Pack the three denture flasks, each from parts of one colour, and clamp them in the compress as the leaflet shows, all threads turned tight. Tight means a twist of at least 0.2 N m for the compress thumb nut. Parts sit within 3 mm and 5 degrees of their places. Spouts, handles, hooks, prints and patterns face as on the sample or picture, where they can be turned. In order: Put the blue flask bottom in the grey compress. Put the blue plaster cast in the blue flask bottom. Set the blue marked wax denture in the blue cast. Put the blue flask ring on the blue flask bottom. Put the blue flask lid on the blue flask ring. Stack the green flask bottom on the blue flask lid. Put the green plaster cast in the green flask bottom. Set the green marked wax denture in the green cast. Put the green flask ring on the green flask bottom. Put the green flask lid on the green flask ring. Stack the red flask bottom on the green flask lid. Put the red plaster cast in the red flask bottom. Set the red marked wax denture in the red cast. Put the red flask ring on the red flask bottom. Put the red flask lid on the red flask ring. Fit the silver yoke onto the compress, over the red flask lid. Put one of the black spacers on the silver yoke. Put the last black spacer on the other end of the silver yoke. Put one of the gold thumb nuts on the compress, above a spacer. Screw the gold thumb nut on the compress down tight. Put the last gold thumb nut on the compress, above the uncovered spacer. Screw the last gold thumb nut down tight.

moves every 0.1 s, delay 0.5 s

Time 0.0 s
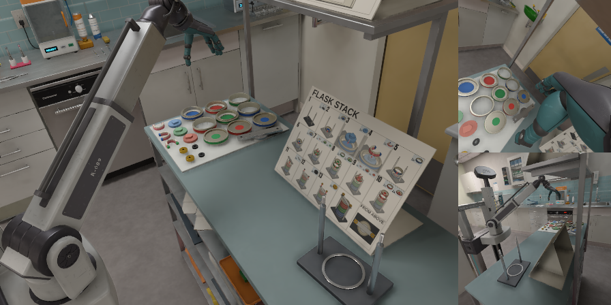C535 R466602532501600500573499569093t515490622i521603619m504605623r487605619l472601598e438566492

R501500500
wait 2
R502500499e501500500
hold
Re499499500
Re500500500
R501501500e500499499
Re500500499
Re499498499
Re500498499
Re500497498
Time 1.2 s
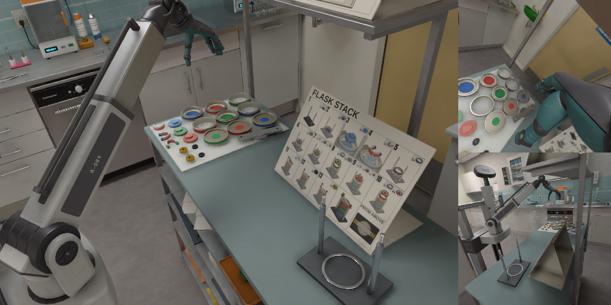C535 R466602532501600500573499569093t515490622i521603619m504605623r487605619l472601598e438566492

Re500498499
Re500497498
Re500498499
Re500497498
Re500497499
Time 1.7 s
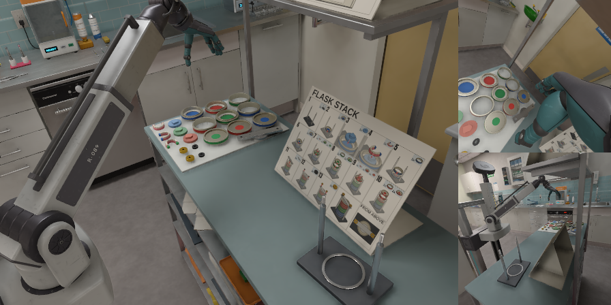C535 R466602532501600500573499569093t515490622i521603619m504605623r487605619l472601598e437565491

Re500497499
Re499496498
Re500497499
Re500496498
R502499499e500497499
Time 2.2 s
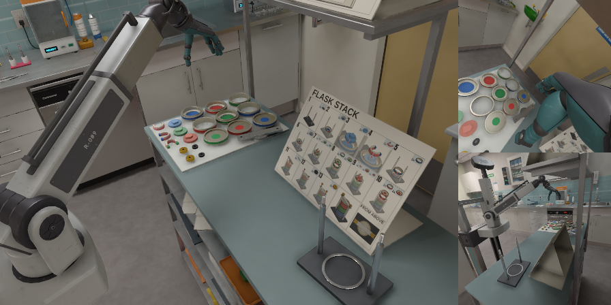C535 R466602532501600500573499569093t515490622i521603619m504605623r487605619l472601598e437564491

Re500497499
Re499498500
Re499498500
hold
Re499498500
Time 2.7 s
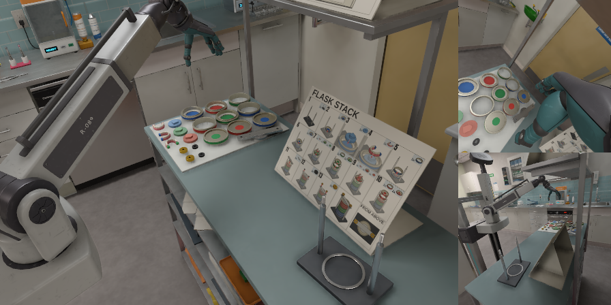C535 R466602532501600500573499569093t515490622i521603619m504605623r487605619l472601598e437562490

R501499500
hold
hold
hold
hold
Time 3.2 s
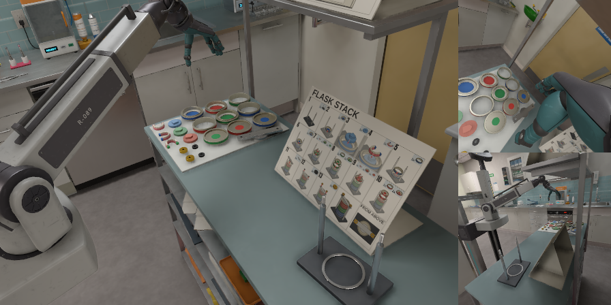C535 R466602532501600500573499569093t515490622i521603619m504605623r487605619l472601598e437561489

hold
Rt500496500i500506498m500502499r500501500
Rt499486496i500515492m500511494r500506497l500503498
Rt499479490i500523485m500519488r500514492l499507495
Rt502478484i500519485m500519486r500521486l498514488
Rt500485486i500513487m500517486r500520483l497519482
Ri500507491r500513488l498514485
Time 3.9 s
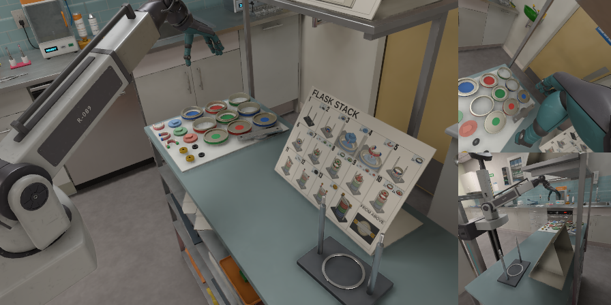C535 R466602532501600500573499569093t515490622i521603619m504605623r487605619l472601598e437561490

Rt499498496i500503495m500506494r500506492
Rt500499499r500503496l499504495
Rr500501498 B501501500
B508507500
B519517500
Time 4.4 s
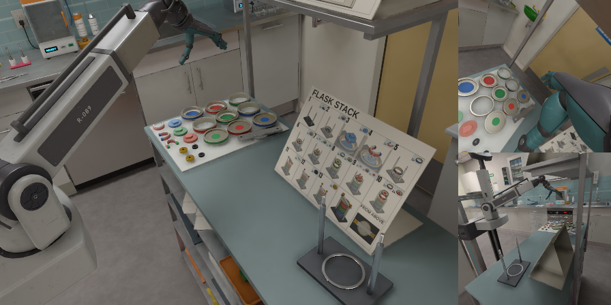C535 R466602532501600500573499569093t515464607i521628602m504628607r487629605l469618584e437561490

B530527500
B537533500
B538533499
B533529499
B523520500
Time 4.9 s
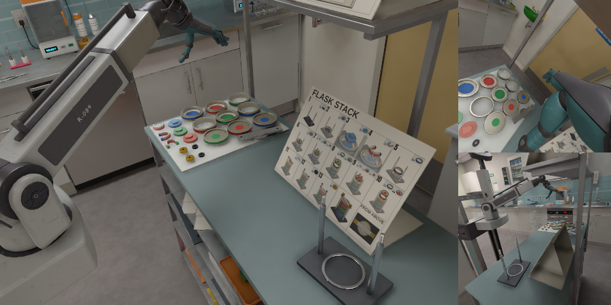C535 R466601534501600501573499569093t515463605i521630599m504632603r487632600l468624577e437561491

B510509500
hold
hold
hold
hold
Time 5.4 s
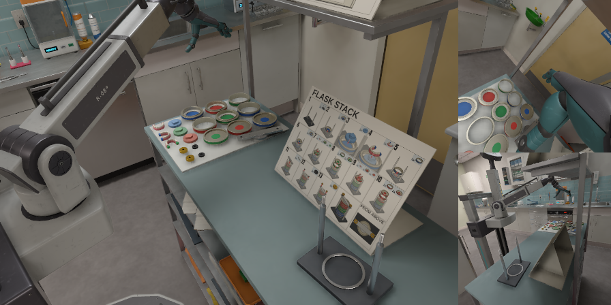C535 R469603560501600500573500569093t515463605i521630599m504632603r487632600l468624576e439561514

hold
hold
hold
R495514504500499500500t500503502i500497504m500496504r500496503l501497504
R488529510500497500500t500507504i500493506m500493506r500493507l502495507
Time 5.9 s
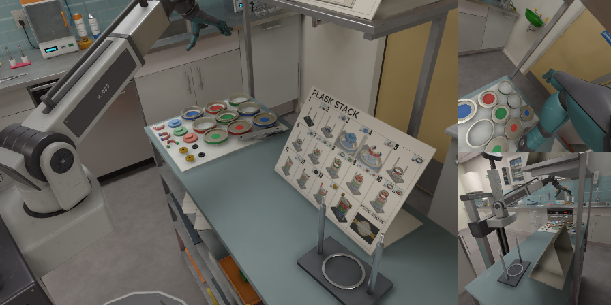C535 R469602560501600500573499568093t515463605i521630599m504632603r487632600l468624576e439561517

R483540515500494500500t500509508i500490509m500490509r500490509l503492510
R481545517500492500500t500510509i500489509m500489509r500489509l503492509
R480548517500491501500t500512508i500489509m500489509r500489509l502491509
R479549517500491501500t500511505i500488508m500489508r500489508l501491508
R480549517501491500500t500510504i500489507m500489507r500489507l500490508
R479548518501491500500i500494504m500495504r500494503l500496503
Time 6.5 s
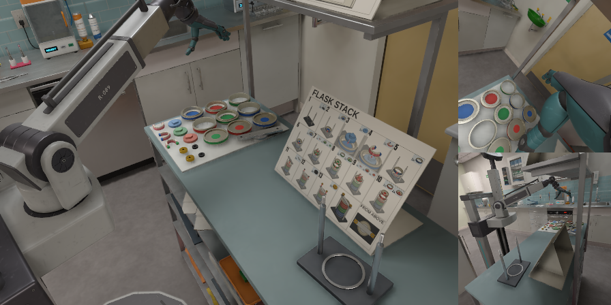C535 R466608562501600500571499570093t515465607i521628602m504629606r487629602l469622580e437566519

R479548517500491501500t500504501i500496502m500496502r500496502l500496503
R480548517500491501500t500503501
R480548517500491500500t500504501i500493502m500495501
R480547517501491500500t500494497i500500501m500499500
R481543516501493501500t500499500i500501500
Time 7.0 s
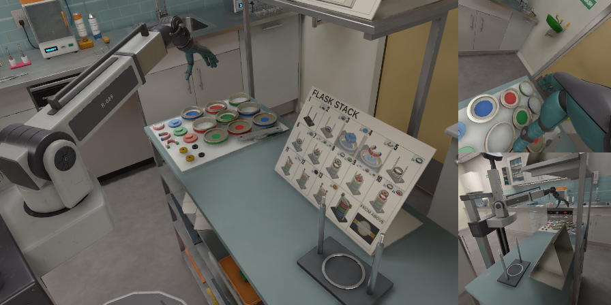C535 R455633572501600500560500580093t515481618i521611615m504612619r487613616l472608594e431587524

R485536513500496501500t500509502i500499500m500499500
R492523507500498500500t501527505i500490502m500494501
R498510502t500498499i500501499m500501500
R501503500t500497500i500502500
Rt500487498i500506499m500503500r500499501l500499500
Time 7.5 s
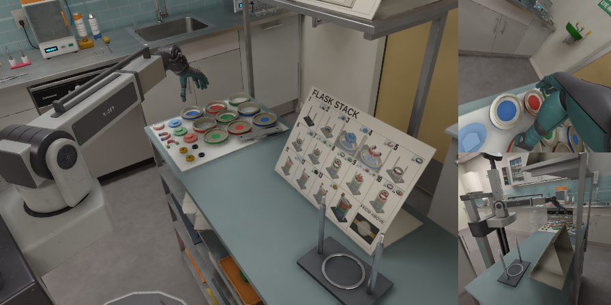C535 R443659581501600500545500589093t515487620i521604618m504607621r487609618l472604596e425608531

Rt500494499i500503499m500501500r500500499l500501500
Rt500496499r500500499
Ri500501499r500500499l500501500
hold
hold
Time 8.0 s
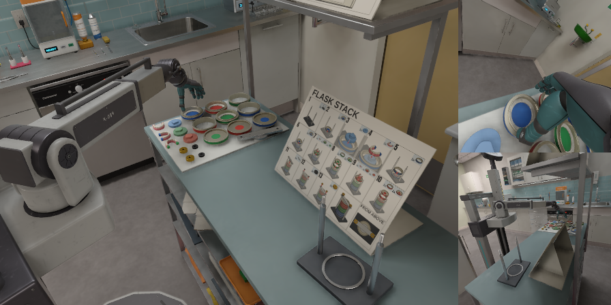C535 R439670585500600500542500591093t515492622i521604618m504607621r487609618l472604597e422618534

hold
hold
hold
hold
R502500499
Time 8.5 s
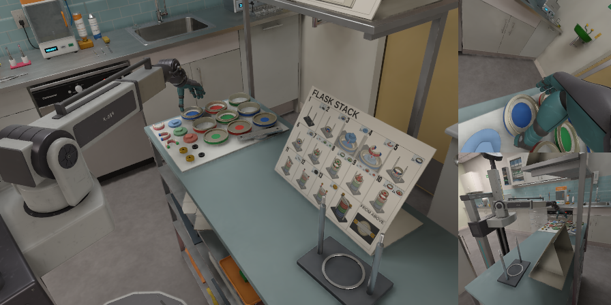C535 R439670585500600500542500591093t515487621i521607617m504608621r487608617l471605596e422618534

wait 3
R500512498
R499524496
R500527497
R501521498
R501511499
hold
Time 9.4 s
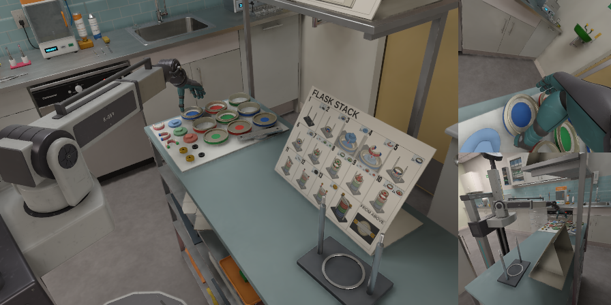C535 R439670585500600500542500591093t515487621i521607617m504608621r487608617l471605596e423618534

R501500500
Rt500502501i500498501m500499501r500502500l500496502
Rt500506501i500495502m500496501r500499501l500494504
Rm500495501r500498502l500495503
Rm500495501r500495502l500499501
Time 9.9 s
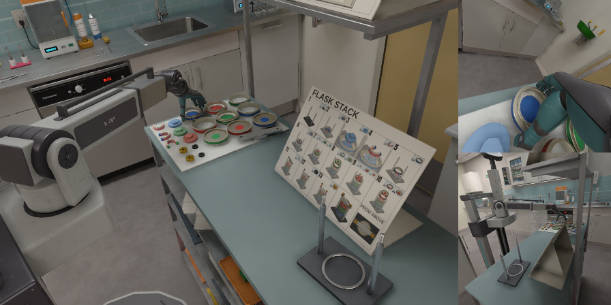C535 R439681584500600500542500591093t515487621i521607617m504608621r487608617l471605596e422627533

Rt500501500i500502499r500495501l500499501
Ri500503499m500495500r500494501l500497502
Rt500502500m500495500r500495500
Rt500506500m500499500r500495500l501496502
Rt500512502i500497501m500498501r500497500l501500500
Rt501529501i499487503m500491501r500499500
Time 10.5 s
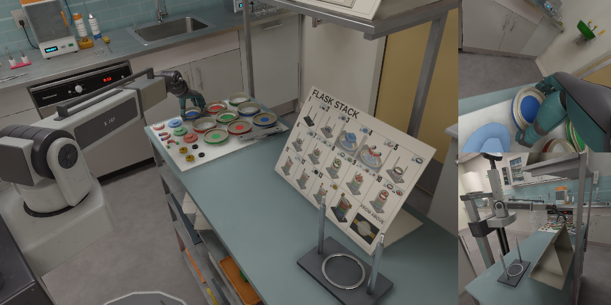C535 R439681584500600500542500591093t515493622i521603619m504603623r488606619l471600600e422627533

Rt502545496i499479504m500483501r500493501
Rt502549494i499478504m501480501r500491501
Rt502548493i499478504m501479500
Rt501548493r501491501
Rm501479500r501492501
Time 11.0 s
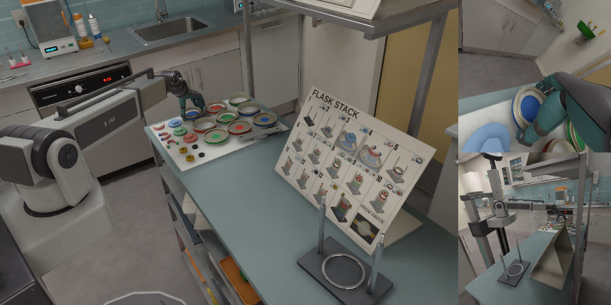C535 R439681584500600500542500591093t516496622i521604618m504603623r488599619l472596601e422627533

Rt500548492r501493501
hold
R501498500
R501487500
R502475498
R507473488t499548492r502493501
R513476476500501501500
R519481464500503501500
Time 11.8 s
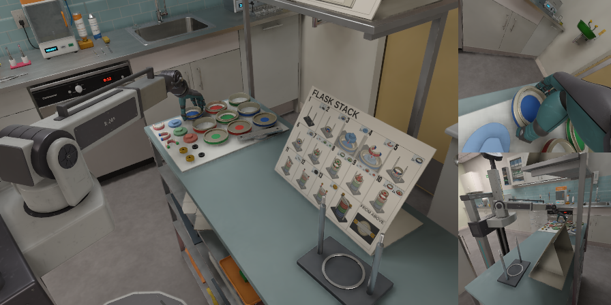C535 R439681584500600500542500591089t516498623i521602619m503602623r487598619l472597601e422626534

R525483456500504500500
R526485452500505500500t498548492
R526486451500506500500
R527487451500506500500
R528487451499506500500
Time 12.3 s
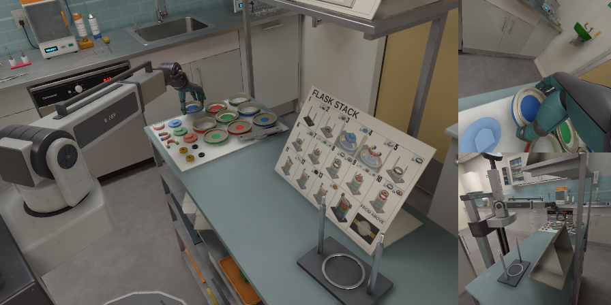C535 R441671579500600500542500591089t516498623i521602619m503602623r487598619l472597601e424618529

R527487451499507500500
R527487450499507500500
R528487451495506502500
R528488453491506505500t500547492m502478500r501491502
R528488455490506507500
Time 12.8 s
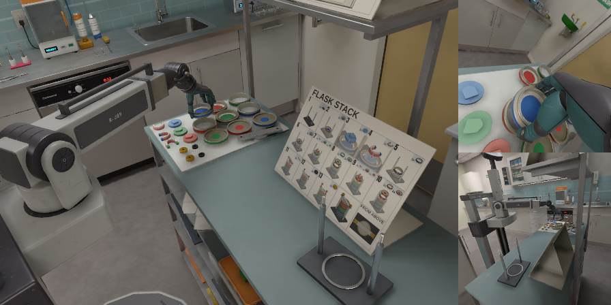C535 R454663554499600501550500586089t515498623i521602619m503602623r487598619l472597601e431611506

R528488454491506507500
R529488453492506506500
R529488452493506505500
R528487452495506504500
R528487452496506503500
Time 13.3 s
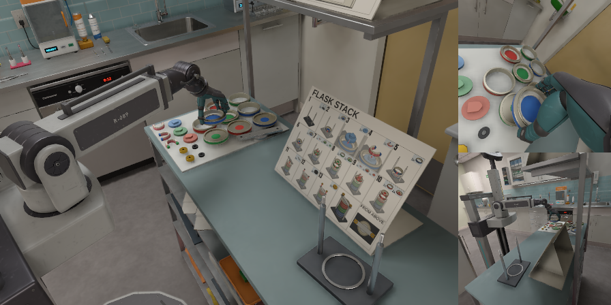C535 R467657528496600495560507580089t514498623i521602619m504603623r487599619l472597601e440605487

R528487452497506501500
R528488451498506500500
R528488450499506500500
R528487451500506500500
R528487451499506500500
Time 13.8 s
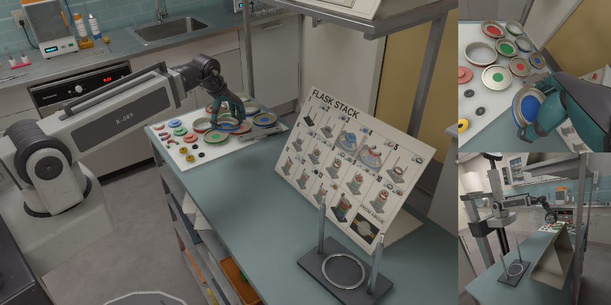C535 R481650503484597484567522571089t514498623i522602619m504603623r487599620l472597601e454597472

R528488451499506500500
R527487451500505498500
R527487452502503497500
R527488451503502495500
R526488451504501493500
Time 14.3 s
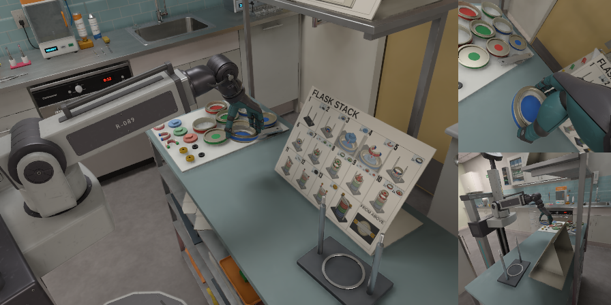C535 R495644477481597485574524563089t514498623i522602619m504603623r487599620l472597601e464592453

R525487451506500490500
R525487451507500489500
R525488451506500491500t501547492i498479503
R526488451504500494500
R527488451
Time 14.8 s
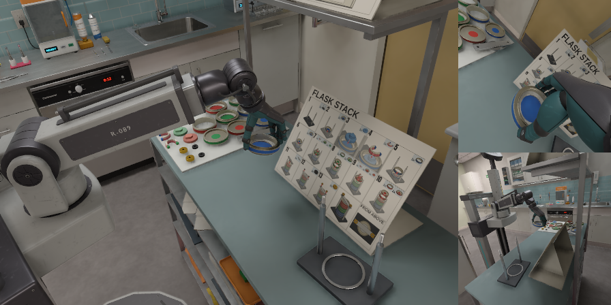C535 R509637451483598489579520558089t514498623i522602619m504603623r487599620l472597601e473587432

R527488452
R527487453
R526487453
R526488452
R527491452
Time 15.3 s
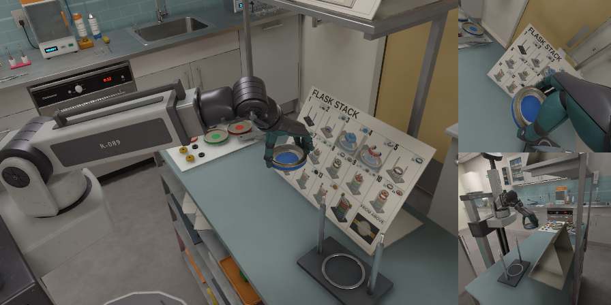C535 R522631424499600500581501559089t514498623i521602619m504602623r487598620l472597601e478585406

R527499453
R525510456t502546492i498480503m501477500r501490501
R519527466
R512542478
R506551491
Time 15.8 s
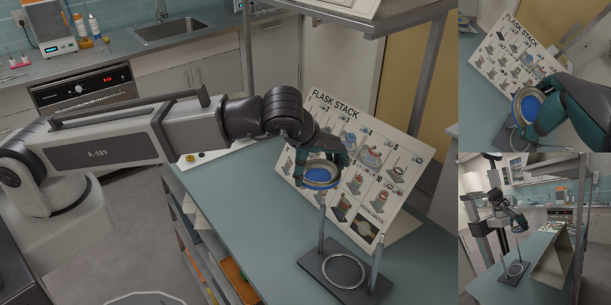C535 R536625398499600501581500559089t514498623i521602619m504602623r487598620l472597601e492580384

R502554499
R500555502
R499555502t499547493r502492501
R500549502
R500540502
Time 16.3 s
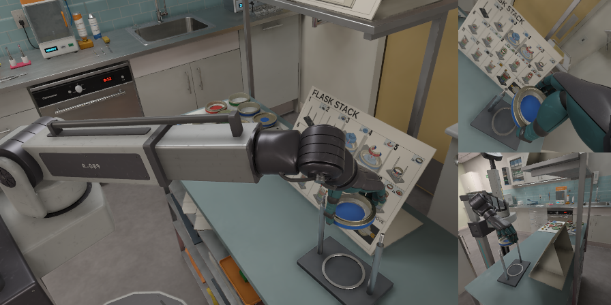C535 R547634377499600501581500559089t516498623i521602619m504602623r487598620l472597601e504587367

R500525502
R500511501
Rt498547492r502491501
hold
hold
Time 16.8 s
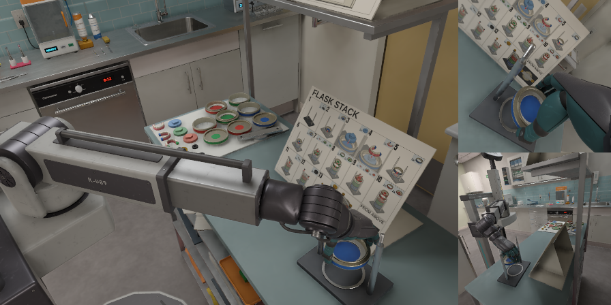C535 R547663377499600500581501559089t516497623i521602619m504602623r487597620l472597601e504612366

hold
hold
hold
hold
Rt498546492
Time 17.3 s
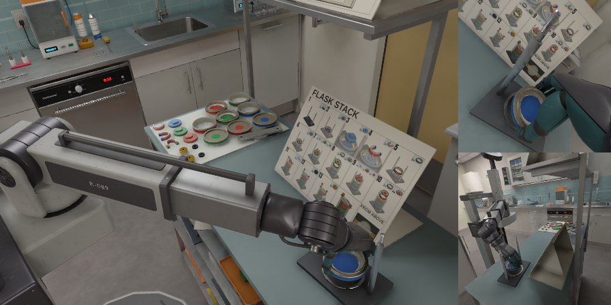C535 R547671377499600500581500559089t515497623i521602619m504602623r488598619l472597601e504618366

hold
R500499503
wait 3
R501512505
R502523508
R502522506
R501515503
R500508501500500500500
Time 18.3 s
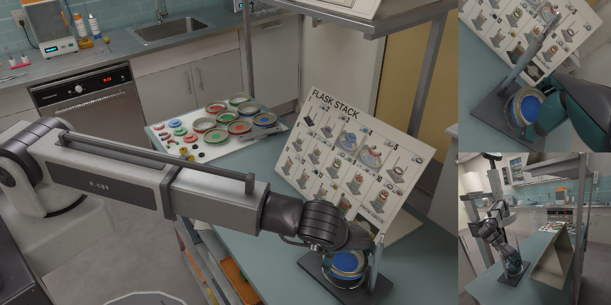C535 R547670377499600500581500559089t515497623i521602619m504602623r487598619l472597601e504618367

hold
hold
hold
R500499501
hold
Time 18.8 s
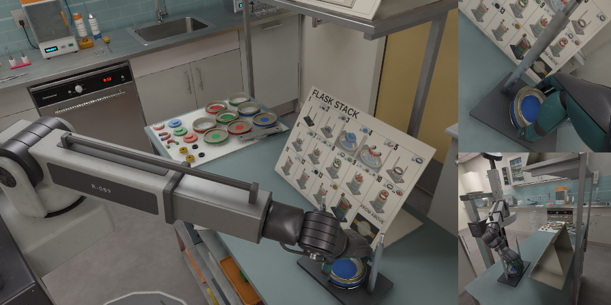C535 R548679379499600500581501559089t514497623i521602619m504602623r487598619l472597601e504625368

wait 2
R501500501t499529498i499489502m501486501r501494501
Rt500505500i500498500m500498500r500499500
R501501502t500499500i500501500m500501500r500501500
Rl500501500
Rt499500500i500501500m500501501r500501500l500501499
R500500501t500501500i500501499m500501500r500501500l500502499
Rt500498499i500503498m500503500r500503500l500503499
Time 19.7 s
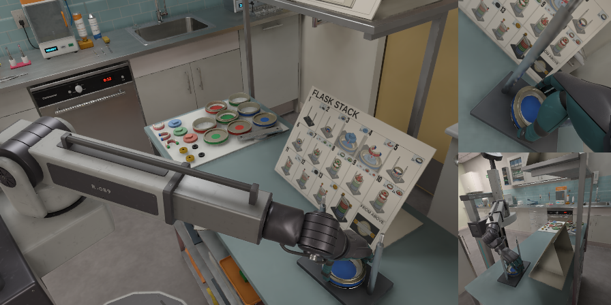C535 R548680379499600500581501559090t514497623i521602619m504602623r487598619l472597601e504625368

hold
Rt500498498i500501499
Rt500498499m500502499r500502500l500502499
Rt501496499i500501500m500503498r500504499l500504498
Rt501495499r500507498
Rl500504497
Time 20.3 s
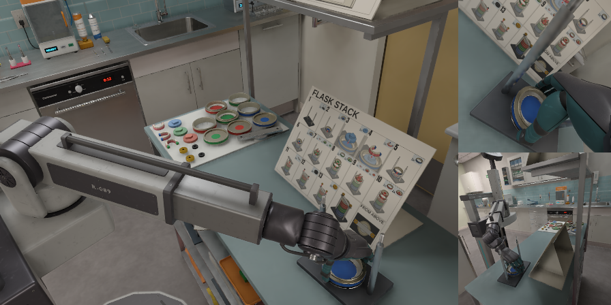C535 R548680379499600500581501559093t514494622i521604618m503605623r487601619l472599600e504626368

R500499501i500501500
Rt500498500m501500500
R500498501
R501497501
R501492501
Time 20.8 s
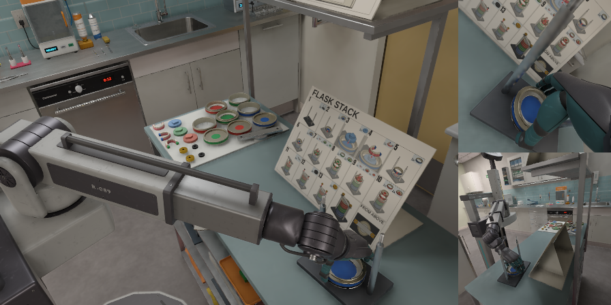C535 R548680379499600500581501559093t514489621i521607617m503609621r487606618l472603598e504626368

R500487501
R500480501
R500477501
R500481501
R501486501
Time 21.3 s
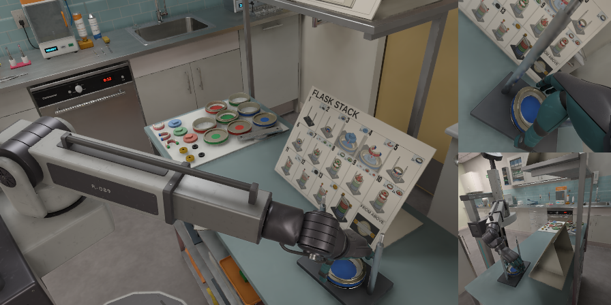C535 R548679379499600500581500559093t515486620i521608617m504609621r487610617l472605596e504625368

hold
hold
hold
hold
Rt500501500i498499500m499489502r500496501
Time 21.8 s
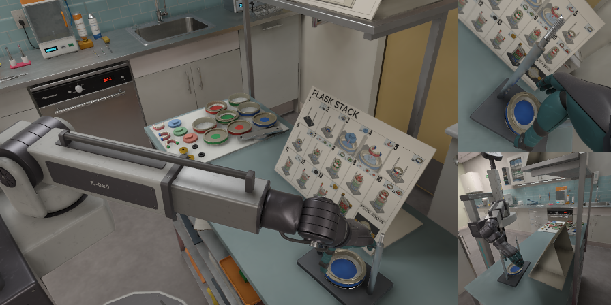C535 R547670379499600500581500559093t515486620i521608617m504609621r487610617l472605596e504617368

Rt500502501i496498501m500463498r500477503l500489505
Rt500503501i495497501m501439482r501445493l504459507
Rt500503502i496497502m502444471r504430467l507437492
Rm503465473r504447461l509440472
Rr503474467l507464469
Rm500494492l504487478
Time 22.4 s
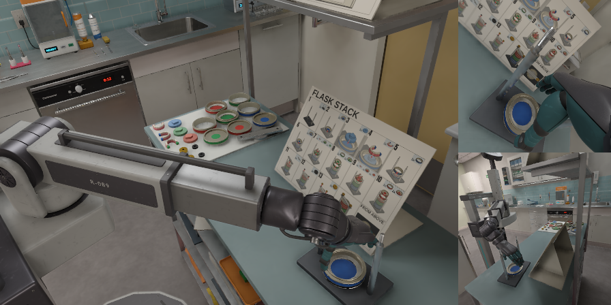C535 R548668379499600500581500559093t515486620i520607617m504604622r487607618l472605596e504616368

Rm500496493r501497493
R500494502t501503500i500497501l501499496
R500479502t501507500i500494502
R501463501t500510500i499492503r500500499
R501452501t500511500i500490503
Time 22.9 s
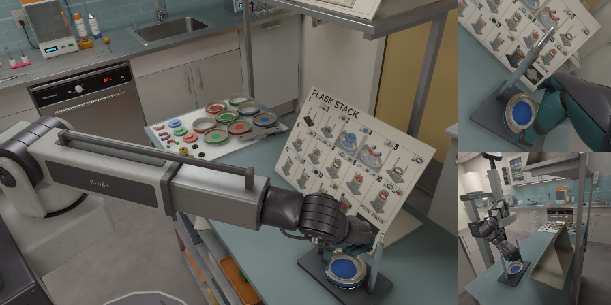C535 R548668379499600500581500559067t515490622i516604618m506540593r491533582l480534577e504616368

R499448504t500510499i500490502
R495452510t500511500i500489502
R489462521500502500500t500510500i500489501
R482479535500504501500t500509500i500491501
R477493546500506501500t500507500i500492500
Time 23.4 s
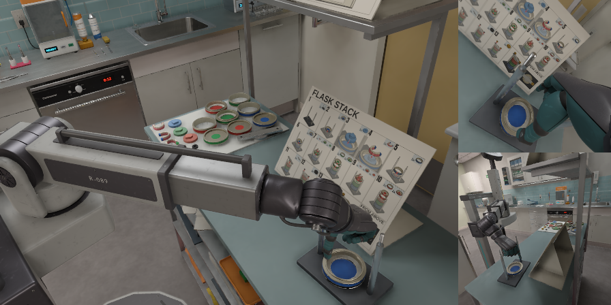C535 R548657379499600500581500559054t515498622i515597621m506537587r492531578l481532570e504609368

R475502550499509501500t500505500i500493500
R473506550499511501500t499505500i499496500
R473508550500512500500t500505500i499495500
R474508550500513501500t500499500i500497500
R476507549499512503500t501511498i501483498m500499497r500499498l501500498
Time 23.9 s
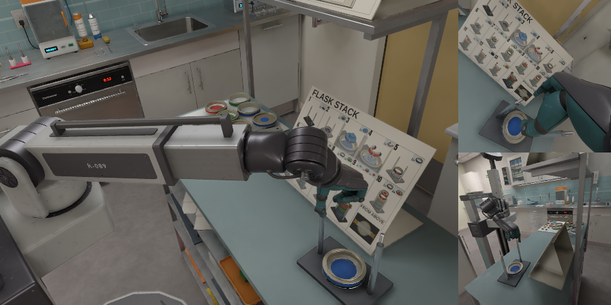C535 R542638390499600500583501556032t515512622i516582623m506537587r492531578l481532570e499591376

R477507547498512505500t500498500i500499500m500499500r499500500l501500500
R479506544497511508500t500501500
R480506543497511511500t499499501m500500501r500500501
R480506542497511511500t500502500
R479507543498510509500i500501500
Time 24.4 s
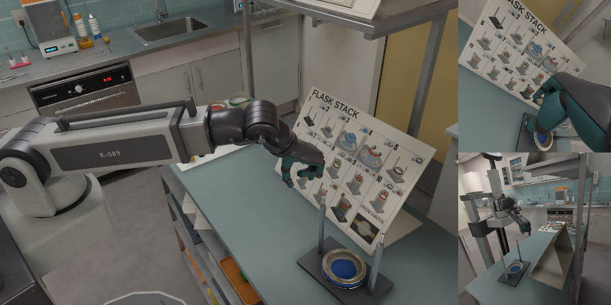C535 R528641416497600499593503537023t515518622i515574623m506537587r492531578l481532570e481593402

R479507543499510508500
R478507543499511508500
R477506543499512507500
R475507545500512505500
R473507547500512503500
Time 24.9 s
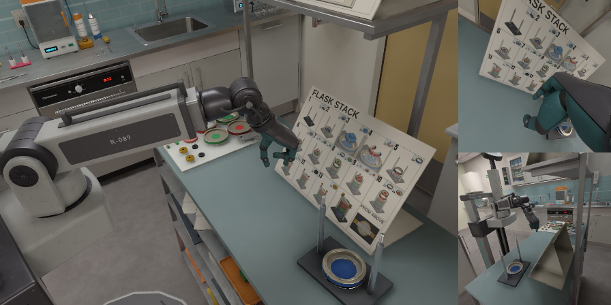C535 R515645439482598496597519517018t515521622i515573623m506536587r491531578l482532570e474593426

R472507547500512501500
R471508546500513501500
R471508546500513501500
R471507545500512500500
R471506544499512497500
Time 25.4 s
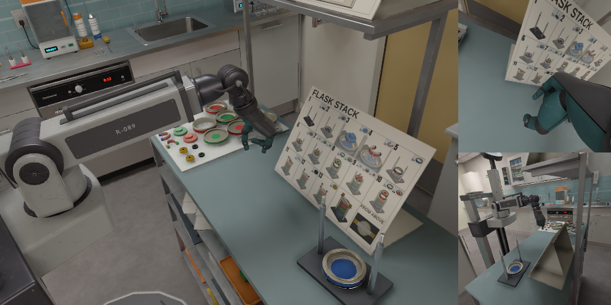C535 R502648462471596500596529496018t515522622i515573623m506536587r491531578l482532570e469594447

R470507542498511493500
R470507540496511489500
R470506539495511487500
R470506540495511489500
R469507542497512494500
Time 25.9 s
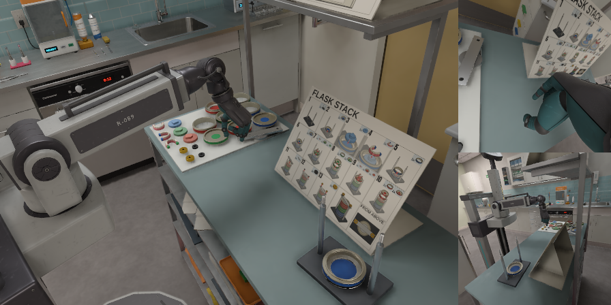C535 R486652487472596506592529474018t515522622i515573623m506536587r491531578l482532570e456597470

R468507543499513499500
R467508543500513501500
R467508543501512502500
R467507543501512502500
R468507543501513503500
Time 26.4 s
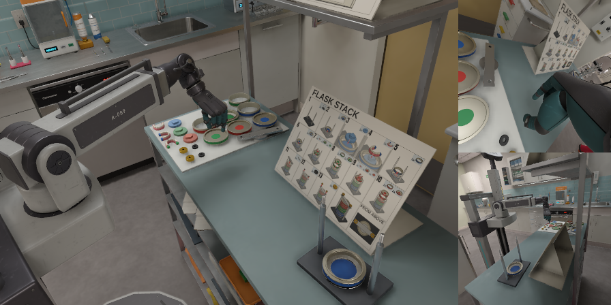C535 R470655508492600501588508454018t515522622i515573623m506536587r491531578l482532570e436603493

R467507544501513503500
R467507543501512502500
R467508543500512502500
R468509543500512502500
R468509543501510502500
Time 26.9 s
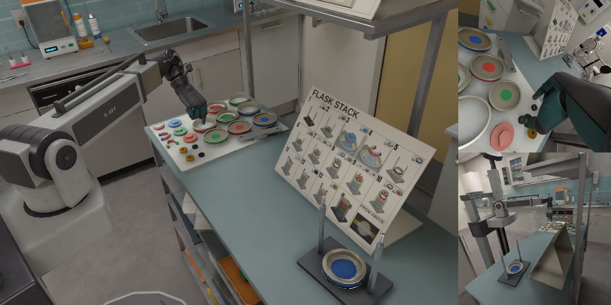C535 R452659531493600503575508435018t515522622i515573623m506536587r491531578l482532570e424606519

R469510540501507502500
R474511535501504502500
R482511526501502501500
R492508513
R499505503
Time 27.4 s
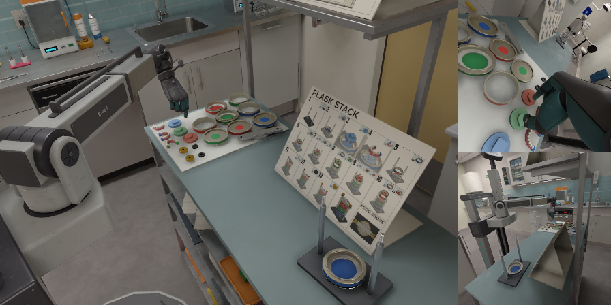C535 R434664554492600505559509420018t515522622i515573623m506536587r491531578l482532570e414610545

hold
hold
hold
R501500500
hold
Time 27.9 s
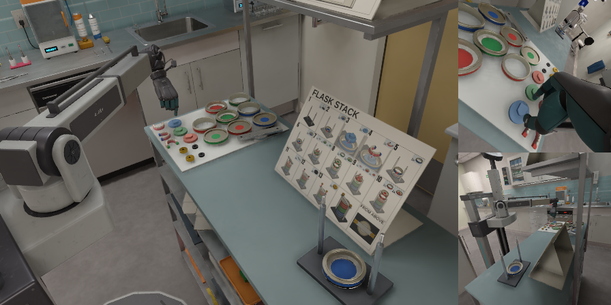C535 R423669568492599507554510416018t515522622i515573623m506536587r491531578l482532570e405614561

hold
hold
hold
R502500499
R502500498
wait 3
R500508501496500498500
R500517502492499495500
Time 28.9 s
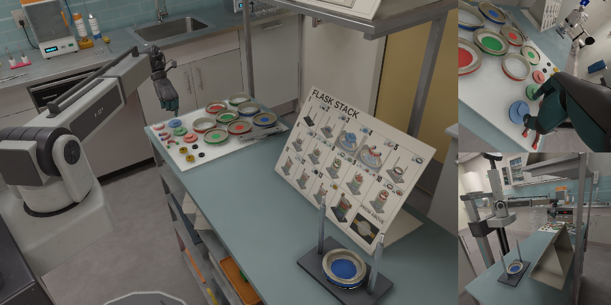C535 R424669568491599507554511417018t515522622i515573623m506536587r491531578l482532570e406615560

R500521503493499496500
R500520501
R500515500
R501510499500500500500
R501505500
hold
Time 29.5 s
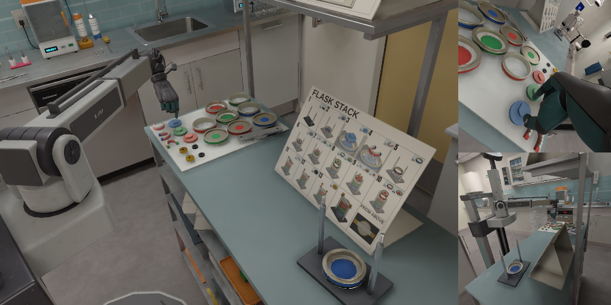C535 R424673568494600502555504416018t515522622i515573623m506536587r491531578l482532570e404619563

hold
hold
R501500499
R501502499
R501503500
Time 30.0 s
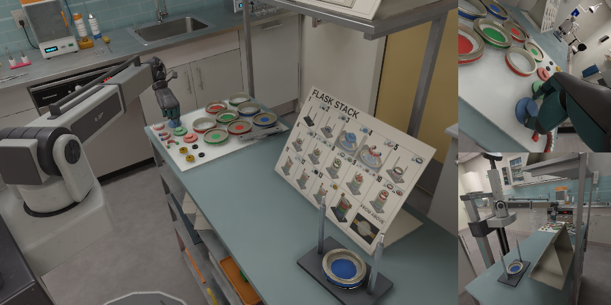C535 R423680568496600499555501417018t515522622i515573623m506536587r491531578l482532570e403626565

R501500500
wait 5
Rt500501500i500498500
Rt500504500i500495500
hold
Rt500504500i500495500
Rt500504500i500494499
Rt500504500i500498500
R501500500t500504500
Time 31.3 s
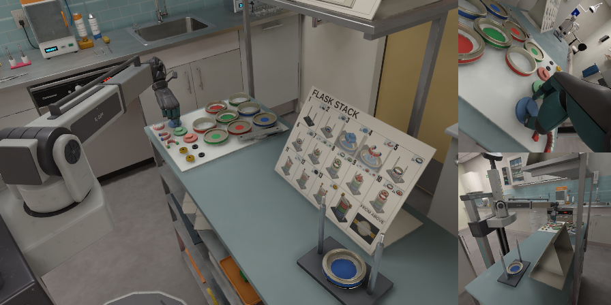C535 R423680568496600499555501417017t515522622i515573623m506536587r491531578l482532570e403626565

Rt500503499i500497500r500500499
Rt501506498i501490499m500499497r500499497l501500498
Rt501511496i502485497m500498496r500499496l502499496
Rt501511497i502487498m500498496r500499496
R501499500t501513496i502487497m501498496r500499496l502499496
R501494500m501498496r500499496l501499496
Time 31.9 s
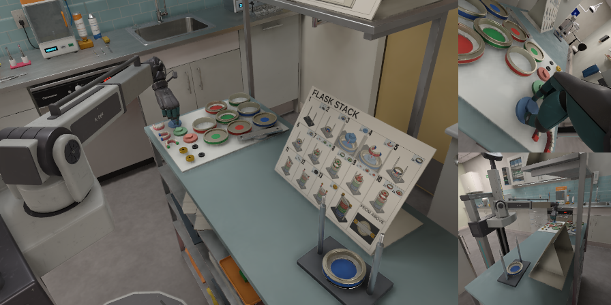C535 R423680568496600499555501417011t515527622i515568623m506536587r491531578l482532570e403626565

R501488500m501499496r500499496
R502481498t501513497m500499496r500499496l501500496
R505476495t501509498i501492499m500499496r500499496l501500497
R514477485500499499500t501510498i501491499m500499496r500499496l501500497
R524480472500498499500t501512497i501489498m500499496r500499496l500500498
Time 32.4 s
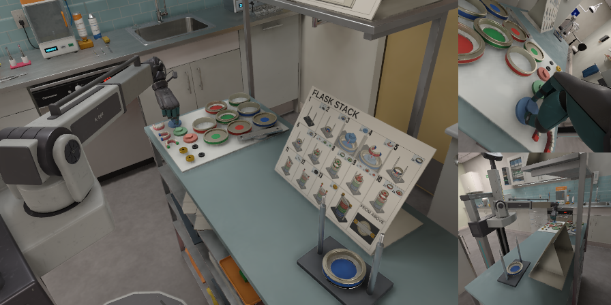C535 R423680568496600499555501417008t515526622i515565623m506534582r492530574l483531565e403626565

R531483462500495500500t502513496i502487497m500499496r500499496l500500498
R533485459500493500500m500500496r500500496
R535487458499491500500l500501499
R534487458499489500500m500501498l500501499
R534488458500488500500
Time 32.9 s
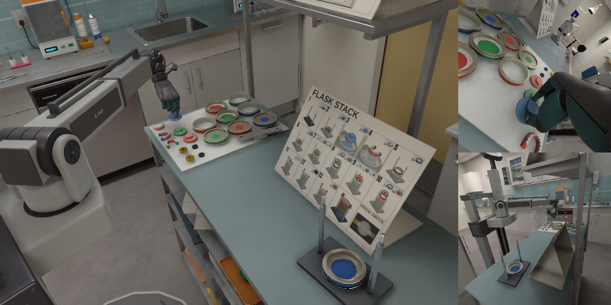C535 R426670565496600499556501417007t515527622i515566623m507532576r492528569l484530560e405618562

R535488457500488500500m500500498r500501498
R535488458500489499500
R535488458500489499500
R535488458500488499500
R535488458500488500500
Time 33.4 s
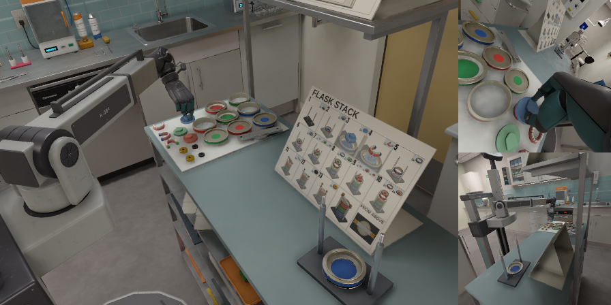C535 R444662542496600498568501427007t515527622i516566623m507532571r492528565l483531557e416611539

R535488457499488500500
R535489457500489500500
R534489459503489504500
R532489461505490509500
R531490462505490513500
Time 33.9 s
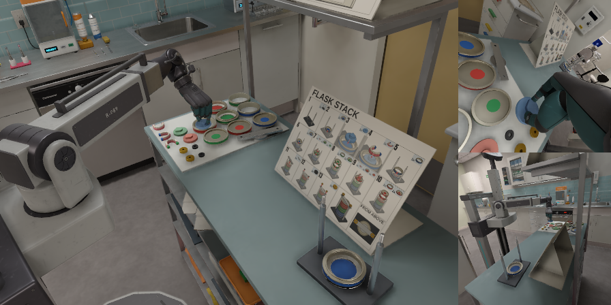C535 R462655519497600498582501443007t515527622i516566623m507532570r492529564l483531557e427605513

R531490462505490513500
R532489461504489510500
R531489459502489506500
R530489457500489502500
R530488456500489500500
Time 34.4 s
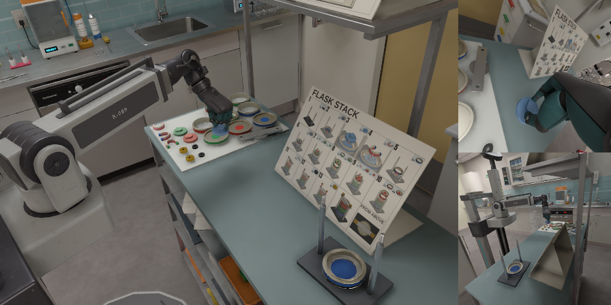C535 R479649497488599501591512461007t515527622i516566623m507532570r492529564l483531557e440599488

R530488455500488500500
R530488455500488499500
R528489456499489498500
R527489457499489496500
R526489458499489495500
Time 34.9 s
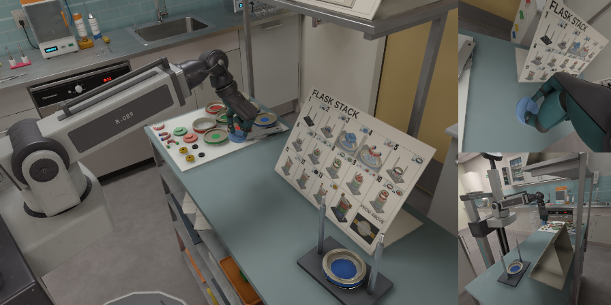C535 R494643476474597501595526481007t515527622i516566623m507532570r492529564l483531557e458592465

R525489457500489494500
R524490458500490492500
R522490458501490491500
R522490458501490490500
R522489458501490490500
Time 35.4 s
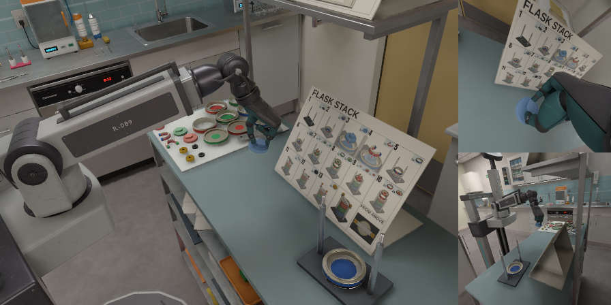C535 R509637452478597496597522501007t515527622i516566623m507532570r492529564l483531557e469587444

R523489458501489492500
R525489456501489495500
R526489454501489497500
R526488453500489499500
R527488454500488500500
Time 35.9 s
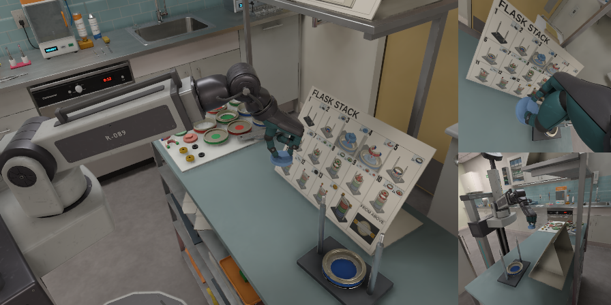C535 R522632428493600495598508520007t515527622i516566623m507532570r492529564l483531557e474585422

R527490454500488500500
R527496453499489500500
R526504454499490500500
R522520462499491499500
R516535472500493499500
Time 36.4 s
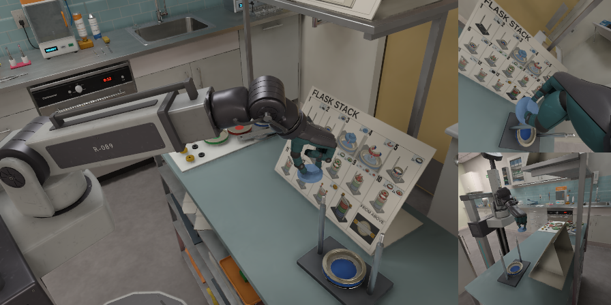C535 R535625404501600496592501540007t515527622i516566623m507532570r492529564l483531557e485581398

R509547485500496500500
R504553495499498500500
R501555501
R500554502
R500549502500500500500
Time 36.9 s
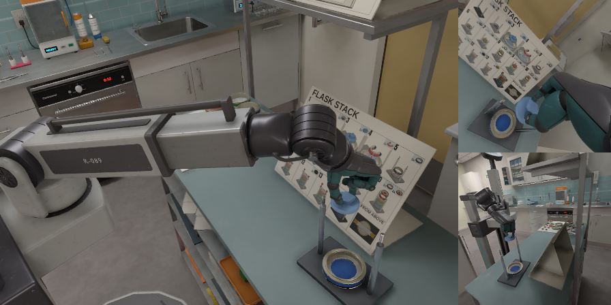C535 R548629381502600496582501557007t515527622i516566623m507532570r492529564l483531557e501581373

R500541501
R500526501
R500512501
R501504501t502511497i501490498r499500498
Rt501507498i500494499m500500501r499500499l501500501
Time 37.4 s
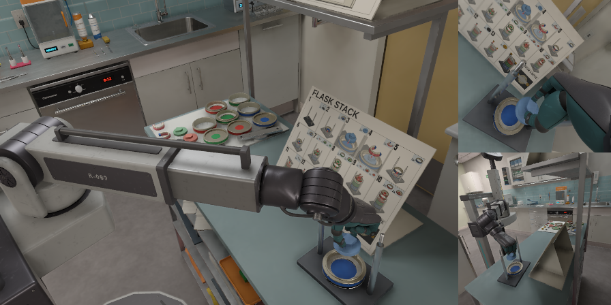C535 R549657378502600496581501559007t515527622i516566623m507532570r492529564l483531557e504604369

Rt501506499i500495500m500500503r499501500l501500503
Rm500501505r500501502l501500504
Rr500501502l501500504
Rm500501504r500500502l501500504
hold
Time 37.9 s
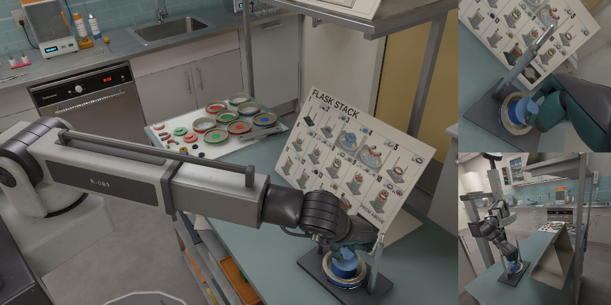C535 R549667378502600496581501559007t516527622i516566623m507532570r492529564l483531557e504615369

hold
hold
hold
R499500503
hold
hold
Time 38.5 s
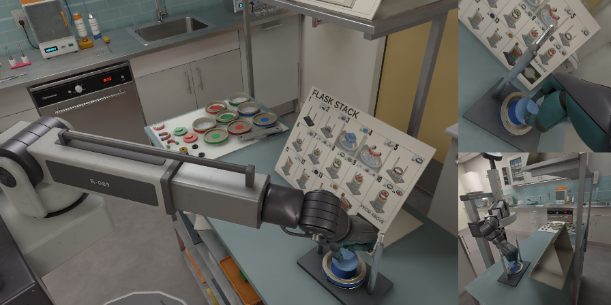C535 R549667378502600496581501559008t516526622i515566623m507533576r492529569l483531561e504615369

hold
R502512503
R502524505
R502525504
R501517502t500508498i501493499
R500509501t500509498m500500499r500500498l501500500
Rm500500498r500500497
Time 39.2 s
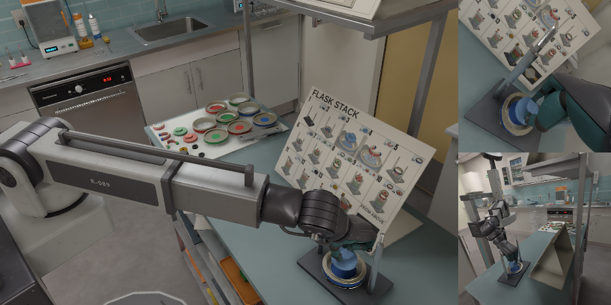C535 R549667378502600496581501559008t516526622i515566623m507533576r492529569l483531561e504615369

Rt501508498i501494499m500500499
Rt501509498i501493499
Rt501510497i501491498m500499499r499500497l500501500
Rt501511497i501490498m500499497r499500496l500500499
Rt501509498i501492499r500500497
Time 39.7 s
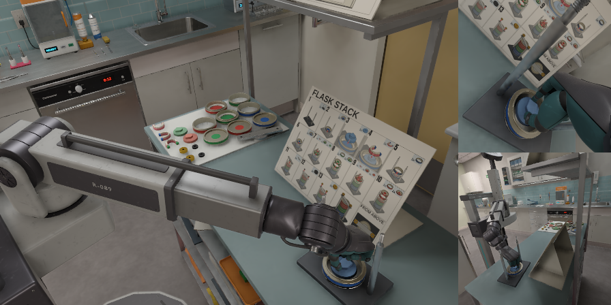C535 R549677379502600496581501559008t515526622i515566623m507533576r492529569l483531561e505623370

Rt500503500i500497500m500501500r501500500
R501499501t500499500i500501500m500501502r500500502l501500501
Rr500500502
R500499501t500499500i500501500
Rt500499500i500501500
Rt500497500i500503500
Rt500496500i500504500
Rt500497500i500504500m500500503r500500503l500500502
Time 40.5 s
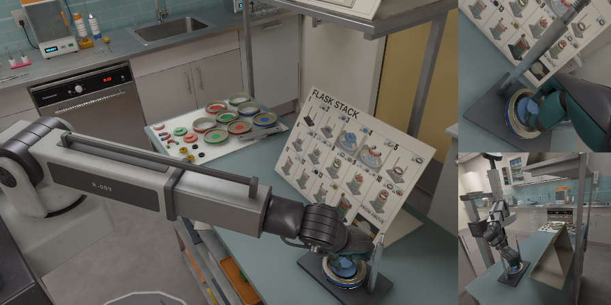C535 R549677379502600496581501559009t515526622i515567623m507533573r493529567l483531559e505623370

Rt500500499m499501507r499500504l500501506
R501493501t500501500m499502506r499500505l500500505
R501478501t500497500i500504500m499503505r499500505l500500506
R500463502t500493500i500507500m500501503r500501503l500500505
R500452502t500492500i500509500m500501503r500501503
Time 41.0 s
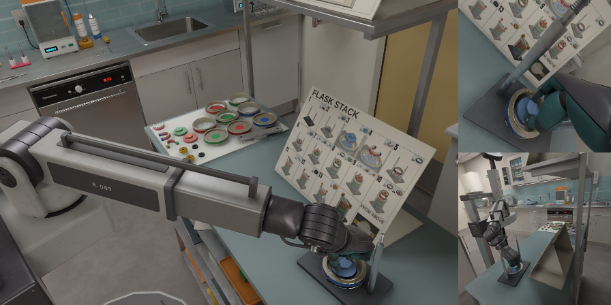C535 R549677379502600496581501559014t515523622i515570623m507534575r492529568l483531559e505623370

R499446503t500494500r500501502
R497445506m500501502r500501502l500501502
R492450514500499501500m500500502
R484460526501497501500l500501502
R477473536501494501500m500500502
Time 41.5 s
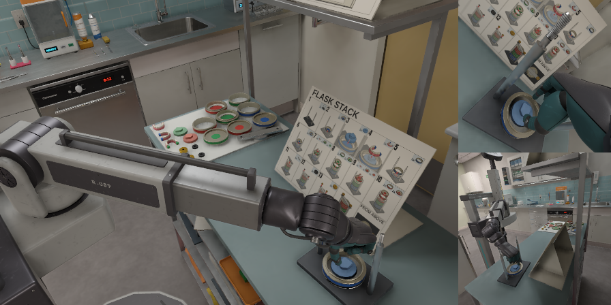C535 R550668379502600496581501559021t515520622i515575623m506536582r491529575l483530566e505616370

R473486543502492502500l500501502
R471497546503490503500
R470503547504488503500
R470506547504487504500
R471507547504487504500
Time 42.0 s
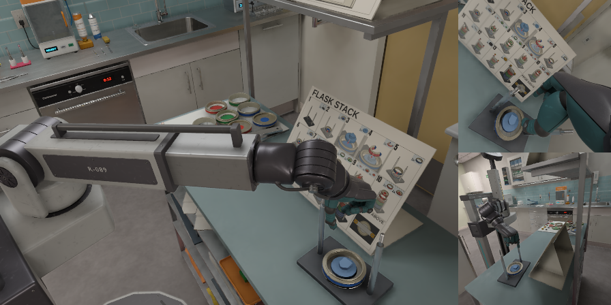C535 R546642385502600496580501560030t515514622i515582623m507536585r492531578l482531569e501594375

R471507547503487504500
R470507547503487504500
R470507547503487504500
R471507547503487504500
R471507547503487504500
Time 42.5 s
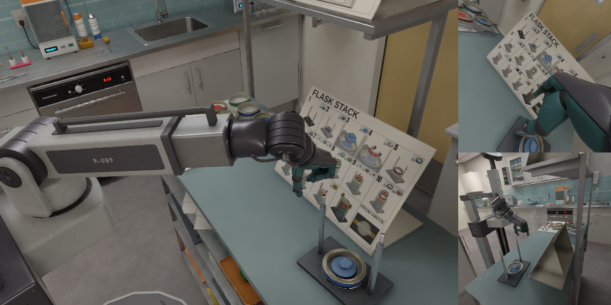C535 R530639408498600501567501574030t515514622i515582623m507536586r492531578l482532570e491592390

R470507546503488505500
R470506546503488505500
R469506546502487505500
R468507546502487505500
R468507545502487505500
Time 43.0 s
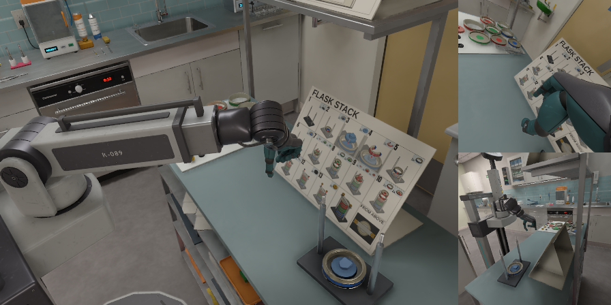C535 R514643433491600504548501588030t515514622i515582623m507536586r492531578l482532570e484595406

R468507545502487505500
R467507545502488505500
R466507544501488505500
R466507544501487505500
R466507543501487505500
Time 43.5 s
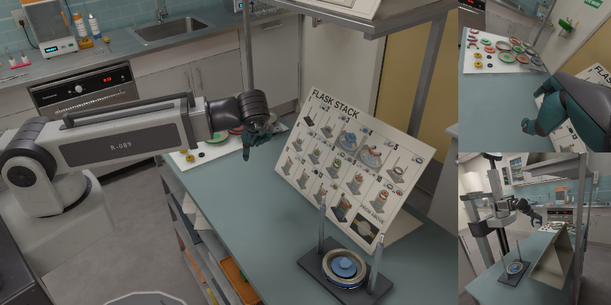C535 R497646457482598504527501596030t515514622i515582623m507536586r492531578l482532570e477598424

R465507543501488505500
R464507542501488505500
R464507542501487505500
R463507542500487505500
R463507542500487505500
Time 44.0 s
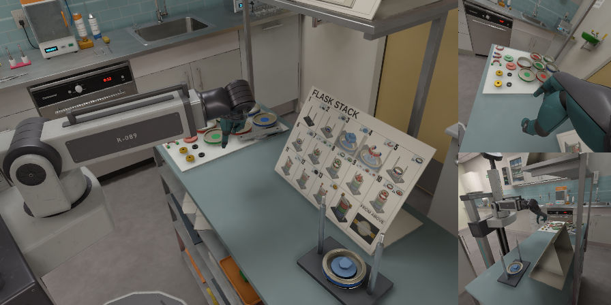C535 R479649480474596500504501600030t515514622i515582623m507536586r492531578l482532570e471602443

R463506542500488505500
R463506542500488505500
R463507541499488505500
R463508541499488504500
R463509542499487504500
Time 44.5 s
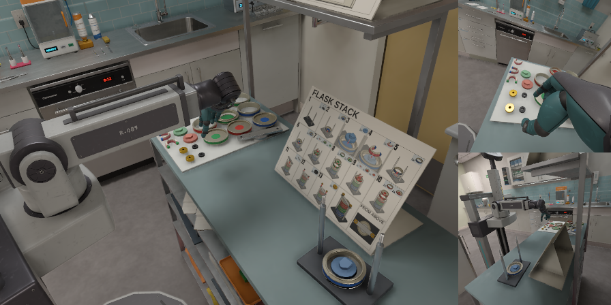C535 R459652501467594493481500598030t515514622i515582623m507536586r492531578l482532570e464606465

R463511541499487505500
R464515541499489505500
R465520539499491504500
R470525534499493503500
R478530525500496502500
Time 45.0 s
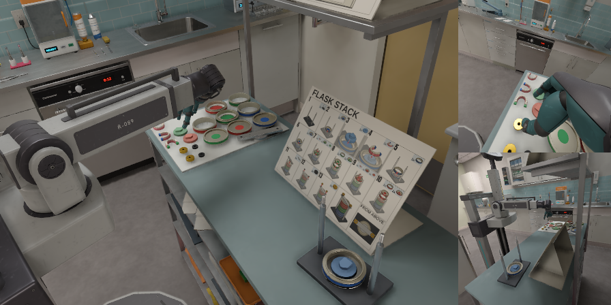C535 R439655523463591483459500591030t515514622i515582623m507536586r492531578l482532570e455610489

R488528515
R496519506
R500508501
R501502500500500500500
hold
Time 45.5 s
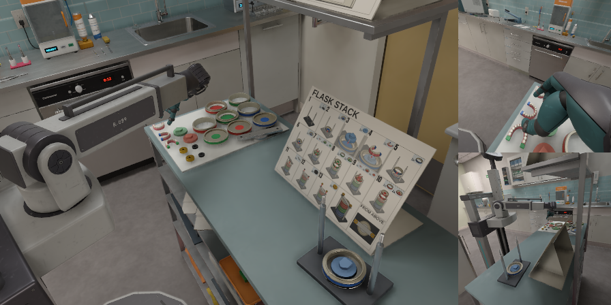C535 R420664542461588473442500581030t515514622i515582623m507536586r492531578l482532570e445619514

R501500500
hold
hold
hold
hold
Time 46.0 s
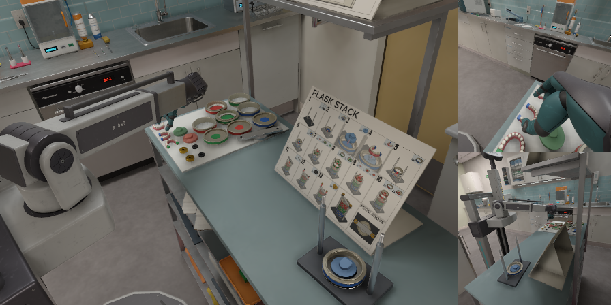C535 R416672546461588472441499581030t515514622i515582623m507536586r492531578l482532570e443626518

hold
hold
R502500499
R502500498
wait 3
R500512501
R499523501
R499525501
R500519500t500501500i500499500
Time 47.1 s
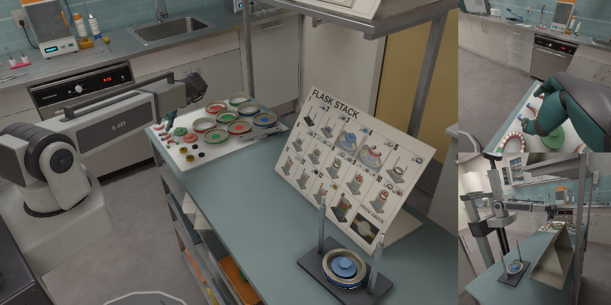C535 R417672546461588472441499581030t515514622i515582623m507536586r492531578l482532570e443626518

R502511499t500503500i500497500
R503504497t500508499i500492500m500499497r500499497l501500498
Rt500499500i499500500m500500501r499500500l500500501
R501499499t500503500i500496500m500500499r500500499l501500500
Rt500497500m500501502r500500501l500500501
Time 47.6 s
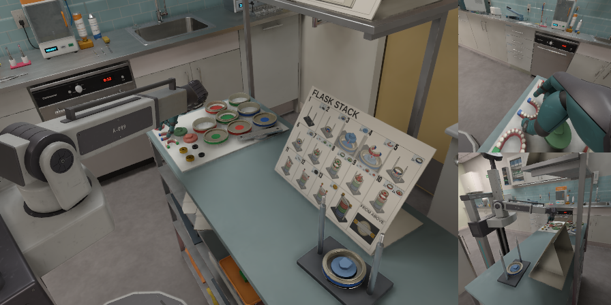C535 R416681546461588472441499581030t515514622i515582623m507536586r492531578l482532570e442632519

Rt501504499i501491499m500500499r500500498l501500499
Rt500499500i500496500m500500501r499500500l500501501
Rt500499500i500499500
Rt500504500i500497500m499500500r500500499l500500501
Rt501509499i501491499m500498496r501499496l501499496
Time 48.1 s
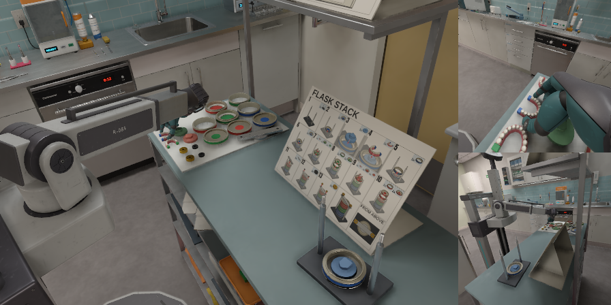C535 R416682546461588472441499581025t515517622i515577623m507536586r491531578l482532570e443635518

Rl502499496
Rt501510498i501490499m500498496r500499496
Rt500510498m500498496r500499496l502500496
Rm500498496r500499496
Rm500499496r500499496l501499496
R501498500m500499496r500499496l501499496
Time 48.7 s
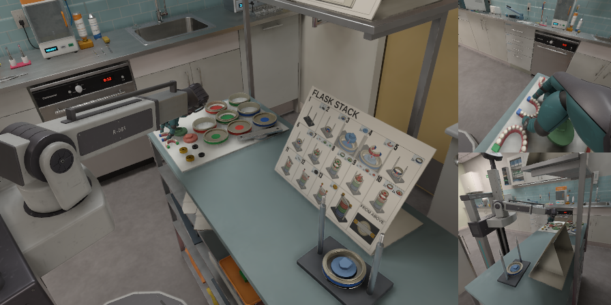C535 R416682546461588472441499581022t515517622i515573623m506535585r491531576l482532568e443635518

R501487500m500499496r500499496
R503475498m500499496r500499496l501500497
R511474492500501500500m500499496r500499496l500500498
R521478485500503500500
R533483477500506500500m500500497r500500496l500501499
R541484472500510500500
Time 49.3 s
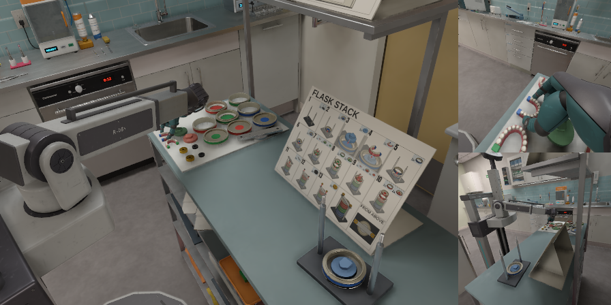C535 R416682546461588472441499581020t515518622i516573623m506533578r492529571l483530562e443634518

R543486470500514501500
R542488470500517501500m500501498r500501498
R542489470500519500500
R541490470499520499500
R541490471499519499500
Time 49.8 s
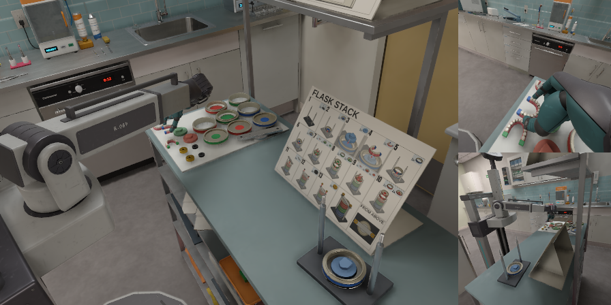C535 R424671540460588474445499583019t515518622i516573623m507532573r492528566l483530558e448624511

R540490471500519500500
R540490471500519500500
R540490471499519500500
R540490472499519500500
R540490472500520500500
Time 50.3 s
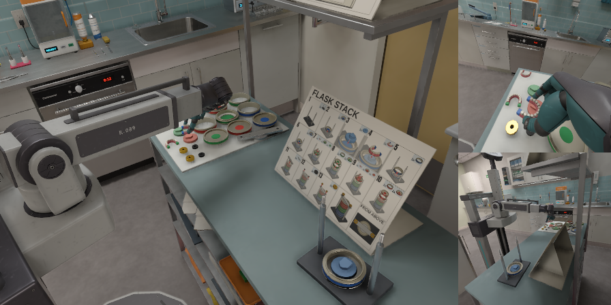C535 R446664525453588488473498596020t515518622i516573623m507533570r492529565l483531557e462619488

R540490471500520499500
R539490471499519499500
R538490470499519500500
R537491469500519500500
R536491467500520500500
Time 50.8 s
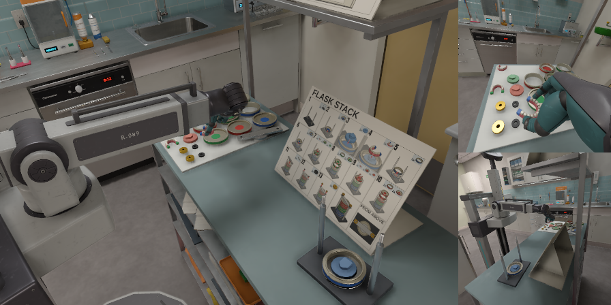C535 R466658510452588505508499600020t515518622i516573623m507533570r492529565l483531557e470614467

R535490466499520500500
R533490465499519499500
R532490464499519499500
R530490463500520500500t502509499r499500498l501500500
R529490462500520500500
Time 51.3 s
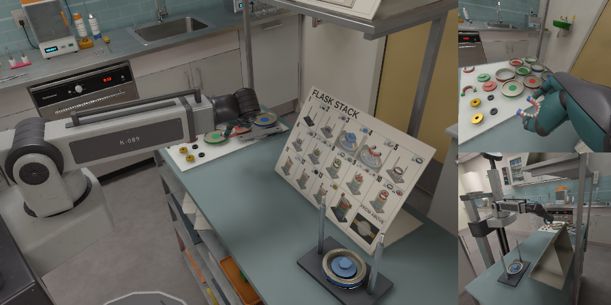C535 R486653494457587522542498591020t515518622i516573623m507533570r492529565l483531557e476610448

R528490461499520500500
R526490460499520500500
R524490459499519500500
R523490459500519500500
R522490458500520500500
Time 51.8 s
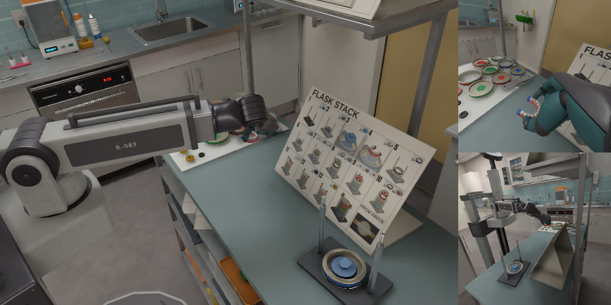C535 R503647476467587535571499570020t515518622i516573623m507533570r492529565l483531557e478605431

R520490458499520499500
R518490457499519499500
R518491457499520500500
R518491456499520500500
R518490456499520500500t500509498l500500501
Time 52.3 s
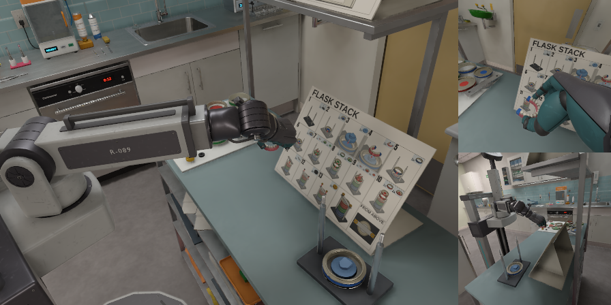C535 R517641454481587545591499542020t516518622i516573623m507533570r492529564l483531556e478601416

R518490456499520500500
R518491457499520500500
R518490457499520500500
R518490457500520500500
R518490457500520500500
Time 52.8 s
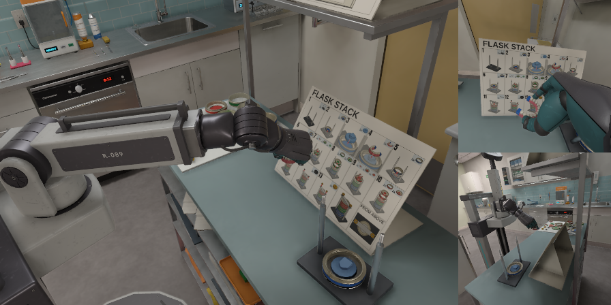C535 R527636431498587548600499507020t516518622i516573623m507533570r492529564l483531556e476596404

R518491457499520500500
R519494457499519500500
R519500456499519500500
R518514459499517500500
R516528465499514500500
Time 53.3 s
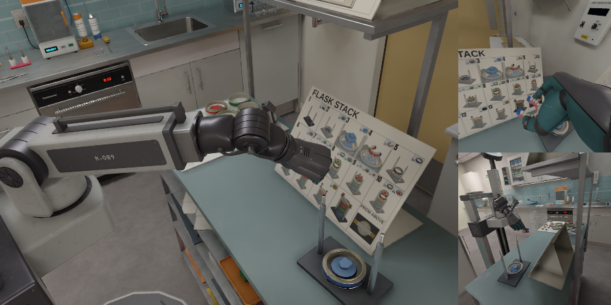C535 R536630407514587546596499472020t515518622i516573623m507533570r492529564l482531557e477592393

R511543478499509500500
R506552490499505500500
R502556497
R501555500
R500549501
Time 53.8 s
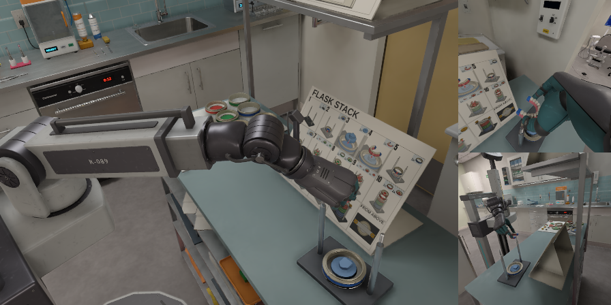C535 R545630384529587539581499442020t515518622i516573623m507533570r492529564l482531557e482591384

R500541502
R500526502
R500512501
R500503501
R501501501
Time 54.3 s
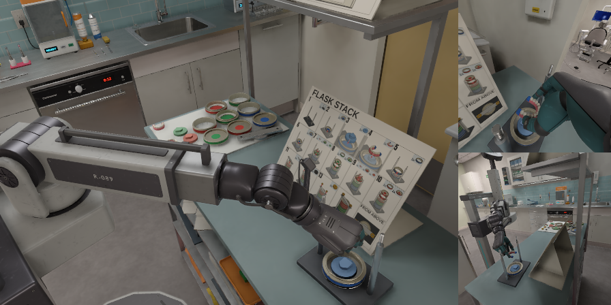C535 R548656377532588536576499435020t515518622i516573623m507533570r492529564l482531557e485612381

hold
hold
hold
hold
hold
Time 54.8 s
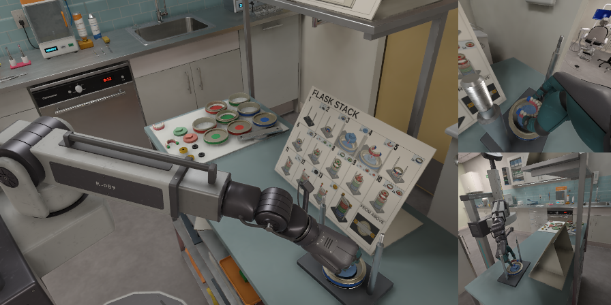C535 R548668377532588536576499435020t515518622i516573623m507533570r492529564l482531557e485622381

hold
R500500501
R499500502
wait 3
R501511500499501500500
R500521499499503500500
R500520499t499509499
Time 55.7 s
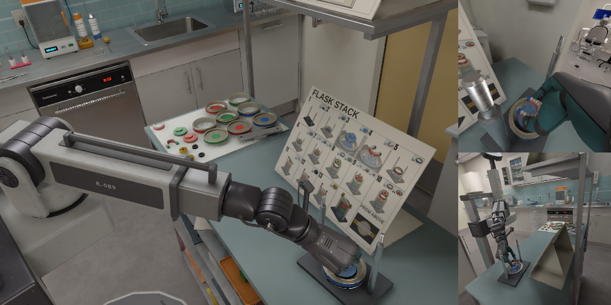C535 R548668377532588536576499435020t515518622i516573623m507533570r492529564l482531557e485622382

R500514500
R501507500499500500500
hold
hold
hold
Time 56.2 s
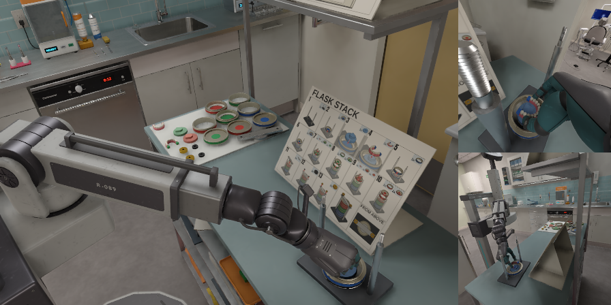C535 R548673377533588535575499434020t515518622i516573623m507533570r492529564l482531557e485626382

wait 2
Rt501505499i500495499r500500499
R500499501t499500500i500501500r500500499l501500500
Rt500499500r499500500l499500500
R501499501t500499500i500501500r499500500l499500500
R501498501t500499500r499500500l500500501
R501497501r501500500l501500500
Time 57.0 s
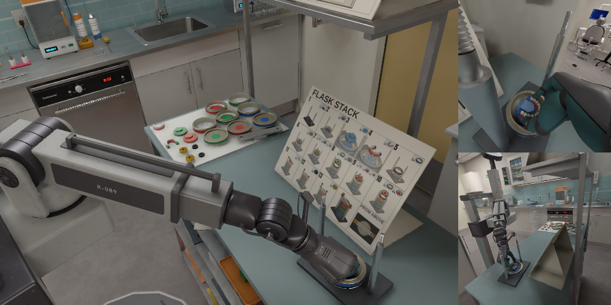C535 R548676376533588534574498433020t514518622i516573623m507533570r492529564l482531557e485629382

R500494501t500496500i500505500m500500503r501500502l501500502
R500489501t501496500i500507500m500502505r501500505l501499506
R500481501t501497500m500502509r500502509l500500505
R501476501t501500500m500502509l500501507
R501480501m500502508r499502508l500502507
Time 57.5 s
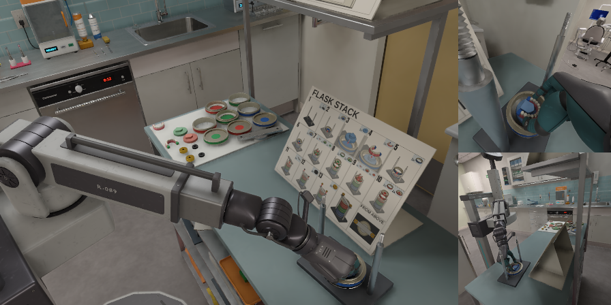C535 R548676376533588534574498433022t514516622i515574623m507533570r491529564l481531556e485629382

R501487501m500502507l500502507
R500494501m500501506l500501506
R500497501m500501502l500501502
Rm500500502l500500502
R501500501
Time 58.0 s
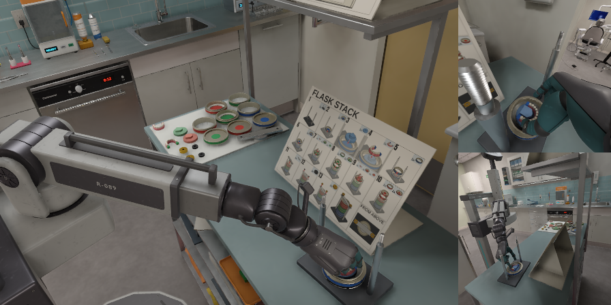C535 R548670376533588534574498433030t515513622i515581623m507534577r492529571l482530561e485622382

hold
hold
R500485501
R500469501
R500456501
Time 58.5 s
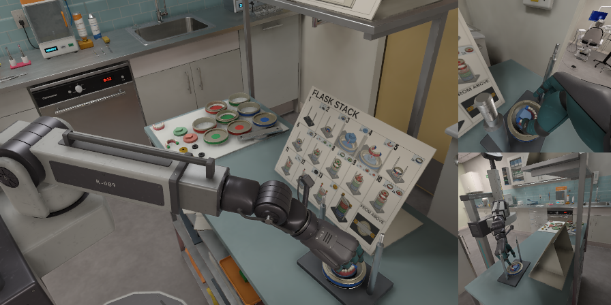C535 R548665376533588534574498433030t515514622i515581623m507536586r491531578l482532570e485619383

R501449502
R500445505500499500500
R498446509500498500500
R494455522499495501500
R490467533498493501500
R493482526499495501500
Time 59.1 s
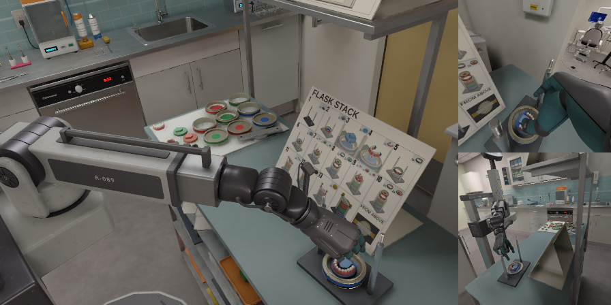C535 R548653376533588534574498433030t515514622i515581623m507536586r491531578l482532570e485610383

hold
R501500502
hold
hold
hold
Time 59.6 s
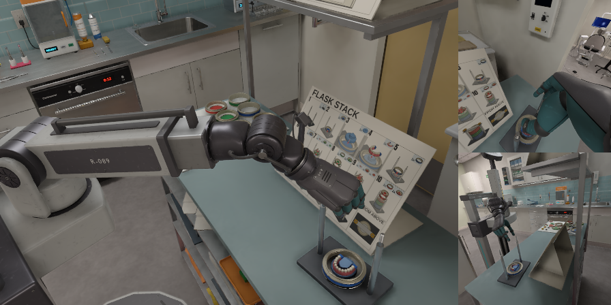C535 R545629384530589534578498438030t515514622i515581623m507536586r491531578l482532570e482590388

Rt500498500i500503499m499501501
Rt500487502i500517497m499509511r500502504l500501502
Rt500469498i502534488m497538527r497522527l497509517
Rt500457488i505542480m497572524r494560537l490536532
Rt498464484i505529483m499583507r496586521l487573520
Rt500477484i504515488m501562491r498578499l487579496
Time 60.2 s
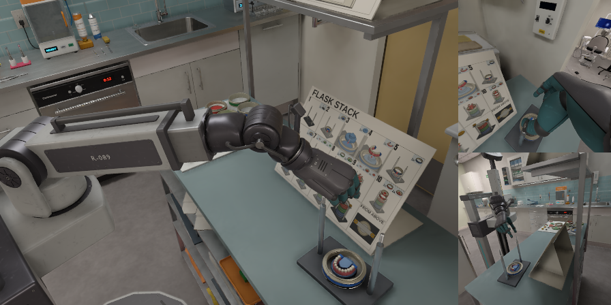C535 R544627387529589535579498439030t515514622i515581623m507536586r491531578l482532570e482588389

Rt501491491i502508493m501531489r502546487l494559477
Rt501496495m500511493r502518491l499524482
Rr501509494l502508490
R498501509500499500500t500502501i500495504m500497503r500499502l504494506
R493504523500498500500t500506504i500491508m500492508r500494506l504493508
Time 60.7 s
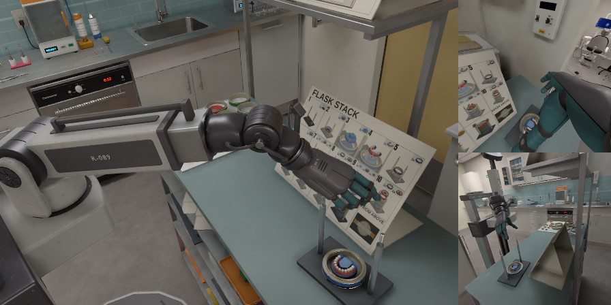C535 R544627387529589535579498439093t514469612i520624605m503612613r486598615l471581603e482588389

R488507537499496501500t500509507i500488510m500489510r500489510
R485508547498493501500t500510508i500488509m500488509r500489509l501494506
R485508550498490502500t500512508i500489508m500489508r500489508l500493506
R485508549499488504500t500510506i500489508m500489508r500489507l500491507
R486508547499486506500t500510505i500496503m500493505r500494504l500495504
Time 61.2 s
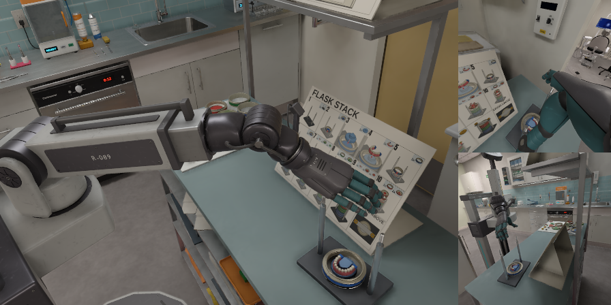C535 R544627389529589535580498440093t515464606i521628602m504630605r488629603l470619583e481588390

R487508545499486507500i500495503m500495503r500495503l500496503
R488508545499486507500t500505502i500497501m500497502
R487508546499486506500t500503501
R486508547499486505500t500499499i500496501m500497501
R486508548498486505500t500496498i500499500m500499500
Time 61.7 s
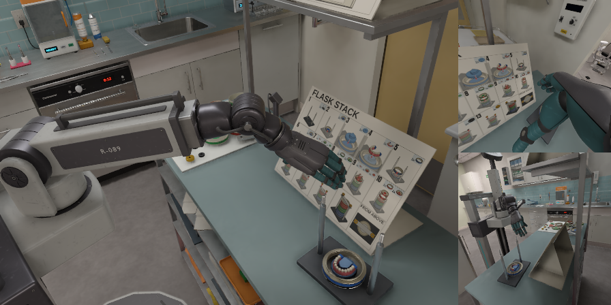C535 R535632413519591536588500453093t515479617i521611616m504613619r488612616l471607594e475591405

R486508549497485504500t500501500
R486509550497485502500t500505502m500499500
R485509551497485501500t500511503i500497501m500498500
R486509551497485499500t500500501i500501500m500501500
R487509549497485497500t500498500
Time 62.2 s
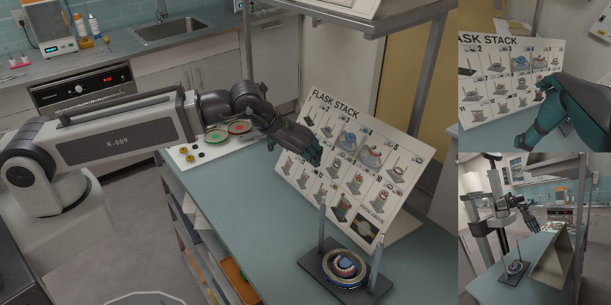C535 R527636437500593536597509476093t515485620i521606617m504608621r488609618l471605596e475592419

R488508547497486495500
R489508545498487493500
R489508545499487493500
R490508547499487494500
R490509551498486496500
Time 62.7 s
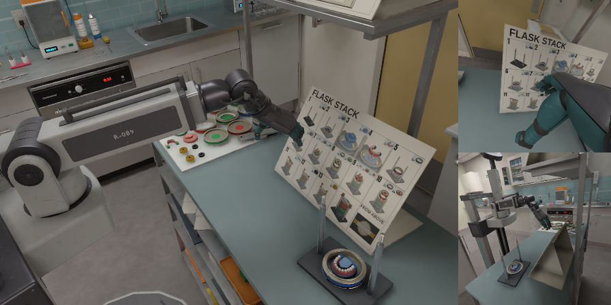C535 R519641463490596528600509502093t515490621i521605617m504607621r488609618l471605596e473594437

R490510553497485498500
R491510554497485499500
R492509554497485499500
R493509555497485499500
R494510555497485498500
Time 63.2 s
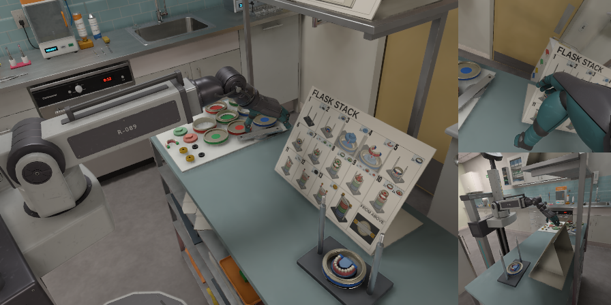C535 R513645488495598521597499526093t515487621i521607617m504608621r488609618l471605596e467598453

R494510555497485498500
R494509555497484498500
R494509555497484498500
R495510554498485498500
R495510554498485498500
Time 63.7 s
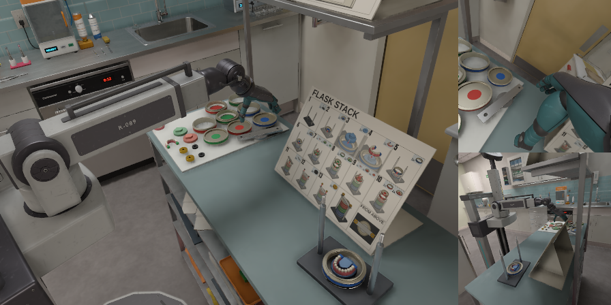C535 R508650516493599513586499551093t515487621i521607617m504608621r488609618l471605596e469602475

R494511554498485497500
R494511554498485497500
R495513554499486497500
R495516553499488497500
R496521546500491498500
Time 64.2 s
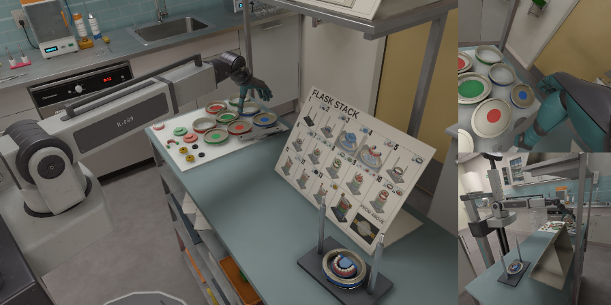C535 R504656545495600505568500573093t515487621i521607617m504608621r488609618l471605596e472605500

R497525535500495499500
R499522522
R501513510501499500500
R501505502
R501502499
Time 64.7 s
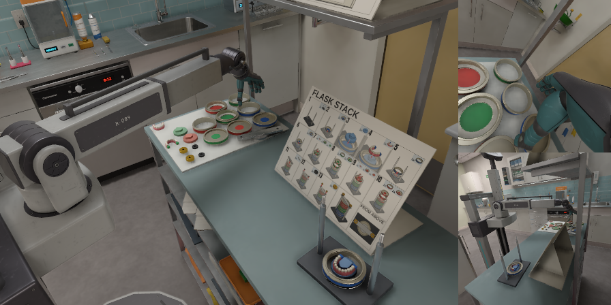C535 R500663573500600499548501588093t515487621i521607617m504608621r488609618l471605596e474611525

hold
hold
hold
hold
hold
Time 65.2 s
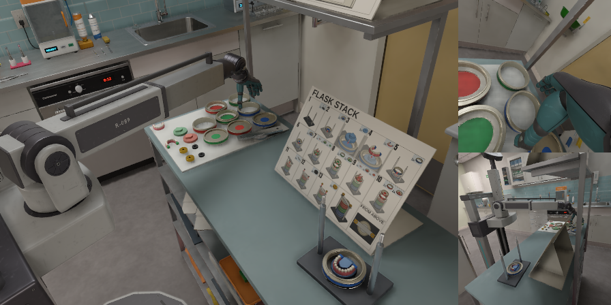C535 R499671581500600500544500590093t515487621i521607617m504608621r488609618l471605596e475618535

hold
R501499498
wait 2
R501500499
hold
R501502500
R500512503
R500522505
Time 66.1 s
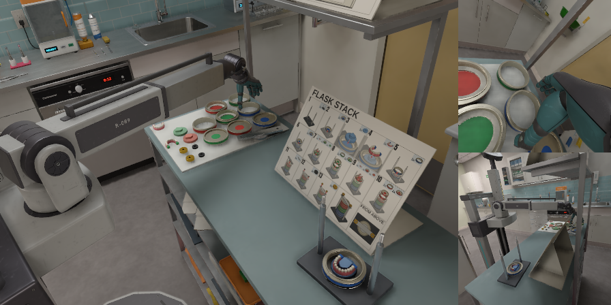C535 R499671581500600500544500590093t515487621i521607617m504608621r488609618l471605596e475618534

R500524504
R501519501
R501511500
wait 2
Rt500502501i500498501m500498501r500497501l500498501
R501500499t500506501i500495502m500494501r500494502l500496503
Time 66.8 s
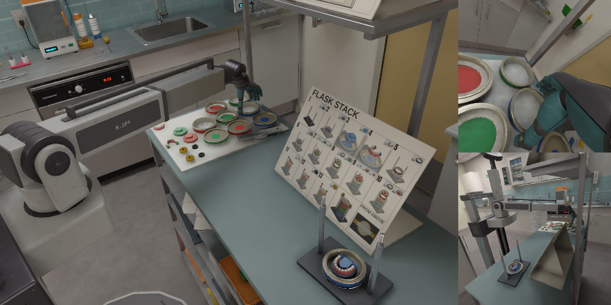C535 R499678582500600500544500590093t515487621i521607617m504608621r488609618l471605596e475625536

hold
Ri500496502m500495501
Rt500501500m500496500r500495500l501498501
Rt500495499i500503499m500494500l501497501
Rm500499500l501497501
Rt501522502i500493502m500496501r499498500l500497502
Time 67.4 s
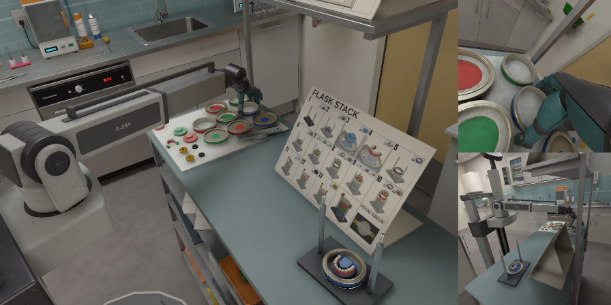C535 R499681582500600500544500590093t515490621i521604618m504605622r488605619l471602598e475627536

Rt502542500i500482504m500491501
Rt503555494i499474504m500485501
Rt502550494m500481501r501492501
Ri499475504m501480501
Rt501548493
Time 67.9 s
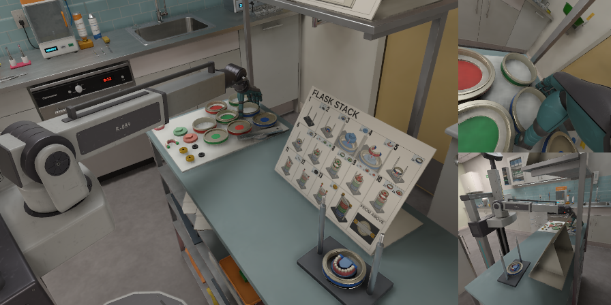C535 R499681582500600500544500590093t515488621i521605618m504600622r488599620l472598600e475627536

Rr501492501
hold
R501498500
R501487500
R501475497
R502473487500501500500
R504477475
R506480461500501500500
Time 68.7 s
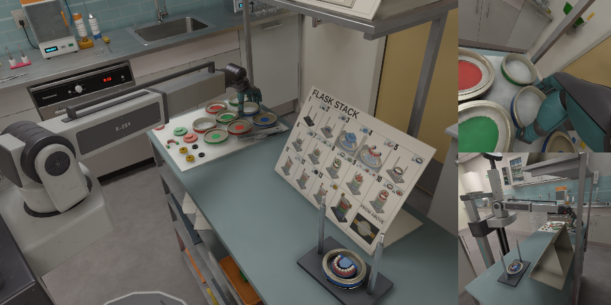C535 R499681582500600500544500590091t516496623i521602620m504602623r487598619l472596601e475627536

R507482451500502500500t499549493r501492501
R508484447500503500500
R509485446500503501500
R509486446500503501500
R508487446499503500500
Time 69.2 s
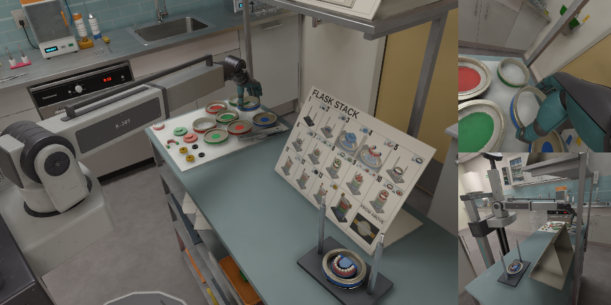C535 R500671577500600500545500589091t516496623i521602620m504602623r487598619l472596601e475619531

R508487446499504500500
R508486446499504500500
R509487446500504500500
R509487447500504500500
R509487446499504500500
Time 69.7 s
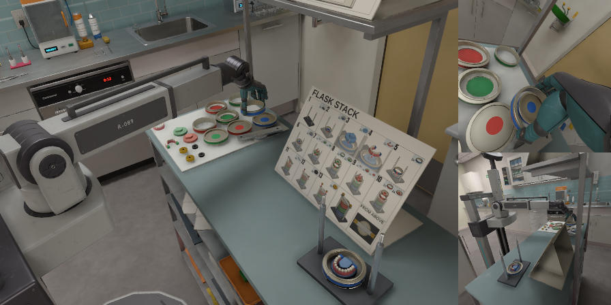C535 R504663550500600501549499587091t515496623i521602620m504601623r487598619l472596601e476611506

R509487446499503500500
R510487446499503501500
R510487447499504501500
R511486447499504500500
R512487448499504500500
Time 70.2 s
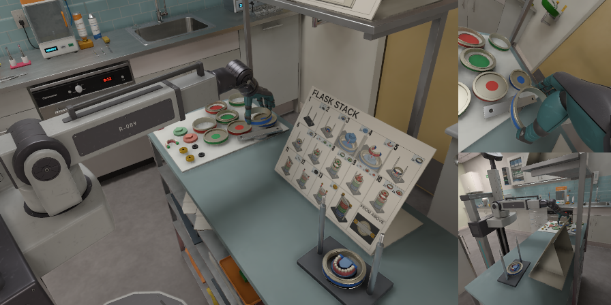C535 R508656522500600501555499583091t515496623i521602620m504601623r487598619l472596601e475606481

R513487448500504500500
R514487447500504500500t499548493r502491501
R514487447499503500500
R515487448499503500500
R516487448499504500500
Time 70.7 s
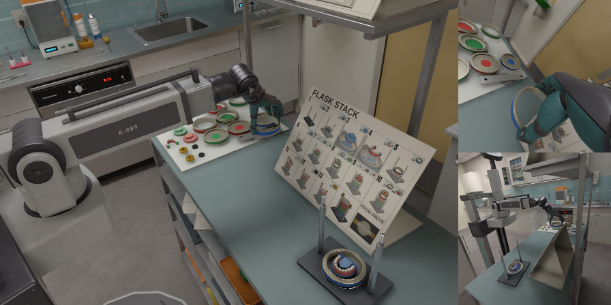C535 R512648493500600500561500580091t515496623i521602620m504601623r487598619l472596601e476600458

R517487449499504500500
R517486449499504500500
R518486449499504500500
R518487449499504500500
R519487449499503500500
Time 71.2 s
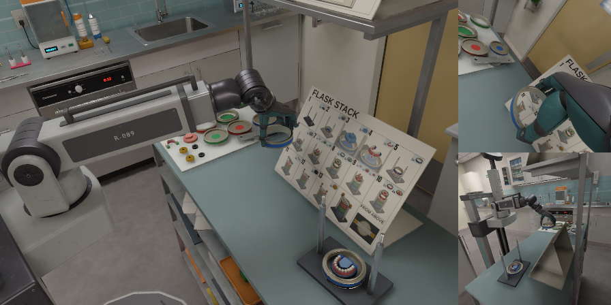C535 R519641465500600501566499575091t515496623i522601620m504602623r488598619l472596601e479594436

R519487450499503501500
R519487450500504500500
R519487450500504500500
R518487450499504500500
R519487450499504500500t501547493i498476503m501480500
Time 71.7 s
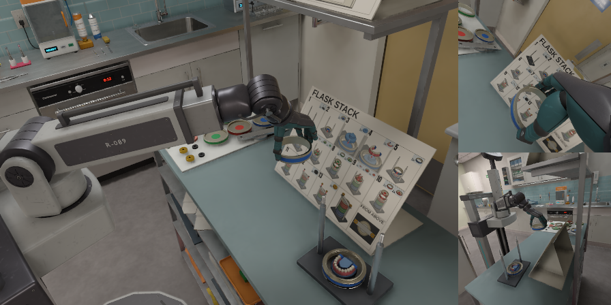C535 R527634438500600500571499570091t514496623i522601620m504602623r488598619l472596601e485588415

R518488450499504500500
R519492449499504500500
R518499451499503500500
R516514457499503500500
R513530465499503500500
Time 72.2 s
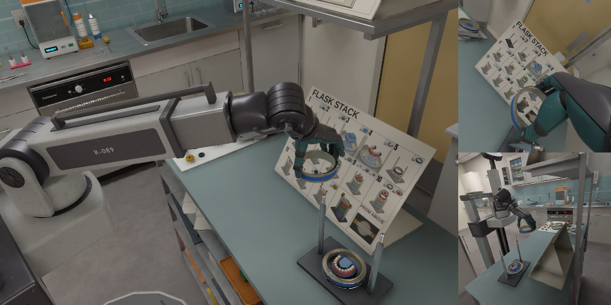C535 R537628410500600501575499566091t514496623i522601620m504602623r488598619l472596601e494582393

R508544480
R503551493500501500500
R501554500
R500554501
R500549501
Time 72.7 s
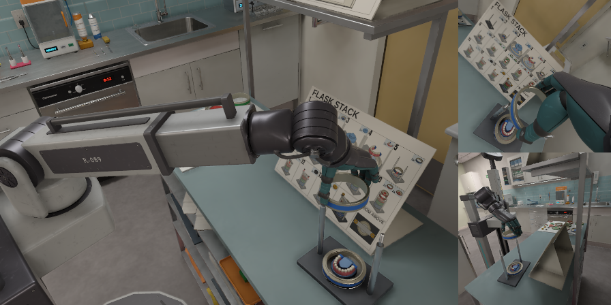C535 R546626384500600500579500561090t515496623i521601620m504601623r488598619l472596601e502581372

R500541501
R500525502
R500511502
hold
hold
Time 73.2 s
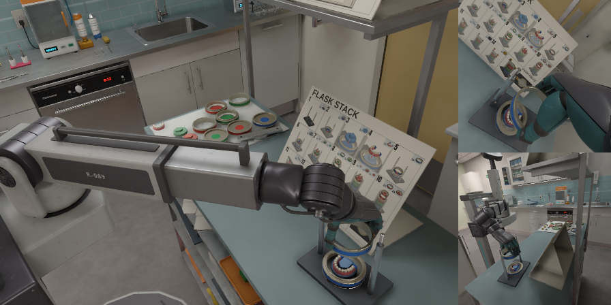C535 R548653378500600501581500559090t515496623i521601620m504601623r488598619l472596601e504603367

hold
hold
hold
hold
hold
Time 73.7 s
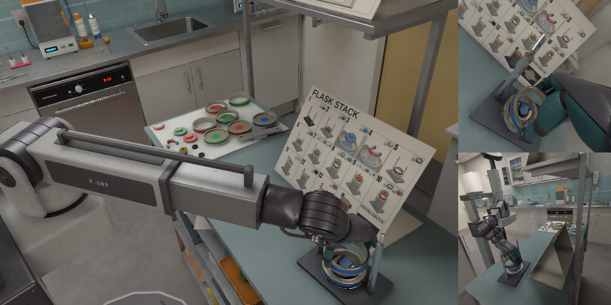C535 R547665378500600500580500559090t515496623i521601620m504601623r488598619l472596601e504614367

hold
hold
R500500502
R500500503
Rt500546494i498477504r501490502
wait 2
R502512503
R503523505
R502523504
R501517502499500501500
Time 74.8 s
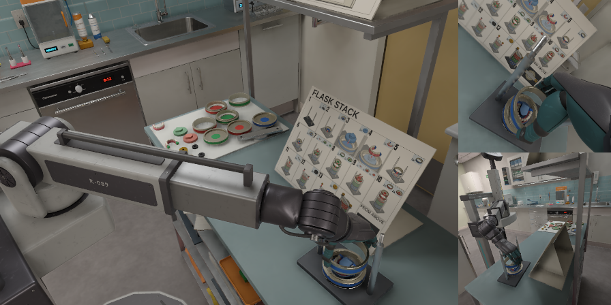C535 R547665378500600500580500559090t515496623i521601620m504601623r488598619l472596601e504614368

R500509501
R500505501500500500500
R501504501
hold
hold
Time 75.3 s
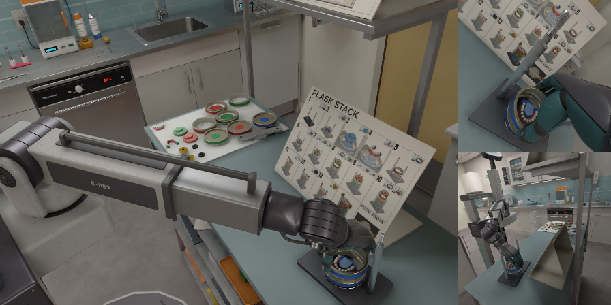C535 R548673380500600500580500559091t515495623i521601620m504601623r488597620l472596601e505620368

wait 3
R500490501
R501480501
R501481501
R500489501
hold
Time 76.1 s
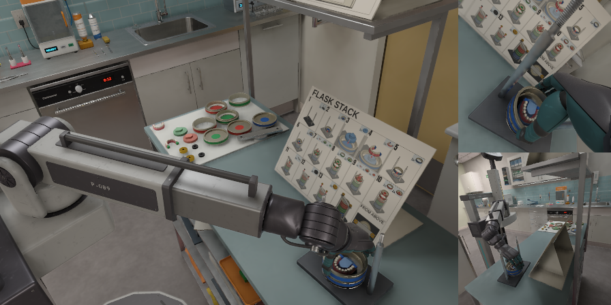C535 R548674379499600500581501559091t515495623i521601620m504601623r488597620l472596601e505621368

hold
R501499501
hold
hold
hold
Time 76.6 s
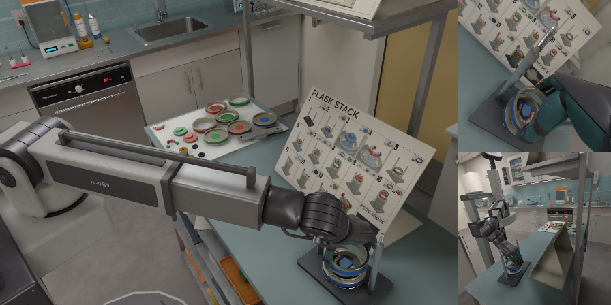C535 R548668379499600500581501559091t515495623i521601620m504601623r487597620l472596601e505616368

hold
R500509501
R500517500
R500517500t500546494m502480501
R501511501
R501506501
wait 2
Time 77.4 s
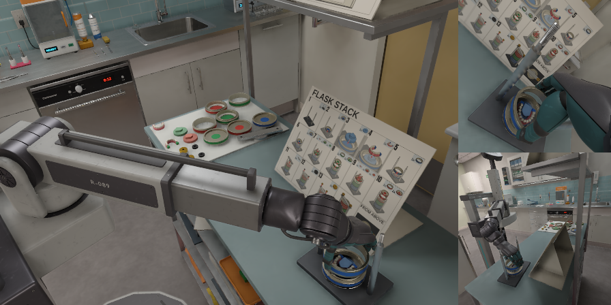C535 R548670379499600500581501559091t515495623i521601620m504601623r487597620l472596601e505617368

R501500501
hold
hold
hold
hold
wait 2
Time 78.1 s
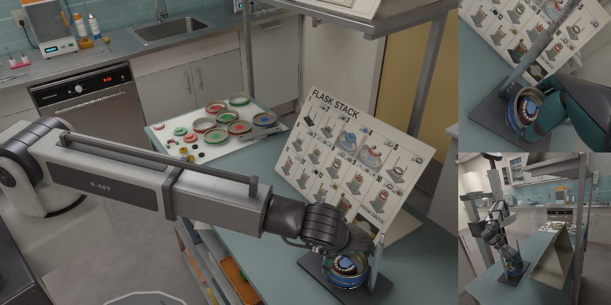C535 R548674379499600500581501559091t515495623i521601620m504601623r488597620l472596601e505621368

hold
Rt499533498i498485503m501486501r501494501
R500501501t499510501i499496501m500496500r500498500
Rt500499500i500501500m500501500r500501500
Rl500501500
Rt500500499m500501500r500501500l500501499
Rt500500499i500501500m500501500r500501500l500502499
Rt500498498i500503499m500503499r500502501l500503498
Rt500496498i500504498m500504499r500504500
Ri500503498r500503500l500502499
Rt500497499i500503498m500504498r500506498l500503498
Rt500498500i500501499r500507497l500506496
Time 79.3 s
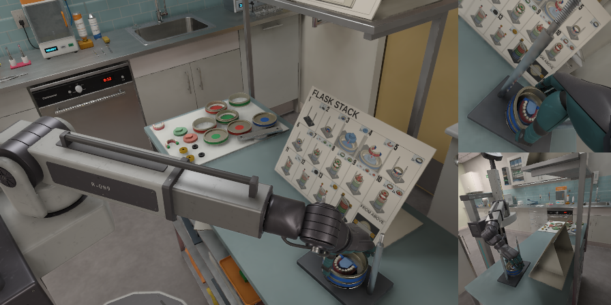C535 R548674379499600500581501559093t515492622i521603619m504603623r487599620l472597601e505621368

Rl500504497
Rt500499500r500504498l500503498
hold
R500499501t500499500
hold
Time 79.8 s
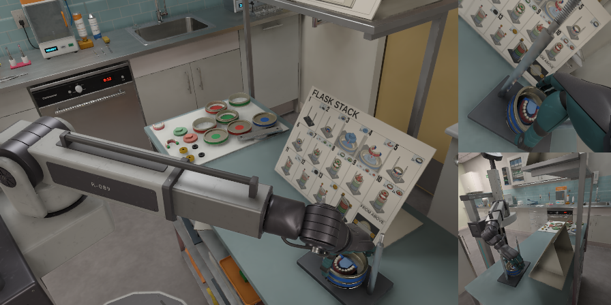C535 R548675379499600500581501559093t515488620i521607617m504608621r487604619l472601599e505621368

hold
R501485502t500501501i500499501m500499501
R500468502t500505501i500497501m500499500r500499501
R499455503t500501500i500499500m500500501r501500500
R497450507r500499501
R491453518
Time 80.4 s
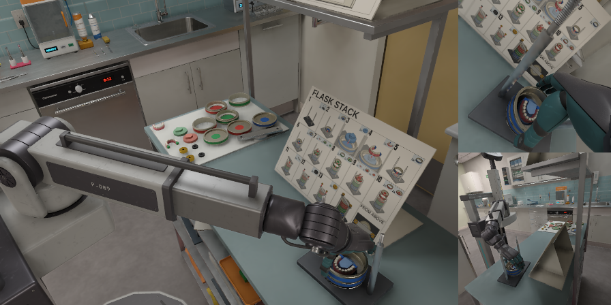C535 R548674379499600500581501559093t515486620i521608617m504609620r487610617l472605596e505621368

R484462529
R478476540500499500500
R474490546501498500500
R473500549501497501500
R473505549500497501500
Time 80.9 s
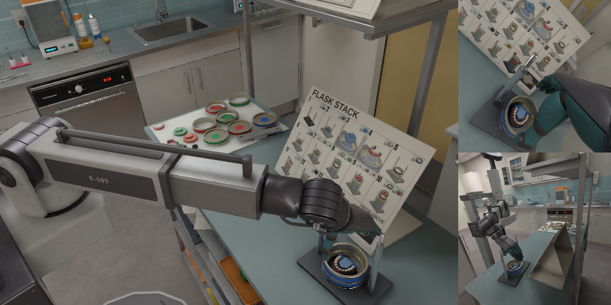C535 R548657380499600500581500559093t515488620i521606617m504609621r488609617l472605596e504607369

R473507548500498500500
R473507548500498500500
R473507548500497500500
R473507548500497501500
R474507548497497505500
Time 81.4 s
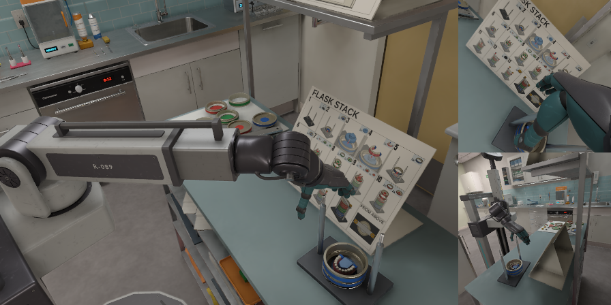C535 R536646400499600500579500561093t515487620i521606617m504609621r487609618l472605596e492598386

R475507549493498510500
R478507551492498510500
R480507552494497507500
R482507552496497505500
R484508552498498503500
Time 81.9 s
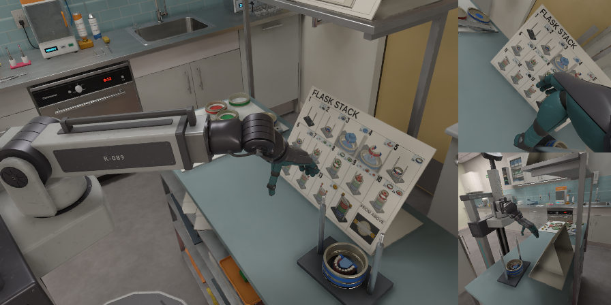C535 R521650425499600499576501565093t515487620i521607617m504609621r487609618l472605596e478601407

R487508553501498500500
R489508554503497497500
R493507554506497495500
R496507553508497493500
R499507553509498492500
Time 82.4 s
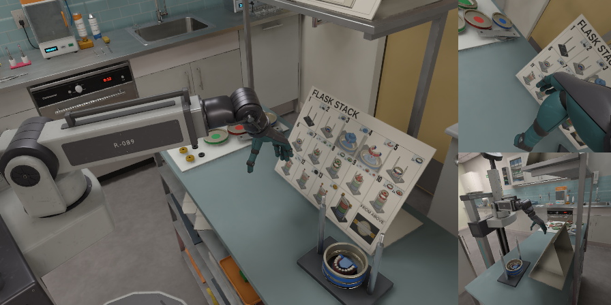C535 R509654452486598487572519567093t515487620i521607617m504609621r487609618l472605596e474600432

R502508553508498493500
R506507554506498495500
R509508554503498498500
R510508554501497499500
R510507554
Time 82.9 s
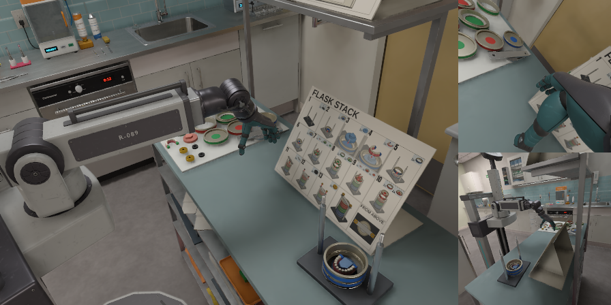C535 R504658480493599492570511571093t515487620i521607617m504609621r487609618l472605596e468605452

R510507555501498500500
R510507554501497500500
R511507554
R511508553501498500500
R510509554501498500500
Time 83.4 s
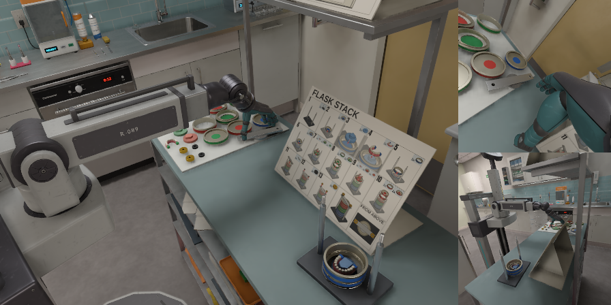C535 R506662509500600499567501574093t515487620i521607617m504609621r487609618l472605596e470610472

R509510552501498499500
R509510545
R507511535
R505509520
R502506506
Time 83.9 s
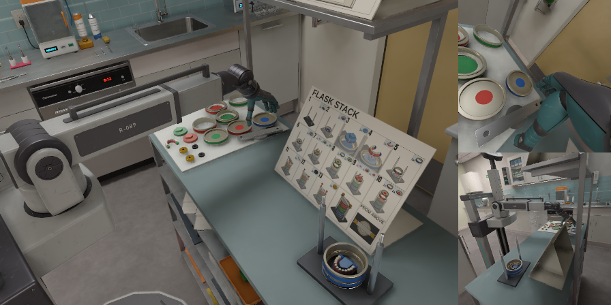C535 R511665538500600499564501577093t515487620i521607617m504609621r487609618l472605596e478613498

R501503499
R501501499
hold
hold
hold
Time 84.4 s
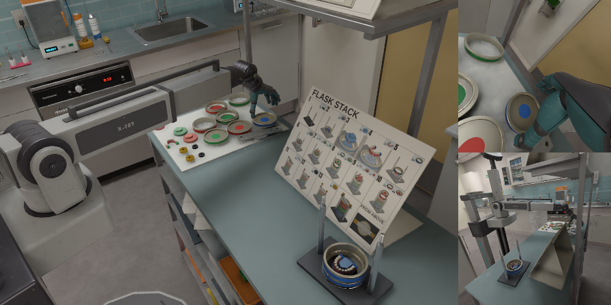C535 R514671559500600500563500578093t515487620i521607617m504609621r487609618l472605596e482618517

hold
R501500499
R501500498
hold
R501500499
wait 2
R501512500
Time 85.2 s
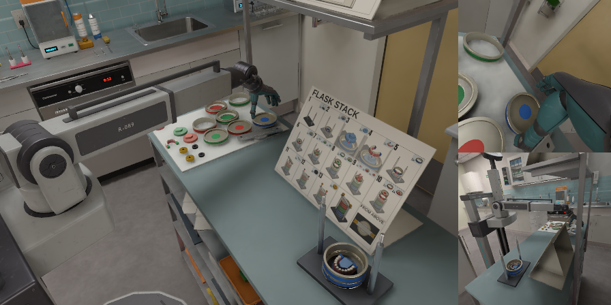C535 R514672559500600500563500578093t515487620i521607617m504609621r487609618l472605596e482619517

R501523500500499501500
R501525500
R501519500
R501510500
hold
hold
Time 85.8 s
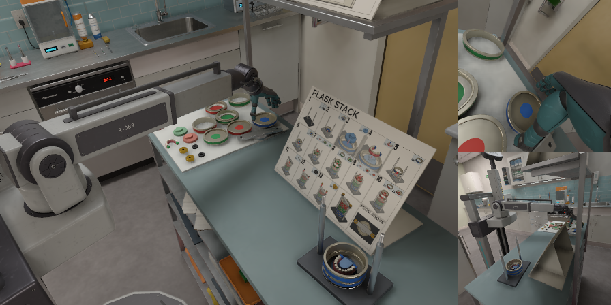C535 R514675559500600500562500578093t515487620i521607617m504609621r487609618l472605596e482621517

Rt500501500m500497501r500497501l500497502
Rt500504502i500497502m500493501r500494502l500495503
Rl500495503
Ri500496502
Rt500503501i500496502m500499501r500495500
hold
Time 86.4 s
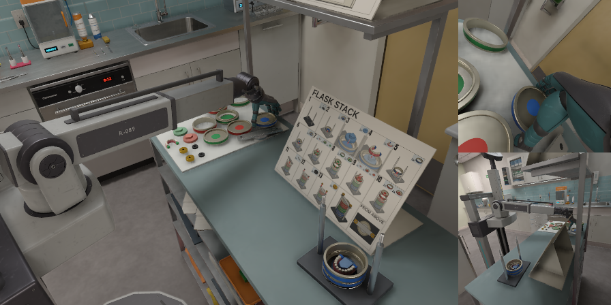C535 R515681559500600500562500579093t515487620i521607617m504609622r487609618l472605596e483628517

Rt500502500i500497501
Rt500501500i500502500
Rt500519502i500494502m500495500l500497502
Rt501538500i499484503m500489501
Rt502551495i499475504m500485501
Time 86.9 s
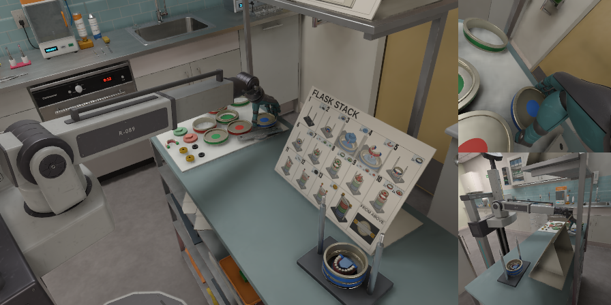C535 R515681559500600500562500579093t515492622i521602619m504603623r487601620l472600599e483627517

Rm500484501r500499500
Ri499475504m501483501r501492501
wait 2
R501488500
R500475497
R500471487
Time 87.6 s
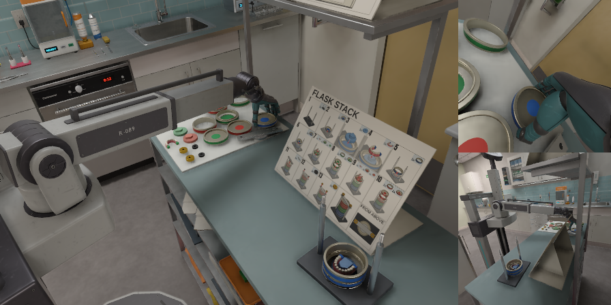C535 R515681559499600500562501579090t515497623i521601620m504602623r487599619l472597601e483627517

R500475474500501500500
R500478461
R499480451500501500500
R499482446500502500500
R499483446
R499484446499502500500
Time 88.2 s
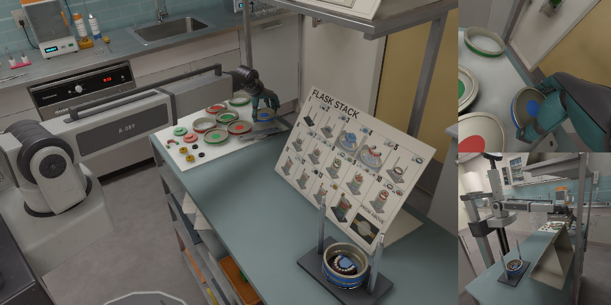C535 R515674557500600500562500579090t515496623i522600620m504601623r487597620l472597601e483621515

R499484446499502500500
R499484446499502500500
R500484446500503500500
R500485445
R500485445499502501500
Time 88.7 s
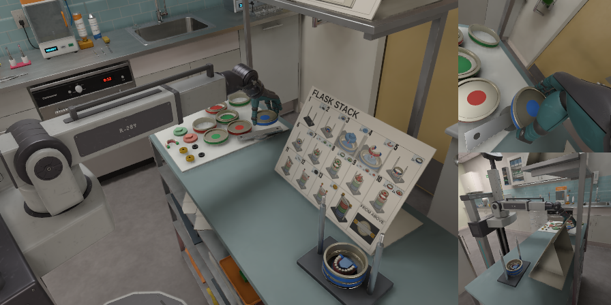C535 R514664532500600500564500577090t515496623i522600620m504601623r487597620l472597601e480612492

R501484446499502501500
R503485447499502500500
R505484446499502500500
R507484446500503500500
R509484446500503500500
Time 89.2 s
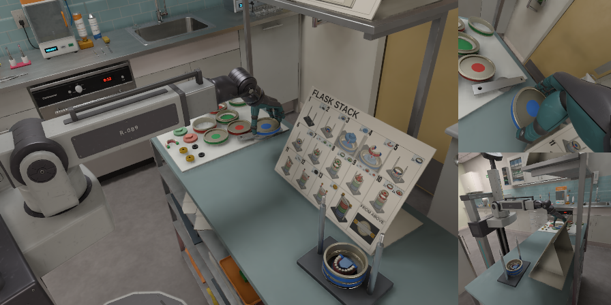C535 R513655503500600501567499574090t515496623i522600620m504601623r487597620l472597601e475605467

R511485447499502500500
R513485448499502500500
R515484448499502500500
R517484448499503501500
R518484449
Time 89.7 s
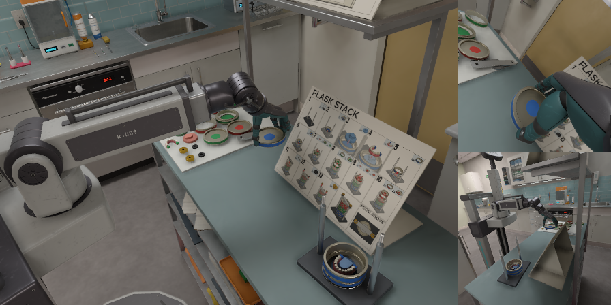C535 R514647474500600501570500571090t515496623i522600620m504601623r487597620l472597601e474599444

R520485450499502500500
R522485450499502500500
R523484450499503500500
R522484451500503500500
R522485451
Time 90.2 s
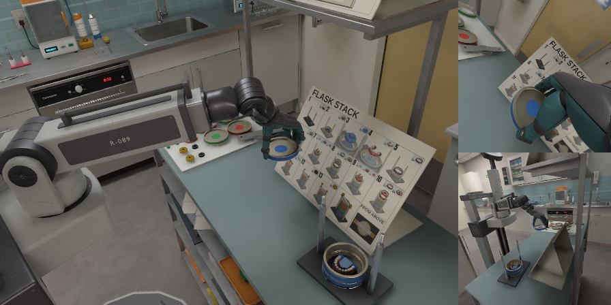C535 R520639446500600500573500568090t515496623i522600620m504601623r487597620l472597601e478592422

R522485451499502500500i498477503
R522485452499503500500
R522485452499503500500
R522486451
R521489453499502500500
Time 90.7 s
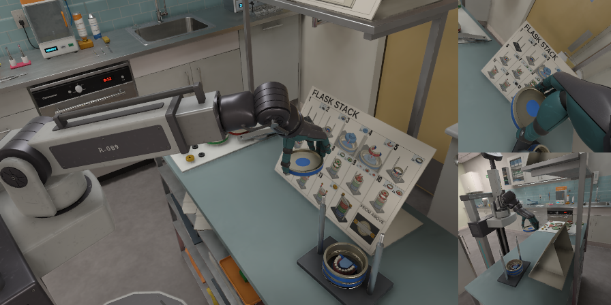C535 R531631419500600500576500565090t515496623i522600620m504601623r487597620l472597601e488585401

R518503460
R514520470499502499500
R508538483500502499500
R503549495
R500555501499501500500
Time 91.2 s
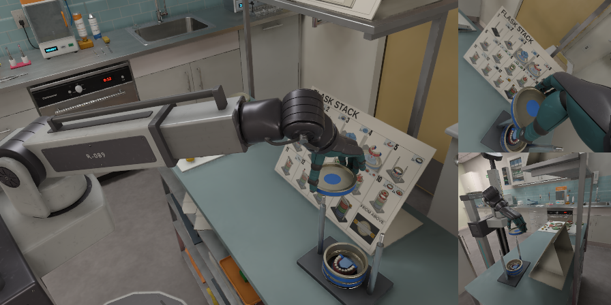C535 R542624393499600500578500562090t515496623i521600620m504601623r487597620l472597601e499579379

R500554502
R500549502
R500540501
R500525501
R500510501500500500500
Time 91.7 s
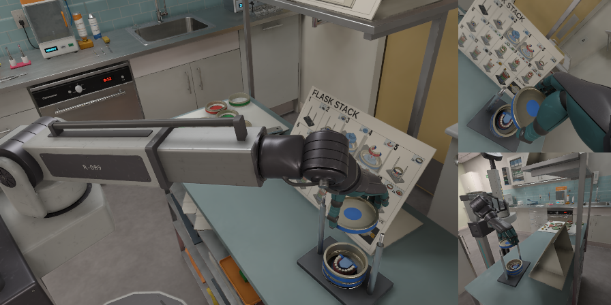C535 R548637378500600501580500560090t515496623i521600620m504601623r487597620l472597601e505590367

R500502502
hold
Rt501547494m501483501
hold
hold
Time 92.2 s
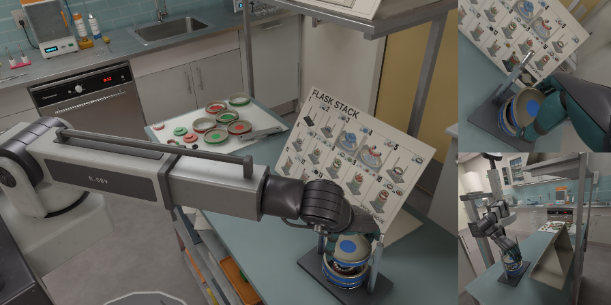C535 R548661378500600500581500559090t515496623i521600620m504601623r487597620l472597601e504609368

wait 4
R500499502
R500499503
hold
hold
R500499501
R500501501
R500511502
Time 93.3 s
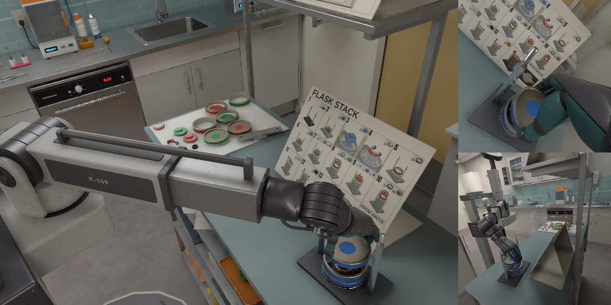C535 R548661379500600500581500559090t515496623i521600620m504601623r487597620l472597601e504610368

R501521502499500501500
R501521502
R501515501
R500507501
hold
hold
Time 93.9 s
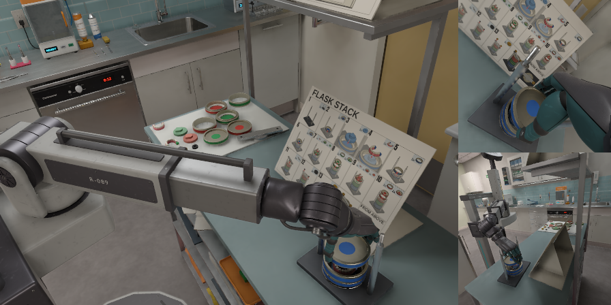C535 R548663379500600500581500559090t515496623i521600620m504601623r487597620l472597601e504612368

hold
hold
hold
hold
R501501502t499524501i499489503m501491501r500497501
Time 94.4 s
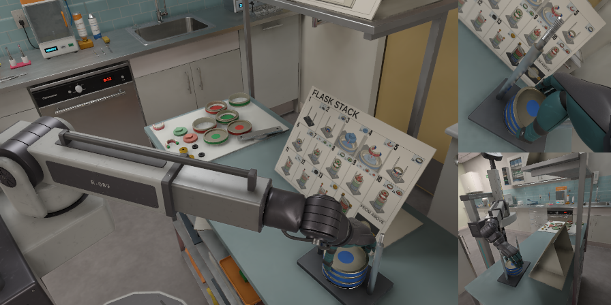C535 R548670379499600499581502559090t515496623i521600620m504601623r487597620l472597601e505617369

Rt500499500i500501500m500499500r500499500
R500500501m500501500r500501500
Rm500501500l500501499
Rt500501500i500501499m500502500r500502500
Ri500502499r500502500l500502499
Rt500498499i500507497m500503499r500504500l500503499
Ri500504497
Rt500498499i500501499
Rt500497499m500503499r500504500l500503498
Rt500496498i499500500m500503498r500507498l500504497
Rt500496499i500501500
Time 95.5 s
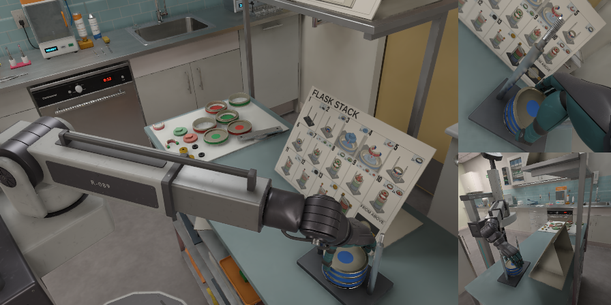C535 R548670379499600499581501559093t515493623i521603619m504603623r487599620l472598601e505617369

Rt500497499i500502499l500504498
Rm500501500r501502499
Rt500499499
hold
Rt500499500
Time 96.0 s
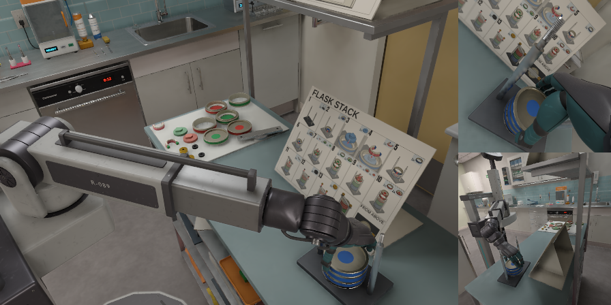C535 R548670379499600499581501559093t515490621i521606617m504607622r487606619l471602598e505617369

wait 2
R501484501t500502500m500499500r500499500l500499500
R500468502t500501500i500499500
R498457507
R496454514
R491460527500499500500
R486471540500498500500l500500501
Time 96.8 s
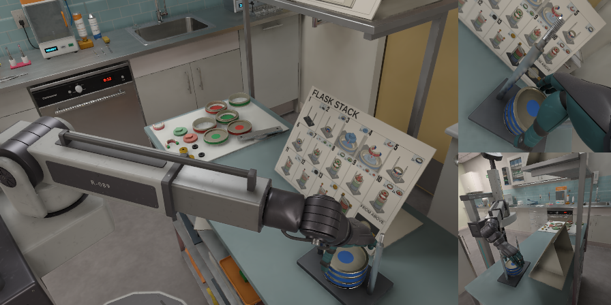C535 R548670379499600499581501559093t515486620i521608617m504609621r488610617l471605596e505617369

R482485548500497500500
R481496550500496500500
R481503552501496500500
R482506552501496500500
R482507552501496501500
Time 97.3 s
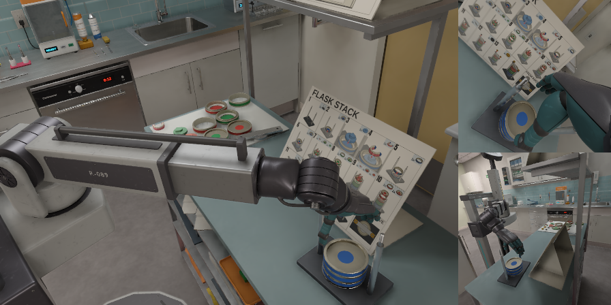C535 R546650385499600499580501560093t515487620i521607617m504608621r488609617l471604596e503600374

R481507551500495501500
R481506551500495500500
R481506551501496500500
R481506551501496500500
R482507551501496500500
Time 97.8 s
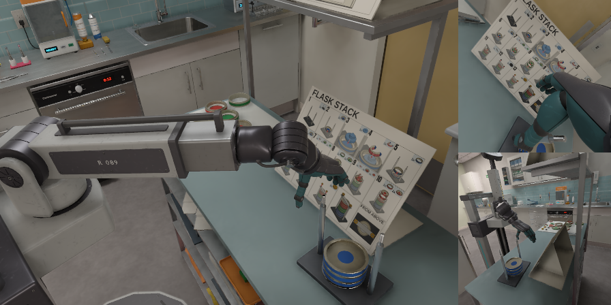C535 R536647411500600499576501564093t515487620i521607617m504608621r488609617l471604597e493598395

R482507551500495500500
R482507551500495500500
R481506551501496500500
R481506550501496500500
R481506550501496500500
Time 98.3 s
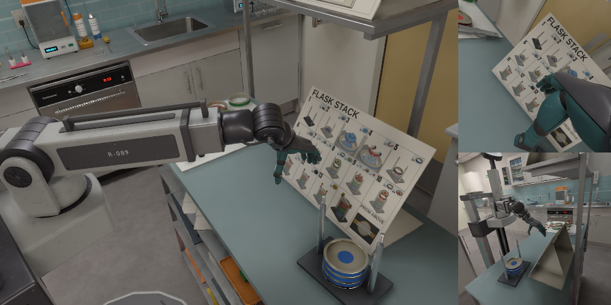C535 R526651438499600499571501570093t515487620i521607617m504608621r488609617l471604597e484601415

R482507550501496500500
R482507550501496501500
R482506551501495501500
R482506551500495500500
R482506550500496500500
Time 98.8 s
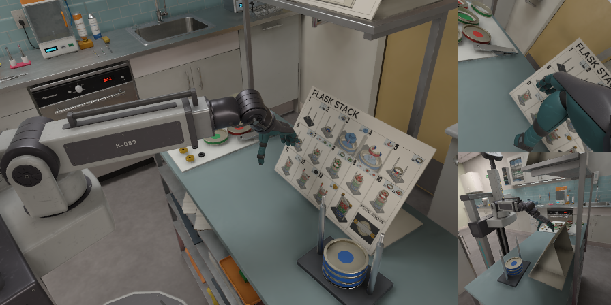C535 R516654465500600499565501576093t515487620i521607617m504608621r488609617l471604597e476604436

R482506550501496500500
R481507551501496500500
R482507550501496500500
R482507550501495500500
R482506550501495500500
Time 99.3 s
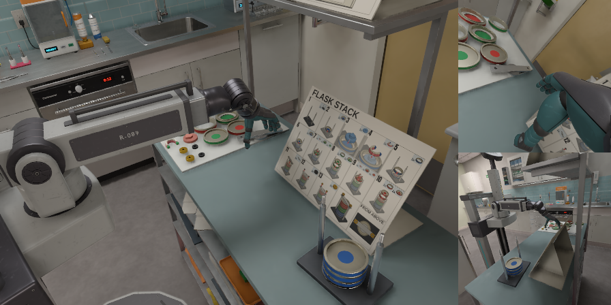C535 R506657492500600499559501581093t515487620i521607617m504608621r488609617l471604597e470606457

R482506550501496500500
R482506550501496500500
R482506551501496500500
R482507550501496501500
R482508549500496501500
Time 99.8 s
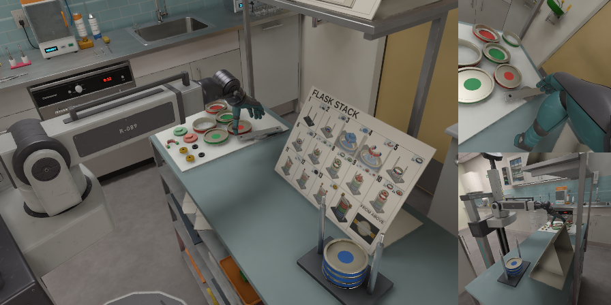C535 R496661518500600499552501585093t515487620i521607617m504608621r488609617l471604597e465609478

R482508549500496500500
R483508549501497500500
R486510542501498500500
R489511533
R493509518
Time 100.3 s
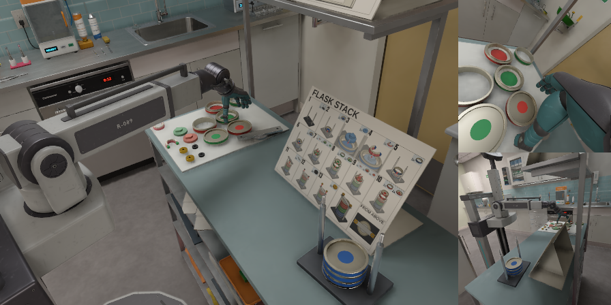C535 R485664545500600499546501589093t515487620i521607617m504608621r488609617l471604597e459612501

R498506506
hold
hold
hold
hold
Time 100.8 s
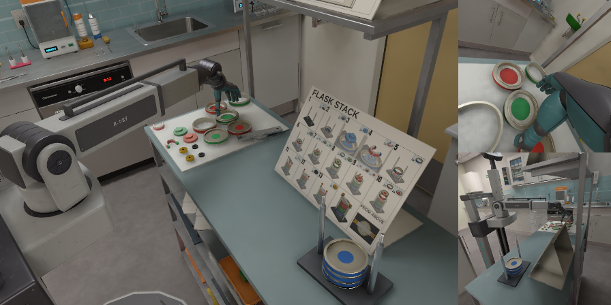C535 R477669569500600499542501591093t515487620i521607617m504608621r488609617l471604597e455617522

hold
hold
hold
R502500498
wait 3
R501513499
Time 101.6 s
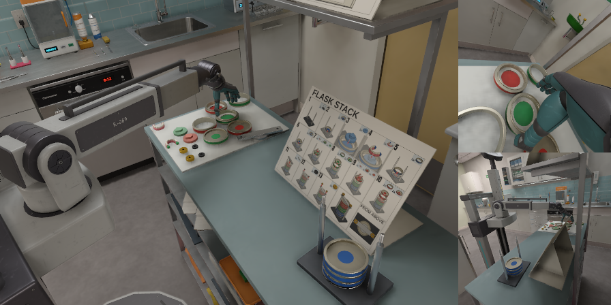C535 R476671570500600500542500591093t515487620i521607617m504608621r488609617l471604597e454618523

R502524498
R502525498
R502520499
R501511500
hold
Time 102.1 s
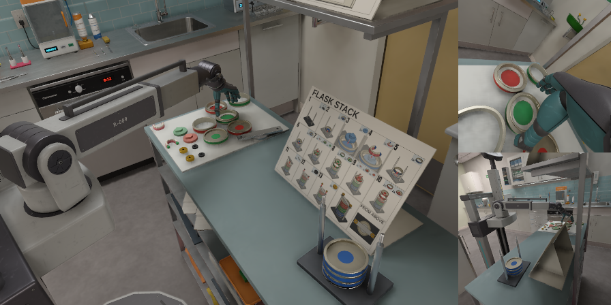C535 R476671570500600500542500591093t515487620i521607617m504608621r488609617l471604597e454618523

hold
Rt500501501i500502500m500499501l500497502
Rt500504502i500498502m500496502r500496502l500494503
hold
Rt500504501i500494503m500495501l500497502
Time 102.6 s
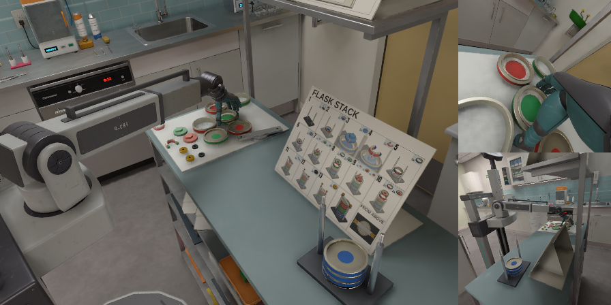C535 R477681570500600500542500591093t515487620i521607617m504608621r488609617l471604597e455627522

Rt500503500i500494502m500496500r500497501l500501500
Rt500502500i500499500m500495500r500494500
Rm500494500l501500500
Rt500497499i500502499m500499500l501497502
Rt500520502i500493502m500495501r500498500
Rt501540500i499484504m500490501
Rt503553495i499476504m500484501
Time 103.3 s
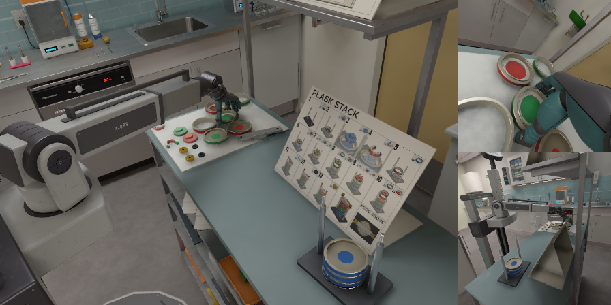C535 R477681570500600500542500591093t515492622i521603619m504603623r488605619l471599600e455627522

Rt502549494i499476504m501481501
Ri499475504m501480501r500492501
hold
hold
R501487499
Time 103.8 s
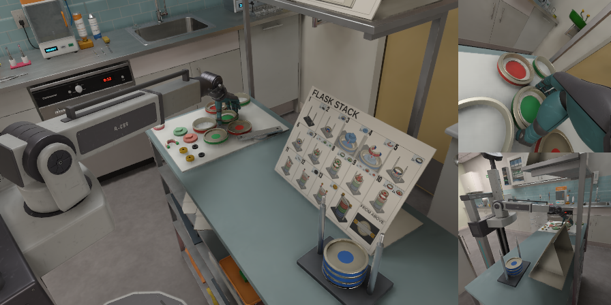C535 R477681570500600500542500591092t515495622i521602619m504602623r488599619l472597601e455627522

R502475497r501495501
R505472488
R509476477
R514480464501501500500
R518482455501502500500t500548493r501493501
R520484450500503500500
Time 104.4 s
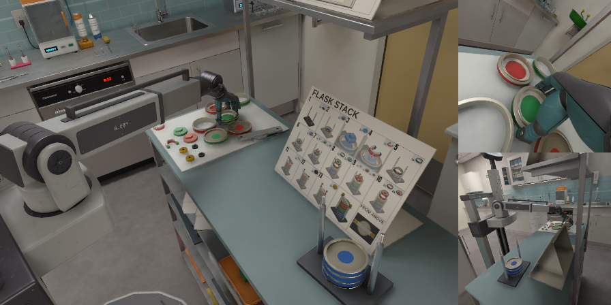C535 R477679570500600499541501591090t516496623i521602619m503602623r487597619l472597601e455625522

R520484450499504500500
R520485450499504500500
R520486450500504500500
R520487450500504500500
R520486450499504500500
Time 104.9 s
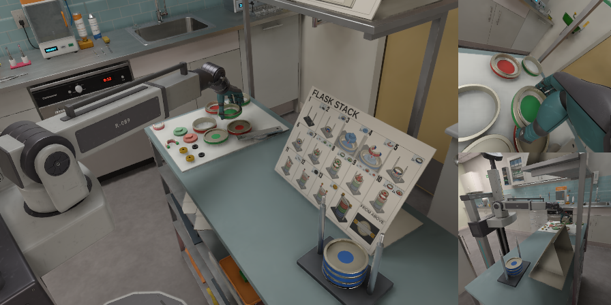C535 R482667555500600501543499590090t516497623i521602619m503602623r488598619l472597601e458615509

R520486450499504501500t499548493m502480500r501494501
R520486450499504500500
R520486450499504500500
R520486450499504500500
R520487450500504500500
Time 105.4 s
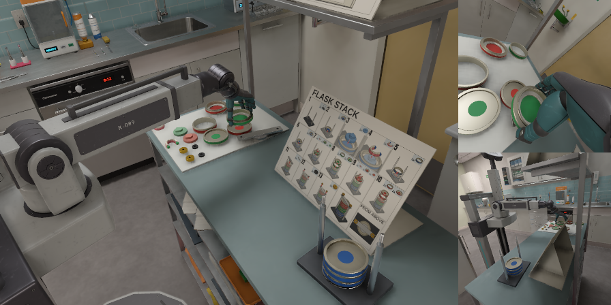C535 R492660529500600501549499587090t516496623i521602619m503602623r488597619l472597601e463609486

R520486450500504500500
R520486450499504500500
R520487450499504500500
R521487450499505500500t500547493r501492501
R520486451499505500500
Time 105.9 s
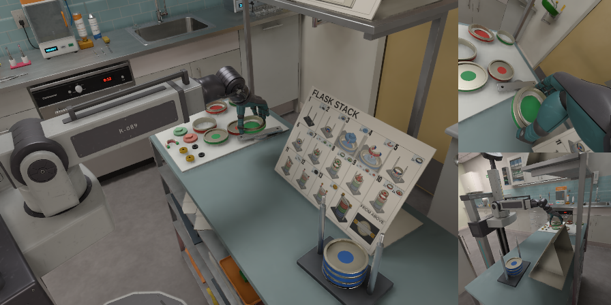C535 R502653502500600500555500583090t515496623i522602619m504602623r488598619l472597601e468603464

R520486451499504500500
R520486450499504500500
R520487451500504500500
R520487451499504500500
R521486451499504500500
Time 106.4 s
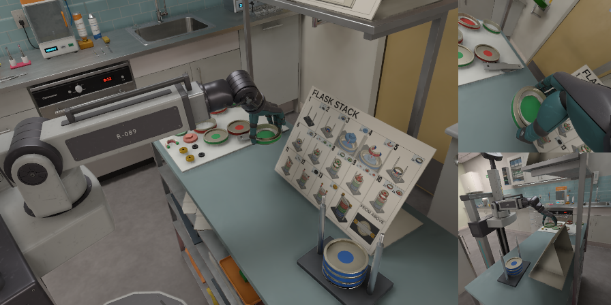C535 R512646475500600501562500579090t515496623i522602619m504602623r488598619l472597601e474597443

R520486451499504500500
R520486451499504500500
R520486450499504500500
R520486450500504500500
R520487451500504500500
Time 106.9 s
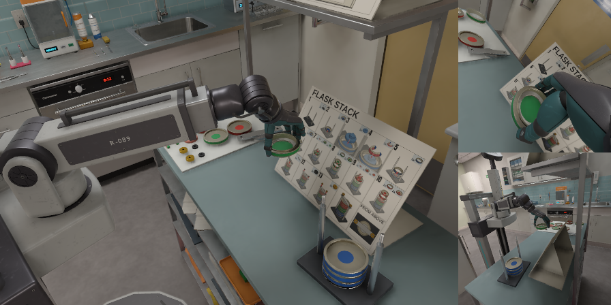C535 R521639451500600501567499575090t515496623i522602619m504602623r488597619l472597601e481592423

R520487452499504500500
R520486451499504500500
R520487451499504500500
R520490451499505500500
R519498452499505500500
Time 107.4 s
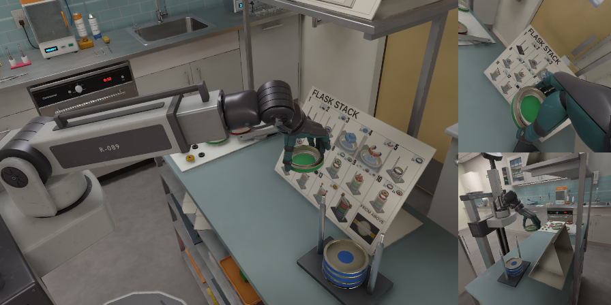C535 R532631422500600501572500569090t515496623i522602619m504602623r488597619l472597601e490586402

R518509455499504500500
R514526465
R509541478500502500500
R504550491
R502553498499501499500
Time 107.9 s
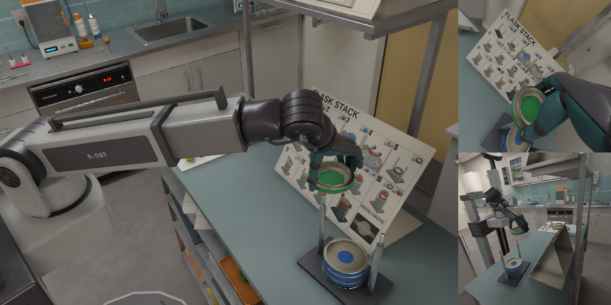C535 R542625395500600500577500563090t515496623i522602619m504602623r488597619l472597601e499580381

R500548501
R500540502
R500524502
R500511502
hold
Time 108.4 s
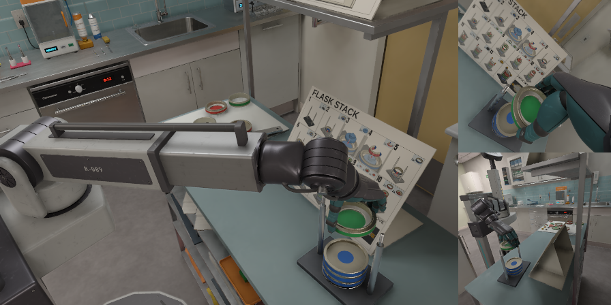C535 R548641379499600501580500560090t515496623i522602619m504602623r488597619l472597601e505593367

hold
hold
Ri497476503
Rt501546494
hold
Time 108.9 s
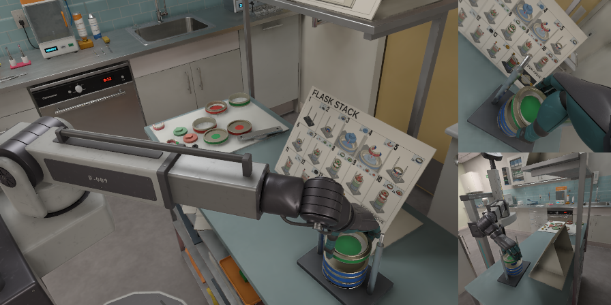C535 R548659379500600500581500559090t515496623i522602619m504602623r488597619l472597601e504608368

hold
Rr501494501
hold
R500499502
R500499503
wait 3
R500511502
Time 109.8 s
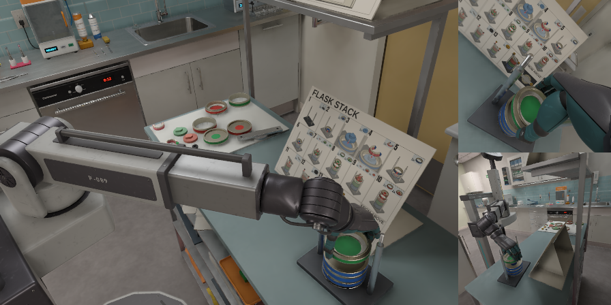C535 R548659379500600500581500559090t515496623i521601619m504601623r488597620l472597601e504608368

R501521502500500501500
R501521502
R501514502
R500508502
Rt499546494r501493501
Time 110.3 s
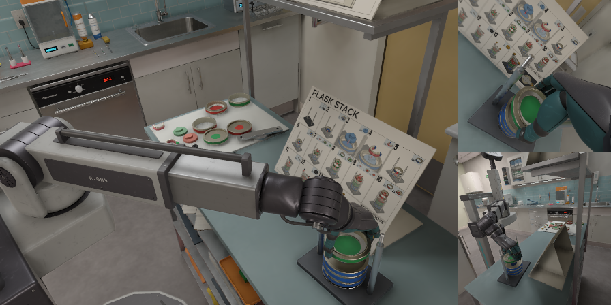C535 R548659379500600500581500559090t515496623i521601619m504601623r488597620l472597601e504608368

hold
hold
hold
hold
hold
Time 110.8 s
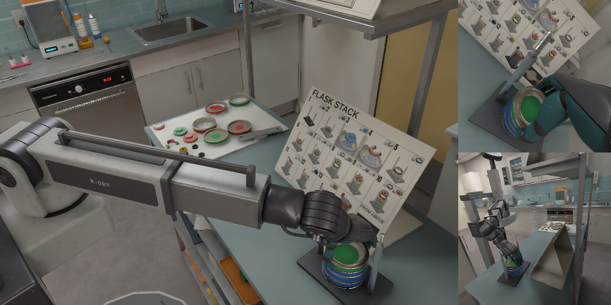C535 R548667379499600500581501559090t515496623i521602619m504601623r488597620l472597601e505615368

R500500500
Rt499535498i498482503m501485501r501494501
Rt499512501i499494502m501495501r500498500
Rt500499500i500501500m500501500r500501500
Rl500501500
Rt500500499i500501499m500501500r500501500
Rm500501500r500501500l500502499
Rt500498499i500503498m500503500r500503500l500503499
Rt500497499i500503497r500503500
Ri500502498
Rt500497499m500503498r500501501l500502499
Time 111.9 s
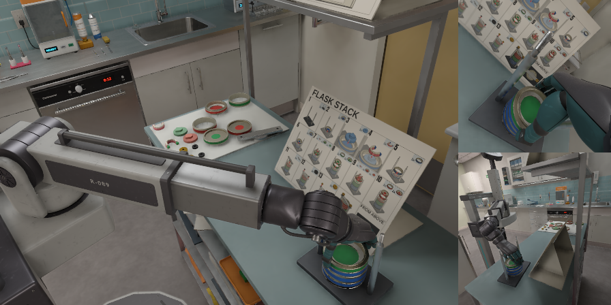C535 R548667379499600500581501559093t515493622i521604619m504603623r487598619l472597601e505615368

Rt500497500i500501501m500504498r500506499l500504498
R501499501t500497499r500508498l500506496
Rt500497499l500504497
R500499501l500503498
R500498501r500501499
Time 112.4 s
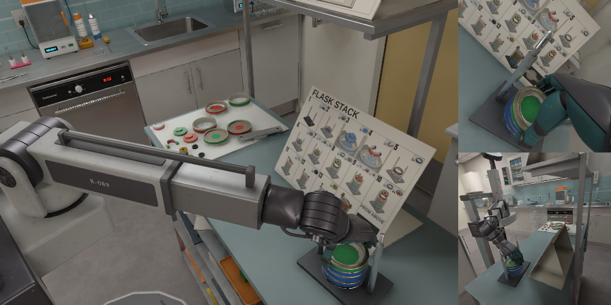C535 R548667379499600500581501559093t515490621i521606616m503606623r487602619l472600600e505615368

R500493501
R501488501
R501482501
R500478501
R500479501
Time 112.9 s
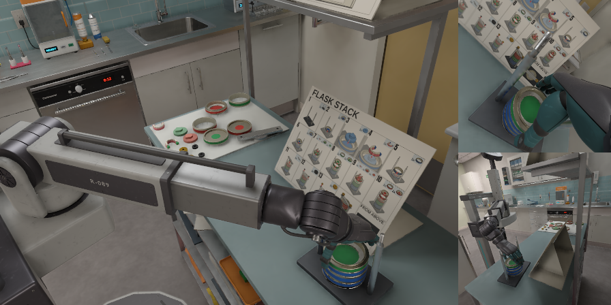C535 R548667379499600500581501559093t515486620i521607617m503609621r487610618l472605596e505615368

R500485501
R501492502
hold
hold
R500500501
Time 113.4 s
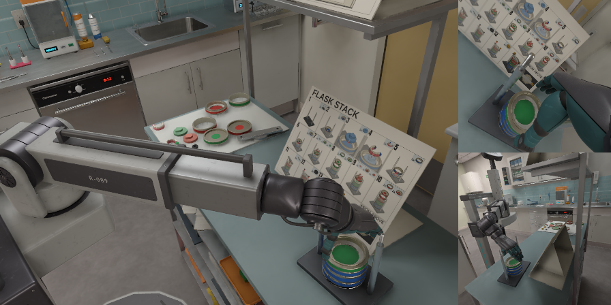C535 R548658379499600500581501559093t515486620i521607617m503609621r487610617l472606596e505608368

hold
Ri499500500m500494501r500499501
Rt500501501i497498500m500476501r500483504l500495503
Rt500503502i496497501m501446489r500455499l502470509
Rt500504502i496496501m502440475r503432476l506441498
Rm503452467r504442462l509437478
Rm502478479r504465462l508455468
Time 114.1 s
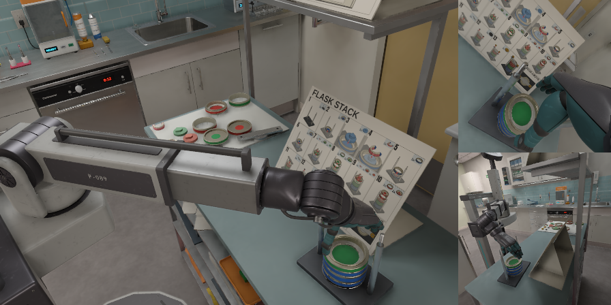C535 R548655379499600500581501559093t515486620i521607617m503609621r487610617l472606596e505605368

Ri499500500l505482477
Rm500497494
R501497501t500503500i500499501r500498496l502498494
R501485501t500506500i500495502m500498495r500499498l502499496
R499470503t500509500i500492502
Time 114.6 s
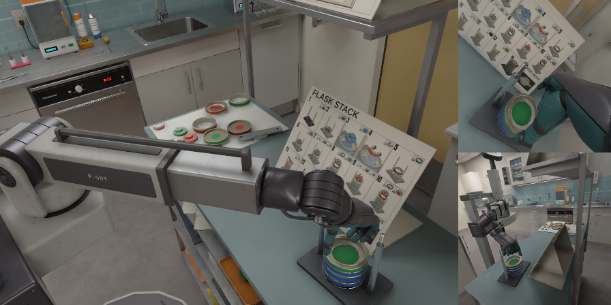C535 R548655379499600500581501559068t515490622i516603618m506542596r490539594l478543591e504605368

R495458510t499511500i499491503l501500499
R490456519t499511500i499491502
R484467532t500511500
R478481542t500511500i500493501
R474494547t500509500i500492501
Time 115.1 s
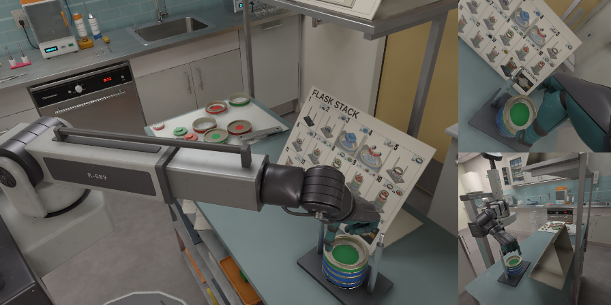C535 R548651379499600500581501559060t515494622i516601619m506537587r491531578l481532571e505603368

R473503549t500507500i500492501
R474507549i500491501
R474509549t500504500i500491500
R474509549t500503500i500494500
R474509548500500501500t500505500
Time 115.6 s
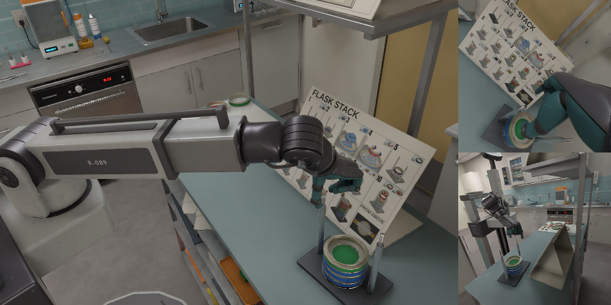C535 R540634393500600500581501559038t515510622i515589622m506537587r491531578l481532571e498588379

R475509548498500504500t501505500i500496500
R475509549496500507500t500500499i500494500r500500499l501500499
R475509549494500509500t502514496i502479497m500498496r500499496l501499497
R475509549493500510500t500497500i499500500m500499500r500500499l501500500
R475509548493499510500t500500501i500504500m500500501
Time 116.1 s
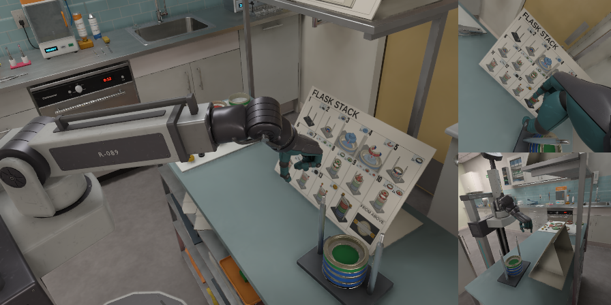C535 R526638419499600500581501559024t515518622i515577623m506537587r491531578l481532571e483591400

R475509547494498509500i499510501m500501502
R475508544496492505500r500500501
R476508540498486502500
R479506533500483501500
R482505528501481500500
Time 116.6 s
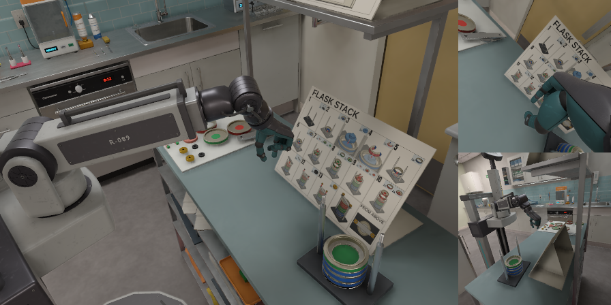C535 R511643444486598490580517558011t516525621i516566622m506535585r491531577l482532569e475592424

R484505525501480500500
R484505525501481500500
R483505525501481500500
R482505524500481500500
R483505524500481500500
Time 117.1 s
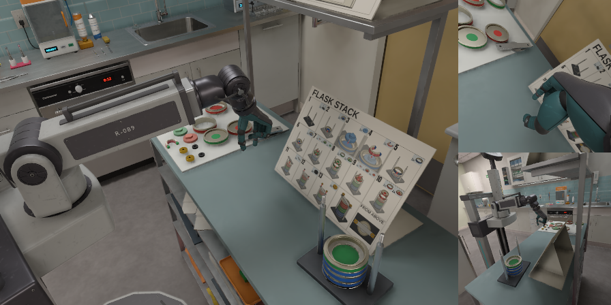C535 R499647465483597480565526571018t515522622i515573623m506536587r491531578l482532570e469594443

R483505525501481501500
R482505524501481501500
R482505524501481500500
R482505523502481500500
R483505522504482500500
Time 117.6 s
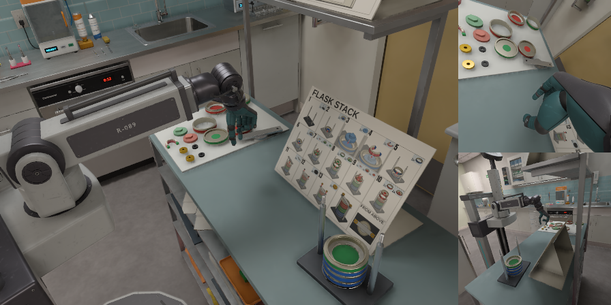C535 R489650478492597476536526590018t515522622i515573623m506536587r491531578l482532570e465596452

R484505520506482500500
R484504520508483501500
R484504519509483502500
R484504519509483502500
R485505518509484503500
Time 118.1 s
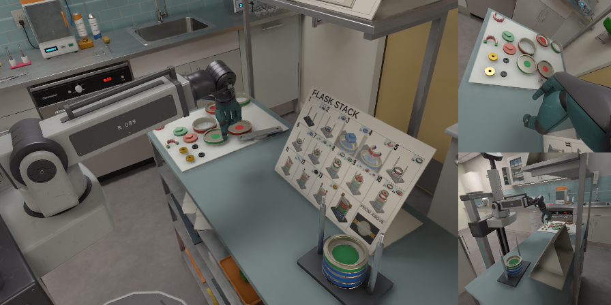C535 R480652490501597476503524597018t515522622i515573623m506536587r491531578l482532570e462598462

R485505519509484503500
R484504520507483503500
R483504521504482502500
R483505522502481501500
R482505523501481501500
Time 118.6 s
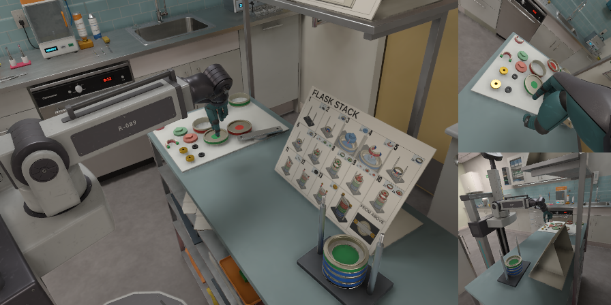C535 R471655501505599491471510595018t515522622i515573623m506536587r491531578l482532570e460602466

R482505523501481501500
R482505523501481500500
R482505522500481500500
R482505522500481500500
R482505523500481501500
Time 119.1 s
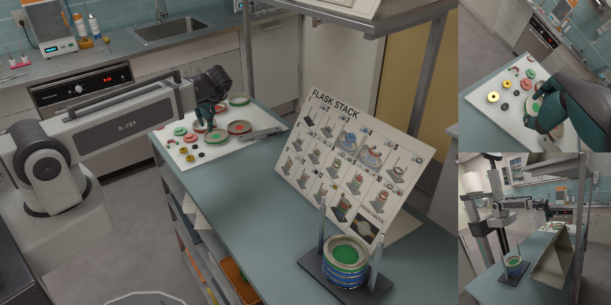C535 R462657513503600500442501581018t515522622i515573623m506536587r491531578l482532570e460606475

R482505523501481501500
R482505523501481500500
R482505523501481500500
R482505523500481500500
R482506523500481500500
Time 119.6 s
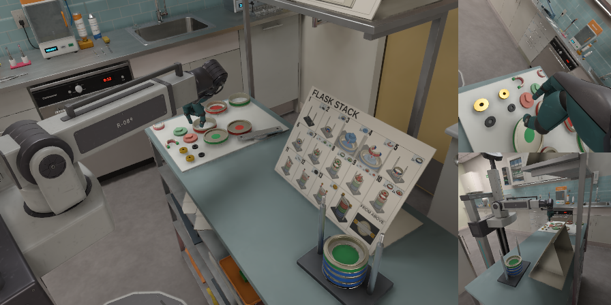C535 R451660525503600502417501556018t515522622i515573623m506536587r491531578l482532570e458608492

R481506524501482501500
R480507525501482501500
R480510526500486500500
R481512524500491500500
R488510515
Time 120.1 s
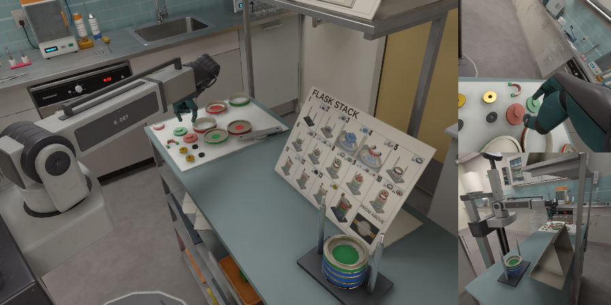C535 R441663537502600503403502524018t515522622i515573623m506536587r491531578l482532570e454611511

R496506505
hold
hold
hold
hold
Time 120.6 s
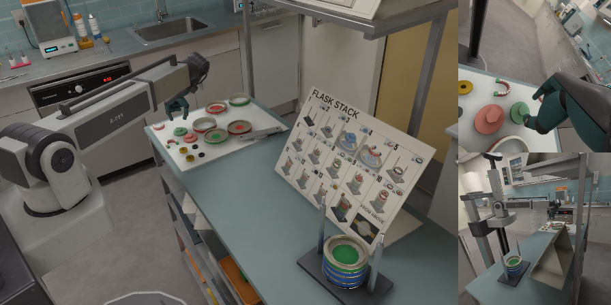C535 R430668550501600503400501499018t515522622i515573623m506536587r491531578l482532570e446615530

hold
R502500499
R503500498
R502500498
hold
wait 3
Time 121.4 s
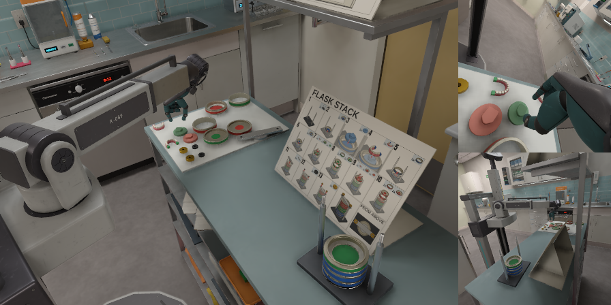C535 R430669551501600504400501499018t515522622i515573623m506536587r491531578l482532570e445616531

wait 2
R501509500
R501519500500501501500
R501523500
R501521499
R501516499
R501510500
R501505500
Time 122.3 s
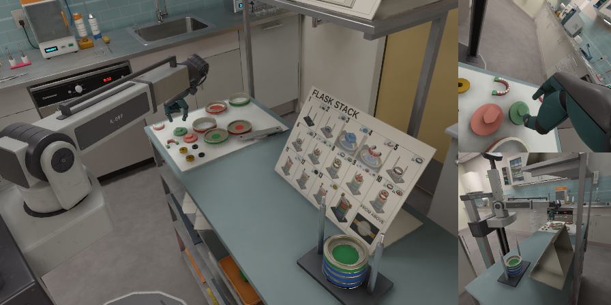C535 R430670550501600504400501499018t515522622i515573623m506536587r491531578l482532570e445617531

hold
hold
hold
R501500500t500502500
Rt500506500i500497500
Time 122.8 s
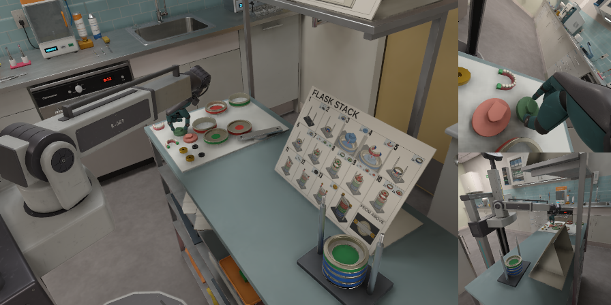C535 R430680551500600504400500500018t515522622i515573623m506536587r491531578l482532570e446626531

hold
Rt500505500
Rt500505500i500502500
Rt500505500
hold
Rt500504500
Rt500504500
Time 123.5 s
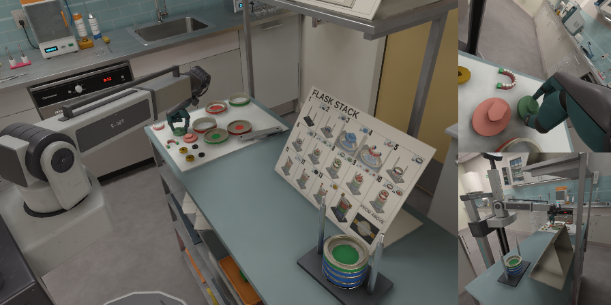C535 R430680551501600504400501500015t515524622i515572623m506536587r491531578l482532570e446626531

Rt500504500
Rt500504500
Rt500502499i500496500r500500499
Rt501505497i501491499m500499497r500499496l501500498
Rt501509496i501486498m500498496l502499496
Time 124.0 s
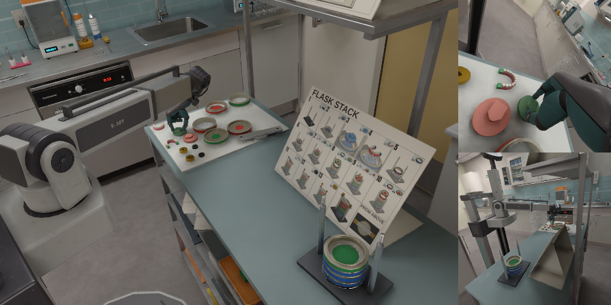C535 R430680551501600504400501500009t515531622i515574623m506536587r491531578l482532570e446626531

Rt501510496m500498496r500499496
Ri501489499m500498496r500499496l502499496
Rt501509497i501492499m500498496r500499496l501499496
Rt500505499i500496500m500498496r500499496l501499496
Rt500504499i500497499m500499496r500499496l501500497
R501499499m500499496r500499496
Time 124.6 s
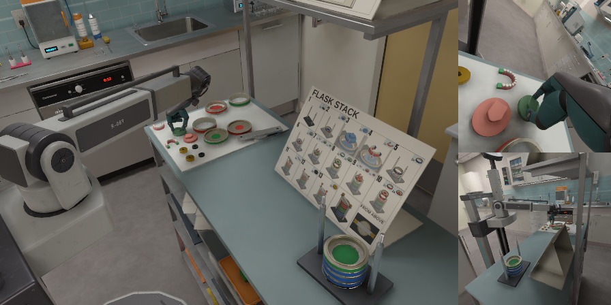C535 R430680551500600504400500500006t515533621i516572623m506536585r492531576l482532569e446626531

R501495499m500500497
R501488499t501504499r500500497
R502481498
R505476495500501500500
R515477485500505500500t500505499i500495500
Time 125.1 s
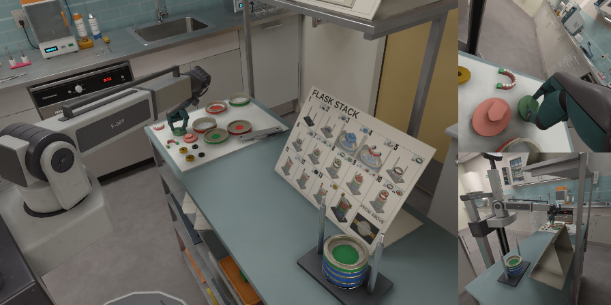C535 R430680551500600504400500500005t515533621i515573623m506533578r492529571l483530562e446626531

R523480474500510500500t501507498i501493500m500500499r500500497
R526485470500515500500t501508498i501492500m500500497l500500499
R524489472500518500500t501508497i501490499m500500496r500500496l500500498
R522491475500519500500t501510497i501489499r500500496l500500498
R522491476500519500500i501489498m500500497r500500496l501500498
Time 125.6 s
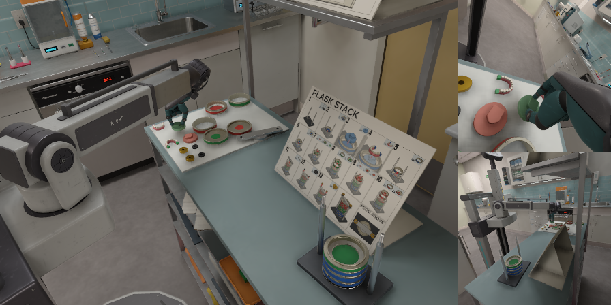C535 R431672549501600504400501501005t515533622i515573622m506533576r492529569l483531561e446620529

R522492475499519500500t501512496i501488498
R521492475499519500500i501487498r500500497
R521492475500519500500
R521492475500519500500
R521493476500519499500
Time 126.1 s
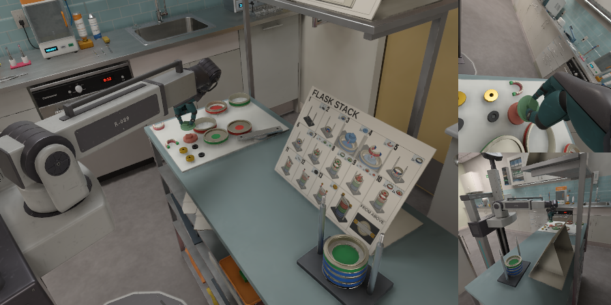C535 R443665535502600504405500531004t515533622i516572623m507533572r492529566l483531558e454613510

R522493476499519499500
R522492475499519500500
R521492475500519500500
R521493476499519499500
R521493477498519499500
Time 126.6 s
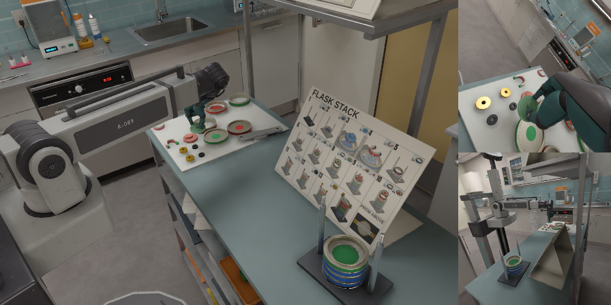C535 R454661521502600503421500562004t515533622i515572623m507533571r493529564l483530557e459610490

R520493478496518498500
R519493480493517496500
R518494481490516496500
R518494481490516496500
R518493480490517497500
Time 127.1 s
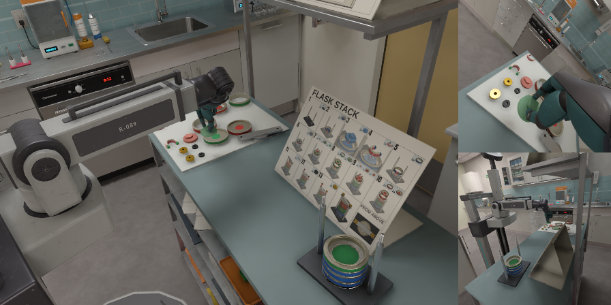C535 R465657508504600501448501585004t515533622i515572623m507533571r493529564l483530557e461606473

R519493480491517498500
R520493479493517499500
R520494478494518500500
R520493476496519500500
R521492476498519499500
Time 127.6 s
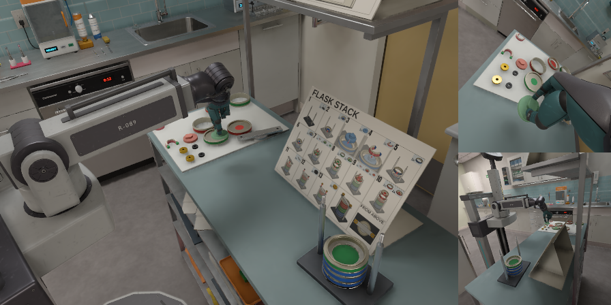C535 R475653497507599486477516596004t515533622i515572623m507533571r493529564l483530557e461601465

R521492475500519499500
R521493475500519500500
R520493475499519500500
R521493474499519500500
R520492474499519500500
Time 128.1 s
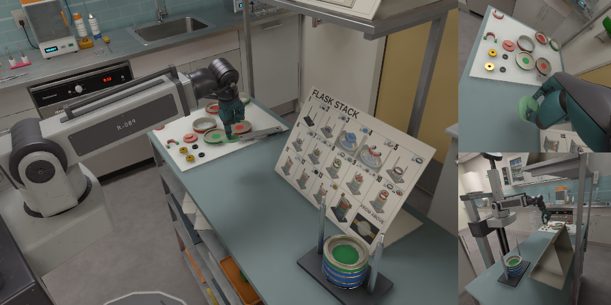C535 R485649484501597474510526596004t515533622i515572623m507533571r493529564l483530557e464596459

R520492474500519500500
R520493474499519499500
R520493474499519499500
R519492474500518499500
R519492472502517498500
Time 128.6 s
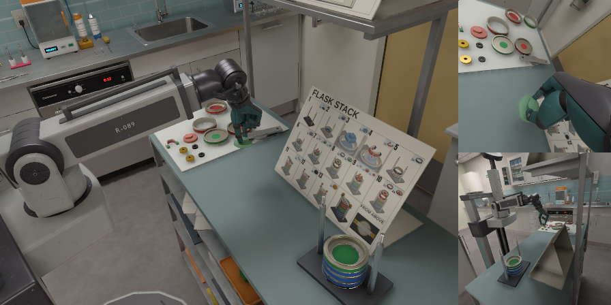C535 R495645470491597476543526587004t515533622i515572623m507533571r493529564l483530557e468593449

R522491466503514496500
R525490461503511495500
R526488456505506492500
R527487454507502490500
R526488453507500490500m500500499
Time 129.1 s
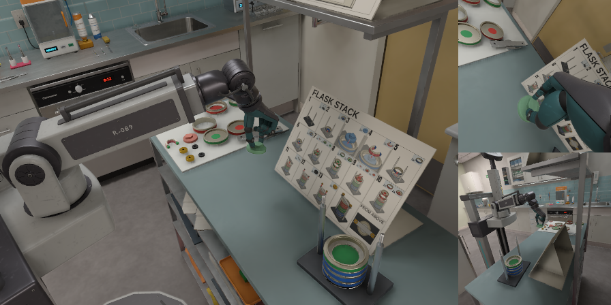C535 R505641456485597481570524567004t515533622i515572623m507533571r493529564l483530557e472590439

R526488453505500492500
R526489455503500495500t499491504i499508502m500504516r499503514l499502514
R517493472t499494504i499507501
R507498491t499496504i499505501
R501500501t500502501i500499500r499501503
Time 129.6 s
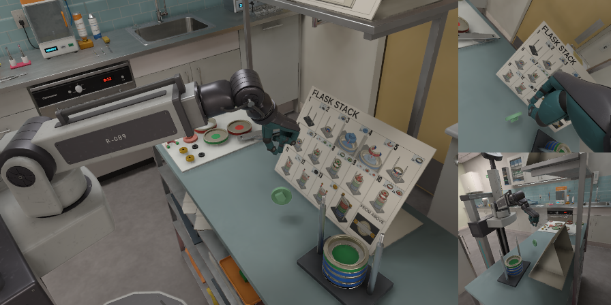C535 R518635434495600493580508559000t516544618i517560621m507533570r493529564l483530557e476587420

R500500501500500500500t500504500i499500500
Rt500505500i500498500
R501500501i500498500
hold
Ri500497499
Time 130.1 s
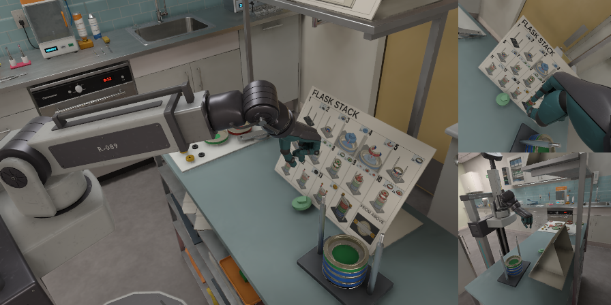C535 R527631419501600497580501559000t515539622i516566623m507536585r492532578l482532570e482585403

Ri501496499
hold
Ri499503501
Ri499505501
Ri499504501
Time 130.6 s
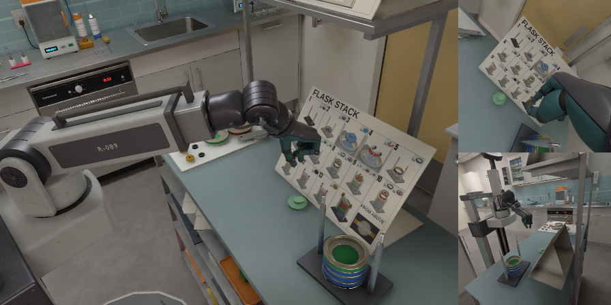C535 R527631419501600497580501559000t516541623i516563622m507537586r491532578l482532570e482585403

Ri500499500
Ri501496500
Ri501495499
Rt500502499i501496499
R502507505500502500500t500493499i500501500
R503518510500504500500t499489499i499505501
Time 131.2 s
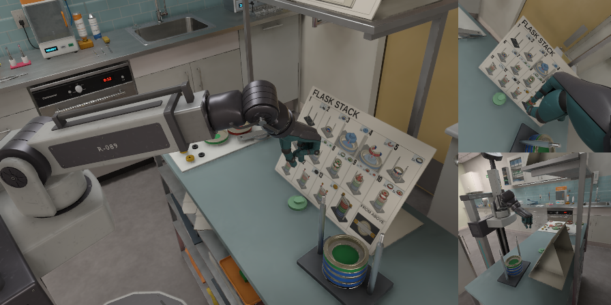C535 R527631419501600497580501559000t516540623i515564623m507537586r491532578l482532570e482585403

R504529516499508500500t499487499i498509501
R506537521499512500500t500487500i499510501
R506541523499515500500t500490500i499509501
R506542524500515500500t500494500
R506542524500515499500
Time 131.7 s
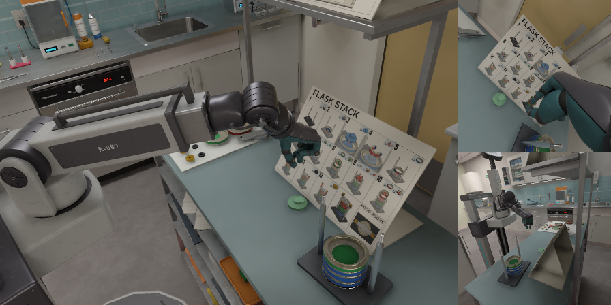C535 R527633420501600497582501558000t516538623i516561622m507537586r491532578l482532570e482586404

R507542523499515499500
R506538521499513500500
R505533519500510500500
R503524513500506499500
R502513506
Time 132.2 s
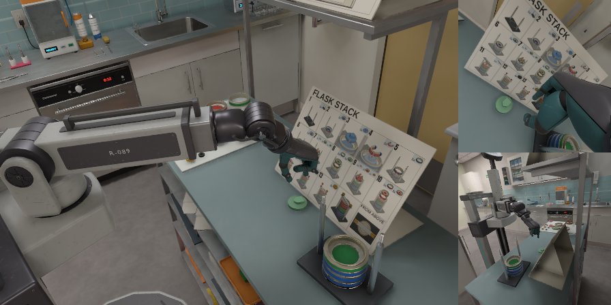C535 R529651430500600497592502540017t515523622i515572623m507537586r491532578l482532570e481601416

R501505502
hold
hold
hold
hold
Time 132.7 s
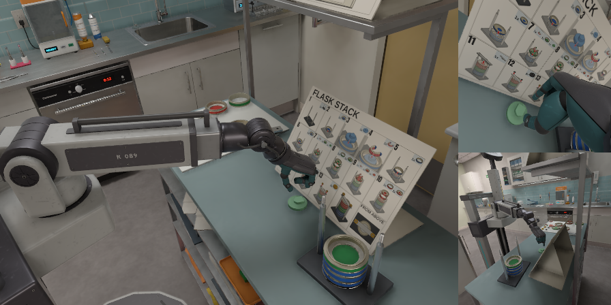C535 R532670440500600496598501520018t515522622i515573623m507537586r491532578l482532570e481616428

hold
hold
R500501501
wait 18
R500509501
R499518501
R500523501
R501521501
R501516501
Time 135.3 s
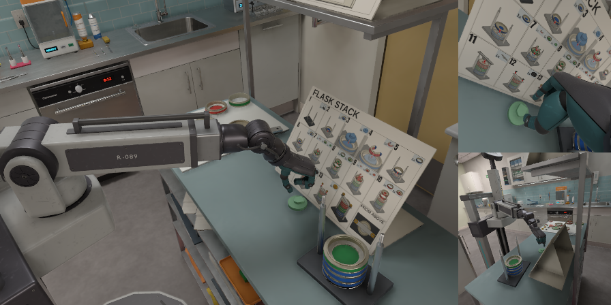C535 R532671440500600496598501520018t515522622i515573623m507537586r491532578l482532570e481618429

R500510501
R500505500
hold
hold
hold
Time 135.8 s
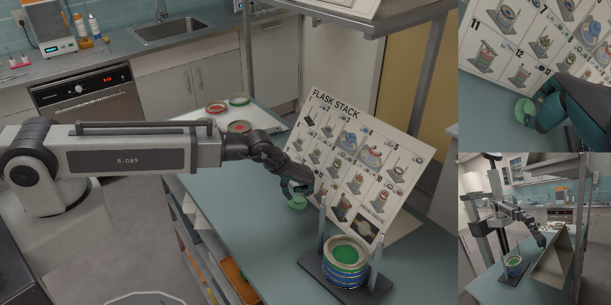C535 R532679440500600496598501520018t515522622i515573623m507537586r491532578l482532570e481624429

Rt500504500i501491499
Rt500506500i501490499
hold
Rt500505500i500501500
Rt500501500i500501500
Rt500505498i500496499m500499499r500499498l501500500
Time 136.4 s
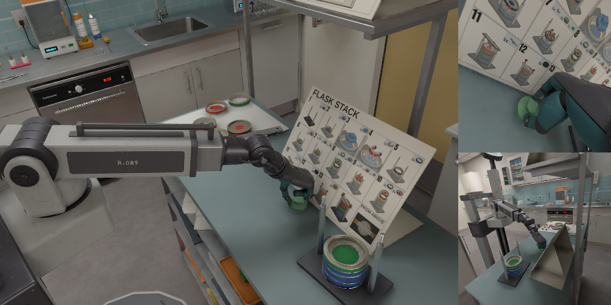C535 R532682440500600496598501520018t515522622i515573623m507537586r491532578l482532570e481626429

Rt501508497i502489498m500498496r500499496l501499497
Rt501511497i502487498l502499496
Rm500498496r500499496
Rm500498496r500499496l502500496
Rm500498496r500499496l501499496
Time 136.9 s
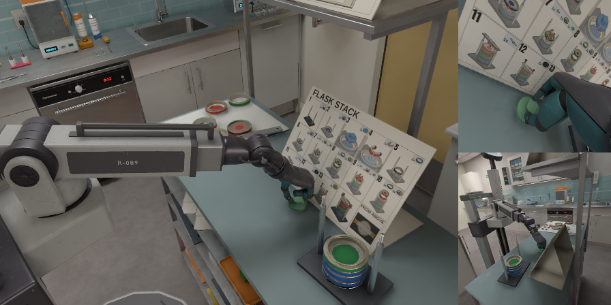C535 R532682440500600496598501520011t515527622i515569623m507537586r491532578l482532570e481626429

Rm500499496r500499496
Rm500499496r500499496l501499496
R501498501m500499496r500499496
R501493501m500499496r500499496l501500497
R501485501m500499496r500499496
R501478500
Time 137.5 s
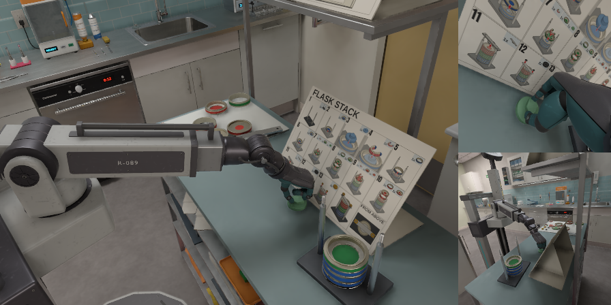C535 R532682440500600496598501520008t515528622i516567623m507533580r491530573l483531564e481626429

R507475494500499501500m500500497r500500496l500501499
R518475484500497501500
R528478476500494500500
R534480471500492500500m500500498r500500497l500501499
R536480469500492500500
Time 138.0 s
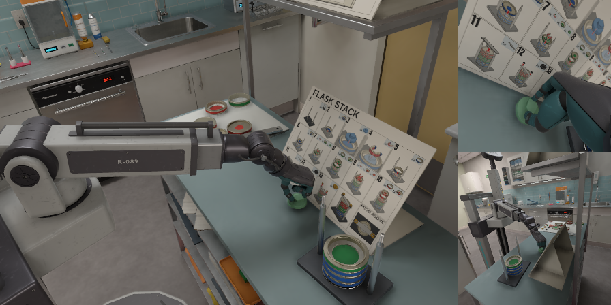C535 R532679440500600496598501520007t515527622i516567623m507532574r492529568l484530559e481624429

R536481468500492500500
R532481466500491500500
R527481462500491499500
R516481458500491499500
R504481455500491500500
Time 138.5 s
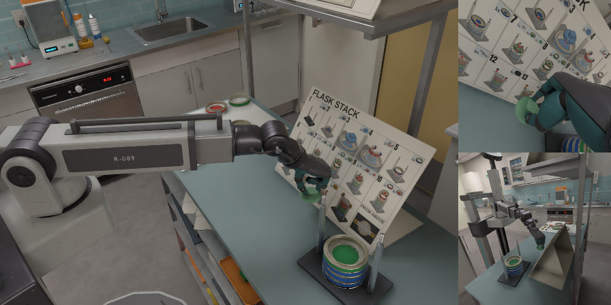C535 R542666431500600496596501528007t515527622i516567623m507532572r492528566l483531557e492614420

R494481453500492500500
R489483453500492500500
R487486453500492500500
R487493455499492500500
R489504462499494500500
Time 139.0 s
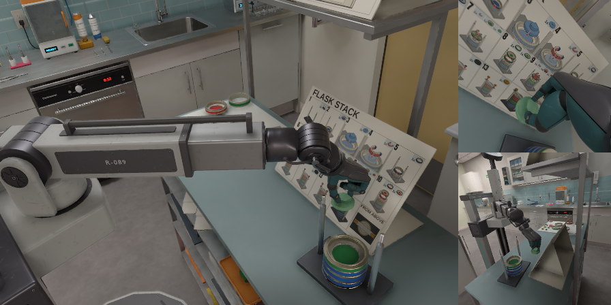C535 R557656411501600496590501543007t515527622i516567623m507532570r492528564l483531556e508606400

R493516474500496501500
R497519487
R499513496
R500505501
R500502502t502511497
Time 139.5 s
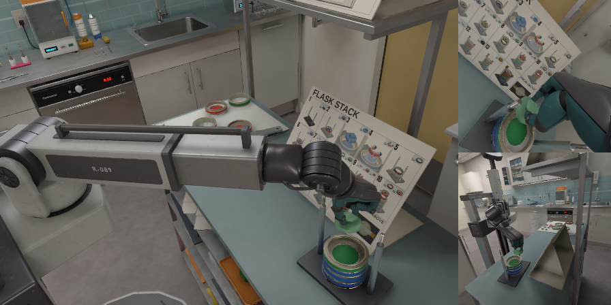C535 R551649386502600496583501556007t515527622i516567623m507532570r492528564l483531556e505599376

hold
hold
hold
hold
hold
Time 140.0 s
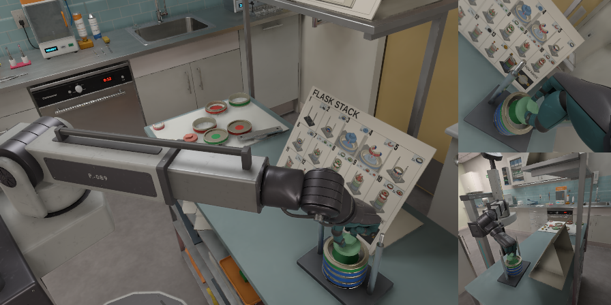C535 R549655378501600497581501559007t515527622i516567623m507532570r492528564l483531556e505605369

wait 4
R501500502
hold
hold
R500499501
R500501501
R501511502
R503522503
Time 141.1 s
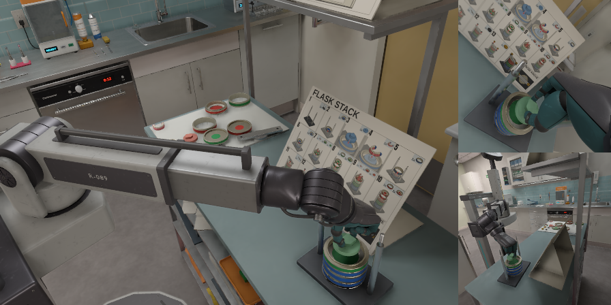C535 R549655378501600496581501559007t516527622i516566623m507532570r492528564l483531556e505605369

R503522503
R501516502
R500507502
R500502502
hold
R501500501500501500500
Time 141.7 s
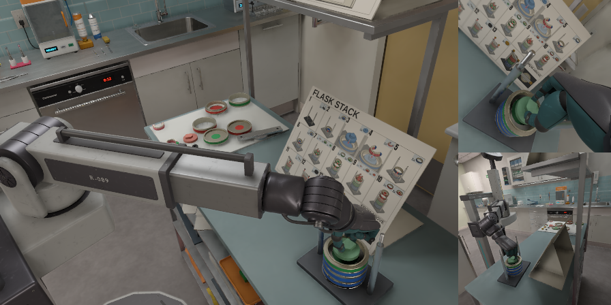C535 R550661379501600497581501559007t516527622i516566623m507532570r492528564l483531556e505609369

hold
R500500501500500500500
R500498501
R500489501
R501481501
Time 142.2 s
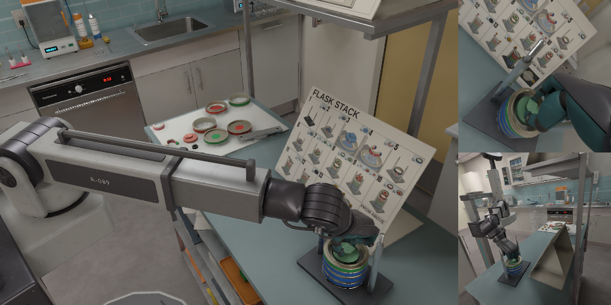C535 R550664379501600497581501559007t516527622i516566623m507532570r492528564l483531556e505612370

R501483501
R501491502
R500496502
hold
hold
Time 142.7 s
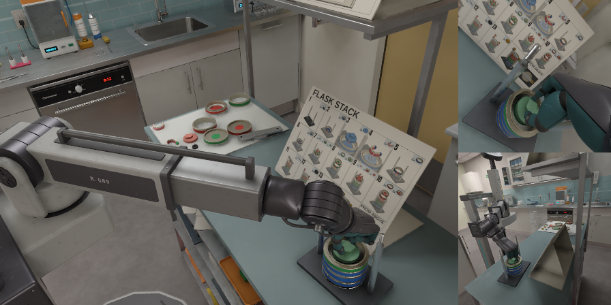C535 R550661379501600497581501559007t516527622i516566623m507532570r492528564l483531556e505611370

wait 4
R501509500500499500500
R501517500501498499500
R501517500
R500512501
R500506501
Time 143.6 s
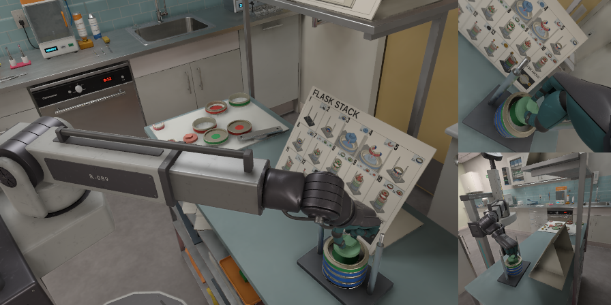C535 R550658379501600497581501559007t516527622i516566623m507532570r492528564l483531556e505607370

hold
hold
hold
hold
hold
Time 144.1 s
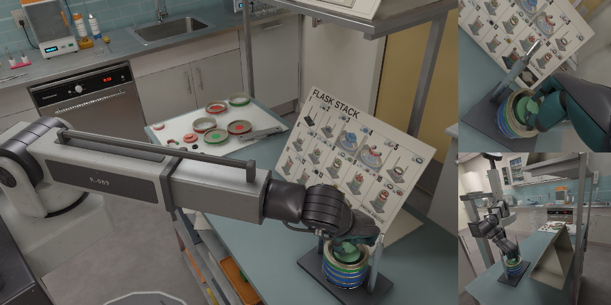C535 R550664379502600498580500560007t516527622i516566623m507532570r492528564l483531556e505612369

hold
Rt501507498i501492498
Rt500502500i500497500
R501500501t500499500i500501500r500500501
R501499501r500500499
Rt500499500i500501500r500500499
R500499501t500499500r500500499
Rt500497500i500502500m500500501r500500501l500500501
Ri500502500
Rt500498500m500500503r500500502l500500502
Rm500500506r500500504l500500505
Ri500501500m500502510r499502509l500500506
R500498502t499501500m500502507l500500510
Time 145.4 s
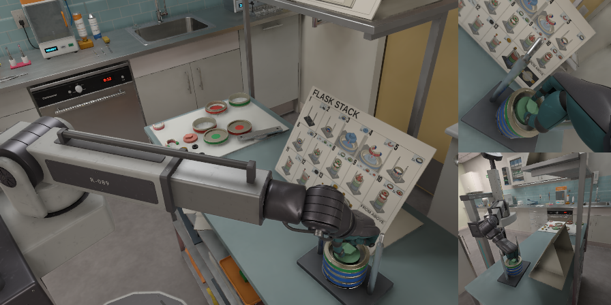C535 R550664379502600498580500560010t516525622i516569623m507532570r492528564l483531556e505612369

R500484501t499497500i499504500l500500505
R500468501t499494500i499507500m500501503r500501503l500501504
R501454501t500490500i500510500m499502506r500501503l500501502
R500448502m499501505
R499445506499501500500i500504500m500501503l500501504
R496448512m500501502
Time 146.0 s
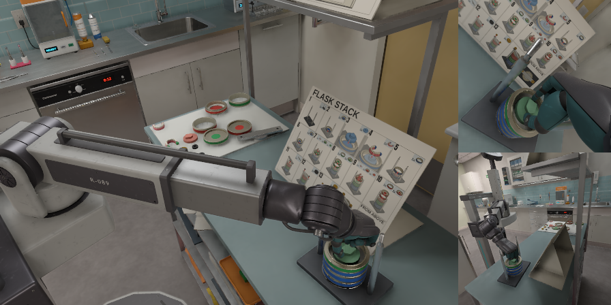C535 R550664379502600498580500560014t516523622i516571623m507533579r491530573l482531563e505612369

R491458526498502498500
R486472540497503497500
R481488550496504497500
R480501553496504498500
R479509553496504498500l500500501
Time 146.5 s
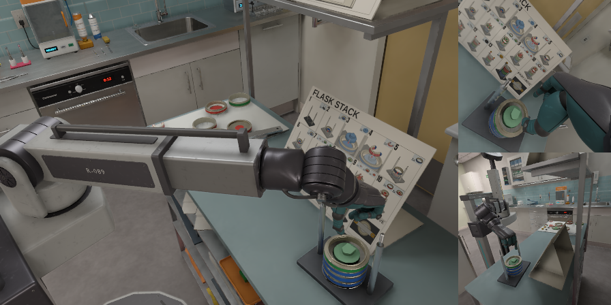C535 R550640379502600497580500559029t515514622i515581623m506535585r491531577l482532568e505592370

R480512553496504497500
R480512553496504497500
R480512553496504497500
R480512553496504498500
R480513553495504498500
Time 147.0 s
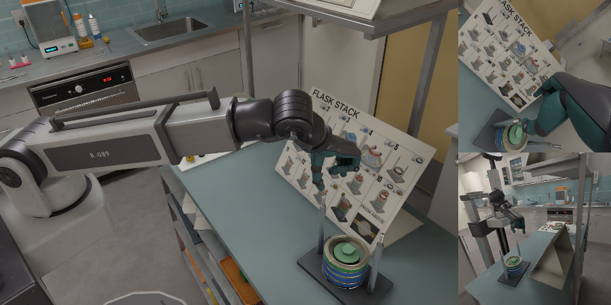C535 R542628399506599491584500555030t515514622i515581623m506536587r491531578l482532570e494583390

R481513552494503500500
R481512552494503502500
R479512551494504503500
R477513551493504503500
R475513549493503503500
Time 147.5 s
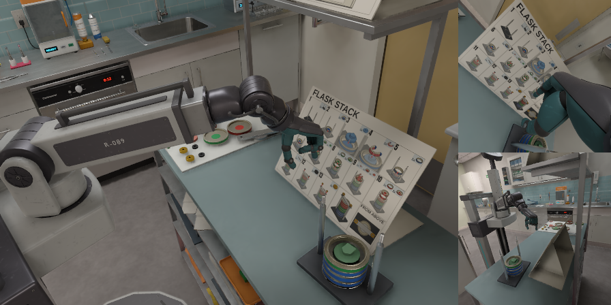C535 R531634427510598483588499548030t515514622i515581623m506536587r491531578l482532570e479589417

R473512548494503503500
R470512546495503501500
R468513544496503500500
R466513542496503500500
R464513541496502502500
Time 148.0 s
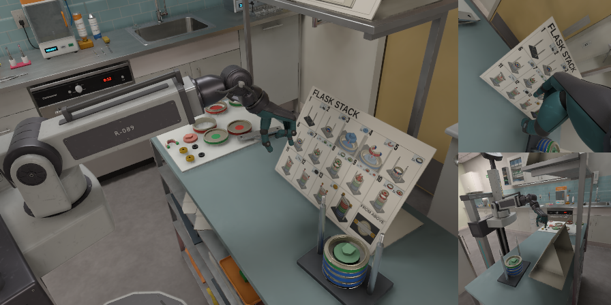C535 R520641453506595471591507542030t515514622i515581623m506536587r491531578l482532570e470593445

R462513539497501503500
R461512537498501504500
R459512534499500504500
R457513532500500504500
R456512530500500504500
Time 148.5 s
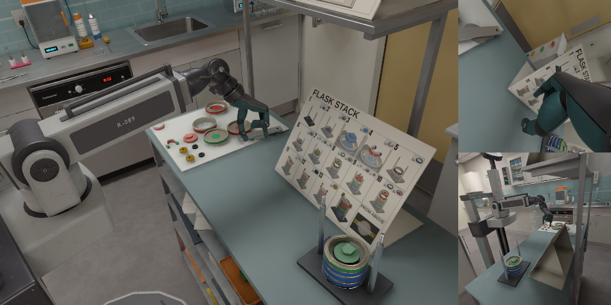C535 R505647475503592462593511536030t515514622i515581623m506536587r491531578l482532570e457598469

R455512530
R455512530
R455512529501500500500
R455512529501500498500
R454512529502500495500
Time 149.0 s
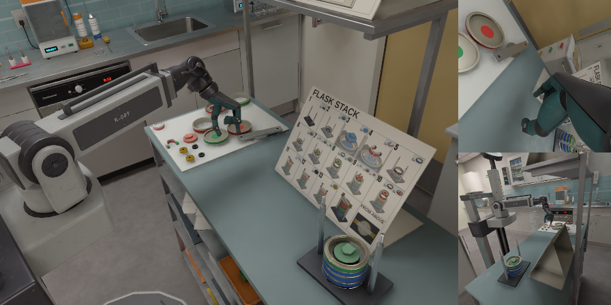C535 R481654496499590457593517534030t515514622i515581623m506536587r491531578l482532570e441603486

R454513529503500492500
R454513528505500490500
R454514528504500491500
R455514528503500494500
R461515525502500497500
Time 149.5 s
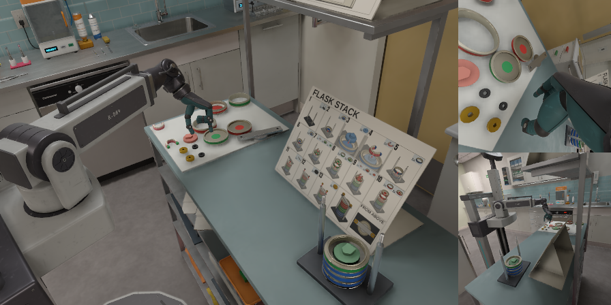C535 R456660512499591457593517534030t515514622i515581623m506536587r491531578l482532570e422608498

R470515520
R484511511
R496506504
R501503500
hold
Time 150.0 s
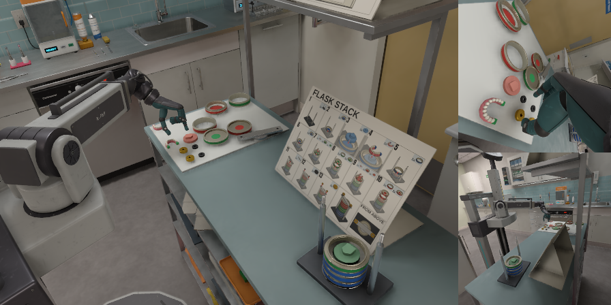C535 R432667528514592463594500534030t515514622i515581623m506536587r491531578l482532570e396617509

hold
hold
hold
hold
hold
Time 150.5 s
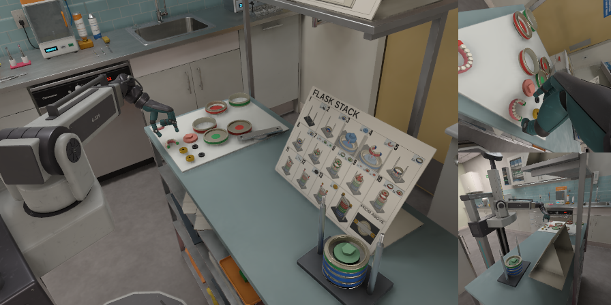C535 R423672533515592464594499534030t515514622i515581623m506536587r491531578l482532570e389621514

hold
hold
R502501499
hold
R502500499
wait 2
R501512499
R501523499500501500500
R501525499
R502519500
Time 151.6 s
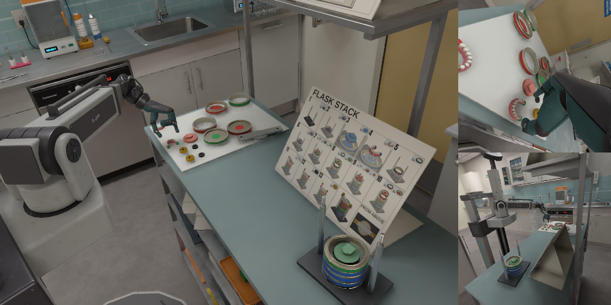C535 R423672533514592464594499534030t515514622i515581623m506536587r491531578l482532570e389621513

R502510500
hold
R501500500
Rt500501500i500502500
Rt500505500i500499500
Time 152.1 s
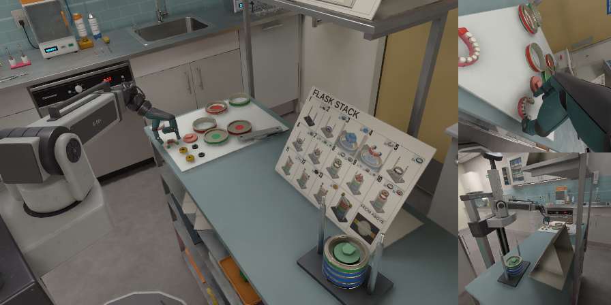C535 R423681532514592463594499534030t515514622i515581623m506536587r491531578l482532570e389627514

hold
hold
Ri500498500
hold
Rt500496500i500498500
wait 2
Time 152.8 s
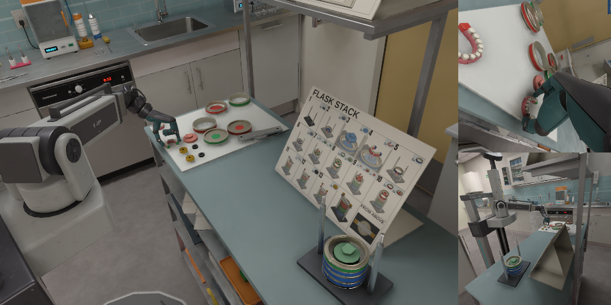C535 R423682532514592463594499534027t515517622i515580623m506536587r491531578l482532570e389629514

Rt500498500i500499500
hold
hold
hold
Rt500502500i500502500
Rt500507499i500498500m500499498r500499498l501500499
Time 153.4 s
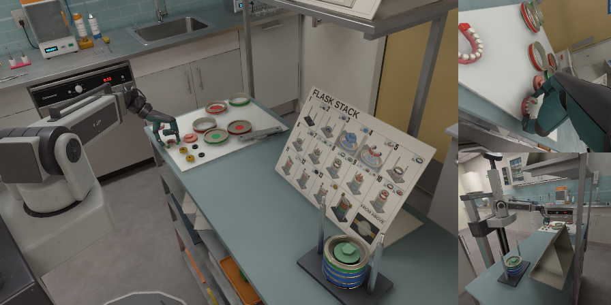C535 R423682532514592464594499534028t515514622i515578623m506536587r491531578l482532570e389629514

Rt500503500i500501500m500500501r500500499l500500501
Rt500504500i500499500m500500501
Rm500501501
hold
Rt500497500
Rt500502500m500500499l501500500
Rt500507499i500494500m500498496r500499496l501500497
Rt500509499i500493500l502499496
Rm500498496r500499496
Rt501510498i501489499m500498496r500499496l502500496
Rt501514498i501487499m500498496r500499496l501499496
Rm500499496r500499496
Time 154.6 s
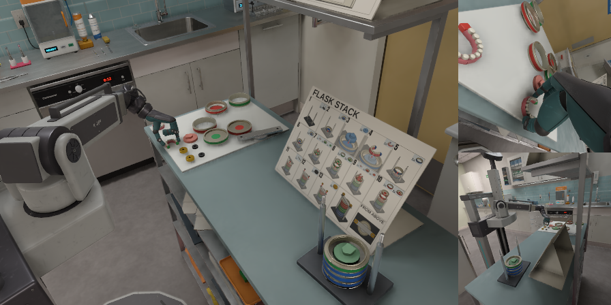C535 R423682532514592464594499534024t515518622i516578623m506537586r491532578l482532570e389629514

R501498500m500499496r500499496l501499496
R501487500m500499496r500499496l501500496
R503475498m500499496r500499496
R512474492m500499496r500499496l500500498
R523478486m500499496r500500496l500500498
R536482478499500503500
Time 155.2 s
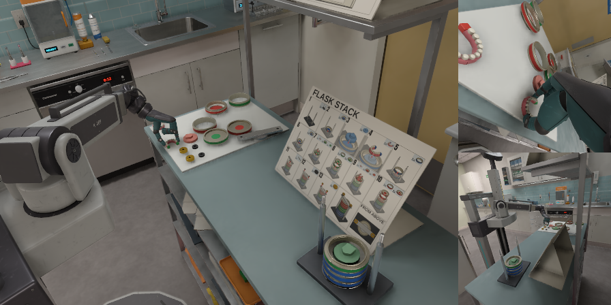C535 R423682532514592464594499534019t515521622i515576623m506533579r491530572l483531563e389629514

R544484473497500507500m500500497r500500496l500501499
R548485471496500511500
R549486471496500512500
R549486471496500510500
R548487471497500507500
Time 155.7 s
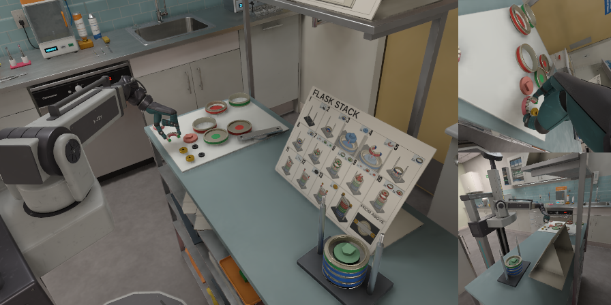C535 R428672529514592464594499533018t515522622i515576623m507532574r492528567l483530558e393621510

R548487471498500504500
R548487470
R548487470
R546488470
R546487469500500497500
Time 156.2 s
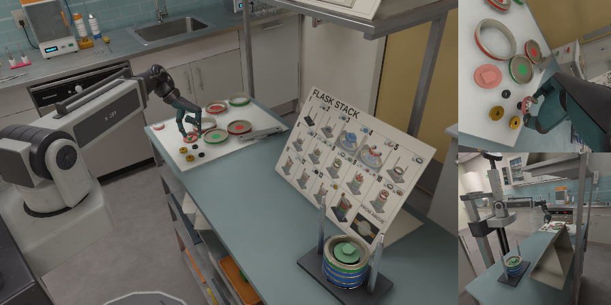C535 R451664514498591458593518533018t515522622i515576623m507532571r492528565l483531556e418611500

R545487468501500496500
R544487466501499496500
R542487465501498496500
R538488465500494498500
R535489465499490500500
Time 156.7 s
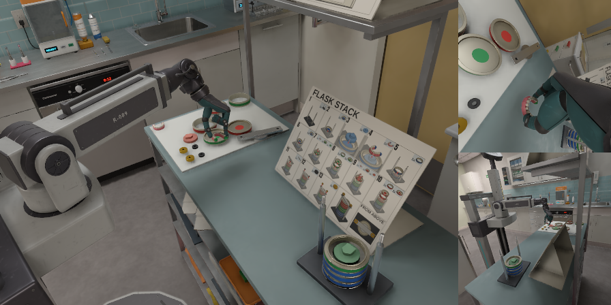C535 R476657498494590457592522533018t515522622i515576623m507532571r492528564l483531556e440605488

R532489465499485501500
R529489464499482501500
R527489462500481500500
R527488460500481499500
R525488458500480499500
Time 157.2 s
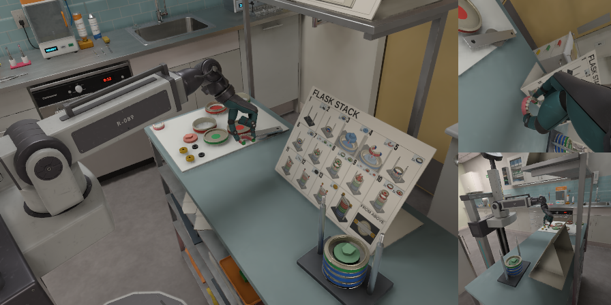C535 R498650480500591458591517537018t515522622i515576623m507532571r492528564l483531556e455600472

R523489459500480500500
R520490461502482498500
R517491462504484496500
R514491463506485495500
R513491464508485494500
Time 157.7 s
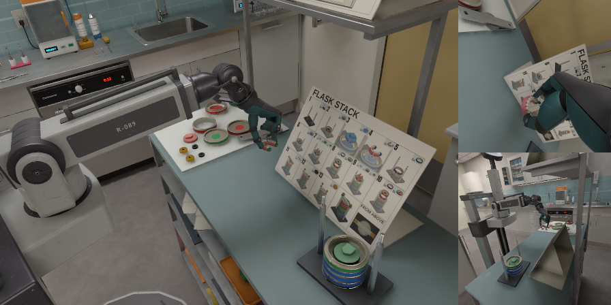C535 R514644460511591459576518563018t515522622i515576623m507532571r492528564l483531556e467595450

R514491462509484495500
R515491461508483496500
R516491458505482498500
R517490456501481499500
R518489454500481500500
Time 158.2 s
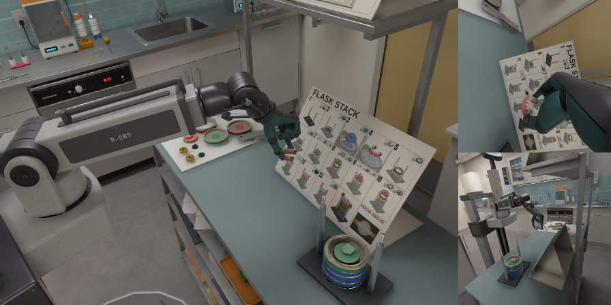C535 R524639439527592471553511584018t515522623i515577623m507532571r492528564l483531556e474592425

R519489454500480501500
R519489454499480501500
R519489454499481500500
R518492454499481500500
R519498454499480500500
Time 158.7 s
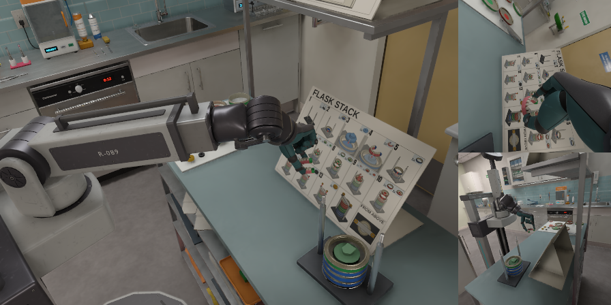C535 R532633418539592492524498597018t515522623i515576623m507532571r492528564l483531556e485590398

R518510457499481501500
R516524463500483501500
R511539476500487500500
R506549488499492500500
R502549497
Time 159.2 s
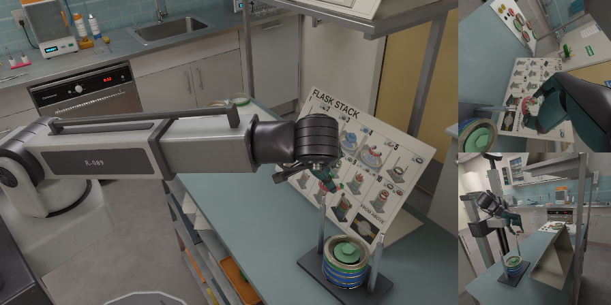C535 R540628396539592505492499600018t515522623i515576623m507532571r492528564l483531556e505585371

R500541500
R500526501
R500512502
hold
hold
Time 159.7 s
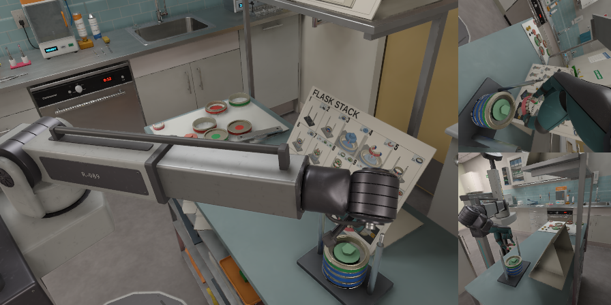C535 R548643377536592517462498592018t515522623i515576623m507532571r492528564l483531556e520597354

hold
R501500501
hold
hold
hold
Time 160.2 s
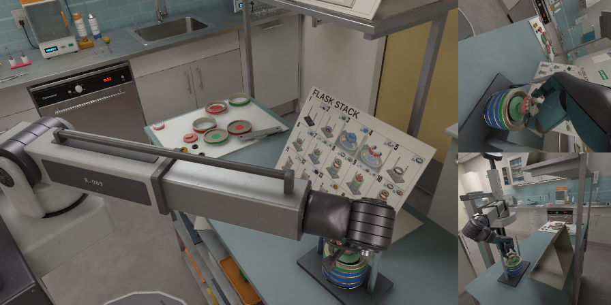C535 R548655377536592516461499592018t515522623i515576623m507532571r492528564l483531556e521607354

hold
hold
R499499503
hold
Rt500513497m500501499
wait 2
R501512503
R502523504500499500500
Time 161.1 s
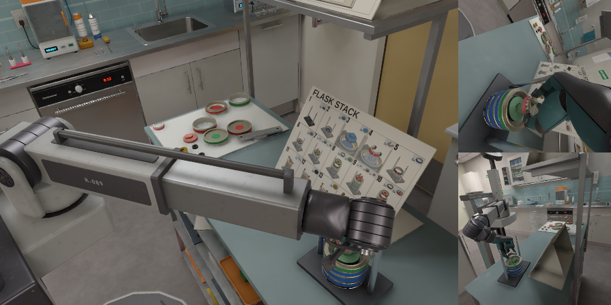C535 R547655377536592516461499592018t515522623i515576623m507532571r492528564l483531556e520607354

R502524503
R500516502
R499509501
R501508502t505512498
hold
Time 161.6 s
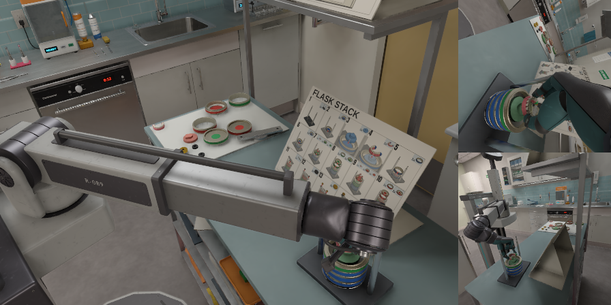C535 R548658377536592516461499592018t514522622i515577623m507533570r492528564l483531556e520609355

hold
hold
Ri501488498
R500498500
R500490501
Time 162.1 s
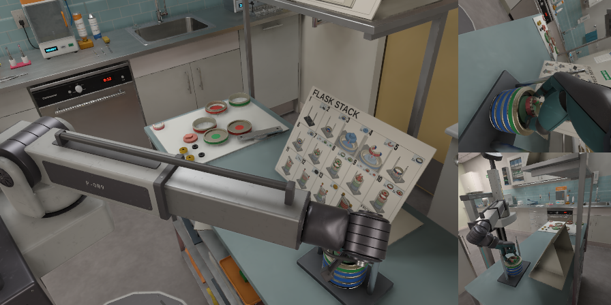C535 R548664378536592516461499592019t512521622i515578623m507533570r492528564l483531556e521615355

R501481502i501491499r500501498l501500501
R501483502t500506499i500495500m500500502r500501499l501500503
R500490502t500505499i500496500m500500505r500501502l501500505
R500496501m500500506r500501503l500500505
Ri500493499m500501505r500500503l500500505
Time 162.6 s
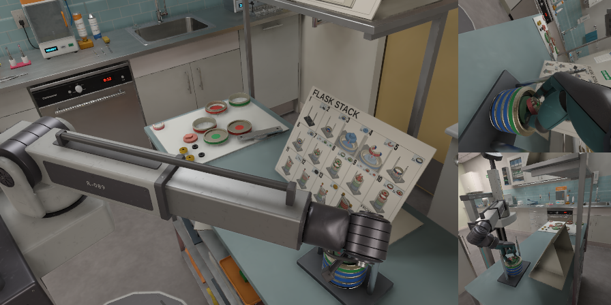C535 R548664378536592516460499592012t515526622i515572623m507533570r492528564l483531556e521615355

Rt500506498
Rt501507498i501492499r499500499l501500501
Rt500509498i501491499m500500499r499500497
Rm500499497l501500498
Rt500510498i501490499m500499496r500500496l501500498
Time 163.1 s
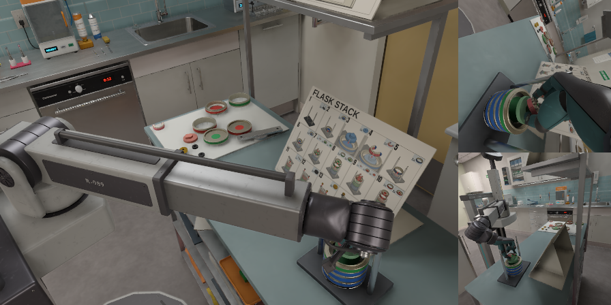C535 R548658378536592516461499592012t515526622i515573623m507533575r492530568l483531560e521610355

Rm500499496r500500496l501500498
Rm500500497r500500496l501500498
hold
hold
R499503502501500498500
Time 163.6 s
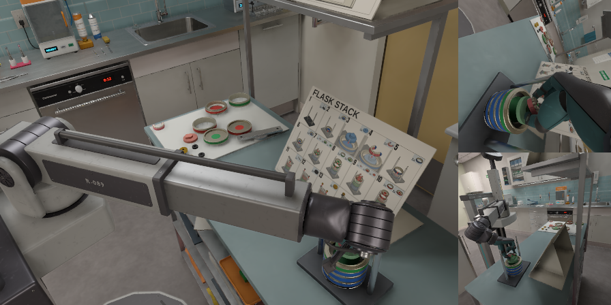C535 R548658378536592516461499592011t515526622i515572623m507533575r492529568l483531560e521610355

R498506502501500496500
R497508502501500495500
R498508502501500496500
R499507501
R500505501
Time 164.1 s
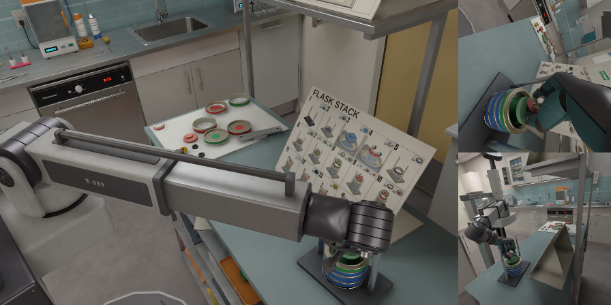C535 R548658378536592516461499592011t515526622i515572623m507533571r492529564l483531557e521610355

hold
hold
R500500501
Rt501509498i501491499m500500499
hold
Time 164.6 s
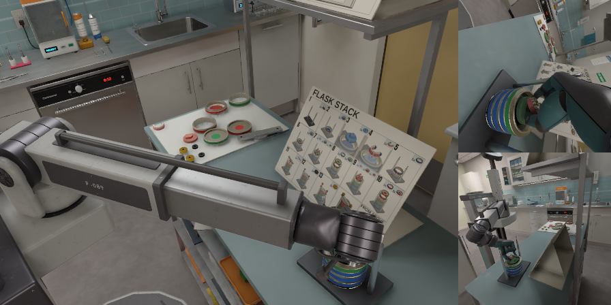C535 R547662378541589518460500592011t515526622i515572623m507533571r492529564l483531557e517614355

Ri501491498
R501501502
Rt500505499i500495499
R500499501
Ri500497500
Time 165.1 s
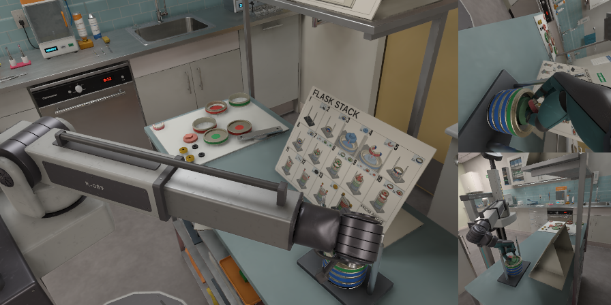C535 R547663378541589518460500592006t515530621i516569623m507533571r492529564l483531557e517615355

hold
Rt501506499i501495499
Rt500508498i501492498
hold
hold
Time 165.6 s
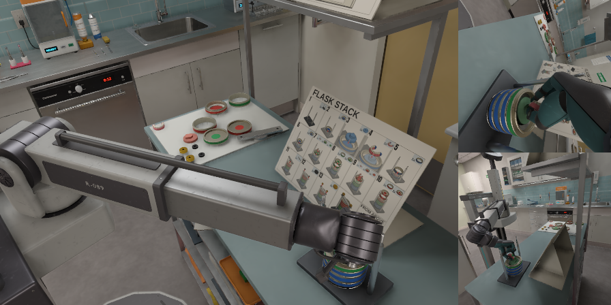C535 R547662378541589518461500592000t516536620i516561622m507533570r492529564l483531557e517615355

R500499501
R499497501
R497494500t501505499
R494492498
R490492496
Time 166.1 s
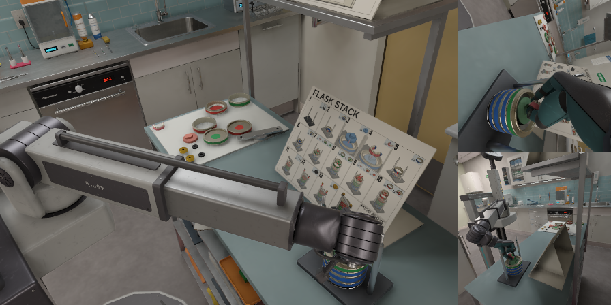C535 R547662378541589518461500592000t516537621i516560622m507533570r492529564l483531557e517614355

R486493495t500503499i500497500
R480496495t500501500i500501500m500500502r500500499l501500502
R476499496t500499500m500500504r500500502l501500504
R473501503t500502500i500497499m500501506r500500503l501500505
R472502512501501500500t501504500i501495499r499501503
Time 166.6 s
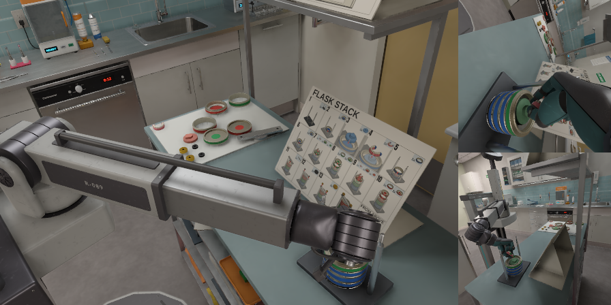C535 R545660377541589518461500592000t515539620i516558621m507533570r492529564l483531557e516613354

R473503520502503501500t501506499
R477504525503505502500m500500502r499500499
R482506529505507503500t500507498i501495499m500500501r500500498
R486508531507509503500l501501500
R491511531508511502500
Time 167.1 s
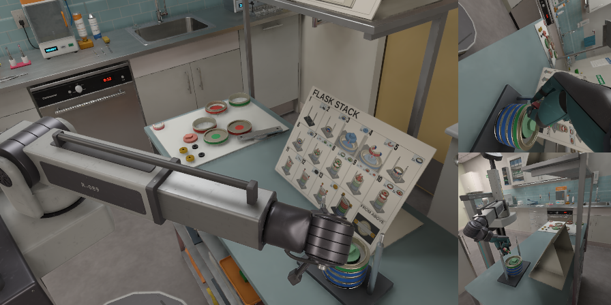C535 R533659376542589518461500592000t515538621i516558621m507533574r492529568l483530560e505611353

R495513532509512502500t500508498m500499500
R499514531509511502500t500509497i500494498m500499499r500500497l501500500
R502516531508511502500i500493498m500499498r500500496l501500499
R504518530507510501500t500510496m500499497l501500498
R504519529506508500500i501493498r499499496
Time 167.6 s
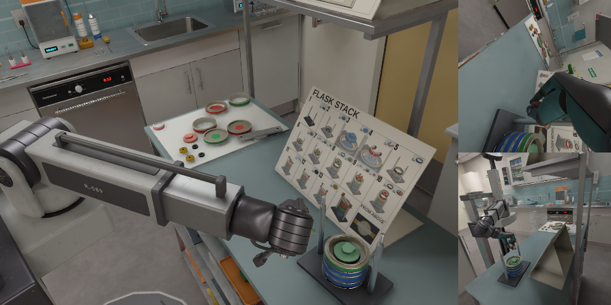C535 R523662390541589521473490596000t516539622i517557621m507533575r492530568l483531561e491615363

R504519525504505500500m500500498l500500499
R503520520503503500500
R503519514
R502518509
R501515505t501506498i501497499
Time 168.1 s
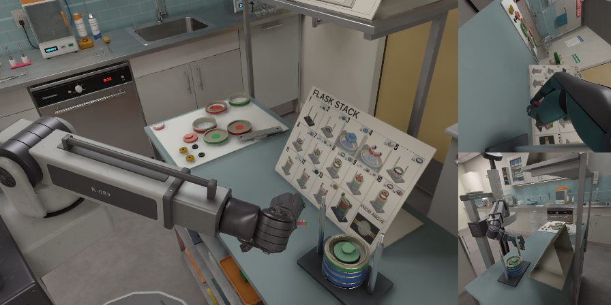C535 R523671406543587525493476597000t516540622i517557621m507533572r492530566l483531559e484626374

R500512502m500500502r500501500l501500502
R500508501m500500503
R501505501i500497499r500501501l501500503
R501503501
Rt499500500i499500500m500500503r500500501l501500503
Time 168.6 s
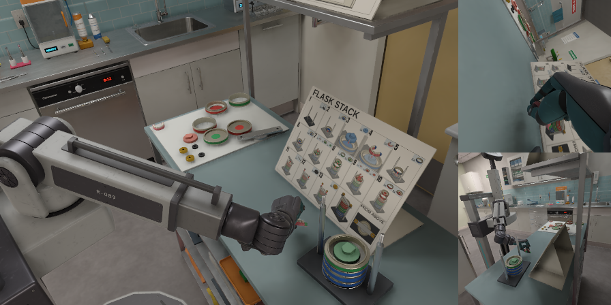C535 R524681414544586527496472596000t515541621i517556621m507533571r492529564l482531557e484636381

Ri500499500m500500504r500500502l501500503
Rt499498501i499510502m499503514r499502511l500502511
Rt499501501i499506501
Ri500502500
Ri500501500
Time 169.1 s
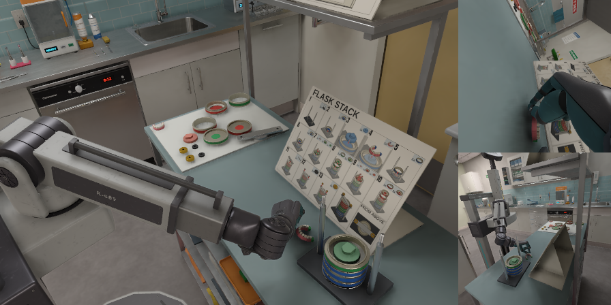C535 R524684414544586527496472596000t516544620i517555621m507533572r492530566l482531559e484639381

Ri500503501
Ri499505501
Ri499502500
Ri500498500
hold
Ri500500501
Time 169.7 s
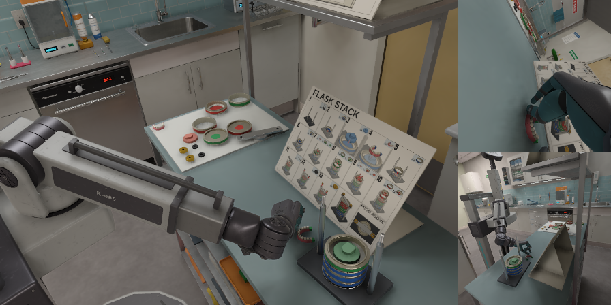C535 R524684414544586527496472596000t516542623i516562622m506536584r491532578l482532570e484639381

Ri500499500
Ri501496499
R501498501t499493499i500497499
R501488501t499492499i499500500
R499478498i499502500
R495475488499503501500
R491477477498506503500t500494500i499504500
R488478469496510506500t500492500i499508501
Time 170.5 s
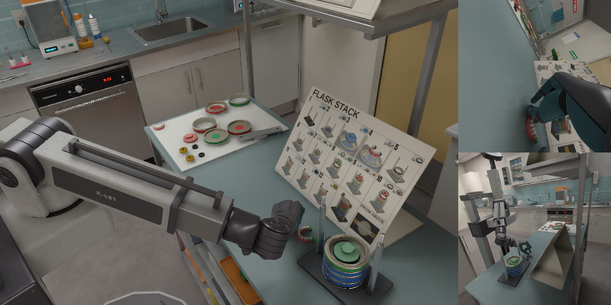C535 R524684414544586527496472596000t516541623i516561622m506536586r491532578l482532570e484639381

R487479464495513508500t500489500i499511501
R486481462495515508500
R487481462496515509500
R488481462497516509500
R493481463497516509500
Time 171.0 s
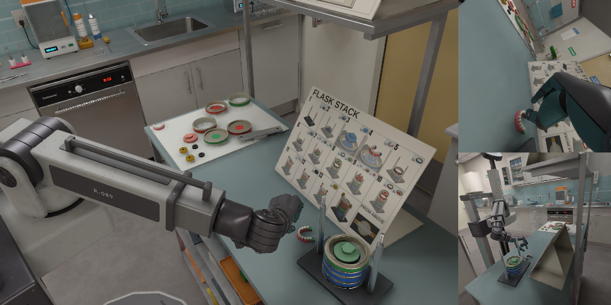C535 R521673407543588522503474597003t515532622i516563622m506536587r491532578l482532570e480630378

R507479470497515509500
R523478479497515510500
R536480490498516510500
R543482498499516510500
R546483502500516509500
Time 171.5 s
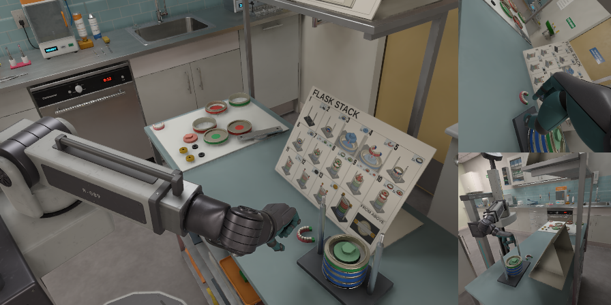C535 R514663386533594506532483593017t515522622i515573623m506536587r491532578l482532570e470617368

R547485502500517509500
R547490502500516508500
R545497503501514507500
R532508502501509504500
R518515502
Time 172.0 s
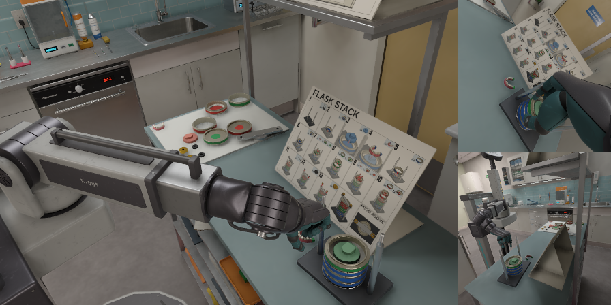C535 R528652378515599497559494580017t515522622i515573623m506536587r491532578l482532570e482605365

R507514501500501500500
R502508502
R500503502
hold
hold
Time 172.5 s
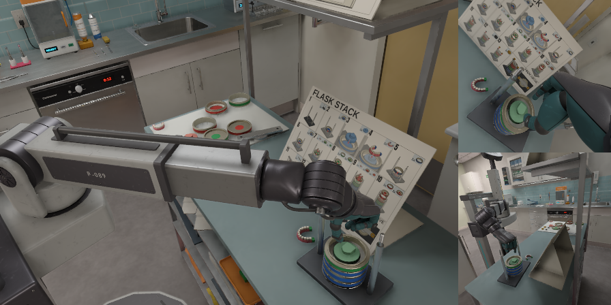C535 R549651378502600496576501565017t515522622i515573623m506536587r491532578l482532570e505600368

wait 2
R501510502500504500500
R502520503500507500500
R501521503499506500500
R501517503
R501513502
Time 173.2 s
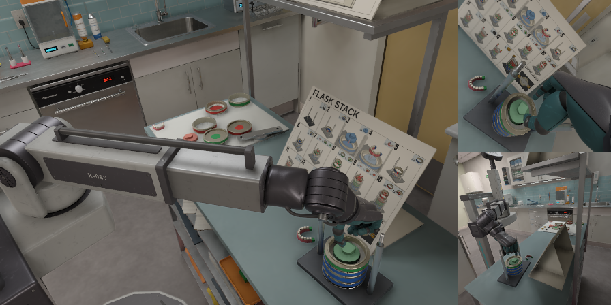C535 R550654378502600496576501564017t515522622i515573623m506536587r491532578l482532570e506604368

R501508501
R500504501
hold
hold
Rt500502500
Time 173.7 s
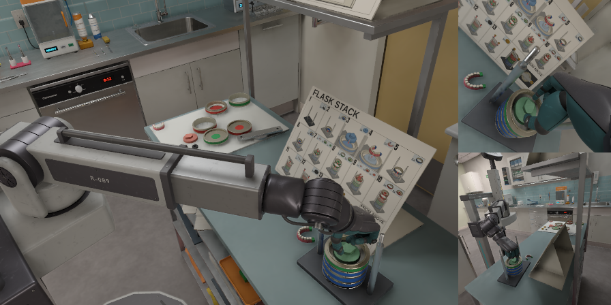C535 R550663379501600496581501559017t515522622i515573623m506536587r491532578l482532570e505610370

Rt500505500i500497500
hold
Rt500504500i500497500
Rt500503500i500497500
Rt500503500i500496500
Rt500501500i500499500
Rt500503499i500496499m500500499r500499499
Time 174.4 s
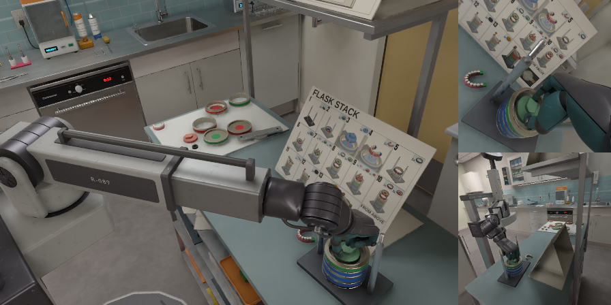C535 R550664379502600496581501559015t515524622i515572623m506536587r491532578l482532570e505612370

Rt501508498i501492499m500499496r500499496l501499498
Rt501511497i502488498m501498496l502499496
Rm501498496r500499496
Rt501512497i502488498m500498496r500499496l502500496
Rm500498496r500499496l501499496
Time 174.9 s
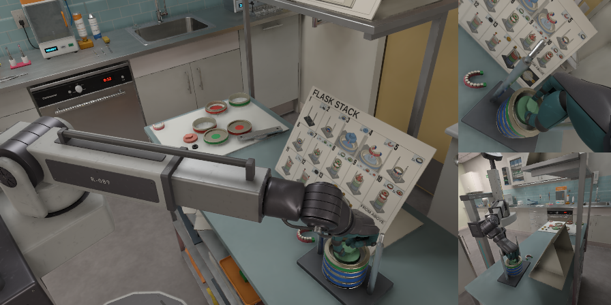C535 R550664379502600496581501559010t515528622i515569623m506536587r491532578l482532570e505612370

Rt501512496m500499496r500499496l501499496
Rm500499496r500499496l501499496
Rm500499496r500499496l501500496
Rm500499496r500499496
Rm500499496r500499496
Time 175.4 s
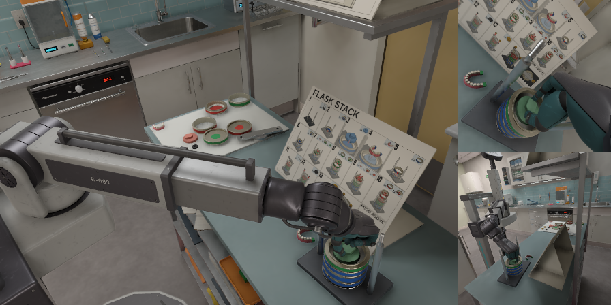C535 R550664379502600496581501559007t515528622i516568623m507534582r491531575l483531566e505612370

R500500501m500499496r500500496l500501498
R500500500m500500496r500500496
R499500499
R499500499m500501498r500500496
hold
R500500500
hold
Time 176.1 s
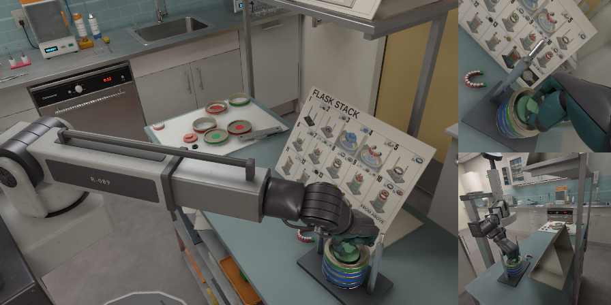C535 R550664379502600496581501559006t515529621i516568623m507532574r492529568l483530558e505612370

hold
hold
R499500500
hold
hold
hold
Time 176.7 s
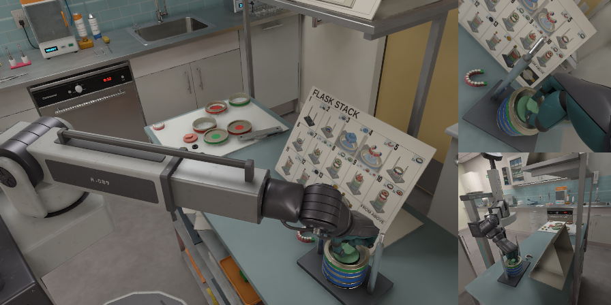C535 R549664378502600496581501559006t515529621i516568623m507533570r492529564l483531556e505612369

R499499500
hold
R500500501
hold
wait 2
R501500502t502508498i501491499r500500499
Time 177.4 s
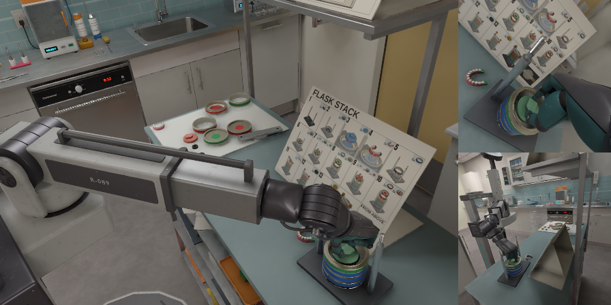C535 R549664378502600496581501559006t515529621i516568623m507533570r492529564l483531556e504612369

R501499502t500503499i500497499
Rt500499500i500501500r499500500l500500499
R501498501r499500500l500500499
Ri500501500r500500499l500500501
Rt500499500i500501500r501500500l500500501
Rt500497500i500503500
Ri500503500
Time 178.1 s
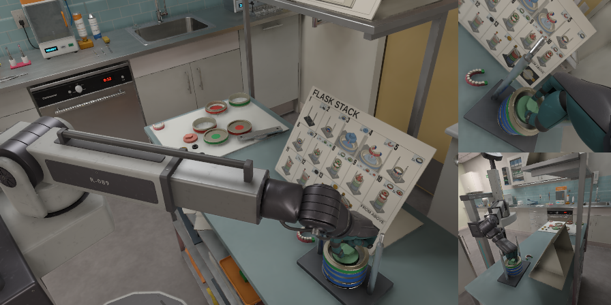C535 R549664378502600496581501559007t516529622i516568623m507533570r492529564l483531556e504612369

Rt500497500m500500503r500500502l500500502
R500498502t500499500i499500500m500502505r499500503l500500505
R499486502t500496500i500502500m500502507r499502509l500500507
R497473501t500493500i500506500m500500508l500501510
R488466501499497499500t500490501i500509500m500502509r500501506l500500505
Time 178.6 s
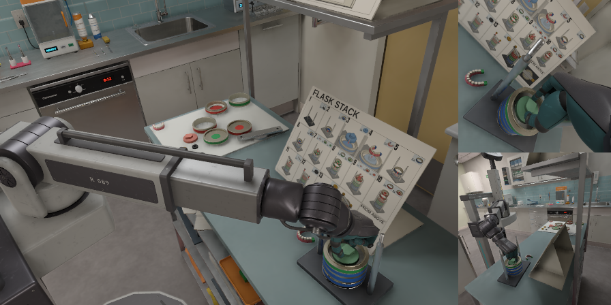C535 R549664378502600496581501559010t515527622i516570623m507533571r492529565l482531556e504612369

R477469501498494498500t500492500m500502505r500501504
R464482501497491497500t500495500m499502504r500501503l500501502
R454496501496487496500m499501503r500501503l500501505
R450508502495485495500m500501504
R451514502495484494500m500500502
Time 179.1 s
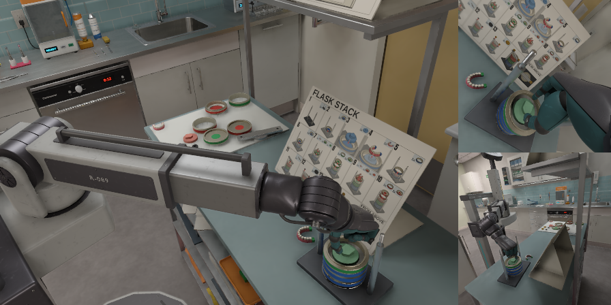C535 R548658378502600496581501559018t515522622i515574623m507534577r492530572l482531563e504607369

R457518505496486495500m500500502
R466518509496487496500
R485519519497487496500
R504518529497487495500
R517518536497487494500
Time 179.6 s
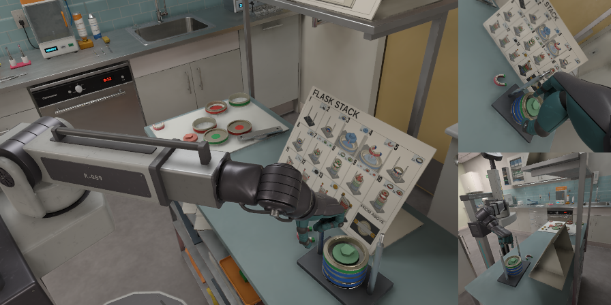C535 R529651378510599490569500573030t515514622i515581623m506536585r492531578l482532569e485601370

R522518540497486493500
R525520541498485493500
R525520540499485493500
R521520535499488494500
R517518528500493496500
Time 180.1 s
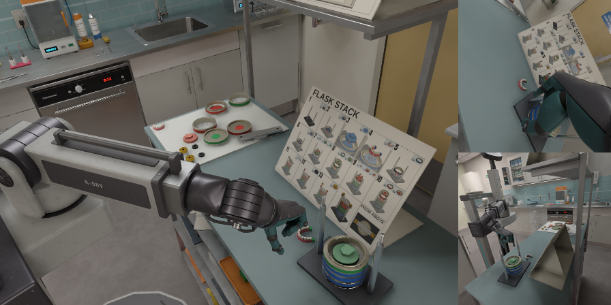C535 R517660385523597488549500587030t515514622i515581623m506536587r492531578l482532570e472610375

R510513516500497498500
R504508506
hold
hold
hold
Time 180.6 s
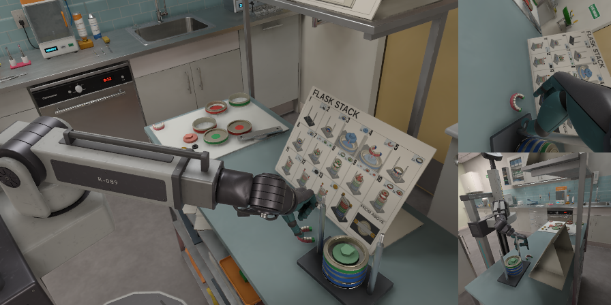C535 R529670405536593491526499597030t515514622i515581623m506536587r492531578l482532570e483619388

hold
hold
hold
hold
hold
hold
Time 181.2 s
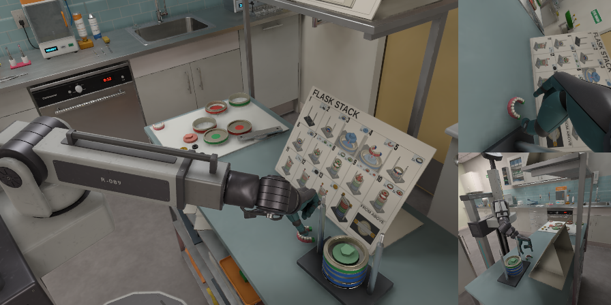C535 R532674409538592492523499597030t515514622i515581623m506536587r492531578l482532570e485623390

R501501500
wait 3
R498513501
R497524501
R498526501
R499520501
R500511501
hold
hold
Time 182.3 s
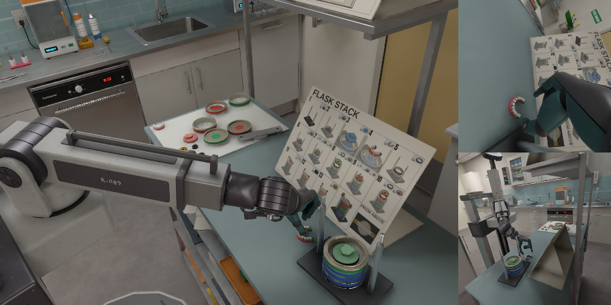C535 R531676409538592492523499597030t515514622i515581623m506536587r492531578l482532570e485624390

Rt500501500i500502500
Rt500504500i500499500
Ri500498500
hold
Ri499498500
Ri499497500
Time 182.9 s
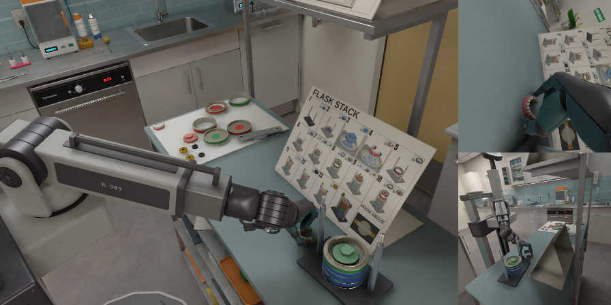C535 R531685409538592492523499597030t515514622i515582623m506536587r492531578l482532570e485631390

Rt501497500i500498500
Rt500496500i500499500
hold
hold
hold
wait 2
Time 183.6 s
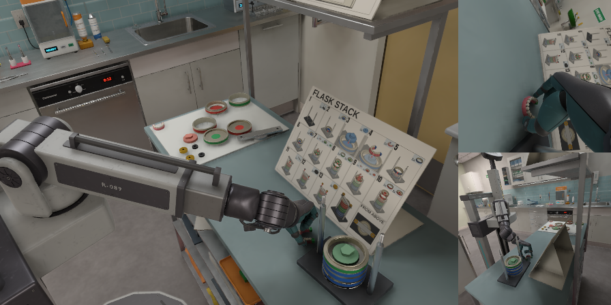C535 R531685409538592492523499597025t515517622i515578623m506536587r492531578l482532570e485631390

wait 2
Rt500502500i500502500m500500499
Rt501507499i501497500m500499497r500499497l501500498
Rt501509499i501494500m500498496r500499496l501499496
Rm500498496r500499496l502499496
Rt500509499i500490499m500498496r500499496l502499496
Rt500510499i500490499m500498496r500499496l501500496
Rm500499496r500499496l501499496
Rt501511498i501491499m500499496r500499496l501499496
Rm501499496r500499496l501500496
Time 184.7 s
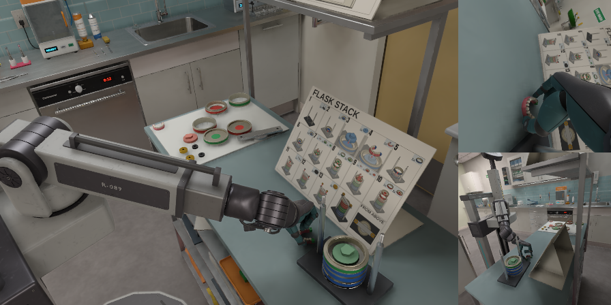C535 R531685409538592492523499597022t515519621i516577623m506535585r492531576l482532568e485631390

Rm501499496r500499496l500500497
R501499501i501490499m500499496r500499496
R500487501m500499496r500499496l500500498
R499475499
R494471491500498500500m500500497r500500497l500501499
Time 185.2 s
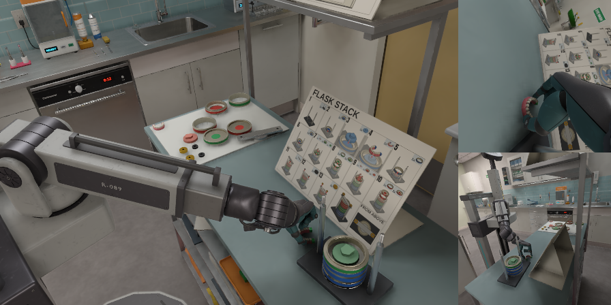C535 R531685409538592492523499597019t515520622i515575623m506533579r492529571l484530562e485631390

R488474481500496500500
R481476470500492500500
R476477462500488501500m500501498r500501498
R474478458500486501500
R475478458500485501500
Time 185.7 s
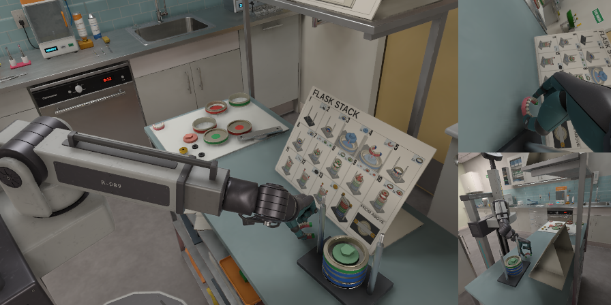C535 R530678408538592492523499597018t515520622i515575623m507531573r492528566l484530557e484627390

R481479462500486500500
R490480467500488500500
R511479477500488501500
R532479487499487501500
R547479494499487501500
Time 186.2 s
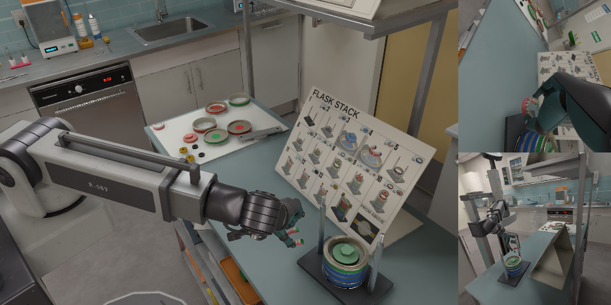C535 R518665390539592499504499600019t515520622i515575623m507532570r492529565l483531556e479616374

R551481498500486501500
R552487500500486500500
R550495499500488499500
R537507500500492499500
R523518501500496500500
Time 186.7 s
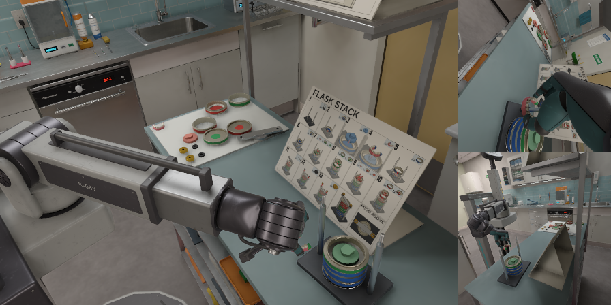C535 R523654378538592508481499598019t515520622i515575623m507533570r492529564l483531556e487607359

R510517501
R503509501
hold
R500501502
hold
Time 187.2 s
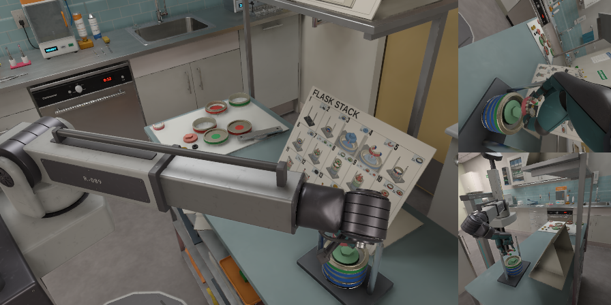C535 R546652377535592516461499592019t515520622i515575623m507533570r492529564l483531556e518603354

hold
hold
hold
hold
R499504501500499500500
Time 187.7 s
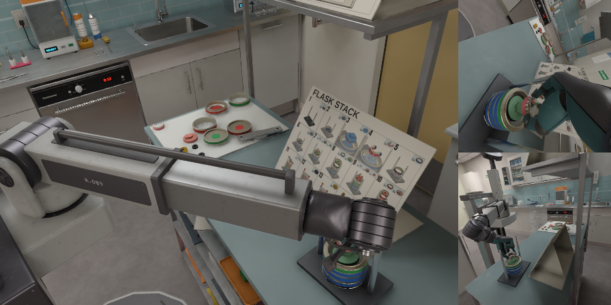C535 R548656377535592516461499592019t515520622i515575623m507533570r492529564l483531556e521608354

R498509501
R498511501499499500500
R499510502
R500507502
R501504501
R501502501
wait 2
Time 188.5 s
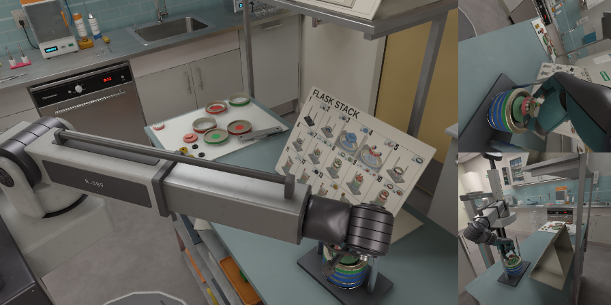C535 R547659377535592516460499591019t515520622i515575623m507533570r492529564l483531556e521610354

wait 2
R500502501
R500504501
R501506501
R501506502
R500505502
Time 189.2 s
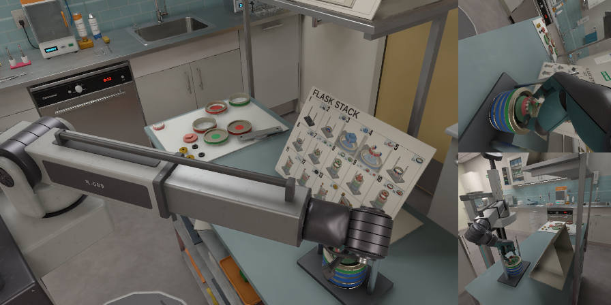C535 R547661377535592516460499591019t515520622i515575623m507533570r492529564l483531556e521612355

R500503501
hold
R500501501
hold
hold
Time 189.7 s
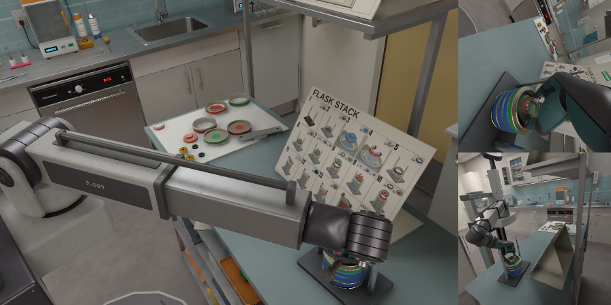C535 R547663377535592516460499591019t515520622i515575623m507533570r492529564l483531556e521614355

hold
R501500502
hold
hold
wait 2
Rt500505499i500495500
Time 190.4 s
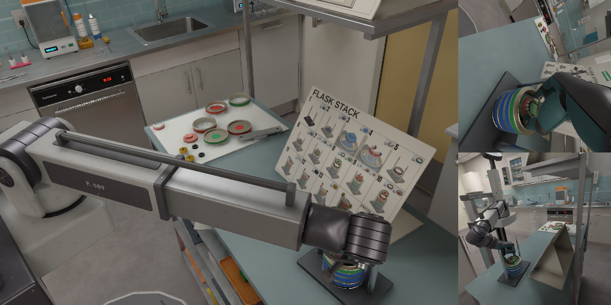C535 R547664377535592516460499591019t515520622i515575623m507533570r492529564l483531556e521615355

Rt501500500i500501500r500500501
R501499502t500499500r500500501
Rt500501500i500498500r500500499
R500498501t500501500i500498500r500500499
R500497501t500499500i501500500
R500493501t500496500i500504500
R500489502t500494500i500506500
R500482502t500495500i500505500m500500505r500500503l500500503
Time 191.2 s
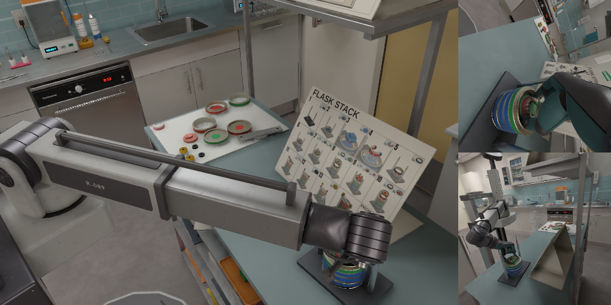C535 R547664377535592516460499591021t515519622i515577623m507533570r492529565l483531557e521615355

R501477501i500502500m500501510r499501507l500500504
R501479501m500501511r499501506l499500509
R500487501m499502510l500499508
R500493502m499503508r500501503l500500506
Rr500501503l500500504
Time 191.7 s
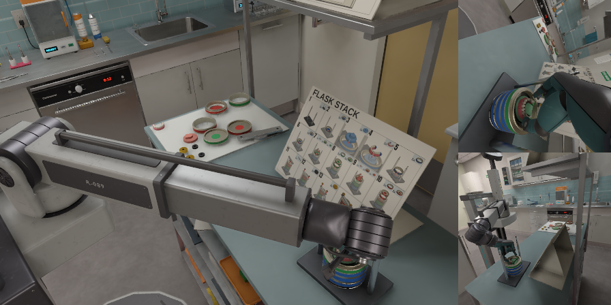C535 R547660377535592516460499591027t515515622i515581623m507533570r492529565l483531557e521612355

Rr500501503l500501503
R501500501m500501502r500501503
Rr500501503l500501502
Rl500501502
R500498501l500501503
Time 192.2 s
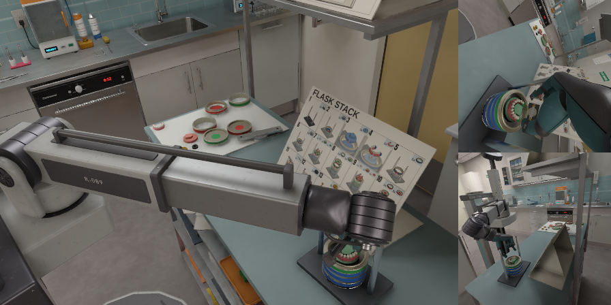C535 R547653377535592516460499591030t515513622i516582623m506535584r492530573l482530566e521605355

R500486501l500501502
R500472503
R499459509
R498454518
R497462533
R496476542
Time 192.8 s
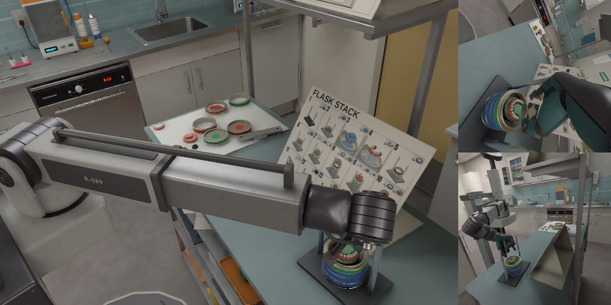C535 R547652377535592516460499591031t515513622i516582623m506536587r492532578l482532570e521605355

R497489531
hold
R501500502
hold
hold
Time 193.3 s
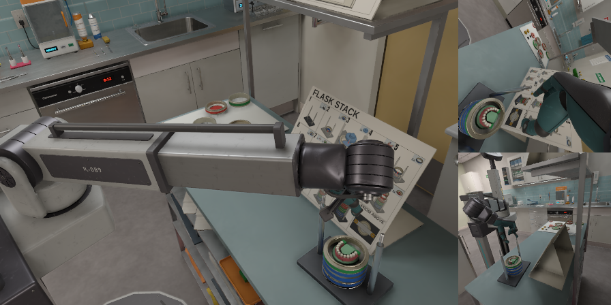C535 R546632387535592516460500591031t515513622i516582623m506536587r492532578l482532570e520589361

hold
Rt500499501i499502500m500501501
R500500501t500487502i500516496m499510512r499502506l500501502
Rt500469498i502534488m498538527r496521527l497509517
Rt500457488i505539482m497573524r494558536l490539532
Rt499465485i503531481m499578507r496589518l486573520
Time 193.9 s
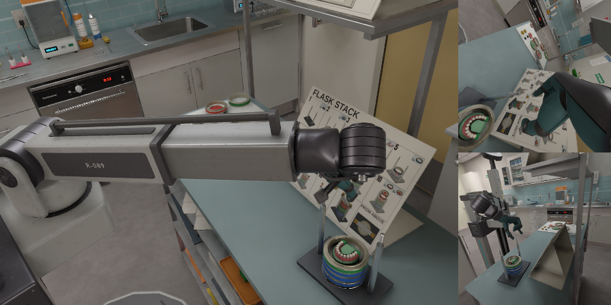C535 R546631392535592516460499591031t515513622i516582623m506536587r492532578l482532570e519586368

Rt500477484i504517486m500557493r497577500l488577496
Rt500491491i502509491m501528491r502546488l493557476
Rt501496495m500514493r502516491l499523483
Rr502509493l502509490
Rt500499499l501504494 B501504500
Rr500504497 B504516500
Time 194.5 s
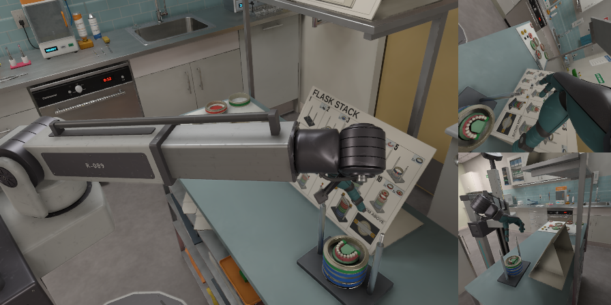C535 R545631392535592516460499591093t515473615i519622608m503600616r486582615l474566602e519586368

B507531500
B510542500
B510543500
B509536500
B505521500
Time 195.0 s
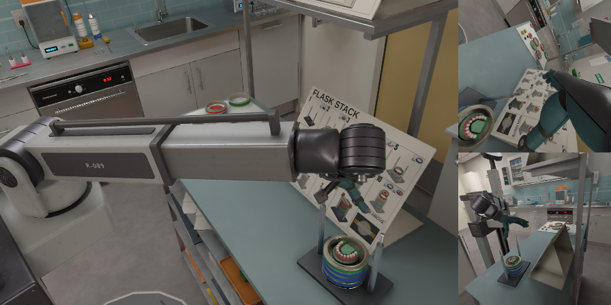C535 R545631392535592516460499591093t515463605i521631599m504632603r488631600l468622579e518586368

hold
hold
hold
hold
R499500505i501499501m500499501l500500501
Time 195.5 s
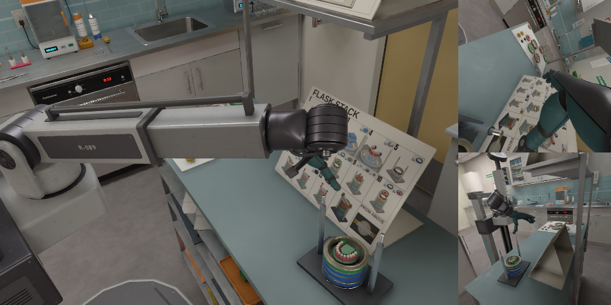C535 R535630410535592516460500591093t515463605i521631599m504632603r488632599l468624576e509586385

R497503517500501500500t500503502i501495505m500496504r500496504l501497504
R494506531500503501500t500507504i500492507m500492507r500493507l502495507
R491508545499506501500t500509508i500489509m500490509r500490509l503492510
R489510552499510502500t500511509i500489509m500489509r500489509l503492509
R488510556499513502500t500512507i500489508m500489508r500488509l502491509
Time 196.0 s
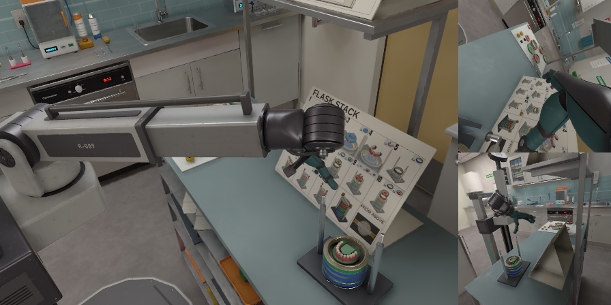C535 R535631410535592516460499591093t515463605i521631599m504632603r488632599l468624576e508586386

R488510555499515503500t500511506i500489508m500489508r500488508l501491508
R488510555499516503500t500510505i500494504m500494504r500489507l500490508
R488510555500517503500t500506503i500494503m500495503r500495503l500496503
R488511555500517503500t500504501i500496502m500496502r500497502l500496503
R489511556500516503500t500502501
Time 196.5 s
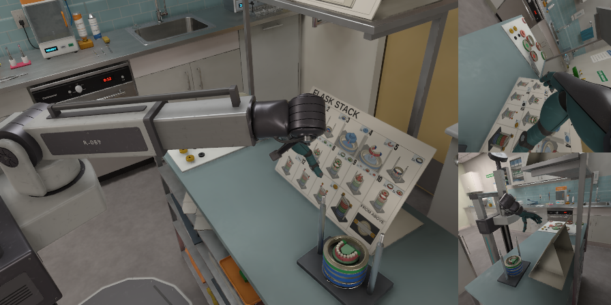C535 R531634427535593512468500595093t515471612i521620609m504622613r488623608l471617586e502589402

R489511556501516503500t500498499i500497501m500497501
R489510555501517503500t500502500i500496502m500497501
R489510555501517503500t500499499i500501500m500499500
R489510555501517503500t500502501i500501500m500501500
R489511555501517503500i500502499
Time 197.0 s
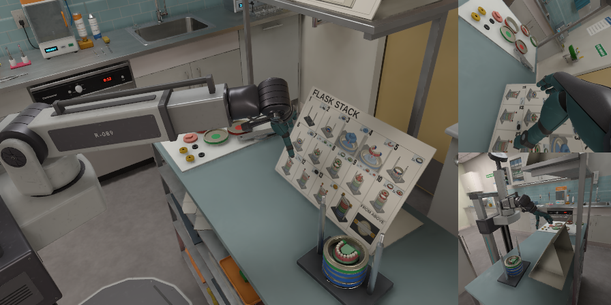C535 R524640456531595501497500600093t515485620i521608616m504610620r488610617l471606595e488593428

R489511555501517503500i500502499m500501500
R489511555502516503500i500500499
R490511555502516503500
R490511554502517503500
R489511554502517502500
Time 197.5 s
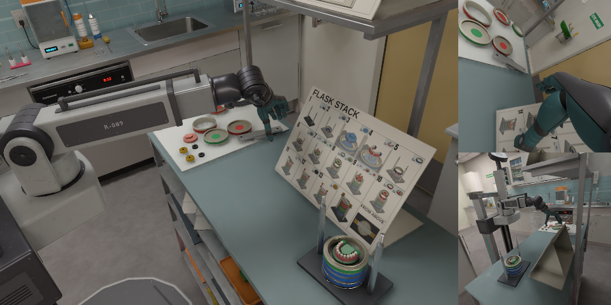C535 R518645484524597493527500596093t515486620i521606618m504607621r488609618l472604597e478597455

R489510554502517502500
R489510554503516502500
R489511553503516502500
R489511553503517502500
R490510554503517502500
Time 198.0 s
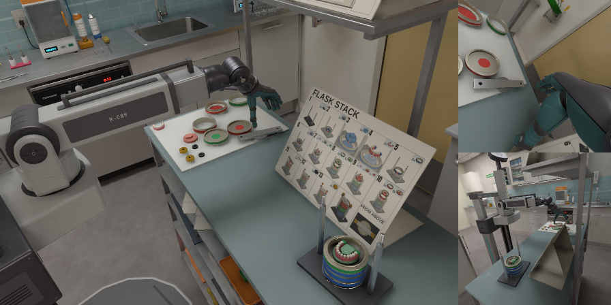C535 R512651513516598489555501583093t515487621i521606617m504608621r488609618l472604597e470602482

R490510553503517502500
R489511553503517502500
R489511553504516502500
R489511553504516501500
R490510552504517501500
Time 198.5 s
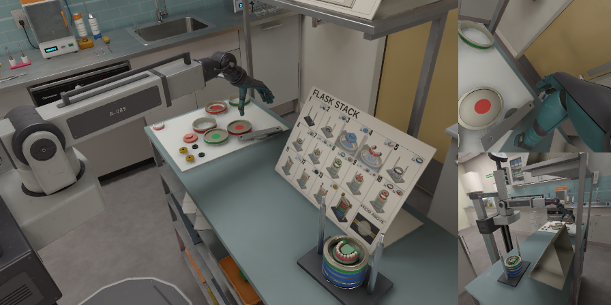C535 R506657541508599489578500563093t515487621i521606617m504608621r488609618l471604597e463606510

R489510553504517501500
R489510553503516501500
R489511552503514501500
R489511552503512500500
R490509546502508500500
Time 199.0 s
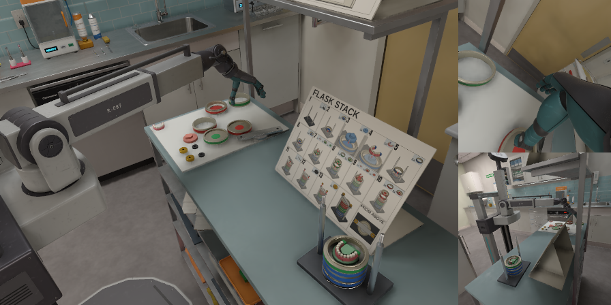C535 R499662570503600493593500537093t515487621i521606617m504608621r488609618l471604597e458611540

R492508538501504500500
R496506522
R499504507
R501502500
R501501499
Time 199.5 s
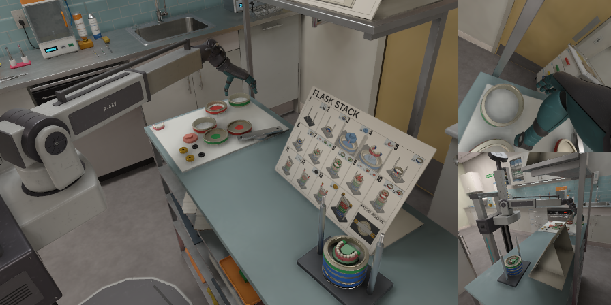C535 R493668598500600499600500510093t515487621i521606617m504608621r488609618l472604597e453616571

hold
hold
hold
hold
hold
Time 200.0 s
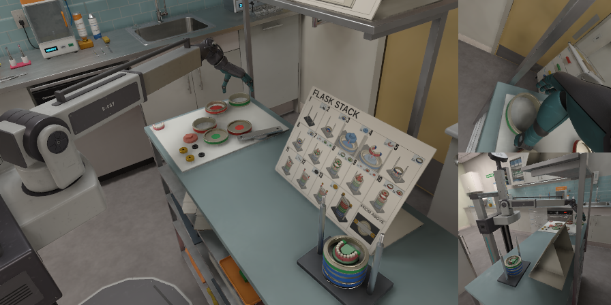C535 R491671609500600499600500506093t515487621i521606617m504608621r488609618l472604597e451619582

R501499498
hold
R502499498
hold
R501500499
R500502499
R501511498
R502521497
R503523498
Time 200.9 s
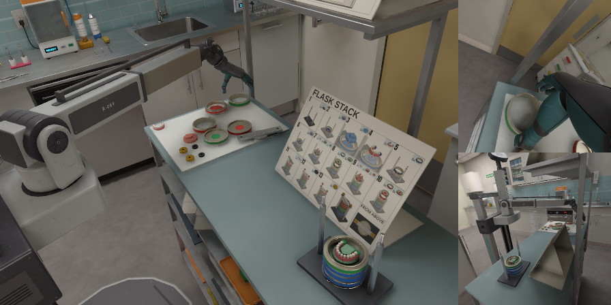C535 R491671608500600499600500506093t515487621i521606617m504608621r488609618l472604597e451619581

R502518499
R501510499
hold
hold
Rt500502501i500501500m500498501r500498501l500498501
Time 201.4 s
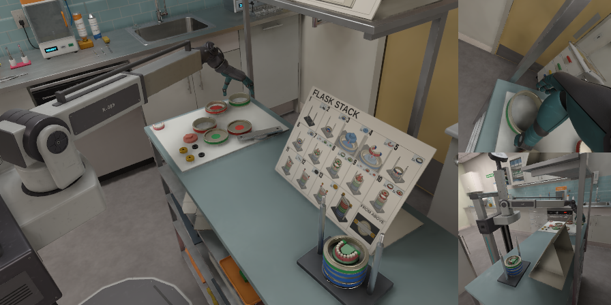C535 R491676608500600499600500506093t515487621i521606617m504608621r488609618l472604597e452623581

Rt500505502i500498502m500495502r500495502l500496503
Rt500505501m500495501r500495502
Ri500495503m500495501r500496501
Rt500502500i500495502m500495500r500496500l500498501
Rt500499500i500495502m500494500r500495500l500497502
Rt500498500i500499500m500499500r500495500
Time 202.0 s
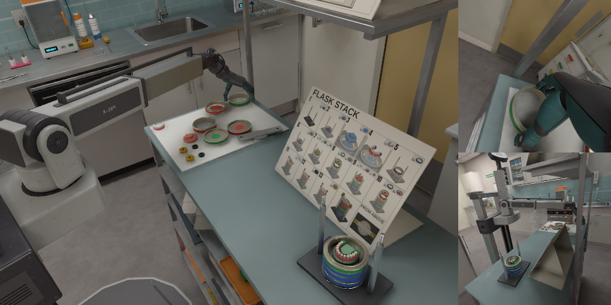C535 R491681608500600499600500506093t515488621i521607617m504607622r488608618l472603597e452627580

Rt500517503i500493502m500497501
Rt501538501i500485503m500492501
Rt502552496i499477504m500486501
Rt502549496m500485501r500493501
Rt502549496i499475504m501483501r500492501l501498501
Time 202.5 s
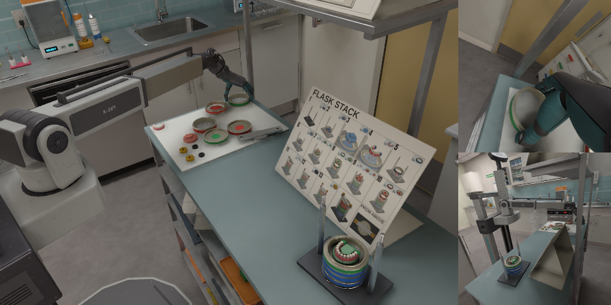C535 R491681608500600499600500506093t515490622i521602620m504601623r488600619l471598600e452627581

Ri499474504
hold
Rt502549495
R501498500
R501487500
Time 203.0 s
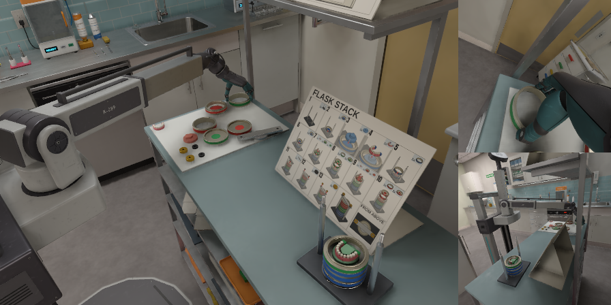C535 R491681608500600499600500506092t515495623i521602620m503602623r488598619l471597601e452627581

R501475497
R502474486
R505478474
R508482460500499500500
R509484451500498500500
R509486446500497500500
R509487445500497501500
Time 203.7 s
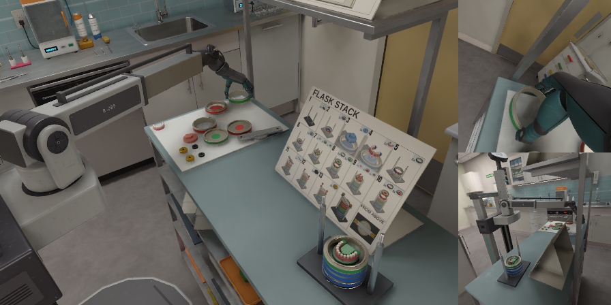C535 R491676607500600499600500506092t515494623i522601620m504601623r487597620l472595602e452623580

R510488445500496501500
R510489445500496500500t500549495i498476503r501493501
R509489445500496500500
R509489445500496500500
R510488445500496500500
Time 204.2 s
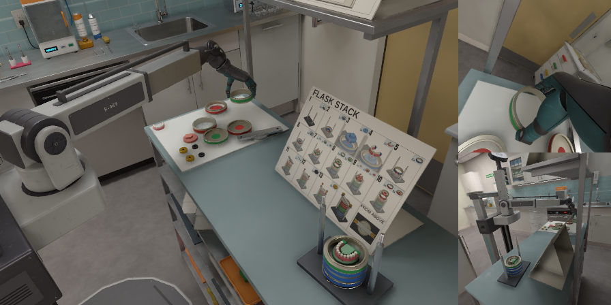C535 R495666587500600500600500509092t516494623i522601620m504601623r487597620l472595602e453615559

R510489445499497500500
R510489445499497500500
R510489446499496500500
R510489446500496500500
R510489446500496500500
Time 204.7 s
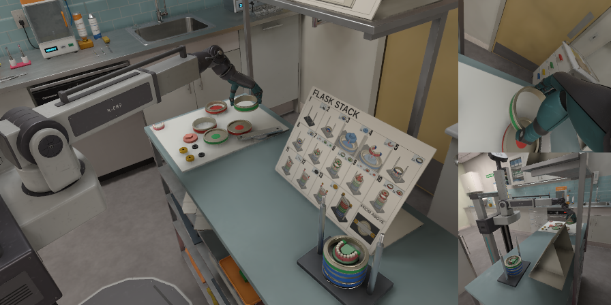C535 R499660557500600501599500517091t515494623i521601620m504601623r487597620l472595602e456609530

R511490446500496500500
R512489446499496500500
R512489446499496500500
R513489447500496500500
R513489447500496500500
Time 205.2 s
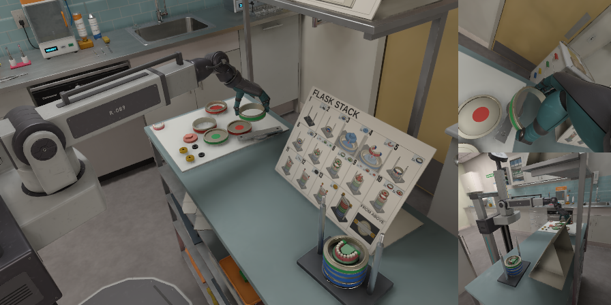C535 R504654528500600500597500523091t515494623i521601620m504601623r487597620l472595602e458604502

R514489447499497500500
R515489447499497500500t499548495r502492501
R515490448499496501500
R515489447500496501500
R516489448500496500500
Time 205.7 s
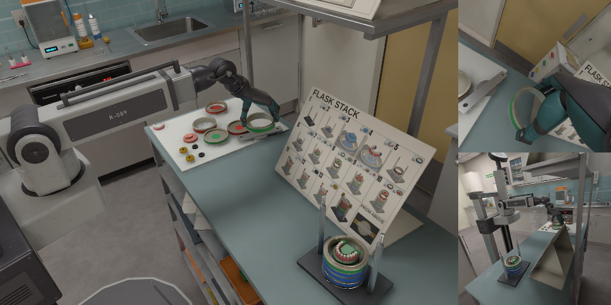C535 R510649500500600501595500531091t515494623i521601620m504601623r487597620l472595602e462600476

R517489448499496500500
R518489448499496500500
R518489448500496500500
R518489449500496500500
R518489448499497500500
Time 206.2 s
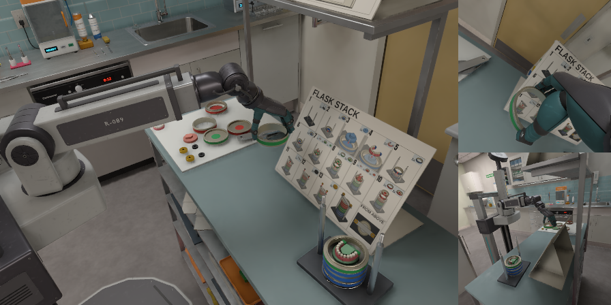C535 R517643471500600500593500538091t514494623i521600620m504601623r488597620l472595602e469595452

R518489449499497500500
R518489449500496500500
R519489449500496500500
R519489448499496500500
R519489449499496500500t502548495r501492501
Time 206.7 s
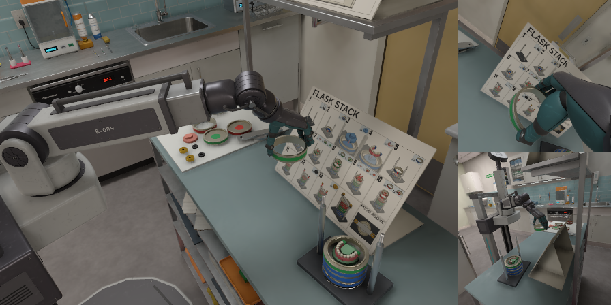C535 R526637443500600501589500545091t514494623i521600620m504601623r488597620l472595602e478590428

R518490449499496500500
R518490449500496500500
R518490449500496500500
R518493450500497500500
R516506457499498500500
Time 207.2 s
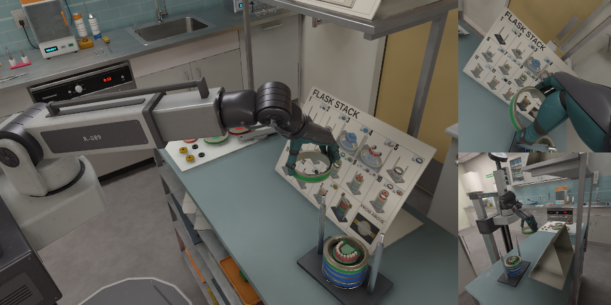C535 R535631415500600500586500551091t514494623i521600620m504601623r488597620l472595602e489585403

R513521467499498500500
R507538482
R503548494
R500548501
R500541502
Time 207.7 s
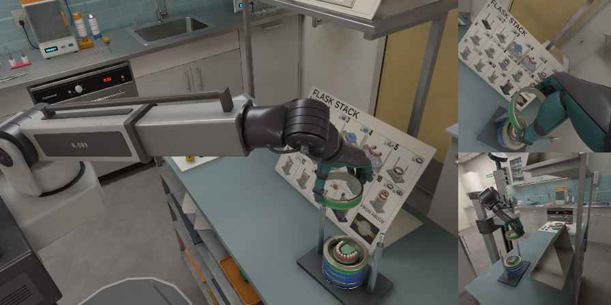C535 R545626387500600501582500557091t515494623i521600620m504601623r488597620l472595602e501580378

R500526502
R500512502
R500502501500499499500
hold
hold
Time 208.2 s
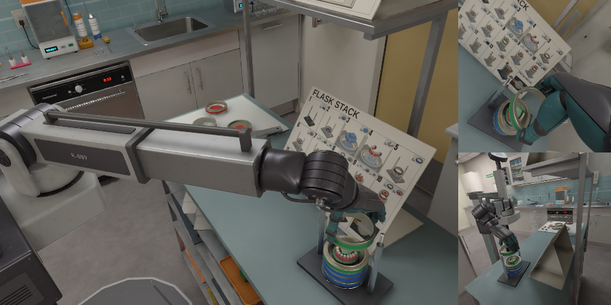C535 R548646377499600500581500559091t515494623i521600620m504601623r488597620l472595602e505597369

R500500502
hold
hold
hold
hold
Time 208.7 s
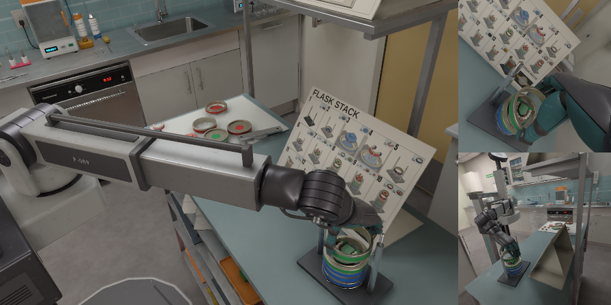C535 R548653377500600500581500559091t515494623i521600620m504601623r488597620l472595602e505603368

hold
R500499503
hold
R500499503
Rt502548496i498478504r501491501
hold
R500501501
R501510503499500500500
R502520505
R501521505499501500500
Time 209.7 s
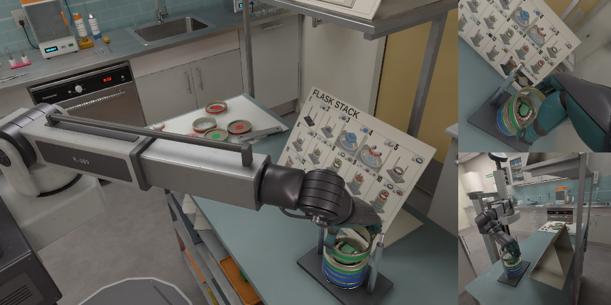C535 R548653378500600500581500559091t515494623i521600620m504601623r488597620l472595602e505603369

R501515502
R500508501
hold
Rt500549496
hold
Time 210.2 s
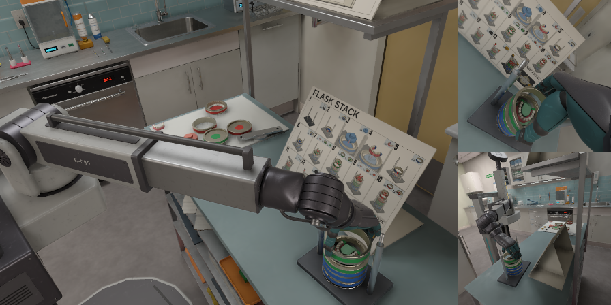C535 R548658379500600500581500559092t515493623i521600620m504600623r488596620l472595602e505607370

hold
hold
R501502500
hold
hold
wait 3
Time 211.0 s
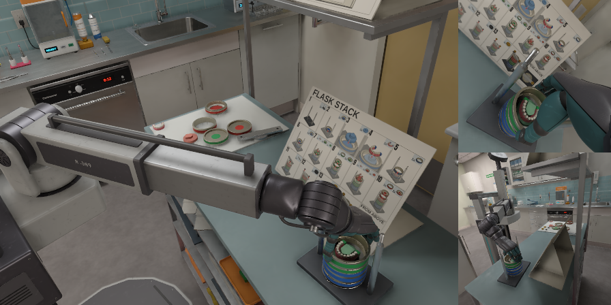C535 R548661379501600499581500558092t515493623i521600620m504600623r488596620l472595602e505610370

R500502500
R500502499
hold
Rt499549496i499480503m502485500
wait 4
R500502500
hold
hold
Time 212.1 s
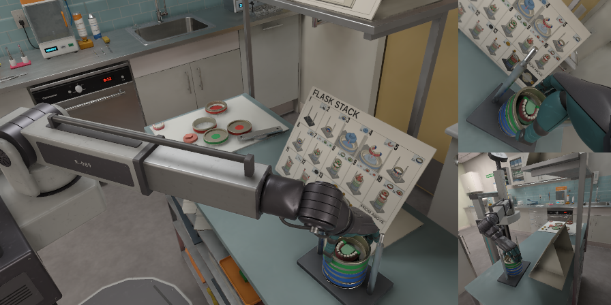C535 R548661378500600499581500558092t515493623i521600620m504600623r488596620l472595602e505610370

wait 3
R501502501
Rt499537500i498485503m501488501r501494501
R500501502t499513501i499495501m500496500r500498500
Rt500499500i500501500m500501500r500501500
Rl500501500
Ri500501500m500501500r500501500
R501500501t500501500i500501500m500501500r500501500l500502499
Rt500499499i500502499m500503500r500503500l500503499
Rt500495497i500508496m500507498r500508500l500505497
Rt500494496i500507496m500507498r500510498
Rt500496498i500504498m500505498r500509498l500504497
Rt500499500l500504497
R500499501t500501501i500499500r500503499l500504497
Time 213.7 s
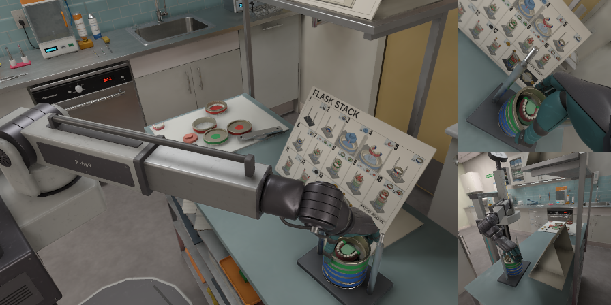C535 R548662379500600499581500559093t515490622i521602620m504601623r488597620l472596601e505610370

hold
R500499501
hold
hold
R499484503t500501501r500499500l500500501
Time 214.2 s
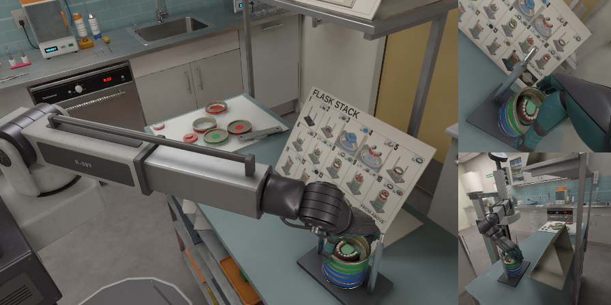C535 R549662379500600499581500559093t515485619i521608617m504609621r488609618l472603597e505610370

R498469506t500503501m500499500
R492464518t500510502i500496501m500497500
R485469531500502500500t500501500i500501500m500499500
R479481542500505500500t500505501i500498500m500499500
R476493548500507501500t500509502i500496501m500497501
R475501550500507501500t500517502i500492502m500495501
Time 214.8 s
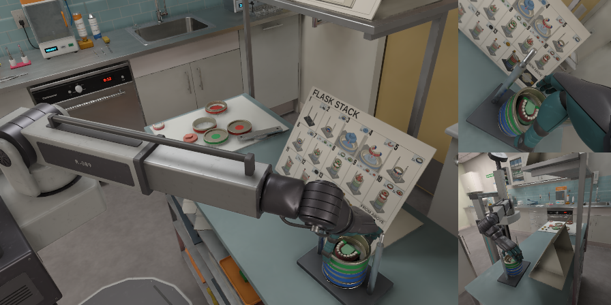C535 R548659379500600499581500559093t515486620i521608616m504609621r488610617l472605596e505608370

R475506550500508500500t500513502i500494502m500496501
R475508550500508500500t500490499i500502501m500502501r500498501l500498501
R475508550500508500500t500483497i500506499m500505499r500500501l499500500
R475508550501508500500i500506498
R475508551501508500500r500501500l500501499
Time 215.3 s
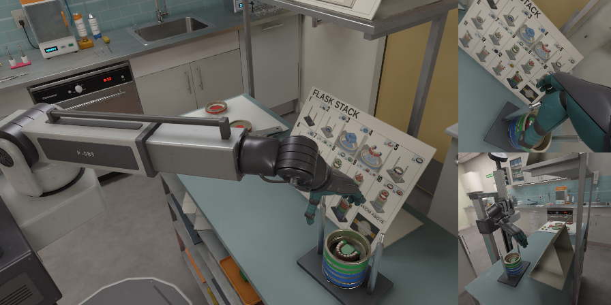C535 R540646395500600499585500553093t515493622i521605617m504607621r488609617l472605596e495597386

R475508550500508500500r500501499
R476508550500508501500r500502499
R477507549499508505500t500499500r500500499
R478507548498508509500r500499500
R478507548497508510500
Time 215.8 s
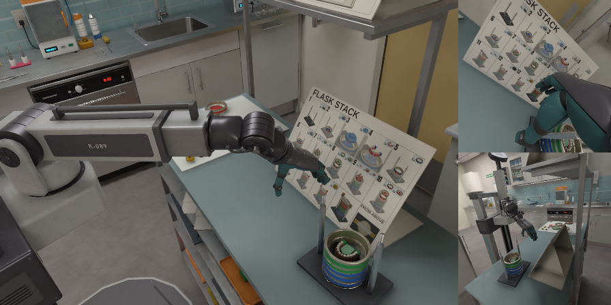C535 R526650421500600499592500540093t515490621i521606618m504608621r488609618l471604597e478601412

R478507548498508510500
R478507547499508509500
R478508547499508508500
R478508548499508507500
R477507548500508506500
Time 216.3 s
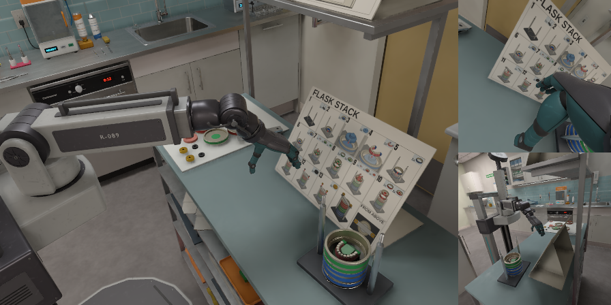C535 R515654444496600498596505527093t515487620i521607618m504608621r488610617l472604596e466603436

R477507548500508504500
R476508549500508502500
R476508549500508499500
R475508548501508497500
R475507548501508496500
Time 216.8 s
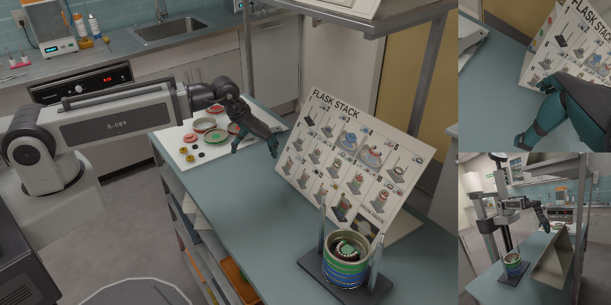C535 R501658472479598497597522511093t515487620i521607618m504608621r488609618l472604596e461603460

R476507547500508494500
R476508547499508490500
R475509546499507487500
R475509546499507488500
R476510545499506491500
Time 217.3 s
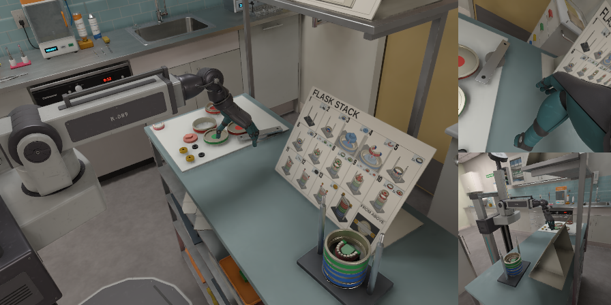C535 R487662498478597500597522496093t515487620i521607618m504608621r488609618l472604596e450606482

R480511541500504495500
R484512533500502499500
R492510519
R498506506
R501503500
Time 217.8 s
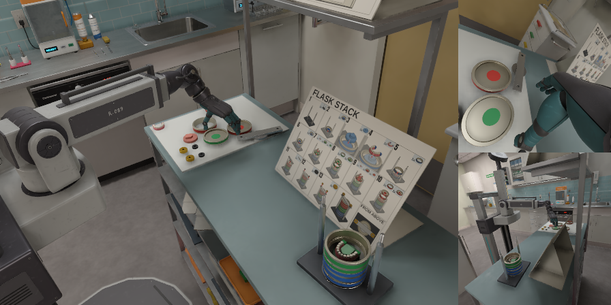C535 R475666523496600500598504482093t515487620i521607618m504608621r488609618l472604596e433613505

hold
hold
hold
hold
hold
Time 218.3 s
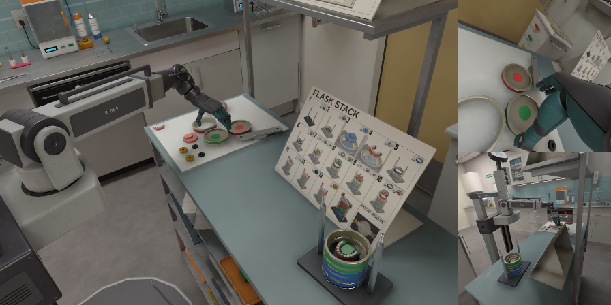C535 R467671537500600499598500478093t515487620i521607618m504608621r488609618l472604596e426618519

R501501499
R502501498
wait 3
R501513499
R501524498
R502525499
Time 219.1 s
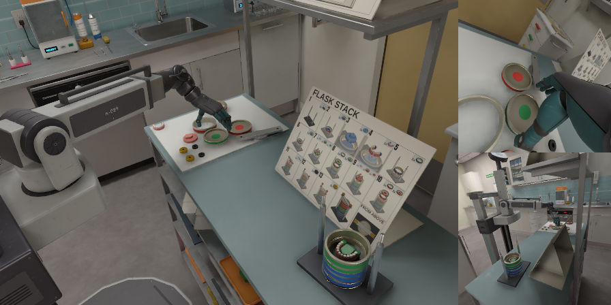C535 R468671536500600500598500478093t515487620i521607618m504608621r488609618l472604596e426618518

R502519499
R501511499
hold
hold
Rt500502501i500496502m500499501r500499501l500499501
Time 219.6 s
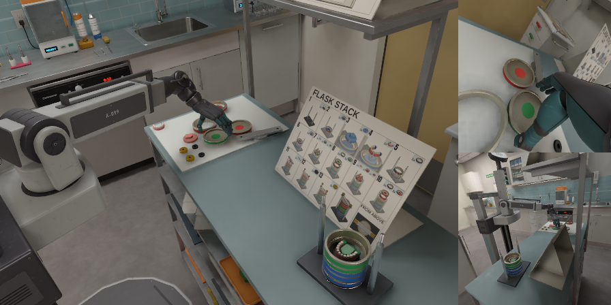C535 R468678536500600499598500478093t515487620i521607618m504608621r488609618l472604596e426622518

Rt500505502i500493503m500496502r500496502l500496503
Rr500495502
Rt500504501m500495501r500494501
Rt500498499i500501500m500496500r500495500l500497502
Rm500494500r500496500
Rm500494500r500496500l500497502
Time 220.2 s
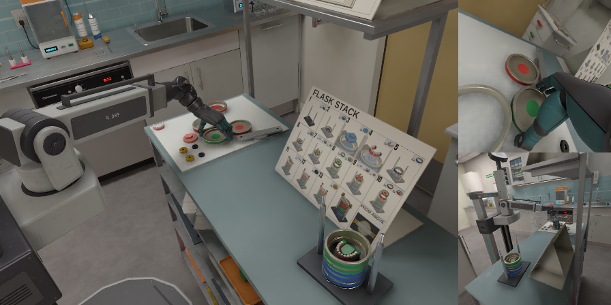C535 R468682536500600500598500478093t515487621i521605618m504608621r488608618l472604596e426627518

Rm500494500r500495500l500497502
Rt500508502i500496502m500497501l500497502
Rt501528503i499486503m500493501
Rt502547500i499477504m500488501
Rt502549497i499477503m500484500
Rt502550496i499474502m500480499l500499500
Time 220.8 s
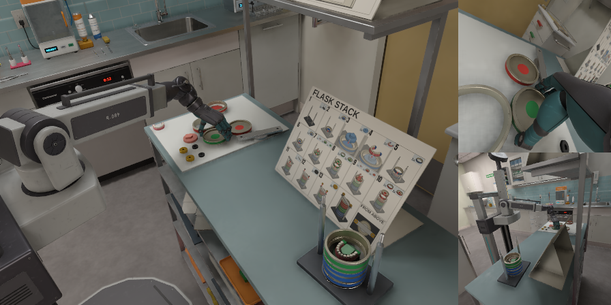C535 R468682536500600500598500478093t515488621i521602620m504599623r488599620l472598600e427626518

Rt502550496i499473503m501479499r500496500l500497501
hold
Rr500497500
Rr500494501
R501500500
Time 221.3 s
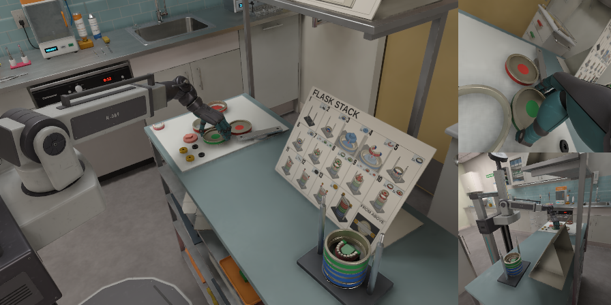C535 R468681536499600500598500478091t515493622i521599621m504599623r488596619l472595602e427626518

R501489501
R502476499
R506473489
R512475477501499500500
R519479466501497502500t501551495i499476502m500482499
R524480458501496505500
R526482454501494510500
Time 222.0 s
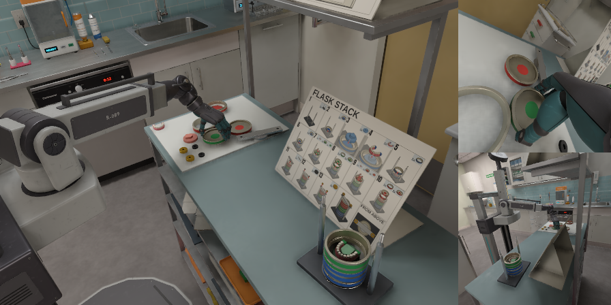C535 R468681536499600500598501478089t515493622i521596621m504597623r487593620l472592603e427625518

R526483454502493514500
R526484455502493513500
R526484454501493509500
R525485454500493506500t500550495r501496500
R525484454499492504500
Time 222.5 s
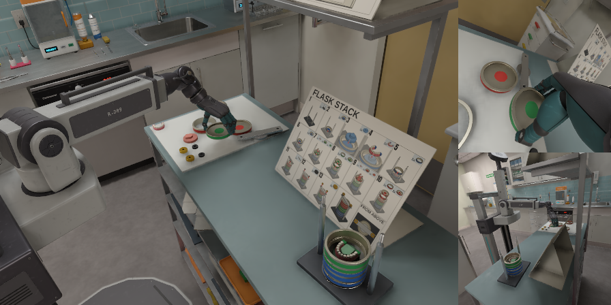C535 R475667523496600501598504482089t516493622i521597621m504597623r487593620l472592603e433614505

R525484454499492502500
R525484453499492500500
R525485453500493498500
R524484454500493496500
R523484454500492495500
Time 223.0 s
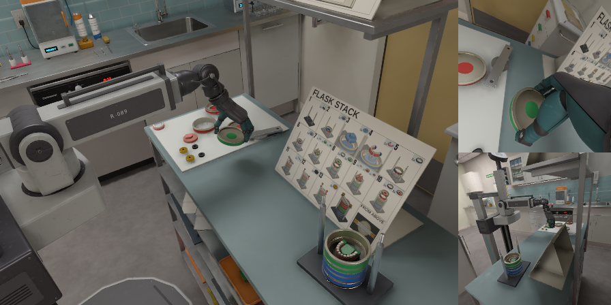C535 R487659498477597502597523495089t515493622i521597621m504597623r487593620l472592603e451604482

R523484454500492493500
R523485455501493492500t500550496m501481500r501494501
R523485455501493491500
R522485455502493489500
R522484454502493488500
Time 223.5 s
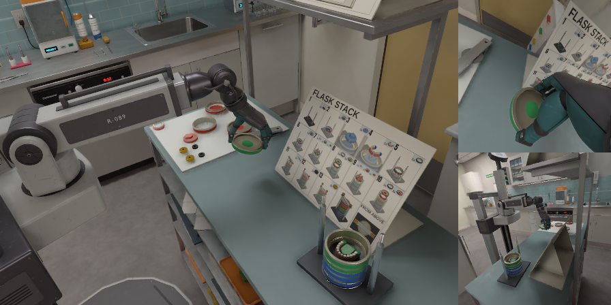C535 R500650473478597499597523509089t515493622i521597621m504598623r487593620l472592603e461597460

R523484454501493492500r501495500
R524484454500492497500
R525485454500492500500
R525484453500493500500
R525483453500493500500
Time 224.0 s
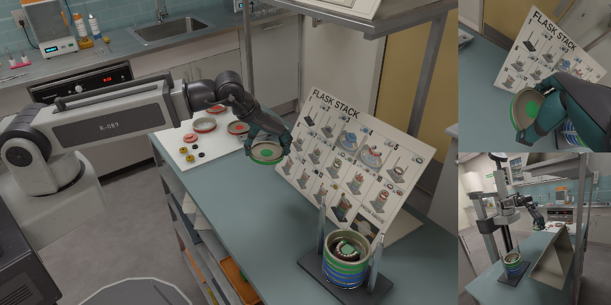C535 R511643451491600498597509522090t514493622i521597621m504598623r487593620l472592603e465593437

R525484453499492500500
R525484453499492500500
R525484453499493500500
R525485454500493499500t502549496r501494501
R525489454500493499500
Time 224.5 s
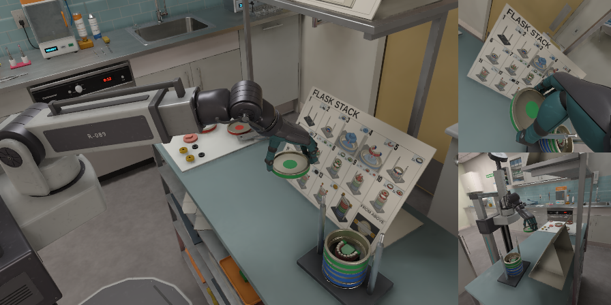C535 R525634423500600500593500536090t514493622i522597621m504598623r487594620l472592603e476588413

R524500456499493500500
R522513459499493500500
R516530470500495500500
R509544484500496500500
R504546495
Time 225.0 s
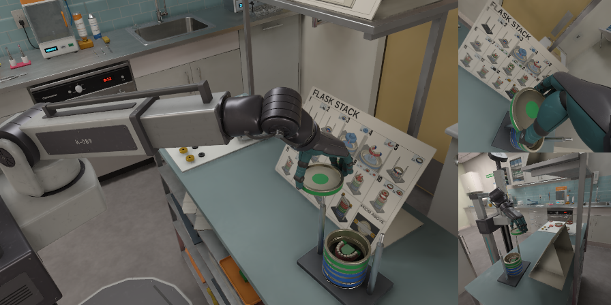C535 R538626397500600500587500549090t514493622i522597621m504598623r487594620l472592603e492581389

R501540500
R499524502
R500511502t503549496i498476502m501480500r501495500
R500502502
R500500502
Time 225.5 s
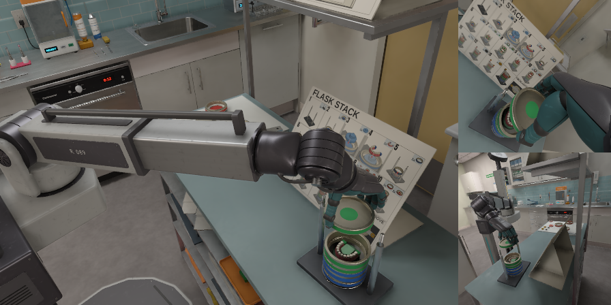C535 R547637379500600501581500559090t514493622i522597621m504598623r487593620l472592603e504589370

hold
hold
hold
hold
Rr501494501
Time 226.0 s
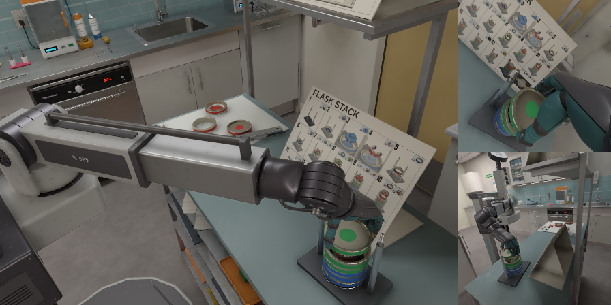C535 R548649378500600500581500559090t515493622i521597621m504598623r487593620l472592603e505600369

hold
hold
Rt501549496r501495500
hold
R499498503
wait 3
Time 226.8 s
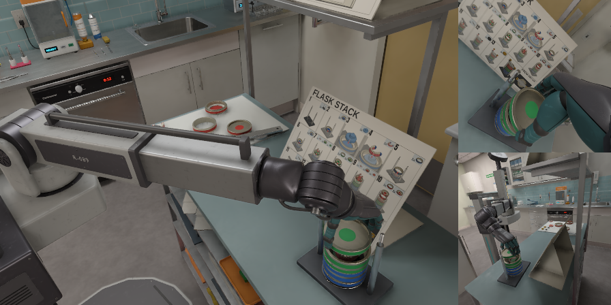C535 R548649378500600500581500559090t515492622i521597621m504597623r487593620l472592603e504600370

R503510503499500500500
R505520504498500499500
R505520503498500499500
R502513502
R500506502
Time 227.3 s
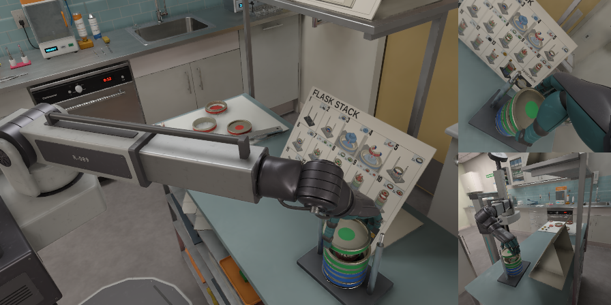C535 R547649379500600500581500559090t515492622i521597621m504597623r487593620l472592603e504600370

R500501502t500548496r502494501
R500501501
hold
R500500501500500500500
Ri498477502r501496500
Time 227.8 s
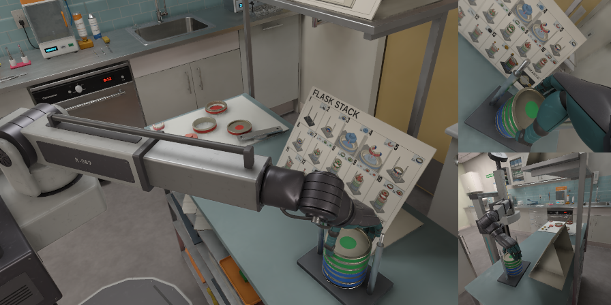C535 R549657379501600498581500559090t515492622i521597621m504597623r487593620l472592603e505606371

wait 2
R500501502t500537500i499483502m500486500
Rt500512502i500494501m500495500r500499500
Rt500499500i500501500m500501500r500501500
Rl500501499
Ri500501500m500501500r500501500l500502499
Rt500501500m500501500r500501500
Rt500498499i500502499m500503500r500503500l500504498
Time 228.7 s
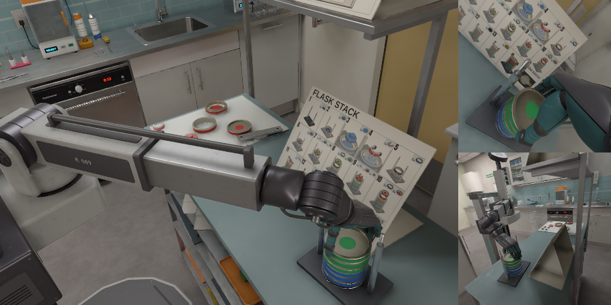C535 R549657379501600497581501559089t515492622i521596621m504597623r488593620l472592603e505606372

Rt499494496i500511495m500509498r500509500l500510495
Rt499493496i500512495m500510498r500510499l500511494
Rt500496497i500507496m500507498r500509498l500510494
Rt501500500i500501499r500507498
Rt501502501r500505498
Rt501503502l500500501
R500499502
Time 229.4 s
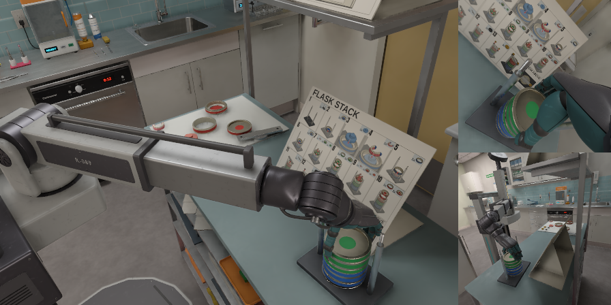C535 R549657379501600498581501559093t514487621i521601620m504602623r487598620l472597600e505607372

R500498502t500501501l500498501
hold
hold
R501500501
hold
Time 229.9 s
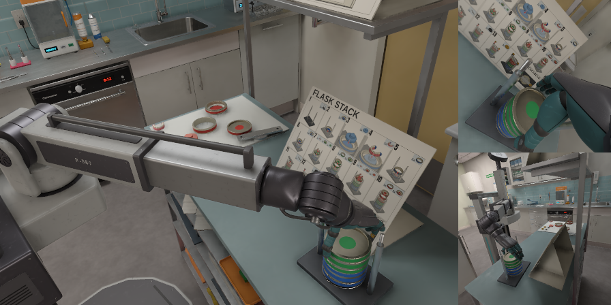C535 R549657379501600498581501559093t515485619i521608617m504609621r487609617l472607594e505607372

hold
hold
R499486503t500501501i500499501m500499501r500499501l500499501
R498473508
R492471522m500499500
R486478536t500501500i500499500
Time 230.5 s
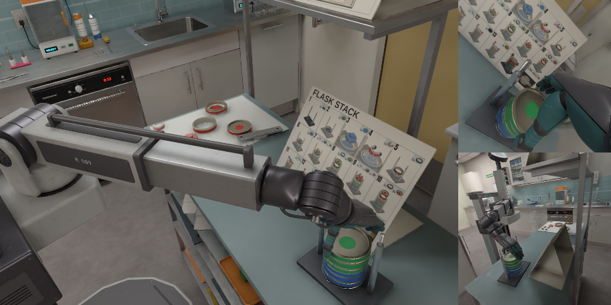C535 R549657379501600498581501559093t515486620i521608617m504609621r487609617l472605595e505606372

R482488547
R481496551
R480502553
R479505553
R480506553
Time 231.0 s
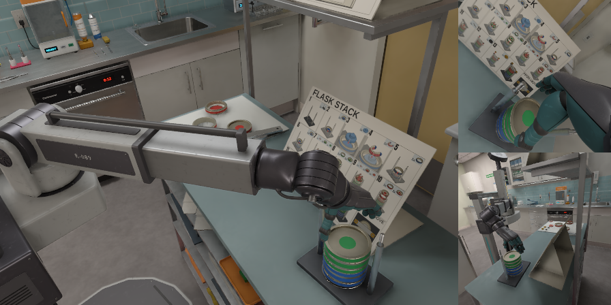C535 R546648385501600498581501559093t515486621i521607618m504608621r487608618l472604596e503599375

R480506552
R480506551
R480506552
R481505553
R481505552501500501500
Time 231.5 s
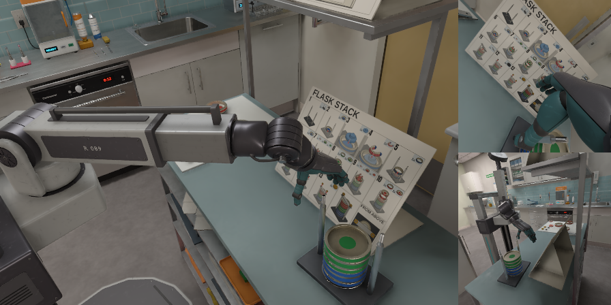C535 R536647412501600497581501559093t515487620i521607617m504608621r487608618l472604596e492598398

R480506552
R480507552
R480506552
R480506552
R480506551
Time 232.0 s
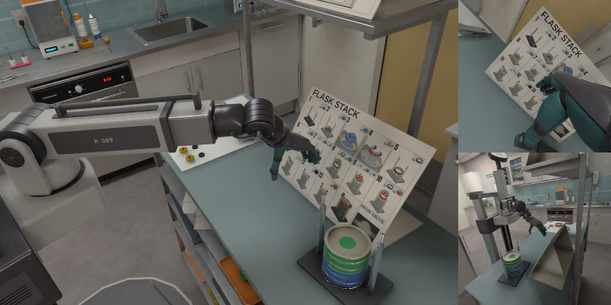C535 R525650439501600497581501559093t515487620i521607617m504608621r487608618l472604596e481600421

R481506551
R481505552501500500500
R480506551
R480506551
R480506551
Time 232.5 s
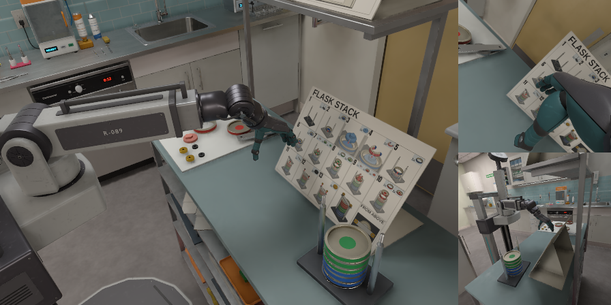C535 R514653467500600498581501559093t515487620i521607617m504608621r487608618l472604596e470603443

R481506552
R481506551
R480506552
R480505551
R481506551
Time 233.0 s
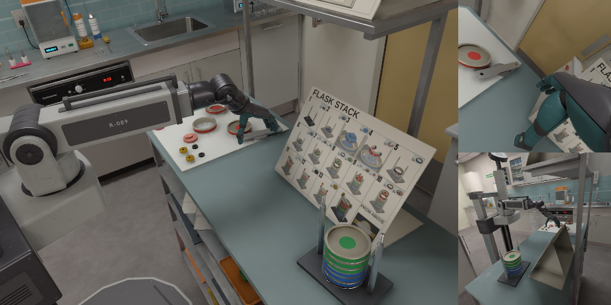C535 R504656494500600498581501559093t515487620i521607617m504608621r487608618l472604596e461605464

R481506551
R480506552
R481506551
R481506551501501501500
R481505551
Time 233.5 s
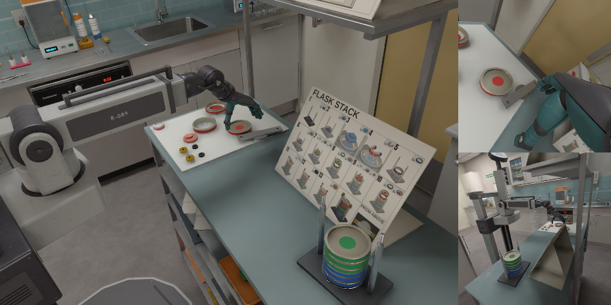C535 R493659521501600499581500559093t515487620i521607617m504608621r487608618l472604596e453608486

R481505551501500500500
R480506551
R480507550
R481507550
R481507551
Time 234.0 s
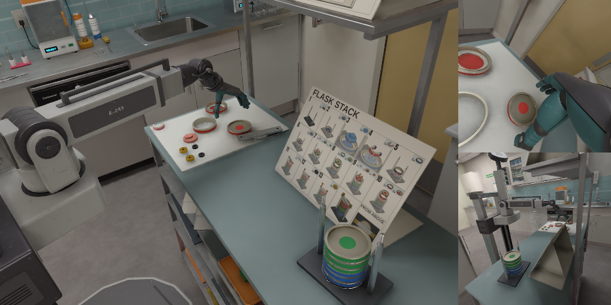C535 R482662549500600499582501558093t515487620i521607617m504608621r487608618l472604596e445610509

R481508550
R484509543
R488510533
R494509518
R498506506
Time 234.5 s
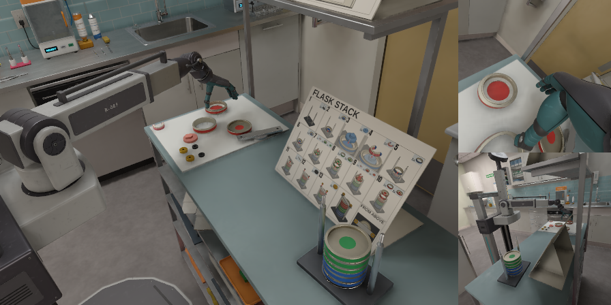C535 R471665576500600499581500558093t515487620i521607617m504608621r487608618l472604596e438613534

R501503500
hold
hold
hold
hold
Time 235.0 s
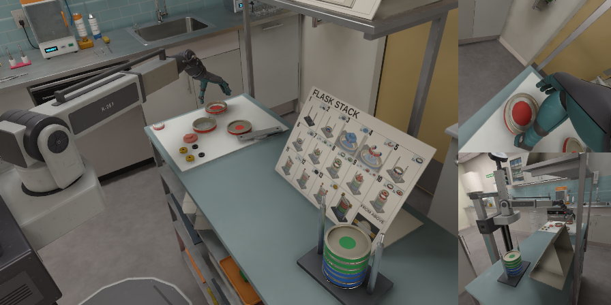C535 R465670594500600499581500558093t515487620i521607617m504608621r487608618l472604596e433617552

hold
R501500499
R502500498
R502500497
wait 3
R501512500
R500524500
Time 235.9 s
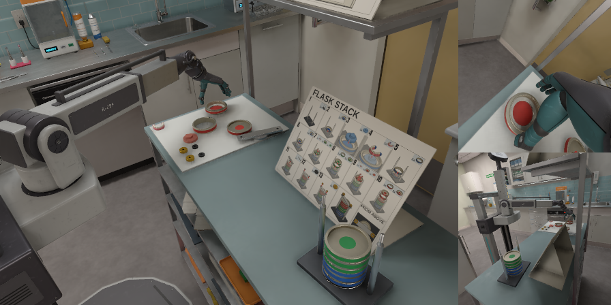C535 R465671593500600500581500558093t515487620i521607617m504608621r487608618l472604596e433618552

R500526500
R501520500
R501510500
R501503499
hold
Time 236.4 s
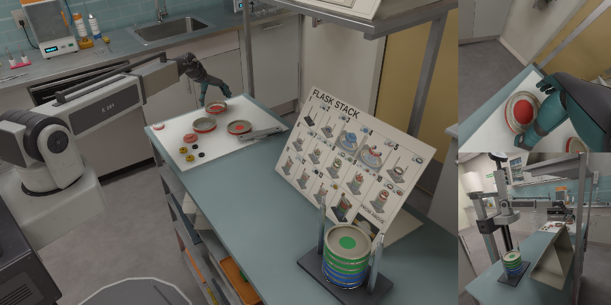C535 R465674593500600500581500558093t515487620i521607617m504608621r487608618l472604596e433620552

Rt500501501i500498501m500499501r500498501l500499501
Rt500505501i500495502m500496502r500495501l500496503
Rr500495501
Rm500495501l500496502
Ri500503499m500496500r500496500l500497502
Ri500503499m500495500r500494500
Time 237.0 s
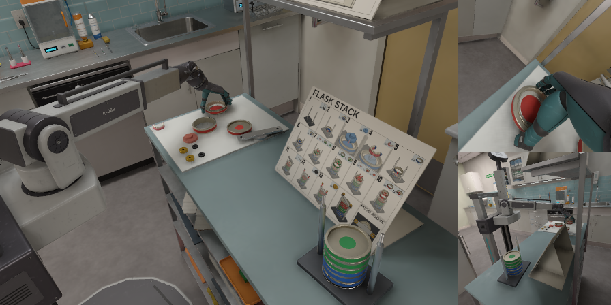C535 R465681593500600500581500558093t515487620i521607617m504608621r487608618l472604596e433627552

Rt500501501m500495500l500501500
Rt500503501m500499501l500499500
Rt501521502i500492502m500495501r500501500l500498501
Rt502541499i499483504m500490501
Rt503553493i499476504m500484500r500499501
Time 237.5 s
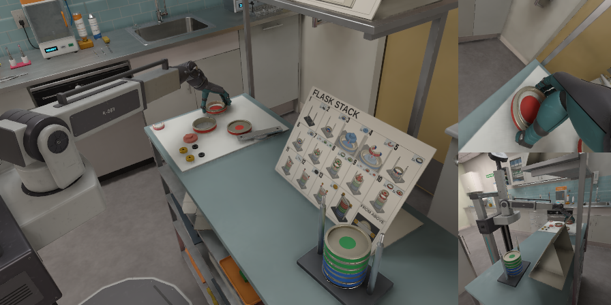C535 R465681593500600500581500558093t515492621i521603619m504603623r488602619l472599600e433627552

Rt502549493m501481500r500491502
Rr501488502
Ri499477504m501480501r501489502
Rt501547493
R501498500t500547493
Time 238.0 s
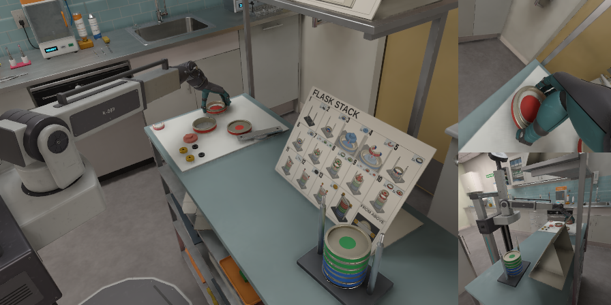C535 R465681593500600500581500558091t515496622i521602619m504602623r487600619l471597601e433627552

R501487500
R502475498
R505473488
R510477476
R515482463
R519484454t499548492r502492501
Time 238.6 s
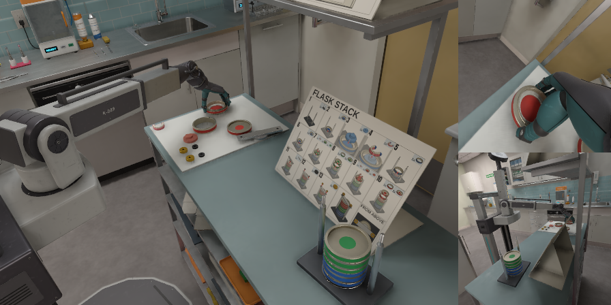C535 R465681593500600500581500558090t516497623i521602619m504602623r487598620l471597601e433627552

R520486449
R521486449
R521487449
R521488449t499547493r501491501
R521489449
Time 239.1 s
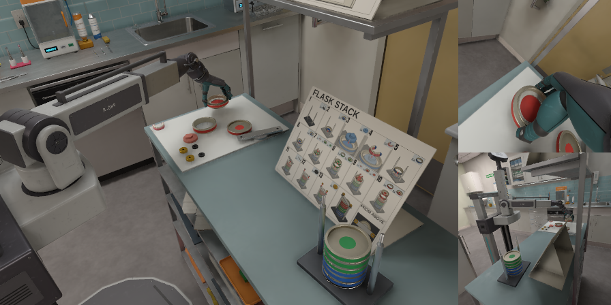C535 R468669584500600500581500558090t516497623i521602619m504602623r487598620l471597601e435617543

R521488449
R520488449
R520488449500500500500
R521489449
R521489449
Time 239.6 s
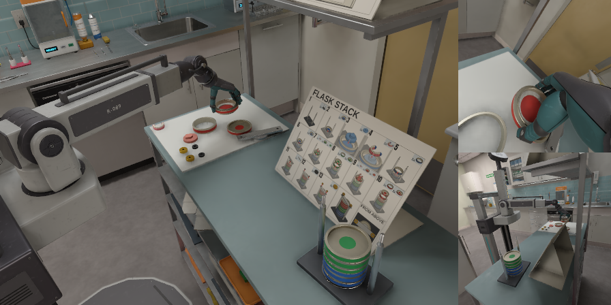C535 R479663557500600500581500558090t515497623i522602619m504603623r487599619l471597601e442611518

R521488450
R521488450
R521489450
R520489450
R520488450
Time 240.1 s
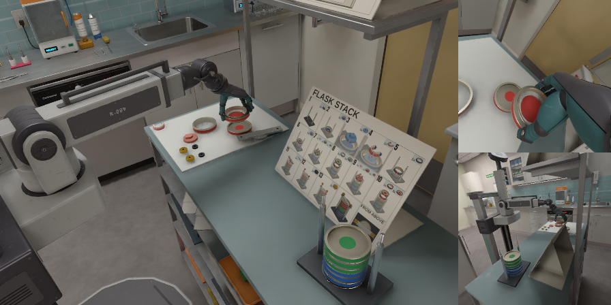C535 R489657530500600501581500558090t514497623i522602619m504603623r487599619l471597601e449606495

R521489449
R521489450
R521488450
R521488450
R520489450
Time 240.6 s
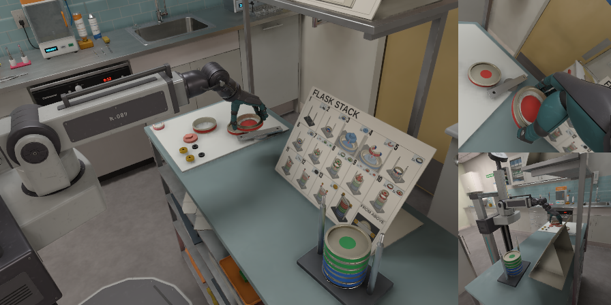C535 R500651503500600501581500558090t514497623i522602619m504603623r487599619l471597601e457601473

R520489450
R521488450
R521488450499499500500
R520489450
R520489450500500500500t501546493i498478503m501479501
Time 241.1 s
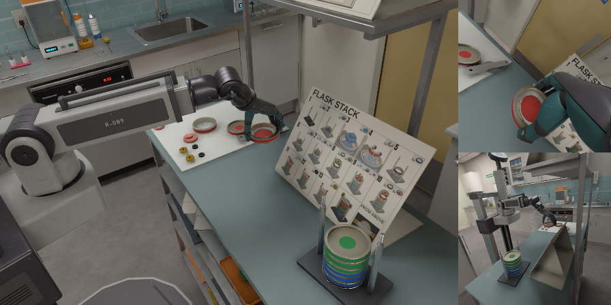C535 R510645476500600501581500558090t514497623i522602619m504603623r487599619l471597601e465597451

R521488450
R521488451
R521489450
R520489450
R520488450
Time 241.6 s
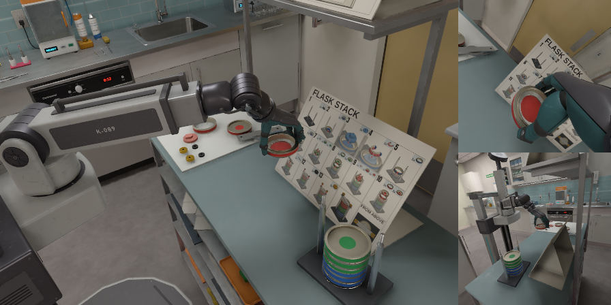C535 R521639449500600500581500559090t514497623i522602619m504603623r487599619l471597601e475592429

R520488451
R521488451
R521488451
R520489450
R520494451
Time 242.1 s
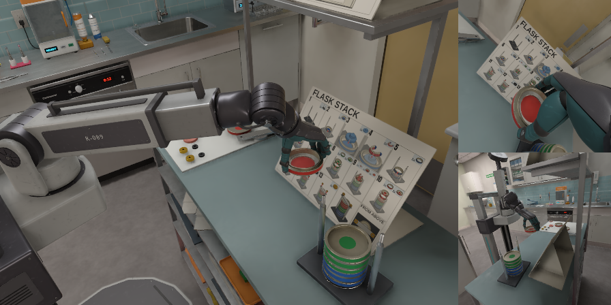C535 R531633421500600501581500559090t514497623i521602619m504602623r487599619l471597601e487587407

R519501455
R514518467
R508534481
R503541493
R501538499
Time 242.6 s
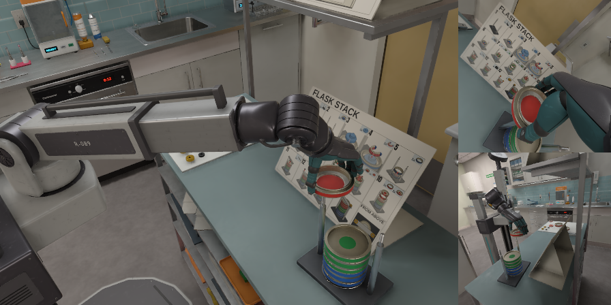C535 R542627394500600501581500559090t514497623i521602619m504602623r487599619l471597601e498581383

R500524502
R500510502
R500502502
R500500502
hold
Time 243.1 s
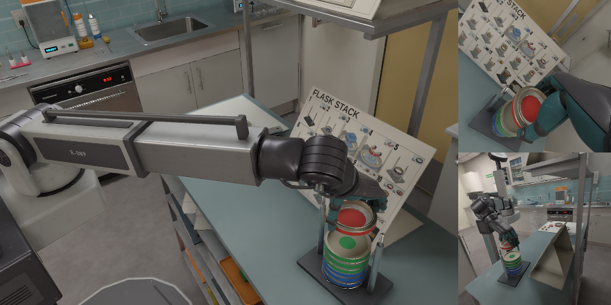C535 R548639378500600501581500559090t514497623i521602619m504602623r487599619l471597601e505591369

hold
hold
hold
hold
hold
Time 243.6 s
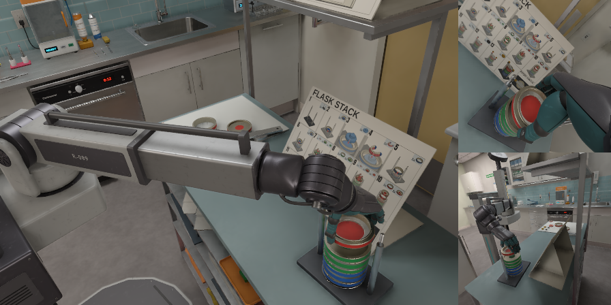C535 R548646378500600500581500559090t514497623i521602619m504602623r487599619l471597601e505597370

hold
R499499503
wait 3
R501510502t501545493r502490502
R501520502500499501500
R501520502
R500514502500500500500i498478503r502489502
R500507502
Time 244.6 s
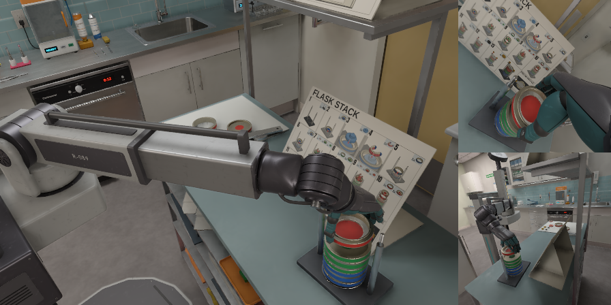C535 R547646379500600500581500559090t514497623i521602619m504602623r487599619l471597601e504597370

hold
hold
hold
hold
hold
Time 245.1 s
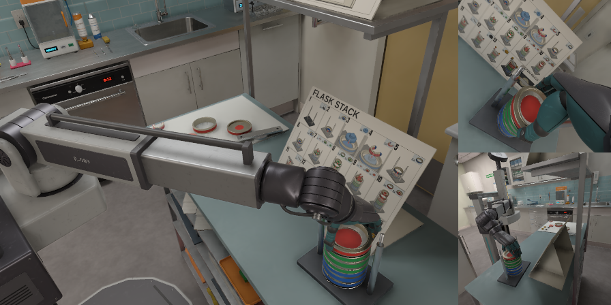C535 R548654379499600501581500559090t515497623i521602619m504602623r487598620l471597601e505604370

R500499501
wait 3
R500500501t500528499i499487503m501487501r501494501
Rt500505500i500498500m500498500r500499500
R501501501t500499500i500501500m500501500r500501500
Ri500500499l500501500
Rt499500500i500500499m500501501r500501500l500501499
R500500502t499500500i500501499m500501500r500501500l500502499
Rt499499499i500503498m500503499r500502501l500502499
Rt499498499m500502499
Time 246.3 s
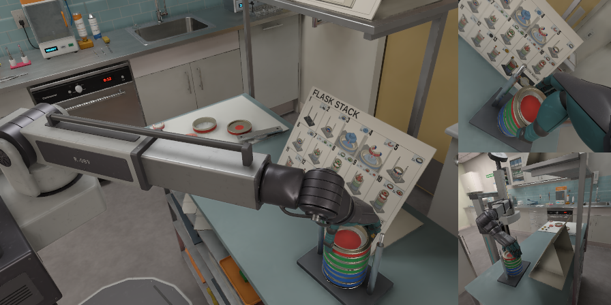C535 R548654379499600500581501559092t515496623i521603619m504603623r487599620l471597601e505604370

Ri500501499r500502500
Rt500498499m500502499r500502499l500502499
Rt501496499i500500501m500503499r501506497l500506496
Rt501495499i500501501r501507497
Ri500501500m500501499
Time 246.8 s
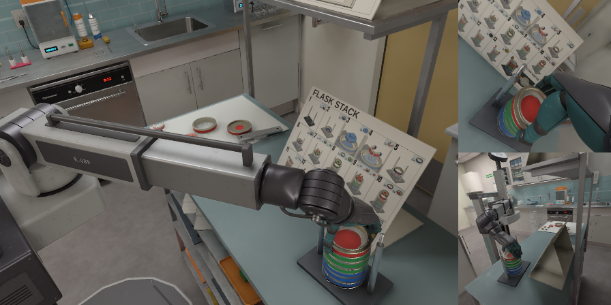C535 R548654379499600500581500559093t515493622i521605617m504606623r487601620l471599600e505604370

Rt500497499i500501499
hold
R500499501i500501500
hold
R500498501t500499500
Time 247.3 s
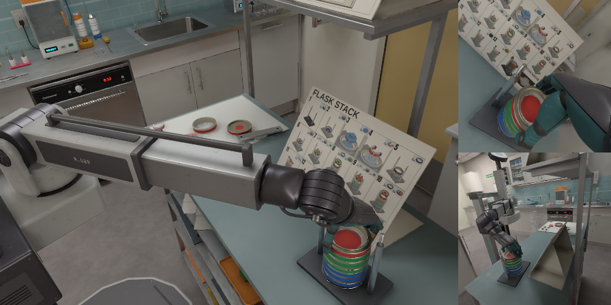C535 R548654379499600501581500559093t515489621i521606617m503609621r488608618l471604597e505604370

R500496501
R500492501
R500486501
R501480502
R501477502
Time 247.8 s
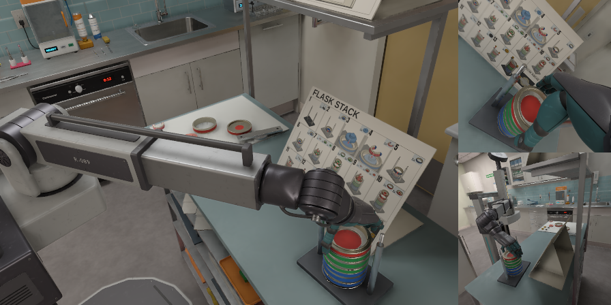C535 R548654379499600501581500559093t515487620i522608617m503609621r488609617l471605596e505604370

R500481502
R500486501
R501493501
hold
hold
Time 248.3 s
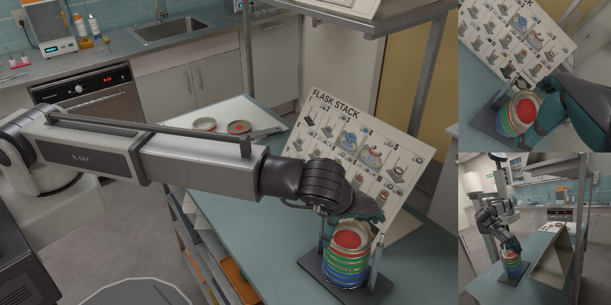C535 R548647379499600500581500559093t515486620i521608617m503609621r488609617l471605596e505599370

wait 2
Rt500501500i498499500m500490502r500496501
Rt500502501i496498501m500464498r499477503l501489505
Rt500503501i495497501m502440482r501445493l504459507
Rt500503502i496497502m502444471r503430467l508438491
Rt500503501m499464471r504448461l509442475
Ri498499500m500483480r503474467l508465472
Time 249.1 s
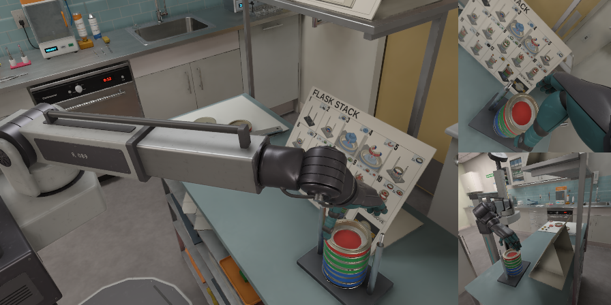C535 R548643379499600501581500559093t515486620i521608617m503609621r488609617l471605596e505594370

Ri498499500l505488481
Ri499500500m501496495r500497494
R499496502t500504500i499498501r500499497l502498493
R498487504t500507500i500495502m500499498
R495481511t500510500i500492502
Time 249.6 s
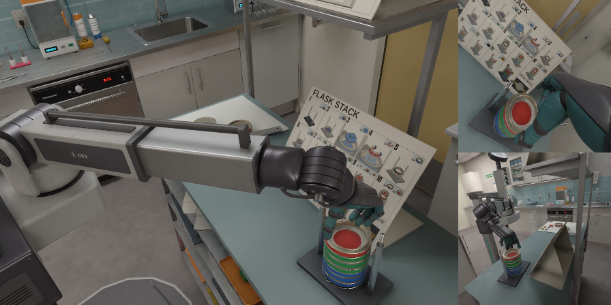C535 R548643379499600501581500559070t515489622i517604618m505544598r490539595l477546593e505594370

R487485527t500511500i500490502
R480494541t500511500i500490502
R475501547t500512500i500495501
R474505549t500510500i500496501
R474507549t500508500i500495501
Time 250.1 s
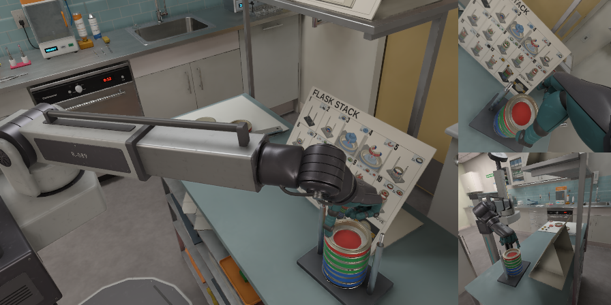C535 R547640379499600501581500559060t515494622i516601619m506536587r491532578l481533572e505592370

R475508549t500506500i500492501
R475509549i500490501
R475510549t500504500i500490500
R474510550t500504500i499493500
R474509549t500504500i499495500
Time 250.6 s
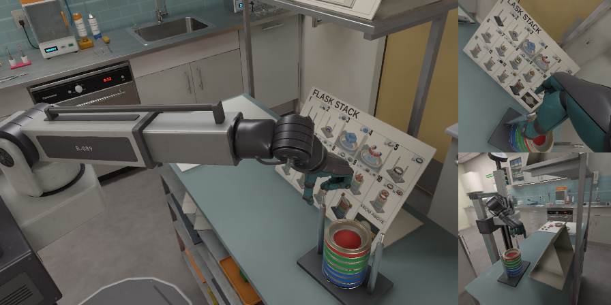C535 R537638399499600500581500559038t515510622i516590622m506536587r491532578l481532571e493590388

R474509549t500496500i500497500
R474509548500500501500t501509498i502483498m500499498r500499498l501500498
R474509547499499502500t500497500i500498500m500501500r500499500l501500500
R475508545498496503500t500501500m500500501r500500501
R478507539497490504500t500500501m500501501r500500501
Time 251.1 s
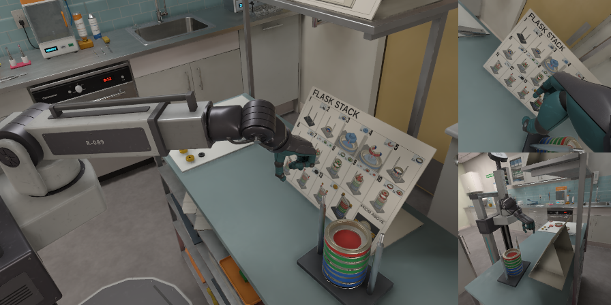C535 R523642425499600500581500559024t515518622i516577623m506536587r491532578l481532571e479594410

R482506531497485504500t501515497i501487498m500499498r500500498l501500499
R485505526498483503500t500501500i500501500m500500499r500500499l500501500
R486505524500481501500t499499500m500500501
R486505522501481500500m500500501r500500501
R486504521502481499500m500500501l501500501
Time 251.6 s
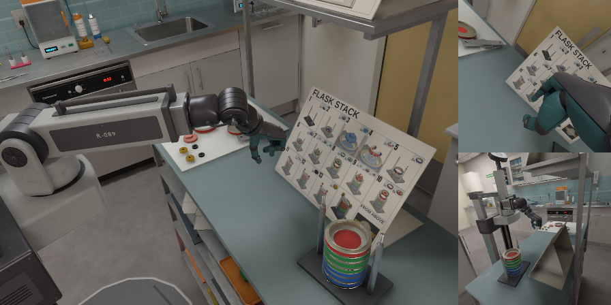C535 R509647450497600498579503561019t515519622i516570623m506536586r491531578l482532570e466598431

R486504521502481499500
R485504521502481499500
R486504521503481499500
R486504520504481499500
R486505520504482500500
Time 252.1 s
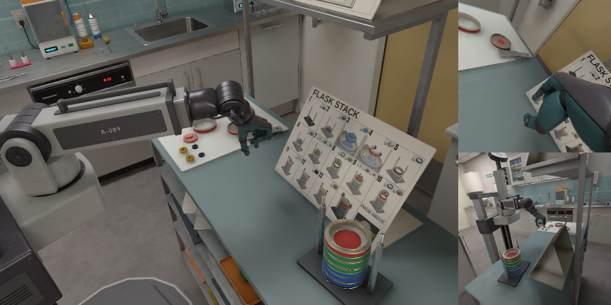C535 R500650463496600493557508582017t515522622i515572623m506536587r491531578l481533570e465599440

R485505521503482500500
R485504521501481500500
R485504520500481500500
R485504521500481500500
R484505521501481500500
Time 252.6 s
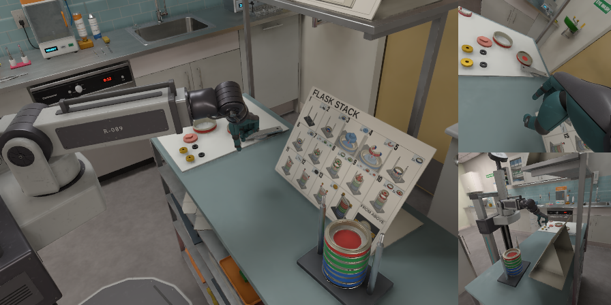C535 R492652474500600497525503597018t515522622i515573623m506536587r492531579l482532571e464602445

R484505521501481500500
R484505520500481500500
R484504520500481501500
R484504520500481501500
R484504520500481500500
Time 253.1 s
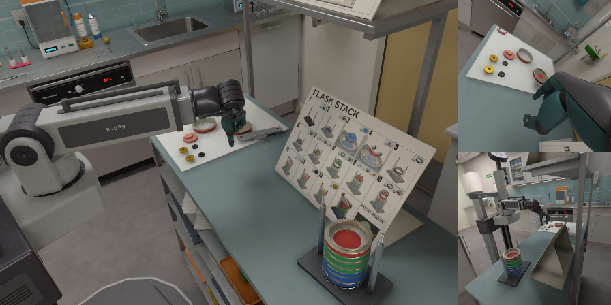C535 R484654485502600499491501600018t515522622i515573623m506536587r492531579l482532571e465604453

R484504520500481500500
R484504521501481500500
R484505521501481500500
R484505520501481500500
R485504520500481501500
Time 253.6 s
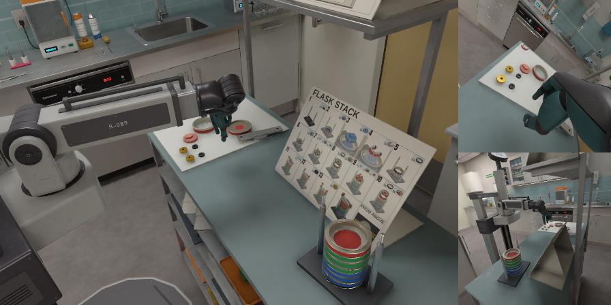C535 R475657496502600500457501590018t515522622i515573623m506536587r492531579l482532571e466606464

R485504520500481501500
R484505520500481500500
R484505520501481500500
R484504520501481500500
R484504520500481500500
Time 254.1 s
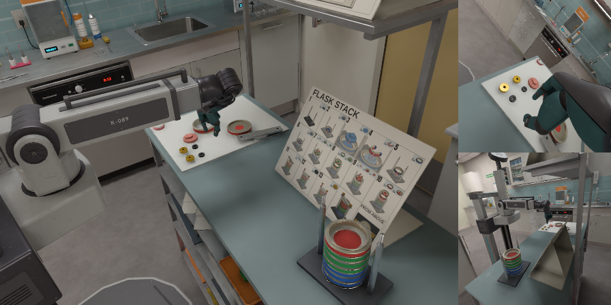C535 R466659507503600501428501570018t515522622i515573623m506536587r492531579l482532571e465608478

R484505520500481500500
R485505520501481501500
R484505520501481501500
R483506521500481500500
R482508522500483500500
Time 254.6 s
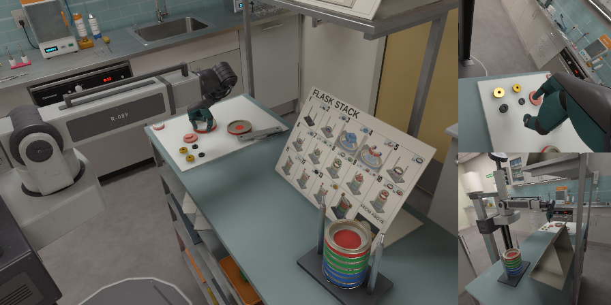C535 R457661518502600502409501541018t515522622i515573623m506536587r492531579l482532571e462610494

R481511525501487501500
R484511521501492501500
R492508511500496500500
R498505503500499500500
hold
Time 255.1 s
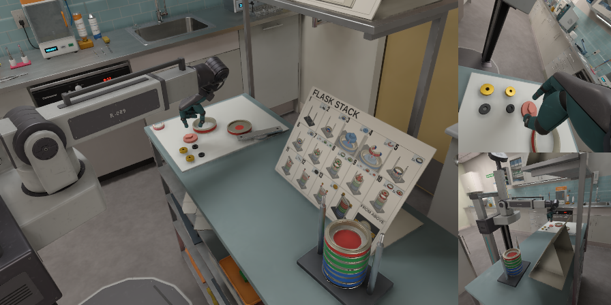C535 R448664528502600503400501506018t515522622i515573623m506536587r492531579l482532571e457612512

R501501500
hold
hold
hold
hold
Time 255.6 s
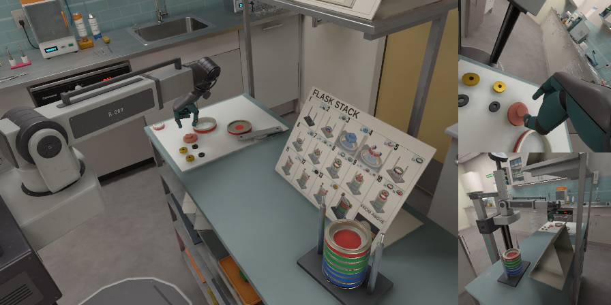C535 R441669537501600504400501492018t515522622i515573623m506536587r492531579l482532571e451616522

hold
R502500498
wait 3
R502510499500501500500
R502519499
R502523499500501500500
R502521500
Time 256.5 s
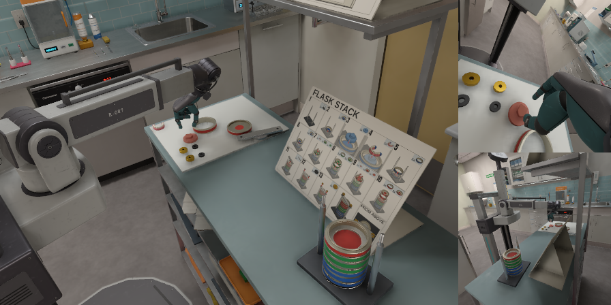C535 R441669536501600504400501492018t515522622i515573623m506536587r492531579l482532571e452616522

R501516500
R501510500
R501505499
hold
R501501500
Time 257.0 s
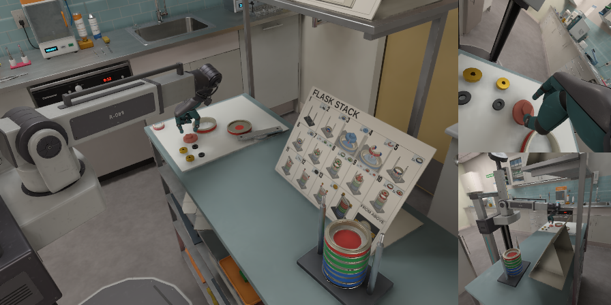C535 R442675536501600504400501494018t515522622i515573623m506536587r492531579l482532571e452622521

Rt501500501
hold
hold
R501500500t501502500i500499500
Rt501505500i500496500
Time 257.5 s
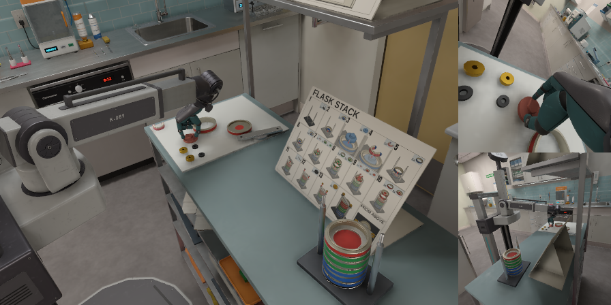C535 R442680536501600504400501494017t514522622i515573623m506536587r492531579l482532571e452626521

hold
Rt500505500
Rt500505500i500501500
Rt500505500
Rt500505500
Rt500505500
Rt500505500
Rt500504500
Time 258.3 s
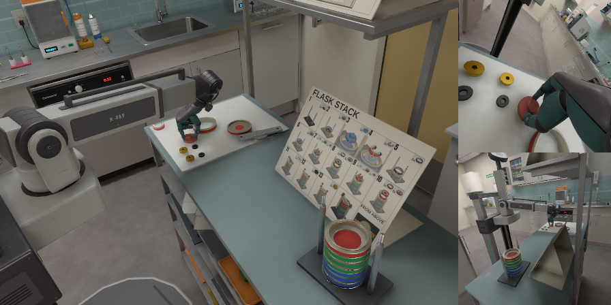C535 R442680536501600504400501494014t515525622i515571623m506536587r492531579l482532571e452625521

Rt500501499i500496499
Rt501504498i501491499m500499498r500500498l501500499
Rt501509496i501486498m500498496r500499496l501499496
Rt501511496i501486498l502499496
Rt501512496m500498496r500499496l502499496
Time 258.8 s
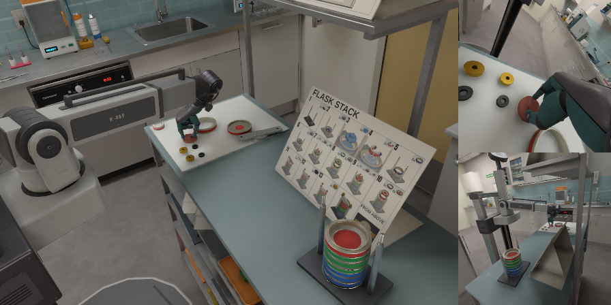C535 R442680536501600504400501494008t515531622i515573623m506536587r492531579l482532571e452625521

Rm500498496r500499496l502500496
Rt501507498i501492499m500498496r500499496l501499496
Rt501504499i501495500m500499496r500499496l501499496
Rm500499496r500499496l500500497
Rt500505499r500499496l500501499
Rm500500498r500500497
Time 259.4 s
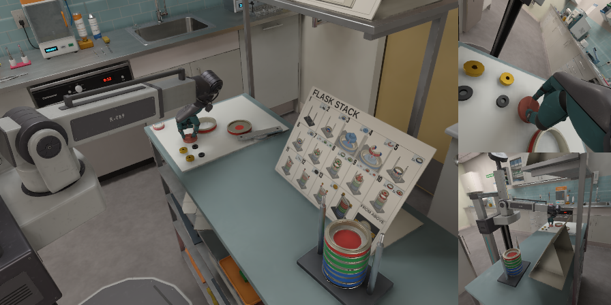C535 R442680536501600504400501494005t515532621i515570623m506534583r492530575l483531566e452625521

hold
Rt500507498i500493499m500501498r500501498
Rt501508498i501492499m500500497r500500497l501500499
Rt501507498i501493499r500500496
Rt501505498i501495499m500500499
R501500500t501507498i501493499
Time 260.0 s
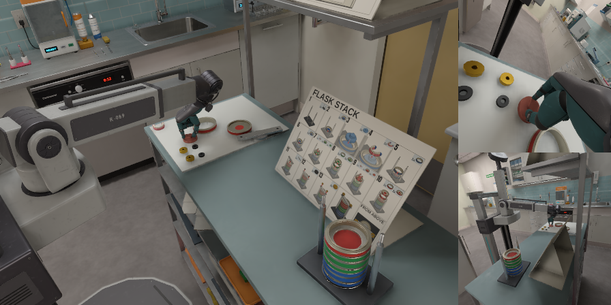C535 R442680536501600504400501494005t515532622i515571623m507533576r492529569l483531561e452625521

R501495500t500505498i500495499r499500499l500500501
R501490500t500505499m500500501l500500502
R501492500r499501500
Rm500500501
Rt501507498i501493500
Rt501509497i501492499m500500499r500500497l501500500
R501498499t501510497i501490499m500500497r500500496l501500499
R502488498t501511496i501488498m500500496l501500498
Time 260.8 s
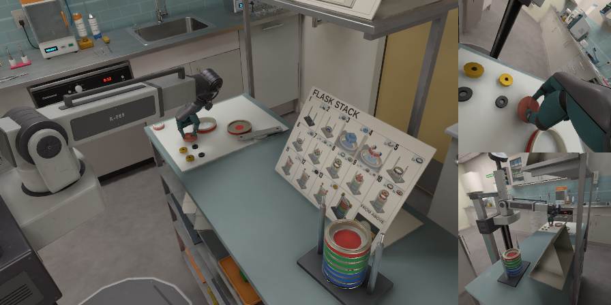C535 R442678536501600504400501494005t515532622i515571623m507533574r492529567l483531559e452624521

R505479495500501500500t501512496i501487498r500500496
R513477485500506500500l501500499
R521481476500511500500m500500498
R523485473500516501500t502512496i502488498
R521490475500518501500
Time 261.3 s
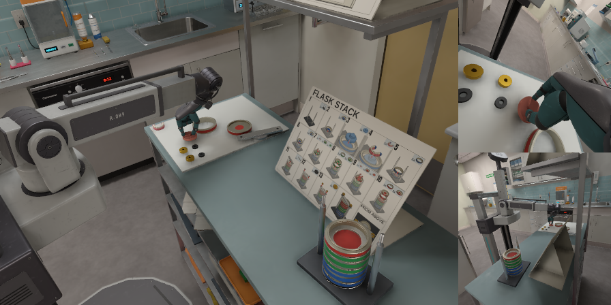C535 R442677536501600504400501494005t515532622i515570623m507533574r492529567l483531559e452623521

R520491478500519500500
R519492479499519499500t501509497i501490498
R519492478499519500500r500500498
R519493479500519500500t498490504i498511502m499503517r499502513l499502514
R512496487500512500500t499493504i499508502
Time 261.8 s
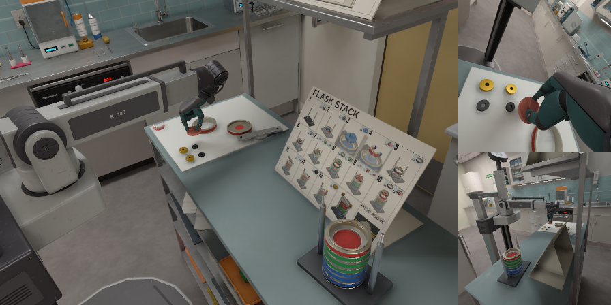C535 R449667527501600504400501509004t515532622i515570623m507533570r492529565l483531557e458615510

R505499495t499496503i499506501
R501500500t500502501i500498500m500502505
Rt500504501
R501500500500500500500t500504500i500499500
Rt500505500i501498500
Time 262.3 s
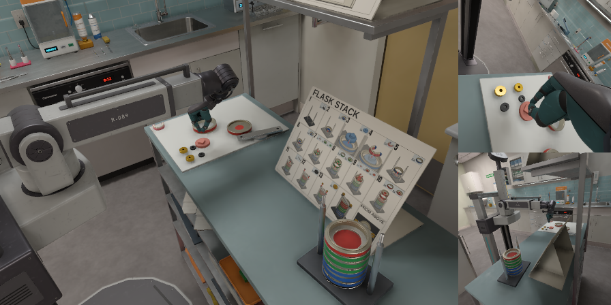C535 R459663516502600503409500542000t516543619i516559621m507533573r492529567l483531559e464611492

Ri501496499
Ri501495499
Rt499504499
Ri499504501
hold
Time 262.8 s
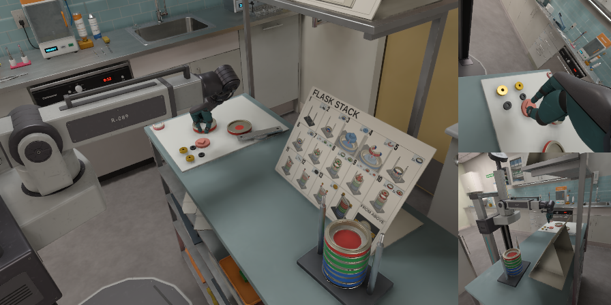C535 R460662514502600503411501546000t515539623i516563622m506536587r491531578l482532570e464611490

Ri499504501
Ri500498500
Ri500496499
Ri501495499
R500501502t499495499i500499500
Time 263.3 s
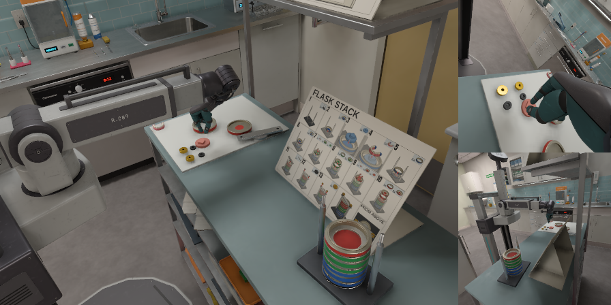C535 R460662514502600503411501546000t516540623i516561622m506537587r491531578l482532570e464611490

R496506510502498500500t499492499i499504501
R491511519503496499500t500489499i499508501
R489513524504495498500t500488500i499510501
R489513524504495499500t500490500i499509501
R493510515
R498507505
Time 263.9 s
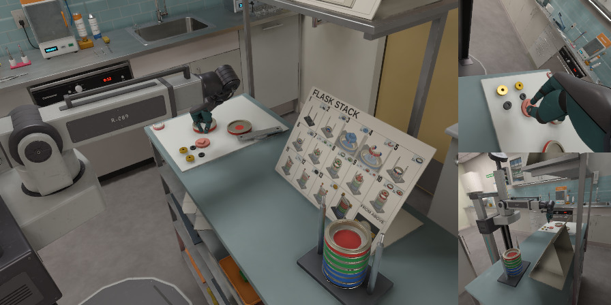C535 R460662515502600503411501546000t516540623i516559621m506537587r491531578l482532570e464611490

R501503500
hold
R501500500
hold
hold
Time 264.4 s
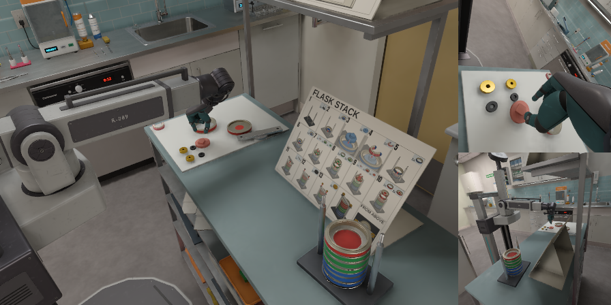C535 R455668525504600509408500539013t515525622i515570623m506536587r491531578l482532570e460616498

R501509501
R500518501500499499500
R500522501
R500520500
R501515500
R501510500
R501505500
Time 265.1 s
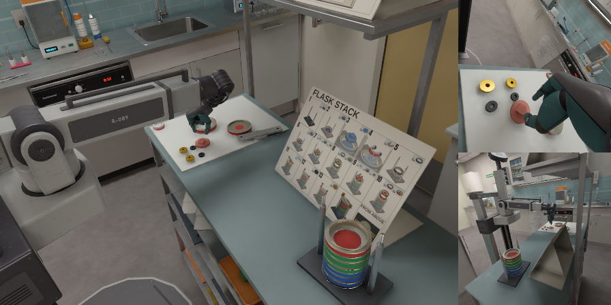C535 R455671525503600509408500539014t515524622i515571623m506536587r491531578l482532570e460618498

hold
hold
hold
R501501500
R501502500
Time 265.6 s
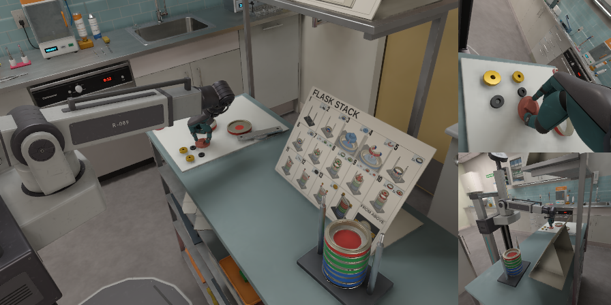C535 R455680525504600509408500538014t515524622i515571623m506536587r491531578l482532570e460625499

R501503500
R501500500
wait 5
Rt500504500i501493499
R501500500501500501500t500505500i501491499
Ri501493499
Rt501503499i500498500
Rt501508498i501494499m500499497r500499497l501499499
Rt501509498i501493499m500498496r500499496l501499496
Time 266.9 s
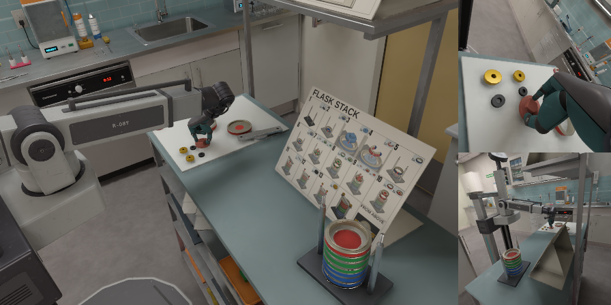C535 R455680525504600509408501538015t515524622i515571623m506536587r491531578l482532570e460625499

Rm500498496
Rm500498496r500499496l502499496
R501500501t501507498i501493499m500498496r500499496l501500496
Rt501507498i501492499m501498496r500499496l501500496
Rt501508497i501491498m501499496r500499496l501500497
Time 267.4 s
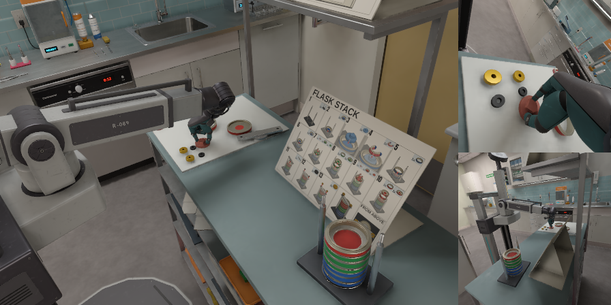C535 R455680525504599510408500538012t515525622i515568623m506536587r491531578l482532570e460626499

Rt501510497i501489498m500499496r500499496l501500496
Rt501512497i501488497m500499496r500499496l501500496
Rm500499496r500499496
Rm500499496r500500496l501500498
hold
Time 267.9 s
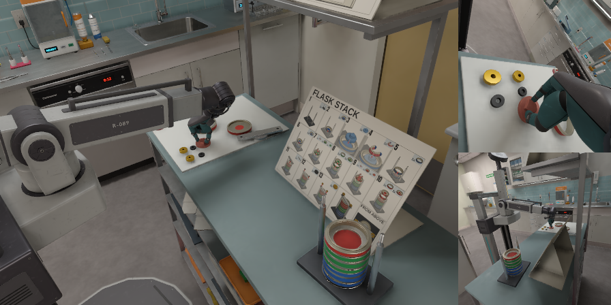C535 R455680526504599510408500538005t515529621i516565623m506533580r492530572l483531563e460625499

R501495500m500500497r500500497l500500499
R501488499
R502481498m500501498r500500497
R505476495
R514476483500504500500
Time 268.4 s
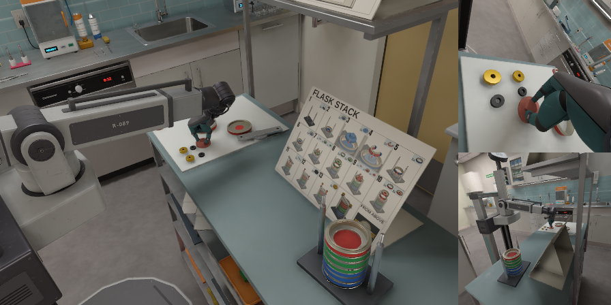C535 R455680526504599510408499538003t515530621i515564622m507532575r492528567l483531558e460625499

R524479472499509500500
R527483468499514500500
R525487470500518500500
R522489473500519500500
R521490476500519500500
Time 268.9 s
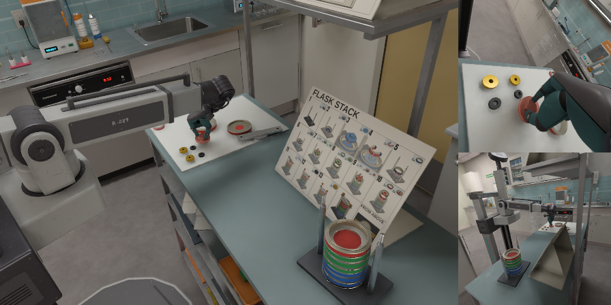C535 R456673525504599510408500538004t515530622i515564622m507532571r492528565l483531557e461619498

R520491477499519500500
R520492477499520500500
R520492477499520500500
R520491477500519500500
R520491477500519500500
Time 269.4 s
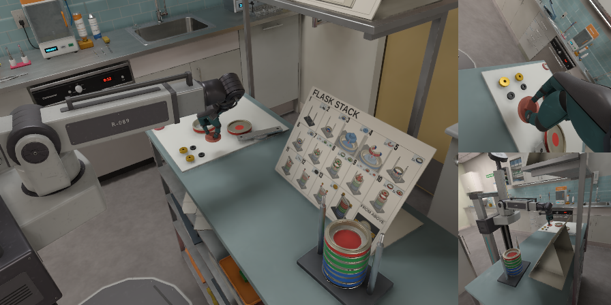C535 R468664509506599509421499561004t515530622i515564622m507532571r492528565l483531557e467612480

R520492477500519500500
R519492477499519499500
R520491477499520499500
R520491477499520500500
R520492477500519500500
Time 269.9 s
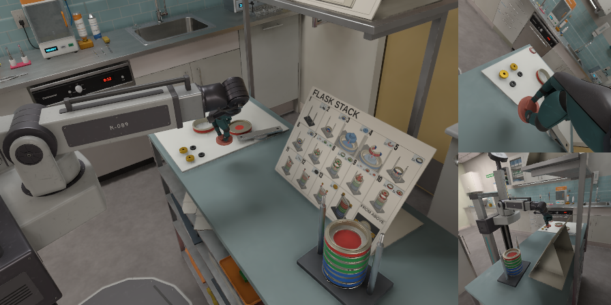C535 R478659497508600506447499585004t515530622i515564622m507532571r492528565l483531557e468608464

R520492477500519500500
R520491477499520500500
R519491477499520499500
R519492477499519499500
R519492476499519500500
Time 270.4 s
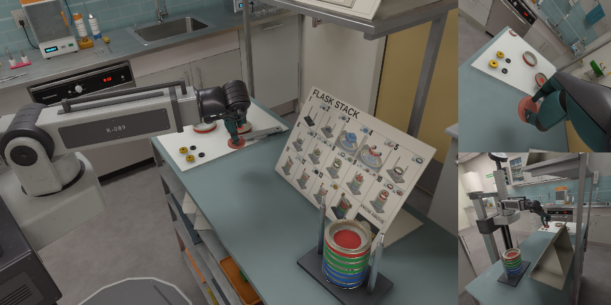C535 R488654484509600502481499598004t515530622i515564622m507532571r492528565l483531557e468604451

R519492476499519500500
R518491476500519500500
R518491476500520499500
R518491476499520500500
R517492475499519500500
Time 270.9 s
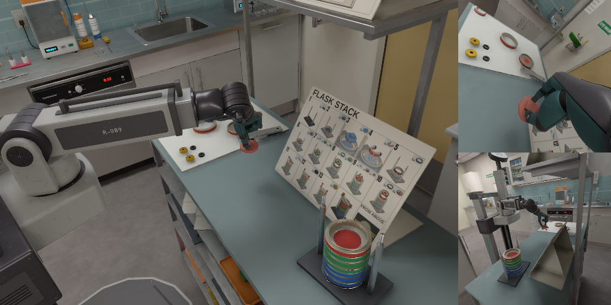C535 R498650471509600499517500599004t515530622i515564622m507532571r492528565l483531557e468601441

R517492475499519500500
R517491475499520499500
R517491475499520500500
R517492475499519500500
R517492475499519500500
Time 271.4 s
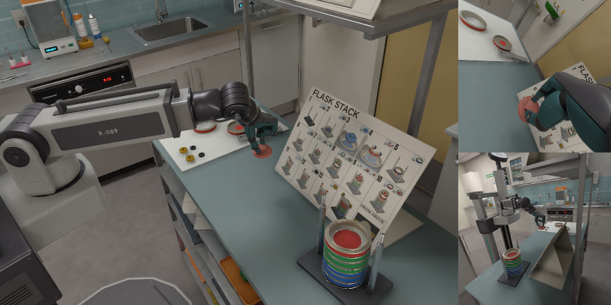C535 R508645457508600496550500586004t515530622i515564622m507532571r492528565l483531557e468597433

R516491475499520499500
R516491475499520499500
R516492474499519500500
R516492473499519500500
R515491474499520500500
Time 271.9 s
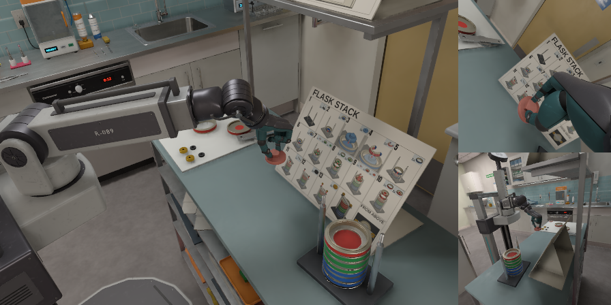C535 R516640443505600493577500563004t515530622i515564622m507532571r492528565l483531557e470593427

R515491474500520500500
R515491474499519500500t500512497m500500499
R515492474499519500500
R514492474499520500500
R514491473499520500500
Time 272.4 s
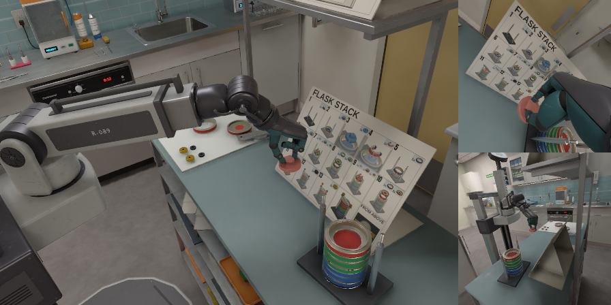C535 R525636429503600491595500532004t515530622i515564622m507532571r492528565l483531557e473589423

R515491474499519500500
R515491474499519500500
R515491474499520500500
R515491473499520500500
R515492473499519500500
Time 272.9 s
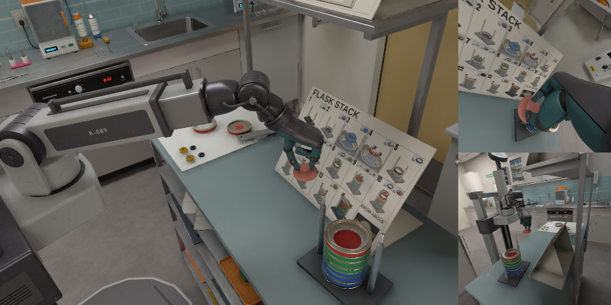C535 R532631414499600491600501496004t514530622i515564622m507533570r492528565l483531557e480585419

R515493473499519500500
R515495473499519501500
R515499473499520501500
R515505473499520500500
R514518475499519500500
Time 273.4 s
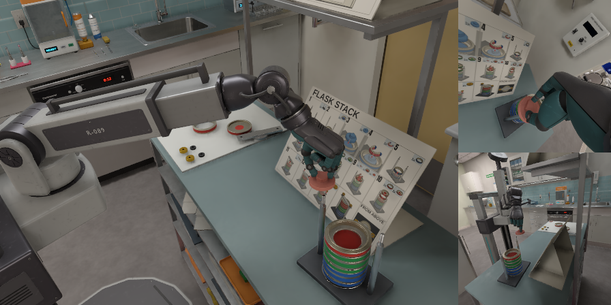C535 R539626400496600492592501461004t514530622i515564622m507533570r492528565l483531557e490581415

R513530478499518500500
R509536486499513500500
R504537494500508500500
R500525500
R500512501t502512496
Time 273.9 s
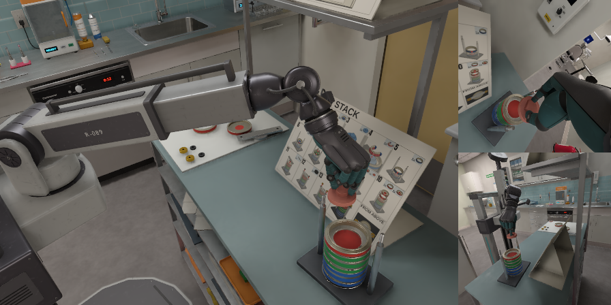C535 R547625384492600494573501431004t514530622i515564622m507533570r492528565l483531557e504579408

hold
R500500502499500500500
hold
hold
hold
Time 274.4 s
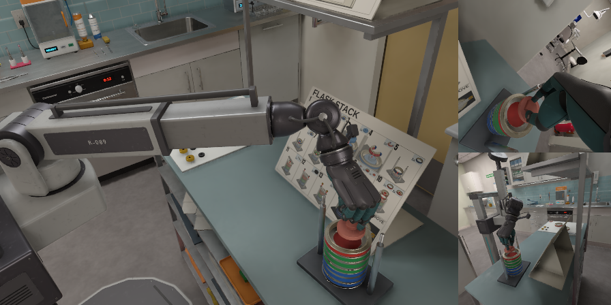C535 R551642378491600496557501418004t514530622i515564622m507533570r492528565l483531557e511593405

hold
R500499502
hold
hold
R500500502
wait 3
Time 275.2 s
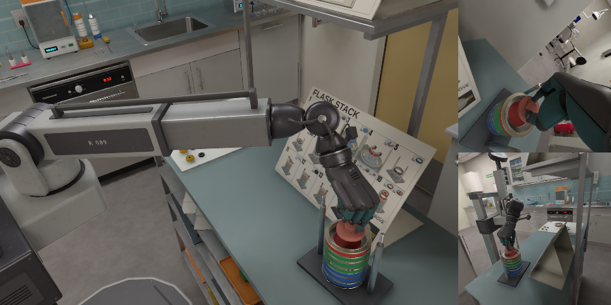C535 R550643378491599495557501418004t514530622i515564622m507533570r492528565l483531557e511594406

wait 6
R500511503
R500522505500499500500
R500523504
R500515503
R500508502
hold
hold
R500490501
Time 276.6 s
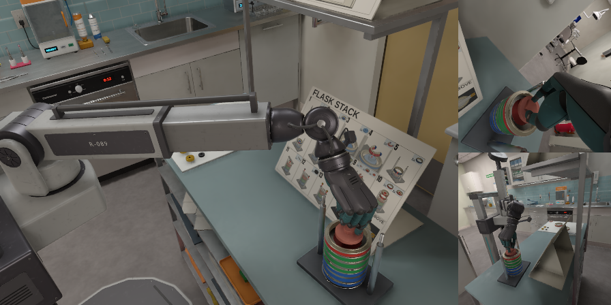C535 R550647379491599495557501418004t514530622i515564622m507533570r492528565l483531557e511598407

R500480501500500500500
R500481501
R500490501
R501496501
hold
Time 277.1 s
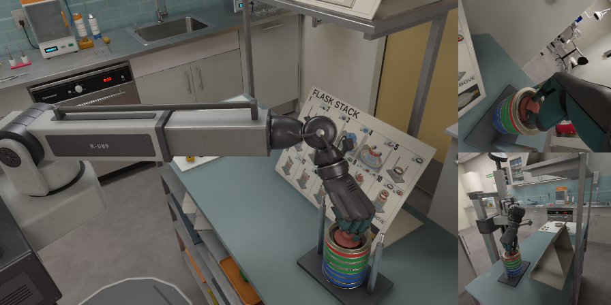C535 R550651379491599495558501418003t514530622i515565622m507533570r492528565l483531557e511602407

hold
hold
hold
hold
hold
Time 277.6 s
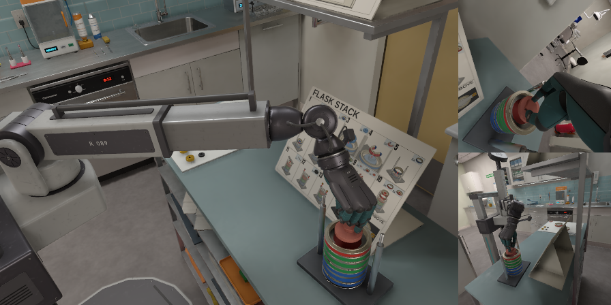C535 R550645379491599495558501418003t514530622i515565622m507533570r492528565l483531557e511596407

R500509500
R500518500500501500500
R500518500
R500512501
R500506501
R500503501
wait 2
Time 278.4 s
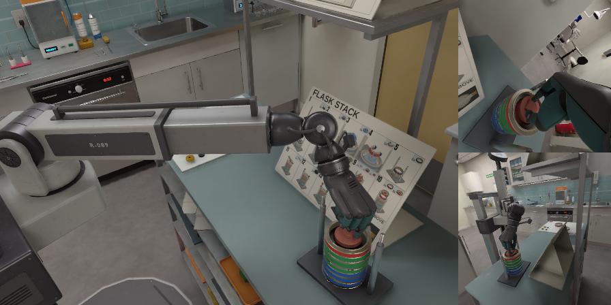C535 R550650379491600495557501418003t514530622i515565622m507533570r492528565l483531557e511599407

R500491501
R500480502
R500481502
R500490502
R500496501
R500498501
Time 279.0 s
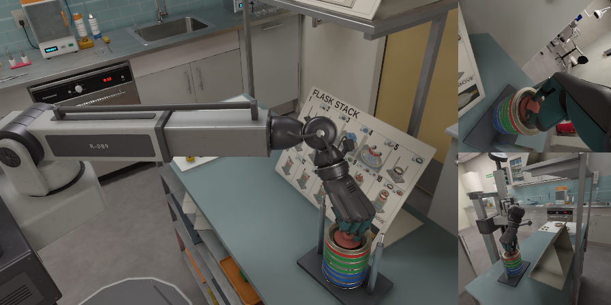C535 R550651379491600495557501418003t515530621i515565622m507533570r492528565l483531557e511602406

hold
hold
hold
hold
hold
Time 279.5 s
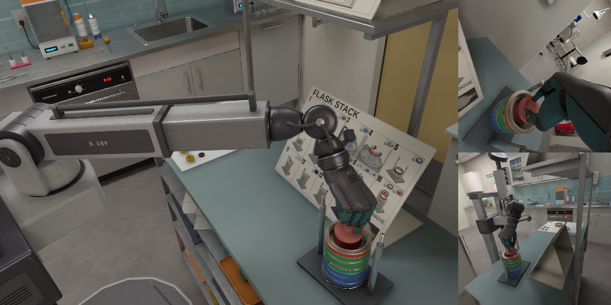C535 R550645379491599495557501418003t515530621i515565622m507533570r492528565l483531557e511596407

R501509500
R502517499
R502517499
R501512500
R500506501
R500503501
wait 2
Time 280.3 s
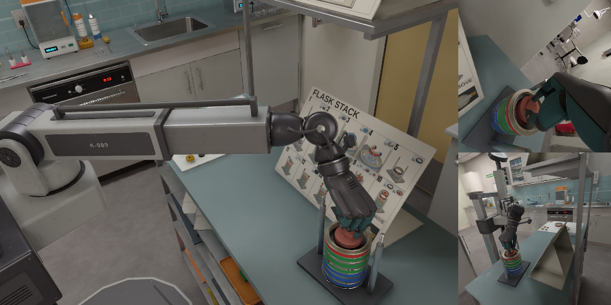C535 R550650378491599495557501418003t515530621i515565622m507533570r492528565l483531557e511599406

R500490501
R501480501
R501481501
R500490501
R500496501
hold
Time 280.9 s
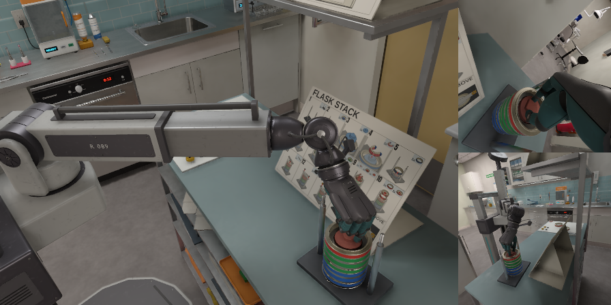C535 R550651378491600495557501418003t515530621i515565622m507533570r492528565l483531557e511602406

hold
hold
R500499502
hold
hold
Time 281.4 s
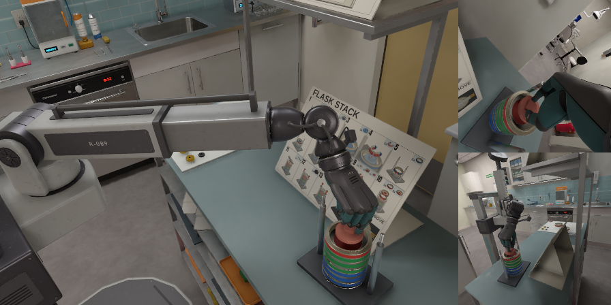C535 R550645378491599495557501418003t515530621i515565622m507533570r492528565l483531557e511596406

hold
R500509500499499500500
R500518500498499500500
R500519500
R500513501
R500506501
hold
R501504501
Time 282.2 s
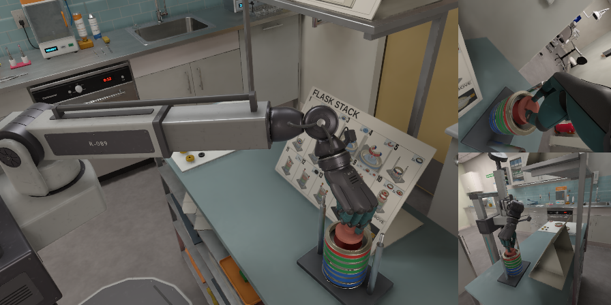C535 R550646378491599495557501418003t515530621i515565622m507533570r492528565l483531557e511597406

hold
hold
hold
R501491501
R501480501
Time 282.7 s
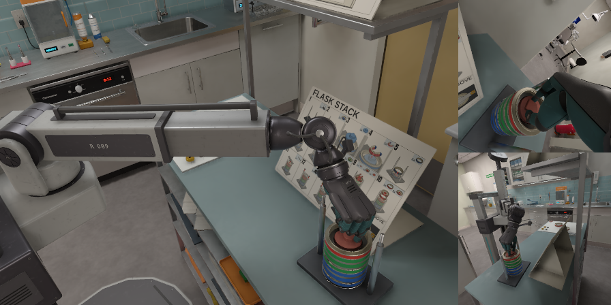C535 R550651378492599493558499418003t515530621i515565622m507533570r492528565l483531557e511602406

R500481501
R500490501
R500496501
hold
hold
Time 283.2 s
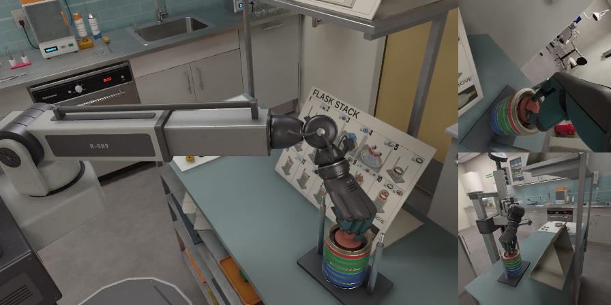C535 R550649378491599494558500418003t515530621i515565622m507533570r492528565l483531557e511601406

R501499501
hold
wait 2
R500504502
R500509503
R500510503
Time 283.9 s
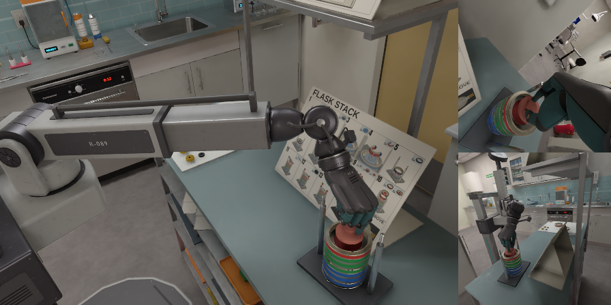C535 R550645378491599493558500418004t515530621i515565622m507533570r492528565l483531557e511596406

R500509502
R500508501
R500507501
R500505501
R500503501
hold
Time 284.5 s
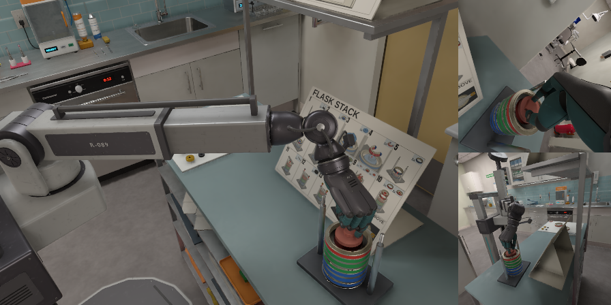C535 R550648379491599493558500418004t515530621i515565622m507533570r492528565l483531557e511599407

hold
hold
R501500502
R500500503
R500500503
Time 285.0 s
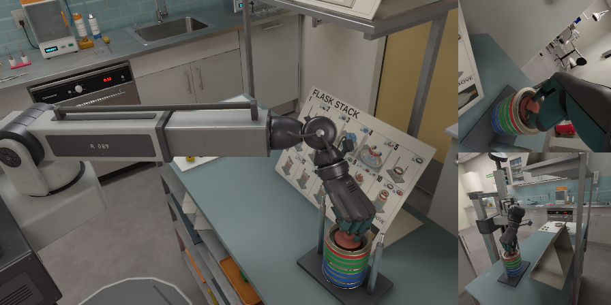C535 R550651378491599494558500418003t515530621i515565622m507533570r492528565l483531557e511602407

R500500503
hold
hold
hold
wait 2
Rt501506498i501494499
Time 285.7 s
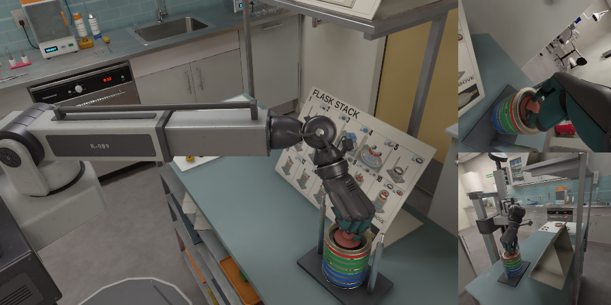C535 R550651379491599493558500418003t514530621i515565622m507533570r492528565l483531557e511602407

Rt501500500i500499500r500501500
R500499501t500499500i500501500r500500501
Rt500499500r500499500
Rt500499500i500501500r500500499
R501499502r500500499
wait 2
R500484501t500499500
R500468501500499500500t500495500i500504500m500500502r500500501l500500501
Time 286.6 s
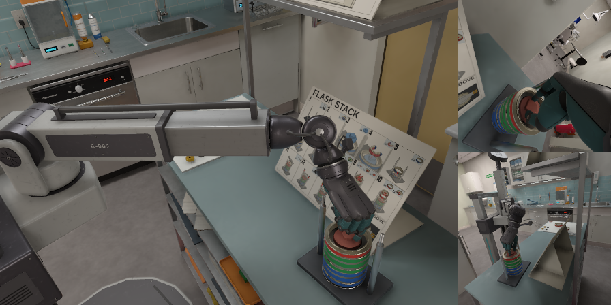C535 R550651379491599494558500418006t514529622i515567623m507532570r492529565l483531557e510602407

R498458503500494500500t500490500i500510500m500500506r499501505l500500506
R497457506500488500500t501487500i500514500m500500508r499501506l500500505
R493466510499484501500t501489500m499502510l500501509
R490479514499482501500i500505500m499503509r500501503l500500504
R488490517499481501500m499503508r500501503
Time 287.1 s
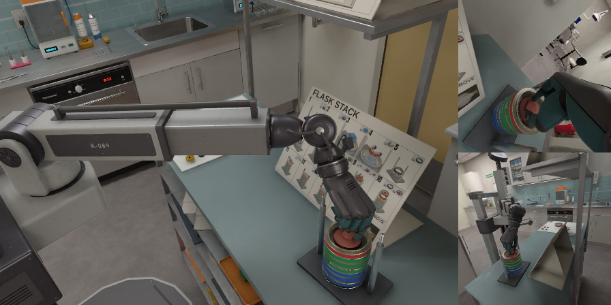C535 R550649379491599493558500418007t514528621i515568623m507532570r492528565l483531557e511599408

R487495518499480501500m500502504r500501503l500500505
R486500519499481501500m500501503r500501503
R487502518499481500500m500501502r500501503
R487503518499481500500r500501502l500501502
R487504518499481501500l500501502
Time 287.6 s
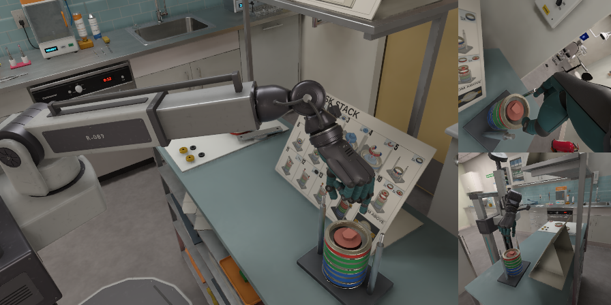C535 R547631383492599491574500433028t515515621i515581623m506534581r492530572l482531564e504584408

R487504518499480501500
R487504518499480500500
R486504518499481500500l500501501
R486504518500481501500
R487504517500481501500
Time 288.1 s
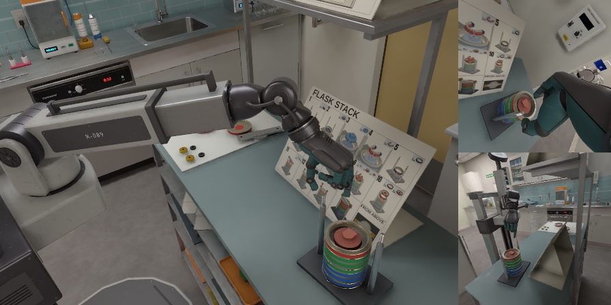C535 R540630392495599486593499463030t515514621i515581623m506536587r492531577l482531569e491584410

R487504517499481500500
R487504517499481500500
R487503518499480500500
R487503517499480500500
R487504517500481500500
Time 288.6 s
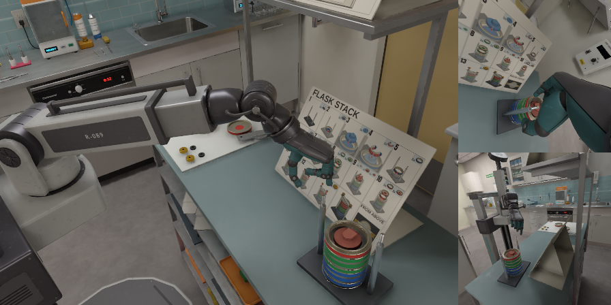C535 R533632401500598482600499498030t515514621i515581623m506536587r492532578l482532570e481586411

R487504517500481500500
R487504517499481499500
R487504517499481499500
R487504517499480500500
R487504517500480500500
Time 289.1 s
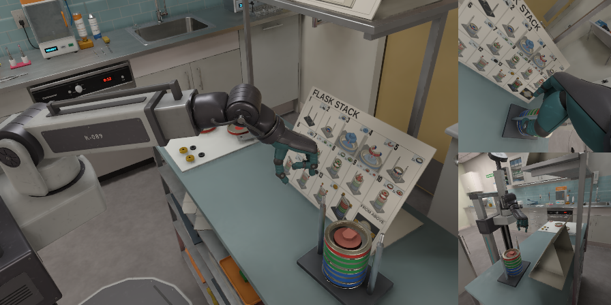C535 R526634409507598481594500533030t515514621i515581623m506536587r492532578l482532570e473588411

R487504517500481499500
R487504517500481499500
R487504517499481500500
R487504516499480500500
R488504516500480499500
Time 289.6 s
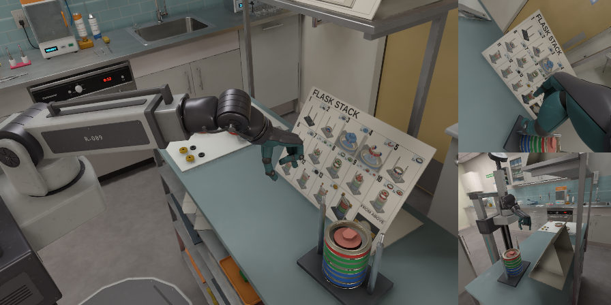C535 R519636418515597483577500564030t515514621i515581623m506536587r492532578l482532570e468590411

R488504516500481499500
R487504517500481500500
R487504517500481500500
R488504516500481499500
R488504516500481499500
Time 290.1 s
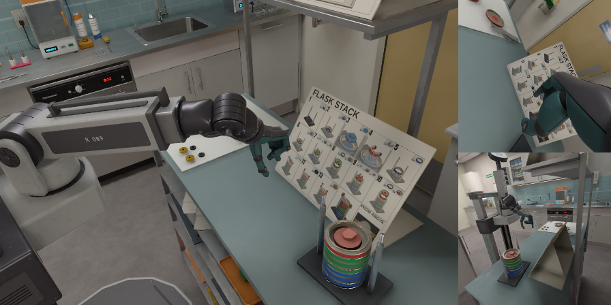C535 R512638427522597488550500587030t515514621i515581623m506536587r492532578l482532570e466592412

R488503516500481499500
R488504517500480499500
R488504516501480500500
R488504516501481500500
R488504516501481499500
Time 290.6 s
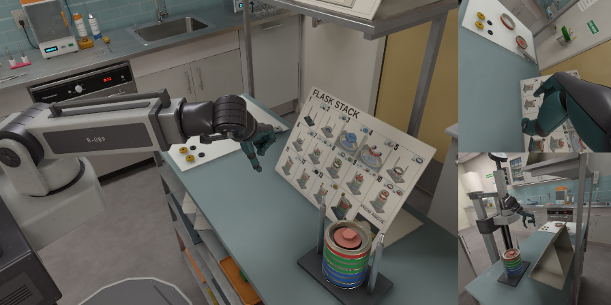C535 R505640435527596496516500599030t515514621i515581623m506536587r492532578l482532570e466594414

R488504517500481499500
R489504516500481499500
R489504516501481499500
R489504516501481500500
R488504517501480500500
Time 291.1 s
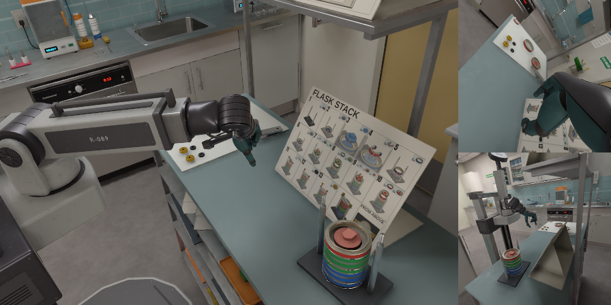C535 R498642444529596506481499598030t515514621i515581623m506536587r492532578l482532570e468595418

R489504517501480499500
R489504516501481499500
R489504516501481500500
R489504516501481499500
R489504517500481498500
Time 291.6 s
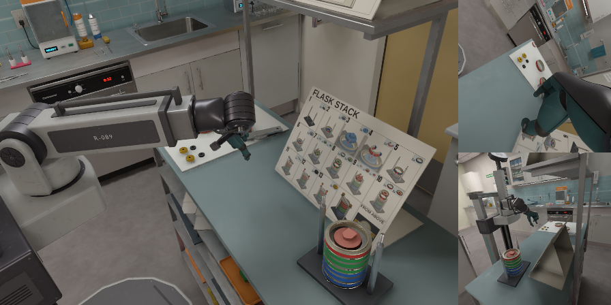C535 R491644453527595517448499585030t515514621i515581623m506536587r492532578l482532570e471597424

R488503517499481497500
R489503516498482495500
R489504515498482494500
R489504516499482493500
R489503516499482493500
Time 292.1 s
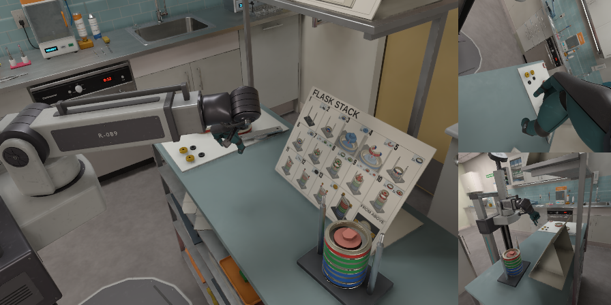C535 R485646461521594527421500561030t515514621i515581623m506536587r492532578l482532570e474599433

R489503516500482493500
R488504516500482494500
R489504516500483495500
R493503510501489497500
R498501504
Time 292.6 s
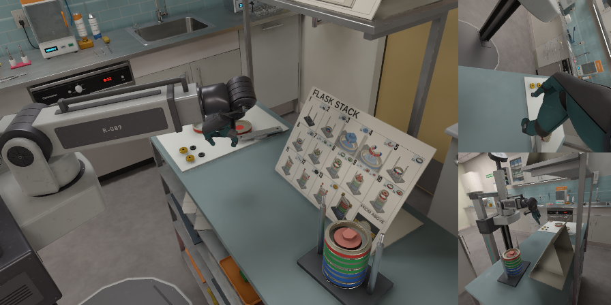C535 R478648470520593531406510531030t515514621i515581623m506536587r492532578l482532570e471599445

hold
hold
hold
hold
R501500500
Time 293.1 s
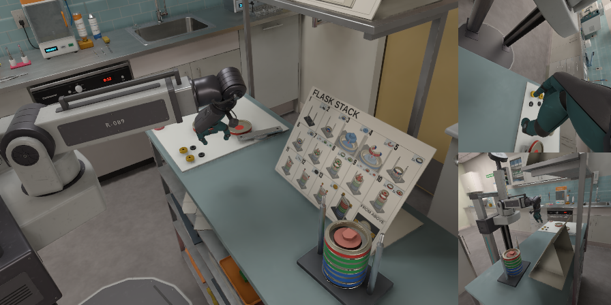C535 R473650478519591537402520503030t515514621i515581623m506536587r492532578l482532570e466599455

R501501499
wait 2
R501500501
hold
R497501507500496501500
R488504518500489501500
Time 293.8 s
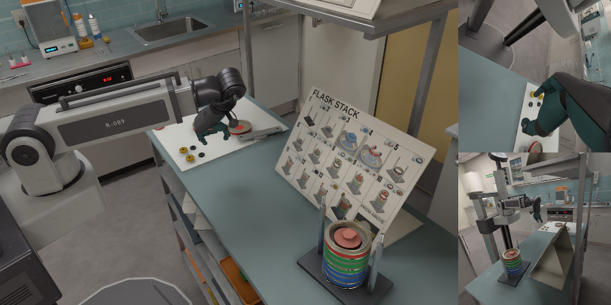C535 R473650477519591538402520503030t515514621i515581623m506536587r492532578l482532570e466599455

R479507529500488502500
R473509538500492503500
R470509542500497506500
R468509544500499509500
R468509544499500512500
R468510544499500512500
R468510544500500509500
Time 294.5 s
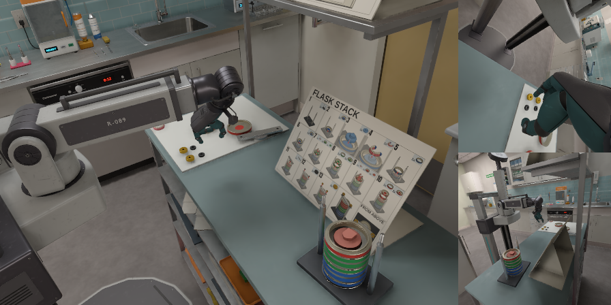C535 R467651484513591540402518491030t515514621i515581623m506536587r492532578l482532570e464600462

R468510543
R467510543
R467509544500501501500
R467509544
R467510544
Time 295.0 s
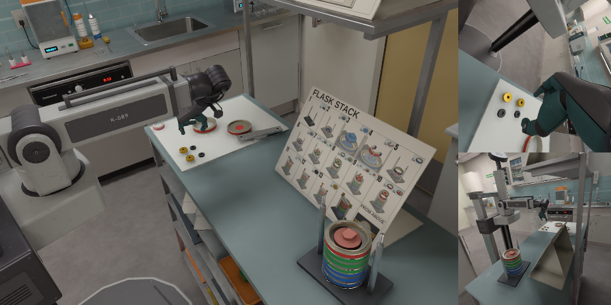C535 R450656507498592538401503488030t515514621i515581623m506536587r492532578l482532570e457607482

R467510543
R467510544
R467511544
R468512543
R470512540
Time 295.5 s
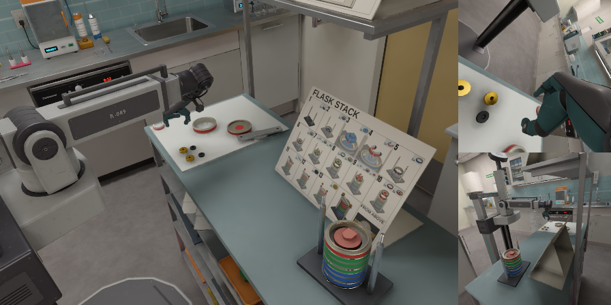C535 R432662530495593537401499488030t515514621i515581623m506536587r492532578l482532570e444612501

R475513534
R483512523
R493508511
R500504503
hold
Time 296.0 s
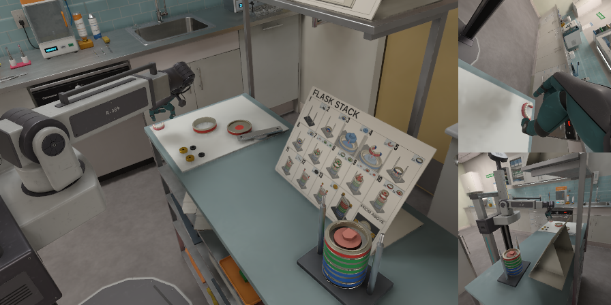C535 R414668553495593537401499488030t515514621i515581623m506536587r492532578l482532570e430617520

hold
hold
hold
hold
hold
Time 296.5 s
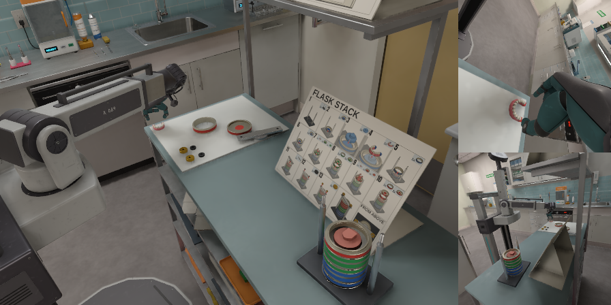C535 R406673564495592538401499489030t515514621i515581623m506536587r492532578l482532570e424621529

hold
hold
hold
R502500499
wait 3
R502512500500501500500
R502523500500502500500
R502524500
R501518500501501500500
R501510500
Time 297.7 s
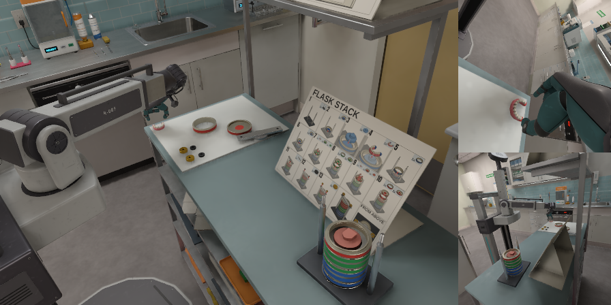C535 R406673563494592538401499489030t515514621i515581623m506536587r492532578l482532570e424622529

hold
hold
Rt500502500i500495500
Rt500503500i500493500
hold
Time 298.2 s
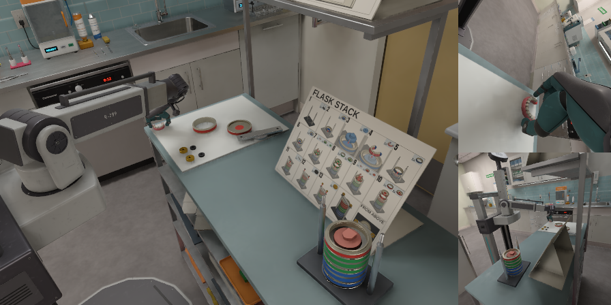C535 R406682564495592539400499491030t515514621i515581623m506536587r492532578l482532570e424629529

Rt500503500i500495500
Ri500496500
hold
Rt500499500i500499500
Rt500505499i500495499m500499498r500499498l501500498
Rt500508499i500492499m500498496r500499496l502499496
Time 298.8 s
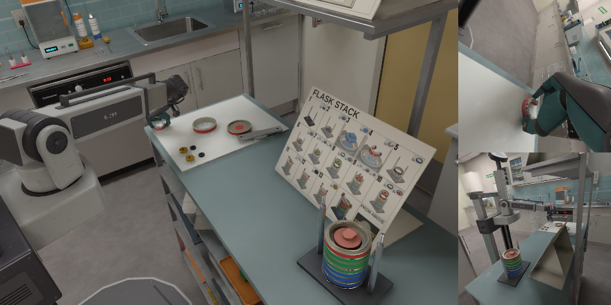C535 R407682564495592539400499491025t515516621i515575623m506536587r492532578l482532570e424630529

hold
Rt501509499i501492499m500498496r500499496l502499496
Rm500498496r500499496l501499496
Ri501492499m500498496r500499496
Rm501499496r500499496l501499496
Rm501499496r500499496l501500496
R501494500m500499496r500499496
R501481500m500499496r500499496l501500497
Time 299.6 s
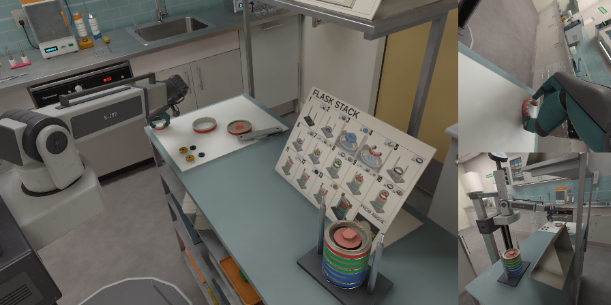C535 R407682564496592539400499491021t515517622i515572623m506534582r492531574l483531565e424630529

R505474495m500499496r500499496l500500498
R513476486
R523481476500502500500m500500497r500500496l500501499
R530484468500503500500
R535486462500505500500
R537487460499507500500m500501498
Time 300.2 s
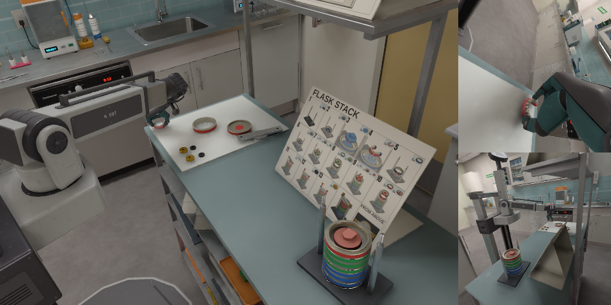C535 R406679564496592539400499491019t515517622i515572623m507532576r492529568l484530559e424627529

R537488460499508500500
R538489460499508500500
R537489460499509500500
R537489460500509500500
R537489460500509500500
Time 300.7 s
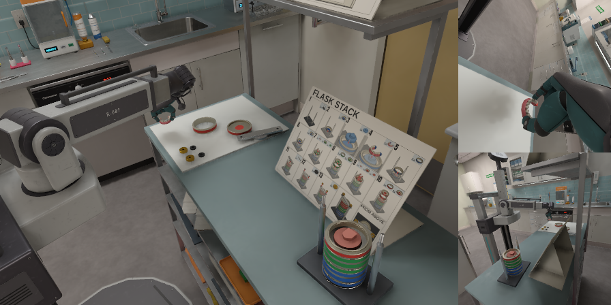C535 R418669550497592540400499495019t515517622i515572623m507532572r492529564l483531557e433618515

R537490460499509500500
R538490460499509499500
R538489460499509499500
R537489461499509500500
R537490461499509500500
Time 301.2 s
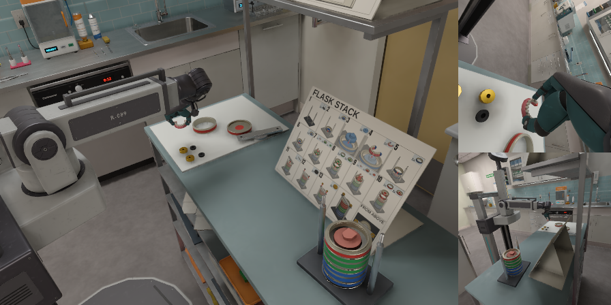C535 R437662529503592540401498511020t515517622i515572623m507532570r492529564l483531557e445613494

R537490460499509500500
R536489459499509500500
R535489459499509499500
R535489459499509499500
R535490459499509500500
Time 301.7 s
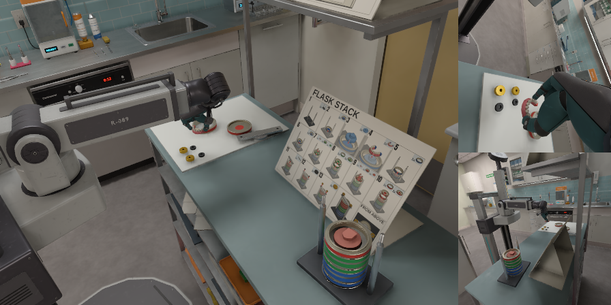C535 R457656508509592538404498527020t515517622i515572623m507532570r492529564l483531557e457608473

R535490459500509500500
R535489458500509500500
R534489457499509500500
R533490457499509500500t500509498
R533490457499509499500
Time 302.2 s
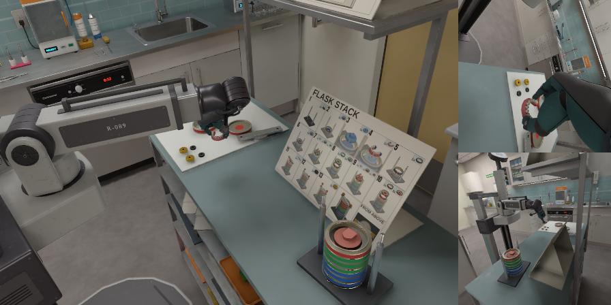C535 R475650486515592536409499542020t515517622i515572623m507532570r492529564l483531557e470604454

R532489457499509499500
R532489457499509500500
R531489457499509500500
R531489456499509500500
R531489455500509500500
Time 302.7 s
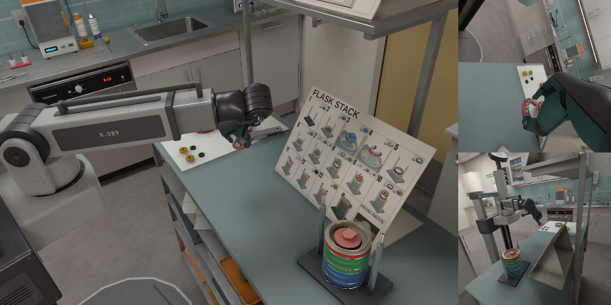C535 R492645463520592533417498556020t515518622i515572623m507532570r492529564l483531557e482599433

R530489456500509500500
R530489456499509499500
R530489456499509499500
R530489456499509500500
R529489457499509500500
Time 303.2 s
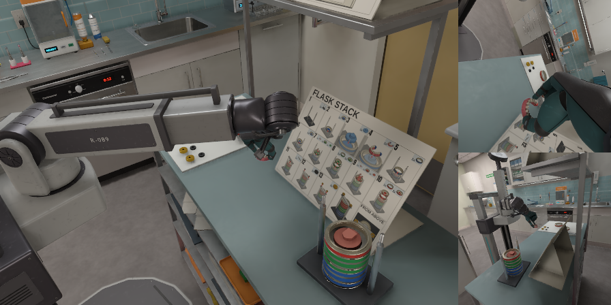C535 R508639439526592529428498569019t515518621i515572623m507532570r492529564l483531557e493594412

R529489457499509500500
R529489456499510500500
R530491456500509499500
R530494457500509499500
R528503458499508500500
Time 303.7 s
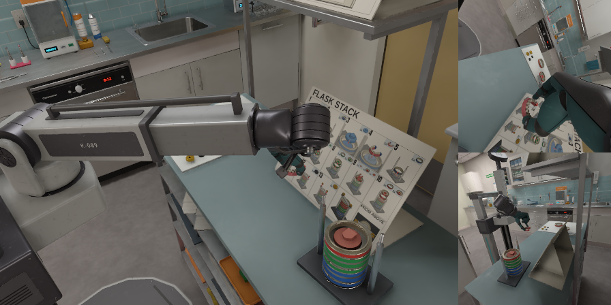C535 R524633415530592525440498580019t515518621i515572623m507532570r492529564l483531557e505589390

R526516462499507500500
R520528472
R512535484499502499500
R505531494
R501517499
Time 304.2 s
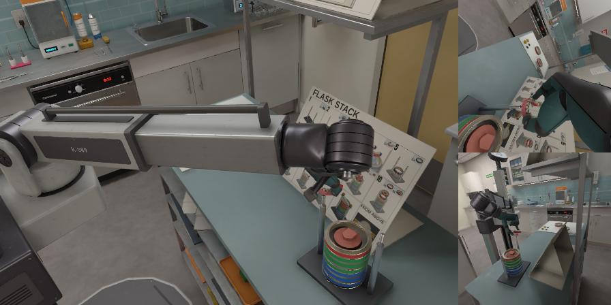C535 R539628391534592520454498589019t515518621i515572623m507532570r492529564l483531557e516584368

R499506501500501500500
hold
hold
hold
hold
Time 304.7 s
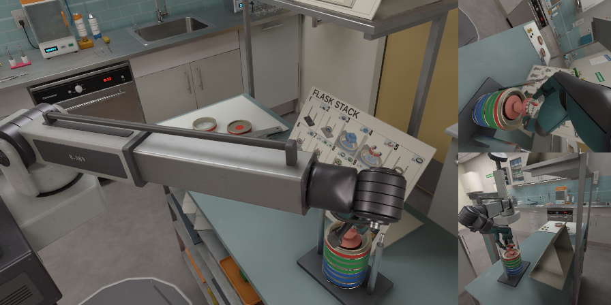C535 R548641377535592517460499592019t515518621i515572623m507532570r492529564l483531557e523595356

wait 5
R500499503
hold
R499500503
hold
hold
R497503502
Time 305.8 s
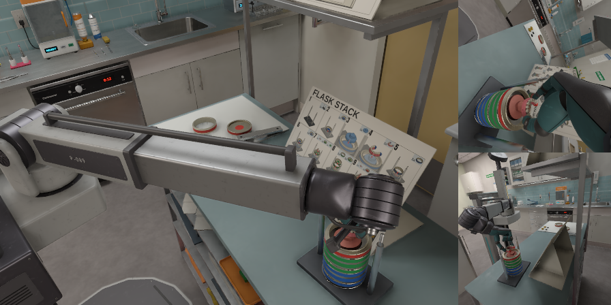C535 R548643377535592517461498592019t515518621i515572623m507532570r492529564l483531557e522597356

R493507502500499500500
R494509502
R498509502
R500507502
R500504501
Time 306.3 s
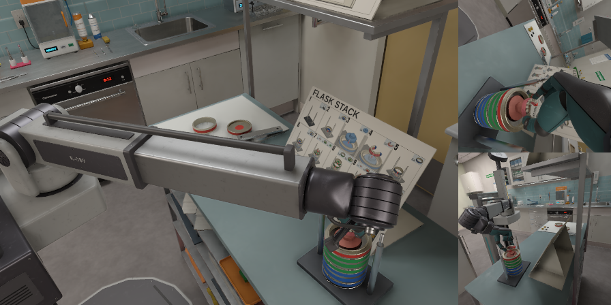C535 R548643377535592517461498592019t515518621i515572623m507532570r492529564l483531557e522597356

hold
hold
hold
R501500502
hold
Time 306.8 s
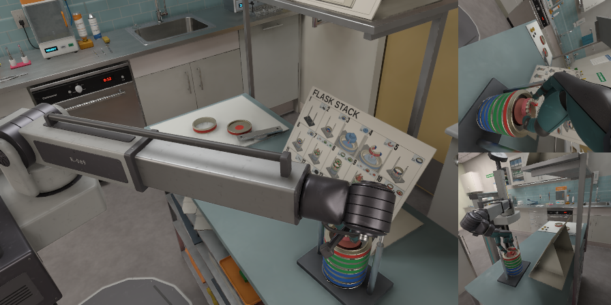C535 R546647378535592517460498592019t515518621i515572623m507532570r492529564l483531557e520601357

hold
hold
R501500501
R501501501
R501503501
R500504501
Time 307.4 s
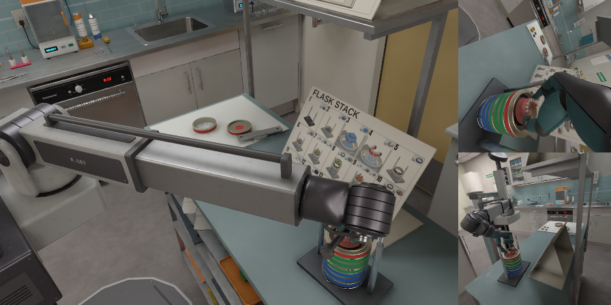C535 R546648378535592517460498592019t515518621i515572623m507532570r492529564l483531557e520601357

R500505501
R500505501
R500504502
R500503502
hold
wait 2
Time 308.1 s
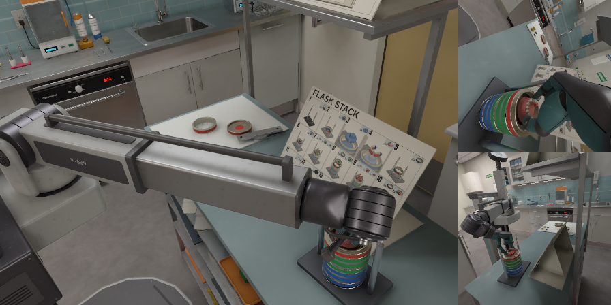C535 R546650377535592517460498592019t515518621i515572623m507532570r492529564l483531557e520603356

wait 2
R500500501
R500500500t500507499i501494500
Rt500502500i500498500r500500499
R500499501t500499500i500500499r500500499
R500498502i500500499r499500500
Rt500501500i500498500r499500500
R500498501t500501500i500499500r500500499
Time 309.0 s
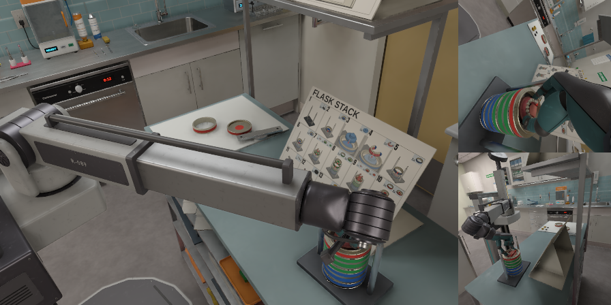C535 R546651377535592517460498592019t515518621i515572623m507532570r492529564l483531557e520604356

R500497501t500498500i500502501r500500499
R500493501t500495500i500505500
R500488502i500505500m500500501r500500501l500500501
R500481502t500498500i500505500m500500503r500500503l500500502
R500476501m500501511r499501509l500500509
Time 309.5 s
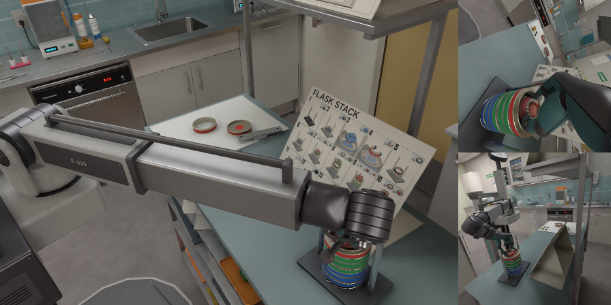C535 R546651377535592517460498592021t515517622i515574623m507532570r492529565l483531557e520604356

R500480501t500501500m499503513l500500506
R500487501i500501500m499502511r499501505l500501509
R500493502m499503507r500501503
Rm500501503r500501503l500501506
Rm500501502r500501503
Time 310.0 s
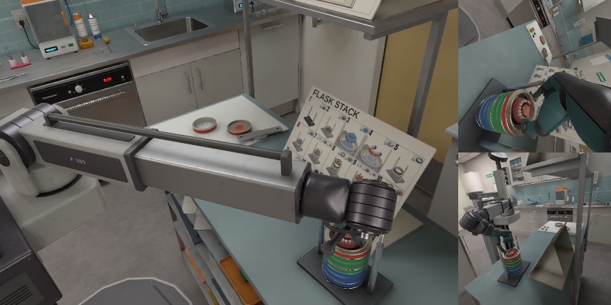C535 R546645377535592517460498592029t515512622i515580623m507532572r492528567l483531558e520599356

R501499501m500501502r500501502
Rm500501501l500501502
hold
R500498502
R499488503500501500500
R498478507499502500500
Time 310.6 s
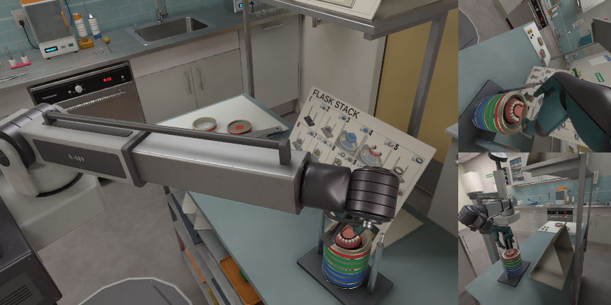C535 R546640377535592517460498592030t515513622i515581623m506535585r491531577l482532569e520594356

R495476520499505502500
R493481532499507503500
R495490526499506502500
R498496511
R500499502
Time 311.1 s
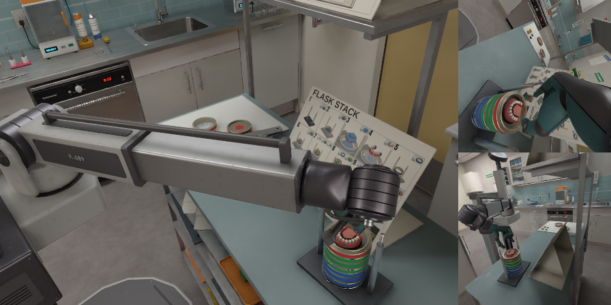C535 R546638378535592517460498592030t515513622i515581623m506536586r491531578l482532570e520592356

hold
hold
Rt500494502i500509499m500503505r500500501
Rt499478501i501526493m498519517r499505510l499502506
Rt498462494i502538485m497557529r494540535l494519526
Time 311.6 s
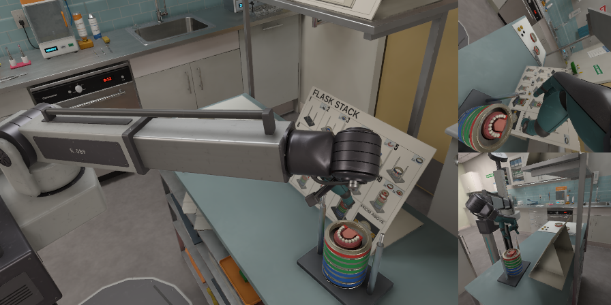C535 R544630387534593512468499595030t515513622i515581623m506536586r491531578l482532570e516585366

Rt500458484i506538479m498579518r494580531l488557530
Rt499470484i505523485m500575500r497587513l487583505
Rt498485487i504514488m501544489r499561493l490571487
Rt501495493m500521490r503528488
Rm500508495r501514490l500514486
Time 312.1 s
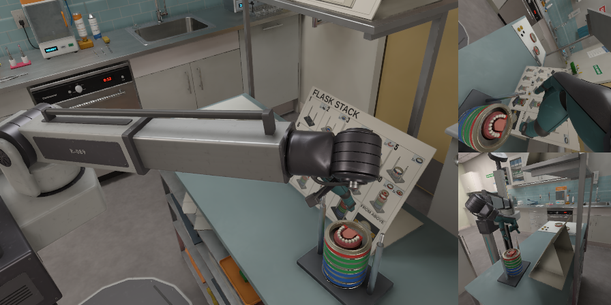C535 R544630387534593513468499595055t514501624i515597620m505546597r491534584l482533573e516585366

R500500504t502500499i500496503m500501501r501503499l503500501
R496503517t501504503i500492507m500495505r500496504l504494506
R491505532t500508505i500489509m500490508r500490509l503490510
R487507545t500509508i500489509m500489509r500489509l502490509
R485508552t500512509i500489509m500489509r500490508l501492507
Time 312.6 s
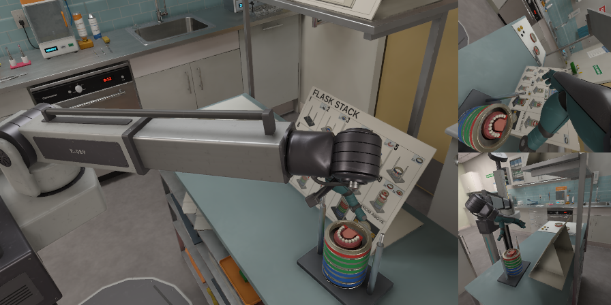C535 R544630387534593513468499595093t514464606i521630599m504629605r487625605l467619583e516585366

R485509555t500512507i500489508m500489508r500489507l501493506
R484509555t500511506i500490507m500489507r500495503
R484509555t500508504i500495503m500495503r500495503l500497502
R485509555t500505502i500496502m500496503r500497502
R485509555t500503501
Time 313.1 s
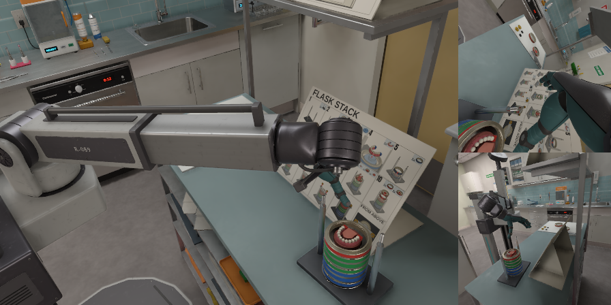C535 R540632401534593512468499595093t515471611i521618609m504621613r487619611l471611591e512587376

R485509555t500498499i500497501m500497501
R484509555t500495498i500499500m500499500
R484509554t500501501
R483509553t500503501i500501500
R482509553
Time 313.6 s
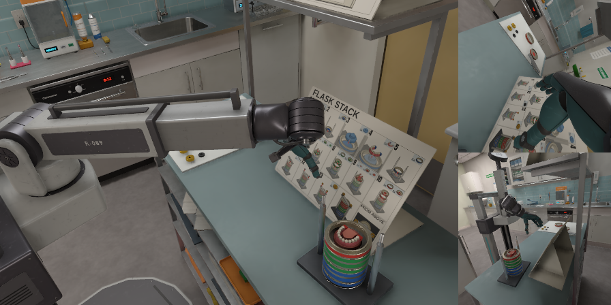C535 R531637430534593512468499595093t515485620i521607617m504609621r487610617l472605596e503591401

R480509553500503501500
R478509553500508502500
R476509552500513504500
R475509551499517505500
R474509550499519505500
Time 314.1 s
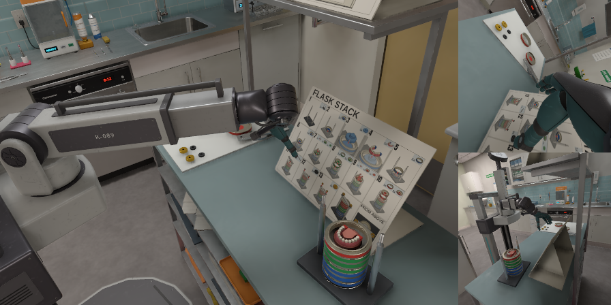C535 R523642458534593512468499595093t515486620i521606617m504608621r487609617l472604596e494596425

R473509549500519505500
R471509547501519505500
R470509547501519506500
R468509546501519506500
R468509544501519505500
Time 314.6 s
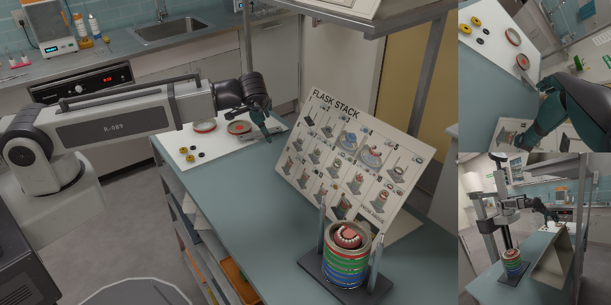C535 R510647485530595504489500599093t515487620i521607618m504608621r487609617l472604596e479599449

R469508541500518505500
R471508539500516505500
R472508538499516506500
R472508537500516506500
R472508537502517505500
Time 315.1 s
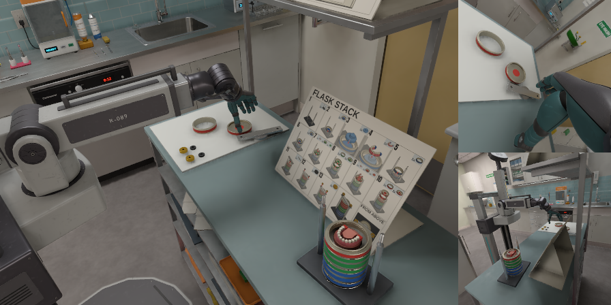C535 R493652510520598495524500597093t515487620i521607618m504608621r487609618l472604596e460602471

R471508536504517503500
R471509536506516502500
R471511536506516502500
R470514537505517503500
R470518538504517503500
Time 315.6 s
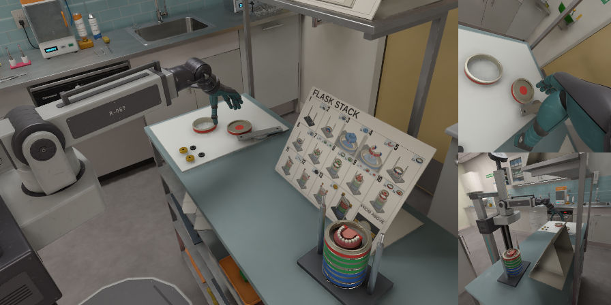C535 R477656530508599490552504585093t515487620i521607618m504608621r487609618l472605596e444604491

R475522533503513502500
R482525524502508502500
R491518512
R498510503
R501503500501500500500
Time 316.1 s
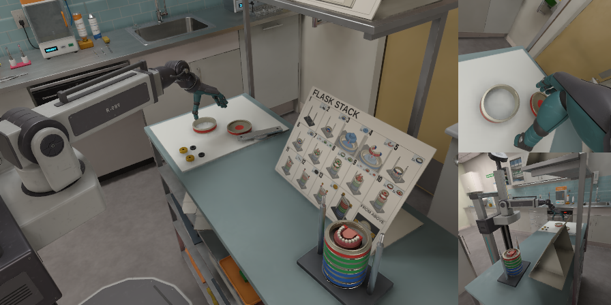C535 R461662550502600497575500566093t515487620i521607618m504608621r487609618l472605596e428610508

R501501500
hold
hold
hold
hold
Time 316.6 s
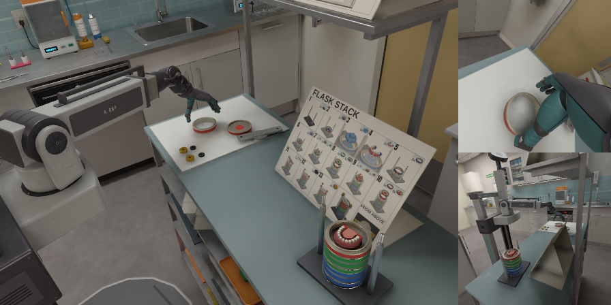C535 R454671558500600499581500558093t515487620i521607618m504608621r487609618l472605596e421618518

R502500499
R502501498
R502501498
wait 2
R501511499
R501522499
R501524500
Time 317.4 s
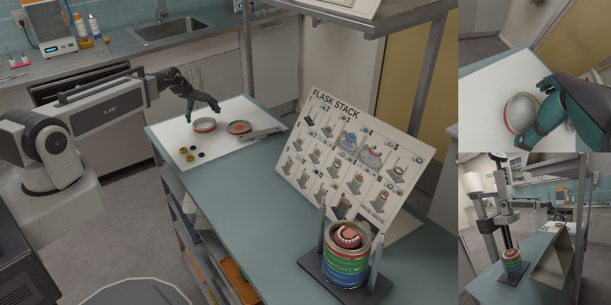C535 R454671558500600500582500558093t515487620i521607618m504608621r487609618l472605596e421618518

R501519500
R501510500
hold
R501500500
Rt500501501i500497501m500499501r500499501l500499501
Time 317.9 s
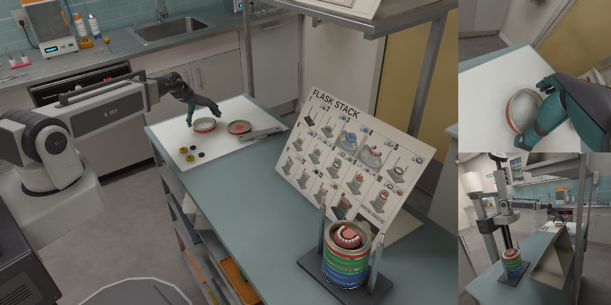C535 R454677558500600500582500558093t515487620i521607618m504608621r487609618l472605596e421622518

Rt500504502i500494502m500496502r500496502l500496503
Rt500505502r500495502
Rt500505501m500495501r500494501
Ri500499501m500495500l500497502
Rt500498499i500504499r500495500
Rm500495500r500495500l500497502
Rt500509502i500498501m500498501r500497500
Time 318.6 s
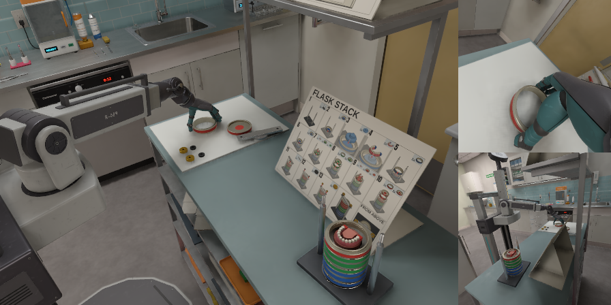C535 R454681558500600500582500558093t515488621i521604618m504607622r488608618l471603597e421626518

Rt501530502i500487503m500493501
Rt502548498i500478504m500488500
Rt502550495i499476504m500482500
Ri499476504m500480500r500492501
Ri499475504l500499500
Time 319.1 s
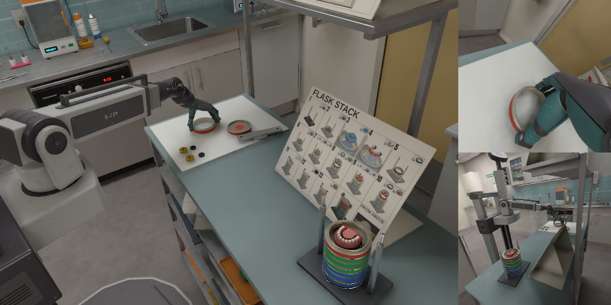C535 R454681558500600500582500558093t515489621i521604619m504600623r488599620l471598600e421626518

hold
Rm501480500r501494501
R501499500
R501487500
R502475498
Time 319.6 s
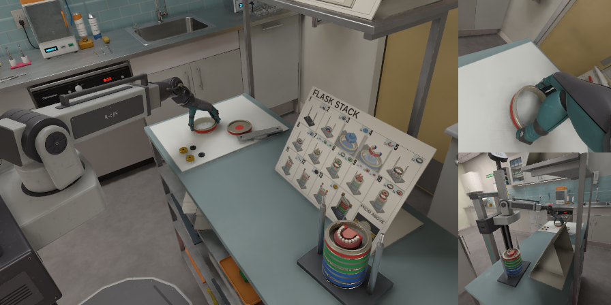C535 R454681558500600500582500558091t516496623i521602619m503601623r487598619l471597601e421626518

R506473488
R513477477500500501500
R520481465498500504500t500548494
R525482457495499507500
R528484453494499508500
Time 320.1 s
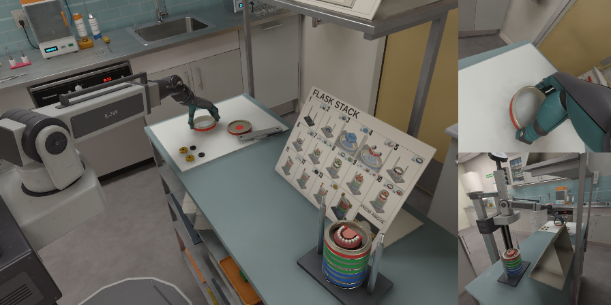C535 R454677558500600500582500558091t516495623i521601620m504601623r487597620l472596601e421624518

R528485453493500508500
R528485453493500508500
R528485453494500508500
R528486452496500506500
R527486452497500504500
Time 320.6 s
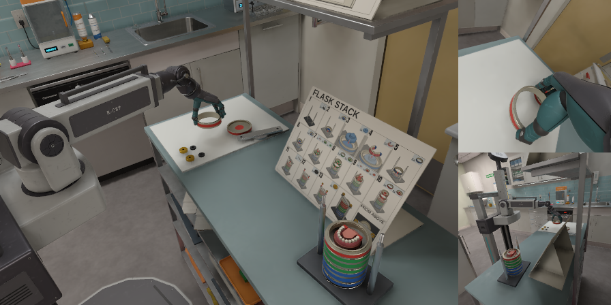C535 R462666542493600496581508558091t515495623i521601620m504601623r487597620l471596601e428613507

R527487452
R527486452
R526486452
R526486452t499548494m502480500
R527486453500500499500
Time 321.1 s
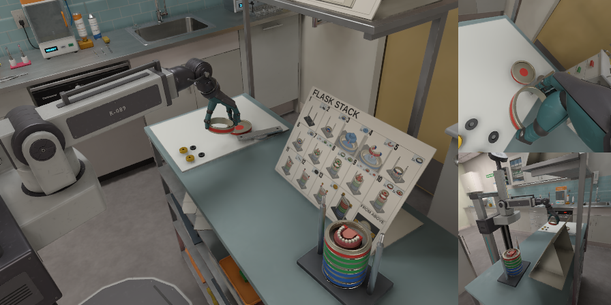C535 R476658516481597487579523557091t515495623i521601620m504601623r487597620l471596601e445604490

R526487452501500497500
R526486452502500496500
R525486452503500495500
R525487452504500493500
R525486452505500492500t502548494i498477503r500493501
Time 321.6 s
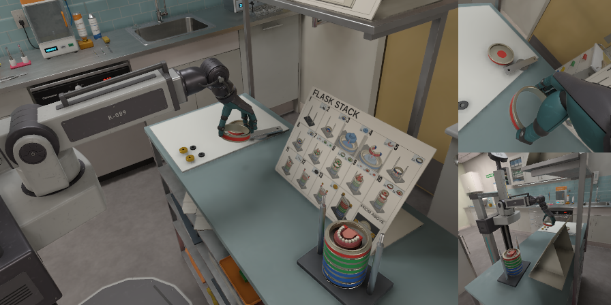C535 R489651490480597487579524557091t515495623i522601620m504601623r488597620l471596601e456598470

R525486451506500491500
R525486452506500490500
R525487452504500493500t503548494
R526487452
R527487453
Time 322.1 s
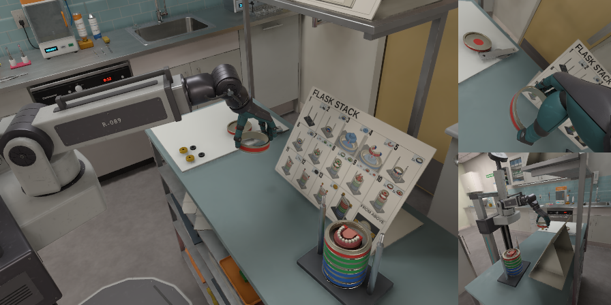C535 R503644464489599493580513558091t513495623i522601620m505601623r488597620l471596601e463594448

R526486453
R526485453
R526486453
R526486453
R526486453
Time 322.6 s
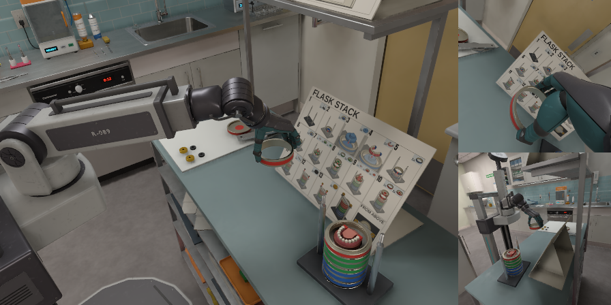C535 R516636439500600501581500559091t515495623i521601620m504601623r487597620l471596601e470591423

R526486453
R526487454
R527489453
R526495454t502547495m500480501r501494501
R524509457
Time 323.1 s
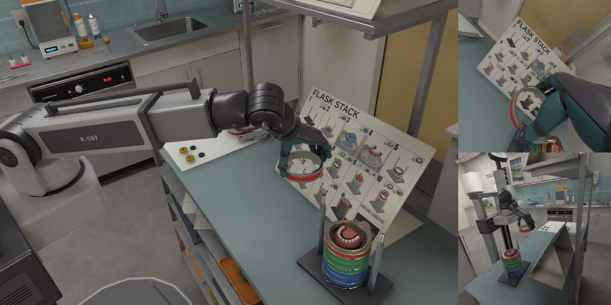C535 R530629413500600500581500559091t515495623i521601620m504601623r487597620l471596601e484584402

R520524464
R513534478
R506536490
R502524498
R500511501
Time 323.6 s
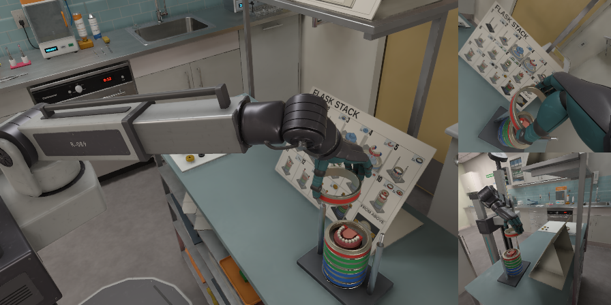C535 R543624387500600500581500559091t515495623i521601620m504600623r488597620l471596601e499578379

hold
Rt500547494i498477503m501481500
hold
hold
R501500502
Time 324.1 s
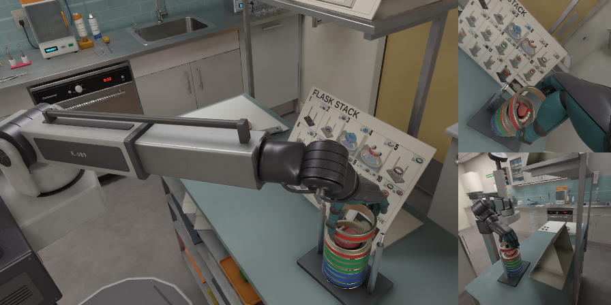C535 R548639378500600500581500559091t516495623i521601620m504600623r488596620l471596601e505591369

hold
hold
Rt499546494r501494501
hold
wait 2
R500499502
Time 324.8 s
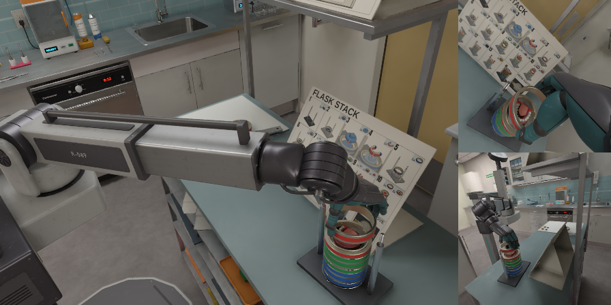C535 R548640378500600500581500559091t515495623i520601620m504600623r488596620l471596601e505592370

R499499503
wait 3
R500511503t498546494i499477503m502480500r501493501
R500522504499500500500
R501522503
R500516502
R500508501
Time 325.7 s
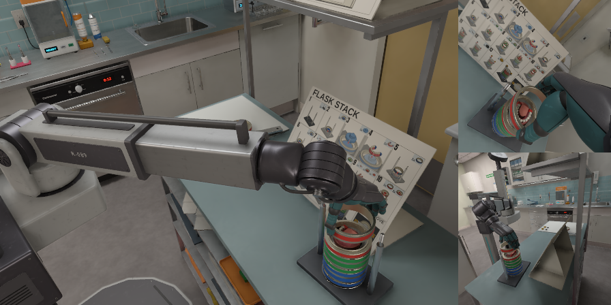C535 R548640379500600500581500559091t515495623i520601620m504600623r487597620l471596601e505592370

hold
hold
R500490501t501546495r501492501
R500479502
R500480502
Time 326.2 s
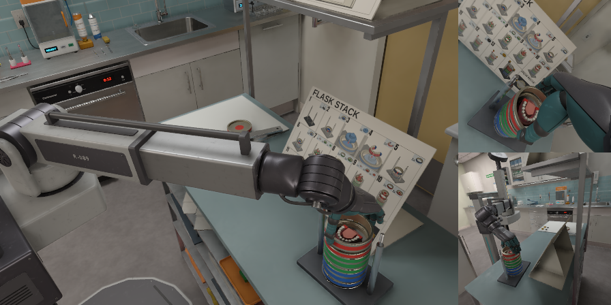C535 R548648379500600499581500559091t514495623i521601620m504600623r488597620l471596601e505599371

R500489501
hold
hold
hold
hold
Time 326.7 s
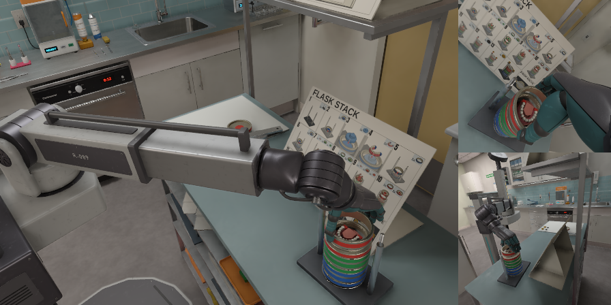C535 R548644379500600499581501559091t514495623i521600620m504600623r488597620l471596601e505595371

Rt502546495m501480500
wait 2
R501509501
R501518501
R501518501
R501512501
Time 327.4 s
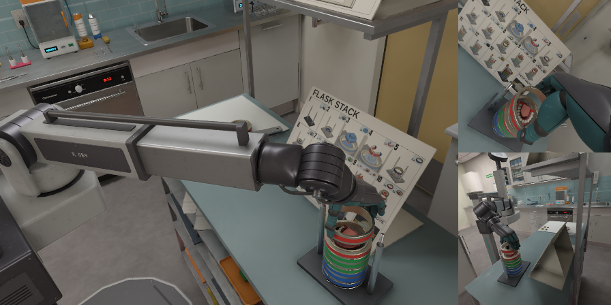C535 R548641379500600499581500559091t514495623i521600620m504600623r488597620l471596601e505593371

R500506501
hold
R501503501
R501503501
hold
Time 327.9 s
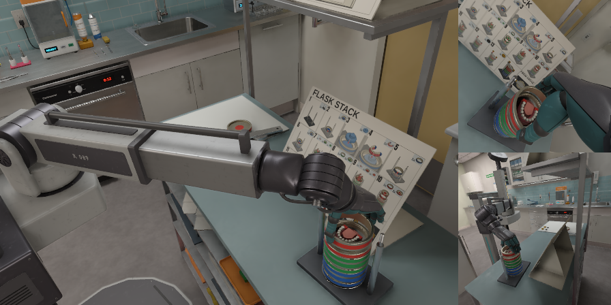C535 R548647379500600499581501559091t515495623i521600620m504600623r488596620l471596601e505598371

hold
hold
R500503500t502545495
hold
hold
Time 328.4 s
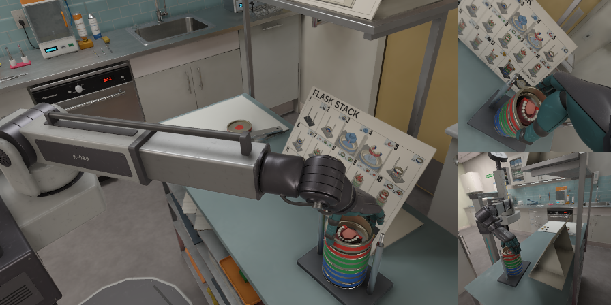C535 R548648379499600499581501559091t515495623i521600620m504600623r488596620l471596601e505599371

hold
hold
hold
R500503500
hold
R500503500
hold
hold
hold
hold
R500503500t499545495
R499503499
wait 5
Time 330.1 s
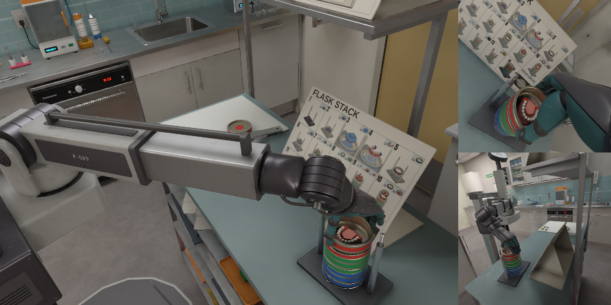C535 R548648379499600499581501559091t516495623i521601620m504600623r488596620l471596601e505599370

R501500502
R501500503t499535498i499483503m501485500r501494501l501499501
Rt499512501i500494501m500495500r500498500l500500501
R501500502t500499500i500501500m500501500r500501500l500501500
Rl499503498
Ri500501499m500501500r500501500
Rt500501500i500501499m500501500r500501500l500503498
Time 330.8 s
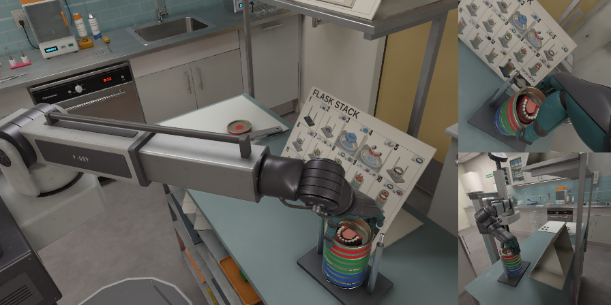C535 R548649378500600499581501559091t516495623i521600620m504600623r488596620l471596601e505599370

Rt500498499i500503498m500503500r500503500l500504498
Rt500497498i500504497r500503500l500502498
Ri500502497l500499500
Ri500501498m500504498r500504500l501500500
Rt500498499i500500499r500506499l500502499
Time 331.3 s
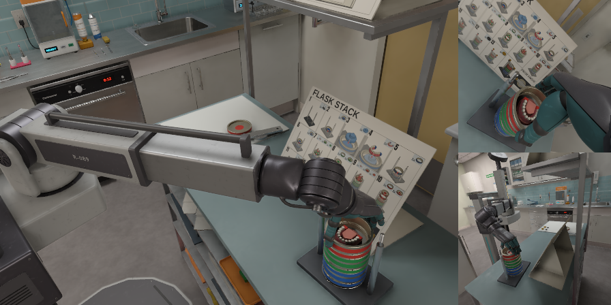C535 R548649379500600499581501559093t515492622i521603619m504602623r488598620l471599600e505599370

Rt499498500m500504498r500508498l500504498
Rt499497500r500506498l500504498
R500499501i500501500
hold
hold
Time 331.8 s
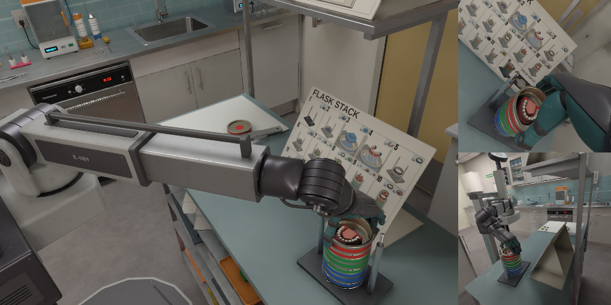C535 R548649379500600499581500559093t516489620i521606617m504606622r487602620l472600599e505599370

hold
R500486504t500501500i500499501m500499500r500499500
R498474508
R493474522
R487483537
R484493547
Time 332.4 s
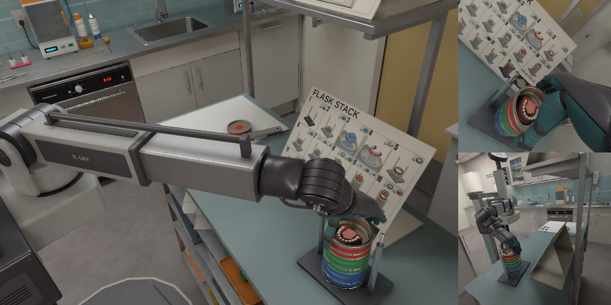C535 R548649378500600499581500559093t515486620i521608617m504609621r487609618l471605596e505599370

R482501551
R482507553
R482509552
R482510552
R483510552
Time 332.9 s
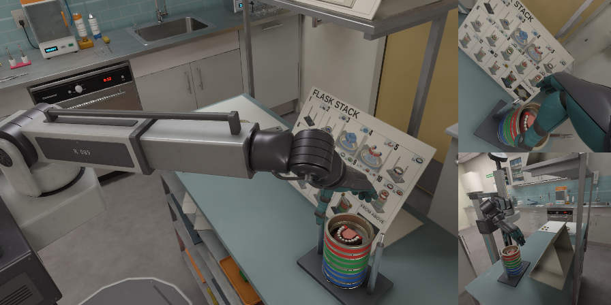C535 R544639389500600499581500559093t515487620i521607618m504608621r487608618l471605596e502591378

R483509552
R482509552
R482510552
R482510552
R483510552
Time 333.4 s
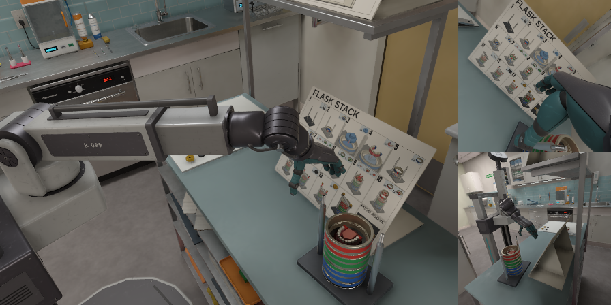C535 R535643416500600499581501559093t515487620i521607618m504608621r487608618l471605596e491594401

R483510552
R483510552
R482510551
R482510552
R483510552
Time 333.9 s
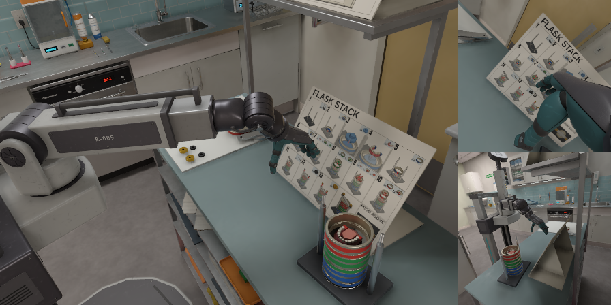C535 R525648444500600499581501559093t515487620i521607618m504608621r487608618l471605596e481599424

R483510552
R483510551
R482510551
R482509551
R483509551
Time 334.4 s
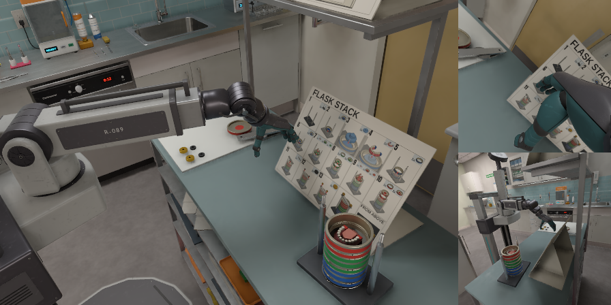C535 R516653471500600499581501559093t515487620i521607618m504608621r487608618l471605596e472603446

R483510551
R483511551
R483510551
R483510551501501500500
R483511551
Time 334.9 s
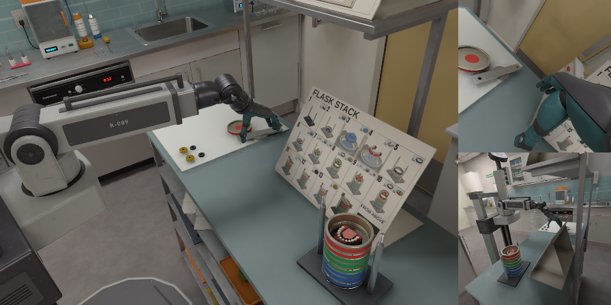C535 R506658498500600499581500559093t515487620i521607618m504608621r487608618l471605596e463607468

R483512550
R483512549
R485512543
R489513534
R494511519
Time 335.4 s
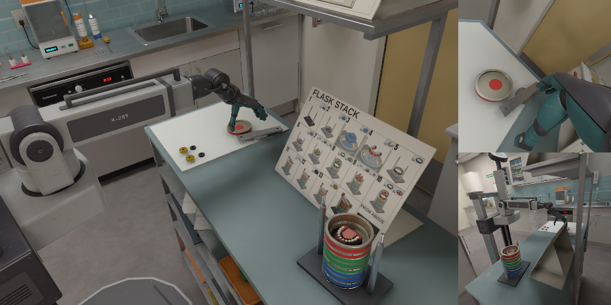C535 R497664526500600499581500558093t515487620i521607618m504608621r487608618l471605596e457611490

R499507506
hold
hold
hold
hold
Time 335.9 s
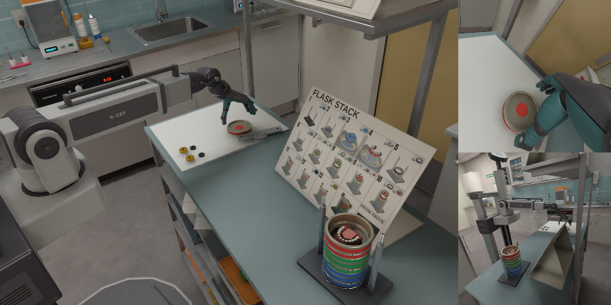C535 R489670548500600499581500558093t515487620i521607618m504608621r487608618l471605596e451617510

hold
hold
hold
R501501499
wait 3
R501512500
R502524500
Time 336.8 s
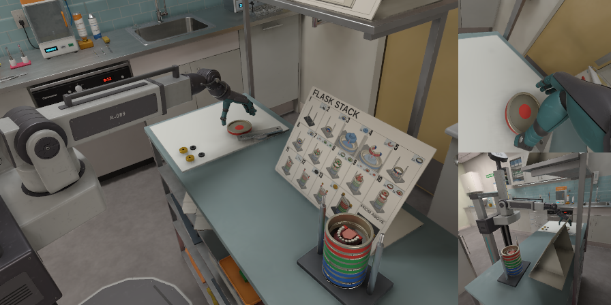C535 R489671548500600500581500558093t515487620i521607618m504608621r487608618l471605596e451618511

R502525500
R502519500
R501510500
hold
hold
Rt500501501i500497501m500499501l500496502
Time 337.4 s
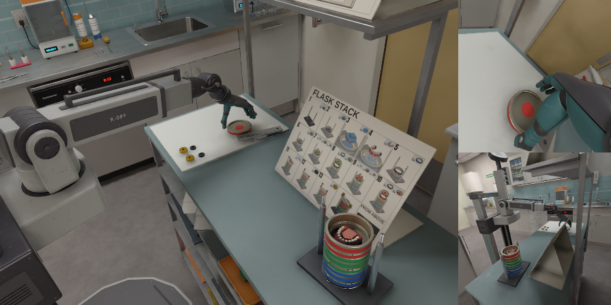C535 R489677548500600500581500558093t515487620i521607618m504608621r487608618l471605596e451623511

Rt500505502i500494502m500496502r500496502l500494504
Ri500495502l500495503
Rt500505501m500496501l500498501
Ri500503499m500496500r500496500l500499501
Rt500497499m500494500r500495500l500497501
Rm500494500l501497502
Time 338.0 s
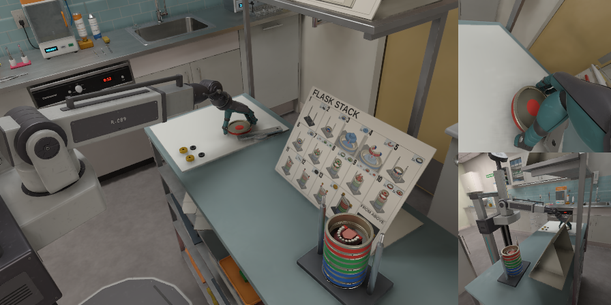C535 R489682548500600500581500558093t515487620i521606618m504608621r487608618l472604597e451627512

Rt500511502i500496502m500498501r500497500
Rt501532502i499486504m500493501
Rt502549497i499478504m500488501
Rt502549495i499477504m500481501
Ri499476503m501479500r500498500
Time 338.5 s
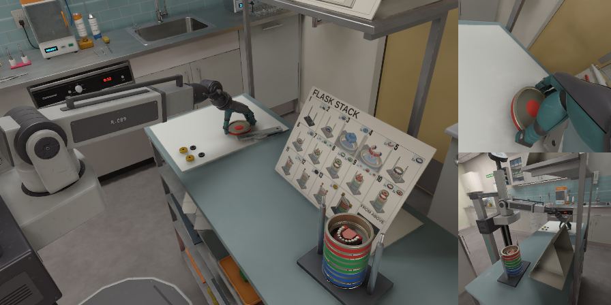C535 R489682548500600500581500558093t515491622i521604619m504602622r488602619l471599600e451627512

Rr500492501
R501502500500500500500
hold
R501499500t501548494r501496501
R501488500
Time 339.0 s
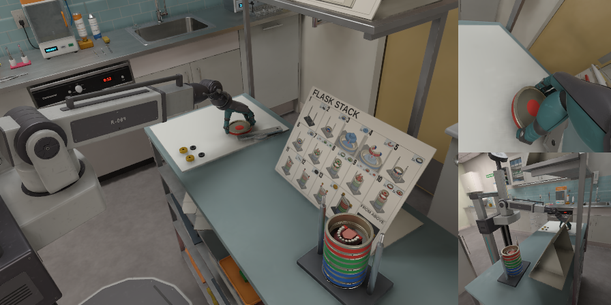C535 R489681548500600500581500558090t515497623i522602620m503602623r487600619l472596601e451627512

R501476498
R504472488r501494501
R509475476
R514478463
R517480454
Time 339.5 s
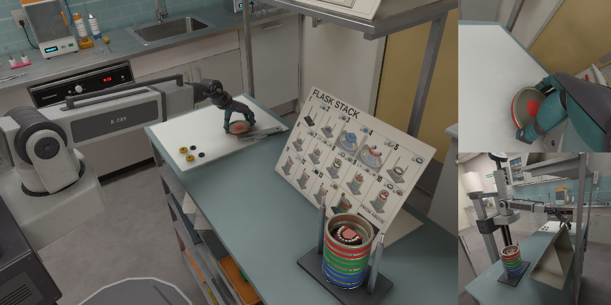C535 R489681548500600499581501558090t515496623i522600620m503601623r487597620l472596601e451626512

R518481450
R518483449
R519483449
R519484450
R518484450
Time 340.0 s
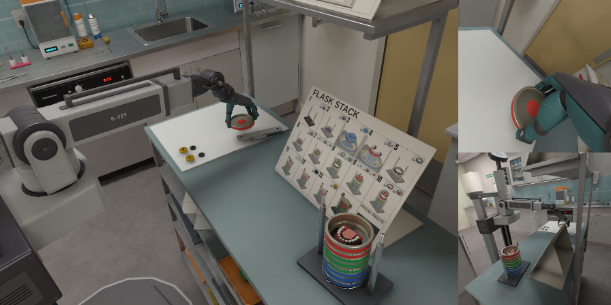C535 R493668536500600500581500558090t515496623i522600620m503601623r487597620l472596601e453616503

R519484450
R519484450t500548494
R519484450
R518484449
R518485450
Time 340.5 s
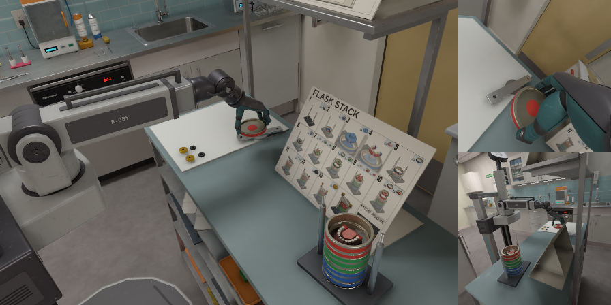C535 R503659509500600500581500558090t515496623i522600620m503601623r487597620l472596601e459609481

R519484450500499500500
R519484450
R519484450
R518484450
R518484450
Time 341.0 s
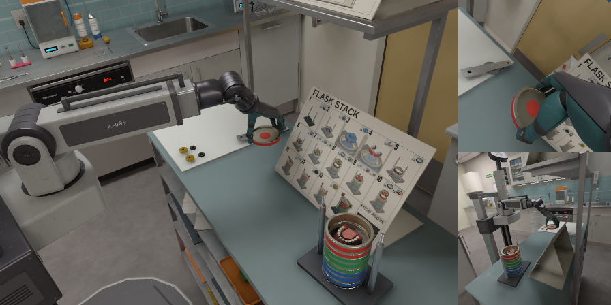C535 R512651482500600500581500558090t515496623i522600620m503601623r487597620l472596601e467602459

R518484450t500547494i498478503m502479501
R519485450
R519484451
R518484451
R518484451
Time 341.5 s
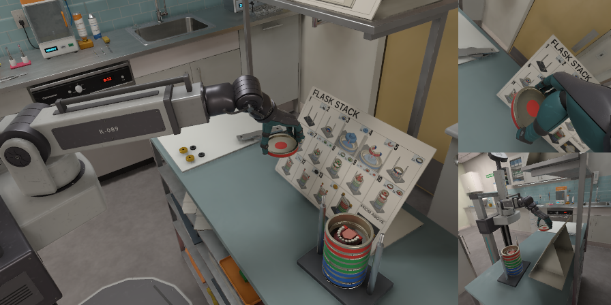C535 R521643455500600501581500559090t515496623i522600620m503601623r487597620l472596601e475596437

R518484450
R519483450
R518484450
R518485451
R518485451
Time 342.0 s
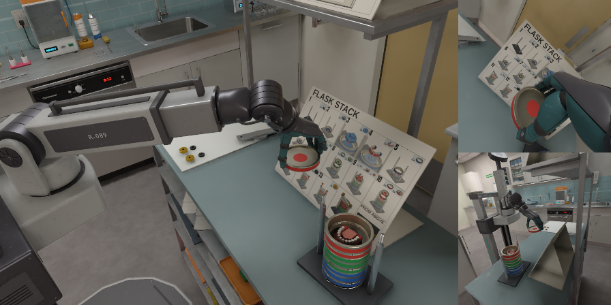C535 R531635428500600501581500559090t514495623i522600620m504601623r488597620l472596601e485589415

R519488451
R518499453
R516510457
R511523470
R506530484
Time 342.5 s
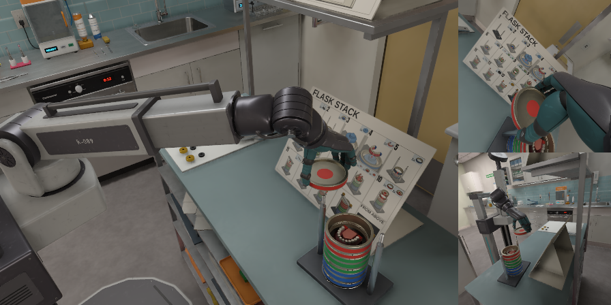C535 R540626401500600500581500559090t514495623i522600620m504601623r488597620l472596601e495581392

R502523496
R500510501
R500502502
hold
Rt502547494r500493501
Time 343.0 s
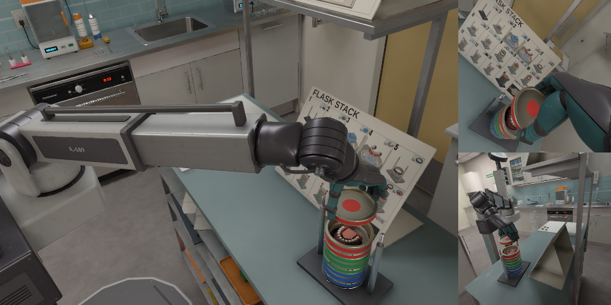C535 R548632379500600500581500559090t514495623i522600620m504601623r488597620l472596601e505583371

hold
hold
hold
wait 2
R500499502
R500498503
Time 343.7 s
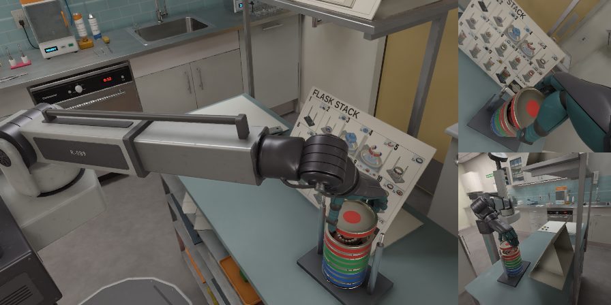C535 R548636378500600500581500559090t514495623i521600620m504601623r487597620l472596601e505589370

R500498503
hold
R500499502
hold
R500501502
R500510502499500500500
R500520503498500500500
R500520503
R500514502
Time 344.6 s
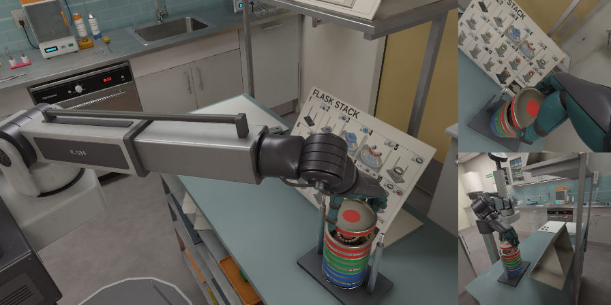C535 R548636379500600500581500559090t515496623i521600620m504601623r487597620l472596601e505589370

R500507501499500499500
hold
hold
hold
Rt500524501i499489503m501489501r501497501
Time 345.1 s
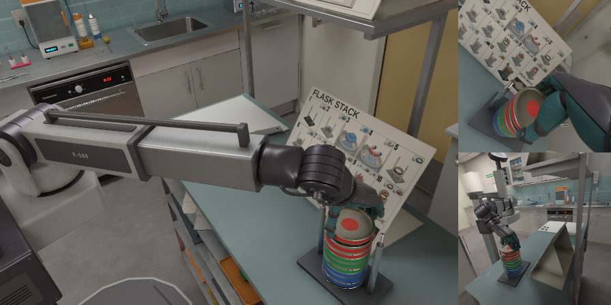C535 R548643379500600498581501559090t515496623i521600620m504601623r487597620l472596601e505594371

Rt499500500i500499500m500499500r500501500
Rt500499500i500500499m500501500
Ri500502499l500501499
Rt500501500i500501499m500502500r500501500
Rt500501500i500501499r500502500l500502499
Rt500498498i500503497m500504499r500504500l500503499
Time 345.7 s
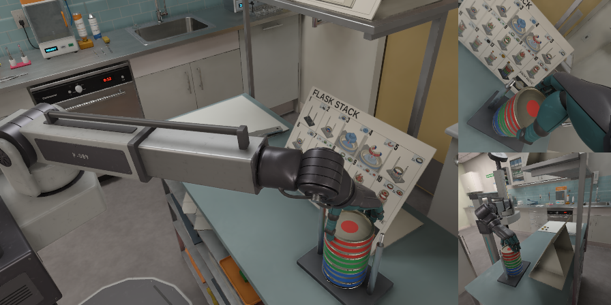C535 R548645379500600498581501559091t515495623i521601620m504601623r487597620l472596601e504596371

Ri500503498m500503499r500503500
Ri500502499
Rt500497500i500502500m500503499r500503500l500503498
Rt500496500m500503499r500508497l500506496
R500499501l500504497
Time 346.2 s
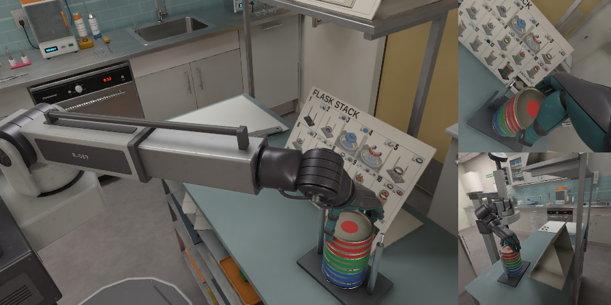C535 R548645379501600498581501559093t514492622i522602619m504604623r487599620l472598600e504596371

Ri499501499m500501499l500503498
R500498501t501498499
R500495502
R500491502i500501500
R500484501
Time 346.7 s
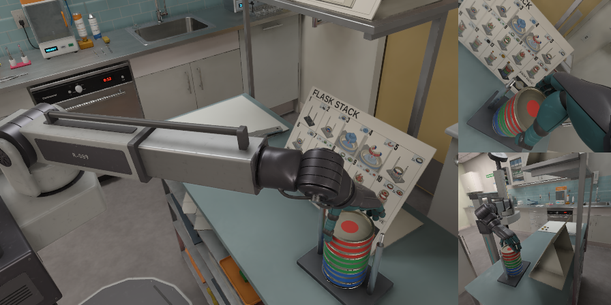C535 R548645379501600498581501559093t514488621i522606617m504608621r487606619l472603597e504596371

R500476501
R501472502
R501474502
R501481502
R500491501
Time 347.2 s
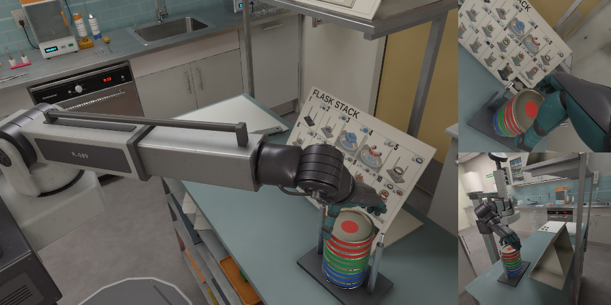C535 R548642379501600498581501559093t515486620i521608616m504609621r487610617l472605596e504594371

hold
hold
hold
hold
Rt500501501i501499501r500493502l500499500
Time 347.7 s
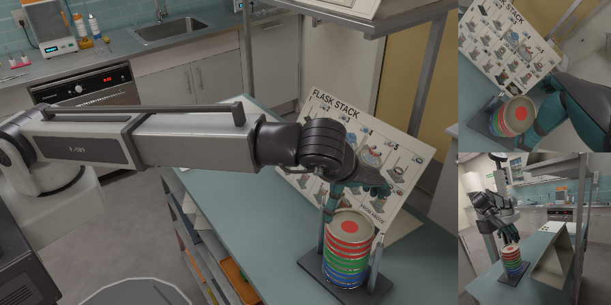C535 R548630379501600498581501559093t515486620i521608617m504609621r487610617l472605596e504584371

Rt500502501i502497502m501498501r500470503l500484507
Rt500504502i502496502m502497502r502439489l503457506
Rm502497502r504433469l508436487
Ri501498501m502498501r504451459l509445471
Rr502478469l507468471
Rr501494485l503490485
Rr500499495l502499497
R500496503t500504500i500497501m500496500l502499495
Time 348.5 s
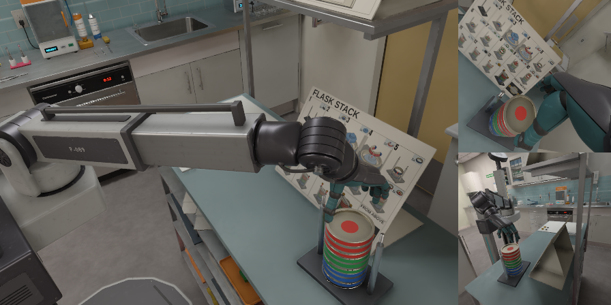C535 R548630379501600498581501559093t515487621i523606618m505607621r487580620l472589603e504583371

R499490504t500508500i500494502m500492500
R496491513500499500500t500511500i500491502m500489500r500500499
R490500527t500511500i500490503m500489501
R485508540500498501500t500510500i500491502m500494500
R482512547500497501500t499505500i500493501m500495500
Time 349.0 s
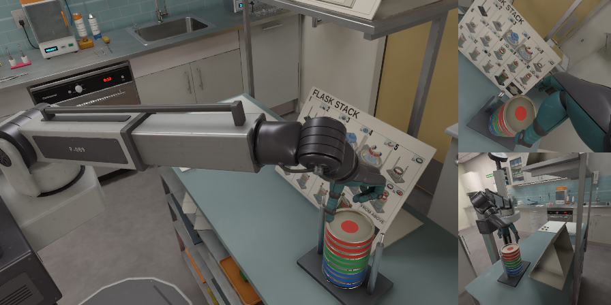C535 R548630379501600498581501559093t515490622i524604619m507605623r491531580l480533576e504583371

R481513550500496500500t499503500m500495500
R480513550500496500500t500502500
R480513549500496500500t500502500
R481514550500496501500t500505500i500496501m500496500r500499498l501500499
R482514550501496501500t500501500i500500501m500499500r500500499l501500500
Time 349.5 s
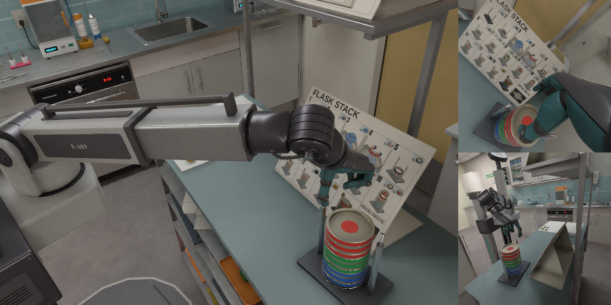C535 R544629389500600498580501560074t516503622i524592622m506593623r491532578l481532571e501582380

R482514549501496501500
R481514549501496500500t500498500
R482513550500496500500m500501500
R484513550500496500500
R485514550500496501500
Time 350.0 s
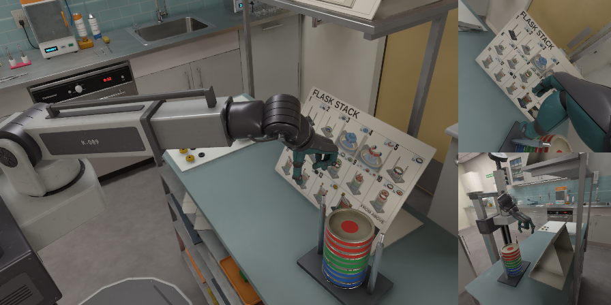C535 R533636415500600497575502566064t515508622i524587623m506587623r491531578l481532571e491589401

R486514551501495501500
R487514551501495500500
R488514551501496500500
R489514551500496500500
R490514551500496500500
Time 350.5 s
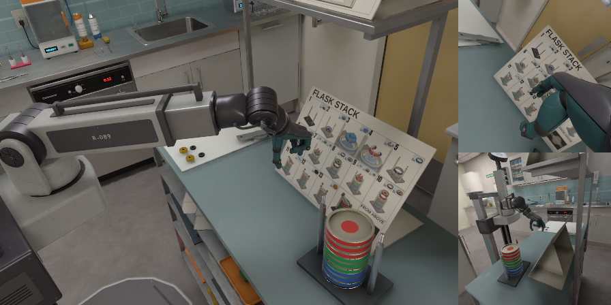C535 R524643441500600497571502571065t515508622i524588623m506587623r491532578l482532571e482595422

R491514552501496501500
R492514552501496501500
R493514552501496500500
R494514552501496500500
R494513552501496500500
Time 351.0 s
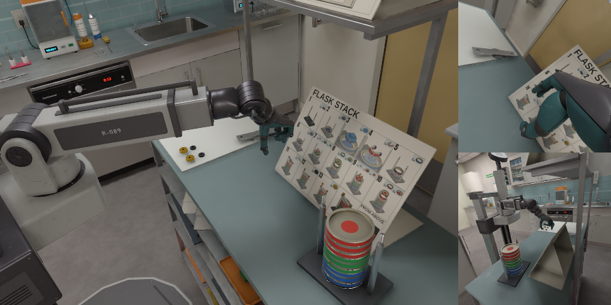C535 R517651468500600497565502576065t515508622i524588623m506587623r491532578l482532571e477601443

R494514551500496500500
R494515551500496500500
R494515552501496500500
R494515552501497500500
R495516547501498500500
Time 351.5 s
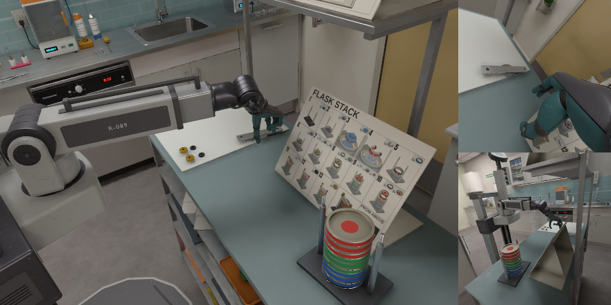C535 R513657493499600498559502580065t515508622i524588623m506587623r491532578l482532571e476607464

R496517540501498500500
R497514527
R499510512
R500505502
hold
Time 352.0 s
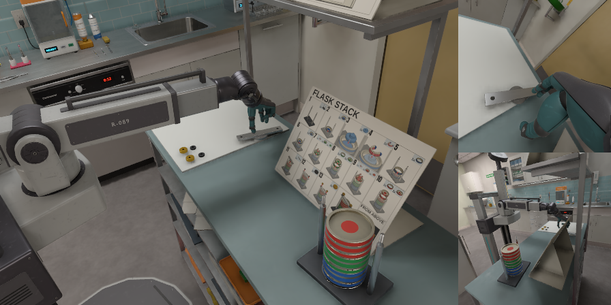C535 R509666523499600498553503585065t515508622i524588623m506587623r491532578l482532571e476613487

hold
hold
hold
hold
hold
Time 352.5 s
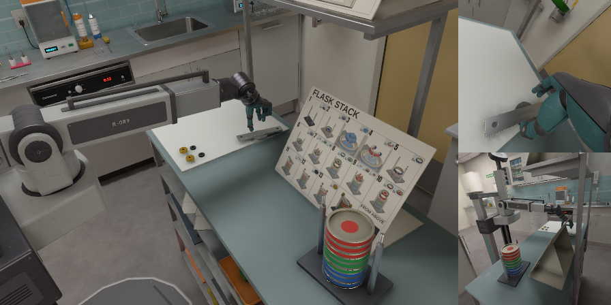C535 R507672535499600498552502586065t515508622i524588623m506587623r491532578l482532571e476619497

hold
R501501499
hold
R501500499
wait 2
R502509498
R503518497
R503523498
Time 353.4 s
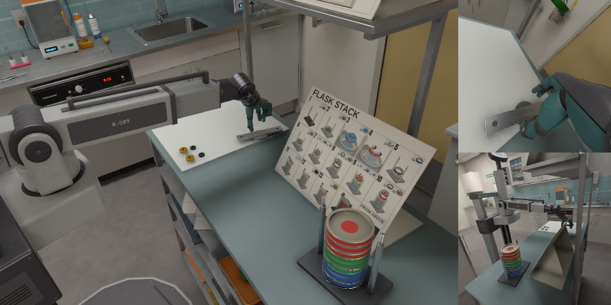C535 R507672534499600498552502586065t515508622i524588623m506587623r491532578l482532571e475619496

R502521499
R501516499
R500510499
R501505500
hold
R501503500499500501500
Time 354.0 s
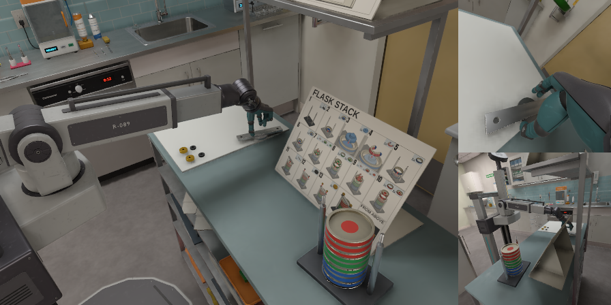C535 R508678534499600498552502586065t515508622i524588623m506587623r491532578l482532571e476624496

hold
hold
Rt500502500i500501500m500499500
Rt500505500i500498500m500495500
hold
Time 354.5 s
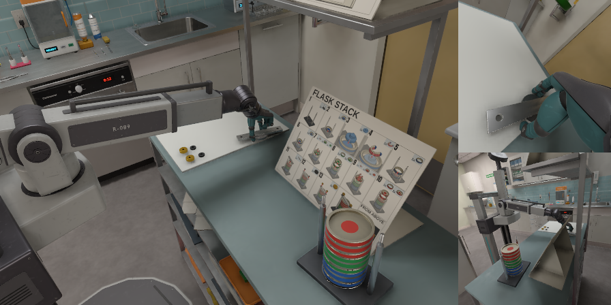C535 R508683533500600499552501586065t515508622i524588623m507587623r491532578l482532571e476628496

Rt500504500i500497500
Ri500496500
Ri500496500
Rt500502500i500496500
Rt500502500i500496500
Rt500501500i500496500
Rt500498500i500501500
Rt500505499i500498500m499497500
Rt501518497i499492500m499491500r500499496l501500497
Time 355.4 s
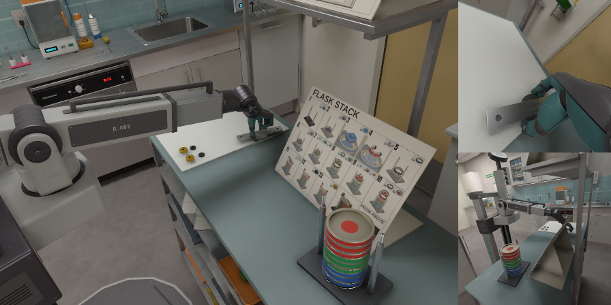C535 R508683533499600499552501586057t515512622i523583623m507586622r491532578l482532571e477628496

Rt502530493i499484499m499484498l502499496
Rt503532491i499482498m499482497r500499496
Ri498481498m500482497r500499496l502500496
Rr500499496l502499496
Ri498481498r500499496
Rr500499496l501499496
hold
R500501500r500499496l501500497
R500496500r500499496l500500497
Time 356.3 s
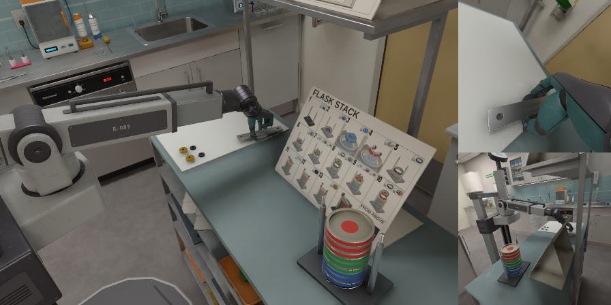C535 R508683533500600499552501586051t515517622i524581623m506584622r491530574l483531566e477628496

R500487499
R501470498500501500500r500500496
R501458495500503500500t504530490i498477496m499484496l501501499
R502455484499509500500t502516494i499487497m499488497r500500497
R505457473499515500500t500509498i499490498m500490498r500500497
R505469471499515500500t497481510i502510503m501507504r499503512l499502514
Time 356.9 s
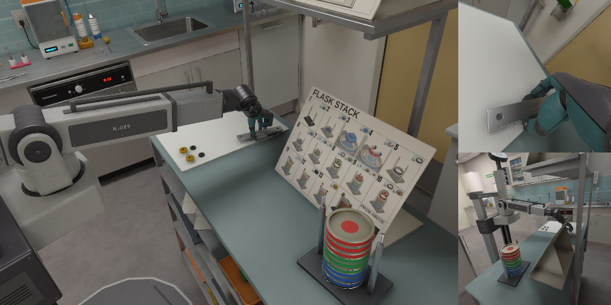C535 R508682533499600498552502586051t515516622i524581623m506584623r492529569l483530560e477627496

R503486484t497483509i502507503m501507505r499503513
Rt498488507i502504502m500504504
R501501501t499501502i501498500
R501500500500500500500t500505501i500494499m500496500
Rt500505500m500495500l500500501
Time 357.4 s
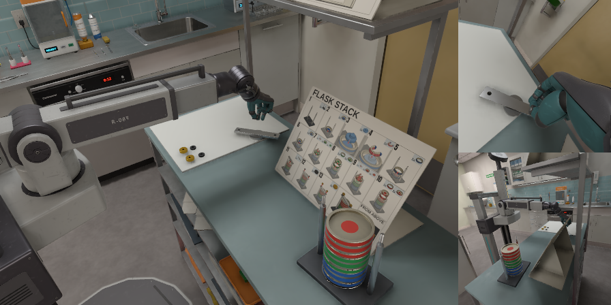C535 R509662527499600498562503579000t518549613i522558620m506560618r492528565l483531557e474610491

Rt500504500
Rt500504500i500497499m500496500
Ri500496499m500495500
Rt500504500
Ri500502501m500495500
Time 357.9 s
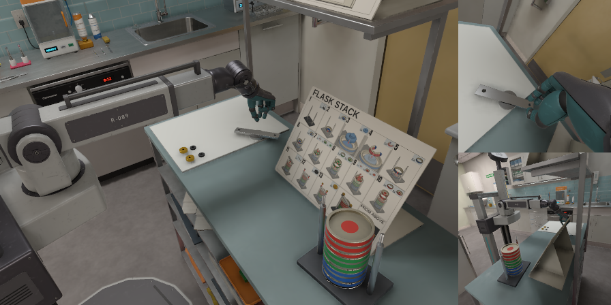C535 R510659523499600497567503574011t515537622i524562623m506564623r491532579l482532570e473607489

R500502501500499500500t500493500i500504501m500503500
R498507505501494500500t500489500i500507501m500507500
R497512509501489499500t500486500i500509501m500511500
R497514510502486499500t500487500i500511501m500512500
R496515511502485499500t500487500i500512500m500512500
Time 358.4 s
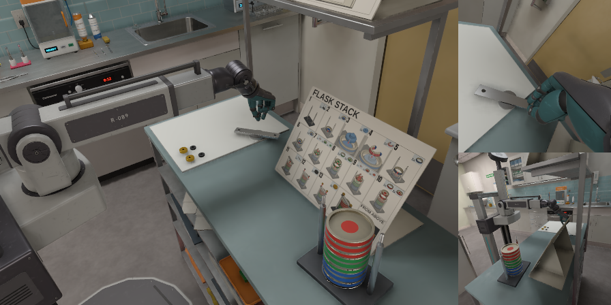C535 R510659523499600497567503574000t515542622i524556621m506557623r491532579l482532570e473607489

R496515511502484500500t500488500i500511500m500511500
R496515511502484500500t500488500i500511500m500511500
R497515511503486500500t500488500i500511500m500511500
R496514510502488500500t500488500i500512500m500512500
R498511506501493500500t500488500i500512499m500512500
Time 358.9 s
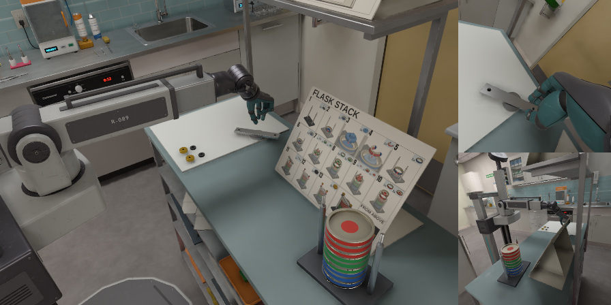C535 R509663526500600499557501582020t515530622i524566623m506566623r491532579l482532570e474611489

R500506502t500488500i500511499m500511500
R501503500i500507499m500508500
Ri500504499
hold
hold
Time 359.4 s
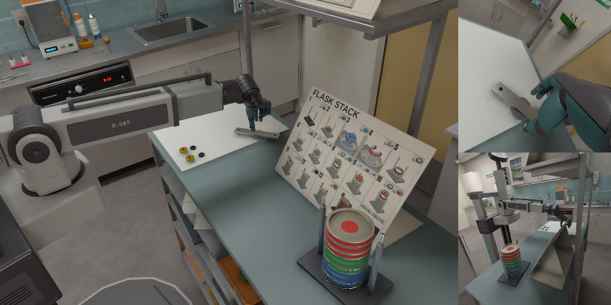C535 R506671531501600502533498594056t515512622i524583623m506583623r491532579l482532570e478618491

Rt500499500
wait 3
R499514500
R499527500
R500528500
R501519500
R500509500
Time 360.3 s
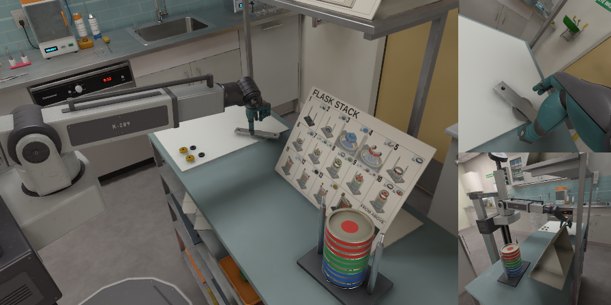C535 R506672532501600503531497595080t515500622i524594622m506595623r491532579l482532570e479620491

R500503500
hold
hold
R500500499t500501500
R500500497t500508500i500496501m500496500r500499498l501500499
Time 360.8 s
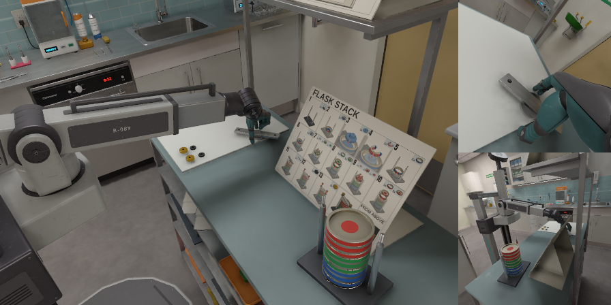C535 R506682532501600503531497595080t515500622i524594622m506595623r491532579l482532570e479628491

R499500496t501519500i499491502m500490500r500499496l501499497
R499500496t501521499i499489502m500488500l502499496
R499501496t501525497i499486501m500485499r500499496l502499496
R499501496r500499496l502500496
R499501497t503520497i499492501m500491499r500499496l501499496
R500501498t503519496i499491500m500490498r500499496l501499496
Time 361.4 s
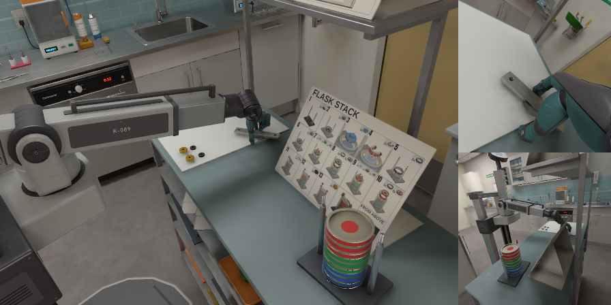C535 R505683531501600503531497595075t515503622i524593622m506594623r491531578l482532570e479629491

Rt503519495i499484499m500484497r500499496l501499496
Rt502514496i499487499m500487498r500499496l501500497
Rt501508498i499492500m500491499r500499496l500500497
Rt501506499i499496500m500495499r500499496
Rt501507499r500500496l500501499
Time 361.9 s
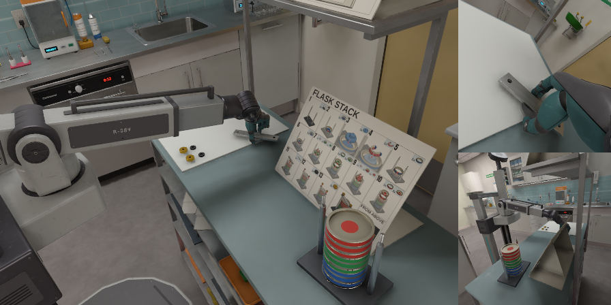C535 R505683529501600503531497595052t514518622i523585623m506586623r491530573l483531563e478629489

Rt501518497i499490500m500490499
Rt502528492i499484499m500484497
Rt502528492r500500497
Rt502530491i499481498m500481496
Rr500500497l501500500
Rr500500497
R500499500t503530491
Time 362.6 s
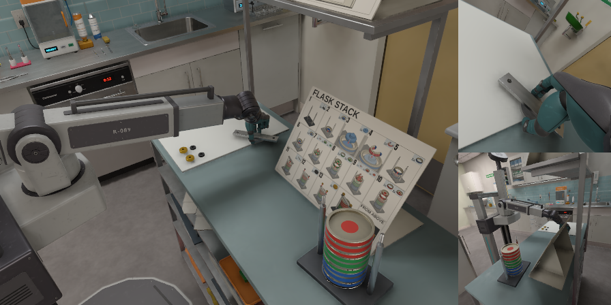C535 R505683529501600503531497595052t515516622i524583623m506584623r492529567l483531558e478629489

R500495500
R501491500
R501491500
Rt504532490i498484498m499483496
R500496500
hold
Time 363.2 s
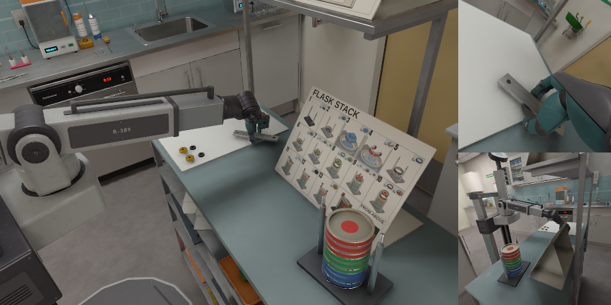C535 R505683529501600502531497595051t514516622i525581623m507583623r492529565l484531557e478629489

hold
R501494500
R501488499
R501482495
R502478489500501500500
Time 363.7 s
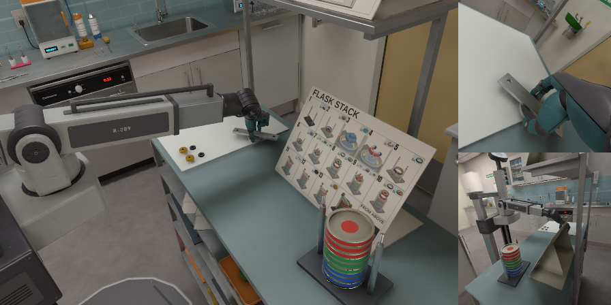C535 R505681529501600502531497595051t514516622i524581623m506582623r492528565l484531557e477627488

R504477475500506500500
R506478461499511500500
R507479453499514500500
R509479451499515500500
R509480450498515500500
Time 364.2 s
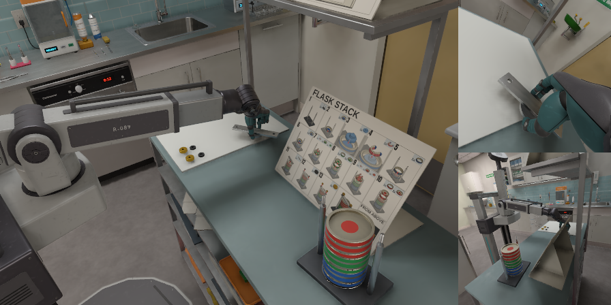C535 R505676528501600502531497595051t514516622i524581623m506582623r492528565l484531557e477623488

R509481449498516501500
R509481449498516501500
R509482449498515500500
R509482450498514500500
R509482450498512501500
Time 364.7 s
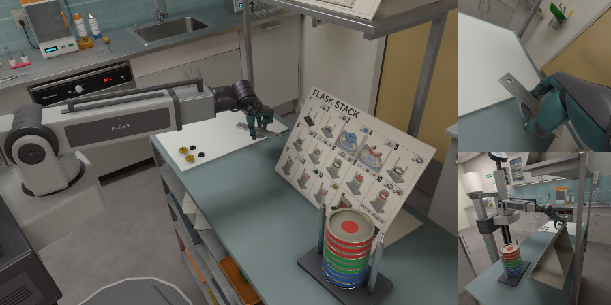C535 R508665509501600502548498588051t515516622i524581623m506582623r492528565l484531557e474614472

R511481450499507500500
R512481450
R513481450
R514482451
R515481451
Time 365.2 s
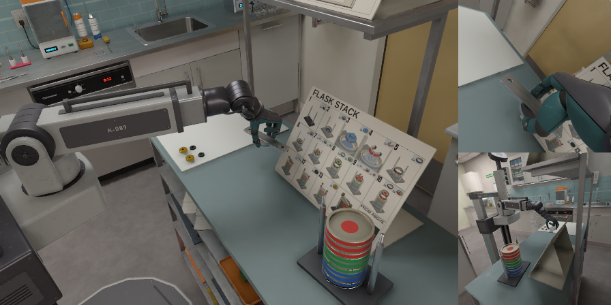C535 R512656481500600499570500571051t515516622i524581623m506582623r492528565l484531557e471606454

R516481451
R517481452i497483498m501483496
R518481452
R519481453
R520481453
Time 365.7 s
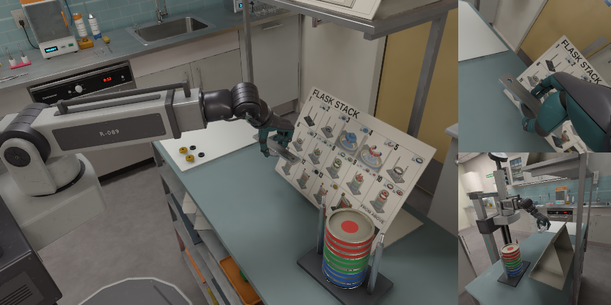C535 R518647455500600499575501567051t515516622i524581623m506582623r492528565l484531557e475598434

R520482454
R520482454
R521481454
R521481454
R521482454
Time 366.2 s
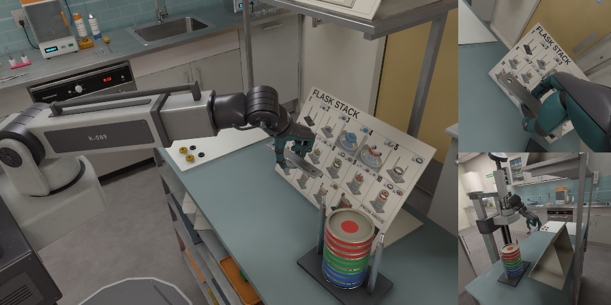C535 R527637429500600499575501567051t515516622i523581623m507582623r492528565l484531557e484590412

R521483454
R521487454
R520494457
R515507467
R509517480
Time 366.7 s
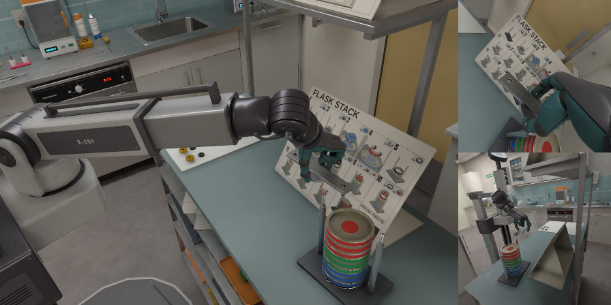C535 R537628403500600499575501567051t515516622i523581623m507582623r492528565l484531557e496582390

R504515493
R501508500
R500502502
hold
hold
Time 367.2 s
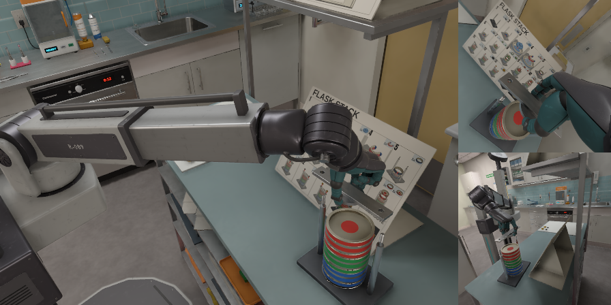C535 R547625380500600499575501567051t515516622i523581623m507582623r492528565l484531557e507579370

hold
hold
hold
hold
R499497503
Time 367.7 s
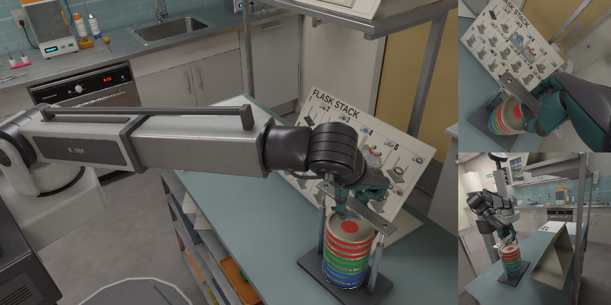C535 R549630377500600498575501567051t515516622i523581623m507582623r492528565l484531557e508583368

R499497504
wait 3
R500501502499499499500
R499505502499498497500t502532490i499483499
R499507502499498497500
R499506502
R500504502
R500502502
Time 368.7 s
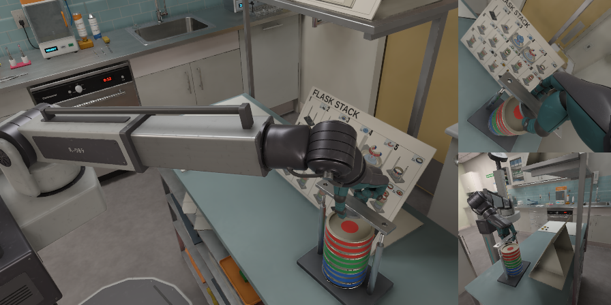C535 R548630378500600498575501567051t515516622i523581623m507582623r492528565l484531557e507583368

R500500501
R500499501
hold
hold
hold
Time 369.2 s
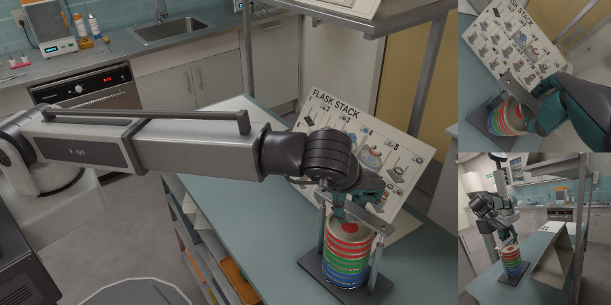C535 R548634378503600497573500568051t514516622i524581623m507583623r492528565l484531557e506586369

hold
R500498502500501500500
R500499502
R500500501
R500501501
R500501502
R500501502
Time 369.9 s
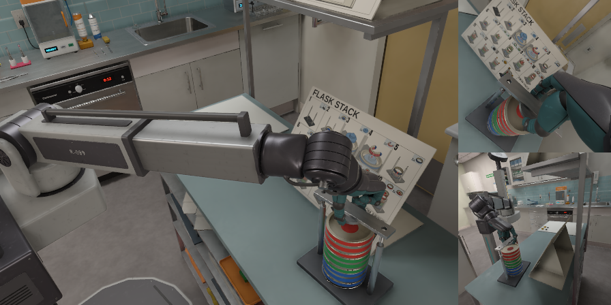C535 R548634378503600497573500568051t514516622i524581623m507583623r492528565l484531557e506587368

R500502502
hold
R500500501t504532490
hold
hold
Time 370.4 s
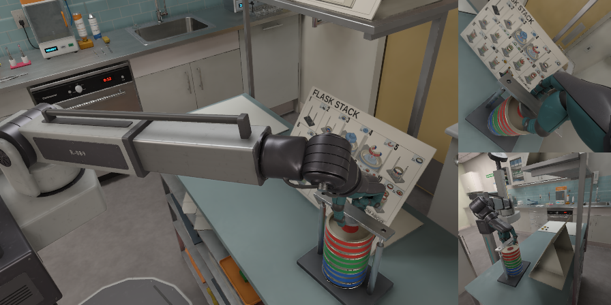C535 R548636378503600497574500568051t514516622i524581623m507583623r492528565l484531557e506588369

hold
hold
R499498502500501500500
hold
R499498501500501500500
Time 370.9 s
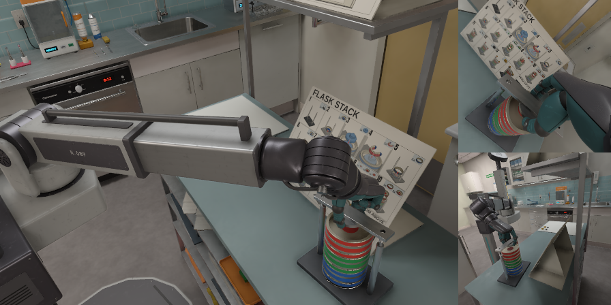C535 R548637378503600497574500568051t515516622i524581623m507582623r492528565l484531557e506589369

hold
R500499502501500501500
R500499501502500502500
R500500501
R500500501502500501500
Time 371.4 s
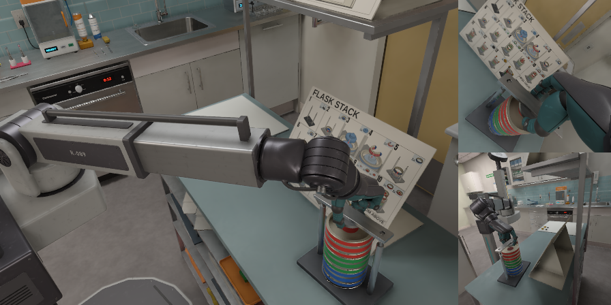C535 R548637378503600497574500567051t515516622i524581623m507582623r492528565l484531557e505589369

R500500502
R500500502501500501500
R500499502
hold
hold
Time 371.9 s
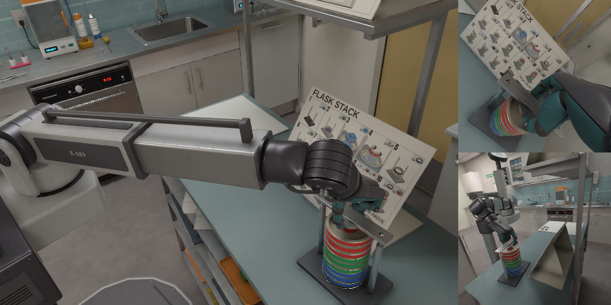C535 R548637378501600499575499567051t515516622i525581623m507582623r492528565l484531557e506590368

R500499502
R500501502
R500502502
R500503501
R500503501
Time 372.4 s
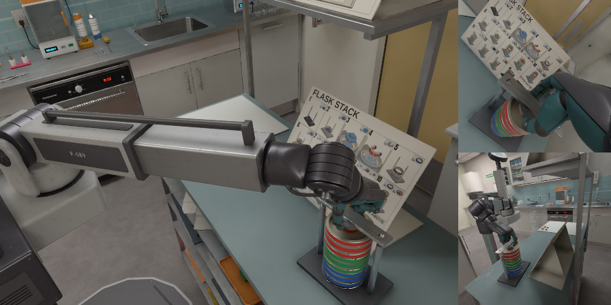C535 R548638378500600501575499567051t515516622i525581623m507582623r492528565l484531557e507590367

R500503502
R500502502
R500502502t505532490i497483499m499483497
R500501502
R500501502
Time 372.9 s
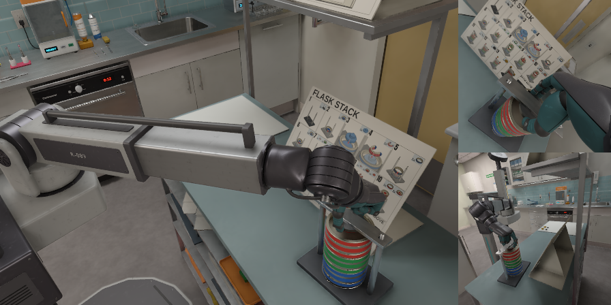C535 R548640378500600501575499567051t515516622i525581623m507582623r492528565l484531557e507592367

R500501501
hold
R500500502500501500500
R500500502
hold
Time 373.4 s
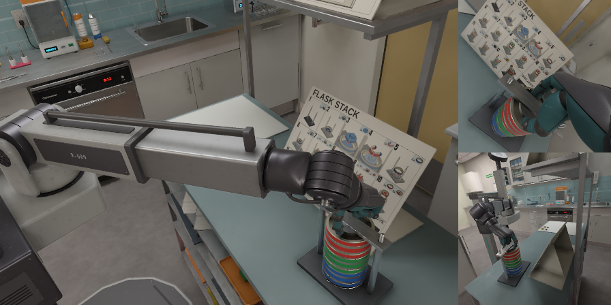C535 R548642378500600501574499567051t515516622i524581623m507582623r492528565l484531557e507594367

hold
R500500502t502517497i499491500m500491499r500500499l500500501
R500499502t499500500i500499500m501500500r500501500l499500500
Rt500499500i500501500m500501500r499500500l501500500
R500498502r500500499l501500500
R500497501t501500500i500501500m500501500r500499500l501500500
R500495501t501499500i500501500
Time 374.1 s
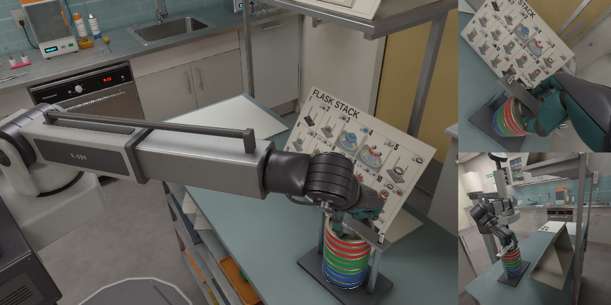C535 R548643378500600501575499566051t515516622i524581623m507582623r492528565l484531557e507595367

R500490502i500501500m500502500
R500486502t500497500i500503500m500503500r500500499
R500481501t500494500i500505500m500504500r500500503l499501504
R501476501i500505500m500502500r500501506l499500505
R501475502l499500510
R501477502i500501500r499502508l499501507
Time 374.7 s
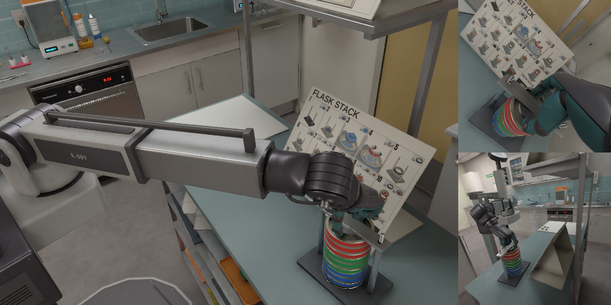C535 R548642378500600501575499566055t514514622i524583623m507584623r492528566l483531556e507594367

R500486501i500499500r499502507l500502507
R500494501r499502505
Rl500501505
Rr500501501l500500502
hold
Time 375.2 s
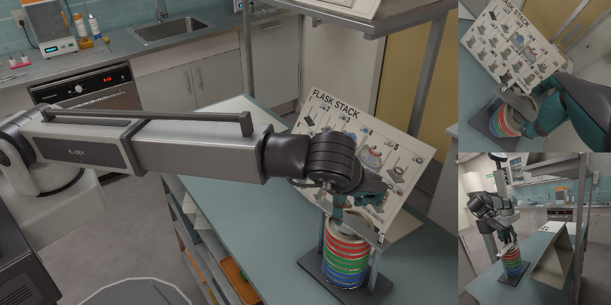C535 R548632378500600501575499566065t515508622i524588623m507588623r492529570l482531561e507585367

Rl500500501
hold
R500500501
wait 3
Ri499501500m500499499
Rt500496500i497505499m499488497
Rt500490501i495510498m498469488
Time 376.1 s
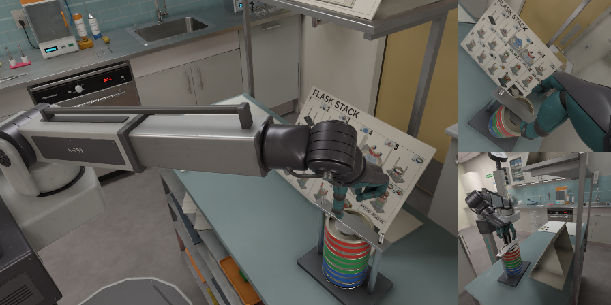C535 R548628378500600501575499566065t515507622i524587623m507588623r491531578l482532570e507582367

Rt500485500i494513496m499456474
Rt500486499i494511496m500464471
Rt500491499m501478476
hold
Rm501496493
hold
B500502500
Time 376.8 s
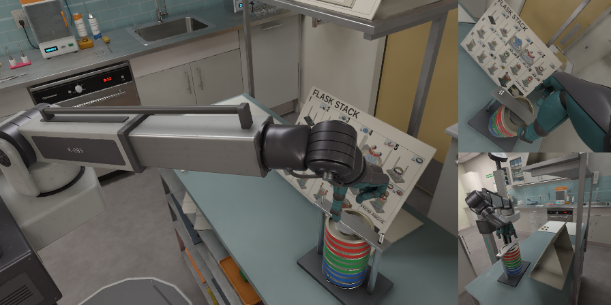C535 R548628378500600501575499566064t515496623i518599620m505551607r491531578l482532570e507582367

B501505500
R500500502 B502506500
hold
hold
hold
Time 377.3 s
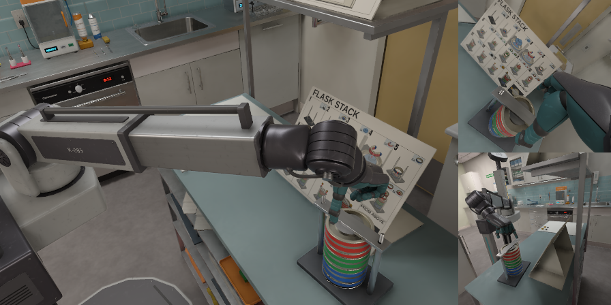C535 R548628378500600501575499566065t515490622i515603619m506536587r491531578l482532570e507582367

hold
hold
R499500504t500501500
R495504516500502500500t500504500i500497501
R489508530500504500500t501508500i500494502
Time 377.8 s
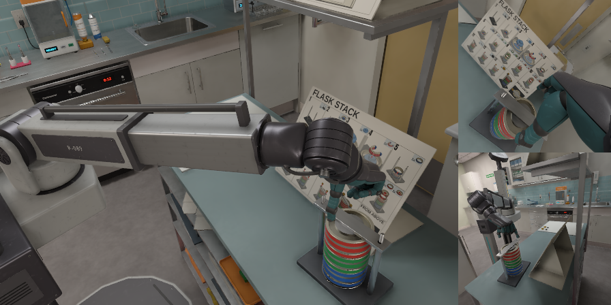C535 R547628379500600501575499566065t515490622i515603619m506536587r491531578l482532570e506582368

R484511542500509500500t501510500i500491503
R482513547500514500500t500511500i499490502
R481513548499517500500t500510496i500489496
R481513547499519500500t500512489i500490492
R482513547500519500500t500510487i501490486
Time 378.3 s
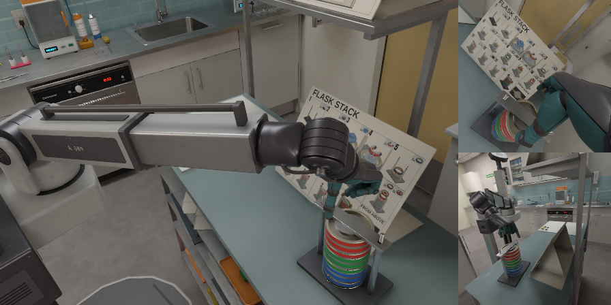C535 R546630383500600501576499565062t515492622i515602619m506536587r491531578l482532570e505583371

R483513547500519500500t500509489i501490487
R483513546500519500500t501508492i502490491
R483513546500520500500t501509495i501491496
R482513546500520500500t500502499i500500499
R481513545500519500500t501509497i501492497m500499497r500499497l501499499
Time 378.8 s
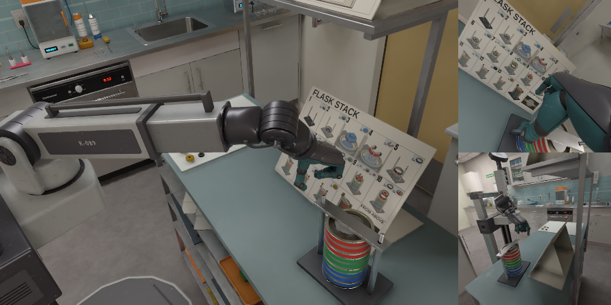C535 R536636407501600501591499541036t516510616i515585616m506536587r491531578l482532570e490589396

R480513544500519500500t500502499i500498500m499500500r500500499l500500501
R479513544500519500500t501503498
R478514542500519501500t501504499i501495499m499500500r500500499l500500501
R477513540500519502500t501500500i500500501m500500501r500500501l500500501
R477512536501518503500
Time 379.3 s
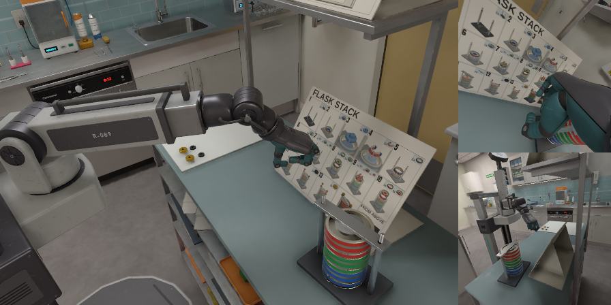C535 R527643431501600501600499506021t516520606i517575605m507536587r491531578l482532570e475595424

R477511533501517505500i499503501
R477511531502516506500
R477511530503516506500r500500499
R475511529503516505500t499500500
R474511529503516505500
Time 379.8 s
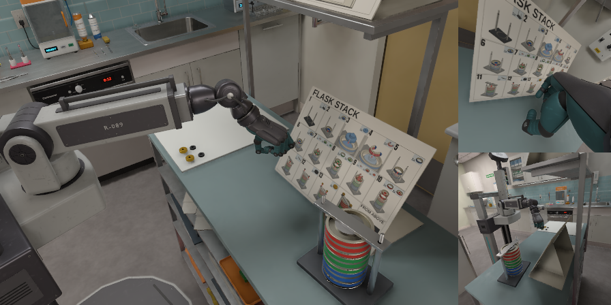C535 R515650453500600500596500472012t518525604i518569605m506536586r491531578l482532570e463601450

R473511527503516505500
R472511526504516506500
R472511525505515507500
R473511524506515507500
R473511524503515503500
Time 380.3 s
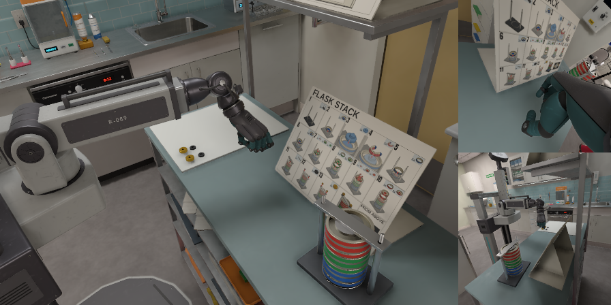C535 R501656469493600506583509445015t517524604i517572605m506536587r491531578l481532570e457604467

R471511525499516499500
R471510526494515497500
R472510525490515495500
R473510525489514495500
R472511526489514495500
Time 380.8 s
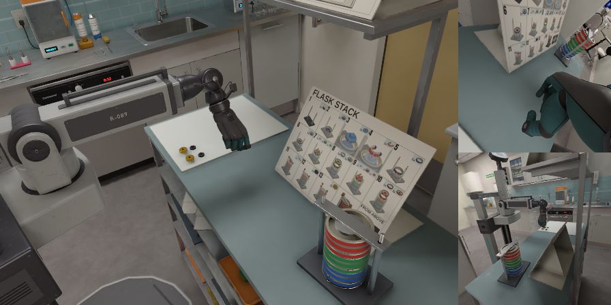C535 R486662483487598516563521425015t517524604i517572605m506536587r491531578l481532570e451606479

R470513528492515498500
R467515530496515500500
R469516527499511501500
R474517523500506501500
R486513514
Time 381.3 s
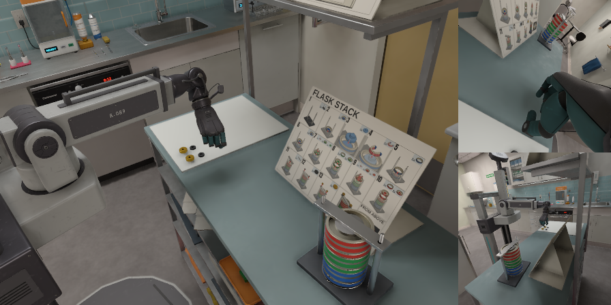C535 R471667495499600504541504409015t517524604i517572605m506536587r491531578l481532570e440613498

R496508505
hold
R501501500
hold
hold
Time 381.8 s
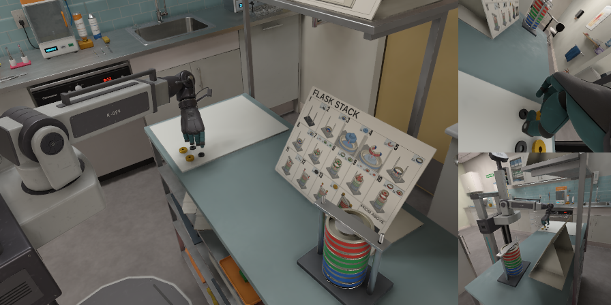C535 R455675509502600498523498403015t517524604i517572605m506536587r491531578l481532570e430621515

hold
hold
hold
R502501498
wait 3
R501509500
R502518499
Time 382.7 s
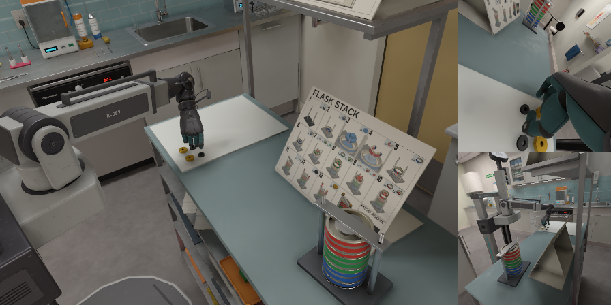C535 R455676509500600499523498403015t517524604i517572605m506536587r491531578l481532570e430623516

R502522499
R501520500
R501515500
R501510500
R501505500
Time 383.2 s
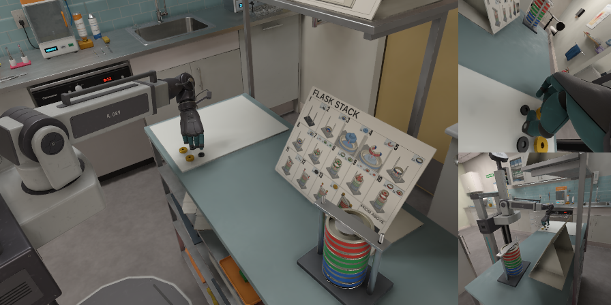C535 R455678509500600499523498403015t517524604i517572605m506536587r491531578l481532570e430624516

hold
hold
Rt501504500i501497500
Rt501505500i501495500
hold
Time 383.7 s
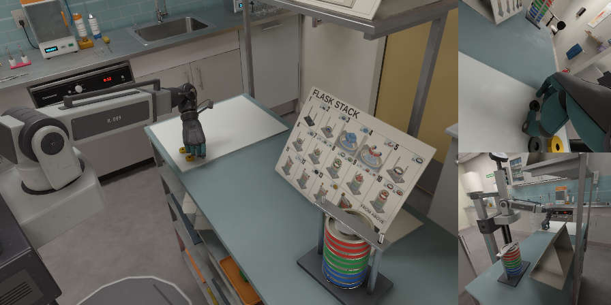C535 R455687509500600498523498403015t517524604i517572605m506536587r491531578l481532570e430631516

Rt500503500i500495500
Ri500496500
Rt500502500i500495500
Rt500502500i500495500
Rt500500499i500498500
Rt500501499i500498499m500500499r500500499l501500499
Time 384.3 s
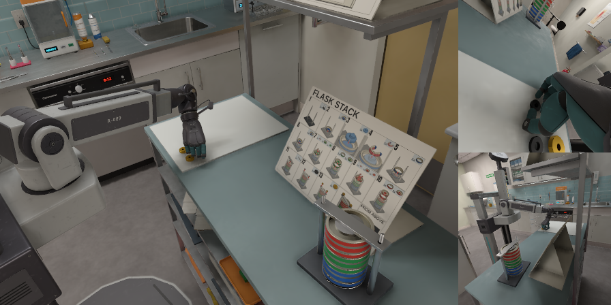C535 R455687509501600498523498403009t518528604i518568605m506536587r491531578l481532570e430631516

Rt500502498m501499496r500499496l502500497
Rt501504498i501496498m501498496l502499496
Rm500498496r500499496
Rt500502500i500497499m500498496r500499496l501499497
Rr500499496
Rm500500497r500499496l501500498
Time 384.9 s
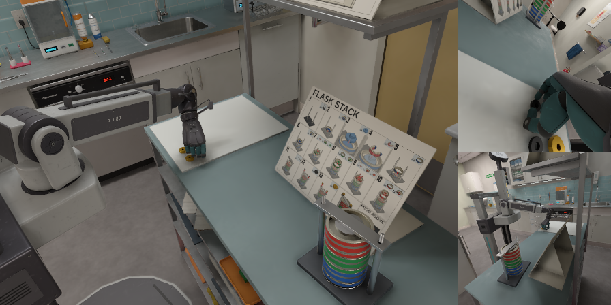C535 R455687509501600499523498403005t517529604i518563605m506536587r491531578l482532570e430631516

R501497500
R501491500t500502499i501497499r500500497
R502484499t500502499m500500499
R503478498t500502499
R509477493t500501501i500500501m500503508r499502507l499502508
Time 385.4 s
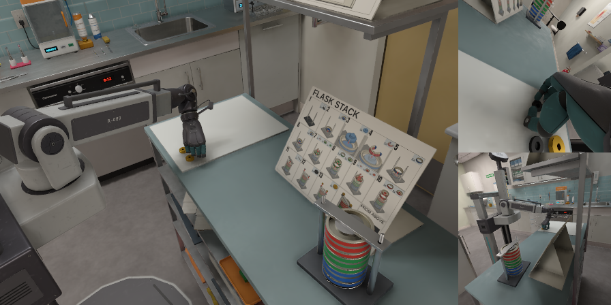C535 R455687509500600499523499403001t518532604i518562604m507533581r492530573l483531565e430631516

R510486492t500504501i500497500
Rt500504501i500496500
Rt500505500i500495499
Rt500502500i500501500
R500501500500501500500t500495500i499507501
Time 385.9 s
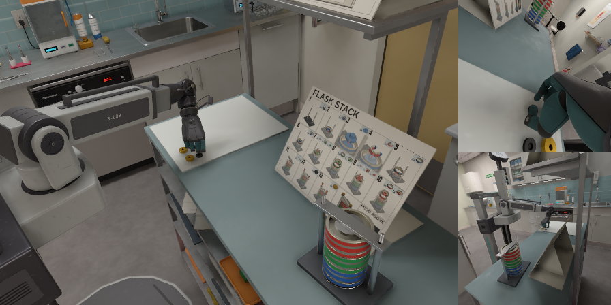C535 R455681508500600499523499403000t518534603i519559603m507533578r492530571l483531563e430626516

R499502501500503500500t500491501i499511502
R497503502500504500500t499488500i498512502
R495504503500506500500t499489501i498510501
R494505503500507500500
R494505503500508501500t500497500
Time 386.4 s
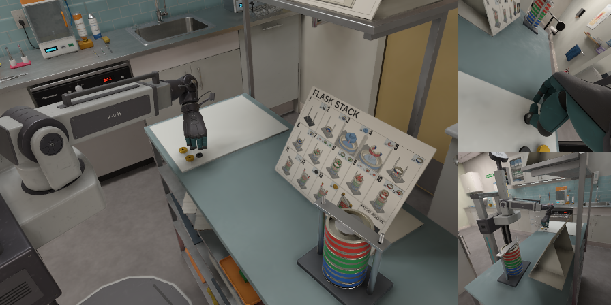C535 R458677506500600499523499403000t518539604i519555603m507536586r491532579l482532571e432623514

R494505503500507501500t500499499
R496504502500506500500i500501500
R498504501
R500505501
hold
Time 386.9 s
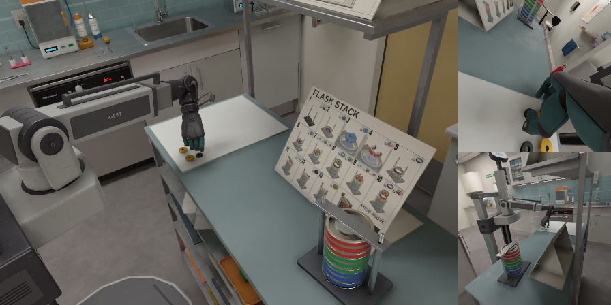C535 R455679507501600499515499401013t517525605i517570605m507536587r491532579l482532571e432625516

R501501500
hold
hold
hold
R500508500500501501500
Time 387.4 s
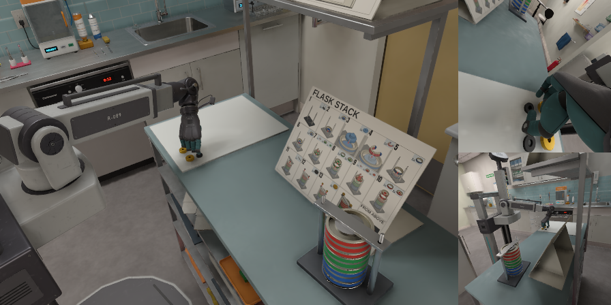C535 R453682508500600498507498400015t517524604i517571605m507536587r491532579l482532571e433627517

R499515499
R500515499
R500510500
R501505500
hold
hold
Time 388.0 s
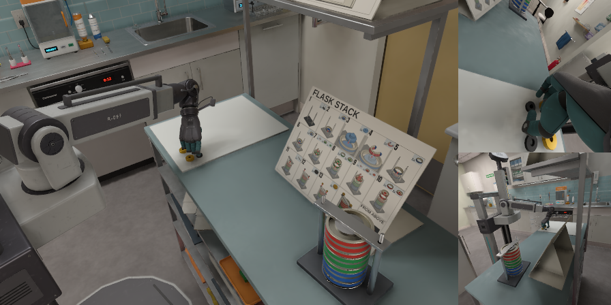C535 R453684508500600499506499400015t517524604i517572605m507536587r491532579l482532571e433628517

Rt500501500i500499500
Rt500505500i500496500
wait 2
Ri500496500
Rt500502500
Ri500496500
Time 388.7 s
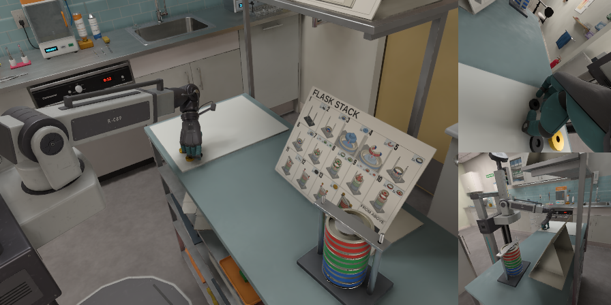C535 R452687508500600498506498400015t517524604i517571605m507536587r491532579l482532571e433632517

Rt501502500i501496500
Rt501503500
Rt501500499i500499500m500500499r500499498l501500499
Rt500502499i500499500m500498496r501499496l501499497
Rl502499496
Rt500504499i500497499m500498496r500499496l502499496
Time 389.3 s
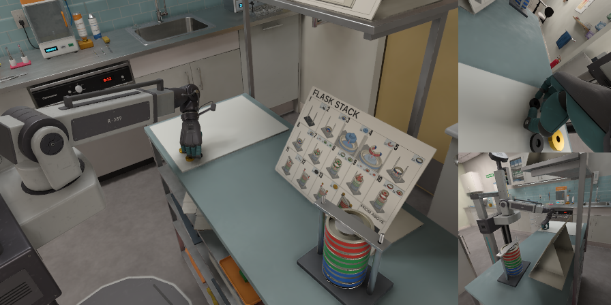C535 R452687508500600498506498400006t517530604i518565604m507536587r491532579l482532571e433632517

Rm500498496r500499496l502499496
Rm500498496r500499496
Rm500499496r500499496l501500497
R501500500m500499496r500499496
R501499500
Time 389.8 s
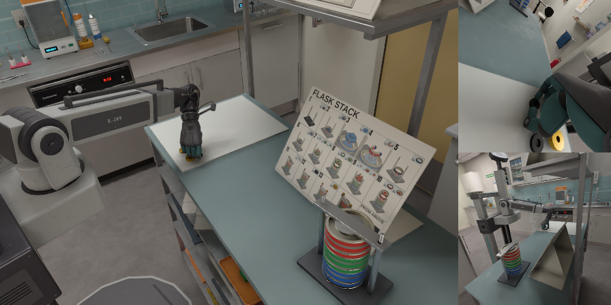C535 R452687508500600498506499400004t517531604i518564604m507535584r492531576l482531568e433632517

R501497500m500500497r500500496l500501499
R501494500
R501492500
R501492500
R501494500
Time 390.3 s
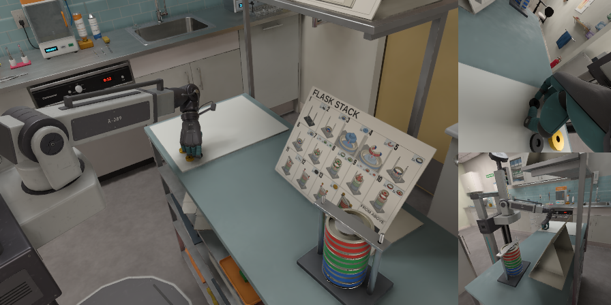C535 R452687508500600499506499400002t517531604i518564604m507533577r492529571l483531562e433632517

hold
hold
hold
R501495500
R502489499
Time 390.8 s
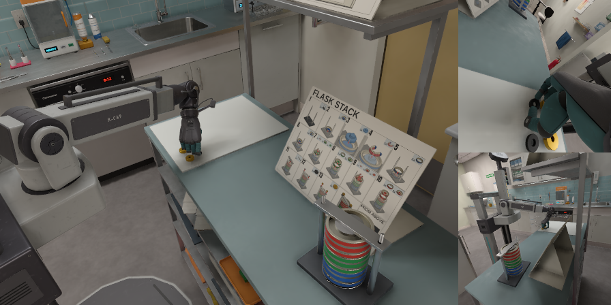C535 R452684508500600499506499400002t517531604i518564604m507533575r492530569l483531561e433629517

R507485495
R514483489
R525483479
R536483470
R541484465501499499500
R542485464
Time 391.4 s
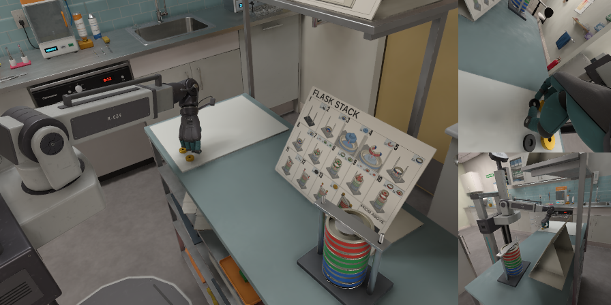C535 R453681508500600499506499400002t517531604i518564604m507533575r492530569l483531561e433627517

R542485463501500499500
R543485464501500499500
R542485464501499499500
R542486464501499499500
R542486464501500499500
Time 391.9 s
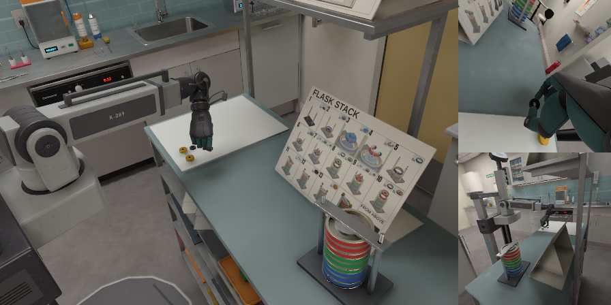C535 R466672496499600500506500400002t517531604i518564604m507533575r492530569l483531561e444619506

R543486464501499499500
R542486463
R540485462501500499500
R539485460501500499500
R538485459501499499500
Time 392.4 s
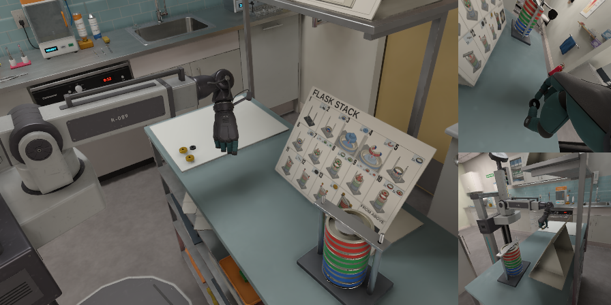C535 R488664477500600502507502400002t517531604i518564604m507533575r492530569l483531561e461612490

R536486458
R534486456501500499500
R533485455501500499500
R531485455501499499500
R529485454
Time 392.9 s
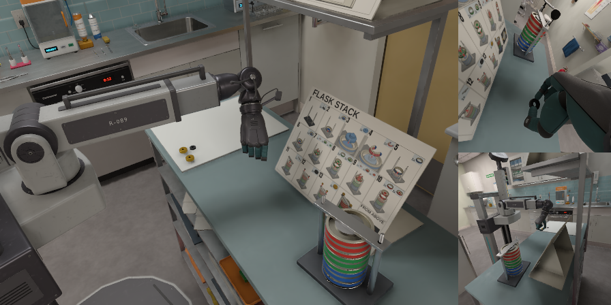C535 R509656457500600505508505400002t517531604i518564604m507533575r492530569l483531561e480605473

R527485453501500499500
R526486452
R525486451501499500500
R523485451
R523485451501500499500
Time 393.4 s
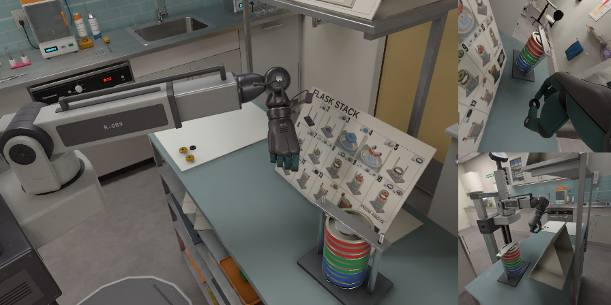C535 R527648433501600508509508401002t517531604i518564604m507533575r492530569l483531561e495598453

R523486451501500499500
R523485451
R522485452501499499500
R522486452
R523488451
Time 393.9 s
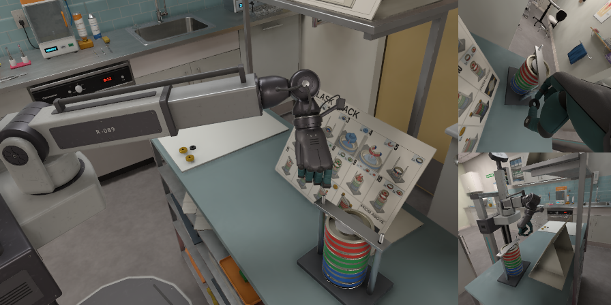C535 R540641407500600510510510401002t517531604i518564604m507533575r492530569l483531561e508590430

R522490453500500499500
R518497461
R513504472
R507507486
R502505497
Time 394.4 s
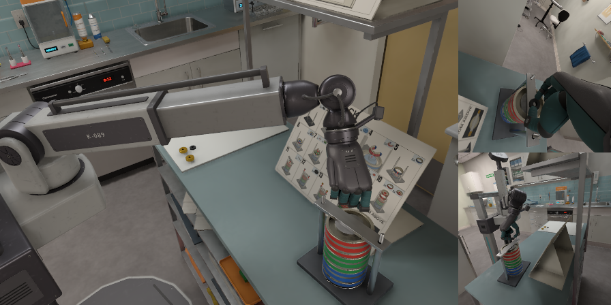C535 R551633381501599513511513401002t517531604i518564604m507533575r492530569l483531561e520583406

R500503502
R500501503500500500500
hold
hold
hold
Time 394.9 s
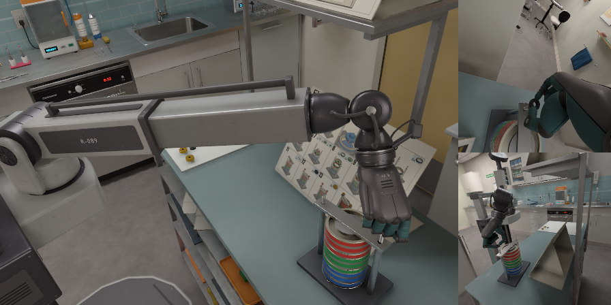C535 R560632362502599513511513401002t517531604i518564604m507533575r492530569l483531561e528582389

hold
hold
R499500503
hold
R500499502
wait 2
R500501502
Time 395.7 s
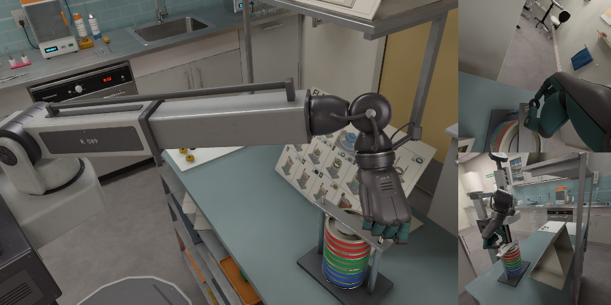C535 R560633362502599513511513401002t517531604i518564604m507533575r492530569l483531561e528583390

R500503503
R500505503
R500506503
R500506503
R501505502
hold
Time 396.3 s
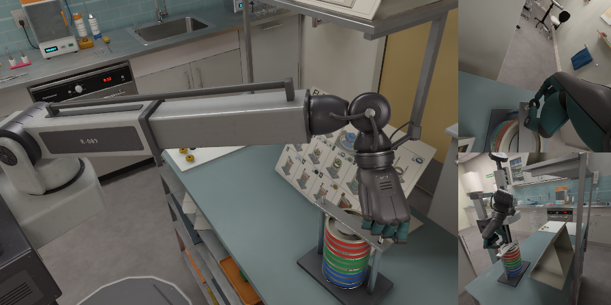C535 R559633363502599513511513401002t517531604i518564604m507533575r492530569l483531561e528583390

hold
hold
R500500502
hold
hold
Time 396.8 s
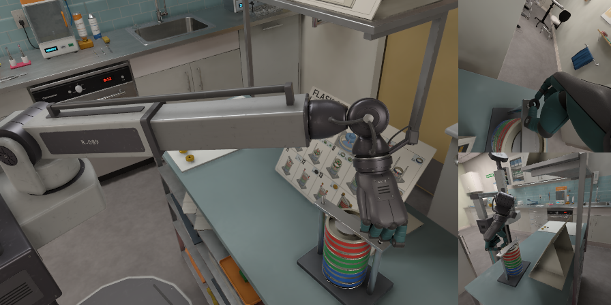C535 R559636364502599513511513401002t517531604i518564604m507533575r492530569l483531561e528586391

hold
R500500501
R500501501
R500502501
R500503501
R500504501
R500505501
R500507502
R500507502
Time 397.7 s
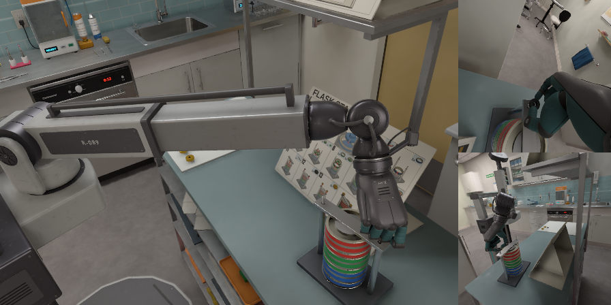C535 R559637364502599513511513401002t517531604i518564604m507533575r492530569l483531561e528586391

R500506502
R500505501
R500504501
R500503501
hold
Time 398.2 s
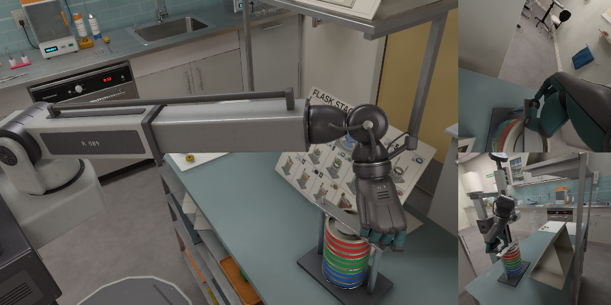C535 R559640363502599513511513401002t517531604i518564604m507533575r492530569l483531561e528589391

hold
hold
Rt499502499i500498500r500500499
R501498502t501500500i500499500r500500501l501500500
Rt500499500i500501500r499500500l500500499
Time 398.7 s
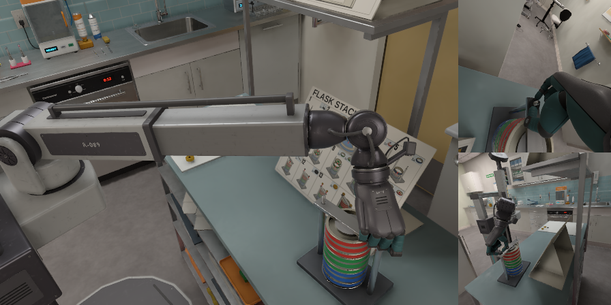C535 R559642363502599513511513401002t517531604i518564604m507533575r492530569l483531561e527591391

R500498501r500500499l499500500
Rt500498500i500502500r500500499l499500500
Rt500498500l500500501
Rt500495501i499505501m500501503r500501503l501500504
Rt500496500m500502508r500500505l500501504
Rr499501507l500501508
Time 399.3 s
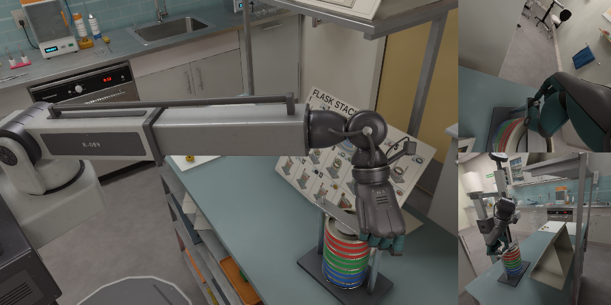C535 R559642364502599513511513401003t518531604i518564605m507533575r492530569l483531561e528591391

Ri500502500m499502507
R500494502t500498500i500502500m499501504
R500481504m500501503r500501502l500501503
R497472510m500501502
R490474523m500501502
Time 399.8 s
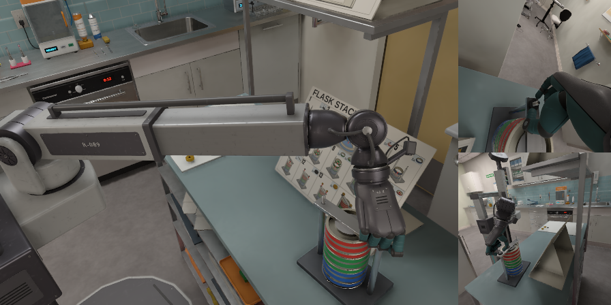C535 R559642363502599513511513401010t517526605i517569605m507534578r492530572l482531563e527591390

R484482536
R480494546499500501500l500500501
R479503550
R478509551499500500500
R478512550499501500500
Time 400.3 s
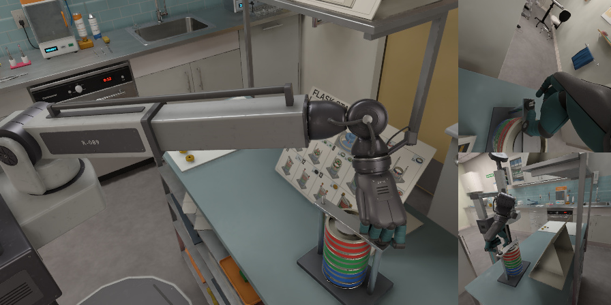C535 R559635365502599513511513401015t518524604i517571605m506536586r491531578l482532569e527585392

R478513550499501501500
R478513550499500501500
R479513550499500501500
R479513549499501501500
R478513549
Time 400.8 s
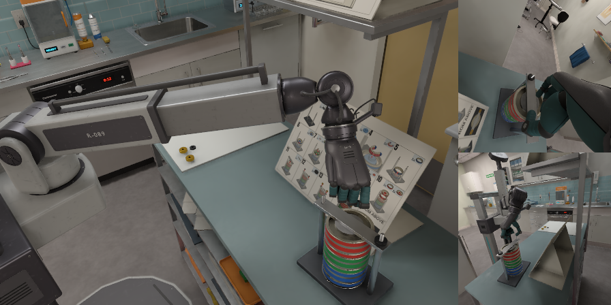C535 R549633387502599512511512401015t518524604i517572605m506536587r491532578l482532570e516583412

R478513549499500500500
R477513549
R476513548499500501500
R474512547499501501500
R472512546499501501500
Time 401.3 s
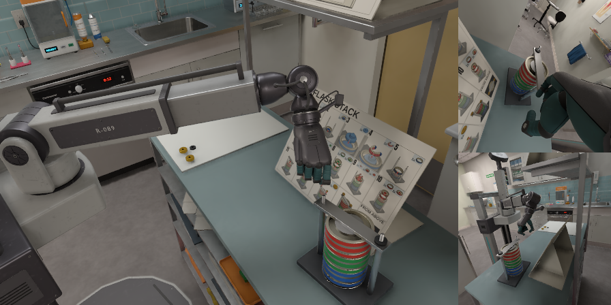C535 R537640413501600509509509401015t518524604i517572605m506536587r491532578l482532570e505590436

R471513545499500501500
R470513544
R469513543499500501500
R468513542
R467513541499501501500
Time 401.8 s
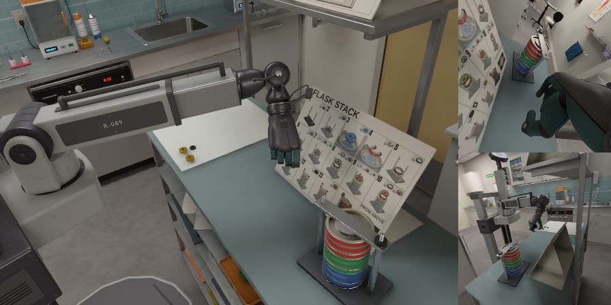C535 R524647439501600507509506401015t518524604i517572605m506536587r491532578l482532570e493597458

R466513540
R464513539
R463513538499500501500
R463513537
R462513537499501501500
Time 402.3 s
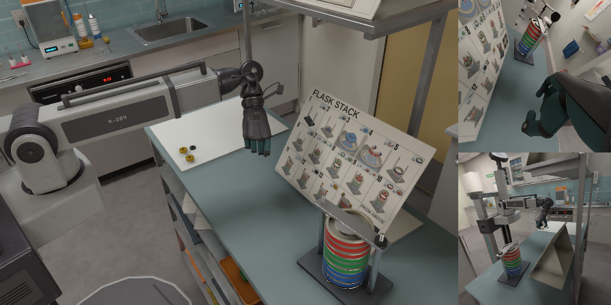C535 R507654462501600504508504400015t518524604i517572605m506536587r491532578l482532570e478603478

R462513537
R462513537
R462513536499500501500
R462513536
R462514536
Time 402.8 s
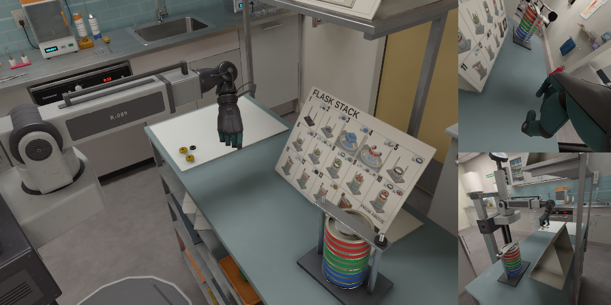C535 R490660480501600502508502400015t518524604i517572605m506536587r491532578l482532570e461609495

R462516536500501502500
R463517536499501501500
R466518533
R472520527
R481519519
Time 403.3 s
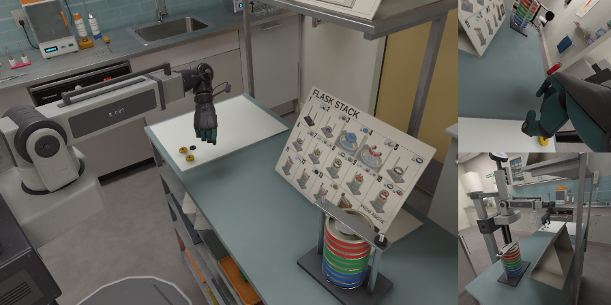C535 R467667502501600499507499400015t518524604i517572605m506536587r491532578l482532570e444615511

R492513510
R499507503
hold
R502501499500500501500
hold
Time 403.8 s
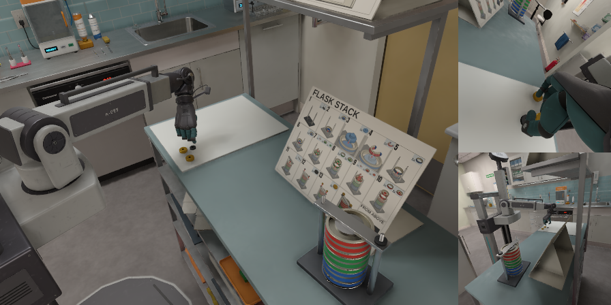C535 R448676519501600498506498400015t518524604i517572605m506536587r491532578l482532570e429623527

R501500500
hold
hold
hold
hold
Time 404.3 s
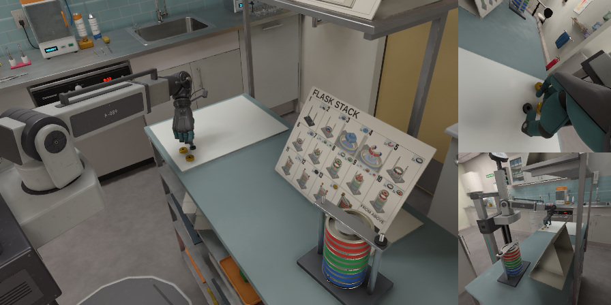C535 R446680521500600498506498400015t518524604i517572605m506536587r491532578l482532570e427626529

hold
R502501499
R502501498
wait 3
R500509500
R499518501
R499518501
R500512500
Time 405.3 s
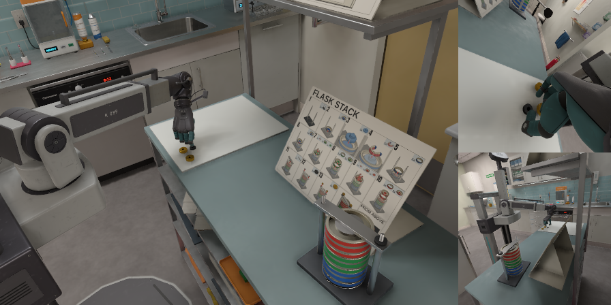C535 R446680521500600498506498400015t518524604i517572605m506536587r491532578l482532570e428626528

R501506500
R501502500
hold
Rt499500500
Rt500502500i500499501
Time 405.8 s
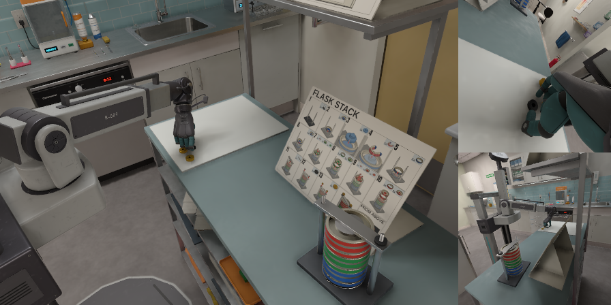C535 R445687521500600498506498400015t518524604i517572605m506536587r491532578l482532570e427631529

Rt500505500i500496500
hold
Rt500504500i500495500
Ri500496500
Rt500502500i501496500
Ri500496500
Rt500502500i500496500
Rt500501500i500500501
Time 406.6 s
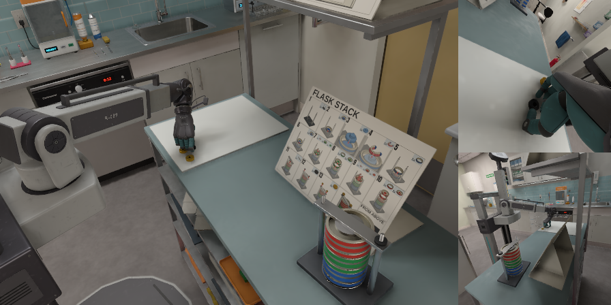C535 R445687521500600498506498400010t517527604i517569605m506536587r491532578l482532570e427632529

Rt500501499i500498499m500499499r500499498l501500499
Rm500498496r500499496l501499496
Rt501503499i501496499
Rm500498496r500499496l501499496
Rm500498496r500499496l501500496
Rt500503499i500497499m500498496r500499496l501500496
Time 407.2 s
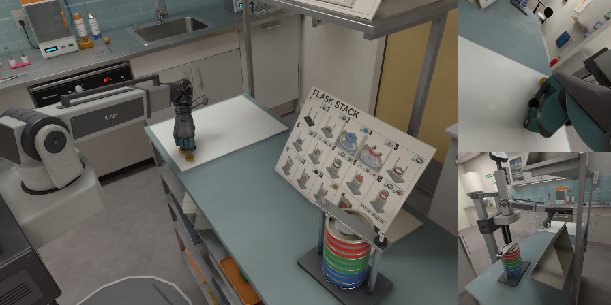C535 R445687521500600498506498400005t517530604i518564605m506536587r491532578l482532570e427632529

Rm500499496r500499496
R502496500m500500497r500499496
R502490500
R502482499m500500497r500500497
R504476495
R512476484
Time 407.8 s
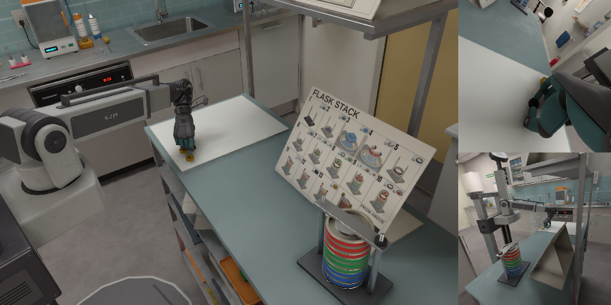C535 R445687521500600498506498400003t518531604i519563605m506533581r492530572l483531563e427632529

R521479472
R527481464
R530482460501499500500
R531482458
R532483457
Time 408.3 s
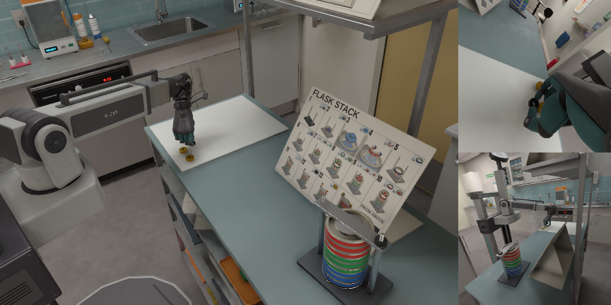C535 R445682521500600498506498400002t518531604i518564605m506533577r492529570l483531561e427626528

R532484458
R532485458500499499500
R531485458
R532484458500500500500
R532485459500500500500
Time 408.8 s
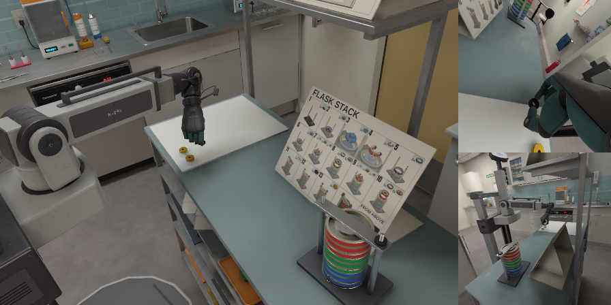C535 R459670502499600500507500400002t518531604i518564605m506533576r492529569l483531561e437617511

R532485458500499499500
R532484458500499499500
R532485458
R532485458500499499500
R532485458
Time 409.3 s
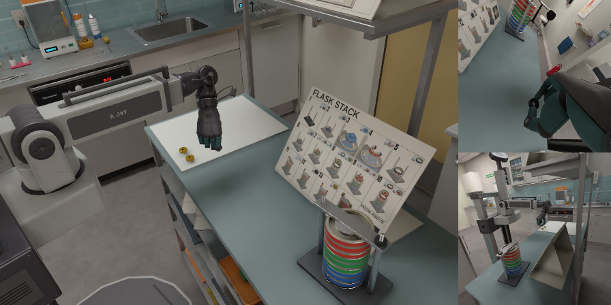C535 R475661479499600501507501400002t518531604i518564605m506533576r492529569l483531561e450610492

R532484459500500500500
R532484459500500500500
R532485459500499499500
R532485458500499499500
R532484458
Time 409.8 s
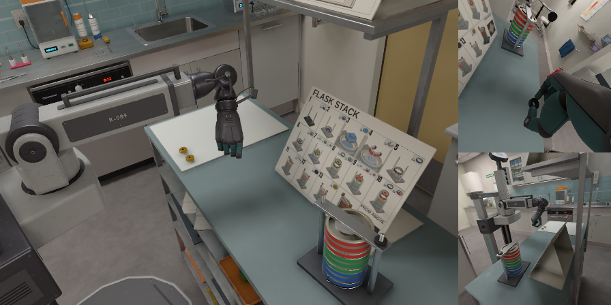C535 R491653457499600502509502400002t518531604i518564605m506533576r492529569l483531561e463603473

R532484459500499500500
R532485459
R533485458500500499500
R533484458500500499500
R532484459
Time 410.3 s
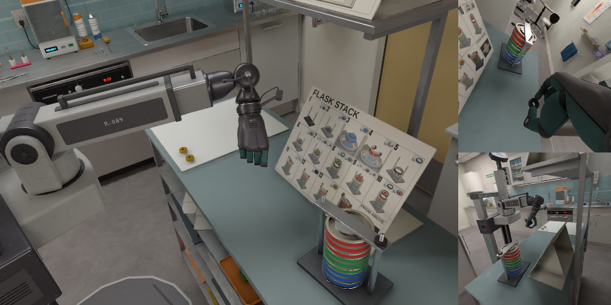C535 R507645435499600504510504401002t518531604i518564605m506533576r492529569l483531561e477596455

R531486460500499500500
R531488461
R526494467
R519500476500500499500
R511503488
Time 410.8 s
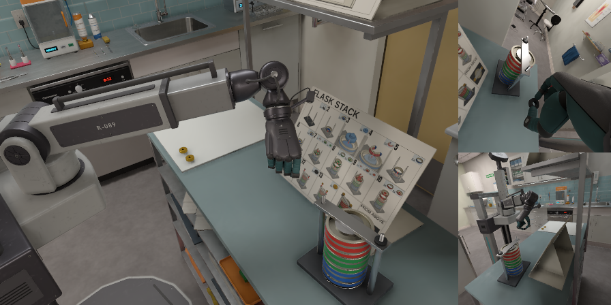C535 R524636412499600505510505401002t518531604i518564605m506533576r492529569l483531561e493588436

R504504497
hold
R500501502
hold
hold
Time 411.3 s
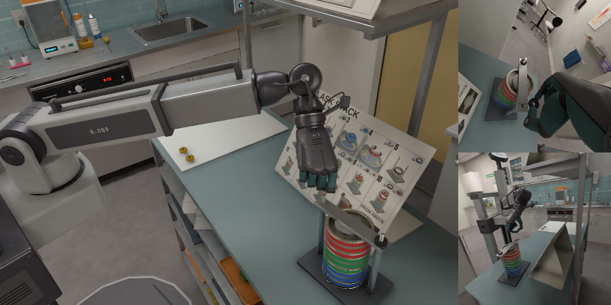C535 R537631393499600506511506401002t518531604i518564605m506533576r492529569l483531561e506584420

hold
hold
hold
R500500502
hold
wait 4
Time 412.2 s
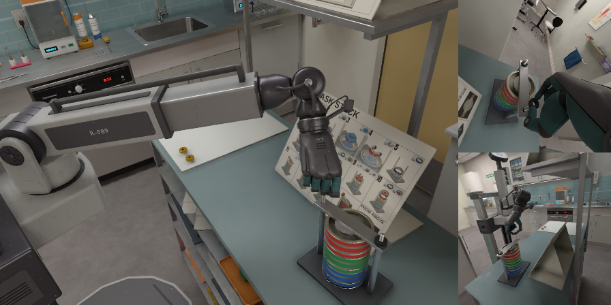C535 R538633392499600505511505401002t518531604i518564605m506533576r492529569l483531561e507585419

hold
R499501501
R498503501
R499505501
R499506501
R500507501
R500506501
R500505501
R500504501
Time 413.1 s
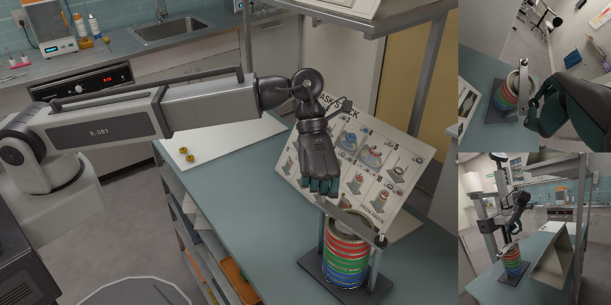C535 R537634392499600505511505401002t518531604i518564605m506533576r492529569l483531561e506585419

R500503501
R500503501
R500503501
R501503501
R501502501t499502498r500500498l501500500
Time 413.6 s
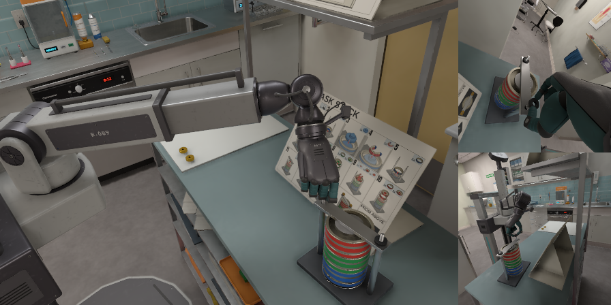C535 R537637392499600505511505401002t518531604i518564605m506533576r492529569l483531561e506588419

hold
hold
R500502501
R500505501
R500507501
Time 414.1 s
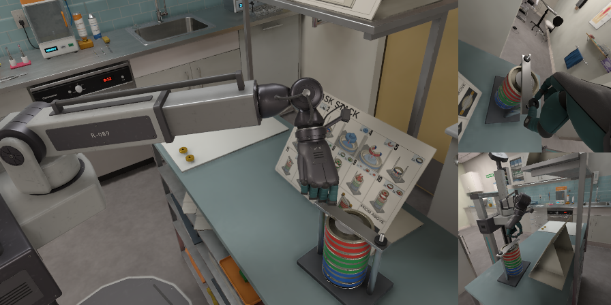C535 R537638392499600505511505401002t518531604i518564605m506533576r492529569l483531561e506589419

R500507501
R501506501
R501505501
R500503501
R500502501
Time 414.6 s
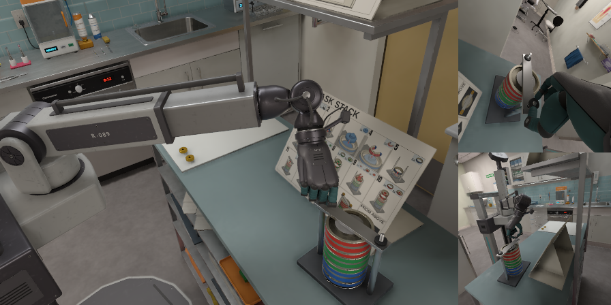C535 R537640392499600505511505401002t517531604i518564605m506533576r492529569l483531561e506591419

hold
hold
hold
Rt500501499i500498499r500500499
R500499501t500499500i500499500r500500501
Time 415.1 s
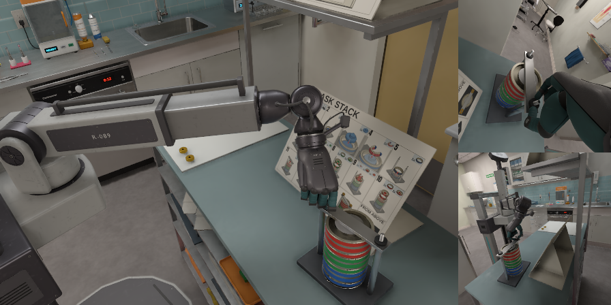C535 R537643392499600505511505401002t517531604i518564605m506533576r492529569l483531561e506593419

Ri500501500r499500500
R500498501t500499500r500500499
Rt500499500i500501500r500500499
R501498501t500498500i500502500
R501494501t500495500i499505500m500500501r500501500
R501488501i499505500m500501505r500501503l500500504
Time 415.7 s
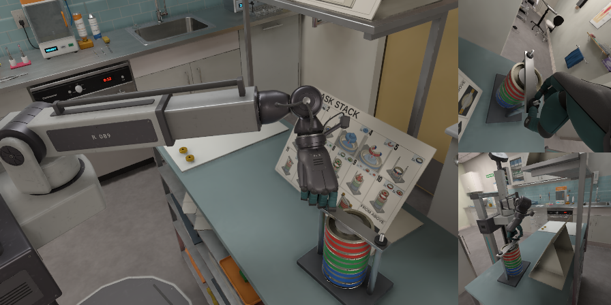C535 R537643392499600505511505401002t517531604i518564605m506533576r492529569l483531561e506593419

R500480501m500500506r500500505l499500506
R500474501m500500506r499500505l499501505
R500473501m500501505r499500504l499501504
R501477501r499501503
R501486501l500501502
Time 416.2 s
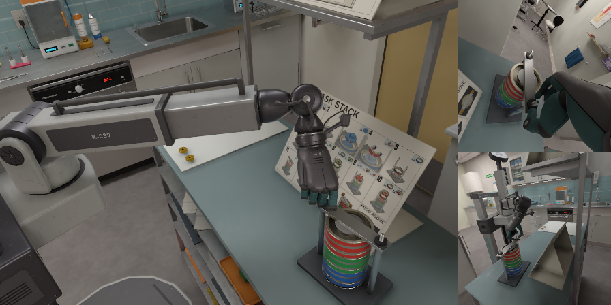C535 R537641392499600505511505401007t517528604i518567605m506533576r492529569l483531561e506592419

Rm500501502r500501502l500501502
Rm500501502
hold
Rm500501501l501500502
Rt501498503i500504505m499503505
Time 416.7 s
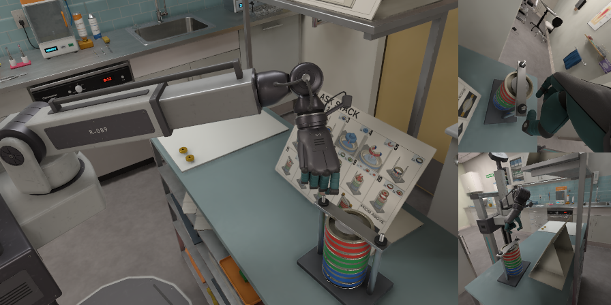C535 R537629392499600505511505401012t517525604i517570605m507534584r491530576l482532567e506582419

Rt502489511i498514512m498513519l500500501
Rt501478516i503525514m497539534l500500501
Rt499470514i505527509m499560532
Rt497475508i506517504m498553519
Rt497485502i505507500m503534504
R500499502i503504499m503516499
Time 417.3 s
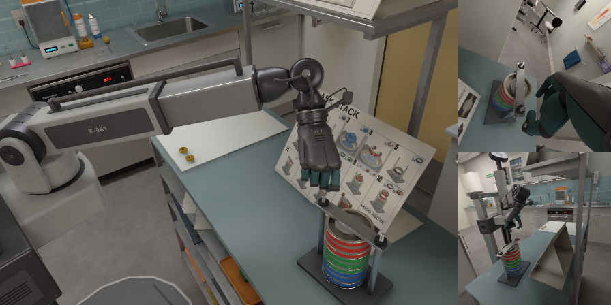C535 R537628392499600505511505401016t518524606i517573608m506536588r491531578l482533570e506581419

hold
R500500502t499502500i501499501m501498500
R497500508500498500500t499506500i500494502m500492500
R493501516500495500500t500509500i500491503m500488500
R490504525500489500500t500510500i500489503m500488500
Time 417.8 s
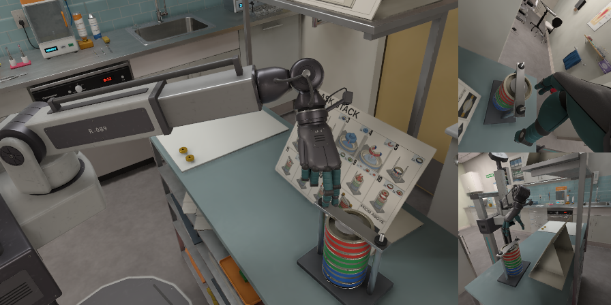C535 R537628392499600505511505401093t516491622i523601620m504599623r491531579l482532570e506581419

R488507529500484500500t500511500i500489502m500489500
R488508528500481500500t500511500i500489501m500489500
R490507524500480500500t500511500i500489500m500489500
R492506521500480500500t500509500i500489500m500488500
R492506520500481500500t500507500i500490500m500495500
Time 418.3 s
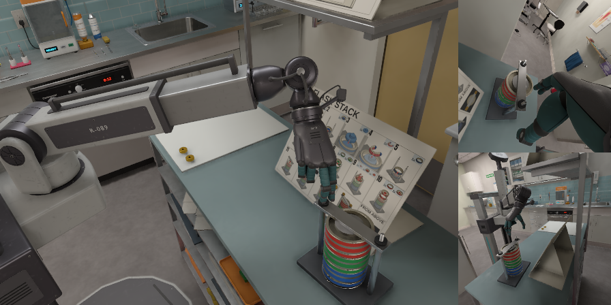C535 R535628396499600505516505401083t515497622i524596621m506594623r491531579l482532570e504581422

R492506520500481500500t500506500i500494500m500495500
R492506520500480500500t500506500i500496500m500497500
R491506520500480500500t500502500i500499500m500499500
R491505520500481499500t500501499i500496500m500497499r500500497l501500499
R492505520500481499500t500498500i500499500m500499500r500500499l500500501
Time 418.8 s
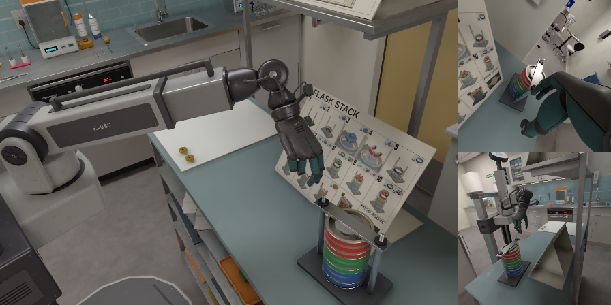C535 R530632409497600504549505413051t515512622i524579623m506577623r491531579l482532570e490584430

R492506520501480500500t500501500l500500501
R492506520501480500500t500501500
R492505519500481500500t500506499i500498500m500498500r500499498l501500499
R492505520500481500500t500502500i500501500m500501500r500500499l500500501
R492506520501480500500t500502500i499500500m500499500l500500501
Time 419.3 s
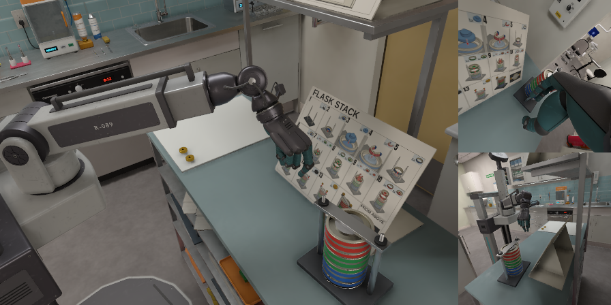C535 R525635420497600502576504436040t515518622i524572623m506574623r491531578l482532570e479587433

R492506520501480500500t500501500i500502500m500501500r500500501
R491506519500481500500
R491506519500481500500
R491506519501480500500r500500499
R492506519501480501500r500500499
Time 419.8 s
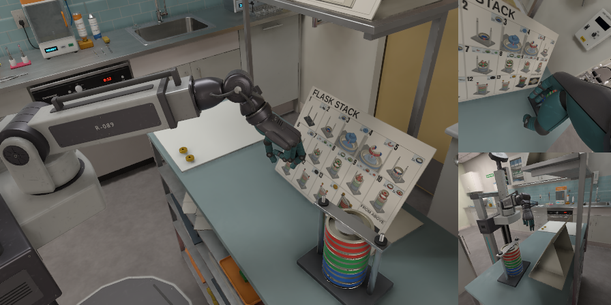C535 R520638430496600501594504467037t515521622i524572623m506573623r491531578l482532570e471590435

R491506519500481503500
R491506519500481503500
R491505518500481502500
R490505517501481502500
R489506518500481502500
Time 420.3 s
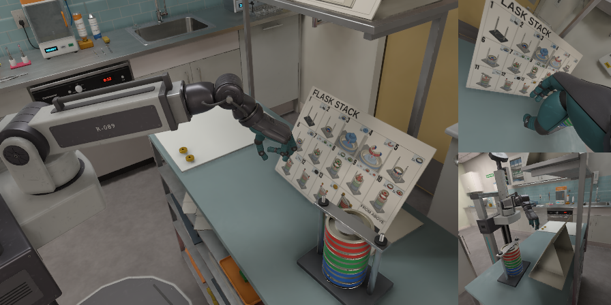C535 R515641440496600499600504503037t515522622i524574623m506573623r491531579l481532571e465593435

R489506517500481502500
R489506517499481502500
R489506517500481502500
R488506517500481501500
R488506517500480500500
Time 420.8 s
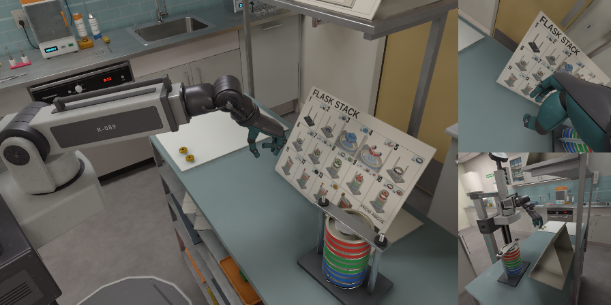C535 R510644449493600497593508537037t515522622i524574623m506573623r491531578l481532571e464594436

R487506516500480500500
R487506516501481501500
R486506515501481501500
R486506515501480500500
R486506515501480500500
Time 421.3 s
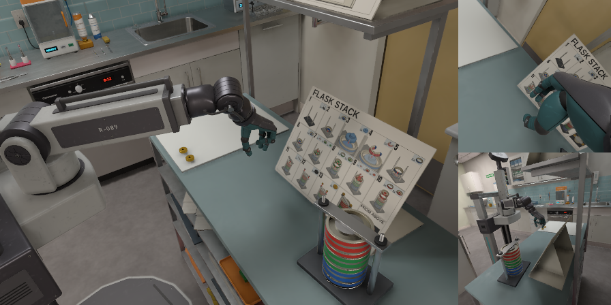C535 R503647458493599493574510567037t515522622i524574623m506573623r491531578l481532571e464596438

R486506514502481500500
R486505513503481500500
R485505513504481500500
R485506513504481500500
R485506512504481500500
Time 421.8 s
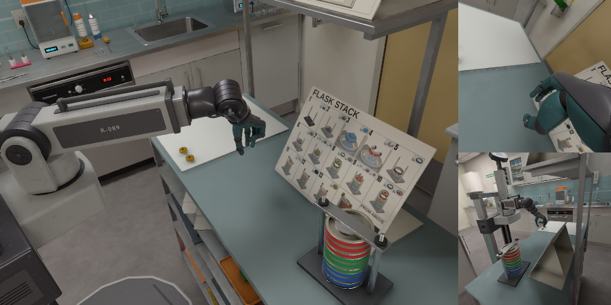C535 R496650465496600491545510589037t515522622i524574623m506573623r491531578l481532571e464599441

R485506512503481500500
R485506512502481500500
R484506512501481501500
R484505512501481501500
R484505512500481501500
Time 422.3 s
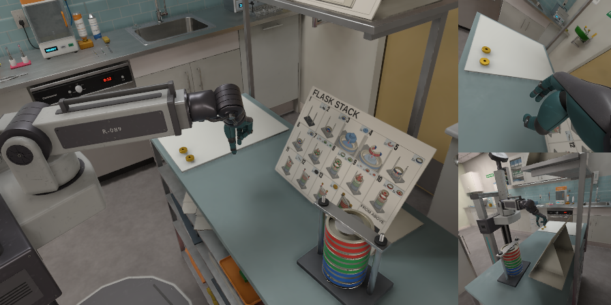C535 R488653472500600496512504599037t515522622i524574623m506573623r491531578l481532571e464602443

R484506512500480500500
R484506512500480500500
R485506512501481501500
R485506512501481501500
R484506512500481501500
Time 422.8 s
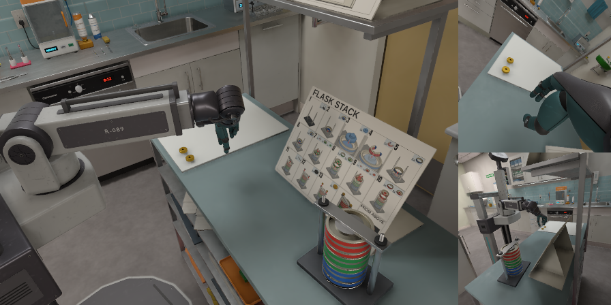C535 R479656479501600499476501597037t515522622i524574623m506573623r491531578l481532571e464605448

R484506512500481501500
R484506512500480501500
R484506512500480501500
R484506512500481500500
R485506512500481500500
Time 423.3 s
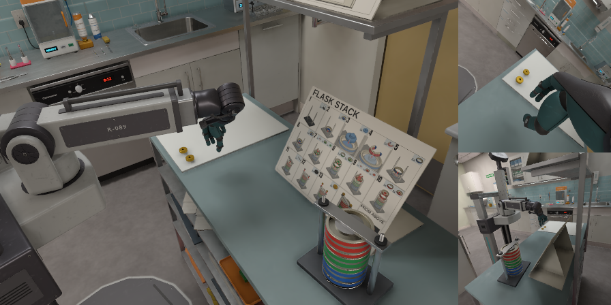C535 R470659485501600499443501582037t515522622i524574623m506573623r491531578l481532571e464608457

R485506511500481501500
R486506511501482501500
R491504507500488501500
R497501503
hold
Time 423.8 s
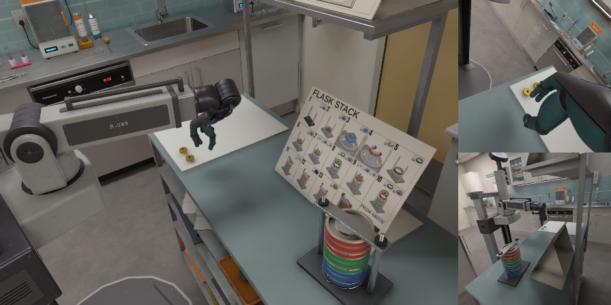C535 R461662491501600499418501557037t515522622i524574623m506573623r491531578l481532571e463610468

hold
hold
hold
hold
R502500500
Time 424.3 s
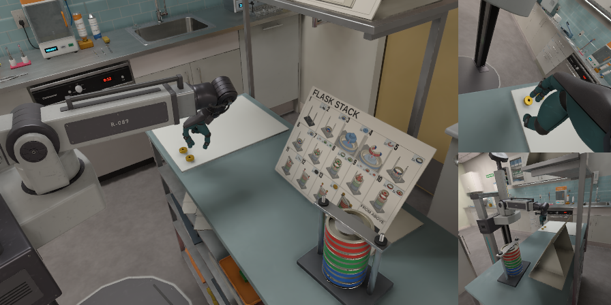C535 R456664495500600499408500538037t515522622i524574623m506573623r491531578l481532571e461612477

hold
R501500500
hold
R499501501500499500500
R491504507501492500500
R483508513501485500500
R476513517500485500500
R476515518500490500500
R484512512500495501500
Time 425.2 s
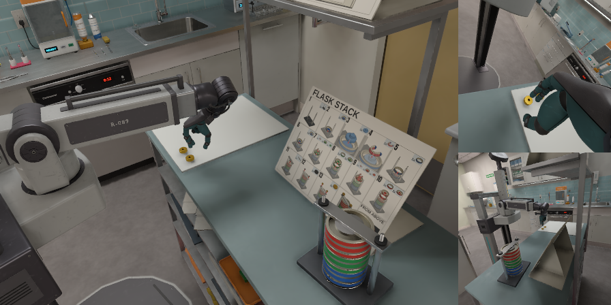C535 R456664495500600499408500539037t515522622i524574623m506573623r491531578l481532571e461612477

R495507504500498501500
hold
hold
R501501500
hold
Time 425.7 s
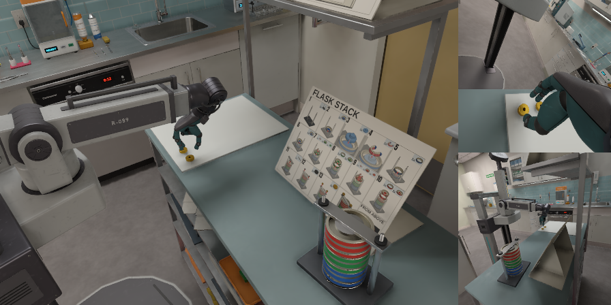C535 R446670502500600500402500519037t515522622i524574623m506573623r491531578l481532571e454616486

hold
hold
R502512500500501500500
R502524499500502500500
R502525499
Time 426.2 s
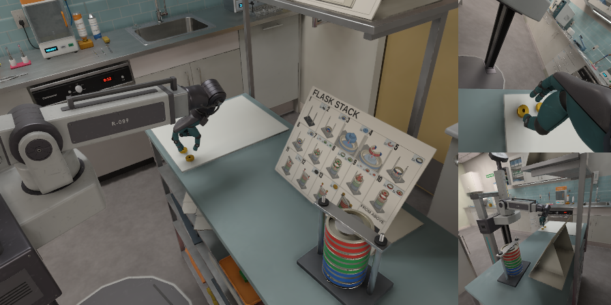C535 R445671502500600500402500519037t515522622i524574623m506573623r491531578l481532571e453618487

R501519500
R501511500
R501504500
hold
Rt500501500i500499500m500498500
Rt500504500i500495500m500495500
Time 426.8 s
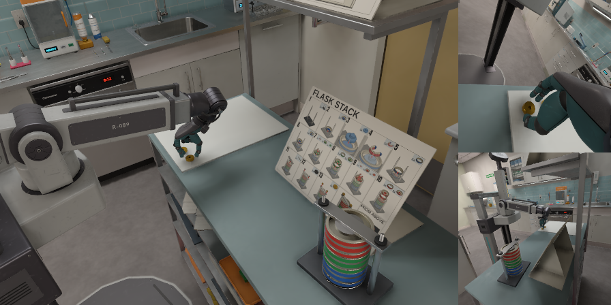C535 R446679502500600500402500520037t515522622i524574623m506573623r491531578l481532571e453624487

hold
Rt499504500i500495500m500495500
Rt499503500i500495500m500495500
Rt500503500i500495500m500495500
Rt500499500i500495500m500499500
Ri500495499m500501499
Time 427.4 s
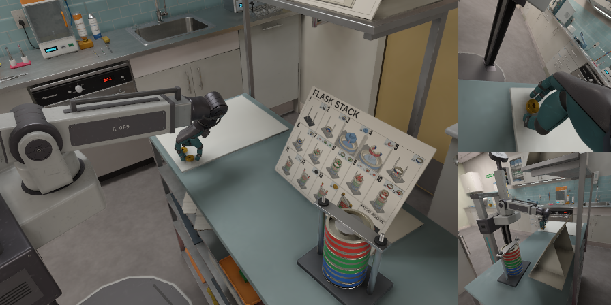C535 R446682502500600500402500520034t516523622i524572623m506572623r491531578l481532571e453626487

Ri500495499
Ri500499500m500499500
Rt501507499m500496499r500500499l501500499
Rt501508498i499499500m500495499r500499496l502500497
Rt500507499i499497499l502499496
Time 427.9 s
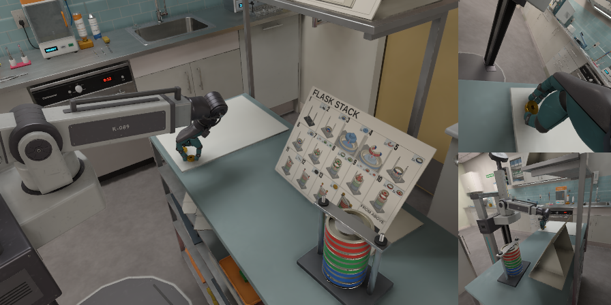C535 R446682502500600500402500520025t515526622i524564623m506566623r491531578l481532571e453626487

Rt500506499i499495499m500496499r500499496l502499496
Rt500508499m500495499r500499496l502499496
Rt500509498r500499496l502499496
Rt501510497i499495499m500494498r500499496l501499496
R501498500t501511497i499494499r500499496l501499496
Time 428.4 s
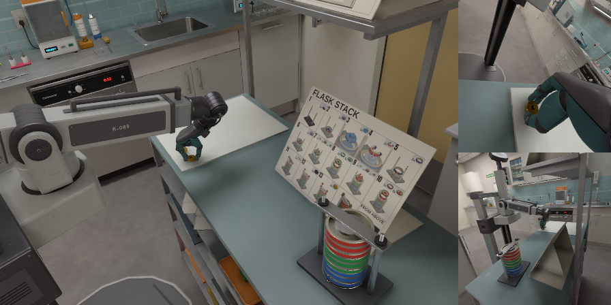C535 R446682502500600500402500520024t515526622i524563623m506566623r491531578l482532570e453626487

R501487500m500493498r500499496
R503475499500501500500r500499496l501500498
R511473494500503500500r500499496
R520478489500506500500t501512497r500499496l500501499
R527484485500511500500t501514496i499494499m499492497r500500496l500501499
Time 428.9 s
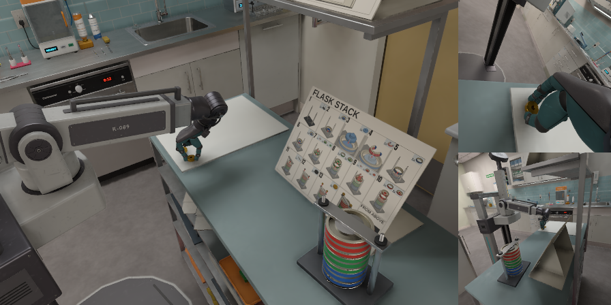C535 R446682502500600500402500520023t515526622i524562623m506566623r492530572l484530563e453626487

R529488484500516500500
R528491484500519500500r500500497l500501499
R526491485499520500500r500500497
R526491485499520500500
R526492485500519500500
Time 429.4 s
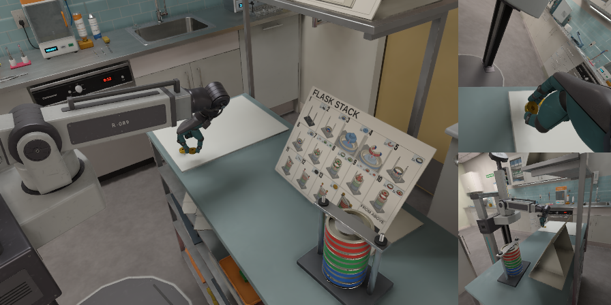C535 R450671499500600500403500525022t515526622i523561623m507565623r492528568l484530559e456618484

R526493486500519499500
R526493486500519499500
R526492486500520500500
R526492485499519500500
R526493485499519500500
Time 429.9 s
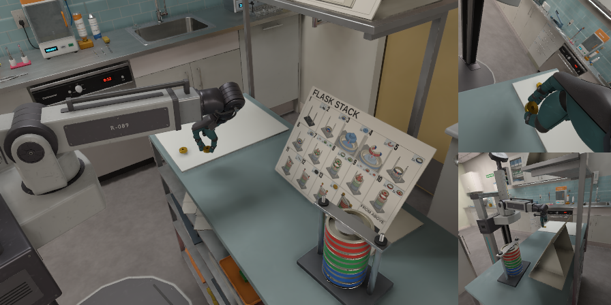C535 R464666491500600500417500555022t515526622i523561623m506565623r492528565l483531557e466614470

R526493485500519500500
R526493486500519499500
R526492486500519499500
R526492486500520500500
R526493486500520500500
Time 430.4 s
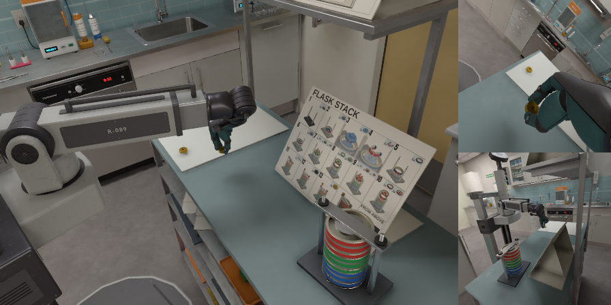C535 R478662483500600500441500581022t515526622i523561623m506565623r492528565l483531556e473610457

R526493485499519499500
R526493485499519499500
R525492485500519500500
R525492485500519500500
R524493484499520499500t500514496r500501498
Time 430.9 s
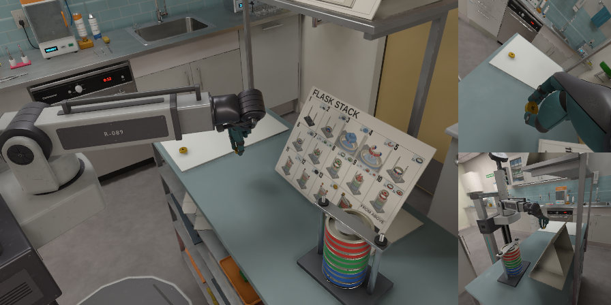C535 R491657475499600500473499596022t515526622i523561623m506565623r492528565l483531556e478607446

R524493483499520499500
R523492482500519500500
R523492481500519500500
R522492480500519499500
R521492480499519499500
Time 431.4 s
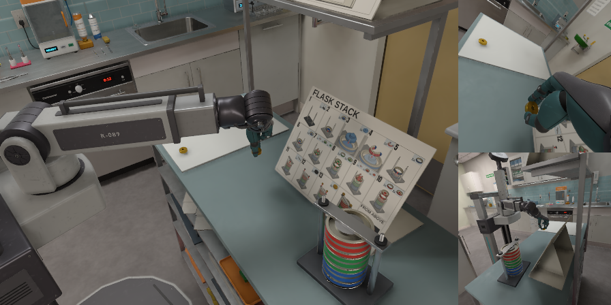C535 R505653466499600501509500600022t515526622i523561623m506565623r492528565l483531556e481604437

R520492480499520500500
R520492479499520500500
R519492478500519499500
R519492476500519499500
R521491470499517500500
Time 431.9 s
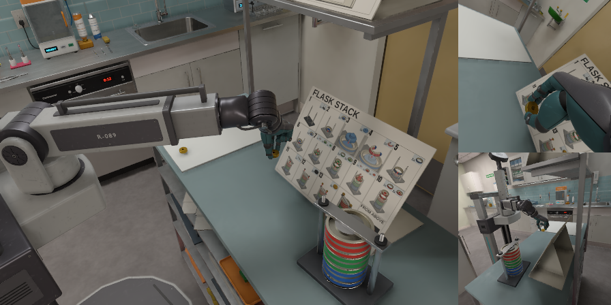C535 R517649456500600501543500590022t514526622i523561623m506565623r492529564l483531556e483600430

R524489464499514500500
R525487457499508500500
R524485454
R522486452
R521486450
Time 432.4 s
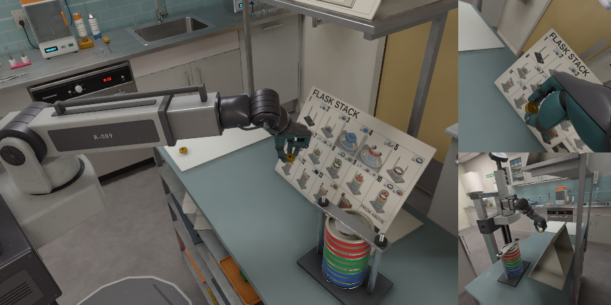C535 R527645444500600501572499569022t514526622i523561623m506565623r492529564l483531556e485597423

R519486450
R519486450
R519486450
R519486450
R519486450
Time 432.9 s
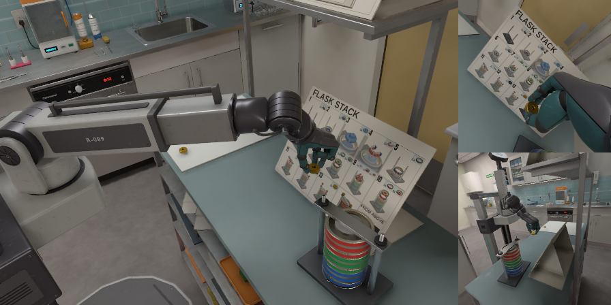C535 R539638421500600500581500559022t514526622i523561623m506565623r492529564l483531556e495591406

R519486450
R519487450
R518490453
R515495461
R511500471
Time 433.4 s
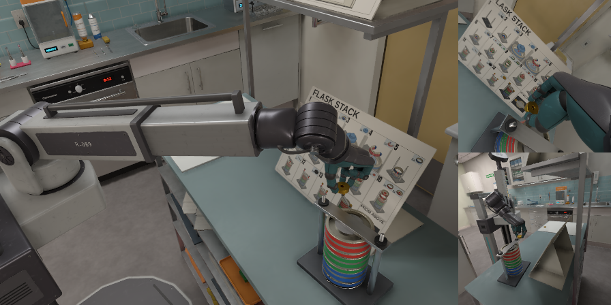C535 R549631393500600500581500559022t514526622i523561623m506565623r492529564l483531556e506584383

R506504486
R502504496
R500502501500500499500
hold
hold
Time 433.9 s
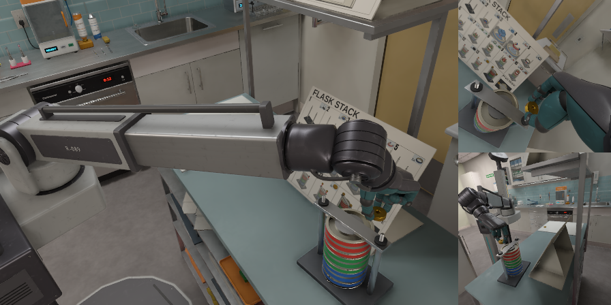C535 R558625367500600500581500559022t514526622i523561623m506565623r492529564l483531556e516579359

hold
Ri500496499
hold
hold
hold
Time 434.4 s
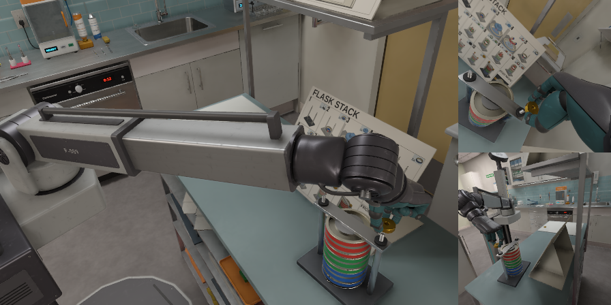C535 R560627363500600500581499559022t514526622i523561623m506565623r492529564l483531556e517581355

R500499502
R499499503
hold
hold
R500499502
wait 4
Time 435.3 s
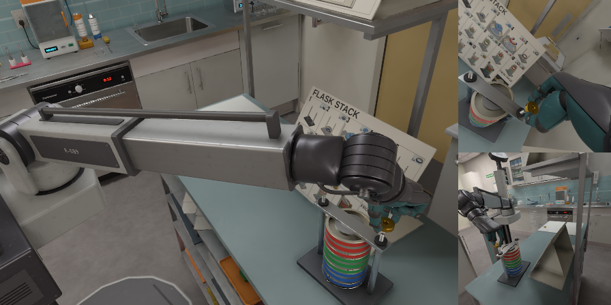C535 R559627364500600500581500559022t514526622i524561623m506565623r492529564l483531556e517581356

hold
R500506502499501501500t502514496
R500513503
R500513503
R500509502
R500505501
R500504501499500500500
hold
R500500502
hold
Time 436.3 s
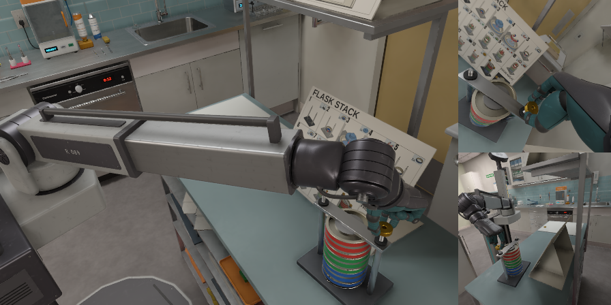C535 R559631364499600500581501559022t515526622i524561623m506565623r492529564l483531556e517584357

hold
R500503502
R500506502
hold
hold
R501501501500508500500
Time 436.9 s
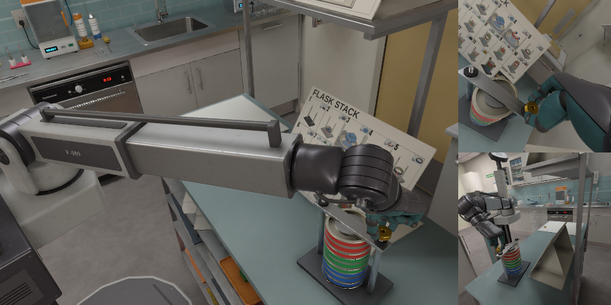C535 R559633364499600499581501559022t515526622i524561623m506565623r492529564l483531556e517585357

R501501501500517500500
R501501502500520500500
R501501502500521500500
R501501501500524500500
R502501501500526500500
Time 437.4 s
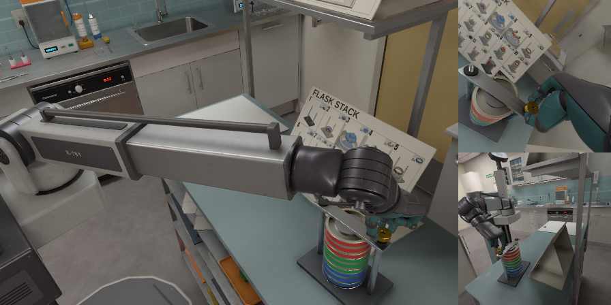C535 R559634364500600499581501559021t515526622i524561623m506565623r492529564l483531556e517587357

R502501501500527500500
R502501501499526500500t501511497i499497500m500494498
R501501501499517500500t500504499i500499500m500498499r500500499
Rt500499500i500501500m500501500r500500501l501500500
Rr499500500l499500500
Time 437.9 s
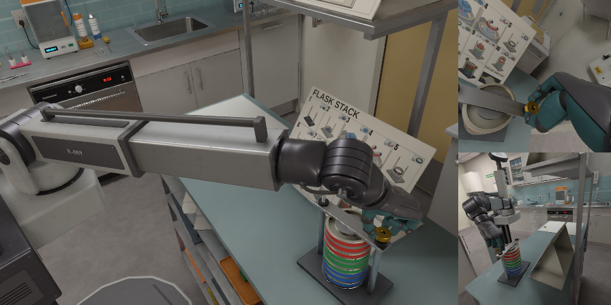C535 R560634364500600500596500527021t515526622i524561623m506565623r492529564l483531556e512587364

Ri500501500m500501500r500500499l499500500
Rt500499500i500502500m500501500r500500499l500500501
Rt500497500i500504500m500504500l501500500
Rt500494500i500508500m500507500r500500503l501500504
R501499502t500495500i500510500m500506500r500499506l500500504
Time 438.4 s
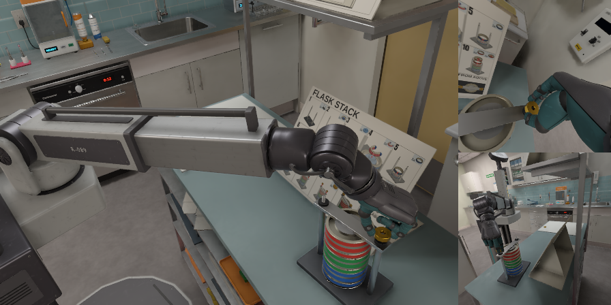C535 R560634364500600500600500493023t515525622i524561623m506565623r492529564l483531556e510587372

Rt500498500r499501509l500501509
Rt500502500r499501506l500500505
Rt500503500r499501504l500500506
Rr500501503l500500505
Rr500501503
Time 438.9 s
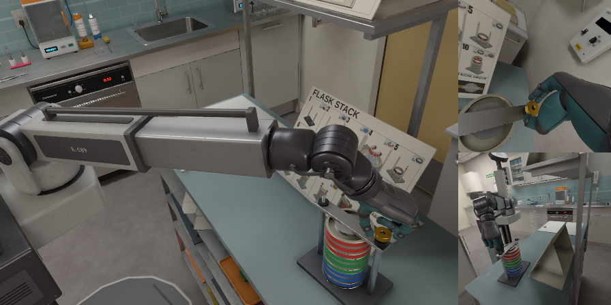C535 R560635364500600500600500493034t515521622i524567623m506571623r492529565l483531558e509587372

Rr500501503l500501504
R500500501r500501502
R501500500500501499500i500499500l500501502
R502500500l500501502
R508500508
R514500515
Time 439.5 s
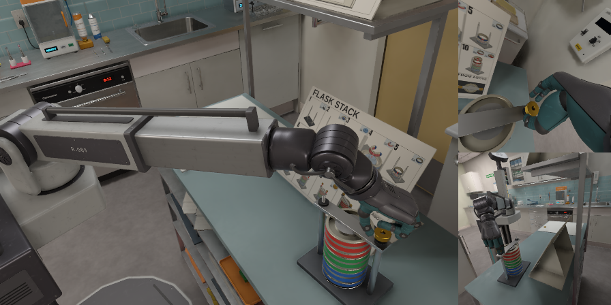C535 R560635364500600500600500493036t515522622i524573623m506573623r492530576l482531568e510587372

R521500512
R524500501t502506499
R519500487t500507499
R509500478t498508499
R495501477t494505499
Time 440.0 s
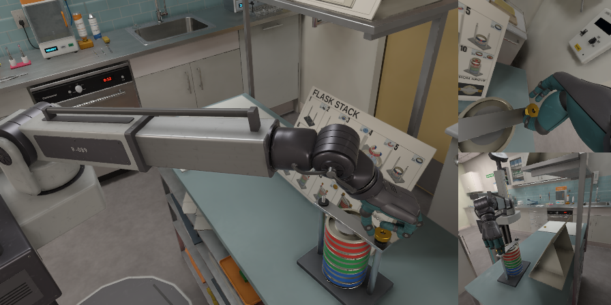C535 R562635365500600500600500492039t514518623i524572623m506573623r492531578l482532570e510588373

R484501482t492499500
R477501495t493494501
R476501508t496490502
R485501521t499489502
R497500527t503490502
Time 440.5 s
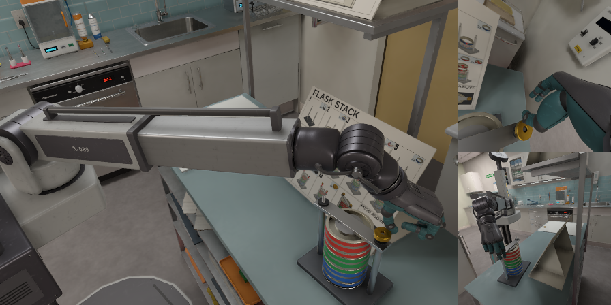C535 R570635362500600500600500492029t520528621i524572623m506573623r492531578l482532570e519587371

R511500523t505494501
R521500514t507500501
R524500501t506504500
R520501488t504508500
R509501478t500510499
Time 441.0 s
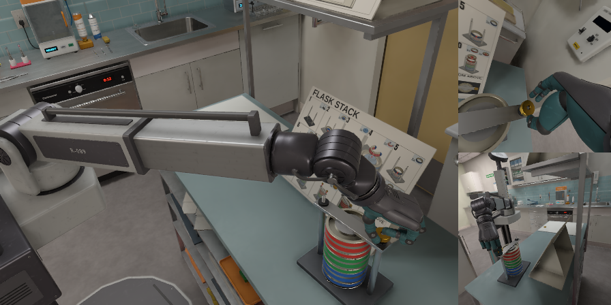C535 R561635363501600500600499492037t508521621i524572623m506573623r492531578l482532570e510588370

R496501475t494509499
R483501482t492503499
R475502493t489495501
R476502508t492489502
R482501520t495484504
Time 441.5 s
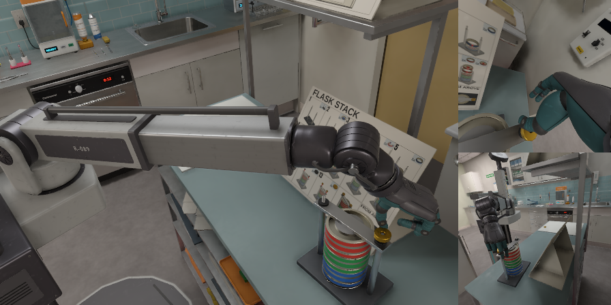C535 R570635365500600500600500492040t524518623i524572623m506573623r492531578l482532570e519588373

R488500518t500486503
R493500510t504491502
R496500503t505498500
Rt504503500
hold
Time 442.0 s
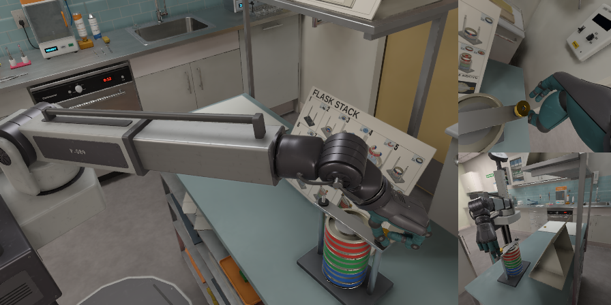C535 R562635360501600500600499492029t509529620i524572623m506573623r492531578l482532570e512588368

hold
R503499501
R506498502
R511498510
R515499516
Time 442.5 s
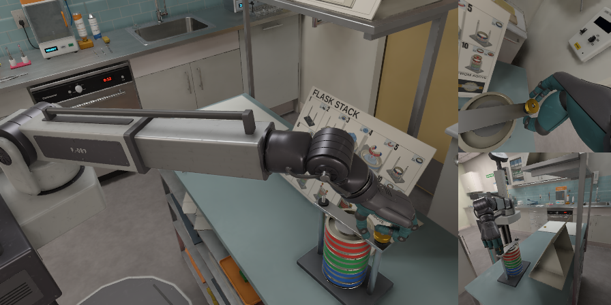C535 R559636363501600500600499492038t514520622i524572623m506573623r492531578l482532570e508588372

R521500512t501503499
R524500501t502506499
R519500487t500508498
R509500478
R495501477t495505499
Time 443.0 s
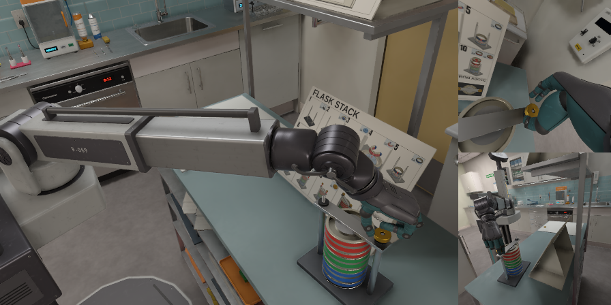C535 R562635365500600500600500492039t514518623i524572623m506573623r492531578l482532570e510588373

R483501483t494499500
R477501495t494495501
R477501508t496491502
R485501520t499489503
R496501527t503489503
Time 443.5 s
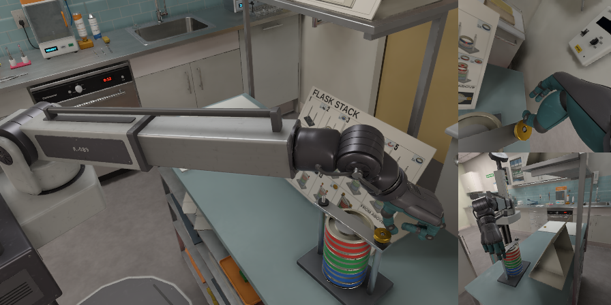C535 R570635361500600500600500492030t519528620i524572623m506573623r492531578l482532570e519587371

R511500524t506494502
R521500515t507499501
R523500500t506504500
R520501487t504508499
R508501479t500510499
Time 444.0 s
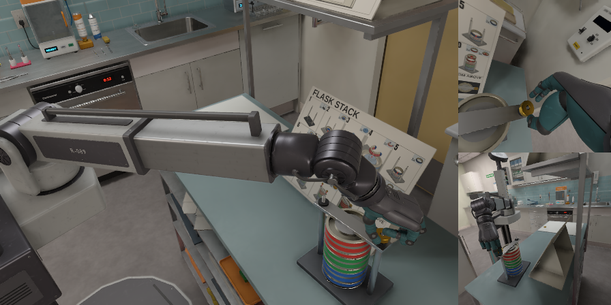C535 R561635362501600500600499492036t508521621i524572623m506573623r492531578l482532570e510588370

R496501476t494509499
R483501482
R476501493t490495501
R476502508t492489502
R481501519t496485503
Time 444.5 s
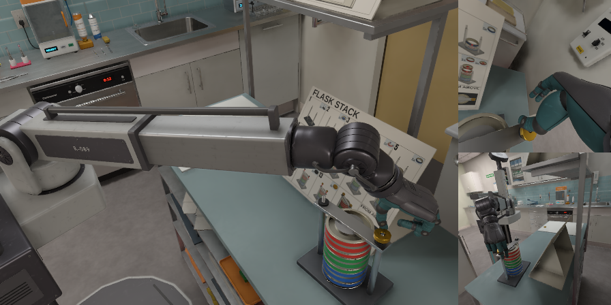C535 R571635365500600500600500492040t523518623i524572623m506573623r492531578l482532570e519588373

R487501518t501485502
R493500510t505491501
R496500503t504498500
Rt503503500
hold
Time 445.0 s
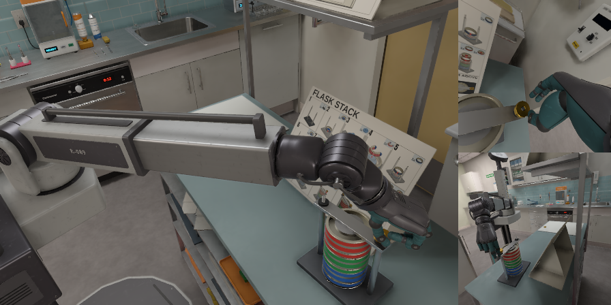C535 R562636360501600500600499492029t509529620i524572623m506573623r492531578l482532570e512588368

Rt501504500
R501499503t501502500
R500499507
R500499512
R497499514
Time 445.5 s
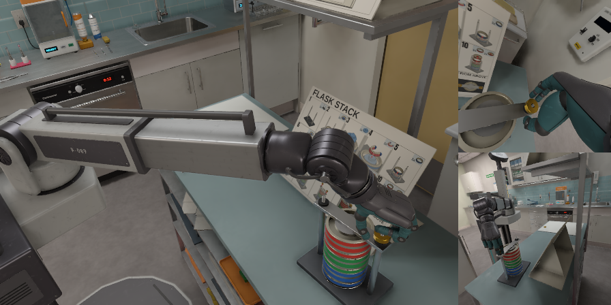C535 R559636363501600500600499492038t514519622i524572623m506573623r492531578l482532570e508588372

R495499511
R495500498
R498500485
R498500477m500497499
R499500477m500496499
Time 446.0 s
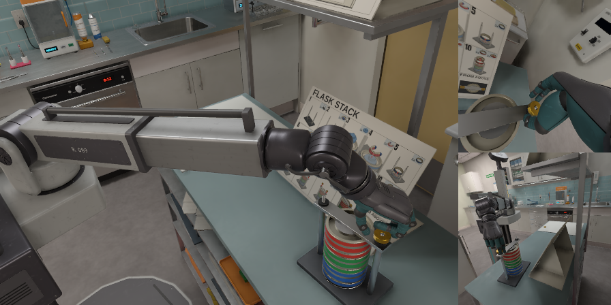C535 R559636366501600500600499492036t515522622i524572623m506573623r492531578l482532570e508588374

R506500488i499498500
R514500502
R513499518
R505499528
R494499526
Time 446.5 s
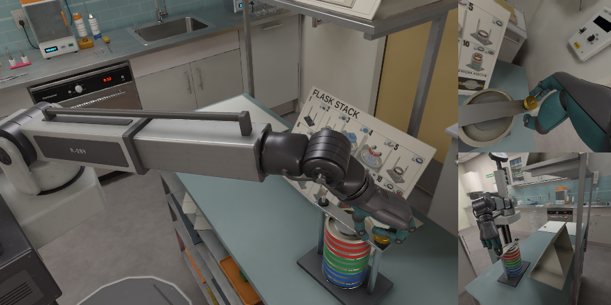C535 R557636361501600500600499493038t515522622i525576623m506574623r492531578l482532570e506588371

R487500515t502504500
R489500497t501501500
R495500483
R498500476
R499500477
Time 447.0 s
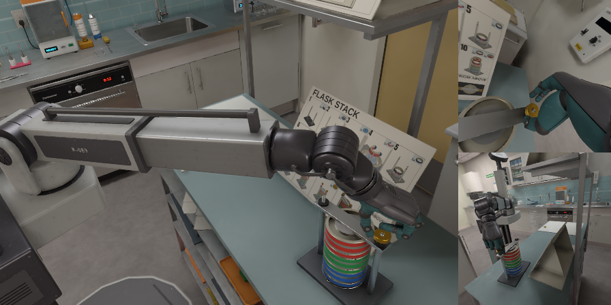C535 R561636366500600500600500492037t514520622i524573623m506572622r492531578l482532570e510588373

R506499488
R514499502
R513500518
R506500527
R494499525
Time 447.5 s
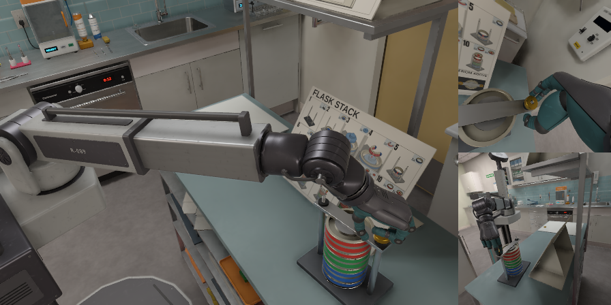C535 R557636361501600500600499493037t515522622i525576623m507573623r492531578l482532570e506588371

R487499515t501504500
R489500498t500501500
R495500484
R498500476
R499500477
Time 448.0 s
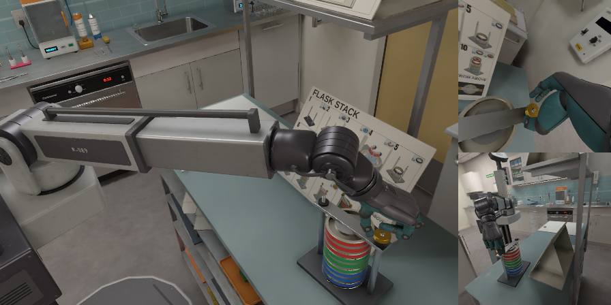C535 R561636366501600500600499492037t515520622i524573623m506572623r492531578l482532570e510588373

R506500487
R514500501
R513499518
R506499527
R498499519
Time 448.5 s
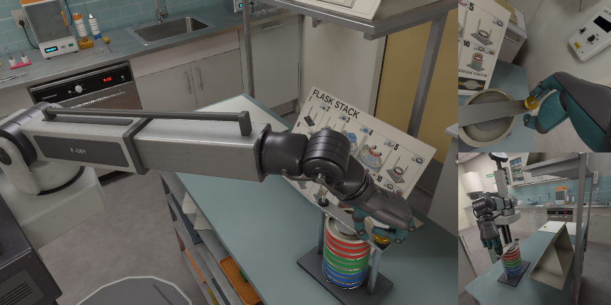C535 R557636361501600500600499493037t515522622i525575623m507574623r492531578l482532570e506588371

R494500505t501504499
R494500495t500501500
R497500492
R499500495m500501500
R500500499
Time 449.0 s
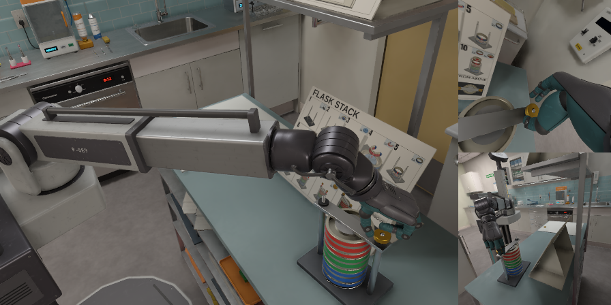C535 R561636366500600500600500492037t514520622i524573623m506572623r492531578l482532570e510588373

hold
R500499501
R500499502
R500499507
R500499513
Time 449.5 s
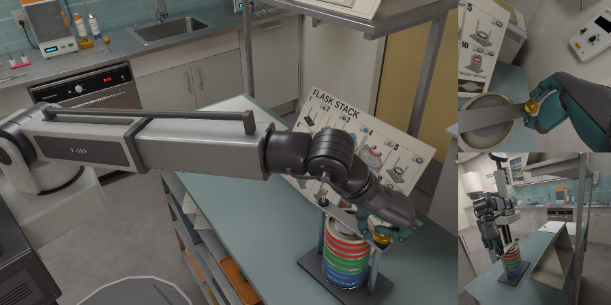C535 R559636363501600500600499492036t515522622i524573623m506573623r492531578l482532570e508589372

R497499514
R495499511
R496500498
R498500485m500498500
R498500477
R499499478m499496500
R506499488
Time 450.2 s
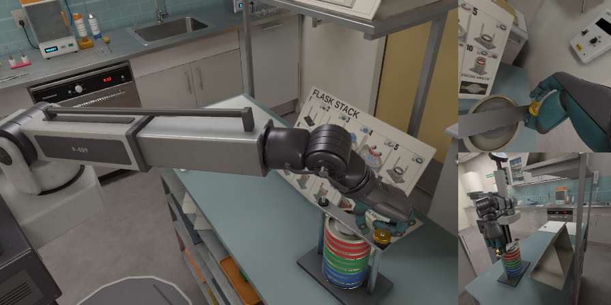C535 R559636367501600500600499492036t515522622i524573623m506573623r492531578l482532570e507588375

R513500502
R513500518m500501500
R506500528
R494499526
R487499515t502504499
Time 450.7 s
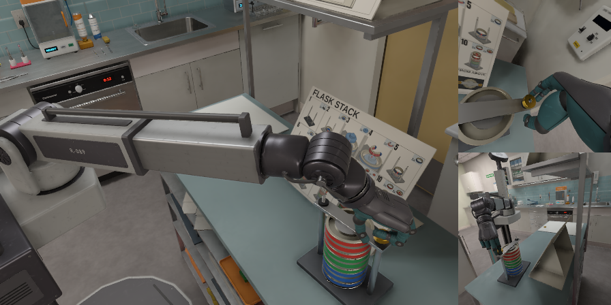C535 R557636360501600500600499493037t515522622i525576623m506573623r492531578l482532570e506588369

R489499497t501502500
R495500483t501501500
R498500477m500497499
R499500478
R506500488
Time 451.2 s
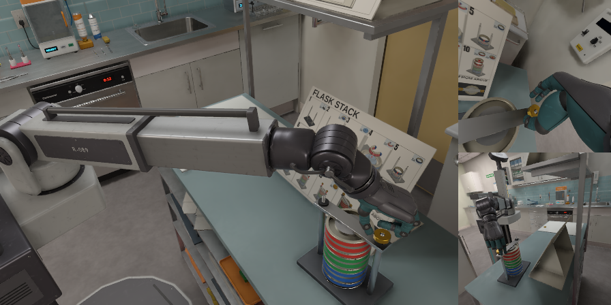C535 R560636367501600500600499492037t514521622i524573623m506573623r492531578l482532570e509588375

R514500501
R513499517
R506499527
R495499526
R487500515
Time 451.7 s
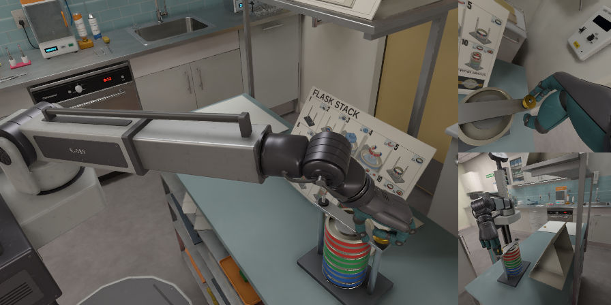C535 R557636360501600500600499493037t515523622i525576623m506573623r492531578l482532570e506588369

R488500498
R495500484
R498500477m500497500
R499500477
R506499488m500497500
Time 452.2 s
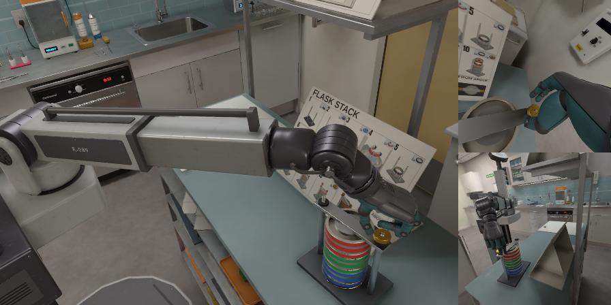C535 R561636367501600500600499492036t515521622i524573623m506573622r492531578l482532570e509588375

R514499501m500499500
R513500517
R506500526m500501500
R498499520
R494499506
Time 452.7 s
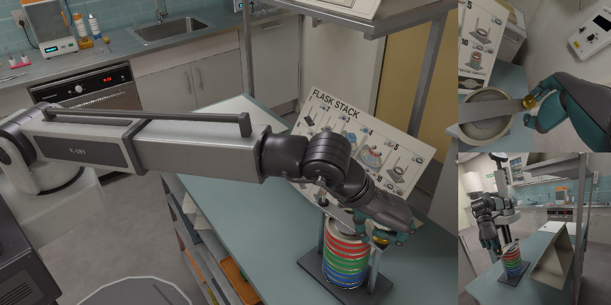C535 R557636360501600500600499493037t515522622i525576623m507573623r492531578l482532570e506588369

R494500495
R497500492
R499500495
hold
hold
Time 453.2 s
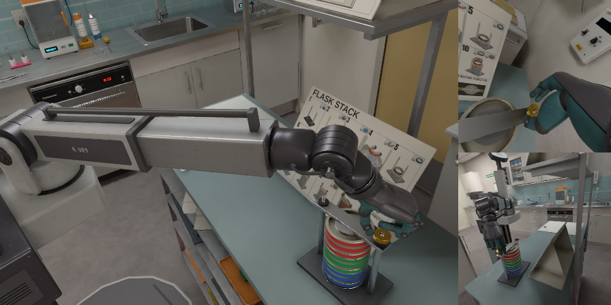C535 R561636366500600500600499492036t515521622i524573623m507573623r492531578l482532570e510588374

Rt500503500i500496500m500498500
Rt500506500i500493500m500495500
R500499501i500493500m500495500
Rt500505500i500493500m500495500
Rt500505500i500498500m500499500
Rt501513495i498490498m499493497r500500498l501500499
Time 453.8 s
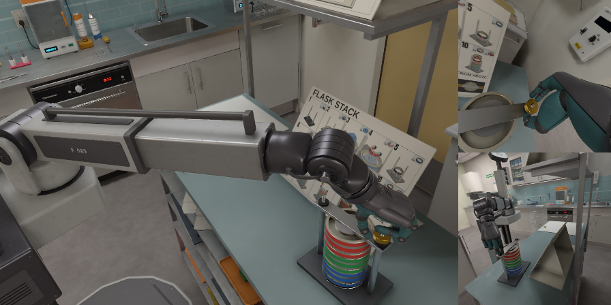C535 R559636363501600500600499492035t515522622i524573623m507573623r492531578l482532570e508589372

Rt503526489i497484496m499486495r500499496l501499497
Rt504536481i496477493m499480491l502499496
Rt504535482i497478493m500482492r500499496l502499496
Rt504532485i497479494m500484493r500499496l502500496
Rt503525490i498484496m500487496r500499496l501499496
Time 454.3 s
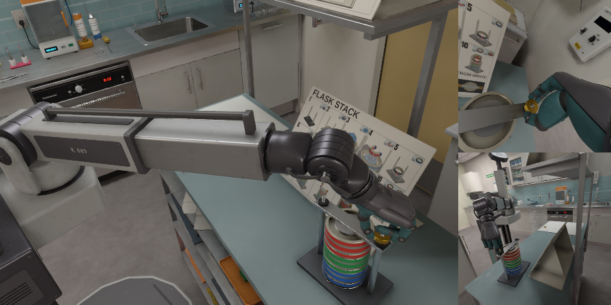C535 R559636363501600500600499492025t515528623i524567624m506569623r492531578l482532570e508588372

Rm499487495r500499496l501499496
Rr500499496l501499496
R500499502500502500500r500499496
R501499501500513500500r500499496l500500498
R501499501500526501500r500499496l500501498
R501499501500532501500
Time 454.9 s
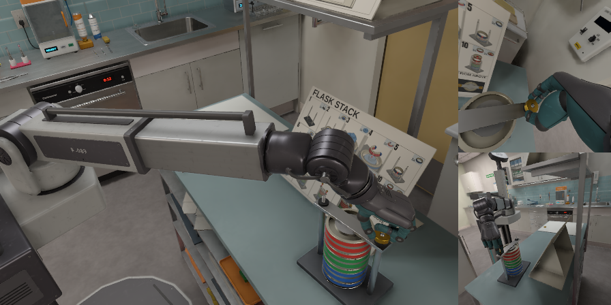C535 R559636363501600500600499492021t515530622i525565623m506567622r492530573l483531564e508589372

R501499502499533500500t503527488i496483495r500500497l500501499
R501499501499533500500t504531486i496481495m500485494r500500497l500501499
R501499501499534500500t505534483i496479494m500483493
R501499501499534500500t505535482i496478494r499501498
R501499501500533500500r499501498
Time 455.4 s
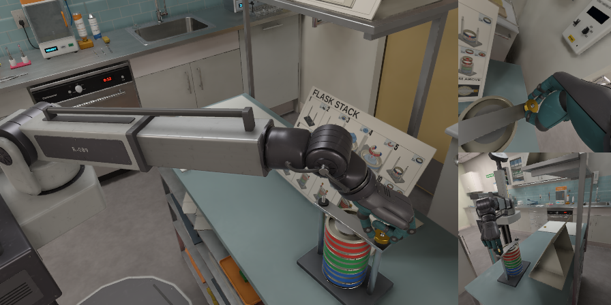C535 R559636363500600501597500474022t515530622i525565623m505567623r492528567l483530559e508588376

R501499501500533501500
R501499500500534501500
R500499501499534500500
R500499501499533500500
R500499501500533501500t507537481i496481494
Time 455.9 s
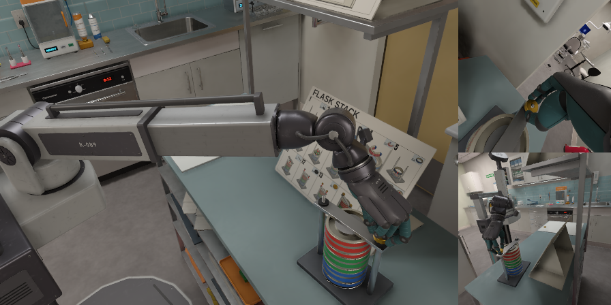C535 R560636363501600500564500424021t515529622i525565623m506566622r492528564l483531556e515588389

R500499501500530501500
R500499501500519500500
R500499501
R500499501500501500500
hold
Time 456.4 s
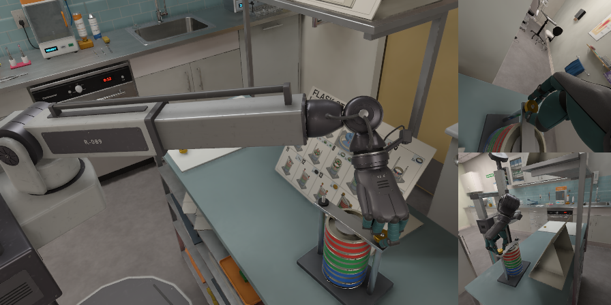C535 R560636363501600500509500400021t514529622i524563623m506566622r492529564l483531556e529588396

Rt505529488i498485496m500488495r500500499
Rt502510497i499495499m500496499
Rt500499500i500501500m500501500r499500500
Rr499500500
Ri499501500m500501500r500500499
Rt500500499m500501500r500500499
Rt500498500i499503500m500503500r500500501l500500501
Rt501494500i500509500m500507500r500500503l500499504
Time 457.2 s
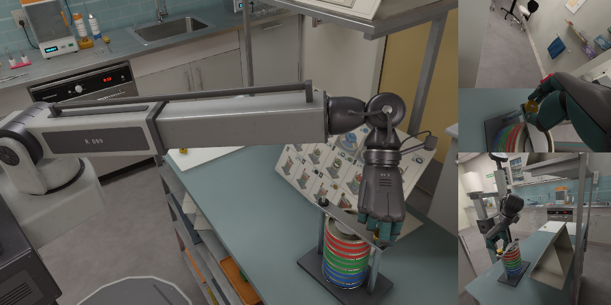C535 R560636363501600500480500402022t514528622i524564623m505566623r492529564l483531556e537588396

Rt501494500i500511499m501509500r500501506l500500508
Rt501497500i500506499m501505500l500500506
Rt501500500i500500499m501501500l500501508
Ri500497500m500498500r499502505l500501505
R500499501500497500500m500497500l500502504
R500499502500480500500t500501500r500501503l500501502
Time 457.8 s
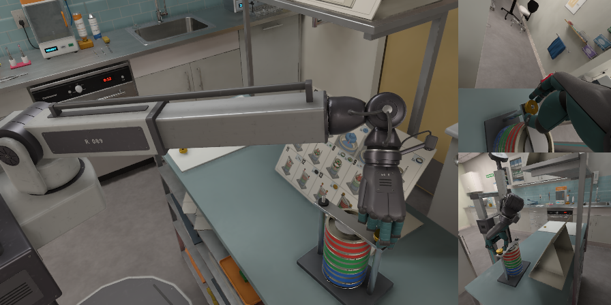C535 R560636363501600500480500402034t514523622i524571623m505572623r492529567l482531558e537588396

R500500502500461500500r500501503l500501502
R499500502500451500500r500500502
R499499502500449500500r500500502l500500502
R499499502500449499500l500500503
R499499502500449499500
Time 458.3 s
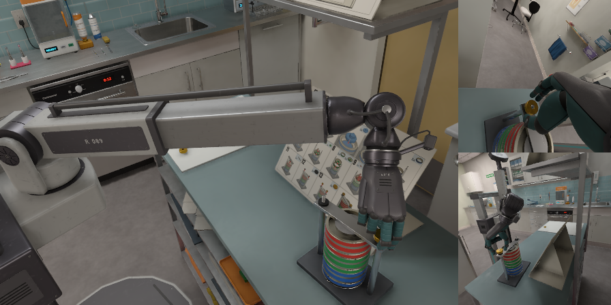C535 R560636363501600500485500401037t515521622i524573623m506574623r491531575l482532567e537588396

R499499502500449499500
R499499501501449499500
R499499501501449498500
R500498501501449498500
R500498501501449499500
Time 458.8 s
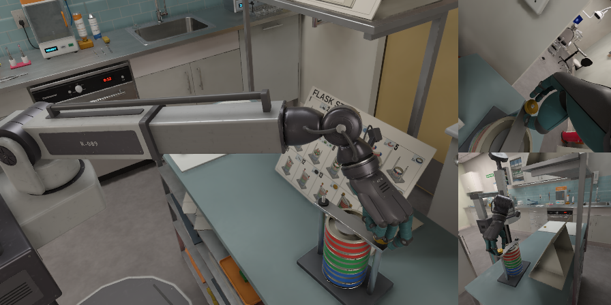C535 R560636363499600500566501425036t515522622i524573623m506573623r491531578l482532570e517588390

R500499500501449500500
R500499500501449500500
R500499500501452499500
R500499500501469499500
R500499501501488500500
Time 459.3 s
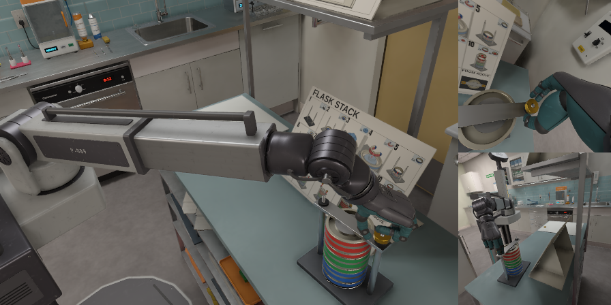C535 R559636363500600499600500507036t515522622i524573623m506573623r491531578l481532570e509588371

hold
Rt500502500m500498500
Rt500506500i500496500m500495500
Rm500495500
Rt500505500i500496500m500495500
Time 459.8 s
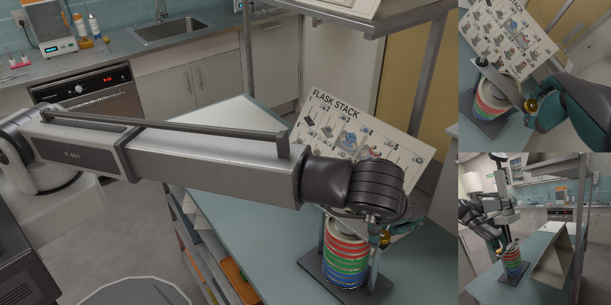C535 R559636363501600499570500572036t515522622i524573623m506573623r491531578l481532570e519588353

Rt500505500i500496500m500500499
Rt500505500i500496500m500501500
Rt500501499i500501500m500498499
Rt501513495i499494498m500490497r500499498l501500499
Rt503525489i498487497m499483494r500499496l502499496
Rt504530486i498483496m499481493
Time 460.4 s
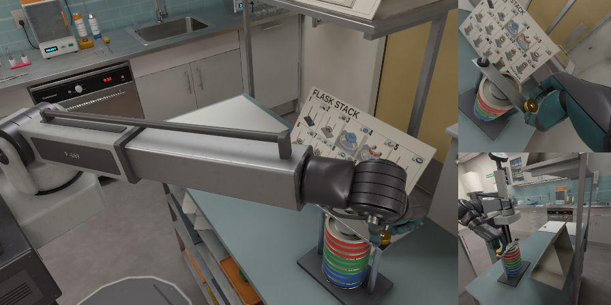C535 R559636363501600500569500572027t515527622i524569623m506570623r491531578l481532570e520588352

Rr500499496l502499496
Rt504531485i498484495m500481492r500499496l502499496
Rt504533483i497483495m499480492r500499496
Rm499480492r500499496l501499496
Rr500499496l501499496
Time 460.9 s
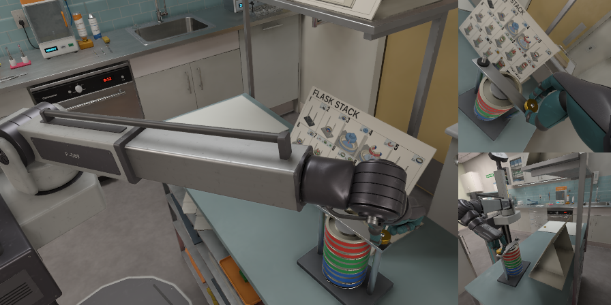C535 R559636363501600500569500572023t515531621i524568622m506569623r492531577l482532569e520588352

R501499502500502500500i498483495r500499496
R501499502500513500500r500499496l500500498
R501499502500525501500r500499496
R501500502500531501500
R501500502499532500500r500500497l500501499
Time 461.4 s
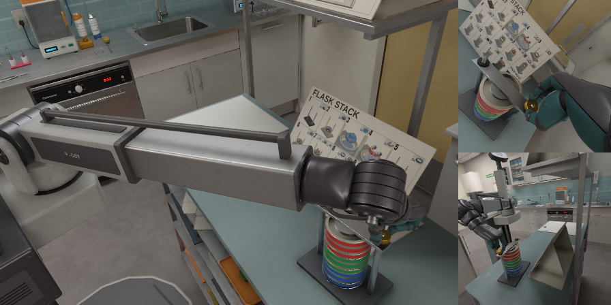C535 R559636363501600500569500572021t515531621i523567623m505568623r492529572l484530563e520588352

R501500502499532500500
R501500502499532500500
R501500501499532500500r500500497l501501499
R501500501500532500500
R501500501500533500500
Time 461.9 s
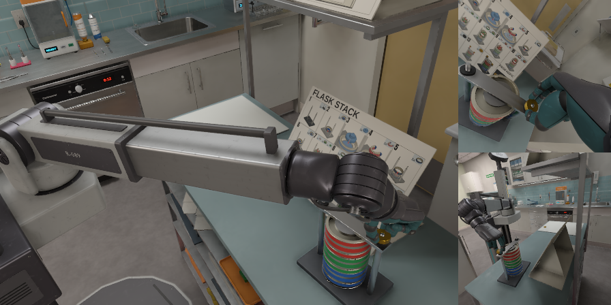C535 R559636363500600501587500549021t515531621i524566622m506568623r492528567l483530559e515588358

R501500500499533500500
R501500500499533500500
R501500499500533500500t512533483i497486496m500480491r499501498
R501500499500533501500
R501500499499532501500t515533483l500500501
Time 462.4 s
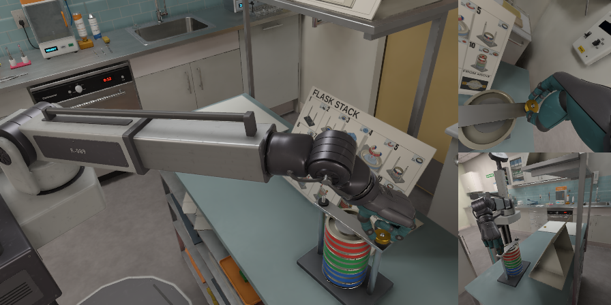C535 R559636364500600501600500493021t512531621i524565622m506568623r492528565l483531557e508588372

R501500499499525501500
R500499499500517501500t519534483i495486496
R501499500500512501500
R501500500500511501500t520534482i496485495
R501500501500511500500
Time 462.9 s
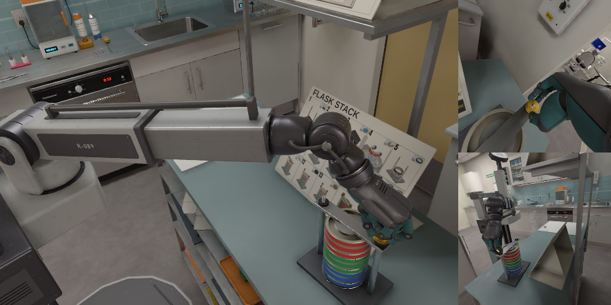C535 R560636364501600501579500439020t507531621i526564622m507568623r492528564l483531556e511588385

R500500501500499500500t522535481
hold
hold
Rt522535480i497483495
hold
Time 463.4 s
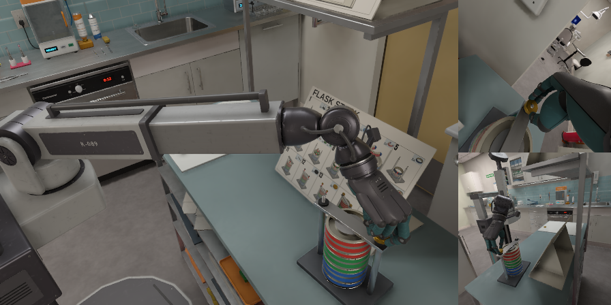C535 R560636363501600500557500418019t506531621i524564622m508566622r492529564l483531556e516588391

Rt519531485i497486496m498485494r500500499
R502499502t509514496i498494499m499493498
Rt499500500i499500500m500501500r499500500l500500499
Rt500499500i500501500r499500500l500500499
R501498502m500501500r500500499l500500501
Rt502500500i500501500m500501500r501500500l500500501
Rt502499500i500502500m500502500
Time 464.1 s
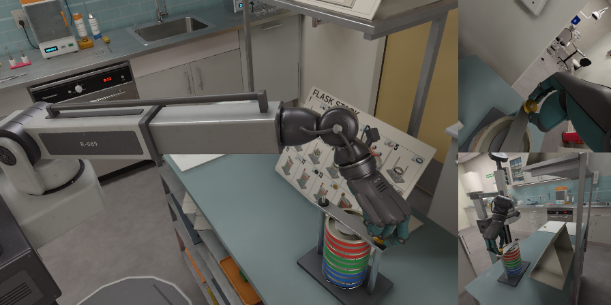C535 R559636363501600500559499419020t508531621i524565622m507566622r492529564l483531556e516589391

Rt504494500i500506500m500506500r500500503l500500502
Rt508491500i500509500m500507500r500499505l501499506
Rt509492500m499505500r499501509l500500510
R500500501t505497500i500504500m499501500r499501506l500500506
R500495502t502501500i499500500m499499500r500501504l500500505
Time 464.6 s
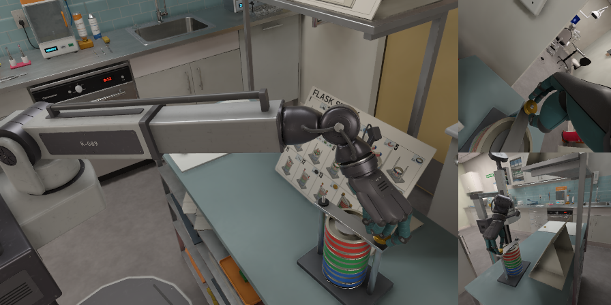C535 R560635363501600500558499418024t506528621i524567623m507568623r492528564l482531556e516588391

R499485504i500498500r500501503l500502506
R495482515r500501503
R489488532i500498500l500502504
R485498546500501500500r500501502l500501502
R483504551500502500500
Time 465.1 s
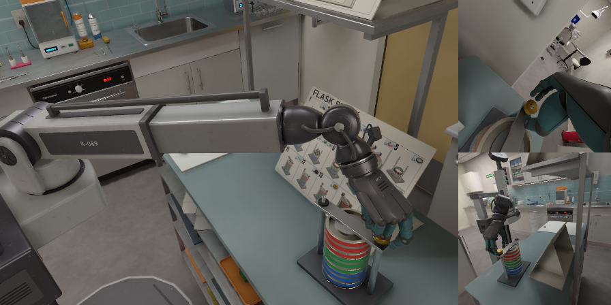C535 R560635363501600500558500418040t515520621i524576623m507575623r491529573l482531564e516588391

R483508552500502501500
R482510553500503501500
R482510553500503500500
R482511553500503500500
R483511552500502501500
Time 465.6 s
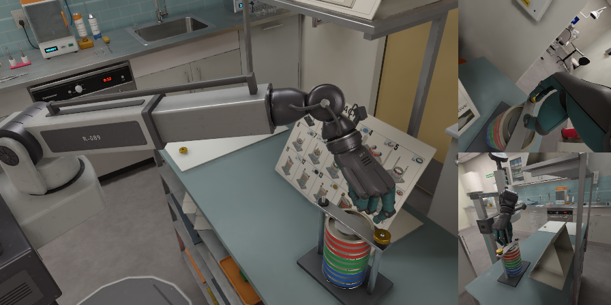C535 R555630377501600500557499418037t515521621i524573623m506574623r492531577l482532569e512584401

R483511551500502501500
R483510551501503501500
R482510552501503501500
R481511551500503501500
R479511550500502500500
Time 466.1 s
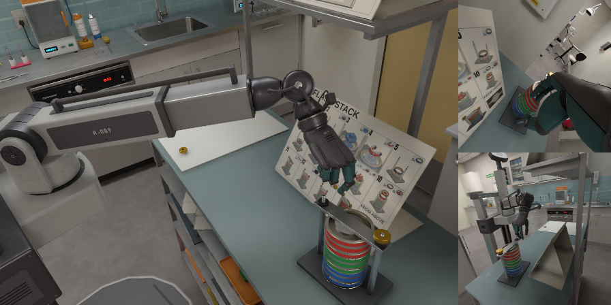C535 R545636405501600499553499415037t515521621i524573623m506574623r492531578l482532570e503588425

R478511550501502500500
R475511549501503501500
R473511547500503501500
R471511545500503501500
R469511543501502501500
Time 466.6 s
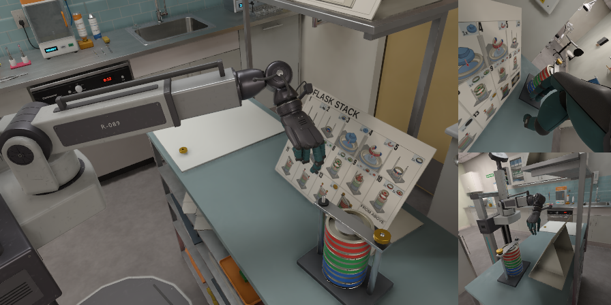C535 R535641431501600499548499412037t515521621i524573623m506574623r492531578l482532570e495593449

R466512542501502501500
R464511540501503501500
R462511538500503501500
R460511536500503501500
R459511534501503501500
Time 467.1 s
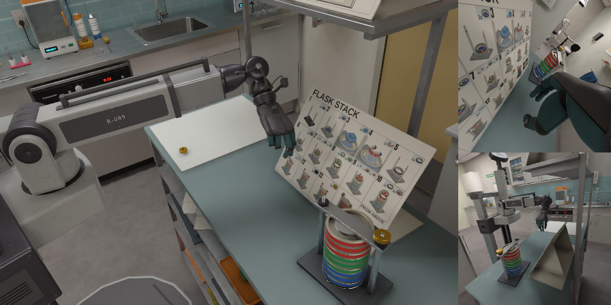C535 R521647456501600499544499410037t515521621i524573623m506574623r492531578l482532570e483598470

R458511532501502501500
R457511531500502501500
R456511530500503501500
R456511530501503501500
R456511530501503501500
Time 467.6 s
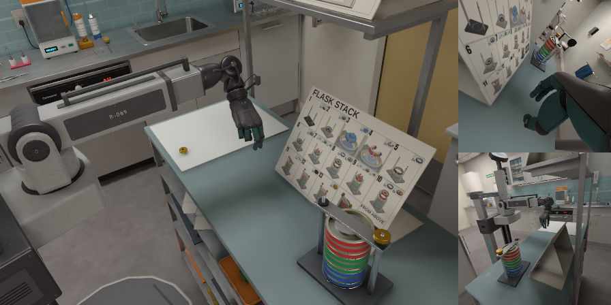C535 R500653477501600499539499408037t515521621i524573623m506574623r492531578l482532570e466603487

R456511530501503501500
R456511530500503502500
R456511531500503502500
R457512530
R456513530501502501500
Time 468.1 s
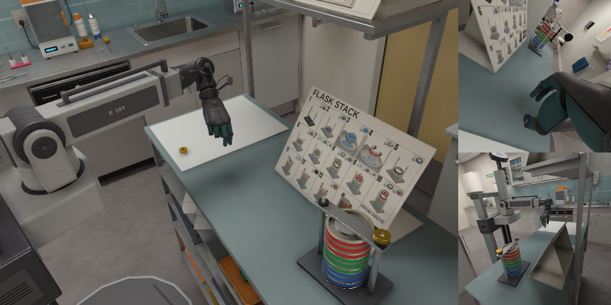C535 R477658493501600500535499406037t515521621i524573623m506574623r492531578l482532570e447607500

R460514527
R466515524
R477513517
R491509508
R499505502
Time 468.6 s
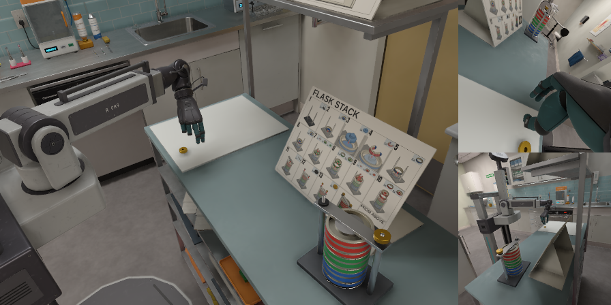C535 R453665509501600499531499405037t515521621i524573623m506574623r492531578l482532570e428612513

hold
hold
hold
hold
hold
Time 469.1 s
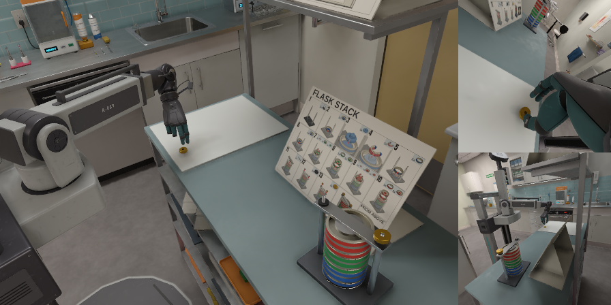C535 R440671518501600500529500404037t515521621i524573623m506574623r492531578l482532570e416617521

hold
hold
R503501498
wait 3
R497513498
R494525497
R496526498
R500520500
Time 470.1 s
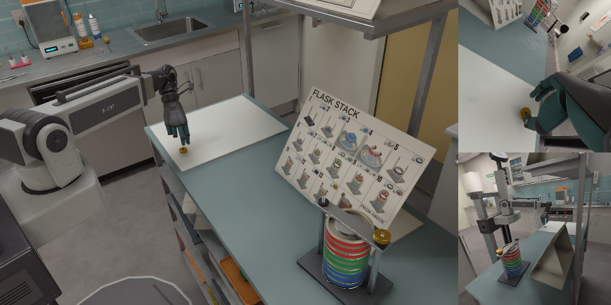C535 R440671517500600500530500404037t515521621i524573623m506574623r492531578l482532570e417618521

R501511500
R501504500
hold
Rm500499500
Rt500504500i500497500m500495500
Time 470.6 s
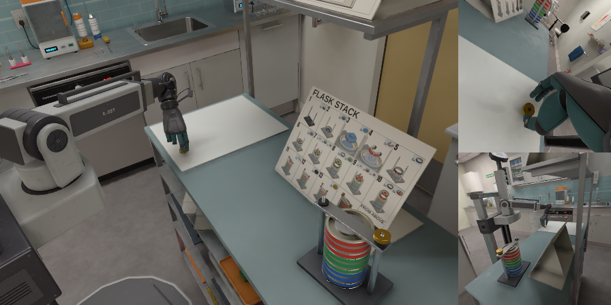C535 R438679516500600500530500404037t515521621i524573623m506574623r492531578l482532570e415624520

hold
Rm500495500
Rt500503500i500497500m500495500
Rt500503500m500495500
Ri500497500m500495500
Rt500498500i500497500m500501500
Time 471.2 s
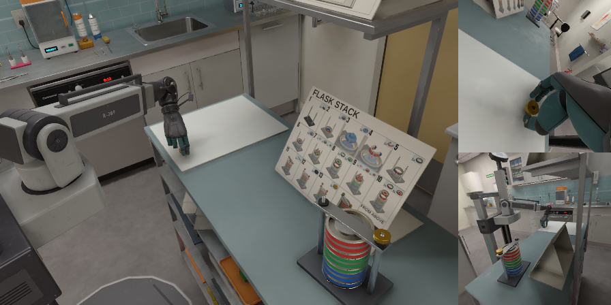C535 R438682516500600500530500404036t515522621i524573623m506573623r492531578l482532570e415626520

Ri500497500
Rt500499500i500497500
Ri500497500
Ri500497500
Ri500497500
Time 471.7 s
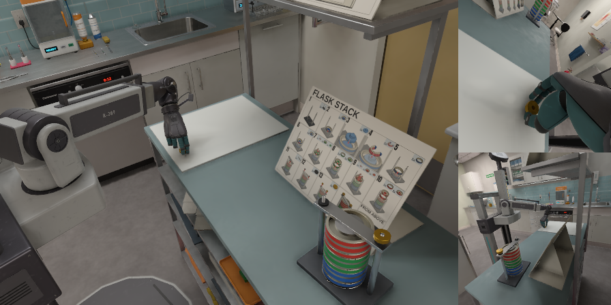C535 R438682516500600500530500404027t515525622i524568623m506566623r492531578l482532570e415626520

Ri500497500
Ri500496499
Ri500496499
Rt500503500i500499500m500499500
Rt501509498i499498500m500496499r500500498l501499499
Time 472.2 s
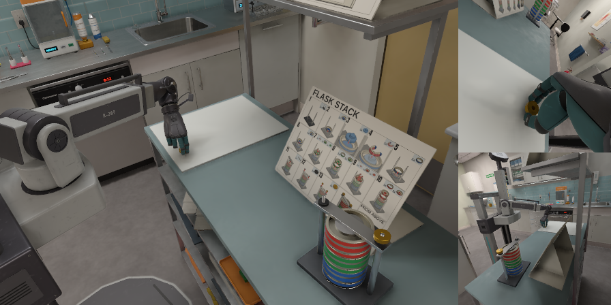C535 R438682516500600500530500404027t515524622i524564623m506568623r492531578l482532570e415626520

Rt501508499i499499500r500499496l501499496
Ri499496499
Rt500507499i499495499m500496499r500499496l502499496
Rt501508498i499494499r500499496l502500496
Rt501509498m500496499r500499496
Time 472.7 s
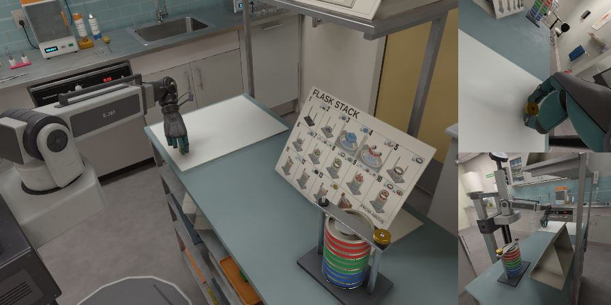C535 R438682516500600500530500404026t515523622i524561622m506568623r492531578l482532570e415626520

R501498500t501511497i499493498m499494498r500499496l501500496
R501487500r500499496l500499496
R503475498t501512497r500499496
R510473492r500499496l500500497
R518477484t501513496r500500496
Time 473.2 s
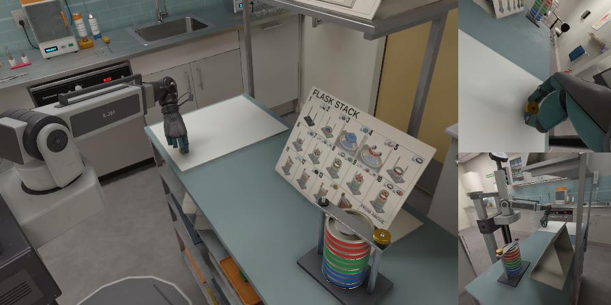C535 R438682516500600500530500404023t515526622i523561623m507566623r492530573l483531565e415626520

R528480474t501514496i499493498m500494498l501501498
R535481467t501515496r500500497
R538482464i499492498r500500497
R539483464m500493498
R539484464
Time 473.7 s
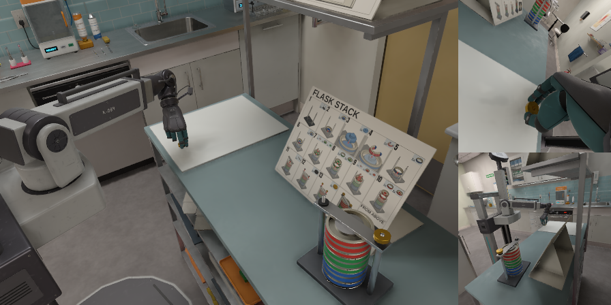C535 R440674515500600500529500404022t515526622i523560622m506565623r492528568l483530559e416620519

R539484464
R539485463
R539485463
R539485463
R539485463
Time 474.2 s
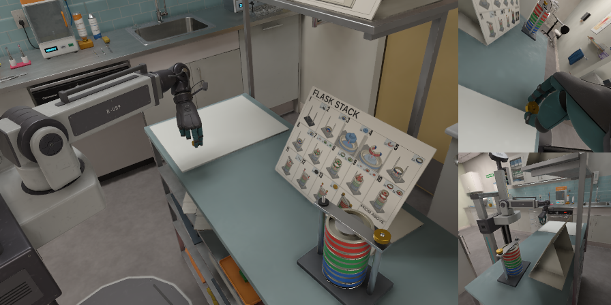C535 R457664499499600500529501404021t515527622i524560622m506565623r492528565l484531556e430611505

R538485462500497499500
R536485462500493499500
R534485462499488499500
R533485463499483499500
R532485463500481499500
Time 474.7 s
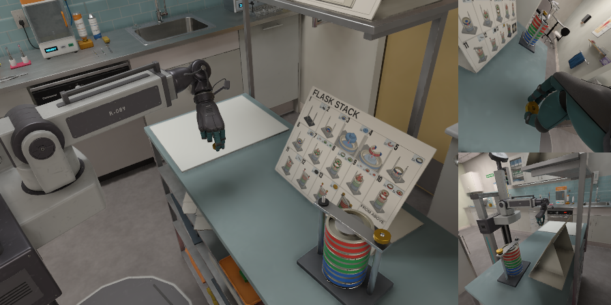C535 R477655479499600500530501404021t515527622i524560622m506565623r492528564l484531556e445605489

R530486463500481499500
R529486462500481499500
R528486462499480499500
R528486461499480499500
R528486461500480499500
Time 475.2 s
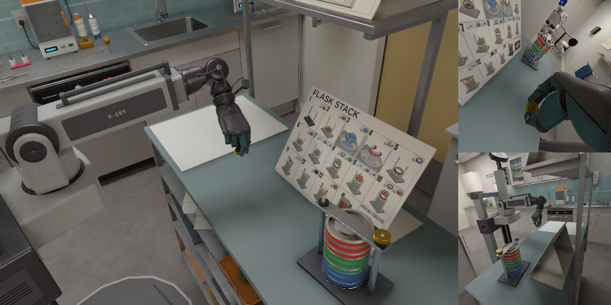C535 R495647459499600500545501410021t515527622i524560622m506565623r492528564l484531556e457598472

R527486460500481499500
R526486460500481499500
R526485460500481500500
R527486460500481500500
R527486460500481499500
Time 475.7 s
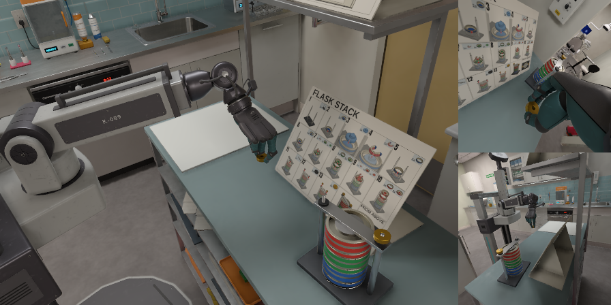C535 R510639438499600500573501431021t515527622i524560622m506565623r492528564l484531556e463592450

R526486460500481499500
R526486460500481499500
R526488460500482499500
R521494467500488499500
R516500475500494500500
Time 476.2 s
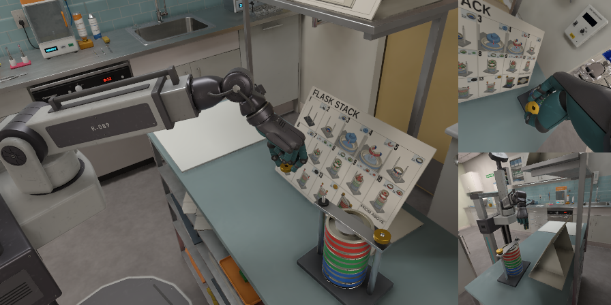C535 R523632416498600500592502460021t515527622i524560622m506565623r492528564l484531556e472586426

R509504487499498500500
R504504497
R500503502
hold
hold
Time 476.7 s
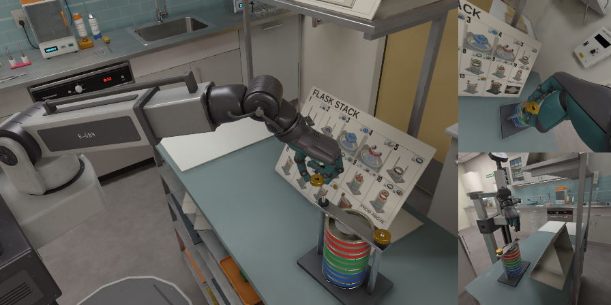C535 R536626395499600500600501490021t515527622i524560622m506565623r492528564l484531556e484580401

hold
hold
hold
hold
R500499503
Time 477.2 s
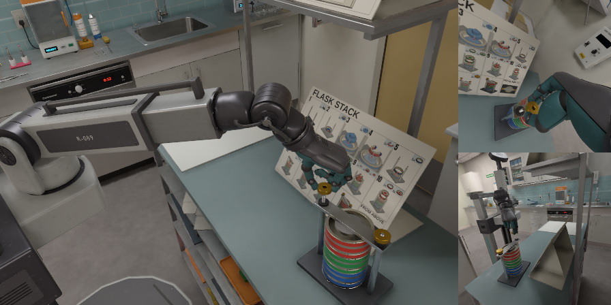C535 R538627392499600500600500492021t515527622i524560622m506565623r492528564l484531556e487582397

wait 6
R501507503500499500500
R502513505
R502513505
R502509503
R501507502
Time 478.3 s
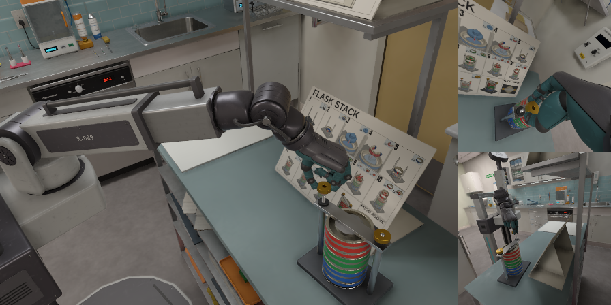C535 R538627392499600500600500492021t515527622i524560622m506565623r492528564l484531556e487582398

R500505502
hold
R501500501
hold
hold
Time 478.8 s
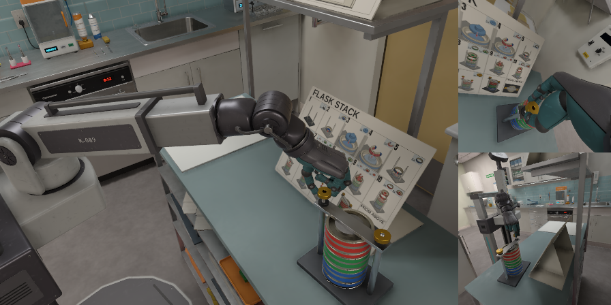C535 R539632393499600500600500493021t515527622i524560622m506565623r492528564l484531556e487586399

R500503501
R500506501
hold
R501502501
hold
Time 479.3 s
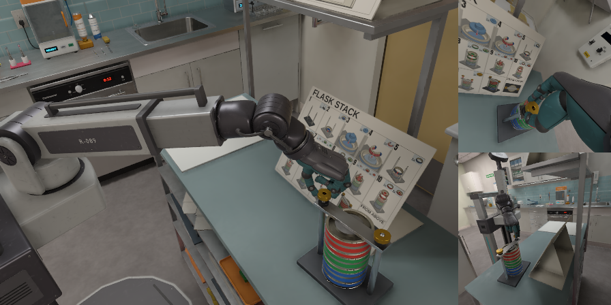C535 R539633393500600500600500493021t515526622i524560622m506565623r492528564l484531556e487587399

hold
R501502501500516500500
R502502501500532500500
R502501501500535500500
R502501500499531500500
R502501500499529500500
R502502500499527500500t502512497i499495499m500494498
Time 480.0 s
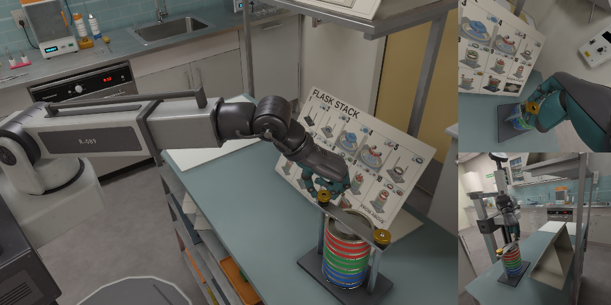C535 R539635393500600500600500493021t515526622i524560622m506565623r492528564l484531556e487588399

R502502500500517500500t501504499i500499500m500498499r500500499
R501501501t500499500i500501500m500501500r499500500
Rr499500500
Ri500501500m500501500r500500499
Rt500499500i500502500m500501500r500500499
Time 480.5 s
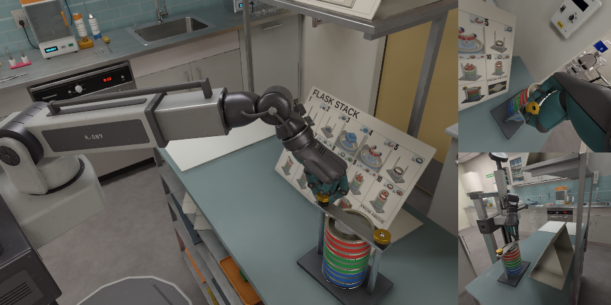C535 R539635393500600500582500442021t514526622i524559622m506565623r492528564l484531556e490588411

Rt500497500i500504500m500503500
Rt501495500i500509500m500506500r500500503l500499504
Rt501496500i500509500l499500505
Rt501499500i500508500r499502507l499500509
Rt501502500r499501506l500500506
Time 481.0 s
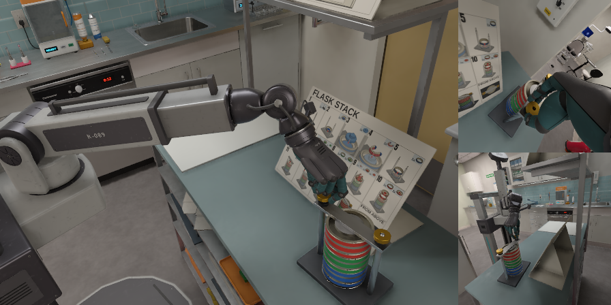C535 R539635393500600500572500431024t513524622i524561623m506567623r492528565l484531556e492588413

Rr499501505l500500506
Rr500501503l500500505
Rr500501503
Rr500501503
Rr500501502l500501502
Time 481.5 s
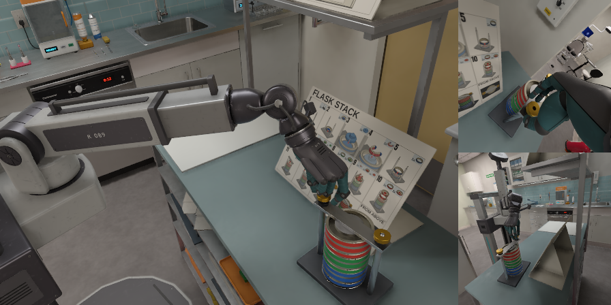C535 R539635393500600500572500431037t514520622i524571623m506573623r492529570l482531563e492588413

hold
Rr500501501l500501502
R500500498499500500500l500501502
R502501496
R511501500
R521501503
R523501496t501504499
R519500485t501506499
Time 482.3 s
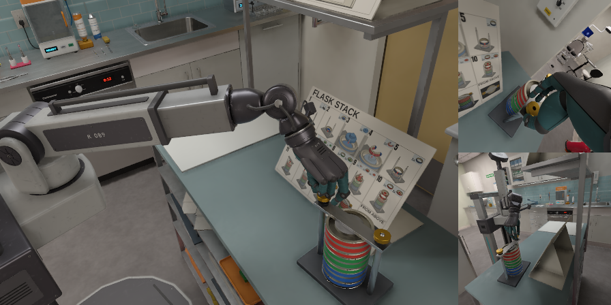C535 R539635393500600500572500431035t515522622i524572623m506573623r492531578l482531570e492588413

R506500478t499507499
R494500477500500500500t497507499
R482500486t494505499
R475501497t493499500
R478501512t494495501
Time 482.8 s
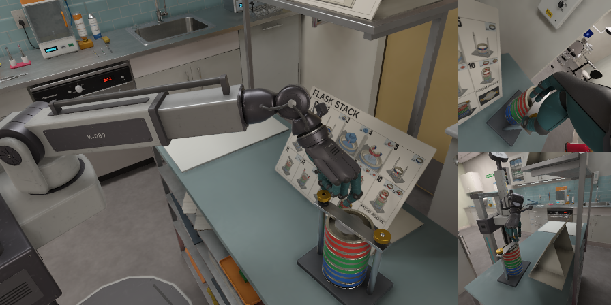C535 R546635391500600500572500431040t517517623i524572623m506573623r492532578l482532571e498588412

R487501522t496491502
R501501526t499489502
R513501523t503489502
R523501512t508494501
R525500499t510501501
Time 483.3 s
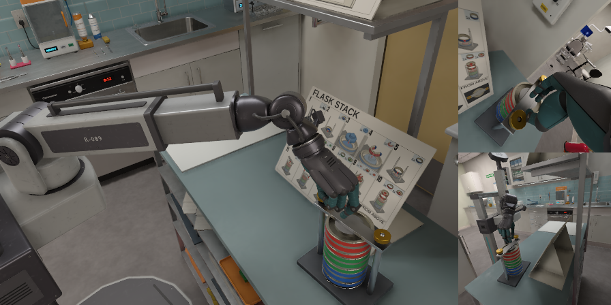C535 R541635384500600500572500430026t514532620i524572623m506573623r492532578l482532571e495588406

R518500485t509506500
R507500477t505509499
R493500478t500509499
R482500485t495507499
R476500497
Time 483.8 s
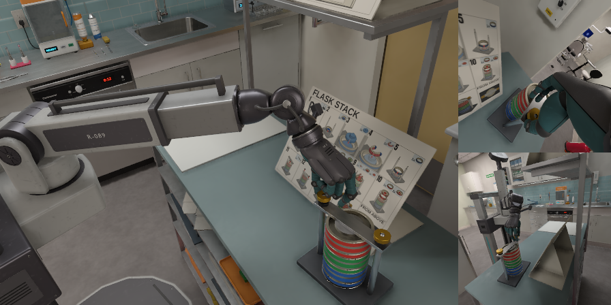C535 R544636392500600500572500431044t511513622i524572623m506573623r492532578l482532571e496589413

R476501511t490494501
R486502522t490488503
R497502528t494483504
R501501523t500483504
R500500514t507488502
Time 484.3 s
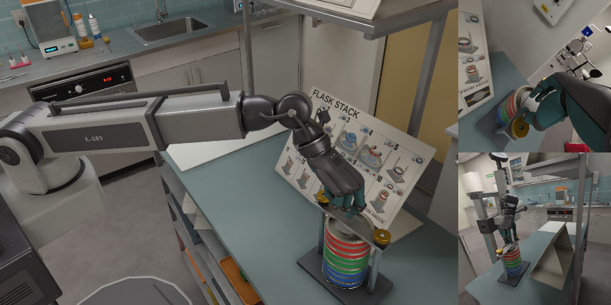C535 R544635383500600500572500430026t524532620i524572623m506573623r492532578l482532571e498588406

R498500506t506495501
Rt504502500
Rt502506500
hold
R501500501
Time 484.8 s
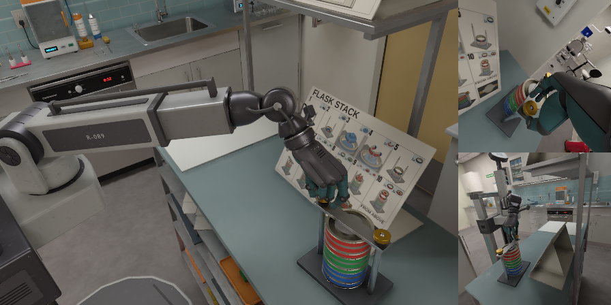C535 R539636392500600500572500431038t510519622i524572623m506573623r492532578l482532571e492589412

hold
hold
R501500500
hold
hold
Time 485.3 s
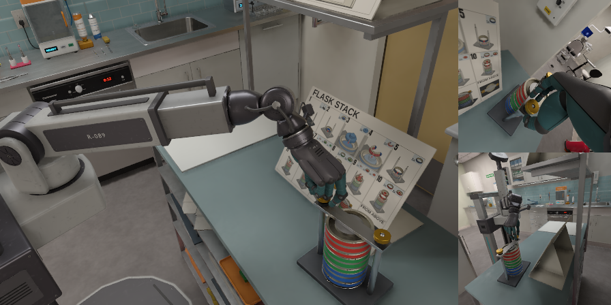C535 R538636393500600500572500431036t515521623i524572623m506573623r492532578l482532571e491589413

hold
R502499500
R505499499
R513500501
R520500503t501501499
R523500498t502504499
R520501488t502507498
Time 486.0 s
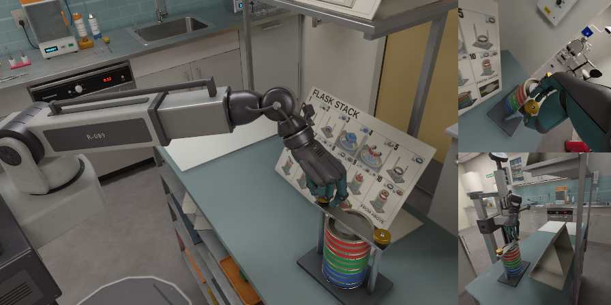C535 R538636392500600500572500431035t515522623i524572623m506573623r492532578l482532571e491589413

R510500480t501508498
R499500478t499508498
R487500483t496506499
R479500491t495502500
R478500503t494498501
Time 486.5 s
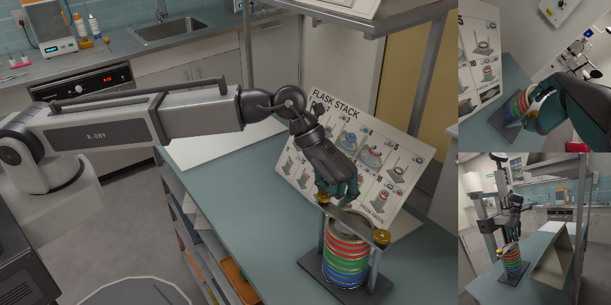C535 R545635392500600500572500431041t515516623i524572623m506573623r492532578l482532571e498588412

R481501514t495495502
R491501522t497492502
R500501525t500490503
R502500520t504490502
R500500512t508495502
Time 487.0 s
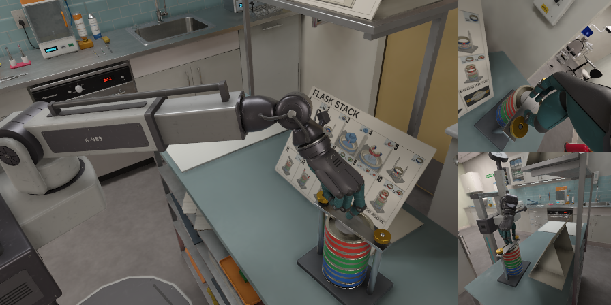C535 R543636383500600500572500431028t517530620i524572623m506573623r492532578l482532571e496588405

R499500505t507498500
Rt503502500
Rt501503499
hold
hold
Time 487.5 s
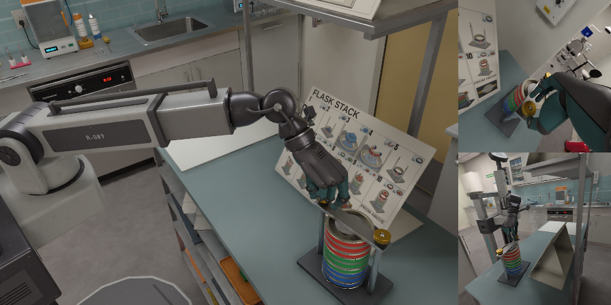C535 R539636391500600500572500431037t509521622i524572623m506573623r492532578l482532571e492589412

R502500499
R505500498
R513500501
R520500504
R523500498t501504500
R520500488t501507499
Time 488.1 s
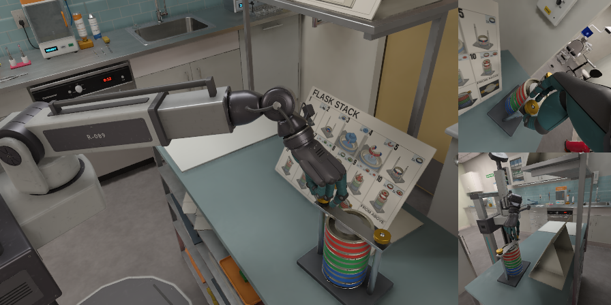C535 R538636392500600500572500431036t515522622i524572623m506573623r492532578l482532571e491589413

R510500480t500508499
R499500478t498508499
R487500483t496506499
R479500491t495502500
R477500503t495498500
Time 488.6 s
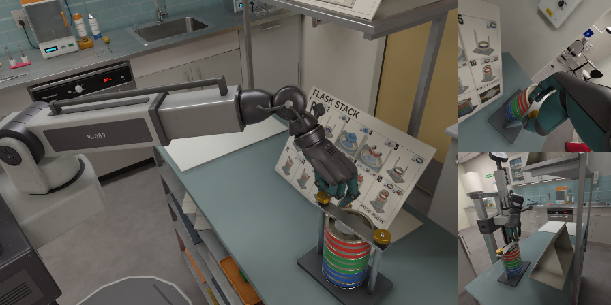C535 R545636392500600500572500431041t515517623i524572623m506573623r492532578l482532571e498589412

R481501514t496494501
R491501522t497492501
R500501525t500490502
R503500519t503491502
R500500512t507495501
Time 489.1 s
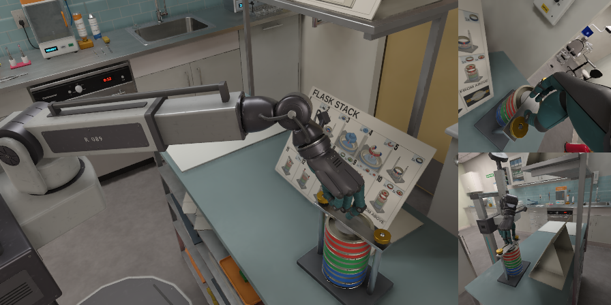C535 R543636383500600500572500431028t517530621i524572623m506573623r492532578l482532571e496589405

Rt506498501
Rt503502500
hold
hold
R504499506
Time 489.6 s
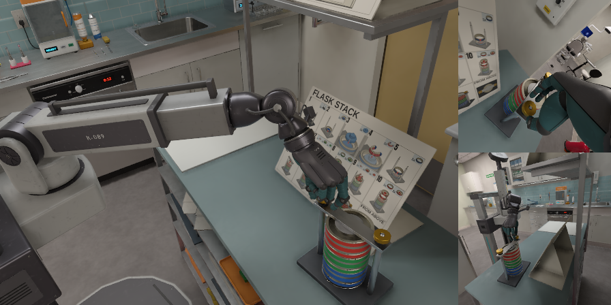C535 R539636391500600500572500431037t510520622i524572623m506573623r492532578l482532571e492589412

R507499510
R507500513
R503500512
R495500502
R487500490
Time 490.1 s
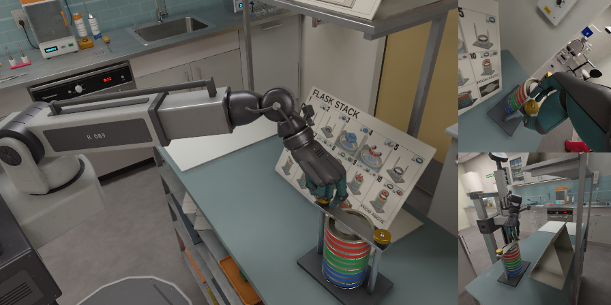C535 R538636392500600500572500431036t515521622i524572623m506573623r492532578l482532571e491589413

R483500483
R485500484
R498500488
R512500494i499499500
R521500506
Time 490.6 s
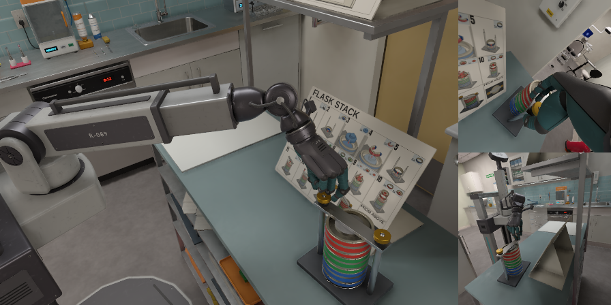C535 R540636396500600500572500431037t515521622i524572623m506574623r492532578l482532571e492589416

R521500518
R512500523t502503500
R500500520t503506499
R489500505t501502500
R485500491
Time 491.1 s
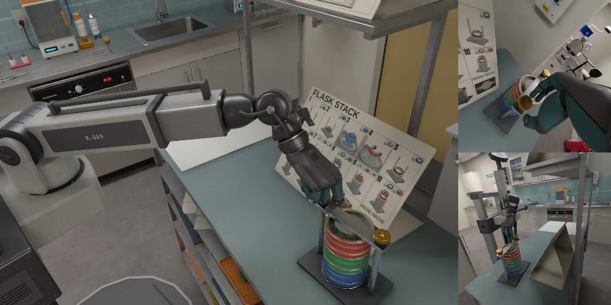C535 R536636389500600500572500431036t515521622i524573623m506573623r492532578l482532571e489589410

R483500484
R485500484
R497500487i500499500
R512500494
R522500507
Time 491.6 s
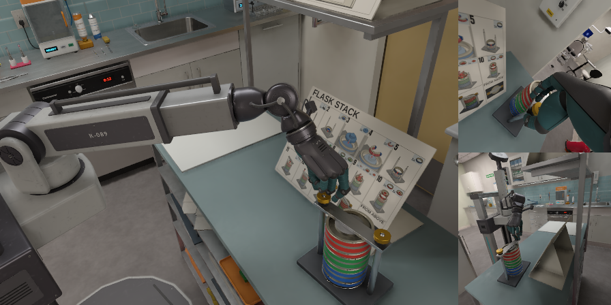C535 R540636396500600500572500431035t515523622i523573623m506573623r492532578l482532571e492589416

R522500518
R511500523t503503499
R499500520t503506499
R489500506t501502499
R485500491
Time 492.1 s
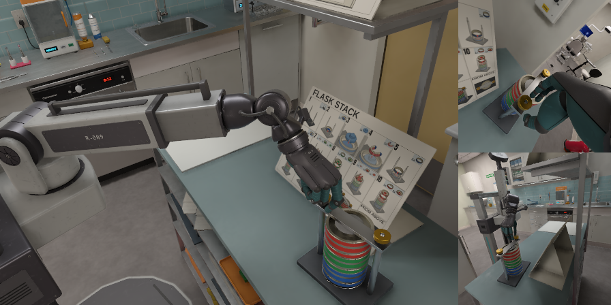C535 R536636389500600500572500431036t515522622i523573623m506573623r492532578l482532571e489589410

R483500483
R485499484
R498500488
R513500494
R522500506
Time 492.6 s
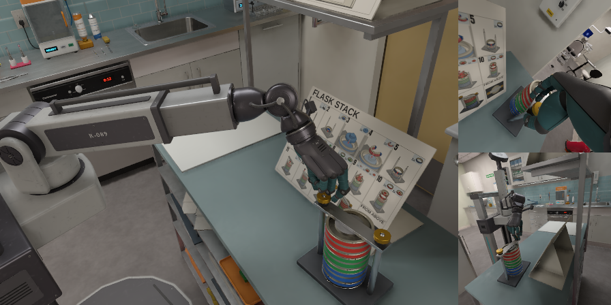C535 R540636396500600500572500431035t515523622i523573623m506574623r492532578l482532571e492589416

R521500517
R510500516t503503500
R499500508t504506500
R492500500t501503500
R492500497t500501500
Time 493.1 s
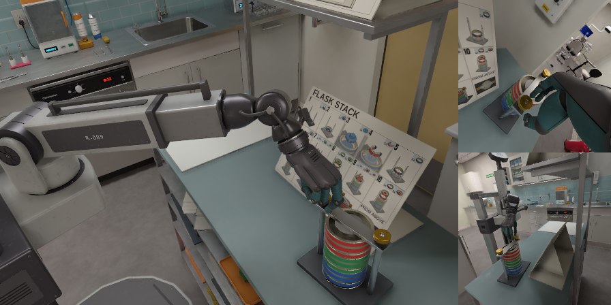C535 R536636389500600500572500431035t515523622i524573623m506573623r492532578l482532571e489589410

R495500497
Rt500499500
Rt500499500
hold
R501500502
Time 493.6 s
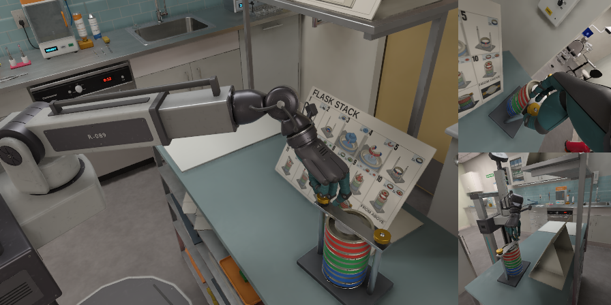C535 R540636393500600500572500431035t515523622i524573623m506573623r492532578l482532571e493589414

R504500506
R507499510
R506499513
R502500512
R495500502
R488500490
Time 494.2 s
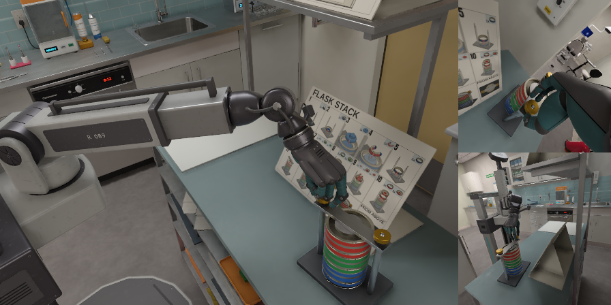C535 R539636393500600500572500431036t515522622i524573623m506573623r492532578l482532571e491589413

R483500483
R485500484
R498500488
R512500494
R521500506
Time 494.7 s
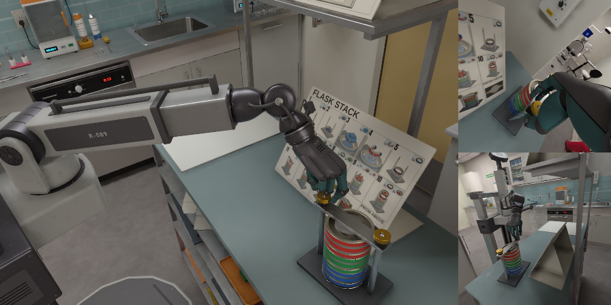C535 R539636395500600500572500431036t515522622i524573623m506574623r492532578l482532571e492589416

R522500518
R512500523
R499500520t504505500
R489500505t501502500
R485500491
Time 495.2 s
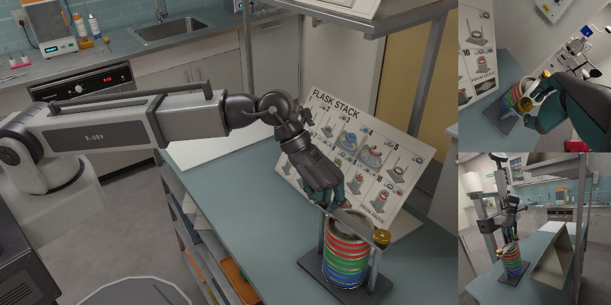C535 R537636389500600500572500431036t515522622i524573623m506573623r492532578l482532571e489589410

R483500484
R485499484
R498500488
R512500494
R521500506
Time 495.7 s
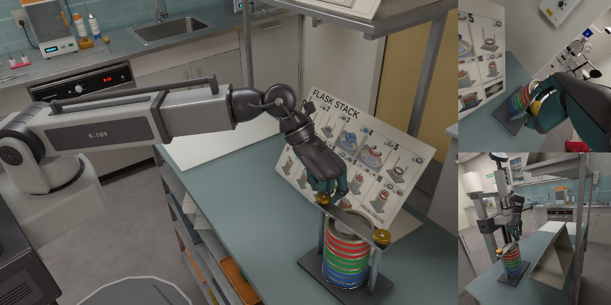C535 R539636395500600500572500431036t516522622i524573623m506574623r492532578l482532571e492589416

R521500518
R512500523
R500500520t503505500
R489500505t501502500
R485500491
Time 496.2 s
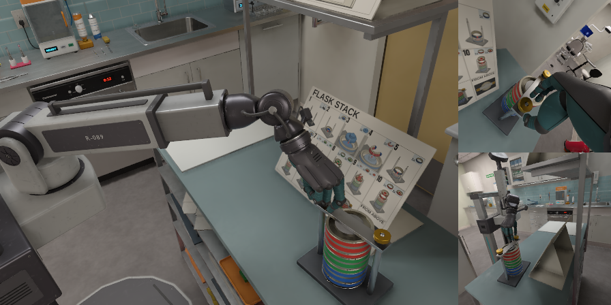C535 R537636389500600500572500431036t515522622i524573623m506573623r492532578l482532571e489589410

R483500484
R485500484
R498500488
R513500494
R521500506
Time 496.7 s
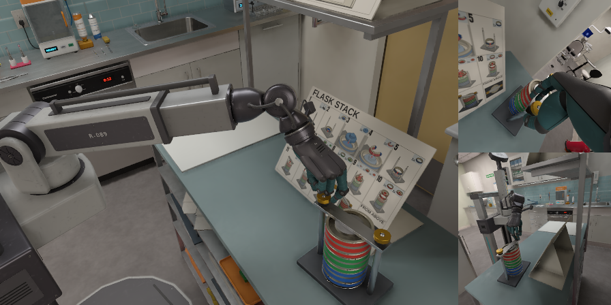C535 R539636395500600500572500431036t515523622i524573623m506574623r492532578l482532571e492589416

R521500517
R511500516
R499500508t504505499
R491500500
R491499497t500501500
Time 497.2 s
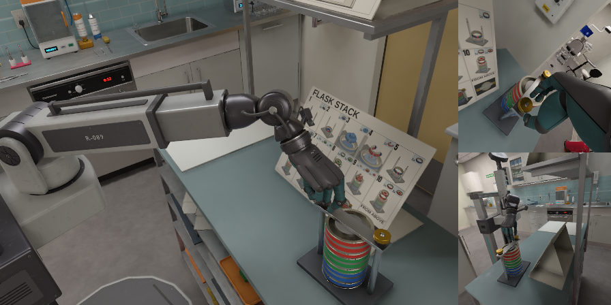C535 R538636389500600500572500431036t514522622i524573623m506573623r492532578l482532571e490589410

R495500497
hold
R501500501
hold
Rt500502500i500498500m500498500
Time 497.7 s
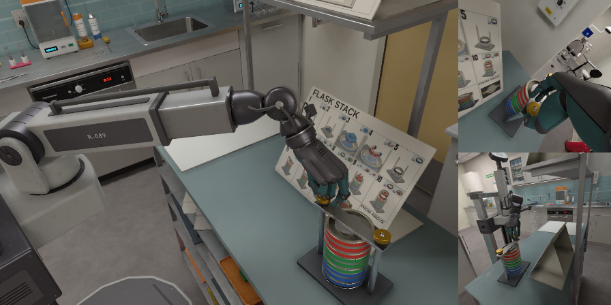C535 R539636393500600500572500431035t516523622i524573623m506573623r492532578l482532571e492589414

Rt500505500i500495500m500494500
Rt500505500
Rt500505500i500495500m500494500
Rt500499500i500495500m500494500
Ri500495500m500499500
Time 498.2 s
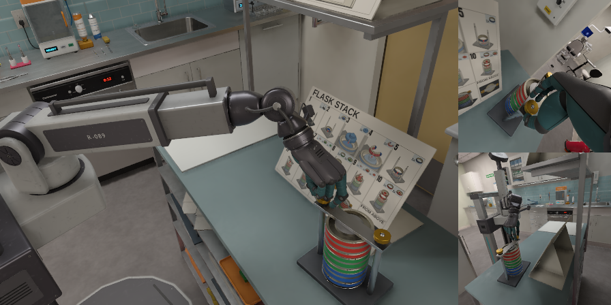C535 R538636392500600500572500431035t515523622i524573623m506573623r492532578l482532571e491589413

Rt500499499i500494499
Rt501516496i499494499m500492497r500499498l501500499
Rt503529489i498489497m499486494r500499496l501499497
Rt502526491i498490497m499487495l502499496
Rt503526491i498489497m499487495r500499496l502499496
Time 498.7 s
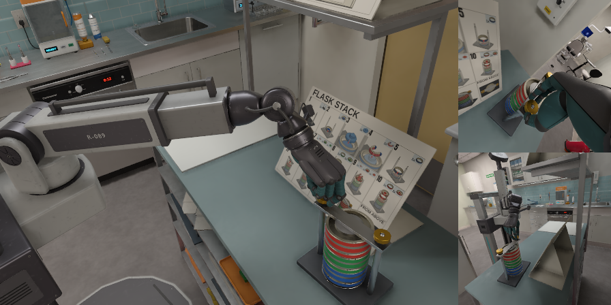C535 R538636392500600500572500431026t515525623i524566623m506566624r492532578l482532571e491589413

Rt503527490i498488497m500486495r500499496l502500496
Rr500499496l502500496
Rm500486494r500499496l501499496
Rr500499496l501499496
R501500501500502500500
R501500501500513500500r500499496l500500498
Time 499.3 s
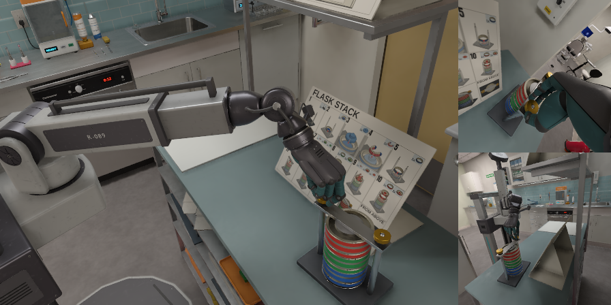C535 R538636392500600500572500431022t515527622i523564623m505565623r492531575l483531567e491589413

R501500500499526500500
R501500501499532500500t502526489r500499496l500501498
R501500501500533500500t502530487i498486496m500485493r500500496
R502500501500533501500t503533485i498484495m500483492
R502500501499533501500t504536482i498482494m500481491r500500497l500501499
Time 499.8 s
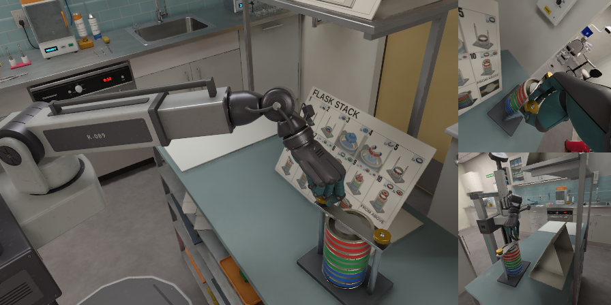C535 R538636392500600500571500430022t515527622i523564623m505565623r492529570l484530560e491589413

R502499500499533500500
R501499500500532500500i497484495r500500497
R502499500500532500500t507536483
R502499500500533501500
R502499500500533501500t509536483m499480491
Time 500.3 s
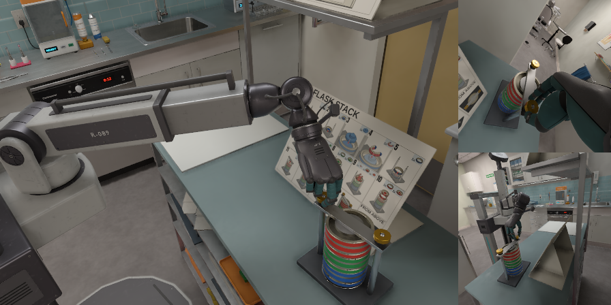C535 R538636392500600500526500403022t514528622i523564623m505565623r492528566l483531558e503589421

R502499500500531501500
R502499501499520500500
hold
hold
hold
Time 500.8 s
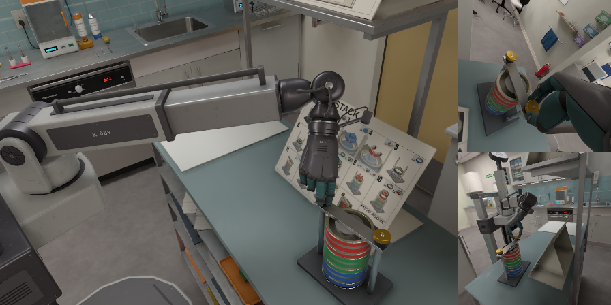C535 R538636392500600500467500405021t512528622i524563623m506566623r492528564l483531556e519589422

R501500501t510535483i497482494m500479490
hold
hold
hold
Rt504522492i499489497m501487495r500500499
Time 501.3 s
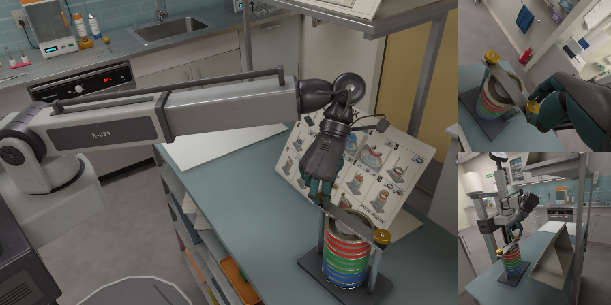C535 R538636392500600499441499419021t512528622i524563623m505566623r492528564l483531556e527589419

R502499500t500504499i500498499m500498499r500500499
Rt499500500i500501500m500501500r499500500
Rt499499500r499500500
R502499500i500501500m500501500r500500499
Rt500499500i500501500r501500500
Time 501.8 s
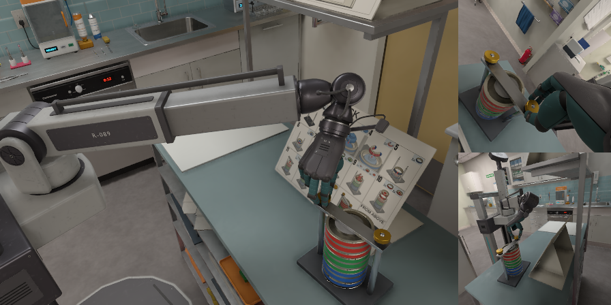C535 R538636392500600499441499419021t516528622i523564623m505565623r492528564l483531556e527589419

Rt501496499i500504500m500503499
Rt501493499i500508500m501507499r500501506l500500506
Rt501495499i500506500l500500509
Rt500498500m501503500r499500505l500499508
R500500501501492500500t500501500m501499500r499502507l500501505
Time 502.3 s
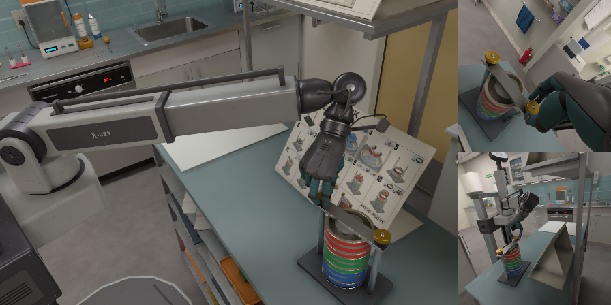C535 R539636392500600499441499419026t514526622i523566623m505568624r492528564l483531556e527589419

R500501502501472500500t500502501r499502506l499502504
R500500502500456500500l500502504
R499499502500449500500r499501503
R499499502500447500500l500500504
R499500502500446499500l500500502
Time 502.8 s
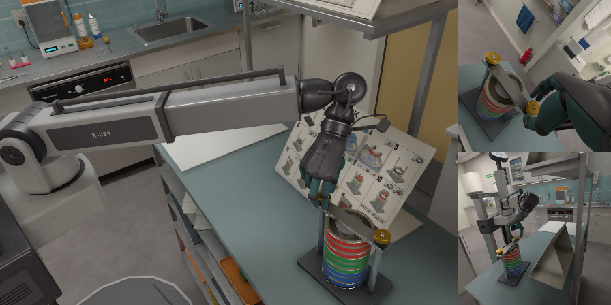C535 R539636392500600499441499419038t515520621i523573623m505575623r493529570l483531564e527589419

R499500502500447499500
R499499502500447499500l500500501
R500499502500447499500
R499499501501447499500
R499500500501447499500
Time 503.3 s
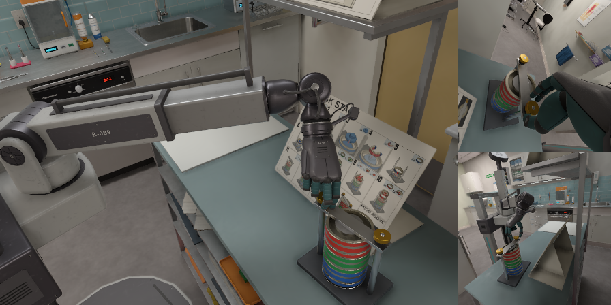C535 R539636392499600500511500401036t515522622i523573623m506573623r491531577l482532569e508589421

R500499500501447499500
R500499500501447499500
R500499500501447499500
R500500500502447500500
R501500501502446500500
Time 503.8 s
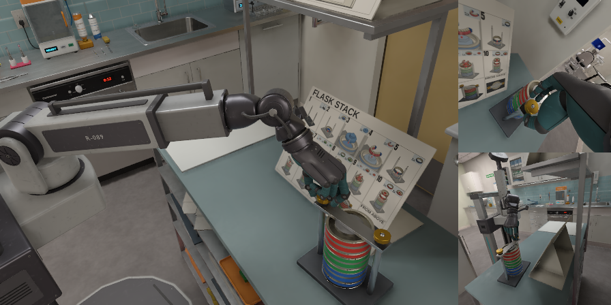C535 R538636392498600499588501452036t515522622i523573623m506573623r491531578l482532570e488589408

R501499500501454500500
R501498500501474500500
hold
hold
Rt500503500i500499500m500498500
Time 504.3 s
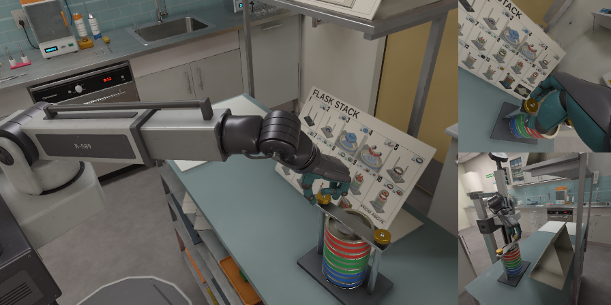C535 R537636392499600499590501544036t515522622i523573623m506573623r491531578l481532570e491589386

Rt500506500i500496500m500495500
hold
Rt500505500i500496500m500495500
R500500501t500505500i500501500m501500500
Rm500501500
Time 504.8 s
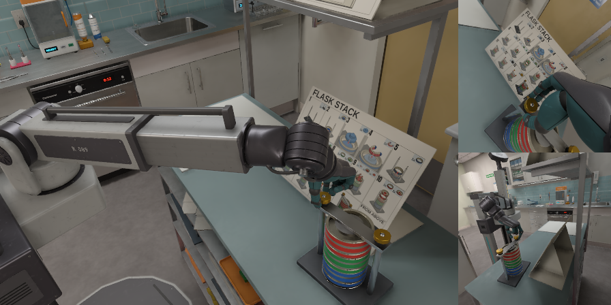C535 R538636392500600500564500577036t515522622i523573623m506573623r491531578l481532570e500589378

Rt501510497i500494499m500494498l501500500
Rt502522491i499485497m499486495r501499496l501500497
Rt504533483i498479495m499479492l502499496
Rt504533483i497480495r500499496
Rt504532484i497480495r500499496l502500496
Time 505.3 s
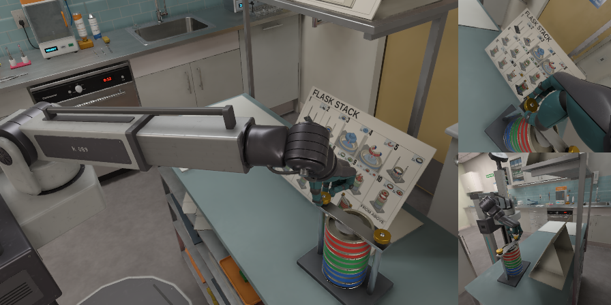C535 R538636392500600500564500576026t515529623i523571623m507569623r491531578l481532570e500589378

Rt502524489i498485496m500487495r500499496l501500496
Rr500499496
Rr500499496l501499496
Ri498486497r500499496l501500496
R500500502500505500500
R500500502500517500500r500499496l500500497
R500500502499527500500
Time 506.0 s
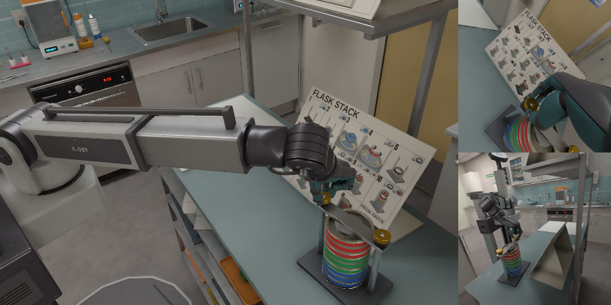C535 R538636392500600500564500576022t516531622i523569623m506567622r492530573l483531564e500589378

R500500502499531500500t505526489i498486497r500500496
R501500502499532500500
R501500502500533500500t506530486i498484496m499484494r500500497
R501500502500533500500t506533484i498482495m499483493r500500497
R501500502499532500500t506535482i497481494m499482492
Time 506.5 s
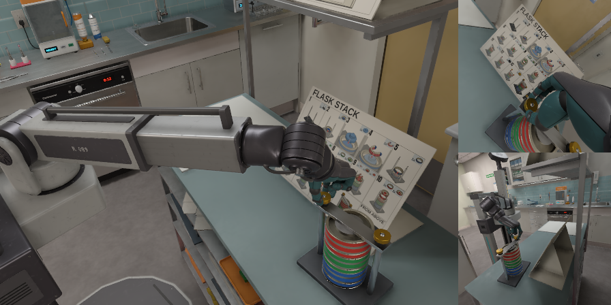C535 R538636392500600500572500569022t514531622i524568623m507567622r492529568l484531558e497589380

R502501502499532500500t507535482
R502501502499533500500i497482495
R502500502499533500500m498483493
R502500502499532500500
R503501501499532500500
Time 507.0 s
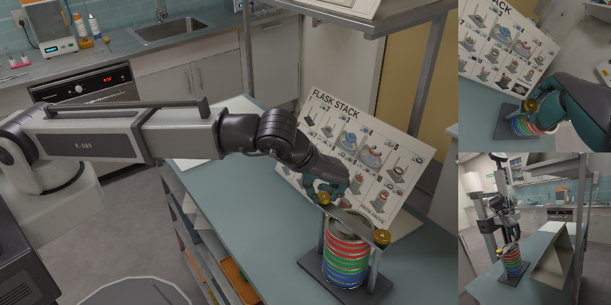C535 R538636392499600500598500518021t514530622i524567623m507566622r492528565l483531557e488589391

R503501501499532500500
R503501501499533500500
R503501501499533501500
R503501500499533501500t509536481m500485493
R503501500499533500500
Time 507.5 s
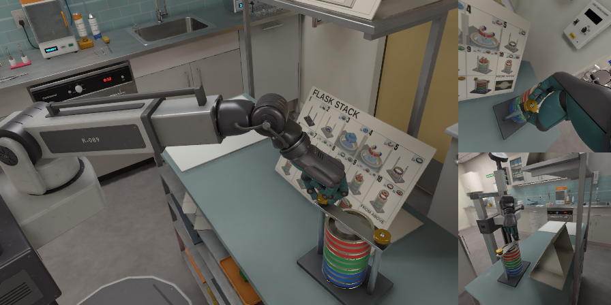C535 R538636392500600500592500460021t514530622i524567623m506565622r492528564l483531556e487589405

R503500500499533500500
R503500500500533501500t511537481
R504500499500532501500
R504500499499532501500
R503500499499533501500
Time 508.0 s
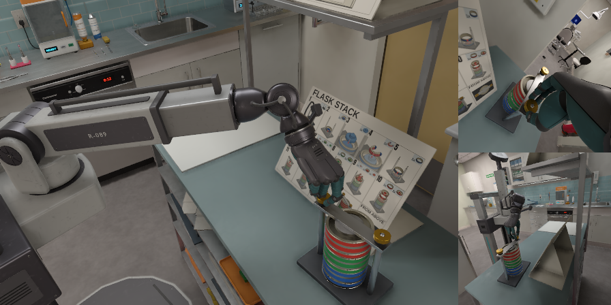C535 R538636392500600500554500416021t513529622i524566623m506565622r492528564l483531556e495589417

R503500499500533501500t514537481
R503500499500533501500
R503500499500533501500t517537480i497485495m498483492
R503500499500528501500
R502500499500516501500
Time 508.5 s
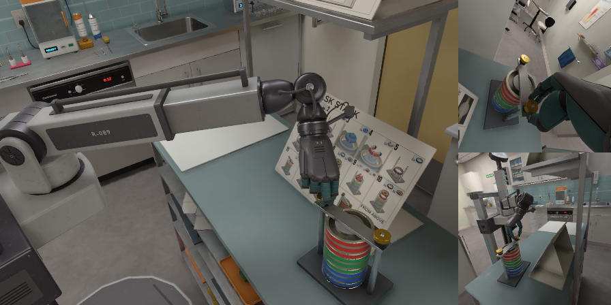C535 R538636392500600500499500400021t511529622i524565622m507565622r492528564l483531556e510589422

Rt519537480m500482492
R502500499500502500500
R501500501500500500500t520537480i498484495
hold
R501500500t521537480i497483495
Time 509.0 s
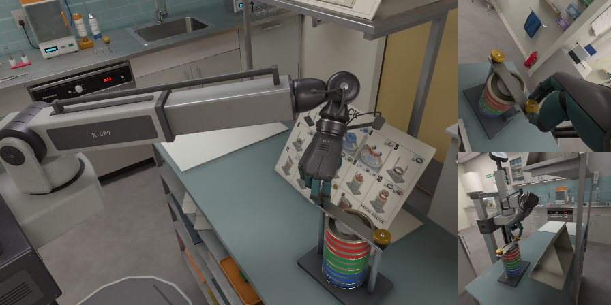C535 R538636392500600500446500416020t508530621i524565622m505566623r492528564l483531556e526589420

hold
hold
Rt512522491i498490497m499490496r500500499
R502499499t501502500i500499500m500499500r500500499
Rt499500500i501500500m500501500r499500500l499500500
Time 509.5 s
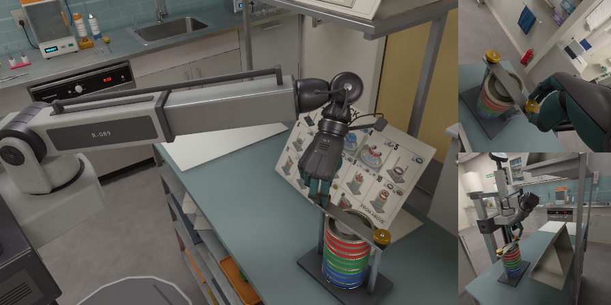C535 R538636393500600499443500418020t510531621i525565622m506566622r492528564l483531556e526589420

R501498500r499500500l500500499
R501495501t502501500r500500499l501500500
R501490501t502501500i500501500m500500499r501500500l501500500
R501482501t502498499i500504500m500503500
R500477501t503492499i500509500m500507500r500501504l500501504
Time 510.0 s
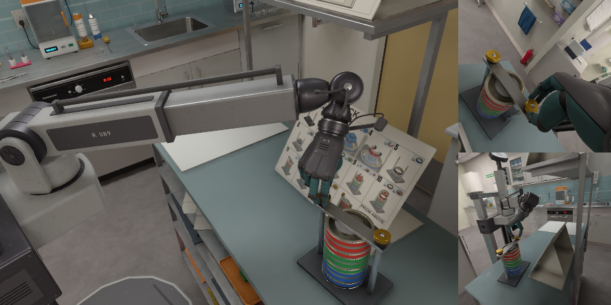C535 R538636392500600499443500418023t509529622i524566623m506567623r492528564l483531557e526589420

R500477501t504489500i499513500m500511500r499501506l500500505
R500481500500499500500t504488500i499514500m500512500r499500506l499500510
R501487500500499499500t503489500i499513500m500512500r499502508l499500505
R501493500t501489500i499511500m500511500l500501508
R500496501t501489500i500512499m500511500r500502505
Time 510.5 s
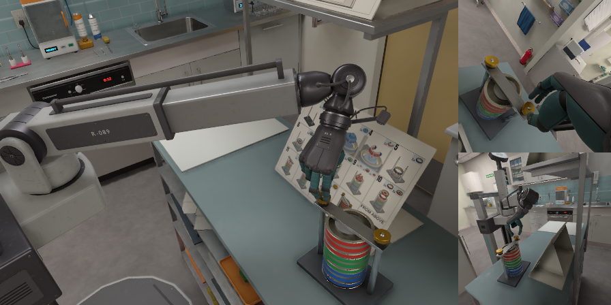C535 R539630392500600499442500418026t510528621i525568623m506569623r493528565l483531556e527585420

R500498501t500489501i500511498m500511500r500501503l500501506
Rt501488500i500511497m500512500l500501502
Rt500488500i500510497m500512500l500501502
Rt500488500m500510500
hold
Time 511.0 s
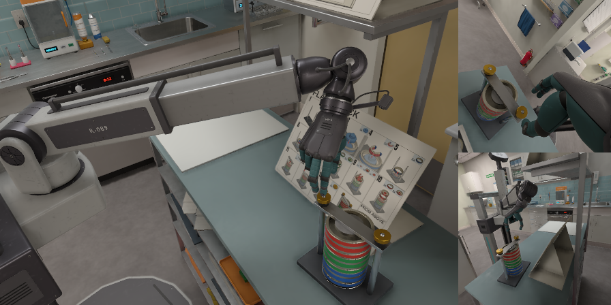C535 R539623392501600500443500418062t514511621i524588623m506587623r492530575l482531566e526577419

hold
hold
hold
hold
R496498503500495501500
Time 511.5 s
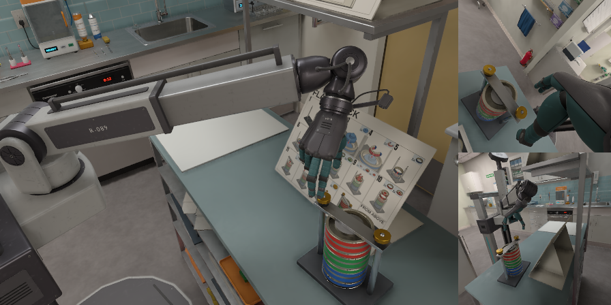C535 R539623392501600500443500418093t515493622i524603619m506604623r492531578l482532570e526577419

R492498505500489501500
R484497508500484500500
R476497511500482500500
R471496513500481500500
R469496513500481500500
R467496513500482500500
R467496513500482500500
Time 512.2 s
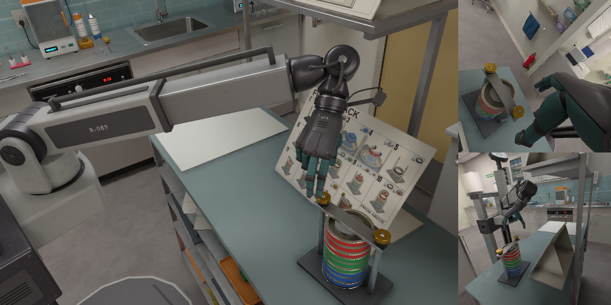C535 R536622393500600500452500412093t515490622i524603619m506605623r492531578l482532570e523577421

R469496513500483500500
R471497512500485500500
R476497510500488500500
R482498508500490500500
R491499505
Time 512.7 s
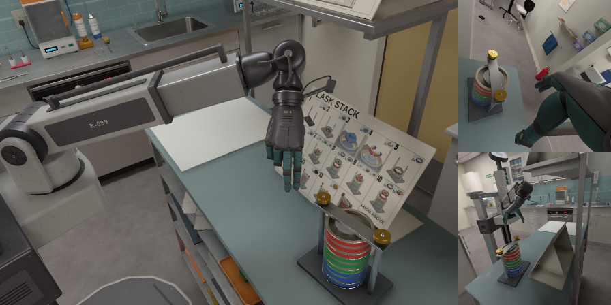C535 R520620399501600500484500401093t515490622i524603619m506605623r492531578l482532570e499576428

R497500503500498501500
hold
hold
hold
hold
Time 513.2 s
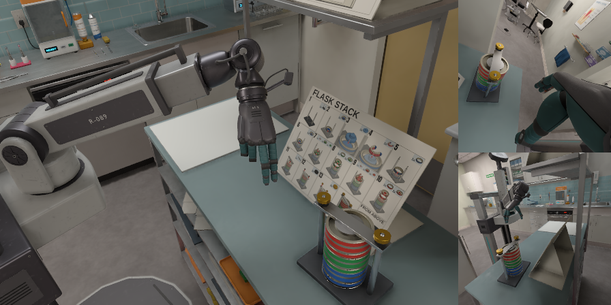C535 R507619404501600500508500400093t515490622i524603619m506605623r492531578l482532570e478575432

hold
hold
hold
hold
hold
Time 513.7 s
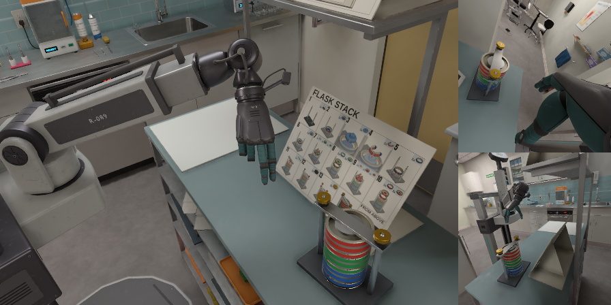C535 R507619404500600500509500400093t515490622i524603619m506605623r492531578l482532570e476575432

hold
hold
hold
hold
hold
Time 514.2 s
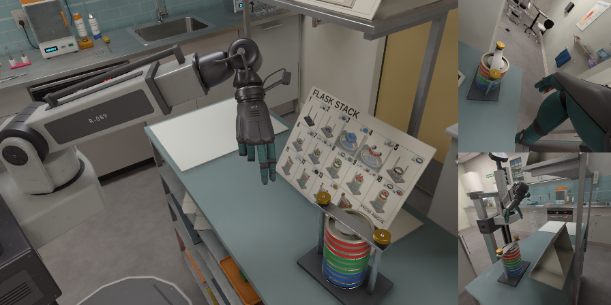C535 R507619404500600500509500400093t515490622i524603619m506605623r492531578l482532570e476575432

done
